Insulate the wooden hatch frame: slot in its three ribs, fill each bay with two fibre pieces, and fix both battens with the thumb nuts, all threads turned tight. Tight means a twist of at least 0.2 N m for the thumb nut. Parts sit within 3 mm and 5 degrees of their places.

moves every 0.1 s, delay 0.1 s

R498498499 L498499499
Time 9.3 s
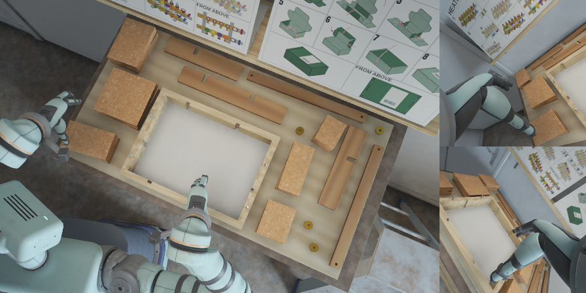C577 R481727268500600500516500599080t513490603i518589604m503590605e504738205 L409704312500600500484500401081t513510603i518411604m503410605e340698289

hold
R499499499
R498500500 L499498499
R497502501500500501500e502504504
R497503502500500502500e503506505
R497504503501499502500e503508505
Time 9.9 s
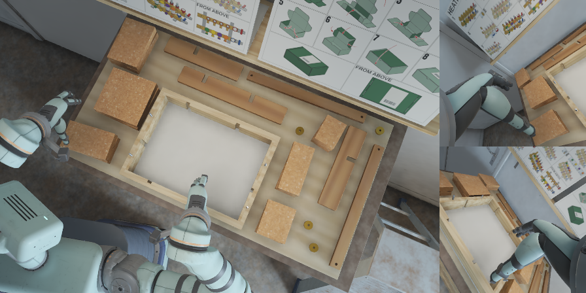C577 R480728268499600500516500599080t513490603i518589604m503590605e505739206 L409704312500600500484500401081t513510603i518411604m503410605e340698289

R496506505501499502500e503508506
R494507506500499502500e503508508
R493507507500499503500e503507509
R492507508500499503500e503507510
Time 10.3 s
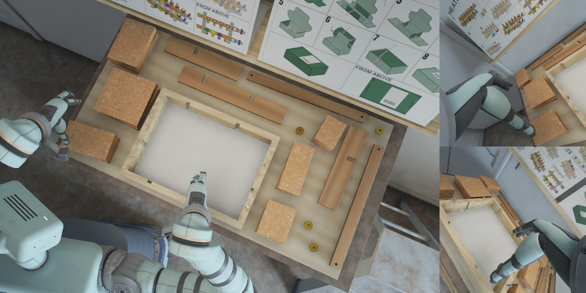C577 R479731271496600500515500599080t513490603i518589604m503590605e506742208 L409704312500600500484500401081t513510603i518411604m503410605e340698289

R491507509500498502500e504509512
R489509510500497502500e504510514
R487508511500497502500e503507515
R485507512500498502500e502504516
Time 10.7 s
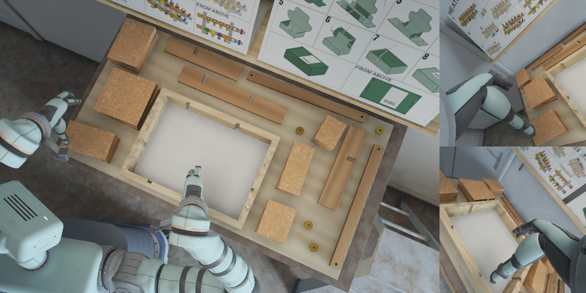C577 R475735275492600500512501599080t513490603i518589604m503590605e507746214 L409704312500600500484500401081t513510603i518411604m503410605e340698289

R484506512500497502500e502504517
R483506512500497501500e502504518
R482505512500497500500e501501518
R481504512500497500500e500499518
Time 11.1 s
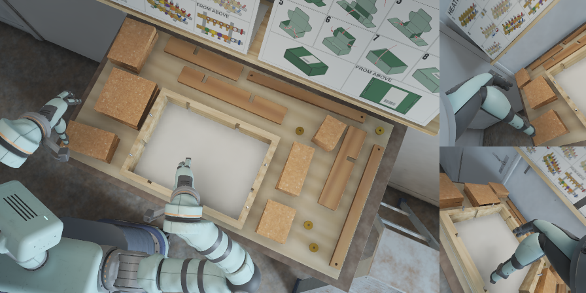C577 R469739281490599499507502600080t513490603i518589604m503590605e508747221 L409704312500600500484500401081t513510603i518411604m503410605e340698289

R480503511501497500500e500499517
R480502510501497499500e499497519
R481500508500497499500e499495516
R481500507500497499500e498494515
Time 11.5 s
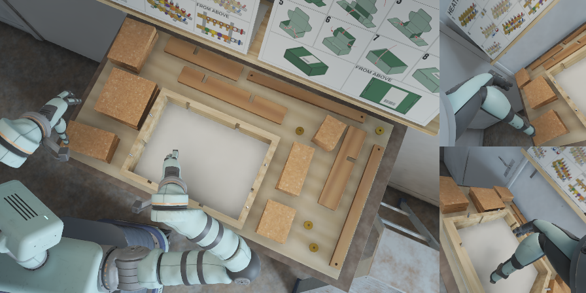C577 R461741286491600499503502600080t513490603i518589604m503590605e508745229 L409704312500600500484500401081t513510603i518411604m503410605e340697289

R482500506501498498500e498494514
R484499505501498498500e497492512
R485498504501499498500e497492512
R486498503501499498500e497492510
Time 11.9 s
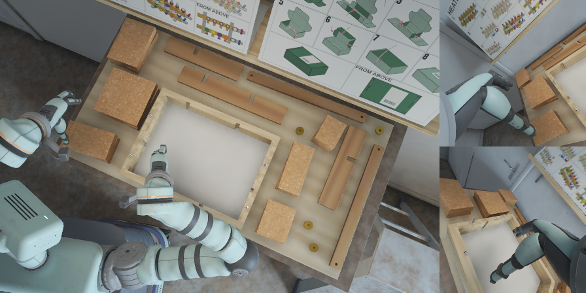C577 R453742290494600498500502600080t513490603i518589604m503590605e506741233 L409704312500600500484500401081t513510603i518411604m503410605e340698289

R487498502500499498500e497492509
R489498501500500498500e497492507
R490498501501500498500e497492505
R491497500e498493502
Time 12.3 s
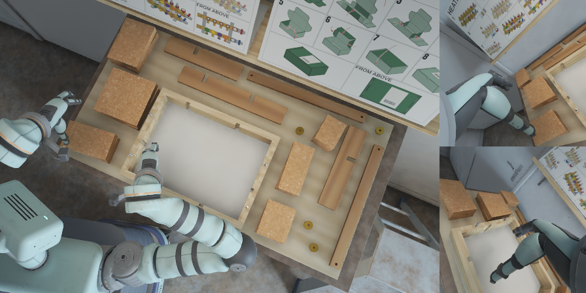C577 R449742291497600499499501600080t513490603i518589604m503590605e505737237 L409704312500600500484500401081t513510603i518411604m503410605e340698289

R493497499501500499500e498495503
R494498499e498496503
R495498500500500499500e499497503
Re499498501
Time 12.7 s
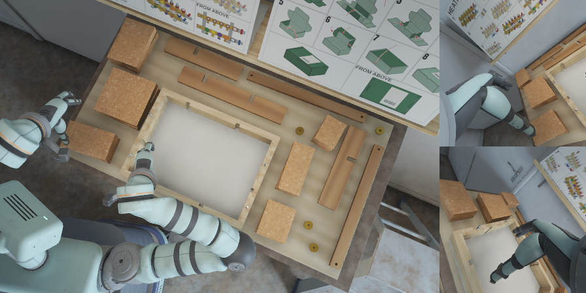C577 R446742291499600500499500600080t513490603i518589604m503590605e504734237 L409704312500600500484500401081t513510603i518411604m503410605e340697289

R498498499
hold
hold
hold
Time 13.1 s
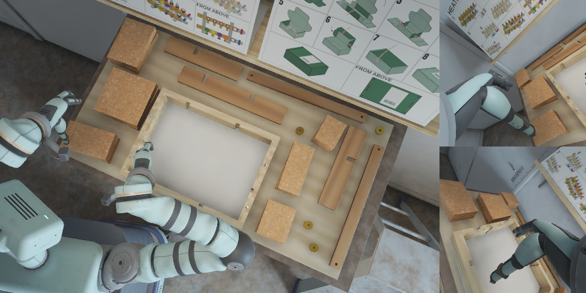C577 R445742291500600500499500600080t513490603i518589604m503590605e503733237 L409704312500600500484500401081t513510603i518411604m503410605e340698288

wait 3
R498497499
R497497498
R497497498
hold
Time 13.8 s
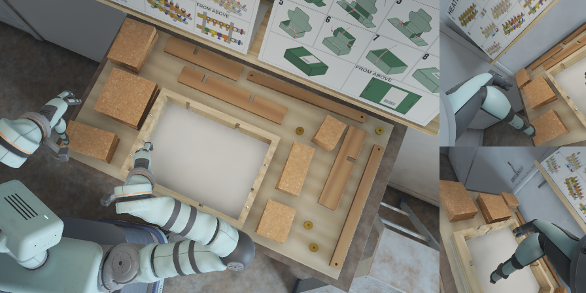C577 R445741291499600500499500600080t513490603i518589604m503590605e503733238 L409704312500600500484500401081t513510603i518411604m503410605e340698289

hold
hold
hold
Li501500500
Lm501500500
Li502500500
Lm502500500
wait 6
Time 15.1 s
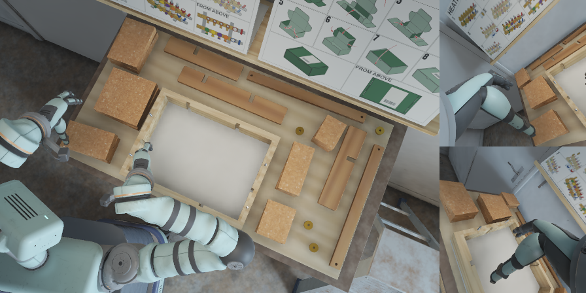C577 R445741291499600500499500600080t513490603i519589604m504590605e503733238 L409704312500600500484500401081t513510603i520411604m505411605e340698289

Ri501500500m501500500
Ri502500500m502500500
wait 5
R499496499501500499500 L498497498e499497499
R498490498e500491496 L498491496e496486492
R498483496e499482492 L497482494501500499500e494476486
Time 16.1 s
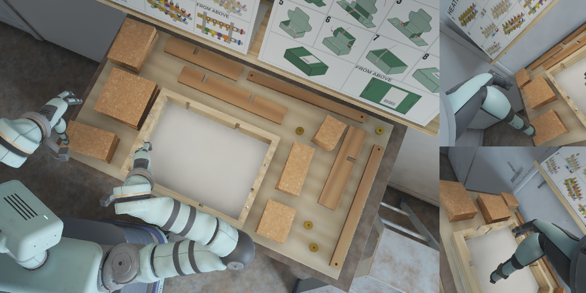C577 R445740291500600500499500600080t513490603i520589604m505590605e503732238 L409703312500600500484500401081t513510603i520411604m505411605e340697288

R498476495501500500500e498477491 L497475494e496472485
R498472496e498475494 L498472496501500500500e500472485
R498472499e498473495 L499473499e501473487
R498477501e498474494 L499478500e500476492
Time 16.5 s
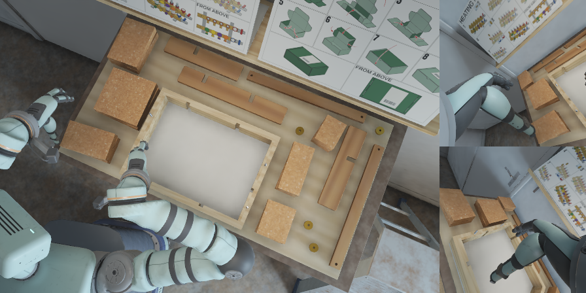C577 R445730289500600501499499600080t513490603i520589604m505590605e503723234 L408692310500600501484501401081t513510603i520411604m505411605e338685280

R499478501e498476494 L498479501e500478494
R499480500e499478493 L498480501e500479495
R498480499e499477494 L499479500e501479494
R498478499e498476495 L499478499e502479494
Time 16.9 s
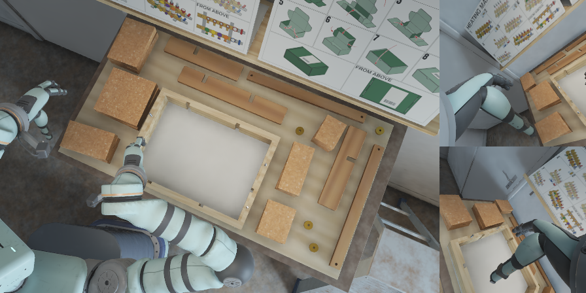C577 R445721290500600501499499600080t513490603i520589604m505590605e502711231 L408683310500600501484501401081t513510603i520411604m505411605e338674276

R499478500e498477495 L498479500e502480495
R499480500e498479496 L498481501e502482496
R498482501e498480497 L499483501e502483497
R499483501e499480497 L499484501499500500500e502483498
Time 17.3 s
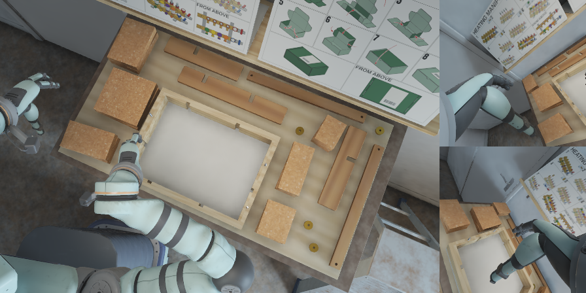C577 R445712290500600501499499600080t513490603i520589604m505590605e501701229 L408674311500600501484501401081t513510603i520411604m505411605e338664273

R499486501500500500500e499479494 L499486502e500483500
R499492501499500500500e499486496 L499493502e500490501
hold
hold
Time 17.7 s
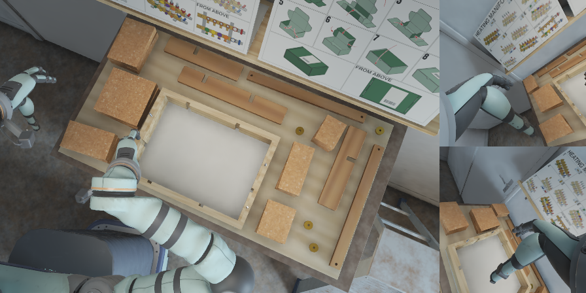C577 R445708291500600500499500600080t513490603i520589604m505590605e500692226 L409670311500600500484500401081t513510603i520411604m505411605e338657273

R499498500
hold
R498497498 L498497497
B501497496
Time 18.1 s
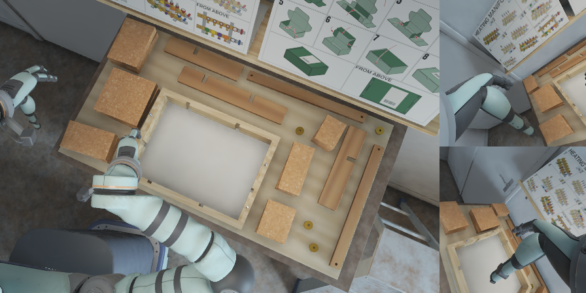C577 R445708291500600500499500600080t513490603i520589604m505590605e500693227 L409671312500600500484500401081t513510603i520411604m505411605e338658273

B506486486
B512472473
B517460461
B519452453
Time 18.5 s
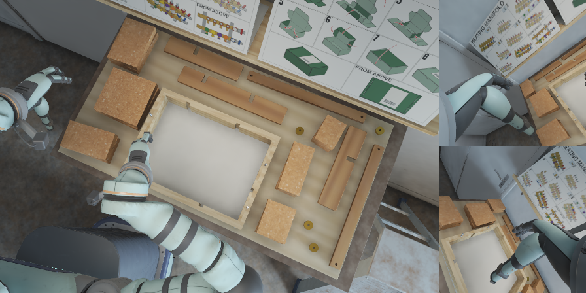C577 R456707289501600500505500600080t513490603i520589604m505590605e508693223 L420670311501600500479500402081t513510603i520411604m505411605e348658276

B520449450
B520451452
B517458459
B512469469
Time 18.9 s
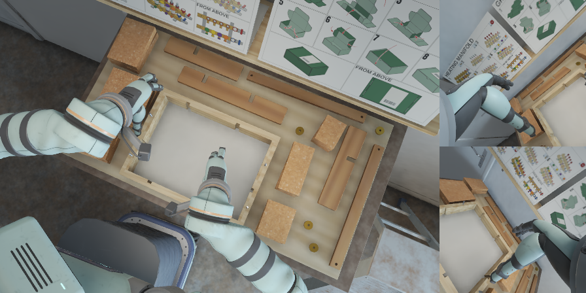C577 R495709279499600500519500598080t513490603i520589604m505590605e532693207 L464671307499600500464500407081t513510603i520411604m505411605e381658282

B507483483
hold
hold
hold
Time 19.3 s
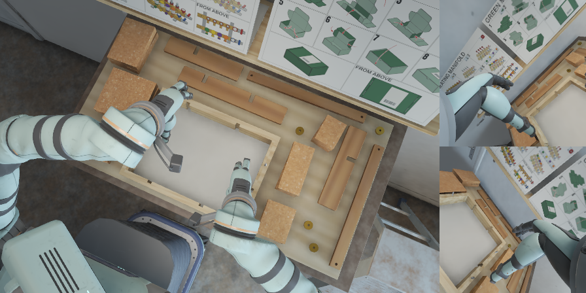C577 R504708275500600500523500597080t513490603i520589604m505590605e541692200 L473670304500600500460500408081t513510603i520411604m505411605e394657284

hold
hold
hold
hold
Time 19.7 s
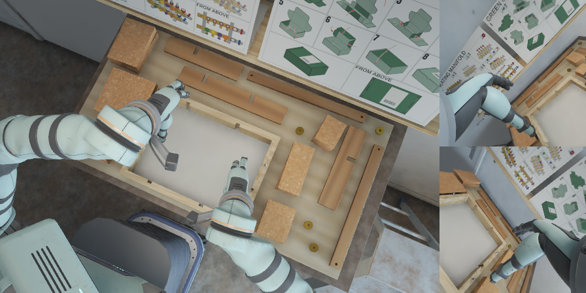C577 R503708275500600500524500597080t513490603i520589604m505590605e541693199 L473670304500600500461500408081t513510603i520411604m505411605e395658284

hold
hold
hold
R501512516500501500500t500504501i500496501m500495500 L484513507500502500500
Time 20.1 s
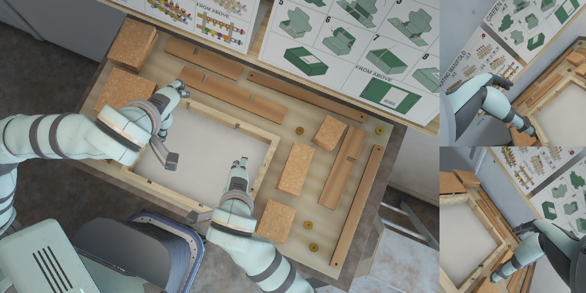C577 R503708275500600500523500597080t513490603i520589604m505590605e541693200 L473670305500600500461500408081t513510603i520411604m505411605e395657284

R503526534500502500500t500509502i500493502 L470527516500505500500
R501531543500503500500t500501500i500496501m500498500 L463533523499505500500
R500531544501503499500t500501500m500498500 L461533523499505500500
R501531541501503499500m500499500 L462531520500505500500
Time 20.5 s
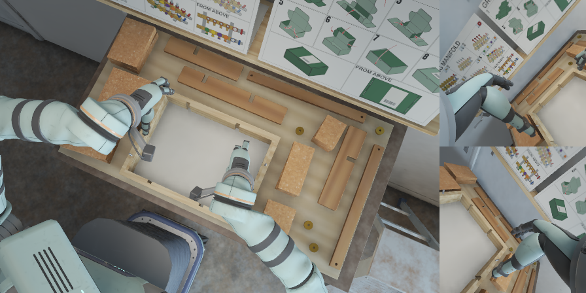C577 R504719290500600499527501596077t513495604i520584606m505586605e542697210 L461682312500600500455500411081t513510603i520411604m506411605e381660295

R502530538501503500500 L464530517500505500500
R502530538501503500500 L464531517500506501500
R502531540501503499500 L464531518499506501500
R502531541 L464532520499505501500
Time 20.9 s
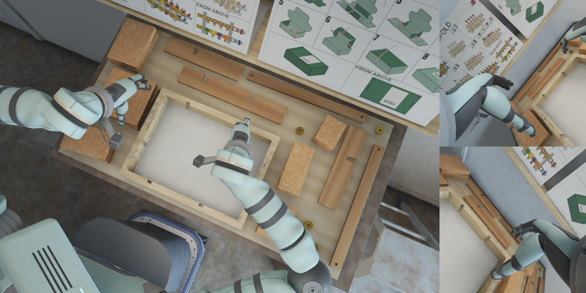C577 R505733308500600499531501595078t513494604i520584606m505585605e541706225 L445697320501600501447501415081t513510603i520411604m506411605e362669306

R502531541502503500500 L464532521500505500500
R502531541502503500500 L464531520500505500500
R502531541501503499500 L464531519499505501500
R502531540501503499500 L464531519499505501500
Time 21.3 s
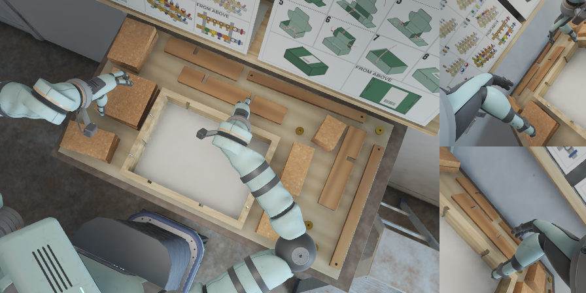C577 R507747326500600500534500594078t513494604i520584606m505585605e536716238 L429712330501600501441501419081t513510603i520411604m506411605e343681311

R502531540 L464531519500505500500
R502530540502503500500 L465531519500505500500
R503531539 L465531519500505500500
R503533537501503499500 L465531519500505500500
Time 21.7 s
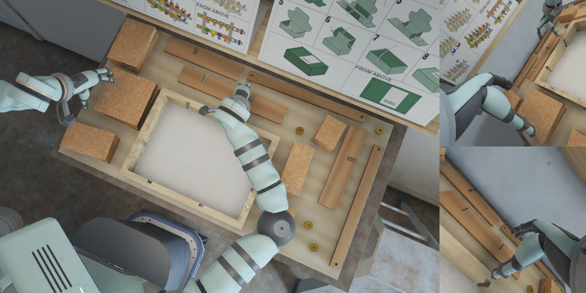C577 R507761344500600500538500592078t513494604i520584606m505585605e527725251 L414726338501600500434500425081t513510603i520411604m506411605e327692309

R502535531 L465532519500505501500
R501537519 L465531519500505501500
R501537507502501500500 L465531519500506500500
R501523500 L466531518500506500500
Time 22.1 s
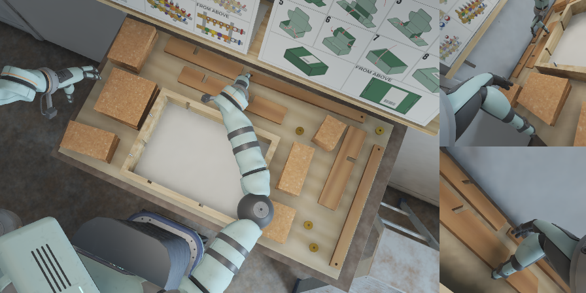C577 R508778356500600500540500592078t513494604i520584606m505585605e516732261 L398741347500600500428500430081t513510603i520411604m506411605e314699303

R501507498 L468529517500505500500
L480517510
hold
hold
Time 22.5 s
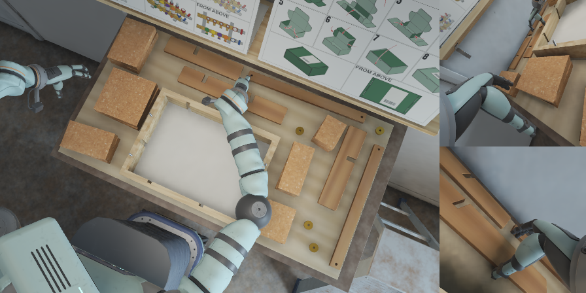C577 R508782356500600501541499591078t513494604i520584606m505585605e515736261 L387751353501600499424500434081t513510603i520411604m506411605e307703297

L502498499
hold
hold
R500498498 L500497498
R501498497 L501496497
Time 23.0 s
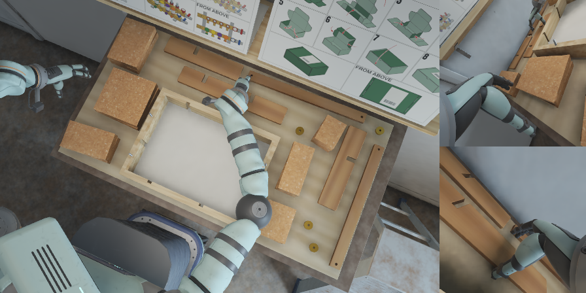C577 R508782356500600501541499591078t513494604i520584606m505585605e515736261 L387751354500600500425500434081t513510603i520411604m506411605e308703298

hold
hold
hold
hold
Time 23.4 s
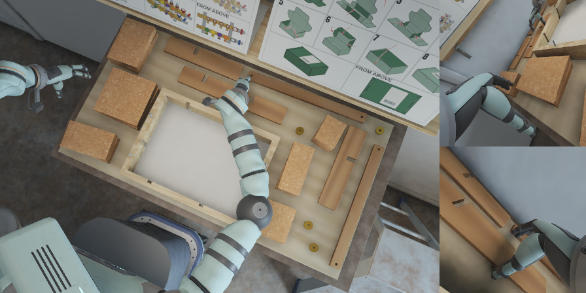C577 R509782356500600501541499591078t513494604i520584606m505585605e515736260 L387751353500600500425500434081t513510603i520411604m506411605e308702297

R502506499
R503512499
R502512499500500500500
R501510498
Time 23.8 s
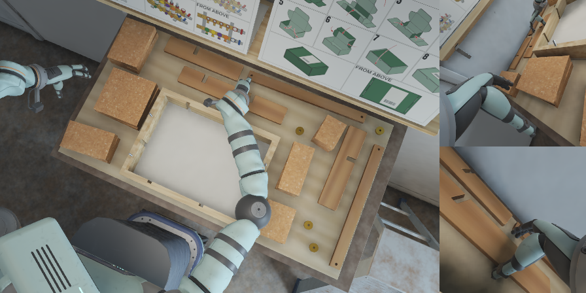C577 R509786356500600501541499591078t513494604i520584606m505585605e515737260 L387751353500600500425500434081t513510603i520411604m506411605e308702297

R501507498
R500504498
hold
hold
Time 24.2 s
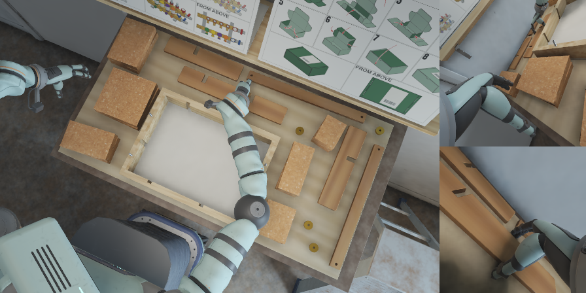C577 R509789356501600501541499591078t513494604i520584606m505585605e514739260 L387751353501600500425500434081t513510603i520411604m506411605e308702297

hold
Rt500504500i500498500m500497500 Lt500498501i500505501m500503500
Rt500509500i500492500m500491500 Lt500492501i500511501m500508500
Rt500513500i500489500m500487500 Lt500488501i500514501m500512500
R500500498t500513500i500490499m500487500 Lt500488501i500512500m500512500
Rt500514500i500490499m500488500 Li500511500m500512500
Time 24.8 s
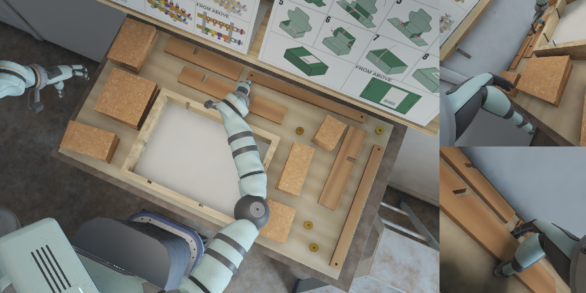C577 R509789356501600501541499591067t513499604i520577606m505580605e514739260 L387751353501600500425500434074t513505604i520421606m505417605e308702298

Rt500508500i500499500m500498500 Lt500494499i500510500m500512500
Rt501523498i500493500m500493499 Lt500497498i500504500m500507500
Rt502537493i499486499m500486497 Lt500493499i500504500m500505500
Rt503541491i499482499m500483497 Lt500498500i500503500
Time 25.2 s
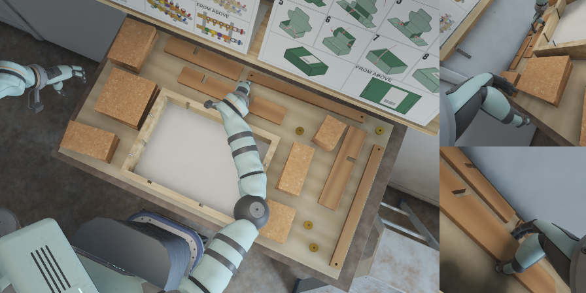C577 R509789356500600501541499591057t513504604i520573605m505573605e514739260 L387751353501600500425500434050t513495605i520433606m505431605e308703298

Rt504543489i498478497m500480496 Lt501485499i500510499m500509498
Lt500497500i500501500m500502500
R500499499501500499500t504542488 Lt500492499i500502499m500504499
R496487497503500498500t504543488 Lt499502500i500495500m500497501
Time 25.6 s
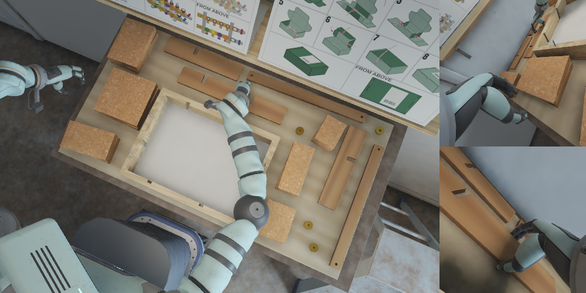C577 R509788356500600501541499591054t513505604i520572605m506572605e514739260 L387751353501600500425500434035t513485604i520439605m505437604e308703298

R491473496507499496500
R485462493512498494500
R479458491515498493500 L503496497500499500500
R477458490516498492500e511491492 L518486494494495499500
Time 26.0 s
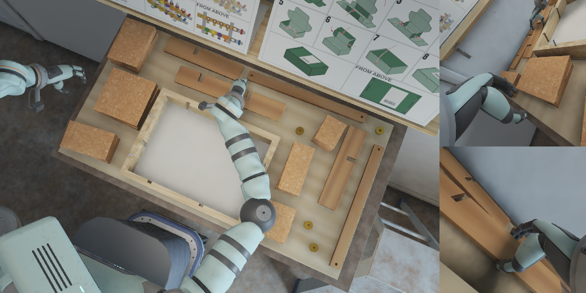C577 R506779355506599511539487591053t513506604i520572605m506572605e519737257 L387751353500600500425500434039t513487604i520435605m505435605e308702297

R477459491516498492500 L534475493488491498500
R477460492515497492500 L542471492486490497500
R478461491515497492500 L543471491486489497500
R477461489516497492500 L542471491486489496500
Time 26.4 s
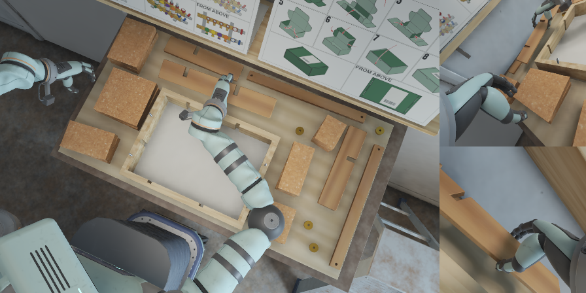C577 R495761352517592535533461586053t513506604i520572605m506572605e523734254 L399743351504599485432492427040t512487604i520434605m505434605e316702305

R477464487516498491500 L542472491486489496500
R476471482516498491500e500503499 L542477490485489496500
R475479476516497492500e501507497 L543484490485489496500
R474487470516497492500e501514495 L545492490486489496500
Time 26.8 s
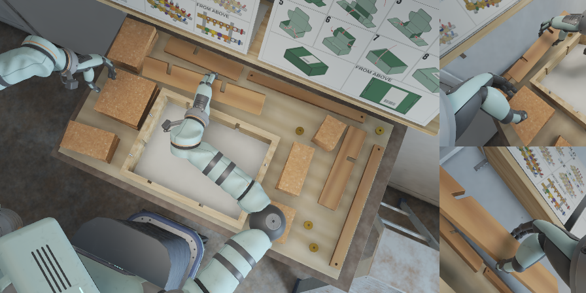C577 R485746347527578557523437575053t513506604i520572605m506572605e523734253 L418731347514592465444478420040t512487604i520434605m505434605e332698314

R474493465516498492500e499520495 L547499489486489497500
R473497462516498492500e497522495 L548504489486489497500e540500510
R475498463515498492500 L548508489486489496500e539504508
R484499477509499495500 L548509489486489496500e540505506
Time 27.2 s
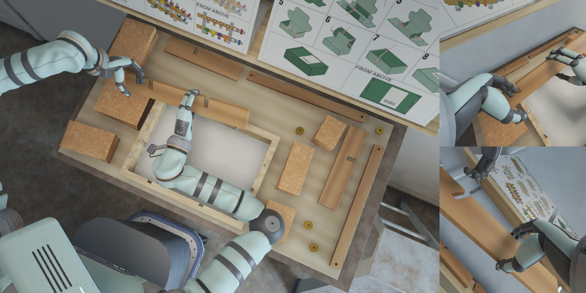C577 R474741333533557575512419557053t512506604i520572605m506572605e523742251 L440730343525582448457461419040t512487604i520434605m505434605e349697319

R494500492 L544509489487489496500e536507504
L527505493493493497500
hold
hold
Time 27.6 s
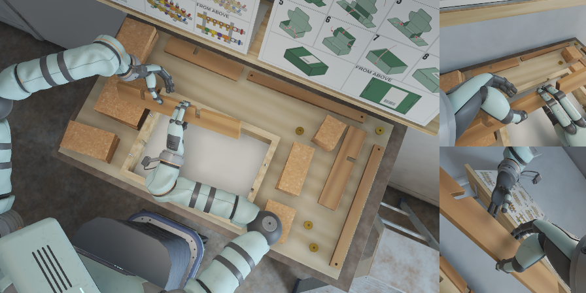C577 R471741327534550580508414550053t512506604i520572605m506572605e522745250 L458734339537570439466449421040t512487604i520434605m505434605e363699321

L498498499
L499498499500500500500
hold
R500499500
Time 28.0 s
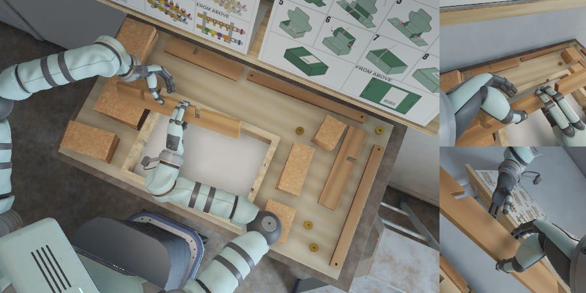C577 R470741327534550580507414551053t512506604i520572605m506572605e522745250 L458734339538570439466449421040t512487604i520434605m505434605e363699321

R500499500
hold
hold
L503505495500501499500
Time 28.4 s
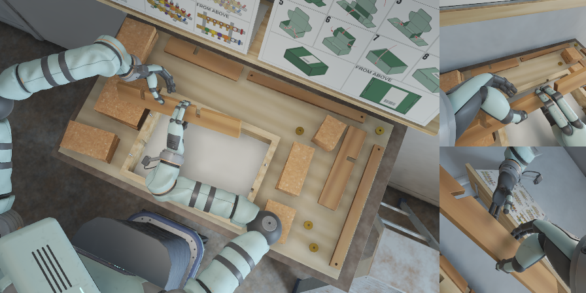C577 R470741328534550580507414551053t512506604i520572605m506572605e522745250 L458734339537570439466449421040t512487604i520434605m505434605e363699321

L508512491499502499500
L509514490499502499500
L508513490500502499500
L506510489
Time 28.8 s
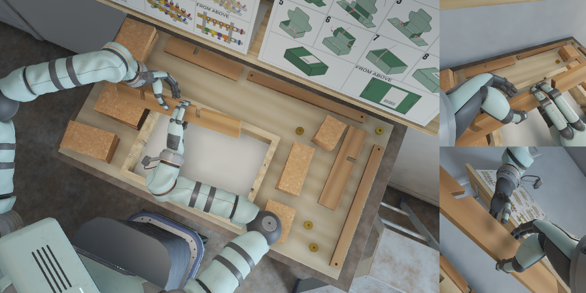C577 R471741328534550580507414551053t512506604i520572605m506572605e522745250 L461739336537569437463449422040t512487604i520434605m505434605e364701322

L504508489
L504508490
L504508491
Rt505542488i499479497m499480495 L503504493
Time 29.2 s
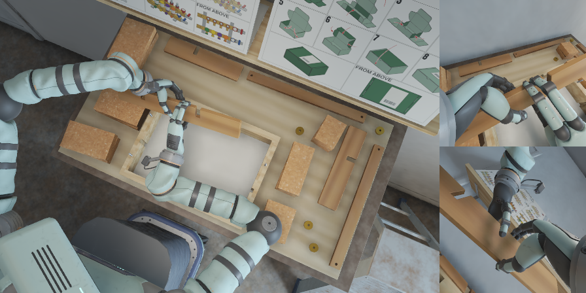C577 R470741328534550580507414551053t512506604i520572605m506572605e522745250 L463744332537569437463449422040t512487604i520434605m505434605e365703322

hold
L499498499
hold
hold
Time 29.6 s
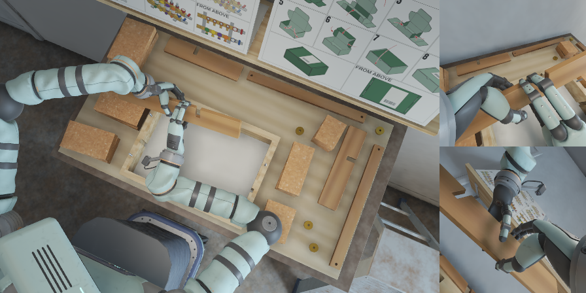C577 R471741328534550580507414551053t513506604i520572605m505572605e522745250 L464744331537569437463449422040t512487604i520434605m505434605e366704322

hold
L499499499
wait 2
L499498499
hold
Rt504541489i498480497m499481496
Lt500486500i498511500m498512500
Lt501476498i499515499m498515497
Lt502474496i499518495m499518493
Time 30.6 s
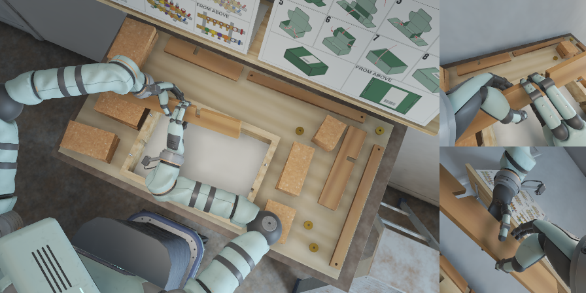C577 R471741328534550580507414551053t514506605i520572605m505572605e522745250 L464744331537569437463449422037t512485604i519436605m505436605e365704322

Lt504474493i499518494m500517492
Lt505473489i498517492m501516490
Lt505470485i498517492m501515490
Lt504469484i499517491m502515490
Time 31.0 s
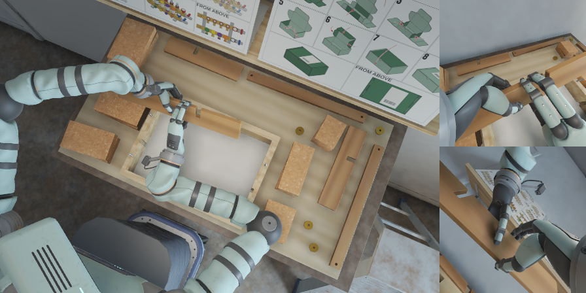C577 R471741328534550580507414551053t514506605i519572605m505572605e522745250 L464744331537569437463449423006t513470604i518451603m503451601e365704322

R499498498 Lt504468483
hold
Rt502541489 Lt503467483
hold
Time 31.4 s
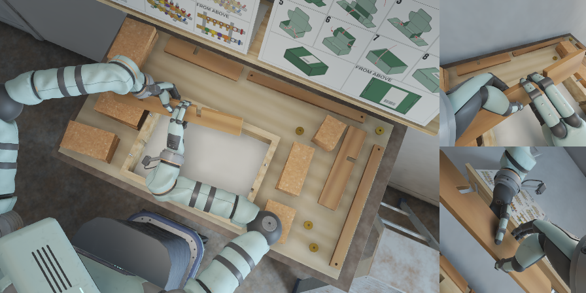C577 R471742328534550580507414551053t514506605i519572605m505572605e522745250 L464744331537569437462449423005t513470605i514452602m502453600e365704322

hold
Rt500522497i500490499m500490498
Rt501500500i500500501m500499500
Rt500499500i500501500m500501500
Rt500499500i500502500m500502500
Rt500499500i500502500m500502500
R499498497t500497500i500503500m500504500
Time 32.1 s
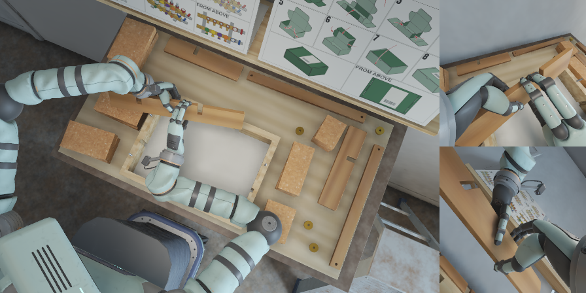C577 R470741328534550580508414551057t515504604i520574606m505573605e522745250 L464745331537569437462449423005t515470605i514452602m502454599e365704322

R496493490t499492500i500508500m500508500
R493488483t499489500i500512500m500513500
R491486479t499490499i500511499m501512500
R494486478499500500500t499495499m501507499
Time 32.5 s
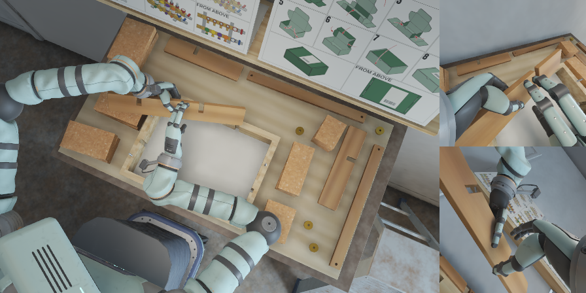C577 R469739324534550580508414551072t514497605i520581606m505581606e521747250 L464745331537569437463449423004t516470605i514451602m502454599e365704322

R510486479493498501500i500501500m501501500e513494489
R527486480487497503500e529480477
R537487480485496504500e536472467
R540488480484496505500e537465459 L500499498
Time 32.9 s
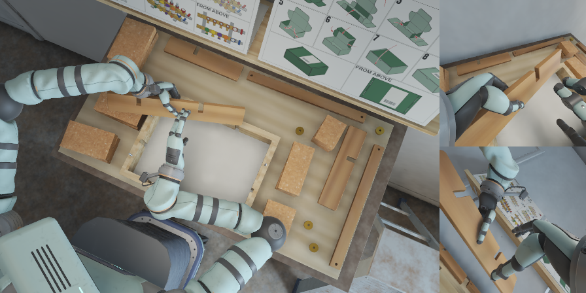C577 R473734315531559575508420560080t513492604i520587605m506587605e527745245 L463745331537569437463449423004t516470605i514451602m502454599e365704322

R541489481483496505500 L498499492503500499500
R539490482483496505500 L496499486506500498500
R537495482483496505500 L494500478509500497500
R537501483483496504500 L493501472512500497500
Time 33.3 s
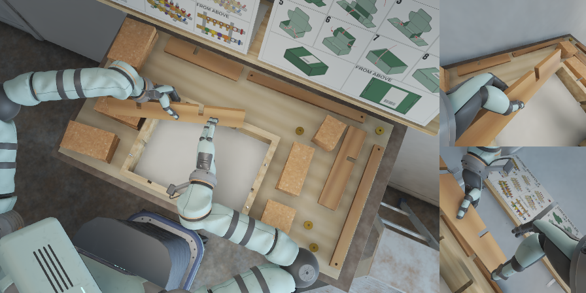C577 R491730307521578559508438578080t513492604i520587605m506586606e542728225 L463745328538571440462453420004t516469605i514451602m502454599e363703322

R537507484483496504500 L494504469515500497500
R536513485484496505500 L496505467516500496500
R535518486484496505500 L500508468516500496500
R534520486483496505500 L505510470517500496500
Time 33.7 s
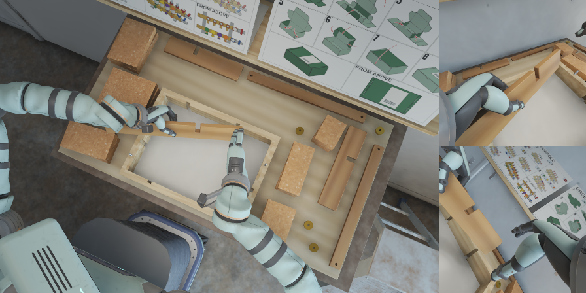C577 R507734299512591539506460592080t513492604i520587605m506586606e546717203 L462747316542580457461473412004t517469605i514451602m502454599e360698321

R534522486483496505500 L511512473517500495500
R533522486483496504500 L515514475516500495500
R533522486483496504500 L518516475516500495500
R531521487484496504500 L518516477516500495500
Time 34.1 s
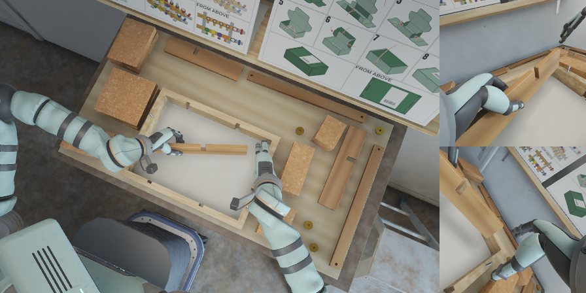C577 R523745293504599515502485599080t513492604i520587605m506586606e545712194 L467754304547586478460499409004t517469605i514451602m502454599e370700321

R518512491490498502500 L515513481513500496500
R504502496 L510509486509500497500e524517496
R498498499 L504503493505500498500e512513498
L499500498502500499500
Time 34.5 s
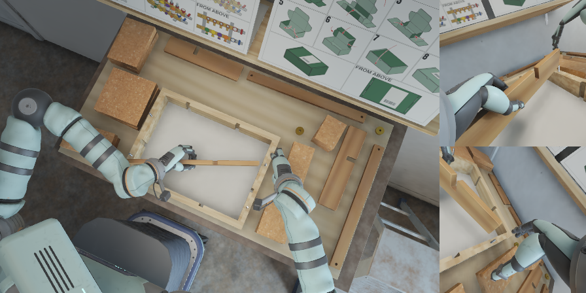C577 R532751289499600499499501600080t513492604i520587605m506586606e545712194 L474760297552586495460519410004t517470605i514451602m502454599e384706320

hold
L499498500
hold
L499498499
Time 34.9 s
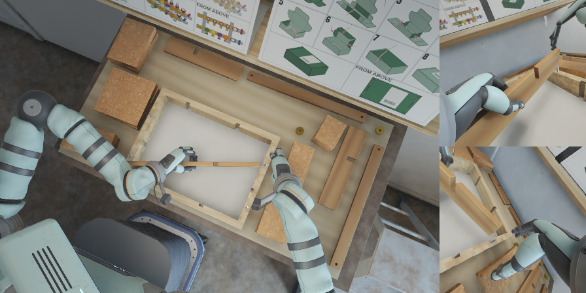C577 R531751289500600499499501600080t513492604i520587605m506586606e545712194 L474761297552585497460521411004t517470605i514451602m502454599e385708320

R498498499
hold
hold
hold
L499499500501503500500
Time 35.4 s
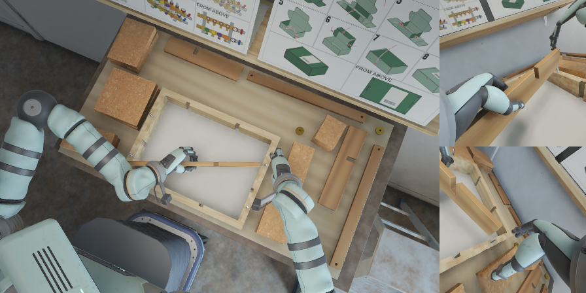C577 R531751289500600499499501600080t513492604i520587605m506586606e545712194 L475761296552585497460521411004t517470605i514451602m502454599e385708320

L499501500501507500500
L498501501501509500500
L498501501501509500500
L498501500502509500500
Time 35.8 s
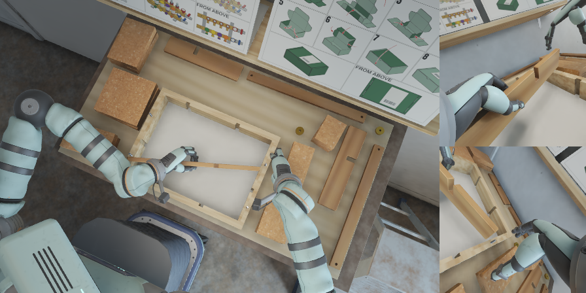C577 R531751289500600500499500600080t513492604i520587605m506586606e545712194 L475761297552585493452522415004t517470605i514451602m502454599e382709321

L499501500502509499500
L499501500501509499500
L499501501501508500500
L499501500501508500500
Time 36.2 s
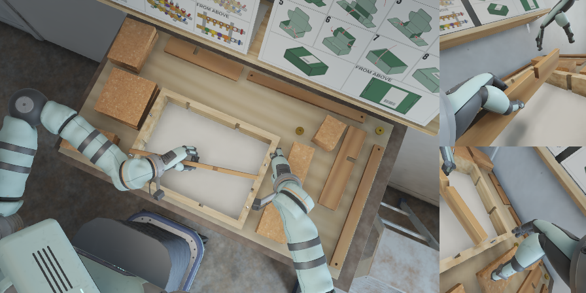C577 R531751289500600500499500600080t513492604i520587605m506586606e545712194 L475763297551585488441524423004t517470605i514451602m502454599e378710322

L498501500501509500500
L498501501502509500500
L499500500501508499500e495497501
L499499500500505499500
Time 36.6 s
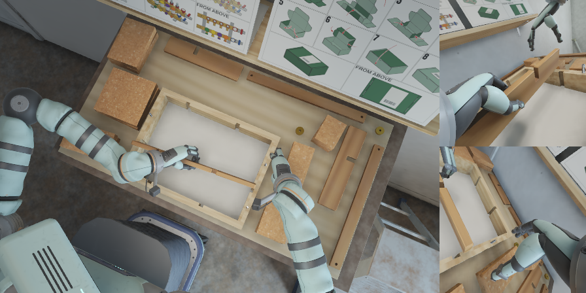C577 R531751289500600499499500600080t513492604i520587605m506586606e545713194 L475764297548586483431526433004t517470605i514451602m502454599e374710322

hold
hold
hold
R498498499 L499501499501500500500
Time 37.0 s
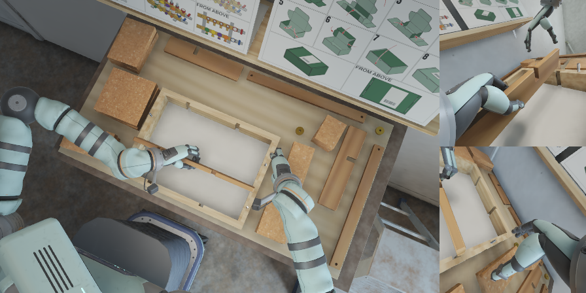C577 R531751289500600500499500600080t513492604i520587605m506586606e545713194 L475764297548586482429526435004t517470605i514451602m502454599e374710323

L499503499
L499505499
L498505499
L497503498
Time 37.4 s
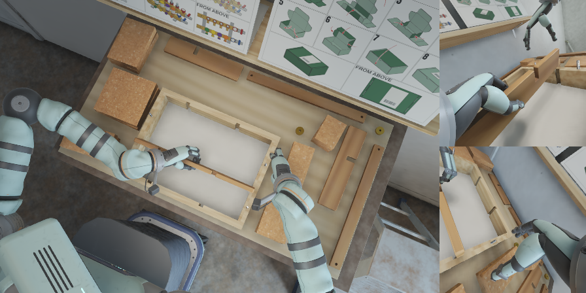C577 R531751289500600499499501600080t513492604i520587605m506586606e545713194 L475767297548586482429527435004t517470605i514451602m502454599e375711323

L497500496
L498499497
L498499500
L497499502
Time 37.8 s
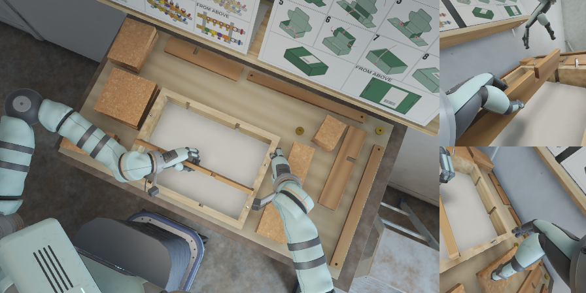C577 R531751289500600500499500600080t513492604i520587605m506586606e545713194 L474768296548586482429527435004t517470605i514451602m502454599e375713323

L497499502
L497500501501501501500
L498501499
L498500498501500501500
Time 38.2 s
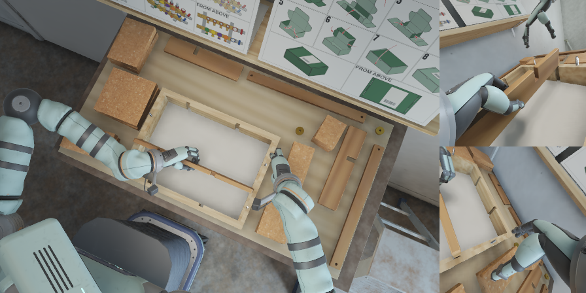C577 R531751289500600500499500600080t513492604i520587605m506586606e545713194 L474769297547586483428526436004t517469605i514451602m502455599e374713323

L498499498
L499499498
L500499499499500501500
L500500501495500503500
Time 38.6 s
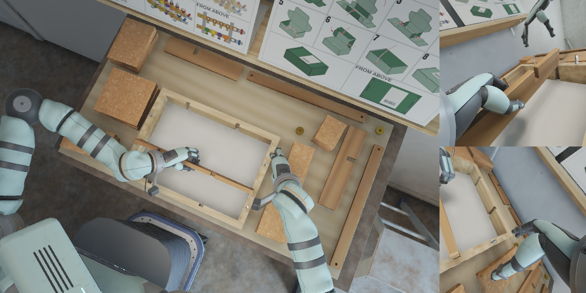C577 R531751289500600499499501600080t513492604i520587605m506586606e545713194 L474769297547587483428526436004t517469605i514451602m502454599e375713323

L500502502490500504500
L500503502488500505500
L500504502488500505500
L500506501493500503500
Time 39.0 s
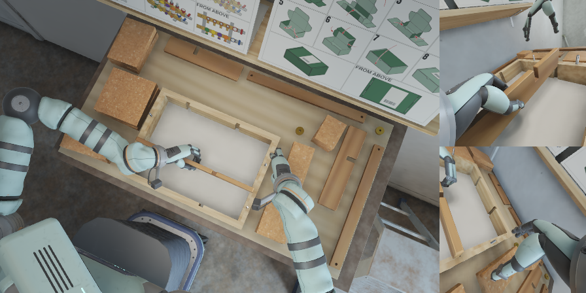C577 R531751289500600499499501600080t513492604i520587605m506586606e545713194 L475771298541586470426512433004t517469605i514451602m502455599e375710322

L499507500e504502499
L498507500
L498507500500499500500
L499508499
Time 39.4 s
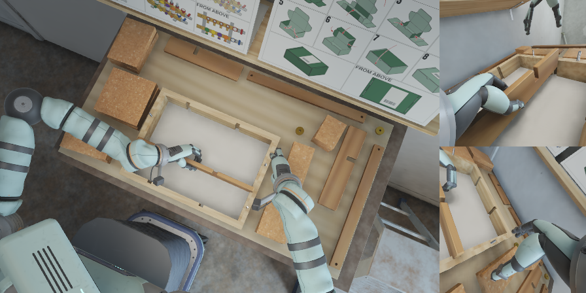C577 R531751289500600500499500600080t513492604i520587605m506586606e545712194 L475775298539586467426507433004t517469605i514451602m502455599e376710322

L499507499
hold
hold
L499498499
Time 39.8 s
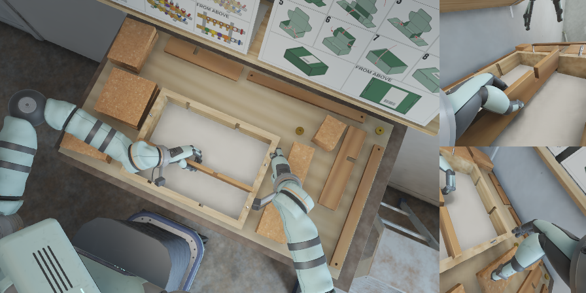C577 R531751289500600499499501600080t513492604i520587605m506586606e545712194 L475777298539586467427507432004t517469605i514451602m502455599e376714322

hold
L498499500
L498504500
L499508499
L499510499
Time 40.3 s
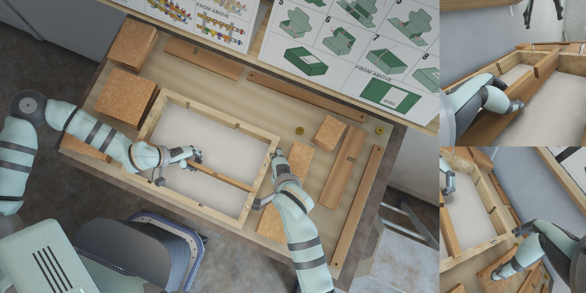C577 R531751289500600499499501600080t513492604i520587605m506586606e545712194 L475779298539586467427507432004t517469605i514451602m502455599e376715322

L499510499
L498505499
hold
hold
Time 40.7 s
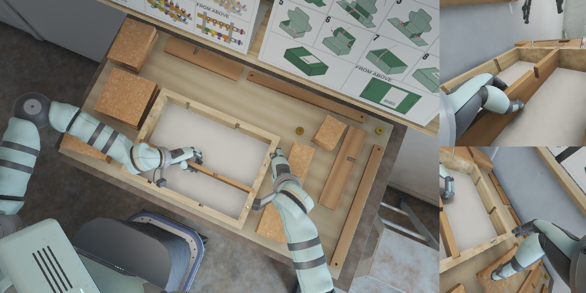C577 R531751289500600500499500600080t513492604i520587605m506586606e545712194 L475783298539586467427507432004t517469605i514451602m502455599e377719323

R506502499501508500500t500502501i500498500m500498500 Lt500475489i502512495m502509495
R514505499501516501500 L499499500500501500500t500491497i501504498m501503498
R517506499501519501500 Lt500501500i500499500m500499500
R516507499502519500500 L499499499t499501500
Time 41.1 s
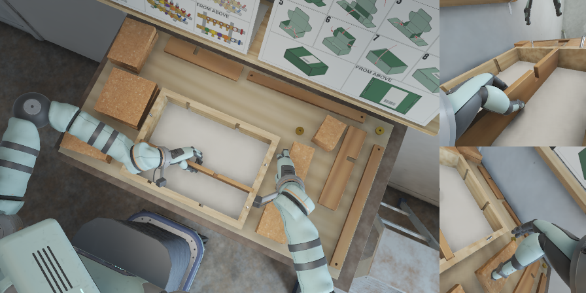C577 R535753289499600501514500599079t513493604i520585605m506585606e545712193 L475783298539586466426507433005t518470605i514451602m503454599e377719323

R516507498502519500500 L499499499500499500500t499502499i499498500m499498500
R517507498501520500500 L499497500t499502499i499498500m499497500
R516506499501520500500 L499485500t498508500i500491502m499492503
R516506499502519500500 L498472499t496516500i502484503m500485505e500474499
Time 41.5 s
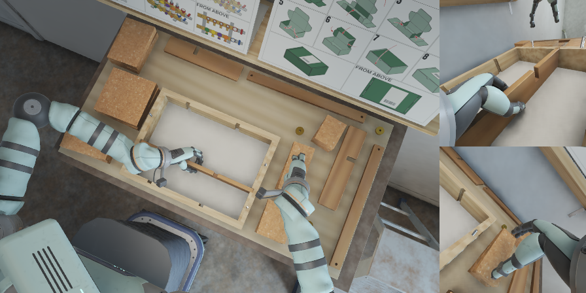C577 R543757289498600503543498590078t513494605i520585605m506585606e545712192 L475782298539586467427507432010t517473604i513448602m502452599e377719323

R516506498502519500500 L498464499t496512500i504485503m501486505
R516507498501519500500 L496462501
R516507499501519500500 L482469510502500502500t498502500i504498501m503496502
R516506499501519500500 L467478520504500504500t499500500i503502500
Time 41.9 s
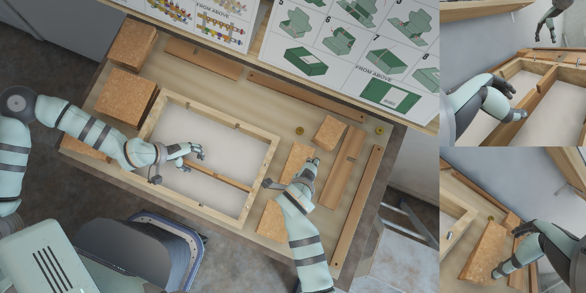C577 R551761289499600506567497574078t513494605i520585605m506585606e545714194 L473767299539586467427507432038t514485604i517433605m502437604e375706322

R515506499501519500500 L459485525505500506500i503503500e467467495
R515506499502519500500 L456489527505501506500i502503500m501500500e467469491
R516507499502519500500 L456492528505501506500i501502500
R517507498501519500500 L456492528505500507500
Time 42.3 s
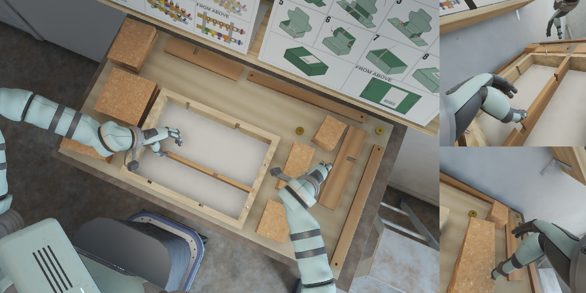C577 R559764289500600508586496551078t513494605i520585605m506585606e546718197 L456762310532591473426507433037t513485605i520436605m505437605e361693319

R516507499501519500500 L456492527505500507500
R516506499501519500500 L456492527505500507500
R516506499501519500500 L456492527506500507500e474480483
R516506499502519500500 L456492528506500506500e472487484
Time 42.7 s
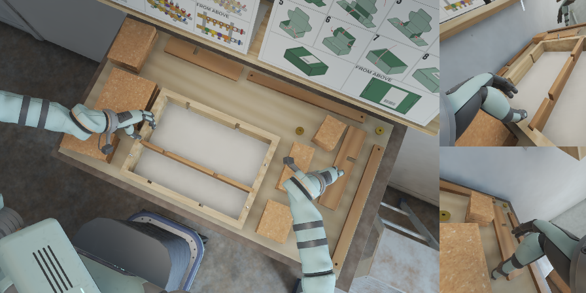C577 R567768288501600510597496524078t513494605i520585605m506585606e546721202 L437759322523595481425504433036t513485605i520436605m505437605e345683313

R516507498502519500500 L456492528505500506500e466500487
R516507498501519500500 L456492527505501507500e465508488
R516506499501519500500 L456492527506501507500
R516507499501519500500 L456492528506500507500
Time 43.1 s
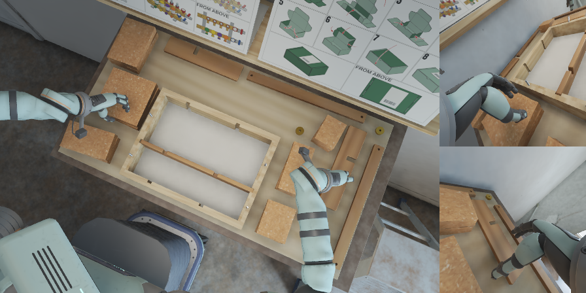C577 R575772288503599511600497495078t513494605i520585605m506585606e546725208 L417755334514598488425503434036t513485605i520436605m505437605e330682306

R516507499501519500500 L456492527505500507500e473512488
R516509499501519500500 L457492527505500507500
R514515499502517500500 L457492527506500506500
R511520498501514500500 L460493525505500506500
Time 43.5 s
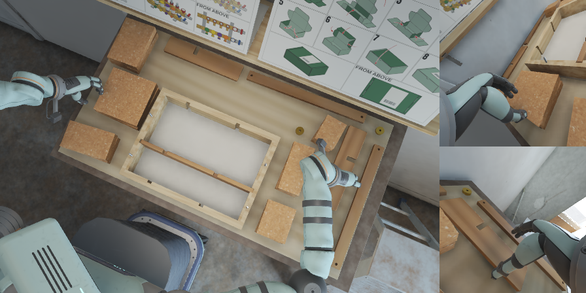C577 R582776288506599511594499466078t513494605i520585605m506585606e544728216 L398752347505600496424501435036t513485605i520436605m505437605e317687300

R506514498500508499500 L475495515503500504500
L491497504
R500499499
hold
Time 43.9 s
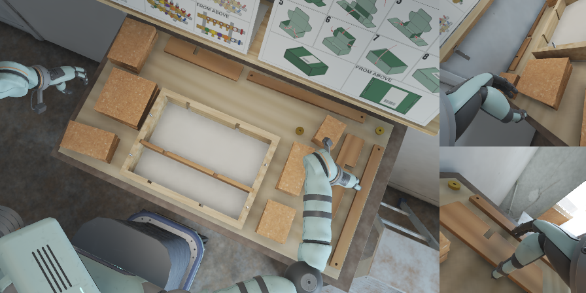C577 R585782288507599511590498457078t513494605i520585605m506585606e543732220 L389751353501600500424500435036t513485605i520436605m505437605e312689296

hold
R493498481 L500499499
R487498466
R490498473
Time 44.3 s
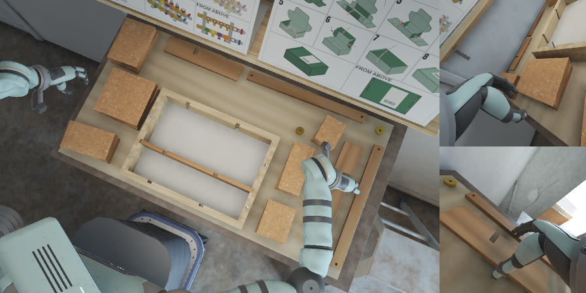C577 R583782283508599511590498457078t513494605i520585605m506585606e544731217 L389751353501600500424500435036t513485605i520436605m505437605e312689296

hold
R499498498500500501500
hold
R500500500
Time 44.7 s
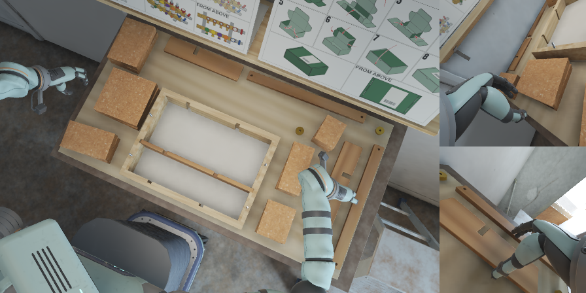C577 R581781279507599511590498457078t513494605i520585605m506585606e545729210 L389751352501600500424500435036t513485605i520436605m505437605e312689297

R500506499
R499511498
R499512498
R499510499
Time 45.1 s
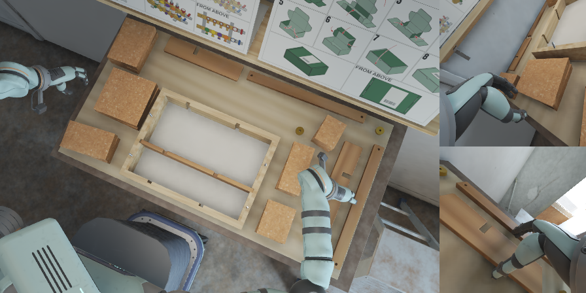C577 R581785278507599511590498457078t513494605i520585605m506585606e545730210 L389751352501600500424500435036t513485605i520436605m505437605e312689296

R499507500
R500504500
R500502499
hold
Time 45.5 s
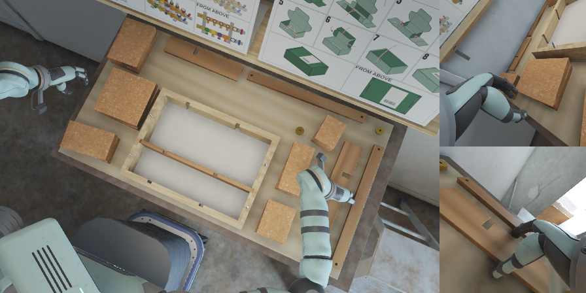C577 R582788279507599511590498457078t513494605i520585605m506584605e545732210 L389751352501600500424500435036t513485605i520436605m505437605e312689296

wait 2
Rt500505500i500493500m499495500
Rt500511500i500488500m500489500
Rt500511500i500488500m500488500
Rt500510500i500488500m500488500
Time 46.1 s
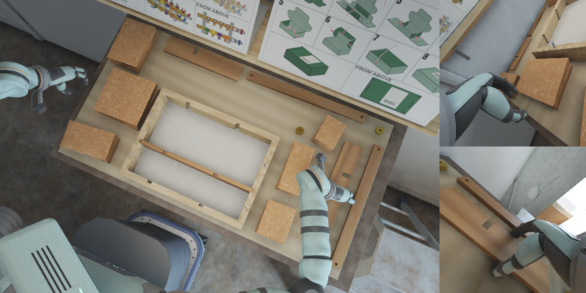C577 R582788279508599511590498457070t513498605i520579605m506583605e545732211 L389751352501600500424500435036t513485605i520436605m505437605e312689297

Rt500511500i500495500m499488500
Rt500506500m499497500
Rt501522499i499490500m499492500
Rt502536494i499481498m499486498
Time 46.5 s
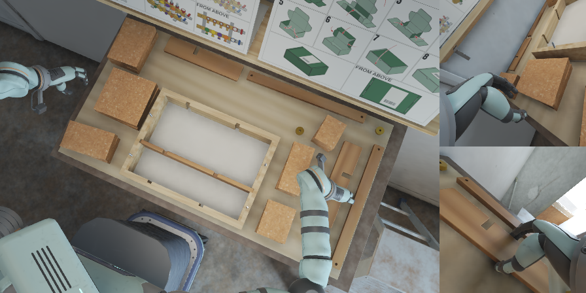C577 R582788278508599511590498457057t513504605i520573605m506575605e545732211 L389751352501600500424500435036t513485605i520436605m505437605e312689297

Rt503540491i499479497m499483497
Rt503540489i498476496m500482496
hold
R500499499
R500493499
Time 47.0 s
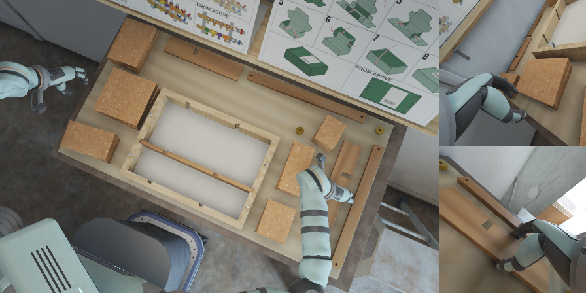C577 R581788279507599511590498457054t513506605i520572605m506573605e545732211 L389751352501600500424500435036t513485605i520436605m505437605e312689297

R500486499
R499476499
R499470499
R499479499
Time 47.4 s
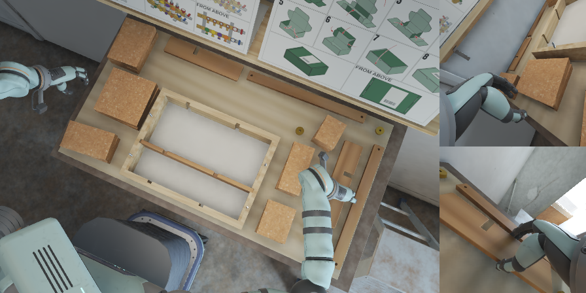C577 R582781279507599511590498457053t512506605i520572605m506573605e545730210 L389751352500600500424500435036t513485605i520436605m505437605e312689296

R499492499
hold
hold
hold
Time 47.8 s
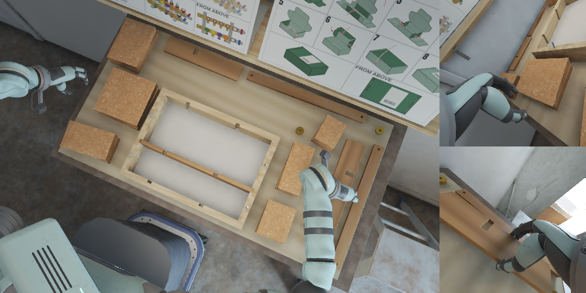C577 R582778279507599511590498457053t512506605i520572605m506573605e545728210 L389751352501600500424500435036t513485605i520436605m505437605e312689296

B500499500
B500490499
Rt505539490 B500475497
B500461496
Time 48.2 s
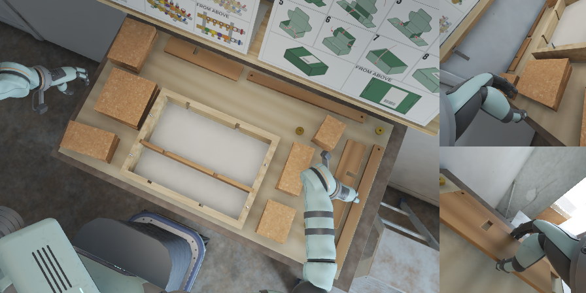C577 R583777278508599511590498457053t512506605i520572605m506573605e547728209 L391752352501600500424501435036t513485605i520436605m505437605e314689296

B500455495
B500457495
B500467497
B500483499
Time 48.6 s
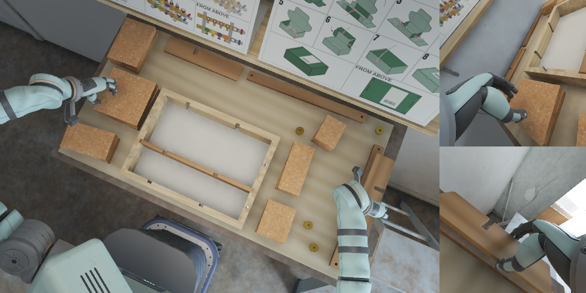C577 R604780266506599512590499456054t514506605i520572605m506573605e563728200 L413750343500600500423500436036t513485605i520436605m505437605e332689290

hold
hold
hold
hold
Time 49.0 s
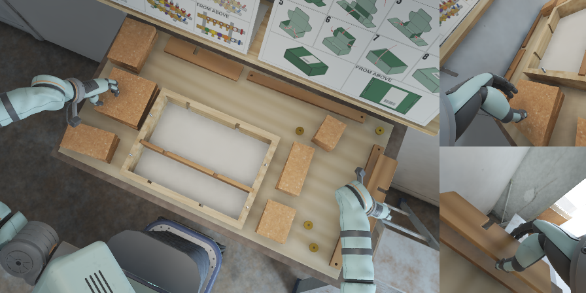C577 R603777267508599511590498456054t514506605i520572605m506573605e567727198 L412752344501600500423501436036t513485605i520436605m505437605e335689288

hold
hold
hold
R497496500
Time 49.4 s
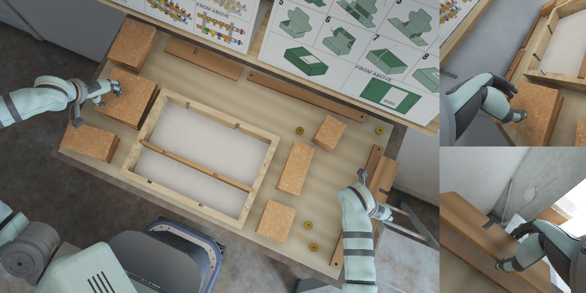C577 R605779266507599511590499456054t514506605i520572605m506573605e567728198 L414751343500600500423500436036t513485605i520436605m505437605e336689289

hold
L499499499t500501500i500498500m500498500
L504497491501505503500t500502500
L510495483503512507500
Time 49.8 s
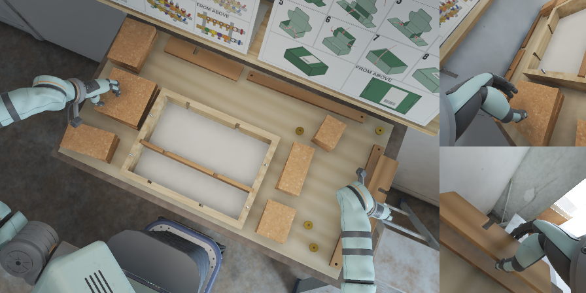C577 R604778266507599511590498456054t514506605i520572605m506573605e567728198 L413751343500600500423500437037t513486605i520436605m505436605e336689289

L512493479504516509500
Rt502539490m499483497 L512494478503516509500
R494494500500498501500 L512495478503516509500
R488489501499494502500 L512494478503516509500
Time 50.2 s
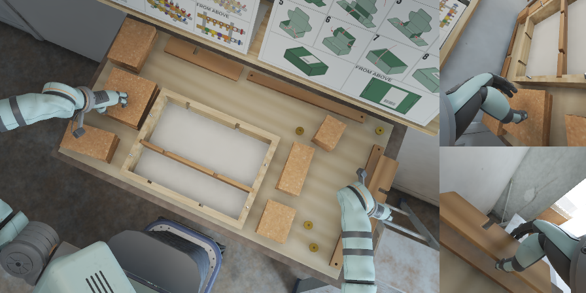C577 R604778266507599511590499456053t513506605i519572605m506573605e567728198 L419749334487599507411492456040t513487605i520435605m505435605e338687290

R481484502498491502500 L511494478503516509500
R476479502498488503500 L511494478503516509500
R471474503498485505500 L511494478503515509500
R467472504497483505500 L511495478503515509500
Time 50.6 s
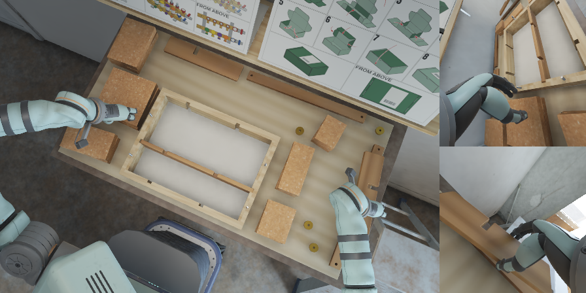C577 R595771267501600509596501471053t513506605i519572605m505573605e567724195 L424747325476596516405480478040t513487605i520435605m505435605e343683292

R465471504497483505500 L511494478503516508500e518487504
R465472505497483506500 L511494478503516508500
R463475505497482506500 L511495478504516509500
R462479505497482506500 L511495478503516509500
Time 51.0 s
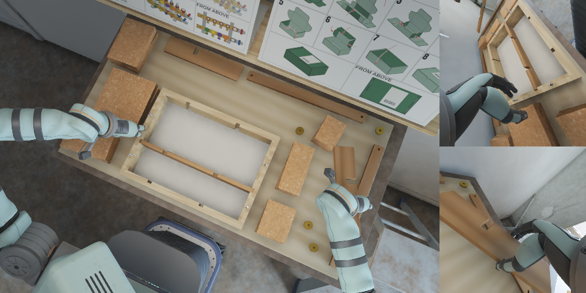C577 R580760269492600504600508496053t513506605i519572605m505573605e568718193 L429745316469591528405468499040t513487605i520435605m505435605e350678294

R460484505496483506500 L511494478503515509500
R458487506496483506500 L510495478503515509500
R457489506497482506500 L510495478503516508500
R456491506497482506500 L510495479503516508500
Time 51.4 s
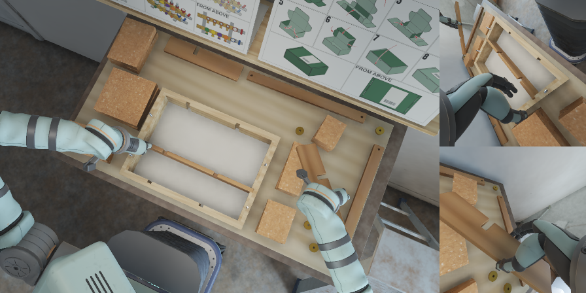C577 R563754271484599495596516522053t513506605i519572605m505573605e567715196 L434743307464584540413454519040t513487605i520435605m505435605e360673295

R455492506497483506500 L510495478503516509500
R455492506497483506500e498504520 L510494478503516509500
R455492506497482506500 L510494478503515509500
R455492506497482506500 L510495478503515509500
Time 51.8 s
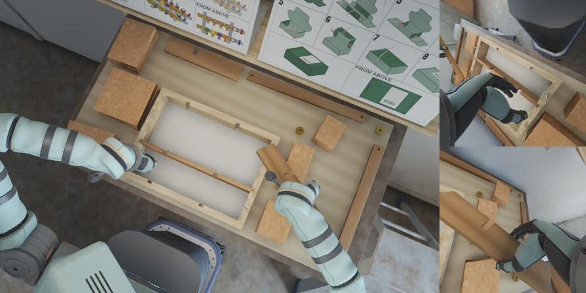C577 R543751273479597485586525545053t513506605i519572605m505573605e567715202 L439741298465577553428442537040t513487605i520435605m505435605e370668295

R455492506497482505500 L510495479504516508500
R455492507497483505500 L510495479503516508500e527489492
R455492507497483506500 L509495478503516509500e528489491
R455493506497483506500 L509495478503516509500
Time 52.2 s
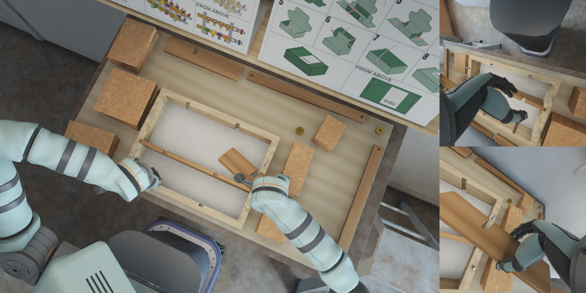C577 R524749276478594475569533564053t513506605i519572605m505573605e564714213 L445739290469569565447431548040t513487605i520435605m505435605e382663292

R455493506497482506500e488507532 L510494479503515509500
R455492506497482506500e486507533 L510494479503515508500
R455492506497483506500e484505532 L509495479503516508500
R455492506497483506500e481504532 L509495479503516509500
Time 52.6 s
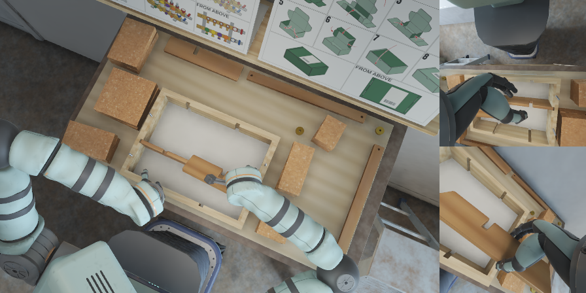C577 R505746278478591464546542578053t513506605i519572605m505573605e559716226 L450737281477562575470422555040t513487605i520435605m505435605e394659288

R455492506497483506500e479505532 L509495478504516509500
R455493506497483505500e477506532 L509495479504515508500
R455493505497483505500e474506531 L505496486502510506500
R456493506497483506500
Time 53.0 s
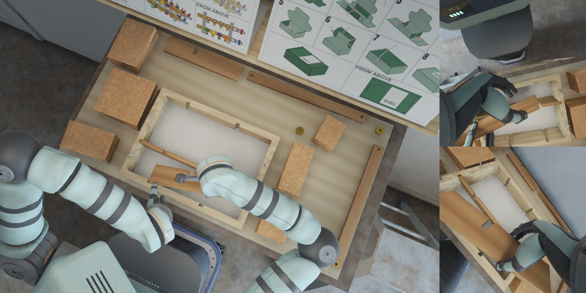C577 R486743280483587454521549584053t513506605i519572605m505573605e549716240 L455735272487555582493417555040t513487605i520435605m505435605e405657281

R455492506497483506500 L499499499
R455493506498483506500e468508527
R462494505498486505500e471509522
R473495503498490503500e478506515
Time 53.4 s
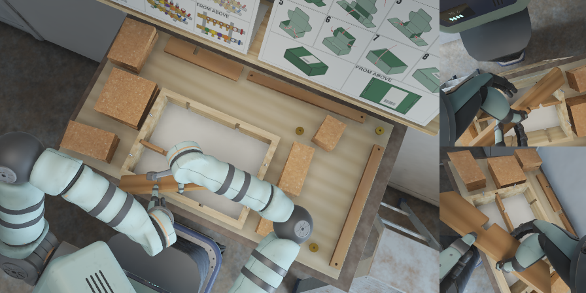C577 R467741283489583446495554584053t513506605i519572605m505573605e536718253 L455735272487555582495417555040t513487605i520435605m505435605e407657280

R485496500500494502500e488504507
hold
hold
hold
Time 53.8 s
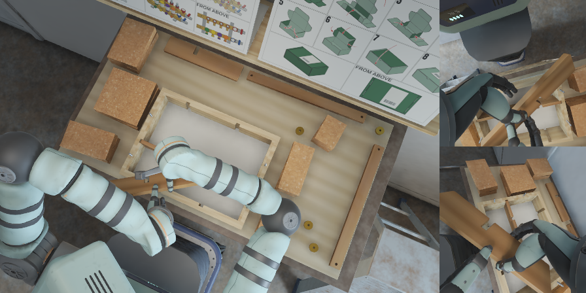C577 R461740283491583444487554583053t513506605i519572605m505573605e529719257 L455735272488555582495417555040t513487605i520435605m505435605e407656280

hold
R499499500
L499501503500500499500
L500507511500498498500
L500512517500497497500
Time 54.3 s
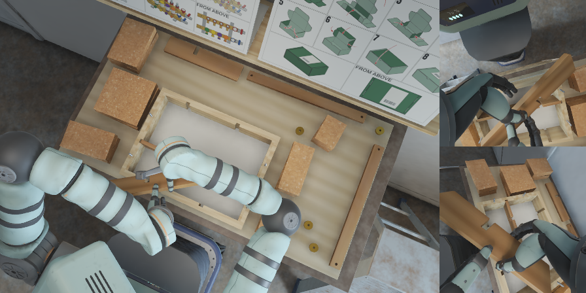C577 R461740283491583445487554583053t513506605i519572605m505573605e530720257 L455735272488555582494417555040t513487605i520435605m505435605e406657281

L499512517
L498510515500499499500
L497508514
L497507511
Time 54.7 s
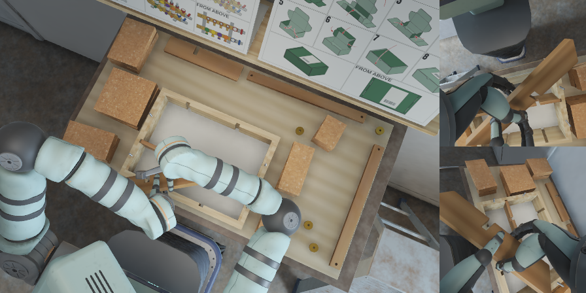C577 R461740284491583445487554583053t513506605i519572605m505573605e530720257 L455741280487556582490417555040t513487605i520435605m505435605e405661287

L498503505
hold
hold
Lt500497500i498503500m498503500
Lt500483500i498509501m498511501
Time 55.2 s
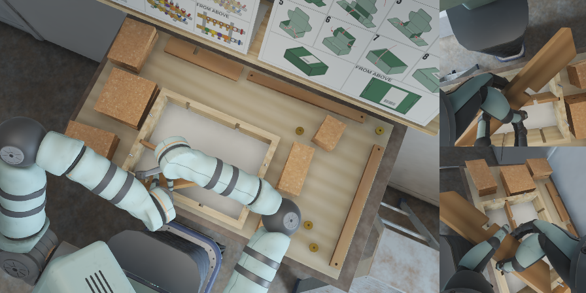C577 R461740283491583445487554583053t513506605i519572605m505573605e530720257 L454743283487556582490417555040t513487605i520435605m505435605e404663289

Lt501474496i498519495m499518493
Lt502473495i499519495m500518493
Lt503476493i499518493m501517491
Lt504473489i499517492m501515490
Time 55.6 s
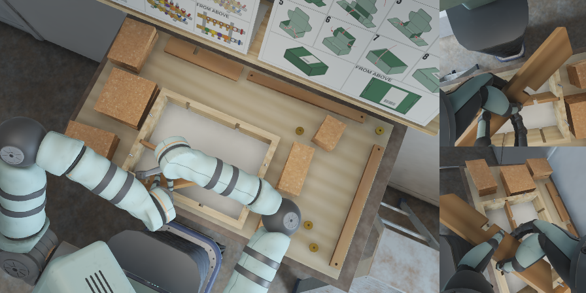C577 R461740283491583445487554583053t513506605i519572605m505573605e530720257 L454743283487556582490417555007t513469604i518449603m503449601e404663289

Lt505470485m501515490
Lt504469484i498517492m501515490
Li497516491
hold
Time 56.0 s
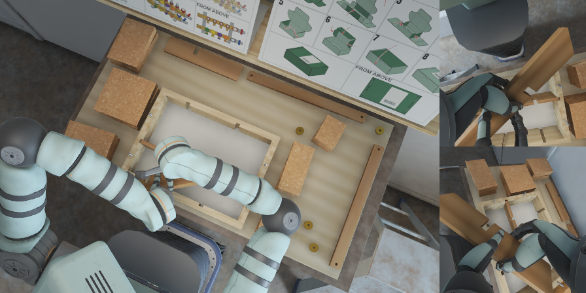C577 R461740283491583444487554583053t513506605i519572605m505573605e530719257 L454743283487556582490417555006t514469605i521451603m502451601e404663289

hold
Rt501521498i499488499m500491499
R500499499500501500500t501500500i500500501m500499500
Rt500499500i500501500m500501500
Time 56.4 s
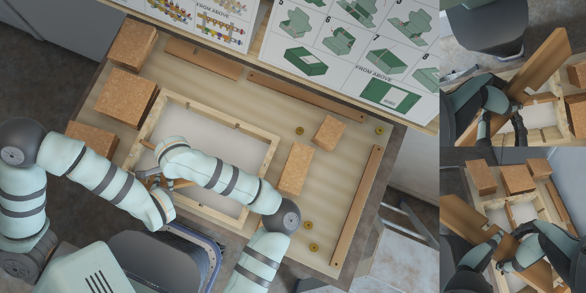C577 R461740283491583444488554583054t513506605i519573605m505573605e530719257 L454743283487556582490417555006t513469604i518451602m502451601e404663289

R499499498500500500500t500499500i500502500m500502500
R499499498t500499500i500502500m500502500
R500497500t500498500i500502500m500503500
R501489505t500492499i500508500m500508500
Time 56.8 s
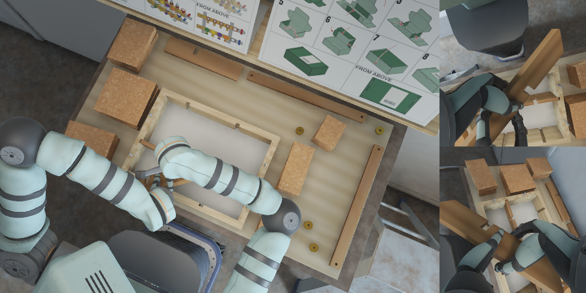C577 R461740283491582444488555583059t513503605i519575606m505575605e530719257 L454743283487556582490417555005t515470605i518451602m503452600e404663289

R501481510t500489499i500510500m500513500
R502478513t500489499i500510499m500512500
R507479512501500500500t500494500i500506499m500507500
R523489505505500499500i500501500m500501500e513501492
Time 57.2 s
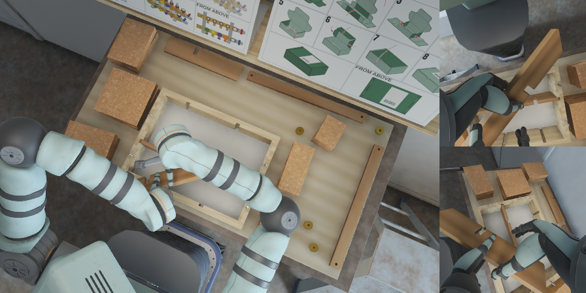C577 R463733288491582444488555583080t513492604i520586605m505588605e528714258 L454743283487556582490417555005t515470605i517451602m503452600e404663289

R540501497508501498500e528514483
R549508492509501498500m500498500e535520476
R551509490509501498500t500501500e535522472 L501499499
R551510491509501498500e533523469 L501500502499498499500
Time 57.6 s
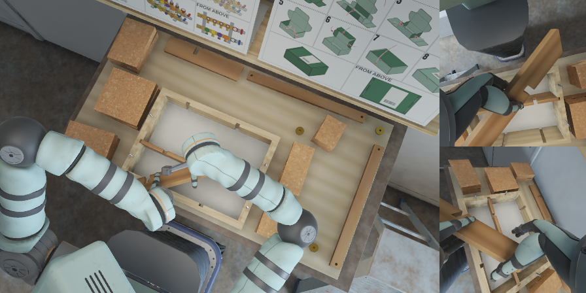C577 R480734288492589454490545589080t513492604i520587605m505587605e538717251 L454743283487556582490417555005t515470605i517451602m503452600e404663289

R550510491509501497500e530525467 L500501505497495497500
R549510491509501497500e525527467 L499503509494492496500
R548510492509502497500e520529467 L499505513492489495500
R549511492509502497500e516531466 L500506515491487494500
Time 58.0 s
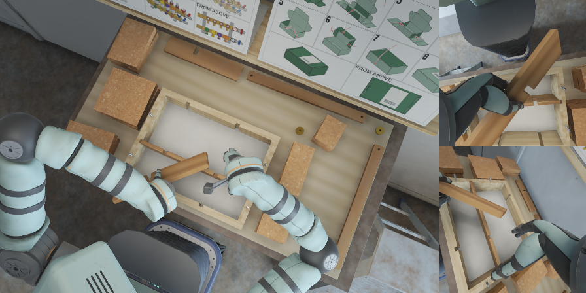C577 R503739285493595468493531595080t513492604i520587605m505587605e552728236 L454745286482562577481422559005t515470605i517451602m503453600e402665292

R549510491509501497500e511533467 L500507516491487493500
R549510491509501497500e506535469 L500508516491486493500
R549511492509501497500 L500507517490486493500
R549511492509501497500e500531471 L499507517490486492500
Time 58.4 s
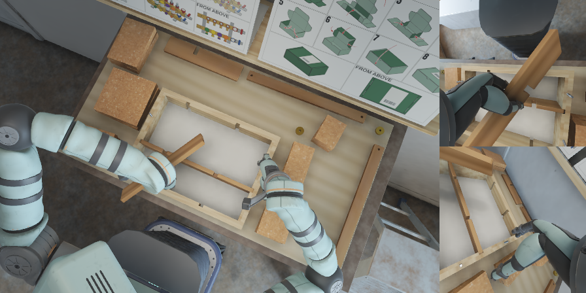C577 R525744282496598482496518598080t513492604i520587605m505587605e558742221 L455749293474574562460433563005t515470605i517451602m503453600e395671298

R548510492509501497500e496530475 L499507517490486492500
R548510491509502497500e490533482 L499507517490486493500
R546510491508502497500e486533489 L499508518491486493500
R528507495505501498500e490520496 L499508518491486493500
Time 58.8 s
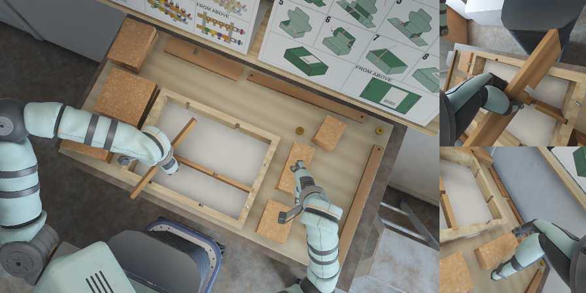C577 R547749279499600496498504600080t513492604i520587605m505587605e556756210 L455753301472585544440449562005t515470605i517451602m503453599e387678304

R508502499e495507501 L499507517490486493500
R499499500 L498507517490486492500
L498508518491487492500
L498508518491487493500
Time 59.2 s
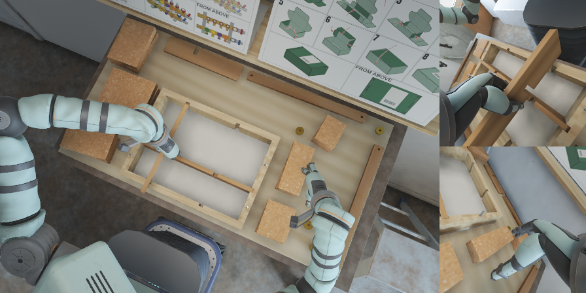C577 R552751279500600499499501600080t513492604i520587605m505587605e554761208 L455757308475594524423465553005t515470605i517451602m503453599e381685307

R499498499 L499507516491486493500
L499506513492489494500
L499504509494492496500
L499501504
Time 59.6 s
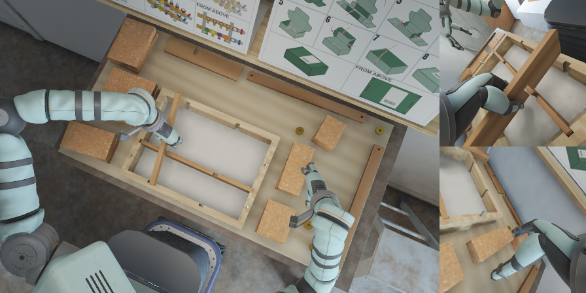C577 R552751279500600499499501600080t513492604i520587605m505587605e554761208 L455761315481598508412479542005t515470605i517451602m503453599e375692310

L499498500500499499500
hold
hold
L500500499500503502500
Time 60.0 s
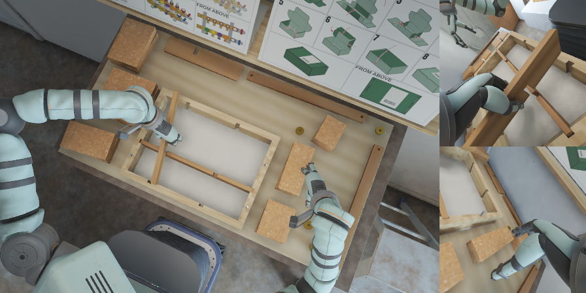C577 R552751279500600499499501600080t513492604i520587605m505587605e554761208 L454761315482598506410481540005t515470605i517451602m503453599e374693310

L500502499500506505500
L500503499500507506500
L501503499500506505500
L500503498500506505500
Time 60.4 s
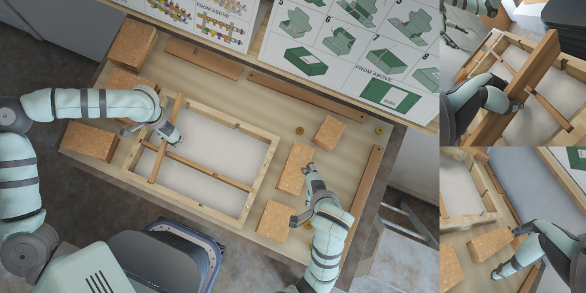C577 R552751279500600499499501600080t513492604i520587605m505587605e554761208 L455763315476597508415475547005t515470605i517451602m503453599e378694311

L500502498501507506500
L500502498501507506500
L500502498500506505500
L500501499500503503500e510500501
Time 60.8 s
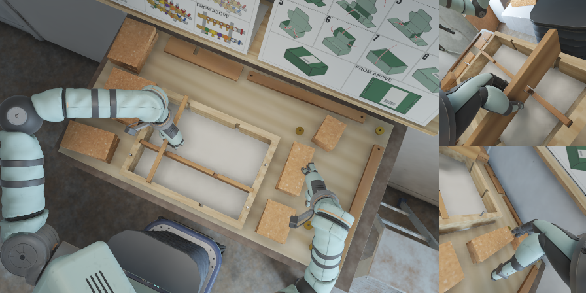C577 R552751279500600499499501600080t513492604i520587605m505587605e554761208 L455765315468594511423468555005t515470605i517451602m503453599e383695311

L499499499500501501500
hold
hold
hold
hold
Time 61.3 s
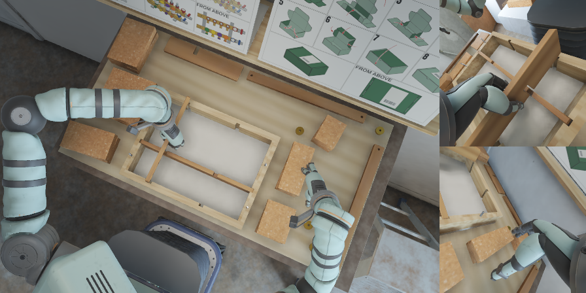C577 R552751279500600499499501600080t513492604i520587605m505587605e554761208 L455765315467594511425467557005t515470605i517451602m503453599e385694311

L498501500
L498503500
L498504500
L499505499
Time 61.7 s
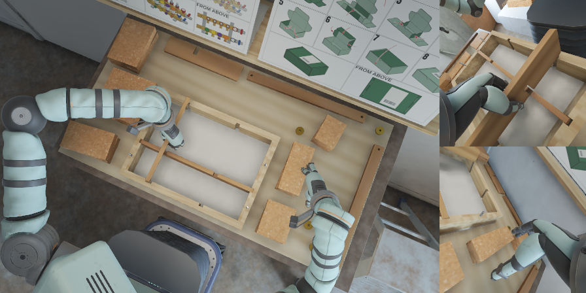C577 R552751279500600499499501600080t513492604i520587605m505587605e554761208 L455766315467594511425467557005t515470605i517451602m503453599e385695311

L501503498
L502501498500500501500
L501500499
L499499500
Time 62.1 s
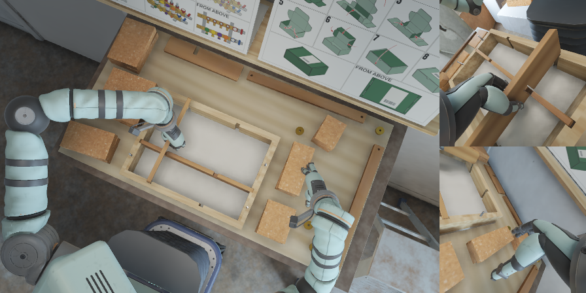C577 R552751279500600499499501600080t513492604i520587605m505587605e554761208 L456768315466593511425466557005t515470605i517451602m503453599e386696312

L498499501
L499500502501500499500
L499500501
L499500500502500499500
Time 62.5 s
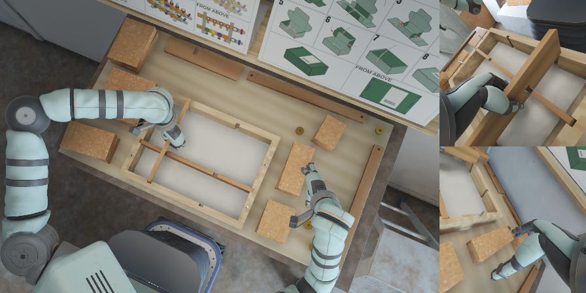C577 R552751279500600499499501600080t513492604i520587605m505587605e554761208 L455769316466593512425466556005t515470605i517451602m503453599e387696312

L500501499502500499500
L500500498
hold
L498499499500500499500
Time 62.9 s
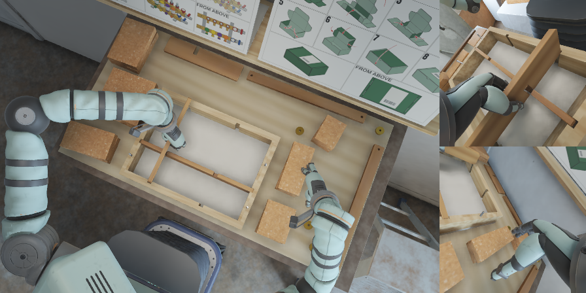C577 R552751279500600499499501600080t513492604i520587605m505587605e554761208 L456770315467593513425465556005t515470605i517451602m503453599e386697312

L496499500498500494500
L496501500496500490500
L495503501495500488500
L495505501494500488500e481514502
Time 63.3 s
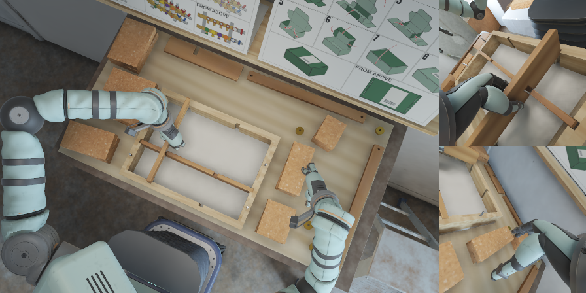C577 R552751279500600499499501600080t513492604i520587605m505587605e554761208 L455771315477597510422475557005t515470605i517451602m503453599e382699312

L497506500496500492500e491512502
L499508499
L499508499
L499507499
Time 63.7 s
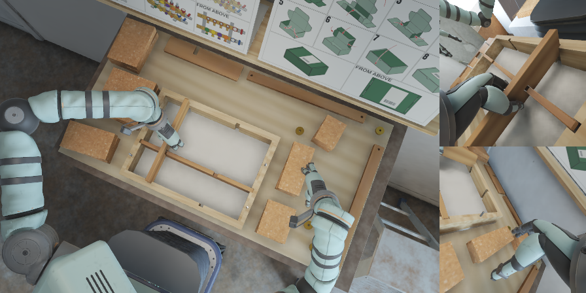C577 R552751279500600499499501600080t513492604i520587605m505587605e554761208 L455774316486599505420486558005t515470605i517451602m503453599e376704313

L499508499
L499507499
L499504499
hold
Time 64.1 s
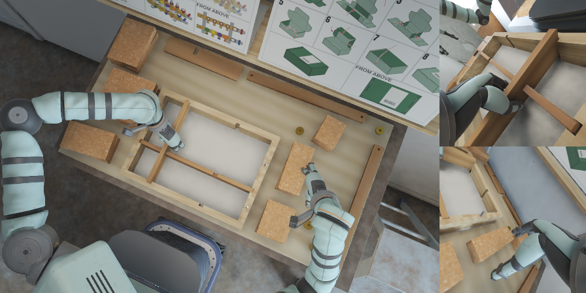C577 R552751279500600499499501600080t513492604i520587605m505587605e554761208 L455778316486599505420486558005t515470605i517451602m503453599e377706314

hold
hold
L499503499
L499509500
L500511500
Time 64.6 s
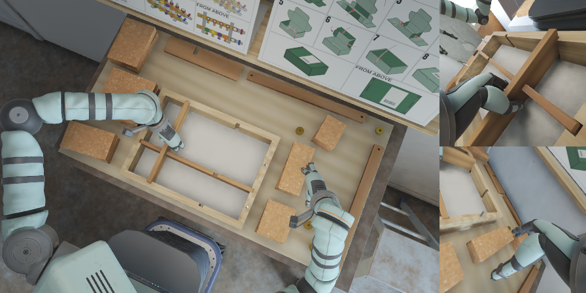C577 R552751279500600499499501600080t513492604i520587605m505587605e554761208 L455779316486599505420485558005t515470605i517451602m503453599e377707314

L500510499
L499505499
hold
L499499499
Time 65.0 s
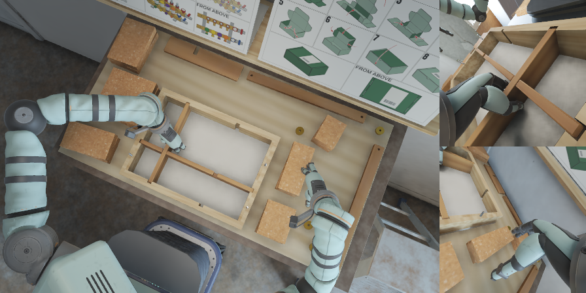C577 R552751279500600499499501600080t513492604i520587605m505587605e554761208 L455783316486599505420486558005t515470605i517451602m503453599e378710314

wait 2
Le499510501
Le494520501
Le493528501
Le494530500
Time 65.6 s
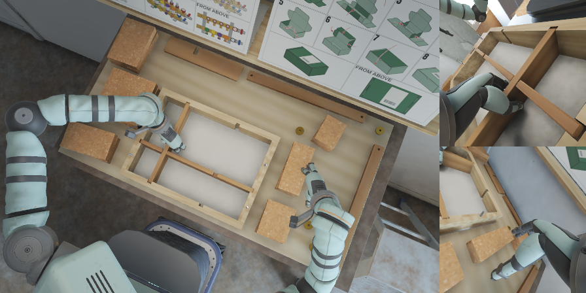C577 R552751279500600499499501600080t513492604i520587605m505587605e554761208 L455783316486599505420485558005t515470605i517451602m503453599e376714314

Le495529499
Le498521499
hold
hold
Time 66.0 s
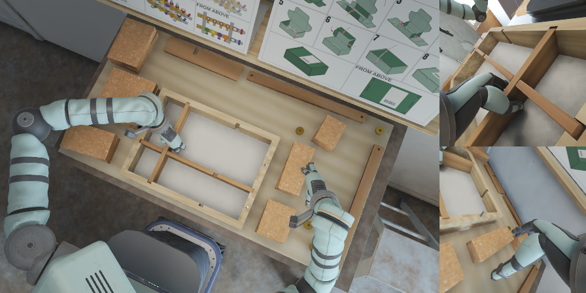C577 R552751279500600499499501600080t513492604i520587605m505587605e554761208 L455783316486599505420486558005t515470605i517451602m503453599e374725314

R499481499 Lt502475489i500512494m501510494
R499464499 Lt500491497i500504498m500503498
R499458500e515464507 Lt500501500i500499500m500499500
R499458500e512465509 Lt500501500
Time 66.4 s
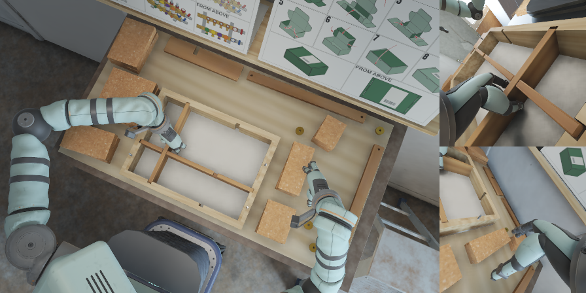C577 R552743279500600499499501600080t513492604i520587605m505587605e558754208 L455783316486599505420485558006t516470605i518451602m501454599e374725314

R499458500e510464507 Lt500502500i499499500m500497501
R499461500e508466506 L499497499t500502500i500498501m500497501
R499475499 L499485499t499506499i500493501m500493502
R499491499 L499472499t498515499i501484503m501484504
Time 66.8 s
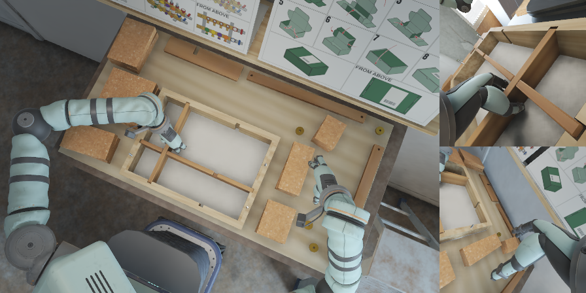C577 R552726279500600499499501600080t513492604i520587605m505587605e563738211 L455783316486599505420485558011t515473605i517449602m502451600e374724314

R499497499 L499463499t498519500i501478503m502478505
L499460499t498520500i502476502m502475504
L498454499t499519500i502479500m502477502
L498448499i501487499m502486500
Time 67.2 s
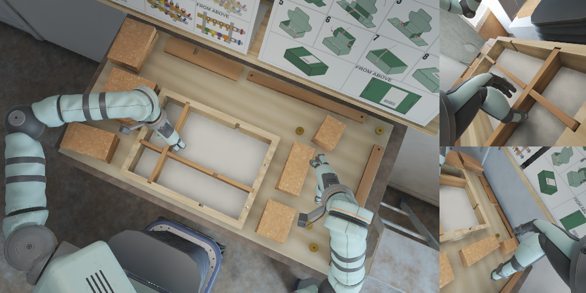C577 R552724279500600499499501600080t513492604i520587605m505587605e563736211 L455769316486599506420485558049t513490605i519427606m503430605e372717314

L498446500i501495500m502494500
L499446499i500501500m501501500
L499445499i500504500
L498449499e506473495
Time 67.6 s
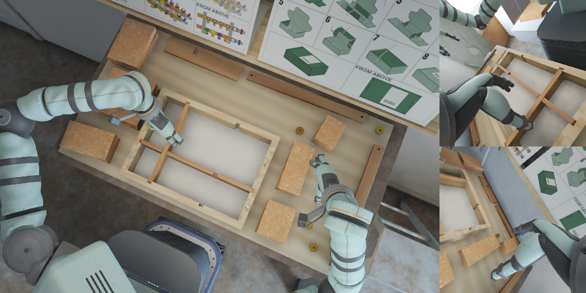C577 R552724279500600499499501600080t513492604i520587605m505587605e563736211 L454746316486599506420486558074t513503605i520415606m505417605e372705313

L498468499t500499500e503482496
hold
L499499500
hold
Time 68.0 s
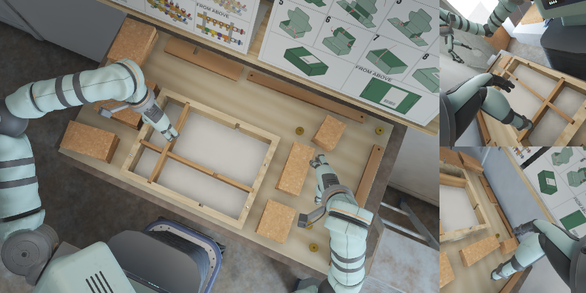C577 R552724279500600499499501600080t513492604i520587605m505587605e563736211 L454732315486599505420486558071t513502605i520419605m505418605e373697311

B500499500
B500490500
B501475499
B502461499
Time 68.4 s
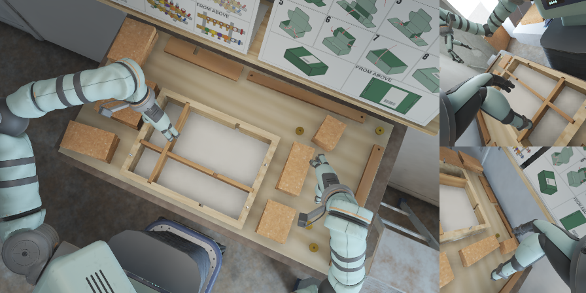C577 R552724279500600499499501600080t513492604i520587605m505587605e565736210 L454733315487599505420486558071t513502605i520419605m505418605e375697311

B502455499
B502456499
B501466499
B500482499
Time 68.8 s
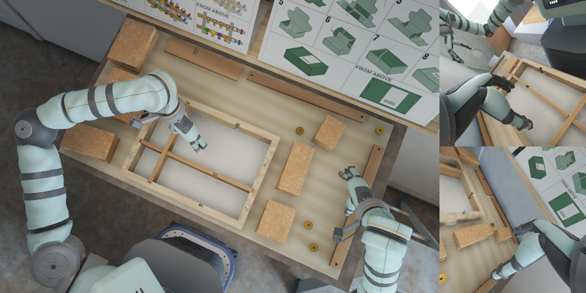C577 R575725270499600499499501600080t513492604i520587605m505587605e585736202 L477732307485599506420485558071t513502605i520419605m505418605e395697303

hold
hold
hold
hold
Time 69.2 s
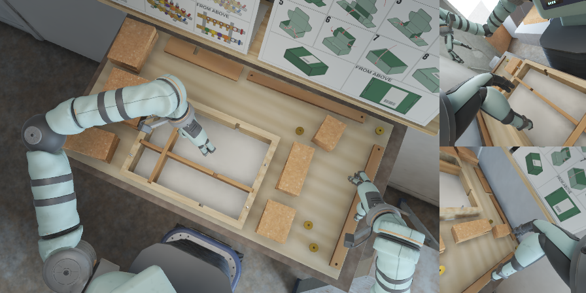C577 R574724270500600499499501600080t513492604i520587605m505587605e586735202 L476732307487599505420486558071t513502605i520419605m505418605e396697302

hold
hold
hold
hold
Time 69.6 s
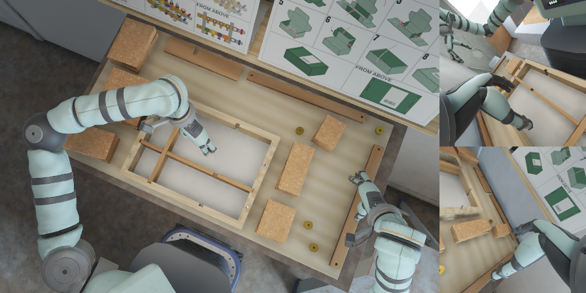C577 R576724269500600499499501600080t513492604i520587605m505587605e586736201 L478732306486599505420485558071t513502605i520419605m505418605e397697302

hold
hold
R500503499e504495492 L500502499e503508503
R500510500e511487477 L501510500e504521506
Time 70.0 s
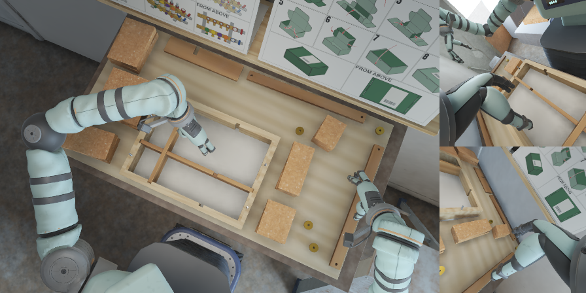C577 R575724270500600499499501600080t513492604i520587605m505587605e586736201 L477732306486599505420486558071t513502605i520419605m505418605e396697302

R501517500500500500500e513486472 L500518500499500500500e504532510
R500523501e511490475 L499524501e503537511
R500527501500500501500e508496479 L499528501e503539511
R499524500e505501485 L499524500e503535510
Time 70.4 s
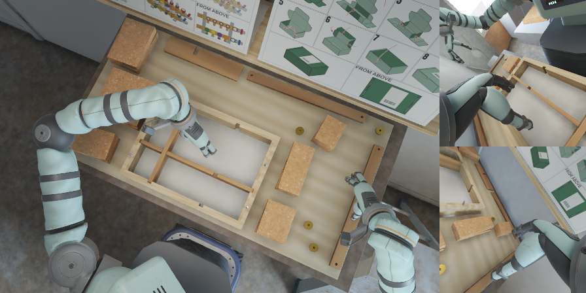C577 R575732270500600498499502600080t513492604i520587605m505587605e591731190 L477741307486599505420486558071t513502605i520419605m505418605e397710306

R499518499e503504491 L499519499e503529509
R499516498500500500500e502505494 L498517498500500500500e503526508
R498515498e502506496 L498515498e503523508
R498515498e501507496 L499516499e503524508
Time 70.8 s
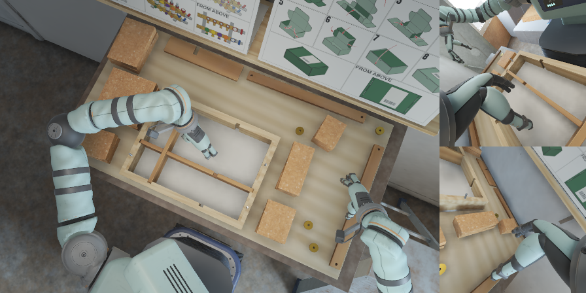C577 R576743270499600498499502600080t513492604i520587605m505587605e592732184 L478751307486599505420486558071t513502605i520419605m505418605e397723310

R499515498e500507495 L499516499e503524508
R499510498501500500500e499505496 L498510498e502521508
R498504497e499506498 L497504497501500500500e503517507
R497498497501500500500 L498498497
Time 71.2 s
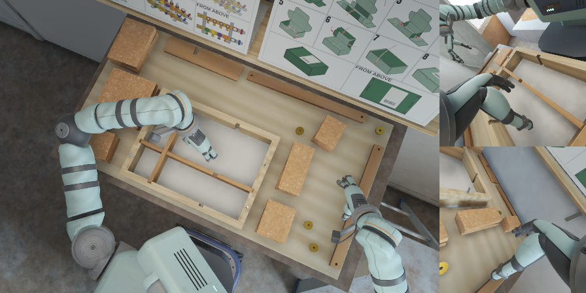C577 R575750270500600498499502600080t513492604i520587605m505587605e592734181 L477758307486599504420486558071t513502605i520419605m505418605e397733313

R498495497
hold
hold
hold
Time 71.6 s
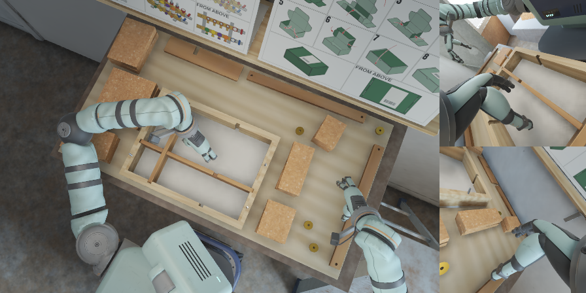C577 R575749269500600499499501600080t513492604i520587605m505587605e592733180 L477757306486599506420485558071t513502605i520419605m505418605e398734314

L500503515500492499500
L501505528501484498500
L500505532501481498500
L500505532501480498500
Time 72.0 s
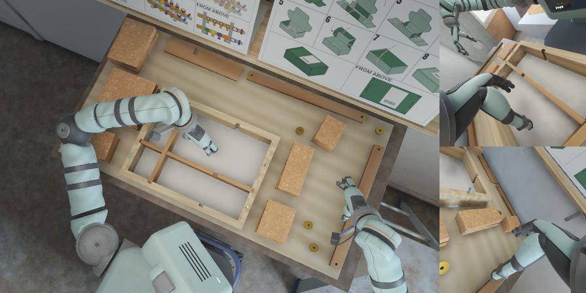C577 R575749269499600499499501600080t513492604i520587605m505587605e592734180 L478759312486599504414486548071t513502605i520419605m505418605e396735314

R499499499 L500505532501480498500
L501505531502481498500
L501505531502481498500
L501505532501481498500
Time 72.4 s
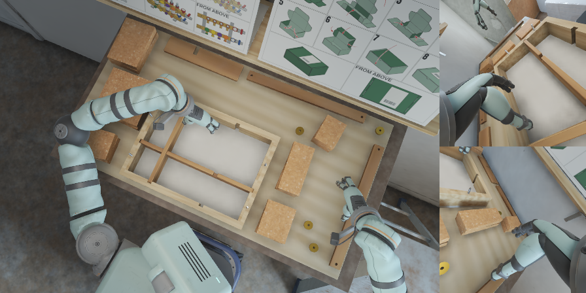C577 R575749269500600499499501600080t513492604i520587605m505587605e592734180 L478761326488599501403488521071t513502605i520419605m505418605e394737313

L501505532501481497500
L501505531502480498500
L501504531502480498500
L502504531502481498500
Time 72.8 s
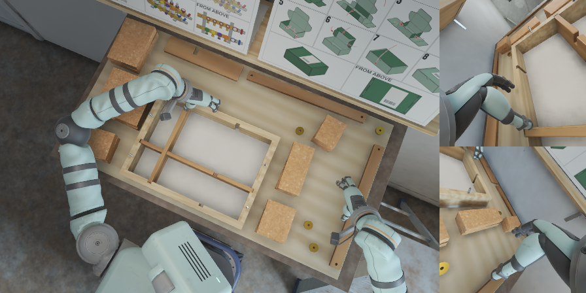C577 R575749269500600499499501600080t513492604i520587605m505587605e592734180 L479764341491600499401491491071t513502605i520419605m505418605e394738314

L502506531501481498500
L503507530502481498500
L504508529502481498500
L504509529502480498500
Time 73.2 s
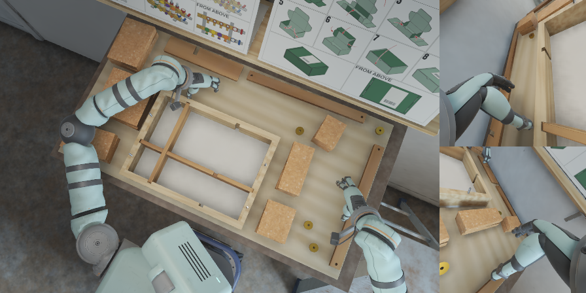C577 R575749269500600499499501600080t513492604i520587605m505587605e592734180 L480767355494600498407494463071t513502605i520419605m505418605e397739314

L506510529502480498500
L507511528502481498500
L507512527502481498500
L507513527501480498500
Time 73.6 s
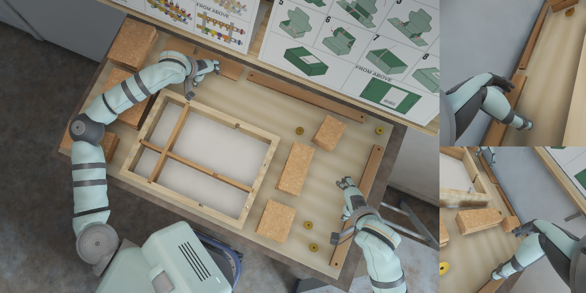C577 R575749269500600499499501600080t513492604i520587605m505587605e592734180 L482772368497600499422497438071t513502605i520419605m505418605e404741316

L508512527501480497500
L508512527502481498500
L508512527502481498500
L508512525502482498500
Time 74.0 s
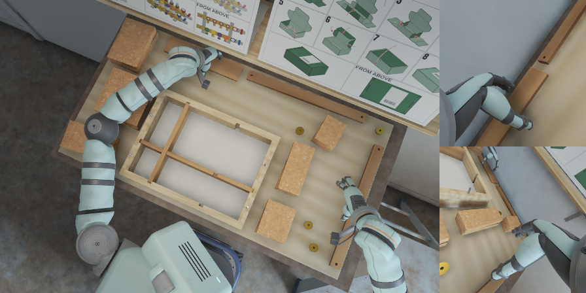C577 R575749269500600499499501600080t513492604i520587605m505587605e592734180 L486778380500600499443499418071t513502605i520419605m505418605e414743316

L505507514502489499500
L501501503
L499498499501499500500
hold
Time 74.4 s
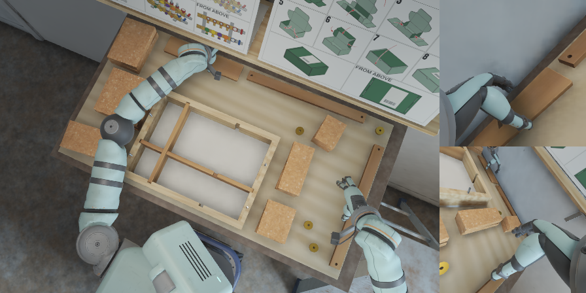C577 R575749270499600499499501600080t513492604i520587605m505587605e592734180 L488782388502600501458501409071t513502605i520419605m505418605e422744316

hold
L499506498
L500512497
L499512497
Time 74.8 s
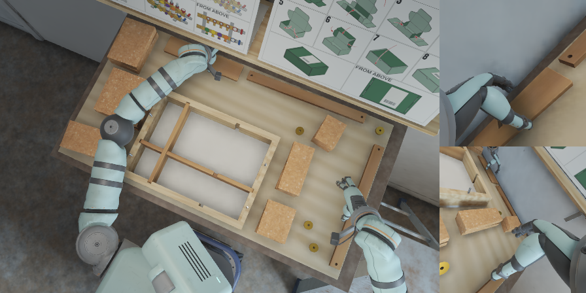C577 R575749269499600499499501600080t513492604i520587605m505587605e592734180 L488783388502600501459502409071t513502605i520419605m505418605e422745316

L499509498
L499506498
L499504498
L498502499
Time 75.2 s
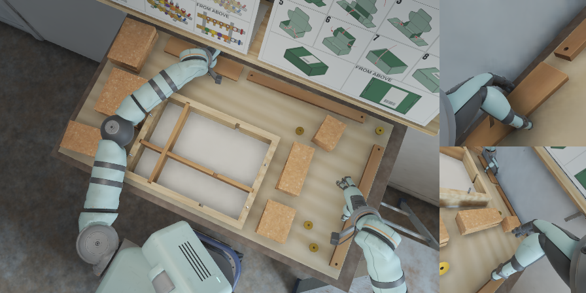C577 R575749269499600499499501600080t513492604i520587605m505587605e592734180 L488788387502600501459502409071t513502605i520419605m505418605e422747316

hold
hold
Rt500505500i500498500m500497500 L499500499t499498500i500503500m500502500
Rt500511500i500492500m500491500 Lt499493500i500509500m500508500
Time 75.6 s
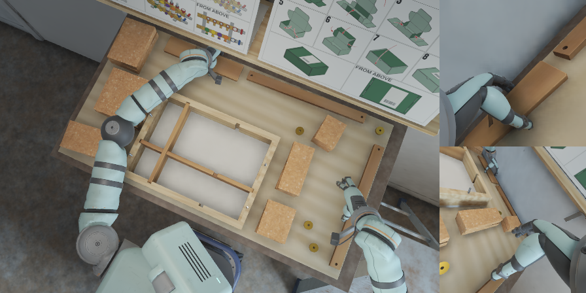C577 R575749269499600499499501600080t513492604i520587605m505587605e592734180 L488788387502600501459501409071t513502605i520419605m505418605e422747316

Rt500514500i500489500m500487500 Lt500489500i500512500m500511500
Rt500514500i501489500m500488500 Lt500488500i500512500m500512500
Rt500512500i501489500m500488500 Lt500488500i500499500m500500499
Rt500505500i500490500m500495500 Lt500494500i500502500m500503499
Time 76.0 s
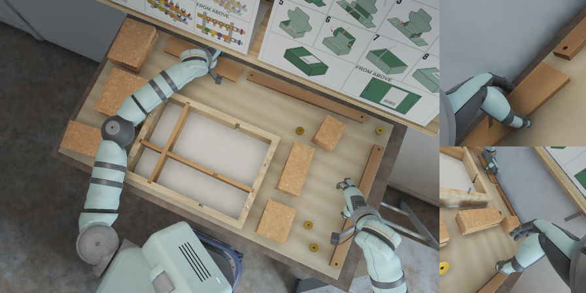C577 R575749269499600499499501600054t513507604i520575605m505574605e592734180 L489788387502600501459501409060t513498604i520429605m505423606e422747316

Rt500504500i500496500m500495500 Lt501478499i499510499m500510498
Rt500499500m500499500 Lt502465495i499521498m500518498
Rt500509499i500497499m500495499 Lt503460492i499522497m500519497
Rt500501500i500498500m500498500 Lt503458490i498524496m500517497
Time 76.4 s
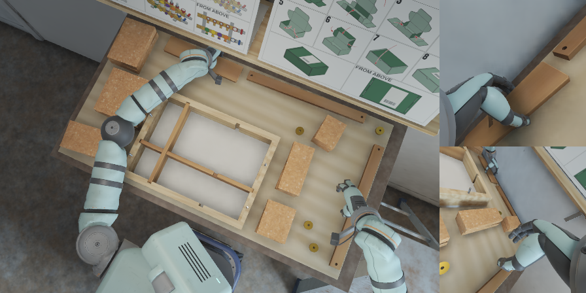C577 R575749269500600499499501600044t513511604i520569605m505568605e592734180 L488788387501600501459501409054t513496605i520430605m505429605e422747316

Rt500509500i500495500m500496500
Rt500498501i500499501m500500501 L498498500501500499500e501497499
L498486499504499498500t504458489
Ri500501500 L498471498507499496500
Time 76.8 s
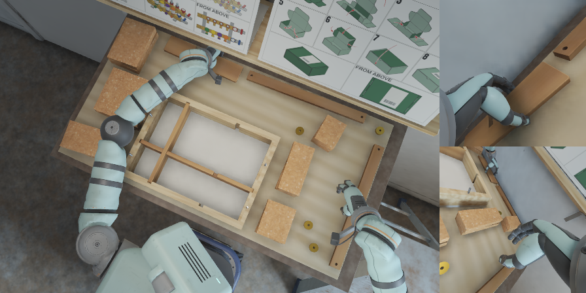C577 R575749269499600499499501600036t513516604i520565606m505565605e592734180 L488788387502600502459502409054t512496605i520430605m506429605e422747316

L497459497512500494500
L496453495514500493500
L496456489508497493500
L497462484499495493500
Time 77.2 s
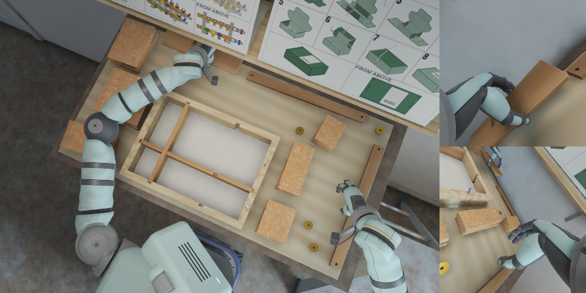C577 R575749269499600499499501600039t513514605i520565605m505566606e592733180 L488770386511598518461521410053t512495605i520429606m506429605e413740316

L497471480491494494500
L497479478486493495500
L497483478484493496500
L496483478483493496500
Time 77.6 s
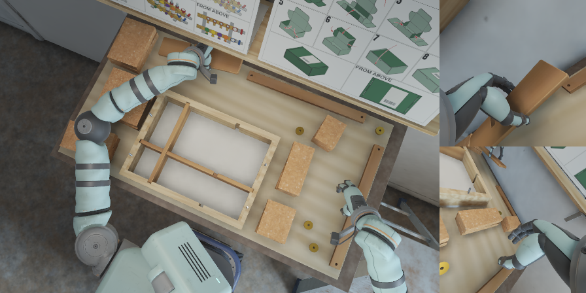C577 R575749269499600499499501600039t513514605i520566605m505566606e592733180 L487759377518598506472511405053t512495605i520429606m506429605e409734315

L496483477483493495500
L496483477483493495500
L496483477483493496500
L497483478483493496500
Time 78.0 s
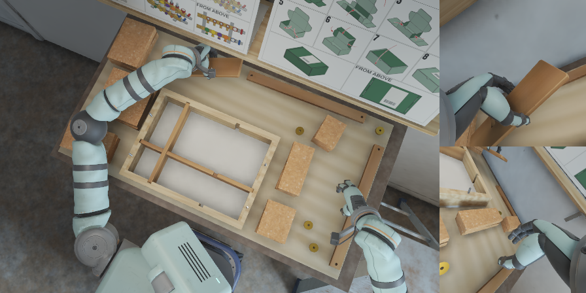C577 R575749269500600499499501600039t513514605i520566605m505566606e592733180 L486752367526595484483488402053t512495605i520429606m506429605e408729314

L497484478483493495500
L496484477483493495500
L496484477484493495500
L496485477484493496500
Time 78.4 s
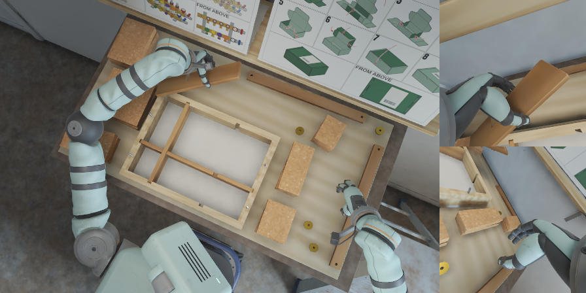C577 R575749269499600499499501600039t513514605i520566605m505566606e592733180 L486746357536586465491465407053t512495605i520429606m506429605e407725313

L496487476483493496500
L496489475483493495500
L496492475483492496500e492494496
R495498500500499500500 L496494475483492496500t505459489i498524495m499517495
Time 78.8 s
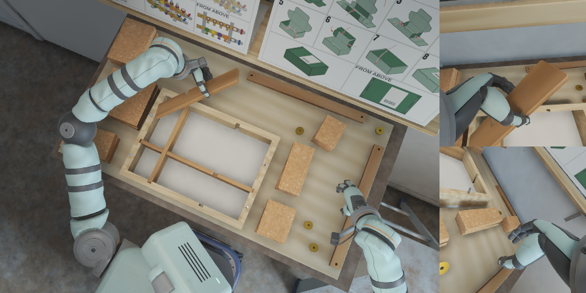C577 R575749269499600499499501600039t513514605i520566605m505566606e592733180 L485741346547573450498444417053t512495605i520429606m506429605e404722311

R478496504501494500500 L496495474484492496500
R459494510501488500500 L496498473484492496500
R450492513501485500500 L496500473483492496500
R448492513502485500500 L496502473483492497500
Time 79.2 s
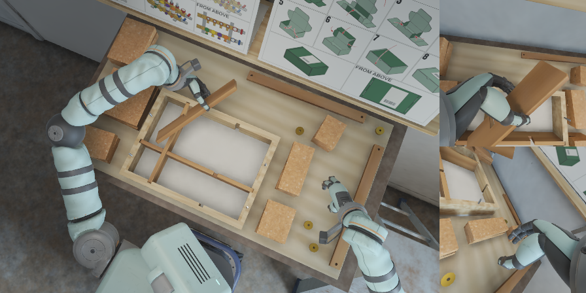C577 R563748272500600500487500599039t513514605i520566605m505566606e593736187 L485739334558556441504426433053t513495605i520429605m505429605e398720310

R448492512502486500500 L496502473483492497500
R449492512502486500500 L496502471483492496500
R449492512502485500500e492505549 L496502471484492496500
R449492512502485501500e488503549 L497502472484492496500
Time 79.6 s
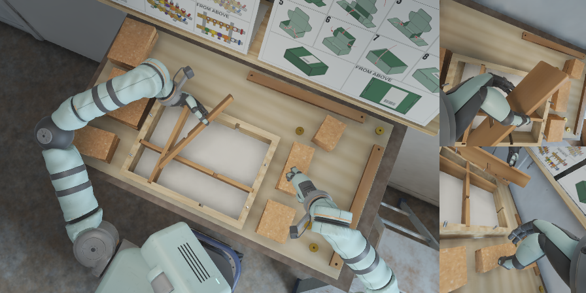C577 R541745278500600502466498594039t513514605i520566605m505566606e592737205 L484740322568537437506411454053t513495605i520429605m505429605e390722308

R449492512501485501500e484500548 L497502472483492497500
R450491512502485501500e481500546 L497502471483492497500
R450492512502486501500e477499545 L497505470484492496500
R450493512502486500500e474500544 L497511472485492496500
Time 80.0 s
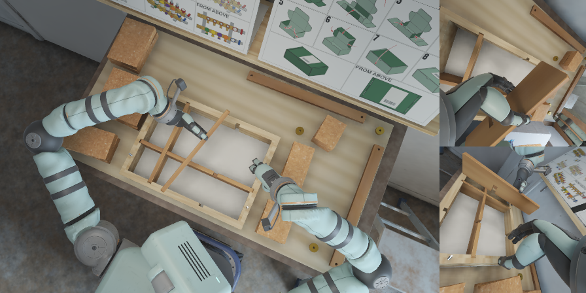C577 R518742284499600504446496584039t513514605i520566605m505566606e586737226 L483741310578519440506403477053t513495605i520429605m505429605e382724306

R450492512502485501500 L498524481489494497500
R450492512502485501500 L499533491494497499500
R450493513502486501500 L500523496
R452494512502486501500
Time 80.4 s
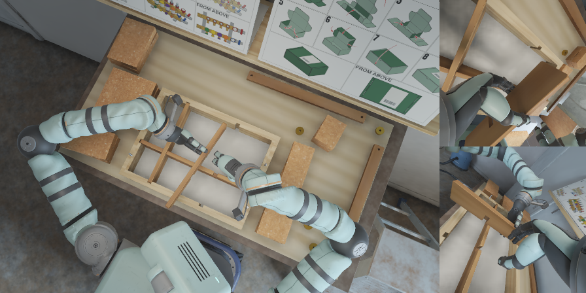C577 R496739290498600505428495569039t513514605i520566605m505566606e573735244 L483752303583508444504400491053t513495605i520429605m505429605e376729304

R459502509502488501500e469511527
R469511506502491501500
R484509502501495501500
R497503500
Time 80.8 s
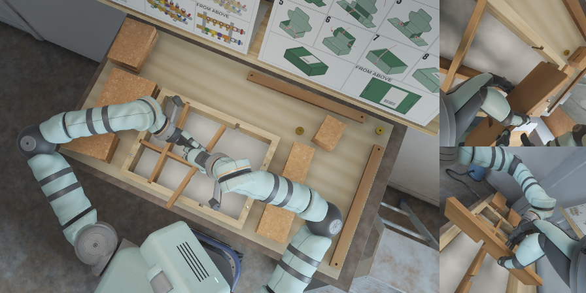C577 R479742294497600507418494557039t513514605i520566605m505566606e559737256 L483752303582508444503400491053t513495605i520429605m505429605e376729304

hold
hold
hold
hold
R501498498
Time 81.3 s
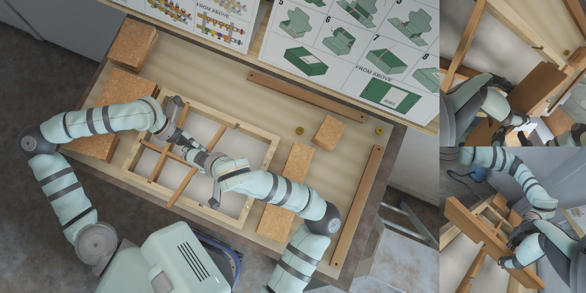C577 R479742294496600507418493556039t513514605i520566605m505566606e558738256 L483752303582508444504400491053t513495605i520429605m505429605e376729304

R502498498 Lt503459489m499517496
hold
hold
hold
R497509497501500499500
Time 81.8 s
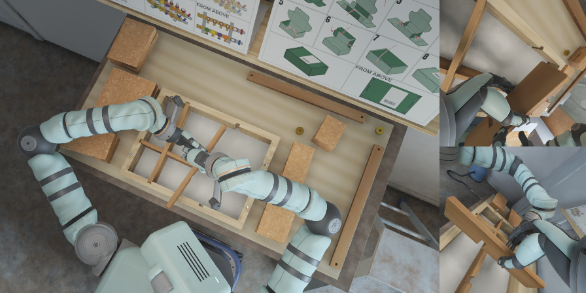C577 R479742294496600507418493556039t513514605i520566605m505566606e558738256 L483752303582508444504400491053t513495605i520429605m505429605e376729304

R495519496502500499500
R496520497502500499500
R498518499
R499517499
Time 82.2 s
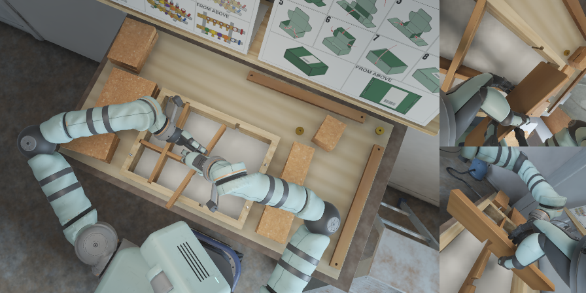C577 R478749293498600509418493556039t513514605i520566605m505566606e559743256 L483752303582508444504400491053t513495605i520429605m505429605e376729304

R499515499
R500508500
hold
hold
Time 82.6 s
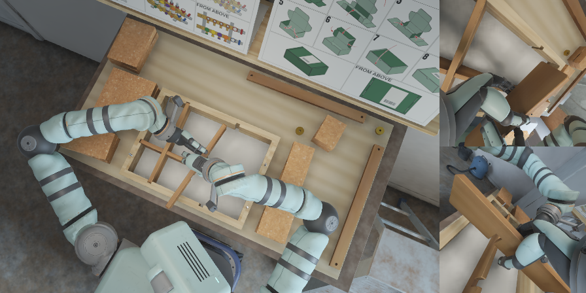C577 R478756294498600509418493556039t513514605i520566605m505566606e559747256 L483752303582508444504400491053t513495605i520429605m505429605e376729304

hold
R501499498t500515500i498488500m498488500
Rt501526497i498484498m498484497
Rt502528494i498481495m499482493
Rt503525493i499482494m500483492
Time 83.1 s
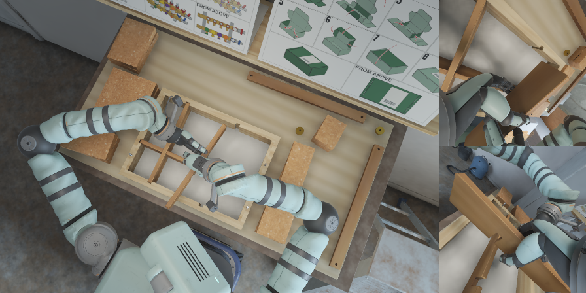C577 R478756294498600509418493556021t513524605i519557606m504557605e559747256 L483752303582508444504400491053t513495605i520429605m505429605e376729304

Rt504528487i499483492m501484490
Rt505530484i499483492m501484490
Rt504532483i498483492
hold
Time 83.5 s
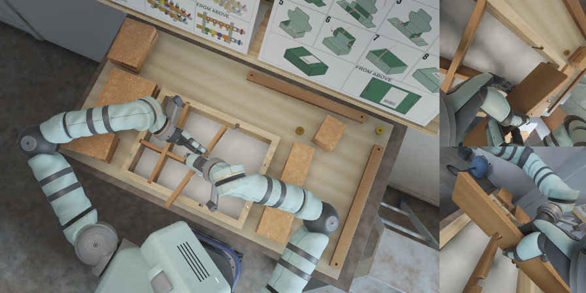C577 R478756294498600509418493556006t514531605i520550603m505550602e559747256 L483752303582508444504400491053t513495605i520429605m505429605e376729304

Rt503532483
Rt502532482m503485490
hold
hold
R500498498e502499499
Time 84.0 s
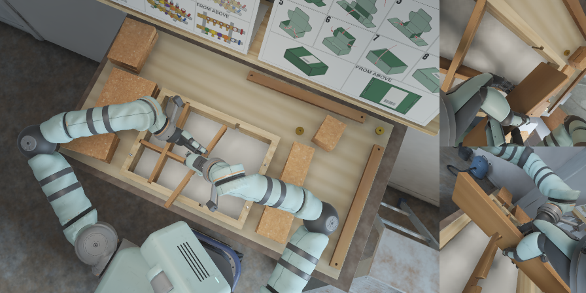C577 R478756294498600509418493556006t514531605i521550603m502550601e559747256 L483752303582508444504400491053t513495605i520429605m505429605e376729304

Re507487495 Lt502459489
Re509476492
Re510475490
hold
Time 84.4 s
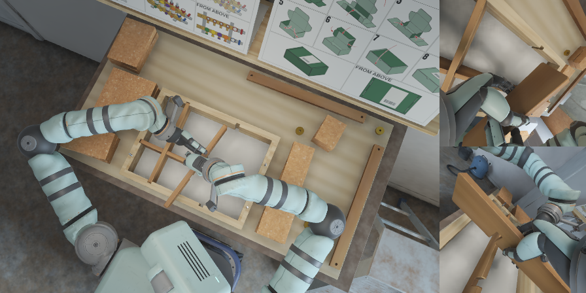C577 R478756294498600509418493556006t514531604i521550603m502550601e562741254 L483752303582508444504400491053t512495604i519429605m505429605e376729304

hold
hold
hold
hold
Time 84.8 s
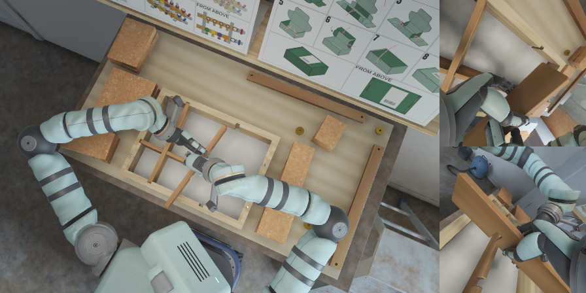C577 R478756294498600509418493556006t514531604i521550603m502550601e563738253 L483752303582508444504400491054t511495604i519429605m505429605e376729304

Lt503470495i499517498m500512498
Lt501491500i500505500m500504500
L500499499t500501500i500499500m500499500
Lt500501500i500498500
Lt500501500i500498500m500498500
L499498500t500501500i500498500m500497500
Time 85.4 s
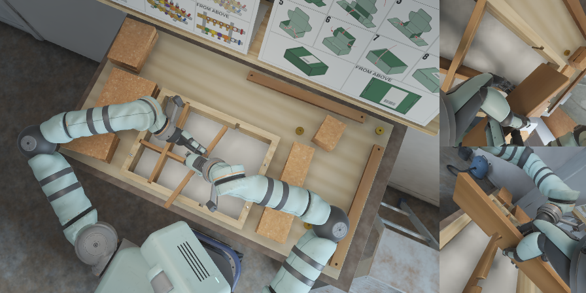C577 R478756294498600509418493556006t514531605i521550603m502549601e563738253 L483752303582508444504400491058t511498604i519427605m505427605e376729304

L491497505t500506499i500494500m500493500
L483497510t501509499i500489500m500489500
L479497514501500500500t501510499i500486499m500486500e489509496
Re501499499 L478496515502502500500t501506500i500491499m501491500e491518499
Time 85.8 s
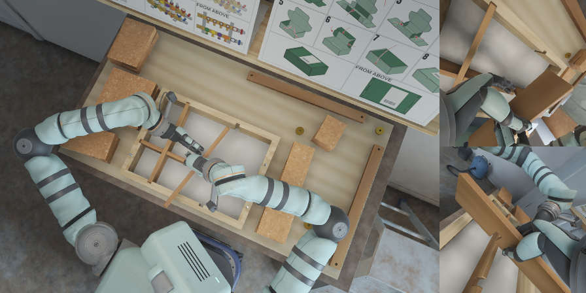C577 R478756294498600509418493556006t514531605i521550603m502549601e563738253 L478752307583508444504400491073t512504604i520419606m505419605e373730302

L481497512507506500500i500497499m501497500e496515500
R503499500500499501500 L485497510512510501500
R516505502500495505500 L489497508514512501500m500501500
R531509506500490508500 L491496506515512501500t500499500
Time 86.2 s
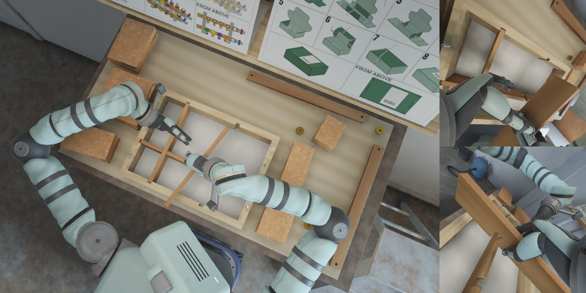C577 R478756294496600509417492555005t514531605i521550603m502549600e563738253 L469751312576516437503402478081t512509604i520414605m506413605e370734302

R538513508500488510500 L492497506515512501500
R535512508500489510500 L491497507515512501500
R521507505500493506500 L489497506515512501500
L489497505514512501500
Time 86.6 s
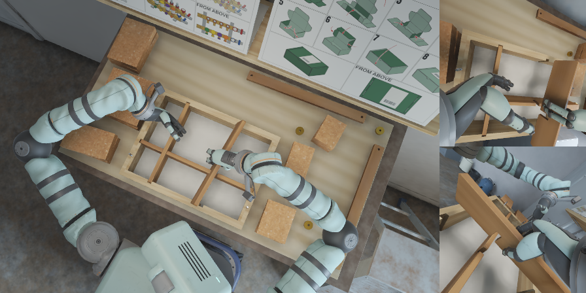C577 R493762298481598507411480541006t514531605i521550603m502549600e573753245 L464751316563533430498410456081t512508604i520414605m505413605e371733302

L489497506514512501500
R499498498 L489497506515512501500
L490498506515512501500
L491498506514512502500
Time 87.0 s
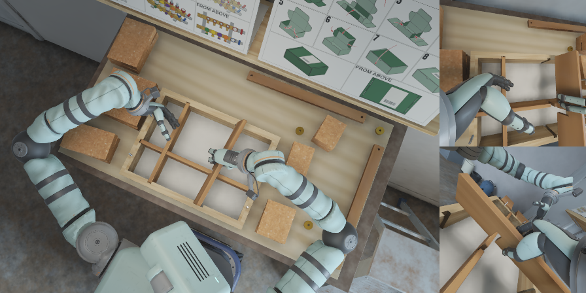C577 R493762298480598507411479540005t514531605i521550603m502549600e573755245 L459751319549550429490422439081t512508604i520414605m505413605e371732302

L490497505514512502500
L490497505515512501500
L489497505515512501500
L489497505514512501500
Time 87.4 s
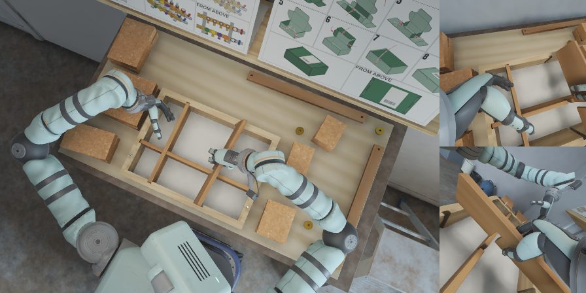C577 R493762298480598507411479540006t514531605i521550603m502549600e573755245 L454751322535566434479437426081t512508604i520414605m505413605e370732301

L490498505514512501500
L490498505515512501500
L490497504515511501500
L490497504514511501500
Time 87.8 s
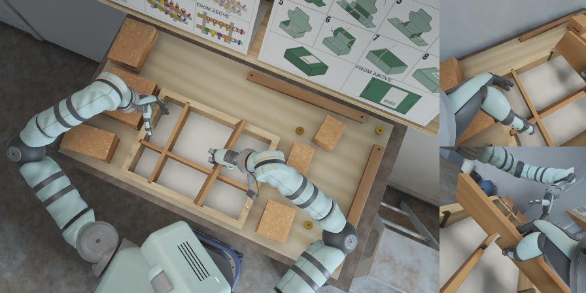C577 R493762298480598507411479540006t514531605i521550603m502549600e573755245 L449752325523580445465454418081t512508604i520414605m505413605e368732299

L489497504514512501500
L489498505514512501500
L490498505515512501500
L489498504515512501500
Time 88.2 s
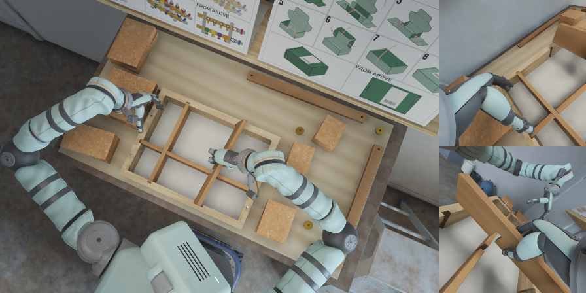C577 R493762298480598507411479540005t514531605i521550603m502549600e573755245 L444752328513591460451471418081t512508604i520414605m505413605e364732296

L489498504514512501500
L489498504514512501500
L489498504514512501500
L489498504515512501500
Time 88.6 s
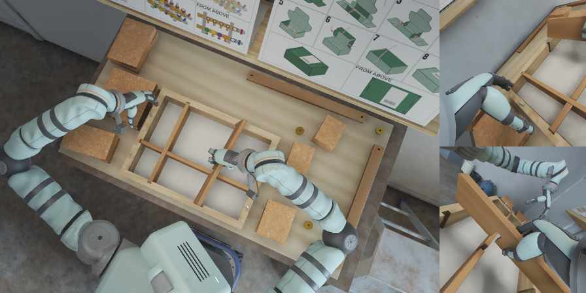C577 R493762298480598507411479540006t514531605i521550603m502549600e573755245 L438752331505598480437488424081t512508604i520414605m505413605e359731292

L489498504515512501500
L490499503513511501500
L494499501508506501500
hold
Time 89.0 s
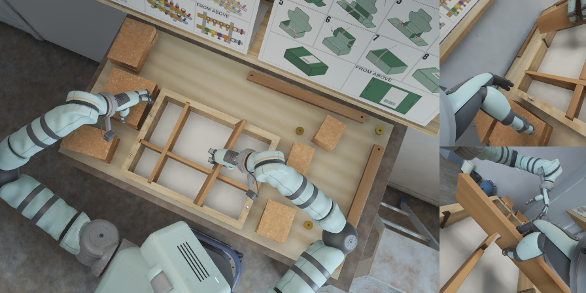C577 R493762298480598507411479540006t514531605i521550603m502549600e573755245 L434752334502600499425501434081t512508604i520414605m505413605e354728284

L500498499
L500498499500500500500
hold
hold
hold
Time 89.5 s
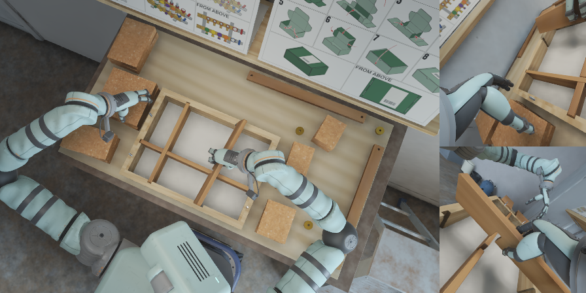C577 R493762298480598507411479540005t514531605i521550603m502549600e573755245 L433752334502600500425502434081t512508604i520414605m505413605e353728283

L501499498
hold
hold
hold
R500502499499498498500
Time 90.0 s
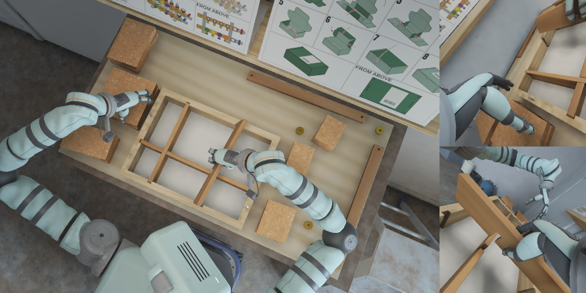C577 R493762298480598507411479540005t514531605i521550603m502549600e573755245 L433752334502600500425502434081t512508604i520414605m505413605e354728283

R500505499497495495500
R500506499496494494500
R501506500497495495500
R501503499499497497500
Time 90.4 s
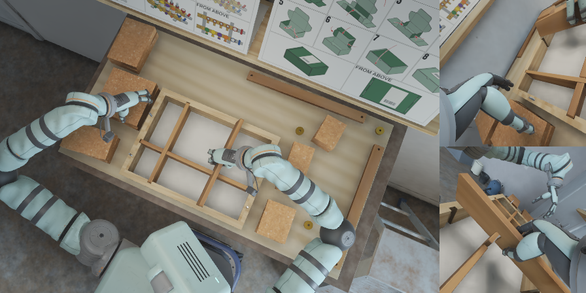C577 R493765298487599501407487535005t514531605i521550603m502549600e571753247 L433752334502600500425502434081t512508604i520414605m505413605e354728283

hold
hold
hold
R500500498500501500500
R500502498
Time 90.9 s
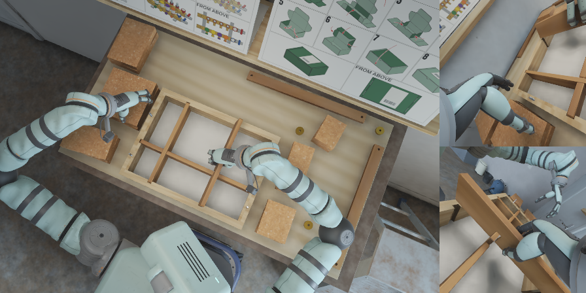C577 R493766298489599500406489533005t514531605i521550603m502549600e570753247 L434752334502600500425502434081t512508604i520414605m505413605e354728283

R500504499
R500505499
R502503498
R504500497
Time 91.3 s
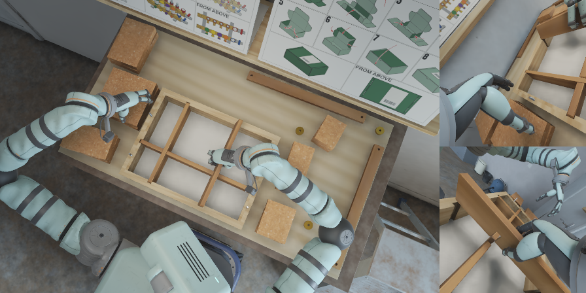C577 R493768298489599500407489534005t514531605i521550603m502549600e571754247 L433752334502600500425502434081t512508604i520414605m505413605e354728283

R502499498
R500500500
R500500501
R501499501
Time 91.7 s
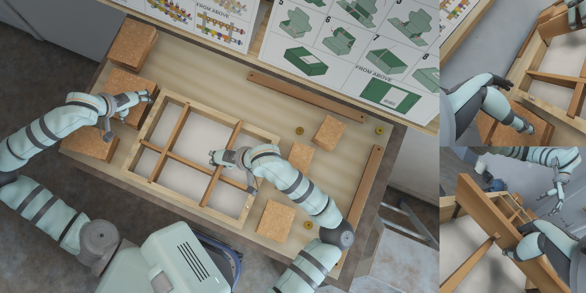C577 R494769298489599500407489534006t514531605i521550603m502549600e571755247 L434752334502600500425502434081t512508604i520414605m505413605e354728283

R501499500501500500500
R500500498502500499500
R501501498
R502500497501500500500
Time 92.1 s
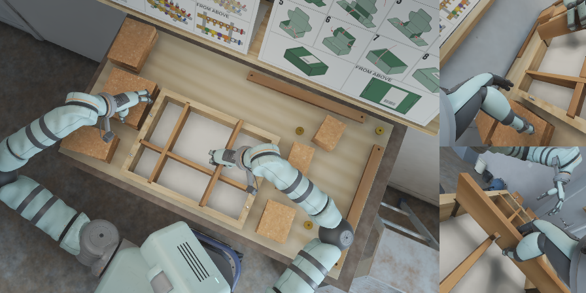C577 R494769299489599502407489534005t514531605i521550603m502549600e571755247 L433752334502600500425502434081t512508604i520414605m505413605e354728283

R501499497
R500499498500500499500
R499500499498500495500
R498501499496500490500
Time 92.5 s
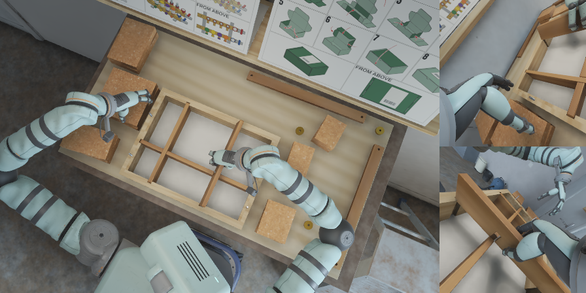C577 R494770298490599502406490534006t514531605i521550603m502549600e571756246 L433752334502600500425501434081t512508604i520414605m505413605e354728283

R497503500495500488500
R498505500495501488500
R499506499497501492500
R500506498
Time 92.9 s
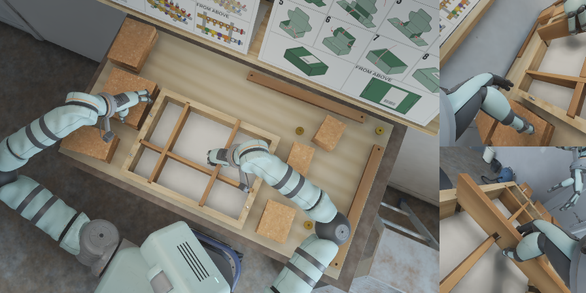C577 R493772299506600495406507534006t514531605i521550603m502549600e567749251 L433752334502600500425501434081t512508604i520414605m505413605e354728283

R501507498500500500500
R501508498
R500508499
R501507499
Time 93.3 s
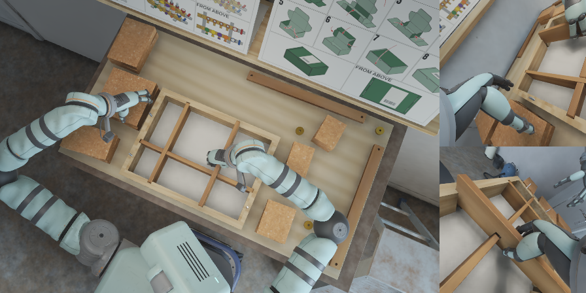C577 R493776298509599495407510534006t514531605i521550603m502549600e566751251 L433752334502600500425502434081t512508604i520414605m505413605e354728283

R501504499
hold
hold
R500498498
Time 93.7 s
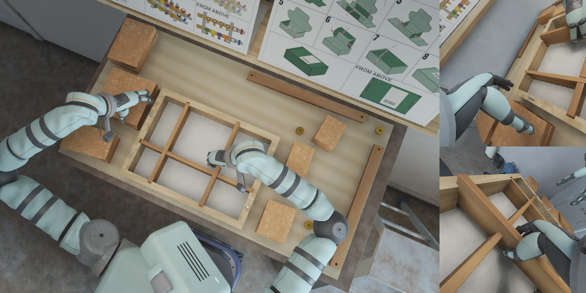C577 R493778299509599495407510534006t514531605i521550603m502549600e567752251 L433752334502600500425502434081t512508604i520414605m505413605e354728283

R500499498
R500503498
R501508498
R501511499
R501510499
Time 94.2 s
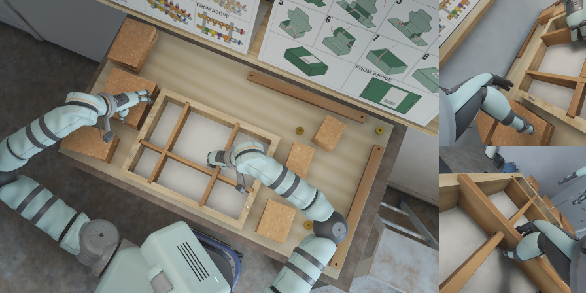C577 R493781298509599494407510534006t514531605i521550603m502549600e567753251 L433752334502600500425502434081t512508604i520414605m505413605e354728283

R500506498
hold
hold
hold
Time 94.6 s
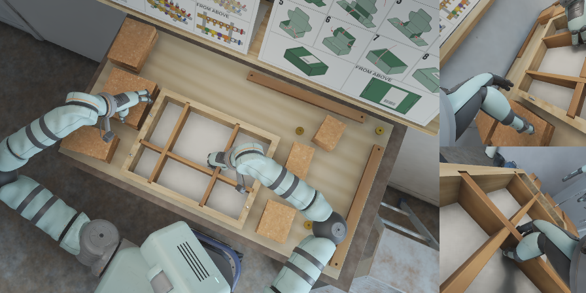C577 R493784298509599494407510534006t514531605i521549603m502549600e567755250 L433752334502600500425502434081t512508604i520414605m505413605e354728283

R501499499t503525488i497488494m502489493
Rt501509497i499496498m501496498
Rt500499500i500501500m500501500
Rt499499500
Rt499498500i500502500m499502500
R501497499t499498499i500502500m499502500
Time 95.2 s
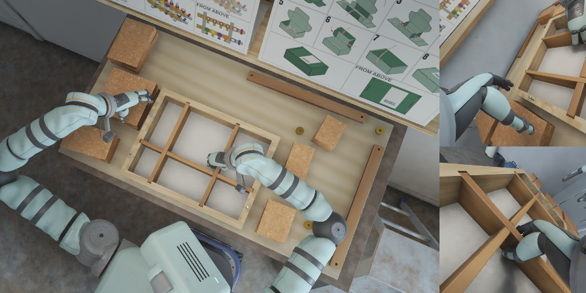C577 R493784298509599494407510534009t515529605i521551603m502550600e567755250 L433752334502600500425502434081t512508604i520414605m505413605e354728283

R500485499t499493500i500506501m499507502
R500473498t499486500i500513502m501515504
R500467498t499488500m501514504
R500467498i499507501m502510503
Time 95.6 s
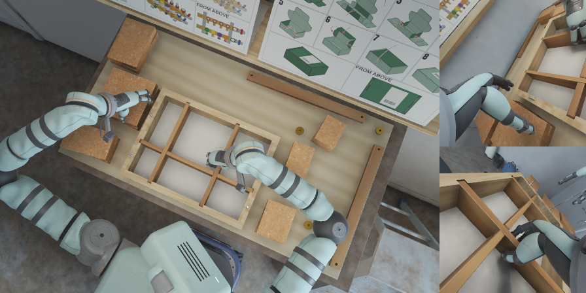C577 R493778298509599495407510534021t514523605i521557604m501557602e567751251 L434752334502600500425502434081t512508604i520414605m505413605e354728283

R501479499i499501500m503503501
Rm503499501
Rm502497500
R500499498m501498500
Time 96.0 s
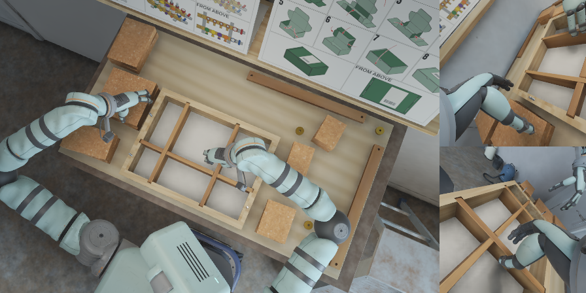C577 R493770299509599495407510534037t513515604i520564605m505566605e566745251 L433752334502600500425502434081t512508604i520414605m505413605e354728283

Li500500501
Li499500500m500506500
Lt500501500i497499500m499526495
Lt501502500i495498499m499545476
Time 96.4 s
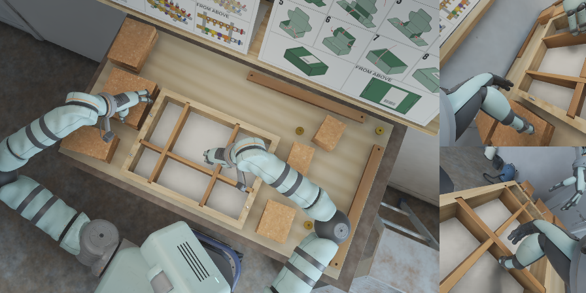C577 R493770298509599495407510534036t513515604i520564605m506564605e566745251 L433752334502600500425502434080t512508604i519413605m505416605e354728283

Lt500502500i494498499m500542462
Lm501525466
Lt500501500m501508480
hold
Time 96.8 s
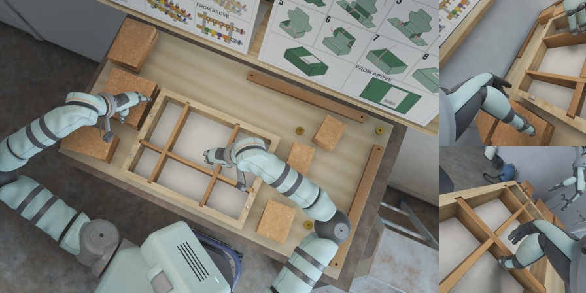C577 R493770298509599494407510534036t513515604i520564605m506564605e566745251 L433752334502600500425502434061t513510603i513411604m505461572e354728283

Lm500501495
hold
Rt500497501i500504501m499496498
Rt500490501i498512501m499483489
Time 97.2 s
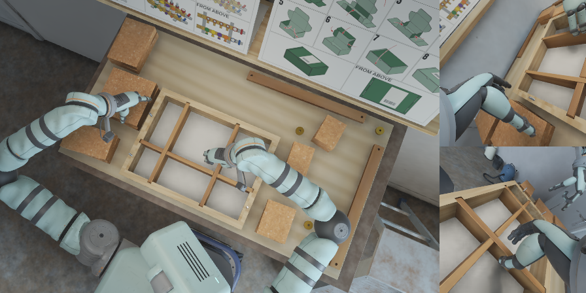C577 R493770298509599494407510534036t513515604i520564605m506564605e566745251 L433752334502600500425502434061t513510603i513411604m505463563e354728283

Rt500481500i496519500m499477476
Rt500478498i494520498m500478463
Ri495515498m501489470
Rt500490498i496508498m501495481
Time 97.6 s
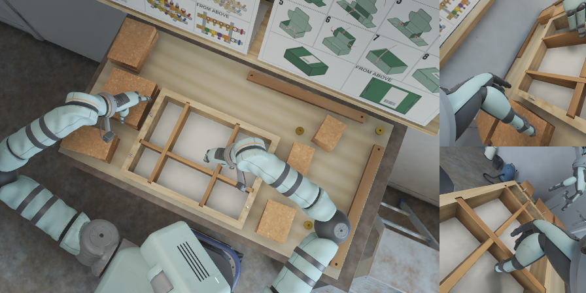C577 R493770298509599494407510534049t513499605i517581606m504541583e566745251 L433752334502600500425502434061t513511603i513411604m505463563e354728283

Rm500499493
Rm500499496
Rm500500498
R500496499t500503501i500494502
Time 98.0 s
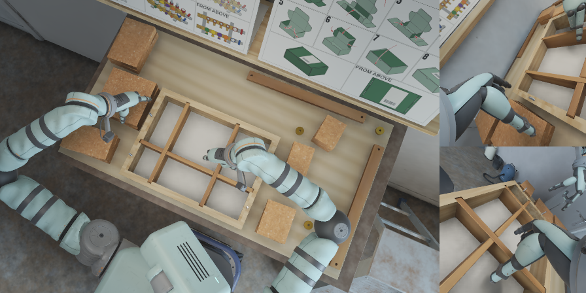C577 R493770298509599494407510534061t513489603i513589604m505537563e566745251 L433752334502600500425502434061t513511603i513411604m505463563e354728283

R500484499t500505502
R501473499
R501480498t500504501 L500498498
R500492498t500506501i500493501m500500499
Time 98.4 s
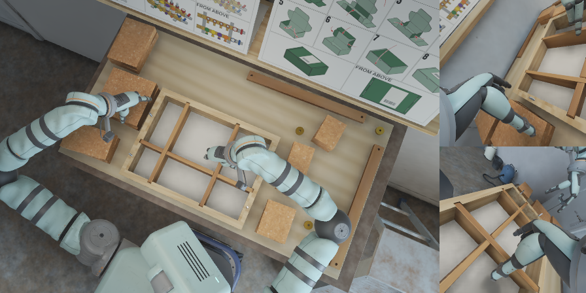C577 R493764299509599494407510534055t513493604i513584606m505537562e565741252 L433752334502600500425502434061t513511603i513411604m505463563e354728283

Rt500502500i500500499m500499500
Rt500508501i500494501m500500499
Rt500498499i500504499m500500501
B500507500
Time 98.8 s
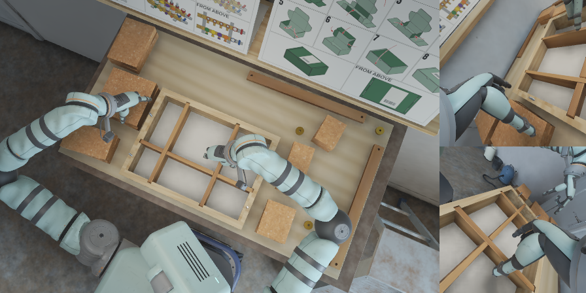C577 R493762298509599494407510534048t513498605i513580606m505536562e565740252 L434752334502600500425501434061t513511603i513411604m505463563e354728283

Rt500496499 B499521501
B499535501
B499546502
B498554502
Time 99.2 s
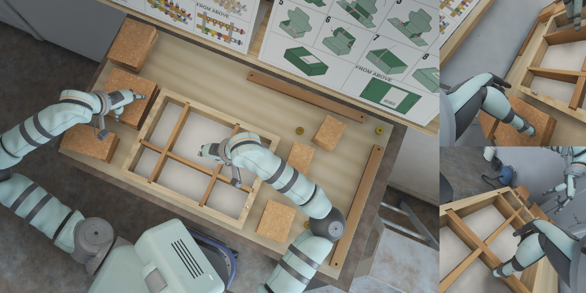C577 R487762301508600495407509534051t513496604i513583605m505537563e557740255 L427751336501600501425501434061t513511603i513411604m505463563e346727286

B498559502
B498559502
B498554503
B499547502
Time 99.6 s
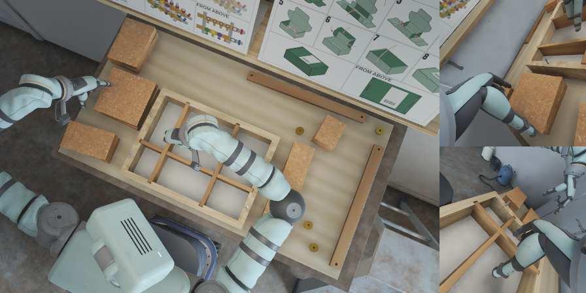C577 R461762312509599495406510534051t513496604i513583605m505537563e534740265 L401752347502600500425502434061t513511603i513411604m505463563e322728295

B499536502
B499522501
B500509500
hold
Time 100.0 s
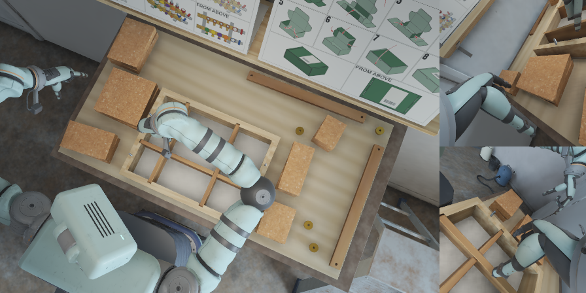C577 R445762318509599494406511533051t513496604i513583605m505537563e519740272 L385752353502600500425502433061t513511603i513411604m505463563e307728301

hold
hold
hold
hold
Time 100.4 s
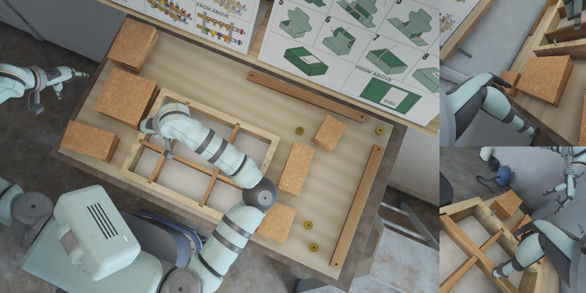C577 R447762318508600495406510533051t513496604i513583605m505537563e519740272 L387751353501600501425501433061t513511603i513411604m505463563e307728301

hold
hold
hold
hold
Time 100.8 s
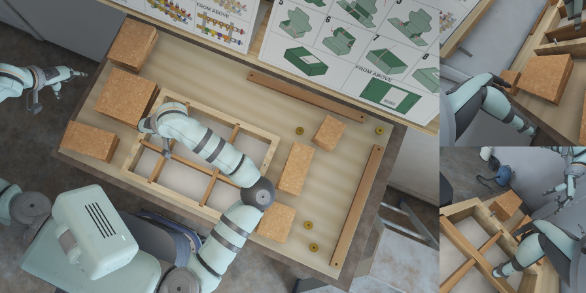C577 R446762318509599495406510533051t513496604i513583605m505537563e518740272 L386752353502600500425502433061t513511603i513411604m505463563e306728301

R482503505504500500500 L509503504499507500500t500497501i500506502
R464507512507500500500 L519508510497515500500t500495501
R458509516508500500500 L523510513497518499500i500505501
R458509516508501501500 L524509512497518499500t500496501i500501500
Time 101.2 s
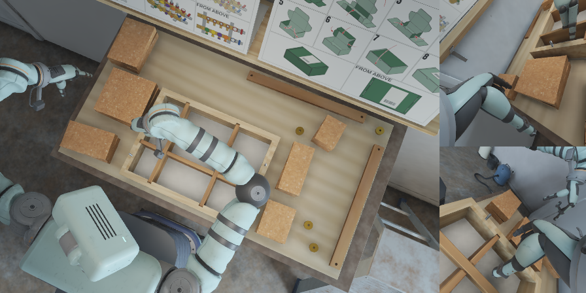C577 R438764321509600500406509533051t513496604i513583605m505537563e513741276 L390754355501600498419500442057t513509604i513415605m505463563e310732307

R459508514509501501500 L524509510497517499500t500493502i500506501m500500499
R459507513510500501500 L524508509498517499500t500499500i500499500m501500500
R458508513509500501500 L523508510498518500500m501500500
R461508513509500501500 L523509511497518500500m500500501
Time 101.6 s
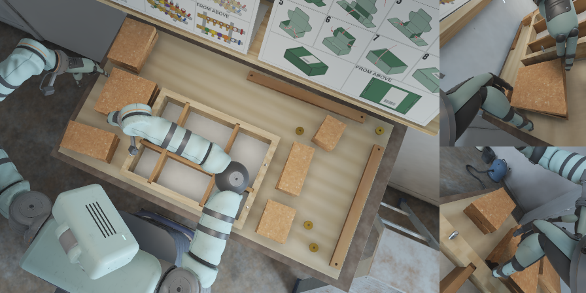C577 R420768328509599512406504535051t513496604i513583605m505537563e500743283 L400758361502600492406499466049t513503605i513420606m505463562e321742320

R476505508 L523510512497517499500m499500500
L523509511497517499500
R500498498 L524508510498517499500
L525508510498517499500
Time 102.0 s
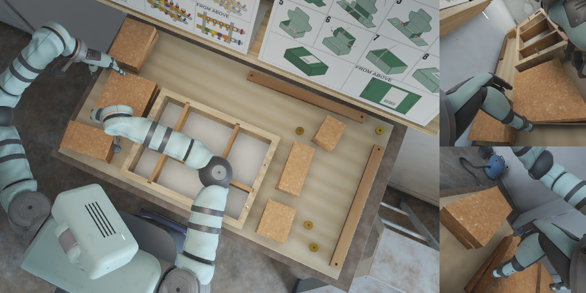C577 R409771333508598519406501535051t513496604i513583605m505537563e491745286 L410763367500599487400499493052t513505604i513416606m505463562e336748329

L524509511497517500500
L523509511498517500500
L523509511498517499500
L522508510498516499500
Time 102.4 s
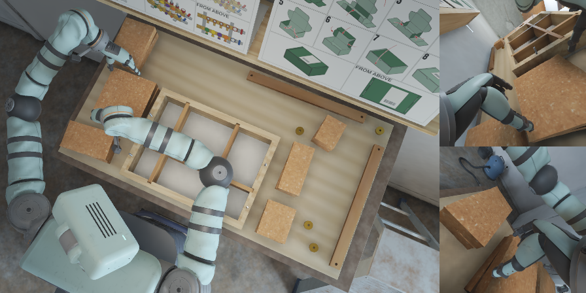C577 R409771332508598519406501535051t513496604i513583605m505537563e491745286 L420768372496598483402500520052t513505604i513416606m505463562e355749334

L514504504499510500500
L504500499
hold
hold
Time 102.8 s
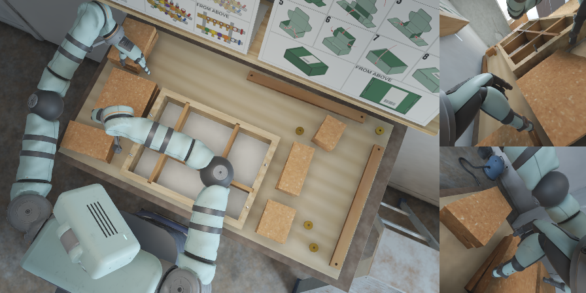C577 R409771332508598519406500535051t513496604i513583605m505537563e491745286 L426771375494598481406502535052t513505604i513416606m505463562e369747335

hold
hold
R501505499 L501505497500500502500
R501511499 L500512496
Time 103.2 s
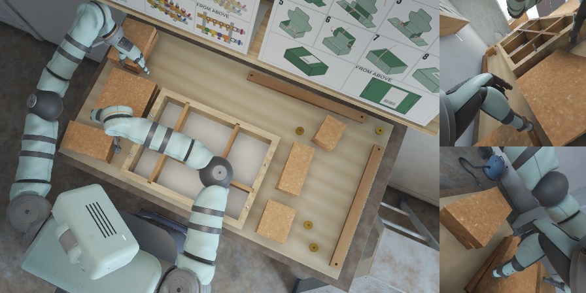C577 R409771332508598519406500535051t513496604i513583605m505537563e491745286 L426771375494598481406501535052t513505604i513416606m505463562e369747335

R501511499 L500512497500501501500
R500509499 L500508498
R500507499 L500506497
R501506498 L500505497
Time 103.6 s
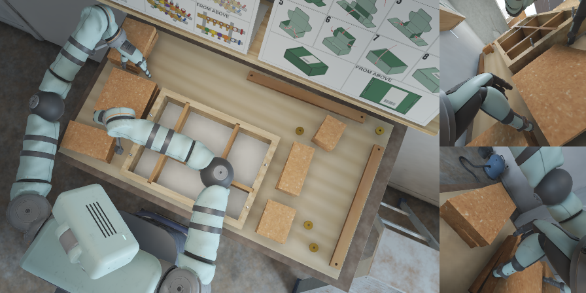C577 R409776333508598519406500535051t513496604i513583605m505537563e491748286 L426776375492598481407500536052t513505604i513416606m505463562e369750335

R501503498 L500503498
L500500498
hold
hold
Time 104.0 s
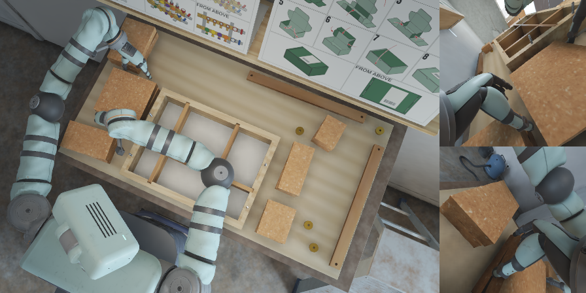C577 R409778333508598519406500535051t513496604i513583605m505537563e492750286 L426778375492598481407500536052t513505604i513416606m505463562e369751335

hold
R502498503 L499498495
R504498506 L498498492
R504499506 L498499492
R503499504 L498498493
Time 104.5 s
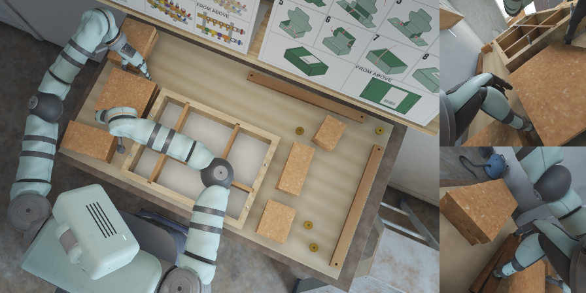C577 R410778335508598519406500535052t514495604i513583605m505537563e491750286 L425778373492598481407499535052t512505604i513416606m505463562e366752335

R502499503501501499500t497500500 Li501501500
R502498502t495500500i498500500
R502496501t493500500 L500496497t505500501
R502492500 L500491496t506499501i503501500
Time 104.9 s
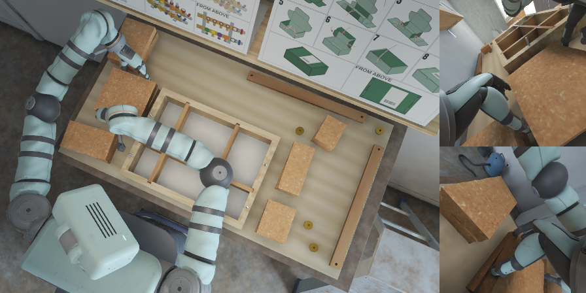C577 R410778335508598519406501535051t517496604i515583606m505537563e491750286 L425778372492598481406499535052t509505604i511417605m505463562e365752335

R502486499503500499500t492500500i497500500 L499482496503500499500t507499501
R502481499506500497500t491500499i496500499 L499473495506500497500t508499500i504501500
R501477499509500496500t490500499 L499464494509500496500t509499501i504501501
R501475499512500495500t492501500 L499458493511500495500t509499500
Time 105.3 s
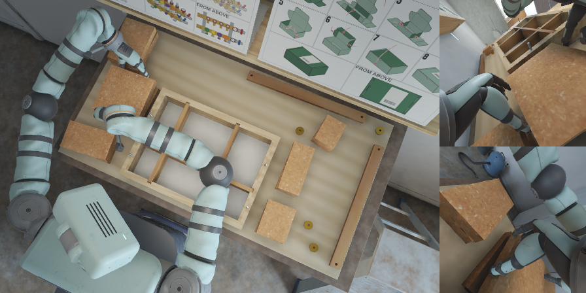C577 R410773335510597523406501535051t517496605i515583606m505537563e491746286 L425771372494599485406500535052t509505604i511417605m505463562e363750335

R503474498513500494500t495509501i498493501m500500498 L499456492512500494500t510499500i505501501
R505474496512500495500t496516502i498487502m500500497 L501458489511500495500t510499500
R512478488507501497500t497520501i499484501 L509469481506501497500t510499500
R520482479m500500497 L518480473501501499500t510499500i504502501
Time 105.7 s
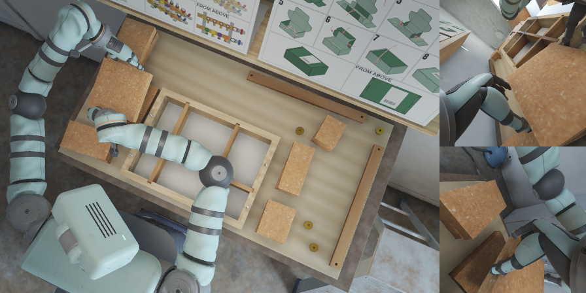C577 R410763334517591539406502535045t517500605i515577607m505537561e491738285 L425754371501600503406500535052t510504604i512416605m505463562e358743335

R524485474499501500500t496508500i498492500m500500497 L523490470497501500500t510500501
R525486473497501501500t495498500i497499499 L524494469496501501500t510500501
R525487473496502501500t495493500i497504499m500500497 L523495468495501501500t510500501i503503502
R524488472496502501500t495490500i497506499 L523495468495501501500t510500500
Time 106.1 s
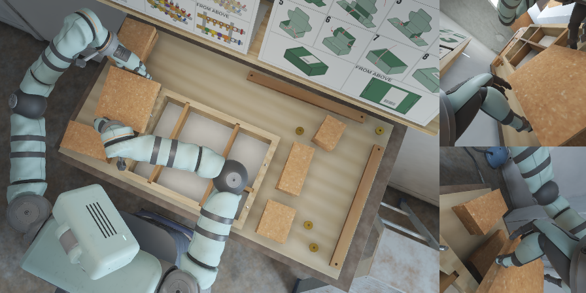C577 R419757323517591538406502535028t518513606i516570608m505537558e502733281 L434748360502600501407501536052t512504605i513416605m505463562e361741335

R525488472496502501500t495489499i497507499m500500497 L523496468495501501500t511500500
R526489473496502501500t494490499i496507499m500500499e525498484 L525497468495501501500t507499501i502502501
R529492476495501501500t494491499i496507499m500500501 L528500471495501501500t502492502i500507502m501500499
R532495480495501500500m500500503 L531503475495500501500t502484502i500514502m501500497
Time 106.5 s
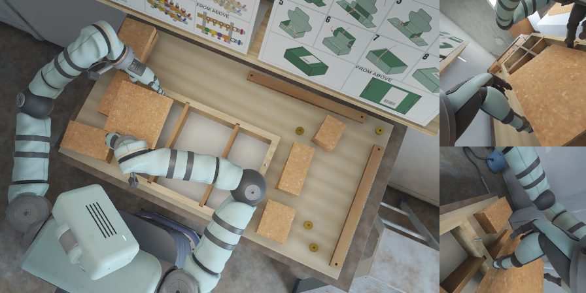C577 R429753311515593532407503537037t519505606i516574607m505537555e513730274 L444747348500600494407502537053t512506604i513418606m505463562e367740335

R534498484495502500500t494494499i497505499 L533507480495500501500t503476502i501522502
R535502488495501501500t494497499i498502499m500500503 L535509484495501501500t505472500i503527500m500500497
R536505492496501501500t494501500i498498500m500500501 L536512488495501501500t505481499i503519499m500500497
R537506496496501501500t495504500i498494500m500500498 L536514491495501501500t504494499i502508499
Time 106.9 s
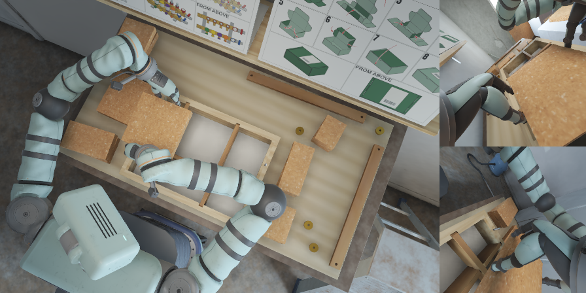C577 R443753303514596525407504537045t519501606i516580607m505537558e525731265 L459750340498599487407503538026t509487606i512433608m506463559e379740334

R537507497496501501500t495501500i497495500 L535514492496501501500t502507500i501497500m500500497
R537507497496502500500t494499500i496497500 L534514493496501501500t502513501i501491500
R536508497496502500500t494496500i497500500 L535515493496501501500t502515501i501488500m500500497
R535508498496501501500i497502500m500500501 L534514493496501501500t503514500i501489499
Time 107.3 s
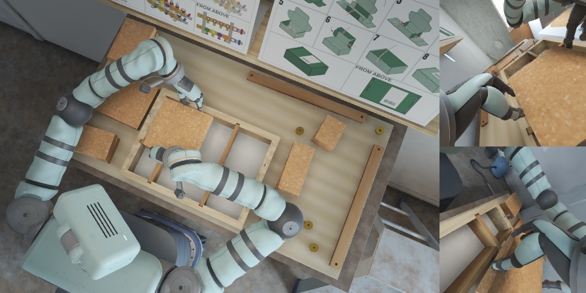C577 R458757301512598518408505538042t519503606i516578606m505537556e535737254 L475757338495598480408503538021t510483606i512435607m506463556e394742329

R529506498496501500500t494496499m500500502 L527511494497500501500t504512499i501490499m500499499
R520503499t494498499 L519507494498500500500t504509499i501492499m500500501
R510501500t494502500i498497500 L508503496t504508499i501493499m500500502
R503500500500500500500t495507500i499492500m500500499 L500500497m500500503
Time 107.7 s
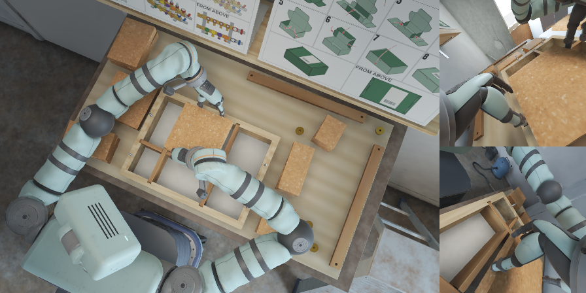C577 R471760300511599513408505538044t518501606i515579607m505537558e540740245 L487762336494597475408504539039t508496605i511425606m506463555e410740321

Ri499491500m500500498 L498499497t505505500i502496500m500500503
R499498501t495505500i498495500 L498499497500500500500t505504500i502497500m500500503
Rt495499500i498501500m500500497 Li502497500m500500503
R500499500t495495500i498505500m500501498 Lt505503500
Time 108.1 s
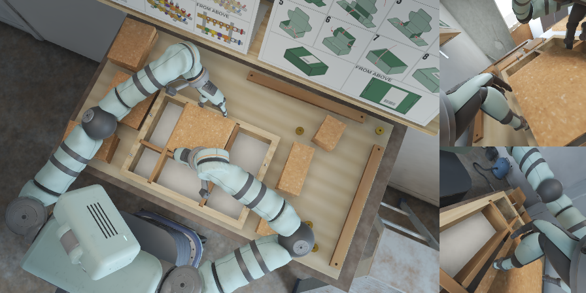C577 R472760300511599513408505538037t518506606i515573607m505537556e541740244 L488763336494597475408504538045t508500605i511421606m506463558e411740320

R501501500499500500500t495494499i498506499m500501500 L498501497499500501500
R501502500499500501500t495494499m500500502 L498505497t505503500m500500501
R500505500m500499503 L497507497499500501500
R499506501 L497507497
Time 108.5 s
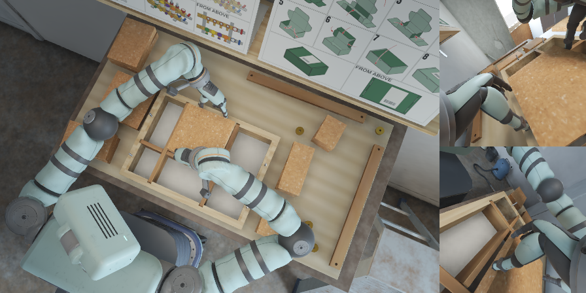C577 R472761300510599511408505538042t518503606i515577607m505537556e541741244 L488764336493596474408504538047t508501605i511420606m506463560e412740320

R499504502500500500500t495496499i498503499m500500502 L497505498
R499502503m500500502 L496501499m500500501
R498500504t495496499 L496499500501500500500
R498500505501500500500m500500502 L496498501
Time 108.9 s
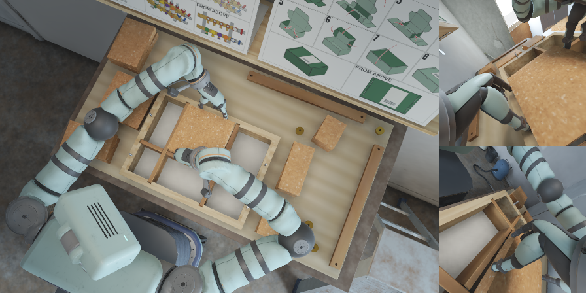C577 R472763300509599511408504538044t518501605i515579606m505537558e541742244 L488767337492596473408503538047t508502605i511420606m506463561e411742320

R499502503503500500500i498503500 L497499499502500501500
R500505500505500501500t495497500 L498500496504500502500
R501506499506500502500m500500501 L498501496505500502500
R501506499505501501500 L498501496505500501500
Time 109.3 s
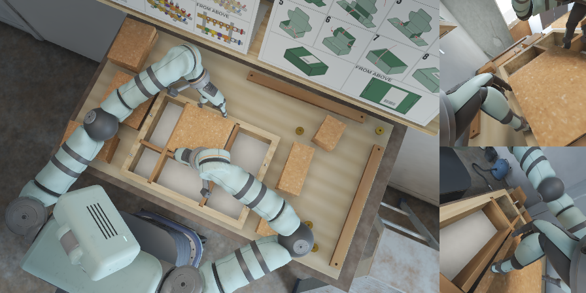C577 R471765301508599515407502538046t519499605i515580607m505537560e542744243 L488767337491597477408501538048t508502605i511419606m506463561e412742320

R501503499t494501500i498497500 L498500495
R500501499501500500500t495508501i498490501m500500499 L498501496
R500501500500500500500t495517501i498482501m500500497 L498501497
R500501500t496519500i499480500 L498502497499500500500
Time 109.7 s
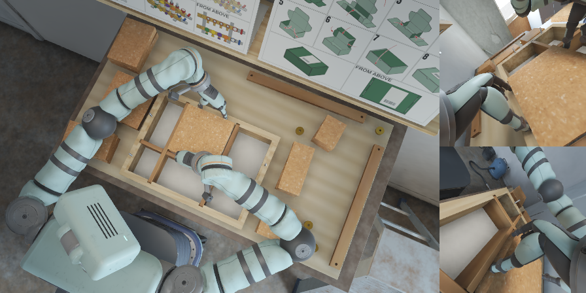C577 R472767300507598519408499538046t518500606i515580607m505536561e543747241 L488768337490598481407498538048t508502605i511419606m506463561e410743321

R500502500t495511500i498488500m500500497 L498503497
R500503501t496500500i498498500m500500497 L498503497
Rt496492500i498506500 L498502497
Rt496489499i498509499m500500497
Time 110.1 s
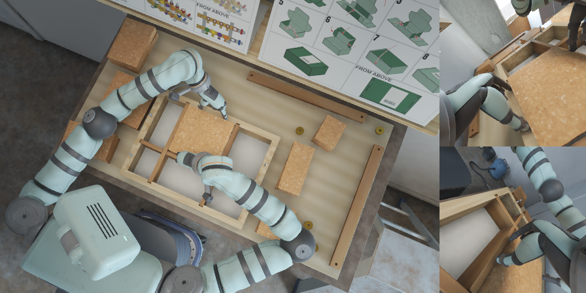C577 R472769300507598518407499538024t517514606i515566607m505537557e543748240 L488770337490598480407498538048t508502605i511418606m506463561e410744321

Rt495488499i497510499m500501498
Rt495490499i498509499m500501500
R499499500t494491499i499507499m500500502 L498498498
R498499497t494492499i500505499m500500503 L500498500
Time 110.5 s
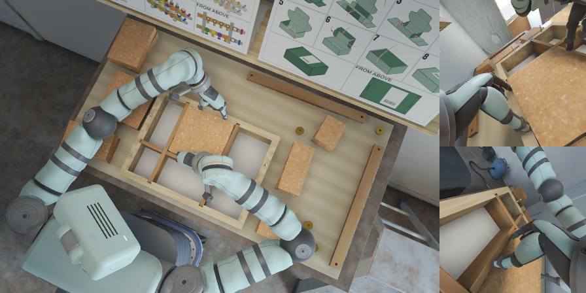C577 R472769300507598518408499538038t519506606i513576607m505537554e543748240 L488770337490598480407498538049t509503604i511419606m506463561e410744321

R497499495t494493499m500499503 L501498502
R497498494m500500503 L501497503
R497497494t498496499i500503499m500500505 L500496503t501501500i500498500m500500501
R497493496 L499493501
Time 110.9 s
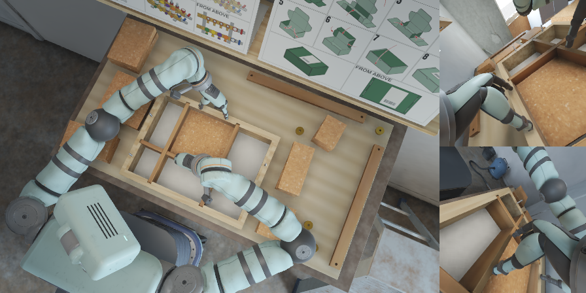C577 R471769299507598519408499538047t514498605i513580606m505537558e543747240 L489770338490597480408498538050t512503605i513419606m506463561e413742319

R497487498 L498488499
R498482499 L497483498
R499481499m500500501 L496481497
R499487499 L495487496
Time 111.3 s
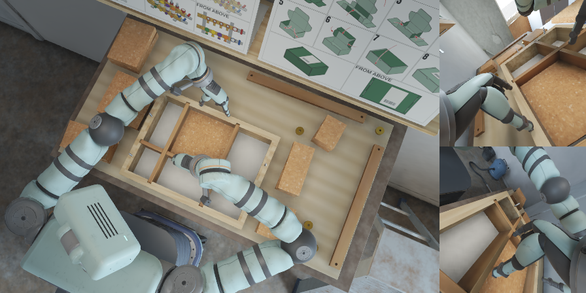C577 R471764298507598519408499538051t513496605i513583605m505537562e543744240 L489765339490597480408498538052t513504605i513417606m506463562e418736314

hold
hold
hold
hold
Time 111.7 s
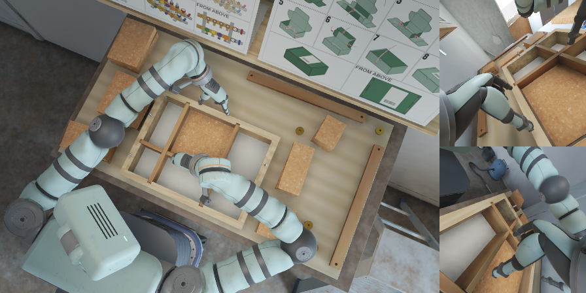C577 R471761298507598518408499538051t513496605i513583605m505537562e543743240 L489762339490597480408498538052t513504605i513417606m506463562e418734313

hold
R498498499
R497499500 Le505498495
R496499500e498505505
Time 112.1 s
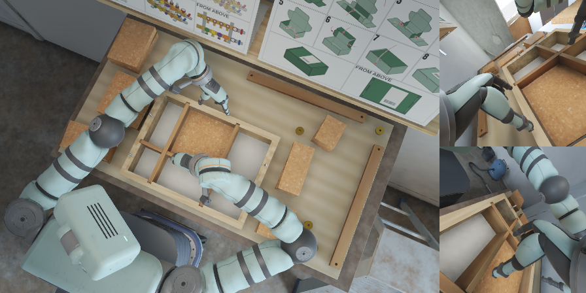C577 R471761298507598519408499538051t513496605i513583605m505537562e543743240 L489762339490598480407498538052t513504605i513417606m506463562e418734313

hold
hold
hold
L495498491
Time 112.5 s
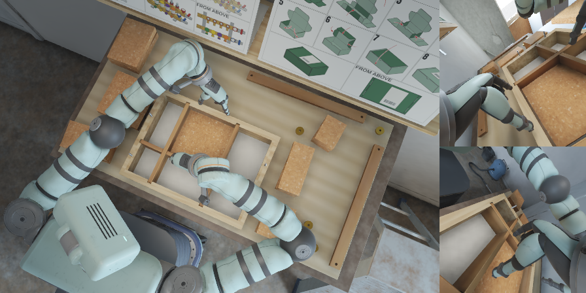C577 R470761298507598518408499538051t513496605i513583605m505537563e542743241 L489762339490597480408498538052t513504605i513417606m506463562e419734312

L491498483e470522531
L487499480e469518527
L486500476
L487499476
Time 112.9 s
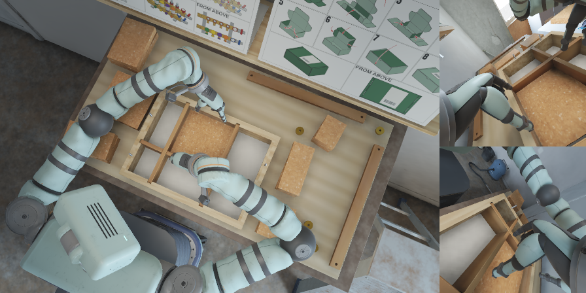C577 R470761298507598518408499538051t513496605i513583605m505537562e542744241 L486762333490598481407498538052t513504605i513417606m506463562e408741322

L492499484
hold
hold
hold
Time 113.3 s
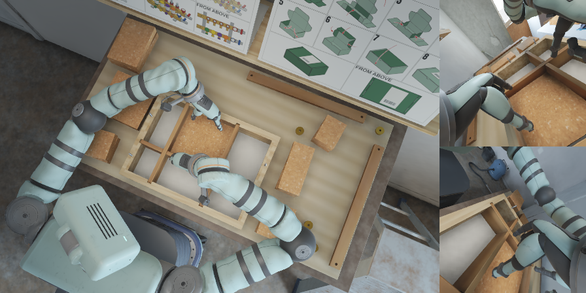C577 R470761298507598519408499538051t513496605i513583605m505537562e542744241 L484762327490598480407498538052t513504605i513417606m506463562e402744326

hold
L497498499
L496498500
L496498500
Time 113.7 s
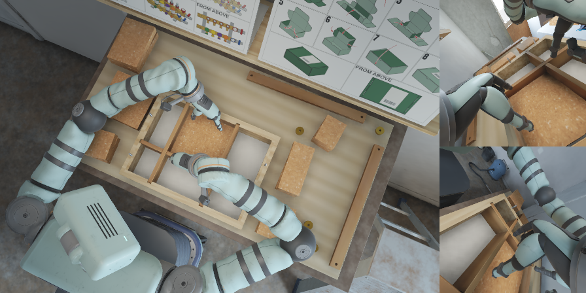C577 R470761298507598518408499538051t513496605i513583605m505537562e542744241 L484762327490598480407498538052t513504605i513417606m506463562e402744326

hold
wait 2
Lt500502500i500498499m500500502
Lt500509497i501489495m499495514
Lt498518492i503480490m498471532
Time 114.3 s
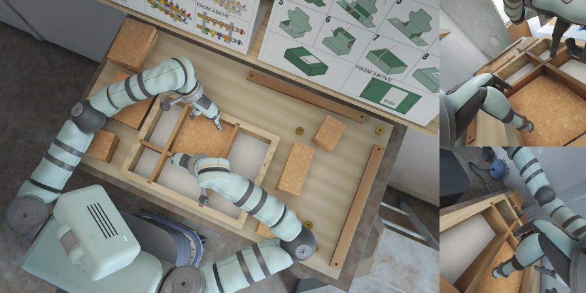C577 R470761298507598518408499538051t513496605i513583605m505537563e542744241 L483762327490597480407498538053t513506605i513417606m506463563e402744326

Lt500523487i505473485m498445532
Lt499519488i504481488m499434516
Lt501511491i503487490
Lt501505495i501492492
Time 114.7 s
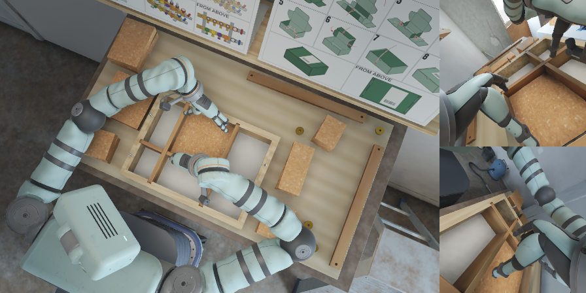C577 R470761298507598518408499538051t513496605i513583605m505537563e542744241 L483762327490597480408498538081t512528593i517394595m503407598e402744326

Lt501502497i501494493m500489495
hold
hold
Rt500498500i500503500m500500502 Li500501499
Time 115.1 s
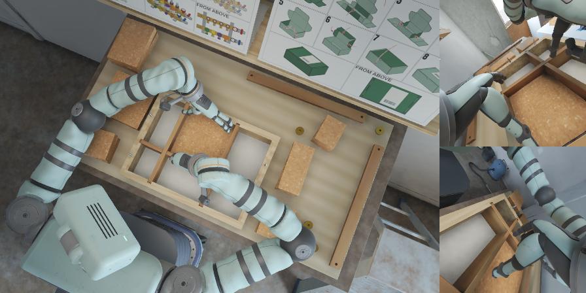C577 R470761298507598518408499538051t513496605i513583605m505537562e542744241 L483762327490597480408498538081t513531589i518389590m503390591e402744326

Rt500490497i501511496m499505514
Rt498482492i503520490m498529532
Rt500478487i504520488m498555531
Rt499482488i503518488m499566516
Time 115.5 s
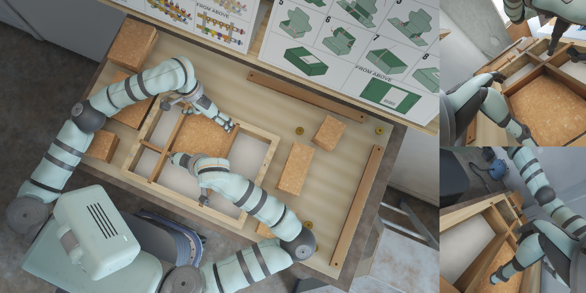C577 R470761298507598518408499538074t512484601i514595601m504548585e542744241 L483762327490597480408498538081t513531589i518390589m503390591e402744326

Rt501489491i503512490m500548500
Rm500525494
Rt501497497i501504495m500511495
Ri500502497m500506497
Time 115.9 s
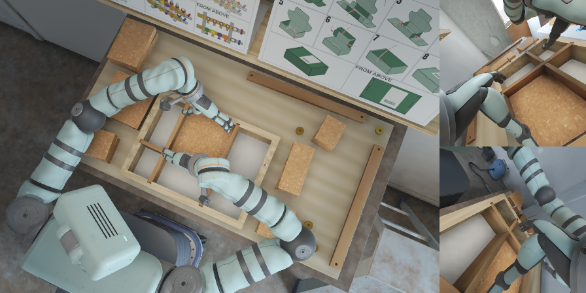C577 R470761298507598518408499538080t512470590i518609592m503606593e542744241 L483762327490597480407498538081t513531589i518390589m503390591e402744326

Rt500499499
R499494499 L498494499
R498487498e498486496 L498486498e504490493
R498479497501500499500e496475492 L498477498501500499500e505481487
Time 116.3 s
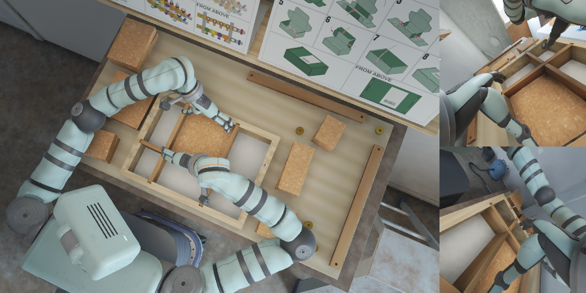C577 R470760298507598518408499538080t513469589i517610590m503610591e542743241 L483761328490597480407498538081t513531589i518390589m503390591e402744326

R498472497e495471492 L497471497e506474483
R497470497e494472494 L497471497e508473482
R498475500e495476495 L498476499e508474483
R500480502e495479495 L499480501e508475483
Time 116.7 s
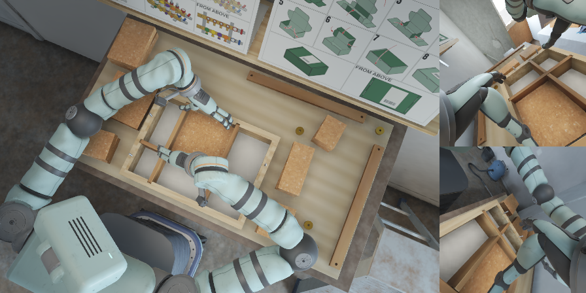C577 R469748297508598520408500538080t513469589i517610590m503610591e540730237 L483748326491598481408499538081t513531589i518390589m503390591e403733320

R500481501e495479495 L499481501e509475483
R499479500e495478495 L498480500e509474482
R499478500500500500500e495478495 L498478499e511472480
R499481500e495480496 L498482499e513471479
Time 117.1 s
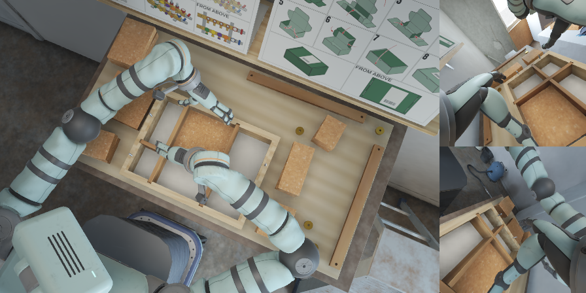C577 R470739297508598519408500538080t513469589i517610590m503610591e538720234 L483740327491598481408499538081t513531589i518390589m503390591e406722313

R499488501e496485497 L499490500500500501500e512475480
R499496501499500500500e498494499 Le510486486
R500500501 L498500500500500500500
R499499501500500500500
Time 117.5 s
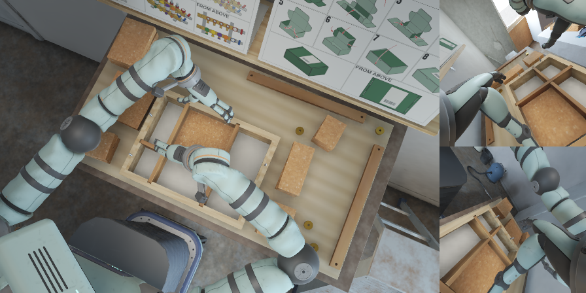C577 R470736297507598518408500538080t513469589i517610590m503610591e537713233 L483737327490597480408498538081t513531589i518390589m503390591e411712306

hold
hold
R514501496t500503503i500497503m500497503 L483499501501495500500
R530507495t500508507i500491507m500492507 L468501506502490500500
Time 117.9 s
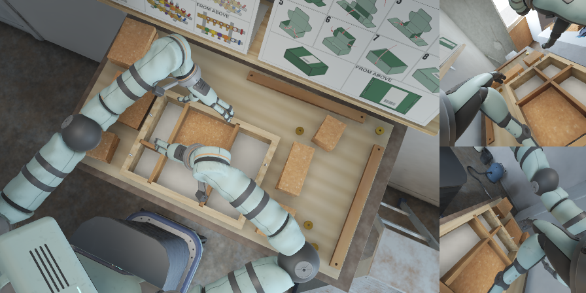C577 R471736298507598518408500538080t513469589i517610590m503610591e537713233 L483737328490598480407498537081t513531589i518390589m503390591e410713306

R536510496t500512509i500487509m500488509 L460504509503488500500
R542511495i500487509m500487509 L455505511503486500500
R548513494500499500500t500507505i500488508m500487508 L451505511503485500500
R549513493i500489507m500489506 L449505511503485500500
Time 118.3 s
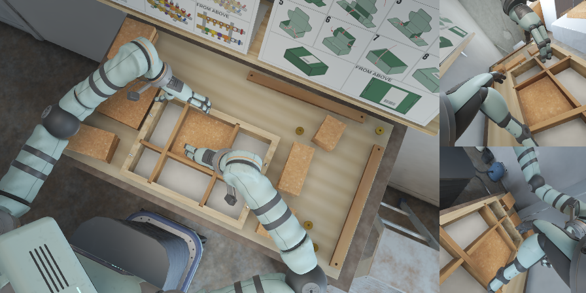C577 R489742296507598518407499538080t513479597i517598599m503598601e541717221 L465739333494598484402497518081t513531589i518390589m503390591e390728318

R549513493t500504502i500494504m500495503 L449505511502484501500
R550514494t500504502i500495502m500496501 L449505512502484501500
R550514494t500507504 L449505513503484501500e452512501
R550513494500500499500t500503501i500496502m500498501 L450506513503484501500e453512498
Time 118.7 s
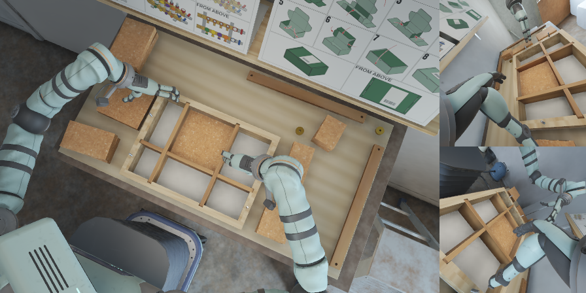C577 R512748294506598519407498537080t513484601i517589604m503590605e544720210 L444742338497599487400496494081t513531589i518390589m503390591e366736323

R550514494t500498499i500501500m500501500 L450506512503484501500e453508495
R549514494t500503501i501500500m500500501 L449506512503484501500e453506492
R549514494500499499500t500504502m500499500 L449504512503484500500e454504489
R547517494i500501500m500499500 L450505512503484501500e456504487
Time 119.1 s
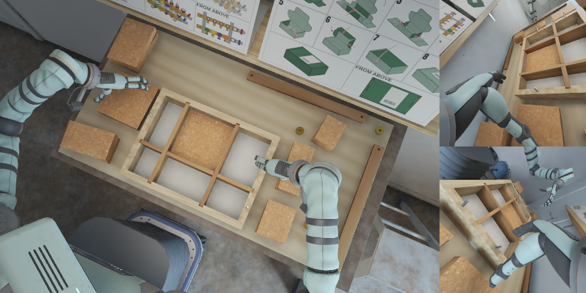C577 R534755291506598519407498537080t512486602i518587605m503590605e544722206 L423745343499600492405497470081t513531589i518390589m503390591e345740320

R539522495 L450505512503484501500e459503485
R523531498 L450506513503484501500
R508533499 L451506512503484501500
R501519499 L451505512504484501500e465501478
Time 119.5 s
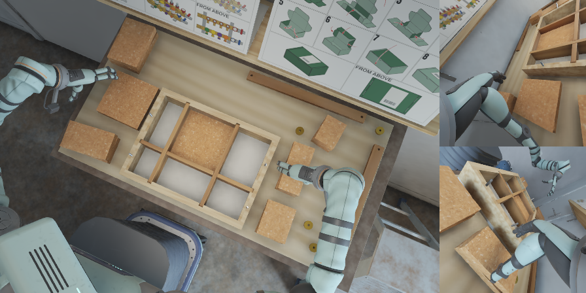C577 R548767290505598519407498536080t513490603i518588604m503589605e544727208 L401748349500600497415499447081t513531589i518390589m503390591e326741313

R499504499 L457504510503486501500e473503480
L475502505e486501489
L493500501501498501500
hold
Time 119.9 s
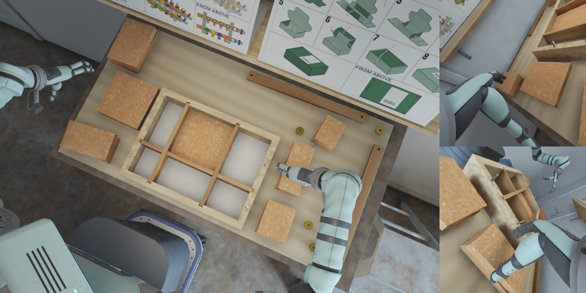C577 R548770290506598519407499536080t513490603i518588604m503589605e543730208 L387750352500600500424500435081t513531589i518390589m503390591e314742305

R500499500 L501499499500500500500
hold
R499500499 L498498499
R500507499 L498498499
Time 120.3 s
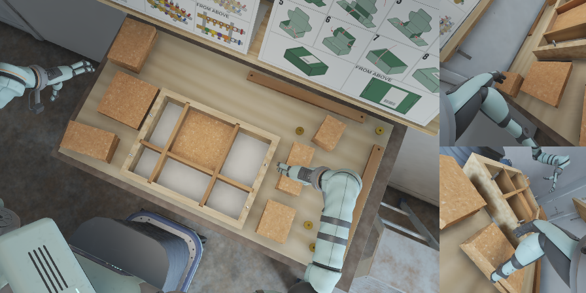C577 R549771290506598519407499536080t513490603i518588604m503589605e543730208 L387750353500600501425500434081t513531589i518390589m503390591e314742305

R500513499
R500512500
R500509499
R499507499
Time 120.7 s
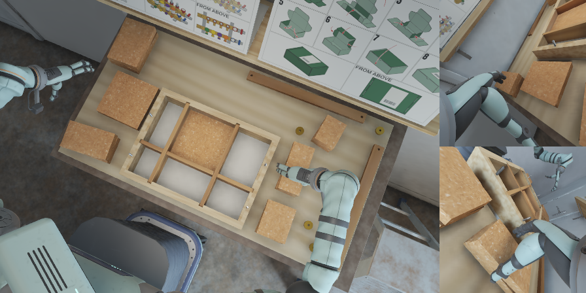C577 R549776290506598519407499536080t513490603i518588604m503589605e543732209 L387750353500600501425500434081t513531589i518390589m503390591e314742305

R499504499
hold
hold
Rm500499500
R499498499501501501500t500505501i500495501m500493500
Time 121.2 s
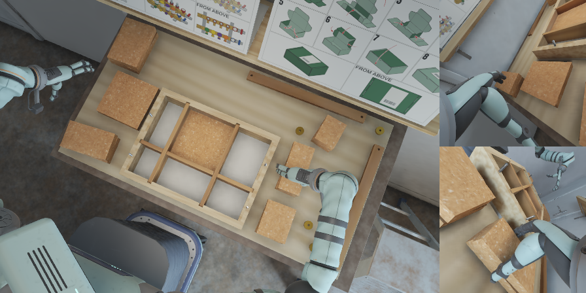C577 R549778290506598519407499536080t513490603i518588604m503589605e543733209 L387750353500600501425500434081t513531589i518390589m503390591e314742305

Rt500511501i500490501m500488500
R499499499500500500500t500510501i500489501m500488500
Rt500512500i500488500m500488500
Rt500510500i500491500m500495500
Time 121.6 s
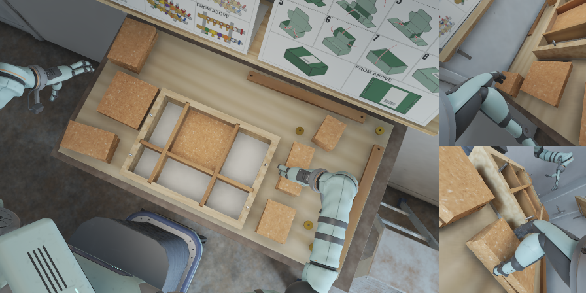C577 R549778290506598519407498537066t513499605i517578606m503578605e543734209 L387750352500600501425500434081t513531589i518390589m503390591e314742305

Rt500514501i500494501
Rt501530498i500486500m500492499
Rt502542494i500477499m500487499
Ri499475498m500486498
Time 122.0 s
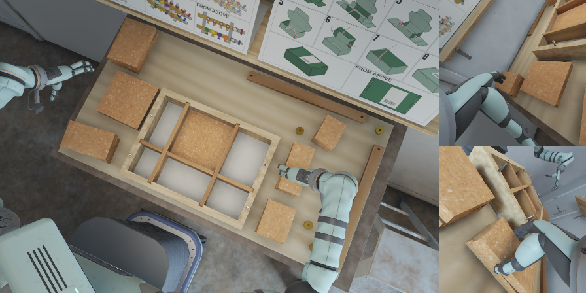C577 R549778290506598519407498537062t513502605i518577606m503577605e543734209 L387750353500600501425500434081t513531589i518390589m503390591e314742305

Rt503541492i499473497m500484498
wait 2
R500495499
R500481499
R499465499
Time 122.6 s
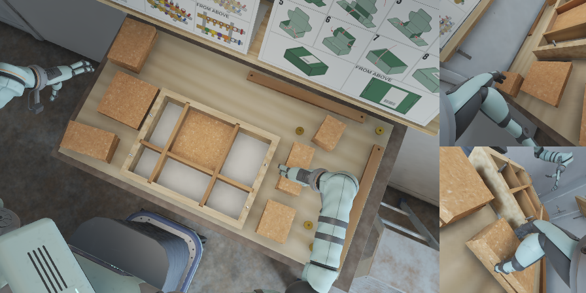C577 R549777290506598519407498536061t513503605i517577606m503577605e543733209 L387750353500600501425500434081t513531589i518390589m503390591e314742305

R498453498
R495449499
R481460506
R465475512500500501500
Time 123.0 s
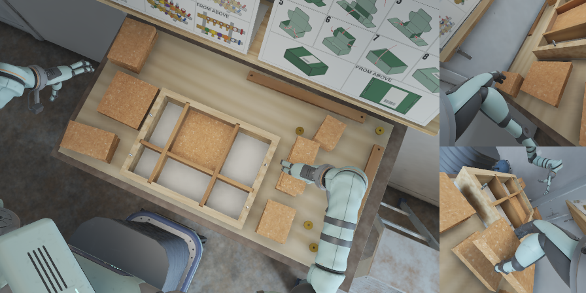C577 R547757291506598519407499537061t513503605i517577606m503577605e544725208 L387750352500600501425500434081t513531589i518390589m503390591e314742305

R454489516500500502500e499499507
R449499518500501502500e499502511
R448502518501501503500
R448503518
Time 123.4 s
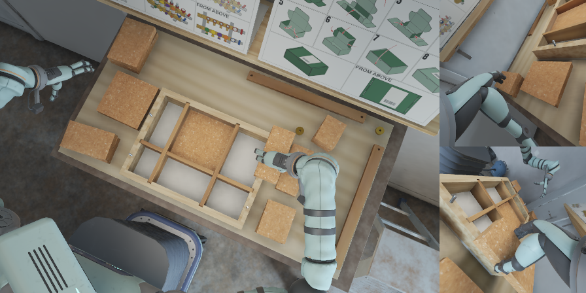C577 R527754298504598519407497538061t513503605i517577606m503577605e543723211 L387750353500600500425500434081t513531589i518390589m503390591e314742305

R447503518500500502500
R447503518500501503500t501540492
R448503519
R448503518501500502500
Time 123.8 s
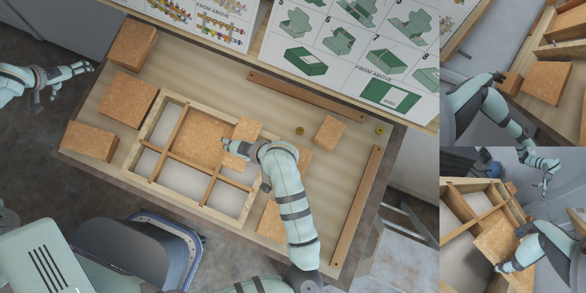C577 R504756306502598518408494539061t513503605i517577606m503577605e541727220 L387750353500600501425500434081t513531589i518390589m503390591e314742305

R448503518501500503500
R448503518501501503500
R448503518
R448503518501501502500
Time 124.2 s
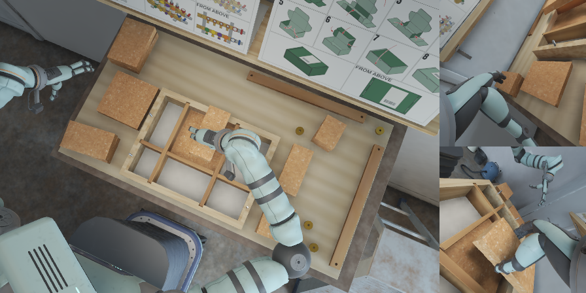C577 R481758314499598519408491539061t512503605i517577606m503577605e536730233 L387750353500600501425500434081t513531589i518390589m503390591e314742305

R448503518501501502500
R448502518501501502500
R448503518501501502500
R452503516501501502500
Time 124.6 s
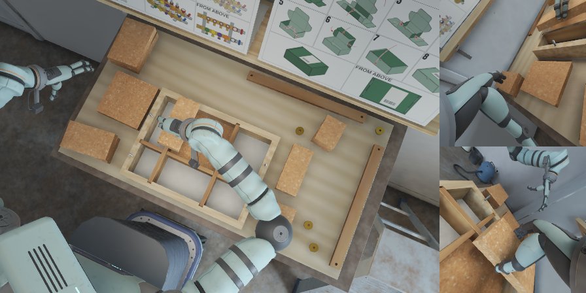C577 R458760322497598519409489541061t512503605i517577606m503577605e527732248 L387750353500600501425500434081t513531589i518390589m503390591e314742305

R470501509
R490499502501500501500
R500499499
hold
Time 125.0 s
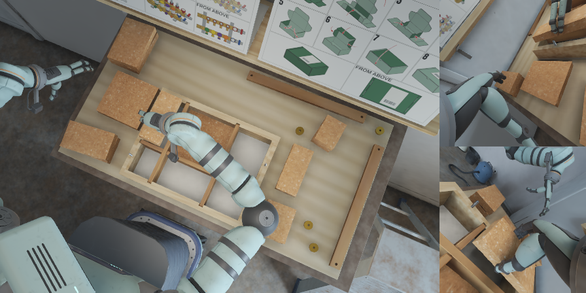C577 R447761326495598519410488541061t512503605i517576606m503577605e519733256 L387750353500600500425500434081t513531589i518390589m503390591e314742305

hold
R501502499
R502505499
R502507498
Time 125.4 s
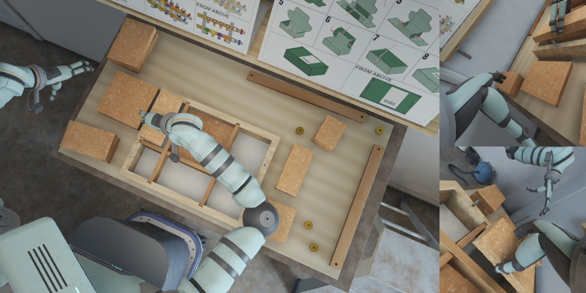C577 R448762326495598519410487541061t512503605i517576606m503577605e519734256 L387750353500600501425500434081t513531589i518390589m503390591e314742305

R502507498
R502507499
R501507499
R502504499
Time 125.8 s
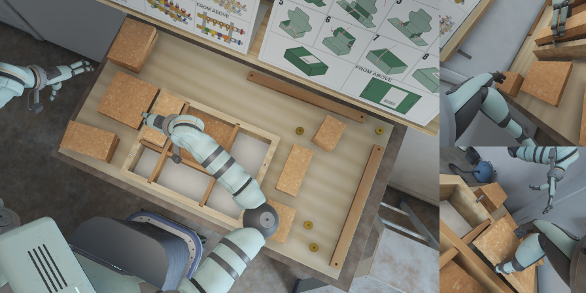C577 R448766326495598520410487541061t512503605i517576606m503577605e519736255 L387750353500600501425500434081t513531589i518390589m503390591e314742305

R503501499500501500500
R504499500
R504499500500500499500
R502501500500500495500
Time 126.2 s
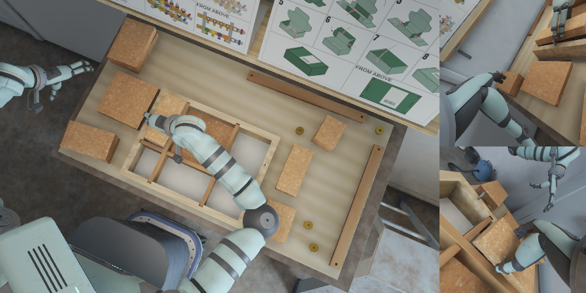C577 R449767326495598519410487542061t512503605i517577606m503577605e519737255 L387750353500600501425500434081t513531589i518390589m503390591e314742305

R500503500500500492500
R499504500500500491500
R499504499500500491500
R500502499
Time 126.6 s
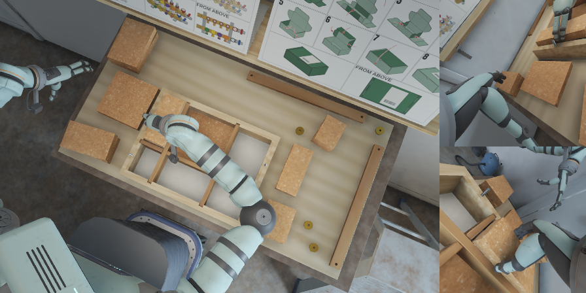C577 R449768326506598519409498541061t513503605i517577606m503577605e518735257 L386750353500600501425500434081t513531589i518390589m503390591e314742305

R500501499
R501500499500500501500
R501499499
R501500499
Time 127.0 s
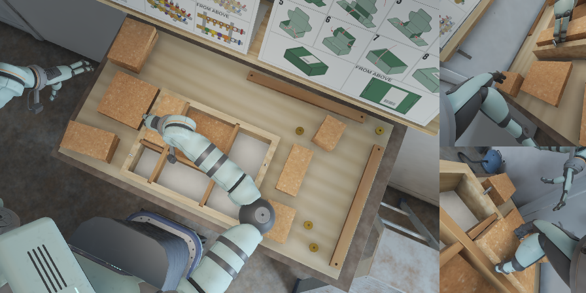C577 R449769326508598519409499541061t513503605i517577606m503577605e517734258 L387750353500600501425500434081t513531589i518390589m503390591e314742305

R501501499
hold
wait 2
Rt501521499i500486500m500492500
R501499499500501501500t499500500i500499500m500499500
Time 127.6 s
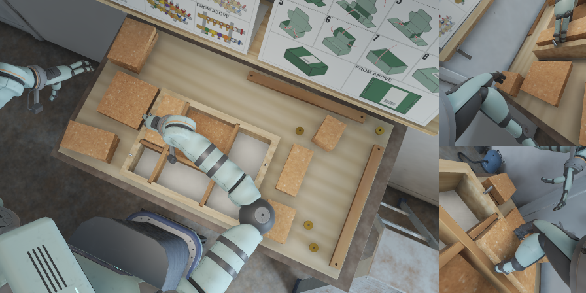C577 R449770326508598519409499541061t513503605i517577606m503577605e517734258 L387750353500600501425500434081t513531589i518390589m503390591e314742305

Rt500499500i500501500m500501500
R501499499500500500500t500499500i500502500m500502500
Rt500499500i500502500m500502500
Rt500498500i500502500m500502500
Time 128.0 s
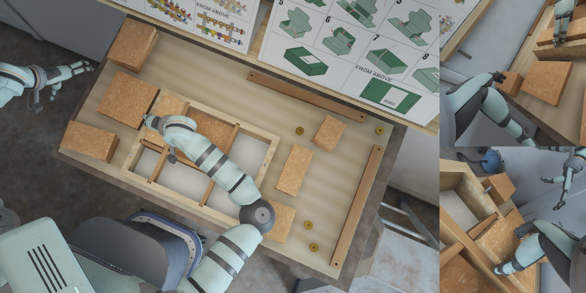C577 R449770327507598519409499542067t513500605i518579606m503579605e517734258 L387750353500600500425500434081t513531589i518390589m503390591e314742305

Rt500491499i500508499m500509500
R500496498t500486497i500513497m500514498
R501485495500501500500t500483493i500517493m500518494
R504476490500503501500t501482490i500518489m500518490
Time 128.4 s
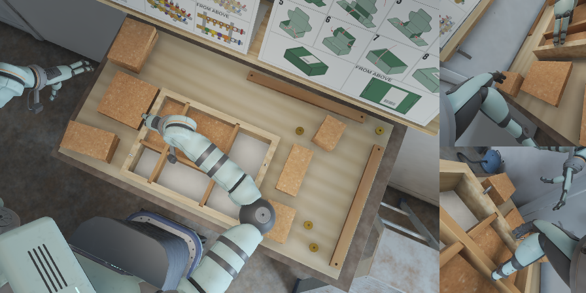C577 R449769326507598519409499542080t513490603i518589604m503590605e517734258 L387750353500600500425500434081t513531589i518390589m503390591e314742305

R510482475500509501500t499484489i500516489m500516489
R516493461500514502500t499490493
R518500455499517503500t500494495
R520502455498518503500
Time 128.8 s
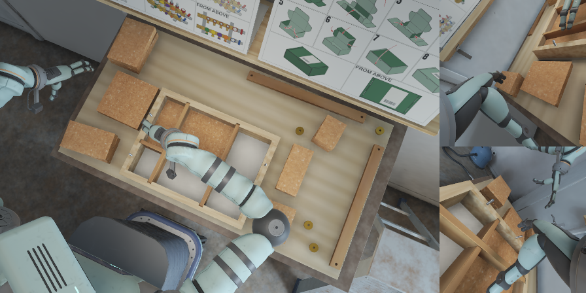C577 R454763314508598518417497555080t512473593i518606593m503607594e525729251 L387750353500600500424500434081t513531589i518390589m503390591e314742305

R523503458498517503500
R527503462498517502500
R532503467499518502500
R537503471499518502500
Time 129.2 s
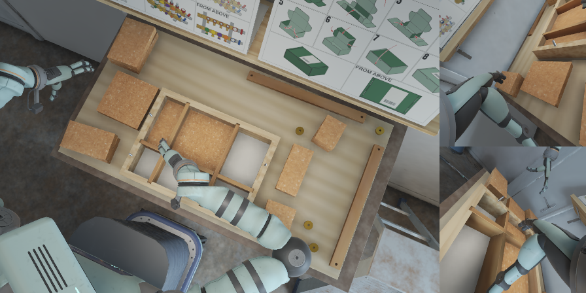C577 R465765297508599514435495576080t513471591i518607592m503608593e536727234 L387750353500600500425500434081t513531589i518390589m503390591e314742305

R540503473498518503500
R541503474498517503500
R542504475499517502500
R542503476499518502500
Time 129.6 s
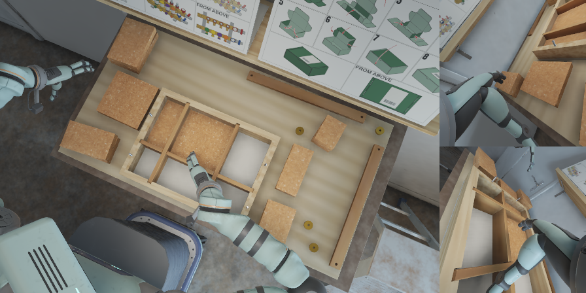C577 R483767286507599510458493590080t513471591i518607592m503608593e543722213 L387750353500600500424500434081t513531589i518390589m503390591e314742305

R541503476498518502500
R541503475498517502500
R541503475499517502500
R541503476499518502500
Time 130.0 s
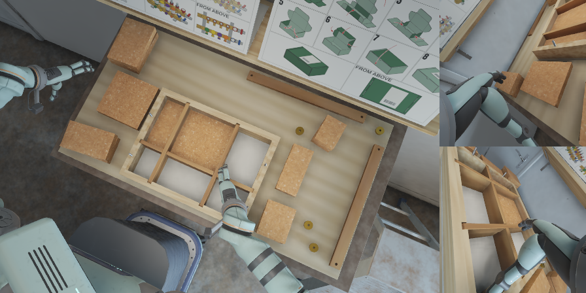C577 R501769276505600507483494598080t513471591i518607592m503608593e543712191 L387750353500600500424500434081t513531589i518390589m503390591e314742305

R542503476499518502500
R542503475499518502500
R541503475499517502500
R541503476498517502500
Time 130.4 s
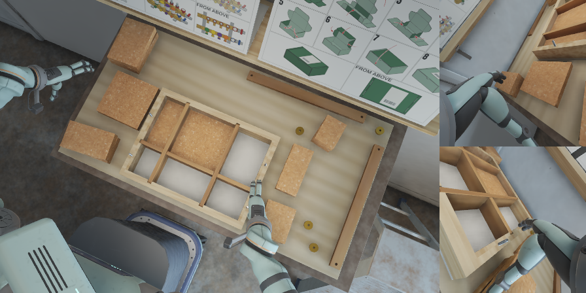C577 R522771264503600504514495599080t513471591i518607592m503608593e534694175 L387750352500600501425500434081t513531589i518390589m503390591e314742305

R542503476498518502500
R538502477499517502500
R523500485500510501500
hold
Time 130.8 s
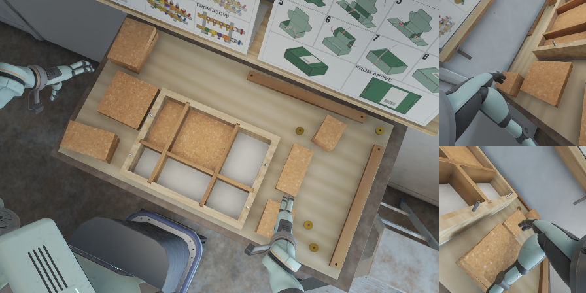C577 R537772256500600503535498594080t513471591i518607592m503608593e530688171 L387750353500600501425500434081t513531589i518390589m503390591e314742305

R500499499
hold
hold
hold
R500506499499500500500
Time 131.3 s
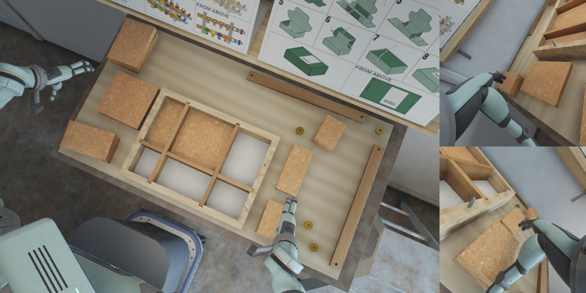C577 R537772255500600502536498593080t513471591i518607592m503608593e529687171 L387750353500600501425500434081t513531589i518390589m503390591e314742305

R501512498
R501513499499500500500
R499510499
R499507499
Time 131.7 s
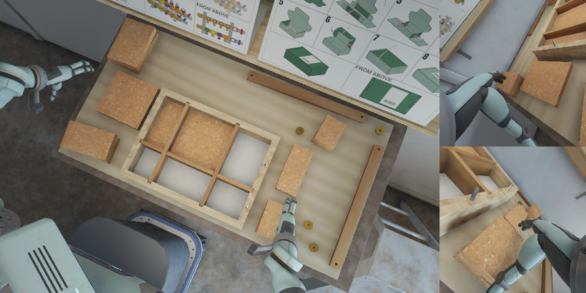C577 R538777255500600501536499593080t513471591i518607592m503608593e531690172 L387750353500600501425500434081t513531589i518390589m503390591e314742305

R499504499
hold
R499500499
hold
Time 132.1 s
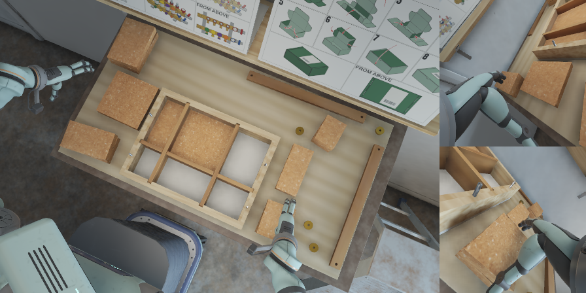C577 R538779255500600501536499593080t513471591i518607592m503608593e532692173 L387750352500600501425500434081t513531589i518390589m503390591e314742305

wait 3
R500498499
hold
hold
R500499499t500502502i500497502m500497502
R500499499500501499500t500508506i500492506m500492506
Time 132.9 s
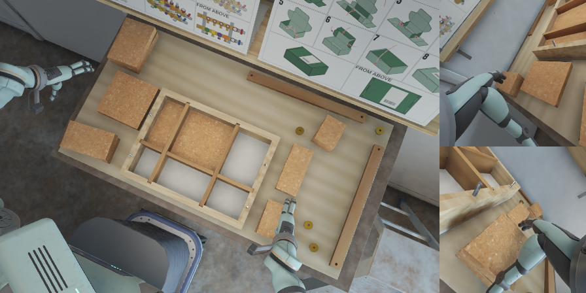C577 R538779255500600501536499593080t513471591i518607592m503608593e533692173 L387750353500600501425500434081t513531589i518390589m503390591e314742305

Rt500512508i500488509m500488509
R499498499500500500500i500489508m500488508
Rt500499500i500489506m500488507
Rt500500499i500494502m500500499
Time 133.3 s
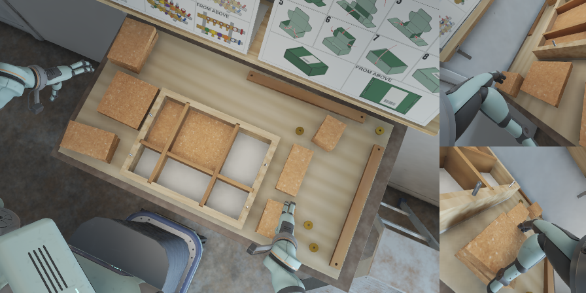C577 R538779255501600501536499593080t513478597i518600598m503599600e533692173 L387750352500600501425500434081t513531589i518390589m503390591e314742305

Ri500496501
Rt500509504i500495502m500500499
Rt500509505m500496502
Rt500508504i500492503
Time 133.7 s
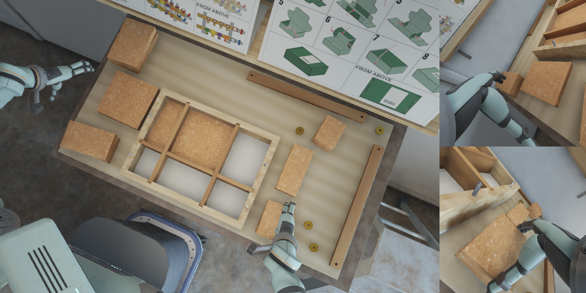C577 R538779255501600501536499593080t513478596i518597599m503598600e532692173 L387750353500600501425500434081t513531589i518390589m503390591e314742305

R500500500i500491504
R500498500t500509504i500490504m500496501
R499485500500498500500t500510504m500495501
R498472501500496500500
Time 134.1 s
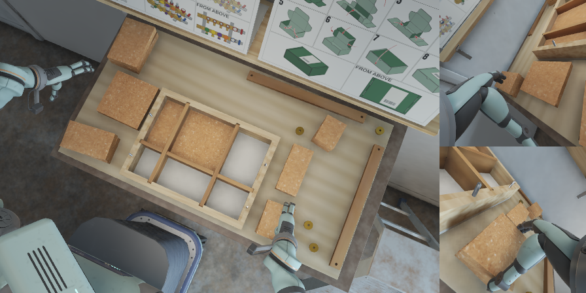C577 R538779255501600501536499593080t513480598i518597600m503597602e532692173 L387750352500600501425500434081t513531589i518390589m503390591e314742305

R494468501499490501500t499512504i499489504e489486493
R491471503499485501500
R491475504499482501500t499513504i499488504m501494501
R491479505499482501500t499514505i499487505m501493502
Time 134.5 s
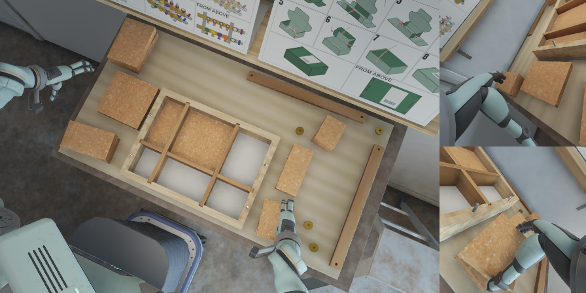C577 R536767256500600500523500597080t513480598i518597600m503596602e528686170 L387750352500600501425500434081t513531589i518390589m503390591e314742305

R490481506499481501500
R489483505499481501500t500516505i499485505m500492502
R487485506499481501500
R486488507498482501500t501519506i499484505m500492502
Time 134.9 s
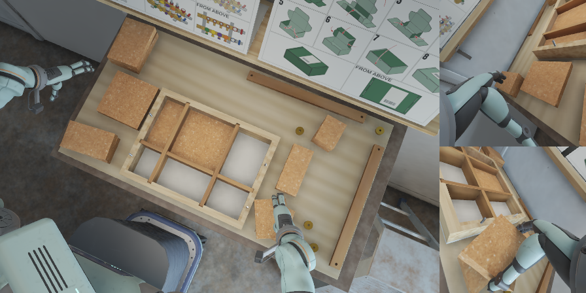C577 R532759259500600497495503600080t512480598i518597600m503596602e528687169 L387750353500600501425500434081t513531589i518390589m503390591e314742305

R484492508498482501500
R483494508499482501500t500521506i499483505m501491501
R482496509499482501500
R482498510499482501500t500523506i499482505m501490501
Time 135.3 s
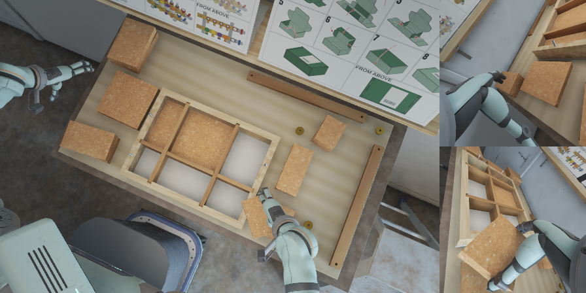C577 R525755262499600495467505594080t513480598i518596600m503596602e532692173 L387750353500600501425500434081t513531589i518390589m503390591e314742305

R481500510498482501500t500525507m500490502
R480501510498482501500
R480501510499482501500t501527507i499481505m500489502
R480501510499482501500
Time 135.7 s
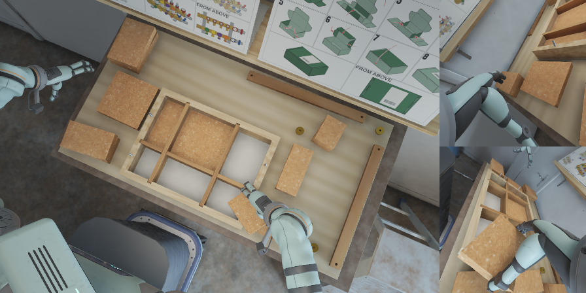C577 R517756267500600492442507581080t513480598i518596601m503595602e538700181 L387750353500600501425500434081t513531589i518390589m503390591e314742305

R480501510499482501500t501529507i499480505m501488502
R480502510499482501500t501531507i499479505
R480502510499482501500
R480504510499483501500t501533507i499478505m500487502
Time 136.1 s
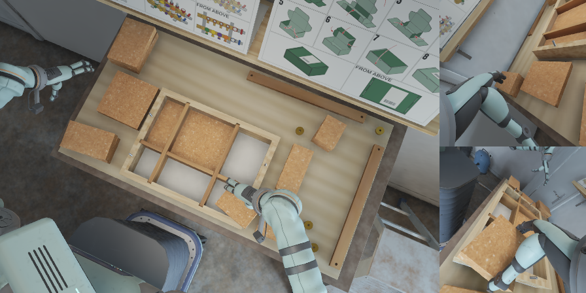C577 R508757272501600490422507562080t513480598i518595601m503595602e543708192 L387750353500600501425500434081t513531589i518390589m503390591e314742305

R482511509499485501500
R485517506499488500500t501535507i499477505
R492511503500493500500
hold
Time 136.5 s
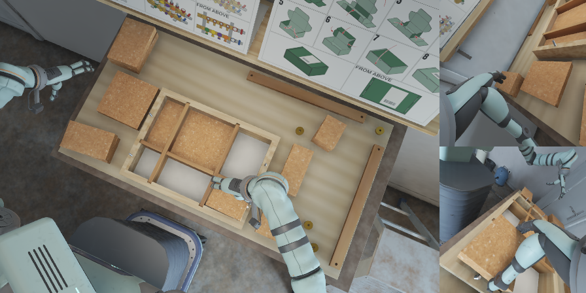C577 R501762276503599489410507542080t513480598i518595601m503595602e544716204 L387750353500600501425500434081t513531589i518390589m503390591e314742305

R499499498500500500500
hold
R500499499t501536507m501486502
R499503500497501502500
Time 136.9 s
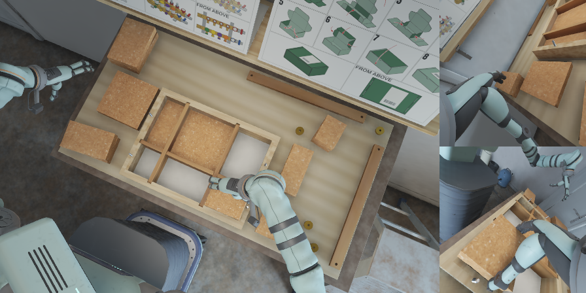C577 R500763276503599489409507540080t513481599i518595601m503595602e544717205 L387750352500600501425500434081t513531589i518390589m503390591e314742305

R498506500495502503500e499503510
R499508500496501502500
R499507499
R499505500
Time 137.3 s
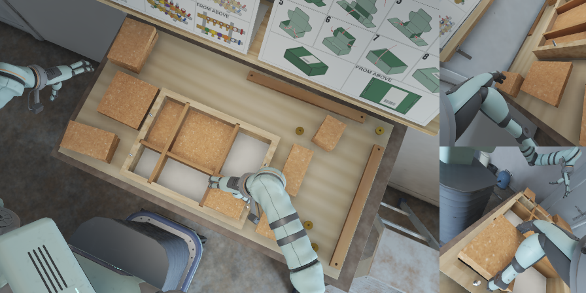C577 R500766276500599484409507541080t513480599i518595601m504595602e544718207 L387750353500600501425500434081t513531589i518390589m503390591e314742305

R499501501
R498499503
R498499503502500500500
R499500500505500501500
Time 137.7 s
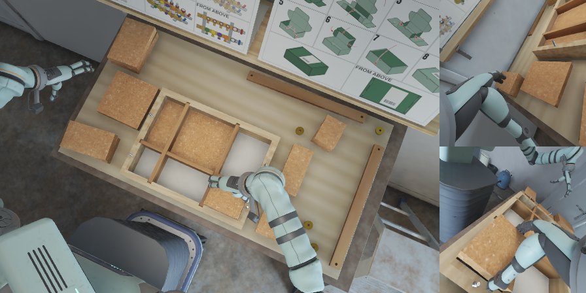C577 R499768277500599483409507541080t513480599i518595601m504595602e544720208 L387750352500600501425500434081t513531589i518390589m503390591e314742305

R500501497507500502500
R500502496508501502500
R500502496507501502500
R500502497504500501500t499536507m500485502
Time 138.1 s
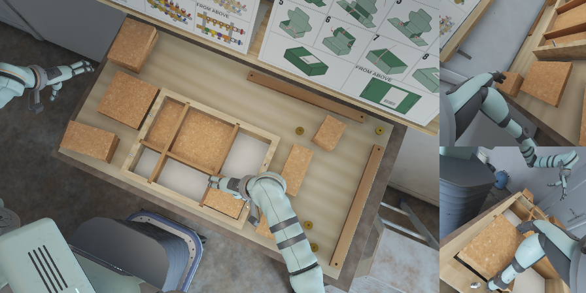C577 R499769277497600494409500542080t514480599i518595601m504595602e544720202 L387750352500600501425500434081t513531589i518390589m503390591e314742305

R500501498
R500500499499500500500
R500501499
R499502499
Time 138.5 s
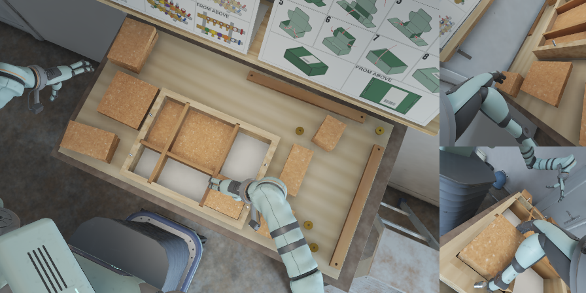C577 R499770276496600495409499542080t513480599i518595601m503595602e544720202 L387750353500600501425500434081t513531589i518390589m503390591e314742305

R499502499
hold
R500499499
hold
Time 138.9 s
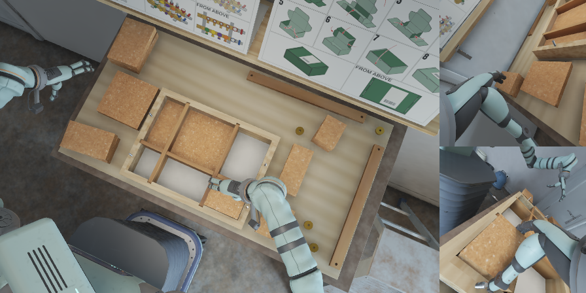C577 R499771276496600495409499542080t512480598i518595601m503595602e544721202 L387750353500600501425500434081t513531589i518390589m503390591e314742305

hold
Rt499519506i499489503m500492501
Rt500499500i500500501m500500501
Rt500499499i500501499m500501499
Rt500498499i500501499m500501499
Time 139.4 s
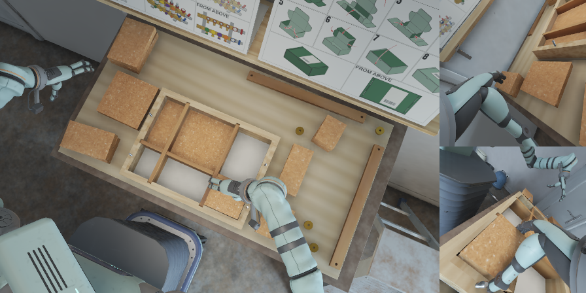C577 R499771276496600495409499542080t512479598i518597600m503596602e544721202 L387750353500600501425500434081t513531589i518390589m503390591e314742305

Rt500498499i500502498m500503498
Rt500494495i500508494m500509494
Rt500494494i500510493m500510492
R500497499t500496495m500508494
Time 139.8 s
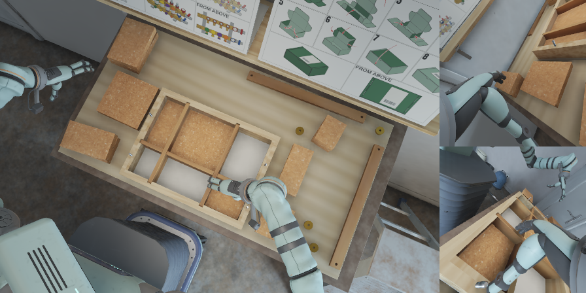C577 R499771276496600495409499542080t512475596i518600597m503601599e544721202 L387750353500600501425500434081t513531589i518390589m503390591e314742305

R502485499t500498498
R506474500501500499500
R521477505503500498500
R536485509505500498500
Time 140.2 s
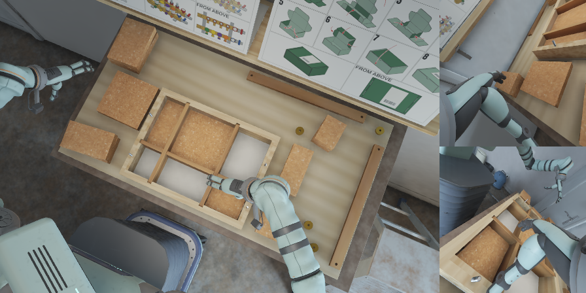C577 R502764277497600496409499542080t512472592i518606593m503607594e544718201 L387750353500600501425500434081t513531589i518390589m503390591e314742305

R544490510506499498500
R546491511506499497500
R546491511506500496500
R546492511506500496500
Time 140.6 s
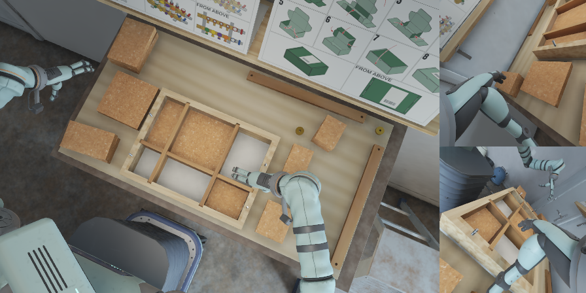C577 R521760283500600505409498541080t512472592i518606593m503607594e544717201 L387750353500600501425500434081t513531589i518390589m503390591e314742305

R546492511506500496500
R545493511506500496500
R540502510506500496500e500505515
R533513509505500497500
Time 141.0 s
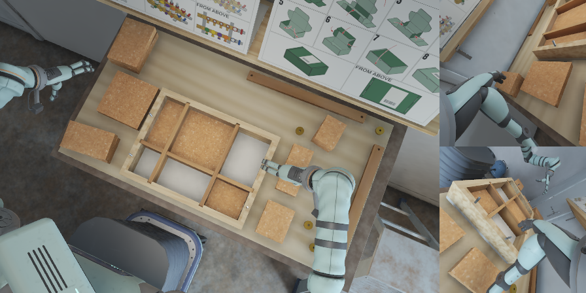C577 R542758288505599514409499541080t512472592i518606593m503607594e544719204 L387750353500600501425500434081t513531589i518390589m503390591e314742305

R519525504503500497500
R506534501
R500538499
R499536499
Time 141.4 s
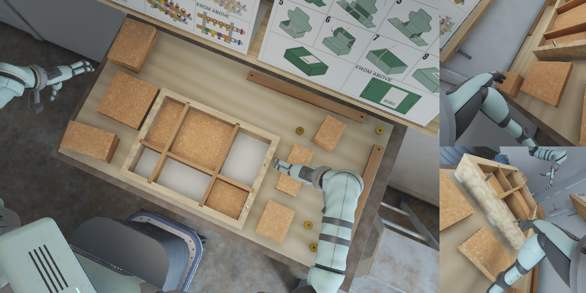C577 R549770291507598518409499541080t512472592i518606593m503607594e544724208 L387750353500600501425500434081t513531589i518390589m503390591e314742305

R499522499
hold
R499499499
hold
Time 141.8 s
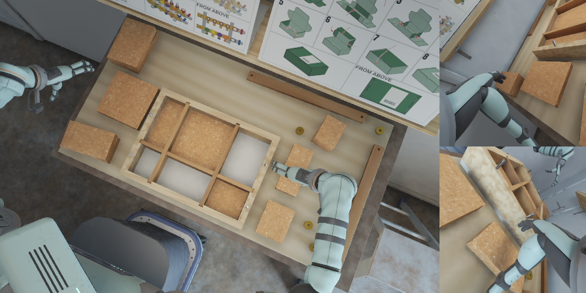C577 R549779290508598518409500541080t512472592i518606593m503607594e543729208 L387750353500600501425500434081t513531589i518390589m503390591e314742305

Rt500503502i500498502m500498502
Rt500508505i500492506m500492506
R499498499500501500500t500512507i500488508m500488508
Rt501510506i500487508m500488508
R500499499500500500500i500488507m500488506
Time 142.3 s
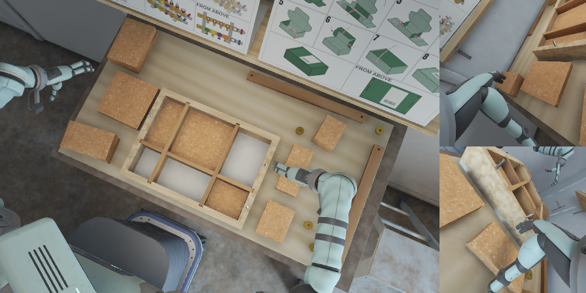C577 R549779290508598517409500542080t512480597i518598599m503598600e543729208 L387750353500600501425500434081t513531589i518390589m503390591e314742305

Rt500504503i500496503m500495503
R499499499t500503502i500495502m500495502
R498505499t500504502i500497501
R497511499t500502501i500497501m500499500
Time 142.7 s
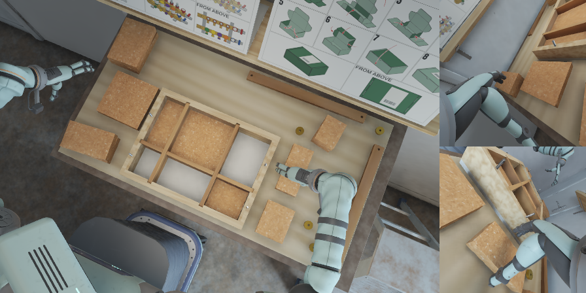C577 R549779290508598517409500541080t513486601i518590604m503590605e543729208 L387750353500600501425500434081t513531589i518390589m503390591e314742305

R498511499t500512502i499489503m500493501
R499509499t500503501i500500501m500499500
R499507499t500501501
R499504499m500503500
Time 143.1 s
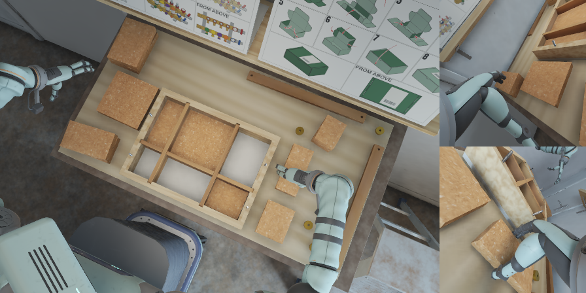C577 R548784290507598517409500541080t513493603i518584606m503586605e543732208 L387750353500600501425500434081t513531589i518390589m503390591e314742305

R499501499
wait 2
Rt500502500m500497500
Rt500507501i500495501m500492500
Rt500511501i500491501m500488500
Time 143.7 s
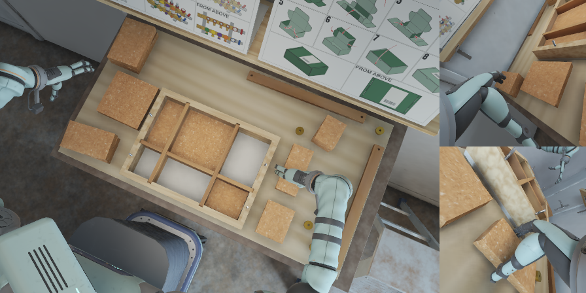C577 R548786290508598517409500541080t513491604i518588604m503588605e543733208 L387750353500600501425500434081t513531589i518390589m503390591e314742305

Rt500514501i500490501m500488500
Rt500512500i500488500m500488500
Rt500501500i500496500m501500500
Rt500514501i499493501m500495500
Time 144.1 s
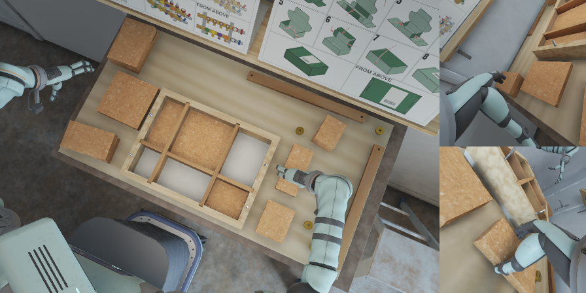C577 R548786290508598517409500541064t513501605i518578605m503578605e543733208 L387750353500600501425500434081t513531589i518390589m503390591e314742305

Rt501531498i499485501m500491499
Rt502543493i499476499m500486498
Rt502540493
Rt502540492i500474498m500484498
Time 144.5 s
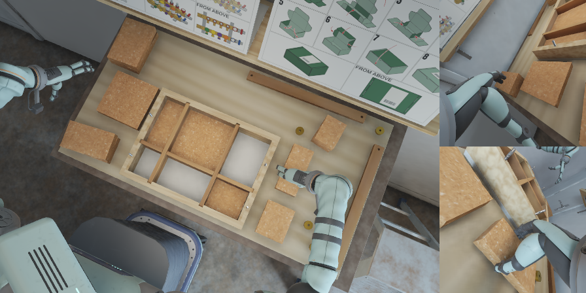C577 R548786290508598517409500541062t513503605i518577606m503578605e543733208 L387750353500600501425500434081t513531589i518390589m503390591e314742305

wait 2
R500496499
R500483499
R499468499
R498456499
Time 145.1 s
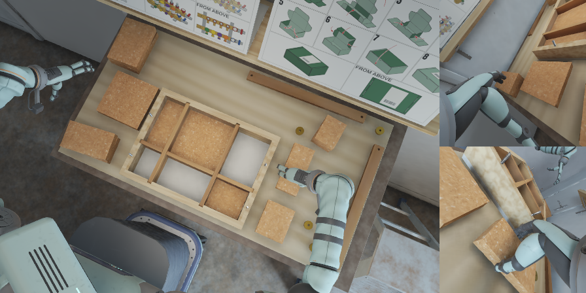C577 R549781290508598517409500541061t513503605i518577606m503578605e543732208 L387750353500600501425500434081t513531589i518390589m503390591e314742305

R496450500e502476503
R486453504500499501500e501478505
R475458509500500502500
R466464512500500502500
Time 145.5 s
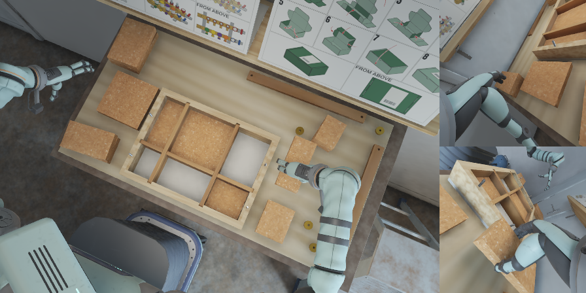C577 R544761292507598517409499541061t513503605i518577606m503578605e544722207 L387750352500600501425500434081t513531589i518390589m503390591e314742305

R460469514500500502500
R456478515500500502500
R454486516501500502500
R452495517501500502500
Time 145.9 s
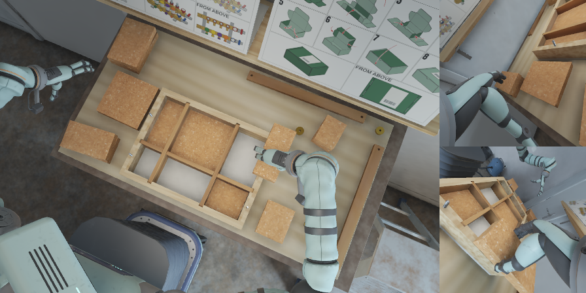C577 R526750298505598517409497541061t513503605i518577606m503578605e543718211 L387750353500600501425500434081t513531589i518390589m503390591e314742305

R452502517500500502500
R452505516500500502500e495505523
R452507516501500502500e494506524
R452507516501500502500e492508527
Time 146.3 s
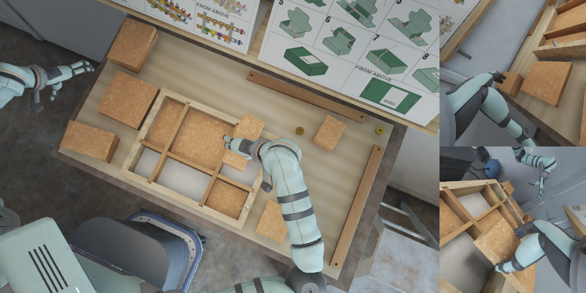C577 R505751306503599517409495542061t513503605i518577606m503578605e542719220 L387750353500600501425500434081t513531589i518390589m503390591e314742305

R452507516500500503500e490509529
R452508517
R452508517501500502500
R452507516501500502500
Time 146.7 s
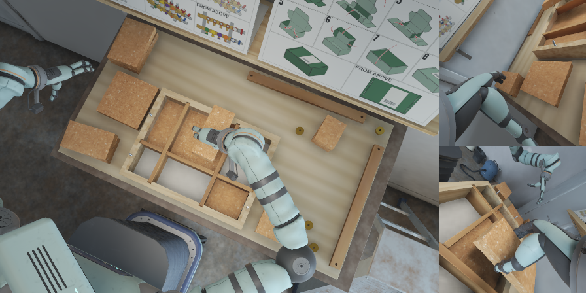C577 R484755313500599517409493542061t513503605i518577606m503578605e538722232 L387750353500600501425500434081t513531589i518390589m503390591e314742305

R452507516
R453508516501500502500
R453507516
R453507517500500502500
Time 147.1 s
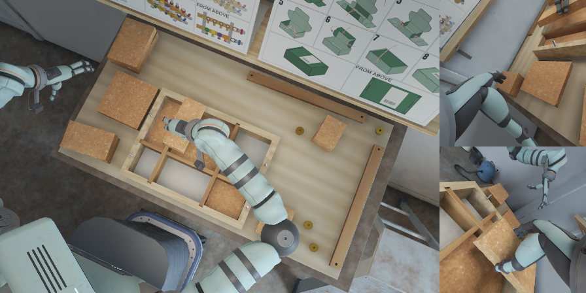C577 R463759321497599517410490542061t513503605i518577606m503578605e530726245 L387750353500600501425500434081t513531589i518390589m503390591e314742305

R456507516
R473504509501500501500
R492501502
hold
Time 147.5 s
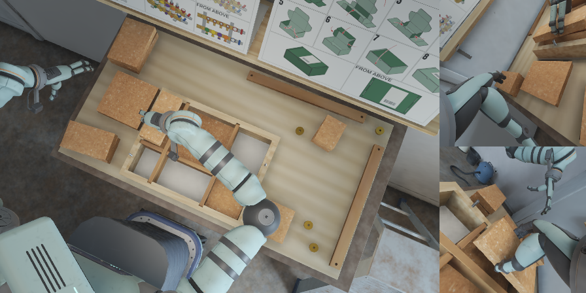C577 R447762326496599517410489541061t513503605i518577606m503578605e519728257 L387751353500600500425500434081t513531589i518390589m503390591e314742305

hold
hold
hold
hold
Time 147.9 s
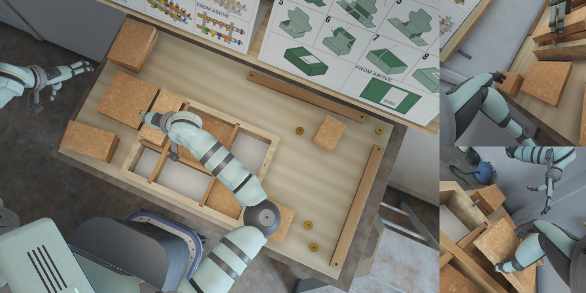C577 R448762326496598517410489541061t513503605i518577606m503578605e519728257 L387750353500600501425500434081t513531589i518390589m503390591e314742304

hold
hold
R503503497
R503508496
R502509497500500501500
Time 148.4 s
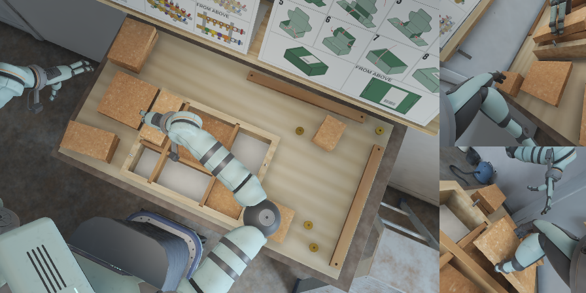C577 R448763326496598517410489541061t513503605i518577606m503578605e520729256 L387750353500600500425500434081t513531589i518390589m503390591e314742304

R501508498
R502504499
R503501500
R504499500
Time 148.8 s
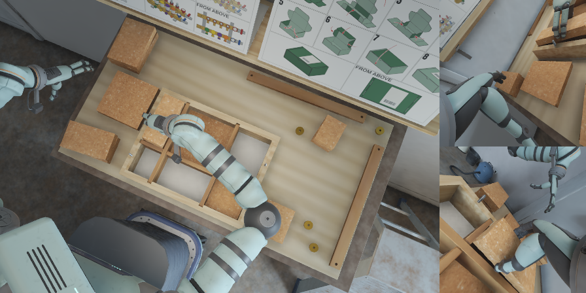C577 R449767326495598517410488541061t513503605i518577606m503578605e520731255 L387750353500600500425500434081t513531589i518390589m503390591e314742304

R504499500501500498500
R502501500501500495500
R499503499500500492500
R498504499499500491500
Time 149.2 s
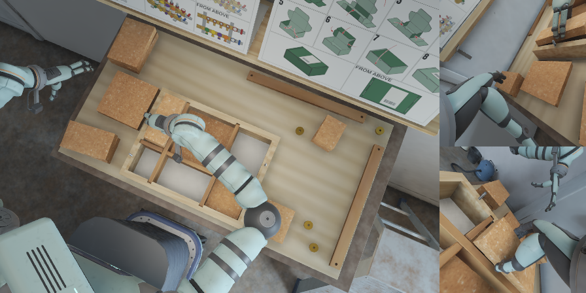C577 R449767326498598518409491541061t513503605i518577606m503578605e520731256 L387750353500600501425500434081t513531589i518390589m503390591e314742304

R498504499500500491500
R499502499
R500500498500500499500
R500499498500500501500
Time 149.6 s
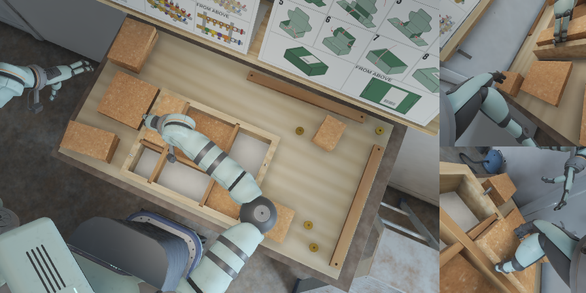C577 R449769326509598517409501541061t513503605i518577606m503578605e517728258 L387750353500600500425500434081t513531589i518390589m503390591e314742305

hold
R500500498500500501500
R500501498
hold
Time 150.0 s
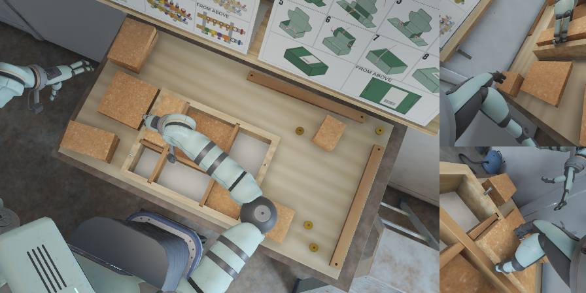C577 R449770326508598517409500541061t513503605i518577606m503578605e517729258 L387750353500600500425500434081t513531589i518390589m503390591e314742305

hold
Rt502530496i499480499m501488499
Rt500510500i500493500m500496500
R501499499t500499500i500501500m500501500
Rt500499500i500502500
Rt500499500i500502500m500502500
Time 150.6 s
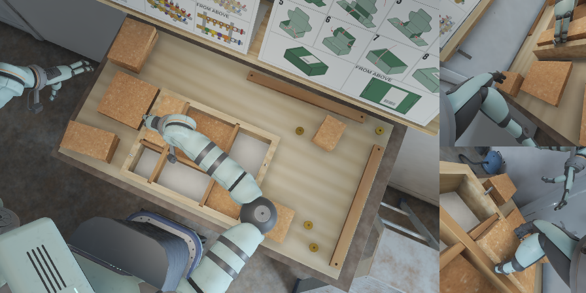C577 R449770326508598517409500541065t513501605i518579606m503579606e517729258 L387750353500600500425500434081t513531589i518390589m503390591e314742304

Rt500499500i500502500m500502500
Rt500495500i500506500m500507500
R500496498t500492499i500508499m500508500
R503484497500501500500m500506500
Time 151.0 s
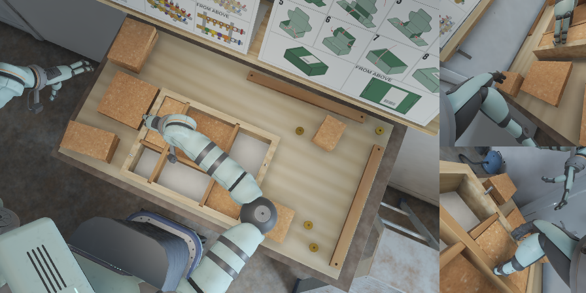C577 R449770326508598517409500541073t513498605i518584606m503583606e517729258 L387750353500600501425500434081t513531589i518390589m503390591e314742305

R508473495500503501500t500495499i500502499
R523477488499509502500
R538486482499515502500
R544490479499518502500
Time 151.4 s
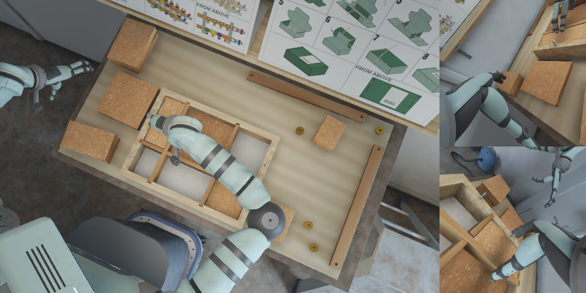C577 R456762323508599515413499550080t513491604i518585606m503587606e522724255 L387751353500600500424500434081t513531589i518390589m503390591e314742304

R545491478498518503500i500503499e527486464
R544492479497518503500
R544492480497518502500
R544492479498518502500
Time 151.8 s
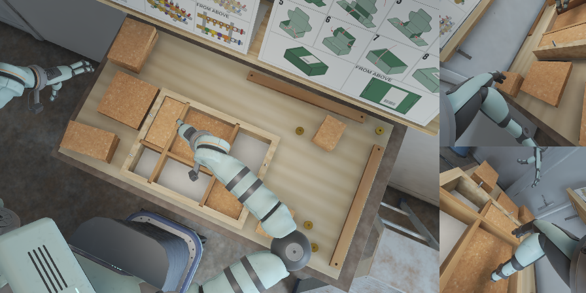C577 R475759314507599511431497572080t513491604i518585606m503587606e534718239 L387750353500600500425500434081t513531589i518390589m503390591e314742305

R544492479498518502500
R545492479498518502500
R545492479498518502500
R544492479498518503500
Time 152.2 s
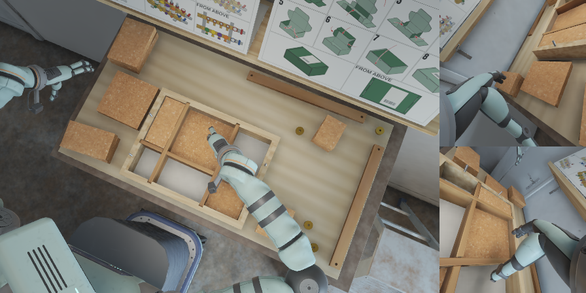C577 R495756305506600506453497588080t513491604i518585606m503587606e541713221 L387750353500600501425500434081t513531589i518390589m503390591e314742305

R544492479498518503500
R544492479498518502500
R544492479498518502500
R544492479498518502500
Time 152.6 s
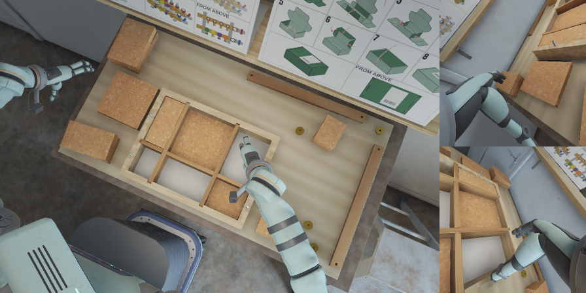C577 R515753296503600502479498598080t513491604i518585606m503587606e543708205 L387750353500600501425500434081t513531589i518390589m503390591e314742305

R541492481498517502500
R525495487498510501500
R508498495499503500500
hold
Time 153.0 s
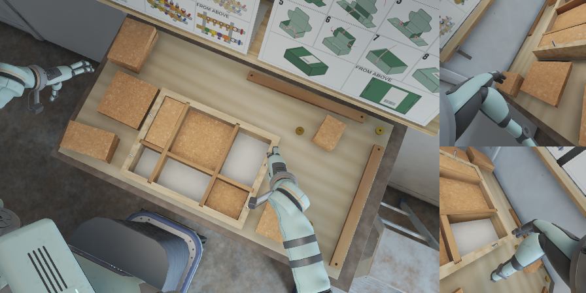C577 R529751290500600500498500600080t513491604i518585606m503587606e542704194 L387750352500600501425500434081t513531589i518390589m503390591e314742305

hold
hold
hold
R498498499
R498498499
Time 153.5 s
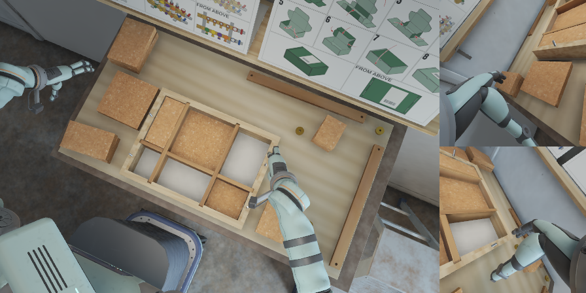C577 R529751290500600499499501600080t513491604i518585606m503587606e542704194 L387750353500600501425500434081t513531589i518390589m503390591e314742305

hold
hold
B498497500
B491487500
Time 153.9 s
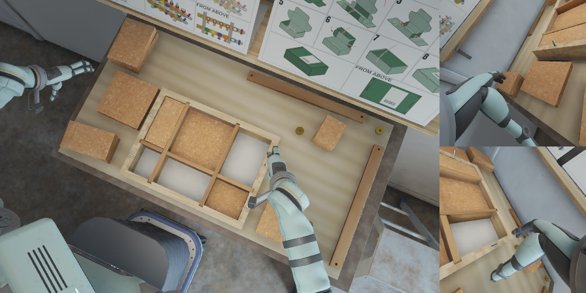C577 R529751290500600499499501600080t513491604i518585606m503587606e542704194 L387750353500600500425500434081t513531589i518390589m503390591e314742305

B482474499
B475463499
B471458498
B472460498
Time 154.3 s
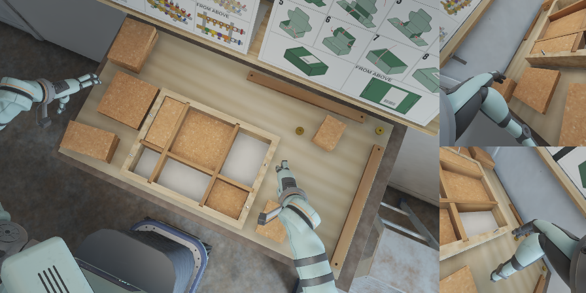C577 R537750277501600499499501600080t513491604i518585606m503587606e548703183 L395750340500600500424500435081t513531589i518390589m503390591e320741294

B477466499
B485478500
B494491500
hold
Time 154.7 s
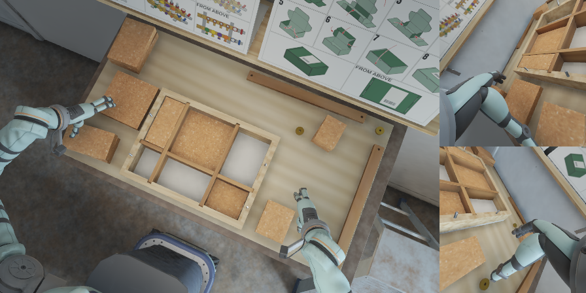C577 R546751262500600500499500600080t513491604i518585606m503587606e558704169 L405749325499600501424500435081t513531589i518390589m503390591e330742280

hold
hold
hold
hold
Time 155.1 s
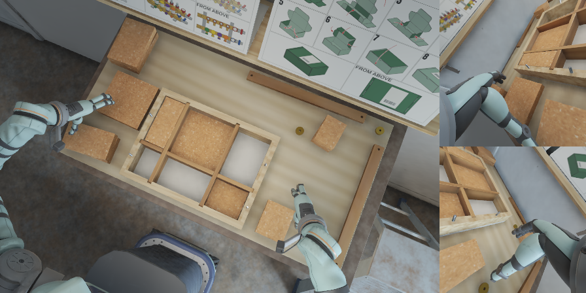C577 R545751265501600499499501600080t513491604i518585606m503587606e558704168 L403751328500600500424500435081t513531589i518390589m503390591e330742280

hold
hold
hold
hold
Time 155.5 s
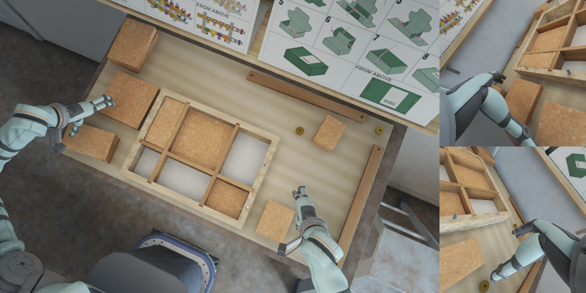C577 R545751264500600499499501600080t513491604i518585606m503587606e558704168 L404750327500600501424500435081t513531589i518390589m503390591e330742279

L492508494501492500500t500497503i500503503m500503503
L486518489501484500500t500491507i500509507m500509507
L483521487501482499500t500491508i500506505m500505504
L483521488501482499500t500494504m500502500e485510482
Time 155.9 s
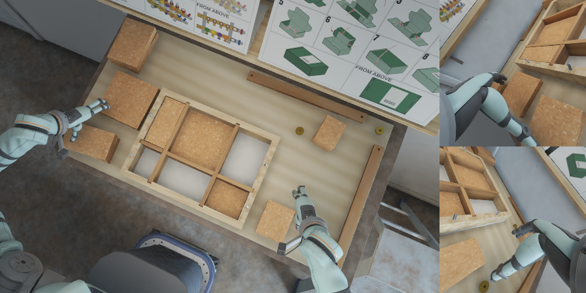C577 R545751264500600500499500600080t513491604i518585606m503587606e558704168 L400756324500600501435501424081t513527593i518395593m503394595e326743276

L483522489501482499500t500503498m500502502e489510483
L484522489501482500500t500502498i500504503m500504503e488508483
L484521489501482500500t500501500e490507484
L484519489501483500500t500498502i500504503m500504503e491508485
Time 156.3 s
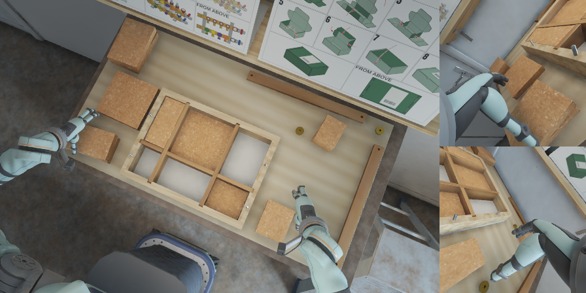C577 R545751264500600499499501600080t513491604i518585606m503587606e558704168 L393766320500600503458503409081t513526594i518398596m503398598e320747267

L490511493500489500500t500497502
L496503497t500497502
Lt500496503i500501501
Lt500487505i500510504m500506501
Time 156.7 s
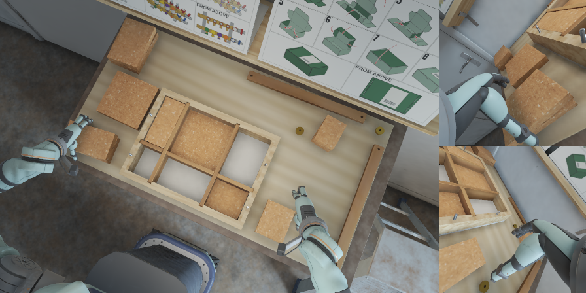C577 R545750264500600499499501600080t513491604i518585606m503587606e558704168 L389771317500600504471504404081t513522597i518401598m503401600e317749263

Lt499500500i500501500m500501500
Lt500501500m500499500
L501499499t500505498i500495498
hold
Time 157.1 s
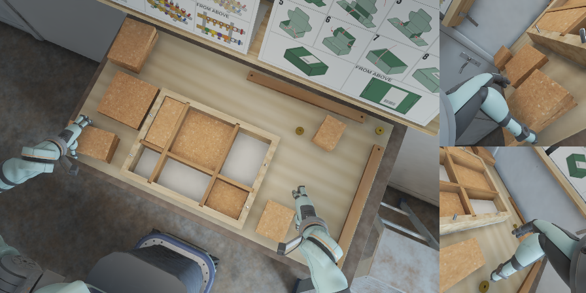C577 R545751264500600499499501600080t513491604i518585606m503587606e558704168 L389771317500600504471503404081t513519599i518403599m503402600e317749263

L501499499
hold
hold
hold
L499507501
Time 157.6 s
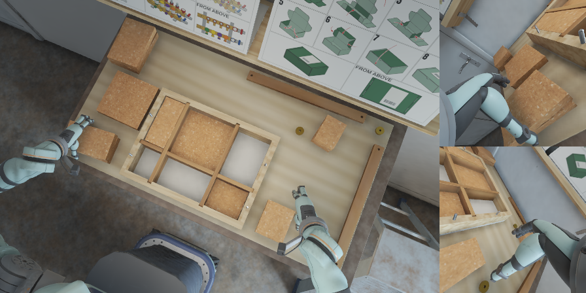C577 R545751264500600499499501600080t513491604i518585606m503587606e558704168 L390771317500600504471503404081t513520598i518401598m503401600e318749263

L499515502499501499500
L500514501
L500510500
L500507499
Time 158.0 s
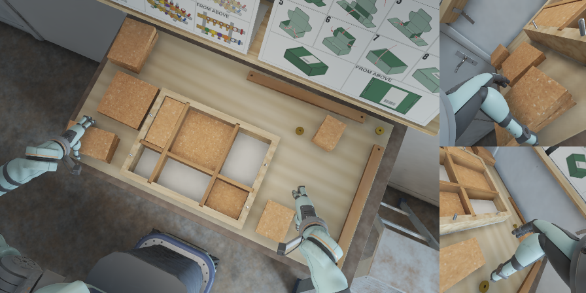C577 R545751264500600499499501600080t513491604i518585606m503587606e558704168 L390776318501600503470503405081t513520598i518401598m503401600e318752262

L499505499
hold
hold
hold
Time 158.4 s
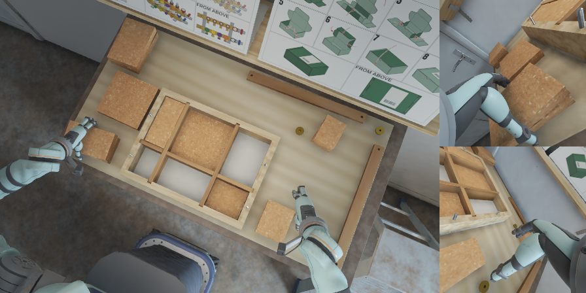C577 R545751264500600499499501600080t513491604i518585606m503587606e558704168 L390779318501600503470503405081t513520598i518401598m503401600e318754261

Lt500495503i500506504m500506504
Lt500489505i500511506m500512505
Lt500489505i500512506m500513504
Lt500492504i500513504m500513502
Lt500499501i500499500m500505501
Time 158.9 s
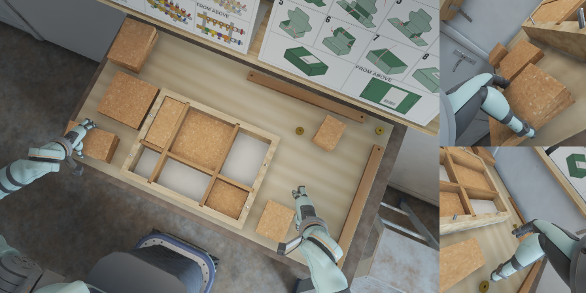C577 R545751264500600499499501600080t513491604i518585606m503587606e558704168 L390778318501600503470503405081t513512602i518410604m503412604e318754261

Lt500493501i500507502m500500501
Lt501476503i500515503m500504501
Lt502464503i499526504m500510501
Lt501466502m500511500
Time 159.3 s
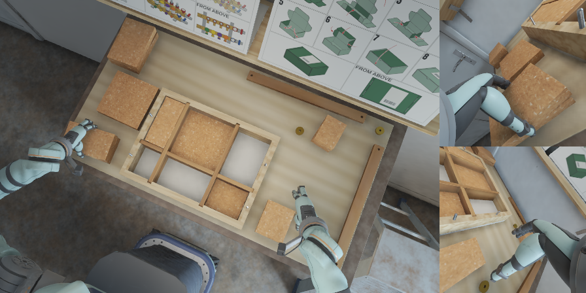C577 R545751264500600499499501600080t513491604i518585606m503587606e558704168 L390778318501600503470503405081t513510603i518412604m504413605e318754261

Lt501461501i499531503m500517500
hold
L500497500t501460500
L500485499
L501470498
L509461495
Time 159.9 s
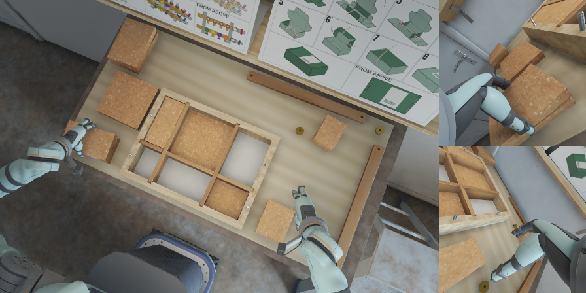C577 R545751264500600499499501600080t513491604i518585606m503587606e558704168 L390776318501600503470503405081t513509603i518412605m503414605e318752262

L520460491499501500500e511474527
L532467485498502500500e520478532
L540475482498502499500e528482534
L543478481498502499500e534484534
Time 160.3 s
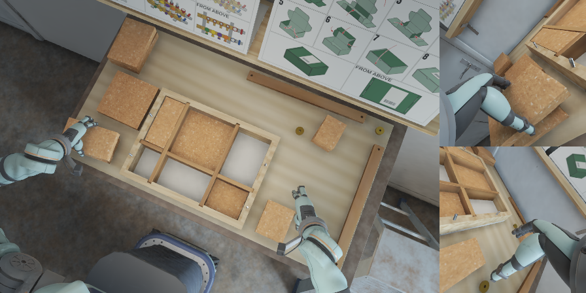C577 R545750264501600499499501600080t513491604i518585606m503587606e558704168 L399761314501600501469502405081t513509603i518412604m503413605e322741273

L544479481498502499500e539485534
L544481480498502499500e543485532
L545485480498503499500e546487528
L546491480498503499500e548491523
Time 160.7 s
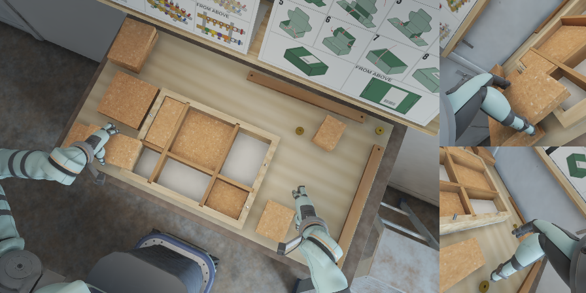C577 R545751264500600499499501600080t513491604i518585606m503587606e558704168 L418753307501600499466499406081t513510603i518412604m503413605e339733287

L546498479498502499500e549496519
L545506479498502499500e549502514
L545511480498503499500e548508509
L544513480e547511505
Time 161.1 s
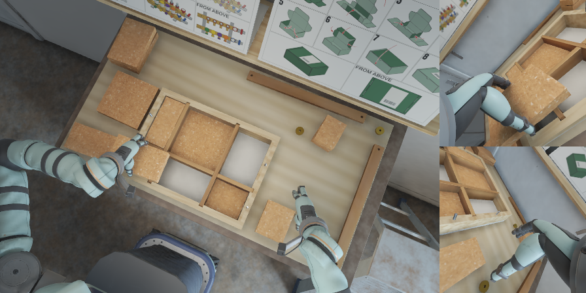C577 R545751264500600499499501600080t513491604i518585606m503587606e558704168 L439752298501600496463496407081t513510603i518412604m503413605e360730296

L544515480499502499500e547513501
L544515480498503498500e546515497
L540513482e541515494
L524508488499501499500
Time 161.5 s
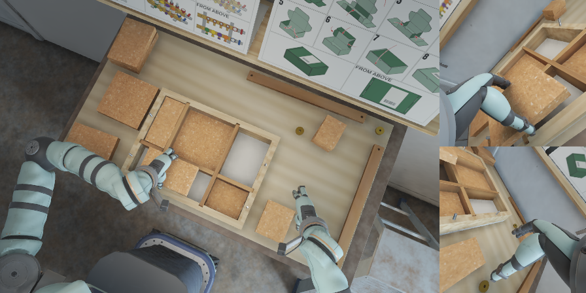C577 R545751264500600499499501600080t513491604i518585606m503587606e558704168 L459759290502600493460494409081t513510603i518412604m503413605e381734298

hold
hold
Lt500461500m501518500
hold
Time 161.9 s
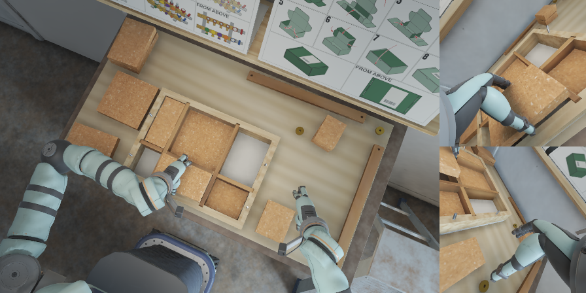C577 R545751264500600500499500600080t513491604i518585606m503587606e558704168 L465762287502600492459494409081t513510603i518412604m503413605e388736297

hold
L499503500498500497500
L499508501497500495500
L498509501
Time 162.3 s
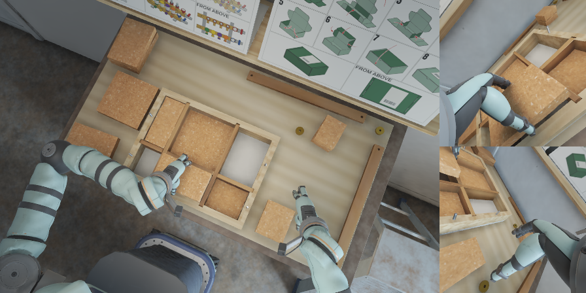C577 R545751264500600500499500600080t513491604i518585606m503587606e558704168 L466762287504600491459494409081t513510603i518412604m504413605e387738296

L498508500
L498505500
L498501502
L498499503
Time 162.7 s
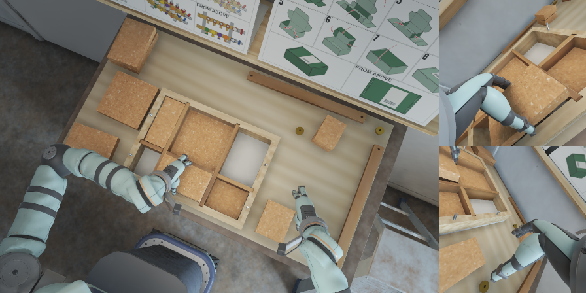C577 R545751264500600499499501600080t513491604i518585606m503587606e558704168 L465766288506599490459493409081t513510603i518412604m504413605e385743295

L497499503501500500500
L497501501504500500500
L498502498507501500500
L499503497507501501500
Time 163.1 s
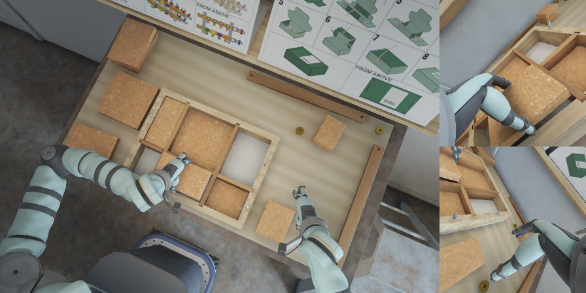C577 R545751264500600500499500600080t513491604i518585606m503587606e558704168 L465767289506600492459496409081t513510603i518412604m504413605e384743295

L499503497506500501500
L500501497
L500501497
L499501499
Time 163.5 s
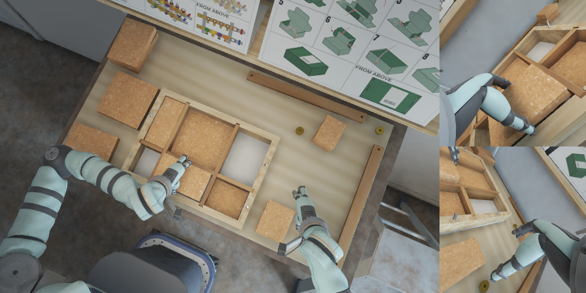C577 R545751264500600500499500600080t513491604i518585606m503587606e558704168 L465768288505600501458503409081t513510603i518412604m504413605e386744295

L498502499499500500500
L498502499
L499502499
hold
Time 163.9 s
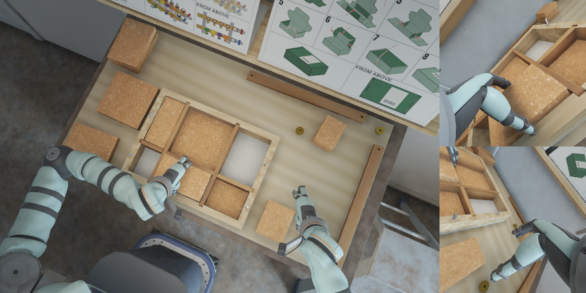C577 R545751264500600499499501600080t513491604i518585606m503587606e558704168 L465770288505600500458502409081t513510603i518412604m504413605e385745294

hold
Lt499470503i499523504m500514501
L499499500500501499500t500490502i500508502m500505500
Lt500501500i500499500m500499500
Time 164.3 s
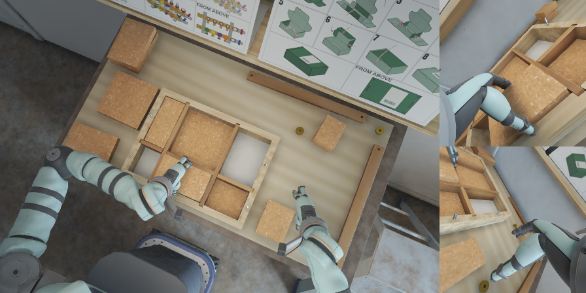C577 R545751264500600500499500600080t513491604i518585606m503587606e558704168 L465770288505600500458502409081t513510603i518411604m503413605e385745294

L498499499500500500500i500499499m500498500
Lt500501500i500499499m500498500e501504498
Lt500501500i500499499m500498500
Lt500504498i500490495m500494498
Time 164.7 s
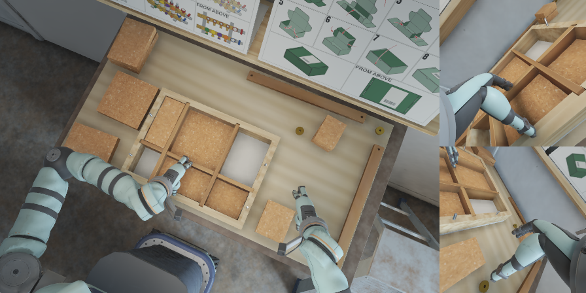C577 R545751264500600500499500600080t513491604i518585606m503587606e558704168 L465771288505600500458502409081t513512603i518412605m503411605e385746294

L498496500t498509495i500485492m500490495
L496485501i500486492m500491495
L490475503500499500500t498505497i500492494m500495496
L475481509t499501499i500497498
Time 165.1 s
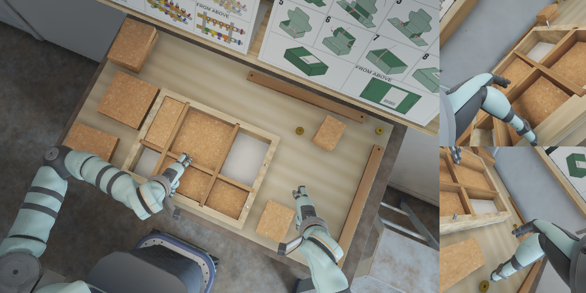C577 R545751264500600500499501600080t513491604i518585606m503587606e558704168 L463765289505600500458502409081t512520599i518400599m503401600e384742295

L460493516500499501500i500500499
L452500519500499501500t502500499i500502500e451506498
L450501519501498501500e449508493
L451501519i500501500
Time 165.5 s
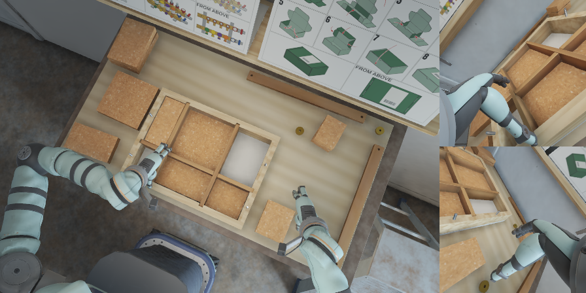C577 R545751264500600500499500600080t513491604i518585606m503587606e558704168 L447764295505600500459502409081t512520598i518401599m503401599e369742296

L452501519501499501500
L452502519500498501500
L453502519500498502500e451498479
L452502519e453498474
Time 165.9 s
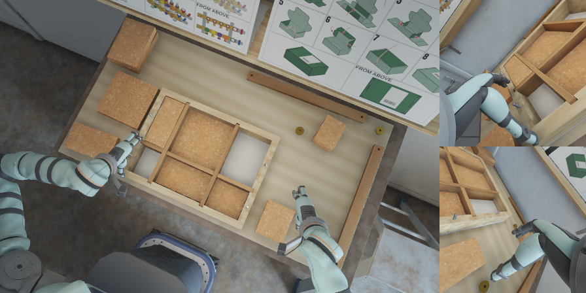C577 R545751264500600500499500600080t513491604i518585606m503587606e558704168 L426765304504600501462502408081t513520598i518401598m503401599e345742289

L452502519501498501500
L452501519501498501500
L453502519501498501500
L455505518
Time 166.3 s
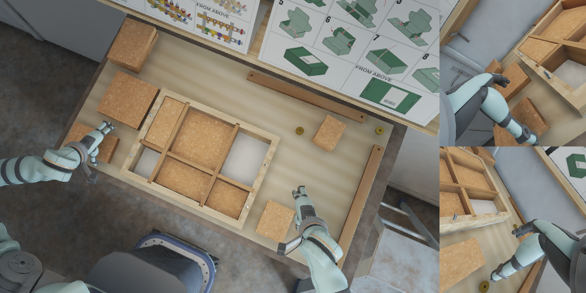C577 R545751264500600500499500600080t513491604i518585606m503587606e558704168 L405766312503600502463503407081t513520598i518401598m503401599e325738276

L459511516501499501500e475495472
L473524510e487512480
L488532503500499501500e498523489
L497522500
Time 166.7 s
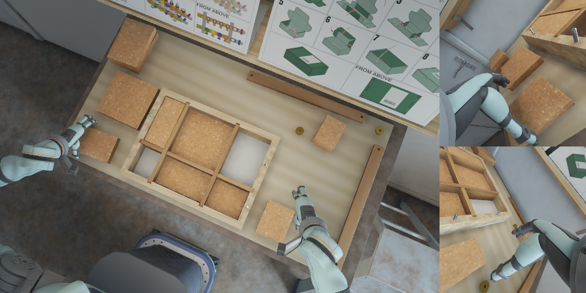C577 R545750264500600500499500600080t513491604i518585606m503587606e558704168 L390774318502600502464503407081t513520598i518401598m503401599e314737264

hold
hold
hold
hold
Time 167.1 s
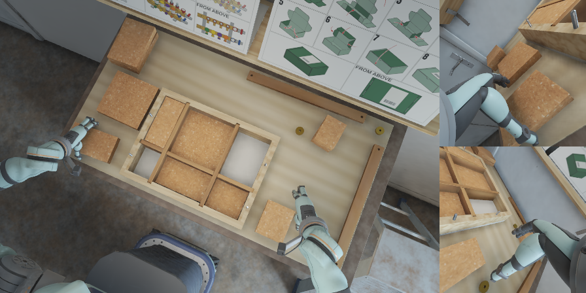C577 R545751264500600499499501600080t513491604i518585606m503587606e558704168 L390778318501600502465503406081t513520598i518401598m503401599e314741262

L500506500
L500513500
L500513500
L500510499
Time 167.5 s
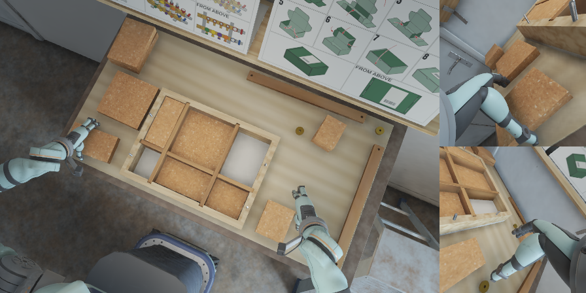C577 R545751264500600499499501600080t513491604i518585606m503587606e558704168 L390782318501600502465503406081t513520598i518401598m503401599e314743262

L499507498
L499505499
hold
L500500499
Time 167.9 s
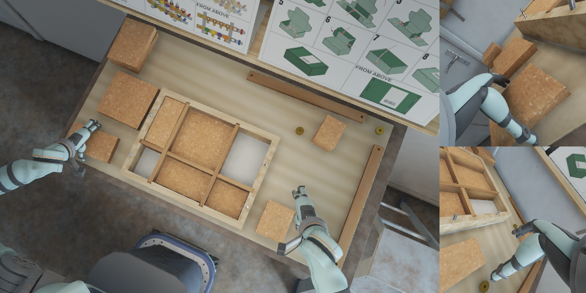C577 R545751264500600499499501600080t513491604i518585606m503587606e558704168 L390786318501600502465503406081t513520598i518401598m503401599e315746261

hold
hold
Lt499498502i500502502m500502502
Lt499492505i500507505m500507505
Lt500489506i500512507m500511506
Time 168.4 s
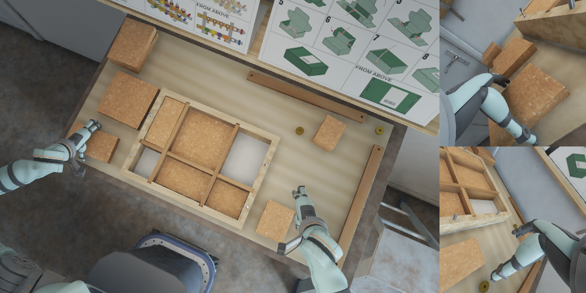C577 R545751264500600499499501600080t513491604i518585606m503587606e558704168 L390786318501600502465503406081t513520598i518402599m503401600e315746261

Li500515505m500512504
Lt500489503i500513503m500513502
Lt500490503i500505502m500500499
Lt500473505i500511503m500503500
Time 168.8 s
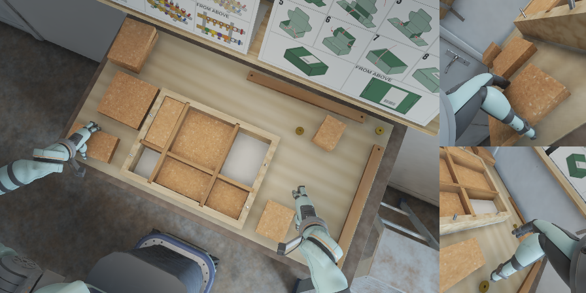C577 R545751264500600499499501600080t513491604i518585606m503587606e558704168 L390786318501600502465503406081t513514602i518412604m503413605e315746261

Lt501458503i499522504m500508501
Lt502456501i499528504m500512501
Lt502457501i499529504m500514501
Li499530504m500515501
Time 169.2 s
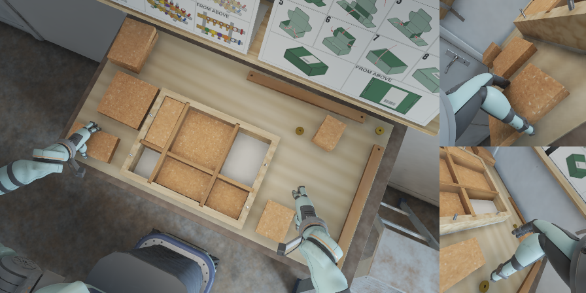C577 R545750264500600500499500600080t513491604i518585606m503587606e558704168 L390786318501600502465503406081t512509604i518410604m503411605e315746261

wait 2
L499497500
L499483500
L501466499
L508455495
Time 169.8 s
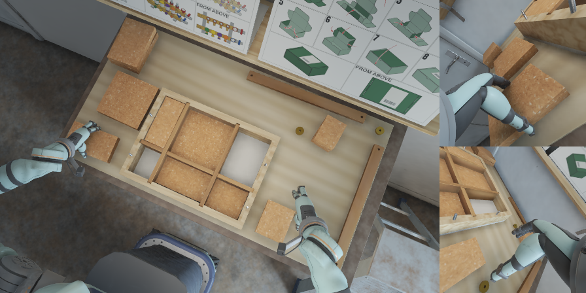C577 R545751264500600499499501600080t513491604i518585606m503587606e558704168 L390783319501600502465502406081t512509604i518410604m503411605e314744262

L517451491
L527454487499501500500
L535460485498502500500
L541469482497502499500
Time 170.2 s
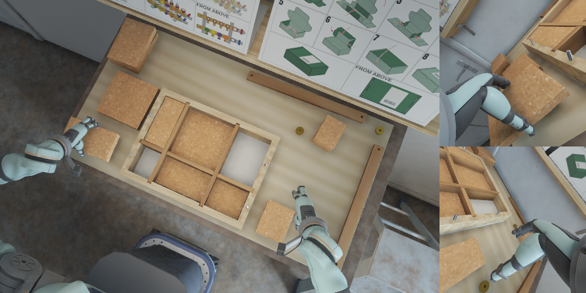C577 R545750264501600499499501600080t513491604i518585606m503587606e558704168 L397763315501600502465502407081t512509604i518410604m503411605e318732270

L546479480e543501537
L549489479498501499500e549505536
L550496478498502499500e552504531
L551499477498502499500e554503527
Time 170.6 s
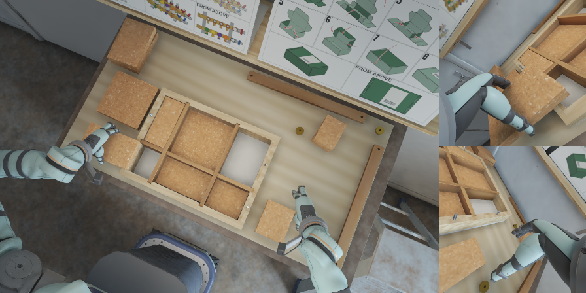C577 R545751264500600499499501600080t513491604i518585606m503587606e558704168 L417755307502600498463499407081t512509604i518410604m503411605e335730286

L551500477498502499500e556501522
L550501477e557500517
L550501477498501499500e557499512
L550501478498501499500e555500508
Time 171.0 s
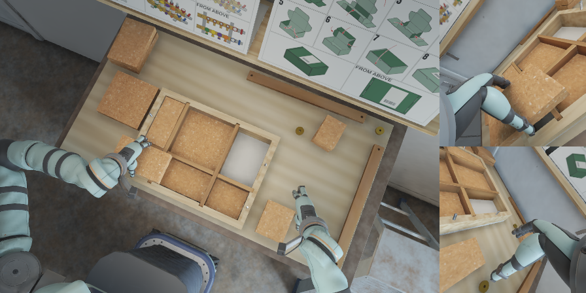C577 R545750264501600499499501600080t513491604i518585606m503587606e558704168 L440755298501600496461497408081t512509604i518410604m503411605e360730296

L548502479498502499500e553501502
L540510481e543510498
L530516485498501498500t503459501i499529504m500515501
L516512492
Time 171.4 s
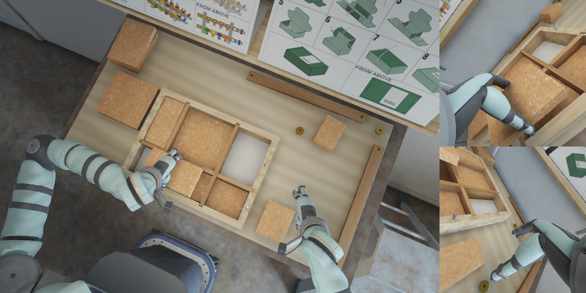C577 R545751264500600499499501600080t513491604i518585606m503587606e558704168 L461758289501600493459494409081t512509604i518410604m503411605e383730298

hold
hold
L498499499
hold
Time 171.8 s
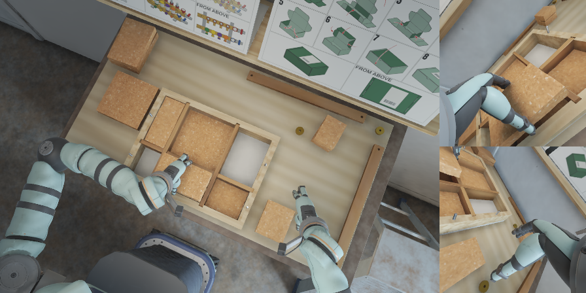C577 R545751264500600500499500600080t513491604i518585606m503587606e558704168 L466762287502600492458494409081t513509604i518410604m503411605e387733297

L498503499
L497507499
L497509500500500499500
L497508500t500459501m501516501
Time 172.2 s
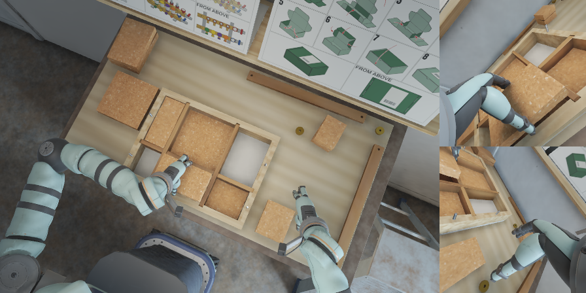C577 R545751264500600500499500600080t513491604i518585606m503587606e558704168 L465764287503600492458494409081t513509604i518410604m503411605e386735297

L498505500
L498501502
L498499503
L497499503501500500500
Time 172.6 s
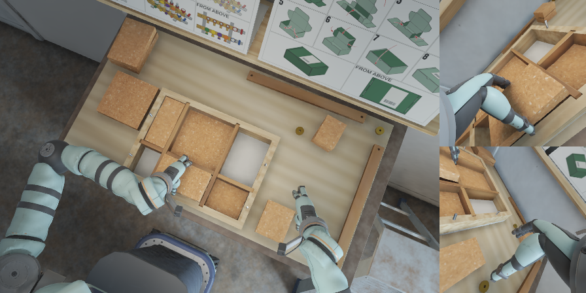C577 R545751264500600500499500600080t513491604i518585606m503587606e558704168 L465767288503600492458494409081t513509604i518410604m504411605e385737296

L497501501504500500500
L498502498507500501500
L499503497507500501500
L499503497506500500500
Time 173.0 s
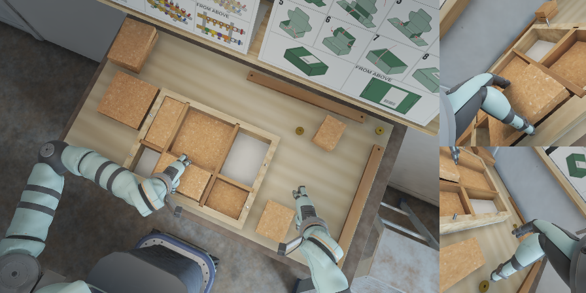C577 R545751264500600500499500600080t513491604i518585606m503587606e558704168 L465768288503600497458499409081t513509604i518410604m504411605e385738296

L499501497504500500500
L499500497501500500500
L499500498
L499500499499500500500
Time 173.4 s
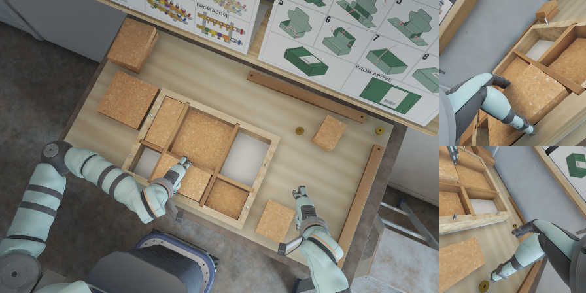C577 R545751264500600500499500600080t513491604i518585606m503587606e558704168 L465769288502600503458504409081t512509604i518410604m504411605e387738296

L499501500
L498501499
L498500499t501460501
hold
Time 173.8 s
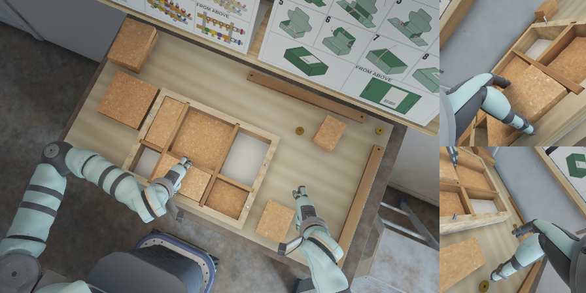C577 R545751264500600500499500600080t513491604i518585606m503587606e558704168 L465770287502600502458503409081t513509604i518410604m504411605e387738296

hold
R496505498500492500500t500499500i500504499m500502500 Lt500470503i498522504m500512501
R493512496500484500500t500493497i500509496m500507497 Lt500490502i499507502m500504501
R492514495501482500500t500489494i500513493m500512494 Lt500501500i500499500m500499500
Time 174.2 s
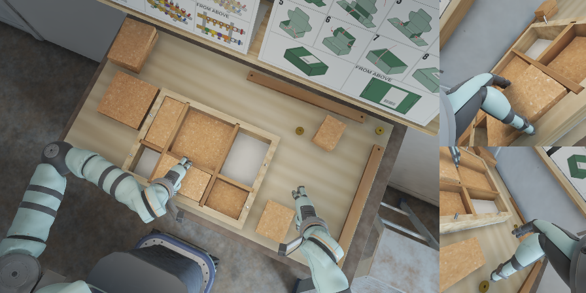C577 R545752263500600499494501600080t513491604i518585605m503588606e558704168 L465770287502600502458503409081t513509604i518410604m504411605e387739296

R492513495501482501500t500490495 Lt500501500i500499499m500499500
R493513496500481501500t499494497 Lt500501500i500498499m500498500
R493514496500481500500 Lt500501500i500498499m500498499
R492515495501481500500t499499499 Lt500505498i500493496m500495497
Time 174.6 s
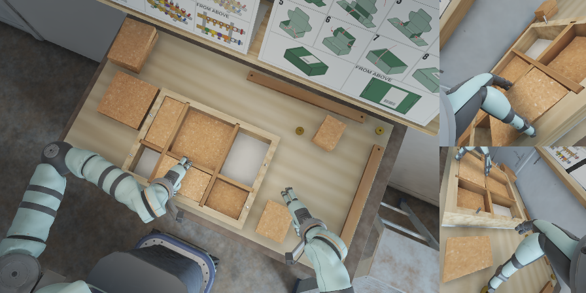C577 R542759262499600500467500594080t512480599i518598599m503599600e558707168 L465770287502600502458503409081t513511603i518410604m503410605e386739296

R493514495501482500500t499500499 L499497500t500510495i500487492m500493495
R493514495500482500500t501500499 L496484501t500508495i500490494m500494496
R492514496500481500500 L490472505500502500500t500505497i500494496e491486504
R492514496500481500500 L475476515499505500500t500500499i500498498e471496503
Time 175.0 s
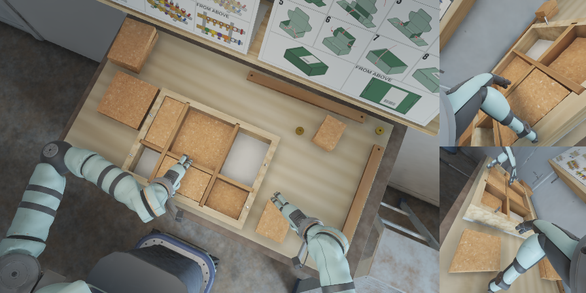C577 R540766260499600501442499581080t512480598i518598599m503600600e559712170 L464767288502600502458503409081t513519600i518403600m503403601e386736297

R493513495500482500500 L461485524499507500500
R492514495501482500500 L454489529500509500500
R492513496501481500500 L453489529500509501500i500497498
R493514495500481500500 L454490529500509501500e446505487
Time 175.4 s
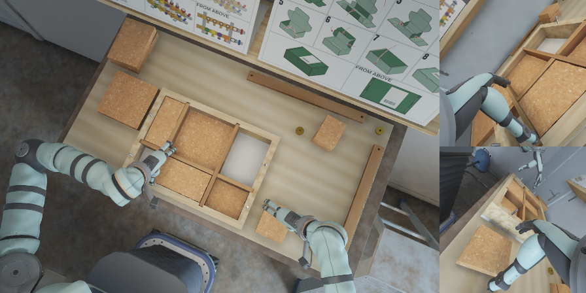C577 R537773258498600501421498561080t513480598i518598599m503600600e560717173 L450760297502600501449502414081t513519599i518403601m503402600e367736297

R494513496500483500500 L456490529500509501500e450505484
R496508497500490501500 L455491529500509501500e453501482
L455491529500509501500e457498480
L454490529500509501500e463497480
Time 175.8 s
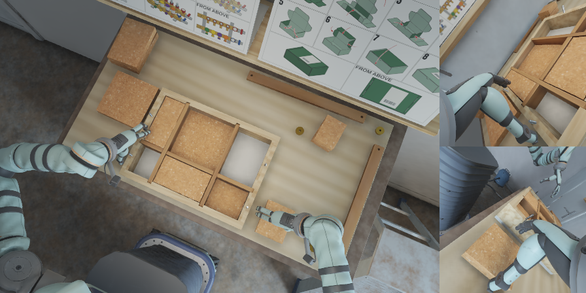C577 R535779256497600501409497541080t513480598i518598599m503600600e560723177 L430756310502600500438501422081t513519599i517403601m503402600e344737290

R499498499500500499500 L454490529500509501500e469496481
L455491529500509501500e475497483
L458490527501509501500e482497486
L475494515
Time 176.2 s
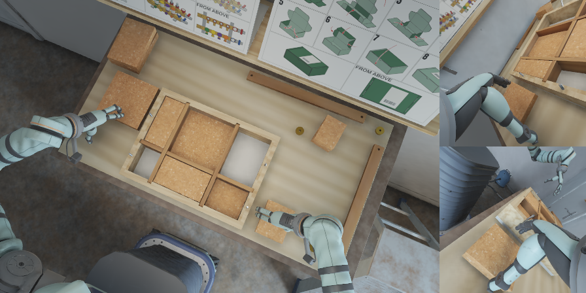C577 R534778256498600501409497541080t513480598i518598599m503600600e560723177 L410752323501600500427501431081t513519599i517403601m503402600e329735280

L492497504
L499498500500500501500
L500499499
hold
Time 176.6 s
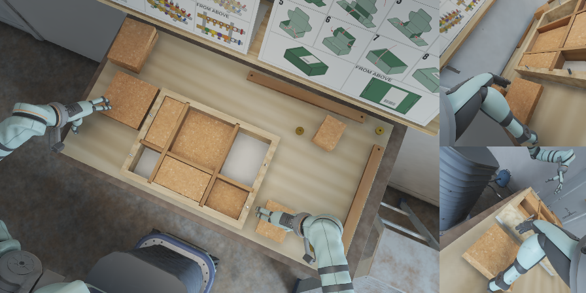C577 R534779256498600501409497541080t513480598i518598599m503600600e560723177 L403751327501600500424500435081t513519599i517403601m503402600e326735278

R499499499
R499505499
R500512499
R500512499
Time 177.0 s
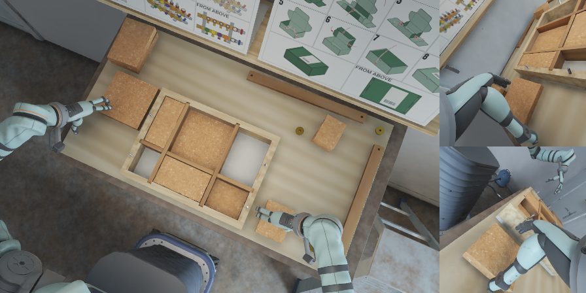C577 R534780256498600501409497541080t513480598i518598599m503600600e560723178 L403751327500600500424500435081t513519599i517403601m503402600e326735278

R500510499
R499507499
R499504499
hold
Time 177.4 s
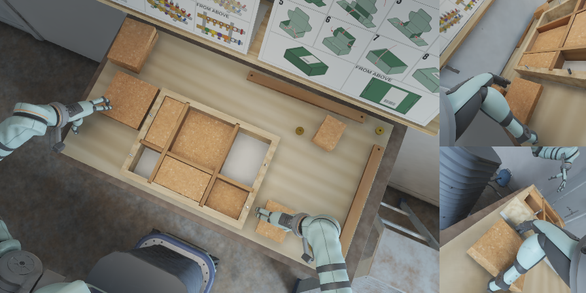C577 R534785256497600501409497541080t513480598i518598599m503600600e560726178 L403751327500600500424500435081t513519599i518403601m503402600e326735278

R500500499
R500499499
hold
hold
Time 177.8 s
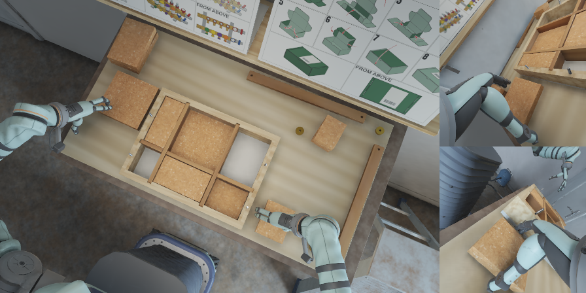C577 R535786256498600501409497541080t513480598i518598599m503600600e560726178 L403751327500600500424500435081t513519599i518403601m503402600e326735278

hold
Rt500505503i500495503m500494504
Rt500510506i500490506m500488506 Li500498498
Rt500511506i500489506m500487505 Li500498498
Ri500488505m500487503
Rt500502501i500493502m500495501
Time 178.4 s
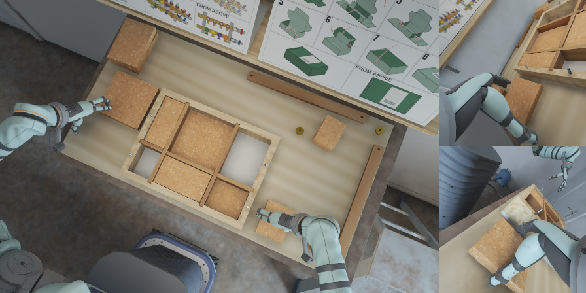C577 R535786256498600501409497541080t513487602i518592603m503590605e560726178 L403751327500600500424500435081t513519599i517403601m503402600e326735278

Rt500516504i499492503m500498501
Rt501533504i499484503m500494500
Rt501546502i499475504m500489501
Ri499474504m500487501
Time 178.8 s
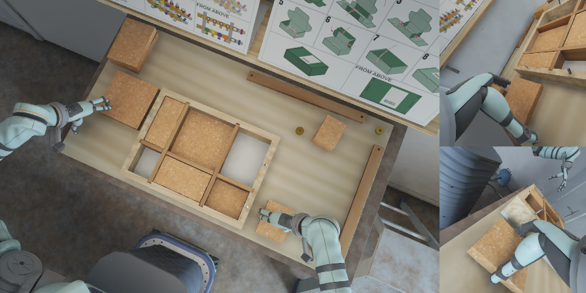C577 R535785256498600501409497541080t513489603i518589604m503588605e560726178 L403751327500600500424500435081t513519599i517404601m503402600e326735278

Rt502545500i499469504m500482500
Rt502543500i499468504
R499497499
R499483499
R499467500500501500500e501482499
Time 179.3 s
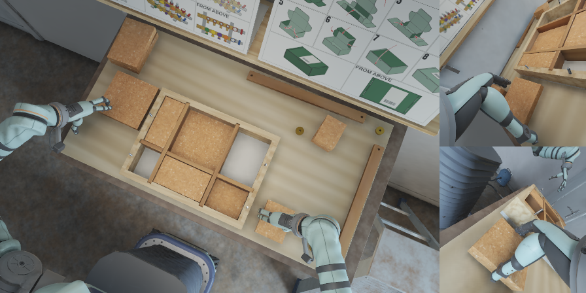C577 R535784256498600501409498541080t513491604i518589604m503588605e560726178 L403751327500600500424500435081t513519599i517404601m503402600e326735278

R496459500500507500500
R493458502499513499500
R491465503499517499500
R491474503500519499500
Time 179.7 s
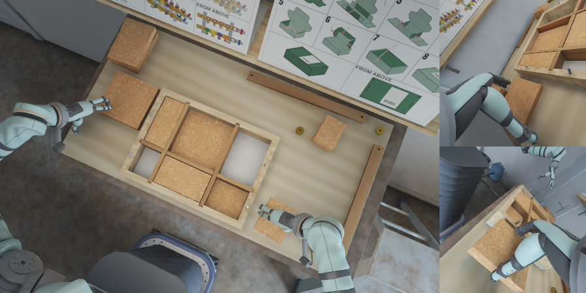C577 R533768257499600500415499553080t513491604i518589604m503588605e560717175 L403751327500600500424500435081t513519599i517403601m503402600e326735278

R491479503500519499500
R490481503499519499500
R489484504499519499500
R487486505500519499500
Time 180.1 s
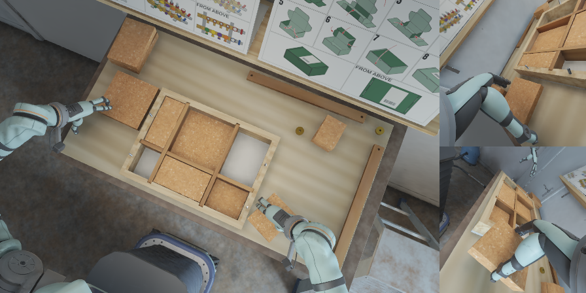C577 R529759259501600499434501575080t513491604i518589604m503588605e559710172 L403751327500600500424500435081t513519599i517403601m503402600e326735278

R485489506500519499500
R484491506499519499500
R483493507499519499500
R482496507499519499500
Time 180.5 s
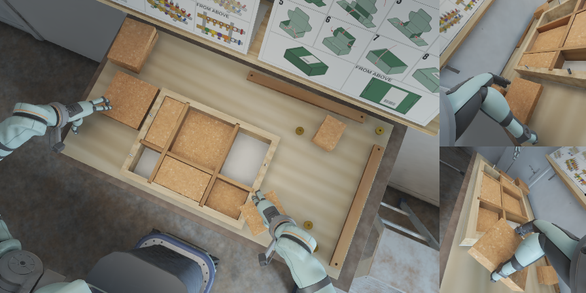C577 R522755262503600497459504591080t513491604i518589604m503588605e559707174 L403751327500600500424500435081t513519599i517403601m503402600e326735278

R481498507500520499500
R481499508500520499500
R480500508499519499500
R479501508499519499500t501544501 Li500497498
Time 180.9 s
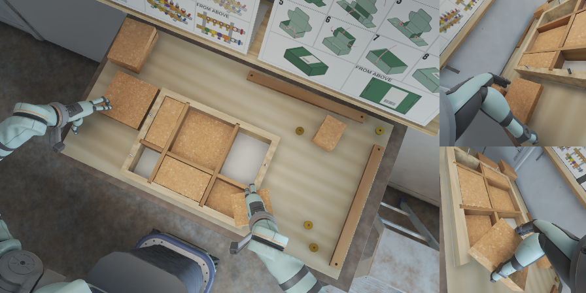C577 R514755265504600495487505599080t513491604i518589604m503588605e559707182 L403751327500600500424500435081t513519599i517403601m503402600e326735278

R479501508499520498500
R479500508500520498500
R480500508500519499500
R480503508499519499500
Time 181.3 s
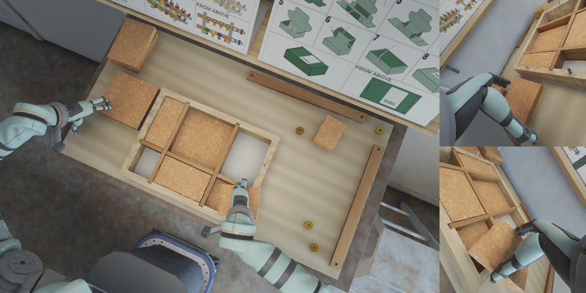C577 R505756269505600493517506598080t513490603i518589604m503588605e556706197 L403751327500600500424500435081t513519599i517403601m503402600e326735278

R482510507499517499500
R486516505500514499500t502535494i500477499m501488499
R492512502500508499500t500486498i501502497m500494500
Rt499476499i501511497m500499500
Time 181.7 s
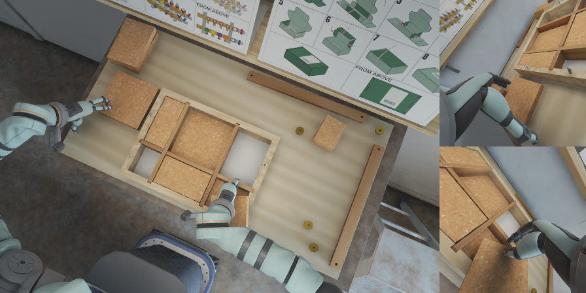C577 R498761272505599491539507592016t514535604i517557607m504570605e549706212 L403751327500600500424500435081t513519599i517403601m503402600e326735278

Rt499467501i501519499m500506501
Rt499467498i500519499m500512500
Rt500478499i500513500
Rt500492500
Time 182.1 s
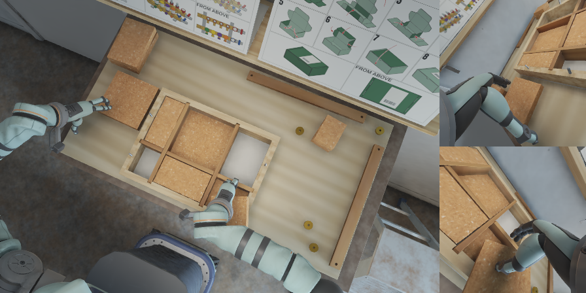C577 R498762272505599491540507592064t513500604i518577605m503576606e548706213 L403751327500600500424500435081t513519599i517403601m503402600e326735278

Rt500501501i500502500
R500498499500498500500t500501501i500503500m500504500
R500498498499490500500t500495499i500508499m500509500
R500498496498483500500t500488496i500513496m500514497
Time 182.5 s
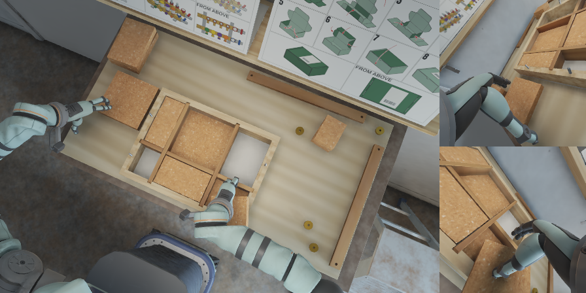C577 R498762273506599490537507593074t513495605i518582605m503582605e549706213 L403751327500600500424500435081t513519599i517403601m503402600e326735278

R501498496498481500500t500484493i500516492m500517493
R501497497498481500500t500482491i500517490m500515492
R501498497497481500500t499485490i500515490m500515490
R501498497497481500500i500510493
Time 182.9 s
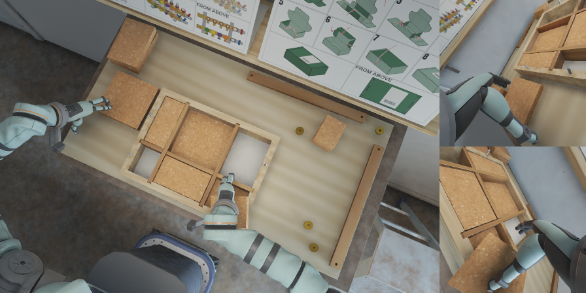C577 R498761271509599489509510599080t513478598i518601597m503600599e552709208 L403751327500600500424500435081t513519599i517403600m503402600e326735278

R500497497498481500500
R500497496498481500500t501498497
R501498496498481499500t501499499
R501498497498481499500
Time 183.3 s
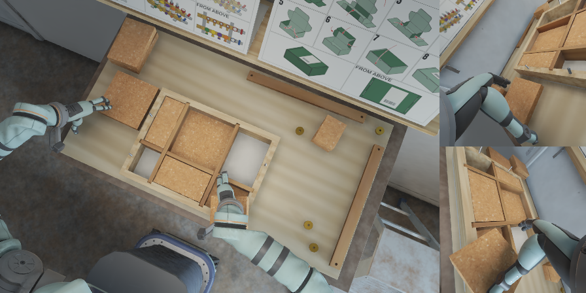C577 R499761270513598488480514597080t512471591i518608592m503608593e554711204 L403751327500600500424500435081t513519599i517402600m503402600e326735278

R500498497497481500500
R500497497497481500500
R501498496498481500500
R500498496498481500500
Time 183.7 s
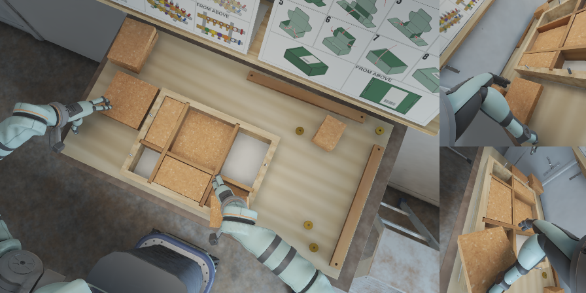C577 R499760270517598489453518586080t513471591i518608592m503608593e555712202 L403751327500600500424500435081t513519599i517402600m503402600e326735278

R500498497498481500500
R500498497498481500500
R501497496497481499500
R501497496497481499500
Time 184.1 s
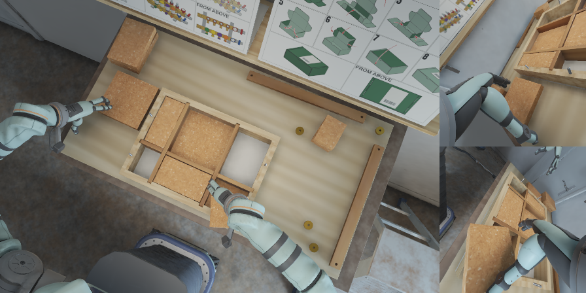C577 R499760268521597491428521566080t513471591i518608592m503608593e555714202 L403751327500600500424500435081t513519599i517402600m503402600e326735278

R500497497498481500500
R500498497498481500500
R501498496497481500500
R501498496497481499500
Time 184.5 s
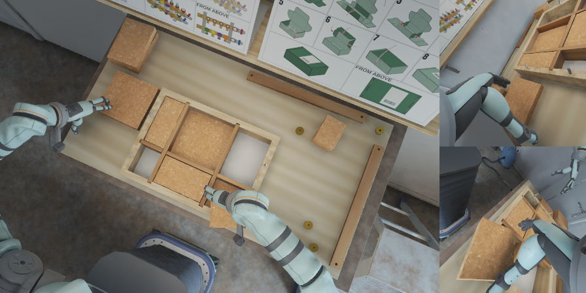C577 R499759268523597494413523544080t513471591i518608592m503608593e554715204 L403751327500600500424500435081t513519599i517402600m503402600e326735278

R500498497498481499500
R500497497498481500500
R501497496497481500500
R501498496498483499500
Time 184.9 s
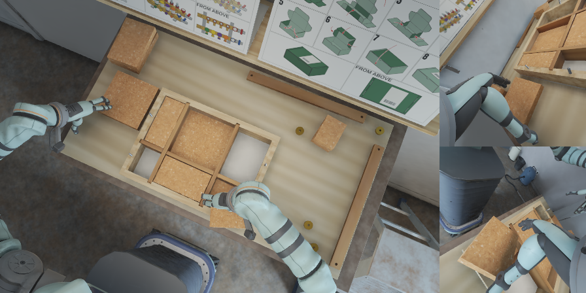C577 R500759267525597497404525516080t513471591i518608592m503608593e553716207 L403751327500600500424500435081t513519599i517402600m503402600e326735278

R500498498499491500500
hold
hold
R500499498
hold
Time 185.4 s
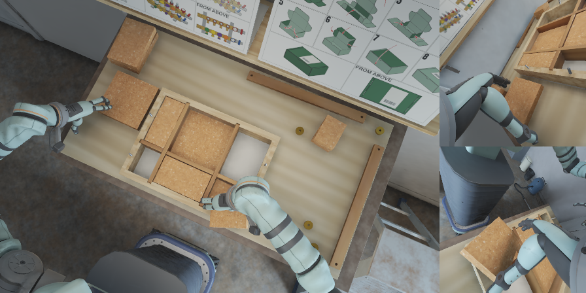C577 R500758266525597498403525504080t513471591i518608592m503608593e552717209 L403751327500600500424500435081t513519599i517402600m503402600e326735278

R500501499
R500507498
R500512497
R500511498
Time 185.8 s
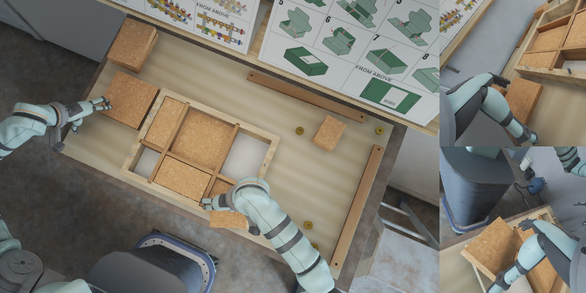C577 R500760266525597498403525505080t513471591i518608592m503608593e552718209 L403751327500600500424500435081t513519599i517402600m503402600e326735278

R500508499
R499507498
R499505498
R500501499
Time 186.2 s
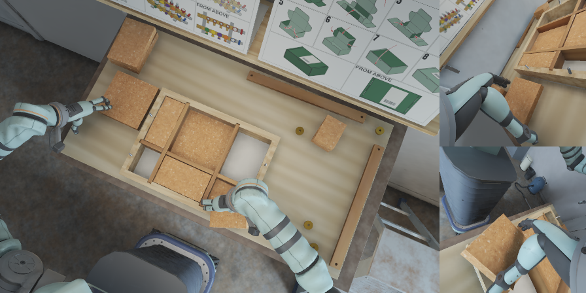C577 R500765266525597498403525505080t513471591i518608592m503608593e552721208 L403751327500600500424500435081t513519599i517402600m503402600e326735278

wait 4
R501499499
hold
hold
Rt500501501i500498501m500499501
Rt500507505i500493505m500494505
Rt500511508i500488509m500488509
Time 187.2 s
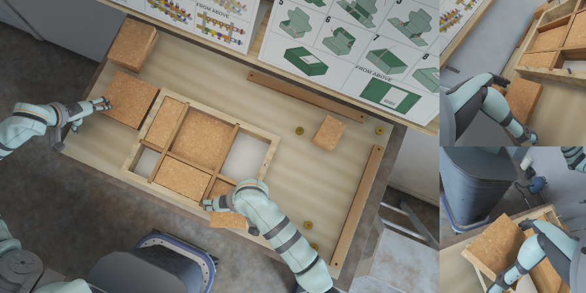C577 R500766266525597498403525505080t513471592i518607592m503608593e552721208 L403751327500600500424500435081t513519599i517402600m503402600e326735278

Rt500511507i500489508m500488508
Rt500503504i500488508m500487508
Rt500500499i500495502m500499499
Ri500496501m500501498
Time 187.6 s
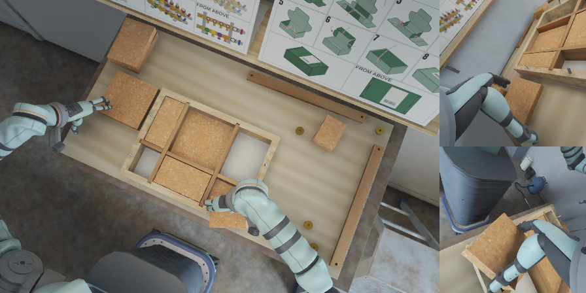C577 R500765266525597498403525505080t513477597i518600599m503598601e552721208 L403751327500600500424500435081t513519599i517402600m503402600e326735278

Ri500496501
Rt500501500i500498500m500501499
Ri500498499
hold
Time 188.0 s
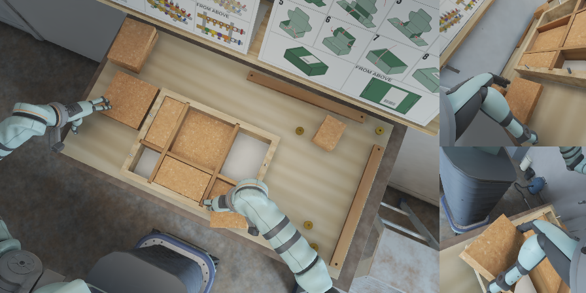C577 R500765266524597498403524505080t513478596i518599600m503599599e552721208 L403751327500600500424500435081t513519599i517402600m503402600e326735278

R502499499t499503502i500492503m500494504
R501492502500503502500t499507503m500494503
R501486505499507504500t499508504i500492504m500494503
R501486509499511506500t500509504
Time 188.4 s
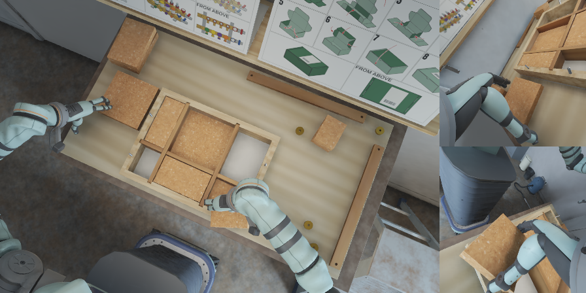C577 R500763267523597497403523508080t513479597i518596600m503596602e552720208 L403751327500600500424500435081t513519599i517402600m503402600e326735278

R501490511499514508500t500509504i500494502
R502494512499515508500i500493503m500497501
R502496512498515508500t500505502i500494502m500497501
R501503511499514508500t500506502i500493502m500496501
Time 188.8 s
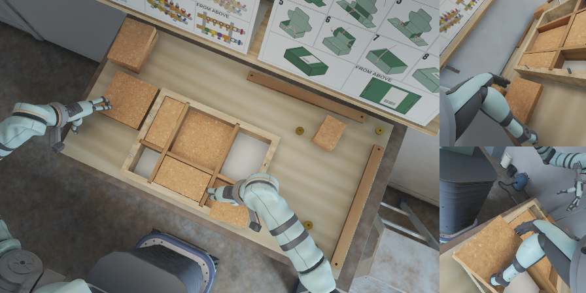C577 R500760271512599492404514525080t513487601i518590603m503592603e553720208 L403751327500600500424500435081t513519599i517402600m503402600e326735278

R500511508499511506500t500508502i500493502m500495501
R500511503500506504500t502515504i500492503m500494502
Rt509501502i500505499m500501501
R501503496t514498502
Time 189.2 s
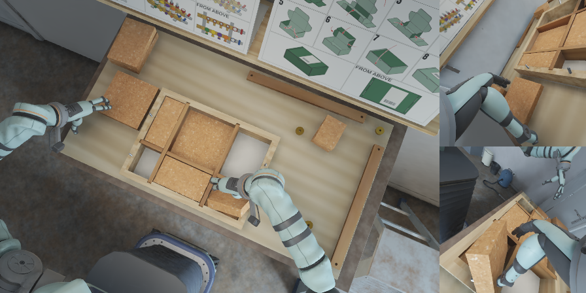C577 R500762276503599488408508539080t501492601i518582606m503587604e552722209 L403751327500600500424500435081t513519599i517402600m503402600e326735278

R501502495500501501500t516493501i500508498
Rt519493500
Rt521494500
R500498498500500500500t524497500
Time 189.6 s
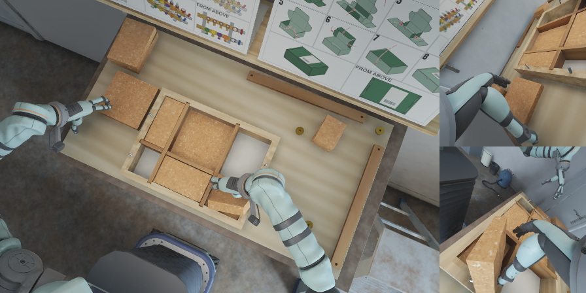C577 R500762276503599489408507539080t501491602i518590604m503589605e552723208 L403751328500600500424500435081t513519599i517402600m503402600e326735278

Rt525500501
R500501496t523502500
Rt521505501
Rt520508501
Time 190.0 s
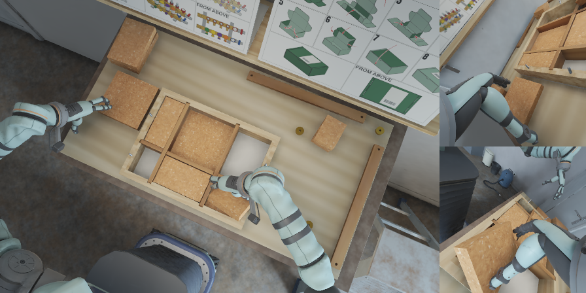C577 R500761277504599488408509538080t512483601i518589604m503589605e552722210 L403751327500600500424500435081t513519599i517402600m503402600e326735278

R502505496t516510502
Rt511511503
Rt505514505
Rt500516506
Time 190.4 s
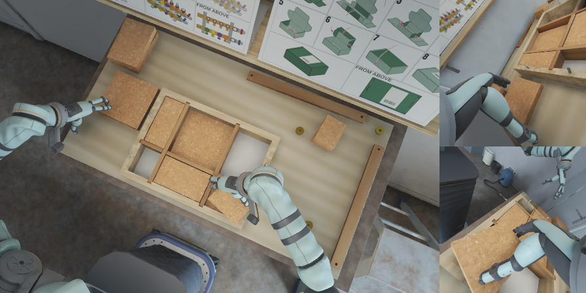C577 R500761276505599487408510539080t529481598i518589604m503589605e552721210 L403751327500600500424500435081t513519599i517402600m503402600e326735278

Rt495518507
Rt492518507
Rt488517507
Rt484515506
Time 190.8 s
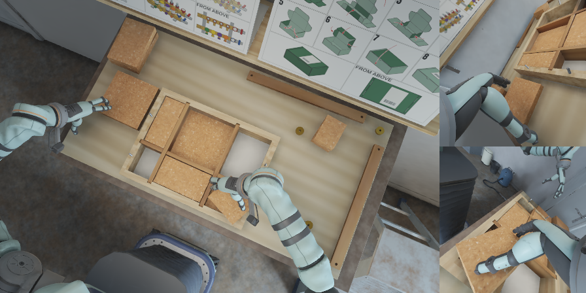C577 R500761276505599487409510540080t539488600i518589604m503589605e552721210 L403751327500600500424500435081t513519599i517402600m503402600e326735278

Rt481512505
Rt479507504
R504505498t476505503 L503498498t500499501i501500499m500501501
R505497498503500502500t474504502 L517500490501500497500
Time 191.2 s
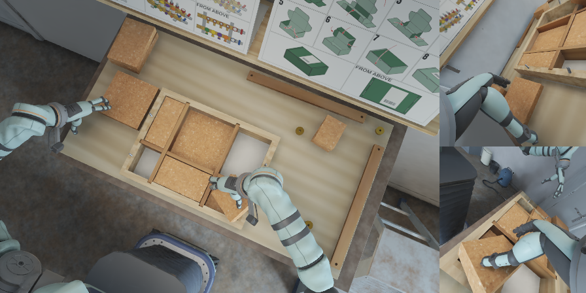C577 R499760276504599486409509540080t536497603i518589604m503589605e552721210 L403751327500600500424500435081t513519599i517402600m503402600e326735279

R508487498503502502500t472502501 L536503480501501494500i500499499
R515487497503507501500t476500499 L545504474501501493500
R521490493503513501500t491493498 L546503472501501492500i500497498e522519511
R523493489503517500500t501491498 L544503470501501491500i500497498e526522511
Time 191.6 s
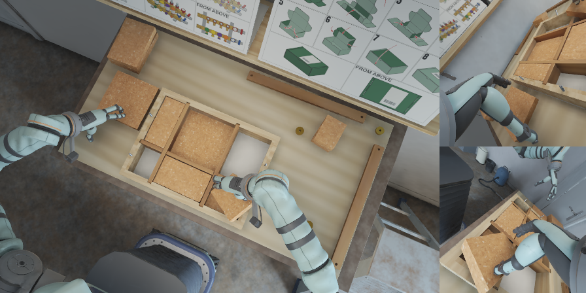C577 R503757276503599488412508546077t510500605i518589604m503589605e554719206 L416752321507600501424506435081t513518599i518405602m503403601e331738281

R523495489503518500500t506491499 L544503470502501491500e529522510
R524496491502518500500 L544503472502501491500e532522510
R524497492502518500500 L544504473501501492500e535522508
R524498493502518499500 L544505473501501492500e538523506
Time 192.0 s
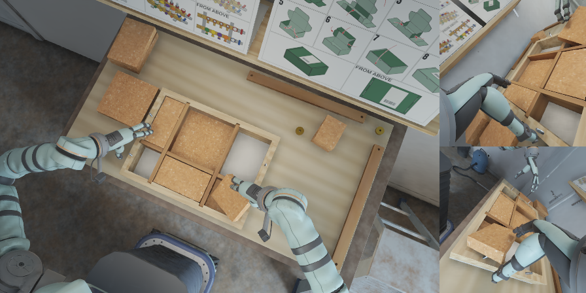C577 R513755272500600492427505568080t511490603i518589604m503589605e558716193 L436754308520598504425518436081t513518600i517405602m503403601e343747286

R524497492502518499500 L545504473501501491500
R523497491501518500500 L544505472501501491500
R523496492502517500500 L544504472502501492500
R523497492502518499500 L544504472502501492500
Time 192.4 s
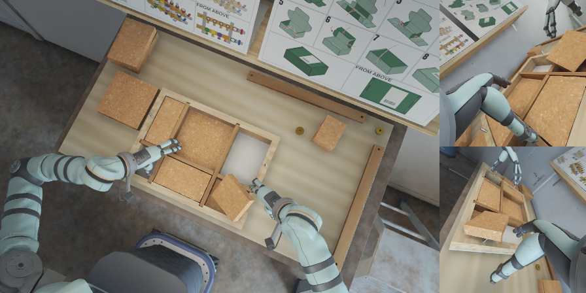C577 R524754269498600495449504586080t512489603i518589604m503589605e559712182 L457757297532595505427528438081t513518600i517405602m503403601e360756288

R523497492502518499500 L543504473501501491500
R523497492502518499500 L543505473501501491500
R523497492502518499500 L543505473502501491500
R523496492502518500500 L543504473502501491500
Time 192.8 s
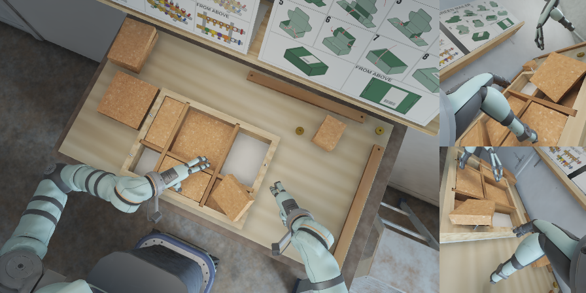C577 R535753266498600498474501597080t512489603i518589604m503589605e559709173 L477759285543590507430538439081t513518600i517405602m503403601e379765285

R522496492501517500500 L542504474501501492500
R514497495501512499500 L528503482501500495500
R504498498
L499499500500500499500
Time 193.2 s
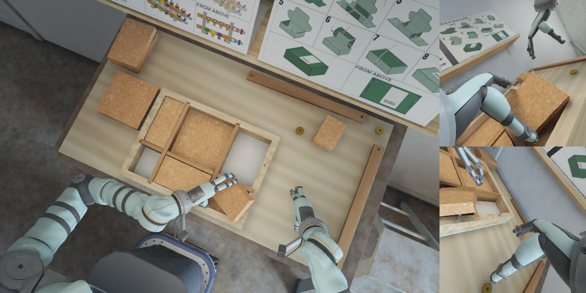C577 R545753263498600501498499600080t512489603i518589604m503589605e558706167 L495761275552585508434546441081t513518600i517405602m503403601e394771278

hold
hold
L499499500
R499499499
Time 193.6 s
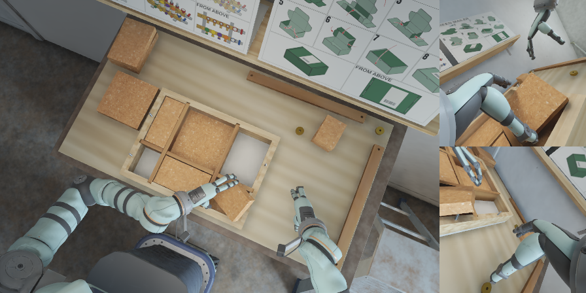C577 R544753263499600501498499600080t512489603i518589604m503589605e558706167 L495761275553585508434547441081t513518600i517405602m503403601e394771278

R498499500
hold
hold
R498498499
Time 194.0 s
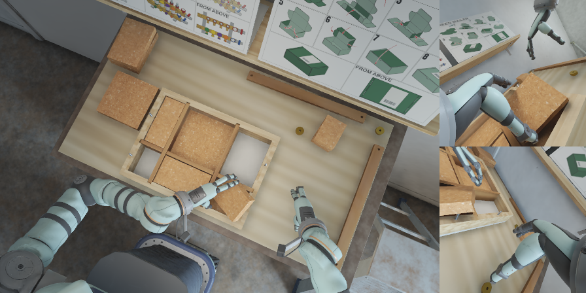C577 R544753263499600501498499600080t512489603i518589604m503589605e558706167 L495761275553585508434547441081t513518600i517405602m503403601e394771278

hold
L498501500500498498500t500499500i500499499m500501501
L497506500501494493500
L497509500502492491500
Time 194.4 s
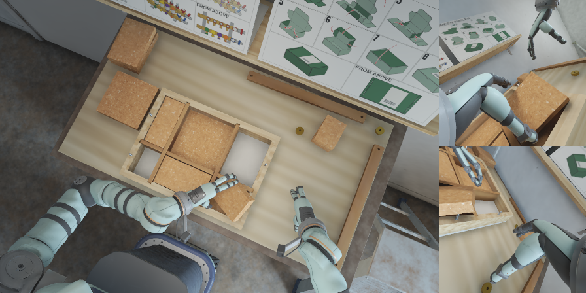C577 R544753263499600501498499600080t512489603i518589604m503589605e558706167 L495762276554583510437548439081t513517600i517406602m503403601e394771277

L499509500502494493500
L502509501501496496500
L504508501
L504506501
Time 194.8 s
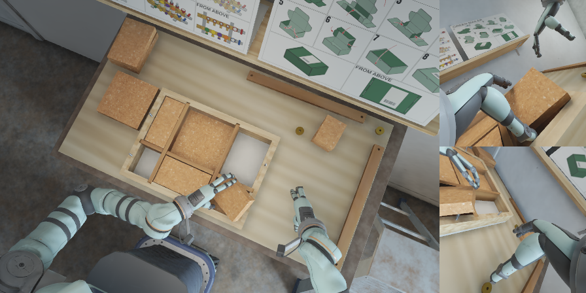C577 R544753263499600501498499600080t512489603i518589604m503589605e558706167 L496766276561578516446555436081t513516600i517407603m503404602e392778272

L503504500
L502503500
Li501495497
Li501494497
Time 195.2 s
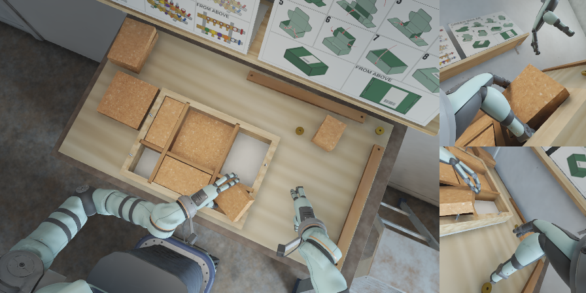C577 R544753263499600501498499600080t512489603i518589604m503589605e558706167 L498769277560578516447555436081t513516600i517407603m503404602e392778271

Li501496497
Li500498498
Li500499499
hold
L498498500e499497504
hold
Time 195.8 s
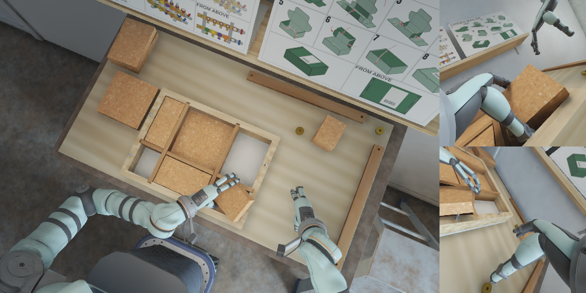C577 R544753263499600501498499600080t512489603i518589604m503589605e558706167 L498769277561578516446555436081t513516600i518407603m503404602e392778272

L498499500
Li500497498
hold
Li500497498
Li500497498e499487514
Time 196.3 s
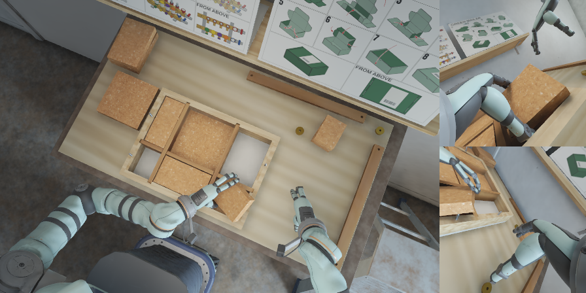C577 R544753263499600501498499600080t512489603i518589604m503589605e558706167 L498769277561578516446555436081t513516600i518407603m503404602e392777272

Le498471529
Li500497497e500461534
Li500497498e502458532
Le504455528
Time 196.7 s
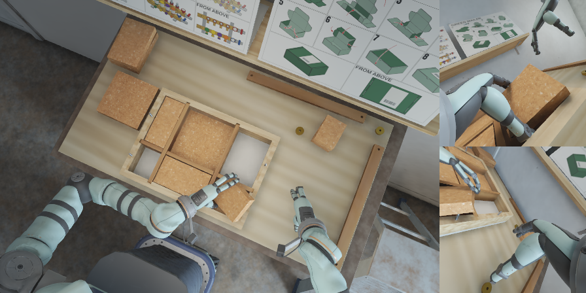C577 R544753263499600501498499600080t512489603i518589604m503589605e558706167 L498769277561578516447555436081t513516600i518407603m503404602e391767282

Le506456523
Le505471513
hold
hold
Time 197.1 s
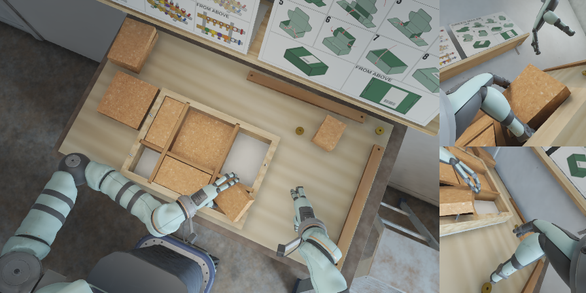C577 R544753263499600501498499600080t512489603i518589604m503589605e558706167 L498769277561578517447555436081t513516600i517407603m503404602e393751291

hold
Lt500496503i500508503m500505503
Lt500491504m500511503
Lt500489505i500504502m500513503
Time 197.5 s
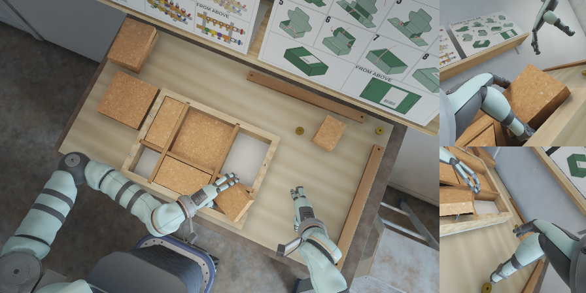C577 R544753263499600501498499600080t512489603i518589604m503589605e558706167 L498769277561578516447555436081t513516601i517410604m503406603e393751291

Lt500497501m500503500
Lt500484504i500511503m500501500
Lt501469504i500523504m500506500
Lt501456503i499531504m500512501
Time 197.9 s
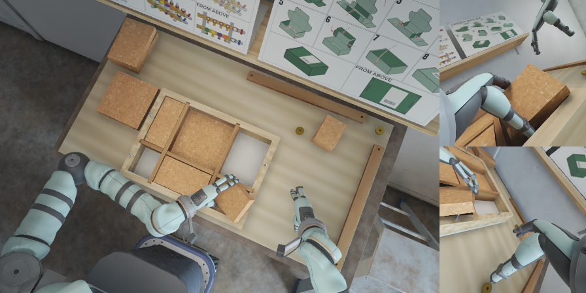C577 R544753263499600501498499600080t512489603i518589604m503589605e558706167 L497769277560578516446555436081t512514602i518411604m503412605e393751291

Lt502459502
Lt502457501i499534502m500515501
L499498500t502458501m500516501
L499492500
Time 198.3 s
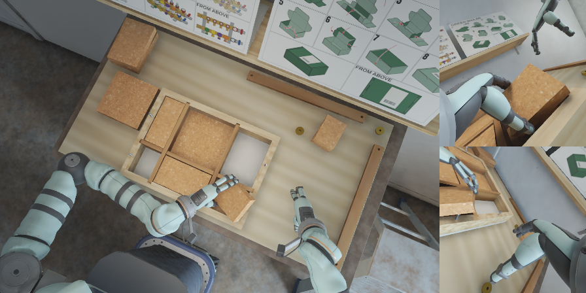C577 R544753263499600501498499600080t512489603i518589604m503589605e558706167 L497769277561578516447555436081t513509603i518412604m504413605e393751291

L499485500500500501500
L498481499498498503500
L497481498496496506500e510487503
L497487498494495510500e514486501
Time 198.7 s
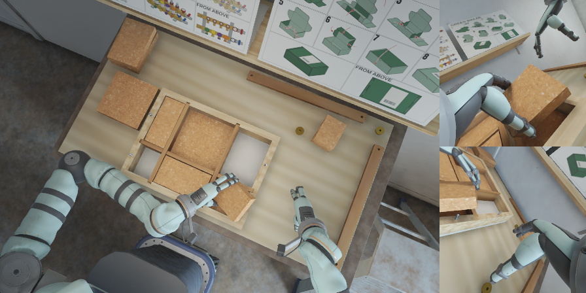C577 R544753263499600501498499600080t512489603i518589604m503589605e558706167 L497763277557580516446551433081t512512603i518414605m504414605e394748292

L497494499492494512500e516490499
L497497499492493513500e517492497
L497498498492492514500
L496498498491492514500
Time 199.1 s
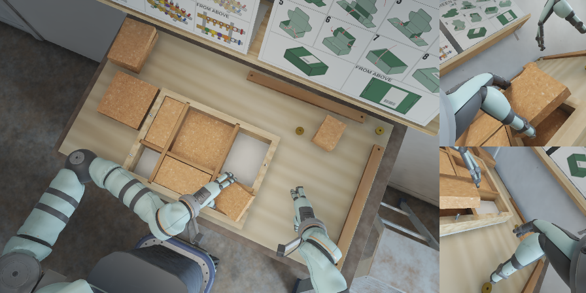C577 R544753263499600501498499600080t512489603i518589604m503589605e558706167 L496761276540591510445533423081t512512603i518414605m504414605e401744292

L496499498491493513500
L496499499492493513500t503456502i499531502m500513501
L496499499492493514500
L496499498491493514500
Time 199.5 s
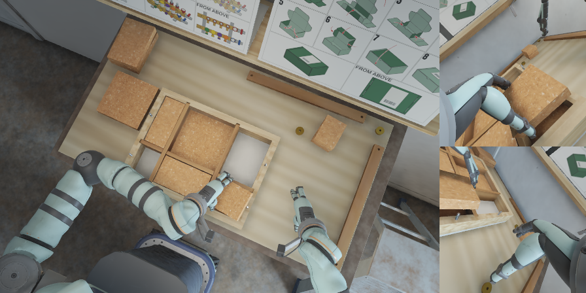C577 R544753263499600501498499600080t512489603i518589604m503589605e558706167 L494762276520598501450511414081t513512603i518414605m504414605e408740290

L497499499492493513500
L497498499495496508500
hold
hold
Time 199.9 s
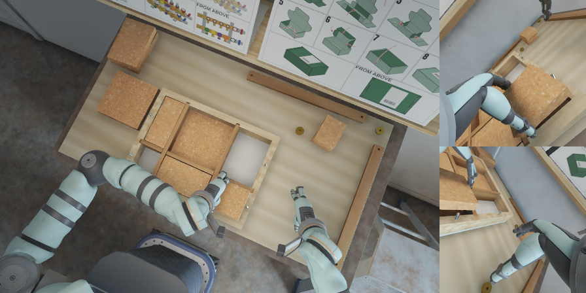C577 R544753263499600501498499600080t512489603i518589604m503589605e558706167 L493762275505600492456495410081t513512603i518414605m504414606e413733289

hold
L499504500
L500508500
L500509500499499500500
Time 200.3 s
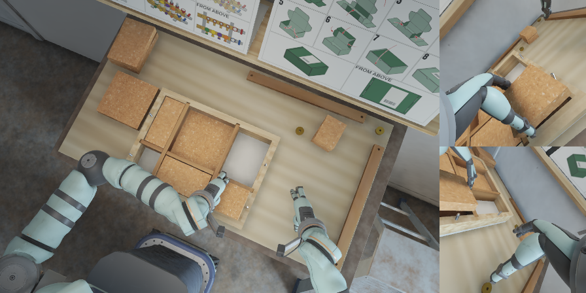C577 R544753263499600501498499600080t512489603i518589604m503589605e558706167 L493764275505600492456495410081t513512603i518414605m504414606e413734289

L499508500
L498504501
L497501502
L497500503
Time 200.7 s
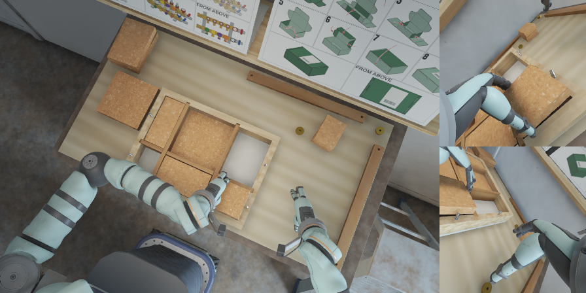C577 R544753263499600501498499600080t512489603i518589604m503589605e558706167 L493767276505599491457494410081t513512603i518414605m504414606e413736288

L497499503501500500500
L498500500505500501500
L497502495507501502500t501473490i499539490m500522496
L497503492508501502500t501480489i499533492m500522496
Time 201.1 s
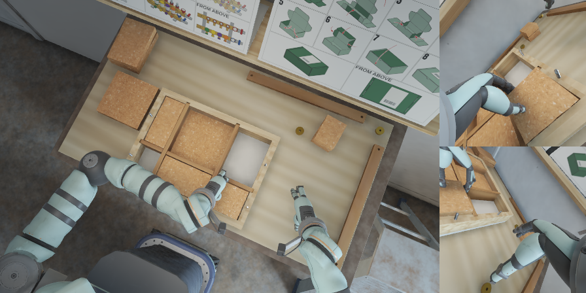C577 R545753264499600501498499600080t512489603i518589604m503589605e558706167 L493767278504600496457498410039t515476606i518425607m504424606e413736288

L498504491508501501500t500489493i499527494m500517497
L498505491t499503499i499519497m500511498
L497503492t498512504i499513498m500507499
L497503493499500500500t498515505i500511499m500505499
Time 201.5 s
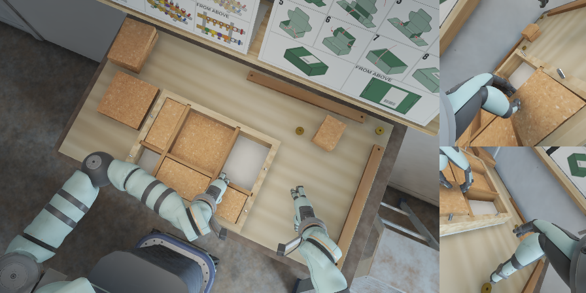C577 R544753264499600501498499600080t512489603i518589604m503589605e558706167 L493768277503600504456505410018t515464599i518433606m503433606e415735287

L497503494t499518505i500504500m500501500
L499501499499500500500t499515502i500492501
L499502501t500516500i500486500m500492500
Lt500517500i500484500m500488500
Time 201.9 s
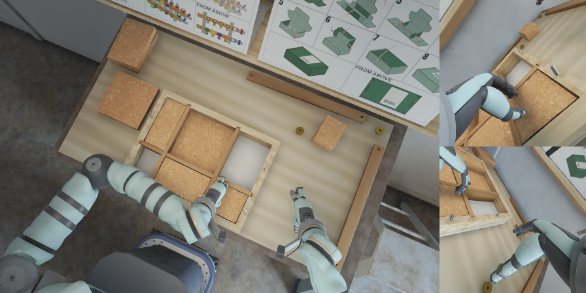C577 R544753263499600501498499600080t512489603i518589604m503589605e558706167 L493770275503600502456503410034t513483605i518438606m503435605e415736287

Lt500517500i500484500m500485500
hold
hold
L496484501t500502500
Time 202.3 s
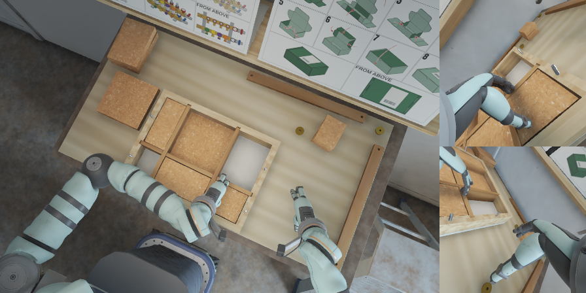C577 R544753263499600501498499600080t512489603i518589604m503589605e558706167 L493770276503600502456503410068t513501605i518421606m503421605e415737287

L491472504500501500500t500506500i500494500m500494500
L477476512500503500500t500510498i500489498m500489499
L462484521500505500500t500515494i500485494m500484495
L454489525499506501500t500513494i500488494m500487495e453505518
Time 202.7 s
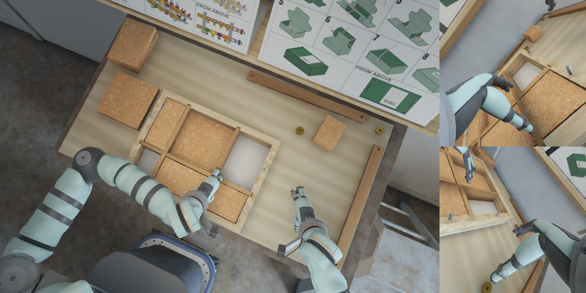C577 R545753263499600501498499600080t512489603i518589604m503589605e558706167 L486762279503600502453503412081t513509604i518412605m503412605e410732291

L453491526499505501500t500509495e450508514
L454491525500505501500t500504498e449506511
L455491525500506501500e448506507
L455492525500506501500e449507502
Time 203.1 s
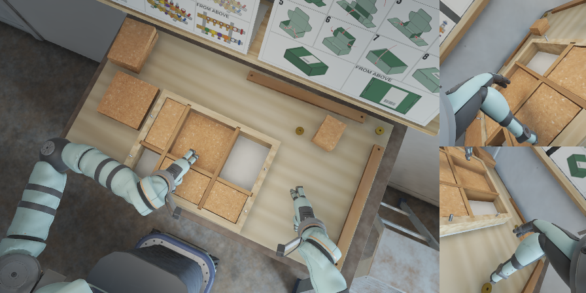C577 R544753263499600501498499600080t512489603i518589604m503589605e558706167 L466758291503600502446503416081t513519599i518403599m503402601e388734297

L454491525500505501500e448505498
L454491525500505501500e448504495
L454491526500506501500e450503491
L455492526499506501500e452502488
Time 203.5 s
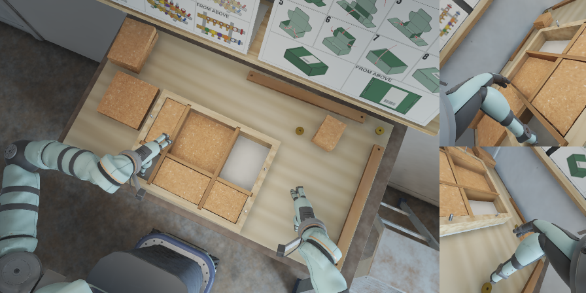C577 R544753263499600501498499600080t512489603i518589604m503589605e558706167 L446755302502600501439502421081t513519599i518403599m503402600e364736296

L455491525500505501500e455501486
L455491525500505501500e459500484
L455491525500506501500e462499482
L455491525500506501500e466498481
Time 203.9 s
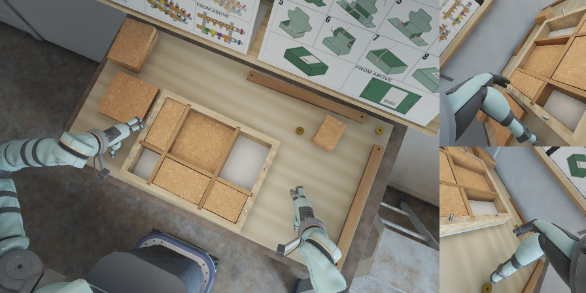C577 R544753263499600501498499600080t512489603i518589604m503589605e558706167 L427751313501600500432501427081t513519599i518403599m503402600e344737290

L455492525500505501500e471498482
L456491525500505501500e475499483
L459492523500505501500
L474495514500503501500
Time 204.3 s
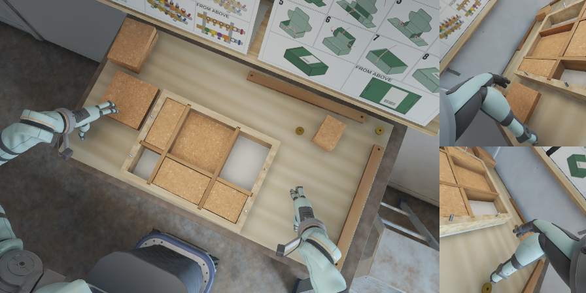C577 R544753263499600501498499600080t512489603i518589604m503589605e558706167 L407748324501600500426501433081t513519599i518403599m503402600e330736281

hold
hold
hold
L500498499
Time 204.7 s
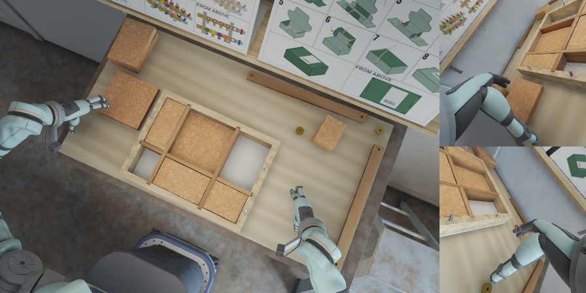C577 R544753263499600501498499600080t512489603i518589604m503589605e558706167 L403747327500600500425500434081t513519599i518403599m503402600e327735279

hold
B502503500
B509513500
B518526501
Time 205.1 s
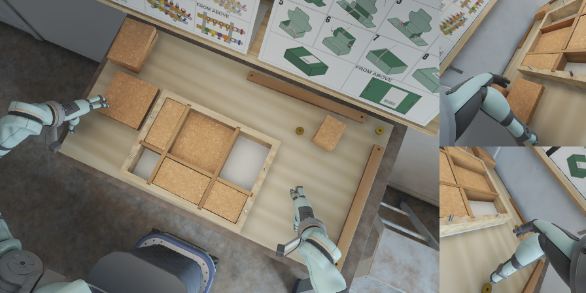C577 R544753264499600502498498600080t512489603i518589604m503589605e558706168 L402746327500600500425500434081t513519599i518403599m503402600e327735279

B525536502
B529541502
B529541501
B524534501
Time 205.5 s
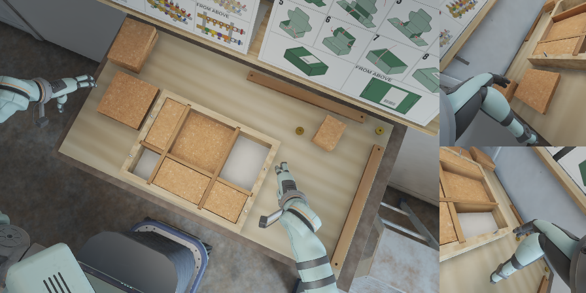C577 R533753283499600501498499600080t512489603i518589604m503589605e549706184 L391748345500600499425500434081t513519599i518403599m503402600e317735294

B516523501
hold
hold
hold
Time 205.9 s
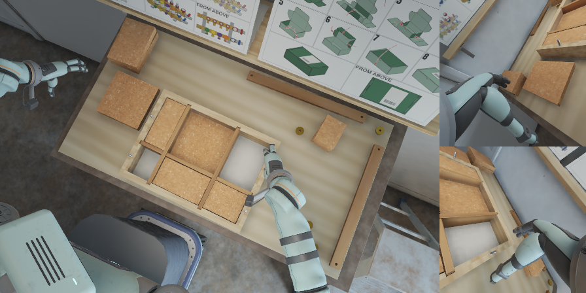C577 R527753291499600501498499600080t512489603i518589604m503589605e542705193 L385747353501600499425500433081t513519599i518403599m503402600e310734305

hold
hold
hold
hold
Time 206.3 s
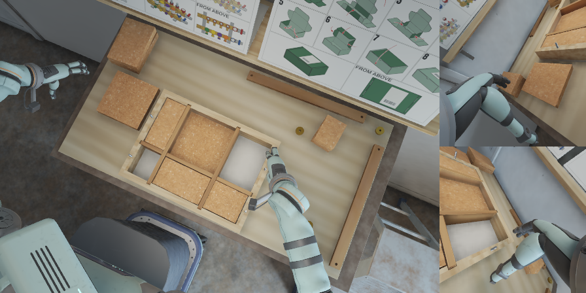C577 R528753290499600501498499600080t512489603i518589604m503589605e543706194 L386747353500600500425500433081t513519599i518403599m503402600e311735304

hold
hold
hold
R500500500 L500500500
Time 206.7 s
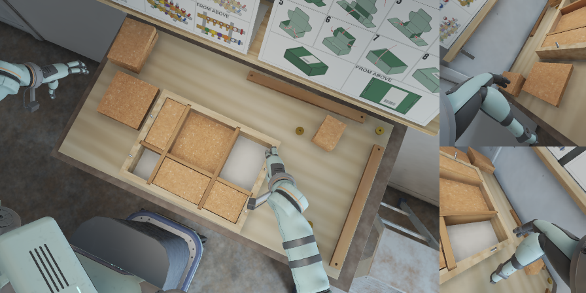C577 R528753290499600501498499600080t512489603i518589604m503589605e542706194 L386747352500600500425500433081t513519599i518403599m503402600e311735304

R499506501e502511503 L500506501e494489499
R499514500e503522503 L500515500499500500500e488481497
R500521499499500500500e504528503 L499521500e489486497
R501523500e504528503 L499522500e492494498
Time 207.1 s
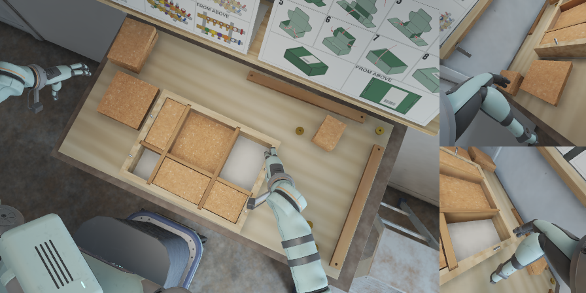C577 R528758290499600501498499600080t512489603i518589604m503589605e543710194 L386752353500600499425499433081t513519599i518403599m503402600e308730304

R500520499e503525502 L500519499e495499499
R499512498501500500500e502521500 L499513498e496500499
Re501513499 L498503497501500500500e498495497
R498497497 L498497497e499493498
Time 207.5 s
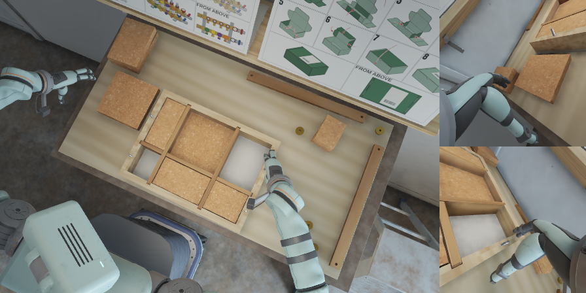C577 R528766291499600501498499600080t512489603i518589604m503589605e544721195 L386761353500600499425499433081t513519599i518403599m503402600e305729302

Le501499501
hold
hold
R520503513500506500500t500499500i500501500m500501500 L500499500
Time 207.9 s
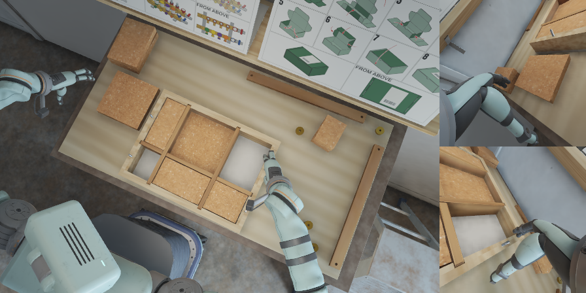C577 R528765290499600501498499600080t512489603i518589604m503589605e544721194 L386760352500600500425500433081t513519599i518403599m503402600e305726301

R540506524501513500500t500494496i500506496m500507496
R547508528501515500500t498491495i500510494m500510495
R547507528501515500500i500509495
R546506528501516499500t501496498i500507496
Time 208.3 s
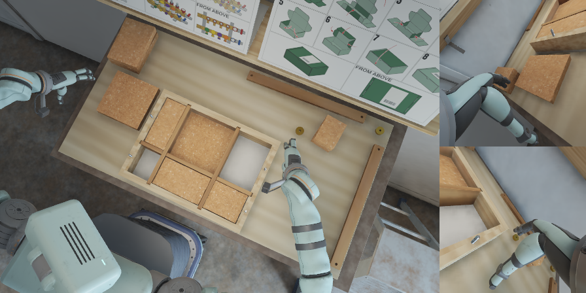C577 R544768301498600502515499599080t512483600i518594602m503596601e546728201 L386760353500600499425499433081t513519599i518403599m503402600e305727302

R546507528501516499500t500498499i500504497
R546507528501516499500t501499499i500503497
R546507528501516499500i500503497
R547507528501516499500t501499499i500503497
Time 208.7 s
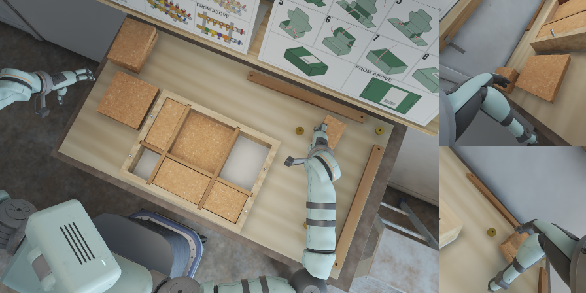C577 R567772315498600503541498591080t512480598i518596601m503599600e545737220 L386760353500600500425500433081t513519599i518403599m503402600e305727302

R543506526501515498500i500503497
R525503516501509498500i500503497
R508500505i500503497
Ri500503497
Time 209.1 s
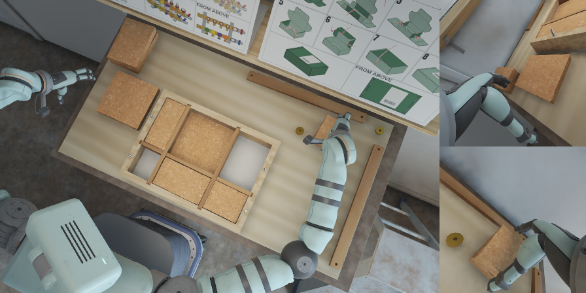C577 R579774323499600503553498585080t513480598i517596601m503599600e542739231 L386760353500600499425499433081t513519599i518403599m503402600e305726301

Ri500503497
Ri501503497
R498501501500500499500i501503497
R497503503499499498500i501503497
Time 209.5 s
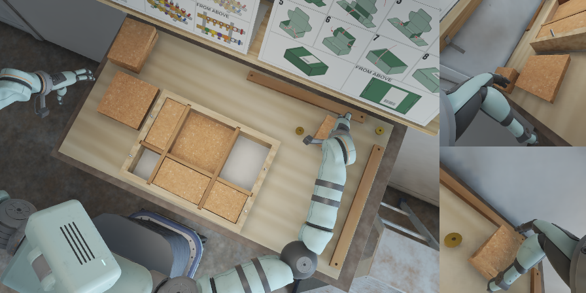C577 R579774323500600504553497585080t513480598i517596601m503599600e542739232 L386760353500600499425499433081t513519599i518403599m503402600e305726301

R498505502i500503497
R499506500500500499500i500503497
R499506499i500503497
R499505499i500503497
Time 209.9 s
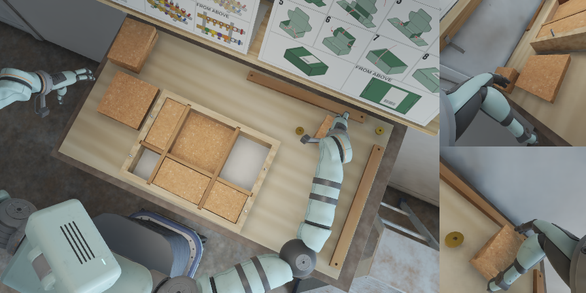C577 R578777324502600503552496585080t513480598i518596601m503599600e542741232 L386760353500600499425499433081t513519599i518403599m503402600e305726301

Ri500503497
Ri500503497
Ri500503497
Ri500503497
Rt500502501i500497501m500496502
R500499498t500508505i500489504m500491505
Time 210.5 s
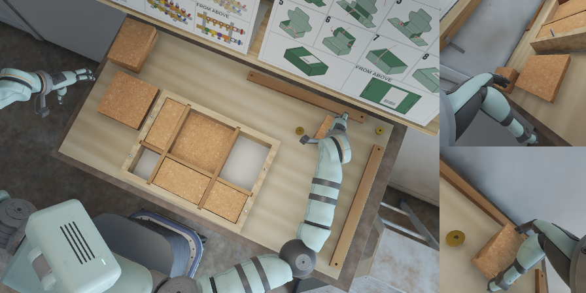C577 R578778324502600503552496585080t513480598i517596601m503599600e542741232 L386760353500600499425499433081t513519599i518403599m503402600e305726301

Rt500511506m500487505
Rt500510505i501498501m500488504
R499499499t500499499i501500500m500493501
Rt501512504i500495502m500502500
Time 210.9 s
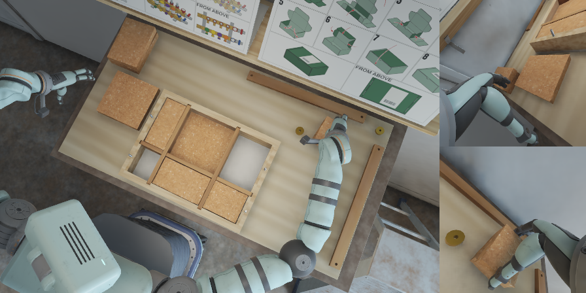C577 R578778324502600503552496585080t512484601i518588605m503586605e542741232 L386760353500600499425500433081t513519599i518403599m503402600e305726301

Ri499493502
Rt501516506i499491502m500500501
Rt501513505
hold
Rt500512504i500489502
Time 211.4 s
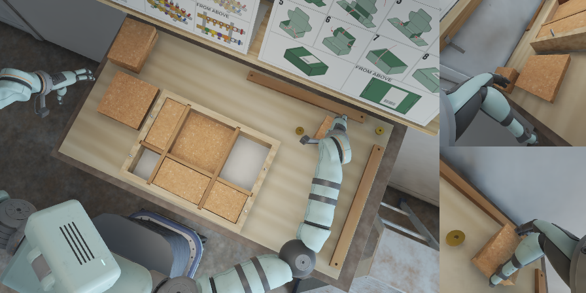C577 R578778324502600503552497585080t513486602i517587605m503588606e542741232 L386760353500600499425500433081t513519599i518403599m503402600e305727302

Rt500514504m500498500
R498498499
R490488498t501516505i500489503m500498500
R480477496t501516504i499487503m500497500
R468470493500499501500
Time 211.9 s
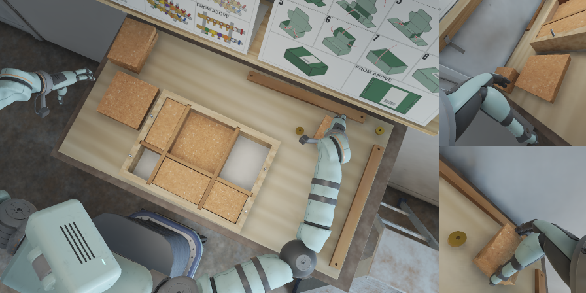C577 R577777324502600503552497585080t512487602i518587604m503587606e542740232 L386760353500600499425499433081t513519599i518403599m503402600e305727302

R458469491500499502500t500515503i500491501m500496500
R454471491500499502500t500512501i500495499m500496500
R454475492500499502500t500493498i501508498m500499499
R471485495499499502500t500493499i500508499m500499500
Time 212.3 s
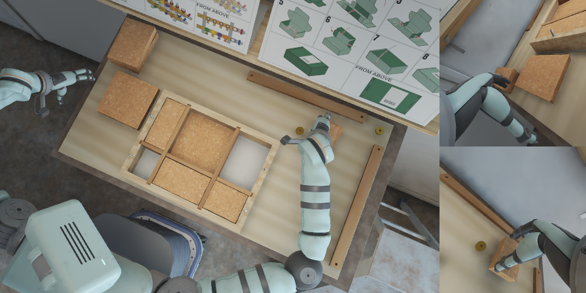C577 R558763320500600503551497586056t513508607i517572607m503582606e544733225 L386760352500600499425499433081t513519599i518403599m503402600e305726301

R490494498t500509499i500495500m500493500
Rt500497499i500502499m500498500 L500499499
Rt500507500i500495500m500497500
R505501499500499500500t500505500i500498500m500498500
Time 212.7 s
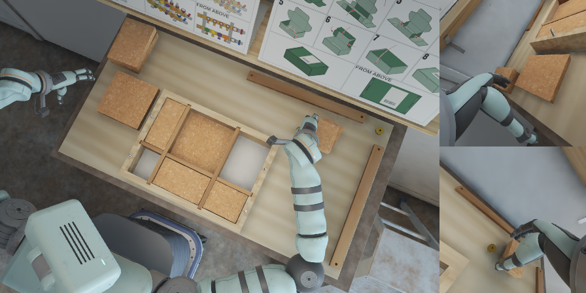C577 R553761319499600502551498586055t513508606i517574607m504578606e544732225 L386760353500600499425499433081t513519599i518403599m503402600e305727302

R523511500501496499500t500498500i500503499m500505499
R540520501502494498500t500481496i500517496m500515497
R546524501502493497500t500472492i500524492m500520495
R541521501502493497500t500476492i500520493m500516495
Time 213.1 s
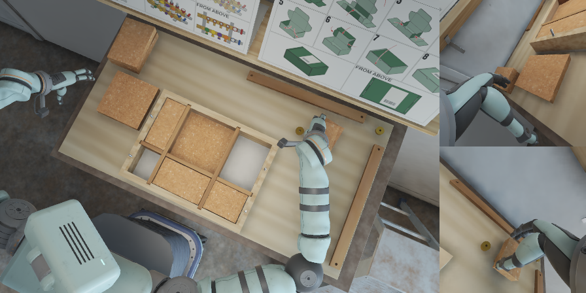C577 R562766320500600503546497589064t513504606i517579605m503583605e544736225 L386760353500600499425500433081t513519599i518403599m503402600e305727301

R523511500
R506502499
hold
hold
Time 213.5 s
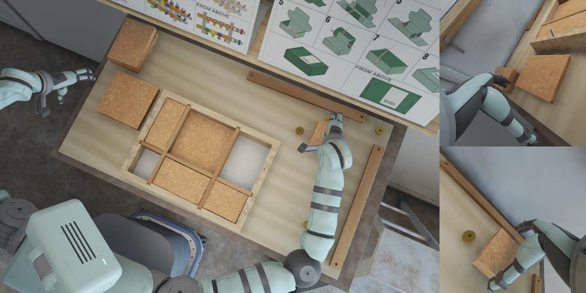C577 R573772321502600505540495591080t513481598i517598599m503599600e544739226 L386760353500600499425499433081t513519599i518403599m503402600e305726301

hold
R501507500
R501513500
R500513499
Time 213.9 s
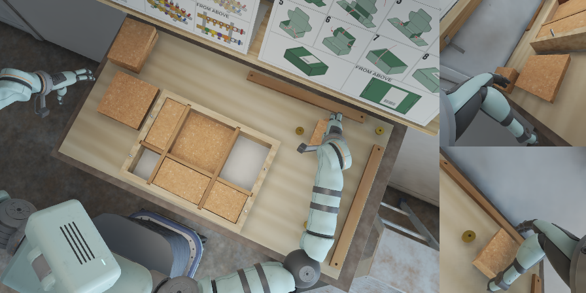C577 R573773321502600505540494591080t513480598i517599599m503599600e544740226 L386760353500600499425499433081t513519599i518403599m503402600e305726301

R499510499
R499506499
R500504499
R499502499
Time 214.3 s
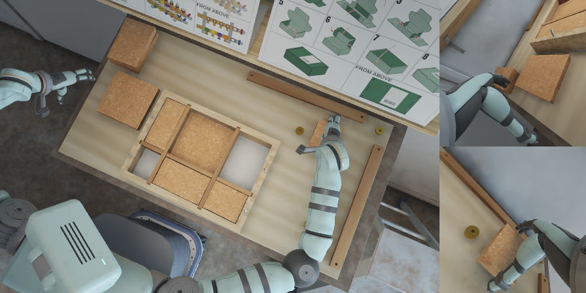C577 R574778321502600505540494591080t513480598i517599599m503599600e544742226 L386760353500600499425499433081t513519599i518403599m503402600e305726301

R499500499
hold
hold
Rt500503502i500497502m500497502
R499498499500501500500t500508505i500492505m500492505
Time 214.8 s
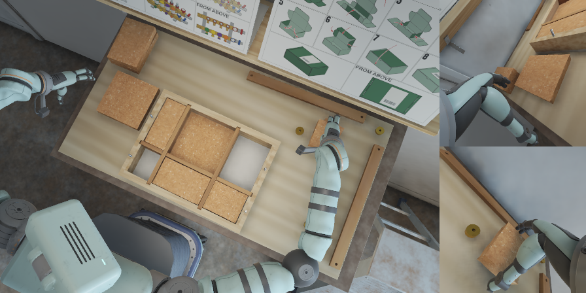C577 R574780321502600505540494591080t513480598i517599599m503599600e544743226 L386760353500600499425499433081t513519599i518403599m503402600e305726301

Rt500511505i500488506m500488505
Rt500509504i500487505m500488504
R500498499500499500500t500508503i500488503m500488502
Rt500515504i500493502m500499500
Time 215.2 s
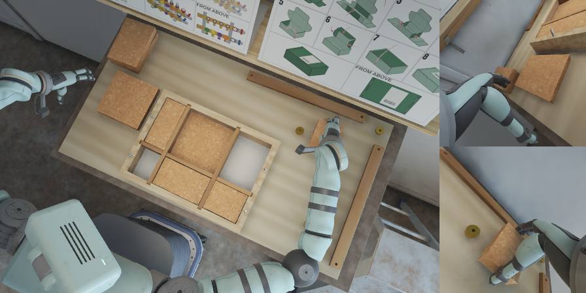C577 R574779321502600505541494591080t513487602i517589604m503588605e544743226 L386760353500600499425499433081t513519599i518403599m503402600e305726301

R499499499t501532504i500485503m500495500
Rt501547502i499477503m500491500
Rt502543501i499474504m500488501
Rt502543500i499468505m500481501
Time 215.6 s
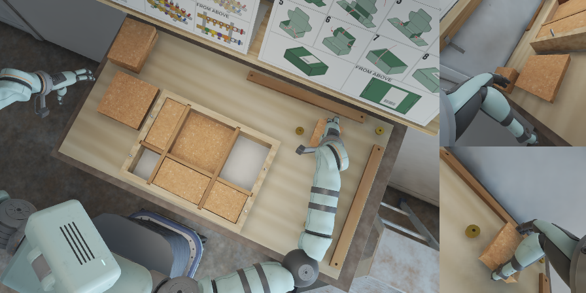C577 R574779321502600505540495591080t513493604i518590603m503590604e544743227 L386760352500600499425500433081t513519599i518403599m503402600e305727301

Ri499467505m500480501
R500499499
R500498499
R500495499
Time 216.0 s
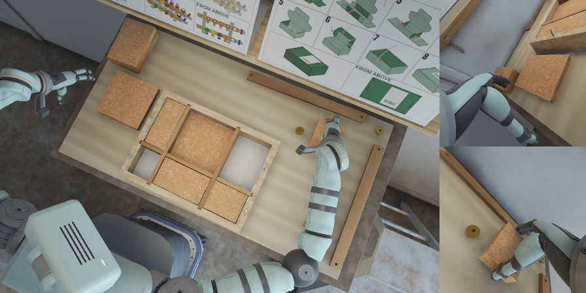C577 R574779321502600505540495591080t513492604i517592603m503589605e544743227 L386760353500600499425499433081t513519599i518403599m503402600e305727302

R500492499
R499490499
R499494498
Rt501541497m501483500
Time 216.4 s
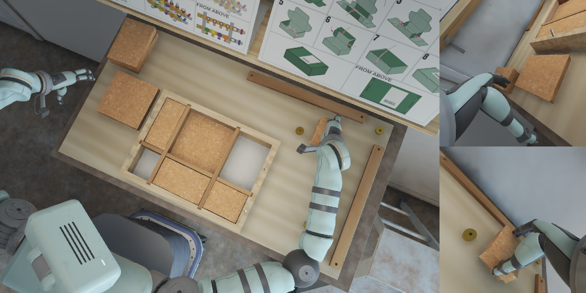C577 R573774321503600506540493591065t513504606i516580607m503584605e544741226 L386760352500600500425500433081t513519599i518403599m503402600e305726301

Rt502531492i500477497m500487499
R502506501t502529486i501471490m500480496
Rt501513492i501480493m500485498
Rt500501498i501494497m500493500
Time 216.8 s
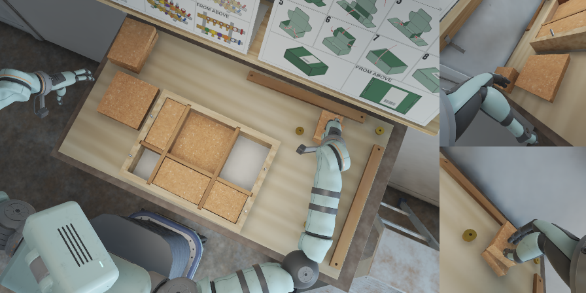C577 R573774321503600506540493591007t514537601i517553604m503561604e544741226 L386760352500600499425500433081t513519599i518403599m503402600e305727302

Rt498477506i500515504m500507503
Rt499474506i500521504m500511503
R500504498t499470504i500529502m500519502
Rt500470501i500533498m500522500
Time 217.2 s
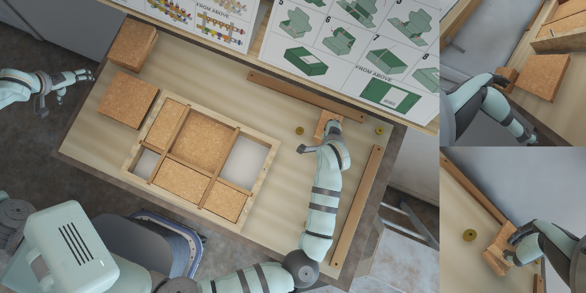C577 R573774321503600506540494591032t513518604i517561605m503565605e544741226 L386760352500600500425500433081t513519599i518403599m503402600e305727302

Rt500479500i500536495m500526499
Rt500489500i501527494m500524499
Ri500501500m500521498
R500500499i500488504m500514499
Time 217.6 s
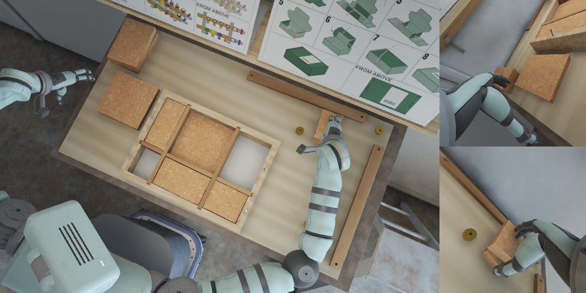C577 R573775321503600506540494591080t513498604i518596600m503586604e544741226 L386760353500600499425500433081t513519599i518403599m503402600e305727302

R498487498500500500500i500485505m500506500
R493473494501498500500m500496502
R479469485500495500500m500488502
R467473477499491500500m500487502
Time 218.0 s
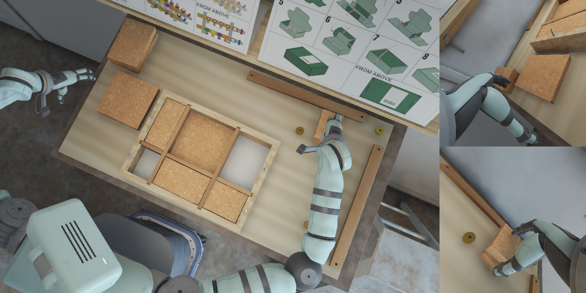C577 R569767318503600506537493593075t513498605i518581605m503590604e545737222 L386760353500600499425499433081t513519599i518403599m503402600e305726301

R461477473498489501500
R459478473498489501500
R464482476498490501500m500498500
R480490486
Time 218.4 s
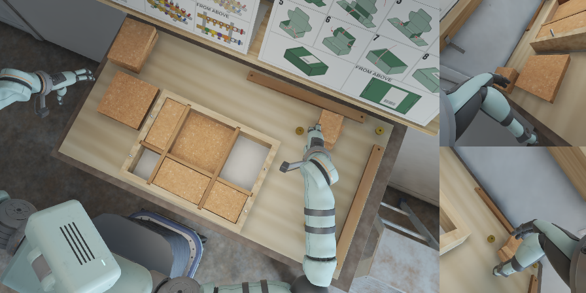C577 R555759308503600505524495597070t513498605i518581606m503582605e546732212 L386760352500600499425499433081t513519599i518403599m503402600e305726301

hold
hold
hold
R489493493500497500500
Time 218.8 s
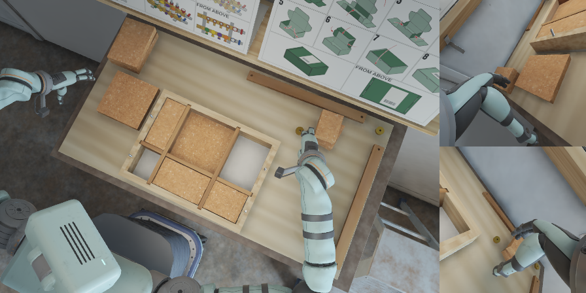C577 R552758306502600504521496598070t513498605i518581606m504581605e546730209 L386760353500600499425499433081t513519599i518403599m503402600e305727302

R478488485499494500500
R469483479498491501500
R462480475498489501500
R459479473498489501500
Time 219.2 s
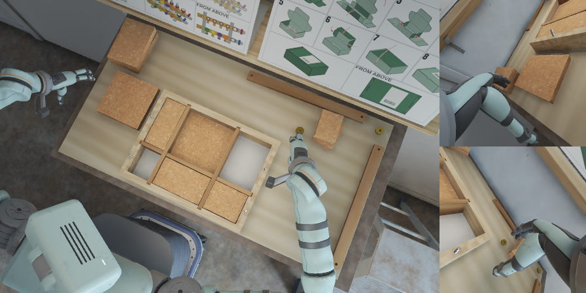C577 R541752300501600502511497599070t513498605i518581606m504581605e546726205 L386760352500600499425499433081t513519599i518403599m503402600e305726301

R462481474498490501500
R476488484498493501500
R492495494
hold
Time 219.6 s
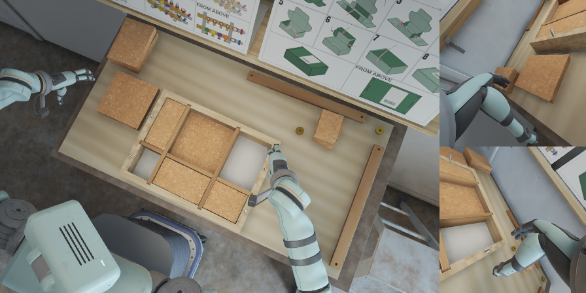C577 R529746291501600500499500600070t513498605i518581606m504581605e544720198 L386760352500600499425500433081t513519599i518403599m503402600e305727302

hold
hold
hold
R499498498
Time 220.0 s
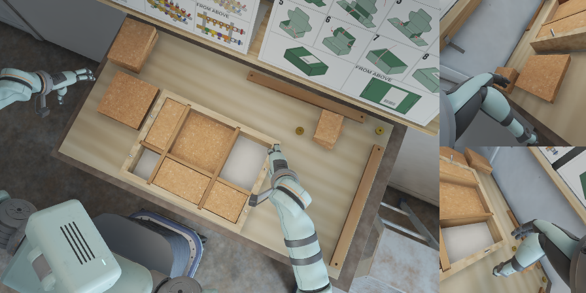C577 R529746291500600500499500600070t513498605i518581606m504581605e544720198 L386760353500600499425499433081t513519599i518403599m503402600e305727302

hold
hold
L500500499
R500506500e501508503 L500506500e501505503
R500516500e503517504 L500515500499500500500e502510502
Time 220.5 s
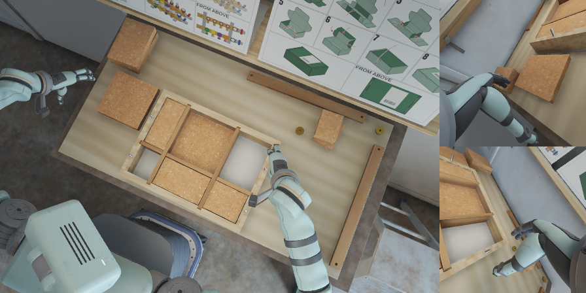C577 R529746291500600500499500600070t513498605i518581606m504581605e544719197 L386760353500600499425499433081t513519599i518403599m503402600e305727302

R501523501e503522504 L500522501e501514502
R501522501500500500500e502521502 L500523500e500513501
R499519499e501519501 L499520498e500511499
R499510496e500516500 L498510497501500500500e501506497
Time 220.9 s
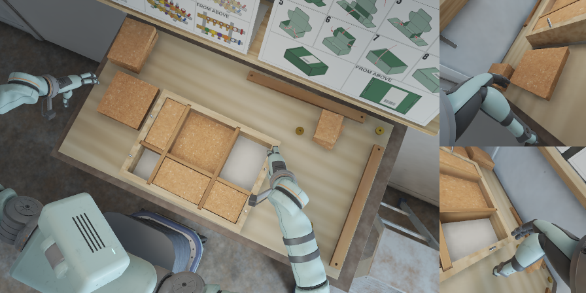C577 R529756292500600499499501600070t513498605i518581606m504581605e545727198 L386770353500600498425499433081t513519599i518403599m503402600e305731302

R498502495e500511500 Le501501497
R499497496501500500500e500504501 L498496498
R499496498 L498496498
hold
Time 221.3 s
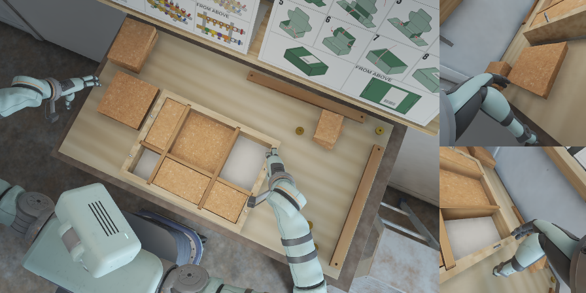C577 R529759291500600500499500600070t513498605i518581606m504581605e544731197 L386772353500600499425499433081t513519599i518403599m503402600e305731300

hold
L507500510502508500500t500501499i500499499m500499499
L514500520503515500500t500506496i500493495m500493495
L517500524503517500500t499510493i500490493m500490493
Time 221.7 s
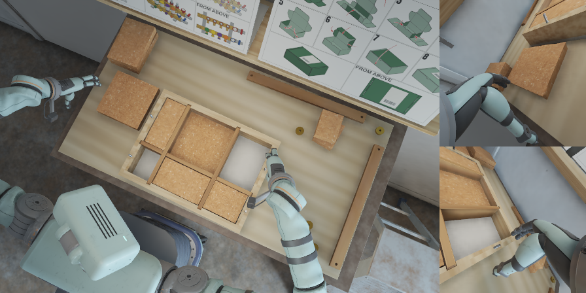C577 R529759291500600501499499600070t513498605i518581606m504581605e545731197 L387772354500600500422500437081t513519599i518402599m503402600e306735303

L518500523504518500500t499508494
L518499522504518500500t500505496i500495496
R500499497 L518499521504518500500t501502497
L518499522504518500500
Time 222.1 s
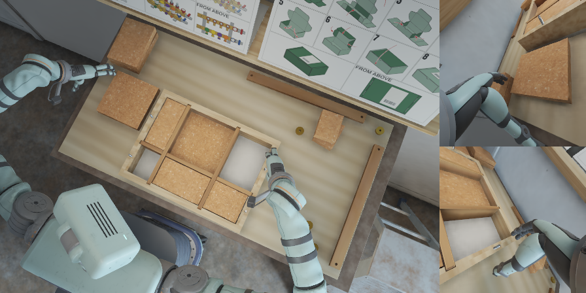C577 R529759291500600500499500600070t513498605i518581606m504581605e545731197 L395773365500600505408502460081t512528593i518393593m503392594e315750316

L517499523504517500500t500500499
L517499523504517500500
L517499523504517500500
L516499522504517500500
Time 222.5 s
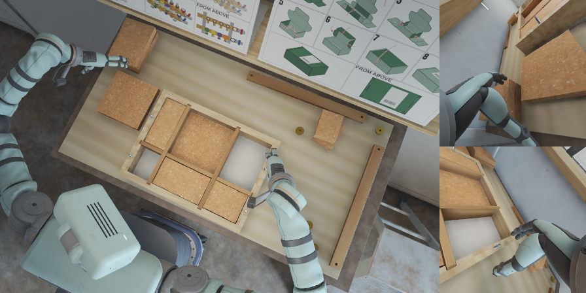C577 R529759291500600500499500600070t513498605i518581606m504581605e544731197 L403773376502600510401503487081t513529591i518392592m503392593e329756326

L517499522504517500500
L517499523504517500500
L517499523504517500500
L517499523505517500500
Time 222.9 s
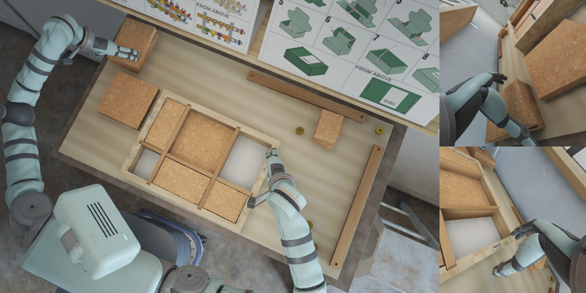C577 R529759291500600500499500600070t513498605i518581606m504581605e544731197 L411773387505599513401503514081t512529591i518392592m503392593e346757333

L515498521505516500500
L509498512503510500500
hold
hold
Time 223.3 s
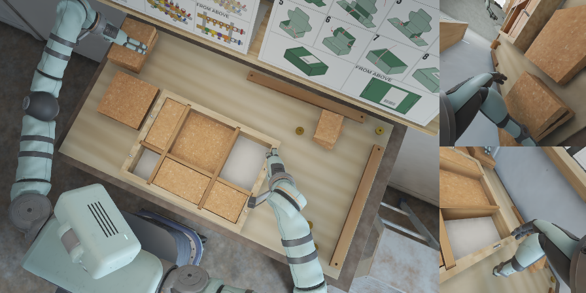C577 R529759291500600500499500600070t513498605i518581606m504581605e544730197 L418773396509598516407502536081t512529591i518392592m503392593e365750336

hold
hold
hold
L500499498
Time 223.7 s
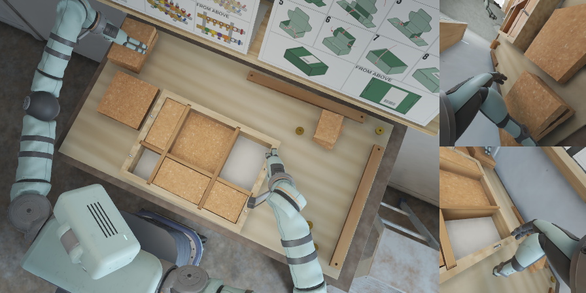C577 R529759291500600500499500600070t513498605i518581606m504581605e544730197 L417773396509598517407502536081t512529591i518392592m503392593e365750336

L499499497
hold
hold
hold
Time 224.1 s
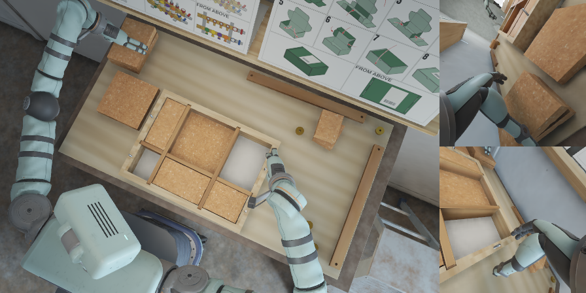C577 R529759291500600500499500600070t513498605i518581606m504581605e544730197 L417773396509598517407502536081t512529591i518392592m503392593e364751336

L500504498
L501509498
L501511499500499500500
L499509499
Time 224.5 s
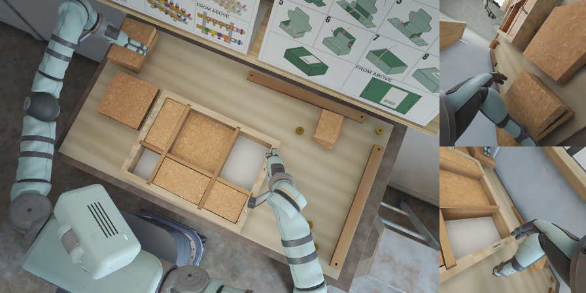C577 R529759291500600500499500600070t513498605i518581606m504581605e544731197 L418775395509598517407502536081t512529591i518392592m503392593e364752336

L499506498
L499505498
hold
hold
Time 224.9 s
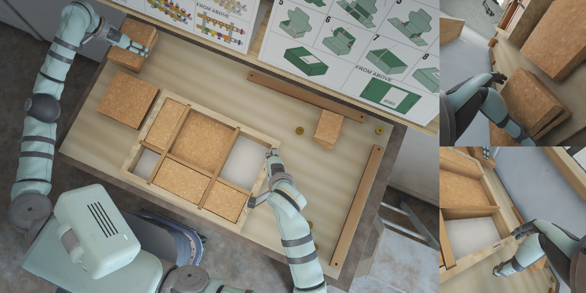C577 R529759291500600500499500600070t513498605i518581606m504581605e544730197 L418779396508598517406502535081t512529591i518392592m503392593e364755335

hold
Lt500495504i500505504m500506504
L499498498500501500500t500490507i500511508m500512508
Lt500489508i500512509m500513509
Lt501497504i500512508m500512508
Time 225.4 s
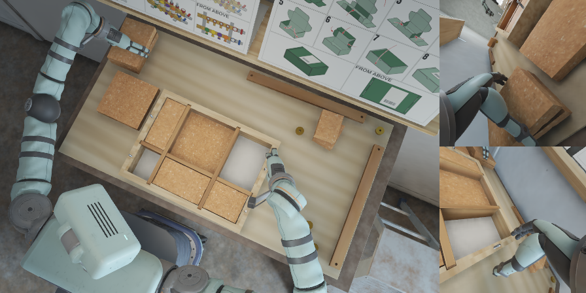C577 R529759291500600500499500600070t513498605i518581606m504581605e544730197 L418779396508598517407502536081t512526594i518396595m503396597e364754335

L499500499500499500500t501501499i500504502m500501500
Lt501500499m500499498
Lt500497500
Lt500491504i500506502m500504501
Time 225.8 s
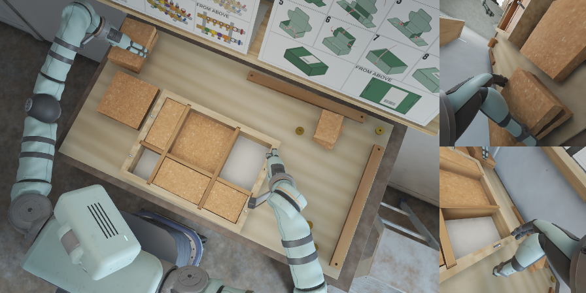C577 R529759291500600500499500600070t513498605i518581606m504581605e544731197 L418779395508598517407502535081t513525595i518401599m503402601e364754335

Li500507503
Li500508504m500506503
Lt499494503i500508504
R502497497 L500497497t499493504i500509504
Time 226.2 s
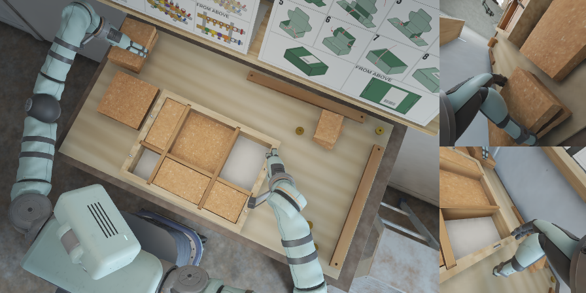C577 R529759291500600500499500600070t513498605i518581606m504581605e544731197 L418779396508598517406502535081t513520597i518401599m503403601e364754335

R515489487499500500500 L506490490t499493503i500510504m500506501
R528480475 L514481481500501499500t500492503i500510504
R534476469 L523477470t500490504i500510504
R533476470 L530479463499501499500
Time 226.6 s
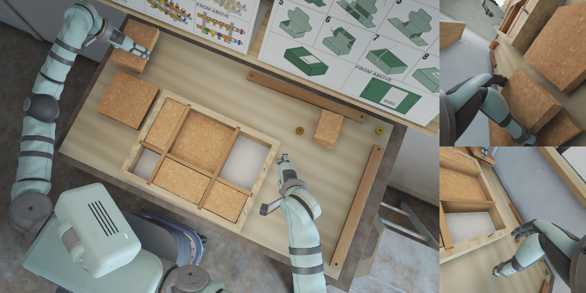C577 R538753284500600499499501600070t513498605i518581606m504581605e539722190 L423774390509598517407502536081t513520598i518402599m503403601e362755335

R520485481 L534481461t499489504i499512504m500507502
R507496493 L536482461498501499500
R501500499 L535483461t499487505i499513505m500508502
L534481460t499486505i500513505
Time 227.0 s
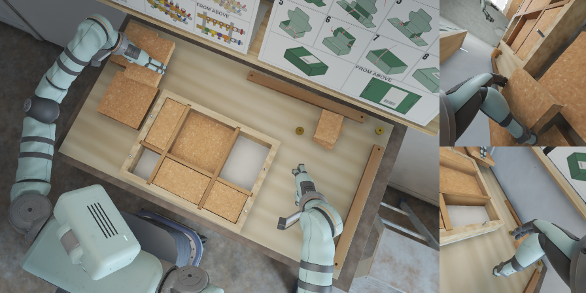C577 R545749278500600500499500600070t513498605i518581606m504581605e533715184 L438767374510598515407503537081t513520598i518403599m503404602e363755335

L533480460499501499500t499485505i500514505m501508502
L534480460t499483506m501508502
L534482460498501499500
L534484461498501498500t500481506i499516505m500509502
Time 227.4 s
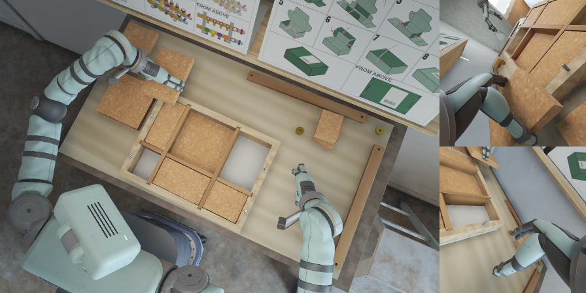C577 R545749278500600500499500600070t513498605i518581606m504581605e533715184 L454759356510598514407504537081t512520598i518403600m504404602e369752335

L534489461
L535493459499501499500t501478507i499516505m500510502
L535498459499501499500
L535501459499501499500t501476507i499518505m500511502
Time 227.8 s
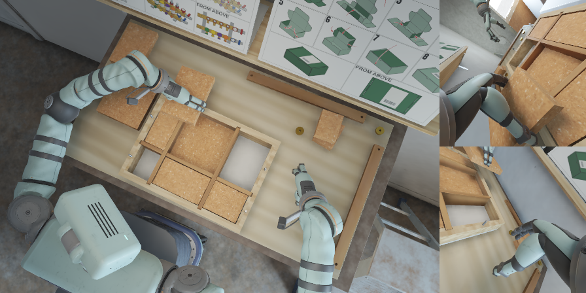C577 R545749278500600499499501600070t513498605i518581606m504581605e533715184 L470755339511599512408506539081t512520598i518403600m504404602e380748334

L535503459499501498500
L534504459499501498500t501474507i499519505
L534504460499501499500t501473507m500511501
L535505460499501499500t500472507i499520505m500512501
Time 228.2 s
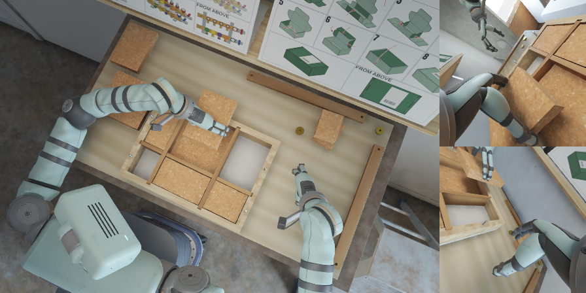C577 R545749278500600499499501600070t513498605i518581606m504581605e533715184 L486758321513599511409508540081t513520598i518404600m504405602e393748331

L535504459499501498500t500471507
L534504459t500470507i499521505m500513502
L534504460499501499500t500469507i499522505
L532504463t500468507m500514502
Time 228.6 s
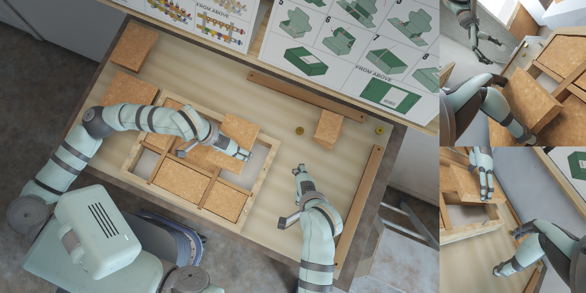C577 R545749278500600499499501600070t513498605i518581606m504581605e533715184 L503760304514599509409509541081t513520598i518404600m504405602e408747323

L520502476t501466507i499523505
hold
hold
hold
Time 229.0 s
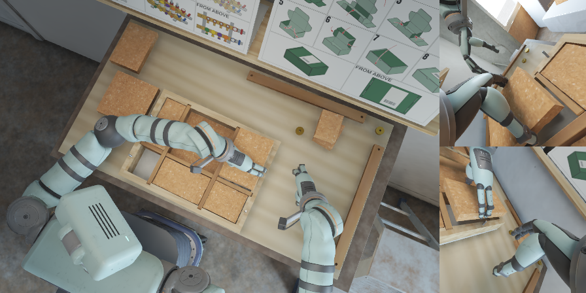C577 R545749278500600500499500600070t513498605i518581606m504581605e533715184 L511762295514599509409509541081t513520598i518405600m503405602e417746316

L498498500500500499500
hold
L499500499
L498503499500501500500t499467507m500515502
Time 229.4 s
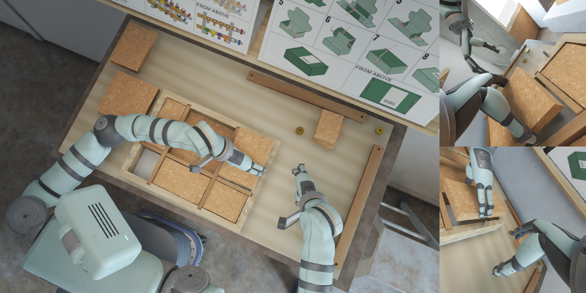C577 R545749278500600500499500600070t513498605i518581606m504581605e533715184 L510762296515599509409510541081t513520599i518404600m503405602e417746316

L497505499500502500500
L497505498501502500500
L498506498
L498507499
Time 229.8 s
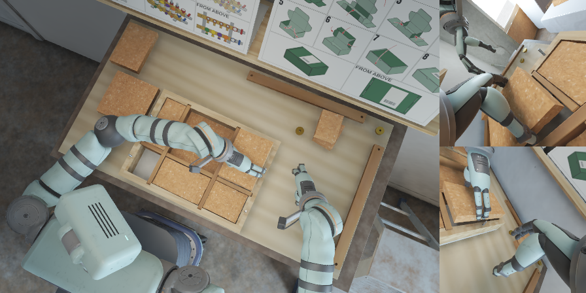C577 R545749278500600499499501600070t513498605i518581606m504581605e533715184 L510764295515598509410510543081t513520599i518404600m503405602e416748317

L498506500
L498502501
L497499503
L497499504
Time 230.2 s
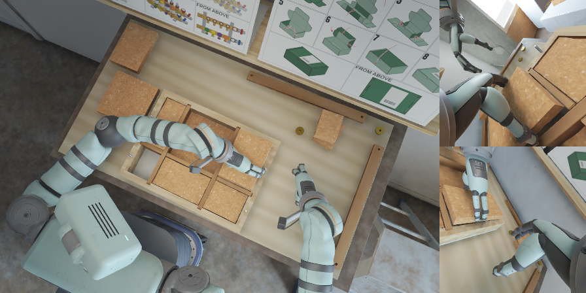C577 R545749278500600499499500600070t513498605i518581606m504581605e533715184 L510767296515599509410509543081t513520599i518404600m503405602e416750317

L498500502502501501500
L498502500505501502500
L499504499506500503500
L500504499505500503500t498467507i500523505
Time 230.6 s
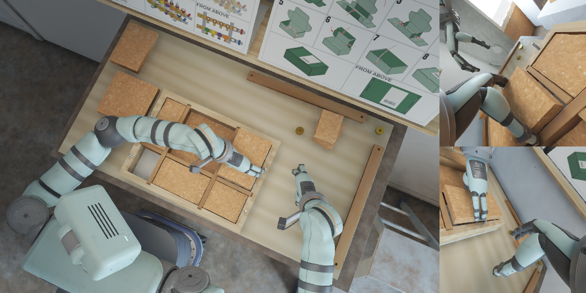C577 R545749278500600500499500600070t513498605i518581606m504581605e533715184 L509768296513598513411506544081t513520599i518404600m504405602e416750317

L500503499504500502500
L499501498
L499500498500500500500
L499501499499500499500
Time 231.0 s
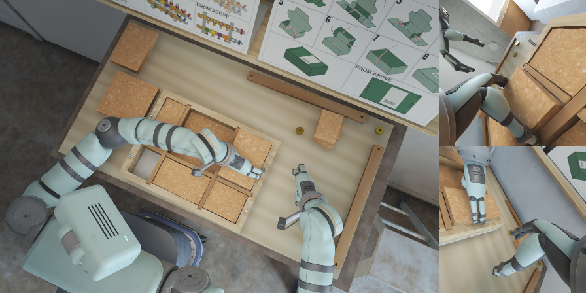C577 R545749278500600499499501600070t513498605i518581606m504581605e533715184 L510770296510598518410501544081t513520598i519405600m504405602e417748316

L499501499
L498502499
L498502500
L499500500
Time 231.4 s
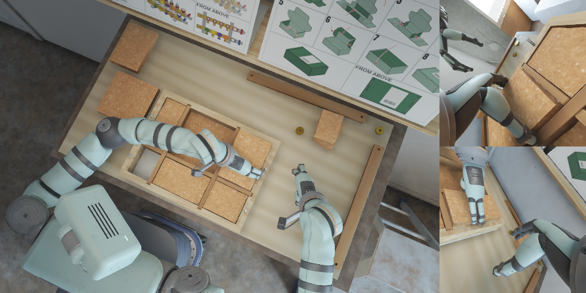C577 R545749278500600500499500600070t513498605i518581606m504581605e533715184 L510771296511598517410502544081t512520598i519405600m504405602e417750316

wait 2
Lt500473508i499516505m500512502
L499499500500501500500t499492503i500505502m500504501
Lt500501500i500499500m500499500
L498498500t498501499i500499499m500499499
Lt499502499i500499499m500498499
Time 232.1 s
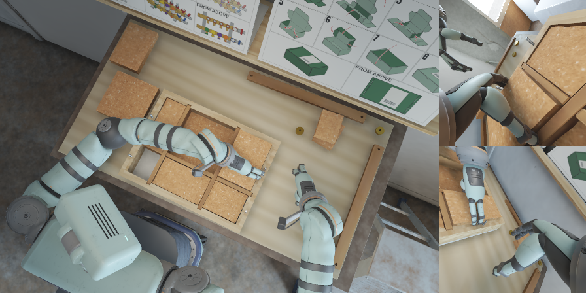C577 R545749278500600499499500600070t513498605i518581606m504581605e533715184 L510772296510598517410502544081t514521598i519403599m504404602e417750316

Lt499503498i500496497m500494496
Lt500508493i500489492m500488491
L499496499t498506494i499491493m500490492
L499483499t500505495i499493495
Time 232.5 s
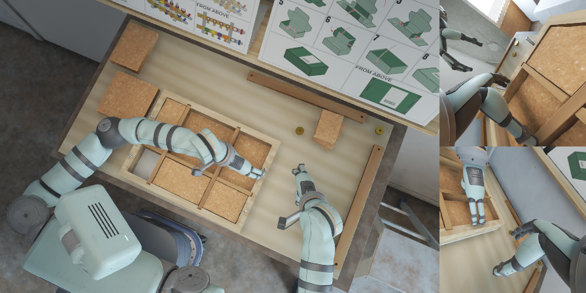C577 R545749278500600500499500600070t513498605i518581606m504581605e533715184 L510772296511598517411502545081t512525596i519399597m504399598e417750316

L496470501t501501498m500497498
L486472512
L475480525499499500500
L467492534
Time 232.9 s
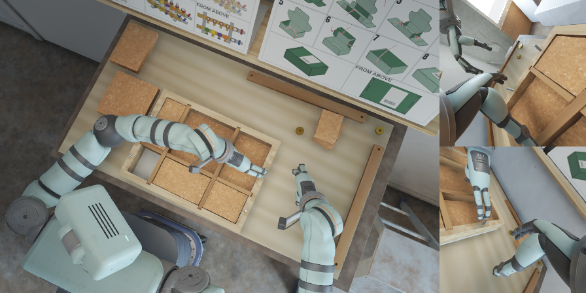C577 R545749278500600500499500600070t513498605i518581606m504581605e533715184 L508762298511598517411502545081t513529591i518392592m504392593e416745317

L463501538
L463505540
L463505540
L462505539
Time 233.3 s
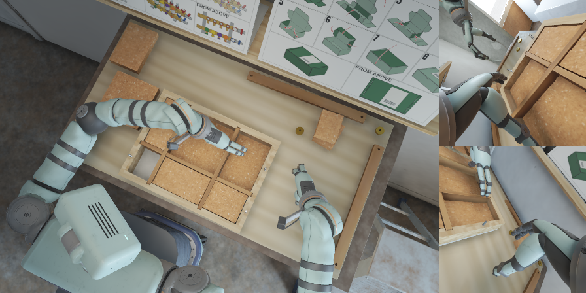C577 R545749278500600499499500600070t513498605i518581606m504581605e533715184 L493762314511598516410503544081t513529591i518392592m504392593e402748327

L462505539500499500500
L463505540
L463505540
L463505540500499501500
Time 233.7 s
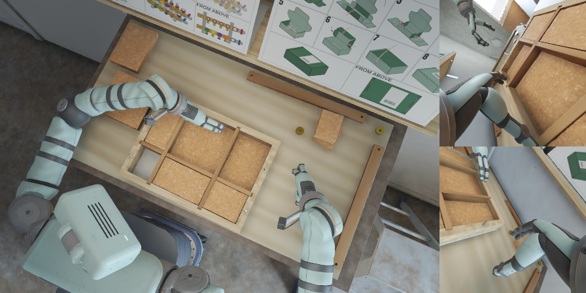C577 R545749278500600500499500600070t513498605i518581606m504581605e533715184 L477765332511598516410503543081t513529591i518392592m504392593e386753333

L463505539
L463505539
L462505539
L463505539
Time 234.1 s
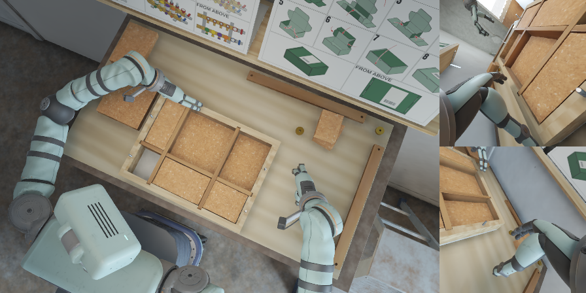C577 R545749278500600500499500600070t513498605i518581606m504581605e533715184 L460767349511598516410503542081t513529591i518392592m504392593e373755335

L463505540501499500500
L463505539
L463504539500499501500
L463504539500499501500
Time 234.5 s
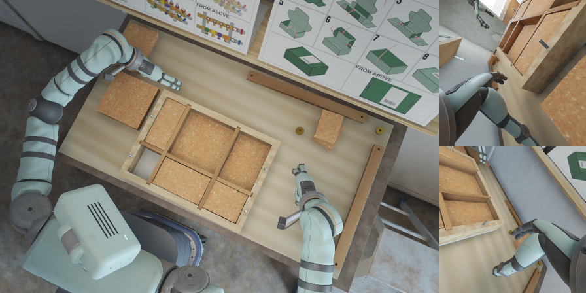C577 R545749278500600500499500600070t513498605i518581606m504581605e533715184 L444770367511598517409503542081t513529591i518392592m504392593e364757335

L463505539
L463505539
L464506538
L470513531
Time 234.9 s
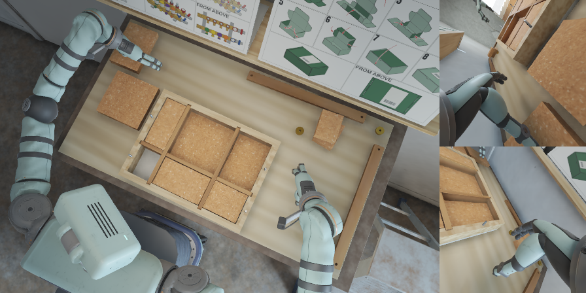C577 R545749278500600500499500600070t513498605i518581606m504581605e533715184 L428773385510598516409503541081t513529591i518392592m504392593e362754335

L477519523501499501500
L488513512
L497503503
hold
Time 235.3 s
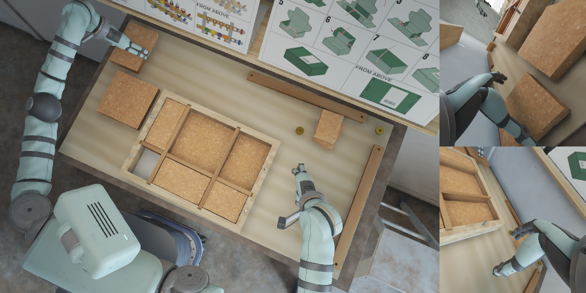C577 R545749278500600499499501600070t513498605i518581606m504581605e533715184 L418780395510598516409503541081t513529591i518392592m504392593e365753336

hold
hold
hold
L498506499
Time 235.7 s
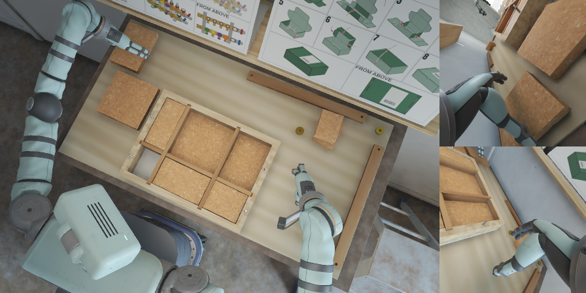C577 R545749278500600500499500600070t513498605i518581606m504581605e533715184 L418780396510598517409502541081t513529591i518392592m504392593e366753335

L498512499
L498512498
L499510498
L499507498500499500500
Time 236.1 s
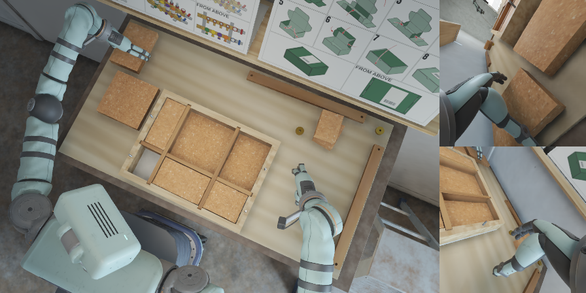C577 R545749278500600499499501600070t513498605i518581606m504581605e533715184 L417785396510598517409502541081t513529591i518392592m504392593e365755335

L499504498
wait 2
L499499498
hold
Lt500498502i500502502m500503502
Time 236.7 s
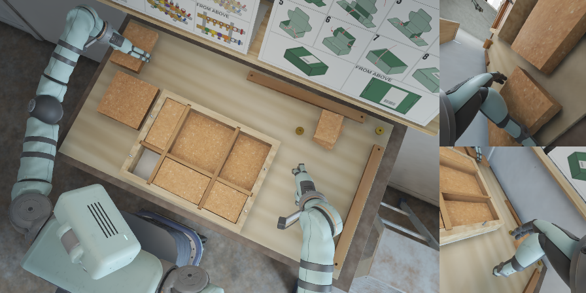C577 R545749278500600499499501600070t513498605i518581606m504581605e533715184 L418787396509598517408502540081t513529591i518392592m504392593e364757335

Lt500492506i500508506m500508506
L499498499500501500500t500489509i500512509m500512509
Lt500490507i500512508m500512508
L500499498500500499500t500498503i500510507m500512508
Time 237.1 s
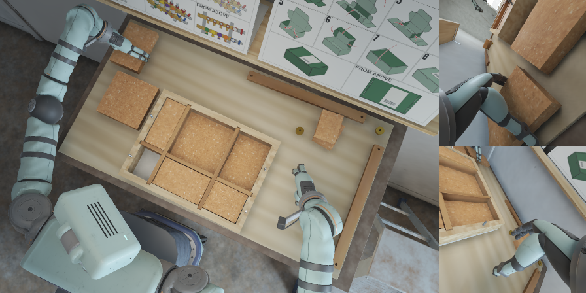C577 R545749278500600500499500600070t513498605i518581606m504581605e533715184 L417787396509598517409502541081t513523596i518399598m504400599e365757335

Lt500500498i500504501m500500498
L498501499m500498497
Lt501497500m500496496
Lt501492504i500504502m500503501
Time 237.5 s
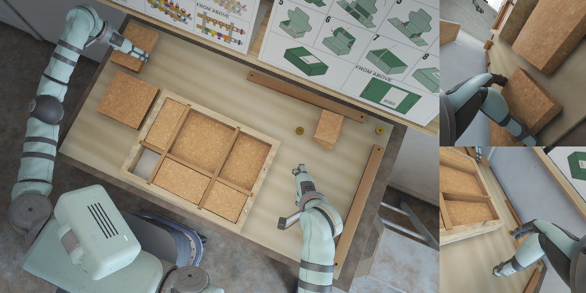C577 R545749278500600500499500600070t513498605i518581606m504581605e533715184 L418786396510598516409503541081t513525594i518402599m504402600e365757335

hold
Li500506503
Lt499496502i500507503
L499497498t499495502i500508503m500504501
L500484497t500494503
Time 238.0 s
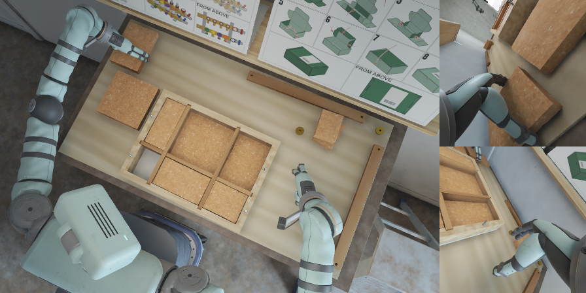C577 R545749278500600500499500600070t513498605i518581606m504581605e533715184 L418787396510598516409503540081t513521597i518401599m504402600e365757335

L503470494t500494503i500508504m500505502
L512464483500500500500t500493503i499509504
L522464472
L527467467499500500500t499491504i499510504m500505501
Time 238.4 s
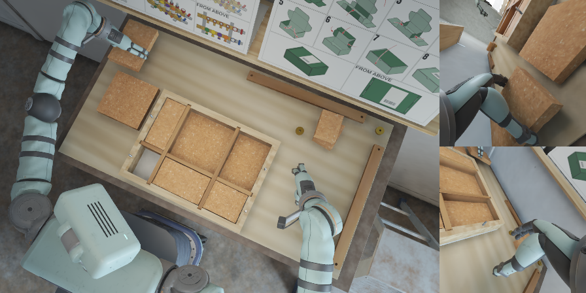C577 R545749278500600499499501600070t513498605i518581606m504581605e533715184 L420777393510598516409503540081t514520598i518402599m504403601e364753335

L529470466
L531474464499500499500t499489504i500512504m500506501
L532479463498500498500
L533486461t499486505i500512504m500506501
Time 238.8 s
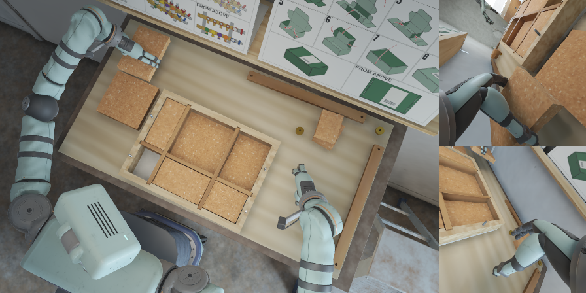C577 R545749278500600499499501600070t513498605i518581606m504581605e533715184 L434764378510598516408502540081t513520598i518403599m504404601e363751336

L534492460499501499500
L535496460499501499500t499485505i500513504m500508501
L535498460t500484506i500514505
L534499460498501499500t500483506i500515505m500508502
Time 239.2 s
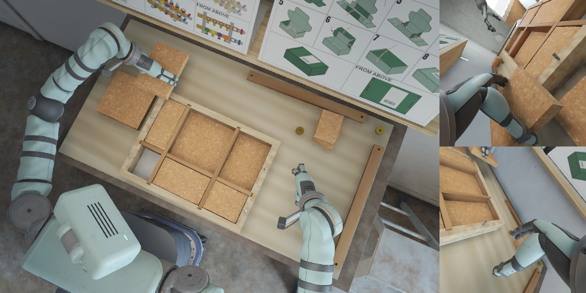C577 R545749278500600499499501600070t513498605i518581606m504581605e533715184 L449761362511598514409504540081t513520598i518403599m504404601e368752336

L534499460t500481506i499515505
L534498460499500498500
L534498460499500498500t501478507i499516505m500509502
L533499461
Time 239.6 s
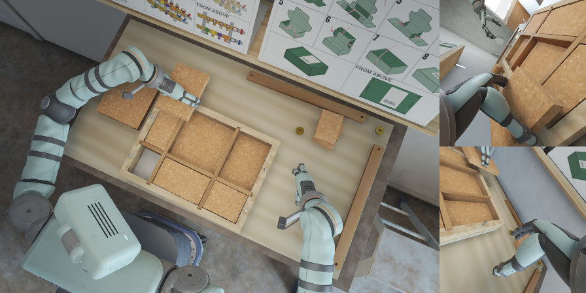C577 R545749278500600499499501600070t513498605i518581606m504581605e533715184 L465761344512599512409506541081t513520598i518403600m504404601e377752335

L533499461499500499500t500477507i499517505m500510502
L534499460t500475507i499518505
L534498460499501499500
L534499461499501499500t500473507i500519505m500511501
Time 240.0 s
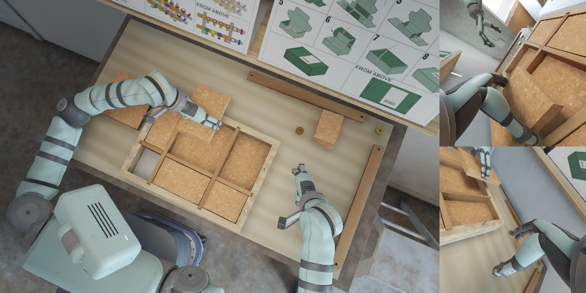C577 R545749278500600499499501600070t513498605i518581606m504581605e533715184 L481761327512599511409507541081t513520598i518404600m504404602e390751332

L534499461499500498500
L533498461499500498500t500471507i500520505
L533498461t500470507i499521505m500512502
L534499461499500499500
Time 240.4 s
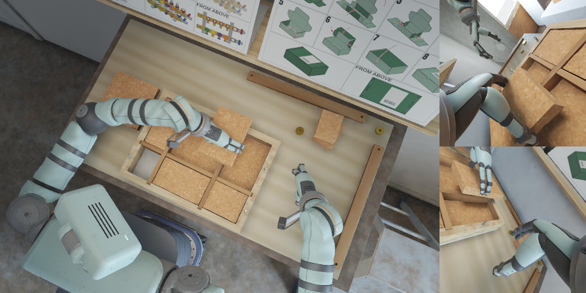C577 R545749278500600499499501600070t513498605i518581606m504581605e533715184 L497761310514599509409509541081t513520598i518404600m504404601e404748325

L531499463t500468507i499522505m500513502
L518499477
L505498493
hold
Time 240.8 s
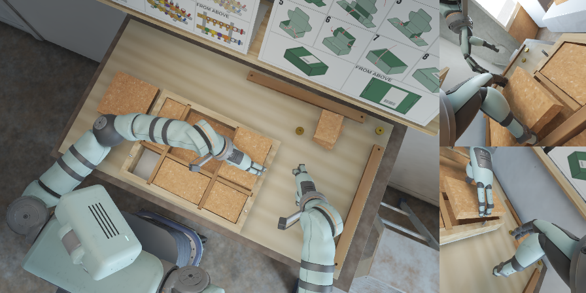C577 R545749278500600500499500600070t513498605i518581606m504581605e533715184 L510762296514599509409509541081t513520598i518404600m504405601e417746316

hold
L498498500500500499500
hold
L498499499
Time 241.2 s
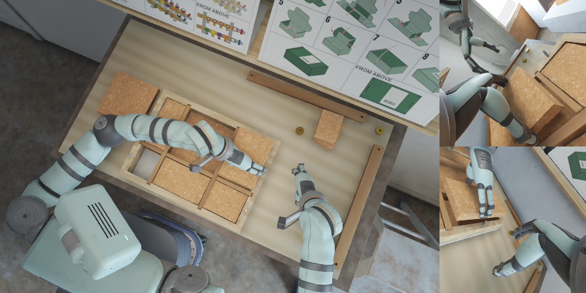C577 R545749278500600499499501600070t513498605i518581606m504581605e533715184 L510762296515599508409510541081t513520598i518404600m504405601e417746317

L497502498501501499500
L497505498501501498500
L498506498501501498500
L498506498
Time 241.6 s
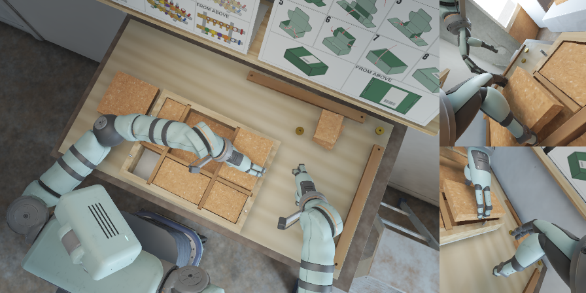C577 R545749278500600500499500600070t513498605i518581606m504581605e533715184 L510763295516598509410511542081t513520598i518404600m504405601e416748317

L498507499
L498506500
L498502501
L497500503m500514502
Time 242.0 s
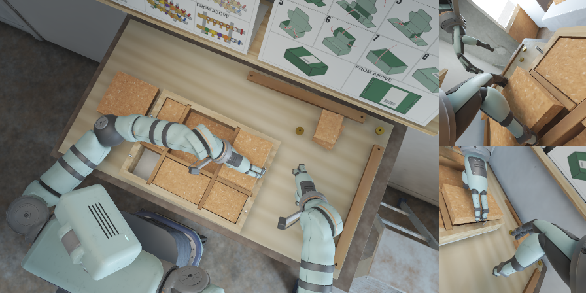C577 R545749278500600500499500600070t513498605i518581606m504581605e533715184 L510767295517598510410511543081t513520598i518404600m504405601e415750318

L497499503
L497500502502500500500
L498502500505500502500
L499503499506500503500
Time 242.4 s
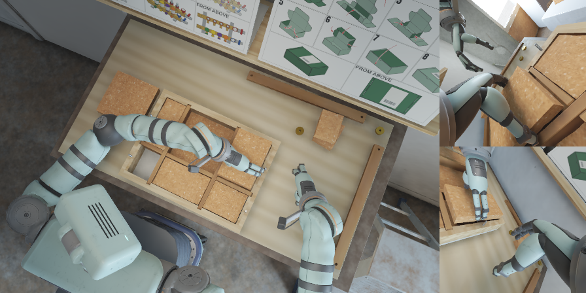C577 R545749278500600500499500600070t513498605i518581606m504581605e533715184 L509768297516598512410510543081t513520598i518404600m504404601e415750318

L500503498506500503500
L500503498504500502500
L499501498
L499500499
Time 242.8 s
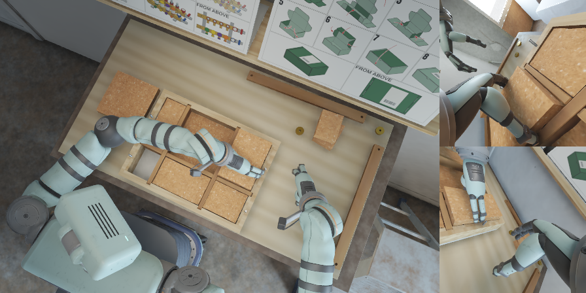C577 R545749278500600500499500600070t513498605i518581606m504581605e533715184 L510770296513598518410504544081t513520598i518404600m504405601e416749317

L499500499499500500500
L498501499
L498502499
L499501499
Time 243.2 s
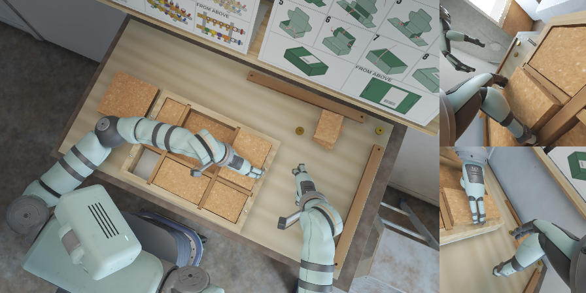C577 R545749278500600499499501600070t513498605i518581606m504581605e533715184 L510771296512598518410504544081t513519598i518404600m504405601e416750317

hold
hold
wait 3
L498498500m500515503
hold
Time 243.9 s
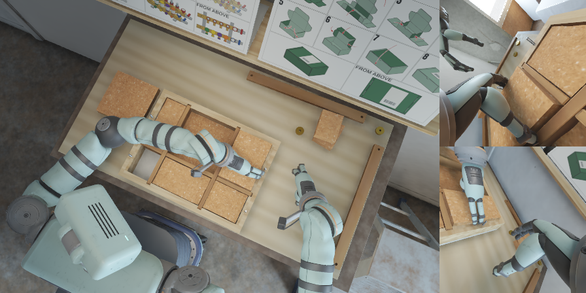C577 R545749278500600499499500600070t513498605i518581606m504581605e533715184 L510771296512598517410504544081t513519599i518404600m504404601e416750317

L498498500
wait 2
Lt501474507i500516505m500512502
Lt500492503i500505502m500504501
Lt500501500i500499500m500499500
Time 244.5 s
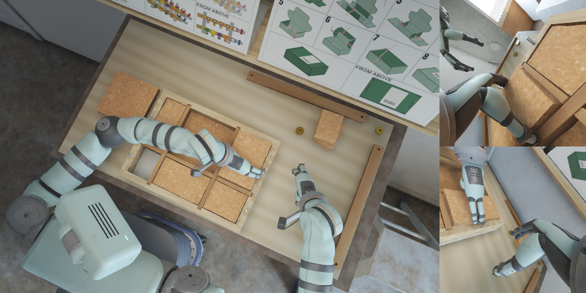C577 R545749278500600499499501600070t513498605i518581606m504581605e533715184 L510771296512598517410504544081t514520599i518404600m504404602e416750317

Lt499501499i500499499m500499499
Lt500502499i500499499m500499499
Lt501502498i500499498m500498498
Lt499506496i500493495m500491494
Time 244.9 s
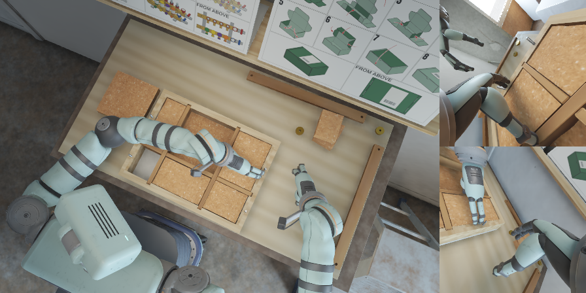C577 R545749278500600500499500600070t513498605i518581606m504581605e533715184 L510771296512598517410504544081t513521598i518402598m504403601e416750317

L498496499t498506496i500492495m500491493
L498484499t499505496
L498473500
L498480500i500499499
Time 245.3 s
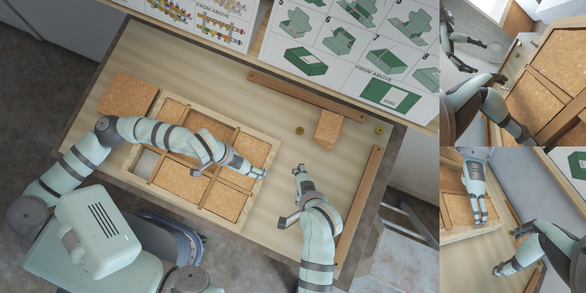C577 R545749278500600499499501600070t513498605i518581606m504581605e533715184 L510767296513598517410504544081t512528593i518394593m504394594e416748317

L498492499
hold
hold
hold
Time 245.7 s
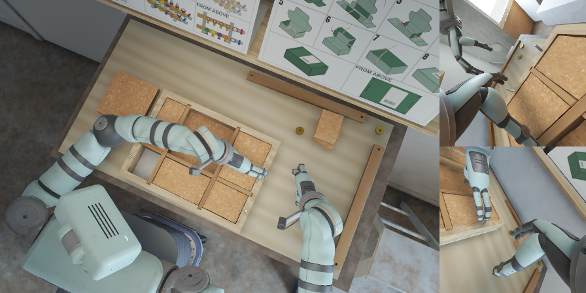C577 R545749278500600499499501600070t513498605i518581606m504581605e533715184 L509764296512598517410504544081t513528593i518394593m504393594e417745316

L499498499t500499501i499502502m499506502
Lt500494505i497507506m499530504
Lt501488508i496513509m500559489
Lt502485509i496515509m502560474
Lt500487507i497512506m502541468
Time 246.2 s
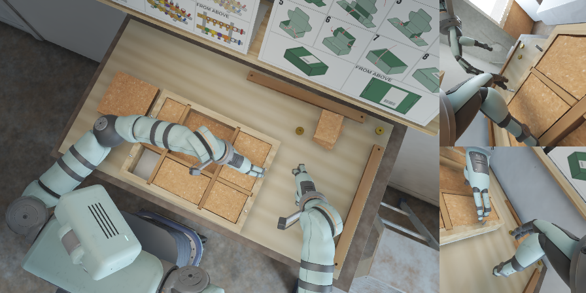C577 R545749278500600500499500600070t513498605i518581606m504581605e533715184 L510764296512598518410504544081t513523597i516399598m503422597e417745316

hold
hold
Lm500502495
Lm500501496
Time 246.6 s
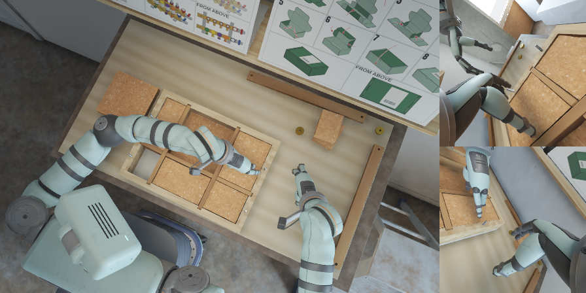C577 R545749278500600499499501600070t513498605i518581606m504581605e533715184 L510764296512598517410504544062t513511603i513411604m505462566e417745316

Rt500499500i499501500m500495499
Rt500496500i498504500m500477493
Rt500494499i496507499m501460475
Rt500493499i496507498m502462462
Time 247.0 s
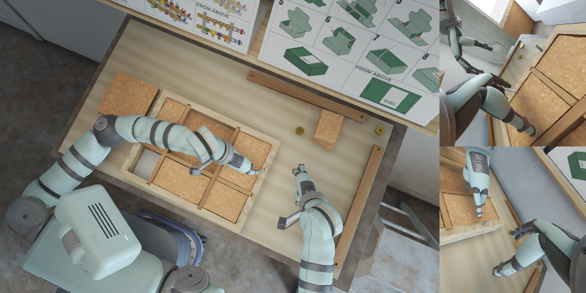C577 R545749278500600499499500600069t513497605i517582606m504574604e533715184 L510764296512598518410504544061t513511603i513411604m505463562e417745316

Rt500495499
hold
Rm500497493
Rm500500495
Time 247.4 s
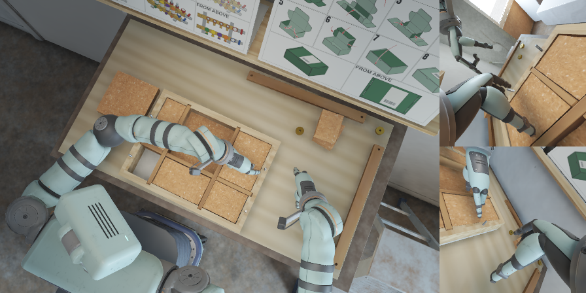C577 R545749278500600500499500600060t513490603i513587604m505537567e533715184 L510764296512598518410504544061t513511603i513411604m505463562e417745316

Re505507503
Re509513503
Re511516503
Re511516504
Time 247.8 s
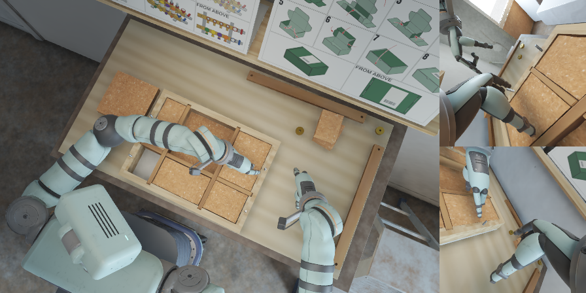C577 R545749278500600500499500600060t513490603i513587604m505537562e534717184 L510764296512598517410504544061t513511603i513411604m505463562e417745316

Re509513505
Re508511505
hold
Re505508504
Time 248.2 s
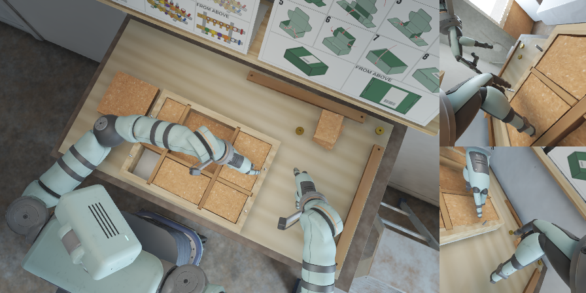C577 R545749278500600500499500600060t513490603i513587604m505537562e538722185 L510764296513598518410504544061t513511603i513411604m505463562e417745316

hold
Re505507505
hold
Re504505504
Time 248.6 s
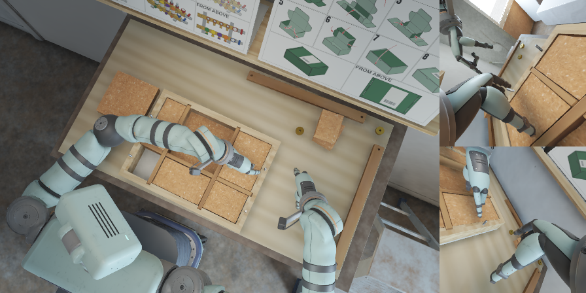C577 R545749278500600499499501600060t513490603i513587604m505537562e539725185 L510764296512598517410504544061t513511603i513411604m505463562e417745316

hold
Re503504503
hold
Re504505504
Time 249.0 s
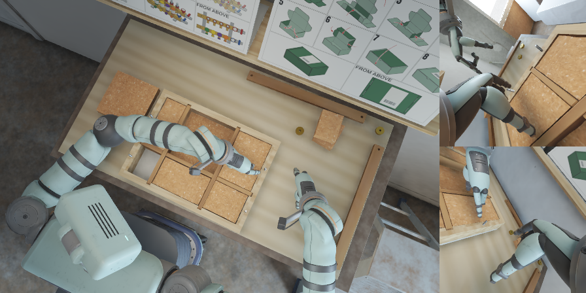C577 R545749278500600499499501600060t513490603i513587604m505537562e540727186 L510764296513598518410504544061t513511603i513411604m505463562e417745316

hold
Re504506504
hold
hold
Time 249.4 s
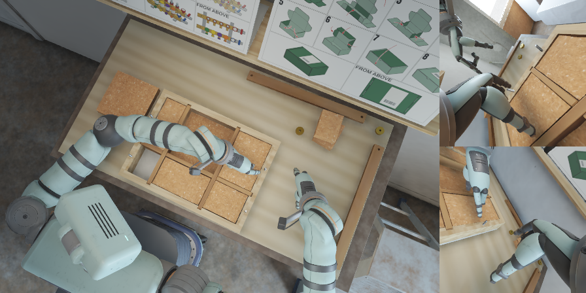C577 R545749278500600499499501600060t513490603i513587604m505537562e541730187 L510764296512598518410504544061t513511603i513411604m505463562e417745316

hold
R495498501i500499500 L495498502i500502501
R478500508501495499500t500504501i499496501 L482497516498500501500t500495501i500506502
R459503515501490498500 L468497531496500502500
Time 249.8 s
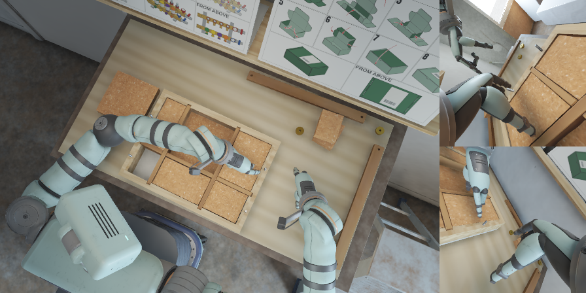C577 R545749278500600500499500600059t513490603i513587605m505537562e541730187 L509764296512598518410504543061t513511603i513411604m505463562e416745317

R450504519501489498500t500504501i500499500 L460497538495500502500
R450505520501489498500t500505501i500499500 L459497539495499503500t500495501i500504501
R451505519501488499500t500513502i500491501m500500498 L460496538495499503500t500490502i500509502m500500498
R452505518502488499500t500503501i500503500m499500500 L461496537495500503500t500499500i500500499m501500500
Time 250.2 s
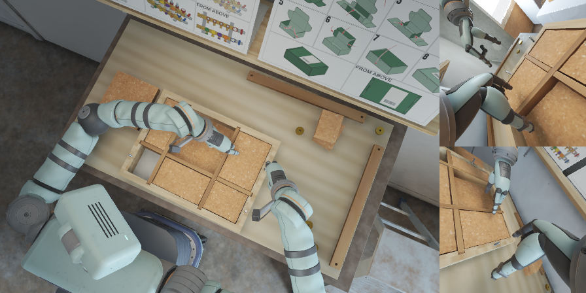C577 R526751286503600501483500599051t513494604i513580606m505537562e542724193 L494763312510599511410504543053t513505604i513417606m505463562e403748326

R451505518502488499500t500510501i500496500m500500499 L461497537495500504500i500498499m500500501
R450505519502488499500t501516500i501489500m500500497 L460497538495500504500m500500501
R450505519502489499500t501523500i501481500 L460496538495500503500
R451505519501489499500i501486499 L460497538495499503500
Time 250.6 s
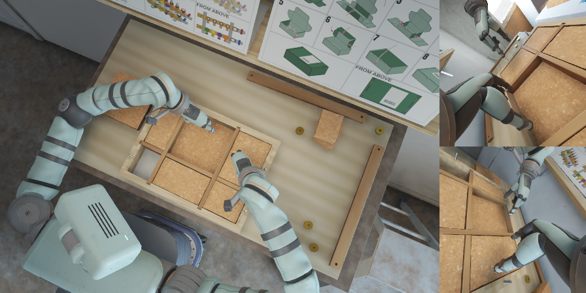C577 R505754294505600504466498594036t513506606i513571608m505537561e541715204 L477762328505600504409503542050t513503605i513418605m505463562e388749332

R451505519501488499500t499482498i499521497m500500503 L461497538495499503500
R451505519502488498500 L461497537496500503500
R451505519502488499500 L461497537496500503500
R450505519502488499500 L461499537495499504500
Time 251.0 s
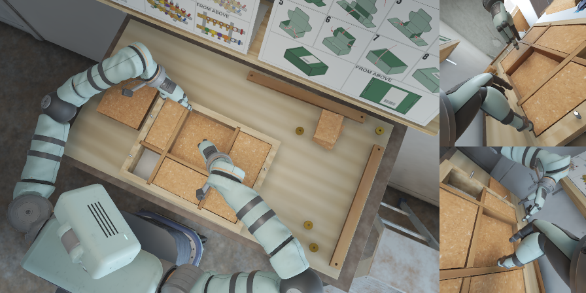C577 R484757303507600506450498587035t513506606i513571608m505537561e536707221 L459762344501600496409503541051t513504604i513417605m505463562e377749335

R451505519502488499500 L462505537495499504500
R451505519502488499500e475491545 L463511536496499503500
R451505519502489499500 L465520533496500503500
R451505519502489499500 L467526531496500503500
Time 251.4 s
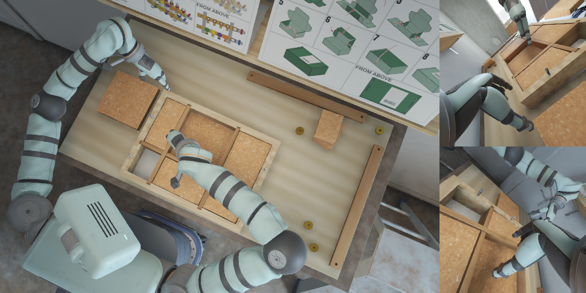C577 R463760311508599509435498576050t512495604i513580606m505537562e527702240 L442764361497599488408502540051t513504604i513417605m505463562e370748335

R451505520502488499500 L469530529496499503500
R452505520502488499500 L473530527496499504500
R452505519502488499500e466508538 L484518515
R452505518502488499500 L495505503500500501500
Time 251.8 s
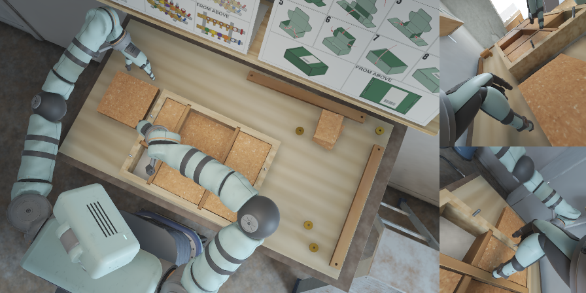C577 R441763320509599512423499564051t512495604i513580606m505537562e513702258 L428777374493598481408501539051t513504604i513417605m505463562e371751335

R451504518503489499500
R452505518503489499500
R454509518502489499500
R459515517502490499500
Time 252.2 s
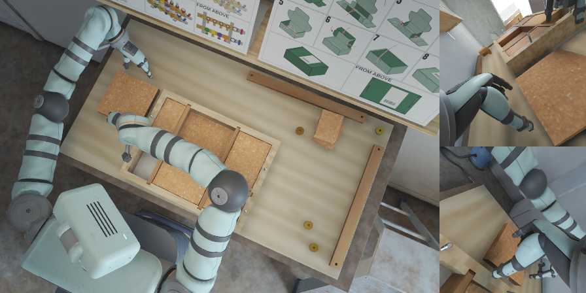C577 R420766328509598516413500550051t512495604i513580606m505537562e497706272 L427779376493598481408501539051t513504604i513417605m505463562e372751335

R474525510502493500500e476522519
R490532503
R498521500
R500506499
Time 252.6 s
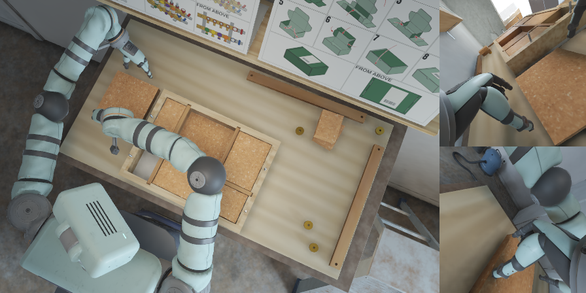C577 R408777333509598518409501540051t512495604i513580606m505537562e486715280 L427779376493598481408501539051t513504604i513417605m505463562e372751335

L500498497
hold
hold
hold
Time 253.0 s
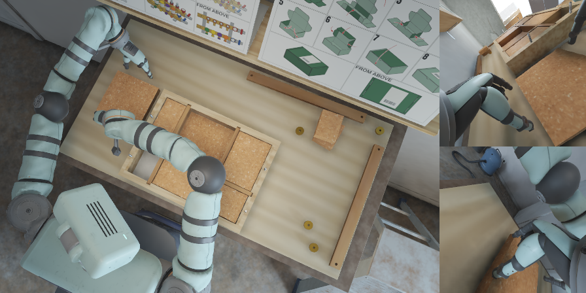C577 R408779333508598518409500541051t512495604i513580606m505537562e486716280 L427779376493598481408501539051t513504604i513417605m505463562e372751335

R502498499 L501498497
L502498496
hold
R501499498 L500499497
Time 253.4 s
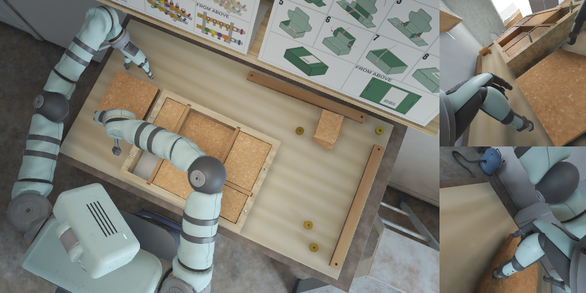C577 R408779334508598519409500541051t512495604i513580606m505537562e486716280 L427779375493598481408501539051t513504604i513417605m505463562e372751335

hold
hold
R499505498 L500505497500501501500
R498511497 L499511496
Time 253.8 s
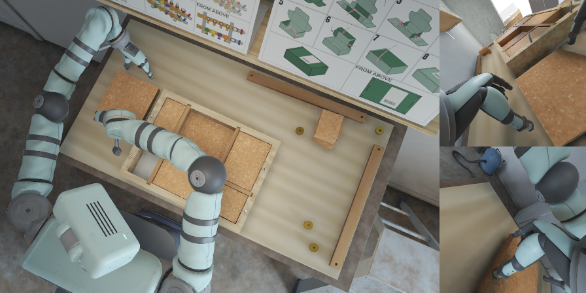C577 R408779334508598519409500541051t512495604i513580606m505537562e487716280 L427779375492598481408501539051t513504604i513417605m505463562e372751335

R499511497 L499511497501500501500
R500508498 L500507498
R500506498 L500506497
R500505498500500500500 L500505497
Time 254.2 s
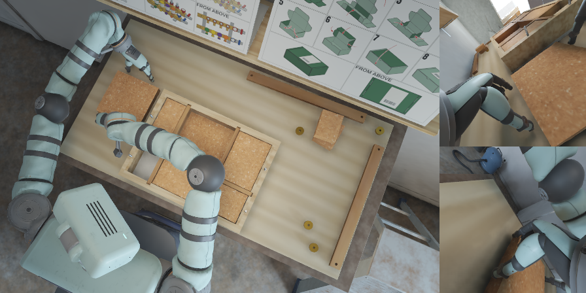C577 R408785333508598518409500541051t512495604i513580606m505537562e486718281 L427784375491598481408499540051t513504604i513417605m505463562e371754335

R501503498 L500502498
R501500499 L500500498
hold
hold
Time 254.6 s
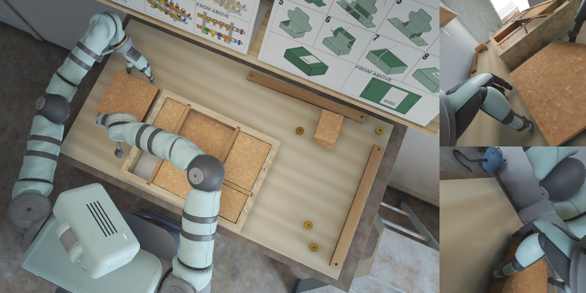C577 R408786333508598518409500541051t512495604i513580606m505537562e486719282 L427786375491598481408499540051t513504604i513417605m505463562e371755335

R502498502 L498498494
R504499506 L497498490
R504499506 L497498490
R503498504 L497498492
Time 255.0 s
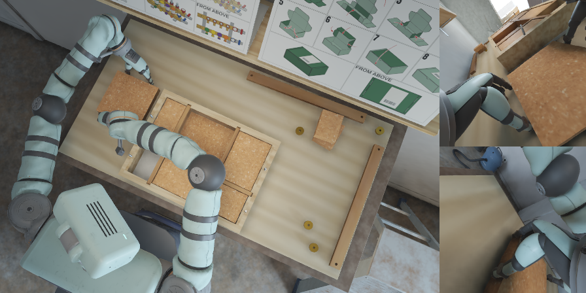C577 R409786335508598518409500541051t514495604i513580606m505537562e486720282 L426786373491598482408499540052t511505604i513417605m505463562e368756335

Rt498505501i499501500
R502498501t497511502i499496501m500500498
R502496501t497516502i499490501m500500497 L500495497t506500501i503500501
R502492501 L500491497t507500501
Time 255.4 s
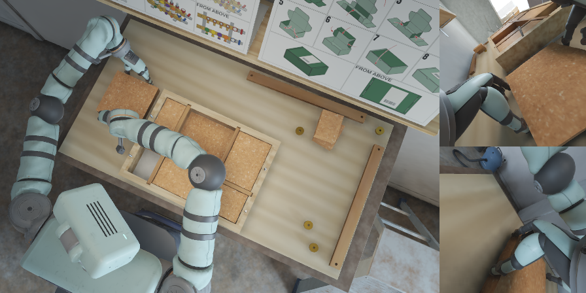C577 R409786336508598518409500540047t517498605i515580607m505537561e486721282 L426786372491598481408499540052t508504604i510417605m505463562e366757335

R502485500504500499500t496512500i498489501m500500497 L500481496502501498500t508500501i504501501
R502480499507500497500t496505500i498494500m500500497 L499472495506501497500t509501501
R501476499510500495500t495499500i497499500 L498463494509500496500t506496501i503505501
R501474499512501494500t495494500i497502499m500500497e491474489 L498457494511500495500t504488502i502512503m500500497
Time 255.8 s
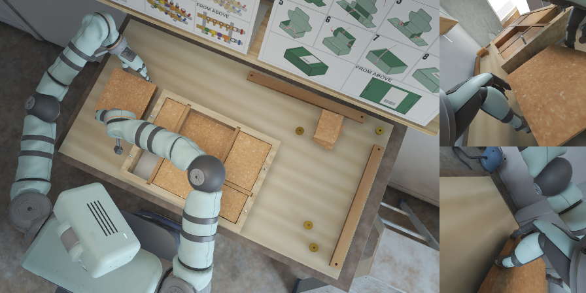C577 R409780336511596524408500540032t519510606i516572608m505537558e486717281 L426777372494599487409499540052t509504605i511417605m505463562e364754335

R502473498513501494500t494492499i497504499e492472486 L499455492512500494500t504480502i502519503
R504472495512501495500t494491499i497506499e495475486 L500457488511500495500t505479501i502520502
R507473485507501497500t494491499i498507499m500500501e503477484 L504464479506500497500t505478499i502523500m500500497
R510475475i497505499e511479482 L507474471t505484498i503517499
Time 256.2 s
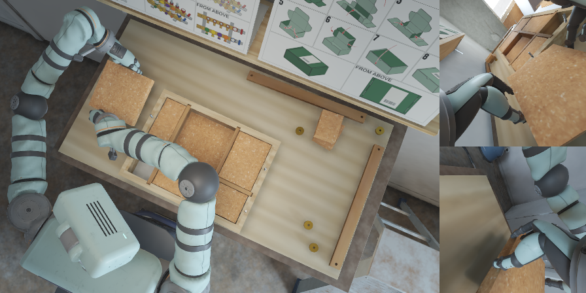C577 R409769334518590539409500540039t519505606i515577607m505537555e483705275 L426759369501600504408500540027t509487606i511433608m505463559e358747335

R513478470499501500500t494493499i497502499m500500503e516482482 L510482466498501500500t504494499i502507498m500500497
R515480469497501500500t495499500i497497500e519484481 L512485466497501501500t503507500i501494499m500500497
R520482470496501500500t495504500i497492501m500500499e523488481 L517489467496501501500t502514501i501488499
R525486472496501501500t495504500e529494482 L523494469495501501500t502517501i501486500m500500498
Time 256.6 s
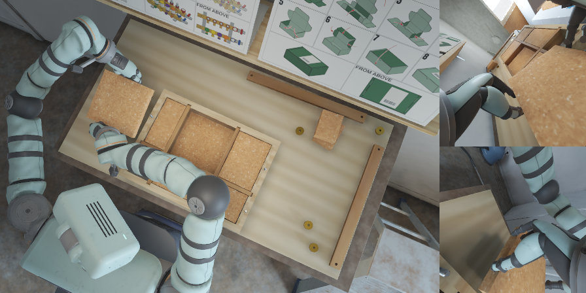C577 R414761321518591537409501541045t519501606i516581606m505537558e489695266 L431751356501600502408500540016t510480605i512439607m505463556e356743335

R531490477496501501500t494503500i497495501e533499483 L530498474494501501500t503515501i501488500m500500498
R535495482495500501500t493500500i497498500m500500498e535505484 L534503479494501502500t504512500i501489500m500499499
R537498486495500501500t493498499i497501499m500500499 L536506483495501502500t505509499i502492499m500500501
R538500488495501501500t493497499i497502499m500500501 L537508485495500501500i502495499m500500502
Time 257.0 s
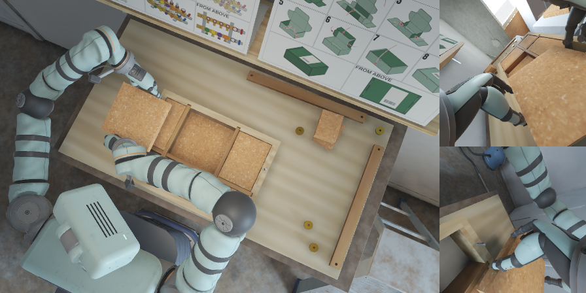C577 R427758311516594531409502541042t519503606i515577607m505537555e502693258 L444752347499600494409501541038t507494606i511425607m505463554e364743335

R538500489495501501500 L537507486495500501500t505500500i502502500
R538500489495500501500t494496499i498502499m500500502 L537508486495501501500t505494501i502507500
R538501489496500501500i498502499m500500502 L537508486495501501500t505497501i502502500m500500498
R538501490496501501500t494495499m500500502 L537509486495500501500t505500501i502498500
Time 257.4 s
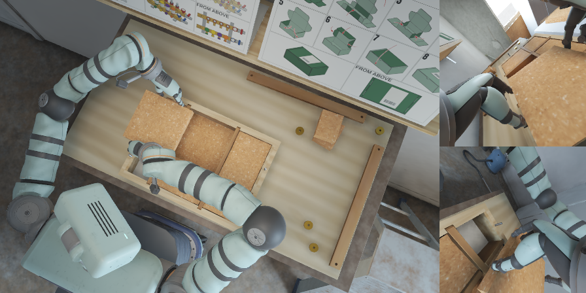C577 R443759306514596524409503541043t519502605i515579606m505537557e518699250 L460756342497599486409503541037t508495605i511428608m505463556e379744334

R538501490495501500500t494495500i497502500m500500503e527515478 L537509486496500501500t505504500i502494499m500500499
R538501490495501500500e523514477 L536508486496500501500t505504500i502494499m500500501
R537501490495501501500e522516477 L536507486495500501500t505500500i502498499
R536501490495500501500i497502499m500500501e519516478 L535508486495501501500t505498501i502500500m500499500
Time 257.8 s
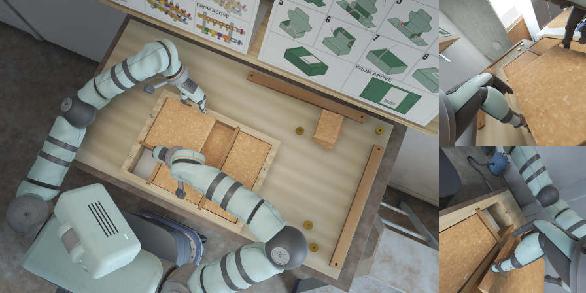C577 R460760301512598517409504541046t519500606i515580607m505537560e529705240 L477760337495598479409504541038t508496605i511427607m505463555e395744330

R530500492496500501500t494501500i497498500 L528506488497501501500t505498501m500499499
R521500495t495508500i498491500m500500499 L520504490498500500500t505501500i502498499
R510499498t495515501i498484501m500500497 L509502494499500500500t504500500i502499499
Rt495513501i498486501 L501500496t504495501i502503500m500500499
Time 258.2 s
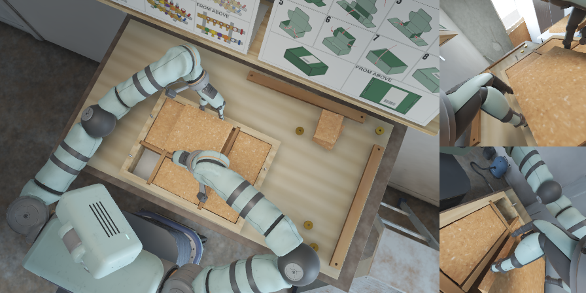C577 R471761298510599512409504541043t519502606i515578607m505537560e536711231 L488763334493596474409504541038t508495605i511428608m505462554e409742322

Rt495505500i498494500m500500497 Lt504496501i502502500
Rt495497500i498502500m500500497 Lt505499501i502499500
R501498501t495492499i498506499 Lt505498500i502499499
R504496500498500499500t495490499i498508499 L500497496498500499500t505495500i502502499
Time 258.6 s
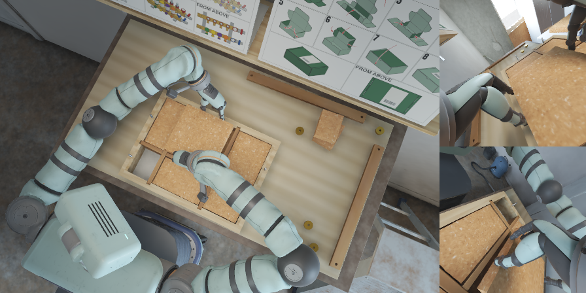C577 R471761298511599512409505541032t518510606i515571608m505537556e536711231 L488763334493596475409504541036t508494606i511430608m505462553e411741321

R505493500496500498500t495490499i498507499m500500501 L502496495496499499500t505493500i502504499
R503494500i498507499m500500502 Lt505495501i502502500
R501497501t494493499m500500503 Lt505500500i502498499
Rt494496499 Lt504504500i501494499
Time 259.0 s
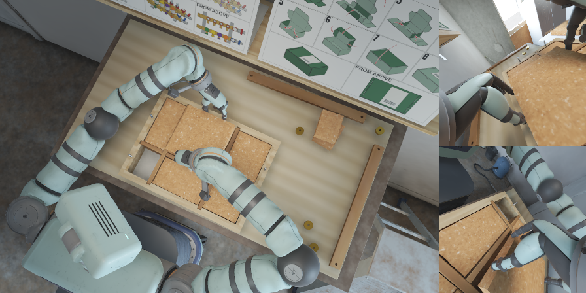C577 R473760297512599508409508540043t519502606i515578607m505537556e536711231 L490762333494596471408506540032t508491606i511431607m505462553e412741320

Rt494501500i498498500 Lt505507500i502493499
R500499501t494506500i498493500m500500499 L498499497t505509500i502492499m500500502
R501502501501499501500t495505500i498494500m500500497 L498502497t505509500i502493500m500501503
R501505500501499502500t495503500i498496500 L499505497500500501500i502494500m500501504
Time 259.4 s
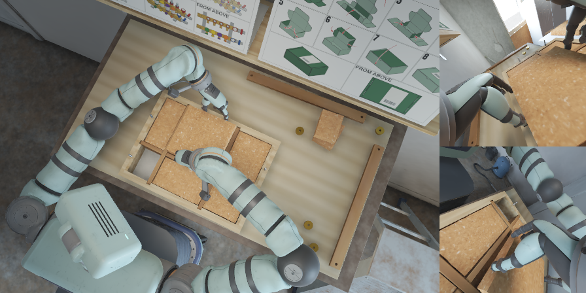C577 R473760297512599508409508540041t519502606i515576607m505537558e536711231 L490763333494596471408506540040t508496605i511425606m505462554e412741320

R501507500t494499500i498501500 L499508497t505505500m500501504
R500507501t495497500i498503500 L498508497t505502500i502499500
R499504502t495495499i498504499m500500501 L496505498500500500500t505497500i502504500
R498501503i498504499m500500502 L496501499t505492501i502509501m500500499
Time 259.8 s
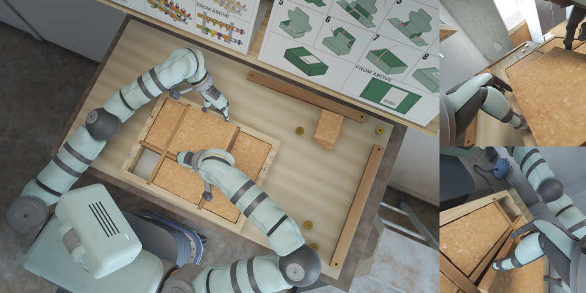C577 R473763298510599509408506539040t519504606i515576607m505537555e537713231 L490766334493596471408505539044t508499605i511421606m505464558e412743320

R498500504i498503499 L496499500t505491501i502510501m500500497
R499500505501500500500i498503499m500500502 L497498501501500500500t505496501i502505501
R500503503503500500500t495496499i498503499m500500502 L497499499503500501500t505501500i502500500
R500505501505500501500t494495500m500500502 L498500496504500502500t504504500i501496500m500499498
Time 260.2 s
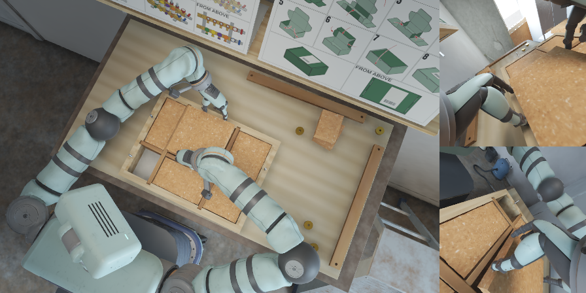C577 R473764299510599509408505539043t519502605i516578607m505537557e537713232 L489767335493596472408505539036t509494606i512427607m505463556e412743320

R500506500505500502500m500500502 L499501496505500502500t504506500i501495500m500499500
R501506499505501501500i497503499 L499501496505501501500t504507500i501495500m500500501
R501504499t493497499i497503499m500500502 L498501496i501496499m500500503
R500501500501500500500 L498501496500500500500t504502500i501499500
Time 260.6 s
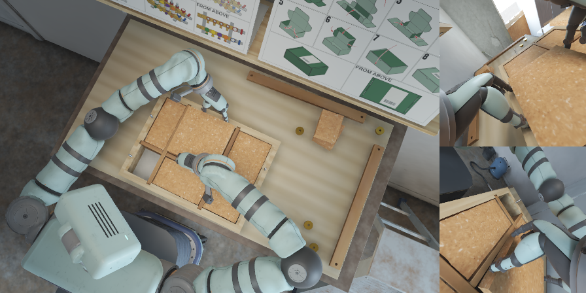C577 R473767298508598516408501540046t519499606i516580606m505537559e539715230 L489768334491597479408500540043t508498605i512422607m505463556e411743321

Rt493499499i497500500 L498501497t505495500i502505500m500500502
R500500501500500500500i497500500m500500499 L498501497499500500500t505487501i502513501m500500499
R500501500t493498500i497501500m500500499 L498501497t505483500i502517500m500500498
R500502500 L498502497t505490501i502510500
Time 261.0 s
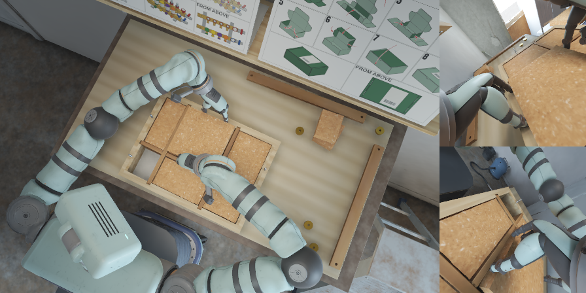C577 R473768298508599515408501539046t519499605i515580606m505537560e539716229 L490769334491597478408500539036t508494605i511427607m505463557e411744321

L498501497t505500501i502501500m500500498
Rt494499500i498500500m500500501 Lt504507500i501494500m500500498
Rt494504500i498495500m500499500 Lt504509500i501492500
Rt495511501i499488501m500500498 Lt504510499i501491499
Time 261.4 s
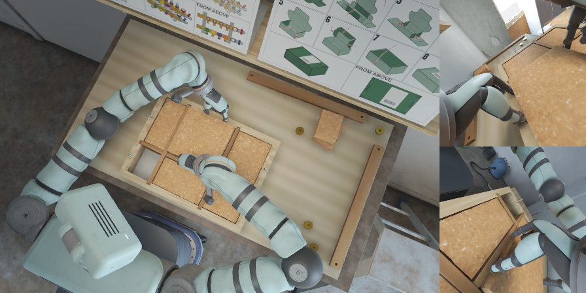C577 R473769298508599515408501539046t519499606i515580607m505537560e539716229 L490770334491597478408500539030t508490606i511430607m505463554e411744321

Rt495520500i499480500 Lt504510499i501492499m500500501
R498499499m500500497 L499499500i502493499m500500503
R497499496t495507500i498493500m500500497 L500499503t505507500m500500504
R497498494t496495500i499504500 L501498504i501496500m500500504
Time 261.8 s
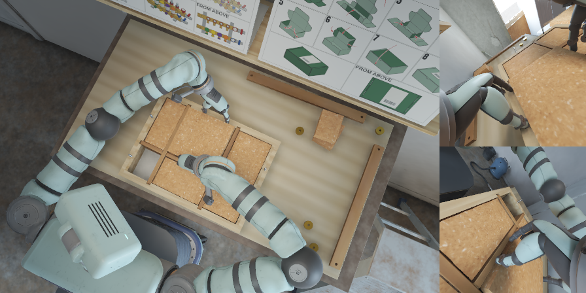C577 R473769297508598516408501539022t517515606i514563607m505537558e539716229 L490770335491597478408500540044t510499605i512421606m505463556e412744321

R496496494t497489500i499511500m500500497 L501497503t502505499i500496499m500500505
R497492496t498493498i499507498m500500505 L499493501m500500505
R498488498t499491498i499509498m500499506 L497487499
R498483499t500488498i500512498e497493499 L497482498t500501500
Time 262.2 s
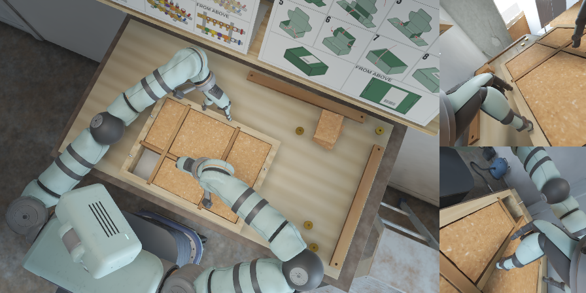C577 R472767296508598516408501540033t513508606i513571607m505536557e539715228 L491768337491597478408500540050t513504604i513419606m505463561e416741316

R498481500m500501503 L497481497e521475473
R499487499 L496488496e514483478
Rt500497500i500502500m500501501 Le504496493
L496499498
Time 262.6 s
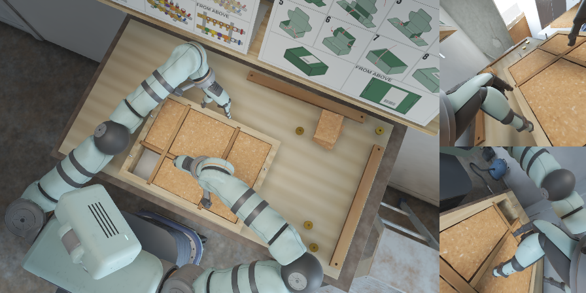C577 R472761295508598516408501540051t513496604i513583605m505537562e538713227 L491762336491597478408500540051t513505604i513420606m505463562e423732308

hold
L496498498
hold
R498498499
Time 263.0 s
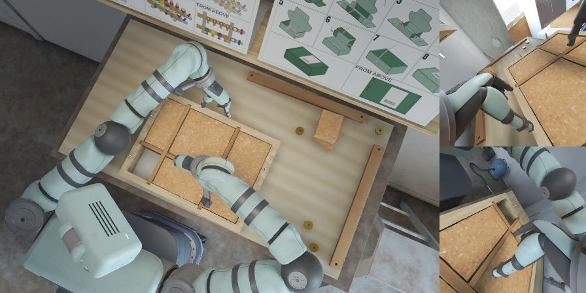C577 R472761296508598516408501540051t513496605i513583605m505537562e538713227 L491762336491597478408500540051t513505604i513420606m505463562e423731307

hold
hold
R498499500 L496499498e486516519
R497499500 L494499498
R497499501 L493500498500500499500
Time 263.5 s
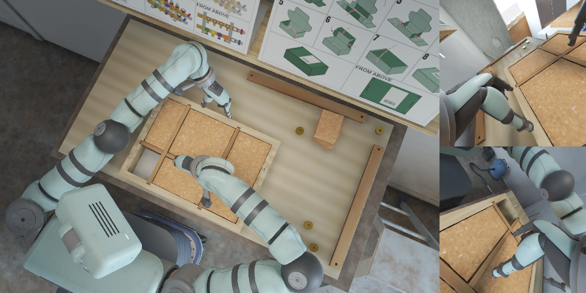C577 R472761296508598516408501540051t513496605i513583605m505537562e538713227 L491762336491597478408500540051t513505604i513420606m505463562e421734311

L495499497
hold
hold
L497499498
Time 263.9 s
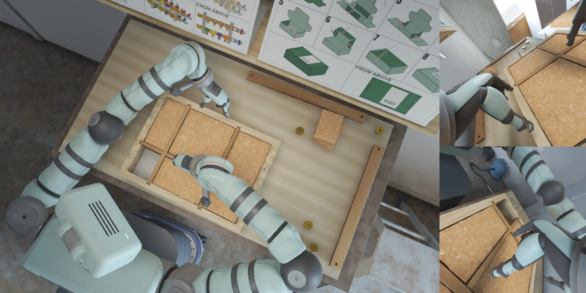C577 R472761296508598516408501540051t513496605i513583605m505537562e538713227 L490762336491597478408501540051t513505604i513420606m505463562e416738316

hold
R497498500
R497498500
R497499500
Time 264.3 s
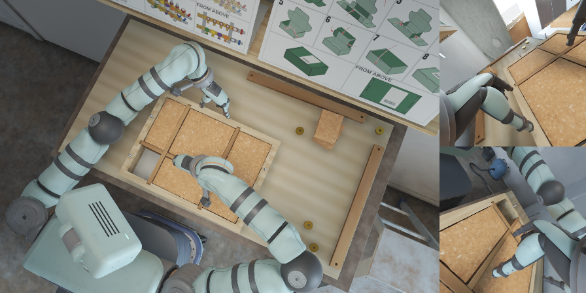C577 R471761296508598516408501540051t513496605i513583605m505537562e538713228 L490762336491597478408501540051t513505604i513420606m505463562e416738316

R498499500
hold
hold
L492498487
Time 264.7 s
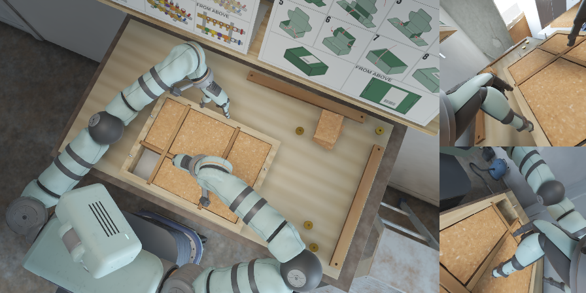C577 R471761296508598516408501540051t513496605i513583605m505537562e538713228 L490762336491597478408501540051t513505604i513420606m505463562e416738316

L487498476
L484499473
L486499474
L491499483
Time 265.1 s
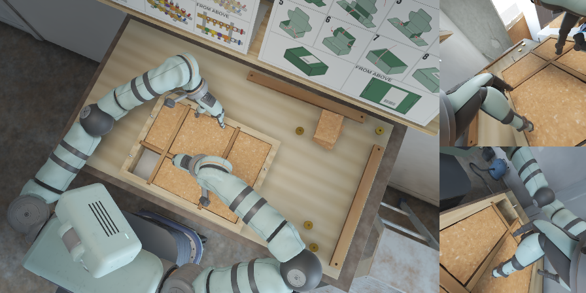C577 R471761296508598516408501540051t513496605i513583605m505537562e538713228 L486762327492597479408501539051t513505604i513420606m505463562e407746324

hold
hold
hold
L498499499
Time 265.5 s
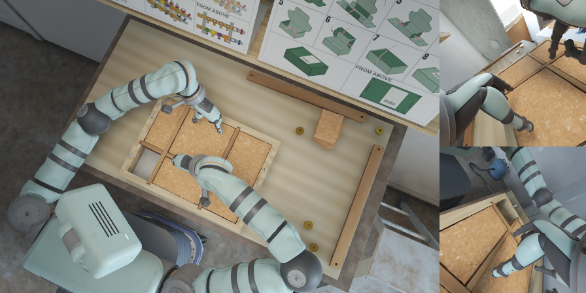C577 R471761296508598516408501540051t513496605i513583605m505537562e538713228 L485763325491597478408501540051t513505604i513420606m505463562e404748326

hold
Lt500501500i500495499
Lt500507498i501488495m499497509
Lt499516493i503476489m498478529
Lt500523487i505473485m498445533
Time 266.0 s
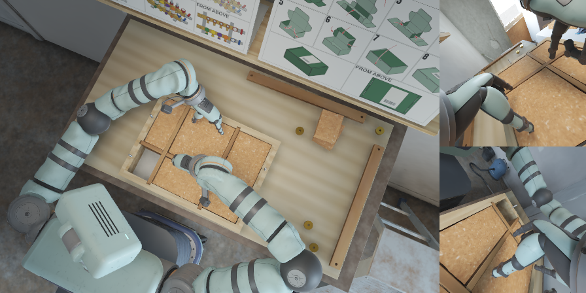C577 R471761296508598516408501540051t513496605i513583605m505537562e538713228 L485763325491597478408501540062t513511603i513411604m504460573e404749326

Lt498520487i504481488m499432520
Lt501512490i503487490m500447503
Li501492492
Lt501503497i501497496m500488495
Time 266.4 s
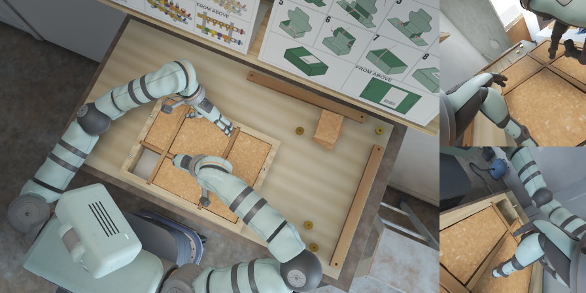C577 R471761296508598516408501540051t513496605i513583605m505537562e538713228 L485763325491597478408501540081t512530591i517392592m503397595e404749326

Lm500494497
Rt500499500i500502500m500500501
Rt500492498i501509497m499503510
Rt499483493i503518491m498523529
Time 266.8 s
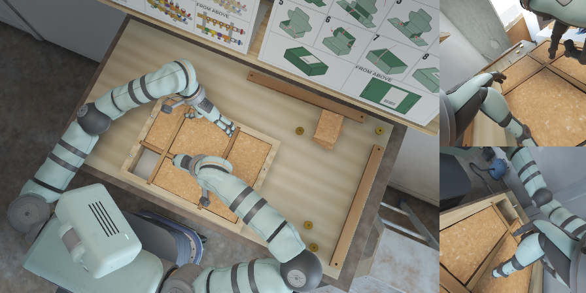C577 R471761296508598516408501540053t513495605i513585605m505537563e538713228 L485763325491597478408501540081t513531589i518390590m503390591e404749326

Rt500477487i504520488m498555532
Rt498480487i504519488m499568519
Rt499487490i503513490m500552503
Rt500494494i502507493
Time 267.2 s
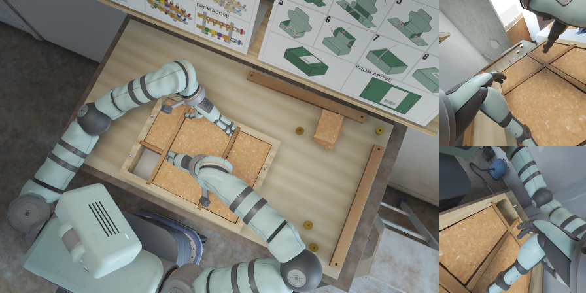C577 R471761296508598516408501540080t512472593i517605595m503592597e538713228 L485763325491597478408501540081t513531589i518390590m503389591e404749326

Rm500512495
hold
R498495498e502504503 L498494499
R498487498501500499500e505507505 L498485498e504488493
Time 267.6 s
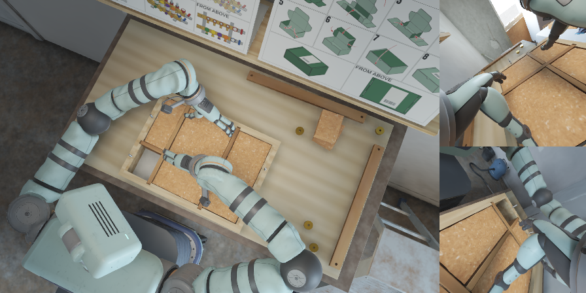C577 R471761296508598516408501540080t513469589i518610590m503610591e538713228 L485763325491597478408501540081t513531589i518390590m503389591e404749326

R498478498e505506506 L498477497501500500500e504479488
R498474497e504503507 L498473497e505474485
R498476498e502501507 L498475498e506475485
R499481501e500501506 L498482500e506479486
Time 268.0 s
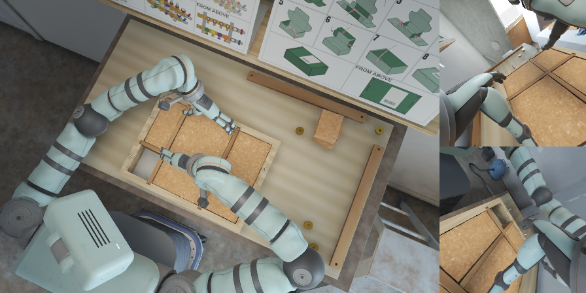C577 R471752295509598517408501540080t513469589i518610589m503611591e540714229 L485752324491597479408500540081t513531589i518390590m503389591e405740322

R500487502e500502506 L499488502e506482486
R500494502499500500500e500505505 L500495502499500500500e506487486
R500499501e500508505 L499500501e505496491
hold
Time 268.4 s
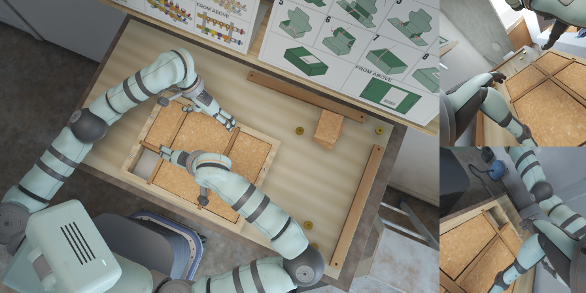C577 R471747296508598516408501540080t513469589i518610589m503611591e540714231 L485748325491597478408501540081t513531589i518390590m503389591e407732316

R498499500500500500500
hold
hold
B500497500
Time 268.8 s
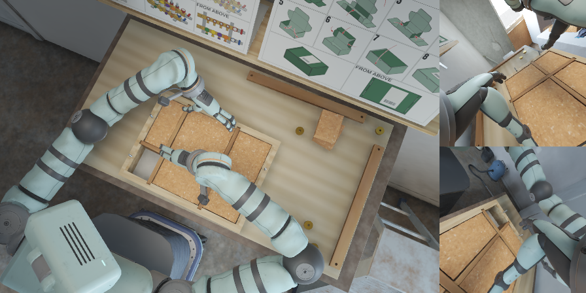C577 R471748296508598515408501540080t513469589i518610589m503611591e540716232 L485749325491597478408501540081t513531589i518390590m503389591e407733316

B500490500
B500481500
R503499498 B500471500
B499462499
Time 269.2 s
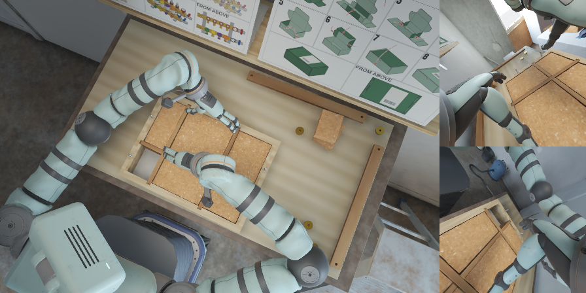C577 R475747294509598515408502540080t513469589i518610589m503611591e544716230 L489749323492597478408501540081t513531589i518390590m503389591e411733314

B499454499
B500447500
B500441500
B499437499
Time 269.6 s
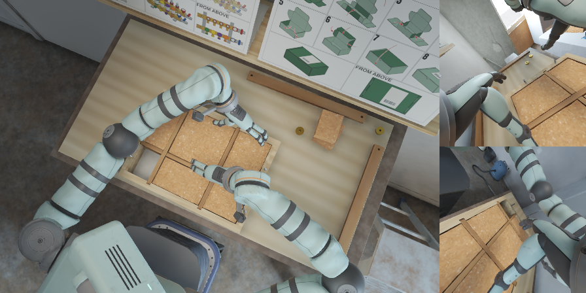C577 R495747285508598516408502540080t513469589i518610589m503611591e562716222 L509749314491597478408501540081t513531589i518390590m503389591e429733306

B499434499
B500433499
B500432499
B499434500
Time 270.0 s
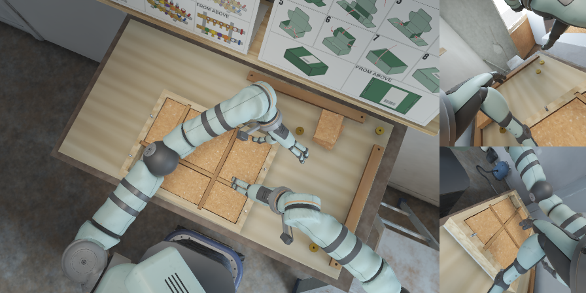C577 R523747273508598516408501540080t513469589i518610589m503611591e588716209 L537749301491597478408501540081t513531589i518390590m503389591e455733294

B499437500
B499441499
B500447499
B500454500
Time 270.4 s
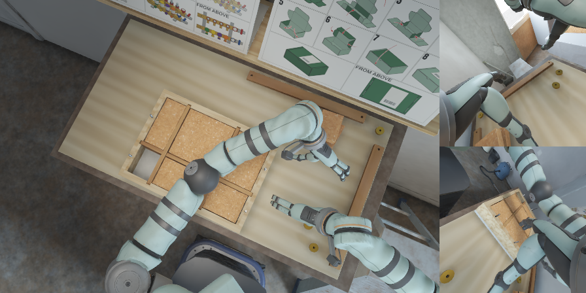C577 R548748261508598516408501540080t513469589i518610589m503611591e613716198 L562749290491597478408500540081t513531589i518390590m503389591e481733283

B500462500
B499470499
B500479499
B500489500
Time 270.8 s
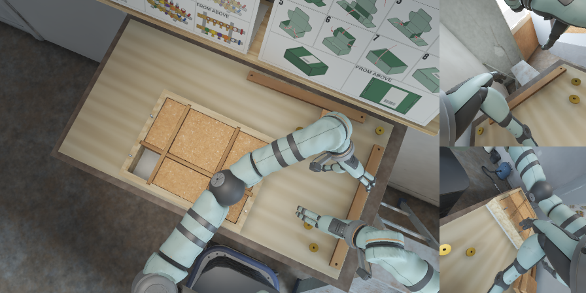C577 R562748255508598516408501540080t513469589i518610589m503611591e629716191 L576749283491597478408500540081t513531589i518390590m503389591e497733276

hold
hold
hold
hold
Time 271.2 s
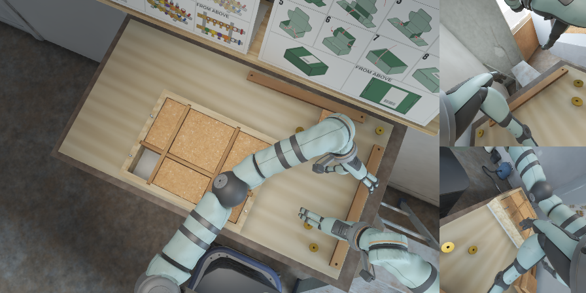C577 R563747254509598515408502540080t513469589i518610589m503611591e632716189 L577749283491597478408501540081t513531589i518390590m503389591e499733274

hold
hold
hold
hold
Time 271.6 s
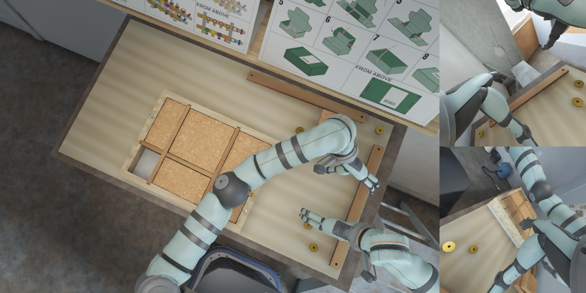C577 R564748254508598516408501540080t513469589i518610589m503611591e632716189 L578749282491597478408500540081t513531589i518390590m503389591e500732274

R512499499499508501500 L496507515506499497500t500497502i500503502m500503502
R526500497499516502500 L496516530512499494500t500492507i500508507m500508507
R531501496499519502500 L497519535515499494500t500488509i500512509m500512509
R531500496499519503500 L496519536515498494500i500511509m500512509
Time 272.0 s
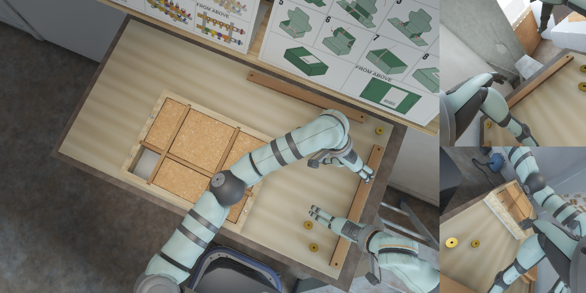C577 R571748254508599513416500554080t513469589i518610589m503611591e633715183 L577754292496599489408501539081t513527593i518394593m503394595e498734275

R530500497498518503500 L496519536515498493500t500493505i500513509m500513508
R530500497498518502500 L495519536515499493500i500512506m500512506
R530500497499519502500 L495519536515499493500t500496502i500509504m500505503
R531500497499519502500 L496519535515498493500t500496502m500504502
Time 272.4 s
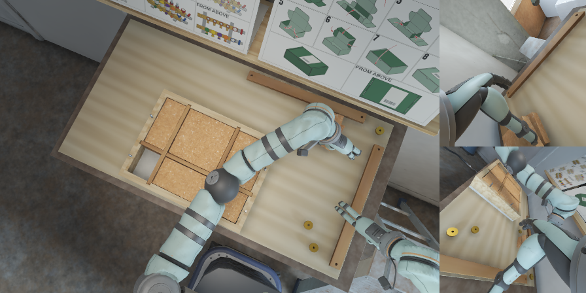C577 R585749252507599509434498575080t513469589i518610589m503611591e635715171 L576763309506599511407501538081t513518600i518409603m504409604e494739277

R531501497498518502500 L497519535515498493500t500493503m500502501
R530501497498518502500 L497518533514498494500t500498501m500502500
R530500497498519502500 L497511520509499496500t500487503i499511503m500507501
R530500497499519502500 Lt500497501i500500501m500501500
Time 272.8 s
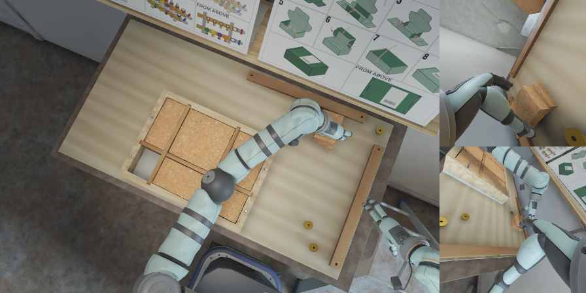C577 R599750251505600504458498591080t513469589i518610589m503611591e635714162 L575772324514594531407502536081t513513602i518412604m504411605e492744278

R530500496499518502500 Lt500487504i500506502m500504501
R531500496498518502500 L498498498t500503500i500495499m500497500
R531500497498519502500
R528500497499518502500
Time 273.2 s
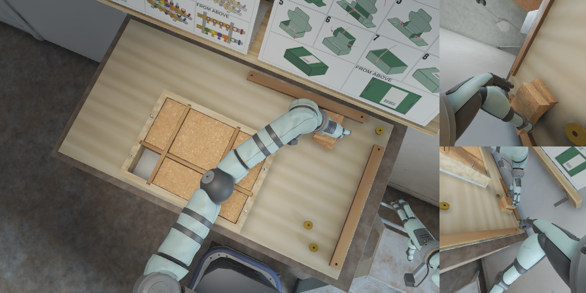C577 R613751250501600501486499599080t513469589i518610589m503611591e635713156 L575772325514593533407502536079t512506605i518415606m504413606e491745278

R516499498500511501500
R504498499
Li500499500
hold
hold
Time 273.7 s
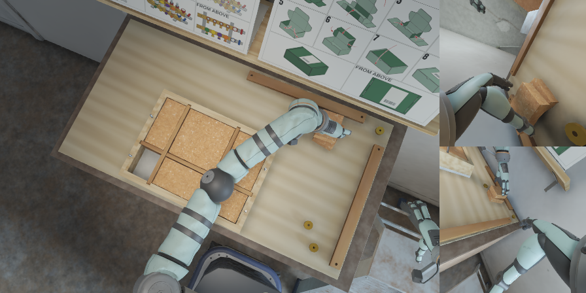C577 R620751250500600500499500600080t513469589i518610589m503611591e634712154 L575772325514593533407502536081t512510603i518412605m504411606e491745278

hold
L497498499
hold
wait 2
L500505499
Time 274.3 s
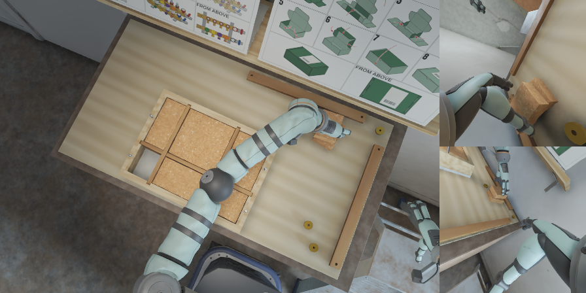C577 R620751250500600500499500600080t513469589i518610589m503611591e634712154 L575772325514593533407502536081t512510603i518413605m504411606e491745279

L502511500500499500500
L501512500
L500509498
L498506498
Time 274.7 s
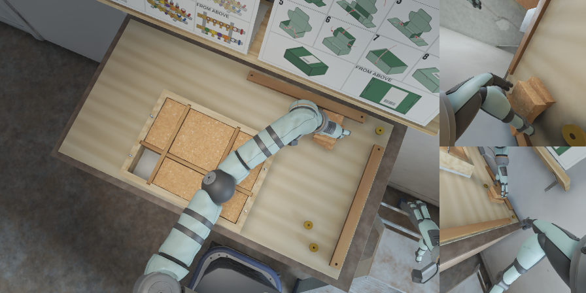C577 R620751250500600500499500600080t513469589i518610589m503611591e634712154 L576776325514593533406502535081t512510603i518413605m504411606e492746278

L498504499
L498502499
hold
hold
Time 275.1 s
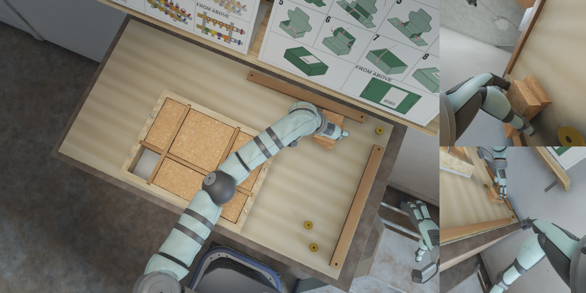C577 R620751250500600500499500600080t513469589i518610589m503611591e634712154 L576779325514593533406502535081t512510603i518413605m504411606e492748277

hold
Le500493501
Le497486504
Le496483505
Le497482505
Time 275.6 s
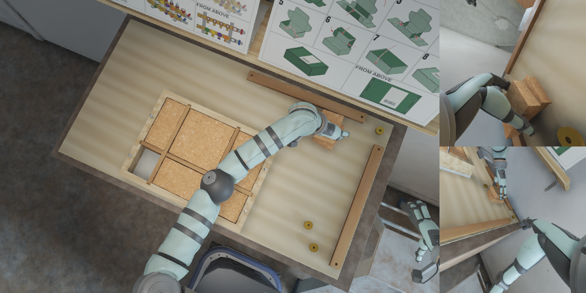C577 R620751250500600500499500600080t513469589i518610589m503611591e634712154 L576779325514593533406502535081t512510603i518413605m504411605e491745278

Le499481504
Le501481502
L498498498e503482501
Le504483499
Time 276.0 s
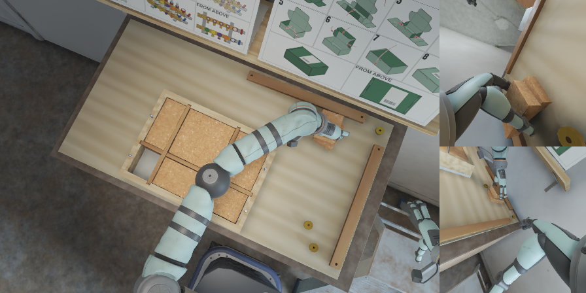C577 R620751250500600500499500600080t513469589i518610589m503611591e634712154 L576779326514593533406502535081t512510603i518413605m504411605e488737281

Le505484498
Le507485496
Le509487496
Le510487495
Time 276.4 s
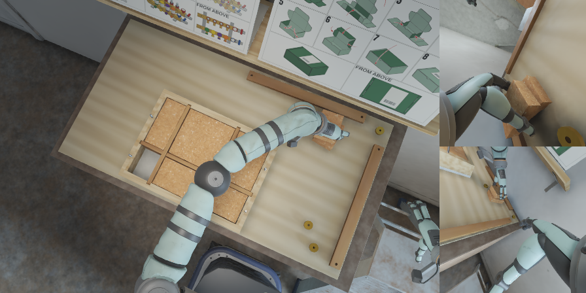C577 R620751250500600500499500600080t513469589i518610589m503611591e634712154 L576779325514593533406502535081t512510603i518413605m504411605e489729280

hold
hold
hold
Lt500498501i500503501m500502500
Lt500493501i500508501m500508500
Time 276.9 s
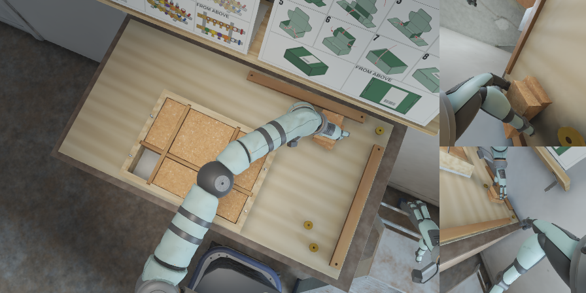C577 R620751250500600500499500600080t513469589i518610589m503611591e634712154 L576779325514593533406502535081t512510603i518413605m504411605e490724279

Lt500489501i500511500m500511500
Lt500489501i500510500m500511500
Lt500500501i500498500m500511500
Lt501496502i500503501m500501500
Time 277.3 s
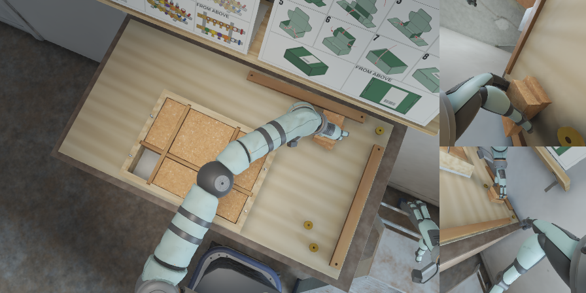C577 R620751250500600500499500600080t513469589i518610589m503611591e634712154 L576779325514593533406502535072t512505604i518421605m504420605e490724279

Lt500482502i500512501m500505500
Lt501463500i500524499m500507499
Lt502460498i499524498m500511498
L498499499t502461497i499526497m500514498
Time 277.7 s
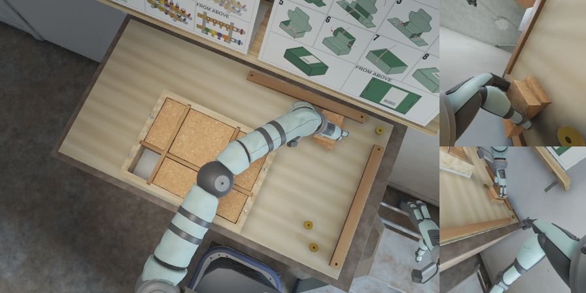C577 R620751250500600500499500600080t513469589i518610589m503611591e634712154 L576778325514593533406502535066t512501606i518423606m504422606e490724279

Lt502465497i499528497m500516498
Li500529497
hold
L497496498
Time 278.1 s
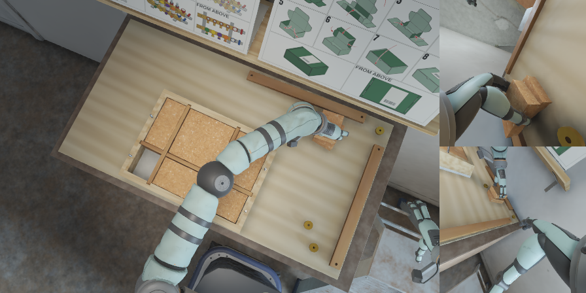C577 R620751250500600500499500600080t513469589i518610589m503611591e634712154 L576779325514593533406502535062t513497606i518423606m503422605e490724279

L494483498e496496502
L488470497499500501500e488491505
L471471494499501501500e468486513
L455479491500501501500e447485516
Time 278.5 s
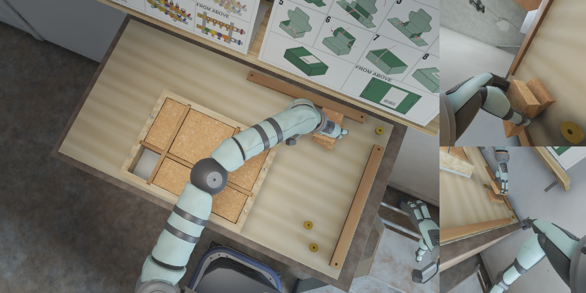C577 R620751250500600500499500600080t513469589i518610589m503611591e634712154 L573771325513594532406501535062t513498606i518423606m503422605e487721281

L447481489500501501500e441488513
L445483489499501502500e445489507
L446485489498502502500e450487501
L447485489498502502500
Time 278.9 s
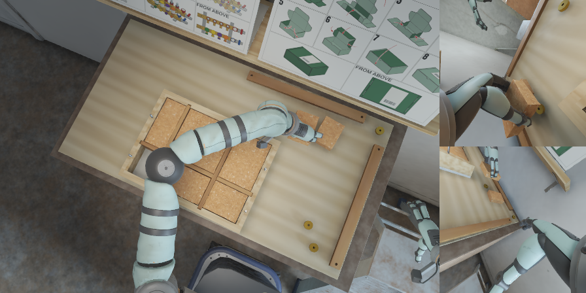C577 R619751250500600500499500600080t513469589i518610589m503611591e634712154 L550764320512594532407500536062t513498606i518423606m503422605e461714286

L447484489499501502500t500466497
L446485490499501502500
L445485490498501502500
L445485489498501503500e458492484
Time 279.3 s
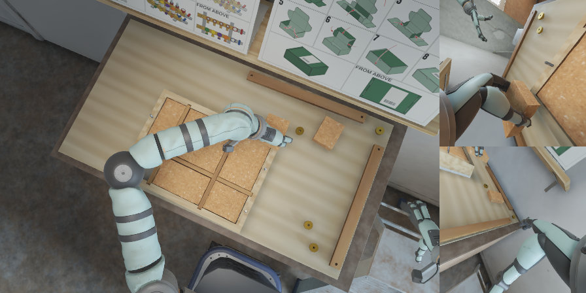C577 R620751250500600500499500600080t513469589i518610589m503611591e634712154 L528757316511594532408498538062t512498606i518423606m504423605e439709282

L446487489499502503500e459493481
L446490489499502502500
L446495489498501502500
L445500489498501502500
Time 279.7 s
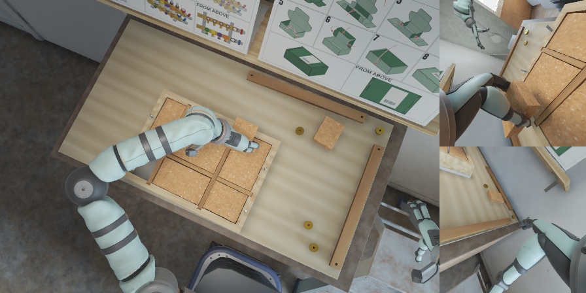C577 R619751250500600500499500600080t513469589i518610589m503611591e634712154 L504753311509595531408496540062t512498606i518423606m504423605e419706274

L445504489499502502500
L445507489499502503500
L445507489
L446507489498501502500
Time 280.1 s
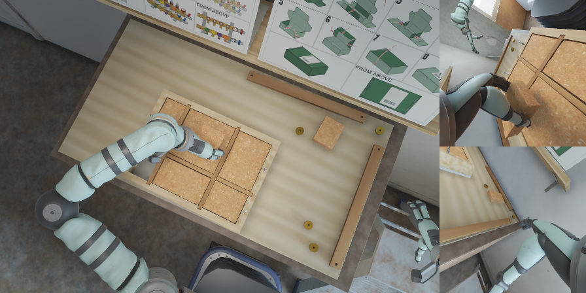C577 R619751250500600500499500600080t513469589i518610589m503611591e634712154 L477755306507595530409493542062t511498606i518423606m504423605e399709257

L446507489498501502500
L446507489499501502500
L446507489499501502500t503466498i499527498e482507470
L446507489499501503500
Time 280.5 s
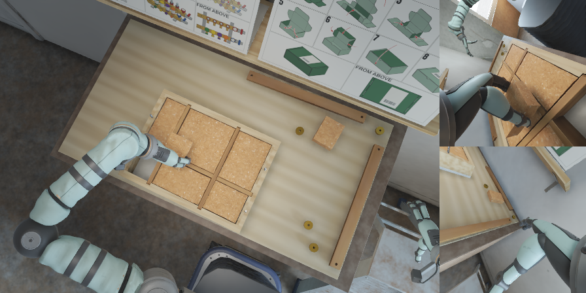C577 R619751250500600500499500600080t513469589i518610589m503611591e634712154 L457758301505596529410492543062t511498606i518423606m504423605e391710246

L446507489499502502500
L449507489499501502500
L468504493
L489500497499500501500m500513499
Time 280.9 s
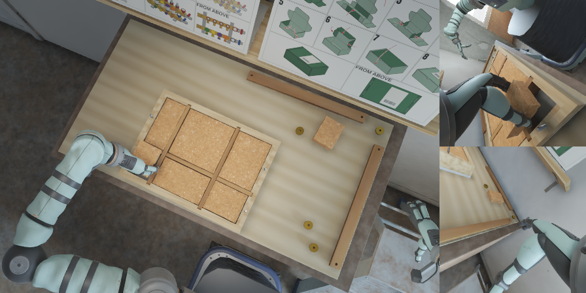C577 R619751250500600500499500600080t513469589i518610589m503611591e634713154 L435762297503596528411490544062t512499606i518424606m504423605e385713232

hold
hold
hold
hold
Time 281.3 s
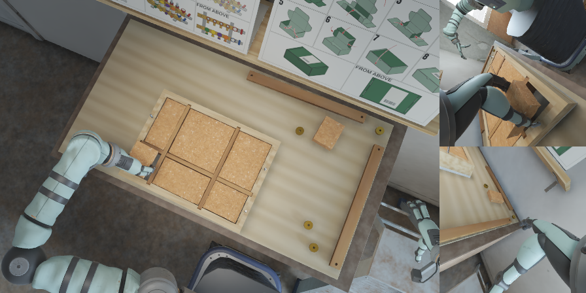C577 R619751250500600500499500600080t513469589i518610589m503611591e634713154 L434762297503596527411490545062t512499606i518424606m504423606e385713231

L500499499
hold
hold
hold
L501503497501500499500
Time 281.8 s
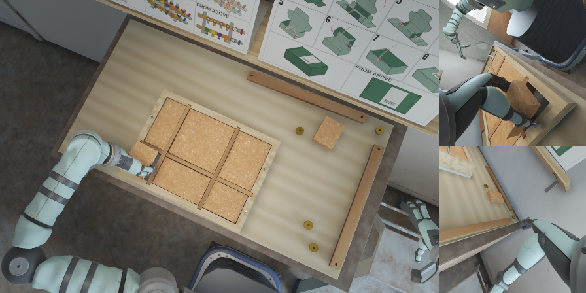C577 R619751250500600500499500600080t513469589i518610589m503611591e634713154 L434762297503596527411490545062t512499606i518424606m504423606e385713231

L501508496502500499500
L500509497502500499500
L500507498
L501504499t502467498
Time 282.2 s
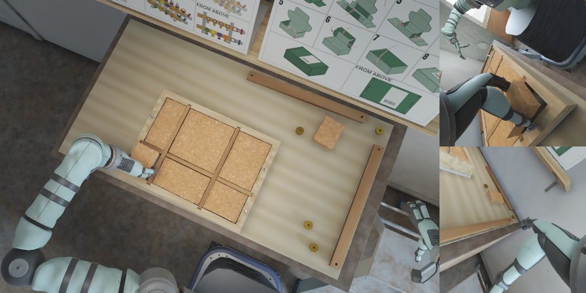C577 R619751250500600500499500600080t513469589i518610589m503611591e634713154 L434765296504596529411490544062t512499606i518424606m504423606e385714230

L503501500
R500499499 L504500501
L503499500500500499500
L500501499501500494500
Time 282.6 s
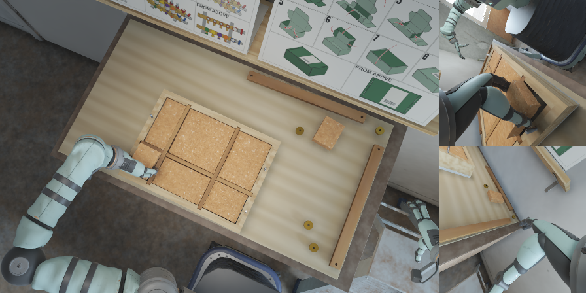C577 R619751250500600500499500600080t513469589i518610589m503611591e634713154 L436767297504596529411490544062t512499606i518424606m504423606e385714231

L498503499502500490500
L496504498502500490500e496510493
L496503498502499491500e495517493
L498502498e497513497
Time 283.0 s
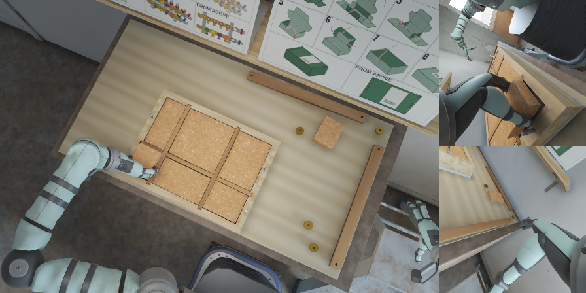C577 R619751250500600500499500600080t513469589i518610589m503611591e634713154 L435769296517593532410501544062t513499606i518424606m504424606e383718228

hold
L499499499500501501500
L499498499500500502500
L500499499
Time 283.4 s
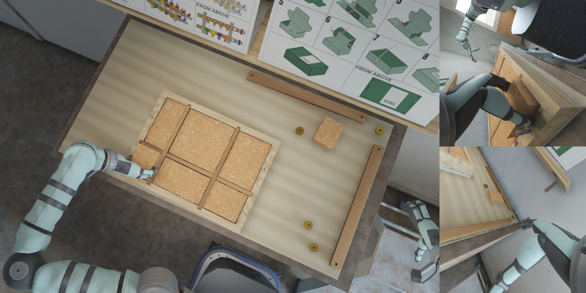C577 R619751250500600500499500600080t513469589i518610589m503611591e634713154 L435770296519593532410503544062t513499606i518424606m504424606e383719227

L500501499
hold
Lt500467498m501512499
hold
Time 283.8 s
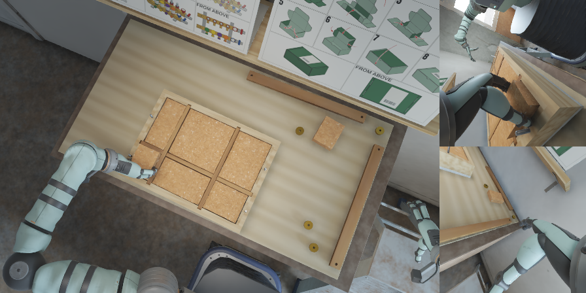C577 R619751250500600500499500600080t513469589i518610589m503611591e634713154 L435770296518593532410502543062t513499606i517424606m503424606e383719227

hold
L500499499500501500500t500483501i499513500m500506500
Lt501500500i499500500m499500500
Lt501501500i500499500m499499500
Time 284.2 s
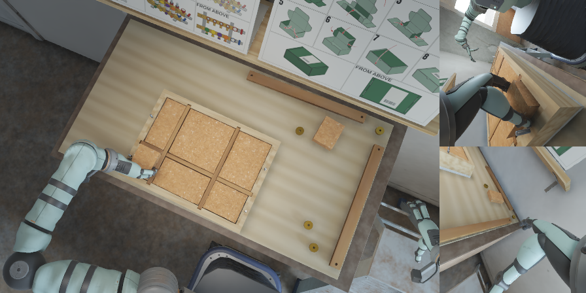C577 R619751250500600500499500600080t513469589i518610589m503611591e634713154 L435770296518593532410502544063t512499606i517424606m504423606e383719228

Lt501501500i500498500m500498500
Lt500501500i500498500m500498500
Lt500501500i500498501m500497500
Lt500510496i500489498m500488499
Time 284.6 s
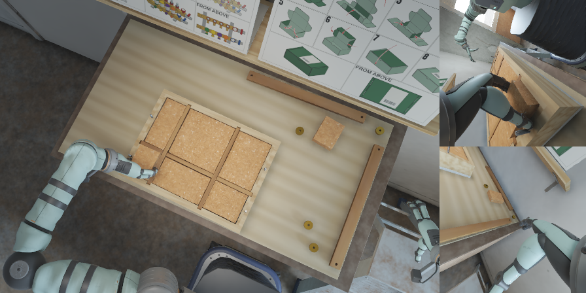C577 R619751250500600500499500600080t513469589i518610589m503611591e634713154 L435770296518593532410502544069t512502605i517421606m503421606e383719228

L500496499t500517492i501483494m500483495
L500484499t500519491i501483492m500483493
L502471499t497512494e499504500
L515469501t500505498m500494497e501503507
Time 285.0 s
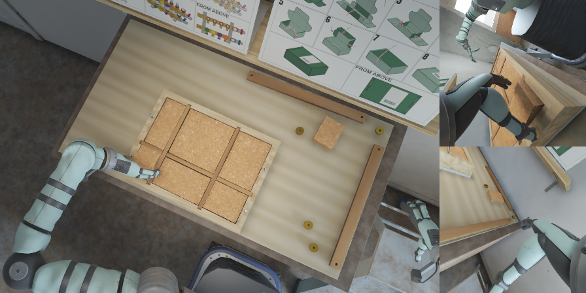C577 R619751250500600500499500600080t513469589i518610589m503611591e634713154 L435766296518593532410502544081t513518599i518405600m503404601e383719227

L531474504i500498499
L543484506501501500500
L550491507
L552495506501501499500
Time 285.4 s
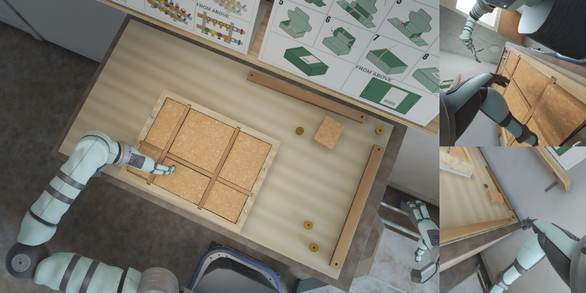C577 R619751250500600500499500600080t513469589i518610589m503611591e634713154 L452757300517593532411501545081t513521598i518401598m503400599e386716237

L552495506
L551495506501501499500
L552496506501502499500
L552496507
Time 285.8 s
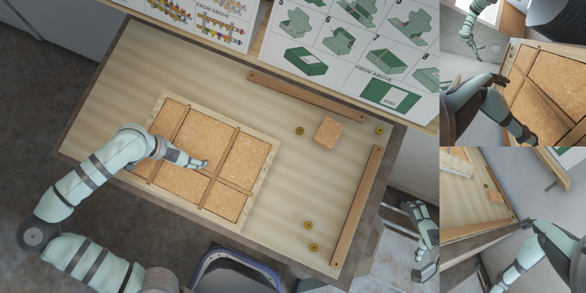C577 R619751250500600500499500600080t513469589i518610589m503611591e634713154 L472755303518593533411501546081t513521598i518401598m503400599e392711248

L552496507501501499500e533484533
L552497507501501499500
L552497507502501499500
L551501507
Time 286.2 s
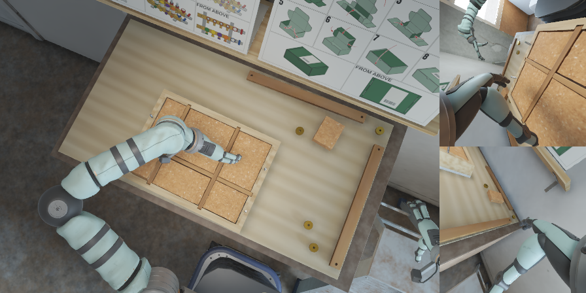C577 R619751250500600500499500600080t513469589i518610589m503611591e634713154 L495754306519593533412501548081t513521598i518401598m503400599e406704263

L551505507501501498500
L550510507e541506527
L549514507502501499500e542513526
L549516507502501499500
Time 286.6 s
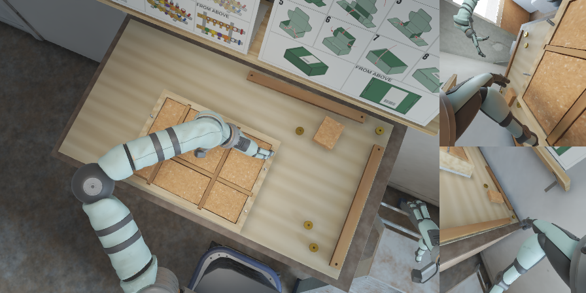C577 R620751250500600500499500600080t513469589i518610589m503611591e634712154 L518757310520592533413502549081t513521598i518401598m503400599e424703275

L549517507501501499500e544518521
L548517507501501499500
L548518506502501499500
L548517506502501499500
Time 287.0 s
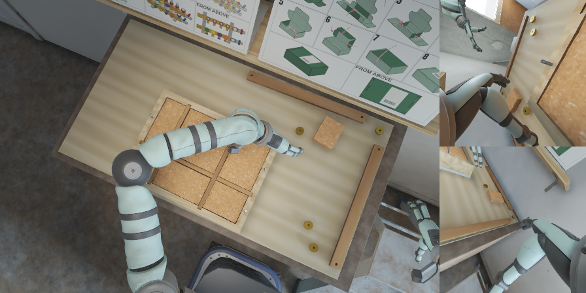C577 R620751250500600500499500600080t513469589i518610589m503611591e634712154 L540765314521592534414501551081t513521598i518401598m503400599e443709284

L548517507
L548518508501501499500
L549517508502502498500e553534498
L548517507e555537492
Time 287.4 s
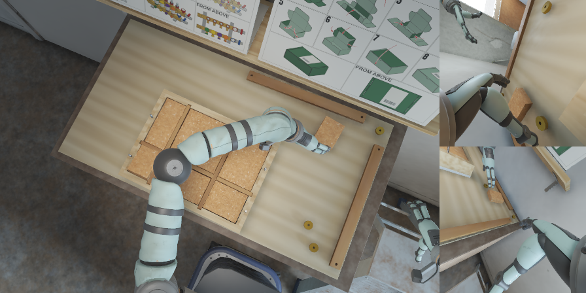C577 R620751250500600500499500600080t513469589i518610589m503611591e634712154 L562773317522591534415501553081t513521598i518401598m503400599e465718286

L544516507e556534485
L526510504e538522487
hold
L498499500
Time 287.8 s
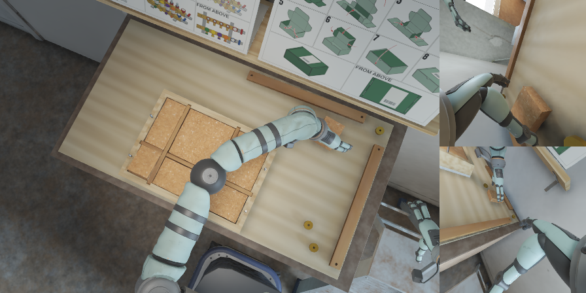C577 R620751250500600500499500600080t513469589i518610589m503611591e634712154 L577779320523591534415501553081t513521598i518401598m503400599e486731282

hold
hold
hold
L500499500
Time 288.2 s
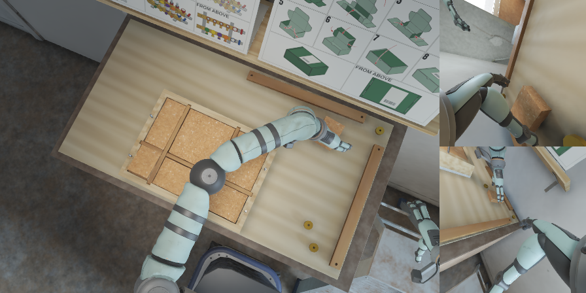C577 R620751250500600500499500600080t513469589i518610589m503611591e634712154 L577779320524591535415502553081t513521598i518401598m503400599e486731282

hold
hold
hold
hold
hold
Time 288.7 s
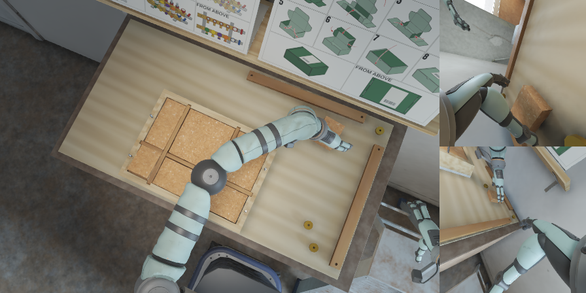C577 R620751250500600500499500600080t513469589i518610589m503611591e634712154 L577779320524591535415502553081t513521598i518401598m503400599e486731282

L497498499
hold
hold
hold
L499505497
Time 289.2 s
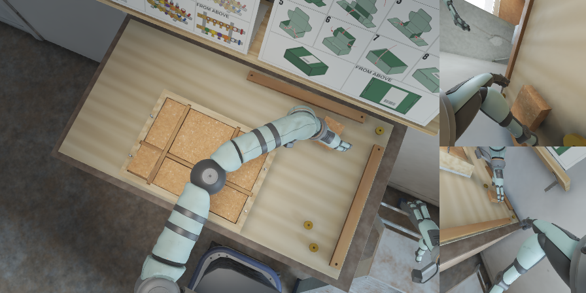C577 R620751250500600500499500600080t513469589i518610589m503611591e634712154 L577779320524591535415502553081t513521598i518401598m503400599e486731282

L499512496
L499512497
L498509498
L498506498
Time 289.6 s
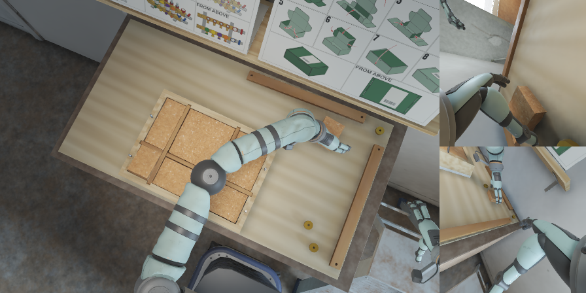C577 R620751250500600500499500600080t513469589i518610589m503611591e634712154 L577783319524591535415502553081t513521598i518401598m503400599e486734282

L498504499
L498502499
hold
hold
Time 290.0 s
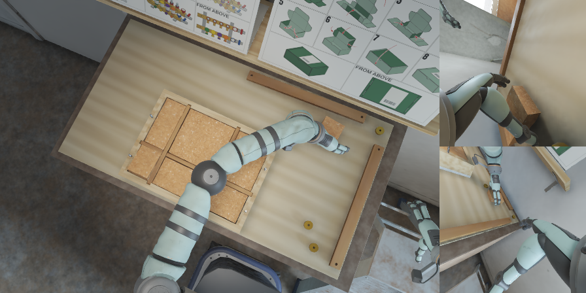C577 R620751250500600500499500600080t513469589i518610589m503611591e634712154 L577786319524591535415502553081t513521598i518401598m503400599e486735282

hold
Lt500494503i500506504m500506504
L498498499500501500500t500489506i500511506m500511506
Lt500488505i500513506m500512505
L499498499500500500500i500514504m500512503
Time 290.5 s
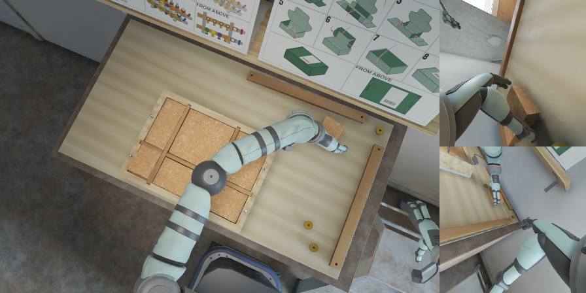C577 R620751250500600500499500600080t513469589i518610589m503611591e634712154 L577786319524591535416501554081t512514602i518407603m503407603e486735282

Lt500491502i500511502m500511501
Lt500492501i500509500m500512500
Lt500494501i500511500m500512500
Li500505500m500511500
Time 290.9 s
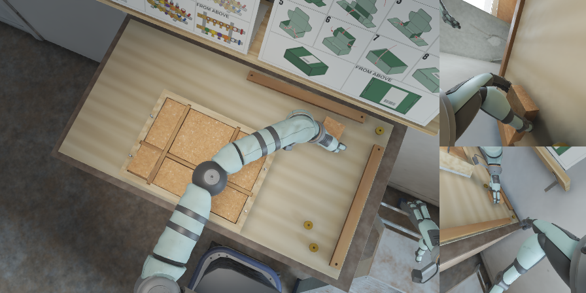C577 R620751250500600500499500600080t513469589i518610589m503611591e634712154 L577786319524591535416501554070t513504604i518422605m503421605e487735282

Li500501500m500505500
Lt500492501i500504500m500501500
Lt501474500i499515499m500505499
Lt502460496i499524497m500511498
Lt503457494i499527496m500514498
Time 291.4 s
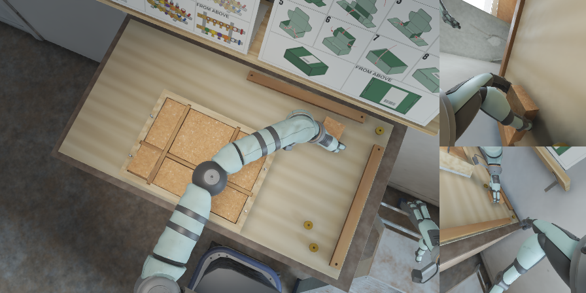C577 R620751250500600500499500600080t513469589i518610589m503611591e634712154 L577786319524591535416501554064t512502604i518426605m503426605e487735282

Lt503457493i499528495m500515497
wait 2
Lm501515498
L498496499
L498485499
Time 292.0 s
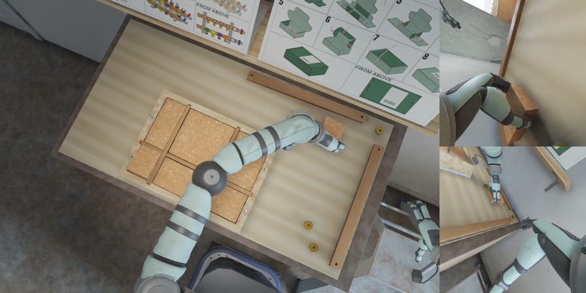C577 R620751250500600500499500600080t513469589i518610589m503611591e634712154 L577786319524591535416501554062t513500605i517426605m503426605e487735282

L498471499
L498460498
L498453498
L498451499
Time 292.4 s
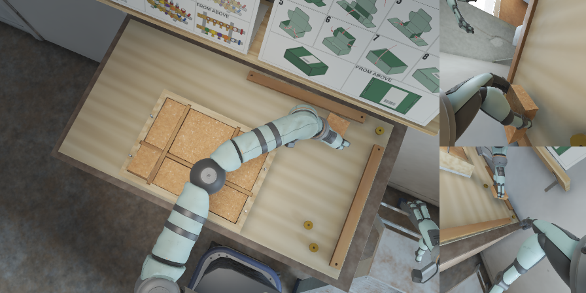C577 R620751250500600500499500600080t513469589i518610589m503611591e634712154 L577773319524591535416501554062t513500605i517426605m503426605e486730282

L498454499
L498471499t501458493
L498489499
hold
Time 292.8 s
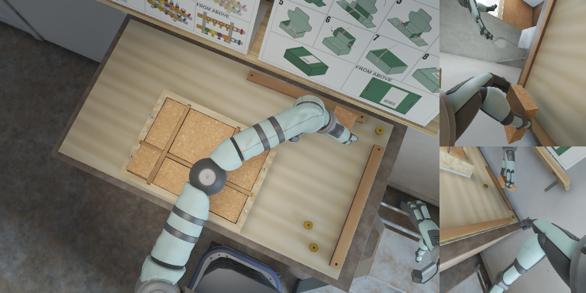C577 R620751249500600500499500600080t513469589i518610589m503611591e634712154 L577758319524591535416501554062t512500605i517426605m503426605e486721281

hold
hold
B499501500
B495508500
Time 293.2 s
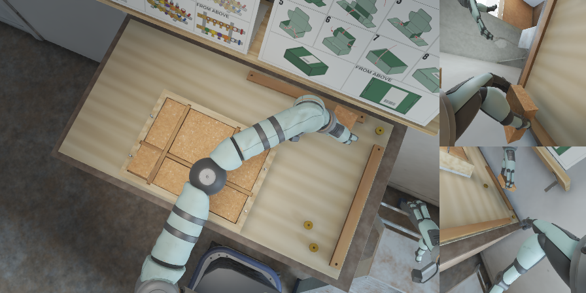C577 R620751250500600500499500600080t513469589i518610589m503611591e634712154 L577758319524591535416501554062t511500605i517426605m503426605e486721281

B489521500
B481533499
B476542499
B475544500
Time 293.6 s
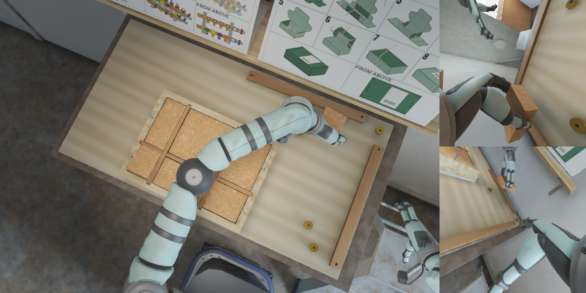C577 R608752248499600500499500600080t513469589i518610589m503611591e625712153 L566758318523591535416501554062t511500605i517426605m503426605e476721280

B477540500
B482531499
B490518499
hold
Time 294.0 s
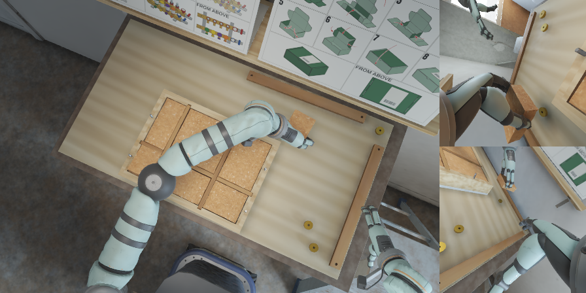C577 R588750246501600500499500600080t513469589i518610589m503611591e605712151 L546757316525591535416502554062t511500605i517426605m503426605e458722278

hold
hold
hold
hold
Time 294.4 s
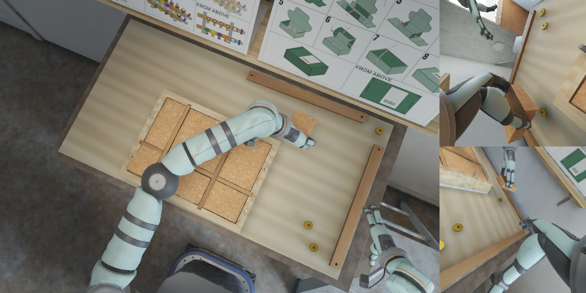C577 R590752247499600500499500600080t513469589i518610589m503611591e604712151 L548758316523591535416501554062t511500605i517426605m503426605e456722278

hold
hold
hold
Lt504458493m500515497
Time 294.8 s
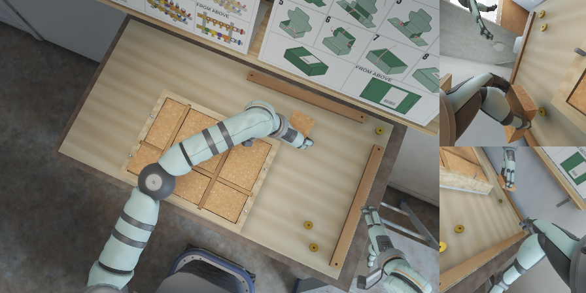C577 R589751246500600500499500600080t513469589i518610589m503611591e603712150 L547758316524591535416501554062t511500605i517426605m503426605e456721278

hold
L492498498
L484498496
L473498495500499501500
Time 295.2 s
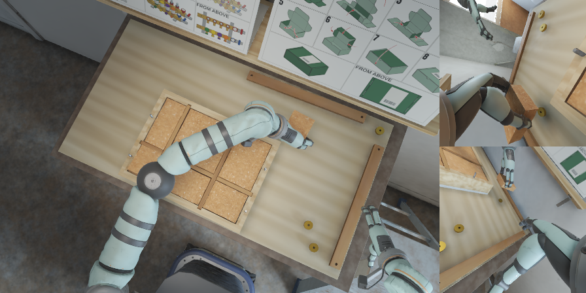C577 R589751246500600500499500600080t513469589i518610589m503611591e603712150 L546758316524591535416501554062t513500605i517426605m503426605e455721279

L463498493
L455498491499499502500
L448498490499499502500e449490506
L445498490499499502500e448490502
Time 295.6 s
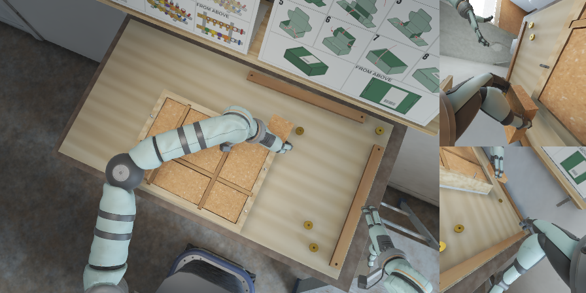C577 R589751246500600500499500600080t513469589i518610589m503611591e603712150 L529758313521591535415500552062t513500605i517426605m503426605e437718283

L445498490499499502500e449493498
L445499490499499503500e453494495
L445498491499499503500t501458493i501528496
L446498491499499503500
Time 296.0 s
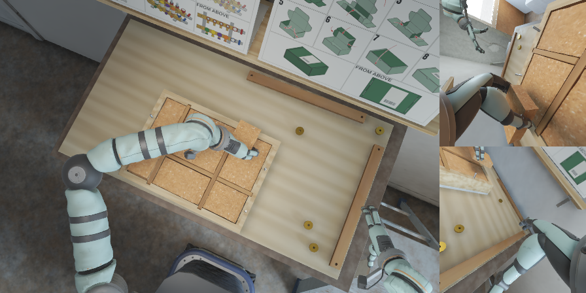C577 R589751246500600500499500600080t513469589i518610589m503611591e603712150 L505758308518592535414498551062t513500605i517426605m503426605e413714282

L446498490499499503500
L446498490499499502500
L445498490499499502500
L445498490499499503500
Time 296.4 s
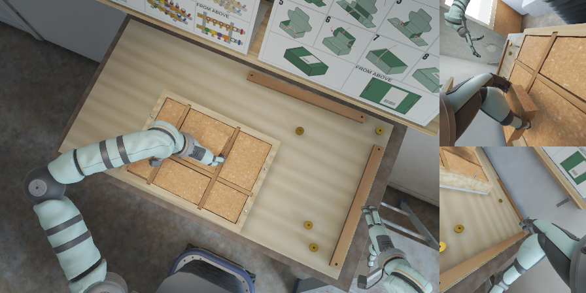C577 R589751246500600500499500600080t513469589i518610589m503611591e603712150 L482757304515592535413496549061t511500605i519426605m504426605e392713275

L446499490499499503500t504458493
L446499491499498503500
L446498491
L446498490499499502500
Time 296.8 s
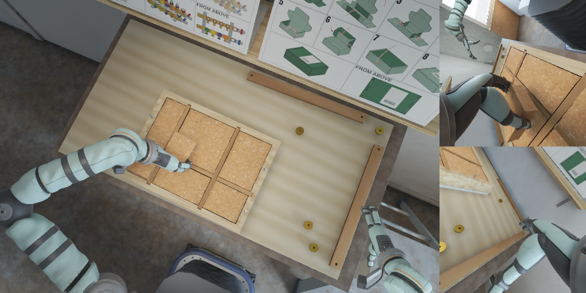C577 R589751246500600500499500600080t513469589i518610589m503611591e604712150 L458758299511593535412493547061t511500605i519426605m504426605e374712262

L446498490499499503500t505459493i498528495
L452498491499499503500
L463498493499499502500
L476498496
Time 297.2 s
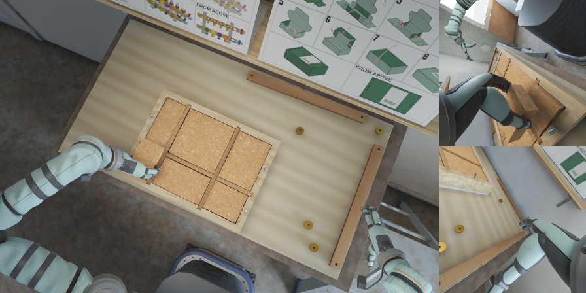C577 R589751246500600500499500600080t513469589i518610589m503611591e604713151 L437757295508594534412491546062t512500605i518426605m503426605e362710245

hold
L498499500
hold
hold
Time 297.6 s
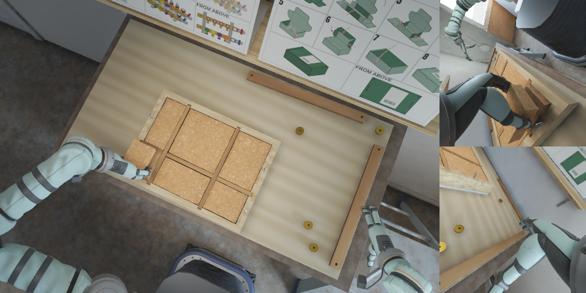C577 R589751246500600500499500600080t513469589i518610589m503611591e604713151 L433757295507594534411491546062t513500605i518426605m503426605e360709241

hold
hold
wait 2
L501503498500501501500
L502508497
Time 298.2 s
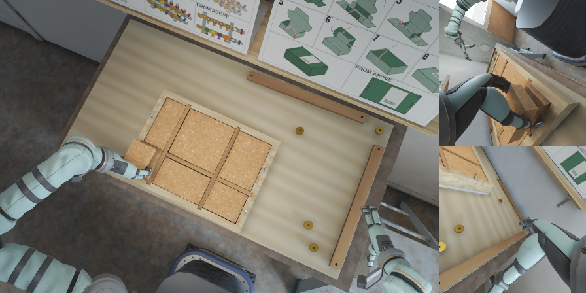C577 R589751246500600500499500600080t513469589i518610589m503611591e604713151 L433758295507594534412490546062t513500605i518426605m503426605e360709241

L502510496501501501500
L502509496501502501500
L501505498
hold
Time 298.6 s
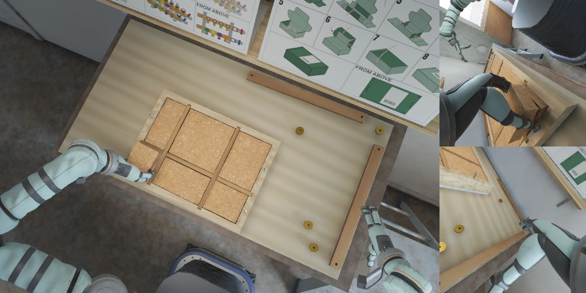C577 R589751246500600500499500600080t513469589i518610589m503611591e604713151 L434762294506594534413489548062t513500605i518426605m503426605e360710242

hold
hold
L499502498
L499506498
L499507499
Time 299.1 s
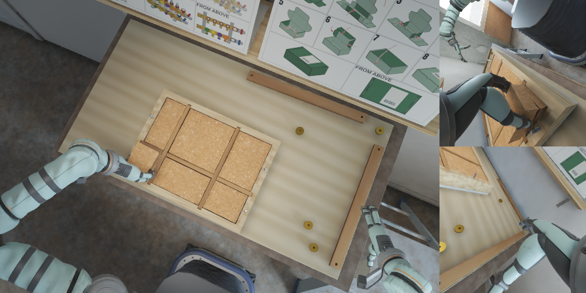C577 R589751246500600500499500600080t513469589i518610589m503611591e604713151 L434764294506594534413489548062t513500605i518426605m503426605e361710242

L500507499
L501504500
L502501500
L503499500499500499500
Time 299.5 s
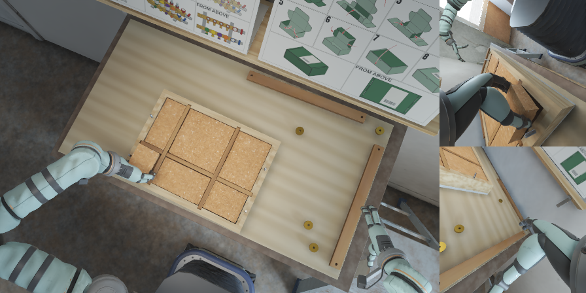C577 R589751246500600500499500600080t513469589i518610589m503611591e604713151 L434766294506594534413489548062t513500605i518426605m503426605e361710242

L503499500500500498500
L501502500501499495500
L498504498502499491500
L496504498502500489500
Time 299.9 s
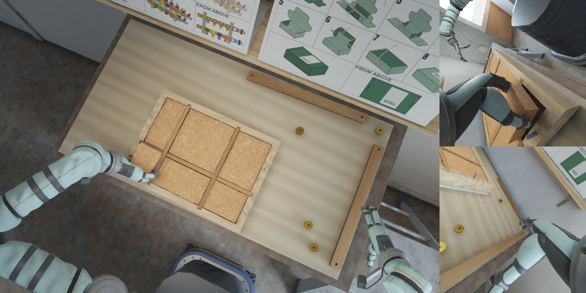C577 R589751246500600500499500600080t513469589i518610589m503611591e604713151 L435767294510593534412492547062t513500605i518426605m503426605e361710242

L496504498502500490500
L497503499
L498501499
L499499499500500501500
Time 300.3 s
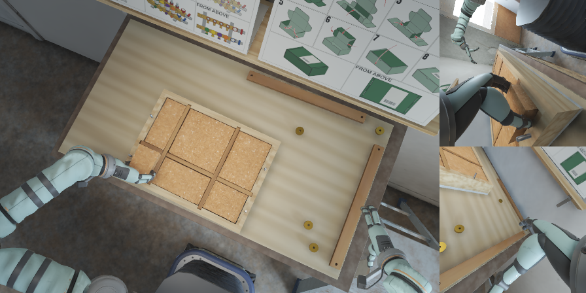C577 R589751246500600500499500600080t513469589i518610589m503611591e604713151 L434769294521591537412502547062t513500605i518426605m503426605e359710239

L500498498500500502500
L500499498
L500500499
L499500499
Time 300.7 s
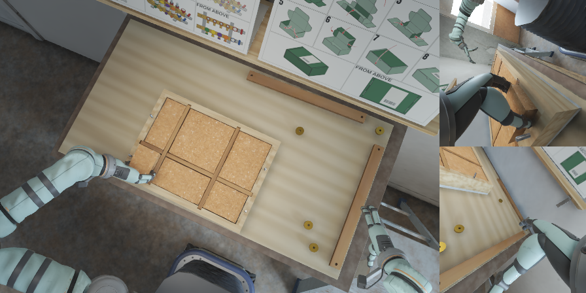C577 R589751246500600500499500600080t513469589i518610589m503611591e604713151 L434770294520591537412500547061t513500604i518426605m503426605e359710239

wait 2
Lt502468497i499522498m500511499
Lt501489501i500507500m500504500
Lt500501500i500499500m500499500
Lt500501500i500499500m500499500
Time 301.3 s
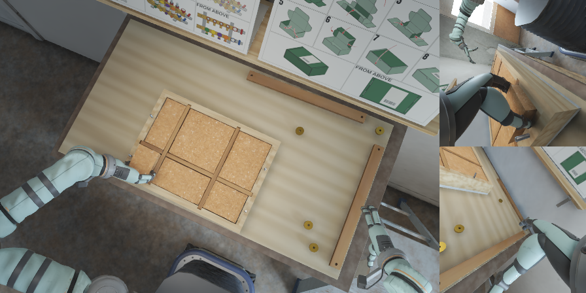C577 R589751246500600500499500600080t513469589i518610589m503611591e604713151 L434770294520591536412501547062t512501604i518426605m503426605e359710239

Lt500501500i500498500m500498500
L500497499t500501500i500497500m500498500
L500485499t501504500i501492500m500493500
L500474499t501508499i500491500m500489500
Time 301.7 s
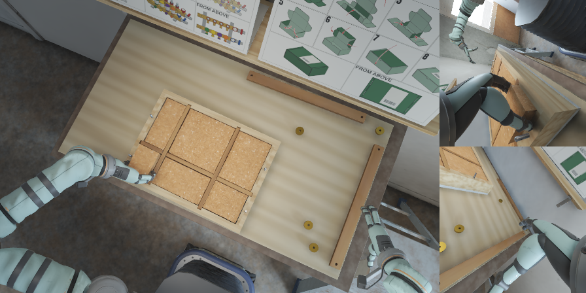C577 R589751246500600500499500600080t513469589i518610589m503611591e604713151 L434770294520591536412501547068t512504604i517423605m503424605e359710239

L499480499t501506499i500494500
L500491499t500502500i500495500
hold
hold
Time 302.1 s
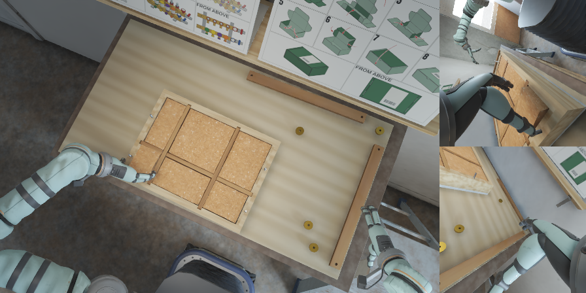C577 R589751246500600500499500600080t513469589i518610589m503611591e604713151 L434762294520591537412500547081t513510603i518414605m503413605e359709237

hold
L499499499
L495499500500496500500
L487500501500489500500e494502488
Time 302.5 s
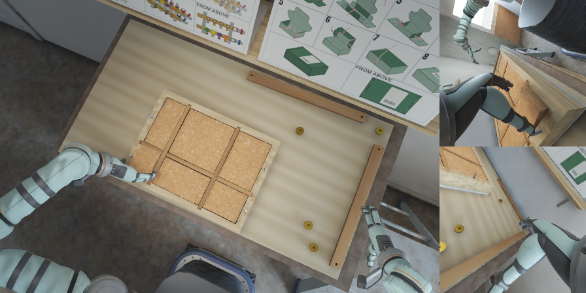C577 R589751246500600500499500600080t513469589i518610589m503611591e604713151 L434763294520591537411501546081t513509604i518412605m503413605e359709237

L481500502500485500500
L479500502500484500500
L480502502500485500500
L483504502500486500500
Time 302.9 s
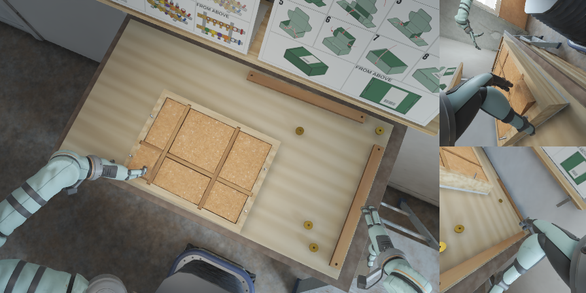C577 R589751246500600500499500600080t513469589i518610589m503611591e604712151 L425763295511591540403501526081t513509604i518412605m503413605e356709230

L489505501500490500500
L495507500
L498508500
L500507500
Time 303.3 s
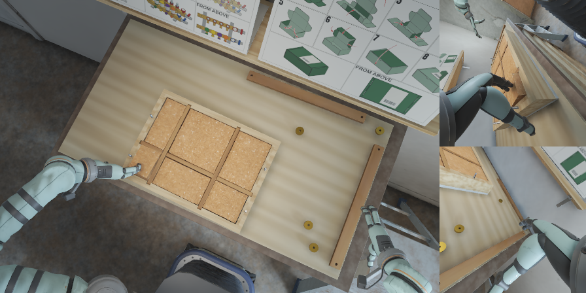C577 R589751246500600500499500600080t513469589i518610589m503611591e604712151 L421767296507591541401501514081t513509604i518412605m503413605e355708226

L500507499
L500507498
L500505498
L500502499
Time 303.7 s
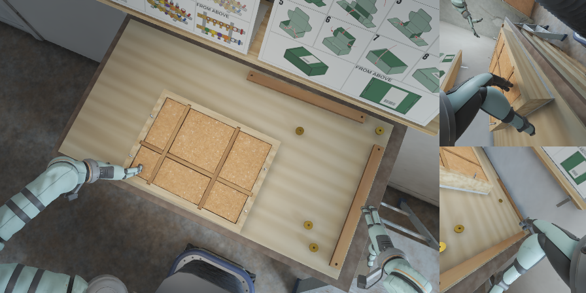C577 R589751246500600500499500600080t513469589i518610589m503611591e604712151 L421770296507591541401501514081t513509604i518412605m503413605e355709227

hold
hold
L499484499
L500472499
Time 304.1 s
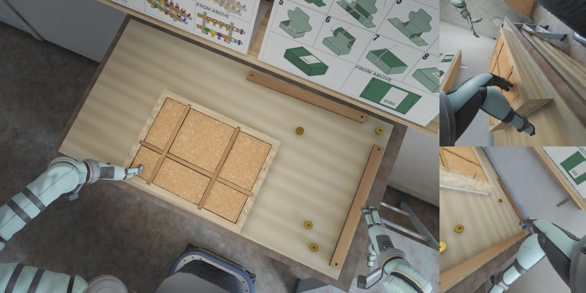C577 R589751246500600500499500600080t513469589i518610589m503611591e604712151 L421770296507591541401501514081t513509604i518412605m503413605e356709227

L500479499
hold
L500498500
hold
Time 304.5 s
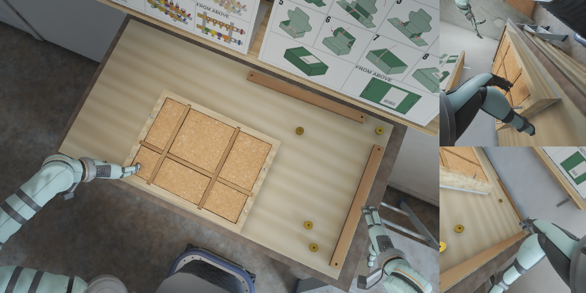C577 R589751246500600500499500600080t513469589i518610589m503611591e604712151 L421763296507591541401501514081t513509604i518412605m503413605e355708225

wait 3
Lm501499500
Lt500501500i501499500
Li502498500m502498500
Lt500501500
Lt500501500
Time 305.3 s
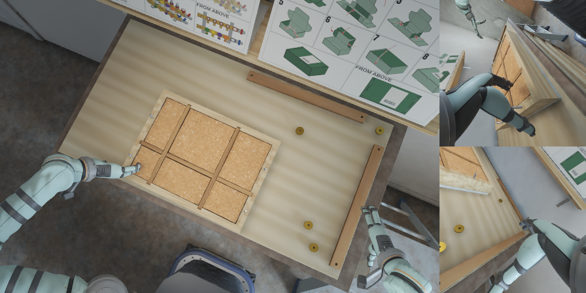C577 R589751246500600500499500600080t513469589i518610589m503611591e604712151 L421764296507591541401501514081t513510603i519412604m504412605e355708225

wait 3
Rt500501500i500499501
Rt500504504i500495506m501497503
Rt502511510i501489510m501490508
Rt500517513i502482513m502484512
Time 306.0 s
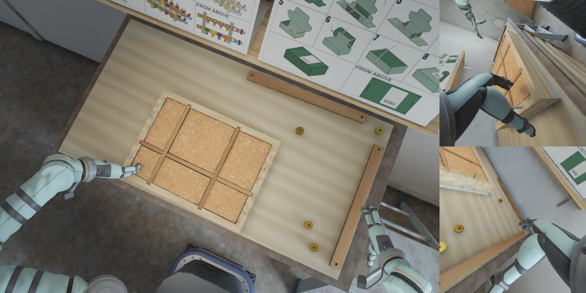C577 R589751246500600500499500600080t513469589i518609591m503611591e604712151 L421764296507591541401501514081t513511603i520411604m505411605e355708225

Rt502516510i502487508m501482511
Rt501512506i501488506m501487508
Rt499506503
hold
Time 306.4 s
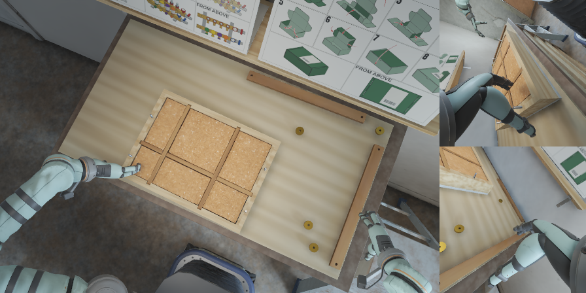C577 R589751246500600500499500600080t514486602i520592603m505593604e604712151 L421764296507591541401501514081t513511603i520411604m505411605e355708225

hold
Rm500499500
R501502501500496500500t500510501i500495500m500494499
R503509507500489500500t500515501i500490500m500489499
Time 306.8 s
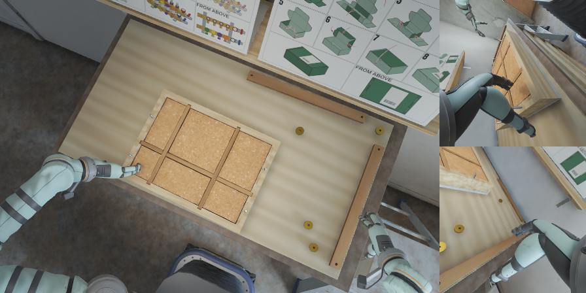C577 R589751246500600500498500600080t513490603i520587605m505590606e604712151 L421763296507591541401501514081t513511603i520411604m505411605e355708225

R504514511500484500500t500516501i500490500m500488500
R505516512501482500500t500507501m500487501
R505516512501481500500t500506500i500493499m500494500
R504516511501481500500i500497500m500495500
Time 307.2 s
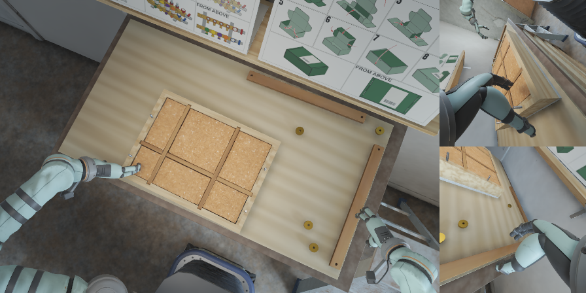C577 R591758252500600500474499597059t513504605i520576606m505576606e605716156 L422764296507591541401501514081t513511603i520411604m505411605e355708225

R504516511501482500500i500496500m500496500
R505516512500482500500t500508500i500497500m500495500
R505516512500481500500t500501500i500499500m500499500
R504515512501481500500i500499500m500499500
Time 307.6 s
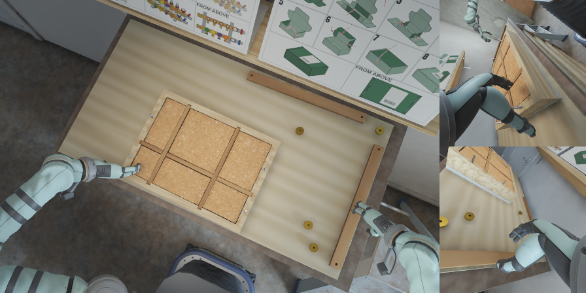C577 R593765257499600500448499585048t513510604i520571605m505571605e606722164 L421763296507591541401501514081t513511603i520411604m505411605e355708225

R504515512501482499500t500497500
R504516512501482499500
R505516512501482500500
R505515512500482500500
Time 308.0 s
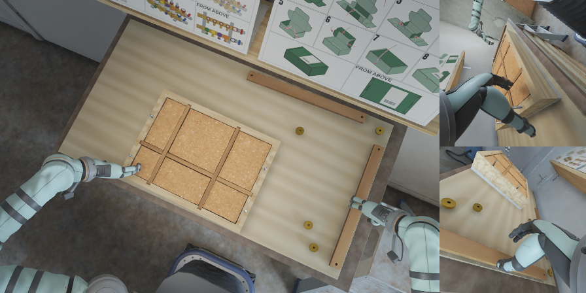C577 R595773263498600501426498567049t513508604i520571606m505570605e606730175 L421763296507591541401501514081t513511603i520411604m505411605e355708225

R504515512500482499500
R504515512501482499500
R503512509501485500500
R501505503
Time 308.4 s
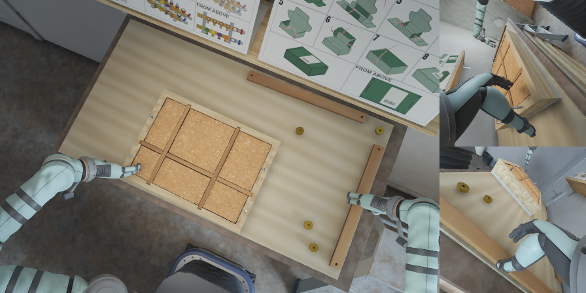C577 R597780269498600501410497544050t513508604i520571606m505570605e602737189 L421764296507591541401501514081t513511603i520411604m505411605e355708225

R500500500500498499500
R500498498
hold
hold
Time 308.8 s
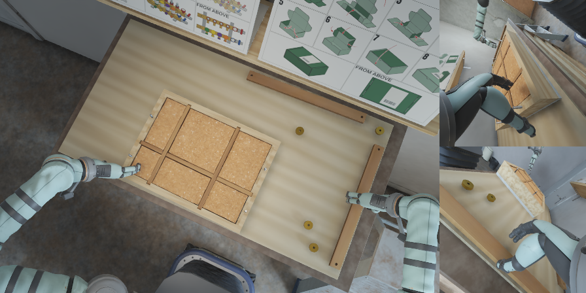C577 R597781269498600501409498540050t513508604i520571606m505570605e601738192 L421763296507591541401501514081t513511603i520411604m505411605e355708225

hold
hold
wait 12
R502505498
R504511497e498513502
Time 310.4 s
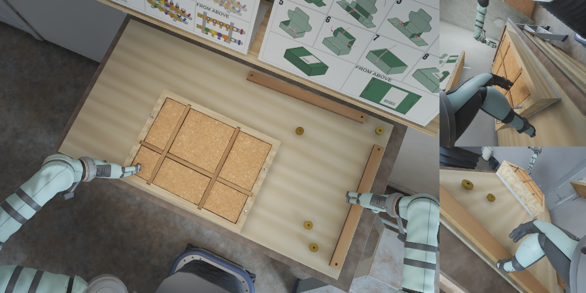C577 R597781269498600501409498541050t513508604i520571606m505570605e601738192 L421764296507591541401501514081t513511603i520411604m505411605e355708225

R503511497e498514502
R500509498
R499507499
R499505499
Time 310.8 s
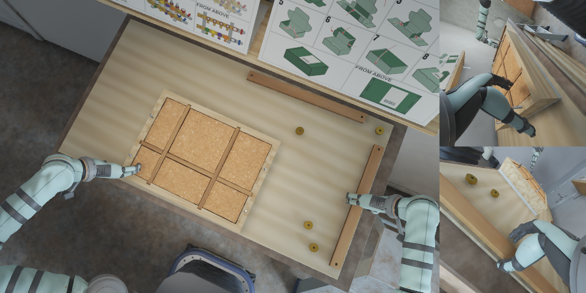C577 R598786269498600501409498541050t513508604i520571606m505570605e600742192 L422764296507591541401501514081t513511603i520411604m505411605e355708225

R500502499
hold
hold
hold
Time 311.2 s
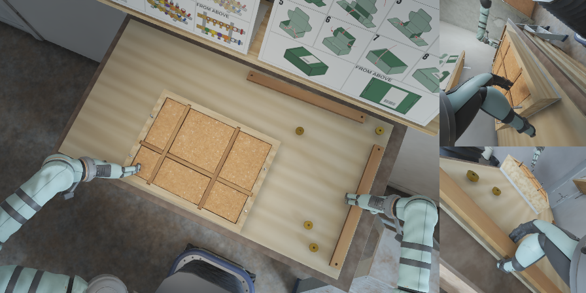C577 R598788269498600501409498541050t513508604i520571606m505570605e600743192 L421764296507591541401501514081t513511603i520411604m505411605e355708225

hold
hold
R500498498
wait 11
R500498499500501500500t500504500i500497500m500496500
Rt500510500i500491500m500490500
Rt500512500i500488500m500488500
Rt500511500i500488500m500488500
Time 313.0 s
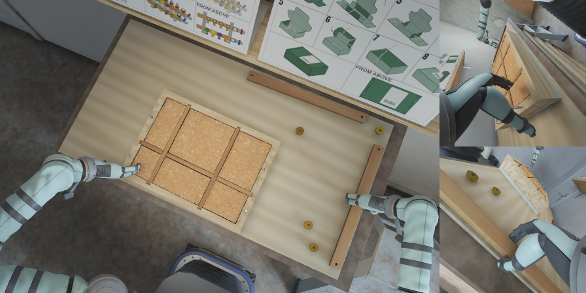C577 R599788269498600501409498542043t513511604i520568606m505567605e600743192 L421764296507591541401501514081t513511603i520411604m505411605e355708225

Rt500509500i500494500m500498500
Rt500499500i500499500m500499500
Rt501514496i499493498m500493497
Rt503527490i498485495m500485494
Rt504537483i498480493m499481491
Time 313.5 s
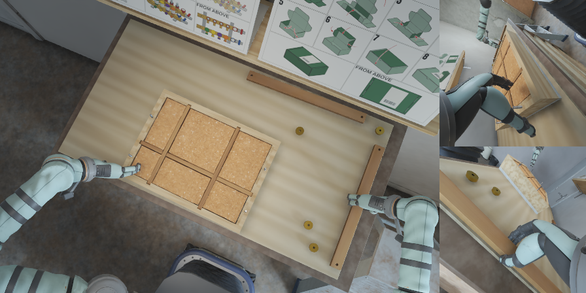C577 R599788269498600501409498542027t513519604i520559606m505559605e600743192 L421764296507591541401501514081t513511603i520411604m505411605e355708225

Rt504535484m499482492
Rt504536484i498480493m499481492
R499497498 L501498499500499500500
R499491498 L507495503497493500500
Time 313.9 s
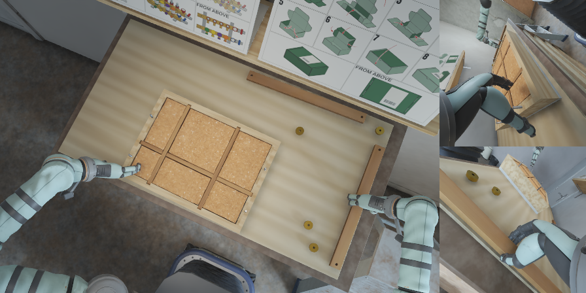C577 R599788269498600501409498542025t513520604i520558605m505558605e600743192 L422763296507591541401501514081t513511603i520411604m505411605e355708225

R500484499t504534485i498481494 L514491506493487499500
R500476499t504533486i498482494m499483493 L517490508492485498500
R500472499t503532486 L518490508493485497500
R499480499t503531488i498483495m499484494 L518490508493484497500
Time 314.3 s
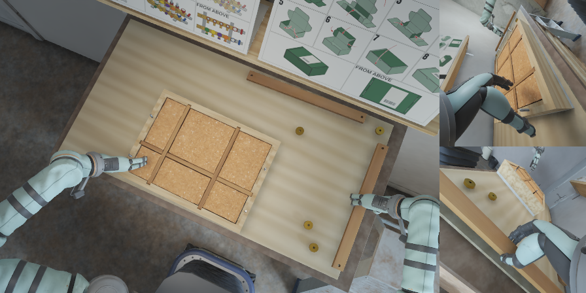C577 R599781269498600501409498542026t513520604i520558605m505558605e601740192 L428761299502595532400503495081t513511603i520411604m505411605e357707230

L517491508492484498500
Rt503530488 L517490508492485498500
Rt503529489i498484495 L517490508493485498500
Rm500485494 L517490508493484497500
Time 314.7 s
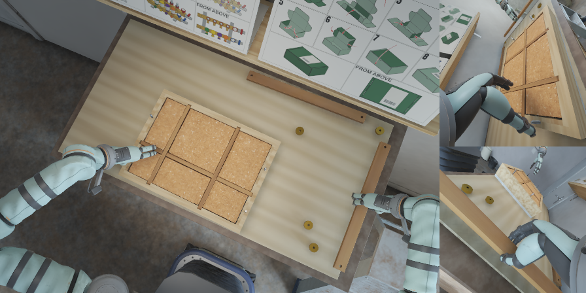C577 R599778269498600501409498542026t513520604i520558605m505558605e601738192 L435757303498598521404504472081t513511603i520411604m505411605e360708238

Rt503528490i498485495 L517490507492484497500
Rt502527490 L516490507492484498500
Rm499486495 L517490508492484498500
Ri499486496 L517491508493484497500
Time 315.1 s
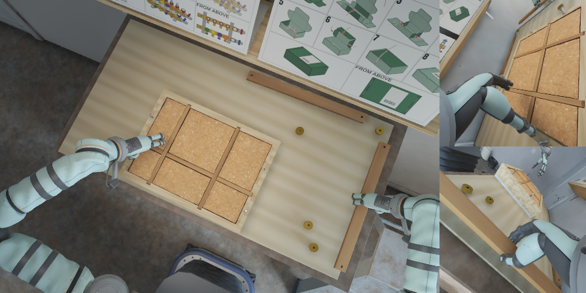C577 R599778269498600501409498542026t513519604i520558605m506558605e601738192 L443753306498600508414503449081t513511603i520411604m505411605e363710247

L515491507493486498500
Rt503527491 L509493504496491499500
hold
hold
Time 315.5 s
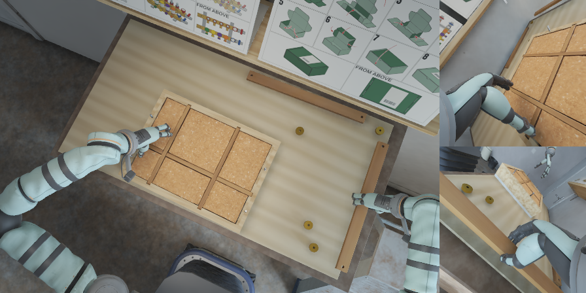C577 R599778269498600501409498542026t513519604i521558605m506558605e601738192 L448751309500600500424500435081t513511603i520411604m505411605e368712255

Rt503526491m499487495
hold
hold
L500499499 B501505500
Rt503527490m499486494 B505515500
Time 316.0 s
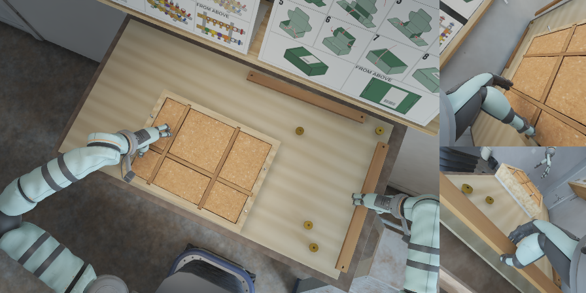C577 R599778269498600501409498542026t513519604i521558605m506558605e601738192 L448751309500600500424500435081t513511603i520411604m505411605e368712255

B510528500
B513541500
Rt504528490i497485496 B516550500
B518555500
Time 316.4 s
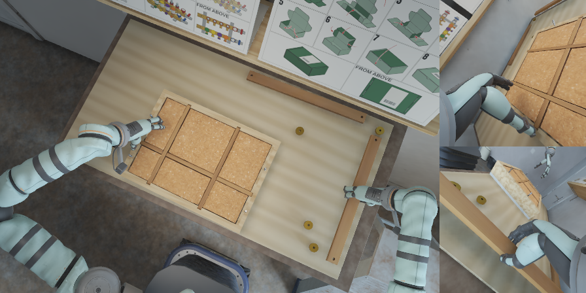C577 R591778276498600501409497542026t513519604i521558605m506558605e592738200 L440750316500600500424500435081t513511603i520411604m505411605e359712263

B519556500
B518554500
B516549500
B513540500
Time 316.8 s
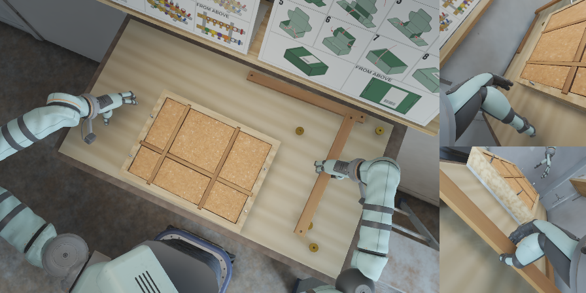C577 R571778294498600501409498542026t514519604i519558606m506558605e573738217 L420751335500600500424500435081t513511603i520411604m505411605e340712280

B509529501
B505516501
Rt501528490i499485495m499487495
hold
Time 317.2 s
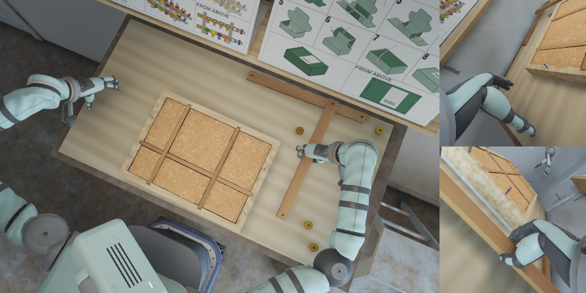C577 R560777304499600501409499541026t514519604i519558606m506558605e563738226 L409751345500600500424500435081t513511603i520411604m505411605e330712289

hold
hold
hold
hold
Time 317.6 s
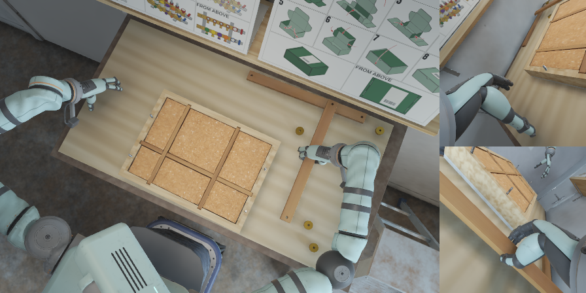C577 R561778303498600501409498541026t513519604i520558605m506558605e563738226 L411751343500600500424500435081t513511603i520411604m505411605e330712289

hold
hold
hold
hold
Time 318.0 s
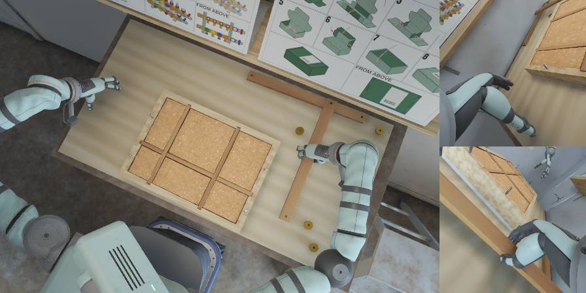C577 R560778304498600501409498541026t513519604i520558605m506558605e563738226 L410751344500600500424500435081t513511603i520411604m505411605e330712289

hold
hold
hold
hold
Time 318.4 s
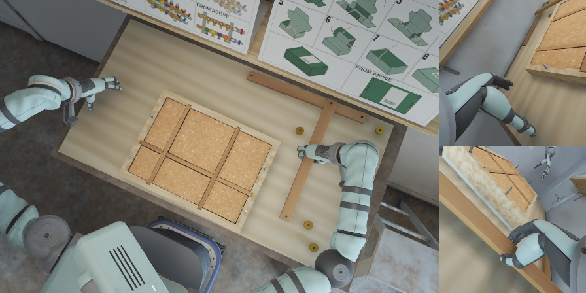C577 R561778303498600501409498541026t513519604i520558605m506558605e563738226 L410751344500600500424500435081t513511603i520411604m505411605e330712289

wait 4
R498489499500501500500
R496480499500503500500
R490475500500507500500
R483473501500512500500
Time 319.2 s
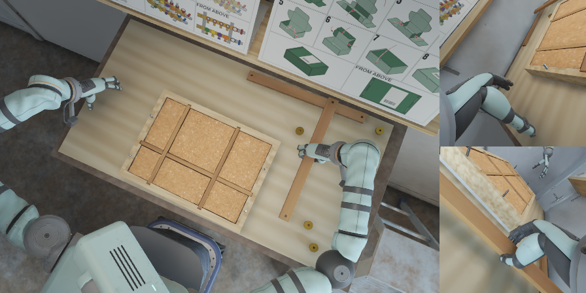C577 R560774304498600501410498543026t513519604i520558605m506558605e563736226 L410751344500600500424500435081t513511603i520411604m505411605e330712289

R480472501500516500500
R477472502501518500500
R475475503501519500500
R474478503500519501500t504528489
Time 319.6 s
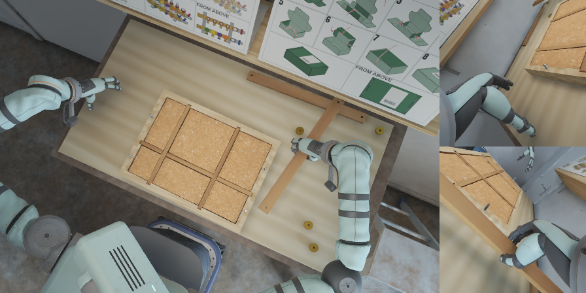C577 R552762305499600502422498563026t513519604i520558605m506558605e566731220 L410751344500600500424500435081t513511603i520411604m505411605e330712289

R472483503500519501500
R471487503500519500500
R468491504501518500500
R467495504501518501500t503530489m499486495
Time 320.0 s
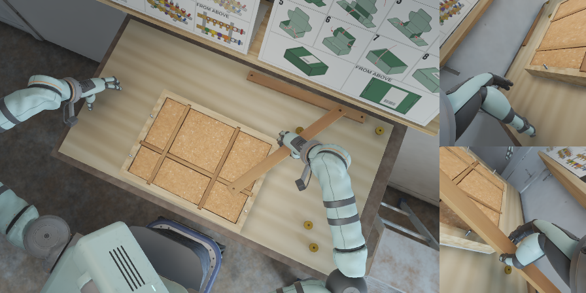C577 R540755306500600502444499583026t514519604i520558605m506558605e566725217 L410751344500600500424500435081t513511603i520411604m505411605e330712289

R466497504500519501500i498484495
R465498504500519500500
R465499504500519500500
R465499505500519501500t502529490i498485495e490488521
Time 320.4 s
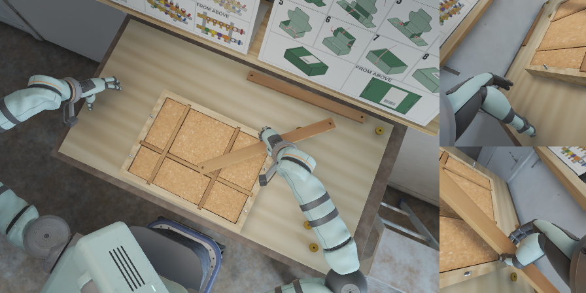C577 R525755309501600502469498595026t514519604i520558605m505558605e564721220 L410751344500600500424500435081t513511603i520411604m505411605e330712289

R465499505501519501500e487488525
R465499504501518500500t502528490m499487495e483487529
R465499504500519500500
R465498504500519500500
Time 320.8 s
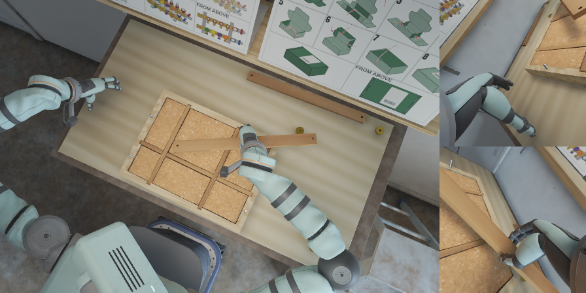C577 R509755311501600502497498600026t514519604i520558605m505558605e559715230 L410751344500600500424500435081t513511603i520411604m505411605e330712289

R465498504501519500500
R465499504501519501500
R465500504500519501500
R467502504500518500500
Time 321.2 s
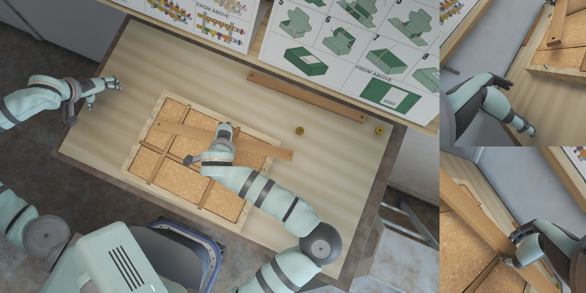C577 R494755313502600502525497597026t514519604i520558605m505558605e547708244 L410751344500600500424500435081t513511603i520411604m505411605e330712289

R478509502500512500500
R490513500500506501500
R497509499
hold
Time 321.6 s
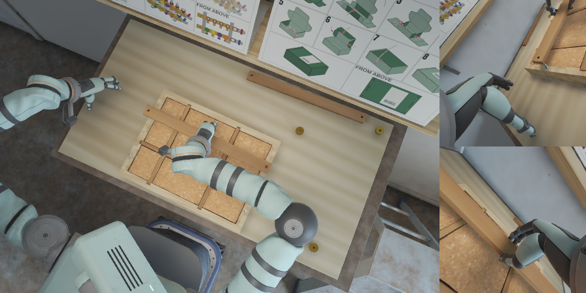C577 R483760315502600501543498590026t514519604i520558605m505558605e536704253 L410751344500600500424500435081t513511603i520411604m505411605e330712289

R501499498501500500500
hold
hold
hold
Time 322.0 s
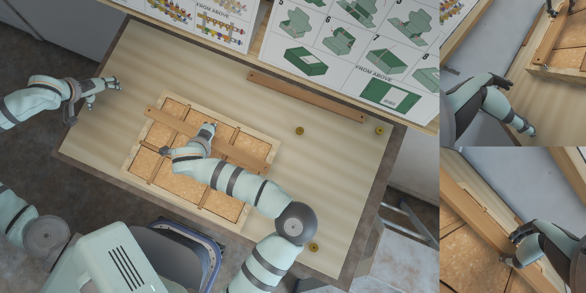C577 R484761315502600502544497590026t514519604i520558605m505558605e536705253 L410751344500600500424500435081t513511603i520411604m505411605e330712289

hold
Rt501529489
hold
hold
hold
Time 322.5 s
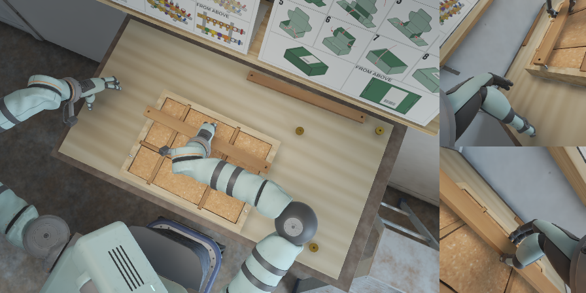C577 R484761315502600502544497590026t512519604i520558605m505558605e536705253 L410751344500600500424500435081t513511603i520411604m505411605e330712289

hold
hold
hold
hold
hold
hold
hold
Rt503528490
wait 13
R501500498499499501500
R501502498498498502500
R501503498
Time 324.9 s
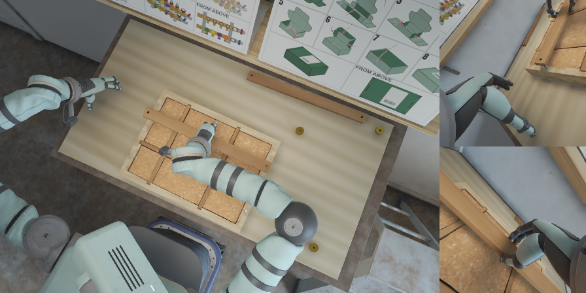C577 R484761315501600501543498590026t512519604i520558605m505558605e536705253 L410751344500600500424500435081t513511603i520411604m505411605e330712289

R501503499
R501501499
hold
hold
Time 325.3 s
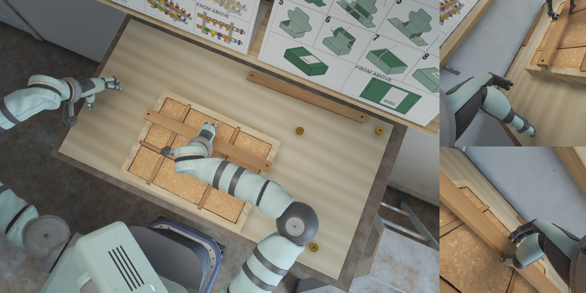C577 R484763315500600500542500591026t512519604i520558605m505558605e537707253 L410751344500600500424500435081t513511603i520411604m505411605e330712289

hold
R501498498
hold
R501498498
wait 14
R500498499499501500500
R500498499499502500500
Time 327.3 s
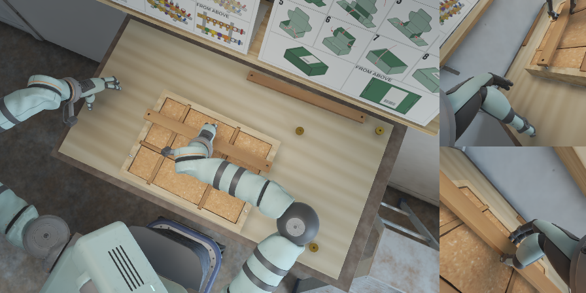C577 R484763315500600500542500591026t512519604i520558605m505558605e537706253 L410751344500600500424500435081t513511603i520411604m505411605e330712289

R500498499499502500500
hold
hold
hold
hold
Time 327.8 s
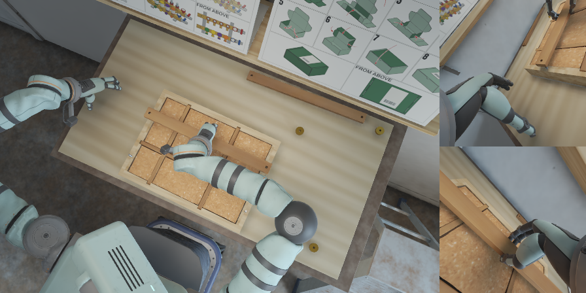C577 R484762315500600499544501590026t512519604i520558605m505558605e536706253 L410751344500600500424500435081t513511603i520411604m505411605e330712289

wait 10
R500499498501500500500
R499500498
R500502498
R500502499t504529490
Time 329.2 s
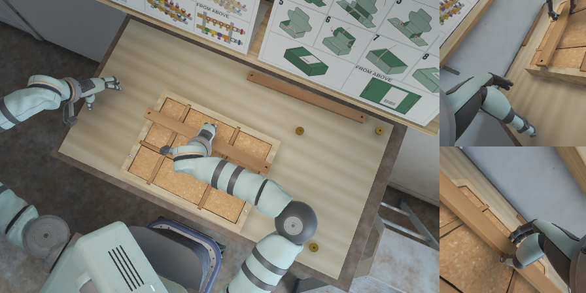C577 R484763315500600499544500590026t512519604i520558605m505558605e536706254 L410751344500600500424500435081t513511603i520411604m505411605e330712289

R501502499
R501502498
hold
hold
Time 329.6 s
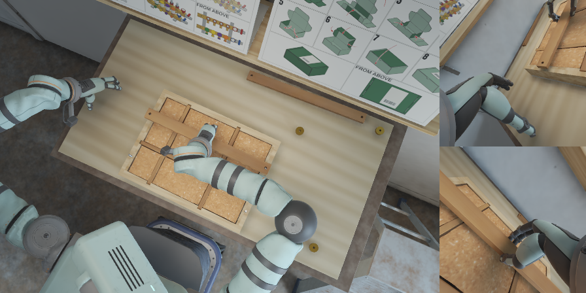C577 R484765315500600499544501590026t513519604i520558605m505558605e536707254 L410751344500600500424500435081t513511603i520411604m505411605e330712289

hold
hold
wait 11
R500502499
R500505499
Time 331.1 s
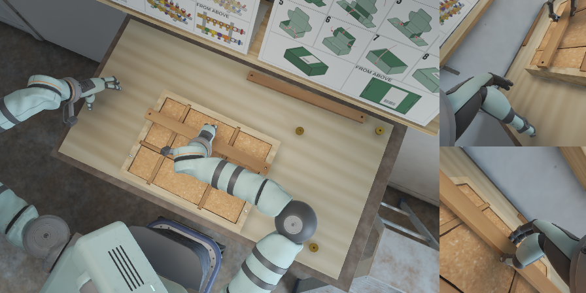C577 R484765315500600499544500590026t513519604i520558605m505558605e536707254 L410751344500600500424500435081t513511603i520411604m505411605e330712289

R501507499
R501507498
R500506498
R500506498
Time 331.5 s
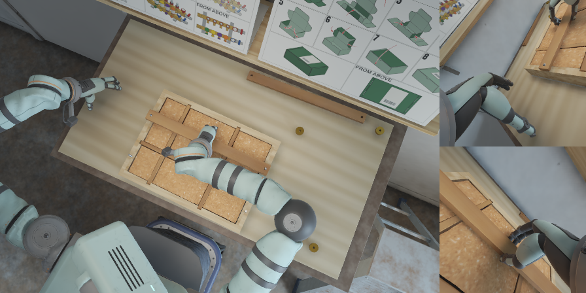C577 R484769315500600499544501590026t513519604i520558605m505558605e536709255 L410751344500600500424500435081t513511603i520411604m505411605e330712289

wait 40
Rt502529490
hold
hold
hold
hold
hold
hold
hold
hold
hold
hold
hold
hold
hold
R501500499t502519494i499491497m500491497 Lt500492501i500507501m500504500
Rt500505499i500498499m500498499 Lt500486501i500513501m500510500
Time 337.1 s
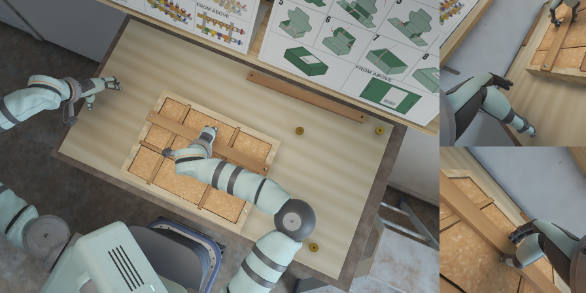C577 R484770315500600499544500590026t512519604i520557605m505558605e536710255 L410751344500600500424500435081t513511603i520411604m505411605e330712289

Rt500499500i500501500m500501500 Lt500484501i500515501m500512500
Rt500499500i500502500m500502500 Lt500487500i500512500m500512500
Rt500499500i500502500m500502500 Lt500495500i500505500m500512500
R500496498t500498500i500503500m500503500 Lt500495500i500505500m500505500
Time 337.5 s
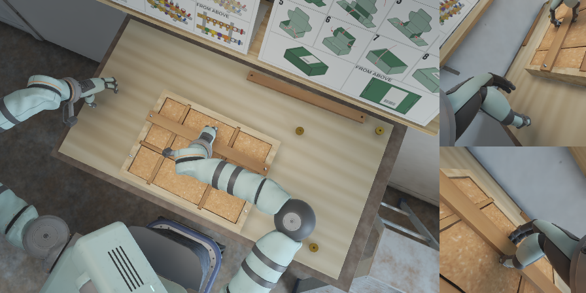C577 R484770315500600499544500590030t512516604i520559605m505559605e536710255 L410751344500600500424500435059t513495604i520426605m505422605e330712289

R500482498t500494500i500506500m500506500 Lm500505500
R500466499t500490500i500511500m500511500 Lt500494500i500502500m500501500
R500454498t500492500i500509500m500509500 Lt501484498i500506500m500506499
R500447498t500496500 Lt500497500i500502500m500502500
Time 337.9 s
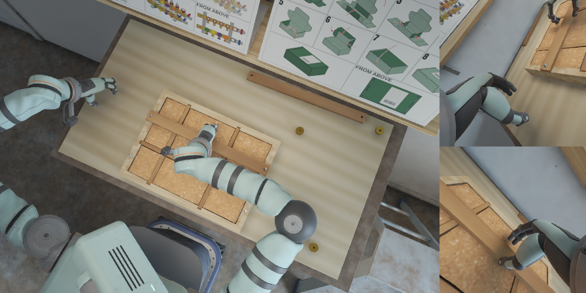C577 R484763315500600499544500590041t512512604i520565605m505565605e536706254 L410751344500600500424500435048t513491604i520430605m505430605e330712289

R500444498 Lt500503500i500501500
R500448498 Li500498500
R500468499
R501488499
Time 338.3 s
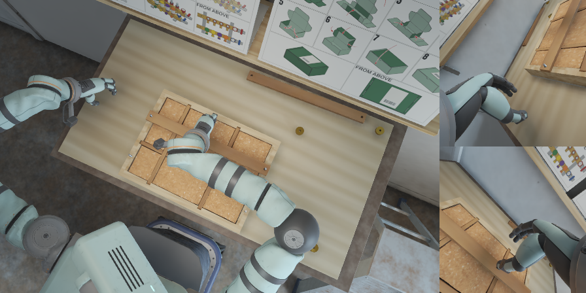C577 R483740314500600499544501590050t512508604i520571605m505571605e534694248 L410751344500600500424500435043t513488604i520432605m505432605e330712289

hold
hold
hold
hold
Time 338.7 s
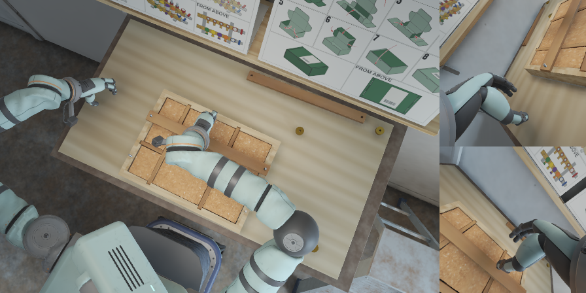C577 R484738314500600499544501590050t512508604i520571605m505571605e533693248 L410751344500600500424500435046t513490604i520431605m505432605e330712289

hold
L501498498
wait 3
R500501499 L501501499
R501509500e501508503 L501508499e502513505
R501518500499500501500e502514504 L501517500499500500500e502524507
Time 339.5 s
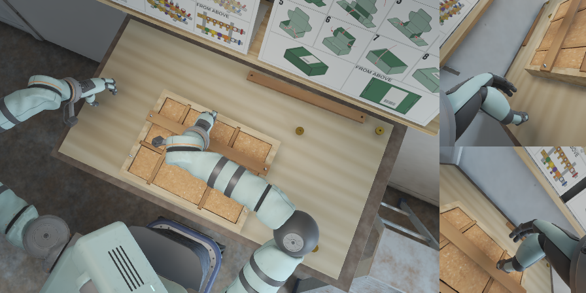C577 R483738315500600499544500590050t512508604i520571605m505571605e533693248 L410751344500600500424500435046t513490604i520431605m505432605e330712289

R502524501e503519505 L501525501e501529507
R502525501e502518505 L501525501e501526505
R500521499e502517505 L500521499500500501500e501523503
R499517497e502518505 L500518497e501522503
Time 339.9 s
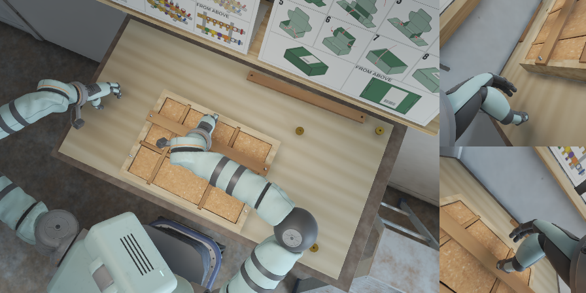C577 R484749316499600498544502590050t512508604i520571605m505571605e534700250 L410762345500600499424499435046t513490604i520431605m505432605e330723291

R500517497e503519505 L500517497e501522502
R501518498e503520505 L500518498e501521501
R500518498e502519505 L500518498e502519500
R500515498e501516503 L500514498e502515498
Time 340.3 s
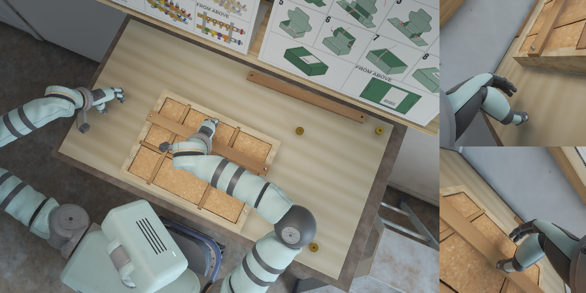C577 R484758315499600498544502590050t512508604i520571605m505571605e536708252 L410771344499600499424499435046t513490604i520431605m505432605e330732291

R500508497e500513501 L499508497501500499500e503510495
R499499495501500499500e499505498 L499500496e503503495
Re498499498 Le502500499
hold
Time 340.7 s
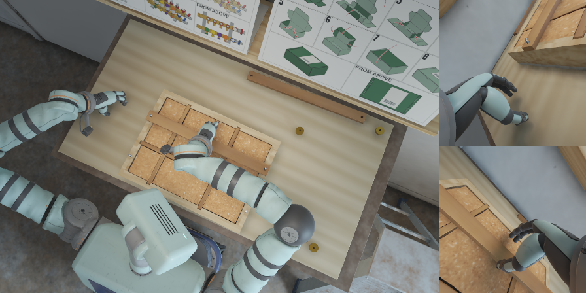C577 R484763315500600499544501590050t512508604i520571605m505571605e536712251 L410776344500600500424500435046t513490604i520431605m505432605e331735288

L500500498
hold
R503500500t500503500i500497500m500498500
R521499503501499500500t501505500i500498500 L500499499
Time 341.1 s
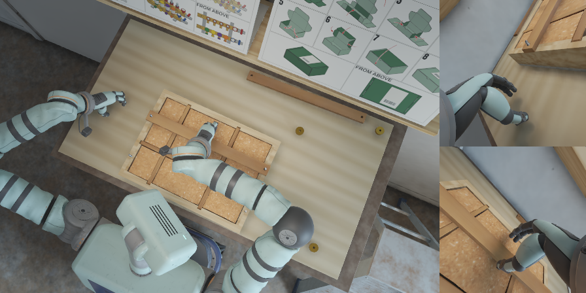C577 R483762314500600499544501590050t512508604i520571605m505571605e535711251 L410775343500600500424500435046t513490604i520431605m505432605e331734288

R542498507t501517498i500492500m500492499
R552498509502499500500t500502500i500499500m500499500
R554499510502499499500i500499500m500499500
R552501512
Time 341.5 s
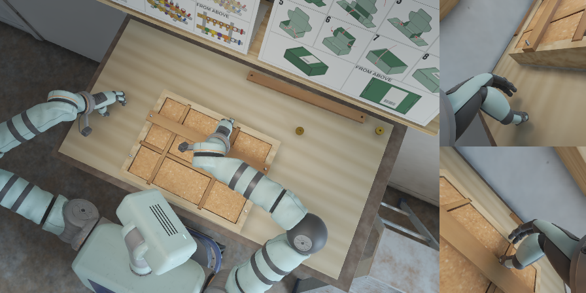C577 R498762318500600501543499590035t513518604i520565605m505566605e545717246 L410775344500600500424500435046t513490604i520431605m505432605e331734288

R550503515502499499500
R548507519
R546511523502500499500
R543513526502499498500
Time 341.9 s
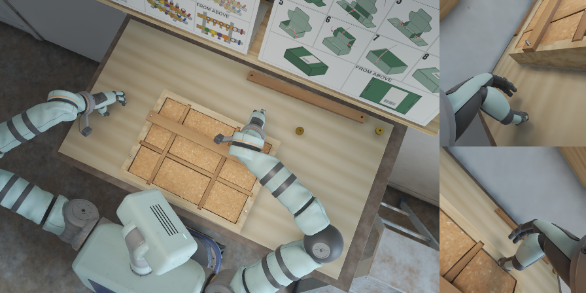C577 R521764325501600503542497591042t512512604i520567605m505567605e555726242 L410775344500600500424500435046t513490604i520431605m505432605e331734287

R541515528502499498500
R540516529502499499500
R540516529503499499500
R540516529
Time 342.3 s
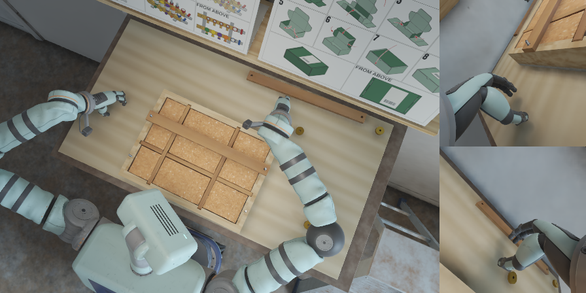C577 R539771338503600504540495591042t512512604i520567605m505567605e558734245 L410775344500600500424500435046t513490604i520431605m505432605e331734287

R540516529502499499500
R540516530503499499500
R538515528
R524509518502500499500
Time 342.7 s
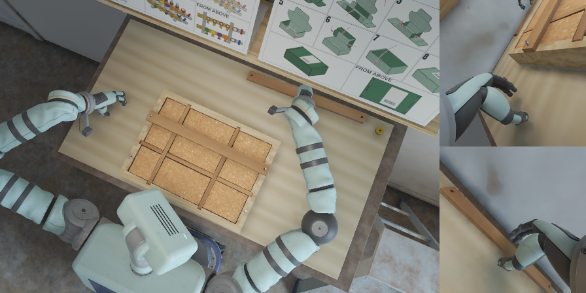C577 R557778352503600507539492592042t512512604i520567605m505567605e556744253 L410775344500600500424500435046t513490604i520431605m505432605e331734287

R507503506
hold
hold
R499498499
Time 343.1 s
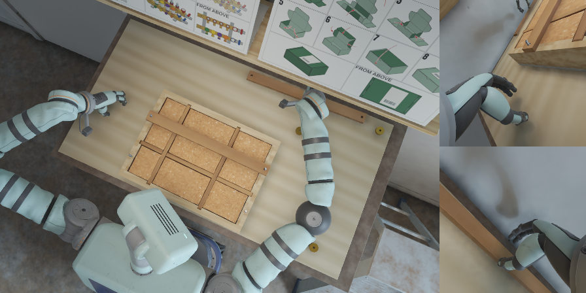C577 R564781356504600508539491592042t512512604i520567605m505567605e554747257 L410775344500600500424500435046t513490604i520431605m505432605e331734287

hold
R499501500e497501502
R497507500e497501503
R496511499e498504504
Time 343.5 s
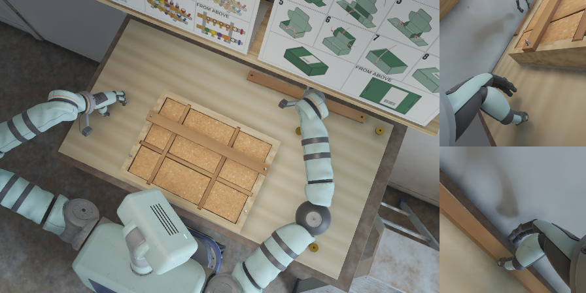C577 R564781357504600509539491592042t512512604i520567605m505567605e554747257 L410776344500600500424500435046t513490604i520431605m505432605e331734287

R497511499e499507503
R499509499
R500506499
R500503498
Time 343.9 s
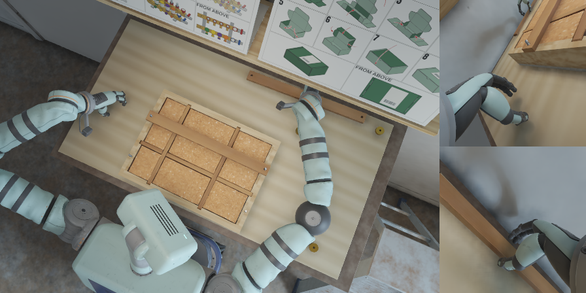C577 R563787357504600508539491592042t512512604i520567605m505567605e554748257 L410776344500600500424500435046t513490604i520431605m505432605e331734287

hold
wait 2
R500499499
hold
Rt500505500i500495500m500495500
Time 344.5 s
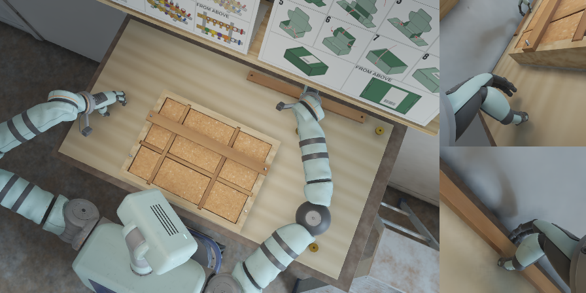C577 R563788357504600508539491592042t512512604i520567605m505567605e554749257 L410775344500600500424500435046t513490604i520431605m505432605e331734287

Rt500511500i500490500m500490500
Rt500512500i500489500m500488500
Rt501509499i500497500m500497499
Rt502521494i499492498m500492497
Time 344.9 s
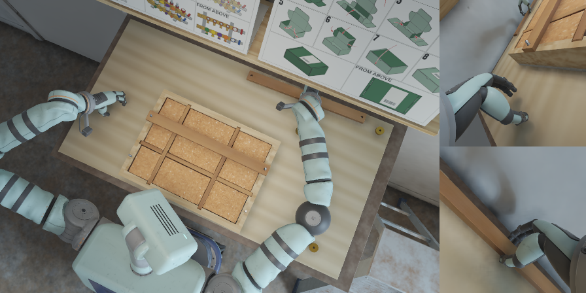C577 R563788357504600508539491592029t512518605i520559606m505559606e554749257 L410775344500600500424500435046t513490604i520431605m505432605e331734287

Rt504534486i498485495m500486493
Rt504535484i498482494m500483493
Rt504535484i498479493m499481492
hold
hold
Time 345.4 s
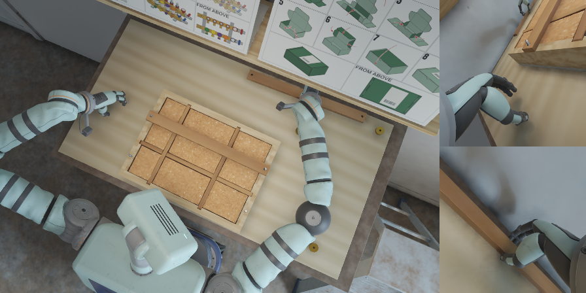C577 R563788357504600508539491592026t513521604i520559605m505560605e554749257 L410775344500600500424500435046t513490604i520431605m505432605e331734287

hold
hold
R498495495
R494487487
R490481477
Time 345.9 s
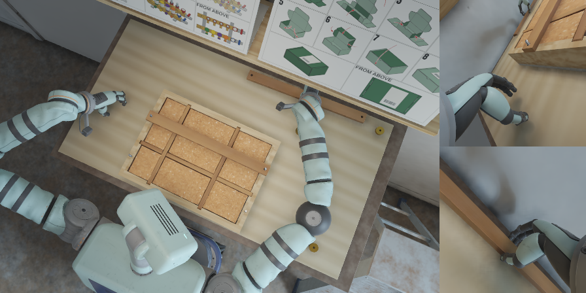C577 R562787357504600508539491592026t513521604i520559605m505559605e555748256 L410776344500600500424500435046t513490604i520431605m505432605e331734287

R485481465
R481483458t504534485i498481494m500482493
R480484456
R484487465
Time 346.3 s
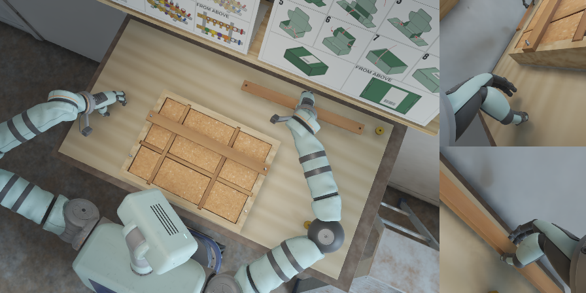C577 R556780343505599509539490592026t513521604i520559605m505559605e562742244 L410775344500600500424500435046t513490604i520431605m505432605e331734287

R491492482t504532486i497482494m499483493
Rm499483494
R500499499t504531487i497483495m499484494
hold
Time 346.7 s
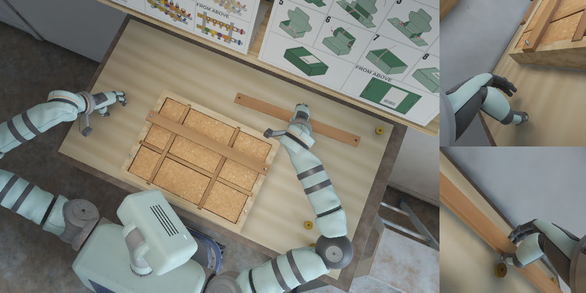C577 R552777334505600509539490592026t513521604i520559605m506559605e564740237 L410775344500600500424500435046t513490604i520431605m505432605e331734288

R499495497 L499495498501500500500
R499487497501500500500e498496501 L499488497e500495502
R499478497e497492501 L498480496501500500500e498489504
R499471497e495487501 L498474496e496490507
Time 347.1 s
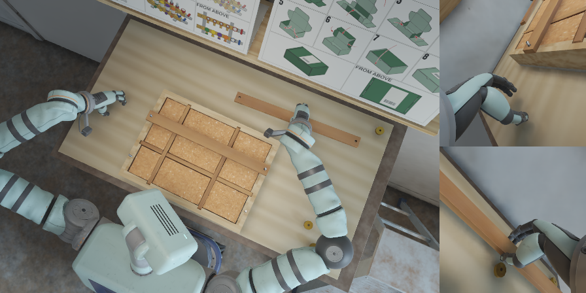C577 R552775334504600509539490592026t513521604i520559605m506559605e564739237 L410773344500600500424500435046t513490604i520431605m505432605e331733287

R499470497501500500500t503530488e494487502 L498471497e497497512
R499479499e494490503 L498479499500500499500e497504513
R500481500e493488503 L498481500e497503511
R501480500e493485502 L500480499e499499511
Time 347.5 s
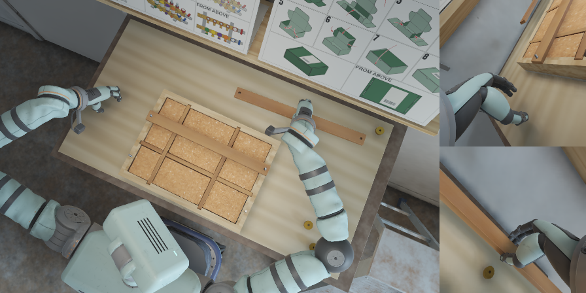C577 R552764333504599510539489592026t513521604i520559605m506559605e562733236 L410762343501600501424501435046t513490604i520431605m505432605e329728289

R500481499e492486502 L499481498e501497510
R500480499e492486503 L499479498e502494508
R500482499e492489504 L500481499500500501500e504493508
R501487500499500500500e492492504 L501486501e504492507
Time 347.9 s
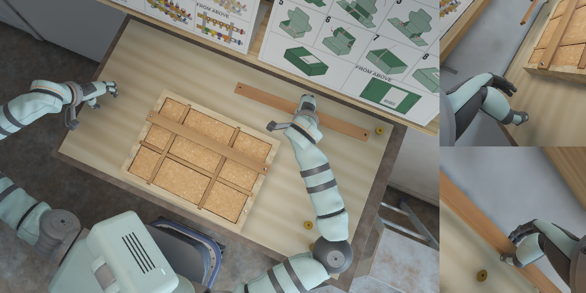C577 R552755334504599510539489592026t513521604i520559605m506559605e559726236 L410753343501600501424501435046t513490604i520431605m505432605e329725291

R501494501e492497505 L501492501e503493505
R501499500e496504504 L501498500499500500500e502498504
R500500499 L500500499
R500500499
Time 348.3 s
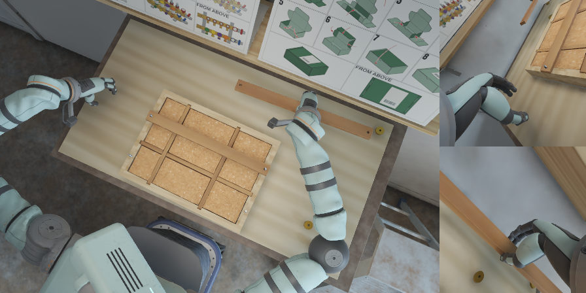C577 R552752334504600509539490592026t513521604i520559605m506559605e557724236 L410750343500600500424500435046t513490604i520431605m505432605e330721293

hold
R500496498500500500500
R496496496
R489497492
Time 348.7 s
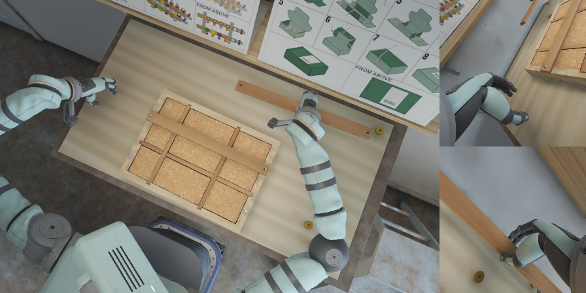C577 R552753334504600509539490592026t513521604i520559605m506559605e557724237 L410751344500600499424500435046t513490604i520431605m505432605e330722293

R480498487
R471498482500501500500
R464498478
R457499475500501500500
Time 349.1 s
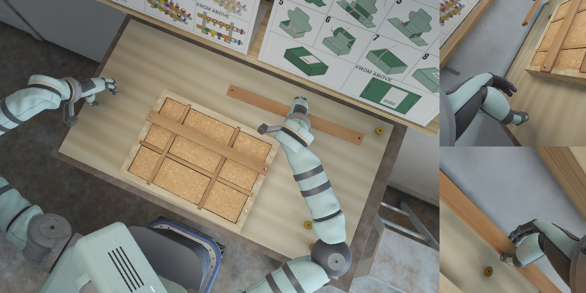C577 R544753329505600509539490591026t513521604i520559605m506559605e558723234 L410750344500600500424500435046t513490604i520431605m505432605e330722292

R454499472
R453499472499501500500
R453499472
R453500472499501501500
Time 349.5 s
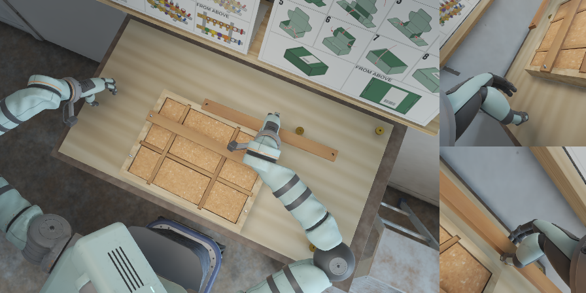C577 R525753318505599509540490591026t513521604i520559605m506559605e558720233 L410750343500600500424500435046t513490604i520431605m505432605e330722293

R453500472
R453499472500501500500
R452499472
R452499472499501500500
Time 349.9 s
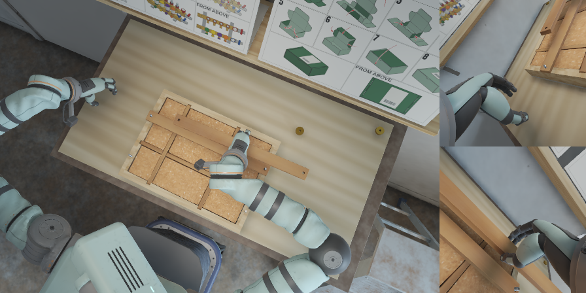C577 R505754306505599509542489590026t513521604i520559605m506559605e554714238 L410750344500600500424500435046t513490604i520431605m505432605e330722293

R453500472
R453500472499501500500
R453500472
R454501472500501500500
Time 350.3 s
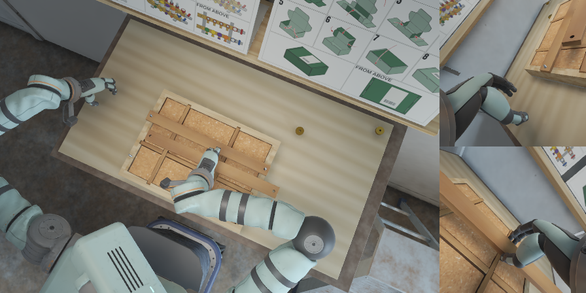C577 R484755294506599509543490590026t513521604i520559605m506559605e542703247 L410750344500600500424500435046t513490604i520431605m505432605e330722293

R461504476
R477510485
R492513493
R499507497e499509506
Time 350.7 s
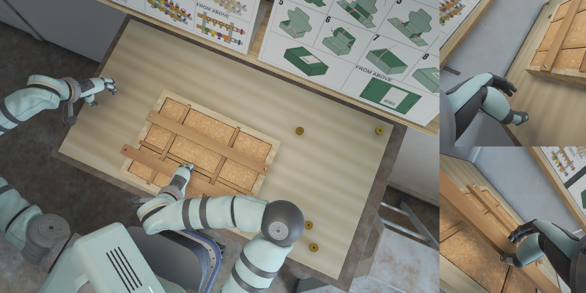C577 R468758285506599509544489589026t513521604i520559605m506559605e526694254 L410750344500600500424500435046t513490604i520431605m505432605e330722293

Rt504530488
hold
hold
hold
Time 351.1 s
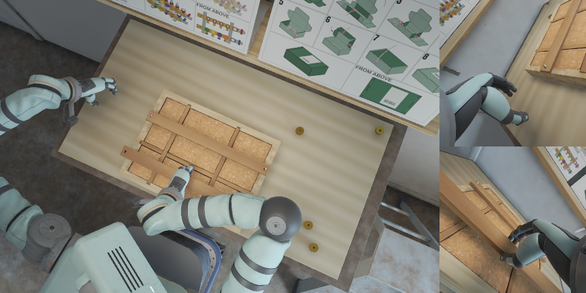C577 R468760285506599508544490589026t513521604i520559605m506559605e526696255 L410750344500600500424500435046t513490604i520431605m505432605e330722293

R502500498498500501500
R504502497496500502500
R503503497
R501503498
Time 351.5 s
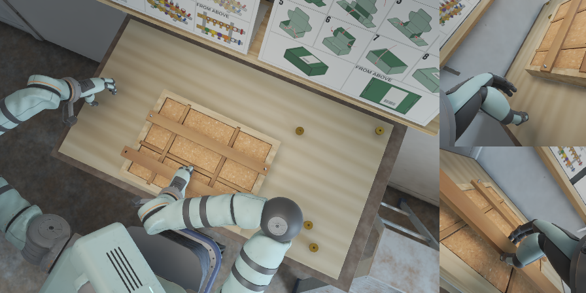C577 R468761284504600505544493590026t513521604i520559605m506559605e527697255 L410750344500600500424500435046t513490604i520431605m505432605e330722293

hold
R500499498
hold
hold
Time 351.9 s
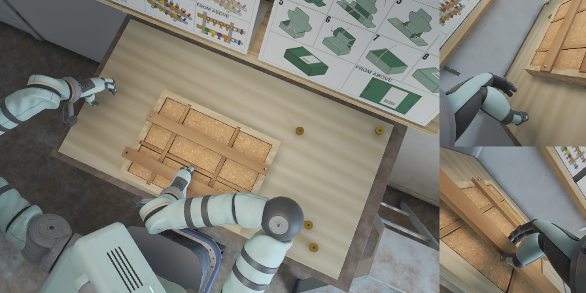C577 R468762284504600505544494590026t513521604i520559605m506559605e527698255 L410750344500600500424500435046t513490604i520431605m505432605e330722293

R501500499499500501500
R502501498
R502502498
R501502498
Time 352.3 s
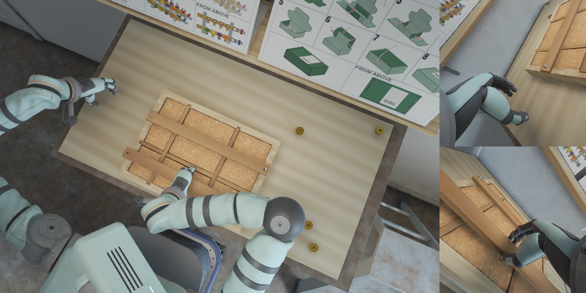C577 R469763284503600504544495590026t513521604i520559605m506559605e528699255 L410750344500600500424500435046t513490604i520431605m505432605e330722293

R500502499
R500501499
hold
hold
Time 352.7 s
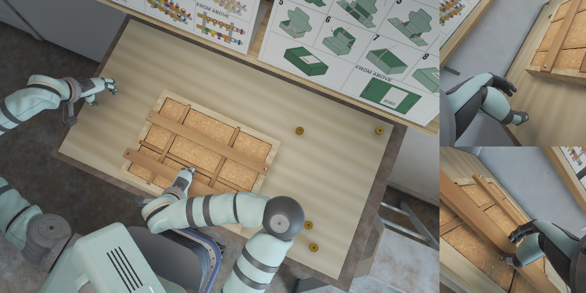C577 R469764284503600504544495590026t513521604i520559605m506559605e528700256 L410750344500600500424500435046t513490604i520431605m505432605e330722293

hold
R500502498
R500506498
R501507499
R501507499
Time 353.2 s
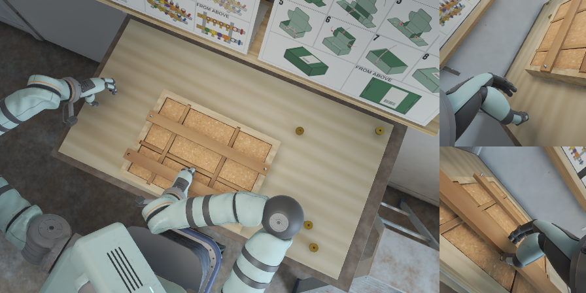C577 R469766284503600504544495590026t513521604i520559605m506559605e528701256 L410750344500600500424500435046t513490604i520431605m505432605e330722293

R501507499501500500500
R500506498
R500503498
hold
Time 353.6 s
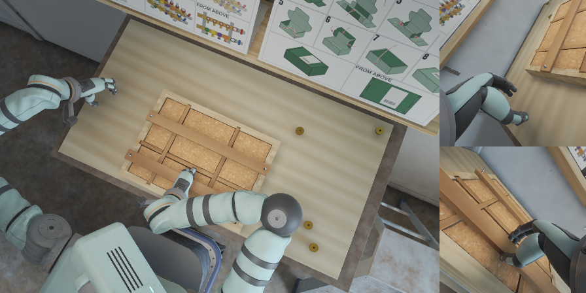C577 R469770284503600505544494590026t513521604i520559605m506559605e527703258 L410750344500600500424500435046t513490604i520431605m505432605e330722293

hold
Rt501516496i499492498m499492498
Rt499500500i500499500m500499500
Rt500499500i500501500m500501500
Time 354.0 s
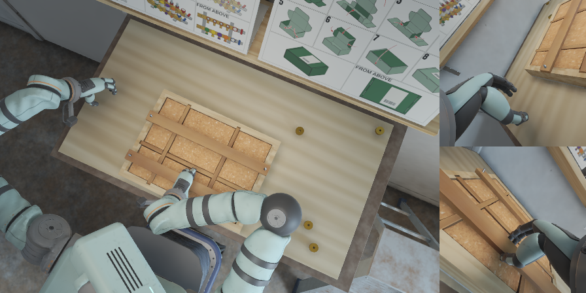C577 R469770284504600505544494590027t513520605i520559605m506559605e527703258 L410750344500600500424500435046t513490604i520431605m505432605e330722293

Rt500499500i500502500m500502500
Rt500499500i500502500m500502500
R501497499t500498500i500503500m500503500
R500484499t500491499i500508500m500508500e503495495
R500473499t500489499i500510500m500510500e502488492
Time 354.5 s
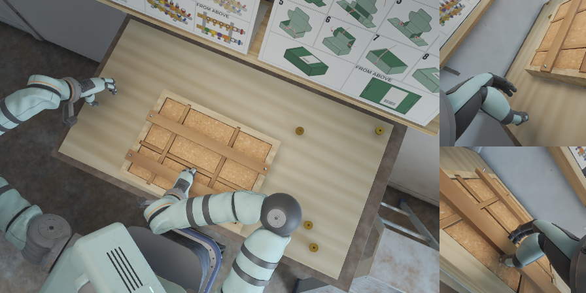C577 R469770284503600505544494590032t513517605i520562605m506562605e527703258 L410750344500600500424500435046t513490604i520431605m505432605e330722293

R500479498t500491500i500507500m500507500
Rt500496500
hold
hold
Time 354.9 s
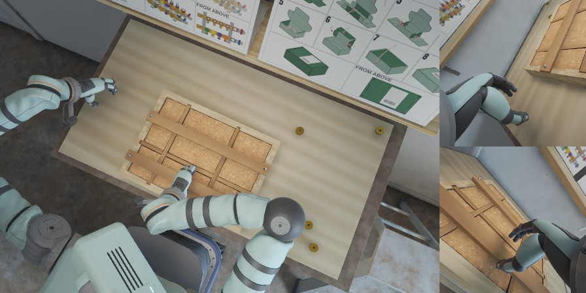C577 R469762284503600505544494590051t513507604i520571605m506571605e528699255 L410750343500600500424500435046t513490604i520431605m505432605e330722293

hold
hold
B498497500
B490487501
B481475502
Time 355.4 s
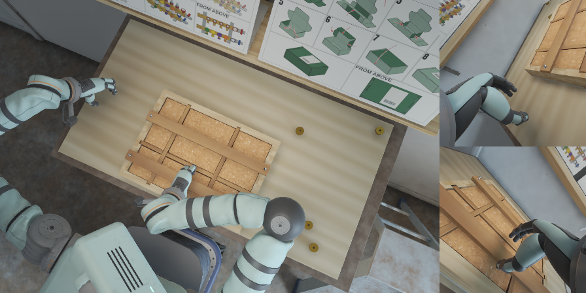C577 R469763284504600504544494590050t513508604i520571605m506571605e528699255 L410751343500600499424500435046t513490604i520431605m505432605e330722292

B474465502
B470460502
B470460502
B475467502
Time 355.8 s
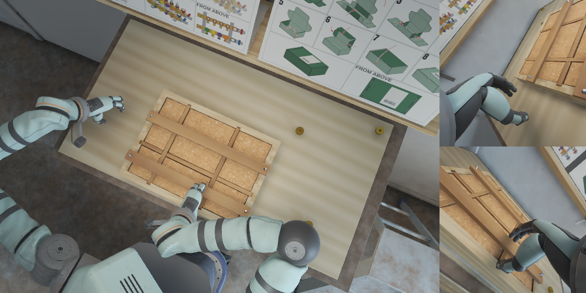C577 R477762268503600505543494590050t513508604i520571605m506571605e537698240 L418750327500600500424500435046t513490604i520431605m505432605e338721276

B483478502
B493491501
hold
hold
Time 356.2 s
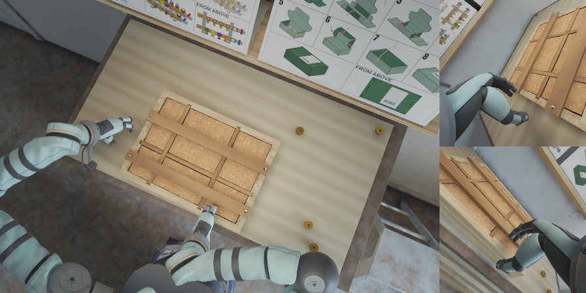C577 R484762256503600505543494590050t513508604i520571605m506571605e542699230 L424750315500600500425500434046t513490604i520431605m505432605e344722265

hold
hold
hold
hold
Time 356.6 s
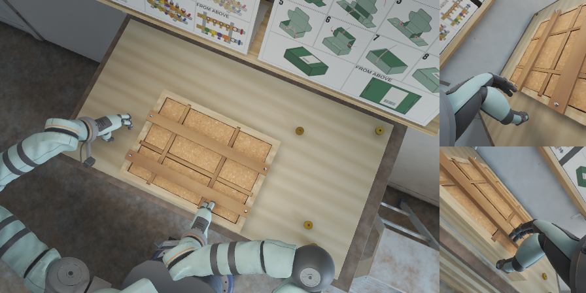C577 R482763258503600505543494590050t513508604i520571605m506571605e542699230 L423751317500600499425500434046t513490604i520431605m505432605e343722265

hold
hold
hold
R523495496500496500500t500504500i500497500m500497500
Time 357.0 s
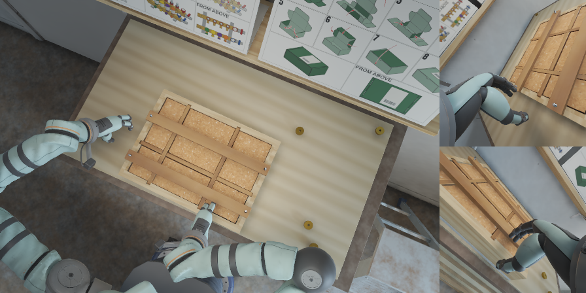C577 R482763258503600504543494590050t513508604i520571605m506571605e542699230 L423750317500600500425500434046t513490604i520431605m505432605e344722265

R546491495499492500500t500505500i500498500m499498500
R555491495499490501500t501517498i499492499m499492498
R555491495499490501500t500503500i500497500m500497500e557530447
R554493496499490500500t501512498i499493499m500493498e548530442
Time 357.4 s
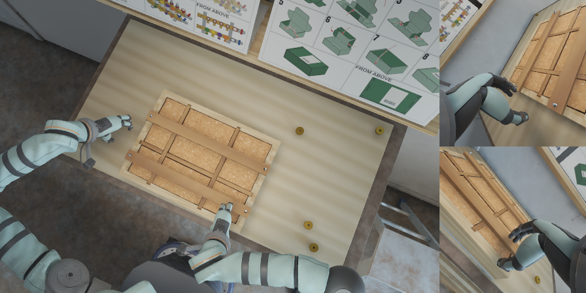C577 R498760257502600504534496594042t513513604i520568605m505568605e562705217 L423750317500600500425500434046t513490604i520431605m505432605e344722265

R552497496500490499500t499494501i500501500m500501501
R551504496500490499500
R551512496499490499500m500503501
R549520496499490500500
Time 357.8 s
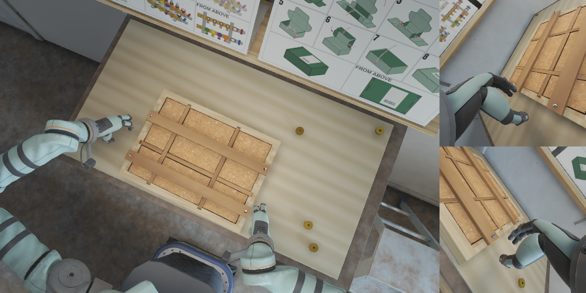C577 R521760256501600503519497598036t513516604i520564605m505565605e580717190 L423750317500600500425500434046t513490604i520431605m505432605e343722265

R547525497499490500500t500499500
R546526497499490499500
R544526497499490500500
R544527497499490500500
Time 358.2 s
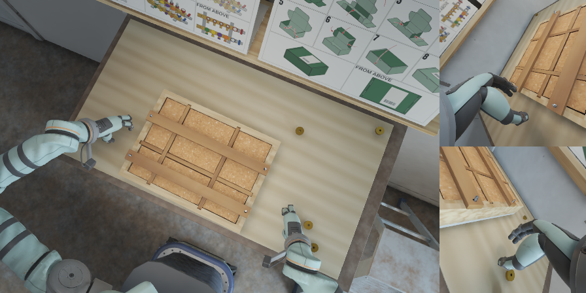C577 R543770255501600501504499600040t512513605i520566605m505566605e583721169 L424750317500600500425500434046t513490604i520431605m505432605e343722265

R542525497500490500500
R526515497
R508504498500498499500
hold
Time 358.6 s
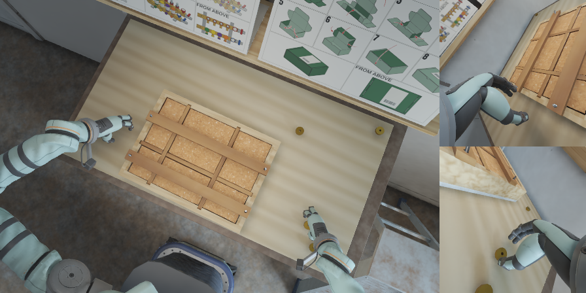C577 R559781254500600501491499600040t512513605i520566605m505566605e583722161 L424750317500600500425500434046t513490604i520431605m505432605e343722265

hold
hold
hold
R499499500
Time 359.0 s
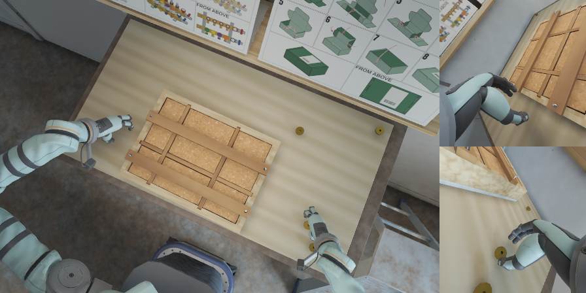C577 R559781254501600500491500600040t512513605i520566605m505566605e583722161 L423750317500600500425500434046t513490604i520431605m505432605e344722265

R498499500
hold
hold
hold
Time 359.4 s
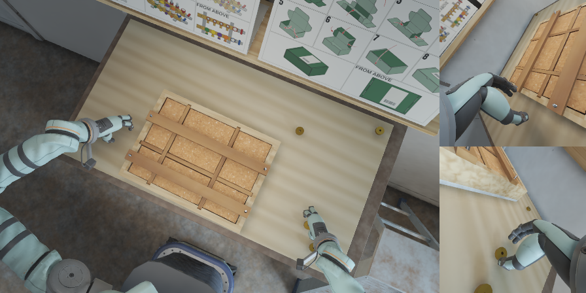C577 R559781254501600500491500600040t512513605i520566605m505566605e583722162 L423750317500600500425500434046t513490604i520431605m505432605e344722265

R502505498500499501500
R503512498
R502513498
R501509499
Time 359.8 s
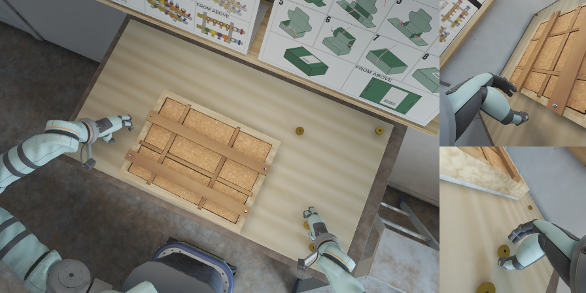C577 R559784254500600500490500599040t512513605i520566605m505566605e583723162 L423750317500600500425500434046t513490604i520431605m505432605e344722265

R500506499
R499504499
R499502499
hold
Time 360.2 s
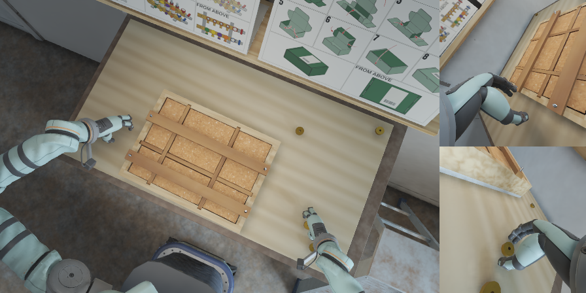C577 R560788254500600500490500599040t512513605i520566605m505566605e583724162 L423750317500600500425500434046t513490604i520431605m505432605e344722265

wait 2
Rt500506500i500495500m500495500
Rt500512500i500489500m500489500
Ri500489500m500488500
Rt500504499i500499500m500498499
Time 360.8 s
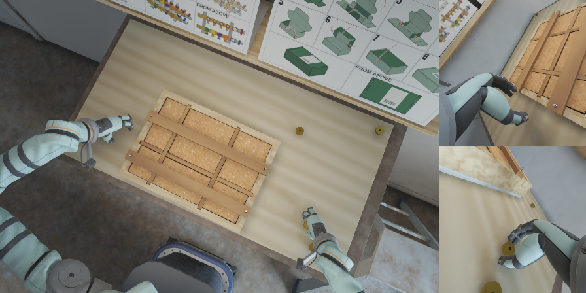C577 R560788254500600500490500599032t512517605i520562605m505562605e583725162 L423750317500600500425500434046t513490604i520431605m505432605e344722265

Rt500501500i500499500m500499500
Rm500499500
Rt501505499i500496499m500495499
Rt501510498i500495499m500494499
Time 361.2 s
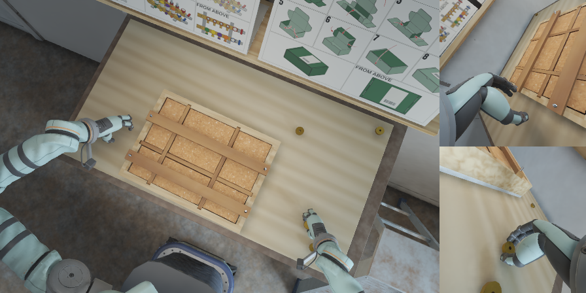C577 R560788254500600500490500599023t512522605i520557605m505558605e583725162 L423750317500600500425500434046t513490604i520431605m505432605e344722265

Rt501512497i499494499m500494498
hold
Rm500494498
R499497499m500493498
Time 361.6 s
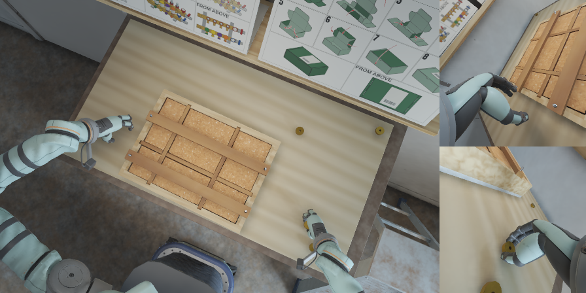C577 R560788254500600500490500599019t513524604i520555605m505556605e583725162 L423750317500600500425500434046t513490604i520431605m505432605e344722265

R493488501500497501500i500495499
R485479502500493500500
R473474505500489500500
R464473507500485500500
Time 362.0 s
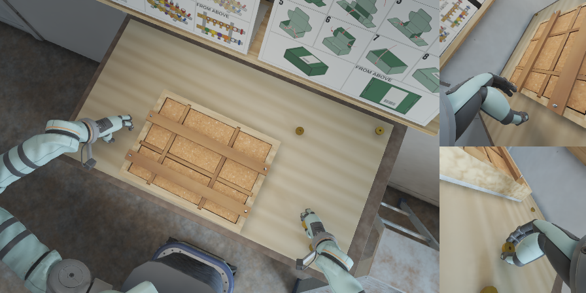C577 R557783254500600500485500599019t513523604i520555605m506556605e583724163 L424750317500600500425500434046t513490604i520431605m505432605e344722265

R460473507501483500500
R459473507501483500500
R460473508500483500500e499498530
R460473508500484501500e498497531
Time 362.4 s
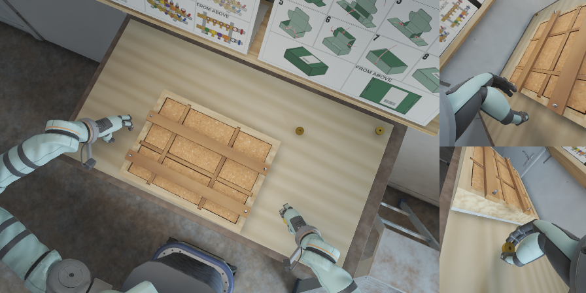C577 R540772258500600501462499592019t513523604i520554605m506556605e584724171 L423750317500600500425500434046t513490604i520431605m505432605e344722265

R460473507500484501500
R460474507500483500500
R460476508501483500500
R463482507501485501500
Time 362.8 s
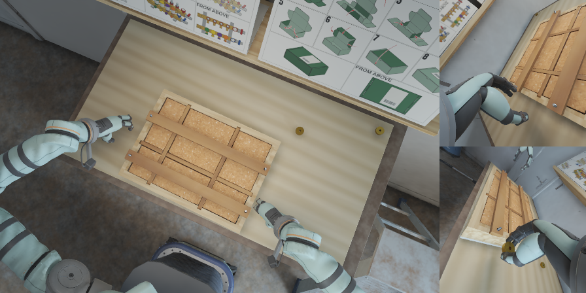C577 R522761261500600500440500580019t513523604i520554605m506556605e582723185 L423750317500600500425500434046t513490604i520431605m505432605e343722265

R477499503500490501500
R492513500
R499511499
hold
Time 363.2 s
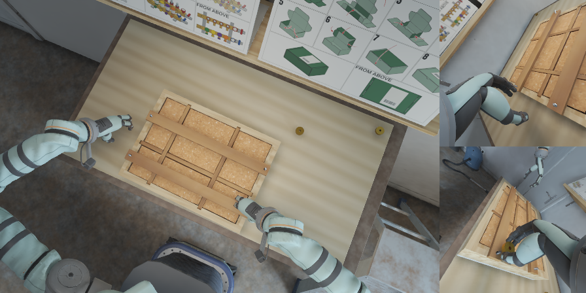C577 R511760263500600500428500570019t513523604i520554605m506556605e579724195 L423750317500600500425500434046t513490604i520431605m505432605e343722265

hold
R500499499
hold
hold
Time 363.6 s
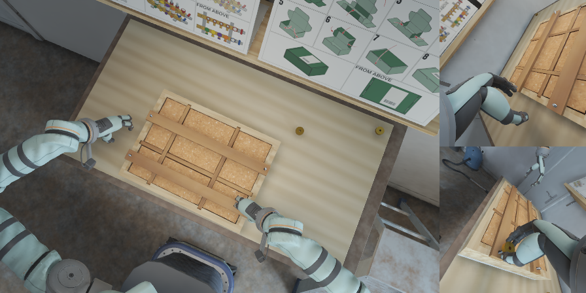C577 R512761263499600500428499570019t513523604i520554605m506556605e579725195 L423750317500600500425500434046t513490604i520431605m505432605e343722265

R501499498
R502499498
R501498499
hold
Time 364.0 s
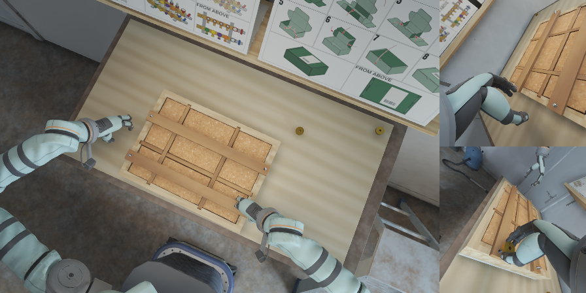C577 R512761263499600500428499570019t513523604i520554605m506556605e580725195 L423750317500600500425500434046t513490604i520431605m505432605e343722265

hold
hold
R499501498
R499504498
R499504498
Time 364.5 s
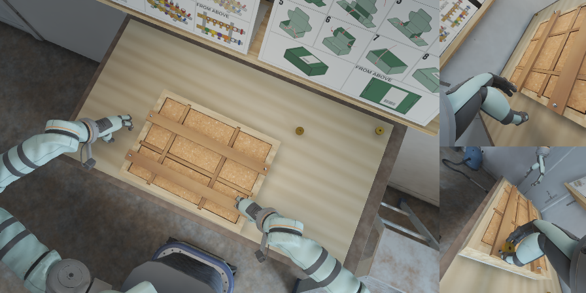C577 R512762263499600500428499570019t513523604i520554605m506556605e580725195 L423750317500600500425500434046t513490604i520431605m505432605e343722265

R500503499
R500503499
R500502499
hold
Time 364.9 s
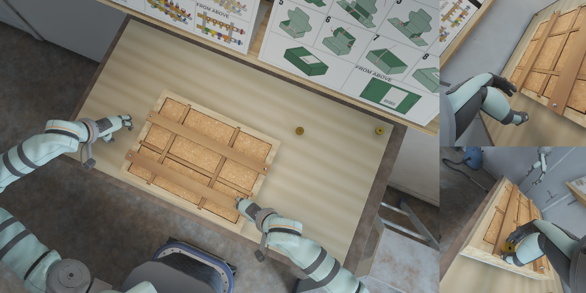C577 R512764263499600500428499570019t513523604i520554605m506556605e580727195 L423750317500600500425500434046t513490604i520431605m505432605e343722265

R500499499
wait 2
R500499498500507500500
R500500498500515500500
R499500499501518500500
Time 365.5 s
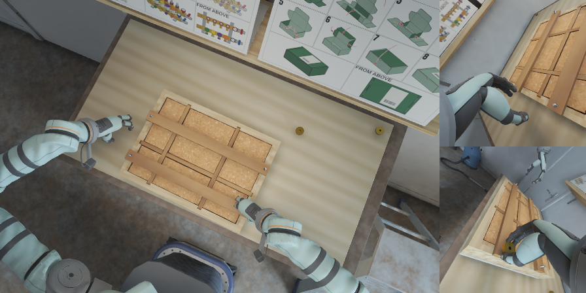C577 R512765263499600500431499573019t513523604i520554605m506556605e580726194 L423750317500600500425500434046t513490604i520431605m505432605e343722265

R499501499500521500500
R500500498499534500500
R500500498499547500500
R500500499500554500500
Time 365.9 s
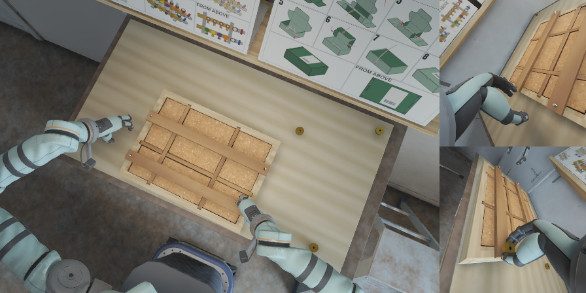C577 R511765263500600500463500593019t512524604i520554605m506556606e579722195 L423750317500600500425500434046t513490604i520431605m505432605e343722265

R500499499501552500500
R501499498501532499500
R501499498500511499500
hold
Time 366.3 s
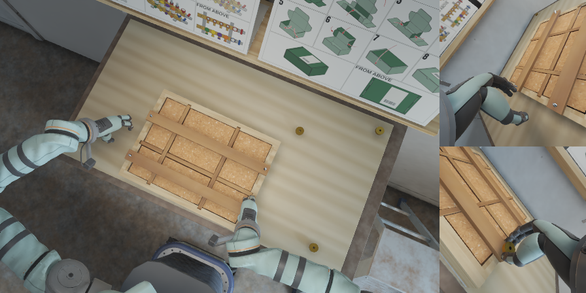C577 R511765263500600501529499596019t513524604i520554605m506556605e572714207 L423750317500600500425500434046t513490604i520431605m505432605e344722265

R501499498
Rt500507498i499497499m499495498
Rt500503500i500499500m500498500
Rt500499500i500501500m500501500
Rt500499500i500501500m500501500
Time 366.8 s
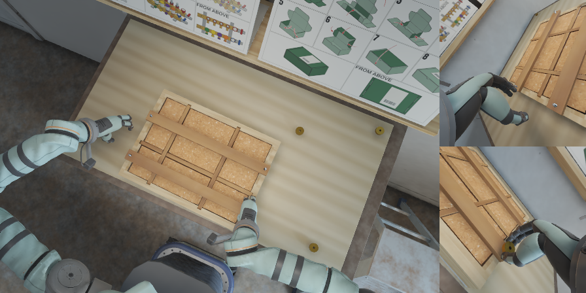C577 R511765263500600501531499595021t513522605i521556605m506557606e572713207 L423750317500600500425500434046t513490604i520431605m505432605e343722265

Rt500498500i500502500m500502500
Rt500498500i500502500m500502500
R500498499t500494500i500506500m500506500
R500488499t500491500i500510500m500508500
R500477498i499508500
R500469498
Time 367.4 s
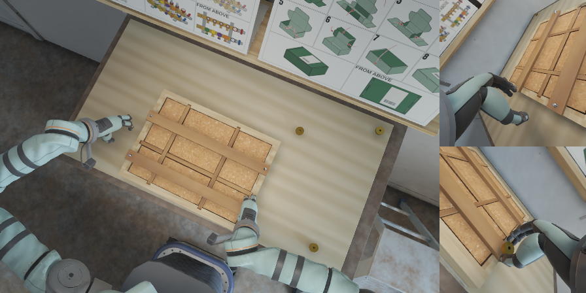C577 R512763263500600501531499595032t513517605i521561606m506562606e571712207 L423750317500600500425500434046t513490604i520431605m505432605e343722265

R500466498
R500477498
hold
hold
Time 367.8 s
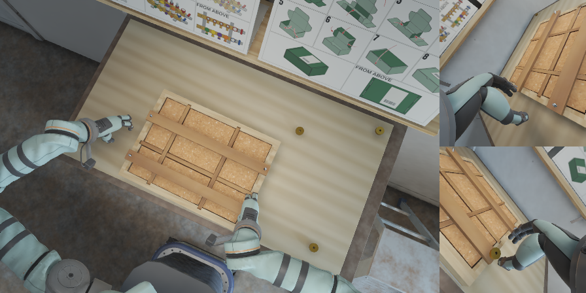C577 R511752263500600501531499595041t513513604i520566605m506566606e570705204 L423750317500600500425500434046t513490604i520431605m505432605e343722265

hold
B501503500
B505512500
B509525499
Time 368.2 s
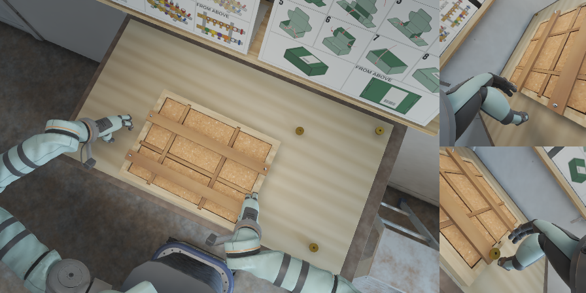C577 R511752263500600501531499595041t513512604i520566605m506566606e570705204 L423750317500600500425500434046t513490604i520431605m505432605e343722265

B514537498
B518547498
B520553498
B521556498
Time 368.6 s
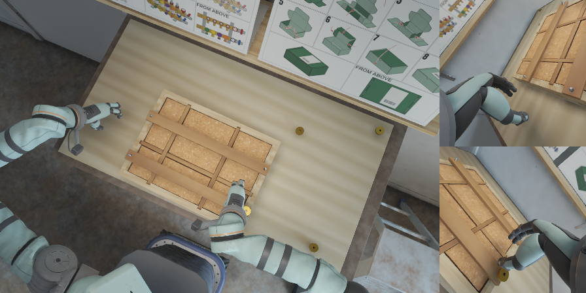C577 R501752274500600501531499595041t513512604i520566605m506566606e558705216 L413750328500600500424500435046t513490604i520431605m505432605e332722277

B521555498
R501498497 B519550498
B517543499
B513534499
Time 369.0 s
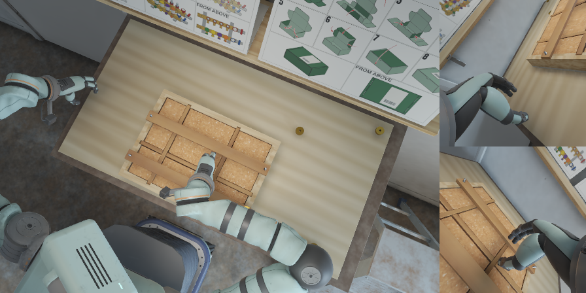C577 R482752292500600500532500595041t513512604i520566605m506566606e541705232 L394751347501600499424500435046t513490604i520431605m505432605e315722295

B508522499
B503509500
hold
hold
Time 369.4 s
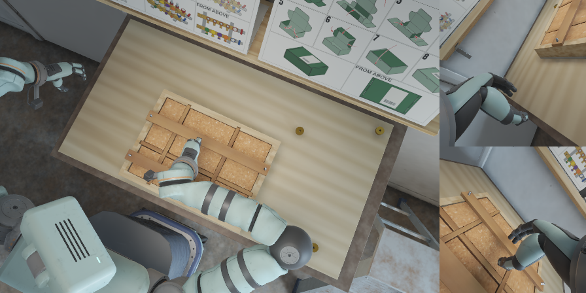C577 R474752300500600500532500595041t513512604i520566605m506566606e533705239 L387751355501600499424500435046t513490604i520431605m505432605e307722304

hold
hold
hold
hold
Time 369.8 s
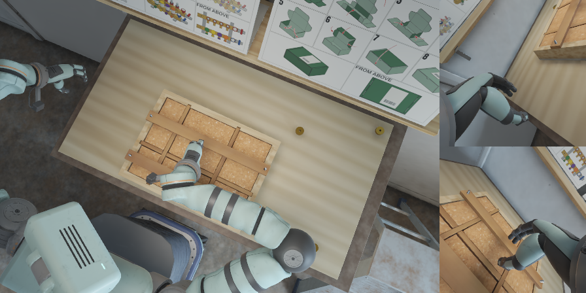C577 R475752299500600501532499595041t513512604i520566605m506566606e533705240 L388750354500600500424500435046t513490604i520431605m505432605e307722303

hold
hold
hold
R520503506500497500500
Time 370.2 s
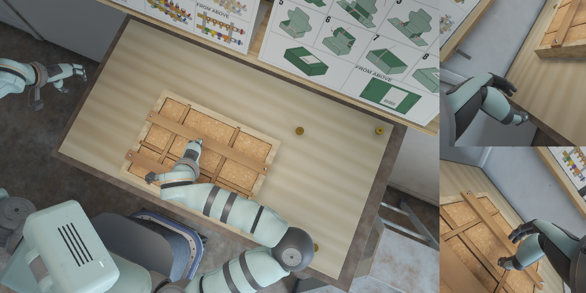C577 R475752299500600501532499595041t513512604i520566605m506566606e533705240 L388750354500600500424500435046t513490604i520431605m505432605e307722303

R540507513500494500500
R549509514500493500500
R549509513501493500500
R547509513501493500500
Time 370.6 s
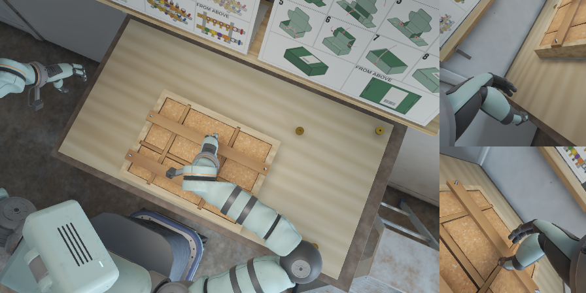C577 R489755304500600500525500597041t513512604i520566605m506566606e539712231 L388750354500600500424500435046t513490604i520431605m505432605e307722303

R546508514500493499500
R546508515500493499500
R547509515501493500500
R547509514501493500500
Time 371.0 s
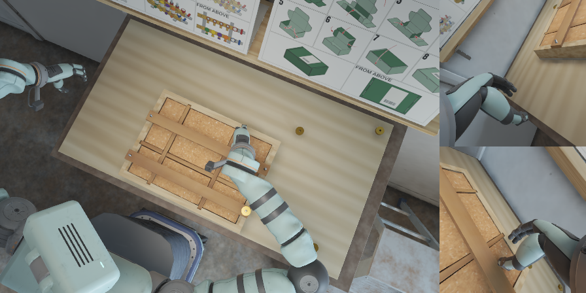C577 R509759311500600500514500599041t513512604i520566605m506566606e543719223 L388750354500600500424500435046t513490604i520431605m505432605e307722303

R547509513501493499500
R546509514501493499500
R546508514500493499500
R546508514500493499500
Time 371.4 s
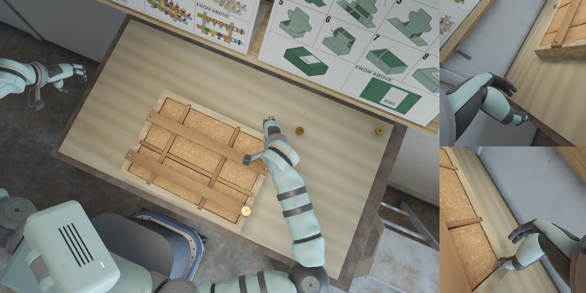C577 R530763318499600501504499600041t513512604i520566605m506566606e544724222 L388750354500600500424500435046t513490604i520431605m505432605e307722303

R545509515501493499500
R543513514501494499500
R537517512500494499500
R523527507500496499500
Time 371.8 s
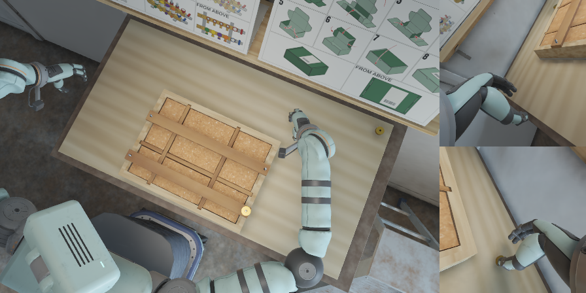C577 R551769325499600501494499600041t513512604i520566605m506566606e543731229 L388750354500600500424500435046t513490604i520431605m505432605e307722303

R508532503
R501521500
R498506499
hold
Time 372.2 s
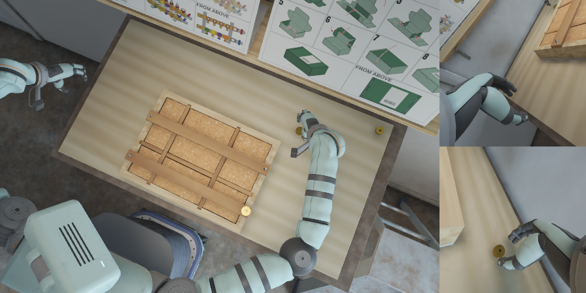C577 R557780327500600501490499599041t513512604i520566605m506566606e541738233 L388750354500600500424500435046t513490604i520431605m505432605e307722303

hold
hold
hold
R499498500
R498497500
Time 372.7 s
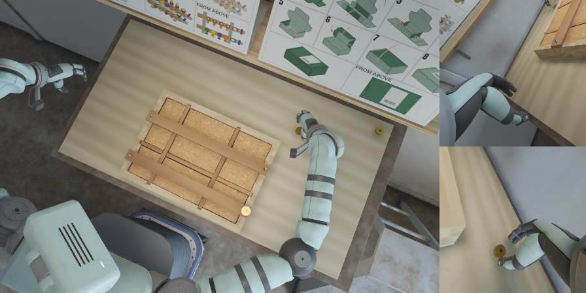C577 R557780327500600501490499600041t513512604i520566605m506566606e541738233 L388750354500600500424500435046t513490604i520431605m505432605e307722303

hold
hold
hold
R499507498
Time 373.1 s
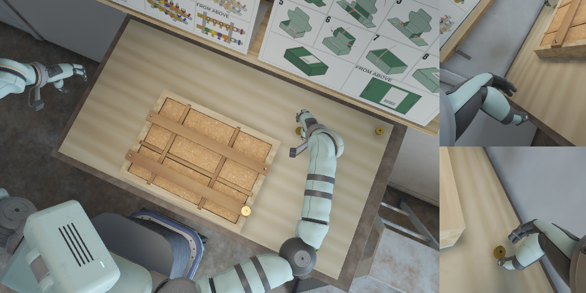C577 R557780328500600501490499599041t513512604i520566605m506566606e541737234 L388750354500600500424500435046t513490604i520431605m505432605e307722303

R499514498
R500513499
R500510499
R499507499
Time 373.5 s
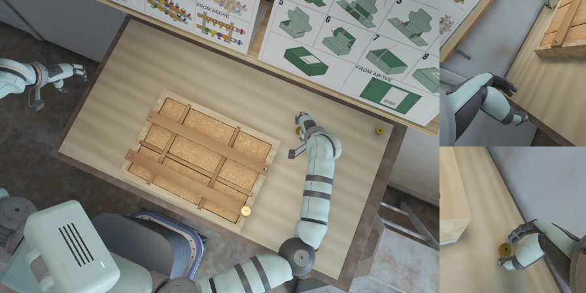C577 R557786327500600501490499599041t513512604i520566605m506566606e541740234 L388750354500600500424500435046t513490604i520431605m505432605e307722303

R499504499
R499501499
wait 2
Rt500506500i500494500m500493499
Rt500512500i500489500m500488499
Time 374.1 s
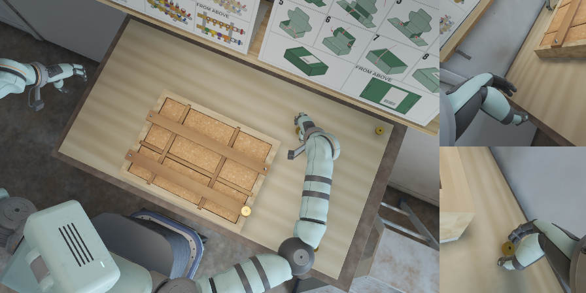C577 R557788327500600501490499599041t513512604i520566605m506566606e541741234 L388750354500600500424500435046t513490604i520431605m505432605e307722303

Rt500509500i500491500m500491500
Rt500505499i500498499m500498499
Rt500499500i500497500m500499500
Rt500502500m500498500
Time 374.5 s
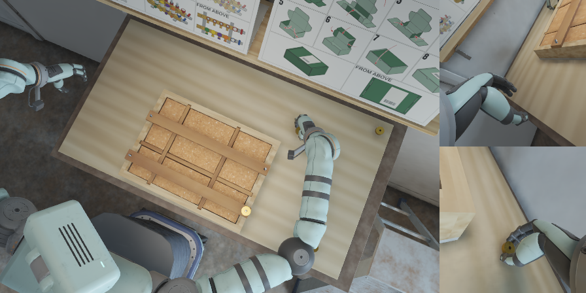C577 R557788327500600501490499599023t513521605i520557605m506557605e541741234 L388750354500600500424500435046t513490604i520431605m505432605e307722303

Rt500506499i500495499m500495499
Rt501511497i500494498m499494498
Rt501511497
Rt501511497i499495499m500494498
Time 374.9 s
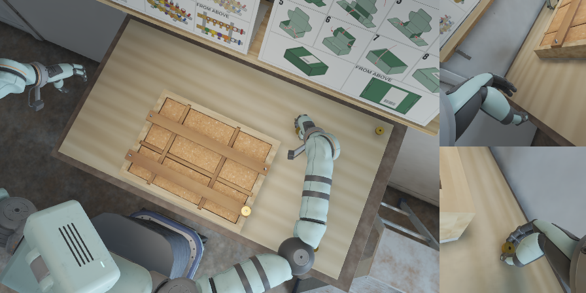C577 R557788327500600501490499599021t513522604i520555605m506556605e541741234 L388750354500600500424500435046t513490604i520431605m505432605e307722303

hold
R498497499500499500500
R489488500500496500500i499494499
R477477501500493500500e500488500
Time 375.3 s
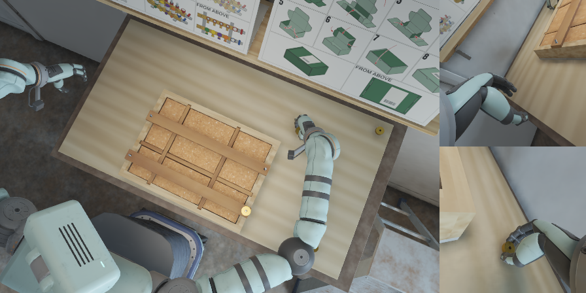C577 R556788327500600501489499599020t513523604i520555605m506555605e541741234 L388750354500600500424500435046t513490604i520431605m505432605e307722303

R464473501500489500500
R454474501500486500500
R450474503500484500500
R449474503500483500500
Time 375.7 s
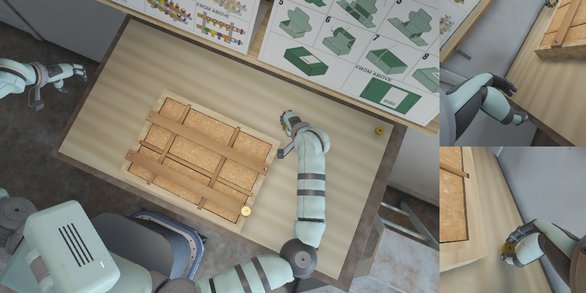C577 R542778328500600501474499597020t513522604i520555605m506555605e541736233 L388750354500600500424500435046t513490604i520431605m505432605e307722303

R449474503500484501500
R449474503500484501500
R449475502500484500500
R449476502500484500500
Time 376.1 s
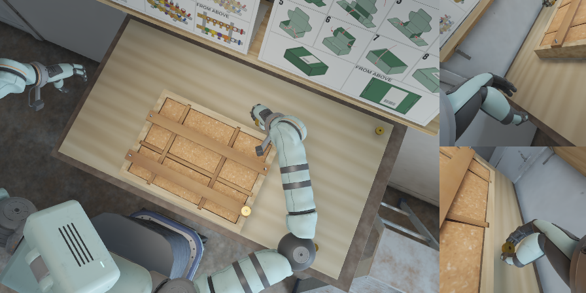C577 R517766330500600501449499586020t513522604i520555605m506555605e539732240 L388750354500600500424500435046t513490604i520431605m505432605e307722303

R448479503500483501500e488491523
R447483503500483501500
R446489503500484500500
R446495503500484500500
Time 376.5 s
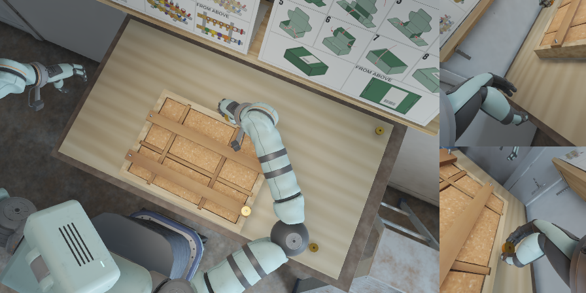C577 R494758331500600501429500570020t513522604i520555605m506555605e533729249 L388750354500600500424500435046t513490604i520431605m505432605e307722303

R445499502500484501500t500507499i500497499m499496499
R445500502500484501500
R445500503501484501500
R445501503501484500500t501508498
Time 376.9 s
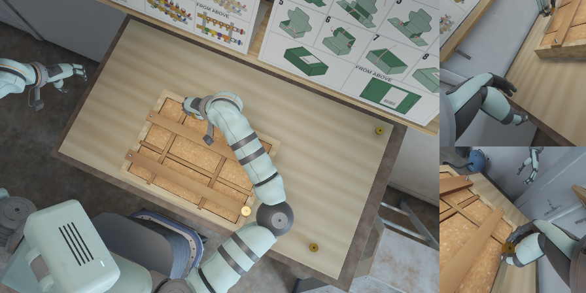C577 R473758333500600500416500554020t513522604i520555605m505555605e526730258 L388750354500600500424500435046t513490604i520431605m505432605e307722303

R446501503500485500500
R448501502500485501500
R458504501501488501500
R471506500501492500500t501509498i499495499
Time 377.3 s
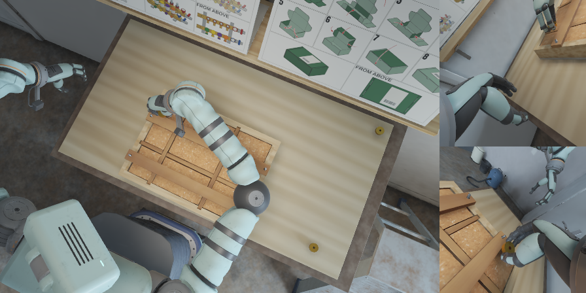C577 R448759334500600500405500532020t513522604i520555605m505555605e512731270 L387750354500600500424500435046t513490604i520431605m505432605e307722303

R486504499501496500500t501510498
R497500499i499494498m500494498
hold
Rt501509498i499495499m500495499
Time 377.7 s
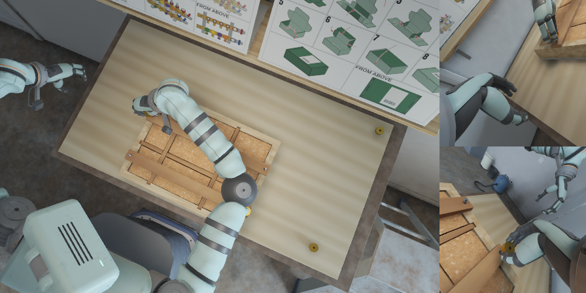C577 R440762335500600501403500525020t513522604i520555605m505555605e506732274 L387750354500600500424500435046t513490604i520431605m505432605e307722303

Rt501509498i499497499m500496499
hold
R501498498
R502498498
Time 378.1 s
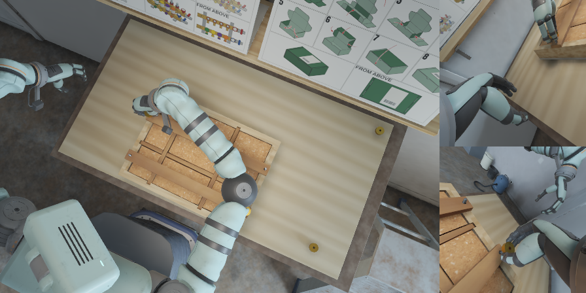C577 R440762335500600501403499525020t513522605i520555605m505555605e506732274 L387750354500600500424500435046t513490604i520431605m505432605e307722303

hold
R501499498
hold
hold
R500501499
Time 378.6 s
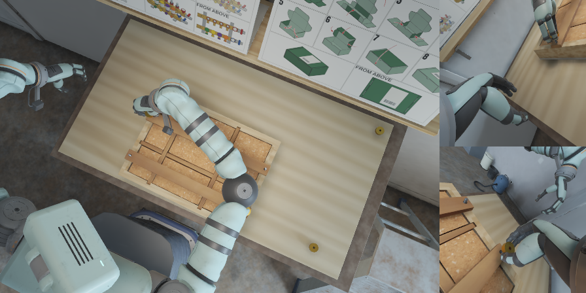C577 R441762335500600501403499525020t513522605i520555605m505555605e506733273 L387750354500600500424500435046t513490604i520431605m505432605e307722303

R500503499
R500503499
R500503499
R500502499
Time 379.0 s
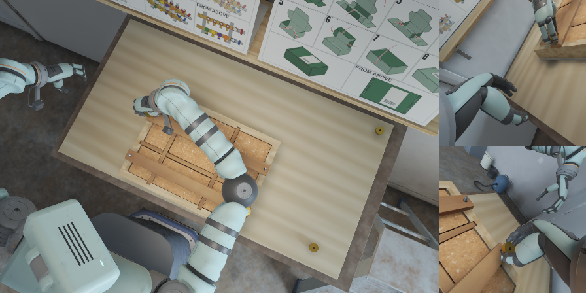C577 R441763335500600501403499525020t513522605i520555605m505555605e506734273 L387750354500600500424500435046t513490604i520431605m505432605e307722303

R501502498
hold
hold
R500498499
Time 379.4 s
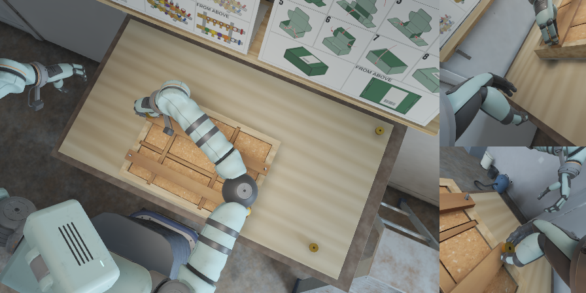C577 R441765335500600501403499525020t513522605i520555605m505555605e506735273 L388750354500600500424500435046t513490604i520431605m505432605e307722303

Rt500509498
R500498498500501500500
R500499498500507500500
R500500499500514501500
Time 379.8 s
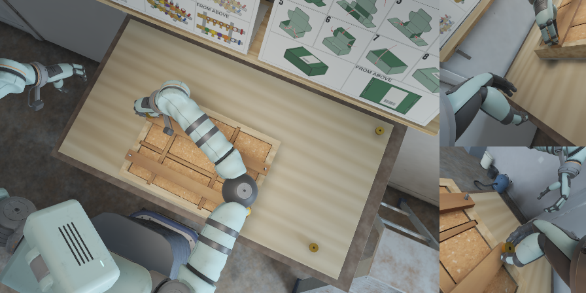C577 R441765335500600501403499525020t513522605i519555605m505555605e506734273 L388750354500600500424500435046t513490604i520431605m505432605e307722303

R500501499500518501500e508494495
R500501499500521500500
R500501499500534500500t501511497i500496499m500495498
R500500499499547500500t501509498i500497500m500496498
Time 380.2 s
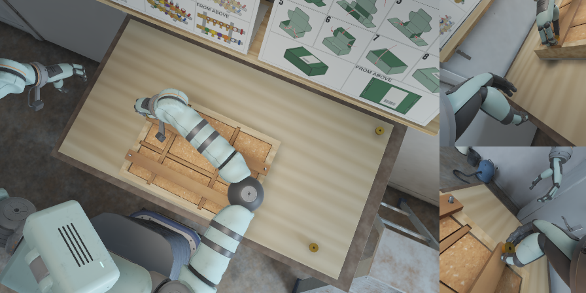C577 R440765335499600501413499549020t512522605i519554605m505555605e510731271 L388750354500600500424500435046t513490604i520431605m505432605e307721303

R500499499499553501500t501510498
R500499499500551501500t501511497i499497499m500494498
R501499499501532501500t502512497i499496499
R501499499501512500500
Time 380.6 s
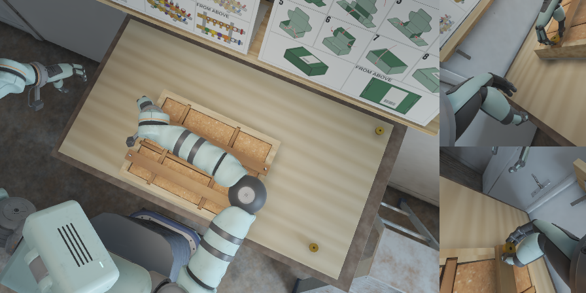C577 R440765335499600500469499595019t511523604i520554605m505555605e509718270 L387750354500600500424500435046t513490604i520431605m505432605e307722303

hold
Rt502508498i500498499m500495498
Rt501506499m500496499
Rt500502500i500499500m500499500
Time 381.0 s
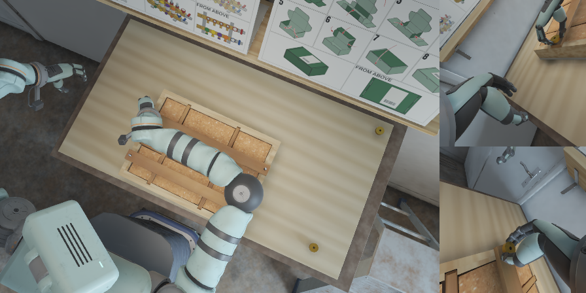C577 R440765335499600501479499598019t512523604i520554605m506555605e508716270 L388750354500600500424500435046t513490604i520431605m505432605e307722303

R500499498t499500500i499500500m500501500
Rt500499500i500501500m500501500
Rt500498500i500502500m500502500
Rt500498500i500503500m500502500
R501496499t500495500i500507500m500506500
R500482498t500492500i500510500m500509500
R503469496t501493500
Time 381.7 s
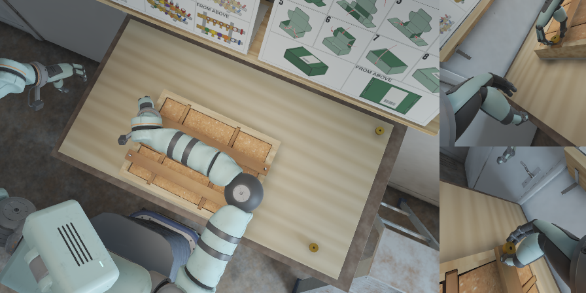C577 R440765335500600501479499598026t512519605i520558605m506559605e508716270 L388750354500600500424500435046t513490604i520431605m505432605e307722303

R515471486
R529481475
R538490468499501500500m499500500
R542495465
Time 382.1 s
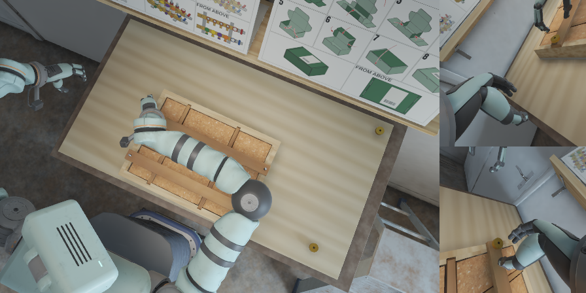C577 R447755330500600502479498598041t513513605i520566605m506566605e515710264 L387750354500600500424500435046t513490604i520431605m505432605e307722303

R542497465500501500500
R541498465
R541498465499501500500
R542498465
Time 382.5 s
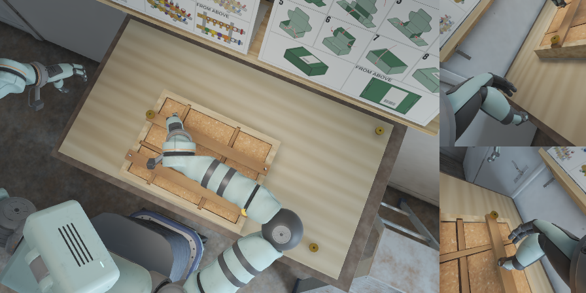C577 R465754315499600502481498598041t513512605i520566605m505566605e530709247 L388750354500600500424500435046t513490604i520431605m505432605e307722303

R542498465499501500500
R542499464499502500500
R542499465
R542498465499501499500
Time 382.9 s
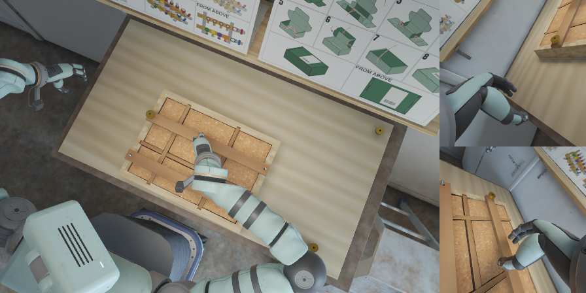C577 R483753301499600502483498598041t513512605i520566605m505566605e541710224 L388750354500600500424500435046t513490604i520431605m505432605e307722303

R541501465
R541504466499501500500
R541508466
R540512467499501500500
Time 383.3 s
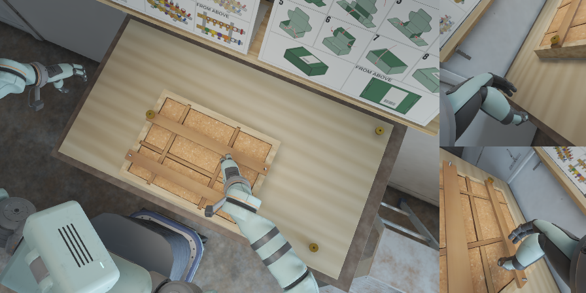C577 R501754286499600501484499599041t513512605i520566605m505566605e543710198 L388750354500600500424500435046t513490604i520431605m505432605e307722303

R539515467
R538516468500501499500
R538516468500502499500
R538516468e485499473
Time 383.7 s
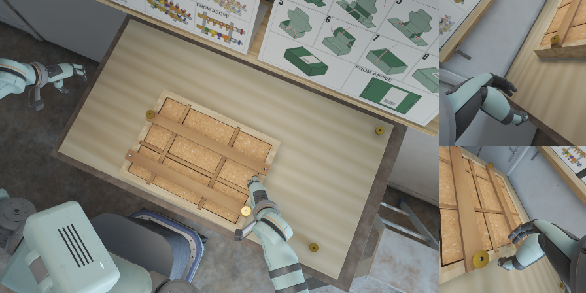C577 R519761272499600501485499599041t513512605i520566605m505566605e536708177 L388750354500600500424500435046t513490604i520431605m505432605e307722303

R538517468
R538517468499501499500
R538517468
R538516468
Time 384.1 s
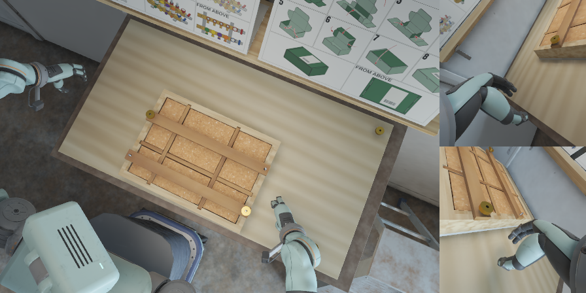C577 R536769258499600501487499599041t513512605i520566605m505566605e529707165 L388750354500600500424500435046t513490604i520431605m505432605e307722303

R538516468500501499500
R538516468
R538516468e501509497
R536515471499501499500e502510498
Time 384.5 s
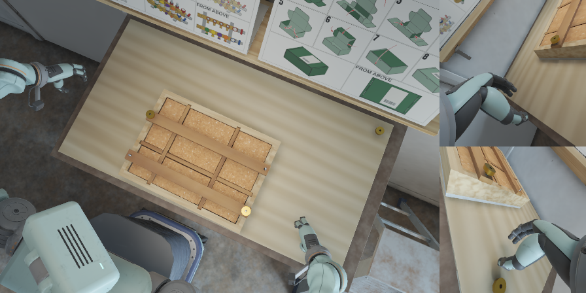C577 R553777245500600501489499599041t513512605i520566605m505566605e526708161 L388750354500600500424500435046t513490604i520431605m505432605e307722303

R521509482e502505501
R506502493
R500498499
hold
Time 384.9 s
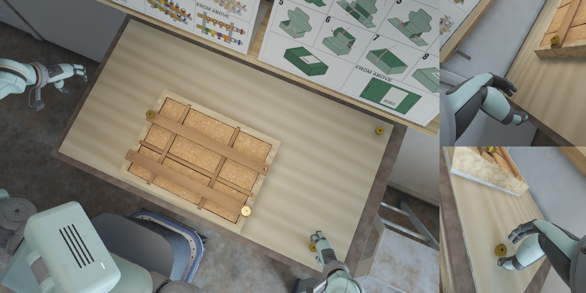C577 R564782237500600501489499599041t513512605i520566605m505566605e527711160 L388750354500600500424500435046t513490604i520431605m505432605e307722304

R499498500500500500500
hold
R499502500
R498507500
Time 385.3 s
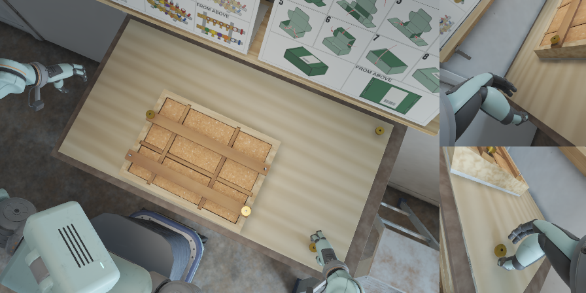C577 R564781237500600500490500599041t513512605i520566605m505566605e527711160 L388750354500600500424500435046t513490604i520431605m505432605e307722303

R497510501
R498510500
R499507500
R499505499
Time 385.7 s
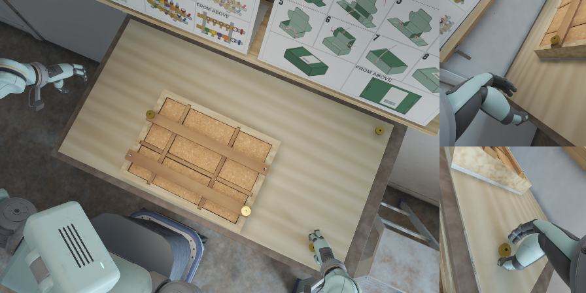C577 R563786237500600500490500599041t513512605i520566605m505566605e528712162 L388750354500600500424500435046t513490604i520431605m505432605e307722304

R499503499
hold
hold
hold
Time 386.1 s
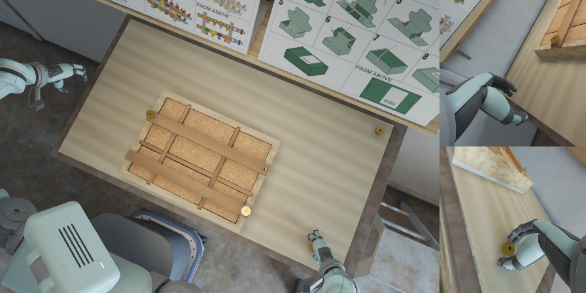C577 R563788237500600500490500599041t513512605i520566605m505566605e528712162 L388750354500600500424500435046t513490604i520431605m505432605e307722303

hold
hold
R499499500
R498499500
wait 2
Rt500503500i500497500m500497500
R500498500500501500500t500509500i500492500m500491500
Rt500512500i500488500m500488500
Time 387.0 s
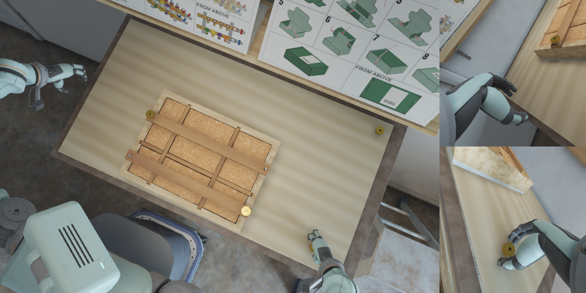C577 R563788237500600500490500599040t513513605i520566605m505566605e528712162 L388750354500600500424500435046t513490604i520431605m505432605e307722303

R499498499500500500500t500504499i500498500m500498499
Rt500501500i500499500m500498500
Rt500504500i500497500m500497500
Rt500503500i500497500m500497500
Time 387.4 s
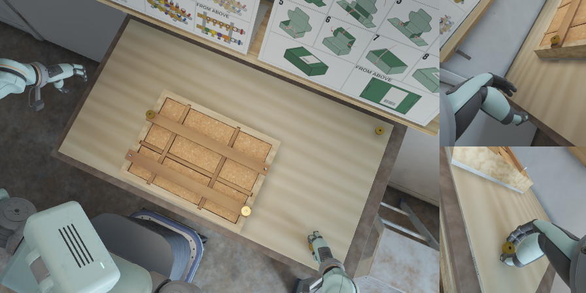C577 R563788237500600500490500600026t513520604i520559605m505559605e528712162 L388750354500600500424500435046t513490604i520431605m505432605e307722303

Rt501507498i499495499m500496498
Rt501511497i499495499m500494498
hold
Ri500495499
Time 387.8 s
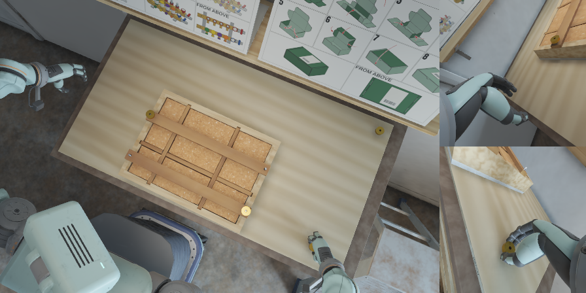C577 R563788237500600500490500600020t513523604i520555605m505556605e528712162 L388750354500600500424500435046t513490604i520431605m505432605e307722303

R499496500i500494499m500494498
R498484501500499500500
R495471506i499495499
R485470520500497500500
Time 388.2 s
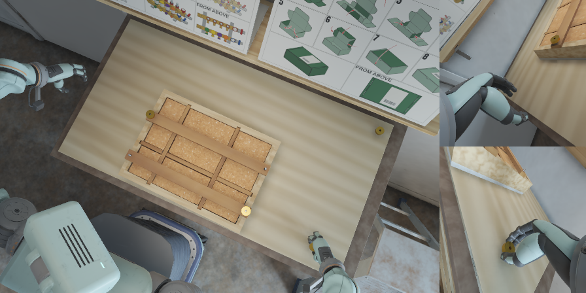C577 R563785238500600500489500599019t513523604i520554605m505555605e528711162 L388750354500600500424500435046t513490604i520431605m505432605e307722303

R475476534500494500500
R471480540501493500500
R471482541501493500500
R468483539501493500500
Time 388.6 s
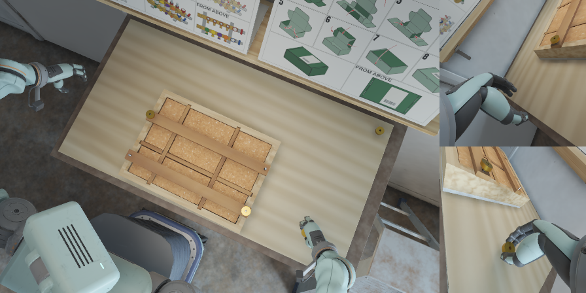C577 R554775251500600500482500598019t513523604i520554605m505555605e530709165 L388750354500600500424500435046t513490604i520431605m505432605e307722304

R465484536501493500500
R460486531500493500500
R455490526500493501500
R451493521501493501500
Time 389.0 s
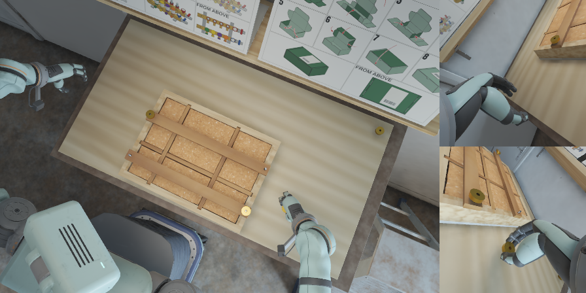C577 R536768268501600500471500596019t513523604i520554605m505555605e536709176 L388750354500600500424500435046t513490604i520431605m505432605e307722303

R450494517501493500500
R449494515501493500500
R449494515501493501500
R449495516500493501500
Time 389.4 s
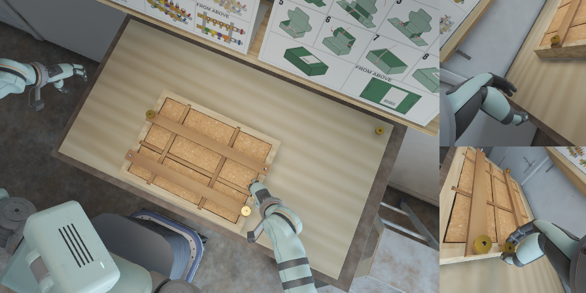C577 R516766275501600501462500593019t513523604i520554605m505555605e539710183 L388750354500600500424500435046t513490604i520431605m505432605e307722303

R449495516500494500500e509500541
R450495516501494500500
R450494516501493501500
R449495515500493501500
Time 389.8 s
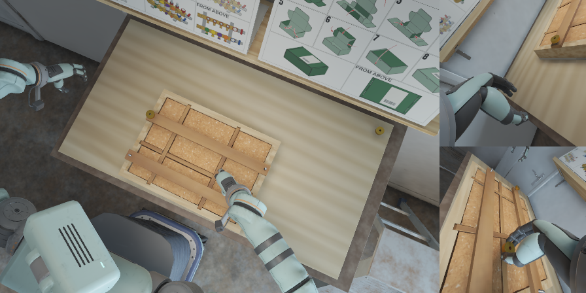C577 R494764282501600501453500588019t513523604i520554605m505555605e543710199 L388750354500600500424500435046t513490604i520431605m505432605e307722303

R449495515500493500500
R449494516501493500500e490494556
R450494516501494501500t500510497
R450495515500494501500
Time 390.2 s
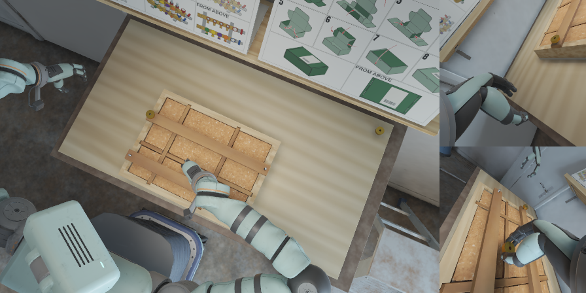C577 R471763290501600501444500583019t513523604i520554605m505555605e541709223 L388750354500600500424500435046t513490604i520431605m505432605e307722303

R450495515500493501500
R450495516501493501500
R450495516501494501500
R450494516501494500500
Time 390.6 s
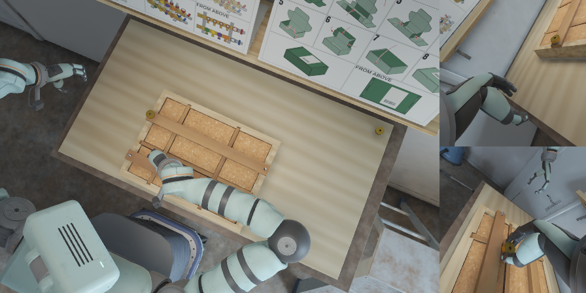C577 R449761297500600501436500577019t513523604i520554605m505555605e530706246 L388750354500600500424500435046t513490604i520431605m505432605e307722303

R452495515501493500500
R462499512500495501500
R475503508500497501500
R489502503501498501500
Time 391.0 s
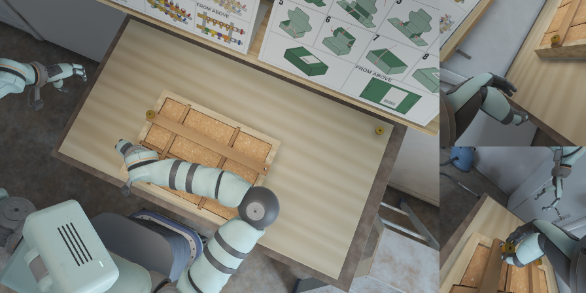C577 R428760303501600500429500570019t513523604i520554605m505555605e514705263 L387750354500600500424500435046t513490604i520431605m505432605e307722303

R498500500
hold
hold
R500498499
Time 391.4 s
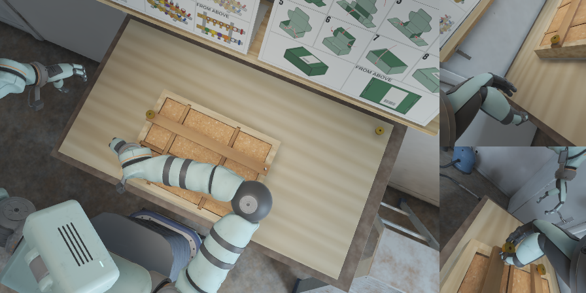C577 R425761304500600501428499569019t513523604i520554605m505555605e512707265 L388750354500600500424500435046t513490604i520431605m505432605e307722303

hold
hold
hold
R502498498
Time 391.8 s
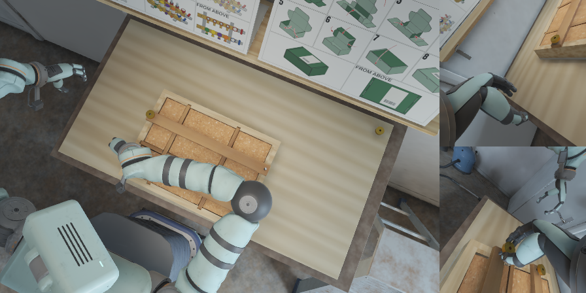C577 R425761304500600501428499569019t513523604i520554605m505555605e512707265 L387750354500600500424500435046t513490604i520431605m505432605e307722303

hold
hold
R500499499
R500501499
R501504499
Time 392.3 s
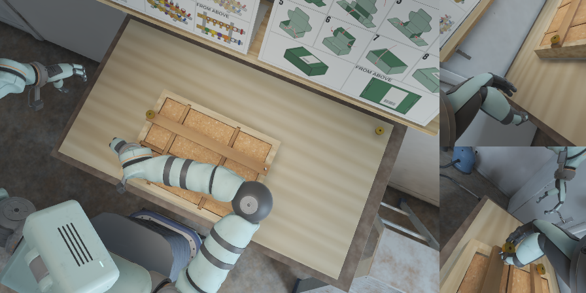C577 R426761304500600501428499569019t513523604i520554605m505555605e512707265 L387750354500600500424500435046t513490604i520431605m505432605e307722303

R501505498
R501504498
R501503499
R500503499
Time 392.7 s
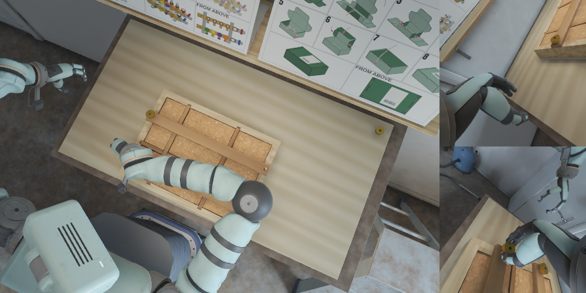C577 R426764304500600501428499569019t513523604i520554605m505555605e512708265 L387750354500600500424500435046t513490604i520431605m505432605e307722303

R500502499
hold
hold
hold
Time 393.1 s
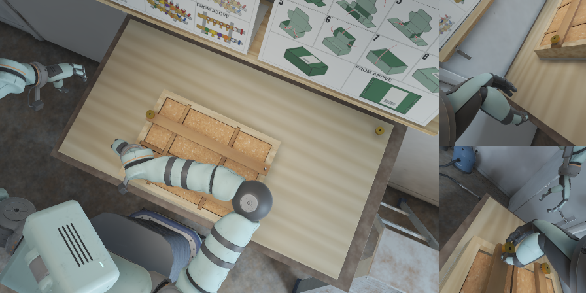C577 R426765304500600501428499569019t513523604i520554605m505555605e512709266 L388750354500600500424500435046t513490604i520431605m505432605e307722303

R500499499500508500500
R500500499500516500500
R500500499501518500500
R501500499501520500500
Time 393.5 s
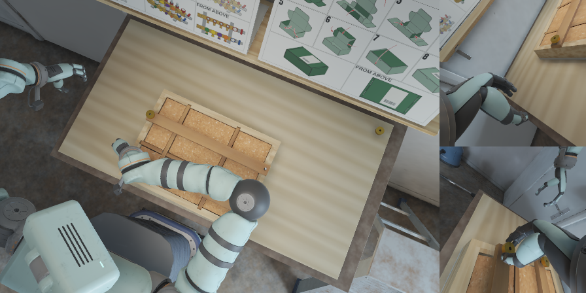C577 R426765304500600501439499579019t512522604i520553605m505555605e511707266 L388750354500600500424500435046t513490604i520431605m505432605e307722303

R501500499500533501500
R500500499499548501500
R500500499500554500500
R500500499501551500500
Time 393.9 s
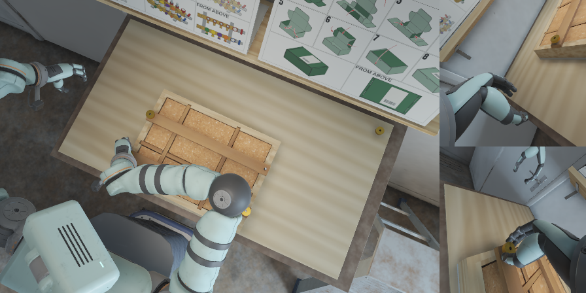C577 R426765304500600501492499600019t512522604i520553605m505555605e500697268 L388750354500600500424500435046t513490604i520431605m505432605e307722303

R501499499501532500500
R501499498500512500500
hold
Rt503511498
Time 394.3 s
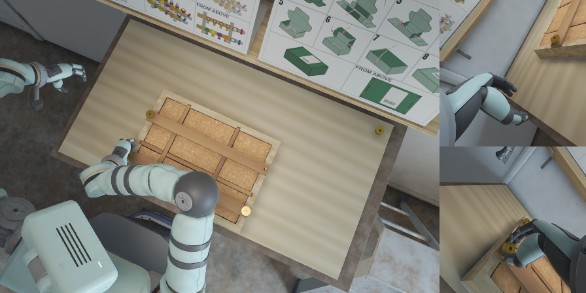C577 R426765304500600502530498595019t511523604i520553605m505555605e484687267 L387750354500600500424500435046t513490604i520431605m505432605e307722304

Rt502508499i500497499m500496499 L500495498
Rt500503500i500499500m500499500 L500481498
Rt499499500i500501500m500501500 L501467499
Rt499499500m500501500 L504462498
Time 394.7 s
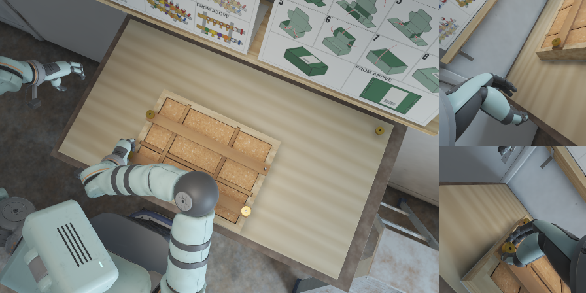C577 R426765304500600502531498595020t512522604i520554605m505556605e483687267 L387745354500600500424500435046t513490604i520431605m505432605e308721304

Rt499498500i500502500m500502500 L505465498
Rt500497500i500502500m500502500 L504478498
R500497499t500494500i500508500m500506500
R500483499t501491500i500510500m500508500
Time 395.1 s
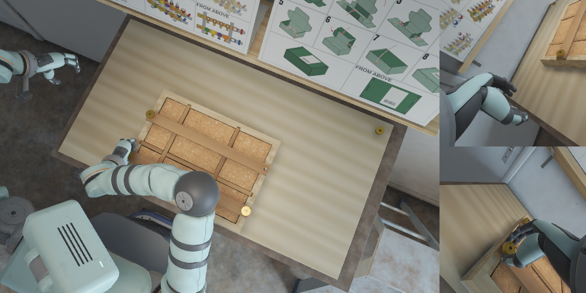C577 R426766304500600501530499595025t511520604i520556605m505558605e483687267 L389734354500600500424500435046t513490604i520431605m505432605e311719307

R503469498t501494500m500507500
R520469495
R538476493500501500500m500502500
R548485492500502500500
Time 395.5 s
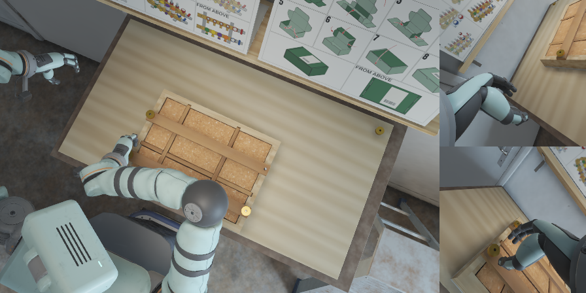C577 R431755304500600502531498595040t512513604i520566606m505565605e488682262 L388734354500600500424500435046t513490604i520431605m505432605e311719307

R552490492500502500500
R553492491499502500500
R552493491499502499500
R552493491500502499500
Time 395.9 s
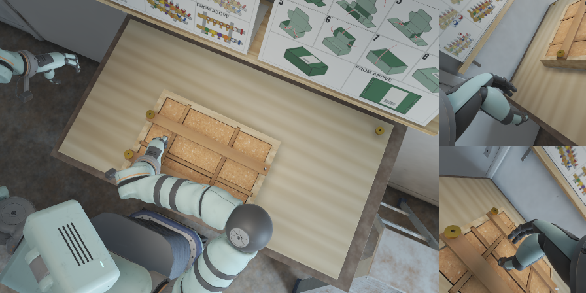C577 R454751301499600501533499594040t512513604i520566606m506566605e509682250 L389734354500600500424500435046t513490604i520431605m505432605e311719307

R553492491500502499500
R553492491499502499500
R553492492500502500500
R552492492500502500500
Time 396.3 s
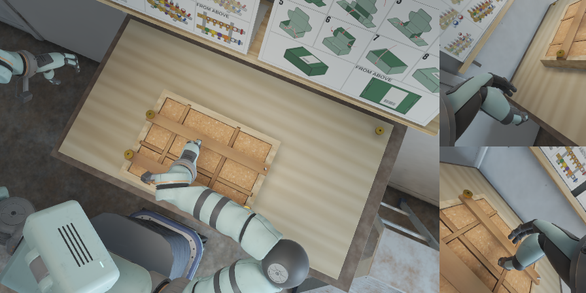C577 R477748298500600501536499593040t512513604i520566606m506566605e526688234 L389734354500600500424500435046t513490604i520431605m505432605e311719307

R552492491500503499500
R552492491
R552492492500502499500
R552492492
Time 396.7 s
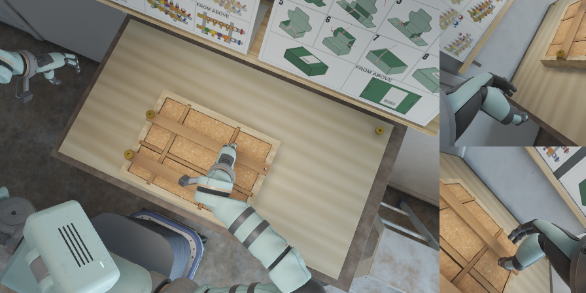C577 R500745295500600501539499592040t512513604i520566606m506566605e537696215 L389734354500600500424500435046t513490604i520431605m505432605e311719307

R548493492499502500500
R529495495
R509497498500501499500
hold
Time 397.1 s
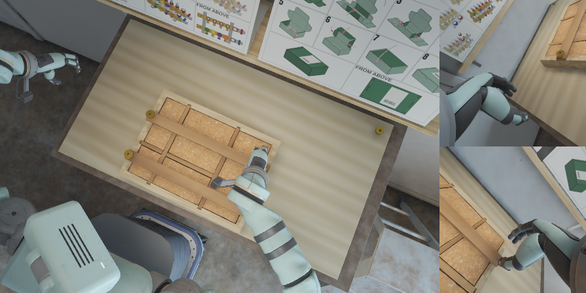C577 R517743292499600500541500591040t512513604i520566606m506566605e540701203 L389734354500600500424500435046t513490604i520431605m505432605e311719307

hold
hold
hold
B500497500
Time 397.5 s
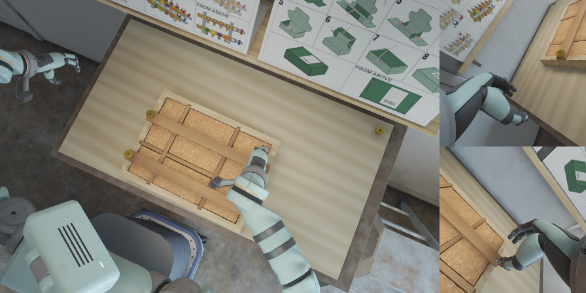C577 R516743293500600501541499591040t512513604i520566606m506566605e540701203 L389734354500600500424500435046t513490604i520431605m505432605e311719307

B500489500
B500478500
B500467500
B499456500
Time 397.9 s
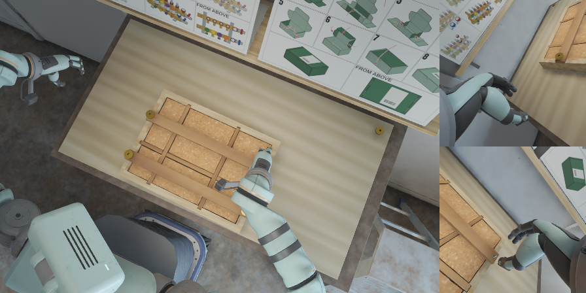C577 R521742290501600500541499591040t512513604i520566606m506566605e544701201 L394734352501600499424500435046t513490604i520431605m505432605e316719305

B499447499
B499441499
B500438500
B500436500
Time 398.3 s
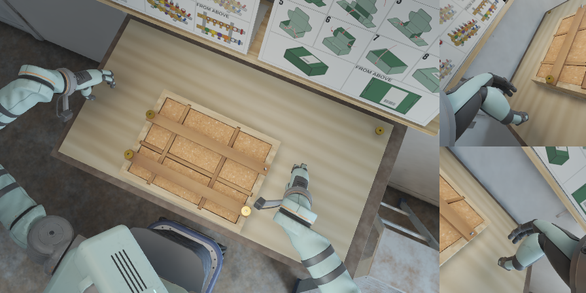C577 R544743279500600501541499591040t512513604i520566606m506566605e564701191 L417734341500600500424500436046t513490604i520431605m505432605e336719296

B499437499
B499439499
B499444500
B499450500
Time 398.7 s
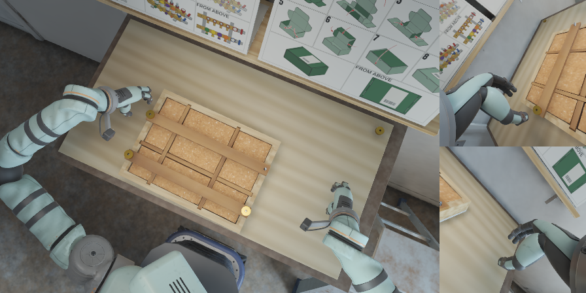C577 R570743268500600501541499591040t512513604i520566606m506566605e589701180 L442734329500600500424500436046t513490604i520431605m505432605e361719284

B500459499
B500470499
B500481500
hold
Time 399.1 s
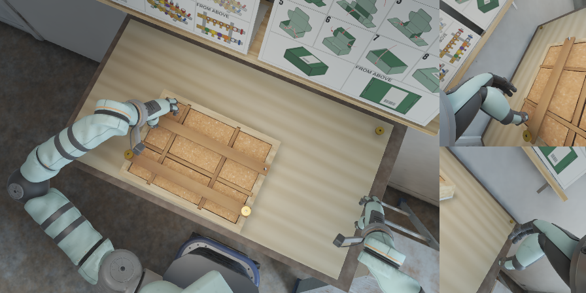C577 R585743260500600501541499591040t512513604i520566606m506566605e606701172 L458734322500600500423500436046t513490604i520431605m505432605e378719277

hold
hold
hold
hold
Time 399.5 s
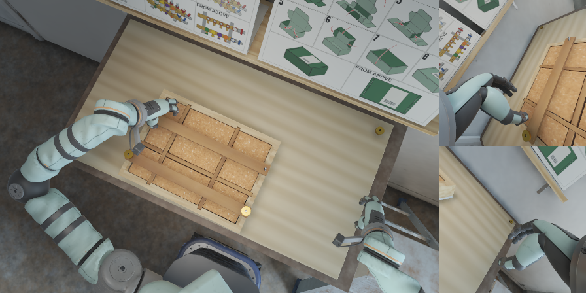C577 R584742261500600500541499591040t512513604i520566606m506566605e608701171 L457734322500600500424500436046t513490604i520431605m505432605e380719276

hold
hold
hold
hold
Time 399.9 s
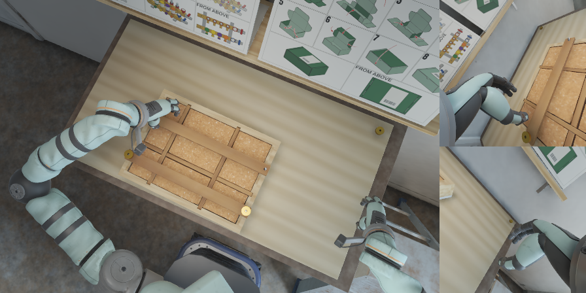C577 R585743260500600501541499591040t512513604i520566606m506566605e608701171 L458734322500600500423500436046t513490604i520431605m505432605e380719276

R499501499e501504503 L499501499
R500509500e504516506 L500508500e502508503
R501517501499500500500e507529508 L501517501499500500500e502516504
R502524501e508537509 L502524501e501522505
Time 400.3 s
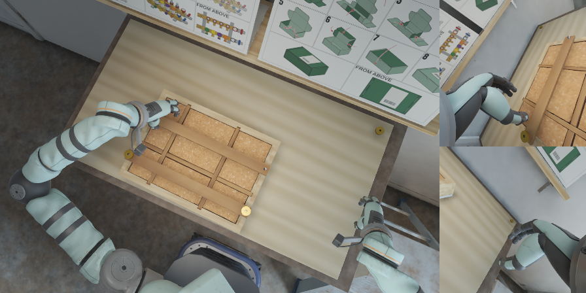C577 R585746260500600500541500591040t512513604i520566606m506566605e608704172 L458737322500600499424500436046t513490604i520431605m505432605e380720276

R501527501e509539507 L501528501e500523503
R500525500500500501500e507535506 L499525500500500500500e499521502
R499522498e506533506 L498521498e500520502
R499520497e506533506 L499519497e500521503
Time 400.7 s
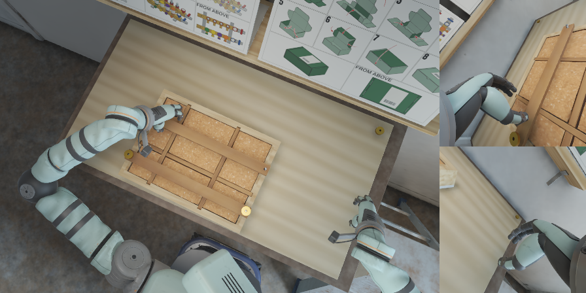C577 R585758262499600499541501591040t512513604i520566606m506566605e612720174 L458750323500600498424499436046t513490604i520431605m505432605e379730277

R500517498e505530506 L499517498e501520503
R500517499e505529507 L499517498e501519502
R499514498501500499500e505530506 L499515498e501517500
R499507497e505529507 L498507497501500500500e502517501
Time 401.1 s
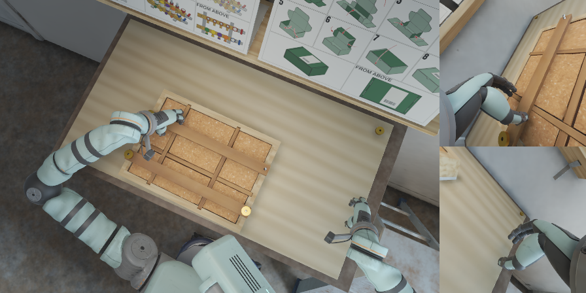C577 R585767261499600500541501591040t512513604i520566606m506566605e614733176 L458758323500600499424499436046t513490604i520431605m505432605e378738276

R498500496e503518506 L498499496e501512502
R499496497e501505503 Le501504503
L498497497
R499500498500500500500
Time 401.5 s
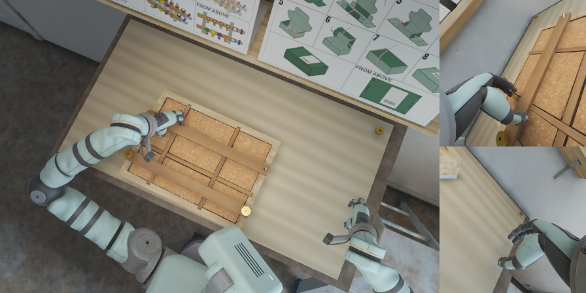C577 R585767260500600501541499591041t512513604i520566606m506566605e615741177 L458759322500600500424500436046t513490604i520431605m505432605e379741275

hold
R502501504
R510503519
R518506534
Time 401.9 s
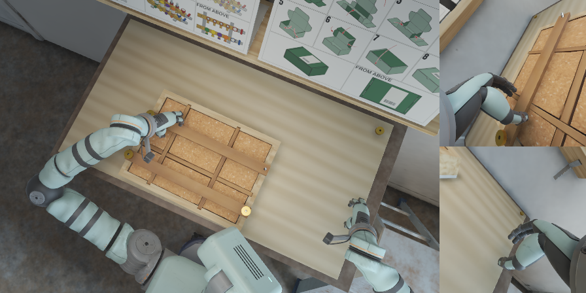C577 R586768262500600500541500591041t512513604i520566606m506566605e615741178 L458759322500600499424500436046t513490604i520431605m505432605e379741275

R522508541501500500500
R523508543
R523507543
R523507543
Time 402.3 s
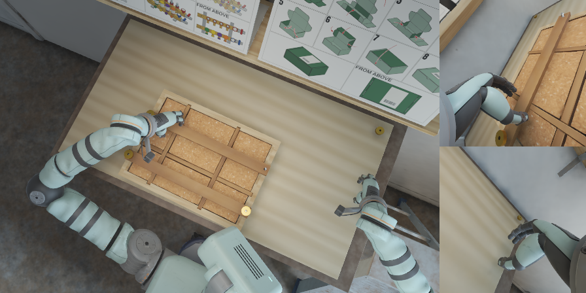C577 R595771280500600500541500591041t512513604i520566606m506566605e617746191 L458759322500600499424500436046t513490604i520431605m505432605e379741275

R523507543502500499500
R523508542
R523508542
R523507543
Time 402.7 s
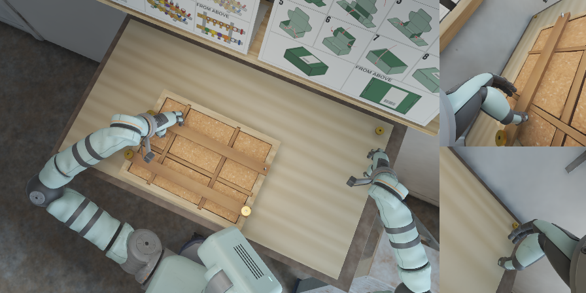C577 R605775300500600501541499591041t512513604i520566606m506566605e616751206 L458759322500600500424500436046t513490604i520431605m505432605e378741275

R523507543
R523507543502500498500
R522506543
R521506539502500499500
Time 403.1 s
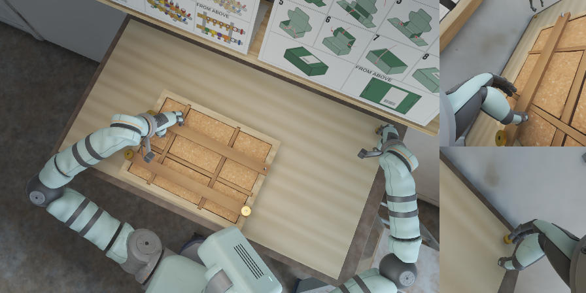C577 R615779319500600502541499591041t512513604i520566606m506566605e610756223 L458759322500600499424500436046t513490604i520431605m505432605e378741275

R513504523
R504500507
hold
hold
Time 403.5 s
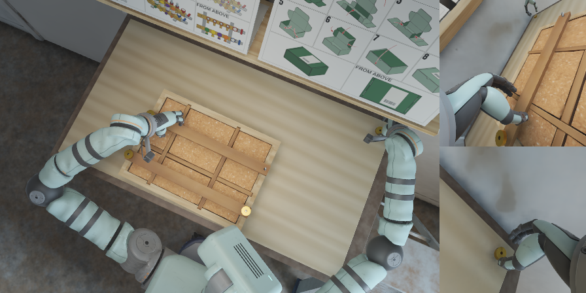C577 R620780328500600502541498591041t512513604i520566606m506566605e602757234 L458759322500600499423500436046t513490604i520431605m505432605e378741275

hold
hold
R499500499
R499500498
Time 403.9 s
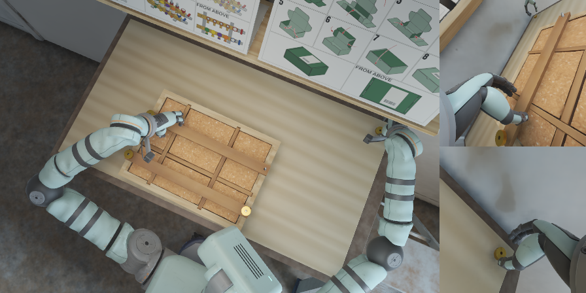C577 R620780328501600503541497591041t512513604i520566606m506566605e602757234 L458759322500600499424500436046t513490604i520431605m505432605e378741275

hold
hold
hold
R501506498
R502513497
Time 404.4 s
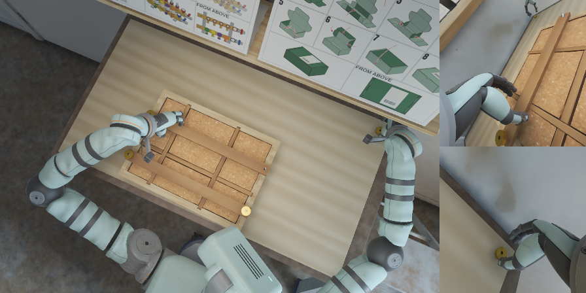C577 R620781328501600503541497591041t512513604i520566606m506566605e602757234 L458759322500600499424500436046t513490604i520431605m505432605e378741275

R502513497
R501509498
R499507498
R499505498
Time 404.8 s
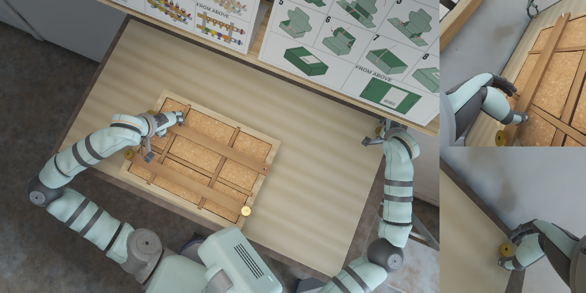C577 R621786327501600503541497591041t512513604i520566606m506566605e604760233 L458759322500600499424500436046t513490604i520431605m505432605e378741275

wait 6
R499498498
hold
hold
Rt500503500i500497500m500497500
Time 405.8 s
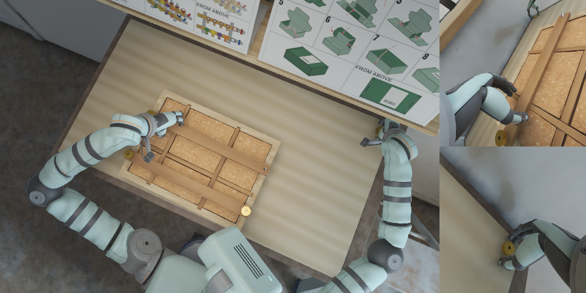C577 R620788327501600503541497591041t512513604i520566606m506566605e604761232 L458759322500600499424500436046t513490604i520431605m505432605e378741275

Rt500509500i500491500m500491500
Rt500507500i500493500m500493500
Ri499497499m500498499
Rt500501500i500497500m500498500
Rt500504500i500495500m500495500
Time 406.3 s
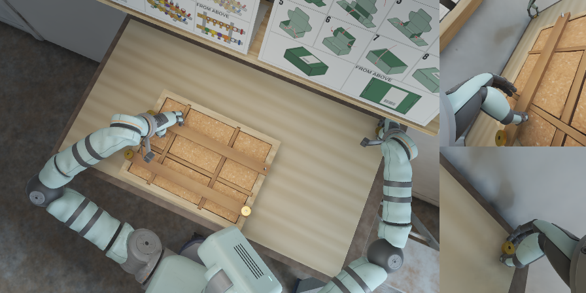C577 R620788327501600503541497591027t512519604i520559605m505559605e604761232 L458759322500600499424500436046t513490604i520431605m505432605e378741275

Ri500496500m500496500
Rt500505500i500496500m500495500
Rt500502499i500499499m500499499
Rt501506498i499497499m500498499
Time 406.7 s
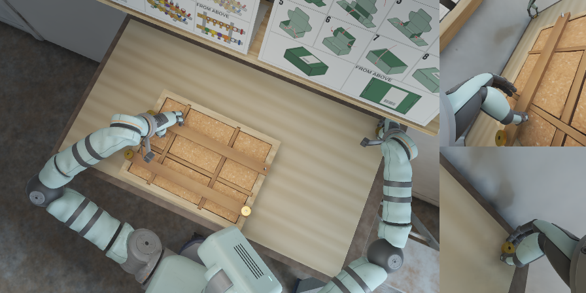C577 R620788327501600503541497591022t512521605i520556605m506556605e604761232 L458759322500600499424500436046t513490604i520431605m505432605e378741275

Rt501510497i499495498m500496498
R498497498i499495499
R490490495500496500500m500495499
R479482491500492500500
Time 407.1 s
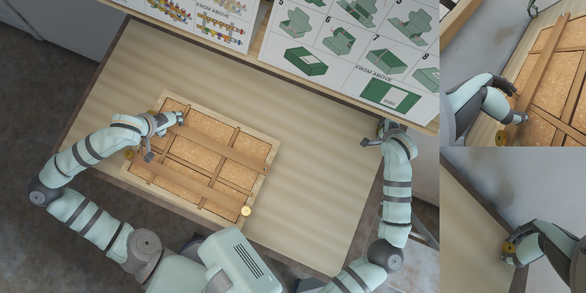C577 R620788327501600503541497591020t513523604i520555605m506556605e604761232 L458759322500600499424500436046t513490604i520431605m505432605e378741275

R467481487500488500500t501510498i499494499
R457483484500484500500m499495498e507495489
R453485482500482500500
R452486482499482501500
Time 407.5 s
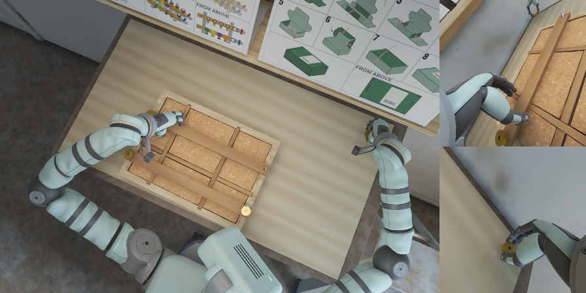C577 R607781322501600503524497597020t513523604i520555605m506555605e607759227 L458759322500600499423500436046t513490604i520431605m505432605e378741275

R452485482499482501500
R452485482499482501500
R451485482499482501500
R451485482499481501500
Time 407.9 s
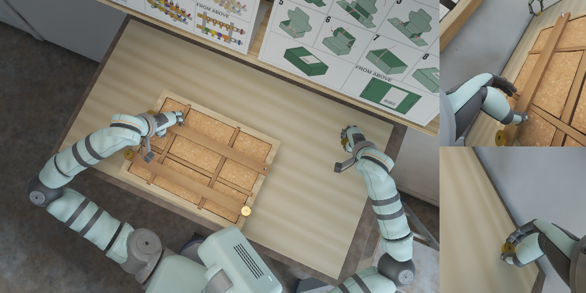C577 R586775315501600503497497600019t513523604i520554605m505555605e609757224 L458759322500600499424500436046t513490604i520431605m505432605e378741275

R452485482499481500500
R452485483500482500500
R451485483500482501500t500510497
R452485482499482501500
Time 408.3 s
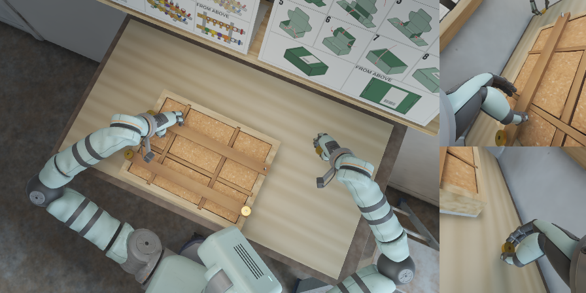C577 R565770307501600502470498595019t513523604i520554605m505555605e608754226 L458759322500600499424500436046t513490604i520431605m505432605e379741275

R452485482499482501500
R451485482499481501500
R451485482500481500500
R454486483500483500500
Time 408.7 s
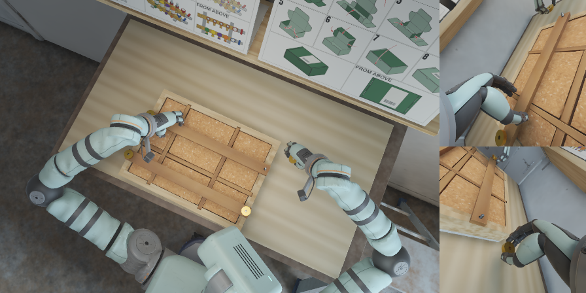C577 R544764300500600501445499584019t513523604i520554605m505555605e603751232 L458759322500600499424500436046t513490604i520431605m505432605e378741275

R463492486499486501500
R474498490499490501500
R487500494500495501500
hold
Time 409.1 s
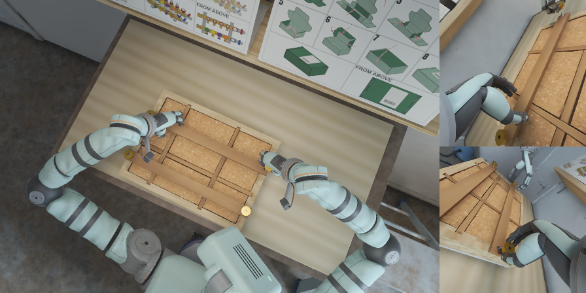C577 R527761294500600500429500571019t513523604i520554605m505555605e597749238 L457759322500600499424500436046t513490604i520431605m505432605e379741275

hold
hold
hold
Rt499510498
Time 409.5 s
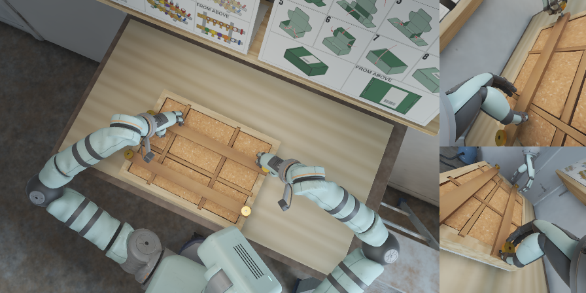C577 R526761293499600501428499570019t513523604i520554605m505555605e597749238 L458759322500600499423500436046t513490604i520431605m505432605e379741275

hold
hold
R501498499
hold
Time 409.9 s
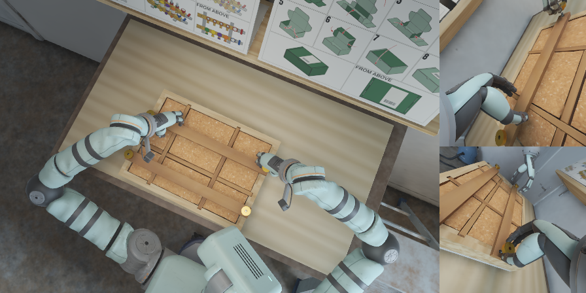C577 R526761294499600501428499570019t511522604i520554605m505555605e597749238 L458759322500600499424500436046t513490604i520431605m505432605e378741275

hold
R500501499
R499503499
R499504499
R500503498
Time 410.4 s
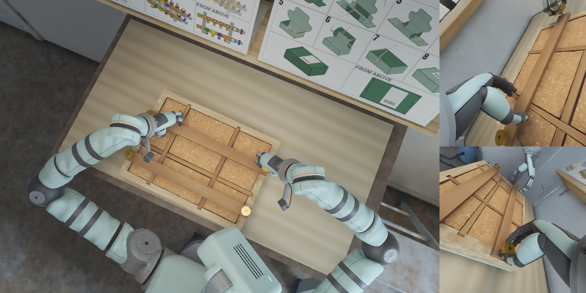C577 R526762294499600501428499570019t511522604i520554605m505555605e597750239 L458759322500600499424500436046t513490604i520431605m505432605e378741275

R500502498
R500502499
hold
Rt502511497
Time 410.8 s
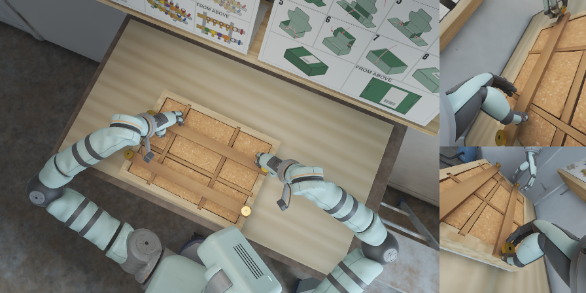C577 R526764294499600501428499570019t511522604i520554605m505555605e597751239 L458759322500600499424500436046t513490604i520431605m505432605e379741275

hold
hold
R501499498500507500500
R501500498500515500500
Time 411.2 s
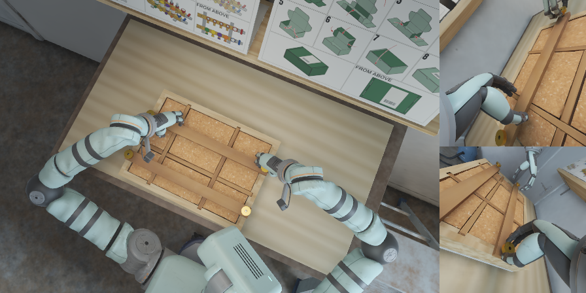C577 R526764294499600501428499570019t512523604i520554605m505555605e597751239 L458759322500600499424500436046t513490604i520431605m505432605e379741275

R500501498500518500500
R500500498500521500500
R500500498500534500500
R500500498500547500500
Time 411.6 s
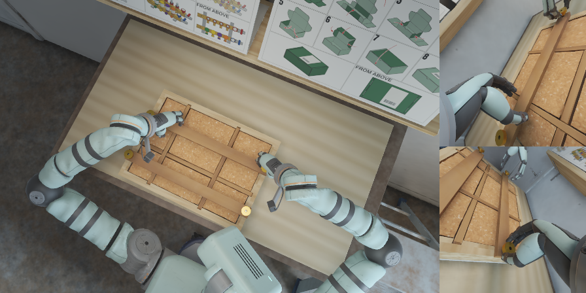C577 R526765294499600500449499586019t511523604i520554605m505556605e598746237 L458759322500600499424500436046t513490604i520431605m505432605e378741275

R500499498499554500500
R501499498500551500500
R501499498501532500500
R501499498500512500500
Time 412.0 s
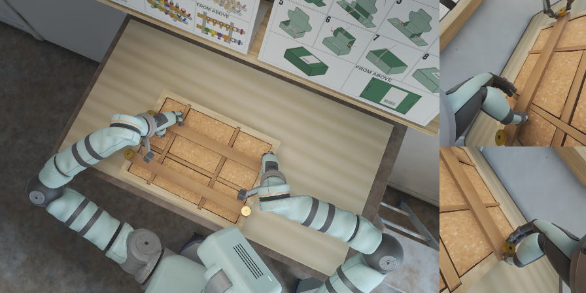C577 R526765294499600500521500598019t511524604i520555605m505556605e588727236 L457759322500600499424500436046t513490604i520431605m505432605e379741275

hold
hold
Rt501507499i499496499m500496499
Rt500502500i500499500m500499500
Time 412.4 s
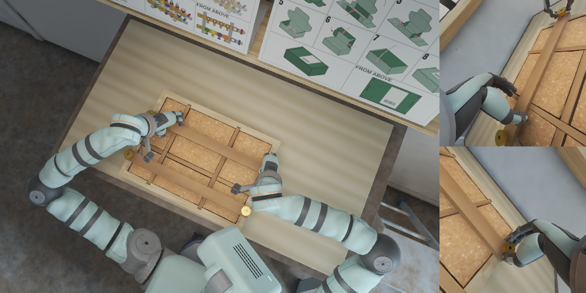C577 R526765294499600501531499595019t512524604i520555605m505556605e586724236 L458759322500600499423500436046t513490604i520431605m505432605e379741275

Rt500499500i500501500m500501500
Rt500499500i500501500m500501500
Rt500498500i500502500m500502500
R500497498t500497500i500502500m500502500
R500487498t500494500i500507500m500506500e499500501
R500477498t500489500i500512499m500511500
R500483498t501490500m500509500
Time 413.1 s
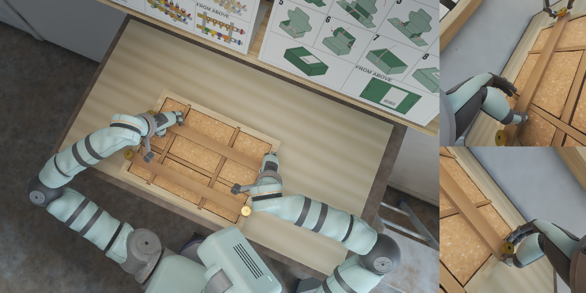C577 R526763294499600500531500595027t512520604i520559606m505560605e586724236 L458759322500600499423500436046t513490604i520431605m505432605e379741275

R500493499i500506500
R501498499
hold
L500498498
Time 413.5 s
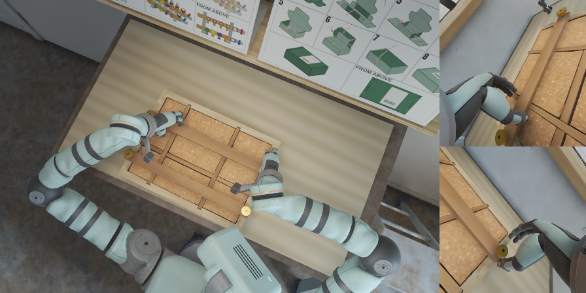C577 R526759294499600500531500595046t513510604i520569605m505569605e585722235 L457759322500600499424500436046t513490604i520431605m505432605e379741275

R500494498e500496498 L500494497
R499488497501500500500e497486494 L499487497501500499500e501498504
R499481496e496478491 L499481497e500494505
R499477496e495474491 L499478496501500500500e501489506
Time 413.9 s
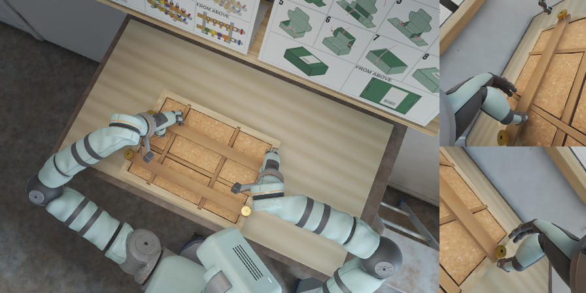C577 R526757293499600501531499595046t513510604i520569606m505569605e585718234 L458757322501600500424500436046t513490604i520431605m505432605e378740275

R500474497501500500500e494472491 L499474496e502485506
R501473498e494471490 L500472498e504484506
R501473499e493473491 L501472499e505483505
R501477500500500500500e495479494 L501478499e504485503
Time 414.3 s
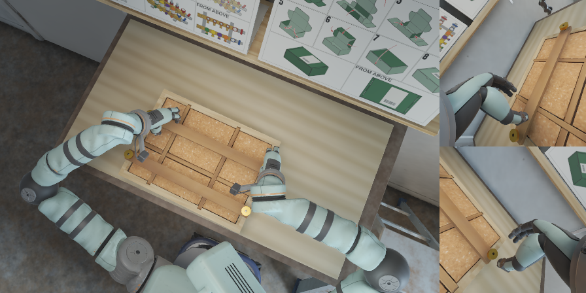C577 R525745292500600502531498595046t513510604i520569606m505569605e582705228 L457745321501600501424501436046t513490604i520431605m505432605e379732276

R501481500e496482496 L501482500e502486501
R501480499e496481495 L500480499e502484500
R500482498e496482496 L500481498e502484500
R500481498e496482496 L500480498e502484500
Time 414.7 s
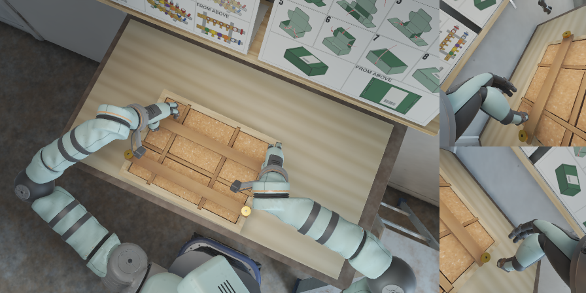C577 R526736293500600502531499595046t513510604i520569606m505569605e580695225 L457737321501600500423501436046t513490604i520431605m505432605e379724276

R501480499e496481496 L501480499e502483500
R501480499e496481496 L501480499e502482500
R501480499e496480496 L501479499e502481499
R501479499e495480496 L501478499e503480499
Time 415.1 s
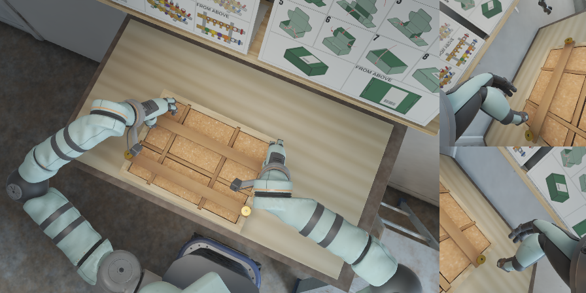C577 R526728293500600502531499595046t513510604i520569606m505569605e578686222 L457728321501600501424501436046t513490604i520431605m505432605e380716275

R501479499e495481496 L501479499e503481499
R501482499e496484497 L501482499e503484500
R501484499e497485498 L501483499e502485500
R501480499500500500500e496482498 L501480500e503481499
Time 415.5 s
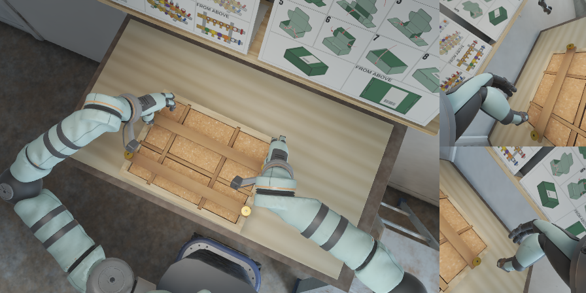C577 R526720293500600502531499595046t513510604i520569606m505569605e576677220 L457720321501600500423501436046t513490604i520431605m505432605e381707275

R501478499e495481497 L501479499500500500500e503479499
R501482499e496484498 L501481498e503481499
R501487499500500501500e497487499 L501486499e502484499
R501491500e498489500 L501491501e502487499
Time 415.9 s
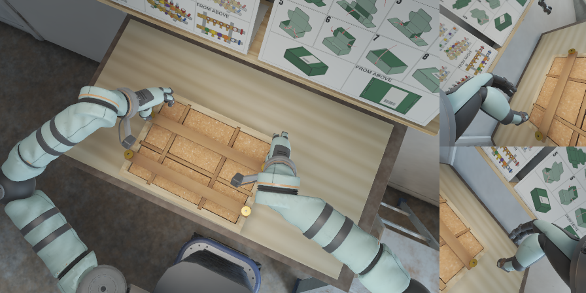C577 R526712293500600501531499595046t513510604i520569606m505569605e574669219 L457712322501600500423501436046t513490604i520431605m505432605e381698273

R501496500499500500500 L501496500500500500500
hold
hold
L500496499500500500500
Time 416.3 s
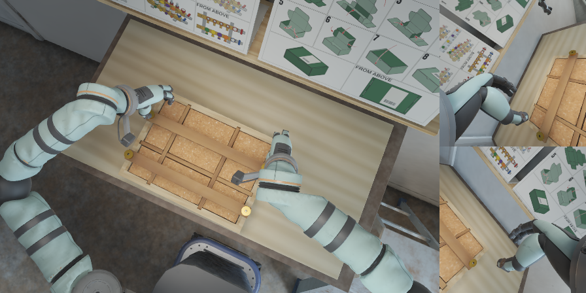C577 R526710294499600500531500595046t513510604i520569606m505569605e573666219 L458711322501600500423500436046t513490604i520431605m505432605e381695273

hold
hold
B496507500
B488519501
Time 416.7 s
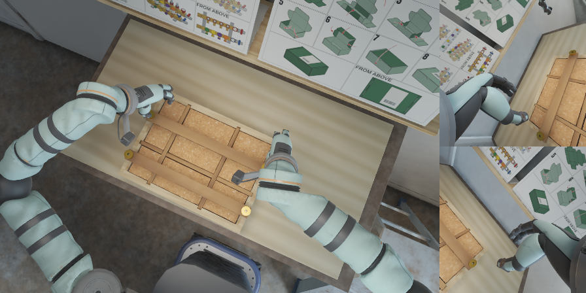C577 R526710294499600500531500595046t513510604i520569606m505569605e573666218 L457710322501600500423500436046t513490604i520431605m505432605e381695273

L496498498 B479531501
B474540502
B472543502
B475539502
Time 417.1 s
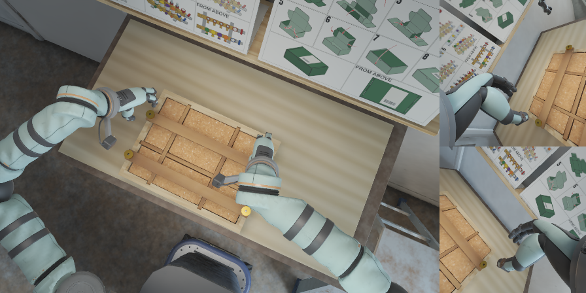C577 R513710292499600500530500595046t513510604i520569606m505569605e559665217 L444710320500600500424500435046t513490604i520431605m505432605e366695270

B481530501
B489517501
hold
hold
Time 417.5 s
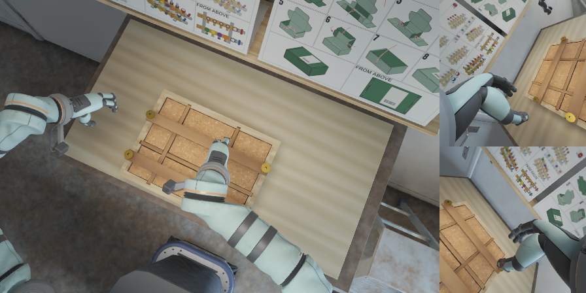C577 R493710289500600500530500595046t513510604i520569606m505569605e544666214 L424710317501600500424501435046t513490604i520431605m505432605e351695269

hold
hold
hold
hold
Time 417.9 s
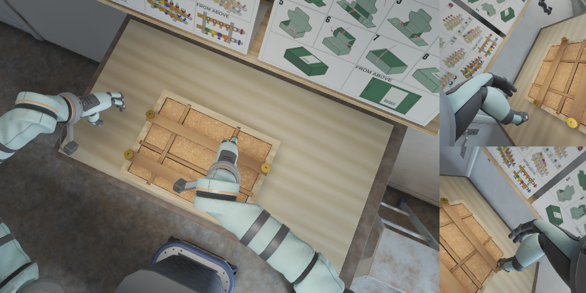C577 R497710290499600500530500595046t513510604i520569606m505569605e543666215 L428710318500600500424500435046t513490604i520431605m505432605e351695268

hold
hold
hold
hold
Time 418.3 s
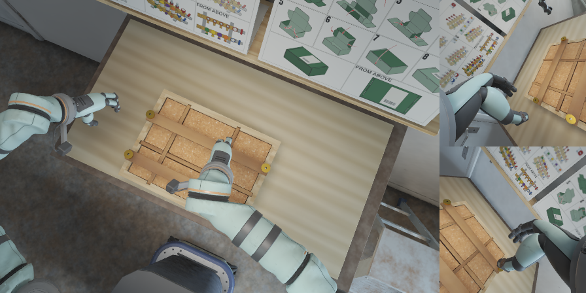C577 R495710290499600500530500595046t513510604i520569606m505569605e543666215 L426710318501600500424500435046t513490604i520431605m505432605e351695268

R504514489500493500500 L499514494500493500500
R509530481500486500500 L498530489500486500500
R513535478500483500500 L500535487500483500500
R515535477500483500500 L502535488500483500500
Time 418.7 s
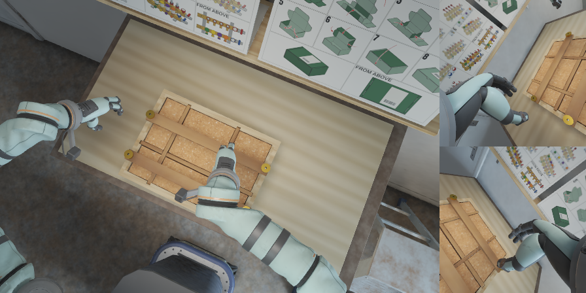C577 R497717286499600500520500598046t513510604i520569606m505569605e550670213 L426717316501600499431500427046t513490604i520431605m505432605e348696266

R515536478500483500500 L502536489500483500500
R513536479500483500500 L501536489500483501500
R512536479500483500500 L500535489500483501500
R512536479500483500500 L500535488500483500500
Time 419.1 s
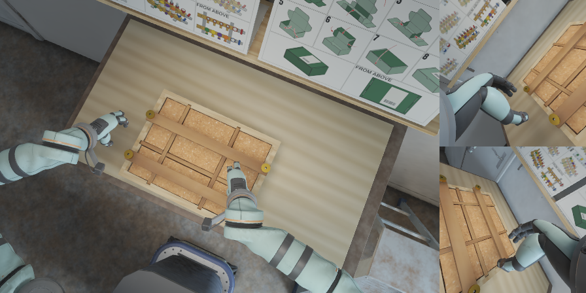C577 R503733277500600501494499600046t513510604i520569606m505569605e563683206 L427734311500600500452500412046t513490604i520431605m505432605e346698264

R513535478500483500500 L500535488500483500500
R513535478499483500500 L500535489500483500500
R513536479499483500500 L500535489500483500500
R512534481500485500500 L500532489500484500500
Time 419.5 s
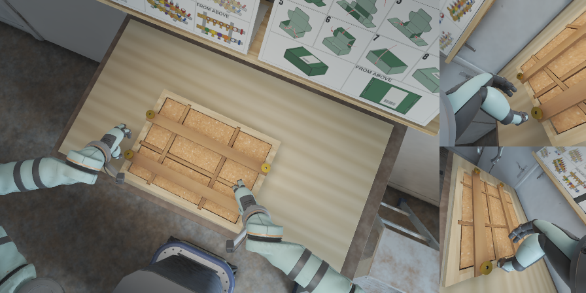C577 R509750268500600500468500595046t513510604i520569606m505569605e572695197 L427750307500600500477500403046t513490604i520431605m505432605e348704267

R507520487500491500500 L500519493500490500500
R502505495 L500506497
hold
R499498499500500500500 L499498499
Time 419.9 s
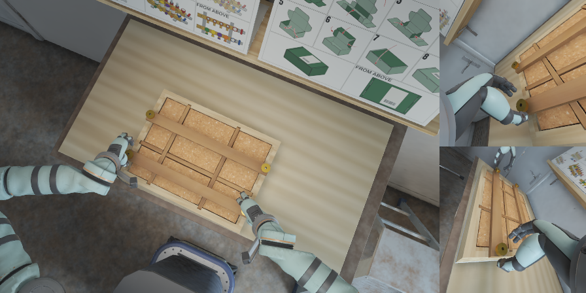C577 R513759263500600500454500589046t513510604i520569606m505569605e575701191 L427760304500600500492500400046t513490604i520431605m505432605e350710269

hold
hold
hold
hold
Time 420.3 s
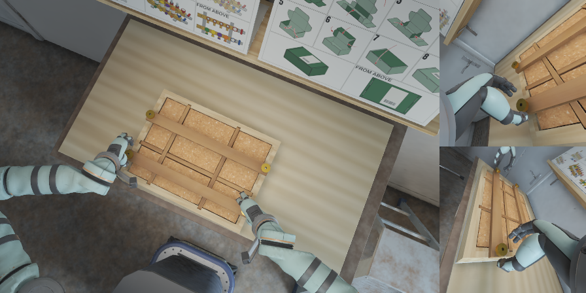C577 R512759263500600500454500589046t513510604i520569606m505569605e575701191 L427760304500600500492500400046t513490604i520431605m505432605e350709269

L500499500
hold
hold
hold
R498499500 L498498499
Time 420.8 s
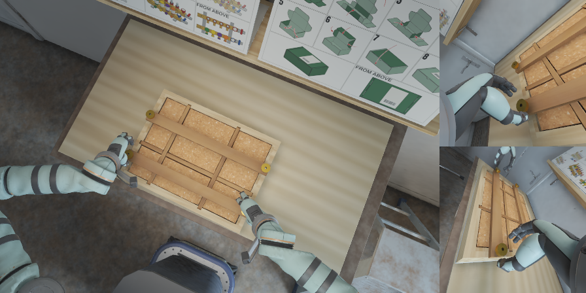C577 R512759263500600500454500589046t513510604i520569606m505569605e575701191 L427760304500600500492500400046t513490604i520431605m505432605e351710269

R497499500500496500500 L497497499500498500500
R498499499500478500500 L498497499500487501500
R500499499500460499500 L499498499500475501500
R501498500500451500500 L501498499500470500500
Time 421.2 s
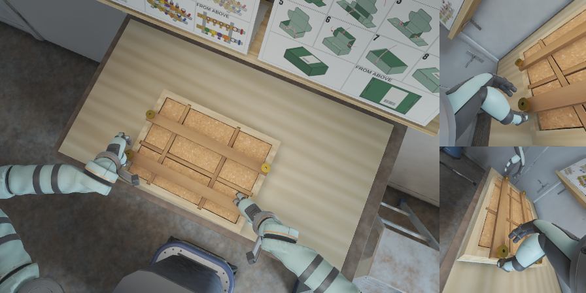C577 R512760263500600500436500576046t513510604i520569606m505569605e575701192 L426759304500600499505499400046t513490604i520431605m505432605e352709270

R501498500500447501500 L501498499500470500500
R499498499500446501500 L500498499500480501500
R498498499500446500500
R498498498501447500500 L499498499501499500500
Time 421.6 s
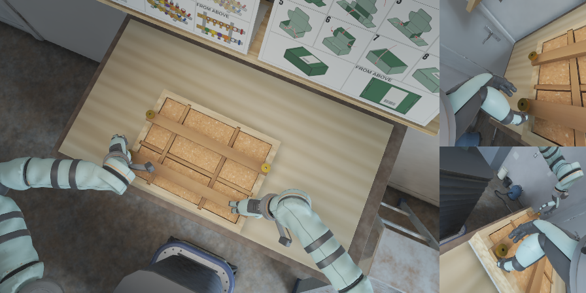C577 R512760263500600500400500508046t513510604i520569606m505569605e571708199 L426759305500600499539499408046t513490604i520431605m505432605e361708276

R498498498501449500500
R499498499500467499500
R500499499500487499500
hold
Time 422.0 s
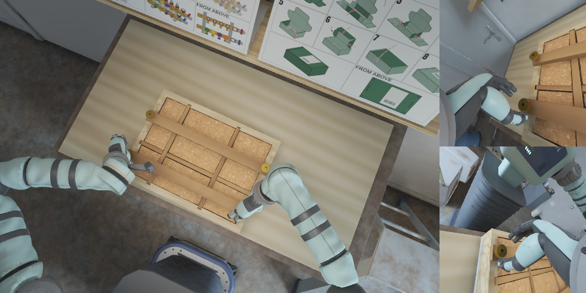C577 R511759264499600500413499451046t513510604i520569606m505569605e562711212 L426759305500600500539500408046t513490604i520431605m505432605e361708276

hold
hold
hold
R499499499
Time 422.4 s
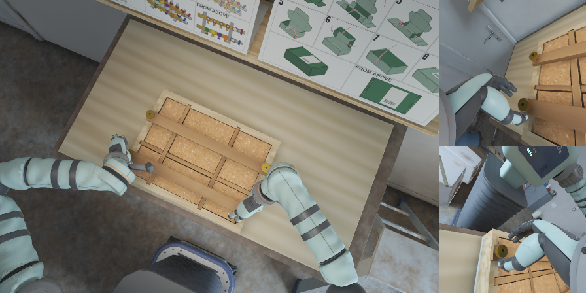C577 R512759263499600501414500450046t513510604i520569606m505569605e562711212 L426759304500600500539500408046t513490604i520431605m505432605e361708276

hold
R499498498
hold
hold
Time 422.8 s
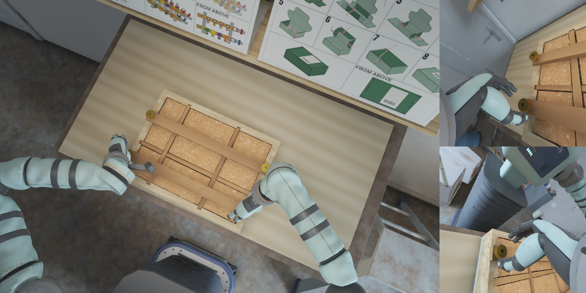C577 R511759263500600500413500450046t513510604i520569606m505569605e562711212 L426759305500600500539500408046t513490604i520431605m505432605e361708276

R500499499
R500501499t500506500i500495500m500495500 L500501498t500494500i500505500m500505500
R501505499t500512500i500489500m500489500 L500505498t500488500i500511500m500511500
R502509499t500512500i500488500m500488500 L500509498t500487500i500512500m500512500
R501511499t500511500i500487500m501488500 L501511499t500489500i500512500m500512500
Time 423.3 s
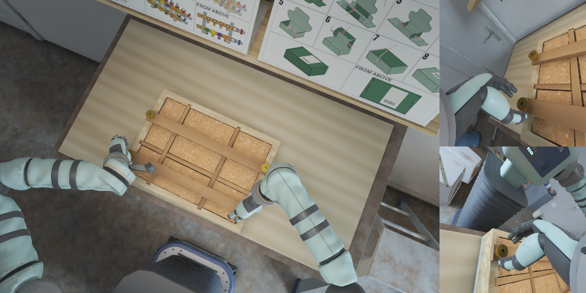C577 R512761263500600500413500450038t513514604i520565606m505565605e562712212 L426761304500600500539500408038t513486604i520435606m505436605e361709276

R500510499t500510500i500493500m501489500 L501510499t500490500i500508500
R500505499500501500500i500493500m500495500 Lt499500500i500503500m500503500
R500501499500512500500t500506498i499495498m499496498e505498494 Lt501493497i499504498m500503498
R501500499500533499500t501517494i498490496m499492495 L500500499499501500500t502483494i499509497m500508496
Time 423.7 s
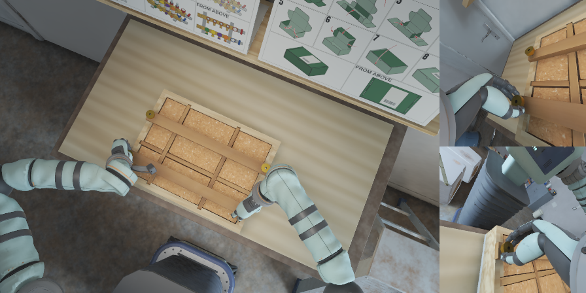C577 R512765263499600500413500450020t513522605i521555606m506555607e561714212 L426765304500600500539500408021t513478605i520444606m505445606e361712276

R501500499500548500500t503526489i497487495m499488494 L501500498499504500500t503474489i498513495m500512494
R501499499500554501500 L501499498500510500500t503475491
R501499499500556500500t503526490i497486496m500487495 L500500499500515500500i498514495m500512495
R501499499500555500500i498485495m500486494 L500500499500518499500
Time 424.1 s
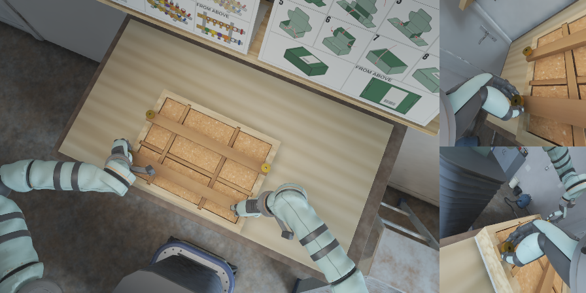C577 R512765263500600500401501511018t513524604i520554605m505555605e570712200 L426765304500600499533499405018t513476604i520444605m505446605e360712275

R501499499501554500500 L501501499500524499500
R500499499501552500500 L501501499500534500500
R500500498500551501500 L501501498500543500500
R500499499500552501500 L501501498500547499500
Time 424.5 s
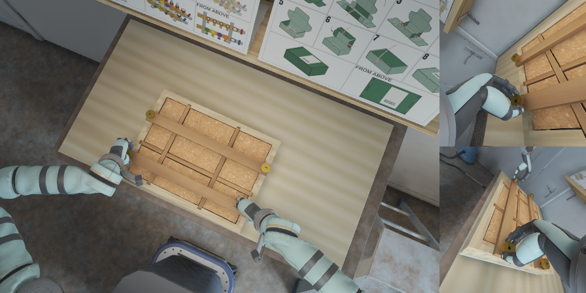C577 R512765263501600499440501580017t513524604i521553606m506555605e574704193 L426765304500600499496499400018t513476604i520445605m506446604e351712270

R501499499501555500500 L501501498499550499500
R501499499501556500500 L500501497499550499500
R501499499501555499500 L500501498500550499500
R501499499500555499500e469485544 L501501498500550499500t505476490
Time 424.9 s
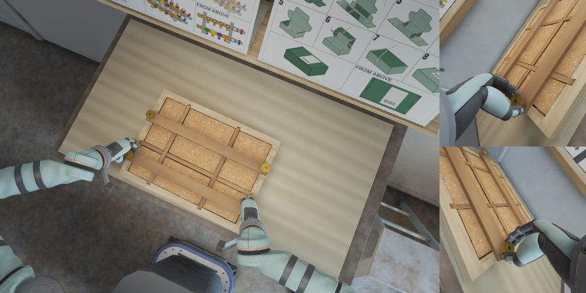C577 R512765263499600499517501599017t512524604i521553605m506555605e570705201 L426765304499600499430498429018t511476604i520445605m506446605e342706262

R501498499500548499500 L501500498500550499500
R501498499500527498500 L501500498500550499500
R501498499500509498500 L501500498499550499500
L501500497499550499500
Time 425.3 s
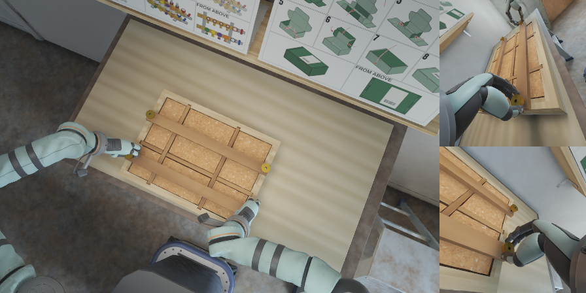C577 R512765263499600500573500569017t512524604i521552605m506555605e559699215 L426765305499600500400499495018t513476604i521445605m506446604e345709264

R501498498500500500500 L501500497500550499500
L501500497500550500500
L500500497500544500500
L500500498500526500500
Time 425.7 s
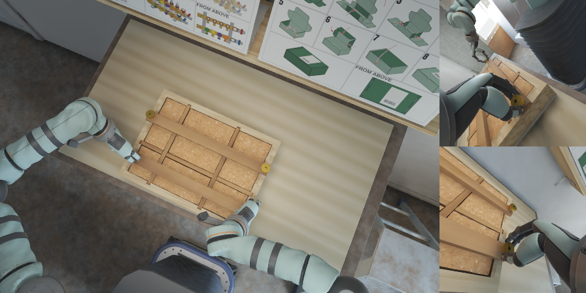C577 R512765263500600500573500568017t512523604i521552605m506555605e558698215 L426765305500600499424500564018t512476604i520445605m506446604e357717273

Rt505526489
hold
Lt505475490m499511496
Rt502518494i497491497m499491497 Lt503483495i498509498m499507498
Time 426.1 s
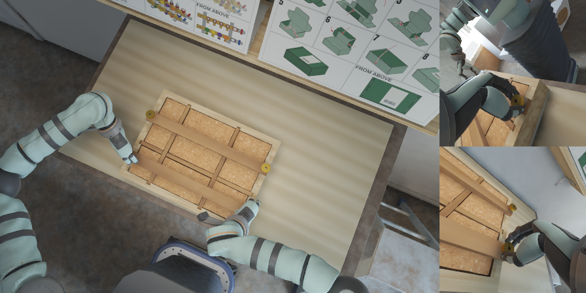C577 R512765263500600500573500568017t513523604i521552605m506554605e558698216 L426765305500600499440501580018t513476604i520445605m506446604e362718276

Rt500504499i499498499m500498499 L500499497t501496499i500502499m500502499
R500499499500493500500t499499500i500501500m500501500 L500498497500493500500t500501500i500499500m501499500
R500499499500472500500t500499500i501501500m500502500 L500499497500472500500t500501500i500498500m501498500
R500499498500454500500t500499500i501502500m500502500 L499499497500453501500t500501500i500498500m500498500
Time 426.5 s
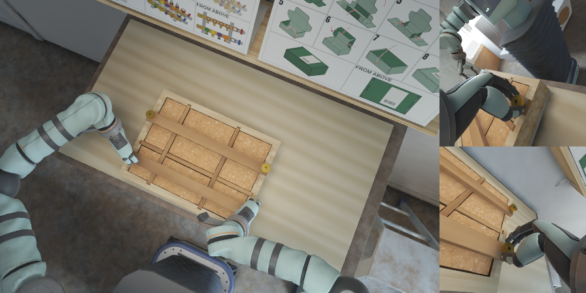C577 R512765263500600500570500571020t513522604i521554605m506555605e559699215 L426765304500600499437501577020t512478604i521445605m505446605e361718275

R501499497500446500500t500498500i500503500m500503500 L500498497500446501500t501501500i500497500m500498500
R502499497501444501500t499495500i500508500m500507500 L500498498500445500500t501505500i500494500m500494500
R501499498501444501500i499509500m500508500 L500498499501445500500i500495500m500493500
R501499499500446501500i499507500m500505500 L500499500501446500500t500504500m500494500
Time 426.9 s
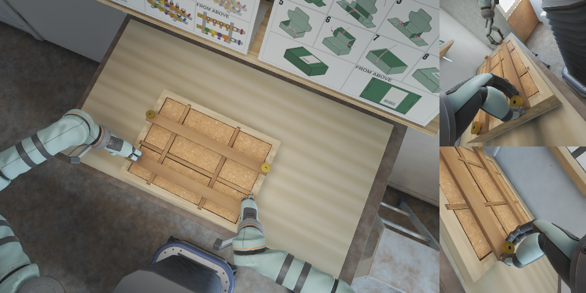C577 R512765263500600499502501600026t513519604i522557606m506559605e572706198 L426765304499600499401499513026t513480604i520441605m506442605e347713266

R501499500500448501500i499502500m500501500 L500498500500448500500m500497500
R501498502501451501500 L501498498500451499500m499500500
R500498502501450501500i499499500e496518509 L501498498501450500500m500501500
R499498500500447501500m500499500 L500498500501447500500
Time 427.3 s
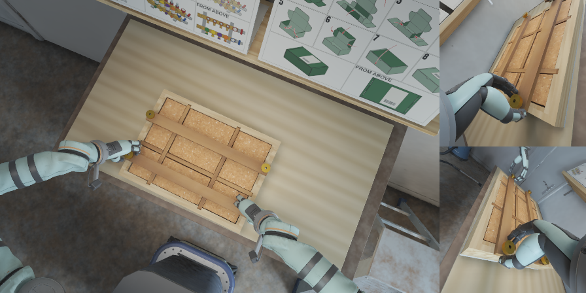C577 R512765263501600499431501572035t513516605i521563606m506564605e574704193 L426766304499600498421498439034t513484604i520438605m506436605e342705261

R499498498500445501500 L501497500501445500500
R499498499500445501500 L500497500501444500500
R499499499500445500500 L500498500501445501500
R499499499501447500500 L500498499501448502500
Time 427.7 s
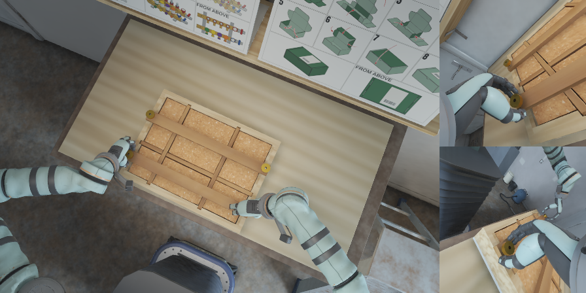C577 R512765263500600500400500500035t513515605i520563606m506563605e569713202 L426765304501600498490498400034t513484604i520438605m506437605e350711268

R500498499500466500500 L500497499501466502500
R500498498500487499500
L500498498500498501500
hold
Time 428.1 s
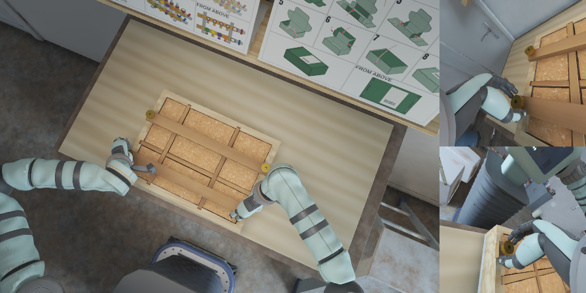C577 R512765264499600500413499450035t513515605i520563606m506563605e561714212 L426765304500600500540499408034t513484604i520438605m506437605e361712276

Rt500502500i500497500m500497500 Lt500499500i500501500m500502500
Rt500508500i500491500m500492500 Lt500493500i500507500m500507500
R500499499500503500500t500512500i500487500m500488500 L501498500t500489500i500511500m500512500
R499498498500522500500t500512500i500494500m500492500 L501498499500501500500t500489500i499511500m500511500
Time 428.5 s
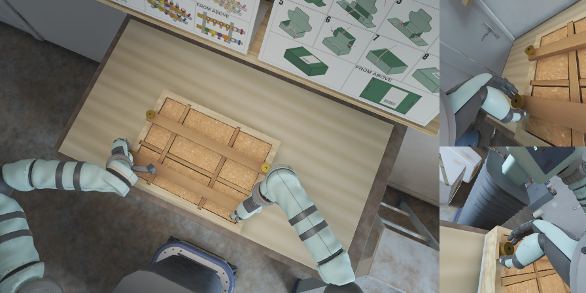C577 R512765263500600500413500450030t513517605i520560606m506560605e561714212 L426765304500600499540500408031t513483604i520439605m506439605e361712276

R500498498500543500500t500502500i500499500m500500499e522498472 L500498498500504500500t500499500i499500500m500501500
R501499497500552500500t501509497i499494498m499497498 L500498497500521500500t501490497i499502499m499503498
R501499497500554500500t504519493i498489496m499492496 L500499497499542499500t502480493i498506497m499508495e467501479
R500499498500555500500t505526489i498484494m499486494 L499498498500552499500t502476491i498511496m499512494
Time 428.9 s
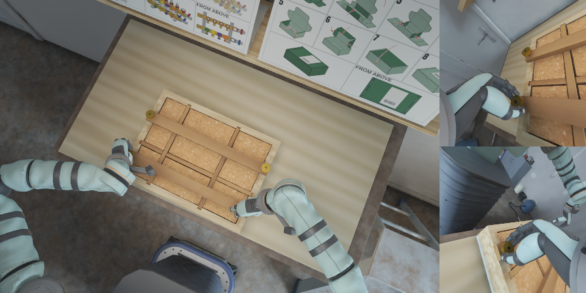C577 R512765263501600500400501501021t511522605i520556606m506556605e569713202 L426765304500600499527499404021t513477604i520444605m506444606e358713274

R500499498501556500500 L499498499501555499500t501479492
R500498498501553500500t505525490i497483494m500486494 L500498499500554499500t500477491i499514496m500514495
R499498497500550501500 L500498499500552499500
R499498497500550501500t506525490 L500498499500550499500t499478491i499513496
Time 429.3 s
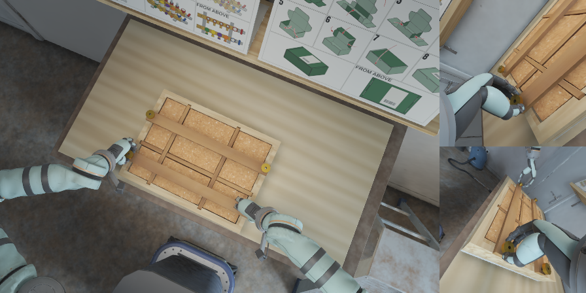C577 R512765263501600499433501574017t511524604i521554606m505554605e574705193 L426765304499600498450498414017t515475604i520445605m505444605e344708263

R500498498501551500500 L499498499500550499500
R500498498502552500500 L500498499500550498500
R499498498501553500500 L500497499500552498500
R499498498500554500500 L500497499499555499500
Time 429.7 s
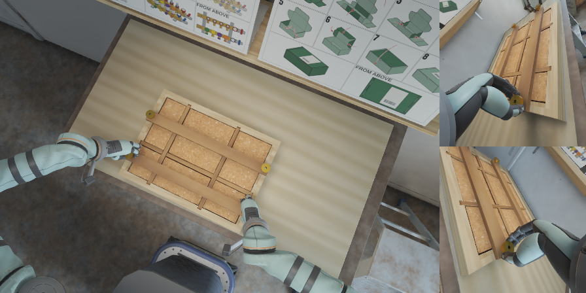C577 R512765263500600499503501600017t512524604i520555606m506554605e572705198 L426765304499600499404499472017t514475604i521447605m506445605e343707262

R499498499500555499500 L501497499499556499500
R499497499500543498500 L501497499499555499500
R499497499501521498500 L501497499500555499500
L502497499500543499500
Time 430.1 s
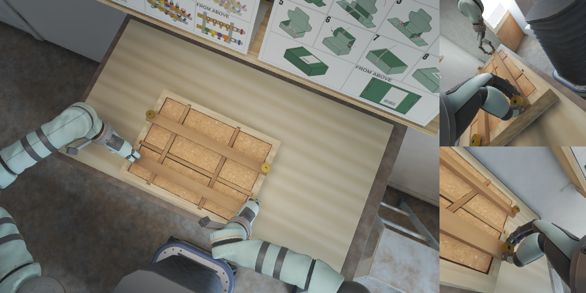C577 R512765263499600500570500571018t512524604i520555606m506554605e560700214 L426765304500600499414500551017t514476604i521447605m506445605e353716271

L502497498500521500500
hold
hold
Rt505520493i499488496m499491496 L502496498t499481494i498507498m499510496
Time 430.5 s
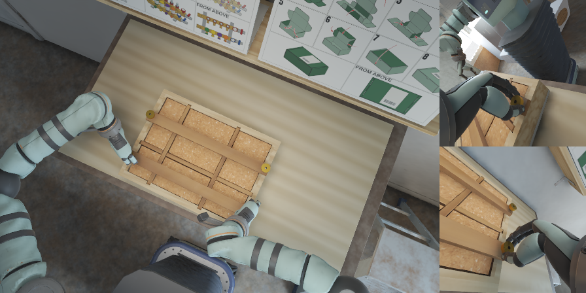C577 R512765263500600501573499568018t512524604i520554606m506554605e559699215 L426765304501600499440501580017t514476604i521447605m506445605e361718275

R500497500500495500500t502507498i500496499m500497499 L503496498500496501500t500494499i499503500m500503499
R500497500500476501500t500499500i500501500m500501500 L502496498500476501500t500501500i500499500m500499500
R500498500500456501500t500499500 L502496498500455501500t500501500i500499500
R500498499500447500500t500499500i499502500m500502500e530516459 L502497498500447500500t500501500i500498500m500498500e466487479
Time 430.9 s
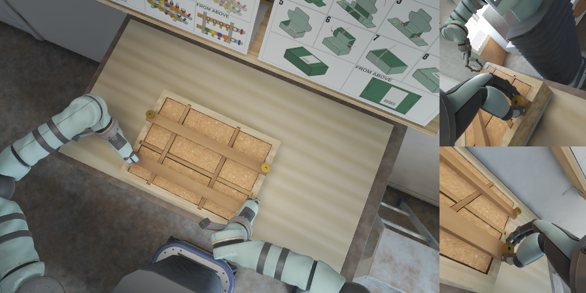C577 R512765263499600500555501584021t511522604i520555606m506555605e562702212 L426765304499600499422500563021t514479605i521446605m506444606e359718274

R500498498501445500500t500499500i499503500m500502500 L500498499501445500500t500501500i500498500m500497500
R500499498501445500500t500495500i500506500m500505500 L499499499501445501500t501503499i500494500m500494500
R501499498500445500500t501493500i500507500m500507500 L500499498500446500500t500504499i500493500m500494500
R502499499500447501500t501495500i501505500m500505500 L501499499500448500500t500504500
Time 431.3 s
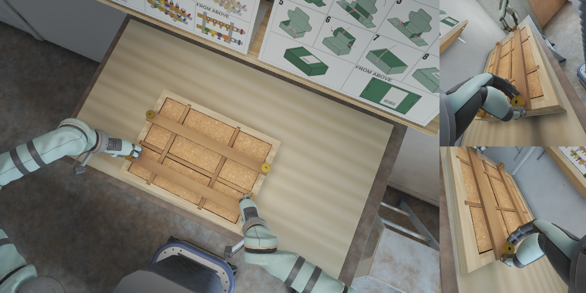C577 R511765263501600499475501597028t512519604i519560606m506559605e573706196 L426765304498600499401498485028t514481604i521442605m506440606e345710264

R502498501500449501500t501498500i500502500 L501499499500450500500t499502500
R501499501500449501500 L501498499500448500500i499499500
R499498500500447501500 L500498500501446500500
R499498499501445501500 L500497501502445500500
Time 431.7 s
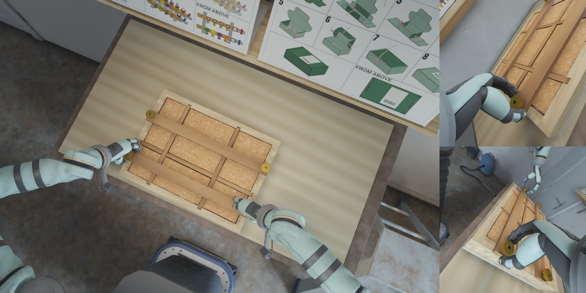C577 R512765263501600499414501551035t513516604i520563606m506563605e574706194 L426765304499600497440497420034t513484604i520438605m506437606e343705262

R499498499501445501500 L500497500502444500500
R499498499500445500500 L500498500501444501500
R499499499500446500500 L500498499500446502500
R500499499500463500500 L500498499501464502500
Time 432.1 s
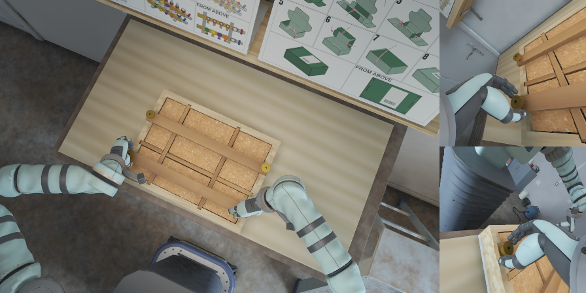C577 R512765263499600500404500471035t513516604i520563606m506563605e566713206 L427765304501600498520498402034t513484604i520438605m506437606e354711272

R500498498500485499500
L500497498
hold
hold
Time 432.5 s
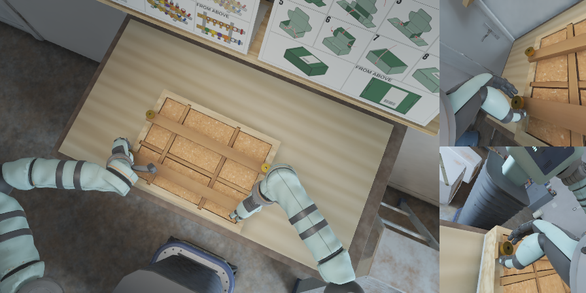C577 R512764263499600500414500450035t513516604i520563606m506563605e561713212 L427764304500600500540500408034t513484604i520438605m506437606e362711276

hold
R500500500 L500500500
R500500500 L500500499500499500500
hold
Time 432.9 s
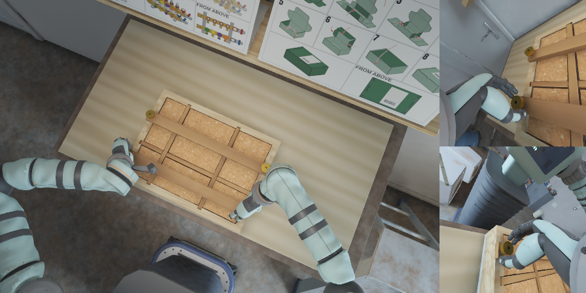C577 R512765264500600500414500450035t513516604i520563606m506563605e561713213 L427765304500600499540500408034t513484604i520438605m506437606e362711276

hold
R501499497t500502500i500496500m500498500 L499499499500501500500t500499501i500502500m499502500
R501499497500505500500t500508500i500491500m500492500 L498499499500505500500t500493501i500507500m499508500
R500499498500524500500t500512500i500487499m500488500e513498484 L499499499500523500500t500488500i500512500m500513500
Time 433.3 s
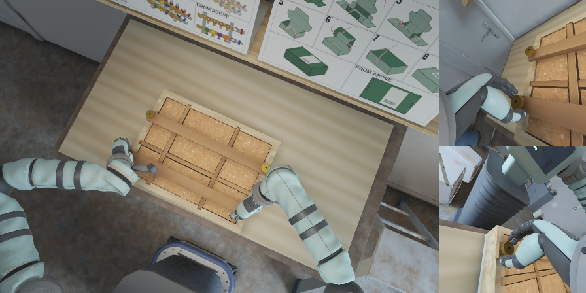C577 R512765263500600500413500451033t513516604i520561606m506562605e561714212 L426765304500600499539499408033t513484604i520439605m506438606e362711276

R500498498500544500500t500511500i500493499m500489500 L500499499500543499500t500490500i500509500m500509500
R500498497500553500500t500504500i500498499m500499499 L499498498500553499500t500493498i500503499m500503498
R501498498500555500500t502509497i499494498m499496497 L499498498500556499500t500483495i499505498m499506496
R501499499500556500500t504519493i498489497m499491495 L500498498500556499500t501475490i498511496m499512494
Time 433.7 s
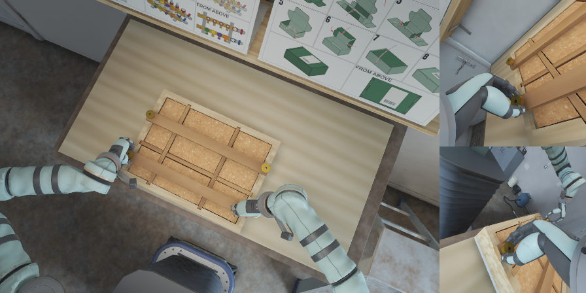C577 R512765263501600500401501513021t511522605i520555606m506556606e569712202 L426765304499600498477498403020t514477605i520445606m505444606e350711268

R501499499501555500500t505526489i498484495m499486494 L500498499500555499500t501476490i498512495m500513494
R500498498501552501500 L500497500500553499500t501476490i498514495m500515494
R500498497501549501500i498483494m499486494 L500497500500550498500
R500498498500550500500 L500497500500550498500t500476491
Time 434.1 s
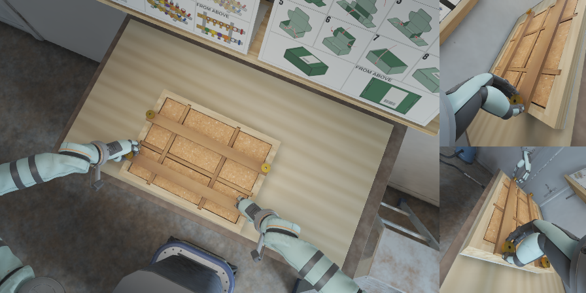C577 R512765263501600499441501581017t511525604i521555606m505555605e574704193 L426766304498600498413498450017t515475604i520445605m505444605e342706261

R499498498501553500500 L500497500500552498500t499476490
R499498499501555500500 L501496499500554498500
R500498499501555500500 L501496499500555499500
R500497499501555500500e472488542 L501497499500556499500
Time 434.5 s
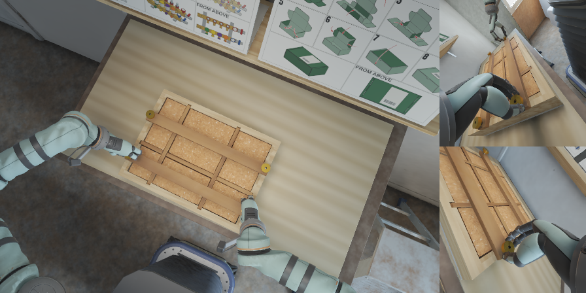C577 R512765263499600499516501599017t511525604i522554605m504554605e571704199 L426766304499600499403500526017t515475604i520446605m505445605e347713266

R500497499501555499500t506525490i496484494m501488495 L501497499500555499500
R500497499501539498500 L501496499500539499500
R500497499500516498500 L501496499500517500500
R500497499500504499500
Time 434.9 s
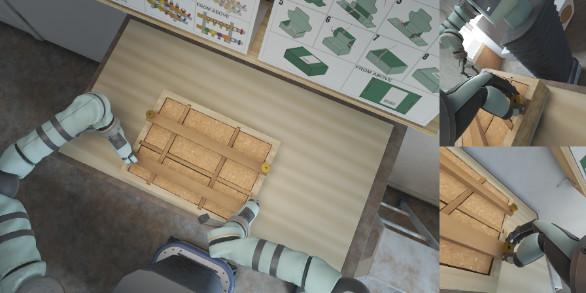C577 R512765263500600500573500569017t511524604i522554605m506554605e559698215 L426766305501600499439501579017t515475604i520446605m505445605e361718275

Lt498477491
Li498512496
Rt506523491i496486495m499490496 Lt498478491m500513494
Rt503511497i498494498m499495498 L502496498t499490497i499505499m500506498
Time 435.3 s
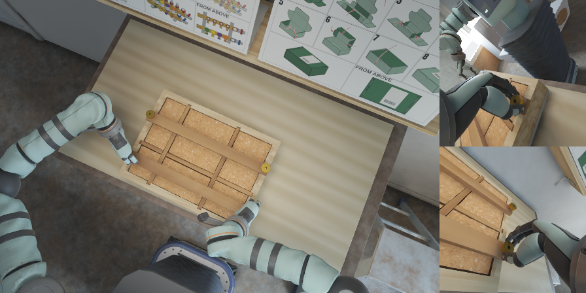C577 R512765263500600500574500568017t511524604i522554605m506554605e558698216 L426766305500600499440501580017t514475604i520446605m505445606e362718276

R499497500500499501500t500499500i501500500m500501500 L503495498500499500500t501500500i500499500m499500500
R499497500500483501500i501501500 L503495498500483500500t500501500m499499500e490494495
R500497500500461500500t500499500i501502500m501502500 L502496497500461500500t500501500i500498500m500498500
R500498498500449500500t501499500i500502500m501501500 L500497497500449501500t500500499i500498500m500497500
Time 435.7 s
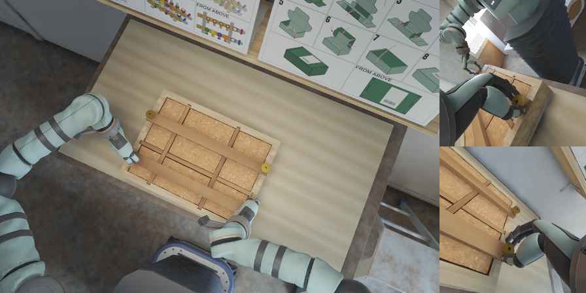C577 R512765264500600499552501586022t511521604i522555605m506556605e564702210 L426765305500600499420500560023t514479605i520444605m505444606e356716272

R500499497501445500500t500497500i500504500m500503500 L500498498500446501500t501501499i500496500m500495500
R501499498501444501500t501494500i499507500m500507500 L500499498501445500500t500505500i500494500m500494500
R502499499500445501500t501495500m499508499 L500499499501445500500t499506500
R502499499500447501500t501497500i498504500m499505499 L500499499500447500500t498504500
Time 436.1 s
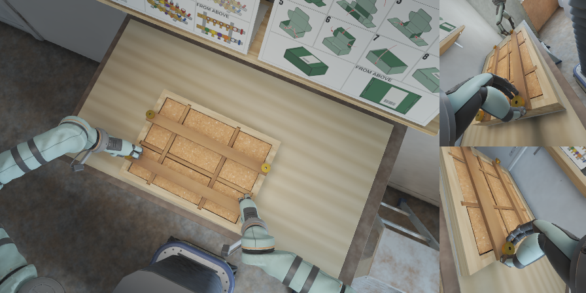C577 R511765263501600499481501598030t512518604i522560605m506561605e573705197 L426765304498600500400498492030t514482604i520439605m505439606e346710265

R501499500501450501500m499501500 L501498499500451500500
R501498502501452501500e499510503 L501499498500451500500
R500498501500449501500 L500499499501448500500
R499498499500445501500m500499500 L500498500501445500500
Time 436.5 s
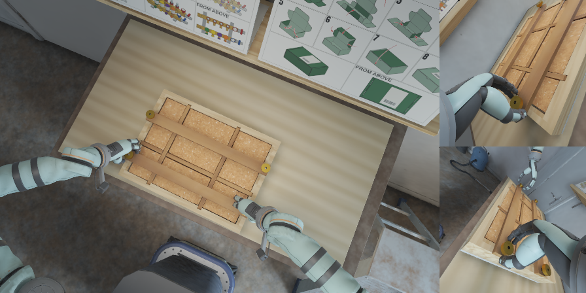C577 R512765263501600500419501559035t512516604i520563605m505563605e574705193 L426765304499600498434498425034t513484604i520438605m505437606e343704262

R499498499500444501500 L500497500501444500500
R499499499500445500500 L500498500501445501500
R499498498500445500500 L500498500501445502500
R499498498500455500500 L500497499501456502500
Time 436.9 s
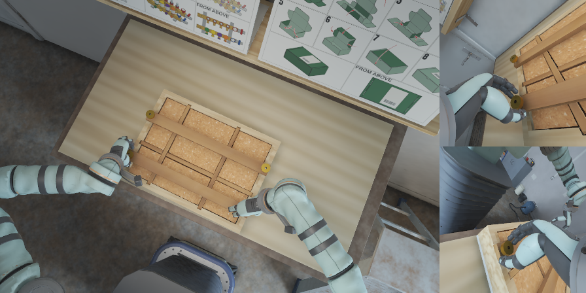C577 R512765263500600500402500479034t512516604i520563605m505563605e567713205 L427765304501600498511498401034t513484604i520438605m505437606e352710270

R500498499501477499500 L500497499501478502500
hold
R499498497500499499500
L500498498500500500500
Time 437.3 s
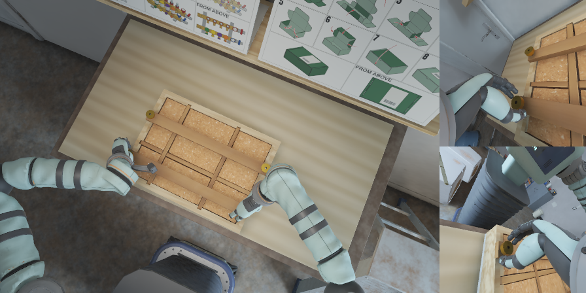C577 R512765264500600501413500450034t512516604i520563605m505563605e562714212 L426765304500600499540500408034t513484604i520438605m505437606e362710276

hold
R501500500500501500500t500505500i500495500m500495500 L500500500t500495500i500505500m500506499
R501500499t500511500i500489500m500490500 L500501500t500490500i500510500m500512499
R500500498500511500500t500512500i500488500m500488500 L499501499500511500500t500488500i500512500m500513499
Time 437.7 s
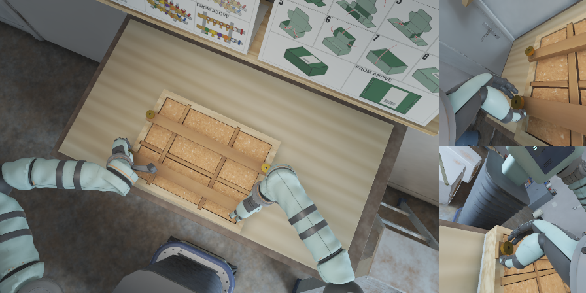C577 R512765264500600500413500450030t513517604i520561606m505561605e561714212 L426765304500600499540499408030t513483604i520440605m505439605e362710276

R500499498500533500500t500502500i500498500m500499500 L499500498500532500500t500496500i500504500m500502500
R501499498500549500500t501509497i499496498m500497498e524496468 L499499498500548499500t501492498i499502499m500502499
R501499498500554500500t503519493i498492496m500493495 L500499498500554499500t501482494i498506497m500506496
R501499499500555500500t504525490i498487495m499488494 L500498498500556499500t502476490i498512495m500511494
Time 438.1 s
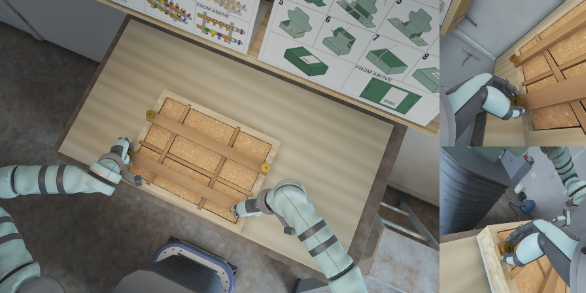C577 R512765263501600500400501501020t512523604i520556605m505556605e568713204 L426766304500600498490498401020t513477604i520444606m505444605e352711270

R501499499501555500500 L500498499500556499500t502478491m500511495
R500498498501554500500t504524491i498486496m499489496 L500498499500555499500t502477491i498515495m500514495
R500498498501552501500m500490497 L500497499500552499500i497514496
R499498498500550501500 L501497500500550498500
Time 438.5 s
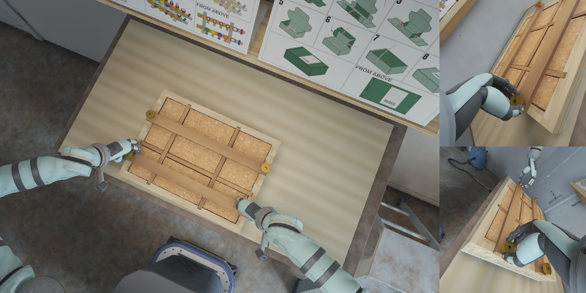C577 R512765263501600499433501574017t511525604i521556605m504554604e574705193 L426766304498600498419498441018t513475604i521445605m505445605e342706262

R499498498500552500500t505524491 L501497500500552499500i497513496
R500498499501555500500 L501497499500555499500
R500498500501555500500 L501497499500556498500e525521521
R500498500501555500500 L501497499500556499500
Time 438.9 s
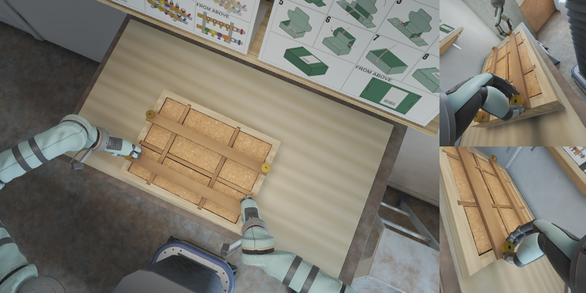C577 R512765263499600499506501600017t511525604i521555605m505554604e572704197 L426766305499600499401500516018t514476604i520445605m505446605e346711265

R500498499500555499500 L501497498500555500500
R500498499500549499500 L501497499501549500500
R500498499500528498500 L501497499501528500500
Rt507525490 L500497498501509501500t500475490m499511495
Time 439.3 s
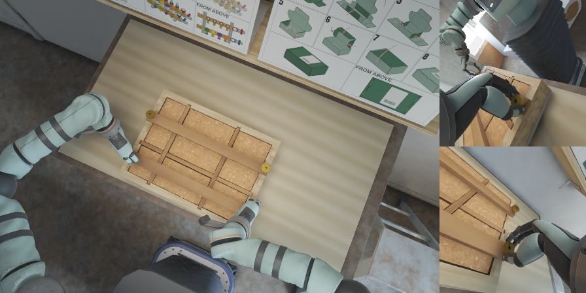C577 R512765263499600501572500570017t510524604i521554605m505554604e561701213 L426766305501600499437501578018t515476604i520445605m505446605e360717275

L500497498
hold
Rt505517494i498491497m500494497 L501497499500500500500t499484495i499509497m500507497
R501497500t501504499i499498499m500498499 L501496498t500496499i500502499m501502499
R501497500500492500500t500499500i500501500m500501500 L501496498500493501500t500501500i500499500m501499500
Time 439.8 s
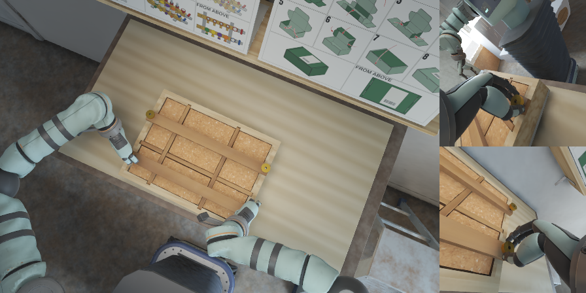C577 R512765263500600500574500568017t511524604i521555605m505554605e559699215 L426766305500600499440501580018t514476604i520445605m504446605e362717276

R501498500500472500500t500499500i500502500m500501500 L501496498500472501500t500501500i499498500m500499500
R500498499499454500500t500499500i500502500m500502500 L500496498500454501500t500501500i499498500m500498500
R501498498500446500500t500500499i500503500m500503500 L499498497501447501500t501501500i500497500m500497500
R502499497501444500500t500495499i500506500m500507500e525507459 L499499497501445500500t501505500i500494500m500493500e469479476
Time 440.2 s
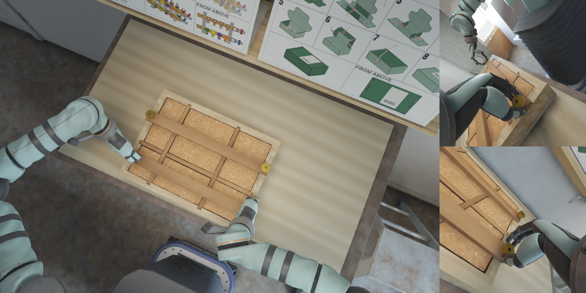C577 R511765264500600499543501590023t511520605i520556605m505556605e566704207 L426765305499600499414500551023t513480604i520443605m505445605e354715271

R502499498500444500500t501495499 L500499499501445500500t500505500m500493500
R501499499500445500500t502496500 L500499500500446501500t499504500
R501499500500447501500 L500499499500448500500m500498500
R502499501500449501500t501500501 L500499498501450500500
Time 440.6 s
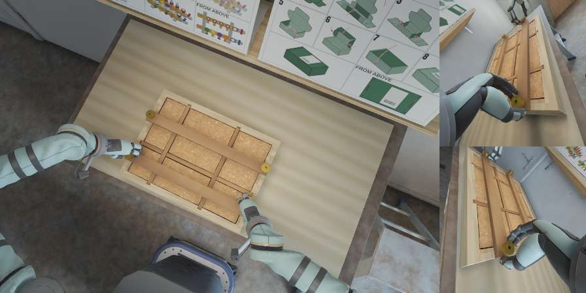C577 R512765263501600499462501592033t512516604i520562605m505562605e574705194 L426765304498600499404498472033t514484604i520438605m505437605e343705263

R501498501501450501500m501500501 L501498498501449500500t499500500
R499498500501448501500 L501498500501448499500
R499498499500446501500 L500497500501446500500
R499498499500445501500 L500498500501445501500
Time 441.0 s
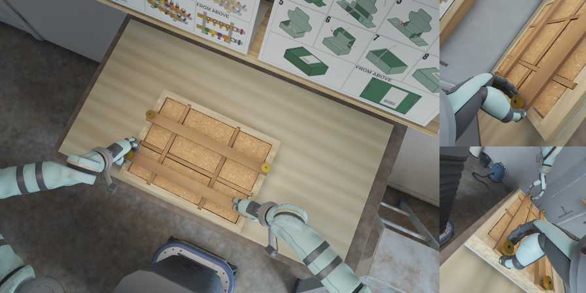C577 R512765263501600500408501539034t512516605i520562605m505563605e573708196 L426765304500600498451498413034t513484604i520437605m505437605e344705264

R499498499500445500500 L500498500501445501500
R500498499500448500500 L500498499501448501500
R500498499500466500500 L500498499501466502500
R500499499500487499500
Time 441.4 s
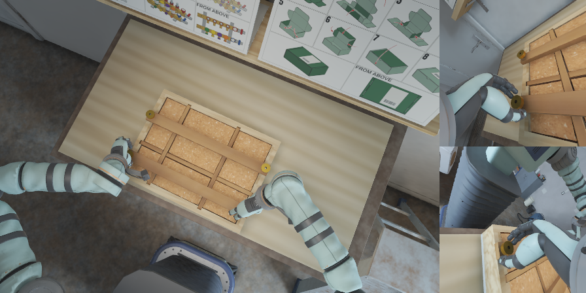C577 R512765264499600500408499460034t512516605i520562605m506562606e563713210 L426765304501600499530499405034t513484604i520437605m505437605e359710275

L499497498500498501500
R499498497
hold
Rt500503500i500498500m500497500 L501500499t500498500i500502500m500502500
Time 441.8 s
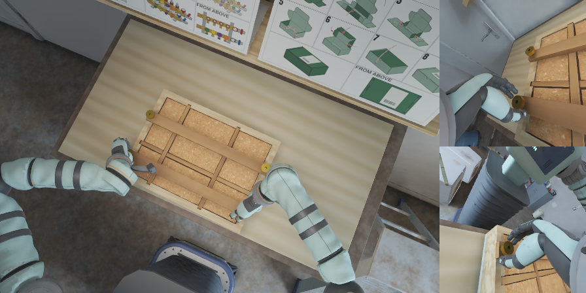C577 R512765263499600500413500450034t512516605i520562605m506562606e561713213 L426765304500600500540500408034t513484604i520437605m505437605e362710276

Rt500508500i500492500m500491500 Lt500492500i500508500m500508500
R500500498500503500500t500512500i500488500m500488500 L500501499500503500500t500488500i500512500m500512500
R499499497500522500500t500503499i499499500m500498499 L499501498500521500500t500493500i500507500m501507500
R500499497500543500500t501510497i499496498m499495497e522497472 L499499498499542499500t500494499i500502499m500502499
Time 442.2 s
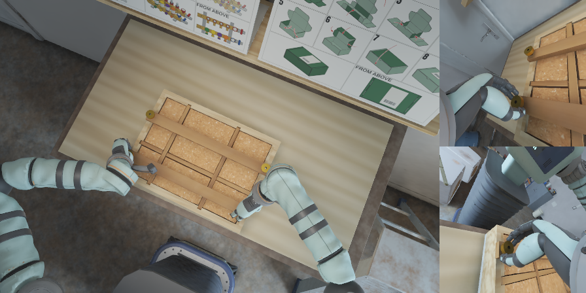C577 R512765263500600500412500452022t512521605i521556605m506556606e562713212 L426765305500600499538500408023t513479605i520444605m505443605e361710276

R500499498500552500500t503521493i498493497m499491495 L499498498500553499500t501484495i499505498m500505497
R500498499500555500500t504526490i498488496m499487494 L500498498501556499500t501475490i498510496m499510494
R500498499501555500500 L500499499500555499500t501476490i498512496m500512495
R501498499501553500500m499487495 L499498499499553499500t501476490i498514495m500514494
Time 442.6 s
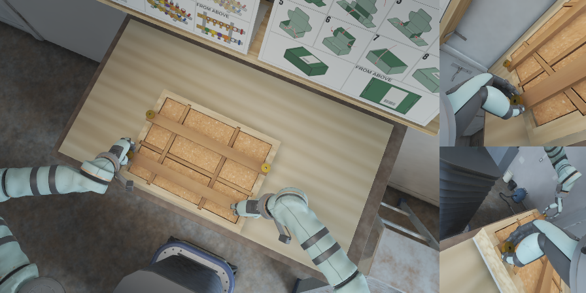C577 R512765263501600499402501522019t512524604i520555604m505556605e571710199 L426766304499600499468498405018t514475604i520445605m505444605e347709266

R500498499500550501500t502524491i499489497 L499498500500551499500i498513496
R500498499500548501500 L500498501500549498500m499515494
R500498498500549500500m500487495e499501503 L500498501500549498500
R500498499501553500500 L501497500500552498500e513514513
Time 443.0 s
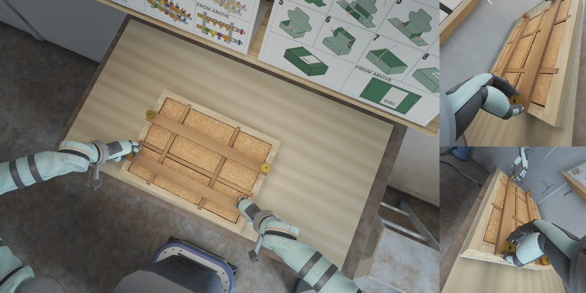C577 R512765263500600499445501583018t513525604i520555605m504556605e574702193 L426766304499600498411498455017t514475604i520446605m505444605e342705262

R500498500501555500500 L501497500500555499500
R500498500501555500500 L501497500500555499500
R501498500500556499500 L501497499500555499500t498476490m501512495
R501498500500556499500 L502497499500556499500
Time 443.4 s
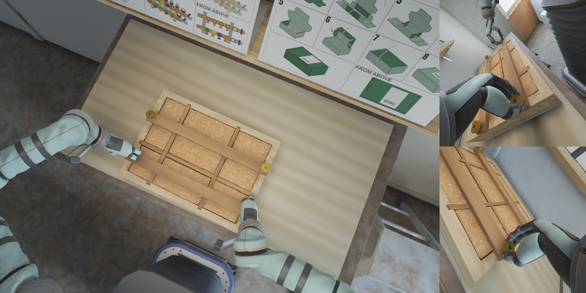C577 R511765263499600500522500597017t513525604i521554605m505556605e569704202 L426766304499600499405499532017t516475604i520446605m504445605e350712268

R501498499500543499500 L502497499499544499500
R501497499500520499500 L502497499500521500500
hold
R502498498
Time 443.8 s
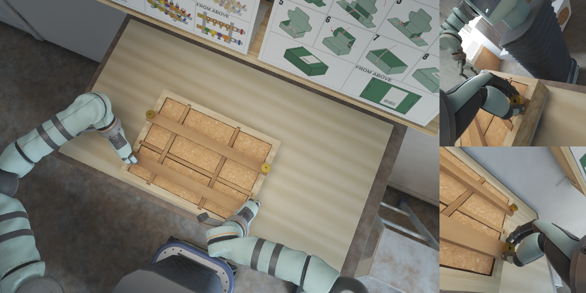C577 R511765263499600501573500568017t512525604i521554605m505556605e559699215 L426766305500600499440501580017t515475604i520446605m505445605e362716276

Rt501521492i498491497m500487495
Rt500511497i499496499m500494498 L503496498t498487496i499506498m500507498
R503497499t499500500i500499500m500499500 L503495498t501500500i500501500m500501500
R503498499500487500500t500499500i500501500m500501500 L504495498500487500500t500501500i500499500m500499500
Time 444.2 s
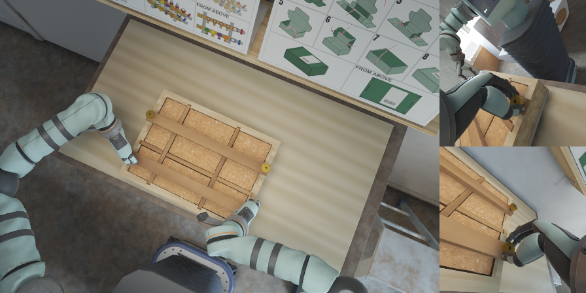C577 R511765263500600500573500568018t512524604i521554605m505556605e559699215 L426766304500600500441500580018t515476604i520446605m506445605e362716276

R502498498500465500500i500502500m500502500 L503496498500465500500t500501500i500498500m500498500
R502498497500451500500t500500499i500503500m500503500 L502497498500450501500t499500500i500498500m500497500
R502499497500445500500t499499499i500503500m500504500 L501497498500445500500t500501500i500497500m500497500e467482478
R501499498500444500500t499494500i500507500m500506500e522504462 L500498498500445500500t500505499i500494500m500494500
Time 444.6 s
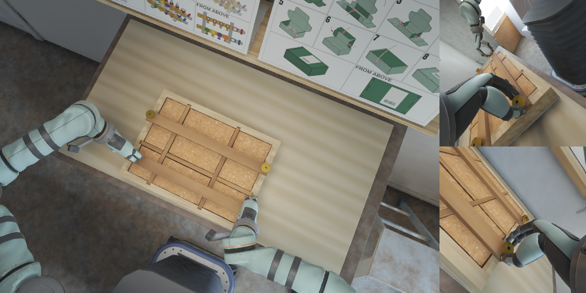C577 R512765263500600499528501596023t513521604i521557605m505558605e567705205 L427765305499600499407499537025t514480605i520443605m506442605e353714271

R500499499501444500500t500494500i499507500m500504500 L499499498500445500500t500505499m500496500
R501498499501446501500t500496500i499507500 L500498499501447500500t499504499m500497500
R501498500501449501500t500499500i499502500 L501499498500450500500t499501500
R501498502501451501500i500499500e500509501 L501499498500452500500
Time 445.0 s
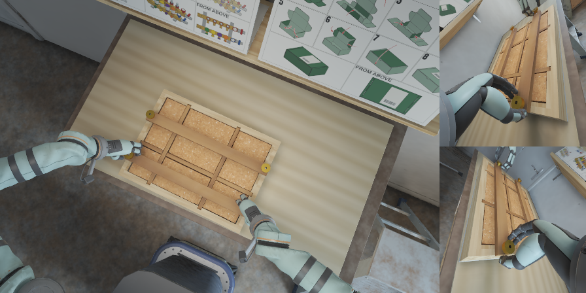C577 R512765262501600499449501586035t513516604i520564605m505562605e574704193 L426765304499600499409498458034t514485604i520438605m506438605e343704262

R501498501500450501500 L500498500501450500500
R500498500500448501500m501500500 L500498501501448500500
R498498499500446501500 L500497501501446500500
R498498498500446501500 L500498500501445501500
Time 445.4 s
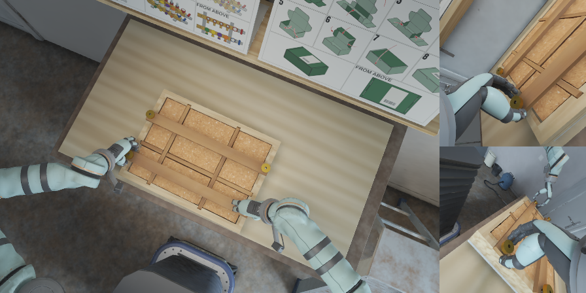C577 R512765263501600500401501516034t513516604i520563605m505562605e571712200 L427765304500600498474498404034t513484604i520438605m506438605e348706267

R499498499500445501500 L500498499501445501500
R499498499500450500500 L500498499501450502500
R499499499500470499500 L500498500501471502500
L500497499501491502500
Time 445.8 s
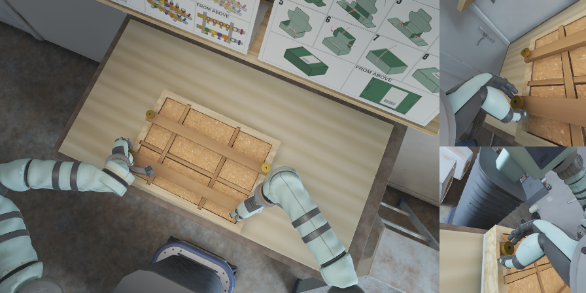C577 R512765263499600500412499453034t513516604i520563605m506562605e563714211 L427765304501600499537499407034t513484604i520438605m506438605e360709275

L499497497500498501500
hold
L500499499
Rt500503500i500497500m500496500 Lt499497500i500503500m500504500
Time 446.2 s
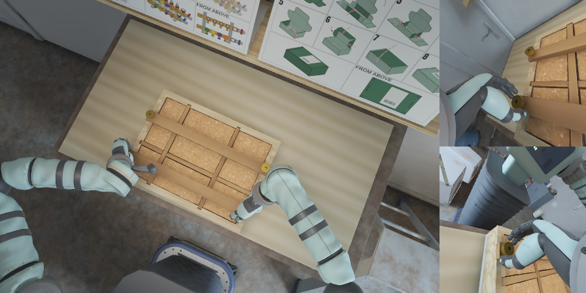C577 R512765263500600500413500450034t513516604i520563605m506562605e561714212 L427765304500600500540500409034t513484604i520438605m506438605e362709277

R500499499t500508500i500492500m500490500 L500501500t499491500i500509500m500509500
R499499498500506500500t500511500i500489500m500488500 L499501500500506500500t500488500i500512500m500512500
R499499498501526500500t500510500i500489500m500494499 L499500499500526499500t500489500i500510500m500506500
R500499498501545500500t500501499i500501499m499499498 L499499498499545499500t500501500m500499499
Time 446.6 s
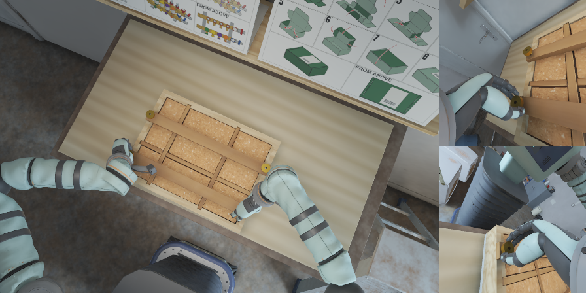C577 R512765263500600500409500458021t512522605i520556605m506555606e562714212 L427766305500600499532499405021t513479605i520446606m506444606e362709276

R501499498500553500500t502511496i499498498m499495496e524494465 L499499497500554500500t500493498i499502499m500505498
R501499498500555501500t504521492i498494497m499490495 L500499498501555499500t500484494i498507497m499510496
R501498499501554500500t505523491i498490497m500489495 L499499498500554499500t501474490i498512495m499515494
R500498499501553500500t504523491i498488496m500487495 L499498498500554499500t501474490i498513495
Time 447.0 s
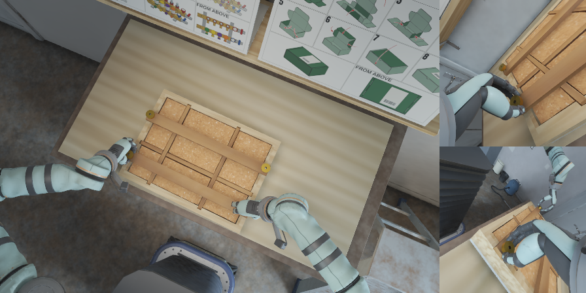C577 R512766263501600500410501544018t512525603i520556605m505555605e573709195 L426766304499600498447498415018t514476604i520447605m505445605e344706263

R500498498501551501500i498487496 L499498499500551499500i498514495m499515494
R499498498500549501500t503522492 L499498500500548498500
R499498498500550501500m499487495 L499498501500550499500
R499498498501553500500 L500497501500553499500
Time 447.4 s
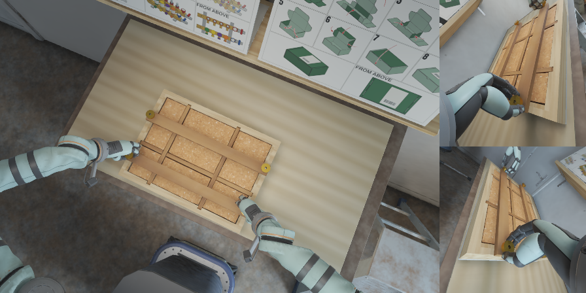C577 R512766263500600499457501590018t512525603i520556605m506555605e574704193 L426766304499600499406498466017t514476604i520447605m504446605e343704262

R499498499501555500500 L500497500499555498500
R499498500501555500500 L500497500499555498500
R499498500501555500500 L501497500500555499500t498474489m501513494
R500498499500554499500e465481545 L501497500500555499500
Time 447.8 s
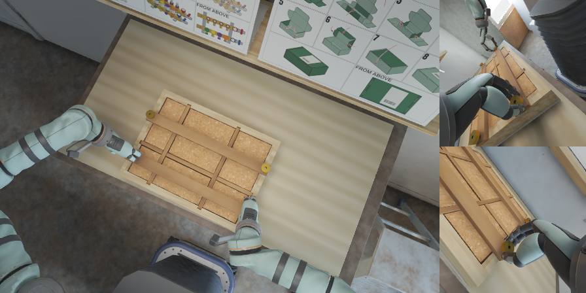C577 R512766263499600500537501593018t512524604i520555605m506554605e569706203 L426766304500600499411500546017t515476604i520447605m504446605e351713269

R500497500500538498500 L501497500500539499500
R500497500500517498500 L502497500500517500500
Rt505524491 Lt498476490
hold
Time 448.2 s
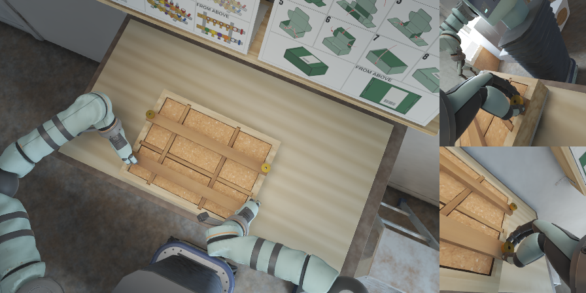C577 R512765263500600500574500568018t511524604i520555605m506554605e559699215 L426766304500600499441501581017t515476604i520447605m506445606e362716276

Rt505522492i498490497m499489496 Lt498477492i498512496m499513495
Rt502510497i499495499m500495498 L502496499t498489497i499505498m499506498
R501497500500498500500t499500500i500501500m500501500 L502495499500498500500t500501500i500499500m500499500
R501498500500483501500t499499500 L503495499500482500500e490495495
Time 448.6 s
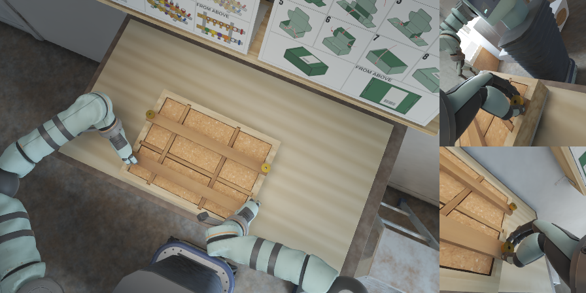C577 R512765263500600500573500568019t512523604i520555605m505554605e558699216 L426766304500600499440500580018t515477604i521447605m506445606e362716276

R500498500500461501500t500499500i500502500m500502500 L502496499500461500500t500501500i500498500m500498500e474490486
R501498498501449500500t500499500i500503500m500502500 L501497498500449501500t500501500i500498500m500498500
R501499498501446500500t500498499i500504500m500504499 L501497498500446501500t500503500i499497500m500496500
R501499498500444500500t500494500i500505500m500506500 L500497499501445500500t499506500i499493500m500494500
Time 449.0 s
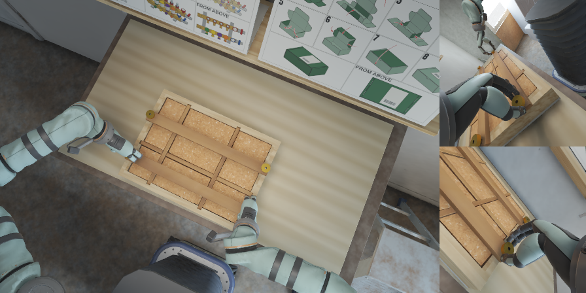C577 R512765263500600499524501597024t512520604i520557605m506557605e568706205 L426765305499600499406499533024t514480605i521444606m506443606e352712270

R501499498500444501500t501494500 L500499499501445500500t499506499m500495499
R501499499501447501500t501497500 L500499498500447500500t499503500i500496500
R501498501501450501500 L500498498500450499500t499500500
R501498501500451501500i500501500 L501498498501452500500
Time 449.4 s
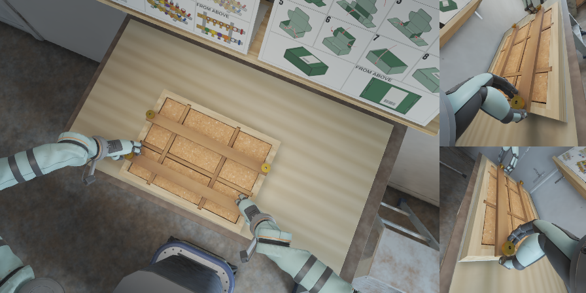C577 R512766263501600499445501584034t512515604i520562605m506562605e575706193 L426765304498600499411498454035t513485604i520437606m506438605e343703262

R500498501500450501500 L501499499501450500500
R500498500501448501500 L500498501501447500500
R499498499501446501500 L500497501501446500500
R499498498500445501500 L500498500501445501500
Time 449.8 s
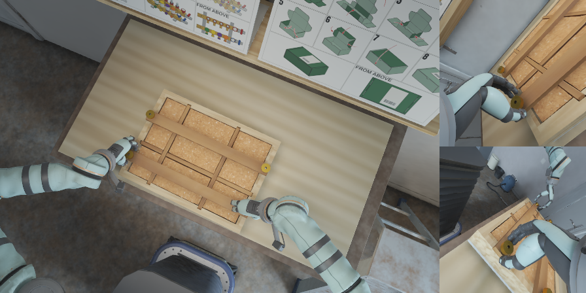C577 R512765264501600500402501522034t512516604i520562605m506562605e572710197 L426765304500600498468498405034t513484605i520437606m506437605e346705265

R499498498500445500500 L500498500501445501500
R499498499500454500500e474499534 L500498499501454502500
R500499499500475499500 L500497499501475502500
R500499498500492499500
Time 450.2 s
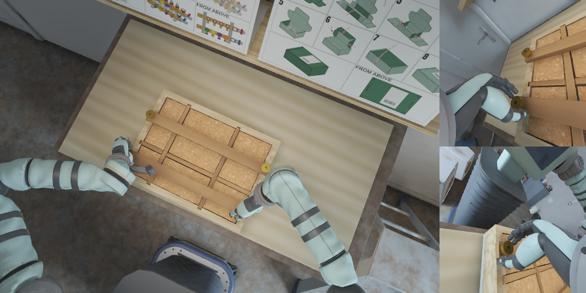C577 R512765264499600500412499452034t512516604i520562605m506562605e562714211 L427765305501600499538499407034t513484605i520437606m506437605e360709276

hold
hold
hold
Rt500501500i500499500m500498500 L500501500t500498500i500503500m500501500
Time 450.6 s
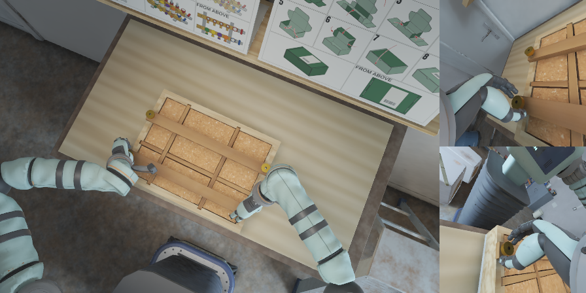C577 R512765263499600500413500450034t512516604i520562605m506562605e561713213 L427765304500600500540500408034t513484605i520437606m506437605e362708277

R499500499500505500500t500506500i500494500m500493500 L499502499500504500500t500492500i500509500m500507500
R499500498500524499500t500511500i500489500m500488500 L499501498499523499500t500487500i500513500m500511500
R500498498500544499500t500511501i500489501 L499499498499543499500i500507500m500512501e465499479
R500498498501553500500t500507501i500498501m500499500 L499498498500553499500t500501499i500506499m500505500
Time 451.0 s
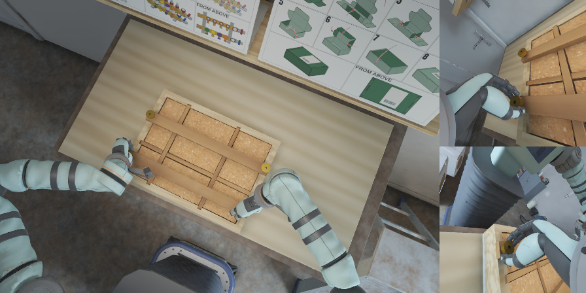C577 R512766264501600500404501473022t512522604i520557605m506556606e564713210 L426766305500600498517498402021t513478605i521446606m506444605e359709275

R501498498501555501500t502506498i499498498m500497497e521488467 L500498498501555499500t500491497i499506498m499503498
R501499499500554501500t504517493i498494496m499492495 L500498498500555499500t500481493i498511496m499508495
R501499499500553500500t505523490i498489495m499488494 L499498498500554499500t501472489i497514494m499512493
R500498498501551500500t505522491 L499498499500551498500t501474490i497514495
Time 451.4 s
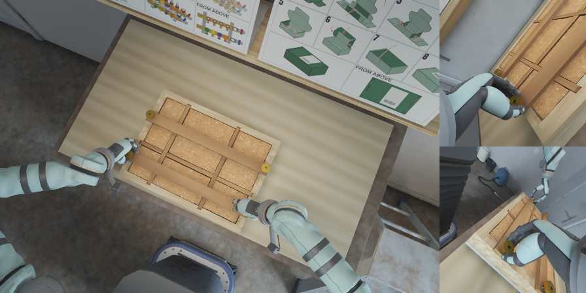C577 R512766264501600499414501551018t511524604i520556605m505554604e573708196 L426766304499600498440497420018t514476604i521447606m505445605e345705264

R499497497501549501500t504523491i498486496m500488496e501491496 L499497500500549498500i497514495m500513494
R498498498500549501500 L499497501500549499500
R498497499501553500500e494510514 L500497501500552499500i497515495
R498497499501555500500t506523491m499487495 L500496501500555498500
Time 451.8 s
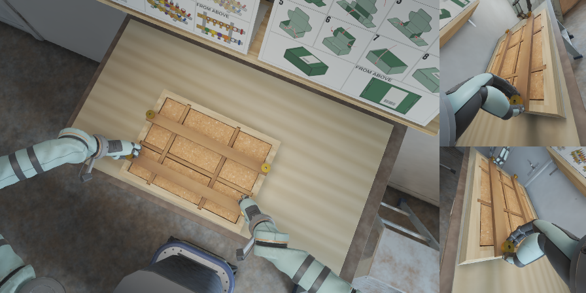C577 R512766263500600499473501596017t511525604i520555605m506554605e574703194 L426766304498600499402498483017t514476604i520447605m506445605e344704263

R498497500501555500500 L500496500500555497500
R498497500501555500500 L501497500500555498500
R498497500500555499500 L501497500500556499500
R499497500500541499500 L501496500500542499500
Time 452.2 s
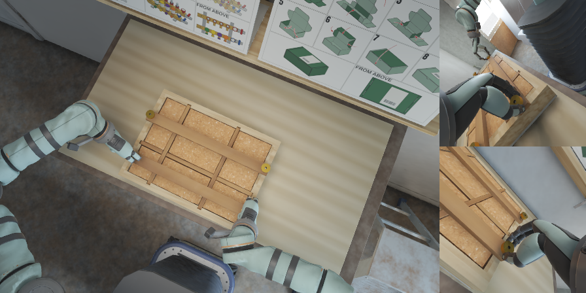C577 R512766263499600500553501585017t511524604i520555605m505553605e566705207 L426766304500600500421500561017t515476604i520447606m506445605e354713271

R499497500501518498500 L502496500500519500500
hold
R499497500500501500500 Lt499474490m499512495
hold
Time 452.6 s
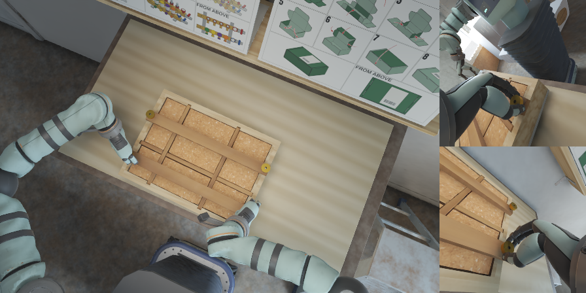C577 R512766263500600501574500568017t510524604i520554605m505553605e559700215 L426766304500600499440500580017t515476604i520447606m506445605e362715276

Ri499489497m499490496 Lt498476490i498514494m499511495
Rt503512497i499495499m500495498 L502496500t499488497i499507498m499505498
R499496501500499500500t500499500i499500500m501500500 L502495500500499499500t501500500i499500500m501500500
R499496501500484500500i500501500m501501500 L503494499500485500500t500501500i499499500m500499500
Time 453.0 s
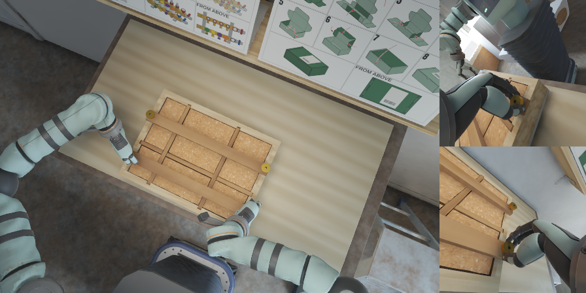C577 R512766263500600500574500568018t510524604i520555605m505553605e559700215 L426766304500600499440500580018t515476605i521447606m506445605e362715276

R499497501500463500500t500499500i500502500m500501500 L502495499500463500500t500501500i499498500m500498500e475491486
R499498499500450500500t501499500i500502500m500501500e530517461 L501496499500449500500t499501500i500499500m500498500e466486480
R500498498501446500500t501498499i500504499m500502499 L500497498500445500500t500502500i500498500m500497500e467483477
R501498498501444500500t501495499i500506500m500508499 L500498498500445500500t499506499i500492499m500493500
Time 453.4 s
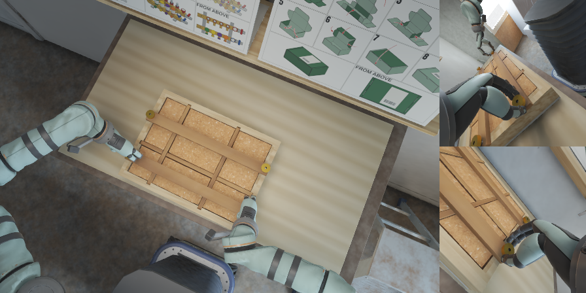C577 R511765264500600499526501597024t511520604i519557605m505556606e567706206 L426765305499600499406499534024t515480605i520444606m506443605e353711271

R502499498500444500500t502495500 L500499499501445500500t499506499i500493499m500495500
R502499499500447501500m500506500 L501498499501447500500t498504499
R501499500500450501500t501499500m500502500 L501498498500450500500t499501500i500499500
R501498501500451501500t500501500 L501498498500451500500t499499500
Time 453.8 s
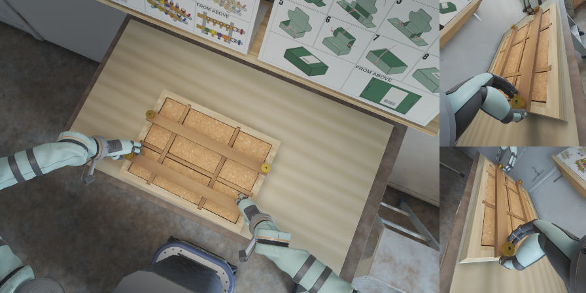C577 R512765263501600499439501579035t512515604i520562605m505563605e574705193 L426765304498600499415498448035t513485604i520437605m506438605e343701262

R500498501500451501500 L500498499501450500500
R500498500501448501500 L500497500501448499500
R499498499501446501500 L501497501501446500500m499500500
R499498498500445501500 L501498500501445501500
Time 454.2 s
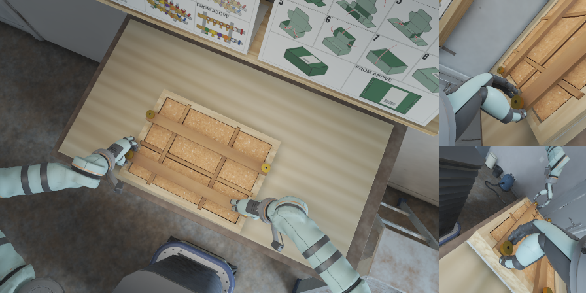C577 R512765264500600500403500524034t512516604i520562605m505563605e572710197 L426765304500600498466498406034t513484604i520437606m506437605e346704265

R499499498500445500500 L500498500501444501500
R499499499500452499500 L500498500501452502500
R500498499500472499500 L500497499501473502500
R500498498500491499500
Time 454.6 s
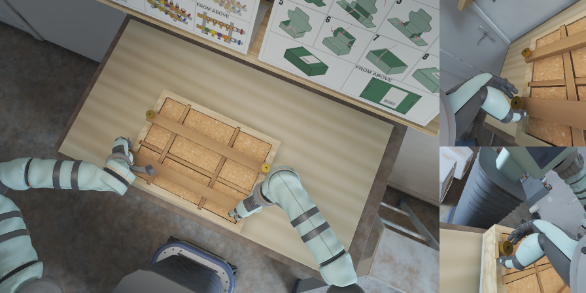C577 R511765264499600500412499453034t512516604i520562605m505563605e562714211 L427765305501600499538499407034t513484604i520438606m505437605e360708276

hold
hold
hold
R501500499i500499500 L500501500i500502500m500501500
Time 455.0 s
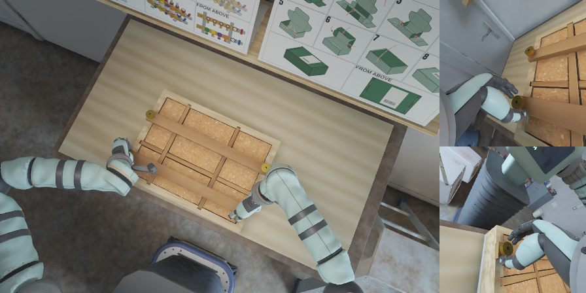C577 R512765263500600500413500450034t512516604i520562605m505563605e561714213 L426765304500600500540500409034t513484604i520438606m505437605e363707277

R501501499500501500500t500506500i500494500m500494500 L499502499500504500500t500494500i500507500m500507500
Rt500511500i500489500m500489500 L499501498500523500500t500489500i500513500m500512500
R500499498500505500500t500511500i500489500m500489500 L499499498499543499500t500489500i500509500m500511500e466499479
R499498498500524499500t501501500i500500499m500499500 L499498498500553499500t500491501i500507500m500503500
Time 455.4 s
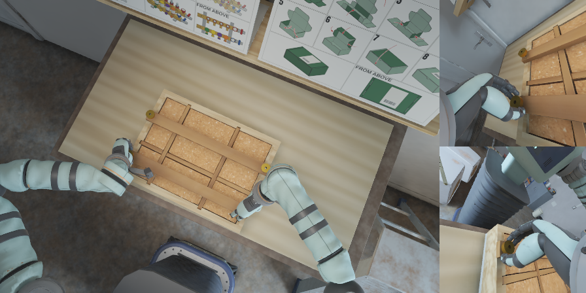C577 R512766264499600500412499452022t512522604i520557606m505557605e561714212 L426766305500600499518499402021t513478604i520445606m505444606e359709275

R500498498500543499500t501506498i499497498m500499498e522496472 L500498498500556499500t500496499i499503499m500503498
R501499498501551500500t503518494i499493497m500495497 L500499498500555499500t500486495i498508497m500507496
R502499499501552501500t503524491i499490497m499491496 L500499499500553499500t501478490i497513494m500513493
R501499499500551501500i499490497 L499498499500551499500t501476490i498514494m500513494
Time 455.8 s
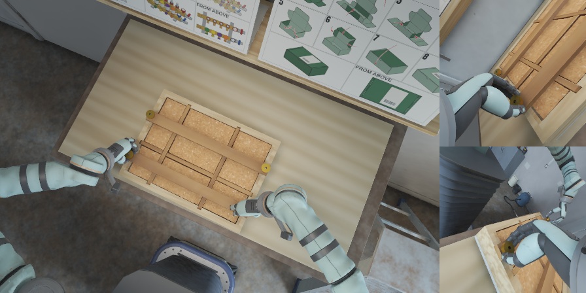C577 R512766263501600500401501513019t512524604i520556605m505556604e569712202 L426766304499600498440498420018t514476605i520446606m505445605e345704264

R500499499500549500500t504523491i498486496m499489496 L499497500500549498500t501475490i498515495m500515494
R499498499501548500500t504522492 L499497500500548498500
R499498498501547501500i497485496 L500497500500548498500
R499499499500548501500m500491497 L500497500500549498500t500476490
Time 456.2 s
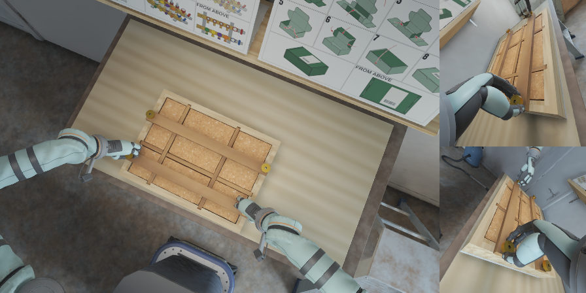C577 R512766263501600500436501576017t511525603i521556605m504554604e574704193 L426766304499600499402499481017t515476604i521447606m506445605e344703263

R499499499500552500500 L500497500500552499500
R499498500501554500500 L501497500500554499500
R499498500501555500500 L501497500499555499500e539513526
R500499500500555499500t506524490 L501496500500547499500
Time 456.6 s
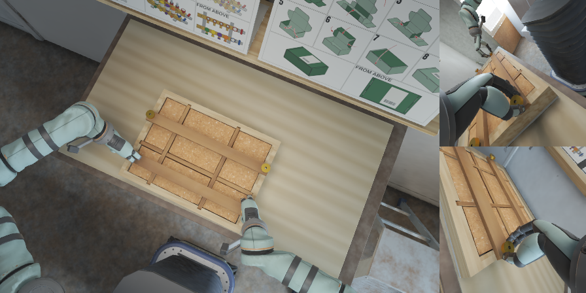C577 R512766263499600500508500600017t510525604i520555605m504554604e572705197 L426766304500600499417500556017t515476604i521448606m506446605e353712271

R500498500500555499500 L501496500500526500500
R500498500500547499500 L501497500500508500500
R500498500500525498500
hold
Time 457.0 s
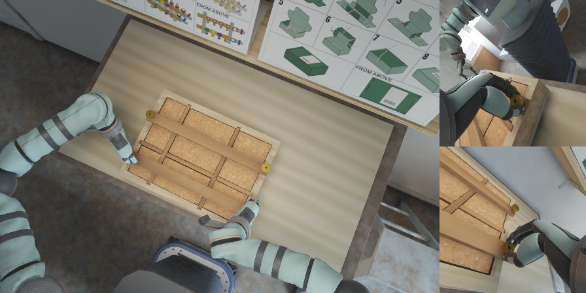C577 R512766263499600501572500569017t510525604i520555605m504554604e561701214 L426766304500600499440501580017t515476604i521447606m507446605e362714276

R501498500499501499500
hold
hold
R501498501t504515496i499492498m500495498 L501495500t499484495i498509497m499509497
R501498501500496500500t501503500i500499500m500499500 L502494499500496500500t500497500i500501500m500502500
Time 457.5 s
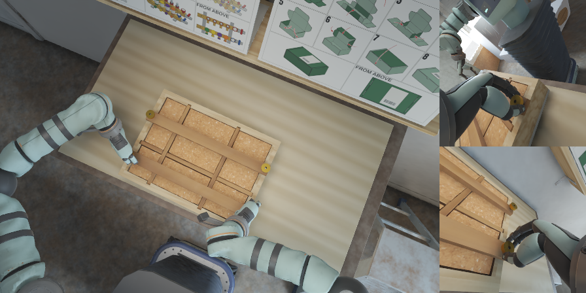C577 R512766263500600501574500568017t511524604i520555605m504554604e559700215 L426766304500600499440501580017t515476604i521447606m507446605e362714276

R501498501500476500500t500499500i500501500m500501500 L502494499500476500500t500501500i500499500m500499500
R500498500499456500500i500502500m500502500 L501495499500456501500t500501500i500499500
R501498499500447499500t501500499i500503500m500502500 L501496499500447501500t500501499i499498499m500498499
R501499499501444499500t500499499i500503500m500502500e526508459 L501497499501445500500t500502499i499498499m500498499
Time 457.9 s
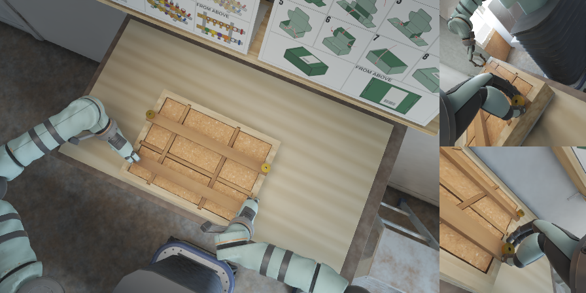C577 R511766264499600500547501588022t510521604i520556605m504556605e565705208 L426766305499600499417500555022t515478605i521445606m507443606e355712272

R502499499500444500500t500495500i500506500m500506500 L500498499501444500500t500507499i500491499m500493499
R502499499500445500500t501494500m501506500 L500498499500445500500t499507500i499492500m499494500
R502499499501447500500t501496500 L500498498500448500500t498504501i499494500
R502499501501450500500t501498500 L501498498501451499500i499499500m499499500
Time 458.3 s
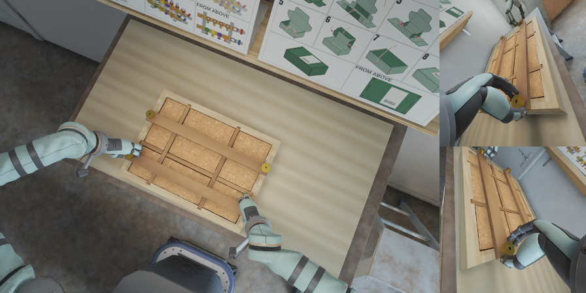C577 R511766263500600499466501594031t511517604i520561605m504560605e574705194 L426765305498600499403498475033t515484604i521438605m507438605e344703263

R502498501500451501500 L501498499501451499500t499499500
R500497501500450501500t501500501 L500498500501449500500
R499498500501447501500 L501498500501447500500t500499500
R499499499500445501500 L501498500501445500500
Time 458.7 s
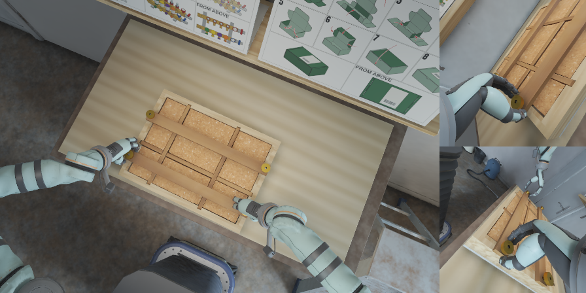C577 R512766264501600500411501545034t512515604i520562605m505562605e573707196 L426765304499600498446498416035t513485604i520437605m506437605e345702264

R499498499500445500500t500501500 L500498500501445501500e536511528
R499498499500445500500 L500498500501445502500
R500498499500459500500 L500497499501460502500
R500499498500482499500 L500497498501482501500
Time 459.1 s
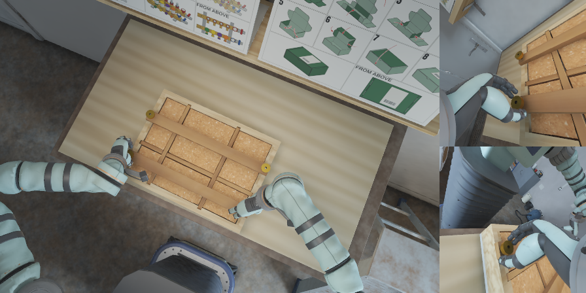C577 R512765264499600500406499465034t513516605i520563605m505562605e564713210 L426765305501600499526499403034t513484605i520437605m506437605e359707275

hold
hold
hold
R500499500500500500500 L500499500
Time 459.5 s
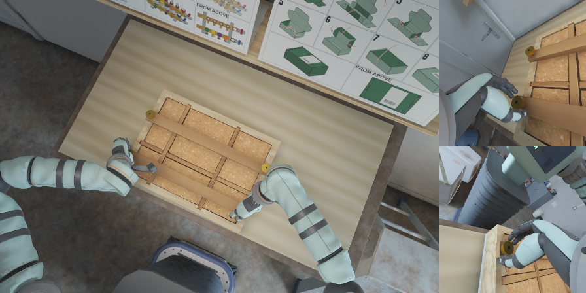C577 R512765263500600500413500450033t513516605i520563605m505562605e561713213 L426765304501600500541500409034t513484605i520437605m506437605e363706277

Rt500504500i500496500m500497500 L500500500t500497500i500503500m500503500
R500499499t500509500i500491500m500492500 L499501500t500491500i500509500m500509500
R500499498500506500500t500512500i500488500m500489500 L499501499499506500500t500488500i500512500m500512500
R500499497500526500500t500502500i500498500m500499500 L499500498499526500500t500495500i500505500m500504500
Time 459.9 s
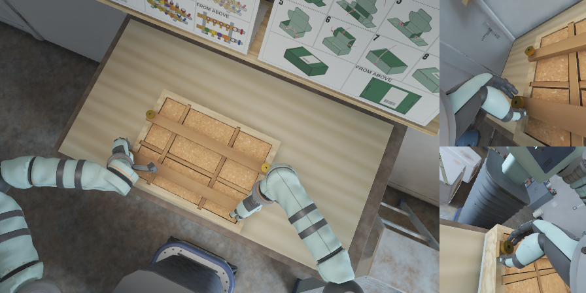C577 R512766264500600500413500450028t513519605i520559606m505560605e561713213 L426766305500600500541500409029t513482605i520440605m506440605e363706277

R500499498500545500500t501507498i499497499m500499499 L500499498500545500500t500493498i500501499m500501499
R501499499500553500500t503517494i498493497m500495497e525493465 L500499498500553499500t500483494i499504497m499505496
R501498499501555500500t504525490i498488496m500490496 L500498499500555499500t501475490i498510496m499510495e469486475
R500499499501555500500 L499498500500555499500m499511495
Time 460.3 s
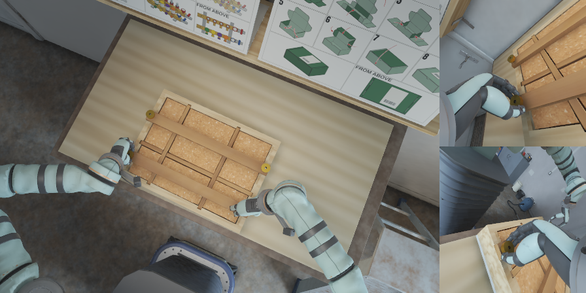C577 R512766264501600500401501515019t512525604i520557605m505555604e572710199 L426766304499600498475498403018t514476604i520445605m505444605e347705266

R500498499500553500500t504524490i499485495m500489496 L499498500500553498500t500477491i498512497m500513495
R499498499500549501500 L499497501500550498500
R498498499501546501500t504523491e502493496 L499497501501547498500
R498498499500548500500e500510503 L499498501501548499500i499512496
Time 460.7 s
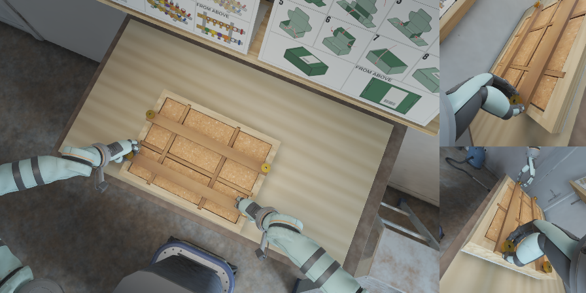C577 R512766263501600499434501575017t511525604i521556605m506554604e574702194 L426766304499600498419498441017t515475604i519446605m505444604e343701262

R499498499500552500500 L500497501500552499500
R499498500501555500500t507524490 L501497501499555498500
R499498500501556499500 L501497501499555498500
R499498501501555499500 L501497500500555498500t498477490i498511496
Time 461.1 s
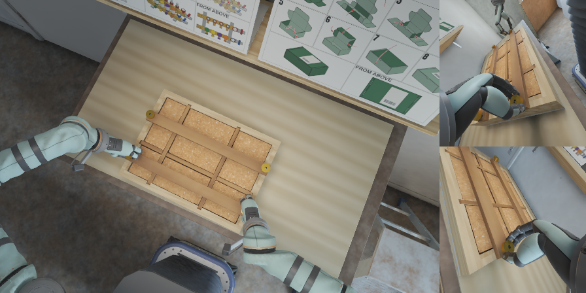C577 R512766263499600499504501600017t510525604i521555605m506554604e572706199 L426766304499600499401499514017t516475604i520446605m506445605e348707267

R499498501501554499500 L501497500500555499500
R500497501501540499500t508525490i497488496 L502497500500541499500
R500497501500518498500 L502497500500519500500
R500497500500505499500
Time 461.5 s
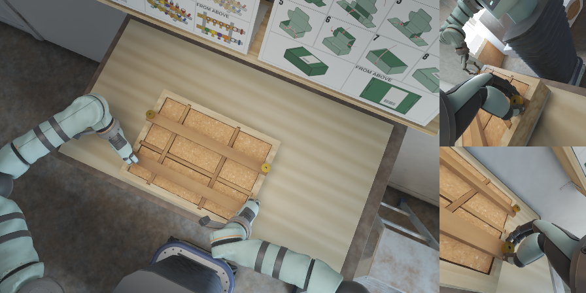C577 R512766263499600500571500571017t509524604i521554605m506554604e560702214 L426766305500600499436501577017t515475604i520446605m506445605e361714276

Rt510526489m499491496 L502496499500501500500t497477491
hold
Rt509525490 Lt498478492m499512495
R500497501t504512497i499494499m500496499 Lt499489497i499505499m500506498
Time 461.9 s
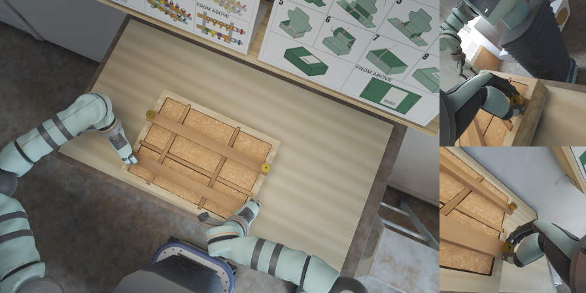C577 R512766263500600500574500568017t511524604i520555605m505554604e559701215 L426766305500600499440501580017t514475604i520446605m506445605e362714276

R500496502500499500500t499500500i500499500m501500500 L504495499500499500500t501500500i500499500m500501500
R500496502500485500500t499499500i500501500m501501500 L504495499500485500500t501501500m500499500e492493496
R500497501500463500500t499499500m500502500 L503495499500463500500t500501500i500498500m500498500
R500498499500449500500t501500500i500503500m500502500 L501496498500449501500t499500499i500498500m500497500
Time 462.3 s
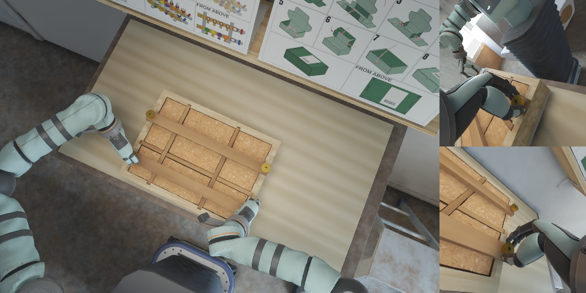C577 R512766264499600500567500574021t510521605i520555605m506555605e561702213 L426766305500600499433501574021t516478605i520445605m506444605e360713275

R501498498501445500500t500499499i500504500m500503500 L500497497500446501500t500501499i500498500m500496500
R502499498501444500500t501495499i500506500m500506500 L500498498501445500500t499505500i500494500m500495500
R502499498501445500500e514495472 L501499499501445500500t499506500i500495500
R501499499500447500500 L501499499500448500500t498504500m500497500
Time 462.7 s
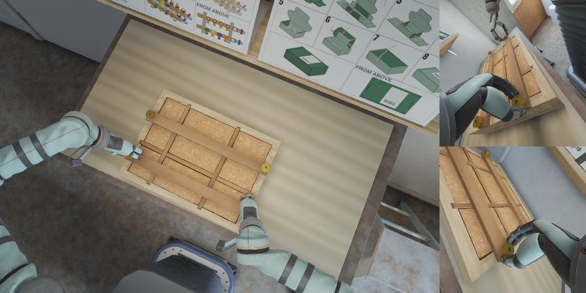C577 R511766264500600499494501600027t511519604i520559605m506558605e573708197 L426765305499600499400499504027t514480604i520441605m506440605e347705266

R501498501500451501500t501499501i500502500m500502501 L501498498500452500500t499502500
R501498501501453501500 L500499498500453500500
R501498501501451501500 L500498499501451500500
R500498500500448501500 L501497500502448500500
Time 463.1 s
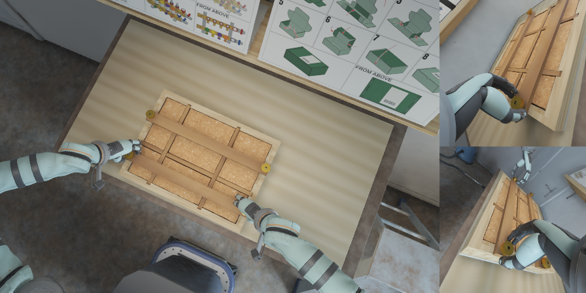C577 R512766264501600500427501569035t512515604i520562605m506562605e574706193 L426766304499600498424498435034t513484604i520438605m506437605e344700263

R499498499500446501500 L501497501502446500500
R499498498501445500500 L500498501501445500500
R499499498501445500500 L500499500500444501500e540508529
R499499499500450500500 L500498499501450502500
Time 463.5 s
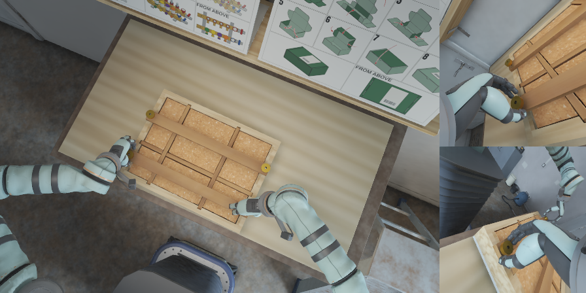C577 R512765264500600500400500495034t512516605i520563605m506562605e568713204 L427765304501600499495499400034t513485604i520438605m506437605e352705270

R500498499500471499500 L500497499501471502500
R500498498500490499500
hold
hold
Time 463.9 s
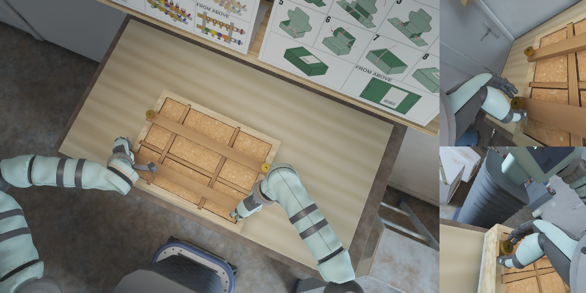C577 R512765264499600500413499450034t512516605i520563605m506562605e561714212 L427765305500600499541499409034t513485604i520438605m506437605e363705277

hold
Rt500502500m500499500
R500500499t500508500i500494500m500493500 L500500500t500494500i500506500m500506500
R500501498500505500500t500513500i500488500m500488500 L499501499500504500500t500488500i500511500m500512500
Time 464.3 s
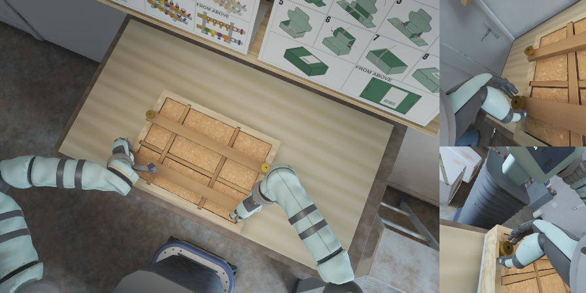C577 R512765264499600500413500450034t512516605i520563605m506562605e561714213 L427765305500600499540499409034t513485604i520438605m506437605e363705277

R500500498500524500500i500488500m500489500 L498500498500523500500i500512500m500512500
R500499498500544499500t500503500i500494500m500494500 L499499498500543499500t500498500i499500500m500501500
R500499498500553500500t502510496i498496498m499495497e525492465 L500498498500553499500t500490497i499501499m499503498
R501499498500555500500t503521492i498493497m499491495 L500498498500556499500t501480493i498506497m499507495
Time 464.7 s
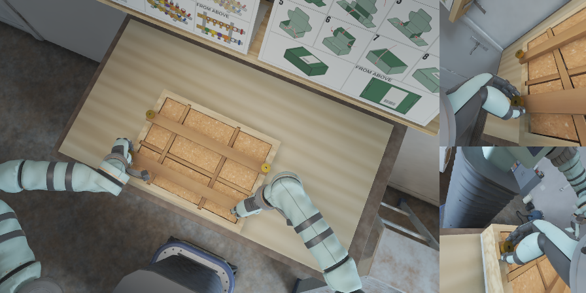C577 R512766264501600500402501483021t511522606i521555606m506555607e566714206 L426766305500600499508499400021t514479605i521446606m506445606e355706272

R502499499500555500500t505530487i498490495m499488493 L500499499500555499500t501477491i498511496m499511494
R501499499501553500500t504528489i498489496 L500498499500553499500m500511495
R500498499501550501500i498487496m499486494 L500497500500551499500t500477491i498513496m500513495
R500498499501546501500 L500498501500548498500t500478492m500514495
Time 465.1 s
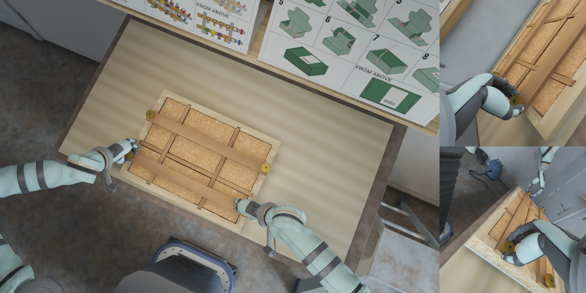C577 R512766263502600499420502560018t513524604i521555605m506555605e574706194 L426766304498600498433498426017t514475603i520445605m505444604e344701263

R500498499500547501500 L500497501500548498500
R499498500500552500500 L500497501500551499500t500477491m500513495
R500498500501555500500 L501497501500554498500
R500498500501556500500 L501497500499555498500e526520522
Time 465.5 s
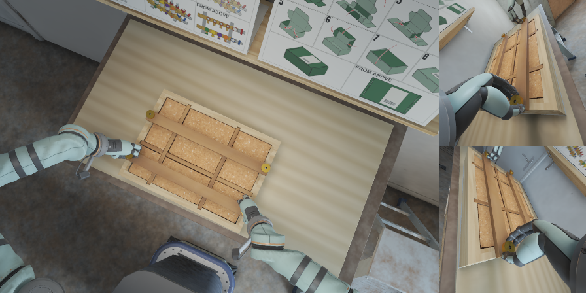C577 R512766263500600499481501598018t512524604i521555605m505555605e573704196 L426766304498600499400498491017t515475604i519446605m505445605e345704265

R500498500500556500500 L501497500499555498500
R500498500500555499500 L501497500500556499500
R501497500500542498500 L502497500500543499500t498477491
R501497500500521498500 L502497500500521500500
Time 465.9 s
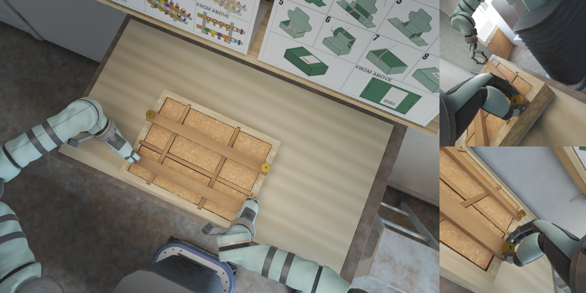C577 R512766263499600500560501580018t512524604i520554605m505555605e563702211 L426766305500600499426501568017t515475604i520446605m505445605e358712274

hold
Lt497477491
hold
Rt502514496i499494498m500493497 L502496499t498488496i499506498m500507497
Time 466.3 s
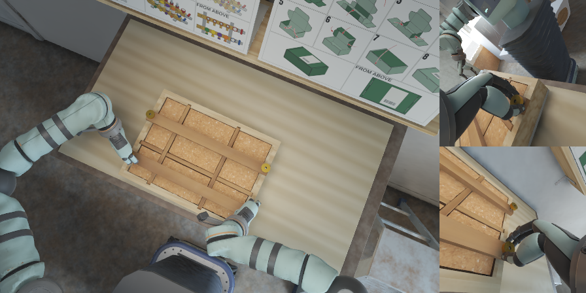C577 R512766263500600501574500568018t512524604i520554605m505555605e558700216 L426766305500600499440501580017t515475604i520446605m505445605e362713276

R502497499500499500500t499500500i500500501m500499500 L503495498t501500500i500501500m500501500
R502497499500487500500t500499500i500501500m500501500 L503495498500487500500t500501500i500499500m500499500
R502498499499465500500t500499500i500502500m500502500 L502496498500465500500t500501500i500498500m500498500e478491488
R501498498499451500500t500500499i500503500m500503500 L501497498501451501500t499501500i500498500m500497500
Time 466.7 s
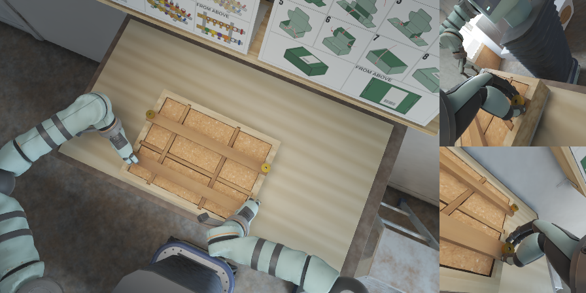C577 R512766264500600501568500573021t511521605i521554606m505555606e560701214 L426766305500600499434501575021t516478604i520445605m505444605e360712276

R502498497501446500500t499500499i500504500m500504500 L501497498501446501500t500501500i500498500m500497500
R502499498501444501500t500495499i500507500m500507500 L501498498500445500500t499506500i500494500m500495500
R501499499500444500500t501495500i500506500m500505500 L500499498500445500500t499505500i500495500
R501499499500446500500 L500499499500447500500m500497500
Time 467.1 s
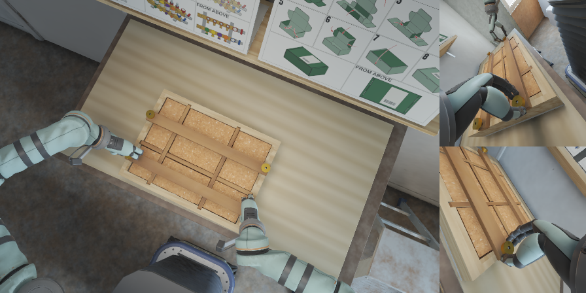C577 R512766263500600499497501600027t511520604i521558605m505559606e572707197 L426765305499600499400499506027t514481605i520441605m505441605e347705266

R501499500500450501500 L500498499501451500500t499502500
R501498501501453501500e500505501 L501498498501454500500t499500500m500499500
R501498501500452501500 L501498499501452500500
R500498500500449501500 L500498500501448500500
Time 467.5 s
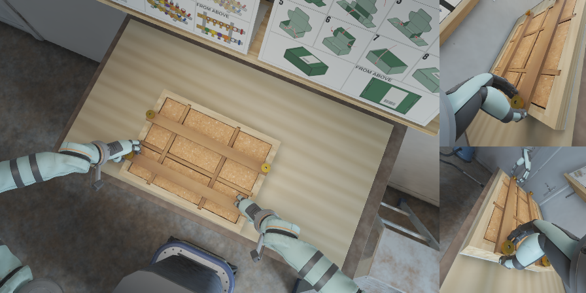C577 R512766263501600500428501570034t512515604i521563605m505563606e574705193 L426766304499600499423498436034t513485605i520438605m505438605e344699262

R499497499500446501500t500501500m501500500 L500497501501446500500
R498498499500445501500 L500498501501445500500
R499498499500445501500 L500498500501445501500e540507529
R499499499500449500500 L500498499501449502500
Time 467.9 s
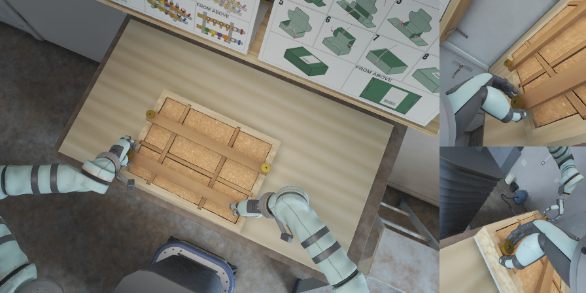C577 R512766263500600500400500497034t512516604i521563605m505563606e569713203 L427766304501600498492498400034t513484605i520438605m505437605e352704270

R499498499500468500500 L500497499501468502500
R500498498500489499500
hold
hold
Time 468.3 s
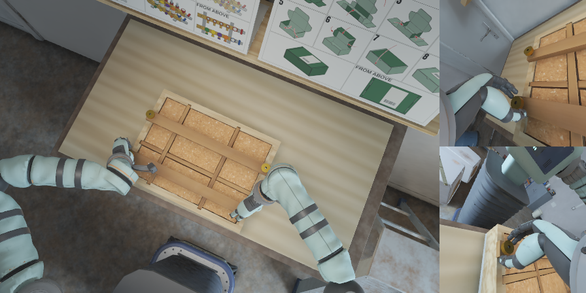C577 R512766264499600500413499450034t512516604i521563605m506563606e561714212 L427765305500600499540499408034t513484605i520438605m505437605e363704277

R500499499
hold
R500500500t500505500i499494500m500494500 L500500500t500494500i500506500m500506500
R499500499t500511500i499488500m500488500 L500500500t500488500i500511500m500512500
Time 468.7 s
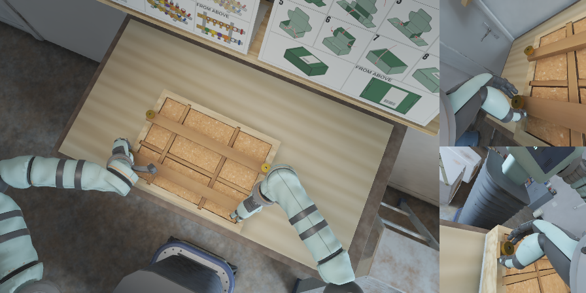C577 R512766263500600500413500450034t512516604i521563605m506563606e561714212 L427765304500600499540499408034t513484605i520438605m505437605e363704277

R498500498500513500500t500512500i500488500m500488500 L499500499500513500500t500488500i500512500m500512500
R499499498500535500500t500501500i500499499m499499499 L499500499500535499500t500496499i500502499m500502499
R501499498500550500500t501508497i499497498m499498497 L500499498500549499500t501487496i499503498m500504497
R501499499501555500500t504518493i498494496m499494495 L500498498500554499500t502477491i498508496m500508495
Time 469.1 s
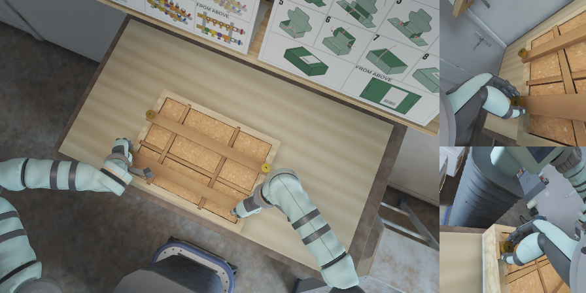C577 R512766264500600500404500473020t511522605i521555606m506554606e565714208 L426766305500600499517499401021t513479605i520446606m505445606e357705274

R501499499501554500500t505524490i498490496m500491495 L500498498500555499500t502474490i498511496m499511495
R501498499501552500500m500492497e514478475 L500498499500553499500t502475490i498513496m499513495
R500498499500551501500t504523491i498487497m500490497 L500498499500551499500
R499498498500548501500 L500498500500548498500t501476491
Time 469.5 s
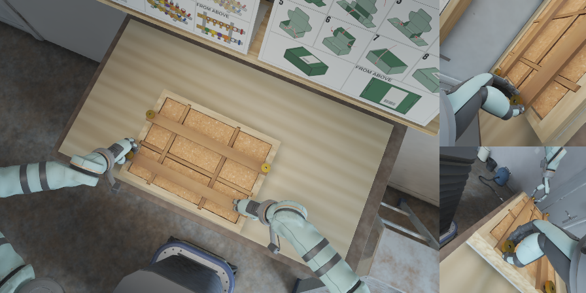C577 R512767264502600500414502551017t512525603i520556604m505554604e573709195 L426766304499600498440498420018t514475604i520446604m504444605e345701264

R498498498501546501500i498486496 L500498501500546498500t500477491
R498498499501549500500 L500497501500548499500
R499498499500553500500 L500497501500553499500t498476490
R499498500501555500500 L501497501500555498500
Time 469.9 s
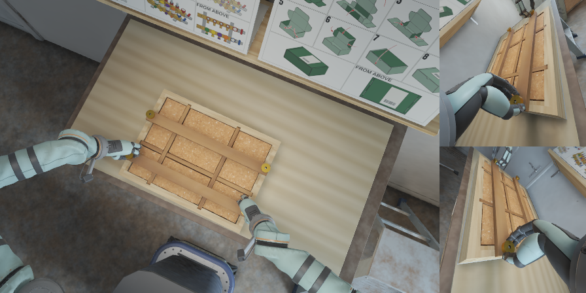C577 R512766263500600499470501595017t510525603i520555605m505554605e574705194 L426766304498600499402498479017t516475604i520447605m504446605e345702264

R499498500501555500500 L501497500500555498500e530519524
R499497500500555500500t506524491m499490496 L501497500499556499500t496476490
R499497501500553499500 L502497500499553499500
R499497501501534498500 L502497500500534499500
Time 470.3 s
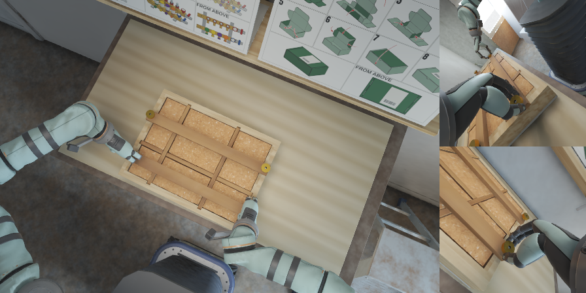C577 R512766263498600500550501587017t510524603i520555605m505554605e565705208 L426766304500600499419500559017t517475604i520446605m504446605e356710273

R500497500501513498500 L502497500501513500500t495476490
R500497500
Rt508525490i499489496
Rt507520493i499491497m500492497 Lt497481493i499509497m500509496
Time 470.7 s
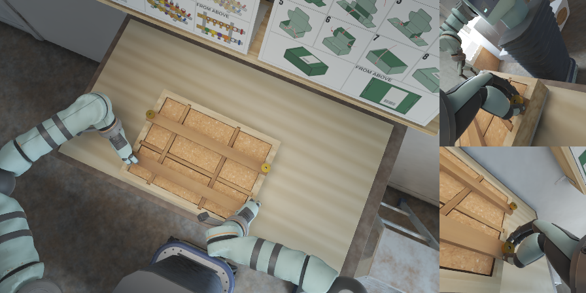C577 R512766263500600501574499567017t510524604i519554605m505553604e559701215 L426766304500600500440501580017t516475604i520446605m504445605e362712276

R500497501499499500500t503508498i499497499m500497499 L503496499t498493498i500503499m500504499
R500496501499496500500t500499500i499500500m500501500 L503495499500497500500t500501500i500499500m500499500
R500496501500478500500i500501500m500501500 L503495499500479500500t500501500
R500497500500458501500t500499500i500502500m500502500 L503496499500457501500t499501500i499498500m500498500
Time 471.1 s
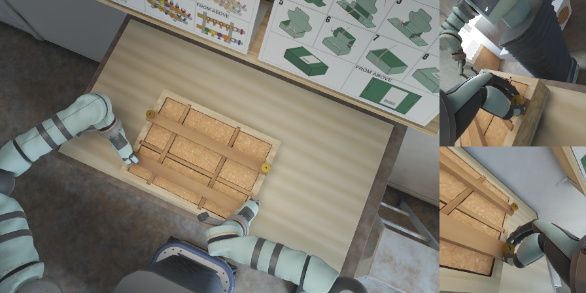C577 R512766264500600500569500572021t509521604i519555605m504555605e559701215 L426766305500600499436501577020t517478604i520445605m504445605e362712276

R501498498500448500500t501500500i500503500m500502500e531515458 L501497498500447501500t499501500i499498500m500497500e466484480
R502498497501444500500t500496499i500506500m500505499 L500497497500445500500t500504500i500495500m500494500
R501498497501444500500t501495500i500506500m500506500 L500498497500445500500t499505499i500494500m501494500
R502499499500445500500t502495500m501505500 L500499498500445501500t498505500
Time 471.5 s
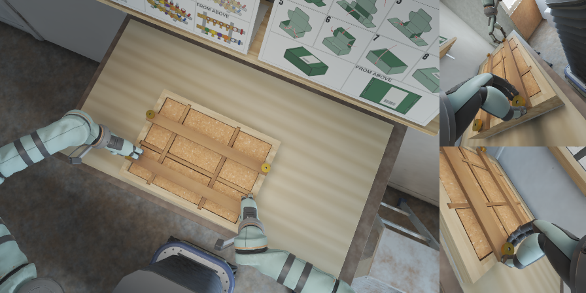C577 R512766263500600499499501600027t510518604i519559605m505558604e571707200 L426766305499600499400499508028t516481605i520441605m504441605e349705268

R502499500500448501500t502498501m501503501 L500499499500449500500t497503500
R501498501501452501500 L501498499501453499500t498501500
R501498501501453501500t501501500i501501500 L501498499501454500500t499499500
R500498500500452501500 L500498499500451500500
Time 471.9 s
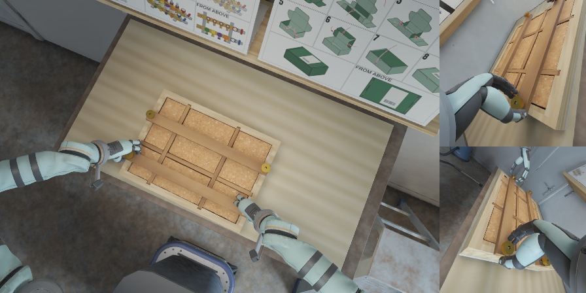C577 R512766263501600500430501571034t512515605i519562605m505562605e574705193 L427766304499600499422498438035t513485604i520438605m505437605e344698262

R499498499500449501500 L500498500501449500500
R499498499500447501500 L501498501501447501500
R499498499500445501500 L500498501501445501500
R500498499501445500500 L500498500501445501500e541506528
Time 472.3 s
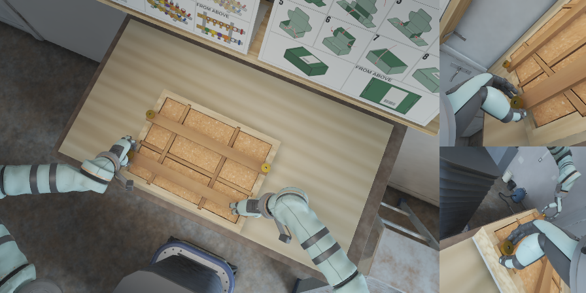C577 R512766264500600500400500502034t513516604i520563605m505562605e570712201 L427766304501600498488498401034t513484604i520438605m505437605e350702268

R500498499501453500500 L500498499501454502500
R499498499500475499500 L500497499501475502500
hold
R499498497500499499500
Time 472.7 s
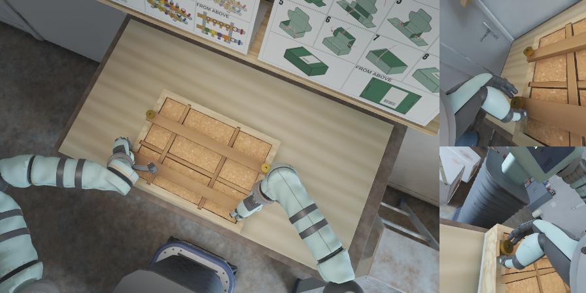C577 R512766264499600500413499450034t513516604i520563605m505562605e561714212 L427765305500600500540499408034t513484604i520438605m505437605e363703277

hold
hold
R501500499t500504500i500496500m500495500 L499500499t499496500i500504500m500504500
R501500498500505500500t500510500i500491500m500490500 L498501499500504500500t499490500i500509500m500510500
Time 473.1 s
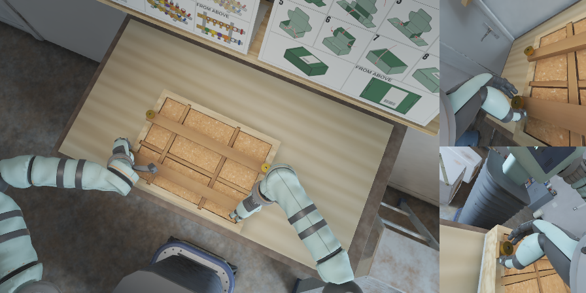C577 R512766264500600500414500450034t513516604i520563605m505562605e561714213 L427765305500600499540500408034t513484604i520438605m505437605e364703277

R500500497500524500500t500512500i500489500m500488500 L498500498500524500500t500488500i500511500m500512500
R500499497500544499500t500510500i500490500m500494500 L499499498499544499500t500497500i500502500m500501500
R501499498500553500500t501503499i499500500m500497498e525493466 L499498498500553499500t501491497i500501499m500502498
R501499498501555500500t503514495i498496498m499493496 L500498498501555499500t501482493i499506497m500506496
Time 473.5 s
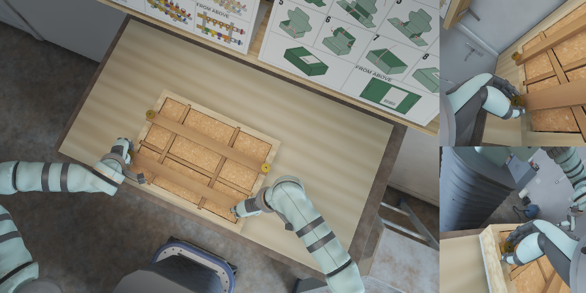C577 R512766263501600500400501503020t511522605i521555606m506555606e569712202 L426766304500600498487498401022t513477605i520443605m505444605e351703269

R502499499500554500500t505523490i497492496m499489493 L501499498500554499500t502477491i498512496m500511495
R501499499500551501500t505523490i498490496 L501498499500552499500t501479492m500511495
R500498498501548501500t504524491i498486496m500486495 L501497499500549499500t501478492i498513496m500513495
R499497498501545501500m500487496 L500497499500545499500
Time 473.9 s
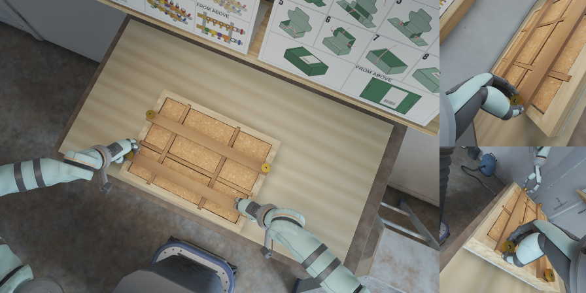C577 R512767263501600499425501566017t513525603i520556605m505554604e574706194 L426766304499600498426498432018t513475604i519444605m505444605e344700263

R499498498500545500500e500507501 L500498500500545499500
R499498498500550500500 L500498500501550499500t501477491
R500498499501554500500 L500497499501554499500e518518518
R499498499501556500500 L501497499500556499500
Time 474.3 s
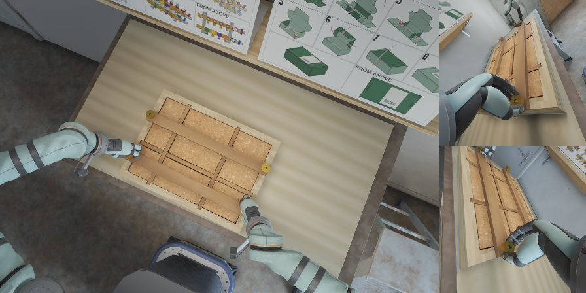C577 R512766263499600499488501599017t511525604i520556605m506554605e574706194 L426766305499600499400499497018t514475604i520445604m505445605e345702264

R499498499501556499500 L501497499499556499500
R500498500500555499500 L501497498500556499500
R500497500500546499500t506525490i498488496 L501497498500548500500
R500497499500525498500 L501497498500526501500
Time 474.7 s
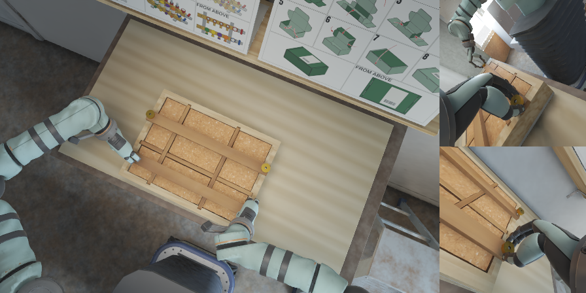C577 R512766263499600500564501577017t510524604i520554605m505553605e564705210 L426766305501600499430501571018t514476604i520445604m505445605e357710274

L501497498501508501500
Lt498477491i499511497
hold
Rt504516495i499493498m499492497 L501497498t499485495i499506498m500507497
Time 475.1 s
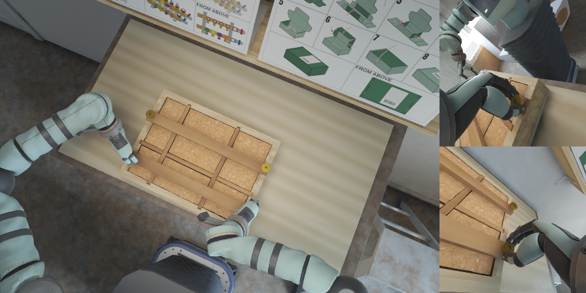C577 R512766263500600500574500567017t511524604i520554605m506553605e559702215 L426766305500600499440501580018t514476604i520445605m505445605e362711277

R501497500t501503500i500499500m500499500 L501496497t500497500i499501500m500501500
R501497500500499500500t500499500i500501500m500501500 Lt501501500i499499500m500499500e502496501
Rt500499500i500502500m501502500 L501497498500499501500t501501500i500498500m500498500
R501498499500490500500t500499500i500503500m500502500 L501497498500491501500t500501500i500497500m500498500
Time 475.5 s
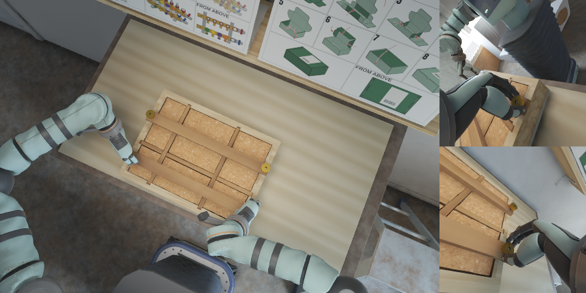C577 R512766263500600501573500568022t510521605i520555605m505555606e559702215 L426766304500600499440501580022t515479605i520444605m505444605e362710277

R500498499500469500500t500499500i500503500m500503500 L501498498500470501500t500501500i500497500m500497500
R500498498500453500500t501494499i500507500m500508499 L500499498500453501500t499505499i500494500m500495500
R501499497500446500500t502494499i500505500 L500498497501446500500t499506499m500495500
R501499498500445500500t503495499 L500498497501446500500t498505499i500497500
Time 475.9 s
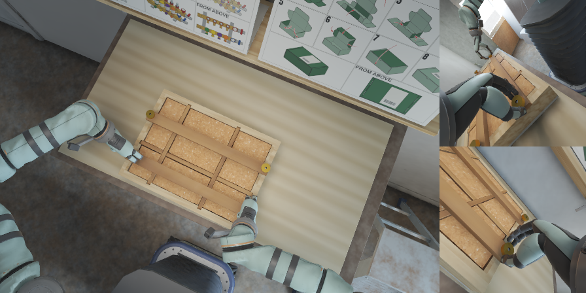C577 R512766264500600499531501595029t510518604i520560605m505560605e567707206 L426766305499600499409500540029t514482604i520440605m505440605e354708272

R501499498501446500500t502499500m500502500 L499499498500447501500t499502500
R501499499501448501500 L499499500500448501500
R501499500500452501500 L500499499501452500500
R501498501500455501500m500499500 L501499498501456499500
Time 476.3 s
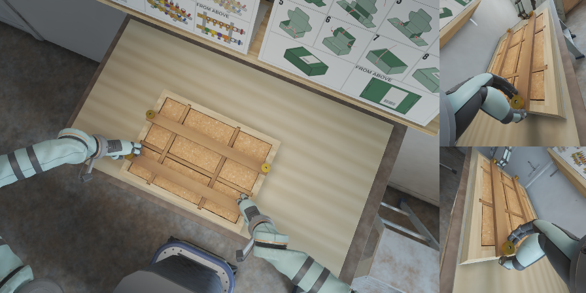C577 R512766263501600499454501589035t513515604i520562605m506563605e575708193 L426766304498600499407498463034t513485604i520438605m505438605e345700263

R501498501500454501500 L501498499500455500500t500499500i500499500
R500498500501452501500 L500498499500452500500e509503510
R499498499501449501500 L500497500501448500500
R499498499500447500500 L500497500502446501500
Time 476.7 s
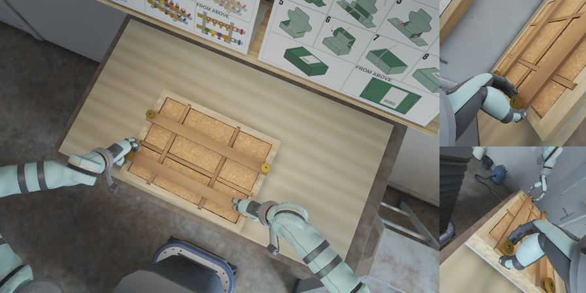C577 R512766263500600500407500537034t513515604i520562605m506562605e573710195 L426766304500600498453498412034t513484604i520437605m505438605e345699264

R499498499500446500500 L500498500501445501500
R499498499500445500500 L500498500501445501500
R499498499500457500500 L500498500501458502500
R499499499500479500500 L500498499501480502500
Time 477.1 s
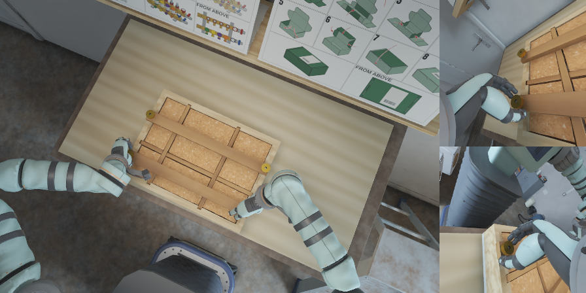C577 R512766264499600500409499460034t513515604i520562605m506562605e564715209 L426766304501600499531499405034t513484604i520437605m505438605e359703275

hold
R500498497
hold
hold
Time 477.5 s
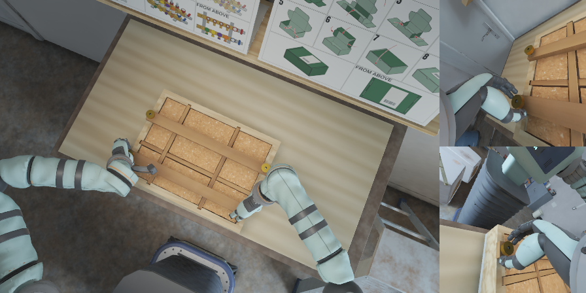C577 R512766263499600500413499450034t513515604i520562605m506562605e561715212 L426766304500600500540500408034t513484604i520437605m505438605e363703277

R500500499t500502500i500498500m500498500 L500500501t499498500i500502500m500503500
R500500498500501499500t500508500i500492500m500492500 L500501501499501500500t499493500i500507500m500508500
Rt500511500i500488500m500488500 Lt500489500i500511500m500512500
R499498498500505500500t500511500e502497498 L499498499500504500500t500489500i500511500
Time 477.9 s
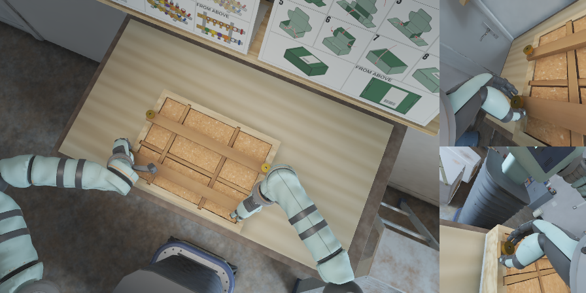C577 R512766263500600500413500451026t513519604i520558605m506558605e561715212 L426766305500600499539499408027t513481604i520441605m505442605e363703277

R500498499500524500500t500504501i500499500m500499500e512498486 L500498499500523500500t500501500i500504500m500502500
R501499499500543500500t501508497i499497498m499497497 L500499499500543499500t500496499m500503499e467499480
R500499499501552500500t502518493i498492496m499491495 L500499498500552499500t501485495i499505498m500507496
R500498499501550500500t503524490i498487496m499486494 L500498498501551499500t502474491i498510496m500512494
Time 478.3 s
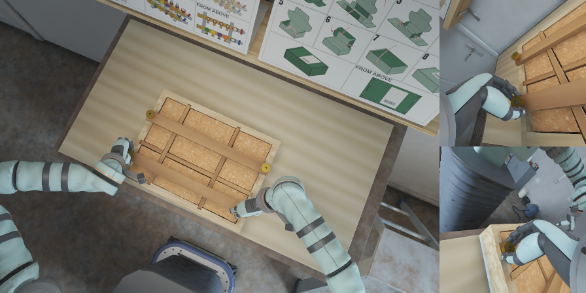C577 R512766263501600500400501493020t512523605i520555605m505557605e567714206 L426766305500600498497498400021t513479605i520445606m505446606e356703273

R500498500501531501500i498488496 L500497499501532499500t502474490i498513495m500513494
R500498500501511502500t504524491i498487496m499486495 L501497499501512499500i498514495m500514494
L501498500500502499500t501478492i499513496m499512495
R501497500500500500500t506525490 L501497499t501481494i499510497m499510496
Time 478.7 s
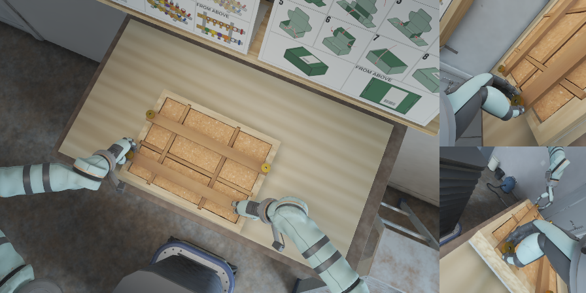C577 R512766263499600500405499531017t511524604i521553605m505554605e572712197 L426766305500600500459500409018t513477604i520446605m506447605e347701266

Lt501478493i498511497m499511496
Lt501480493i498510497m500510496
R500498499500503500500 L501498499500504500500t502479493
R501498499500521499500 L501499498499521500500t502481494m500509496
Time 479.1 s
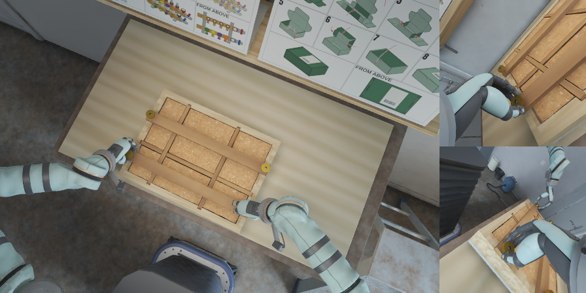C577 R512766263500600500405500532017t512524604i522553605m504554605e572712197 L426766305500600500459500409018t513477604i520446605m505447605e347700266

R501499500500540499500 L500499498499540500500t502478492i499511496m500511495
R501498499500546500500 L500499498500546500500t502480494i499510497m500510496
R501498499500545500500 L500498498500545499500t502479492i498512496m500511495
R501498500501538500500t507524491i496487495 L501498499500537499500t501476491i498513495m500513494
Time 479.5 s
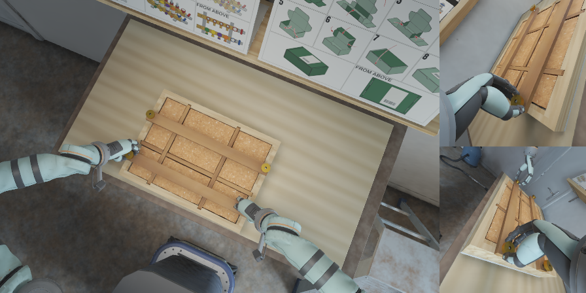C577 R512766263501600499436501577016t509525604i522554605m504554605e574706193 L426766305499600499416499445018t514476604i521445605m505446605e344698263

R501498500501521501500 L501498499500520499500t500476490i497515495
Rt511524491i496486495m501489495 L501497498500507499500t498475490i498514495m500511495
R500497498
hold
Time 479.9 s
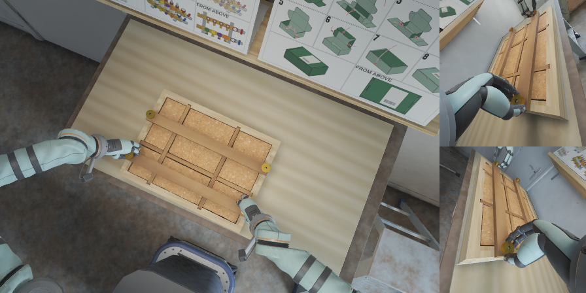C577 R512766264500600500458500591016t507525603i521553605m505553605e575705193 L426766305500600499405500469017t517477604i520445605m505448605e345699263

R500498498500509500500t513524490 L500498497500508501500t496474490
R500498498500529500500 L500498497500528501500
R500498498500539500500 L501498497500546500500
R499497498501526500500t514524490 L500498497500554499500
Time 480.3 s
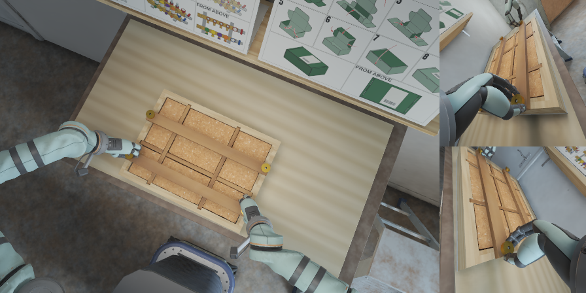C577 R512766264499600500484500599016t507525603i520554605m506554605e574706194 L426766305499600499400499496017t517476604i521445605m505448605e346701265

R499497498 L500497497500549499500t495475490
R497497498500502500500t516524490i498485494m499494497 L500497497500529499500
Lt491475490m500508496
hold
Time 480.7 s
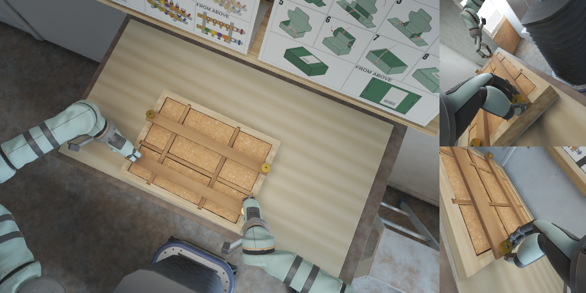C577 R513766264499600501499499600013t508526603i520554605m505549603e573707197 L427766305500600499413501549016t520477604i520447605m505449605e354708271

L499498498t490474489i498511496m500509496
hold
Rt511517494i498489496m500498499 L501498498500506500500t490474489
Rt503505499i499497499m500499500 L501498498500526500500
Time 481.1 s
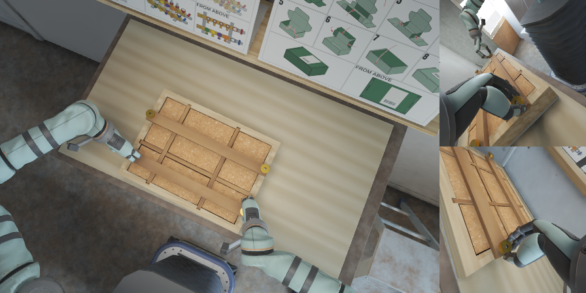C577 R513766263500600501499499600012t509526603i520553605m505548602e573707197 L426766305500600499414501550017t517477604i520448604m504449605e354708271

Rt499500500i500501500m500501500 L501498499501540500500
Rt500499500i500501500m500502500 L502498500501528500500
R499498499t501499500i500502500m500503500 Lt497474490m500512494
Rt502499500i500503500m500503500 L503498500500502501500
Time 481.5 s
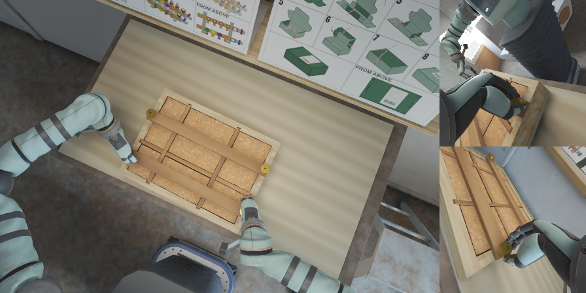C577 R512766263500600501499499600017t507523604i520555605m505550603e572707197 L425766304501600499440501580014t519476604i519451603m505448605e361711276

Rt503495500i500506500m500508501
Rt505491500i500507500m500513501
Rt507491501i500506500m500512502 Lt494478491m500512494
Rt504495500m500507501
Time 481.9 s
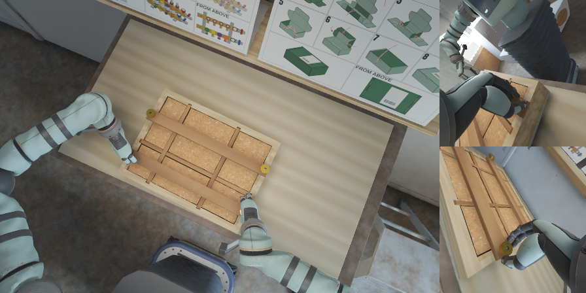C577 R511766263500600500500500600031t510517604i520561605m505559604e572707197 L426766304501600499440501580012t522474604i519451603m505448605e362711277

Rt502498501i500503500m500503501 Lt496485495i499505498m500509496
Rt500496500i500506500m500505500 L503498499501500501500t498496499i500502500m499503499
Ri500505500 Lt500501500i500499500m499499500
Rm500504500 Lt499501500i500498500m499498500
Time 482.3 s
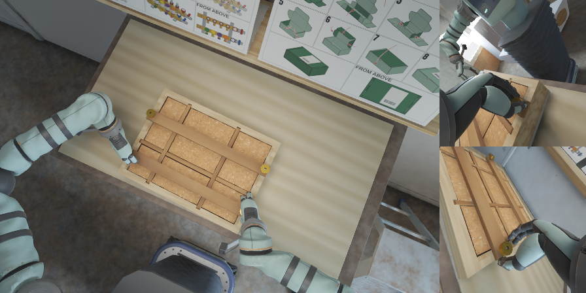C577 R512766263500600500500500600041t513512604i520566605m505566605e572707197 L426766304500600499441501581013t523475604i520450604m505448605e363711277

Lt498501500i500498500m500497500
Lt498501500i500498500m500497500
R500496498 L500496499t495505500i500493500m500493500
R500487498 L500486499t491512500i500485501m500488500
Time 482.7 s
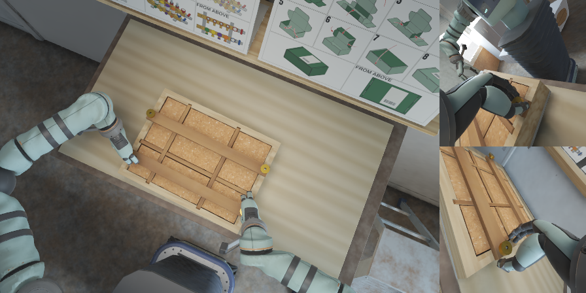C577 R512766263500600500500500600046t513510604i520568605m505568605e572707197 L426766305500600499441501581019t524478604i520448604m505445605e363711277

R500481499e499484501 L500480499t489516500i500485501m500488500
R499486498e499488502 L501485501t490512500e503491501
R497495496500495500500 L501494503500495500500t495504500
R498499497499475500500 L501497502500475500500t499499500
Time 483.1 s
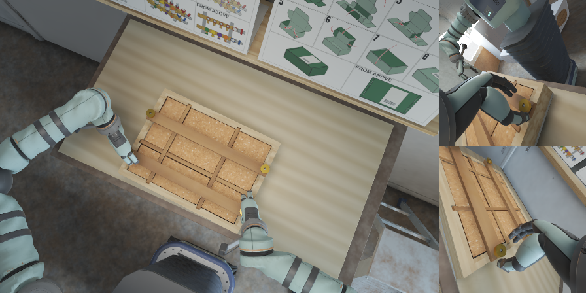C577 R511761263500600500499499600046t513510604i520568605m505568605e572702197 L427760305500600499440500580047t513492604i520433605m505433605e363708277

R500500498499455499500 L500499499500455501500
R500498498500448500500 L499498498500448501500
R500498499501449501500 L499498498501449500500
R501498501501449501500 L499499499501448500500
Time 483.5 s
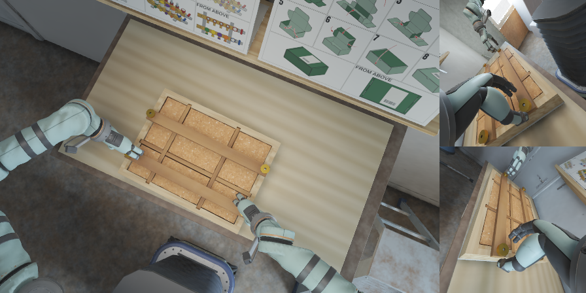C577 R511761262501600499439502579046t513510604i520568605m505568605e575702192 L427760306499600499404499528046t513490604i520432605m505432605e352704270

R501498501501449501500 L500500500500446500500
R499498500501465502500 L500499499500449500500
L501498498501453500500
R500498498500498500500 L501497497501453500500
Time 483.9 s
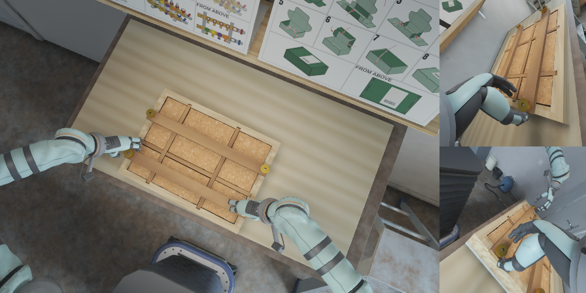C577 R511761263499600500405499531046t513510604i520568605m505568605e573708197 L426761306498600498412498453046t513490604i520432605m505432605e344697263

L500497498501451500500
L501497500502458499500e513502512
L501497501502477499500
hold
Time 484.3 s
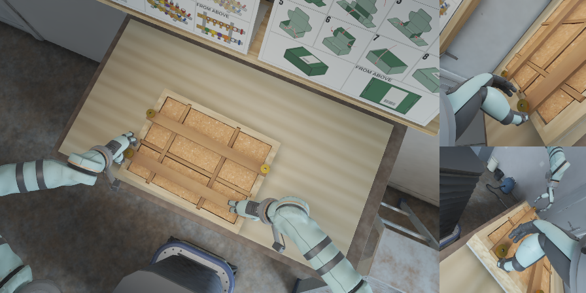C577 R511760263499600500405499531046t513510604i520568605m505568605e573708197 L427760306500600500457500410046t513490604i520432605m505432605e347696264

L500499499500499500500
hold
hold
hold
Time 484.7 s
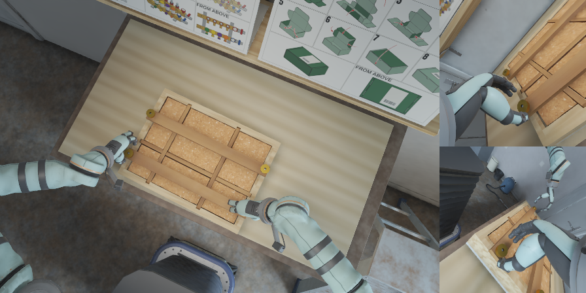C577 R511761263499600500405499531046t513510604i520568605m505568605e573708197 L427761306500600500459500409046t513490604i520432605m505432605e347696265

L500498499
R500499498 L500498498
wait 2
R500502499t500503500i500498500m500499500 L498503499t500498500i500502500m501501500
R499507499t500508500i500493500m500493500 L497508499t500492500i500507500m501507500
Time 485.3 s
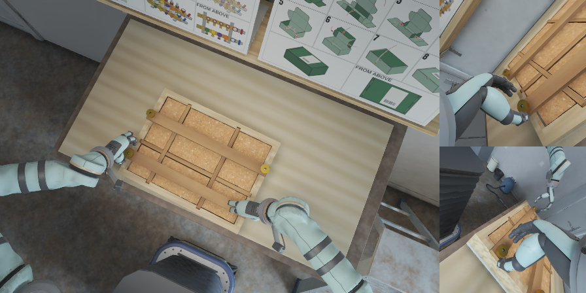C577 R511761263499600500405499531046t513510604i520568605m505568605e573708197 L427761306500600500459500409046t513490604i520432605m505432605e347696265

R499511499t500513500i500488500m500488500 L498511498t500487500i500512500m500512500
R499511499t500512500i500488500m500489500 L499511499i500511500m500512500
R500507499t500510500i500488500m500489500 L499507499t500490500i500511500m500512500
Rt500509500i500495500m500495500 L500501498500501500500t500491500i500505500m500505500
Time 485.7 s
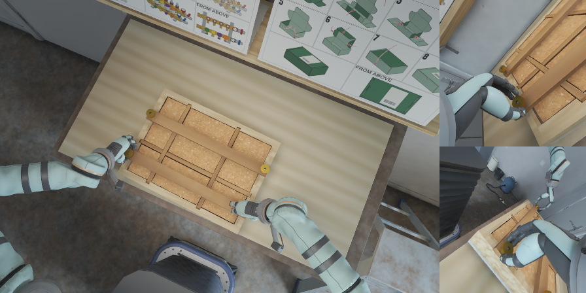C577 R511766263499600500405499531023t513521604i520557605m505558605e572710197 L426766306500600500459500409024t513480604i520443605m505443605e347698265

R500499499500501499500t500497500i499500500m500498500 Lt500501500i500499500m499500500
Rt501508497i499495498m500497498 L500499499500501500500t501492498i499503499m500504498
R500499499500501500500t502518493i498490496m500492496 Lt502483494i499509497m500509496
Rt503527490i498486495m500489495 L500499499500501500500t503475490i498513496m500513494
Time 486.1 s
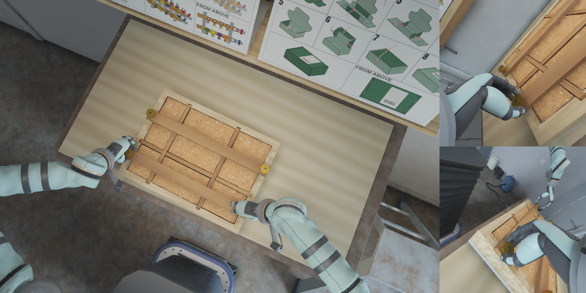C577 R511766263500600500405500532020t512522604i520555605m505555605e572710197 L426766306500600499458500409021t513478605i520444605m505445605e347698265

R500498499500501500500t503525491 Lt502476491
R500498498500504500500t504522493i498488497 L501498499500504500500t503475491i498514496m499513495
R500499498500521500500t504517495i498490498m499493498 L501498498499521500500
R501499499500539499500t504518494i498490497m499492497 L500499497499539500500t504476491i499513496
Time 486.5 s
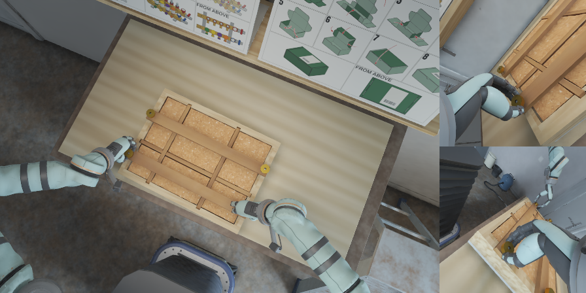C577 R511766263500600500408500539018t511523604i520554605m506554604e572710197 L426766306500600499451499413018t512477604i520446605m505447605e347698265

R501499498501545500500t506521492i498489496m499491496 L500499497500545500500t503475490
R501499499501544500500t506524491i498488496m500488495 L501499497500544499500t500477490i498516494
R502498500501537501500t507525490m500487494 L503498497500536499500t497478491i498519493
R502498500501520501500t509524491m500487495 L503498497500520499500
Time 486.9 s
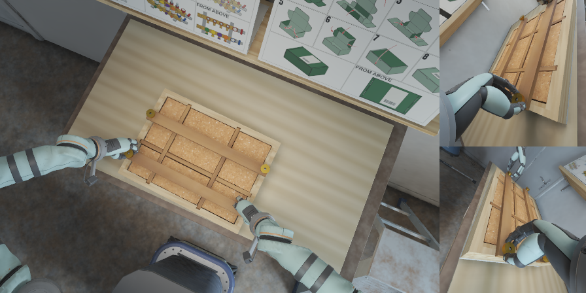C577 R510766262500600499449501586017t508524603i521552605m505556605e574704193 L425766306499600499409499458015t520474603i521443606m504449604e345696263

Rt512524491 Lt492479492i497518494m501508497
R501498499 L502497495500502500500
L502497495t489478491m501506497
Rt512525490i497488496m499490496
R500498498500509500500 L502498495500509500500
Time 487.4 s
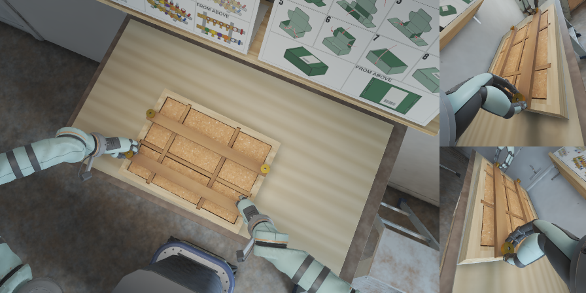C577 R511766263500600500459500591017t508524604i521553605m506553604e574704193 L425766306500600500405500468014t522474604i521444605m504451604e345697263

R500499498500529500500 L502498496500529500500t488478491
R500498498501539500500 L502497495499540500500
R500498498501526500500t514525490i497487495 L502497495499527499500t486478491
R499497498 L502497494500511499500
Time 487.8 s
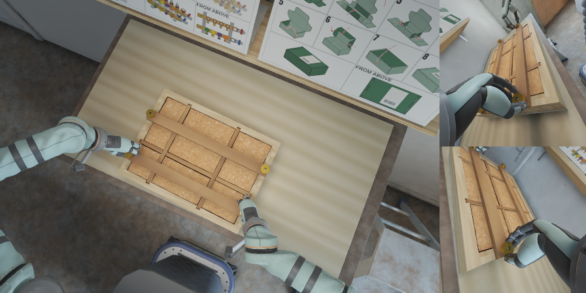C577 R511766263500600500491500600015t506525603i521553606m505552604e573706196 L425766307499600499400499501014t521474604i521443606m504452604e347701266

Rt517524490i497486494m500495497 Lt496479491m501503498
Lt506484495i497520493m500504499
Rt515524490i497485494m500498499 Lt511487495i498514495m500507497
R496498499500504499500 Lt510493498i498510497
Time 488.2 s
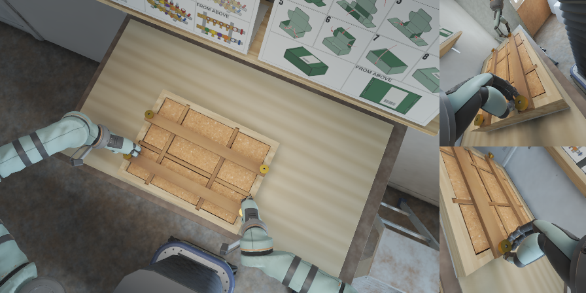C577 R512766263499600500499500600011t511527603i521555605m505547602e572706197 L427766306500600499401500510000t504458597i520452604m505454603e348702267

R496498500500524500500t511521492m500498500 Lt508501501i499502499m500501499
R496498500500541500500 Lt507517505i500490501m500488501
R495497500500530500500t504521491i499487495m500498499 Lt506528506i501484501m500482501
R494497501500511499500t504523491i499486496m500496499 Lt507530506i501480502m500482501
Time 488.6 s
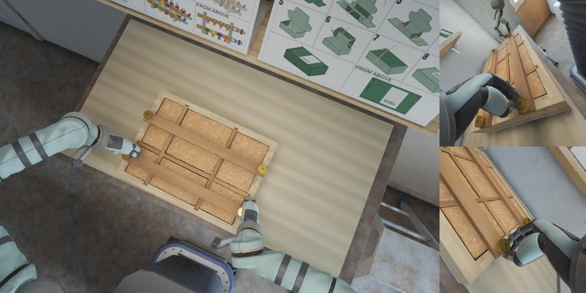C577 R512766262499600500531500595007t511528603i518551604m505545601e568706204 L427766306500600500401500511000t505460598i519452604m506452604e348702267

Rm500496499 Lt506532505i500487501
Rm500496499 Lt508533504
Rt505511495i499489496m500493498 Lt510536503
Rt504507498i499491497m500494498 Lt512538502
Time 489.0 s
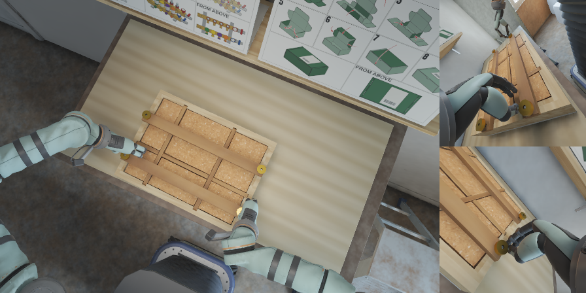C577 R512766263500600500540500592000t511541599i519546604m505546602e566705207 L428765306501600500401501511023t507470600i520434605m506434605e348702267

Rt503504499i499492498 Lt514531499i500501500
R495498498500500500500t503498501i499497499m500499500 Lt506509499i500498500m500498500
Rt502484504i501510501m500511502 Lt499491501
Rt502472505i501519501m500519502 Lt496485502
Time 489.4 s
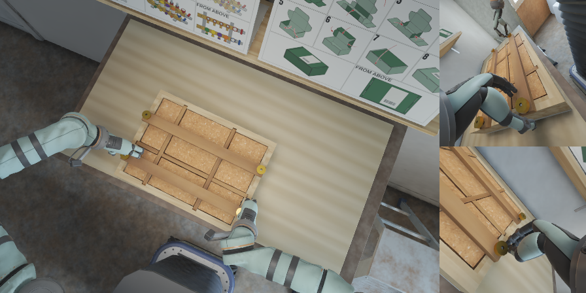C577 R512766263500600501541499591000t511541600i519546605m505546603e567705207 L426766305500600499401500511060t519507602i520434605m506433605e348702267

Rt502468504 Lt496487501
Rt504465504i500516500m500514500 Lt496492500
R496500497t507464502 L499498499500499500500
R498489500500497500500t509471500 L500488502500497500500
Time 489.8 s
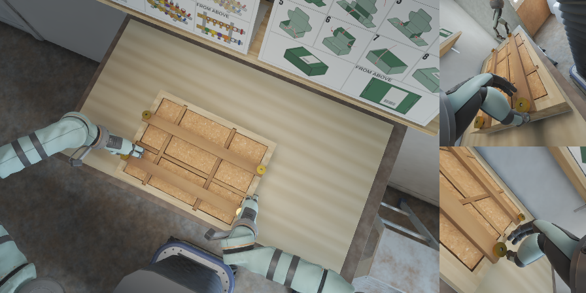C577 R512766263500600501540500591029t508523603i520564606m505565605e566705207 L426766306500600499401500511047t514492604i520432605m506432605e348702267

R503476505500494500500t502495500 L502476507501494500500
R508477513500489500500t499507501 L507476515501489500500
R512484521500484500500t498511501 L511484521500484501500
R513489525500481500500t498508500 L513489524500481501500
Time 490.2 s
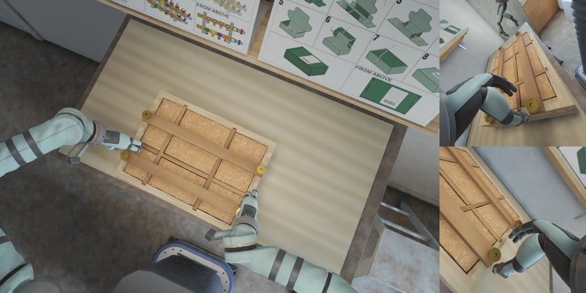C577 R512759266500600500531500595054t514502604i520569605m505569605e568702204 L427759309500600500400500501046t513490604i520432605m506432605e349699267

R513490526500481500500t499504500 L513490524501481500500
R512491525500481500500 L511491524501481500500
R511493524501481500500 L511492524501481500500
R511497523501481500500 L510496522501481500500
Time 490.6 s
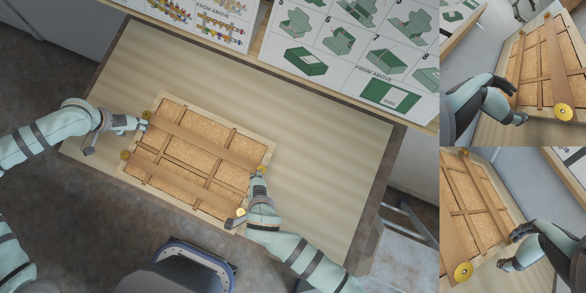C577 R518755278500600499503501600047t513509604i520569605m505569605e570702202 L432755321499600499404499472046t512490604i520432605m506432605e354698271

R511501523501481499500 L510501522502481500500
R511508522501481499500 L509508521502481500500
R509514521500481500500 L508514520501482500500
R506511513500487500500 L505511512501488500500
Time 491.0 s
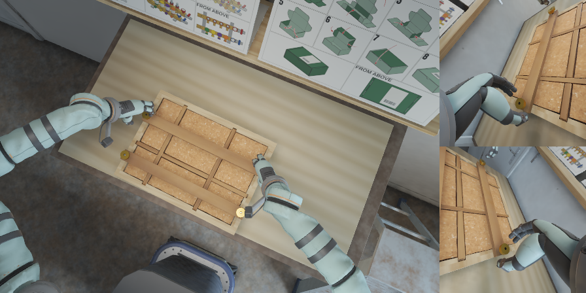C577 R522756289500600500475500597046t513510605i520569605m505569605e568706204 L436756331500600500416500446046t512490604i520432605m506432605e360699275

R502503504 L502504503501495500500
hold
hold
hold
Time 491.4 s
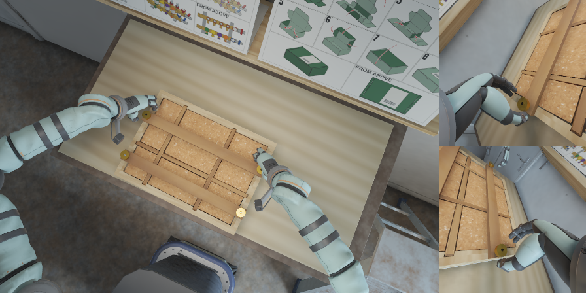C577 R524759293500600500464501593046t513510605i520569605m505569605e567709206 L438760335500600501422500437046t512490604i520432605m506432605e362700276

hold
R500500500 L501499500
R499499500500497500500 L501498501500496500500
R499499499500484500500 L501498500500479500500
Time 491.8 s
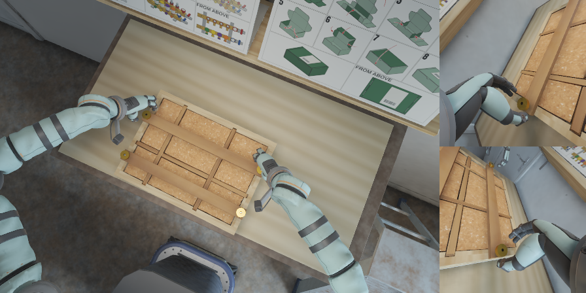C577 R523759293500600500464500593046t513510605i520569605m505569605e567710206 L438760335500600501422500437046t512490604i520432605m506432605e362700276

R500498498500469500500 L500498498500461500500
R501498498500463500500 L500498498500452500500e518488507
R500499499500462500500 L501498499501450500500
R500499500500461500500 L501497500501450500500
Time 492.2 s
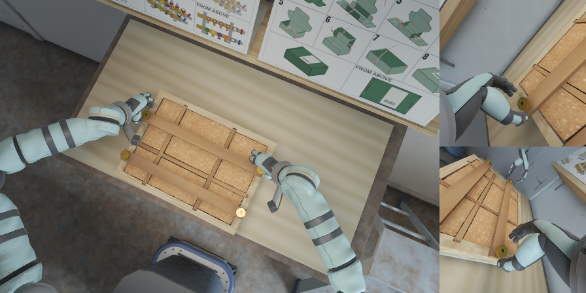C577 R523759292501600499431501573046t513510605i520569605m505569605e565714208 L438760335500600500462499408046t512490604i520432605m506432605e366696278

R500499499500464500500 L500498499501450500500
R499498499501478500500 L500499499501450501500
R499498498501492500500 L500498498500453501500
L500497497500471501500
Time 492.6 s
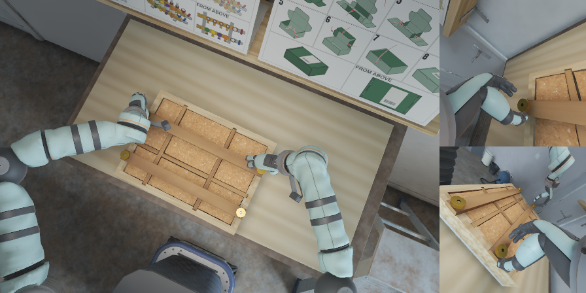C577 R523759293500600500405500533046t513510605i520569605m505569605e557717216 L438760335500600501535500406046t512490604i520432605m506432605e380694283

R500498498 L500497497500490501500
hold
hold
hold
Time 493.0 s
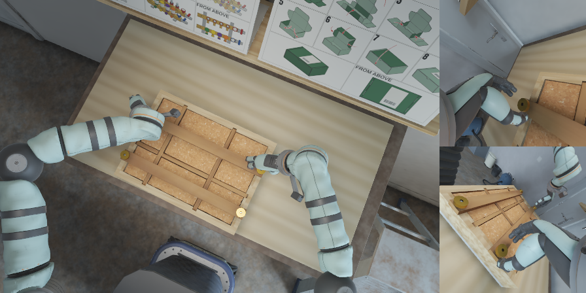C577 R523759293500600500405500531046t513510605i520569605m505569605e557717216 L438759335500600501558501419046t512490604i520432605m506432605e387693284

hold
R500503498t500505500i500495500m500495500 L500503499t500495500i500505500m500505500
R500508498t500511500i500489500m500489500 L500508499t500489500i500511500m500511500
R500511499t500512500i500488500m500488500 L499511499t500488500i500512500m500512500
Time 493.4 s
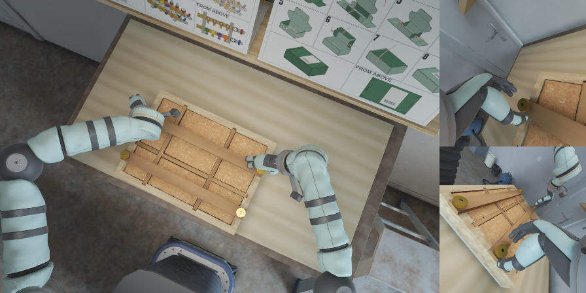C577 R523760293500600500405500531045t513510605i520568605m505568605e557718216 L438760335499600500558501419045t512490604i520432605m506433605e387693284

R499511499t500511500i500488500m500488500 L499511499t500489500i500512500m500512500
R499507499500501500500t500511500i500491500m500490500 L500507499t500490500i500506500
Rt500506500m500495500 L500502498500504500500t500501500i500506500m500505500
R500499498t500504499i500497499m500498499 L499499498500524500500t501497499i500503499m499503499
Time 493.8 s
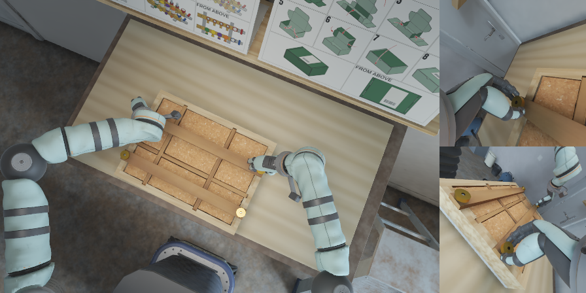C577 R523765293500600500405500532021t513522605i520556606m506555606e557720216 L438765335499600500558501419021t512479605i520446606m506445606e388696284

R500499498500505500500t501515495i499493497m499494496 L499500499500544500500t501487496i499508497m499508496e463504493
R500499499500524499500t503524490i498488495m499489494e514494487 L500499499500553500500t502476492i498512496m499511495
R501499499500544499500t503526489i498488495m499488494 L500498498499555500500t501474491i498512496m499511495
R501499498501552500500t503527489i497486495m500487495 L499498498499555500500t501474490i498513496m500512495
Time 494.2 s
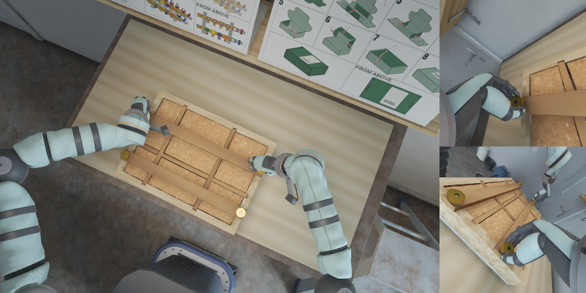C577 R523765293501600500412501547019t513523605i521554605m505554605e560719213 L438765335499600500507500400019t514478604i520447605m505447605e375697281

R500498498501551501500t503525490 L499498498500554500500i498514495
R499498499501549501500 L499498499500550499500t500476491m500514494
R499498499501547500500 L499498500500547499500
R500498499500548500500 L499498500500548500500e501526502
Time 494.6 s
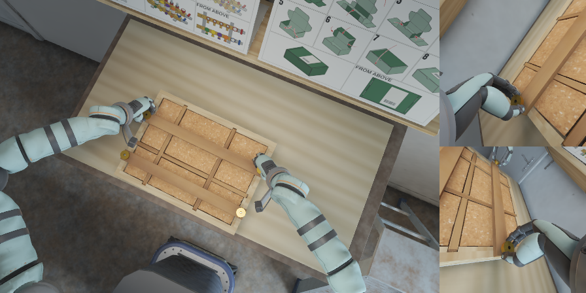C577 R523765293501600500469501595018t512524604i520554605m505554605e566710207 L438765335498600500434499425017t514477604i521447605m506446605e364699277

R500499499500551500500 L499498500500552500500
R499499499500554500500 L499498500499555499500
R499498499500555499500 L499497500499556499500
R500498499500555499500 L499497499500544499500
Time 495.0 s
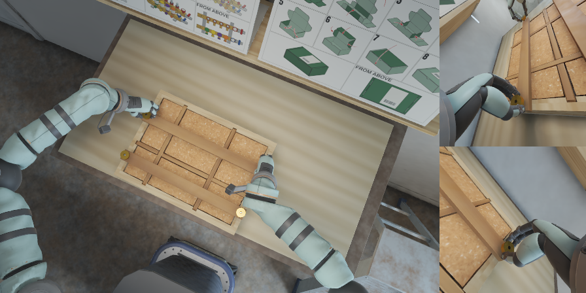C577 R523765293500600500543500590018t512524604i520555605m505554605e560707214 L438765335498600501400498491017t514477604i521447605m506446605e369710280

R500499499500555499500 L500498499500521499500
R499498499500543499500
R499498499499521499500 L499497499
Lt499476490
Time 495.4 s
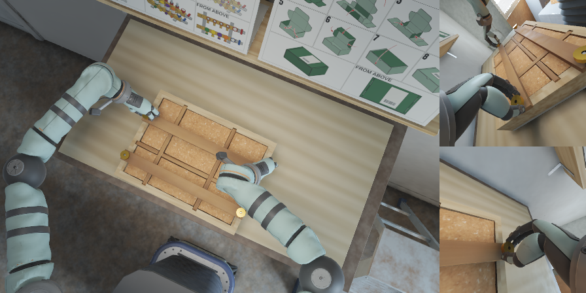C577 R523765293500600501593500536018t512523604i520554605m505554605e546702226 L438765335500600500405500530017t514477604i521447605m506446605e379714283

hold
Rt505523492i498487496m499489495
Rt504518494i498490497m500491496
hold
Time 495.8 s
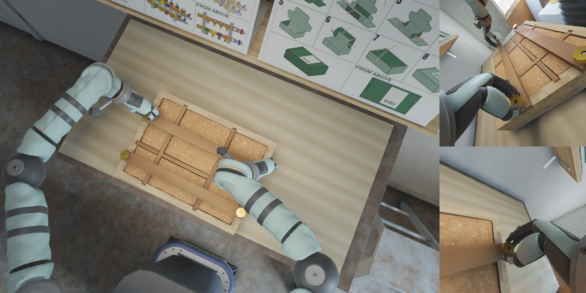C577 R523765293500600500595500531018t512523604i520554605m505554605e544702227 L438765335499600500405499530017t514477604i521447605m506446605e378714283

R499498499
Rt504520493i498489496m500490496
Rt504522492i498487496m499489495
Rt504525491i497486496m499487495
Rt504526490i497485495m500487494
Rt503520493i497489496m500490496 Lt499481494i498510497m499510496
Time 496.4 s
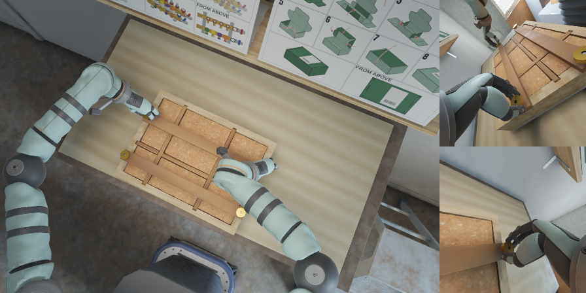C577 R523765293500600500595500531017t512524604i521554605m504554605e544702227 L438765335499600500405499530017t514477604i521447605m506446605e378714283

Rt501507499i500496499m500497499 Lt499494499i499503499m500504499
R500498500500496500500t500499500i501500500m500501500 L500496499500496500500t500501500i500499500m500499500
R500498499500476500500t500499500i501501500m500502500 L500496499500476500500t500501500i500499500m500499500
R500498499500456500500t500499500i500502500m500502500e532510477 L500497499501456500500t500501500i500498500m500498500
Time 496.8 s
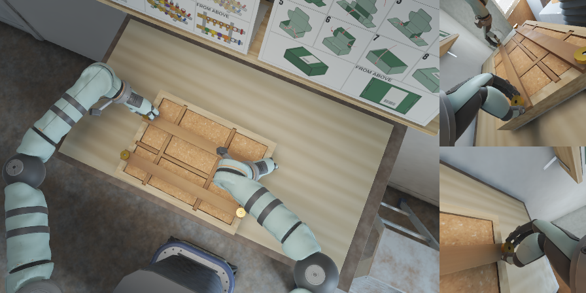C577 R523765293500600500594500534020t512522604i521554606m504555605e545702227 L438765335499600500404499528020t513478604i521446606m506445606e378714283

R500498498500447500500t500498500i500503500m500502500 L499498499501447501500t500502500i500498500m500498500
R501498498500446501500t500495500i500507500m500505500 L499497498501446500500t500505499i500494499m500495499
R502499498500448501500t500494500i499507500m501507500 L501498498501448499500t500505500i499493499m500493499
R501499499501450501500t500496500i499505500 L502498498501451499500m500495499
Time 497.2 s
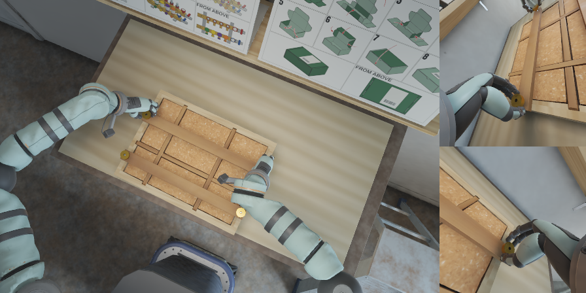C577 R523765293501600499548501588025t512520604i521558606m504558605e559707215 L437765335498600500410498456026t513481604i521442606m506442606e364706278

R501499499500450501500m501502500 L501498498501451499500i499497500
R501499499500449500500 L500498499501449499500
R501498499500448501500 L500498500502447499500
R501498500500446501500 L501497500502446500500i500501500
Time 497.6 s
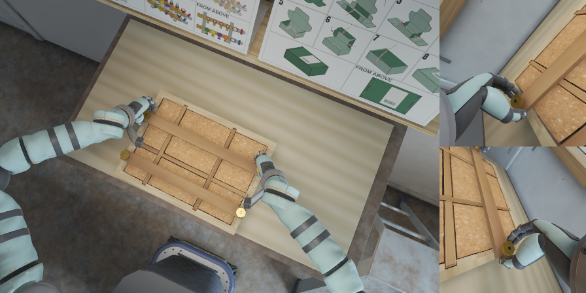C577 R523765293502600499474502596034t512516604i520563606m505563605e566711207 L438765334499600499464499407035t513484604i520437605m506437605e366700278

R500498500500445501500 L500497500501445500500
R499499499500445501500 L500498500500445501500e549495512
R498499499501459502500 L500498499500459501500
R498498499501481501500 L500497498501481501500
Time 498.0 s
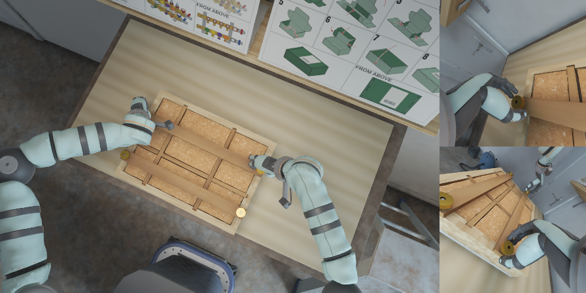C577 R523765293501600499411502546034t512516604i520563606m505563605e560718213 L438765335500600500544500410035t513484604i520437605m506437605e382698284

hold
R499497497
hold
hold
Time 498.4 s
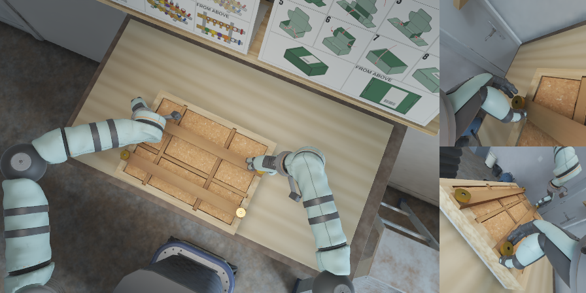C577 R523765293500600500405500531034t512516604i520563606m505563605e557719216 L438764335499600501558501419035t513484604i520437605m506437605e387697284

hold
R501500500 L500500500
hold
hold
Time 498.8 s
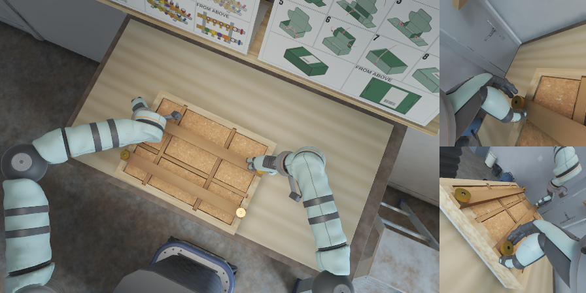C577 R523765293500600500405500531034t512516604i520563606m505563605e557719216 L438765335499600501558501419035t513484604i520437605m506437605e387698284

Rt500501500i500498500m500499500
R499498497500501500500t500507500i500492500m500493500 L500498498t500494500i500505500m500505500
R499498497500505500500t500512500i500487500m500488500 L500498498500501500500t500489500i500511500m500511500
R499498498500524499500t500508500i500495500m500493500 Lt499489500i500511500
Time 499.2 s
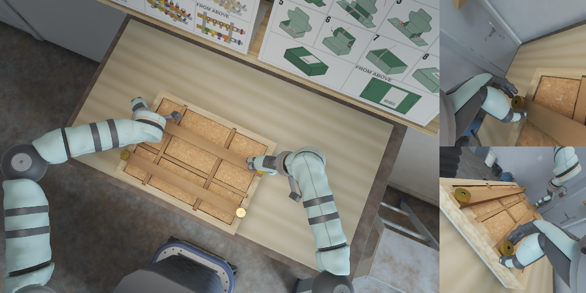C577 R523765293500600500405500532031t512517604i520561606m505561605e557719216 L438765335499600501558501419033t513484604i520438605m506438605e387698284

R500499498500544499500t501508498i499496498m500497498 L499498498500505500500t500498500i499502500m500501500
R500499498500553500500t502517494i498493497m500494496 L499498498500523500500t500491498i499501499m499501499
R500498498501554501500t504525490i497487495m499488494 L500499498499543500500t501481493i498506497m499506496
R499498498501553500500 L499499499499552500500t501475490i498511496m499511495
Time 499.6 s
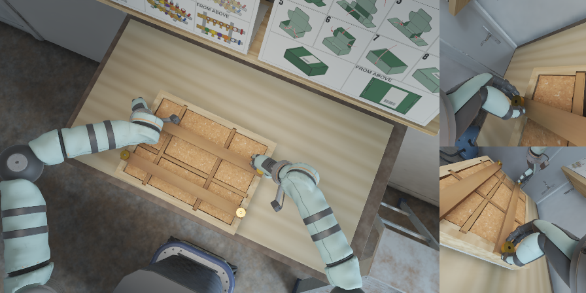C577 R523765293502600499436502577020t512524604i521556605m505556605e565714208 L438765335499600501544501410022t514478605i520444605m506443605e383698284

R498498499501553500500t503523491i498485495m499487495 L498498499500553500500t501478491
R499497499501553500500i498485495e489486514 L498498499500553500500t501477491i499513496m500513496
R500497499501552500500 L499498499499553500500
R499497500501551499500 L499498499499551499500t500477491
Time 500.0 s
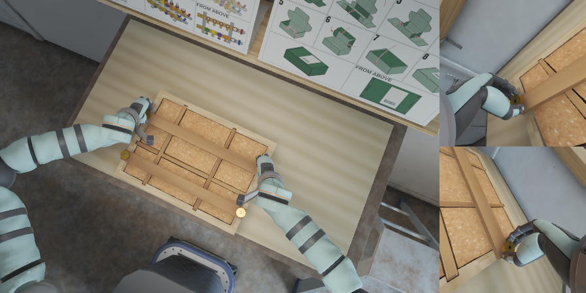C577 R523765292500600499511501599017t512525604i521555605m504556605e564706210 L438765334498600500468499405018t515475604i520445605m505444604e367700279

R500497499500550499500 L499498500500548499500
R500497499500550499500 L500498500500549500500e504523503
R500498499500552499500 L500498500500552500500
R500497499500542499500t503521492i497487496m501490496 L500498500499555499500
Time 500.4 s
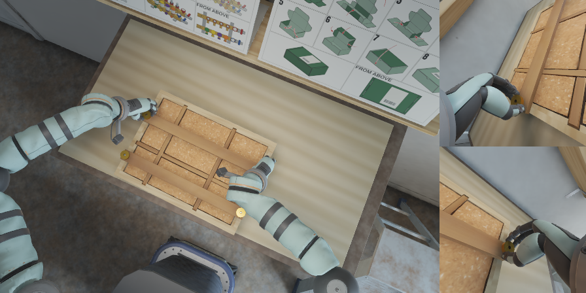C577 R523765292500600500577500564017t512525604i521555605m504555605e552702221 L438765334497600500412498452017t514475604i521446605m506445605e364705277

R500497499500521499500t504524490i497486495m501489495 L501498499499556499500
Rt503521492i497487496m501490496 L501497498500543498500
Rt504522491m500489495 L502497498500521499500
Rt505524490i497486495m500488495
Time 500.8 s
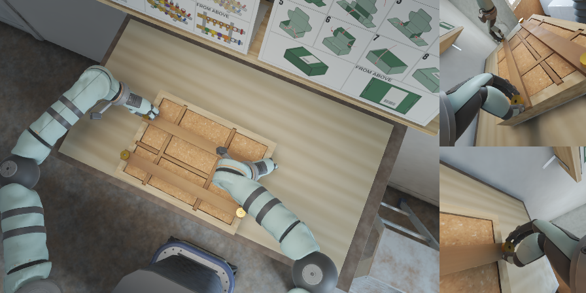C577 R523765293501600500595499531017t511525604i521554605m505555605e543700227 L438765335500600501403499525017t515475604i521446605m506445605e376714282

Rt504521492i497488496m500490496
Rt504516495i497490497m500492497
Rt502508498i498495499m500496499 Lt499487496i499506498m499506497
R501497499t500501500i500499500m500499500 Lt500499500i500501500m500501500
R501497499500487500500t500499500i500501500m500501500 L502498499500487500500t500501500i500499500m500499500
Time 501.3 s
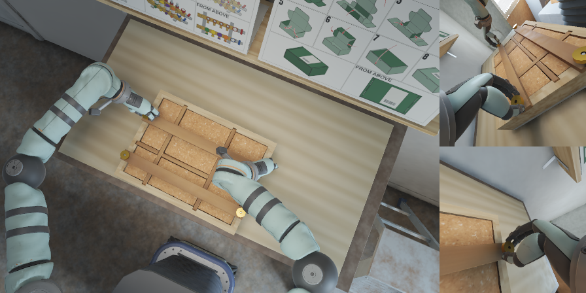C577 R523765293501600500595499531019t511524604i521555606m505556605e543700227 L438765335499600501405499530018t514476604i521446605m505445605e378715283

R501498499500465500500t500499500i500501500 L502498499500465500500t500501500i500498500m500498500
R501499498500450501500t500499499i500503499m500502499 L501498498501450500500t500501500i500497500m500497500e464483489
R501498497500445501500t500499500i500503500m500503500e537513469 L500498497501446500500t500501500i500497500m500497500
R502498498500446500500t500494500i500507500m500507500 L500498497501447500500t500506499i499493500m500494500
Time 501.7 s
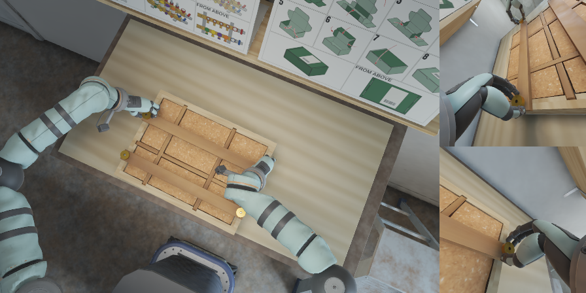C577 R523765293501600499556500583024t512521604i521557605m505558605e557704217 L438765335498600500406498465024t514479605i521443605m505442605e365707278

R501499499500449500500m500505500 L501498498501450499500t499506499i499494500
R500500499500451501500t501496500i499504500m500503500 L501499499500451499500t499504500i499496500m500497500
R500499499500450501500 L500499500501450499500
R501498499500448501500 L500497500502448499500
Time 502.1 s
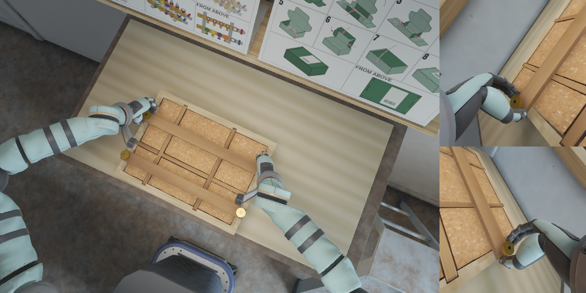C577 R523765292502600499493501600034t512516604i521563605m505563605e564707209 L438765334499600499447499415034t513484604i520437605m505438605e364700277

R501498499500448501500 L500497500501447500500
R501498500500448501500 L501498500501447500500
R500499500500447502500 L500498500501447501500
R499499499500449502500 L500498500501449501500
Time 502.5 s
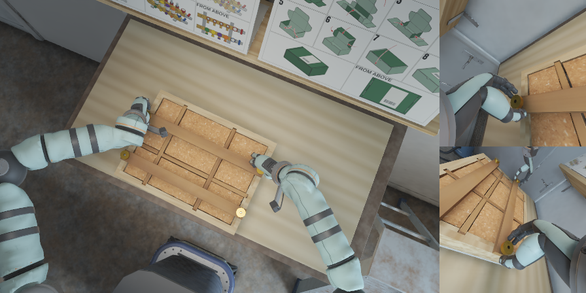C577 R524765293502600499424502565034t512516604i520563605m505563605e564713209 L438765334501600500523500403034t513484605i520437605m505438605e375700282

R498498499501467501500 L500497499501468501500
L499497498500489501500
R498497497500498499500
hold
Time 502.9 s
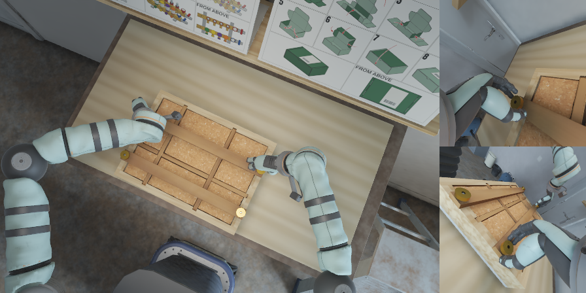C577 R523765293500600500405500531034t512516604i520563605m505563605e557718216 L438765335500600501558501419034t513484605i520437605m505438605e386699284

hold
R500500500500501500500t500502500i500497500m500497500 L500500500t499496500i500502500m500502500
R500501500500505500500t500508500i500491500m500492500 L500501500500504500500t499491500i500508500m500508500
R500500499500524499500t500512500i500488500m500488500 L499500500500523500500t500487500i500511500m500512500e482502497
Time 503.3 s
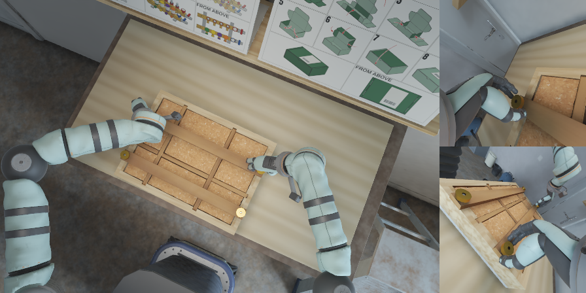C577 R523765293500600500405500532032t513517604i520562605m505562605e557718216 L438765335500600501557501418032t513483605i520438605m505439605e387699284

R500498498500544499500t500509500i500491500m500492500 L499498499499543500500t500490500i500511500
R499497497501552500500t501505499i499497499m500498499 L498497497500552500500t500494498i500500499m500500499
R499498498501553500500t503514495i498492497m500496497 L498498498500554500500t500485494i499501498m499504496
R499498498501552500500t505524490i497488495m499491494 L499498499500553500500t501476490i498507497m499510494
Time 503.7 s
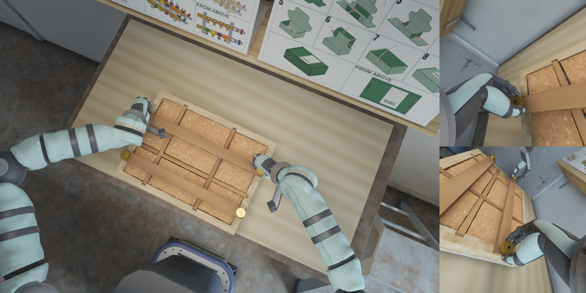C577 R523765293502600499443502582020t511523605i521556606m505555606e565713209 L438765335499600500498500400020t514477605i521445605m506443606e374700281

R498498498501552500500t505523491 L499498499499552500500t500476491i498510497m499512495
R499497499501551501500t505524491i498484495m500487495 L498497500499551500500t500477491i499511497m500513495
R499497500502549500500 L499497501500549499500i499511497
R499497500501550499500m500488496e476490526 L499497501500549499500e503523503
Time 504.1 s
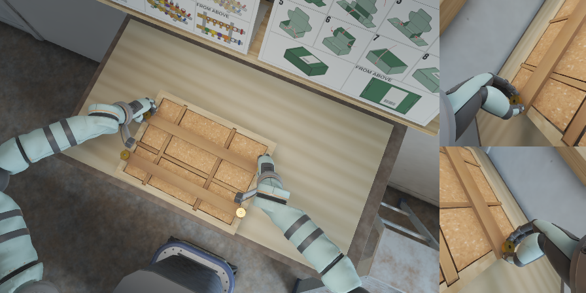C577 R523766292500600499517501599017t511525604i520556605m505554604e564705210 L438766334497600499428498430017t515475604i520445604m505444604e364702277

R498497500501552499500 L499497501500552499500t499476490
R499497500500554499500 L500497501499555498500
R499497500500555499500t507525490i497486495 L501496501499556498500
R499497500501543499500 L501496500500543498500
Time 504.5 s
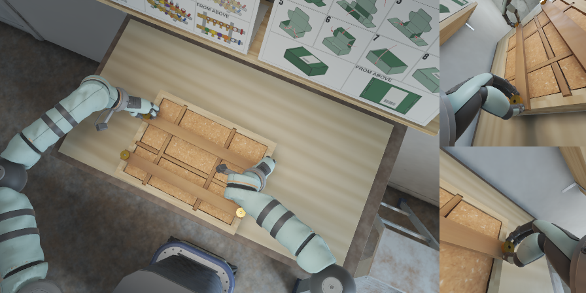C577 R523765292500600499582501557017t510525604i521555606m505554605e552700221 L438766334498600500400498502017t515475604i520445605m505444605e369712280

R500497500501521499500 L502496500500521499500
R500497500500506499500 L502496499
Lt497477491
R500497500
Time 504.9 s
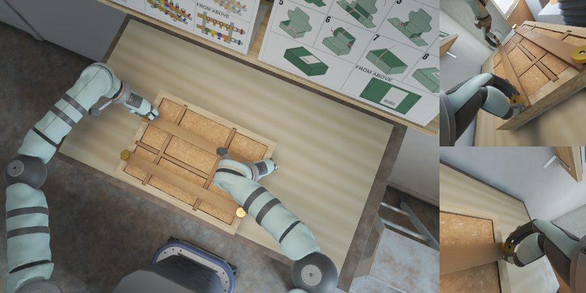C577 R523765292501600500595499531017t510525604i520555606m505554605e543698227 L437766335499600500405499530017t515475604i520446605m505444605e379716283

R500496500t504513496i499492498m500494498 L502496500t498488497i499505499m500506498
R501496501500499500500t500499500i500499500m500499500 L503495500t501500500i500499500m500501500
R501496501500487500500i500501500m500501500 L504494500501487500500t501501500m500499500
R500496501500465500500t500499500i500502500m500502500 L503495500501465500500i500498500m500498500
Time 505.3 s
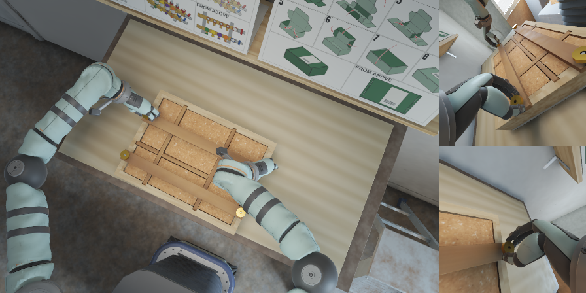C577 R523765293501600500594499535019t510523604i520555606m505554605e543698227 L438765335499600500404499528020t516478605i521445605m506444605e379715283

R500497499500450501500t501500500i500503500m500502500e536510474 L501496499501450500500t499500499i500498500m500497500e463482489
R501498497500446501500t501499500i500503500m500502500 L500497498501446500500t499500499i500497500m500496500e472473490
R502498497500447500500t501494500i500506500m500507500 L501497497501447499500t499506499i500494500m500495500
R503498499500450500500t501494500 L502498497501450499500t498506499
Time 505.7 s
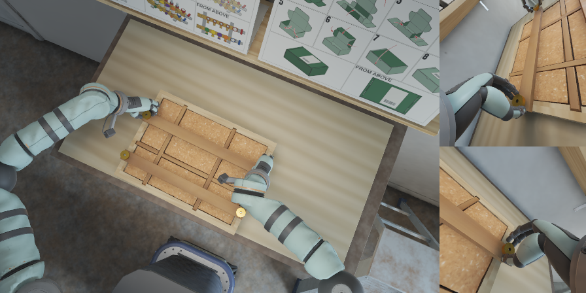C577 R523765293501600499547501588025t511520604i520558606m505557606e557702218 L438765335497600500410498456025t515480604i521442605m506441605e365708278

R502499500500451501500t502495500m501504500 L502499498500451499500t498505500i499497500
R501500499500450501500t501498500 L501498500501450499500t499502500
R501499499500449501500t501500500 L500498501502448499500
R501498500500448501500 L499497501502447500500
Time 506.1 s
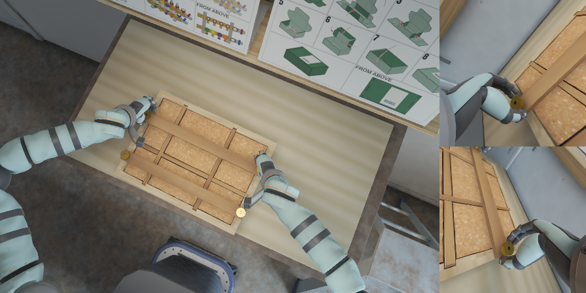C577 R523765293502600499464502593035t512515604i520563606m505563606e566707208 L438765335499600500474500404035t513485604i520438605m506438605e368700279

R500498500500448501500 L500497500501447500500
R500498499500447501500 L500498500501446500500
R499498499500449501500 L500498500501449501500
R498499499500467501500 L500497499500468501500
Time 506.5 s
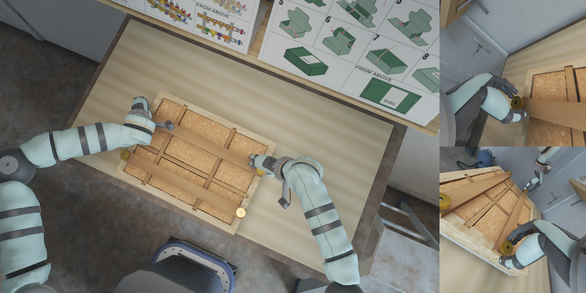C577 R524765293501600500413501549034t512516604i520563606m506563606e562715212 L438765335500600501542501409034t513485604i520438605m506438605e379700283

R498498498500488501500 L500498498500488501500
hold
hold
hold
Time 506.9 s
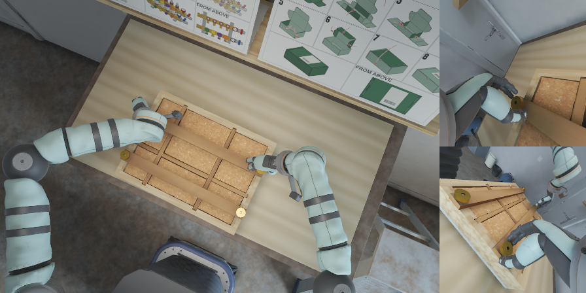C577 R523764293500600500405500531034t512516604i520563606m506563606e557717216 L438764335500600501559501419034t513485604i520438605m506438605e387699285

hold
R500501500t500506500i500493500m500493500 L499500499t500495500i500504500m500505500
R500501499500505499500t500511500i500487500m500488500 L498501499500501500500t500489500i500510500m500511500
R500500498500524499500t500512500m500488499 L498500499t499489500i500511500m500511500
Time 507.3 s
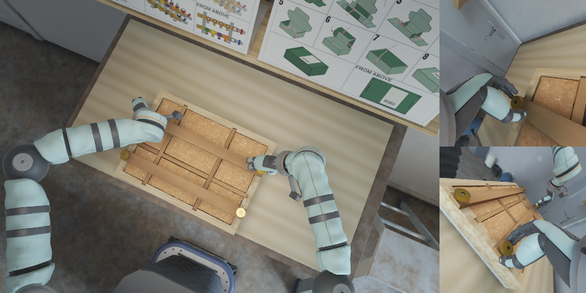C577 R523765293500600499405500532029t513518604i521560606m506560606e556717217 L438765335499600501559501419031t513483604i520440605m506440605e387699285

R500499498500544499500t500507500m500494499 L499498498500505500500t499490500i500509500m500505500
R501498498501552499500t502505498i498495498e520475480 L499498498500523500500t499503500m500499500e483501497
R500499497501552500500t504515495i497491496m499493496 L499499498499541500500t500495498i500502499m499504498
R499499497501551500500t505524490i497486494m499489494 L499499498499549500500t501485495i499507497m499510496
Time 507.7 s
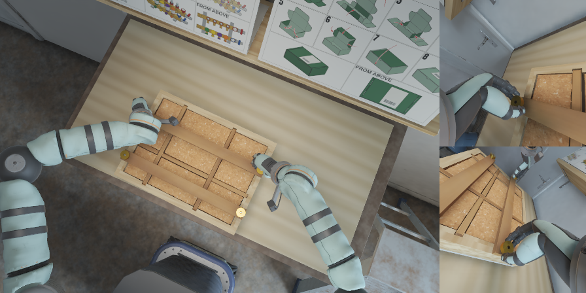C577 R524765293502600499443502582019t512523605i521555606m506554606e564711209 L438765335499600501538501407021t513479605i520446606m506444606e383699284

R498498498501550500500t504525490i497484494m499487494 L499498499500551500500t502475491i498512495m499514494
R499497499501551500500m500488495 L499498499500552500500t502474490i498513495
R499497499502552500500t506524491 L499498498499552500500m500513495
R499497499502551499500 L499498498499551499500t501475491
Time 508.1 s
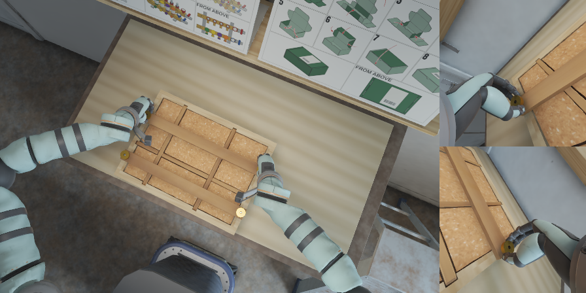C577 R524766293500600499516501599017t510524604i520554606m506553605e563702210 L438765335498600500463499407017t514477604i521447605m505446605e368701279

R499497500501550499500 L499498499500550499500i497513496
R499497500500550499500 L499498500500549499500m499514494e502521502
R499497500500552499500 L499498500500551500500
R499497500500546499500 L499498500499554499500
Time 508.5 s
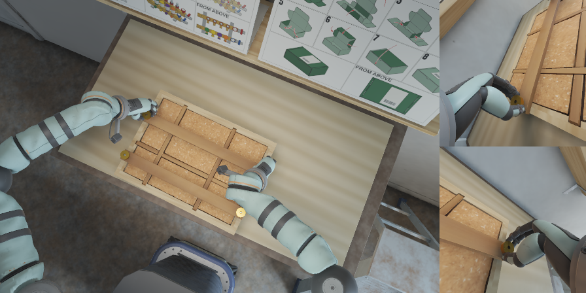C577 R524766292500600499580501560017t511523604i520554605m506552605e552699221 L438765335498600500409498458017t515476604i520446605m506446605e364705277

R499497501500525499500 L500498500499556499500
L501498500500547499500t499477491i498514495
R500497500501501499500 L501497499500526499500
Rt508525490
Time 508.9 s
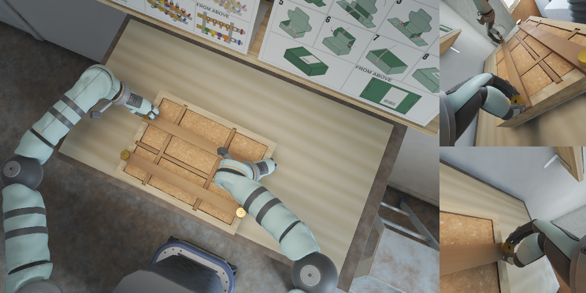C577 R523766292500600500595500532017t510523604i520553605m506552605e542697227 L438765335499600501404499528017t516476604i520447605m505446605e377715282

hold
hold
R498496501t505516495i499491497m499493497 Lt498485495i499508497m500508496
R498495502500496500500t500503500i500498500m500499500 L500497500500496500500t500497500i500501500m500502500
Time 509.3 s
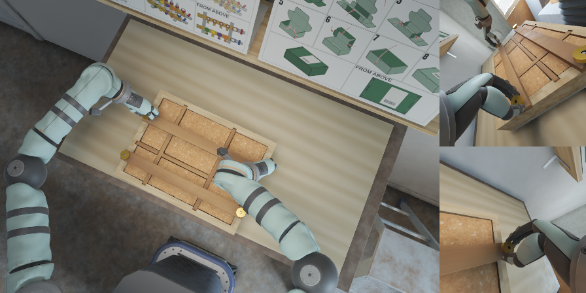C577 R523766292501600500595499531017t511523604i520554605m506553605e542697228 L438765335500600501405499530017t515476604i520447605m505446605e379715283

R498496502500477500500t500499500i500501500m500501500 L500497500500476500500t500501500i500499500m500499500
R498496501500456500500t500498500i500501500m501501500 L500497499501456500500t500501500i500498500m500498500
R499497500500446500500i500502499m500501499e538510472 L499498499501447500500t500501500i499498500m500498500
R500497499500445500500t501498500i500503500m500501499 L499498498501445500500t500502500i499498500m500498500
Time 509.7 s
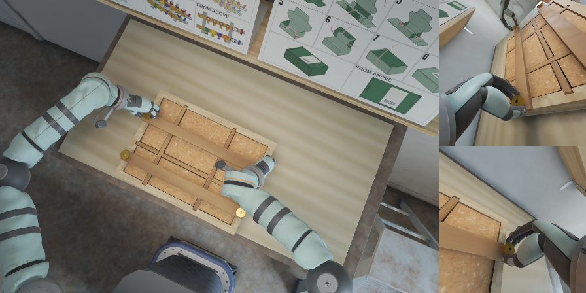C577 R523765293500600499572500569022t510521604i520555606m506556606e550698223 L438765335498600501401498486022t515479604i521444606m506444606e370713280

R500498498500448500500t501494500i500507500m500507499 L500498498501447499500t500507500i499493500m500493500
R501499498500451501500t502493500i500507500m500508499 L501498497501451499500t499505500i499492500
R502500499499452501500t502496500m500506500 L501498498500452499500t498503500i500494500e509488504
R502499499499451501500t502499500 L501498500501451499500i500498500
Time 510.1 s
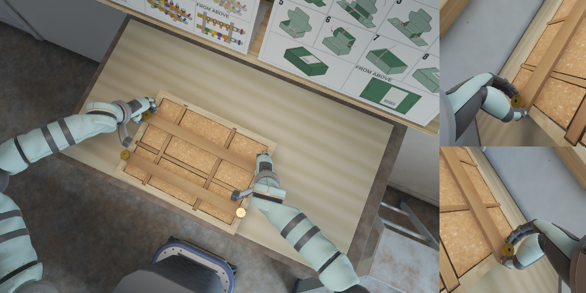C577 R523765293501600499502501600034t511515604i520561605m506562605e563702211 L438765335498600500439499421034t515484605i520437606m506438606e363703277

R501498499500450501500t501501500m499500500 L501498500502449499500i500501500
R501498500500450501500 L500497499501448500500t499500500
R500498500500448501500 L500498499501447500500
R499498499500446501500 L500499499501446501500e547495512
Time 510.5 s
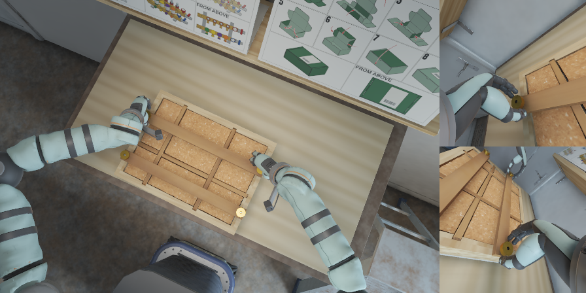C577 R523765293502600499433502574035t512516604i520563605m505563605e565709209 L438765335500600500511500401035t513484605i520437606m506437606e372701281

R499499498501455501500 L500498499500456501500
R498498498501476501500 L500497499500477501500
R498498498
hold
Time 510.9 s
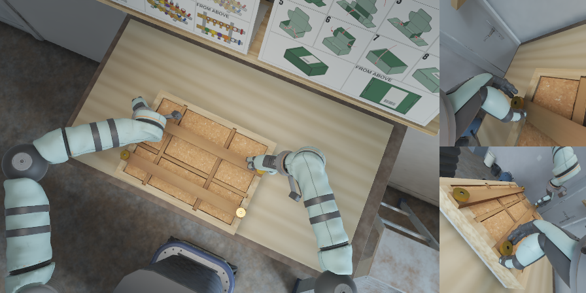C577 R523765293500600500405500531035t512516604i520563605m505563605e557716216 L438765335499600501558501419035t513484605i520437606m506437606e386699284

hold
hold
R501500499t500502500i500498500m500498500 L500500499t500498500i500504500m500503500
R501500498500505500500t500508500i500492500m500493500 L500500499500505500500t500492500i500510500m500509500
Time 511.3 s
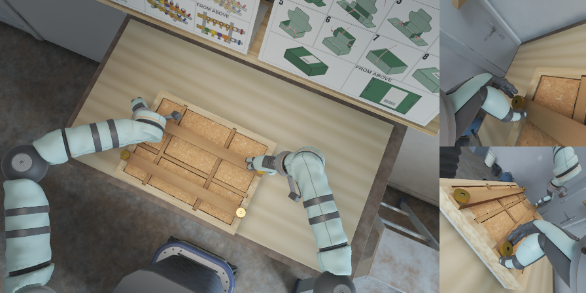C577 R523765293500600500405500531035t512516604i520563605m505563605e557716216 L438765335499600501558501419035t513484605i520437606m506437606e387699285

R501500498500524499500t500512500i500488500m500489500 L500500498500524500500t500488500i500513500m500513500
R501499498500544499500t500511500i500489500m500489500 L499499498500543500500t500489500i500507500m500506500
R499497498500551500500t501504499i499498499m500499499 L499497498500551500500t500499499i500503499m500502499
R499498498501550500500t503512496i498494497m500498498e509468491 L499498498499551500500t500490497i499506498m499506497
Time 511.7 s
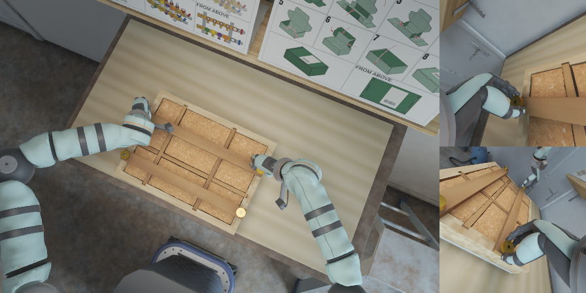C577 R524765293502600499428502570019t511523605i521556606m505554606e563714211 L438765335499600500518501402021t514478606i520445607m506444607e378701283

R499499498501549500500t505522491i497490496m500493496 L499498499499550499500t501481493i498512496m499511495
R499498498501550500500t505523491i498489496m500492496 L499498498499551499500t502474490i498516494m499514493
R499497499501550500500t505525490i498486496m500490496 L499498498500550500500
R499497500501548500500t505524491 L500498499500549499500t502475490i497517494m500514494
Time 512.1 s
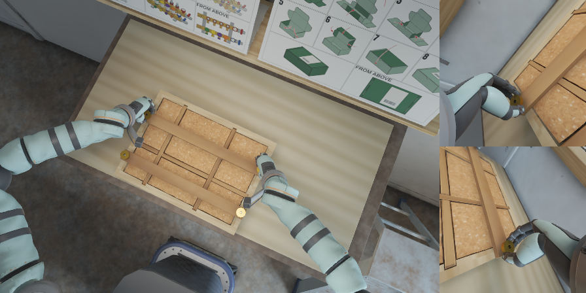C577 R524766292501600499495501600017t511525604i520556605m505554604e564701209 L438766335498600500445499416018t514476604i521446606m505445605e365702278

R499497500501549500500 L500497500500549499500
R499497500501552499500 L500497500500551499500
R499497500500554498500 L500497500499554499500
R499497501500555498500 L500497500499555499500
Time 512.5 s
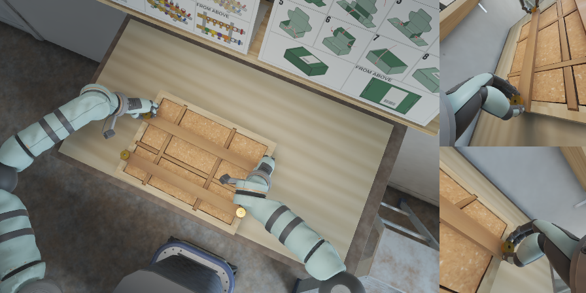C577 R523766292499600500566501576017t510525604i520555605m505553604e556698218 L438766335498600501403498477018t514476604i521446606m505445605e365708278

R499497501501547499500 L501497499500547499500
R500496500501525499500t508525490 L501497499500526499500
R500496500500508499500
Lt499475490
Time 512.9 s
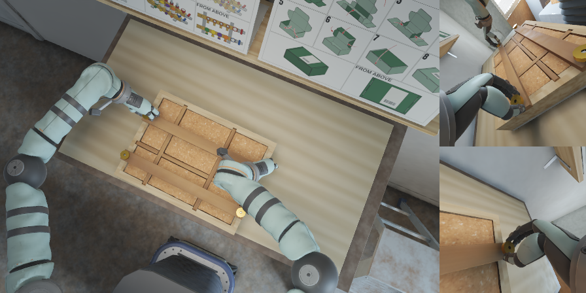C577 R523766293500600500595500531017t509525604i520554605m505554604e541695228 L438766335500600500405500531018t515476604i521446606m505446605e379716283

hold
Rt510525490m499490496
Rt509522492i498489496m499491497 Lt498478492i497514495m500511496
Rt504509498i499495499m500496499 L501496498t499491497i499506498m500505498
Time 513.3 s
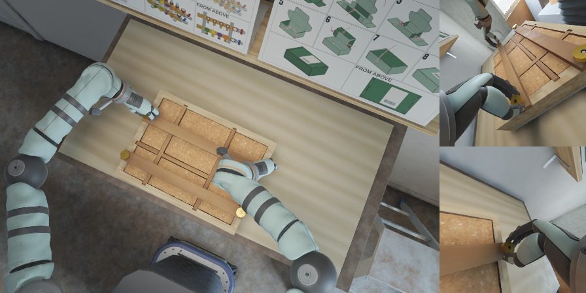C577 R523766293500600500595500531017t510525604i520554605m505554604e541695228 L438766335500600500405500531018t515476604i521446606m505446605e379716283

R500496501500498500500t499500500i500501500m501500500 L501495498500498501500t500501500i500499500m500499500
R501496501500480500500t499499500m501501500 L501495499500480501500
R500496500499459500500t500499500i500502500m500502500e531505480 L500496499501459500500t500501500i500498500m500498500
R500497499499448500500t501500499i500503500m500502499e537509474 L499498497501448500500t500501500i500498500m500497500
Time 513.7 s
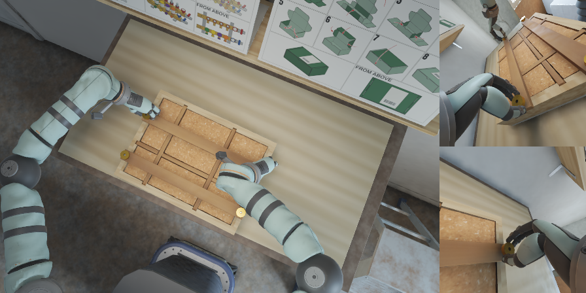C577 R523765293500600500587500550022t509521605i520555605m505556605e544695226 L438765335498600500400498510022t515479605i521444606m505445605e375714282

R501498498500445500500t500497499i500505500m500504499 L499498497501445500500t501503500i500495500m500495500
R502498498500447500500t501494500i500506500m500507500 L500498497501448499500t499506500i499492499m500492500
R502498499500450501500t502494500 L501499498501451499500t499504500i499493499
R501499499500451501500t503497501m500503501 L501500499500452499500t498503500i499497500m500497500
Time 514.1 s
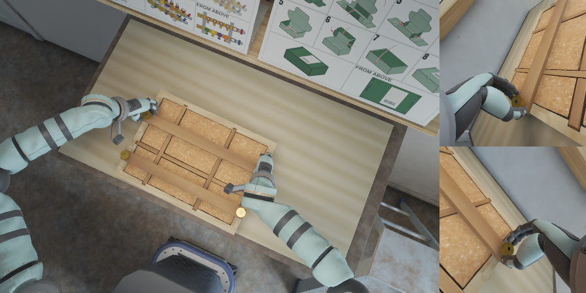C577 R523765293501600499525501597031t510517604i520561605m505561604e559699215 L438765334498600500423499436032t515483605i520438606m505439606e363705277

R501499499500450501500 L501498500501451499500
R501498500500450500500 L500497500501449500500t499500500i500501500
R501498501500449500500e499531500 L499498499501448500500
R501498500500448501500 L500498499501447500500
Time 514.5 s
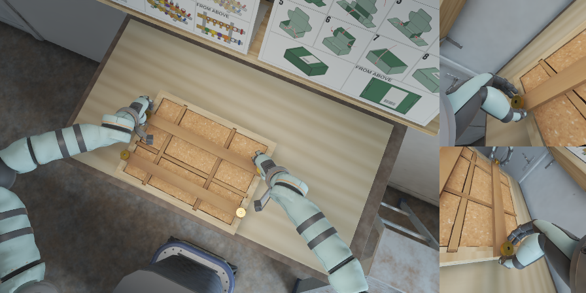C577 R523765293502600499452502588034t512515605i520563605m505563605e565704208 L438765335500600500488500401035t513484605i520437606m505437606e368701279

R500499499500446502500 L500498500501446501500
R499499499501452502500 L500498499501452501500
R498498498501472501500 L500498499500473501500
L499498498500491501500
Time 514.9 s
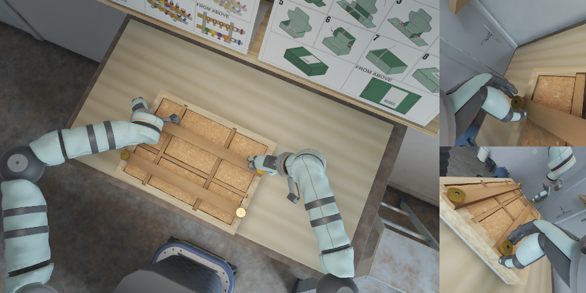C577 R524765293500600500406500534034t513516605i520563605m505563605e558716215 L439765335500600501556501417034t513484605i520437605m505437606e384700284

hold
hold
hold
R500500500t500503500i500499500m500499500 L500500500t500499500i500501500m500502500
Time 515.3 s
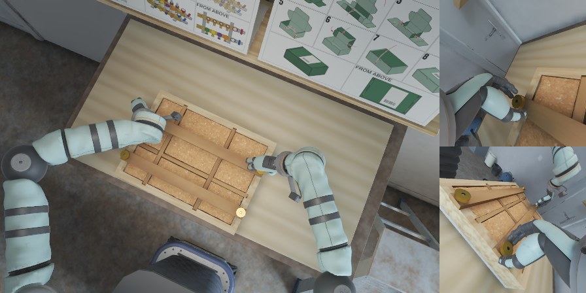C577 R523765293500600500405500532034t513516605i520563605m505563605e557717216 L438765334500600501559501419034t513484605i520437605m505437606e386700284

R500501499500504500500t500509500i500493500m500493500 L500501501499505500500t500493500i500507500m500507500
R500500498500524499500t500513500i500488500m500488500 L499500500499524500500t500488500i500512500m500513500
R500499498500544499500t500509500i500490500m500491500 L499499498500543500500t499488500i500512500e466503493
R499498497501552500500t501507498i499497499m500498499 L498497497500552500500t500494498i500502499m500502498
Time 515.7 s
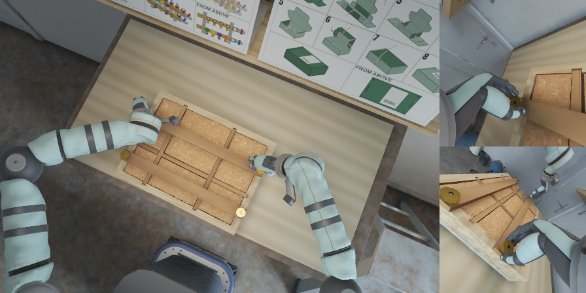C577 R524766293502600499416502554020t512523605i521556606m505555605e560716214 L438766335499600500537500407021t513479605i520445606m505444606e382701284

R499498498501553500500t503516494i498494497m500497497 L498498498500553500500t500485495i499503498m500505496
R499499498500551500500t505526489i497489495m499491495 L499498499500552500500t501477490i498508496m499511493
R498498499501549500500i498488496 L499498499499551500500t500477491i498510496
R498497500502549500500t506525490i498486496m499489496e488485514 L499498500499550499500t500476491i498512496m500514495
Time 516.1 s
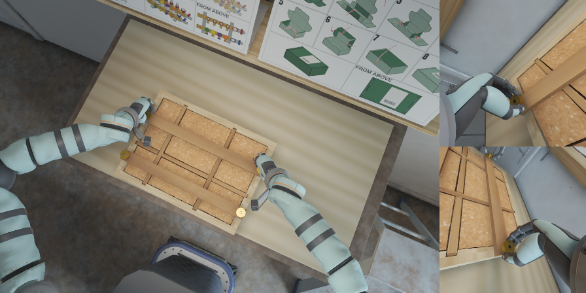C577 R524766292501600498478502598017t511526604i520556605m505555604e565705208 L438766334498600500461499408017t515475604i520445605m505444605e367702279

R498497500502549500500 L499497501500549499500t500477491m500514495
R499497501501550500500 L499497501500549499500e503522502
R499497501500553499500 L499497501500552499500
R499497501500554499500 L499497501500555499500
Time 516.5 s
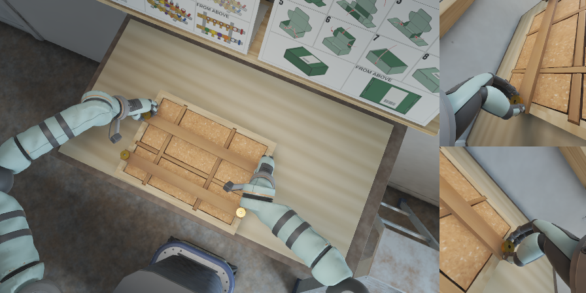C577 R523766292499600500551501586017t510525604i520555605m504554604e559700215 L438766335498600500409498459017t516475604i519446605m505445605e364707277

R499497501500555499500 L500497500499555499500t498476490
R500497501500545498500 L501497500499545499500
R500497501500523498500t507526489 L501497500500524499500
Lt496477490
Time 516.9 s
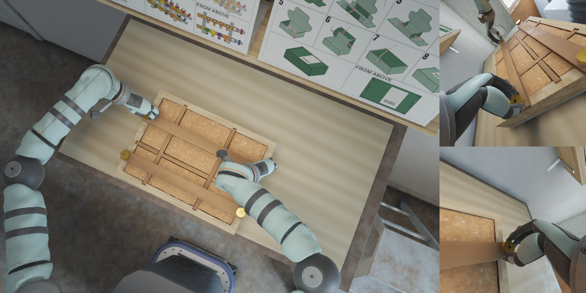C577 R523766293500600500594500534017t509525604i520555605m504554605e543696227 L438766335499600500404499528017t517475604i519446605m504446605e377716282

hold
hold
R501496502t505515496i499492498m500494498 L502496500t497487496i499507498m500507497
R501495502500496500500t500501500i500499500m500499500 L502495500500495500500t500499500i500501500m500501500
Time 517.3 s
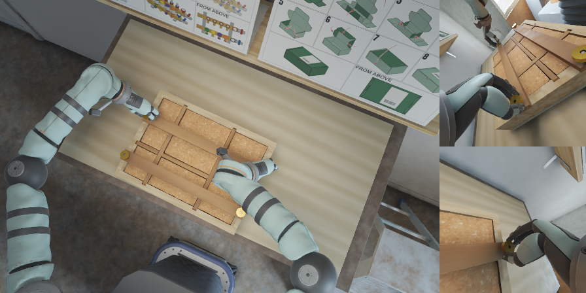C577 R523766292500600500595500532017t510525604i520555605m504554605e542696228 L438766335499600501405499530017t516475604i519446605m504445605e379716282

R501495502500476500500t500499500i500501500m500501500 L502495500500476500500t500501500i500499500m500499500
R500496501500456500500t500499500i500501500m500502500e533506479 L501496500500456500500i500498500m500498500
R500496499500447500500t500500499i500503500e538509472 L500496498501446500500t500500499i500498500m500498500e465479489
R501497498500445500500t500499499i500503500m500502499e536512470 L500497497501445500500t500501500i500498500m500497500
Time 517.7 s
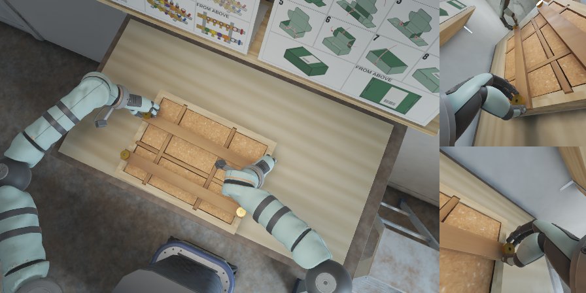C577 R523765294500600499572500569022t510522605i520556605m504557605e549697223 L438766336498600500401498485022t516478604i520443605m504444605e370714280

R502498498500446500500t501493500i500507500m500507500 L501497497501448499500t499506500i500493500m500494500
R502499498500448500500t502493500i500505500m501507500 L502498497501450499500t498507500i500493500
R502499499500450501500t502495500i500503500m501505500 L502498499501450499500t497505500i500496500m501496500
R501499500500450501500t502499500m501501500 L501498501502449499500t498502500
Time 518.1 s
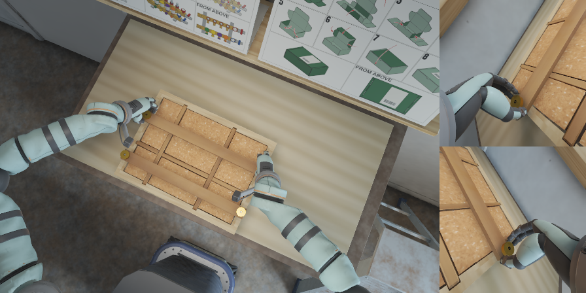C577 R523765293501600499501501600034t511516604i520562606m504563605e562701211 L438765334498600500440499420033t515483604i520437605m504439605e364703277

R501498500500449500500 L500498501502449499500i500501500
R501497500500449500500 L499498500501448500500
R500498500500448501500 L499498499501447500500
R500499499500445502500 L500497499501446501500
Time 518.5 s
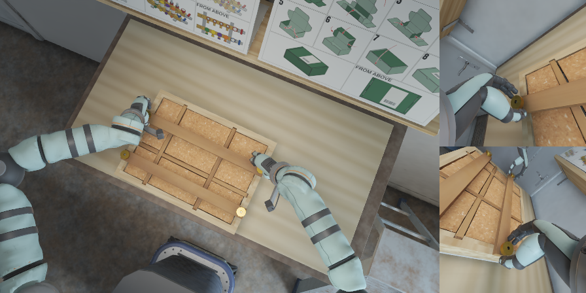C577 R523765293502600499432502573034t512516604i520562605m505563605e564708209 L438765335500600500514500401034t513484604i520437605m505438605e372702281

R499498499501457502500 L500497499500458501500e542495509
R498498499501479501500 L500498499500479501500
Lt499500500
hold
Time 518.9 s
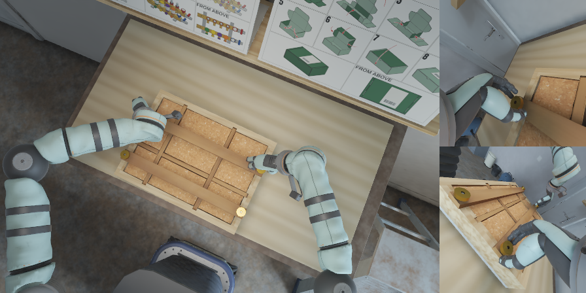C577 R523765294500600500405500531034t512516604i520562605m505563605e557716217 L438765335500600501559501419034t513484604i520437605m505438605e386700284

hold
hold
R501500499t500503500i500497500m500498500 Lt500497500i500502500m500503500
R501501498500505500500t500509500i500491500m500492500 L500500500500505500500t500492500i500508500m500509500
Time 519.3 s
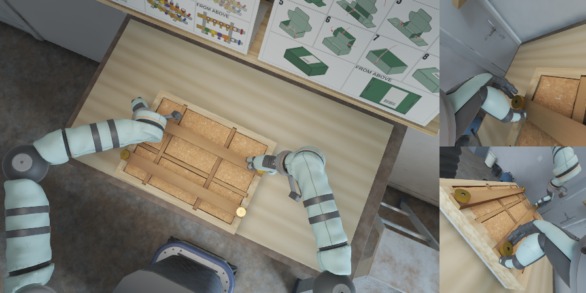C577 R523765293500600500405500531034t512516604i520562605m505563605e557716217 L438765335499600501559501419034t513484604i520437605m505438605e387700285

R501500498500524499500t500512500i500488500m500488500 L499500499500524500500t500488500i500512500m500512500
R500499498500544499500t500507500i500494500m500494500 L499499498499543500500t500491500i500509500m500508500
R499498497500551499500t501506499i499496499m500499499e518473481 L498498497500551500500t500494498i500501499m500502498
R500498498501551500500t503516494i498492496m500496496 L498498498500551500500t501484495i499503498m499507496
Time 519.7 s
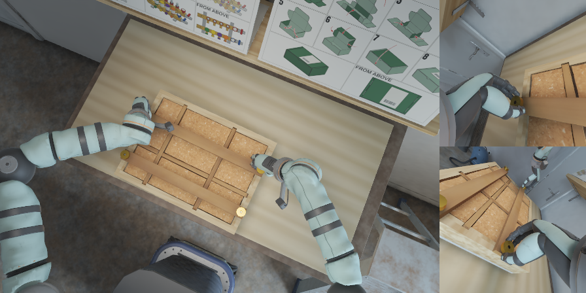C577 R524766293502600499428502570021t511522605i521556606m505555606e562713211 L438765335499600500519500402020t514478605i520446606m506445606e378701283

R499498498501549500500t505525490i498487495m500490495 L499498499500550500500t501476490i498509496m499512493
R499498498501547501500 L499498499499549500500
R499497499501548500500t505524490i498484495m499489496 L498498500499548499500t500476491i498512496m500514494
R498497500501548500500m499489496 L499498500500548499500t499477491
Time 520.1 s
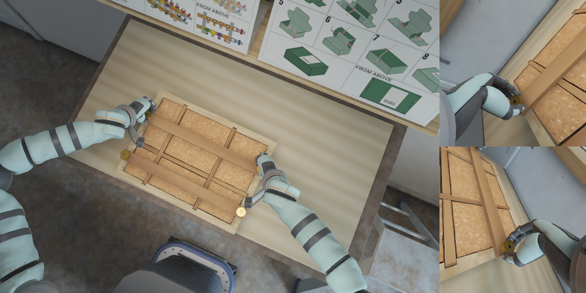C577 R524766293500600499493501600017t511525604i521556605m506555604e564700209 L438766335498600499447498415017t515475604i520445605m505445605e365703278

R498497500501549499500 L499497501500548499500
R499497500501552499500 L499497501500551500500i499511497
R499497500501554499500 L499497501500554499500
R500497500500555499500e456488532 L500497501499555499500
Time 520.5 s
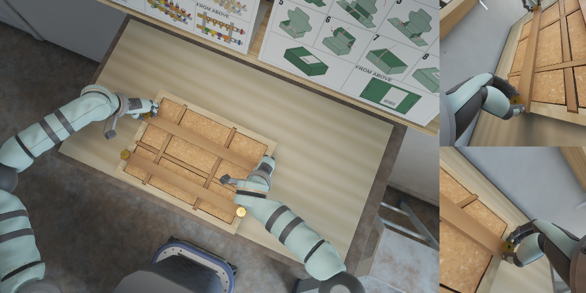C577 R523766293499600500564500576017t511524604i521555605m505554604e555697218 L438766335497600501403498475017t515476604i520446605m505445605e365708278

R500497501500548499500 L501497500499549499500t497476490m499513495
R500497500500527499500 L501497500500528499500
R500497500500509499500 L502497500500509499500
Rt507526490i497487495
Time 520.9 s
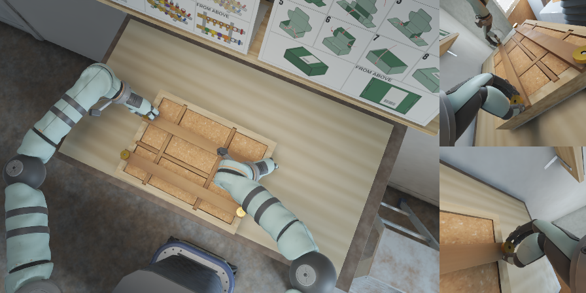C577 R523766293500600500595500532017t510524604i521554605m505554604e541693228 L438766335499600501404499530017t516475604i520446605m505445605e378715283

hold
Rt505517495i498491498m500494498 Lt497484495i499507498m500509497
R501496500499499500500t501504499i501497499m500499499 L502496500t499496499i500502499m500502499
R501496500499493500500t499499500i501500500m500501500 L503496501500492500500t500501500i500499500m500499500
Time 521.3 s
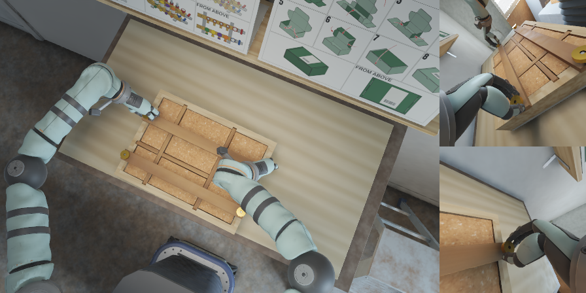C577 R523766293501600500595499531018t511524604i519555606m504554604e540693228 L438766335500600500405499530018t516476604i520446605m505445605e379716283

R501496500500475500500t499499500i501501500m500501500 L503497501501471500500t500501500i500499500m500499500e476491494
R500497499500460500500t500499500i500502500m500502500 L502497499501453501500t499501499i500498500m500497500
R500498497499454500500t500499499i500503500m500503500 L500497497501446500500t499501499i500498500m500496500
R501498497499453500500t501494500i500507500m500507500 L501497497501447499500t499505500i499494500m500493500
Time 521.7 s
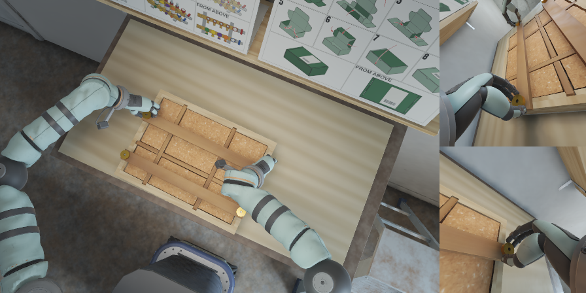C577 R523765293501600500574500567023t510521604i521556605m504556605e548694224 L438765336497600501402497481023t516479604i520443605m505443605e369711280

R501498498500455501500t502494500m501508500 L501498498501450499500t498506500m500495500
R502499499500458501500t502496501m501505501 L501498498500451499500t497505500
R501500499500456500500t502499500m501501501 L501498499501449499500t498502500m501499500
R500499499500454501500 L501498500502447499500t499500500
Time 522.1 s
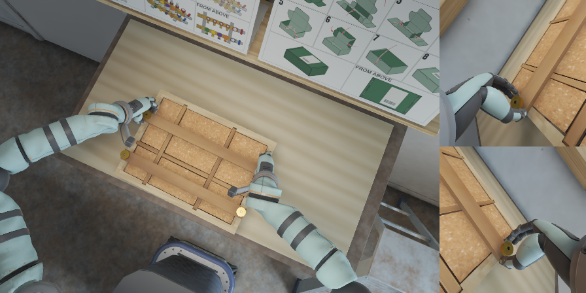C577 R523765293501600499517501599035t512515604i521562605m505564605e561699213 L438765335498600499443498418034t514485604i520438605m505438605e364701278

R501498499500453501500m500499500 L500497501502445499500e530497512
R501498499500453501500 L500497500501444500500
R501499500500453501500 L500497500501444501500
R500499500500453501500 L501498500501447501500
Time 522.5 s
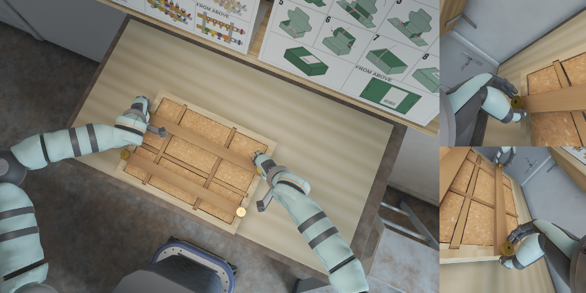C577 R523765293501600499449502586034t513516604i521563605m505562605e565704209 L438765335500600500521500402034t513484604i520437605m506438605e375699282

R500499499500452501500 L500498499501466501500
R499498499500454501500 L500498498500487501500
R497497498501470500500
L498498499
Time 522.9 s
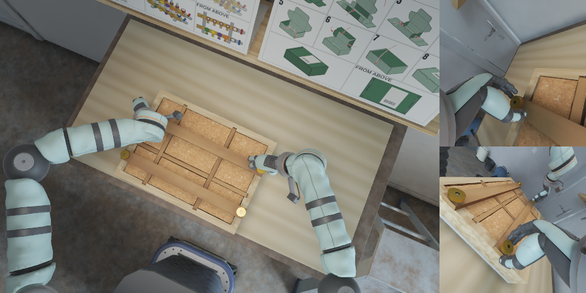C577 R524765294500600500406500535034t513516604i521563605m505562605e558715215 L439765335500600501559501419034t513484604i520437605m506438605e387699285

hold
R500499498500500500500
hold
Rt500501500i499497500m500498500 Lt499498500i500502500m500502500
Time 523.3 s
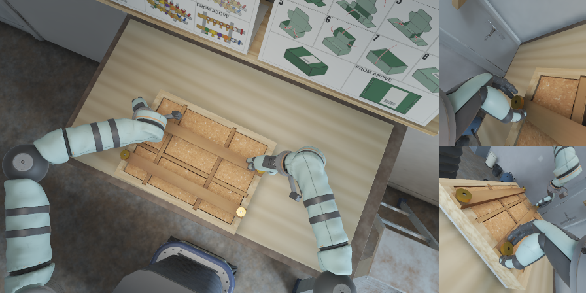C577 R523765293500600500405500531034t513516604i521563605m505562605e557715217 L438765335499600501559501419034t513484604i520437605m506438605e388699285

R500499499t500507500i499492500m500492500 L499499499t499493500i500507500m500508500
R500500499500504500500t500511500i500487500m500488500 L498500498500503500500t500488500i500512500m500512500
R500500499500522500500t500511500i500491500 L498500498500521500500t500489500i500511500
R500499498500542499500t500504501i500499500e521483479 L499499498500542500500t501496499i500501499m500502499e465504493
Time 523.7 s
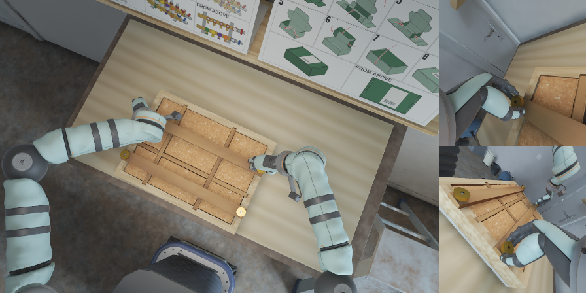C577 R523766294500600500407500537020t512522604i520555606m505555606e557716216 L438766335499600501553501415021t513478605i520445606m506445606e387699285

R500499498500551499500t501507498i498494498m500496498 L499499498499551500500t501486496i499503498m499505497
R500499498501551500500t503517494i498489496m499492495 L499499498499552500500t501476490i499508496m499509494
R499499498501549500500t504526489i498484494m499487493 L500499499500550500500t501476490i499511496m499511494
R499499498501548500500 L499498499500549500500t500476491i498513496m500514495
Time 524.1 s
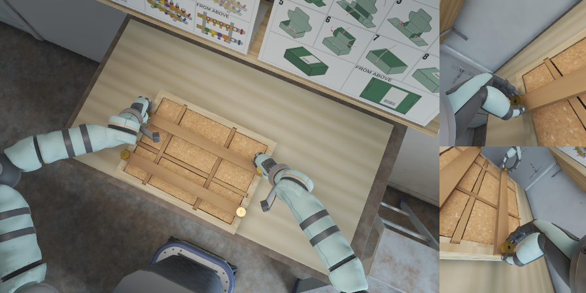C577 R524766293501600499457502590018t512524604i520555606m505554605e564705209 L438766335499600500482500402018t515476604i520445605m505445605e371700280

R499498498501548500500t505526490i497484495m500487495 L499498499499548499500m500514495
R499498499501548500500 L499498500499548499500
R499498499501549500500t506525490 L499498500500548500500e500520501
R499498499501552499500 L500498500500551500500
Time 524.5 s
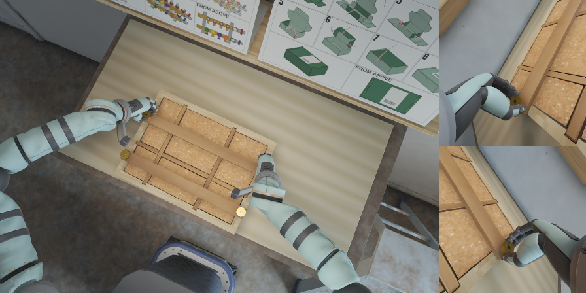C577 R524766293500600499527501596017t511524604i520554606m505553605e561696213 L438766335498600500421498438018t515476604i519446605m505445605e364702277

R499498500501554499500e462489531 L500498500499554499500
R499498500500555499500 L500498500499555498500
R499498500500550499500 L501498500499550498500t499476490i499511496
R499498500500529499500t507527489 L501497500500531499500
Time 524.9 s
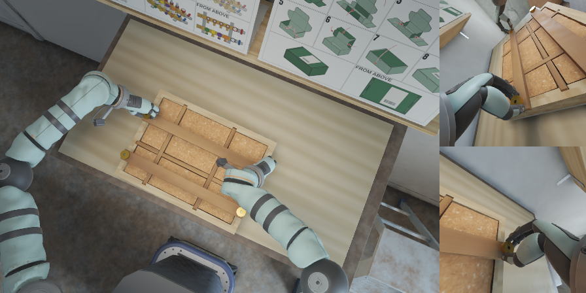C577 R524766293500600499588501548017t511523604i520554606m506552605e546692225 L438766335499600501401499513018t515476604i519446605m505446605e371713281

R499498500500510499500
Lt497476490
hold
Rt505519494i498489496m499491496 Lt498482494i499508498m499509496
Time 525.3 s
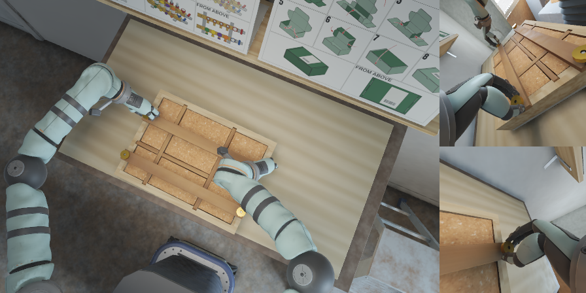C577 R523766293500600500595500532017t511524604i520554606m505553605e539692228 L438766335499600501405499530018t514476604i520446605m506446605e379715283

Rt501506499i500497499m500497499 Lt500495499i500502500m500503499
R500498500t500499500i500501500m500501500 L502497500500494500500t501501500i500499500m500499500
R500498500t500499500i500501500m501501500 L502498500500474500500t501501500i500499500
R500496500t500499500i500502500m500502500 L501498500500454500500t500501500i500498500m500498500e465486490
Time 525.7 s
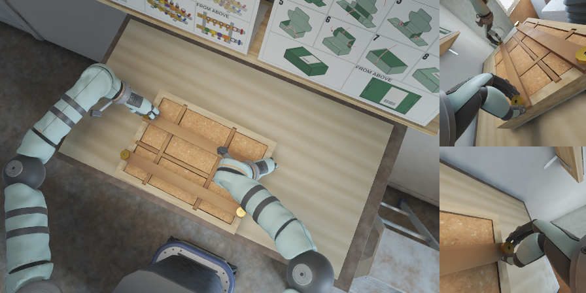C577 R523766293500600500595500532020t510521605i520555606m505554606e539692228 L438766335499600501402499521021t515479604i520445605m506445605e378715282

R499486499t501499500i500503500m500502500 L499498499501446500500t500501500i500498500m500497500
R500479498t501495500i500507500m500507500 L500498498501446500500t500505500i499494500m500493500
R500485498t502490500i500511500m500512499 L501498496501449499500t499505500i499493500
R501494499500498500500t502490500i500511500m500512500 L502498497501452499500
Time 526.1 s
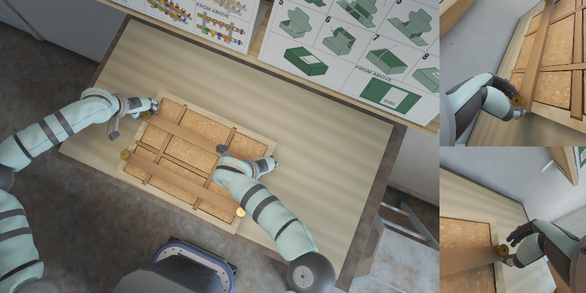C577 R523760293501600500595499532028t511519605i520559606m505559606e539689228 L438766335498600500416498446028t515481604i520441605m506440605e364706278

R501498500500481500500 L502498499500450499500t499502500i500498500
R501499500500460501500i500503499 L501498500501446499500
R501499499500448501500m500501500 L501497500502444500500t499500500
R501498498500445500500 L501497499502445500500
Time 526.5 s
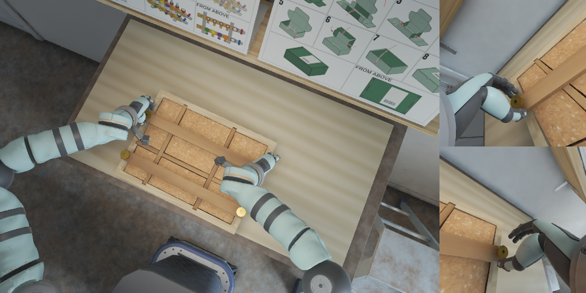C577 R523760294500600499575500567045t512510605i520568606m505568606e547690224 L438766335500600499478499402034t514484604i520437605m506437605e367701279

R501498497500445500500e534514471 L501497499501445501500e544496513
R500499498500445501500 L500498499500446501500
R500499499500446501500 L500497499501463501500
R500498499500449501500
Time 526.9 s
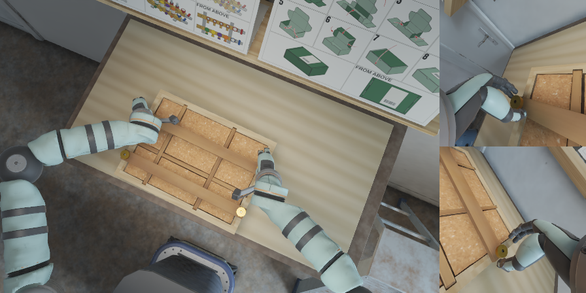C577 R523760293502600499501501600046t513510605i520568605m505569606e561695212 L439765335500600501553500415034t513484604i520437605m506437605e384699284

R500498499500450501500 L498498499500497501500
R499498500500449501500
R499498500500447502500 L499499499
R500499499500446501500
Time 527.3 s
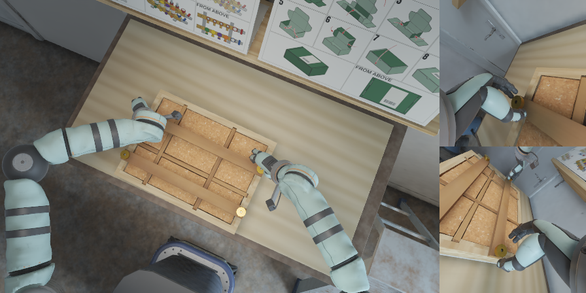C577 R524760293502600499431502573046t513510605i520568605m505569606e564705209 L438765335499600501559501419034t513484604i520437605m506437605e387699285

R499499499501457501500
R498499499501479501500
hold
R499498497
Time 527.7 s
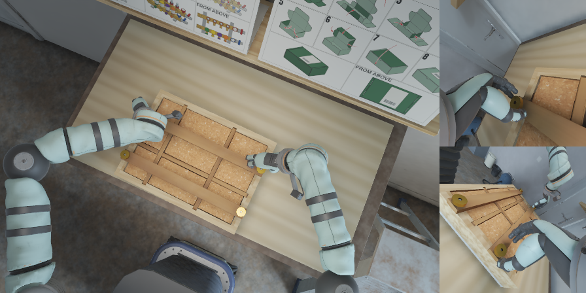C577 R523760294500600500405500531046t513510605i520568605m505569606e557713217 L438766336499600501559501419034t513484604i520437605m506437605e387699285

hold
hold
hold
hold
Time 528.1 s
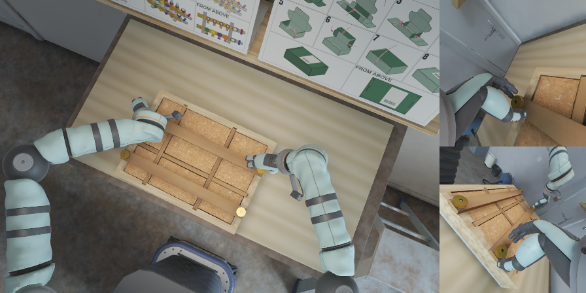C577 R523760293500600500405500531046t513510605i520568605m505569606e557713217 L438765335499600501559501419034t513484604i520437605m506437605e387699285

R499498499
hold
hold
hold
R500503497t500506500i500494500m500494499 Lt500494500i500506500m500506500
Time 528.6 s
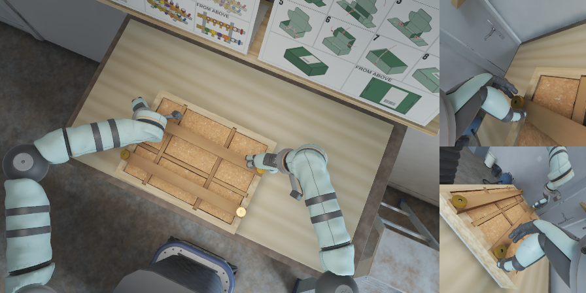C577 R523760294500600500405500531046t513510605i520568605m505569606e557713217 L438765335499600501559501419034t513484604i520437605m506437605e387699285

R500508497t500512500i500489500m500488499 L499498498500504500500t500489500i500511500m500511500
R500511498t500512500i500488500m500487500 L499499498500524500500t500488500i500512500m500512500
R499511498t500511500i500488500m500488500 L499499498499544500500t500497499i500502499m500502499
R498506498t500511500i500490500 L498499498499553500500t500490496i499502498m500503497
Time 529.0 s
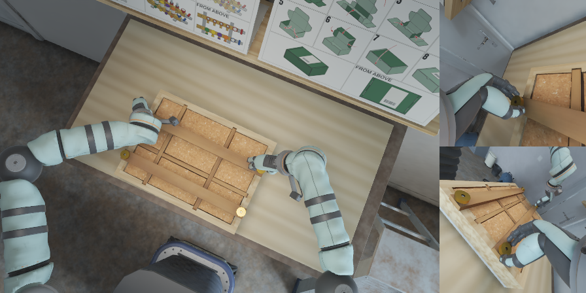C577 R523764293500600500405500531025t513520605i520558605m505557605e557715217 L438765335499600501537501407020t513478605i520446606m506445606e383699284

R499501498500504500500t500505499i499498500m500498499 L499499498499555500500t501480492i498507497m499508495e463503488
R500500499500523499500t502515495i498496498m500495497e512492488 L499498499500554500500t501475490i498511496m499511495
R501500499500542499500t504525490i498492496m499491495 L499498499500553499500t500478492
R501499498500549500500t504525490i498490496m499490495 L499498499499551499500t500477492i499512497m500512496
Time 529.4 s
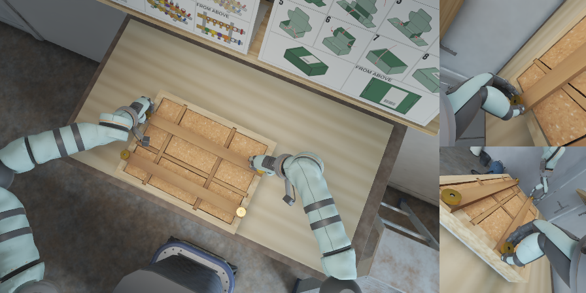C577 R523765293502600500415502553019t512523604i520555605m505555605e560714214 L438766335498600500458499409018t515475603i520445605m505444604e367701279

R500499498501548500500t504525490i498486496m499487495 L499498500500549500500e496515499
R499499498501547500500 L499498501500548499500t500478491
R498498498500547501500 L500498501499548499500t500477491
R499498499500549501500i498485495 L500498500500549499500
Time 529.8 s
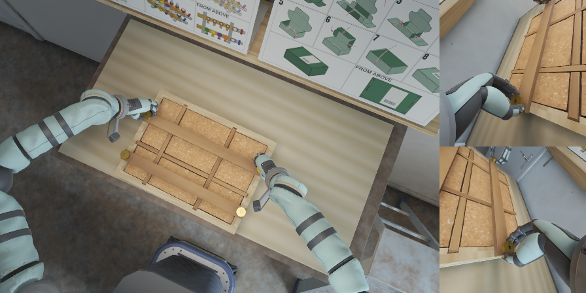C577 R523766293501600499472501596017t512525604i520556605m504555605e565701209 L438766335498600500408498461018t515475604i521445605m505445605e364706277

R499499499501552500500 L500498500500552499500
R499499499501555499500 L501498499499546499500
R499498500500555499500e466489531 L501497499500526499500
R500498500500555499500
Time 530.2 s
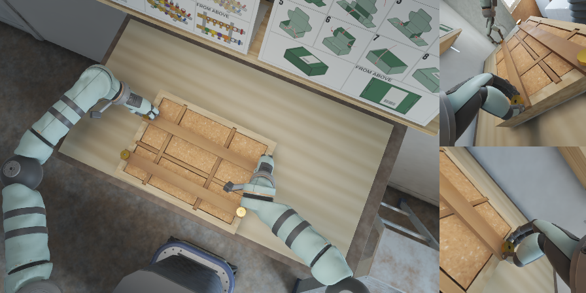C577 R523766293500600500548500588017t512525604i520555605m504554605e558696215 L438766335500600501404499527017t515476604i521446605m505445605e376715282

R499498499500555499500 L501497499500501500500
R499498499500547499500
R500498499499525499500 Lt498477491
R500498499499508499500
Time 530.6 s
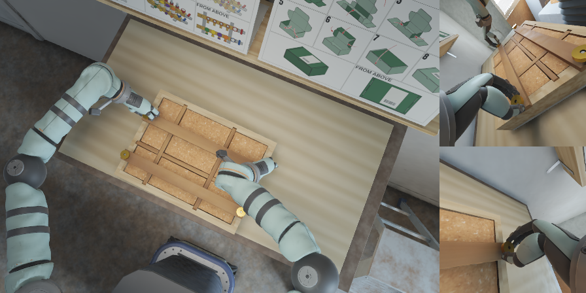C577 R523766293500600501594500534017t512524604i519555605m504554605e542692227 L438766335500600501405500530017t515475604i521446605m505445605e379715283

hold
hold
Rt502515495i499491497m500493497 L502498499t499485495i499506498m500507497
R501499499500495500500t500503500i500498500m500499500 L503497499500495500500t500497500i500501500m500501500
R501499499500476500500t500499500i500501500m500501500 L503497499500476500500t500501500i500499500m500499500
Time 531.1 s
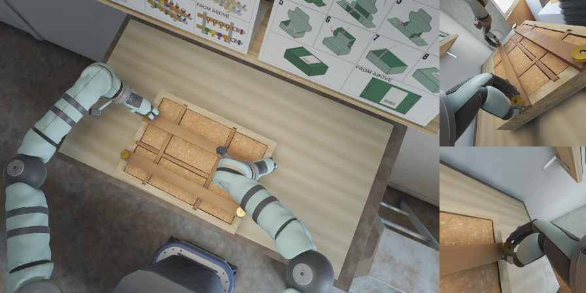C577 R523766293501600500595499532018t512524604i519555605m504554605e539692228 L438766335500600501405499530018t514476604i521446605m505445605e379715283

R501499499500456501500t500499500i500502500m500502500 L502498499500456500500t500501500i500498500m500498500
R500499498500447501500t500499500i500502500m500502500e540510473 L501499498501447501500t500500499i500498500m500497500
R501498498500446500500t500498500i500503500m500502500 L501498498501446500500t501501500i500497500m500497500
R501498498500448500500t500493500i500506500m500506500 L501498498501448499500t500505500i500494500m500494500
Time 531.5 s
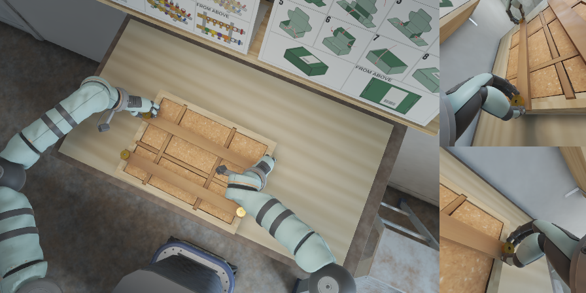C577 R523766293501600500564500577023t512521604i520557605m504556605e552694220 L438766335497600501403498475023t514479605i521444605m506443605e367710279

R501499499500451501500t501493500i500505500m501506500 L501498498501451499500t500506500i499494500
R501500499499452501500t501496500 L501498499501453499500t499504500m500497500
R501499499499452501500 L500497500501452499500t499502500e516494507
R500498500500452501500e507524493 L500497501501451499500t499500500
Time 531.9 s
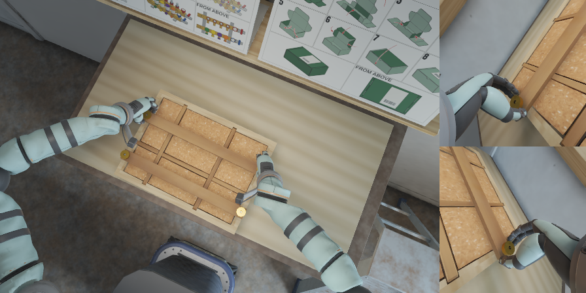C577 R523766293501600499494501600034t512515604i520562606m505562605e563699211 L438766335498600500446499416034t514484604i520438605m506438605e365702278

R501498500501450501500 L500498500501449500500
R501499499500448501500 L500498500501447500500
R500499499500446501500 L501498500501446501500
R499498498501453502500 L500498499501454501500
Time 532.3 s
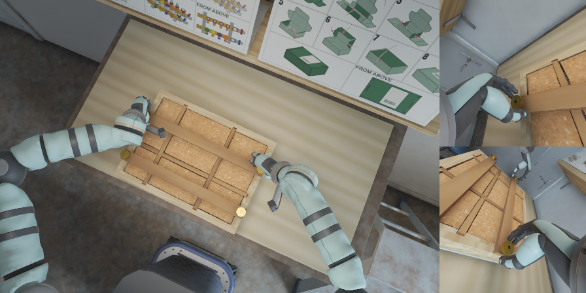C577 R524766293502600499427502568034t512516604i520563606m505563605e563710211 L438766335501600500519500402034t513484604i520437605m506438605e376701282

R498498498501474501500 L500498499501475501500
L499498498500492501500
hold
hold
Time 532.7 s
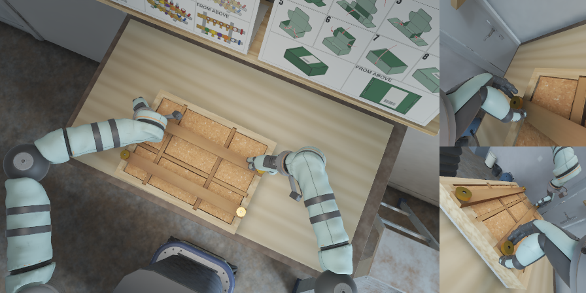C577 R523766293500600500405500531034t512516604i520563606m505563605e557716216 L439765335500600501558501419034t513484604i520437605m506438605e387700285

hold
R500500500t500502500i500498500m500498500 L500500500t500498500i500502500m500502500
R500500500500505500500t500508500i500492500m500492500 L499500500500504500500t500493500i500507500m500507500
R500499500500524500500t500512500i500488500m500488500 L498499500500524500500t500488500i500512500m500512500e481501497
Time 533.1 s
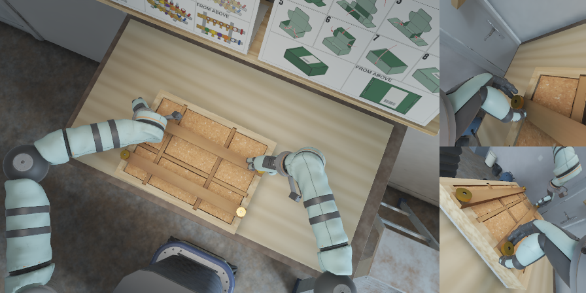C577 R523766293500600500405500531034t512516604i520562606m505563605e557716217 L438766335499600501558501419034t513484604i520437605m506438605e387700285

R500499499500544499500t500509500i500491500m500491500 L499498499499544500500t500493500i500507500m500506500
R500498497500551499500t501506499i500497499m500498499 L499497497499551500500t500494498i500502499m500502499
R499498497501550500500t503515495i499493497m500496497 L498498498500551500500t500484495i499504498m499505497
R499499498501549500500t504524490i498488495m500490494 L498499499500550499500t501476490i498510496m499511494
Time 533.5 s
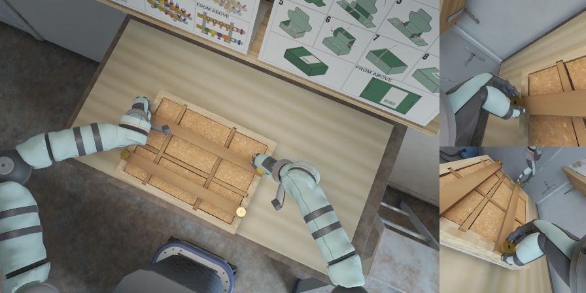C577 R524766293502600499435502576021t511522605i520556606m505555606e564709210 L438766335499600500509500400021t514478605i520445606m506444606e374701282

R498498498501548501500t505524490i498487495 L499498499500549499500
R498497499501548500500t505525490i497484495m499487495e488483512 L498498500500548500500t500476491i498513496m500513495
R498497500501548500500t506524491m499487495 L498498501500547500500
R498497500501549499500 L499497501500548500500t499477491i499512496e501520501
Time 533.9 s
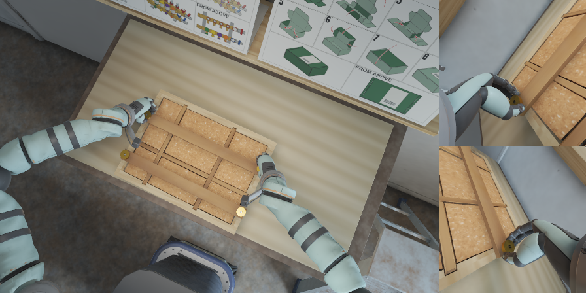C577 R524766293500600499503501600017t511525604i520556605m505554605e563698211 L438766335498600500439499421017t515475604i520446605m505444604e364702277

R498497500500551499500m500489495 L499497501499551499500
R498497501500554499500e461490532 L499497501499554499500
R498497501500555499500 L500497501500556498500
R499497501500548498500 L500497501499549498500
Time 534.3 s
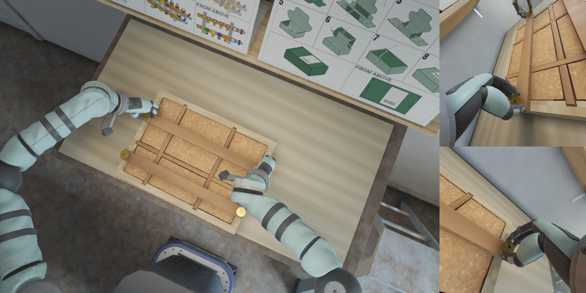C577 R524766293499600500572501570017t511524604i519555605m504553604e551694222 L438766335498600500401498485017t516476604i521447605m506445605e368712279

R499496501500527498500 L501497501500528499500
R499496501500509499500t507526490m500490496 Lt497476491
L501497499500502500500
hold
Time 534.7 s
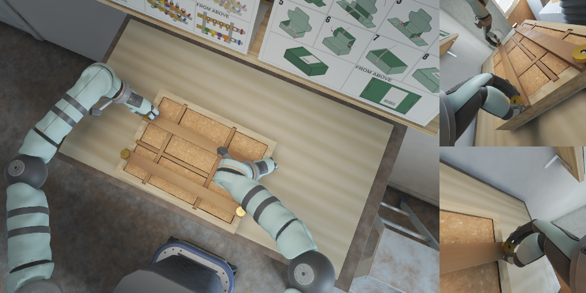C577 R523766293500600500595500532017t510524604i519555605m504553605e540693228 L438766335500600501405499530017t515476604i521447605m506445605e379716283

hold
R500496501t505517494i499490497m501493497 L502496499500499500500t499484495i498506498m499509497
R500495501500495500500t501504499i500498499m500498499 L502496499500495500500t500496499i500501499m500502499
R500495501500476500500t500499500i500501500m500501500 L502496500500476500500t500501500i500499500m500499500
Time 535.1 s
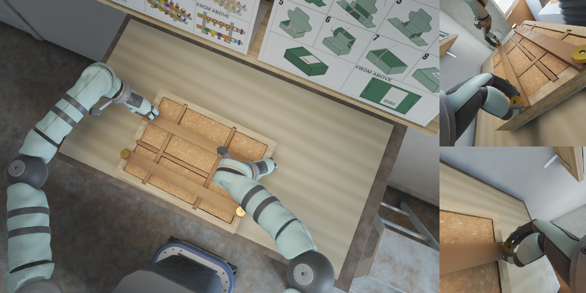C577 R523766293500600500595500531017t511524604i519555606m504553605e540693228 L438766335499600501405499530018t514476604i521447605m506445605e379716283

R500496501500456500500t500499500i500502500m499501500 L502496500500456500500t500501500i500498500m500498500
R500497499500447500500t500499500i500503500m500502500e539509473 L501497498501447500500t500501499i500498500m500498500e466478489
R501498498500445500500t500499500i500503500m500502500 L500498497501445500500t501501500i500498500m500497500
R501498498500448500500t500494500i500506500m501507500 L500498497501448499500t500506500i500494500m500494500
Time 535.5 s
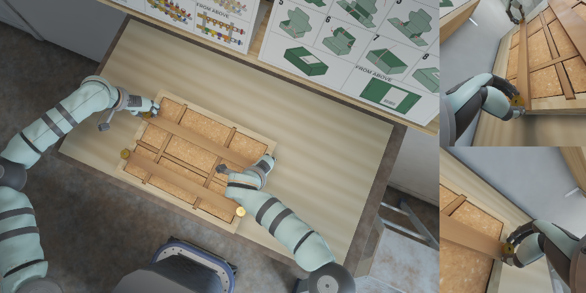C577 R523766294500600499565500576023t511521604i519557605m504556605e552695221 L438766336498600500403498475023t513479605i521444605m506443605e367710279

R501498499500450500500t501494500m501507500 L501498498501451499500i499493500
R501499499500452501500t502495500 L501498499501453499500t499504500i499495501
R501499499500452501500t502498500m501502500 L501498500501452499500
R501498500500452500500t501500500e506523495 L500498501501451499500
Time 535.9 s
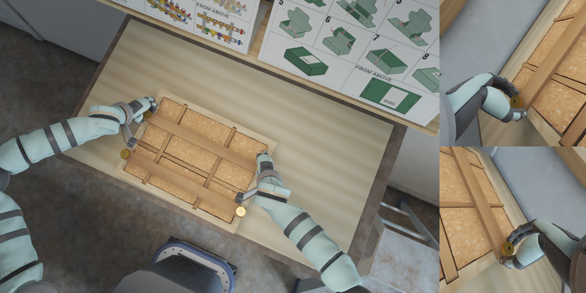C577 R523765293501600499494501600034t512516604i519563606m505562605e563699211 L438766335499600500446499416034t513484604i520438605m506437605e365701278

R501498501500450501500 L500497500501449500500
R501499500499448501500 L500498500501447501500
R500498499500446501500 L501498500501446501500
R498498498501453502500 L500498499501454501500
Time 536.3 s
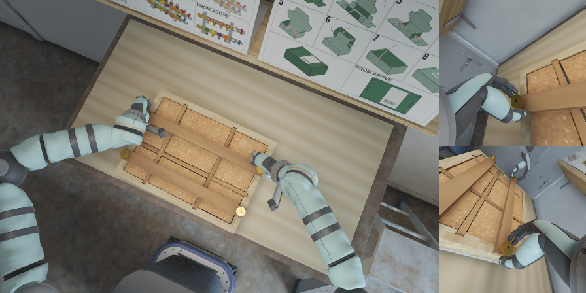C577 R524765294502600499427502569034t513516604i519563606m505563605e563710211 L438765335500600500520500402034t513484604i520438606m506437605e376701282

R498498498501474501500 L500497498500474501500
R498498498 L499497498
R498498498500499499500
R499498498 L499498498
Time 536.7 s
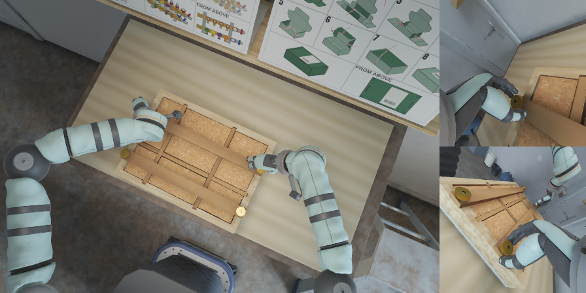C577 R523765294500600500405500531034t513516604i519563606m505563605e557716217 L439765335500600501559501419034t513484604i520438606m506437605e387700285

hold
Rt500505500i501495500m500495500 Lt499495500i500506500m500505500
R500500499500501500500t500510500i501490500m500490500 L499500500t499490500i500511500m500510500
R499500498500510500500t500512500i500488500m500488500 L498500500500509500500t500488500i500512500m500512500
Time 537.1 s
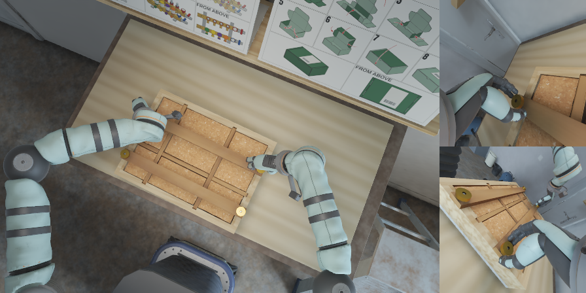C577 R523765294501600500405501531033t513516604i520562606m505562605e556716217 L438765335499600500559501419033t513484604i520438606m506438605e387700285

R499499498500530499500t500503499i500498499m500498499 L498499500500530500500i500507500m500505500e477501496
R500499498500547499500t501509497i499497498m500498498 L499499498500547500500t500497499i500503499m499501499
R500499498501551500500t503519493i498492497m500493496 L499499498500551500500t501486495i499506497m499505497
R499498498501550500500t504525491i498488496m499489495 L499499499500551500500t501478491i498512495m499511495
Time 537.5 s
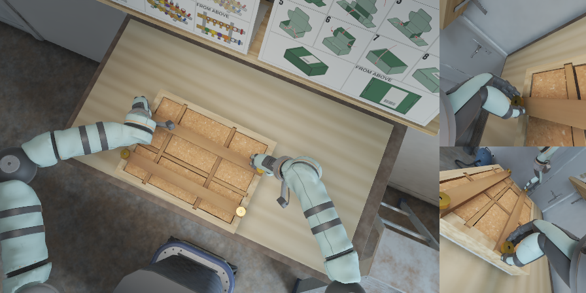C577 R523766294502600499425502567021t512522604i520556605m505556605e563711211 L438766336499600500523501403020t513478605i521446606m506444606e377701283

R499498498501549500500m499489495 L499499499499550500500t502474489i497515494m499513494
R498498499501548501500t505523491i498486496m499488495 L499499499499548500500i497515495m500513495
R499497499501548500500t505523491 L499498499499548499500t501475490
R499497500501548499500 L499498500499548499500
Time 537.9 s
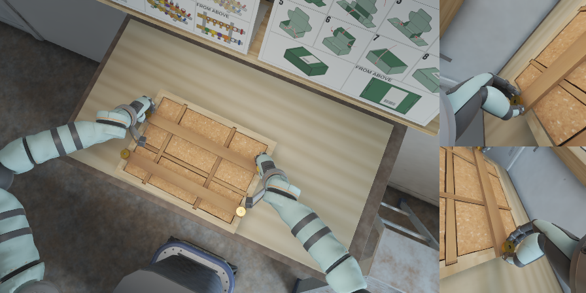C577 R523766293500600499490501599018t511525604i520556605m505555604e563700210 L438766335498600500450499413017t514476604i520447605m505445605e365702278

R499497500501550499500 L499498501500549499500e503524502
R499497500501553499500 L499498500500552499500
R499498500501554499500e460488531 L499498500499554499500
R500498500500555499500 L500498500499555499500
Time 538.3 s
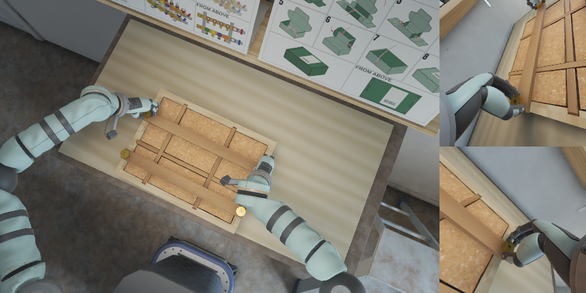C577 R523766293500600499561501579017t512525604i520556605m505554604e554696220 L438766335498600501404498471017t514476604i520447606m506445605e366710278

R500497500500543499500 L501498500500543499500
R500497500500521498500 L501498499500521499500
L501497499500506500500t499475490
R500497500
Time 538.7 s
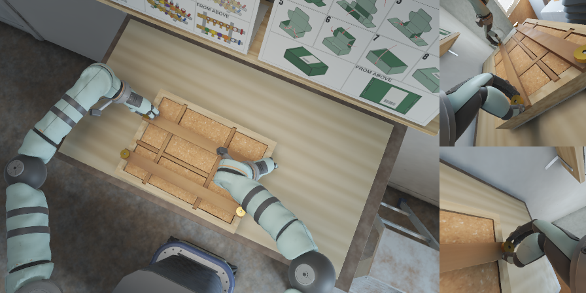C577 R523766293500600500595500532017t511524604i520555605m504554604e540693228 L438766335500600501404500529017t515476604i520446606m506445605e379716283

hold
Rt502513496i499493498m500495498 Lt499487496i499508498m499507498
R501496501500499500500t500499500i500499500m500499500 L502497499t501500500i500500501m500501500
R501496501500487500500i500501500m500501500 L502497499500487500500t500501500i500499500m500499500
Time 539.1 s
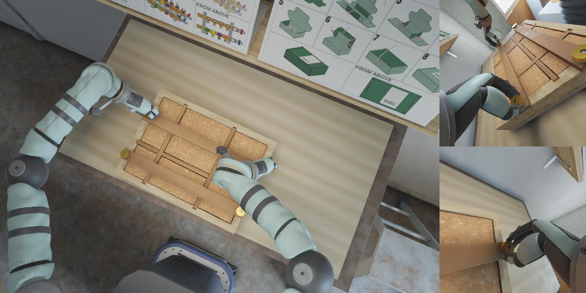C577 R523766293501600500595499531018t511524604i520555605m504554605e539693229 L438766335500600501405499530018t514476604i520446606m506445605e379716283

R501497500500465500500t500499500i500502500m500501500 L502497499500464501500t500501500i500498500m500498500
R501497499500450500500t501500500i500503500m500502500 L501498498500450501500t500501499i499498499m500497499
R501498498500446501500t500499500i500503500m500502500 L500497497501446500500t500502499i499498499m500497499
R501498498500446501500t501494500i500505500m500507500 L501497497501446499500t500506500i499492499m500493500e484472494
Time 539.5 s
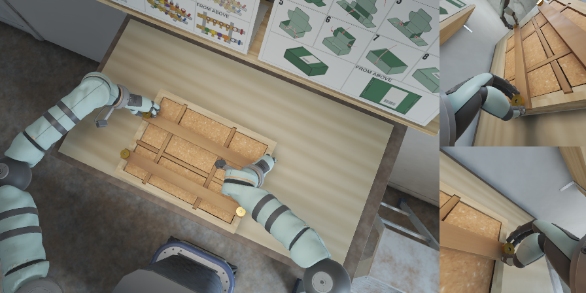C577 R523766294501600499572500570023t511521604i520557605m504556605e550695222 L438766336498600500401498485023t514479604i521443606m506443605e368713279

R502498498500448500500t501494500m501506500 L502498497501449499500t499505500m500495500
R502499499500450501500e519507480 L501499498501450499500i500495500
R501500499500451501500t501499500i500502500 L500498500501451499500i500499500
R501498500500451501500 L500497501501451499500t499500500i500501500
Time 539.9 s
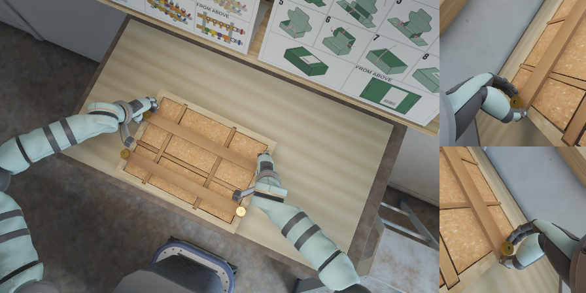C577 R523766293501600499502501600033t512516604i520562605m505562605e562699211 L438766335498600500440499420034t514484604i520436605m506437605e364702278

R501498500500451501500e503533498 L500498500501450500500
R501498500500449501500 L500498500501448500500
R501499499500447501500 L500498500501447501500
R499498499501447501500 L500498499501448501500
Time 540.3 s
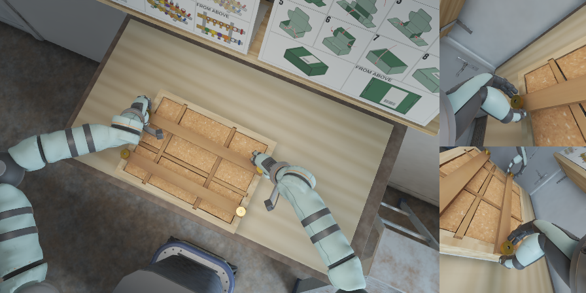C577 R524766294502600498433502574034t513516604i520563605m505562605e564710210 L438766335500600500512500401034t513484604i520437605m506437605e374702282

R498498499501465501500 L500498499501465501500
R498498498501487501500
hold
hold
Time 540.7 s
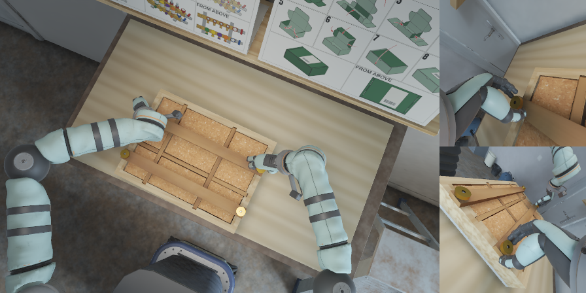C577 R524766294500600500405500531034t513516604i520563605m505563605e557716217 L439766336500600501558501419034t513484604i520437605m506437605e387701285

hold
R500499500
Rt500505500i500495500m500495500 Lt500496500i500505500m500505500
R499500499500501499500t500511500i500489500m500490500 L499499499t500490500i500511500m500510500
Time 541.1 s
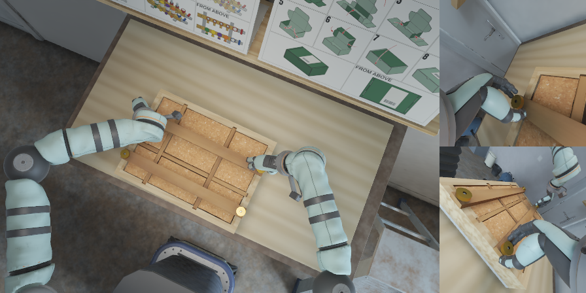C577 R523765294500600500405500531034t513516604i520563605m505563605e556716217 L438765335499600501558501419034t513484604i520437605m506437605e387701285

R499500498500511499500t500512500i500488500m500488500 L498499499t500489500i500512500m500511500
R500499498500533500500t500502500i500498500m500499500 L498499499500501500500t500490500i500505500m499505500
R500499498500548500500t501511497i499496498m500498498 L499498498500510500500t500499499i500502499m499501499
R500499498500551500500t503521492i498492496m499494496e514470487 L500499498500529500500t501488496i499505498m499505497
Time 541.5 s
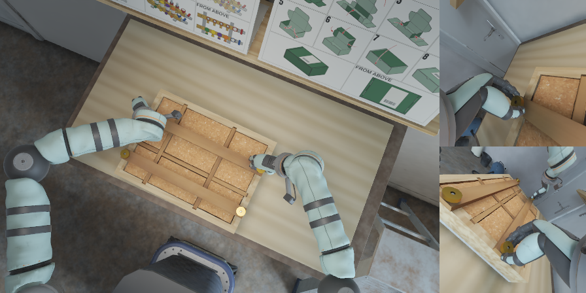C577 R523766294501600500415501552020t512522605i521555606m505554606e561715213 L438766336499600501558501418020t513478605i520446606m506445606e386701285

R499498499501550500500t504525490i498488495m499489495 L499499499499544500500t501479492i498512496m499511495e465502492
R498498499501548500500 L498499499499549500500t501476490i498514495m500513494
R498497499501548500500t504524491i498486496m500489496 L498499499500549500500t500477491m500513495
R498497500501551500500t505524491 L499498499500551499500t500477491i498514495
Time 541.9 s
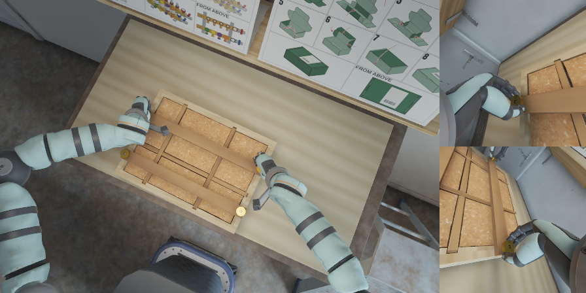C577 R524766293501600499474501596017t511525604i520556605m504554604e564701209 L438766335499600500505500400017t515476604i520446605m505445605e374702281

R498497500501554500500 L499498498499554500500
R498497500501553500500m500490496 L499499499499553500500
R499497501501550499500 L499498500500549499500
R499497501500550499500 L499498500500549499500e504525502
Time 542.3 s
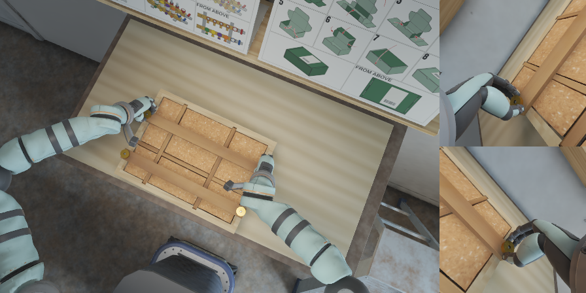C577 R524766293499600500549500587017t511524604i520555605m505553604e556697217 L438766335498600499434498425017t514476604i520447605m505445605e364703278

R499497501500553499500t507525490 L499498500500553499500
R499497501500541499500 L499498500499556499500
R499497501500518499500 L500498500499555499500
R500497500 L501498500500541499500
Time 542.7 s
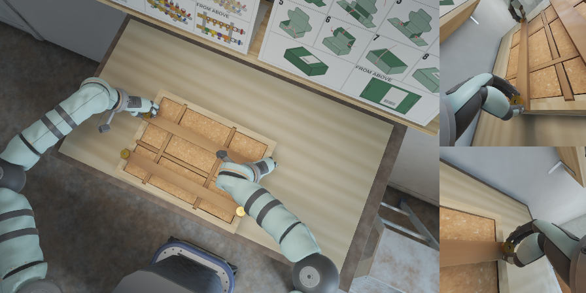C577 R523766293500600501594500535017t510524604i520554605m505553605e541694228 L438766335498600500400498493017t514476604i520447605m506445605e370714280

R500497500499501500500 L502498499501519499500
L501498499500505500500
Rt508526490 L500498499500501500500t499476490i498512496
Rt508524491 Lt499477491
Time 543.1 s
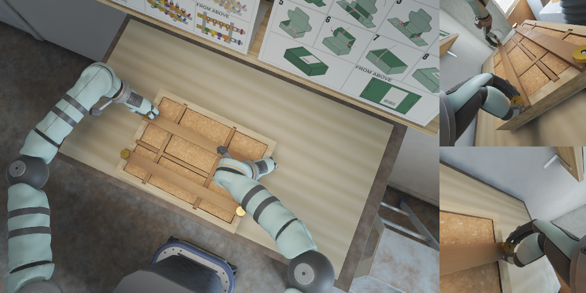C577 R523766293500600500595500531017t510524604i520555605m505554605e540694229 L438766335500600500405500530017t515476604i520447605m506446605e379717283

Rt504512496i499494498m500495498 L501497499t499489497i499506498m500506498
R500496501500499500500t499500500i500501500m500501500 L501497500500499500500t501500500i499500500m500501500
R500496501500485500500t499499500 L501497500500485500500t500501500i500499500m500499500
R499497500499463500500t500499500i500502500m500502500 L501498500500463501500t500501500i500498500m500498500
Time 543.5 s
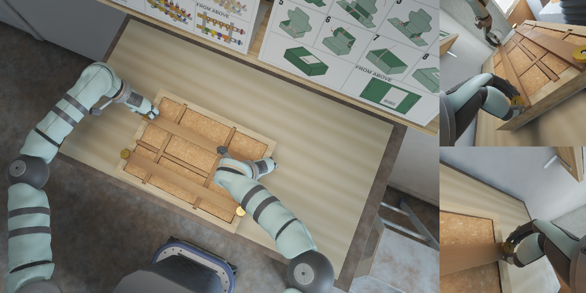C577 R523766294501600500595499532019t510523604i520555605m505554605e540694228 L438766335500600501404500530019t515477604i521447605m506445605e379717283

R500498498499449500500t501499500i500503500m500502500 L500498499501449501500t500501500i500498500m500497500e462482489
R500498498500445500500t501498500i500504500m500503500 L500498498502445500500t500502500i499497500m500497500
R501498498500447501500t501493500i500506500m500506500e533511472 L501498497501446499500t499506500i499493500m500494500
R502498498500449501500t502495500m500506500 L501497497501449498500
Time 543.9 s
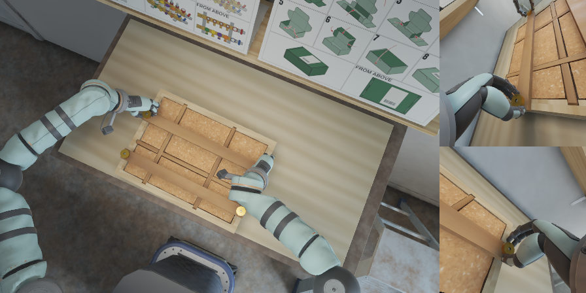C577 R523766294501600499554500584024t510521604i520558605m505557605e555698219 L438766336497600501407498463024t515480604i521443605m506442605e365709278

R501499499500450501500m500504500 L501498498501451499500t498504500i500496500
R501499499499452501500 L501498499501451499500t499501500
R501499500500452501500t501500500 L501498500501451499500
R501499501500451501500e501534499 L500498500501450500500
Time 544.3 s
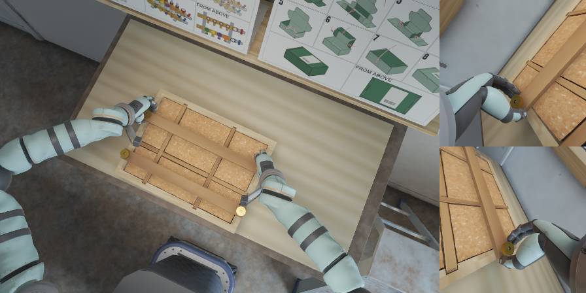C577 R523766293501600499481502598034t512516604i520563605m505563605e564701210 L438766335499600500458499409034t513484604i520437605m506438605e366702278

R501498500500449501500 L500498500501448500500
R500499498500446501500 L500497499501446500500
R499499498500449501500 L500498499501449501500
R498498499501468501500 L500498499500468501500
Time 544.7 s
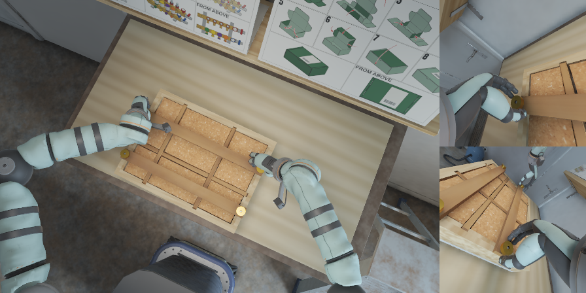C577 R523766294501600499418501557034t513516604i520563605m505563605e561714213 L438766336501600501534500406034t513484604i520437605m506437605e379702283

R498498499501488500500 L500498498500489501500
hold
hold
hold
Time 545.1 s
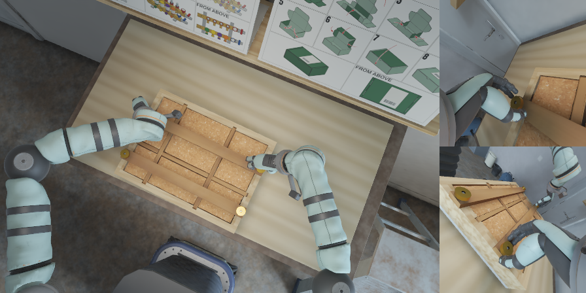C577 R523766294500600500405500531034t513516604i520563605m505563605e556717217 L438766336500600501558501419034t513484604i520437605m506437605e387701285

hold
R501500499t500506500i500495500m500495500 L499500500t500494500i500506500m500506500
R501501499500505500500t500511500i500489500m500489500 L498500499500504500500t500489500i500512500m500511500
R500500499500524500500t500512500i500488500m500488500 L498499498499523500500t499488500i500512500m500512500
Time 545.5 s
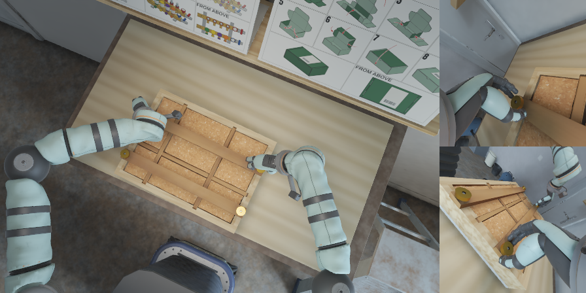C577 R523766294500600500405500531033t513517604i520562605m505562605e556717217 L438766336499600501558501419033t513483604i520438606m506438605e387701285

R500499498500544499500t500503500i500499500m500499500 L499499498499543500500t500496499i499502499m500502499
R500498497500551499500t502511497i499497498m500498498e519474482 L499498498500551500500t500489496i499502498m499503497e461503490
R499499498501550500500t503520492i498492496m500493495 L499499498500551500500t501479492i498507496m499507495
R499499499501549501500t504525490i498488496m499489495 L499499499500550500500t501475490i498512496m499511495
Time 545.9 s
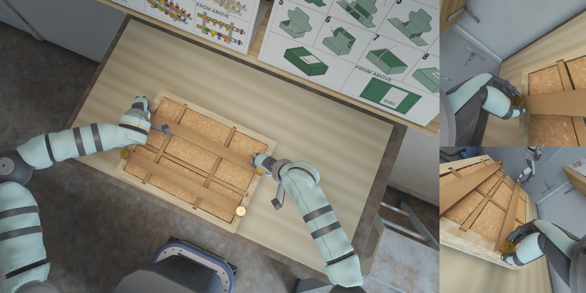C577 R524766294502600499435502576021t512523605i521557606m505556605e564710210 L438766336499600500509500400020t514477604i520445605m506444605e374703282

R498498499501548501500t504523491 L498498500499549500500t500478491
R498497499501548500500t505524491i498486496m499488496 L498498500499549499500t500477491i498512496m500512495
R499497500501548499500 L499498500500548499500
R499497501501549499500 L499497501500549499500e500521500
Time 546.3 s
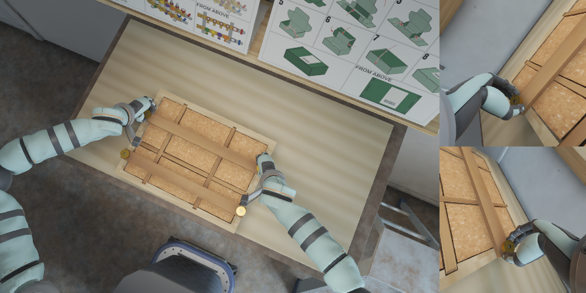C577 R524766293500600499503501600017t511525604i521556605m504555604e563700211 L438766335498600499439498420017t515475604i520446605m505444604e364703278

R499497501501551499500 L499498501500551500500t499477491
R499497501500554499500 L500498501500554499500
R499497501500555499500e456490532 L500497500499556499500
R499497501500548498500 L500497500499549499500
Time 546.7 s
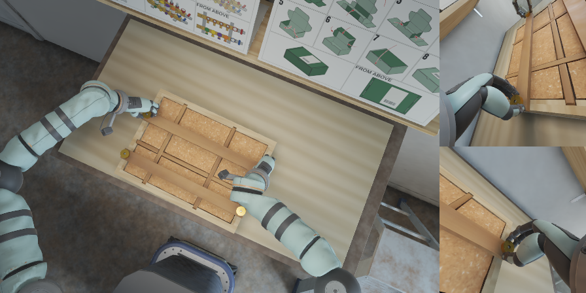C577 R523766293499600500572501570017t511524604i521555605m504553604e551697222 L438766335498600501401498485018t515475604i520446605m506445604e368713279

R500497501500527498500 L501497500500528499500
R500497500500509499500t507526490m501491496
hold
hold
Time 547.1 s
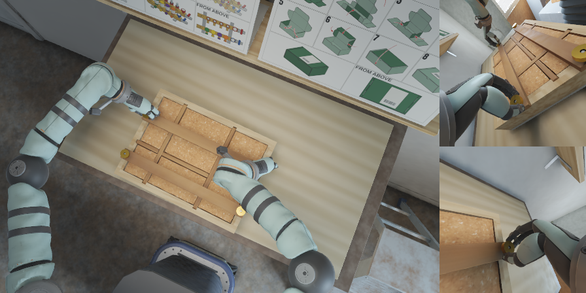C577 R523766293500600500595500532017t510524604i521555605m504554605e540695228 L437766335499600501405499530017t515475604i520446605m506445604e379717283

R500496501t505517494i498492497m500493497 L502496500t498485495i499508498m499508498
R501495501500495500500t501504499i499498499m499498499 L503496500500496500500t499496499i500502499m500502499
R501496501500476500500t500499500i500501500m499500500 L503496500500476500500t500501500i500499500m500499500
R500497500500456500500t500499500i500501500m499501500 L502496500501456500500t500501500i500498500m500498500
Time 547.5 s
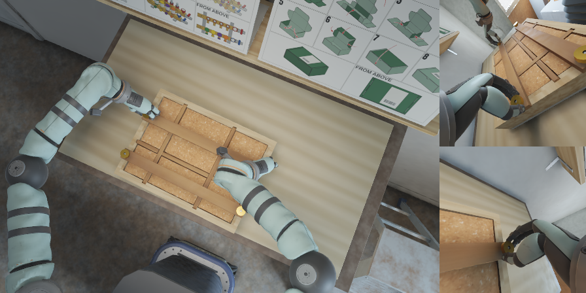C577 R523766294500600500592500539019t510523604i520555605m505554605e541695228 L438766336499600500403499523019t515477604i520445605m505445604e379717283

R500497499500447500500t500499500i501502500m500502500 L501497499501447500500t500501499i499498500m500497500
R501497498500445500500t500499500i500503500m500503500 L501497497501445499500i499498500m500497500e475474491
R501498498500447500500t500494500i500507501m501507500e530510472 L501498497501448499500t500505500i500495500m500495500
R502498499500449501500t501493500i500505501 L501498497501450499500t499505500
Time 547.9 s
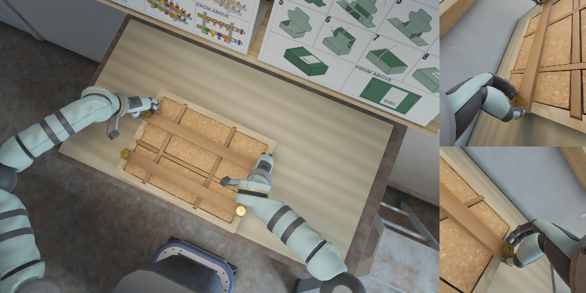C577 R523766294501600499538500592024t511520605i521558605m504557605e557699217 L438766336498600500415498447025t514480604i519442605m505442604e365709278

R501499499499450501500t502495500i500504500 L501498498501451499500
R501500499500451501500t502498500 L501498500501451499500t499502500
R501498501500451501500i499501500e505525495 L500498501501450499500i500499500
R501498501500450501500t501501500 L500498501501449500500m500499501
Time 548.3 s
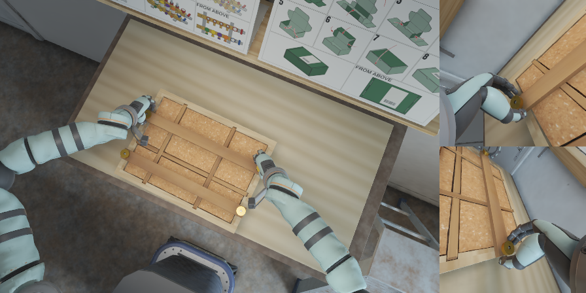C577 R523766294502600499465502594035t512515605i521562605m505563605e564702209 L438766335500600500473500404033t513484604i520438605m505438605e367703279

R500498499500448501500 L500498500501447501500
R500498499501446501500 L500497499501446501500
R499498498501455501500 L500497499501456501500
R498498498500477501500 L500498499501477501500
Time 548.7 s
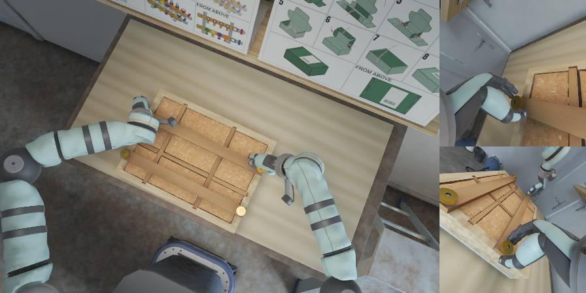C577 R524766294501600500410501543034t513516605i520563606m505563605e560715214 L438766336500600501548501412034t513484604i520438605m505437606e381702284

R498498498500494500500 L499498498500493501500
hold
hold
hold
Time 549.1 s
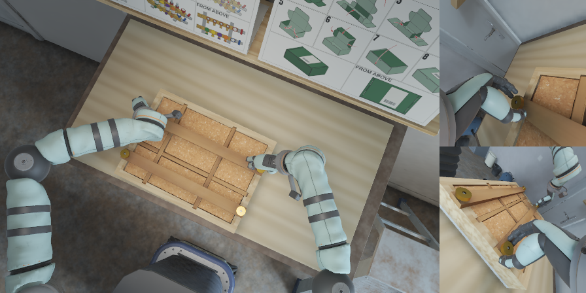C577 R523766294500600500405500531034t513516605i520563606m505563605e556717217 L438765336499600501559501419034t513484604i520438605m505437606e387702285

Rt500502500i500497500m500498500 L500500499t499499501i500501501m500503500
R500500500500504500500t500508500i500492500m500492500 L499501499500505500500t499493501i500507501m500508500
R499500499500524499500t500512500i500487500m500488500 L498500499500524500500t500489500i500511500m500513499
R499499498500544499500t500509500i500491500m500491500 L498498499499543500500t500488500m500508500e464501492
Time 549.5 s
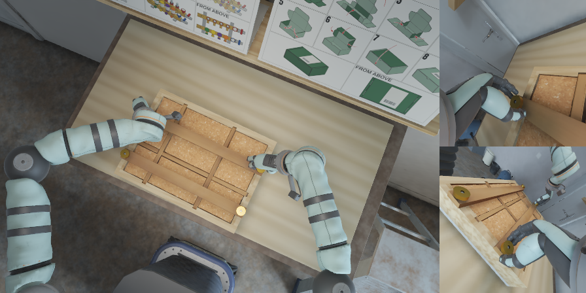C577 R524766294501600500408501539026t513520605i520558606m505559605e556717217 L438766336499600501552501415028t512481605i520441606m505442606e386702285

R500497497501552500500t501506499i500497499m500499499 L499497497499552500500t501493499i500504499m500503499
R500498498501553500500t503516494i498493496m500496496 L499498498500553500500t500483495i499505498m500506497
R499499498501551500500t504525489i498488494m499490494 L500499499500552499500t501475490i498512496m499512494
R499498499501550501500t504524490 L500498499499551499500t501476490i498514495m499513494
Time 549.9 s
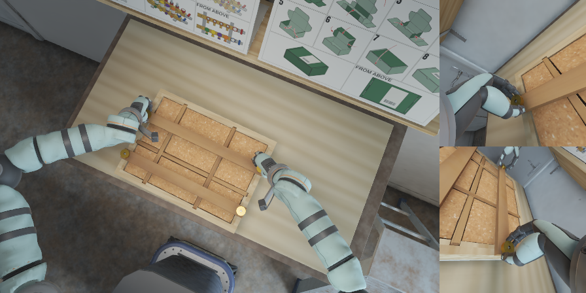C577 R524766294502600499461502592020t512524604i520556605m505556605e565707209 L438766336498600500479500402019t514476605i520444606m505445606e370703280

R499497500501549501500t504525491i498486496m500488496 L500498499499550500500t502474490i498516495m499515494
R499496500501549500500t505524491 L500497499500549500500
R500497500501550499500 L500497500500549499500t501475490e502523501
R500497500501552499500 L500497500500552499500
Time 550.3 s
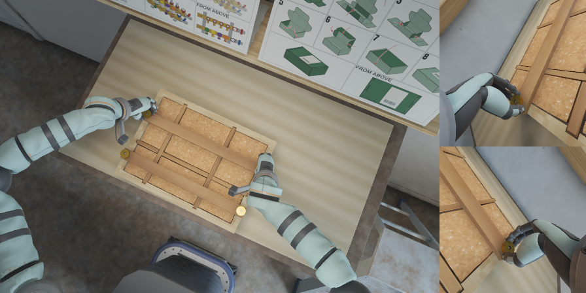C577 R523766294500600499533501594018t511524604i521555605m505554604e561700213 L438766336498600500418498442017t514476605i521446605m504446605e364705277

R500497500500554499500e461490532 L500497499500555499500
R500497500500555499500 L501497499500556500500
R500497499500545499500t507526490 L501497498500545500500
R500497499500523499500 L501497498500524500500
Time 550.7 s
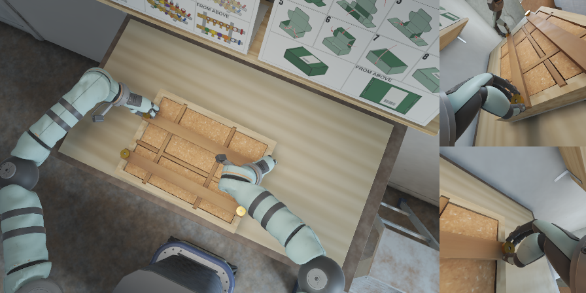C577 R523766294500600500590500543017t508524604i521554605m506554605e546696225 L438766336500600501402500518016t517475604i521446606m504447605e374716281

L501497497t496475489m501512494
R500497498500501500500t512526490
Lt494475489
R500497499t508515496i498493498m499494498 Lt496485495i498509497m501506497
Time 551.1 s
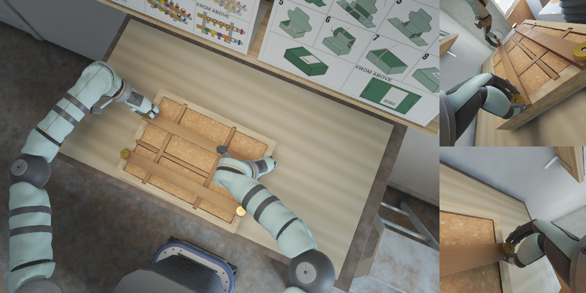C577 R523766294501600500595499532017t507524604i521553605m506554605e541695228 L438766336500600501405500530016t518476604i521446606m504448605e380717283

R500497499500501500500t501501500i500499500m500499500 Lt500499500i500501500m500501500
Rt500499500i500501500m500501500 Lt500501500i500499500m500499500
Rt500499500i500502500m500502500 Lt500501500i500498500m500499500
Rt501499500i500503500m500502500 Lt499501500i500498500m500498500
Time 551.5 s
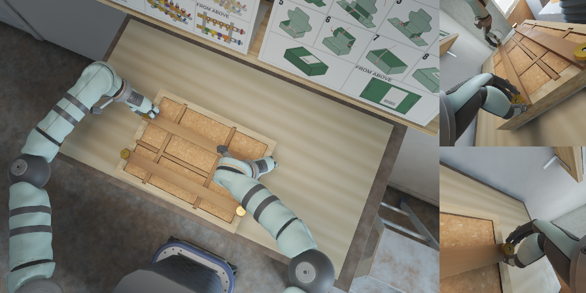C577 R523766294501600501595499531020t506522604i521554605m506555605e540695228 L438766336500600501405500530020t519478605i521444606m504447606e380717283

Rt501498500i500503500m500503500 Lt499502500i500497500m500498500
R500493498t503492500i500508500m500508500 L500493498t498507500i500493500m500492500
R500484498t504488500i500512500m500512500 L500483498t496512500i499488500m501484499
R501481498t504490500m500510500 L500480498t496510500m501486499
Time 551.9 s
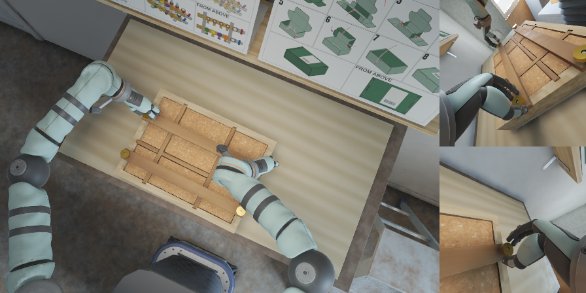C577 R523764294501600500595499531030t508518604i521560605m506561605e540695228 L438764336499600501405499531029t518482605i521440606m504441606e380716283

R501488498t503494500 L500488497t496507500m501492500
R500495498500491500500t502498500 L501495497500491500500m501499500
R500498498499473500500i499501500 L501498498500473500500
R501498498499459500500t501500500 L500498498500459500500t499500500e466489489
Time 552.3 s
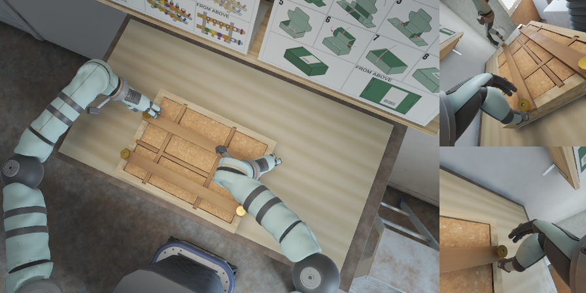C577 R523760294501600500591499542046t512510604i521568605m506569605e542692227 L438760336499600500402499519047t513490605i520431606m505431605e377714282

R501498498500455501500 L500498497501455500500
R501498498500454501500 L500498497501454500500
R501499498500454501500 L500498498501454499500
R501500499500454501500e523511477 L501498499501455499500
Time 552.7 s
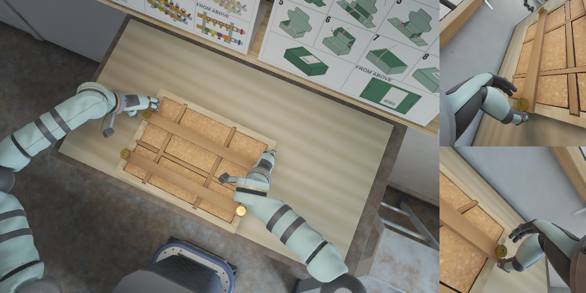C577 R523760294501600499545500589046t512510604i520568605m506569605e556697217 L437760335498600500412498453046t513490605i520431606m505431605e364707278

R501499499500454501500 L501499499500455499500
R501499499500454501500 L501498499500454499500
R501499499500454501500 L500497499501453500500
R501498500501455501500 L500497500502454500500
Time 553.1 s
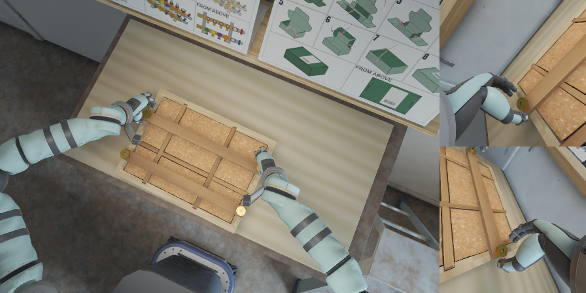C577 R523760294502600499477502597046t512510604i520568605m506569605e564701209 L438761335499600500461499408046t513490605i520431606m505431605e364701277

R500498500500455501500 L500498500501454500500
R500499499500463501500 L500498499501462500500
R499499499501480501500 L500498499501480501500
hold
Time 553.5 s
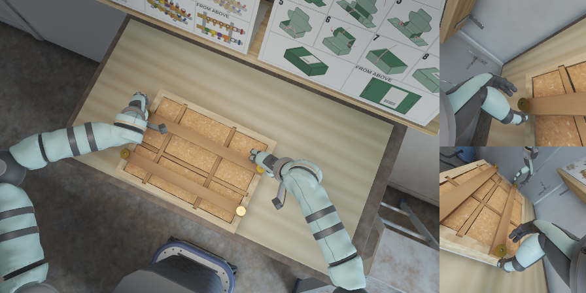C577 R524760294500600499427501569046t512510604i520568605m506569605e564710210 L438760335500600501519501402046t513490605i520431606m505431605e374700281

hold
hold
hold
hold
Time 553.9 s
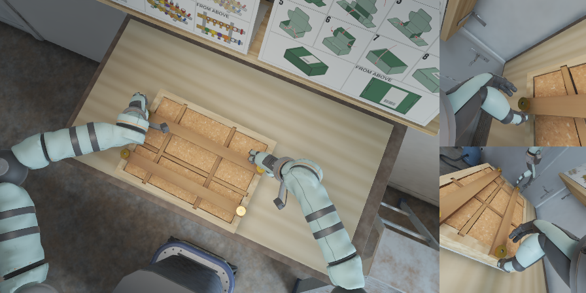C577 R523760294500600500426500567046t512510604i520568605m506569605e563711210 L438760335499600501521501402046t513490605i520431606m505431605e375700282

L500498499
hold
hold
hold
R499503498t500506500i500495500m500495500 L499503500t500495500i500505500m500505500
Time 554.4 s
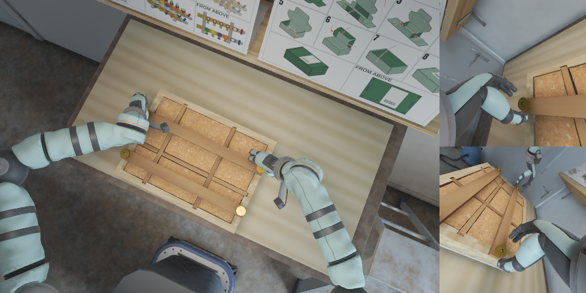C577 R523760294500600500426500567046t512510604i520568605m506569605e563711210 L438760335499600501521501402046t513490605i520431606m505431605e375700282

R499509498t500511500i500489500m500489500 L500508500t500490500i500511500m500511500
R500512498t500512500i500488500m500488500 L500511500t500488500i500512500m500512500
R500512498t500511500i500488500m500488500 L500512499t500489500i500513500m500512500
R499506499t500510500i500490500m500490500 L500507499t500489500i500507500m500510500
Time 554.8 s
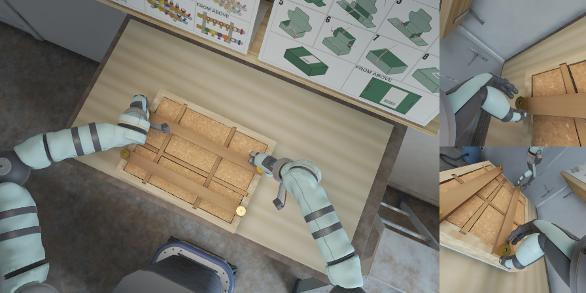C577 R523764294501600500426501567029t512518604i520560605m506560605e563713210 L438764336499600501521501402030t513483605i520440606m505440605e376702282

Rt500508500i500495500m500497500 L500501499500501500500t500496500i500508500m500505500
R500499498500501500500t501504499i500499499m499498499 Lt501495498i499504498m500502498
Rt502514495i499494497m499494496 L500499498500501500500t502485494i498509496m500506496
R500500499500501500500t503523491i498489496m499488494 L500499498t503475490i497513494m499511494
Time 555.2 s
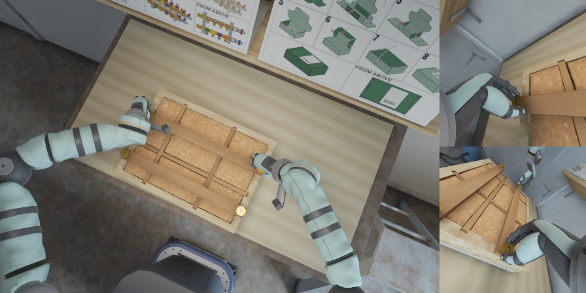C577 R523766294501600500426500568020t512522605i520554606m506556606e563714210 L438766336499600501520501402020t513479605i521446607m505445606e376703282

Rt503524490i498488496m499487494 L500498499500501500500t503474490i498515495m499512495
R500498499500501500500t503525490i498487496m499487495 Li498515495
R500498499500505500500 L500498499500504500500
R500499499500524499500t502524491m500486495 L500498499500523500500e485499495
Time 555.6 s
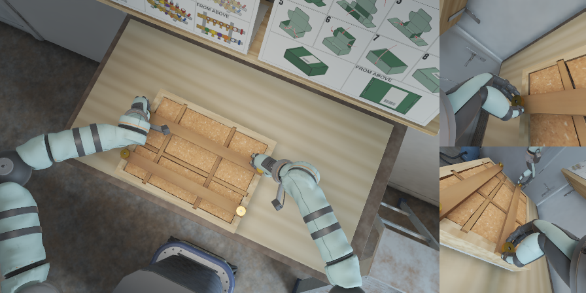C577 R523766294501600500427501569017t513524604i520554605m504555605e563714210 L438766336499600501518501402018t512477604i521446605m504447604e376703282

R501499499500543499500 L500498498499542500500
R500499499501549500500 L500498498499549500500
R501499499501547500500 L501498498500549500500
R502498499501532501500t507525490i498490496 L502498499500533499500t496478491i496517494m501509496
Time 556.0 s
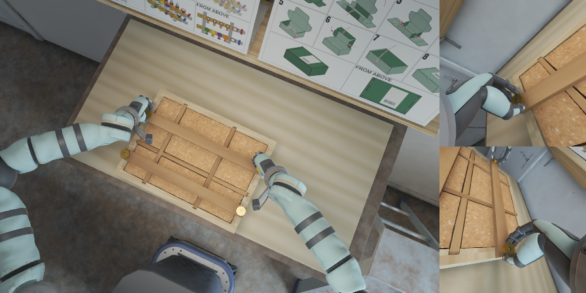C577 R522766294501600499471501596017t509524604i520552605m505555606e565705209 L437766336499600500468500405016t518475604i522445606m504448604e367703279

R503498499501514501500 L502498498500513499500
Rt512525491m500484493 Lt492478491m501507497
hold
R502498499500502500500 L503497497500502500500t490478491i497518494
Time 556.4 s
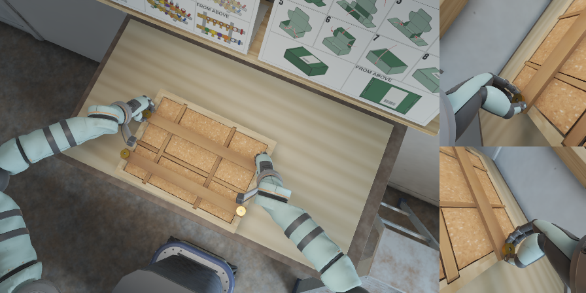C577 R522766294500600500500500600016t506524603i521551604m505555606e564703210 L437766336499600501442500419015t521474604i520444606m503449604e364703277

R502499498500517500500t512525490i497490496 L503498497500517501500
R502499498500536500500 L502498497499535501500
R502498498500535500500t513525490i496489496m498484493 L502498498499535500500t489478491e502518501
R502498498500518500500 L503498497500519499500
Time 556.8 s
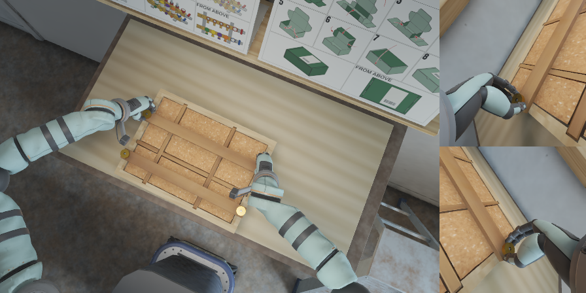C577 R523766294501600500525500597016t507524603i522552604m507556606e561702213 L437766336498600500423499436015t519474604i520443606m503449604e363704277

Rt514525490i497487496m498486493
Lt487477490i498519493m502506497
hold
R499499498500513500500t515525490 L503498496500514501500
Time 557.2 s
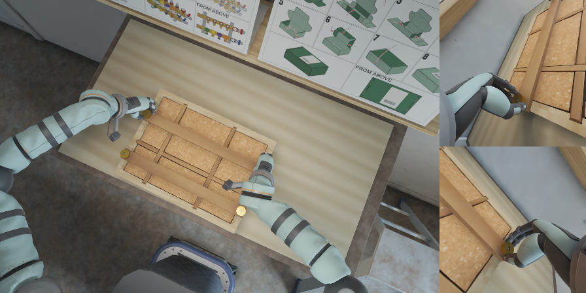C577 R523766294501600500540500592016t507524604i521553605m506554605e559701215 L437766336500600501414500449016t519475604i520444606m503450604e363708277

R499499498500536500500e475493523 L502498496500536501500
R499498498501538500500 L502498496499539500500
R498498499501520500500t517526489i496486494m498487494 L503497494499522499500t495477491i497521493m501506497
R498497498500506500500t519526489i496485494m499490496 Lt512483494i498516495m500507497
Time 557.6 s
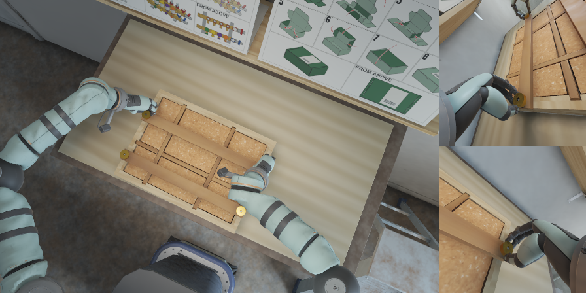C577 R524766294501600500570500571015t506525603i522553605m506552604e552699221 L438766337499600501401500483004t502467600i520447605m505453603e368713279

Rt517525489m499495498 Lt512491497i499511496
Ri497483493m500500501 Lt511492498i498510497m499509496
R496498502500501500500t507512496i498490497m500502501 Lt508496500i499507498m499507497
Rt499499500i500499500 Lt505510504i500494501m499497499
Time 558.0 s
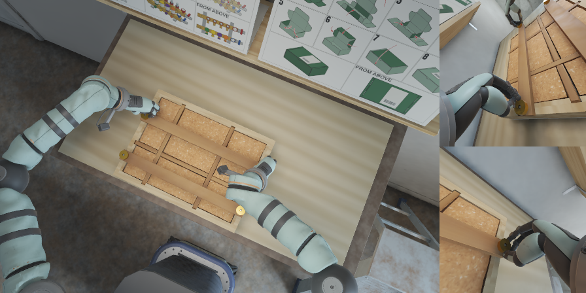C577 R524766293501600500574499568009t512527603i520555606m504543601e551698222 L439765335500600501401500489000t508457598i519457603m506451604e368713279

Rt499498500i501500500m500502500 Lt503526506i501486502m500486501
Rt500498500m500503500 Lt502532507i501482502m500484501
Rt501498500i500501499m500504500 Lt503537507i500480501m500486501
Rt501497500i499502500m500505501 Lt503537504i500488500
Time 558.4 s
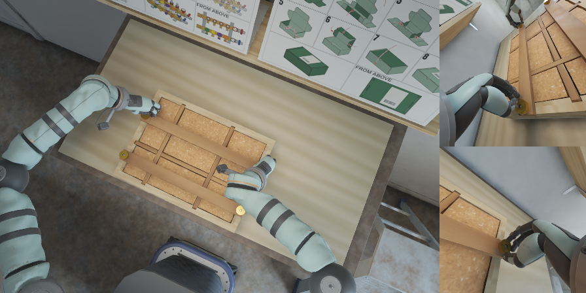C577 R524766293501600500574499567013t509525603i520556606m504544601e551698222 L439764336500600501401500489007t512463599i520445605m505441605e368713279

R499492499500499501500t503491501i499508500m500515503 L495499498499499501500t503534501
R503481495500497500500t503485501i499513500m501523504 L492486495499496501500t504536500
R511477486500492500500t502489501i500508500 L489479489500491501500t504532499
R522482475500487500500t501495501m501509502 L489480482500486500500t501500500
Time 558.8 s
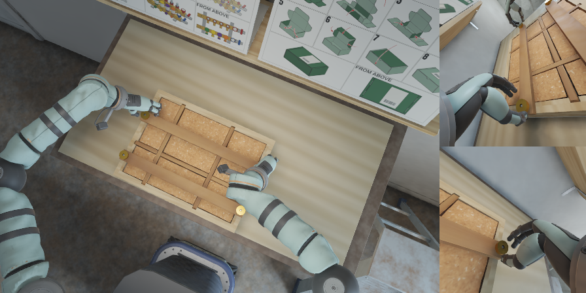C577 R524763293501600500573499568030t511517604i520563606m504558603e552696221 L438762335499600501401499486050t514496604i520433605m505434605e366711279

R531489469500484501500 L491484478500483500500t499486502
R535492468500483501500t501501500 L491487478499482500500t498483502
R534493469500482500500 L490489479499482500500t498488501
R532493470499482500500 L489490481499483500500
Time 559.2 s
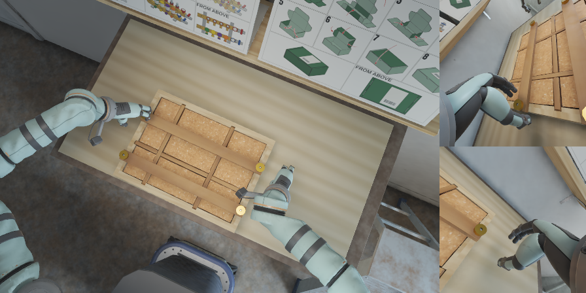C577 R536757281500600501555499583042t512512605i520567606m505567605e567694203 L433755327499600501407500463048t514494605i520433605m505434605e356703273

R531492471499483500500 L488489481500483500500
R531492470500483500500e515494453 L488489480500482500500
R531492469500483501500 L491491483499486500500
R531493469499482501500
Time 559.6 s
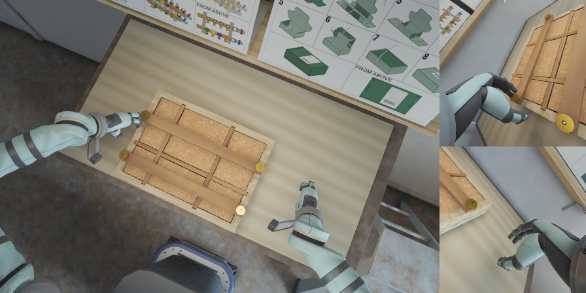C577 R551754269501600501531499595042t513512605i520567606m505567605e577692181 L428751319499600501420500440042t513488605i520433605m505434605e348696266

R532494470499482500500
R532492471500483500500 L500499500500500500500
R524493478500487500500 L500499500
R511496489500493499500
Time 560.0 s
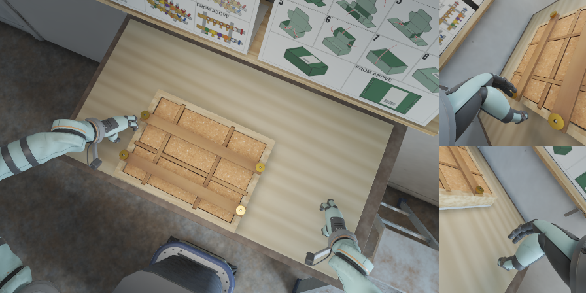C577 R566751254499600501503499600042t513512605i520567606m505567605e579689159 L427750317499600500424499435042t513488605i520433605m505434605e347694264

hold
hold
hold
hold
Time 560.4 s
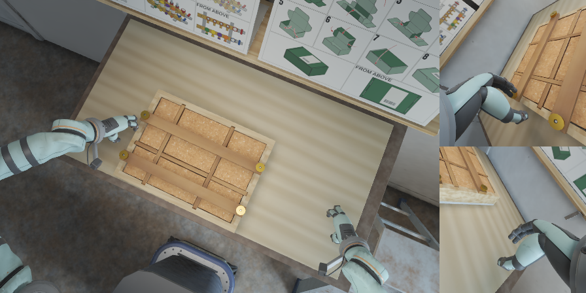C577 R568751253500600501499499600042t513512605i520567606m505567605e579689159 L427750317499600500424500435042t513488605i520433605m505434605e347694265

L484492502
L468485506
L461483508
L461484509
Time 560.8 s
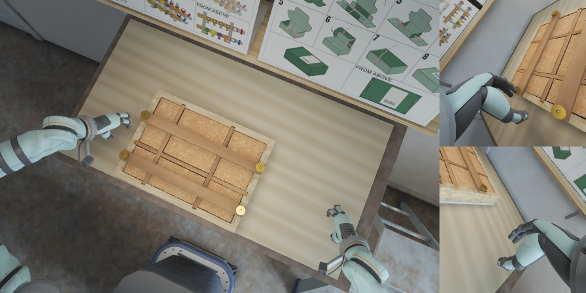C577 R568751253500600500499500600042t513512605i520567606m505567605e579689159 L421747318499600500424500435042t513488605i520433605m505434605e344692261

L462484509
L465484508500500500500
L479490505
L493496501
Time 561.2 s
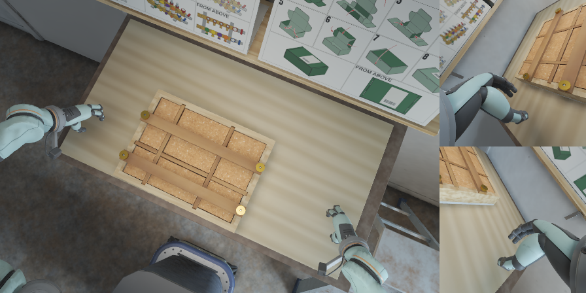C577 R568751253500600500499500600042t513512605i520567606m505567605e579689159 L404741322500600500424500435042t513488605i520433605m505434605e338688253

hold
hold
hold
hold
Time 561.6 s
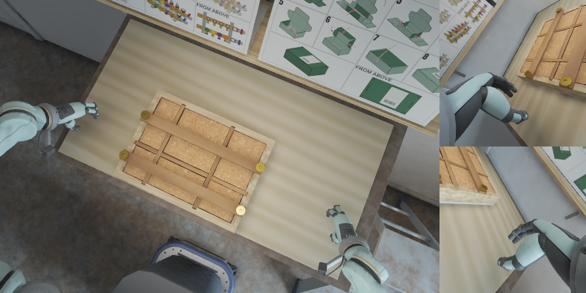C577 R568751253500600500499500600042t513512605i520567606m505567605e579689159 L402740323500600500424500435042t513488605i520433605m505434605e338688252

hold
hold
hold
hold
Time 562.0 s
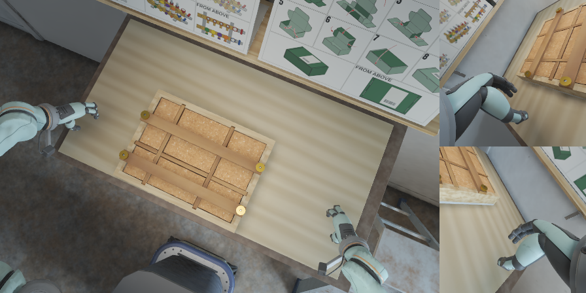C577 R568751253500600500499500600042t513512605i520567606m505567605e579689159 L402740323500600500424500435042t513488605i520433605m505434605e338688252

L500498499
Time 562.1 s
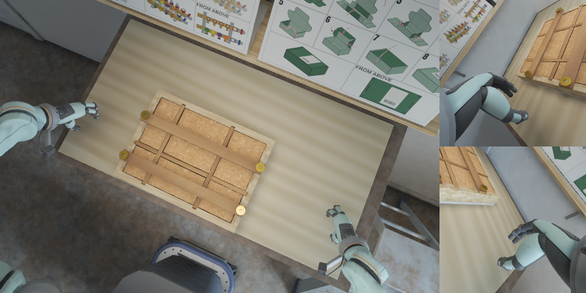C577 R568751253500600500499500600042t513512605i520567606m505567605e579689159 L402740323500600500424500435042t513488605i520433605m505434605e338688252

done
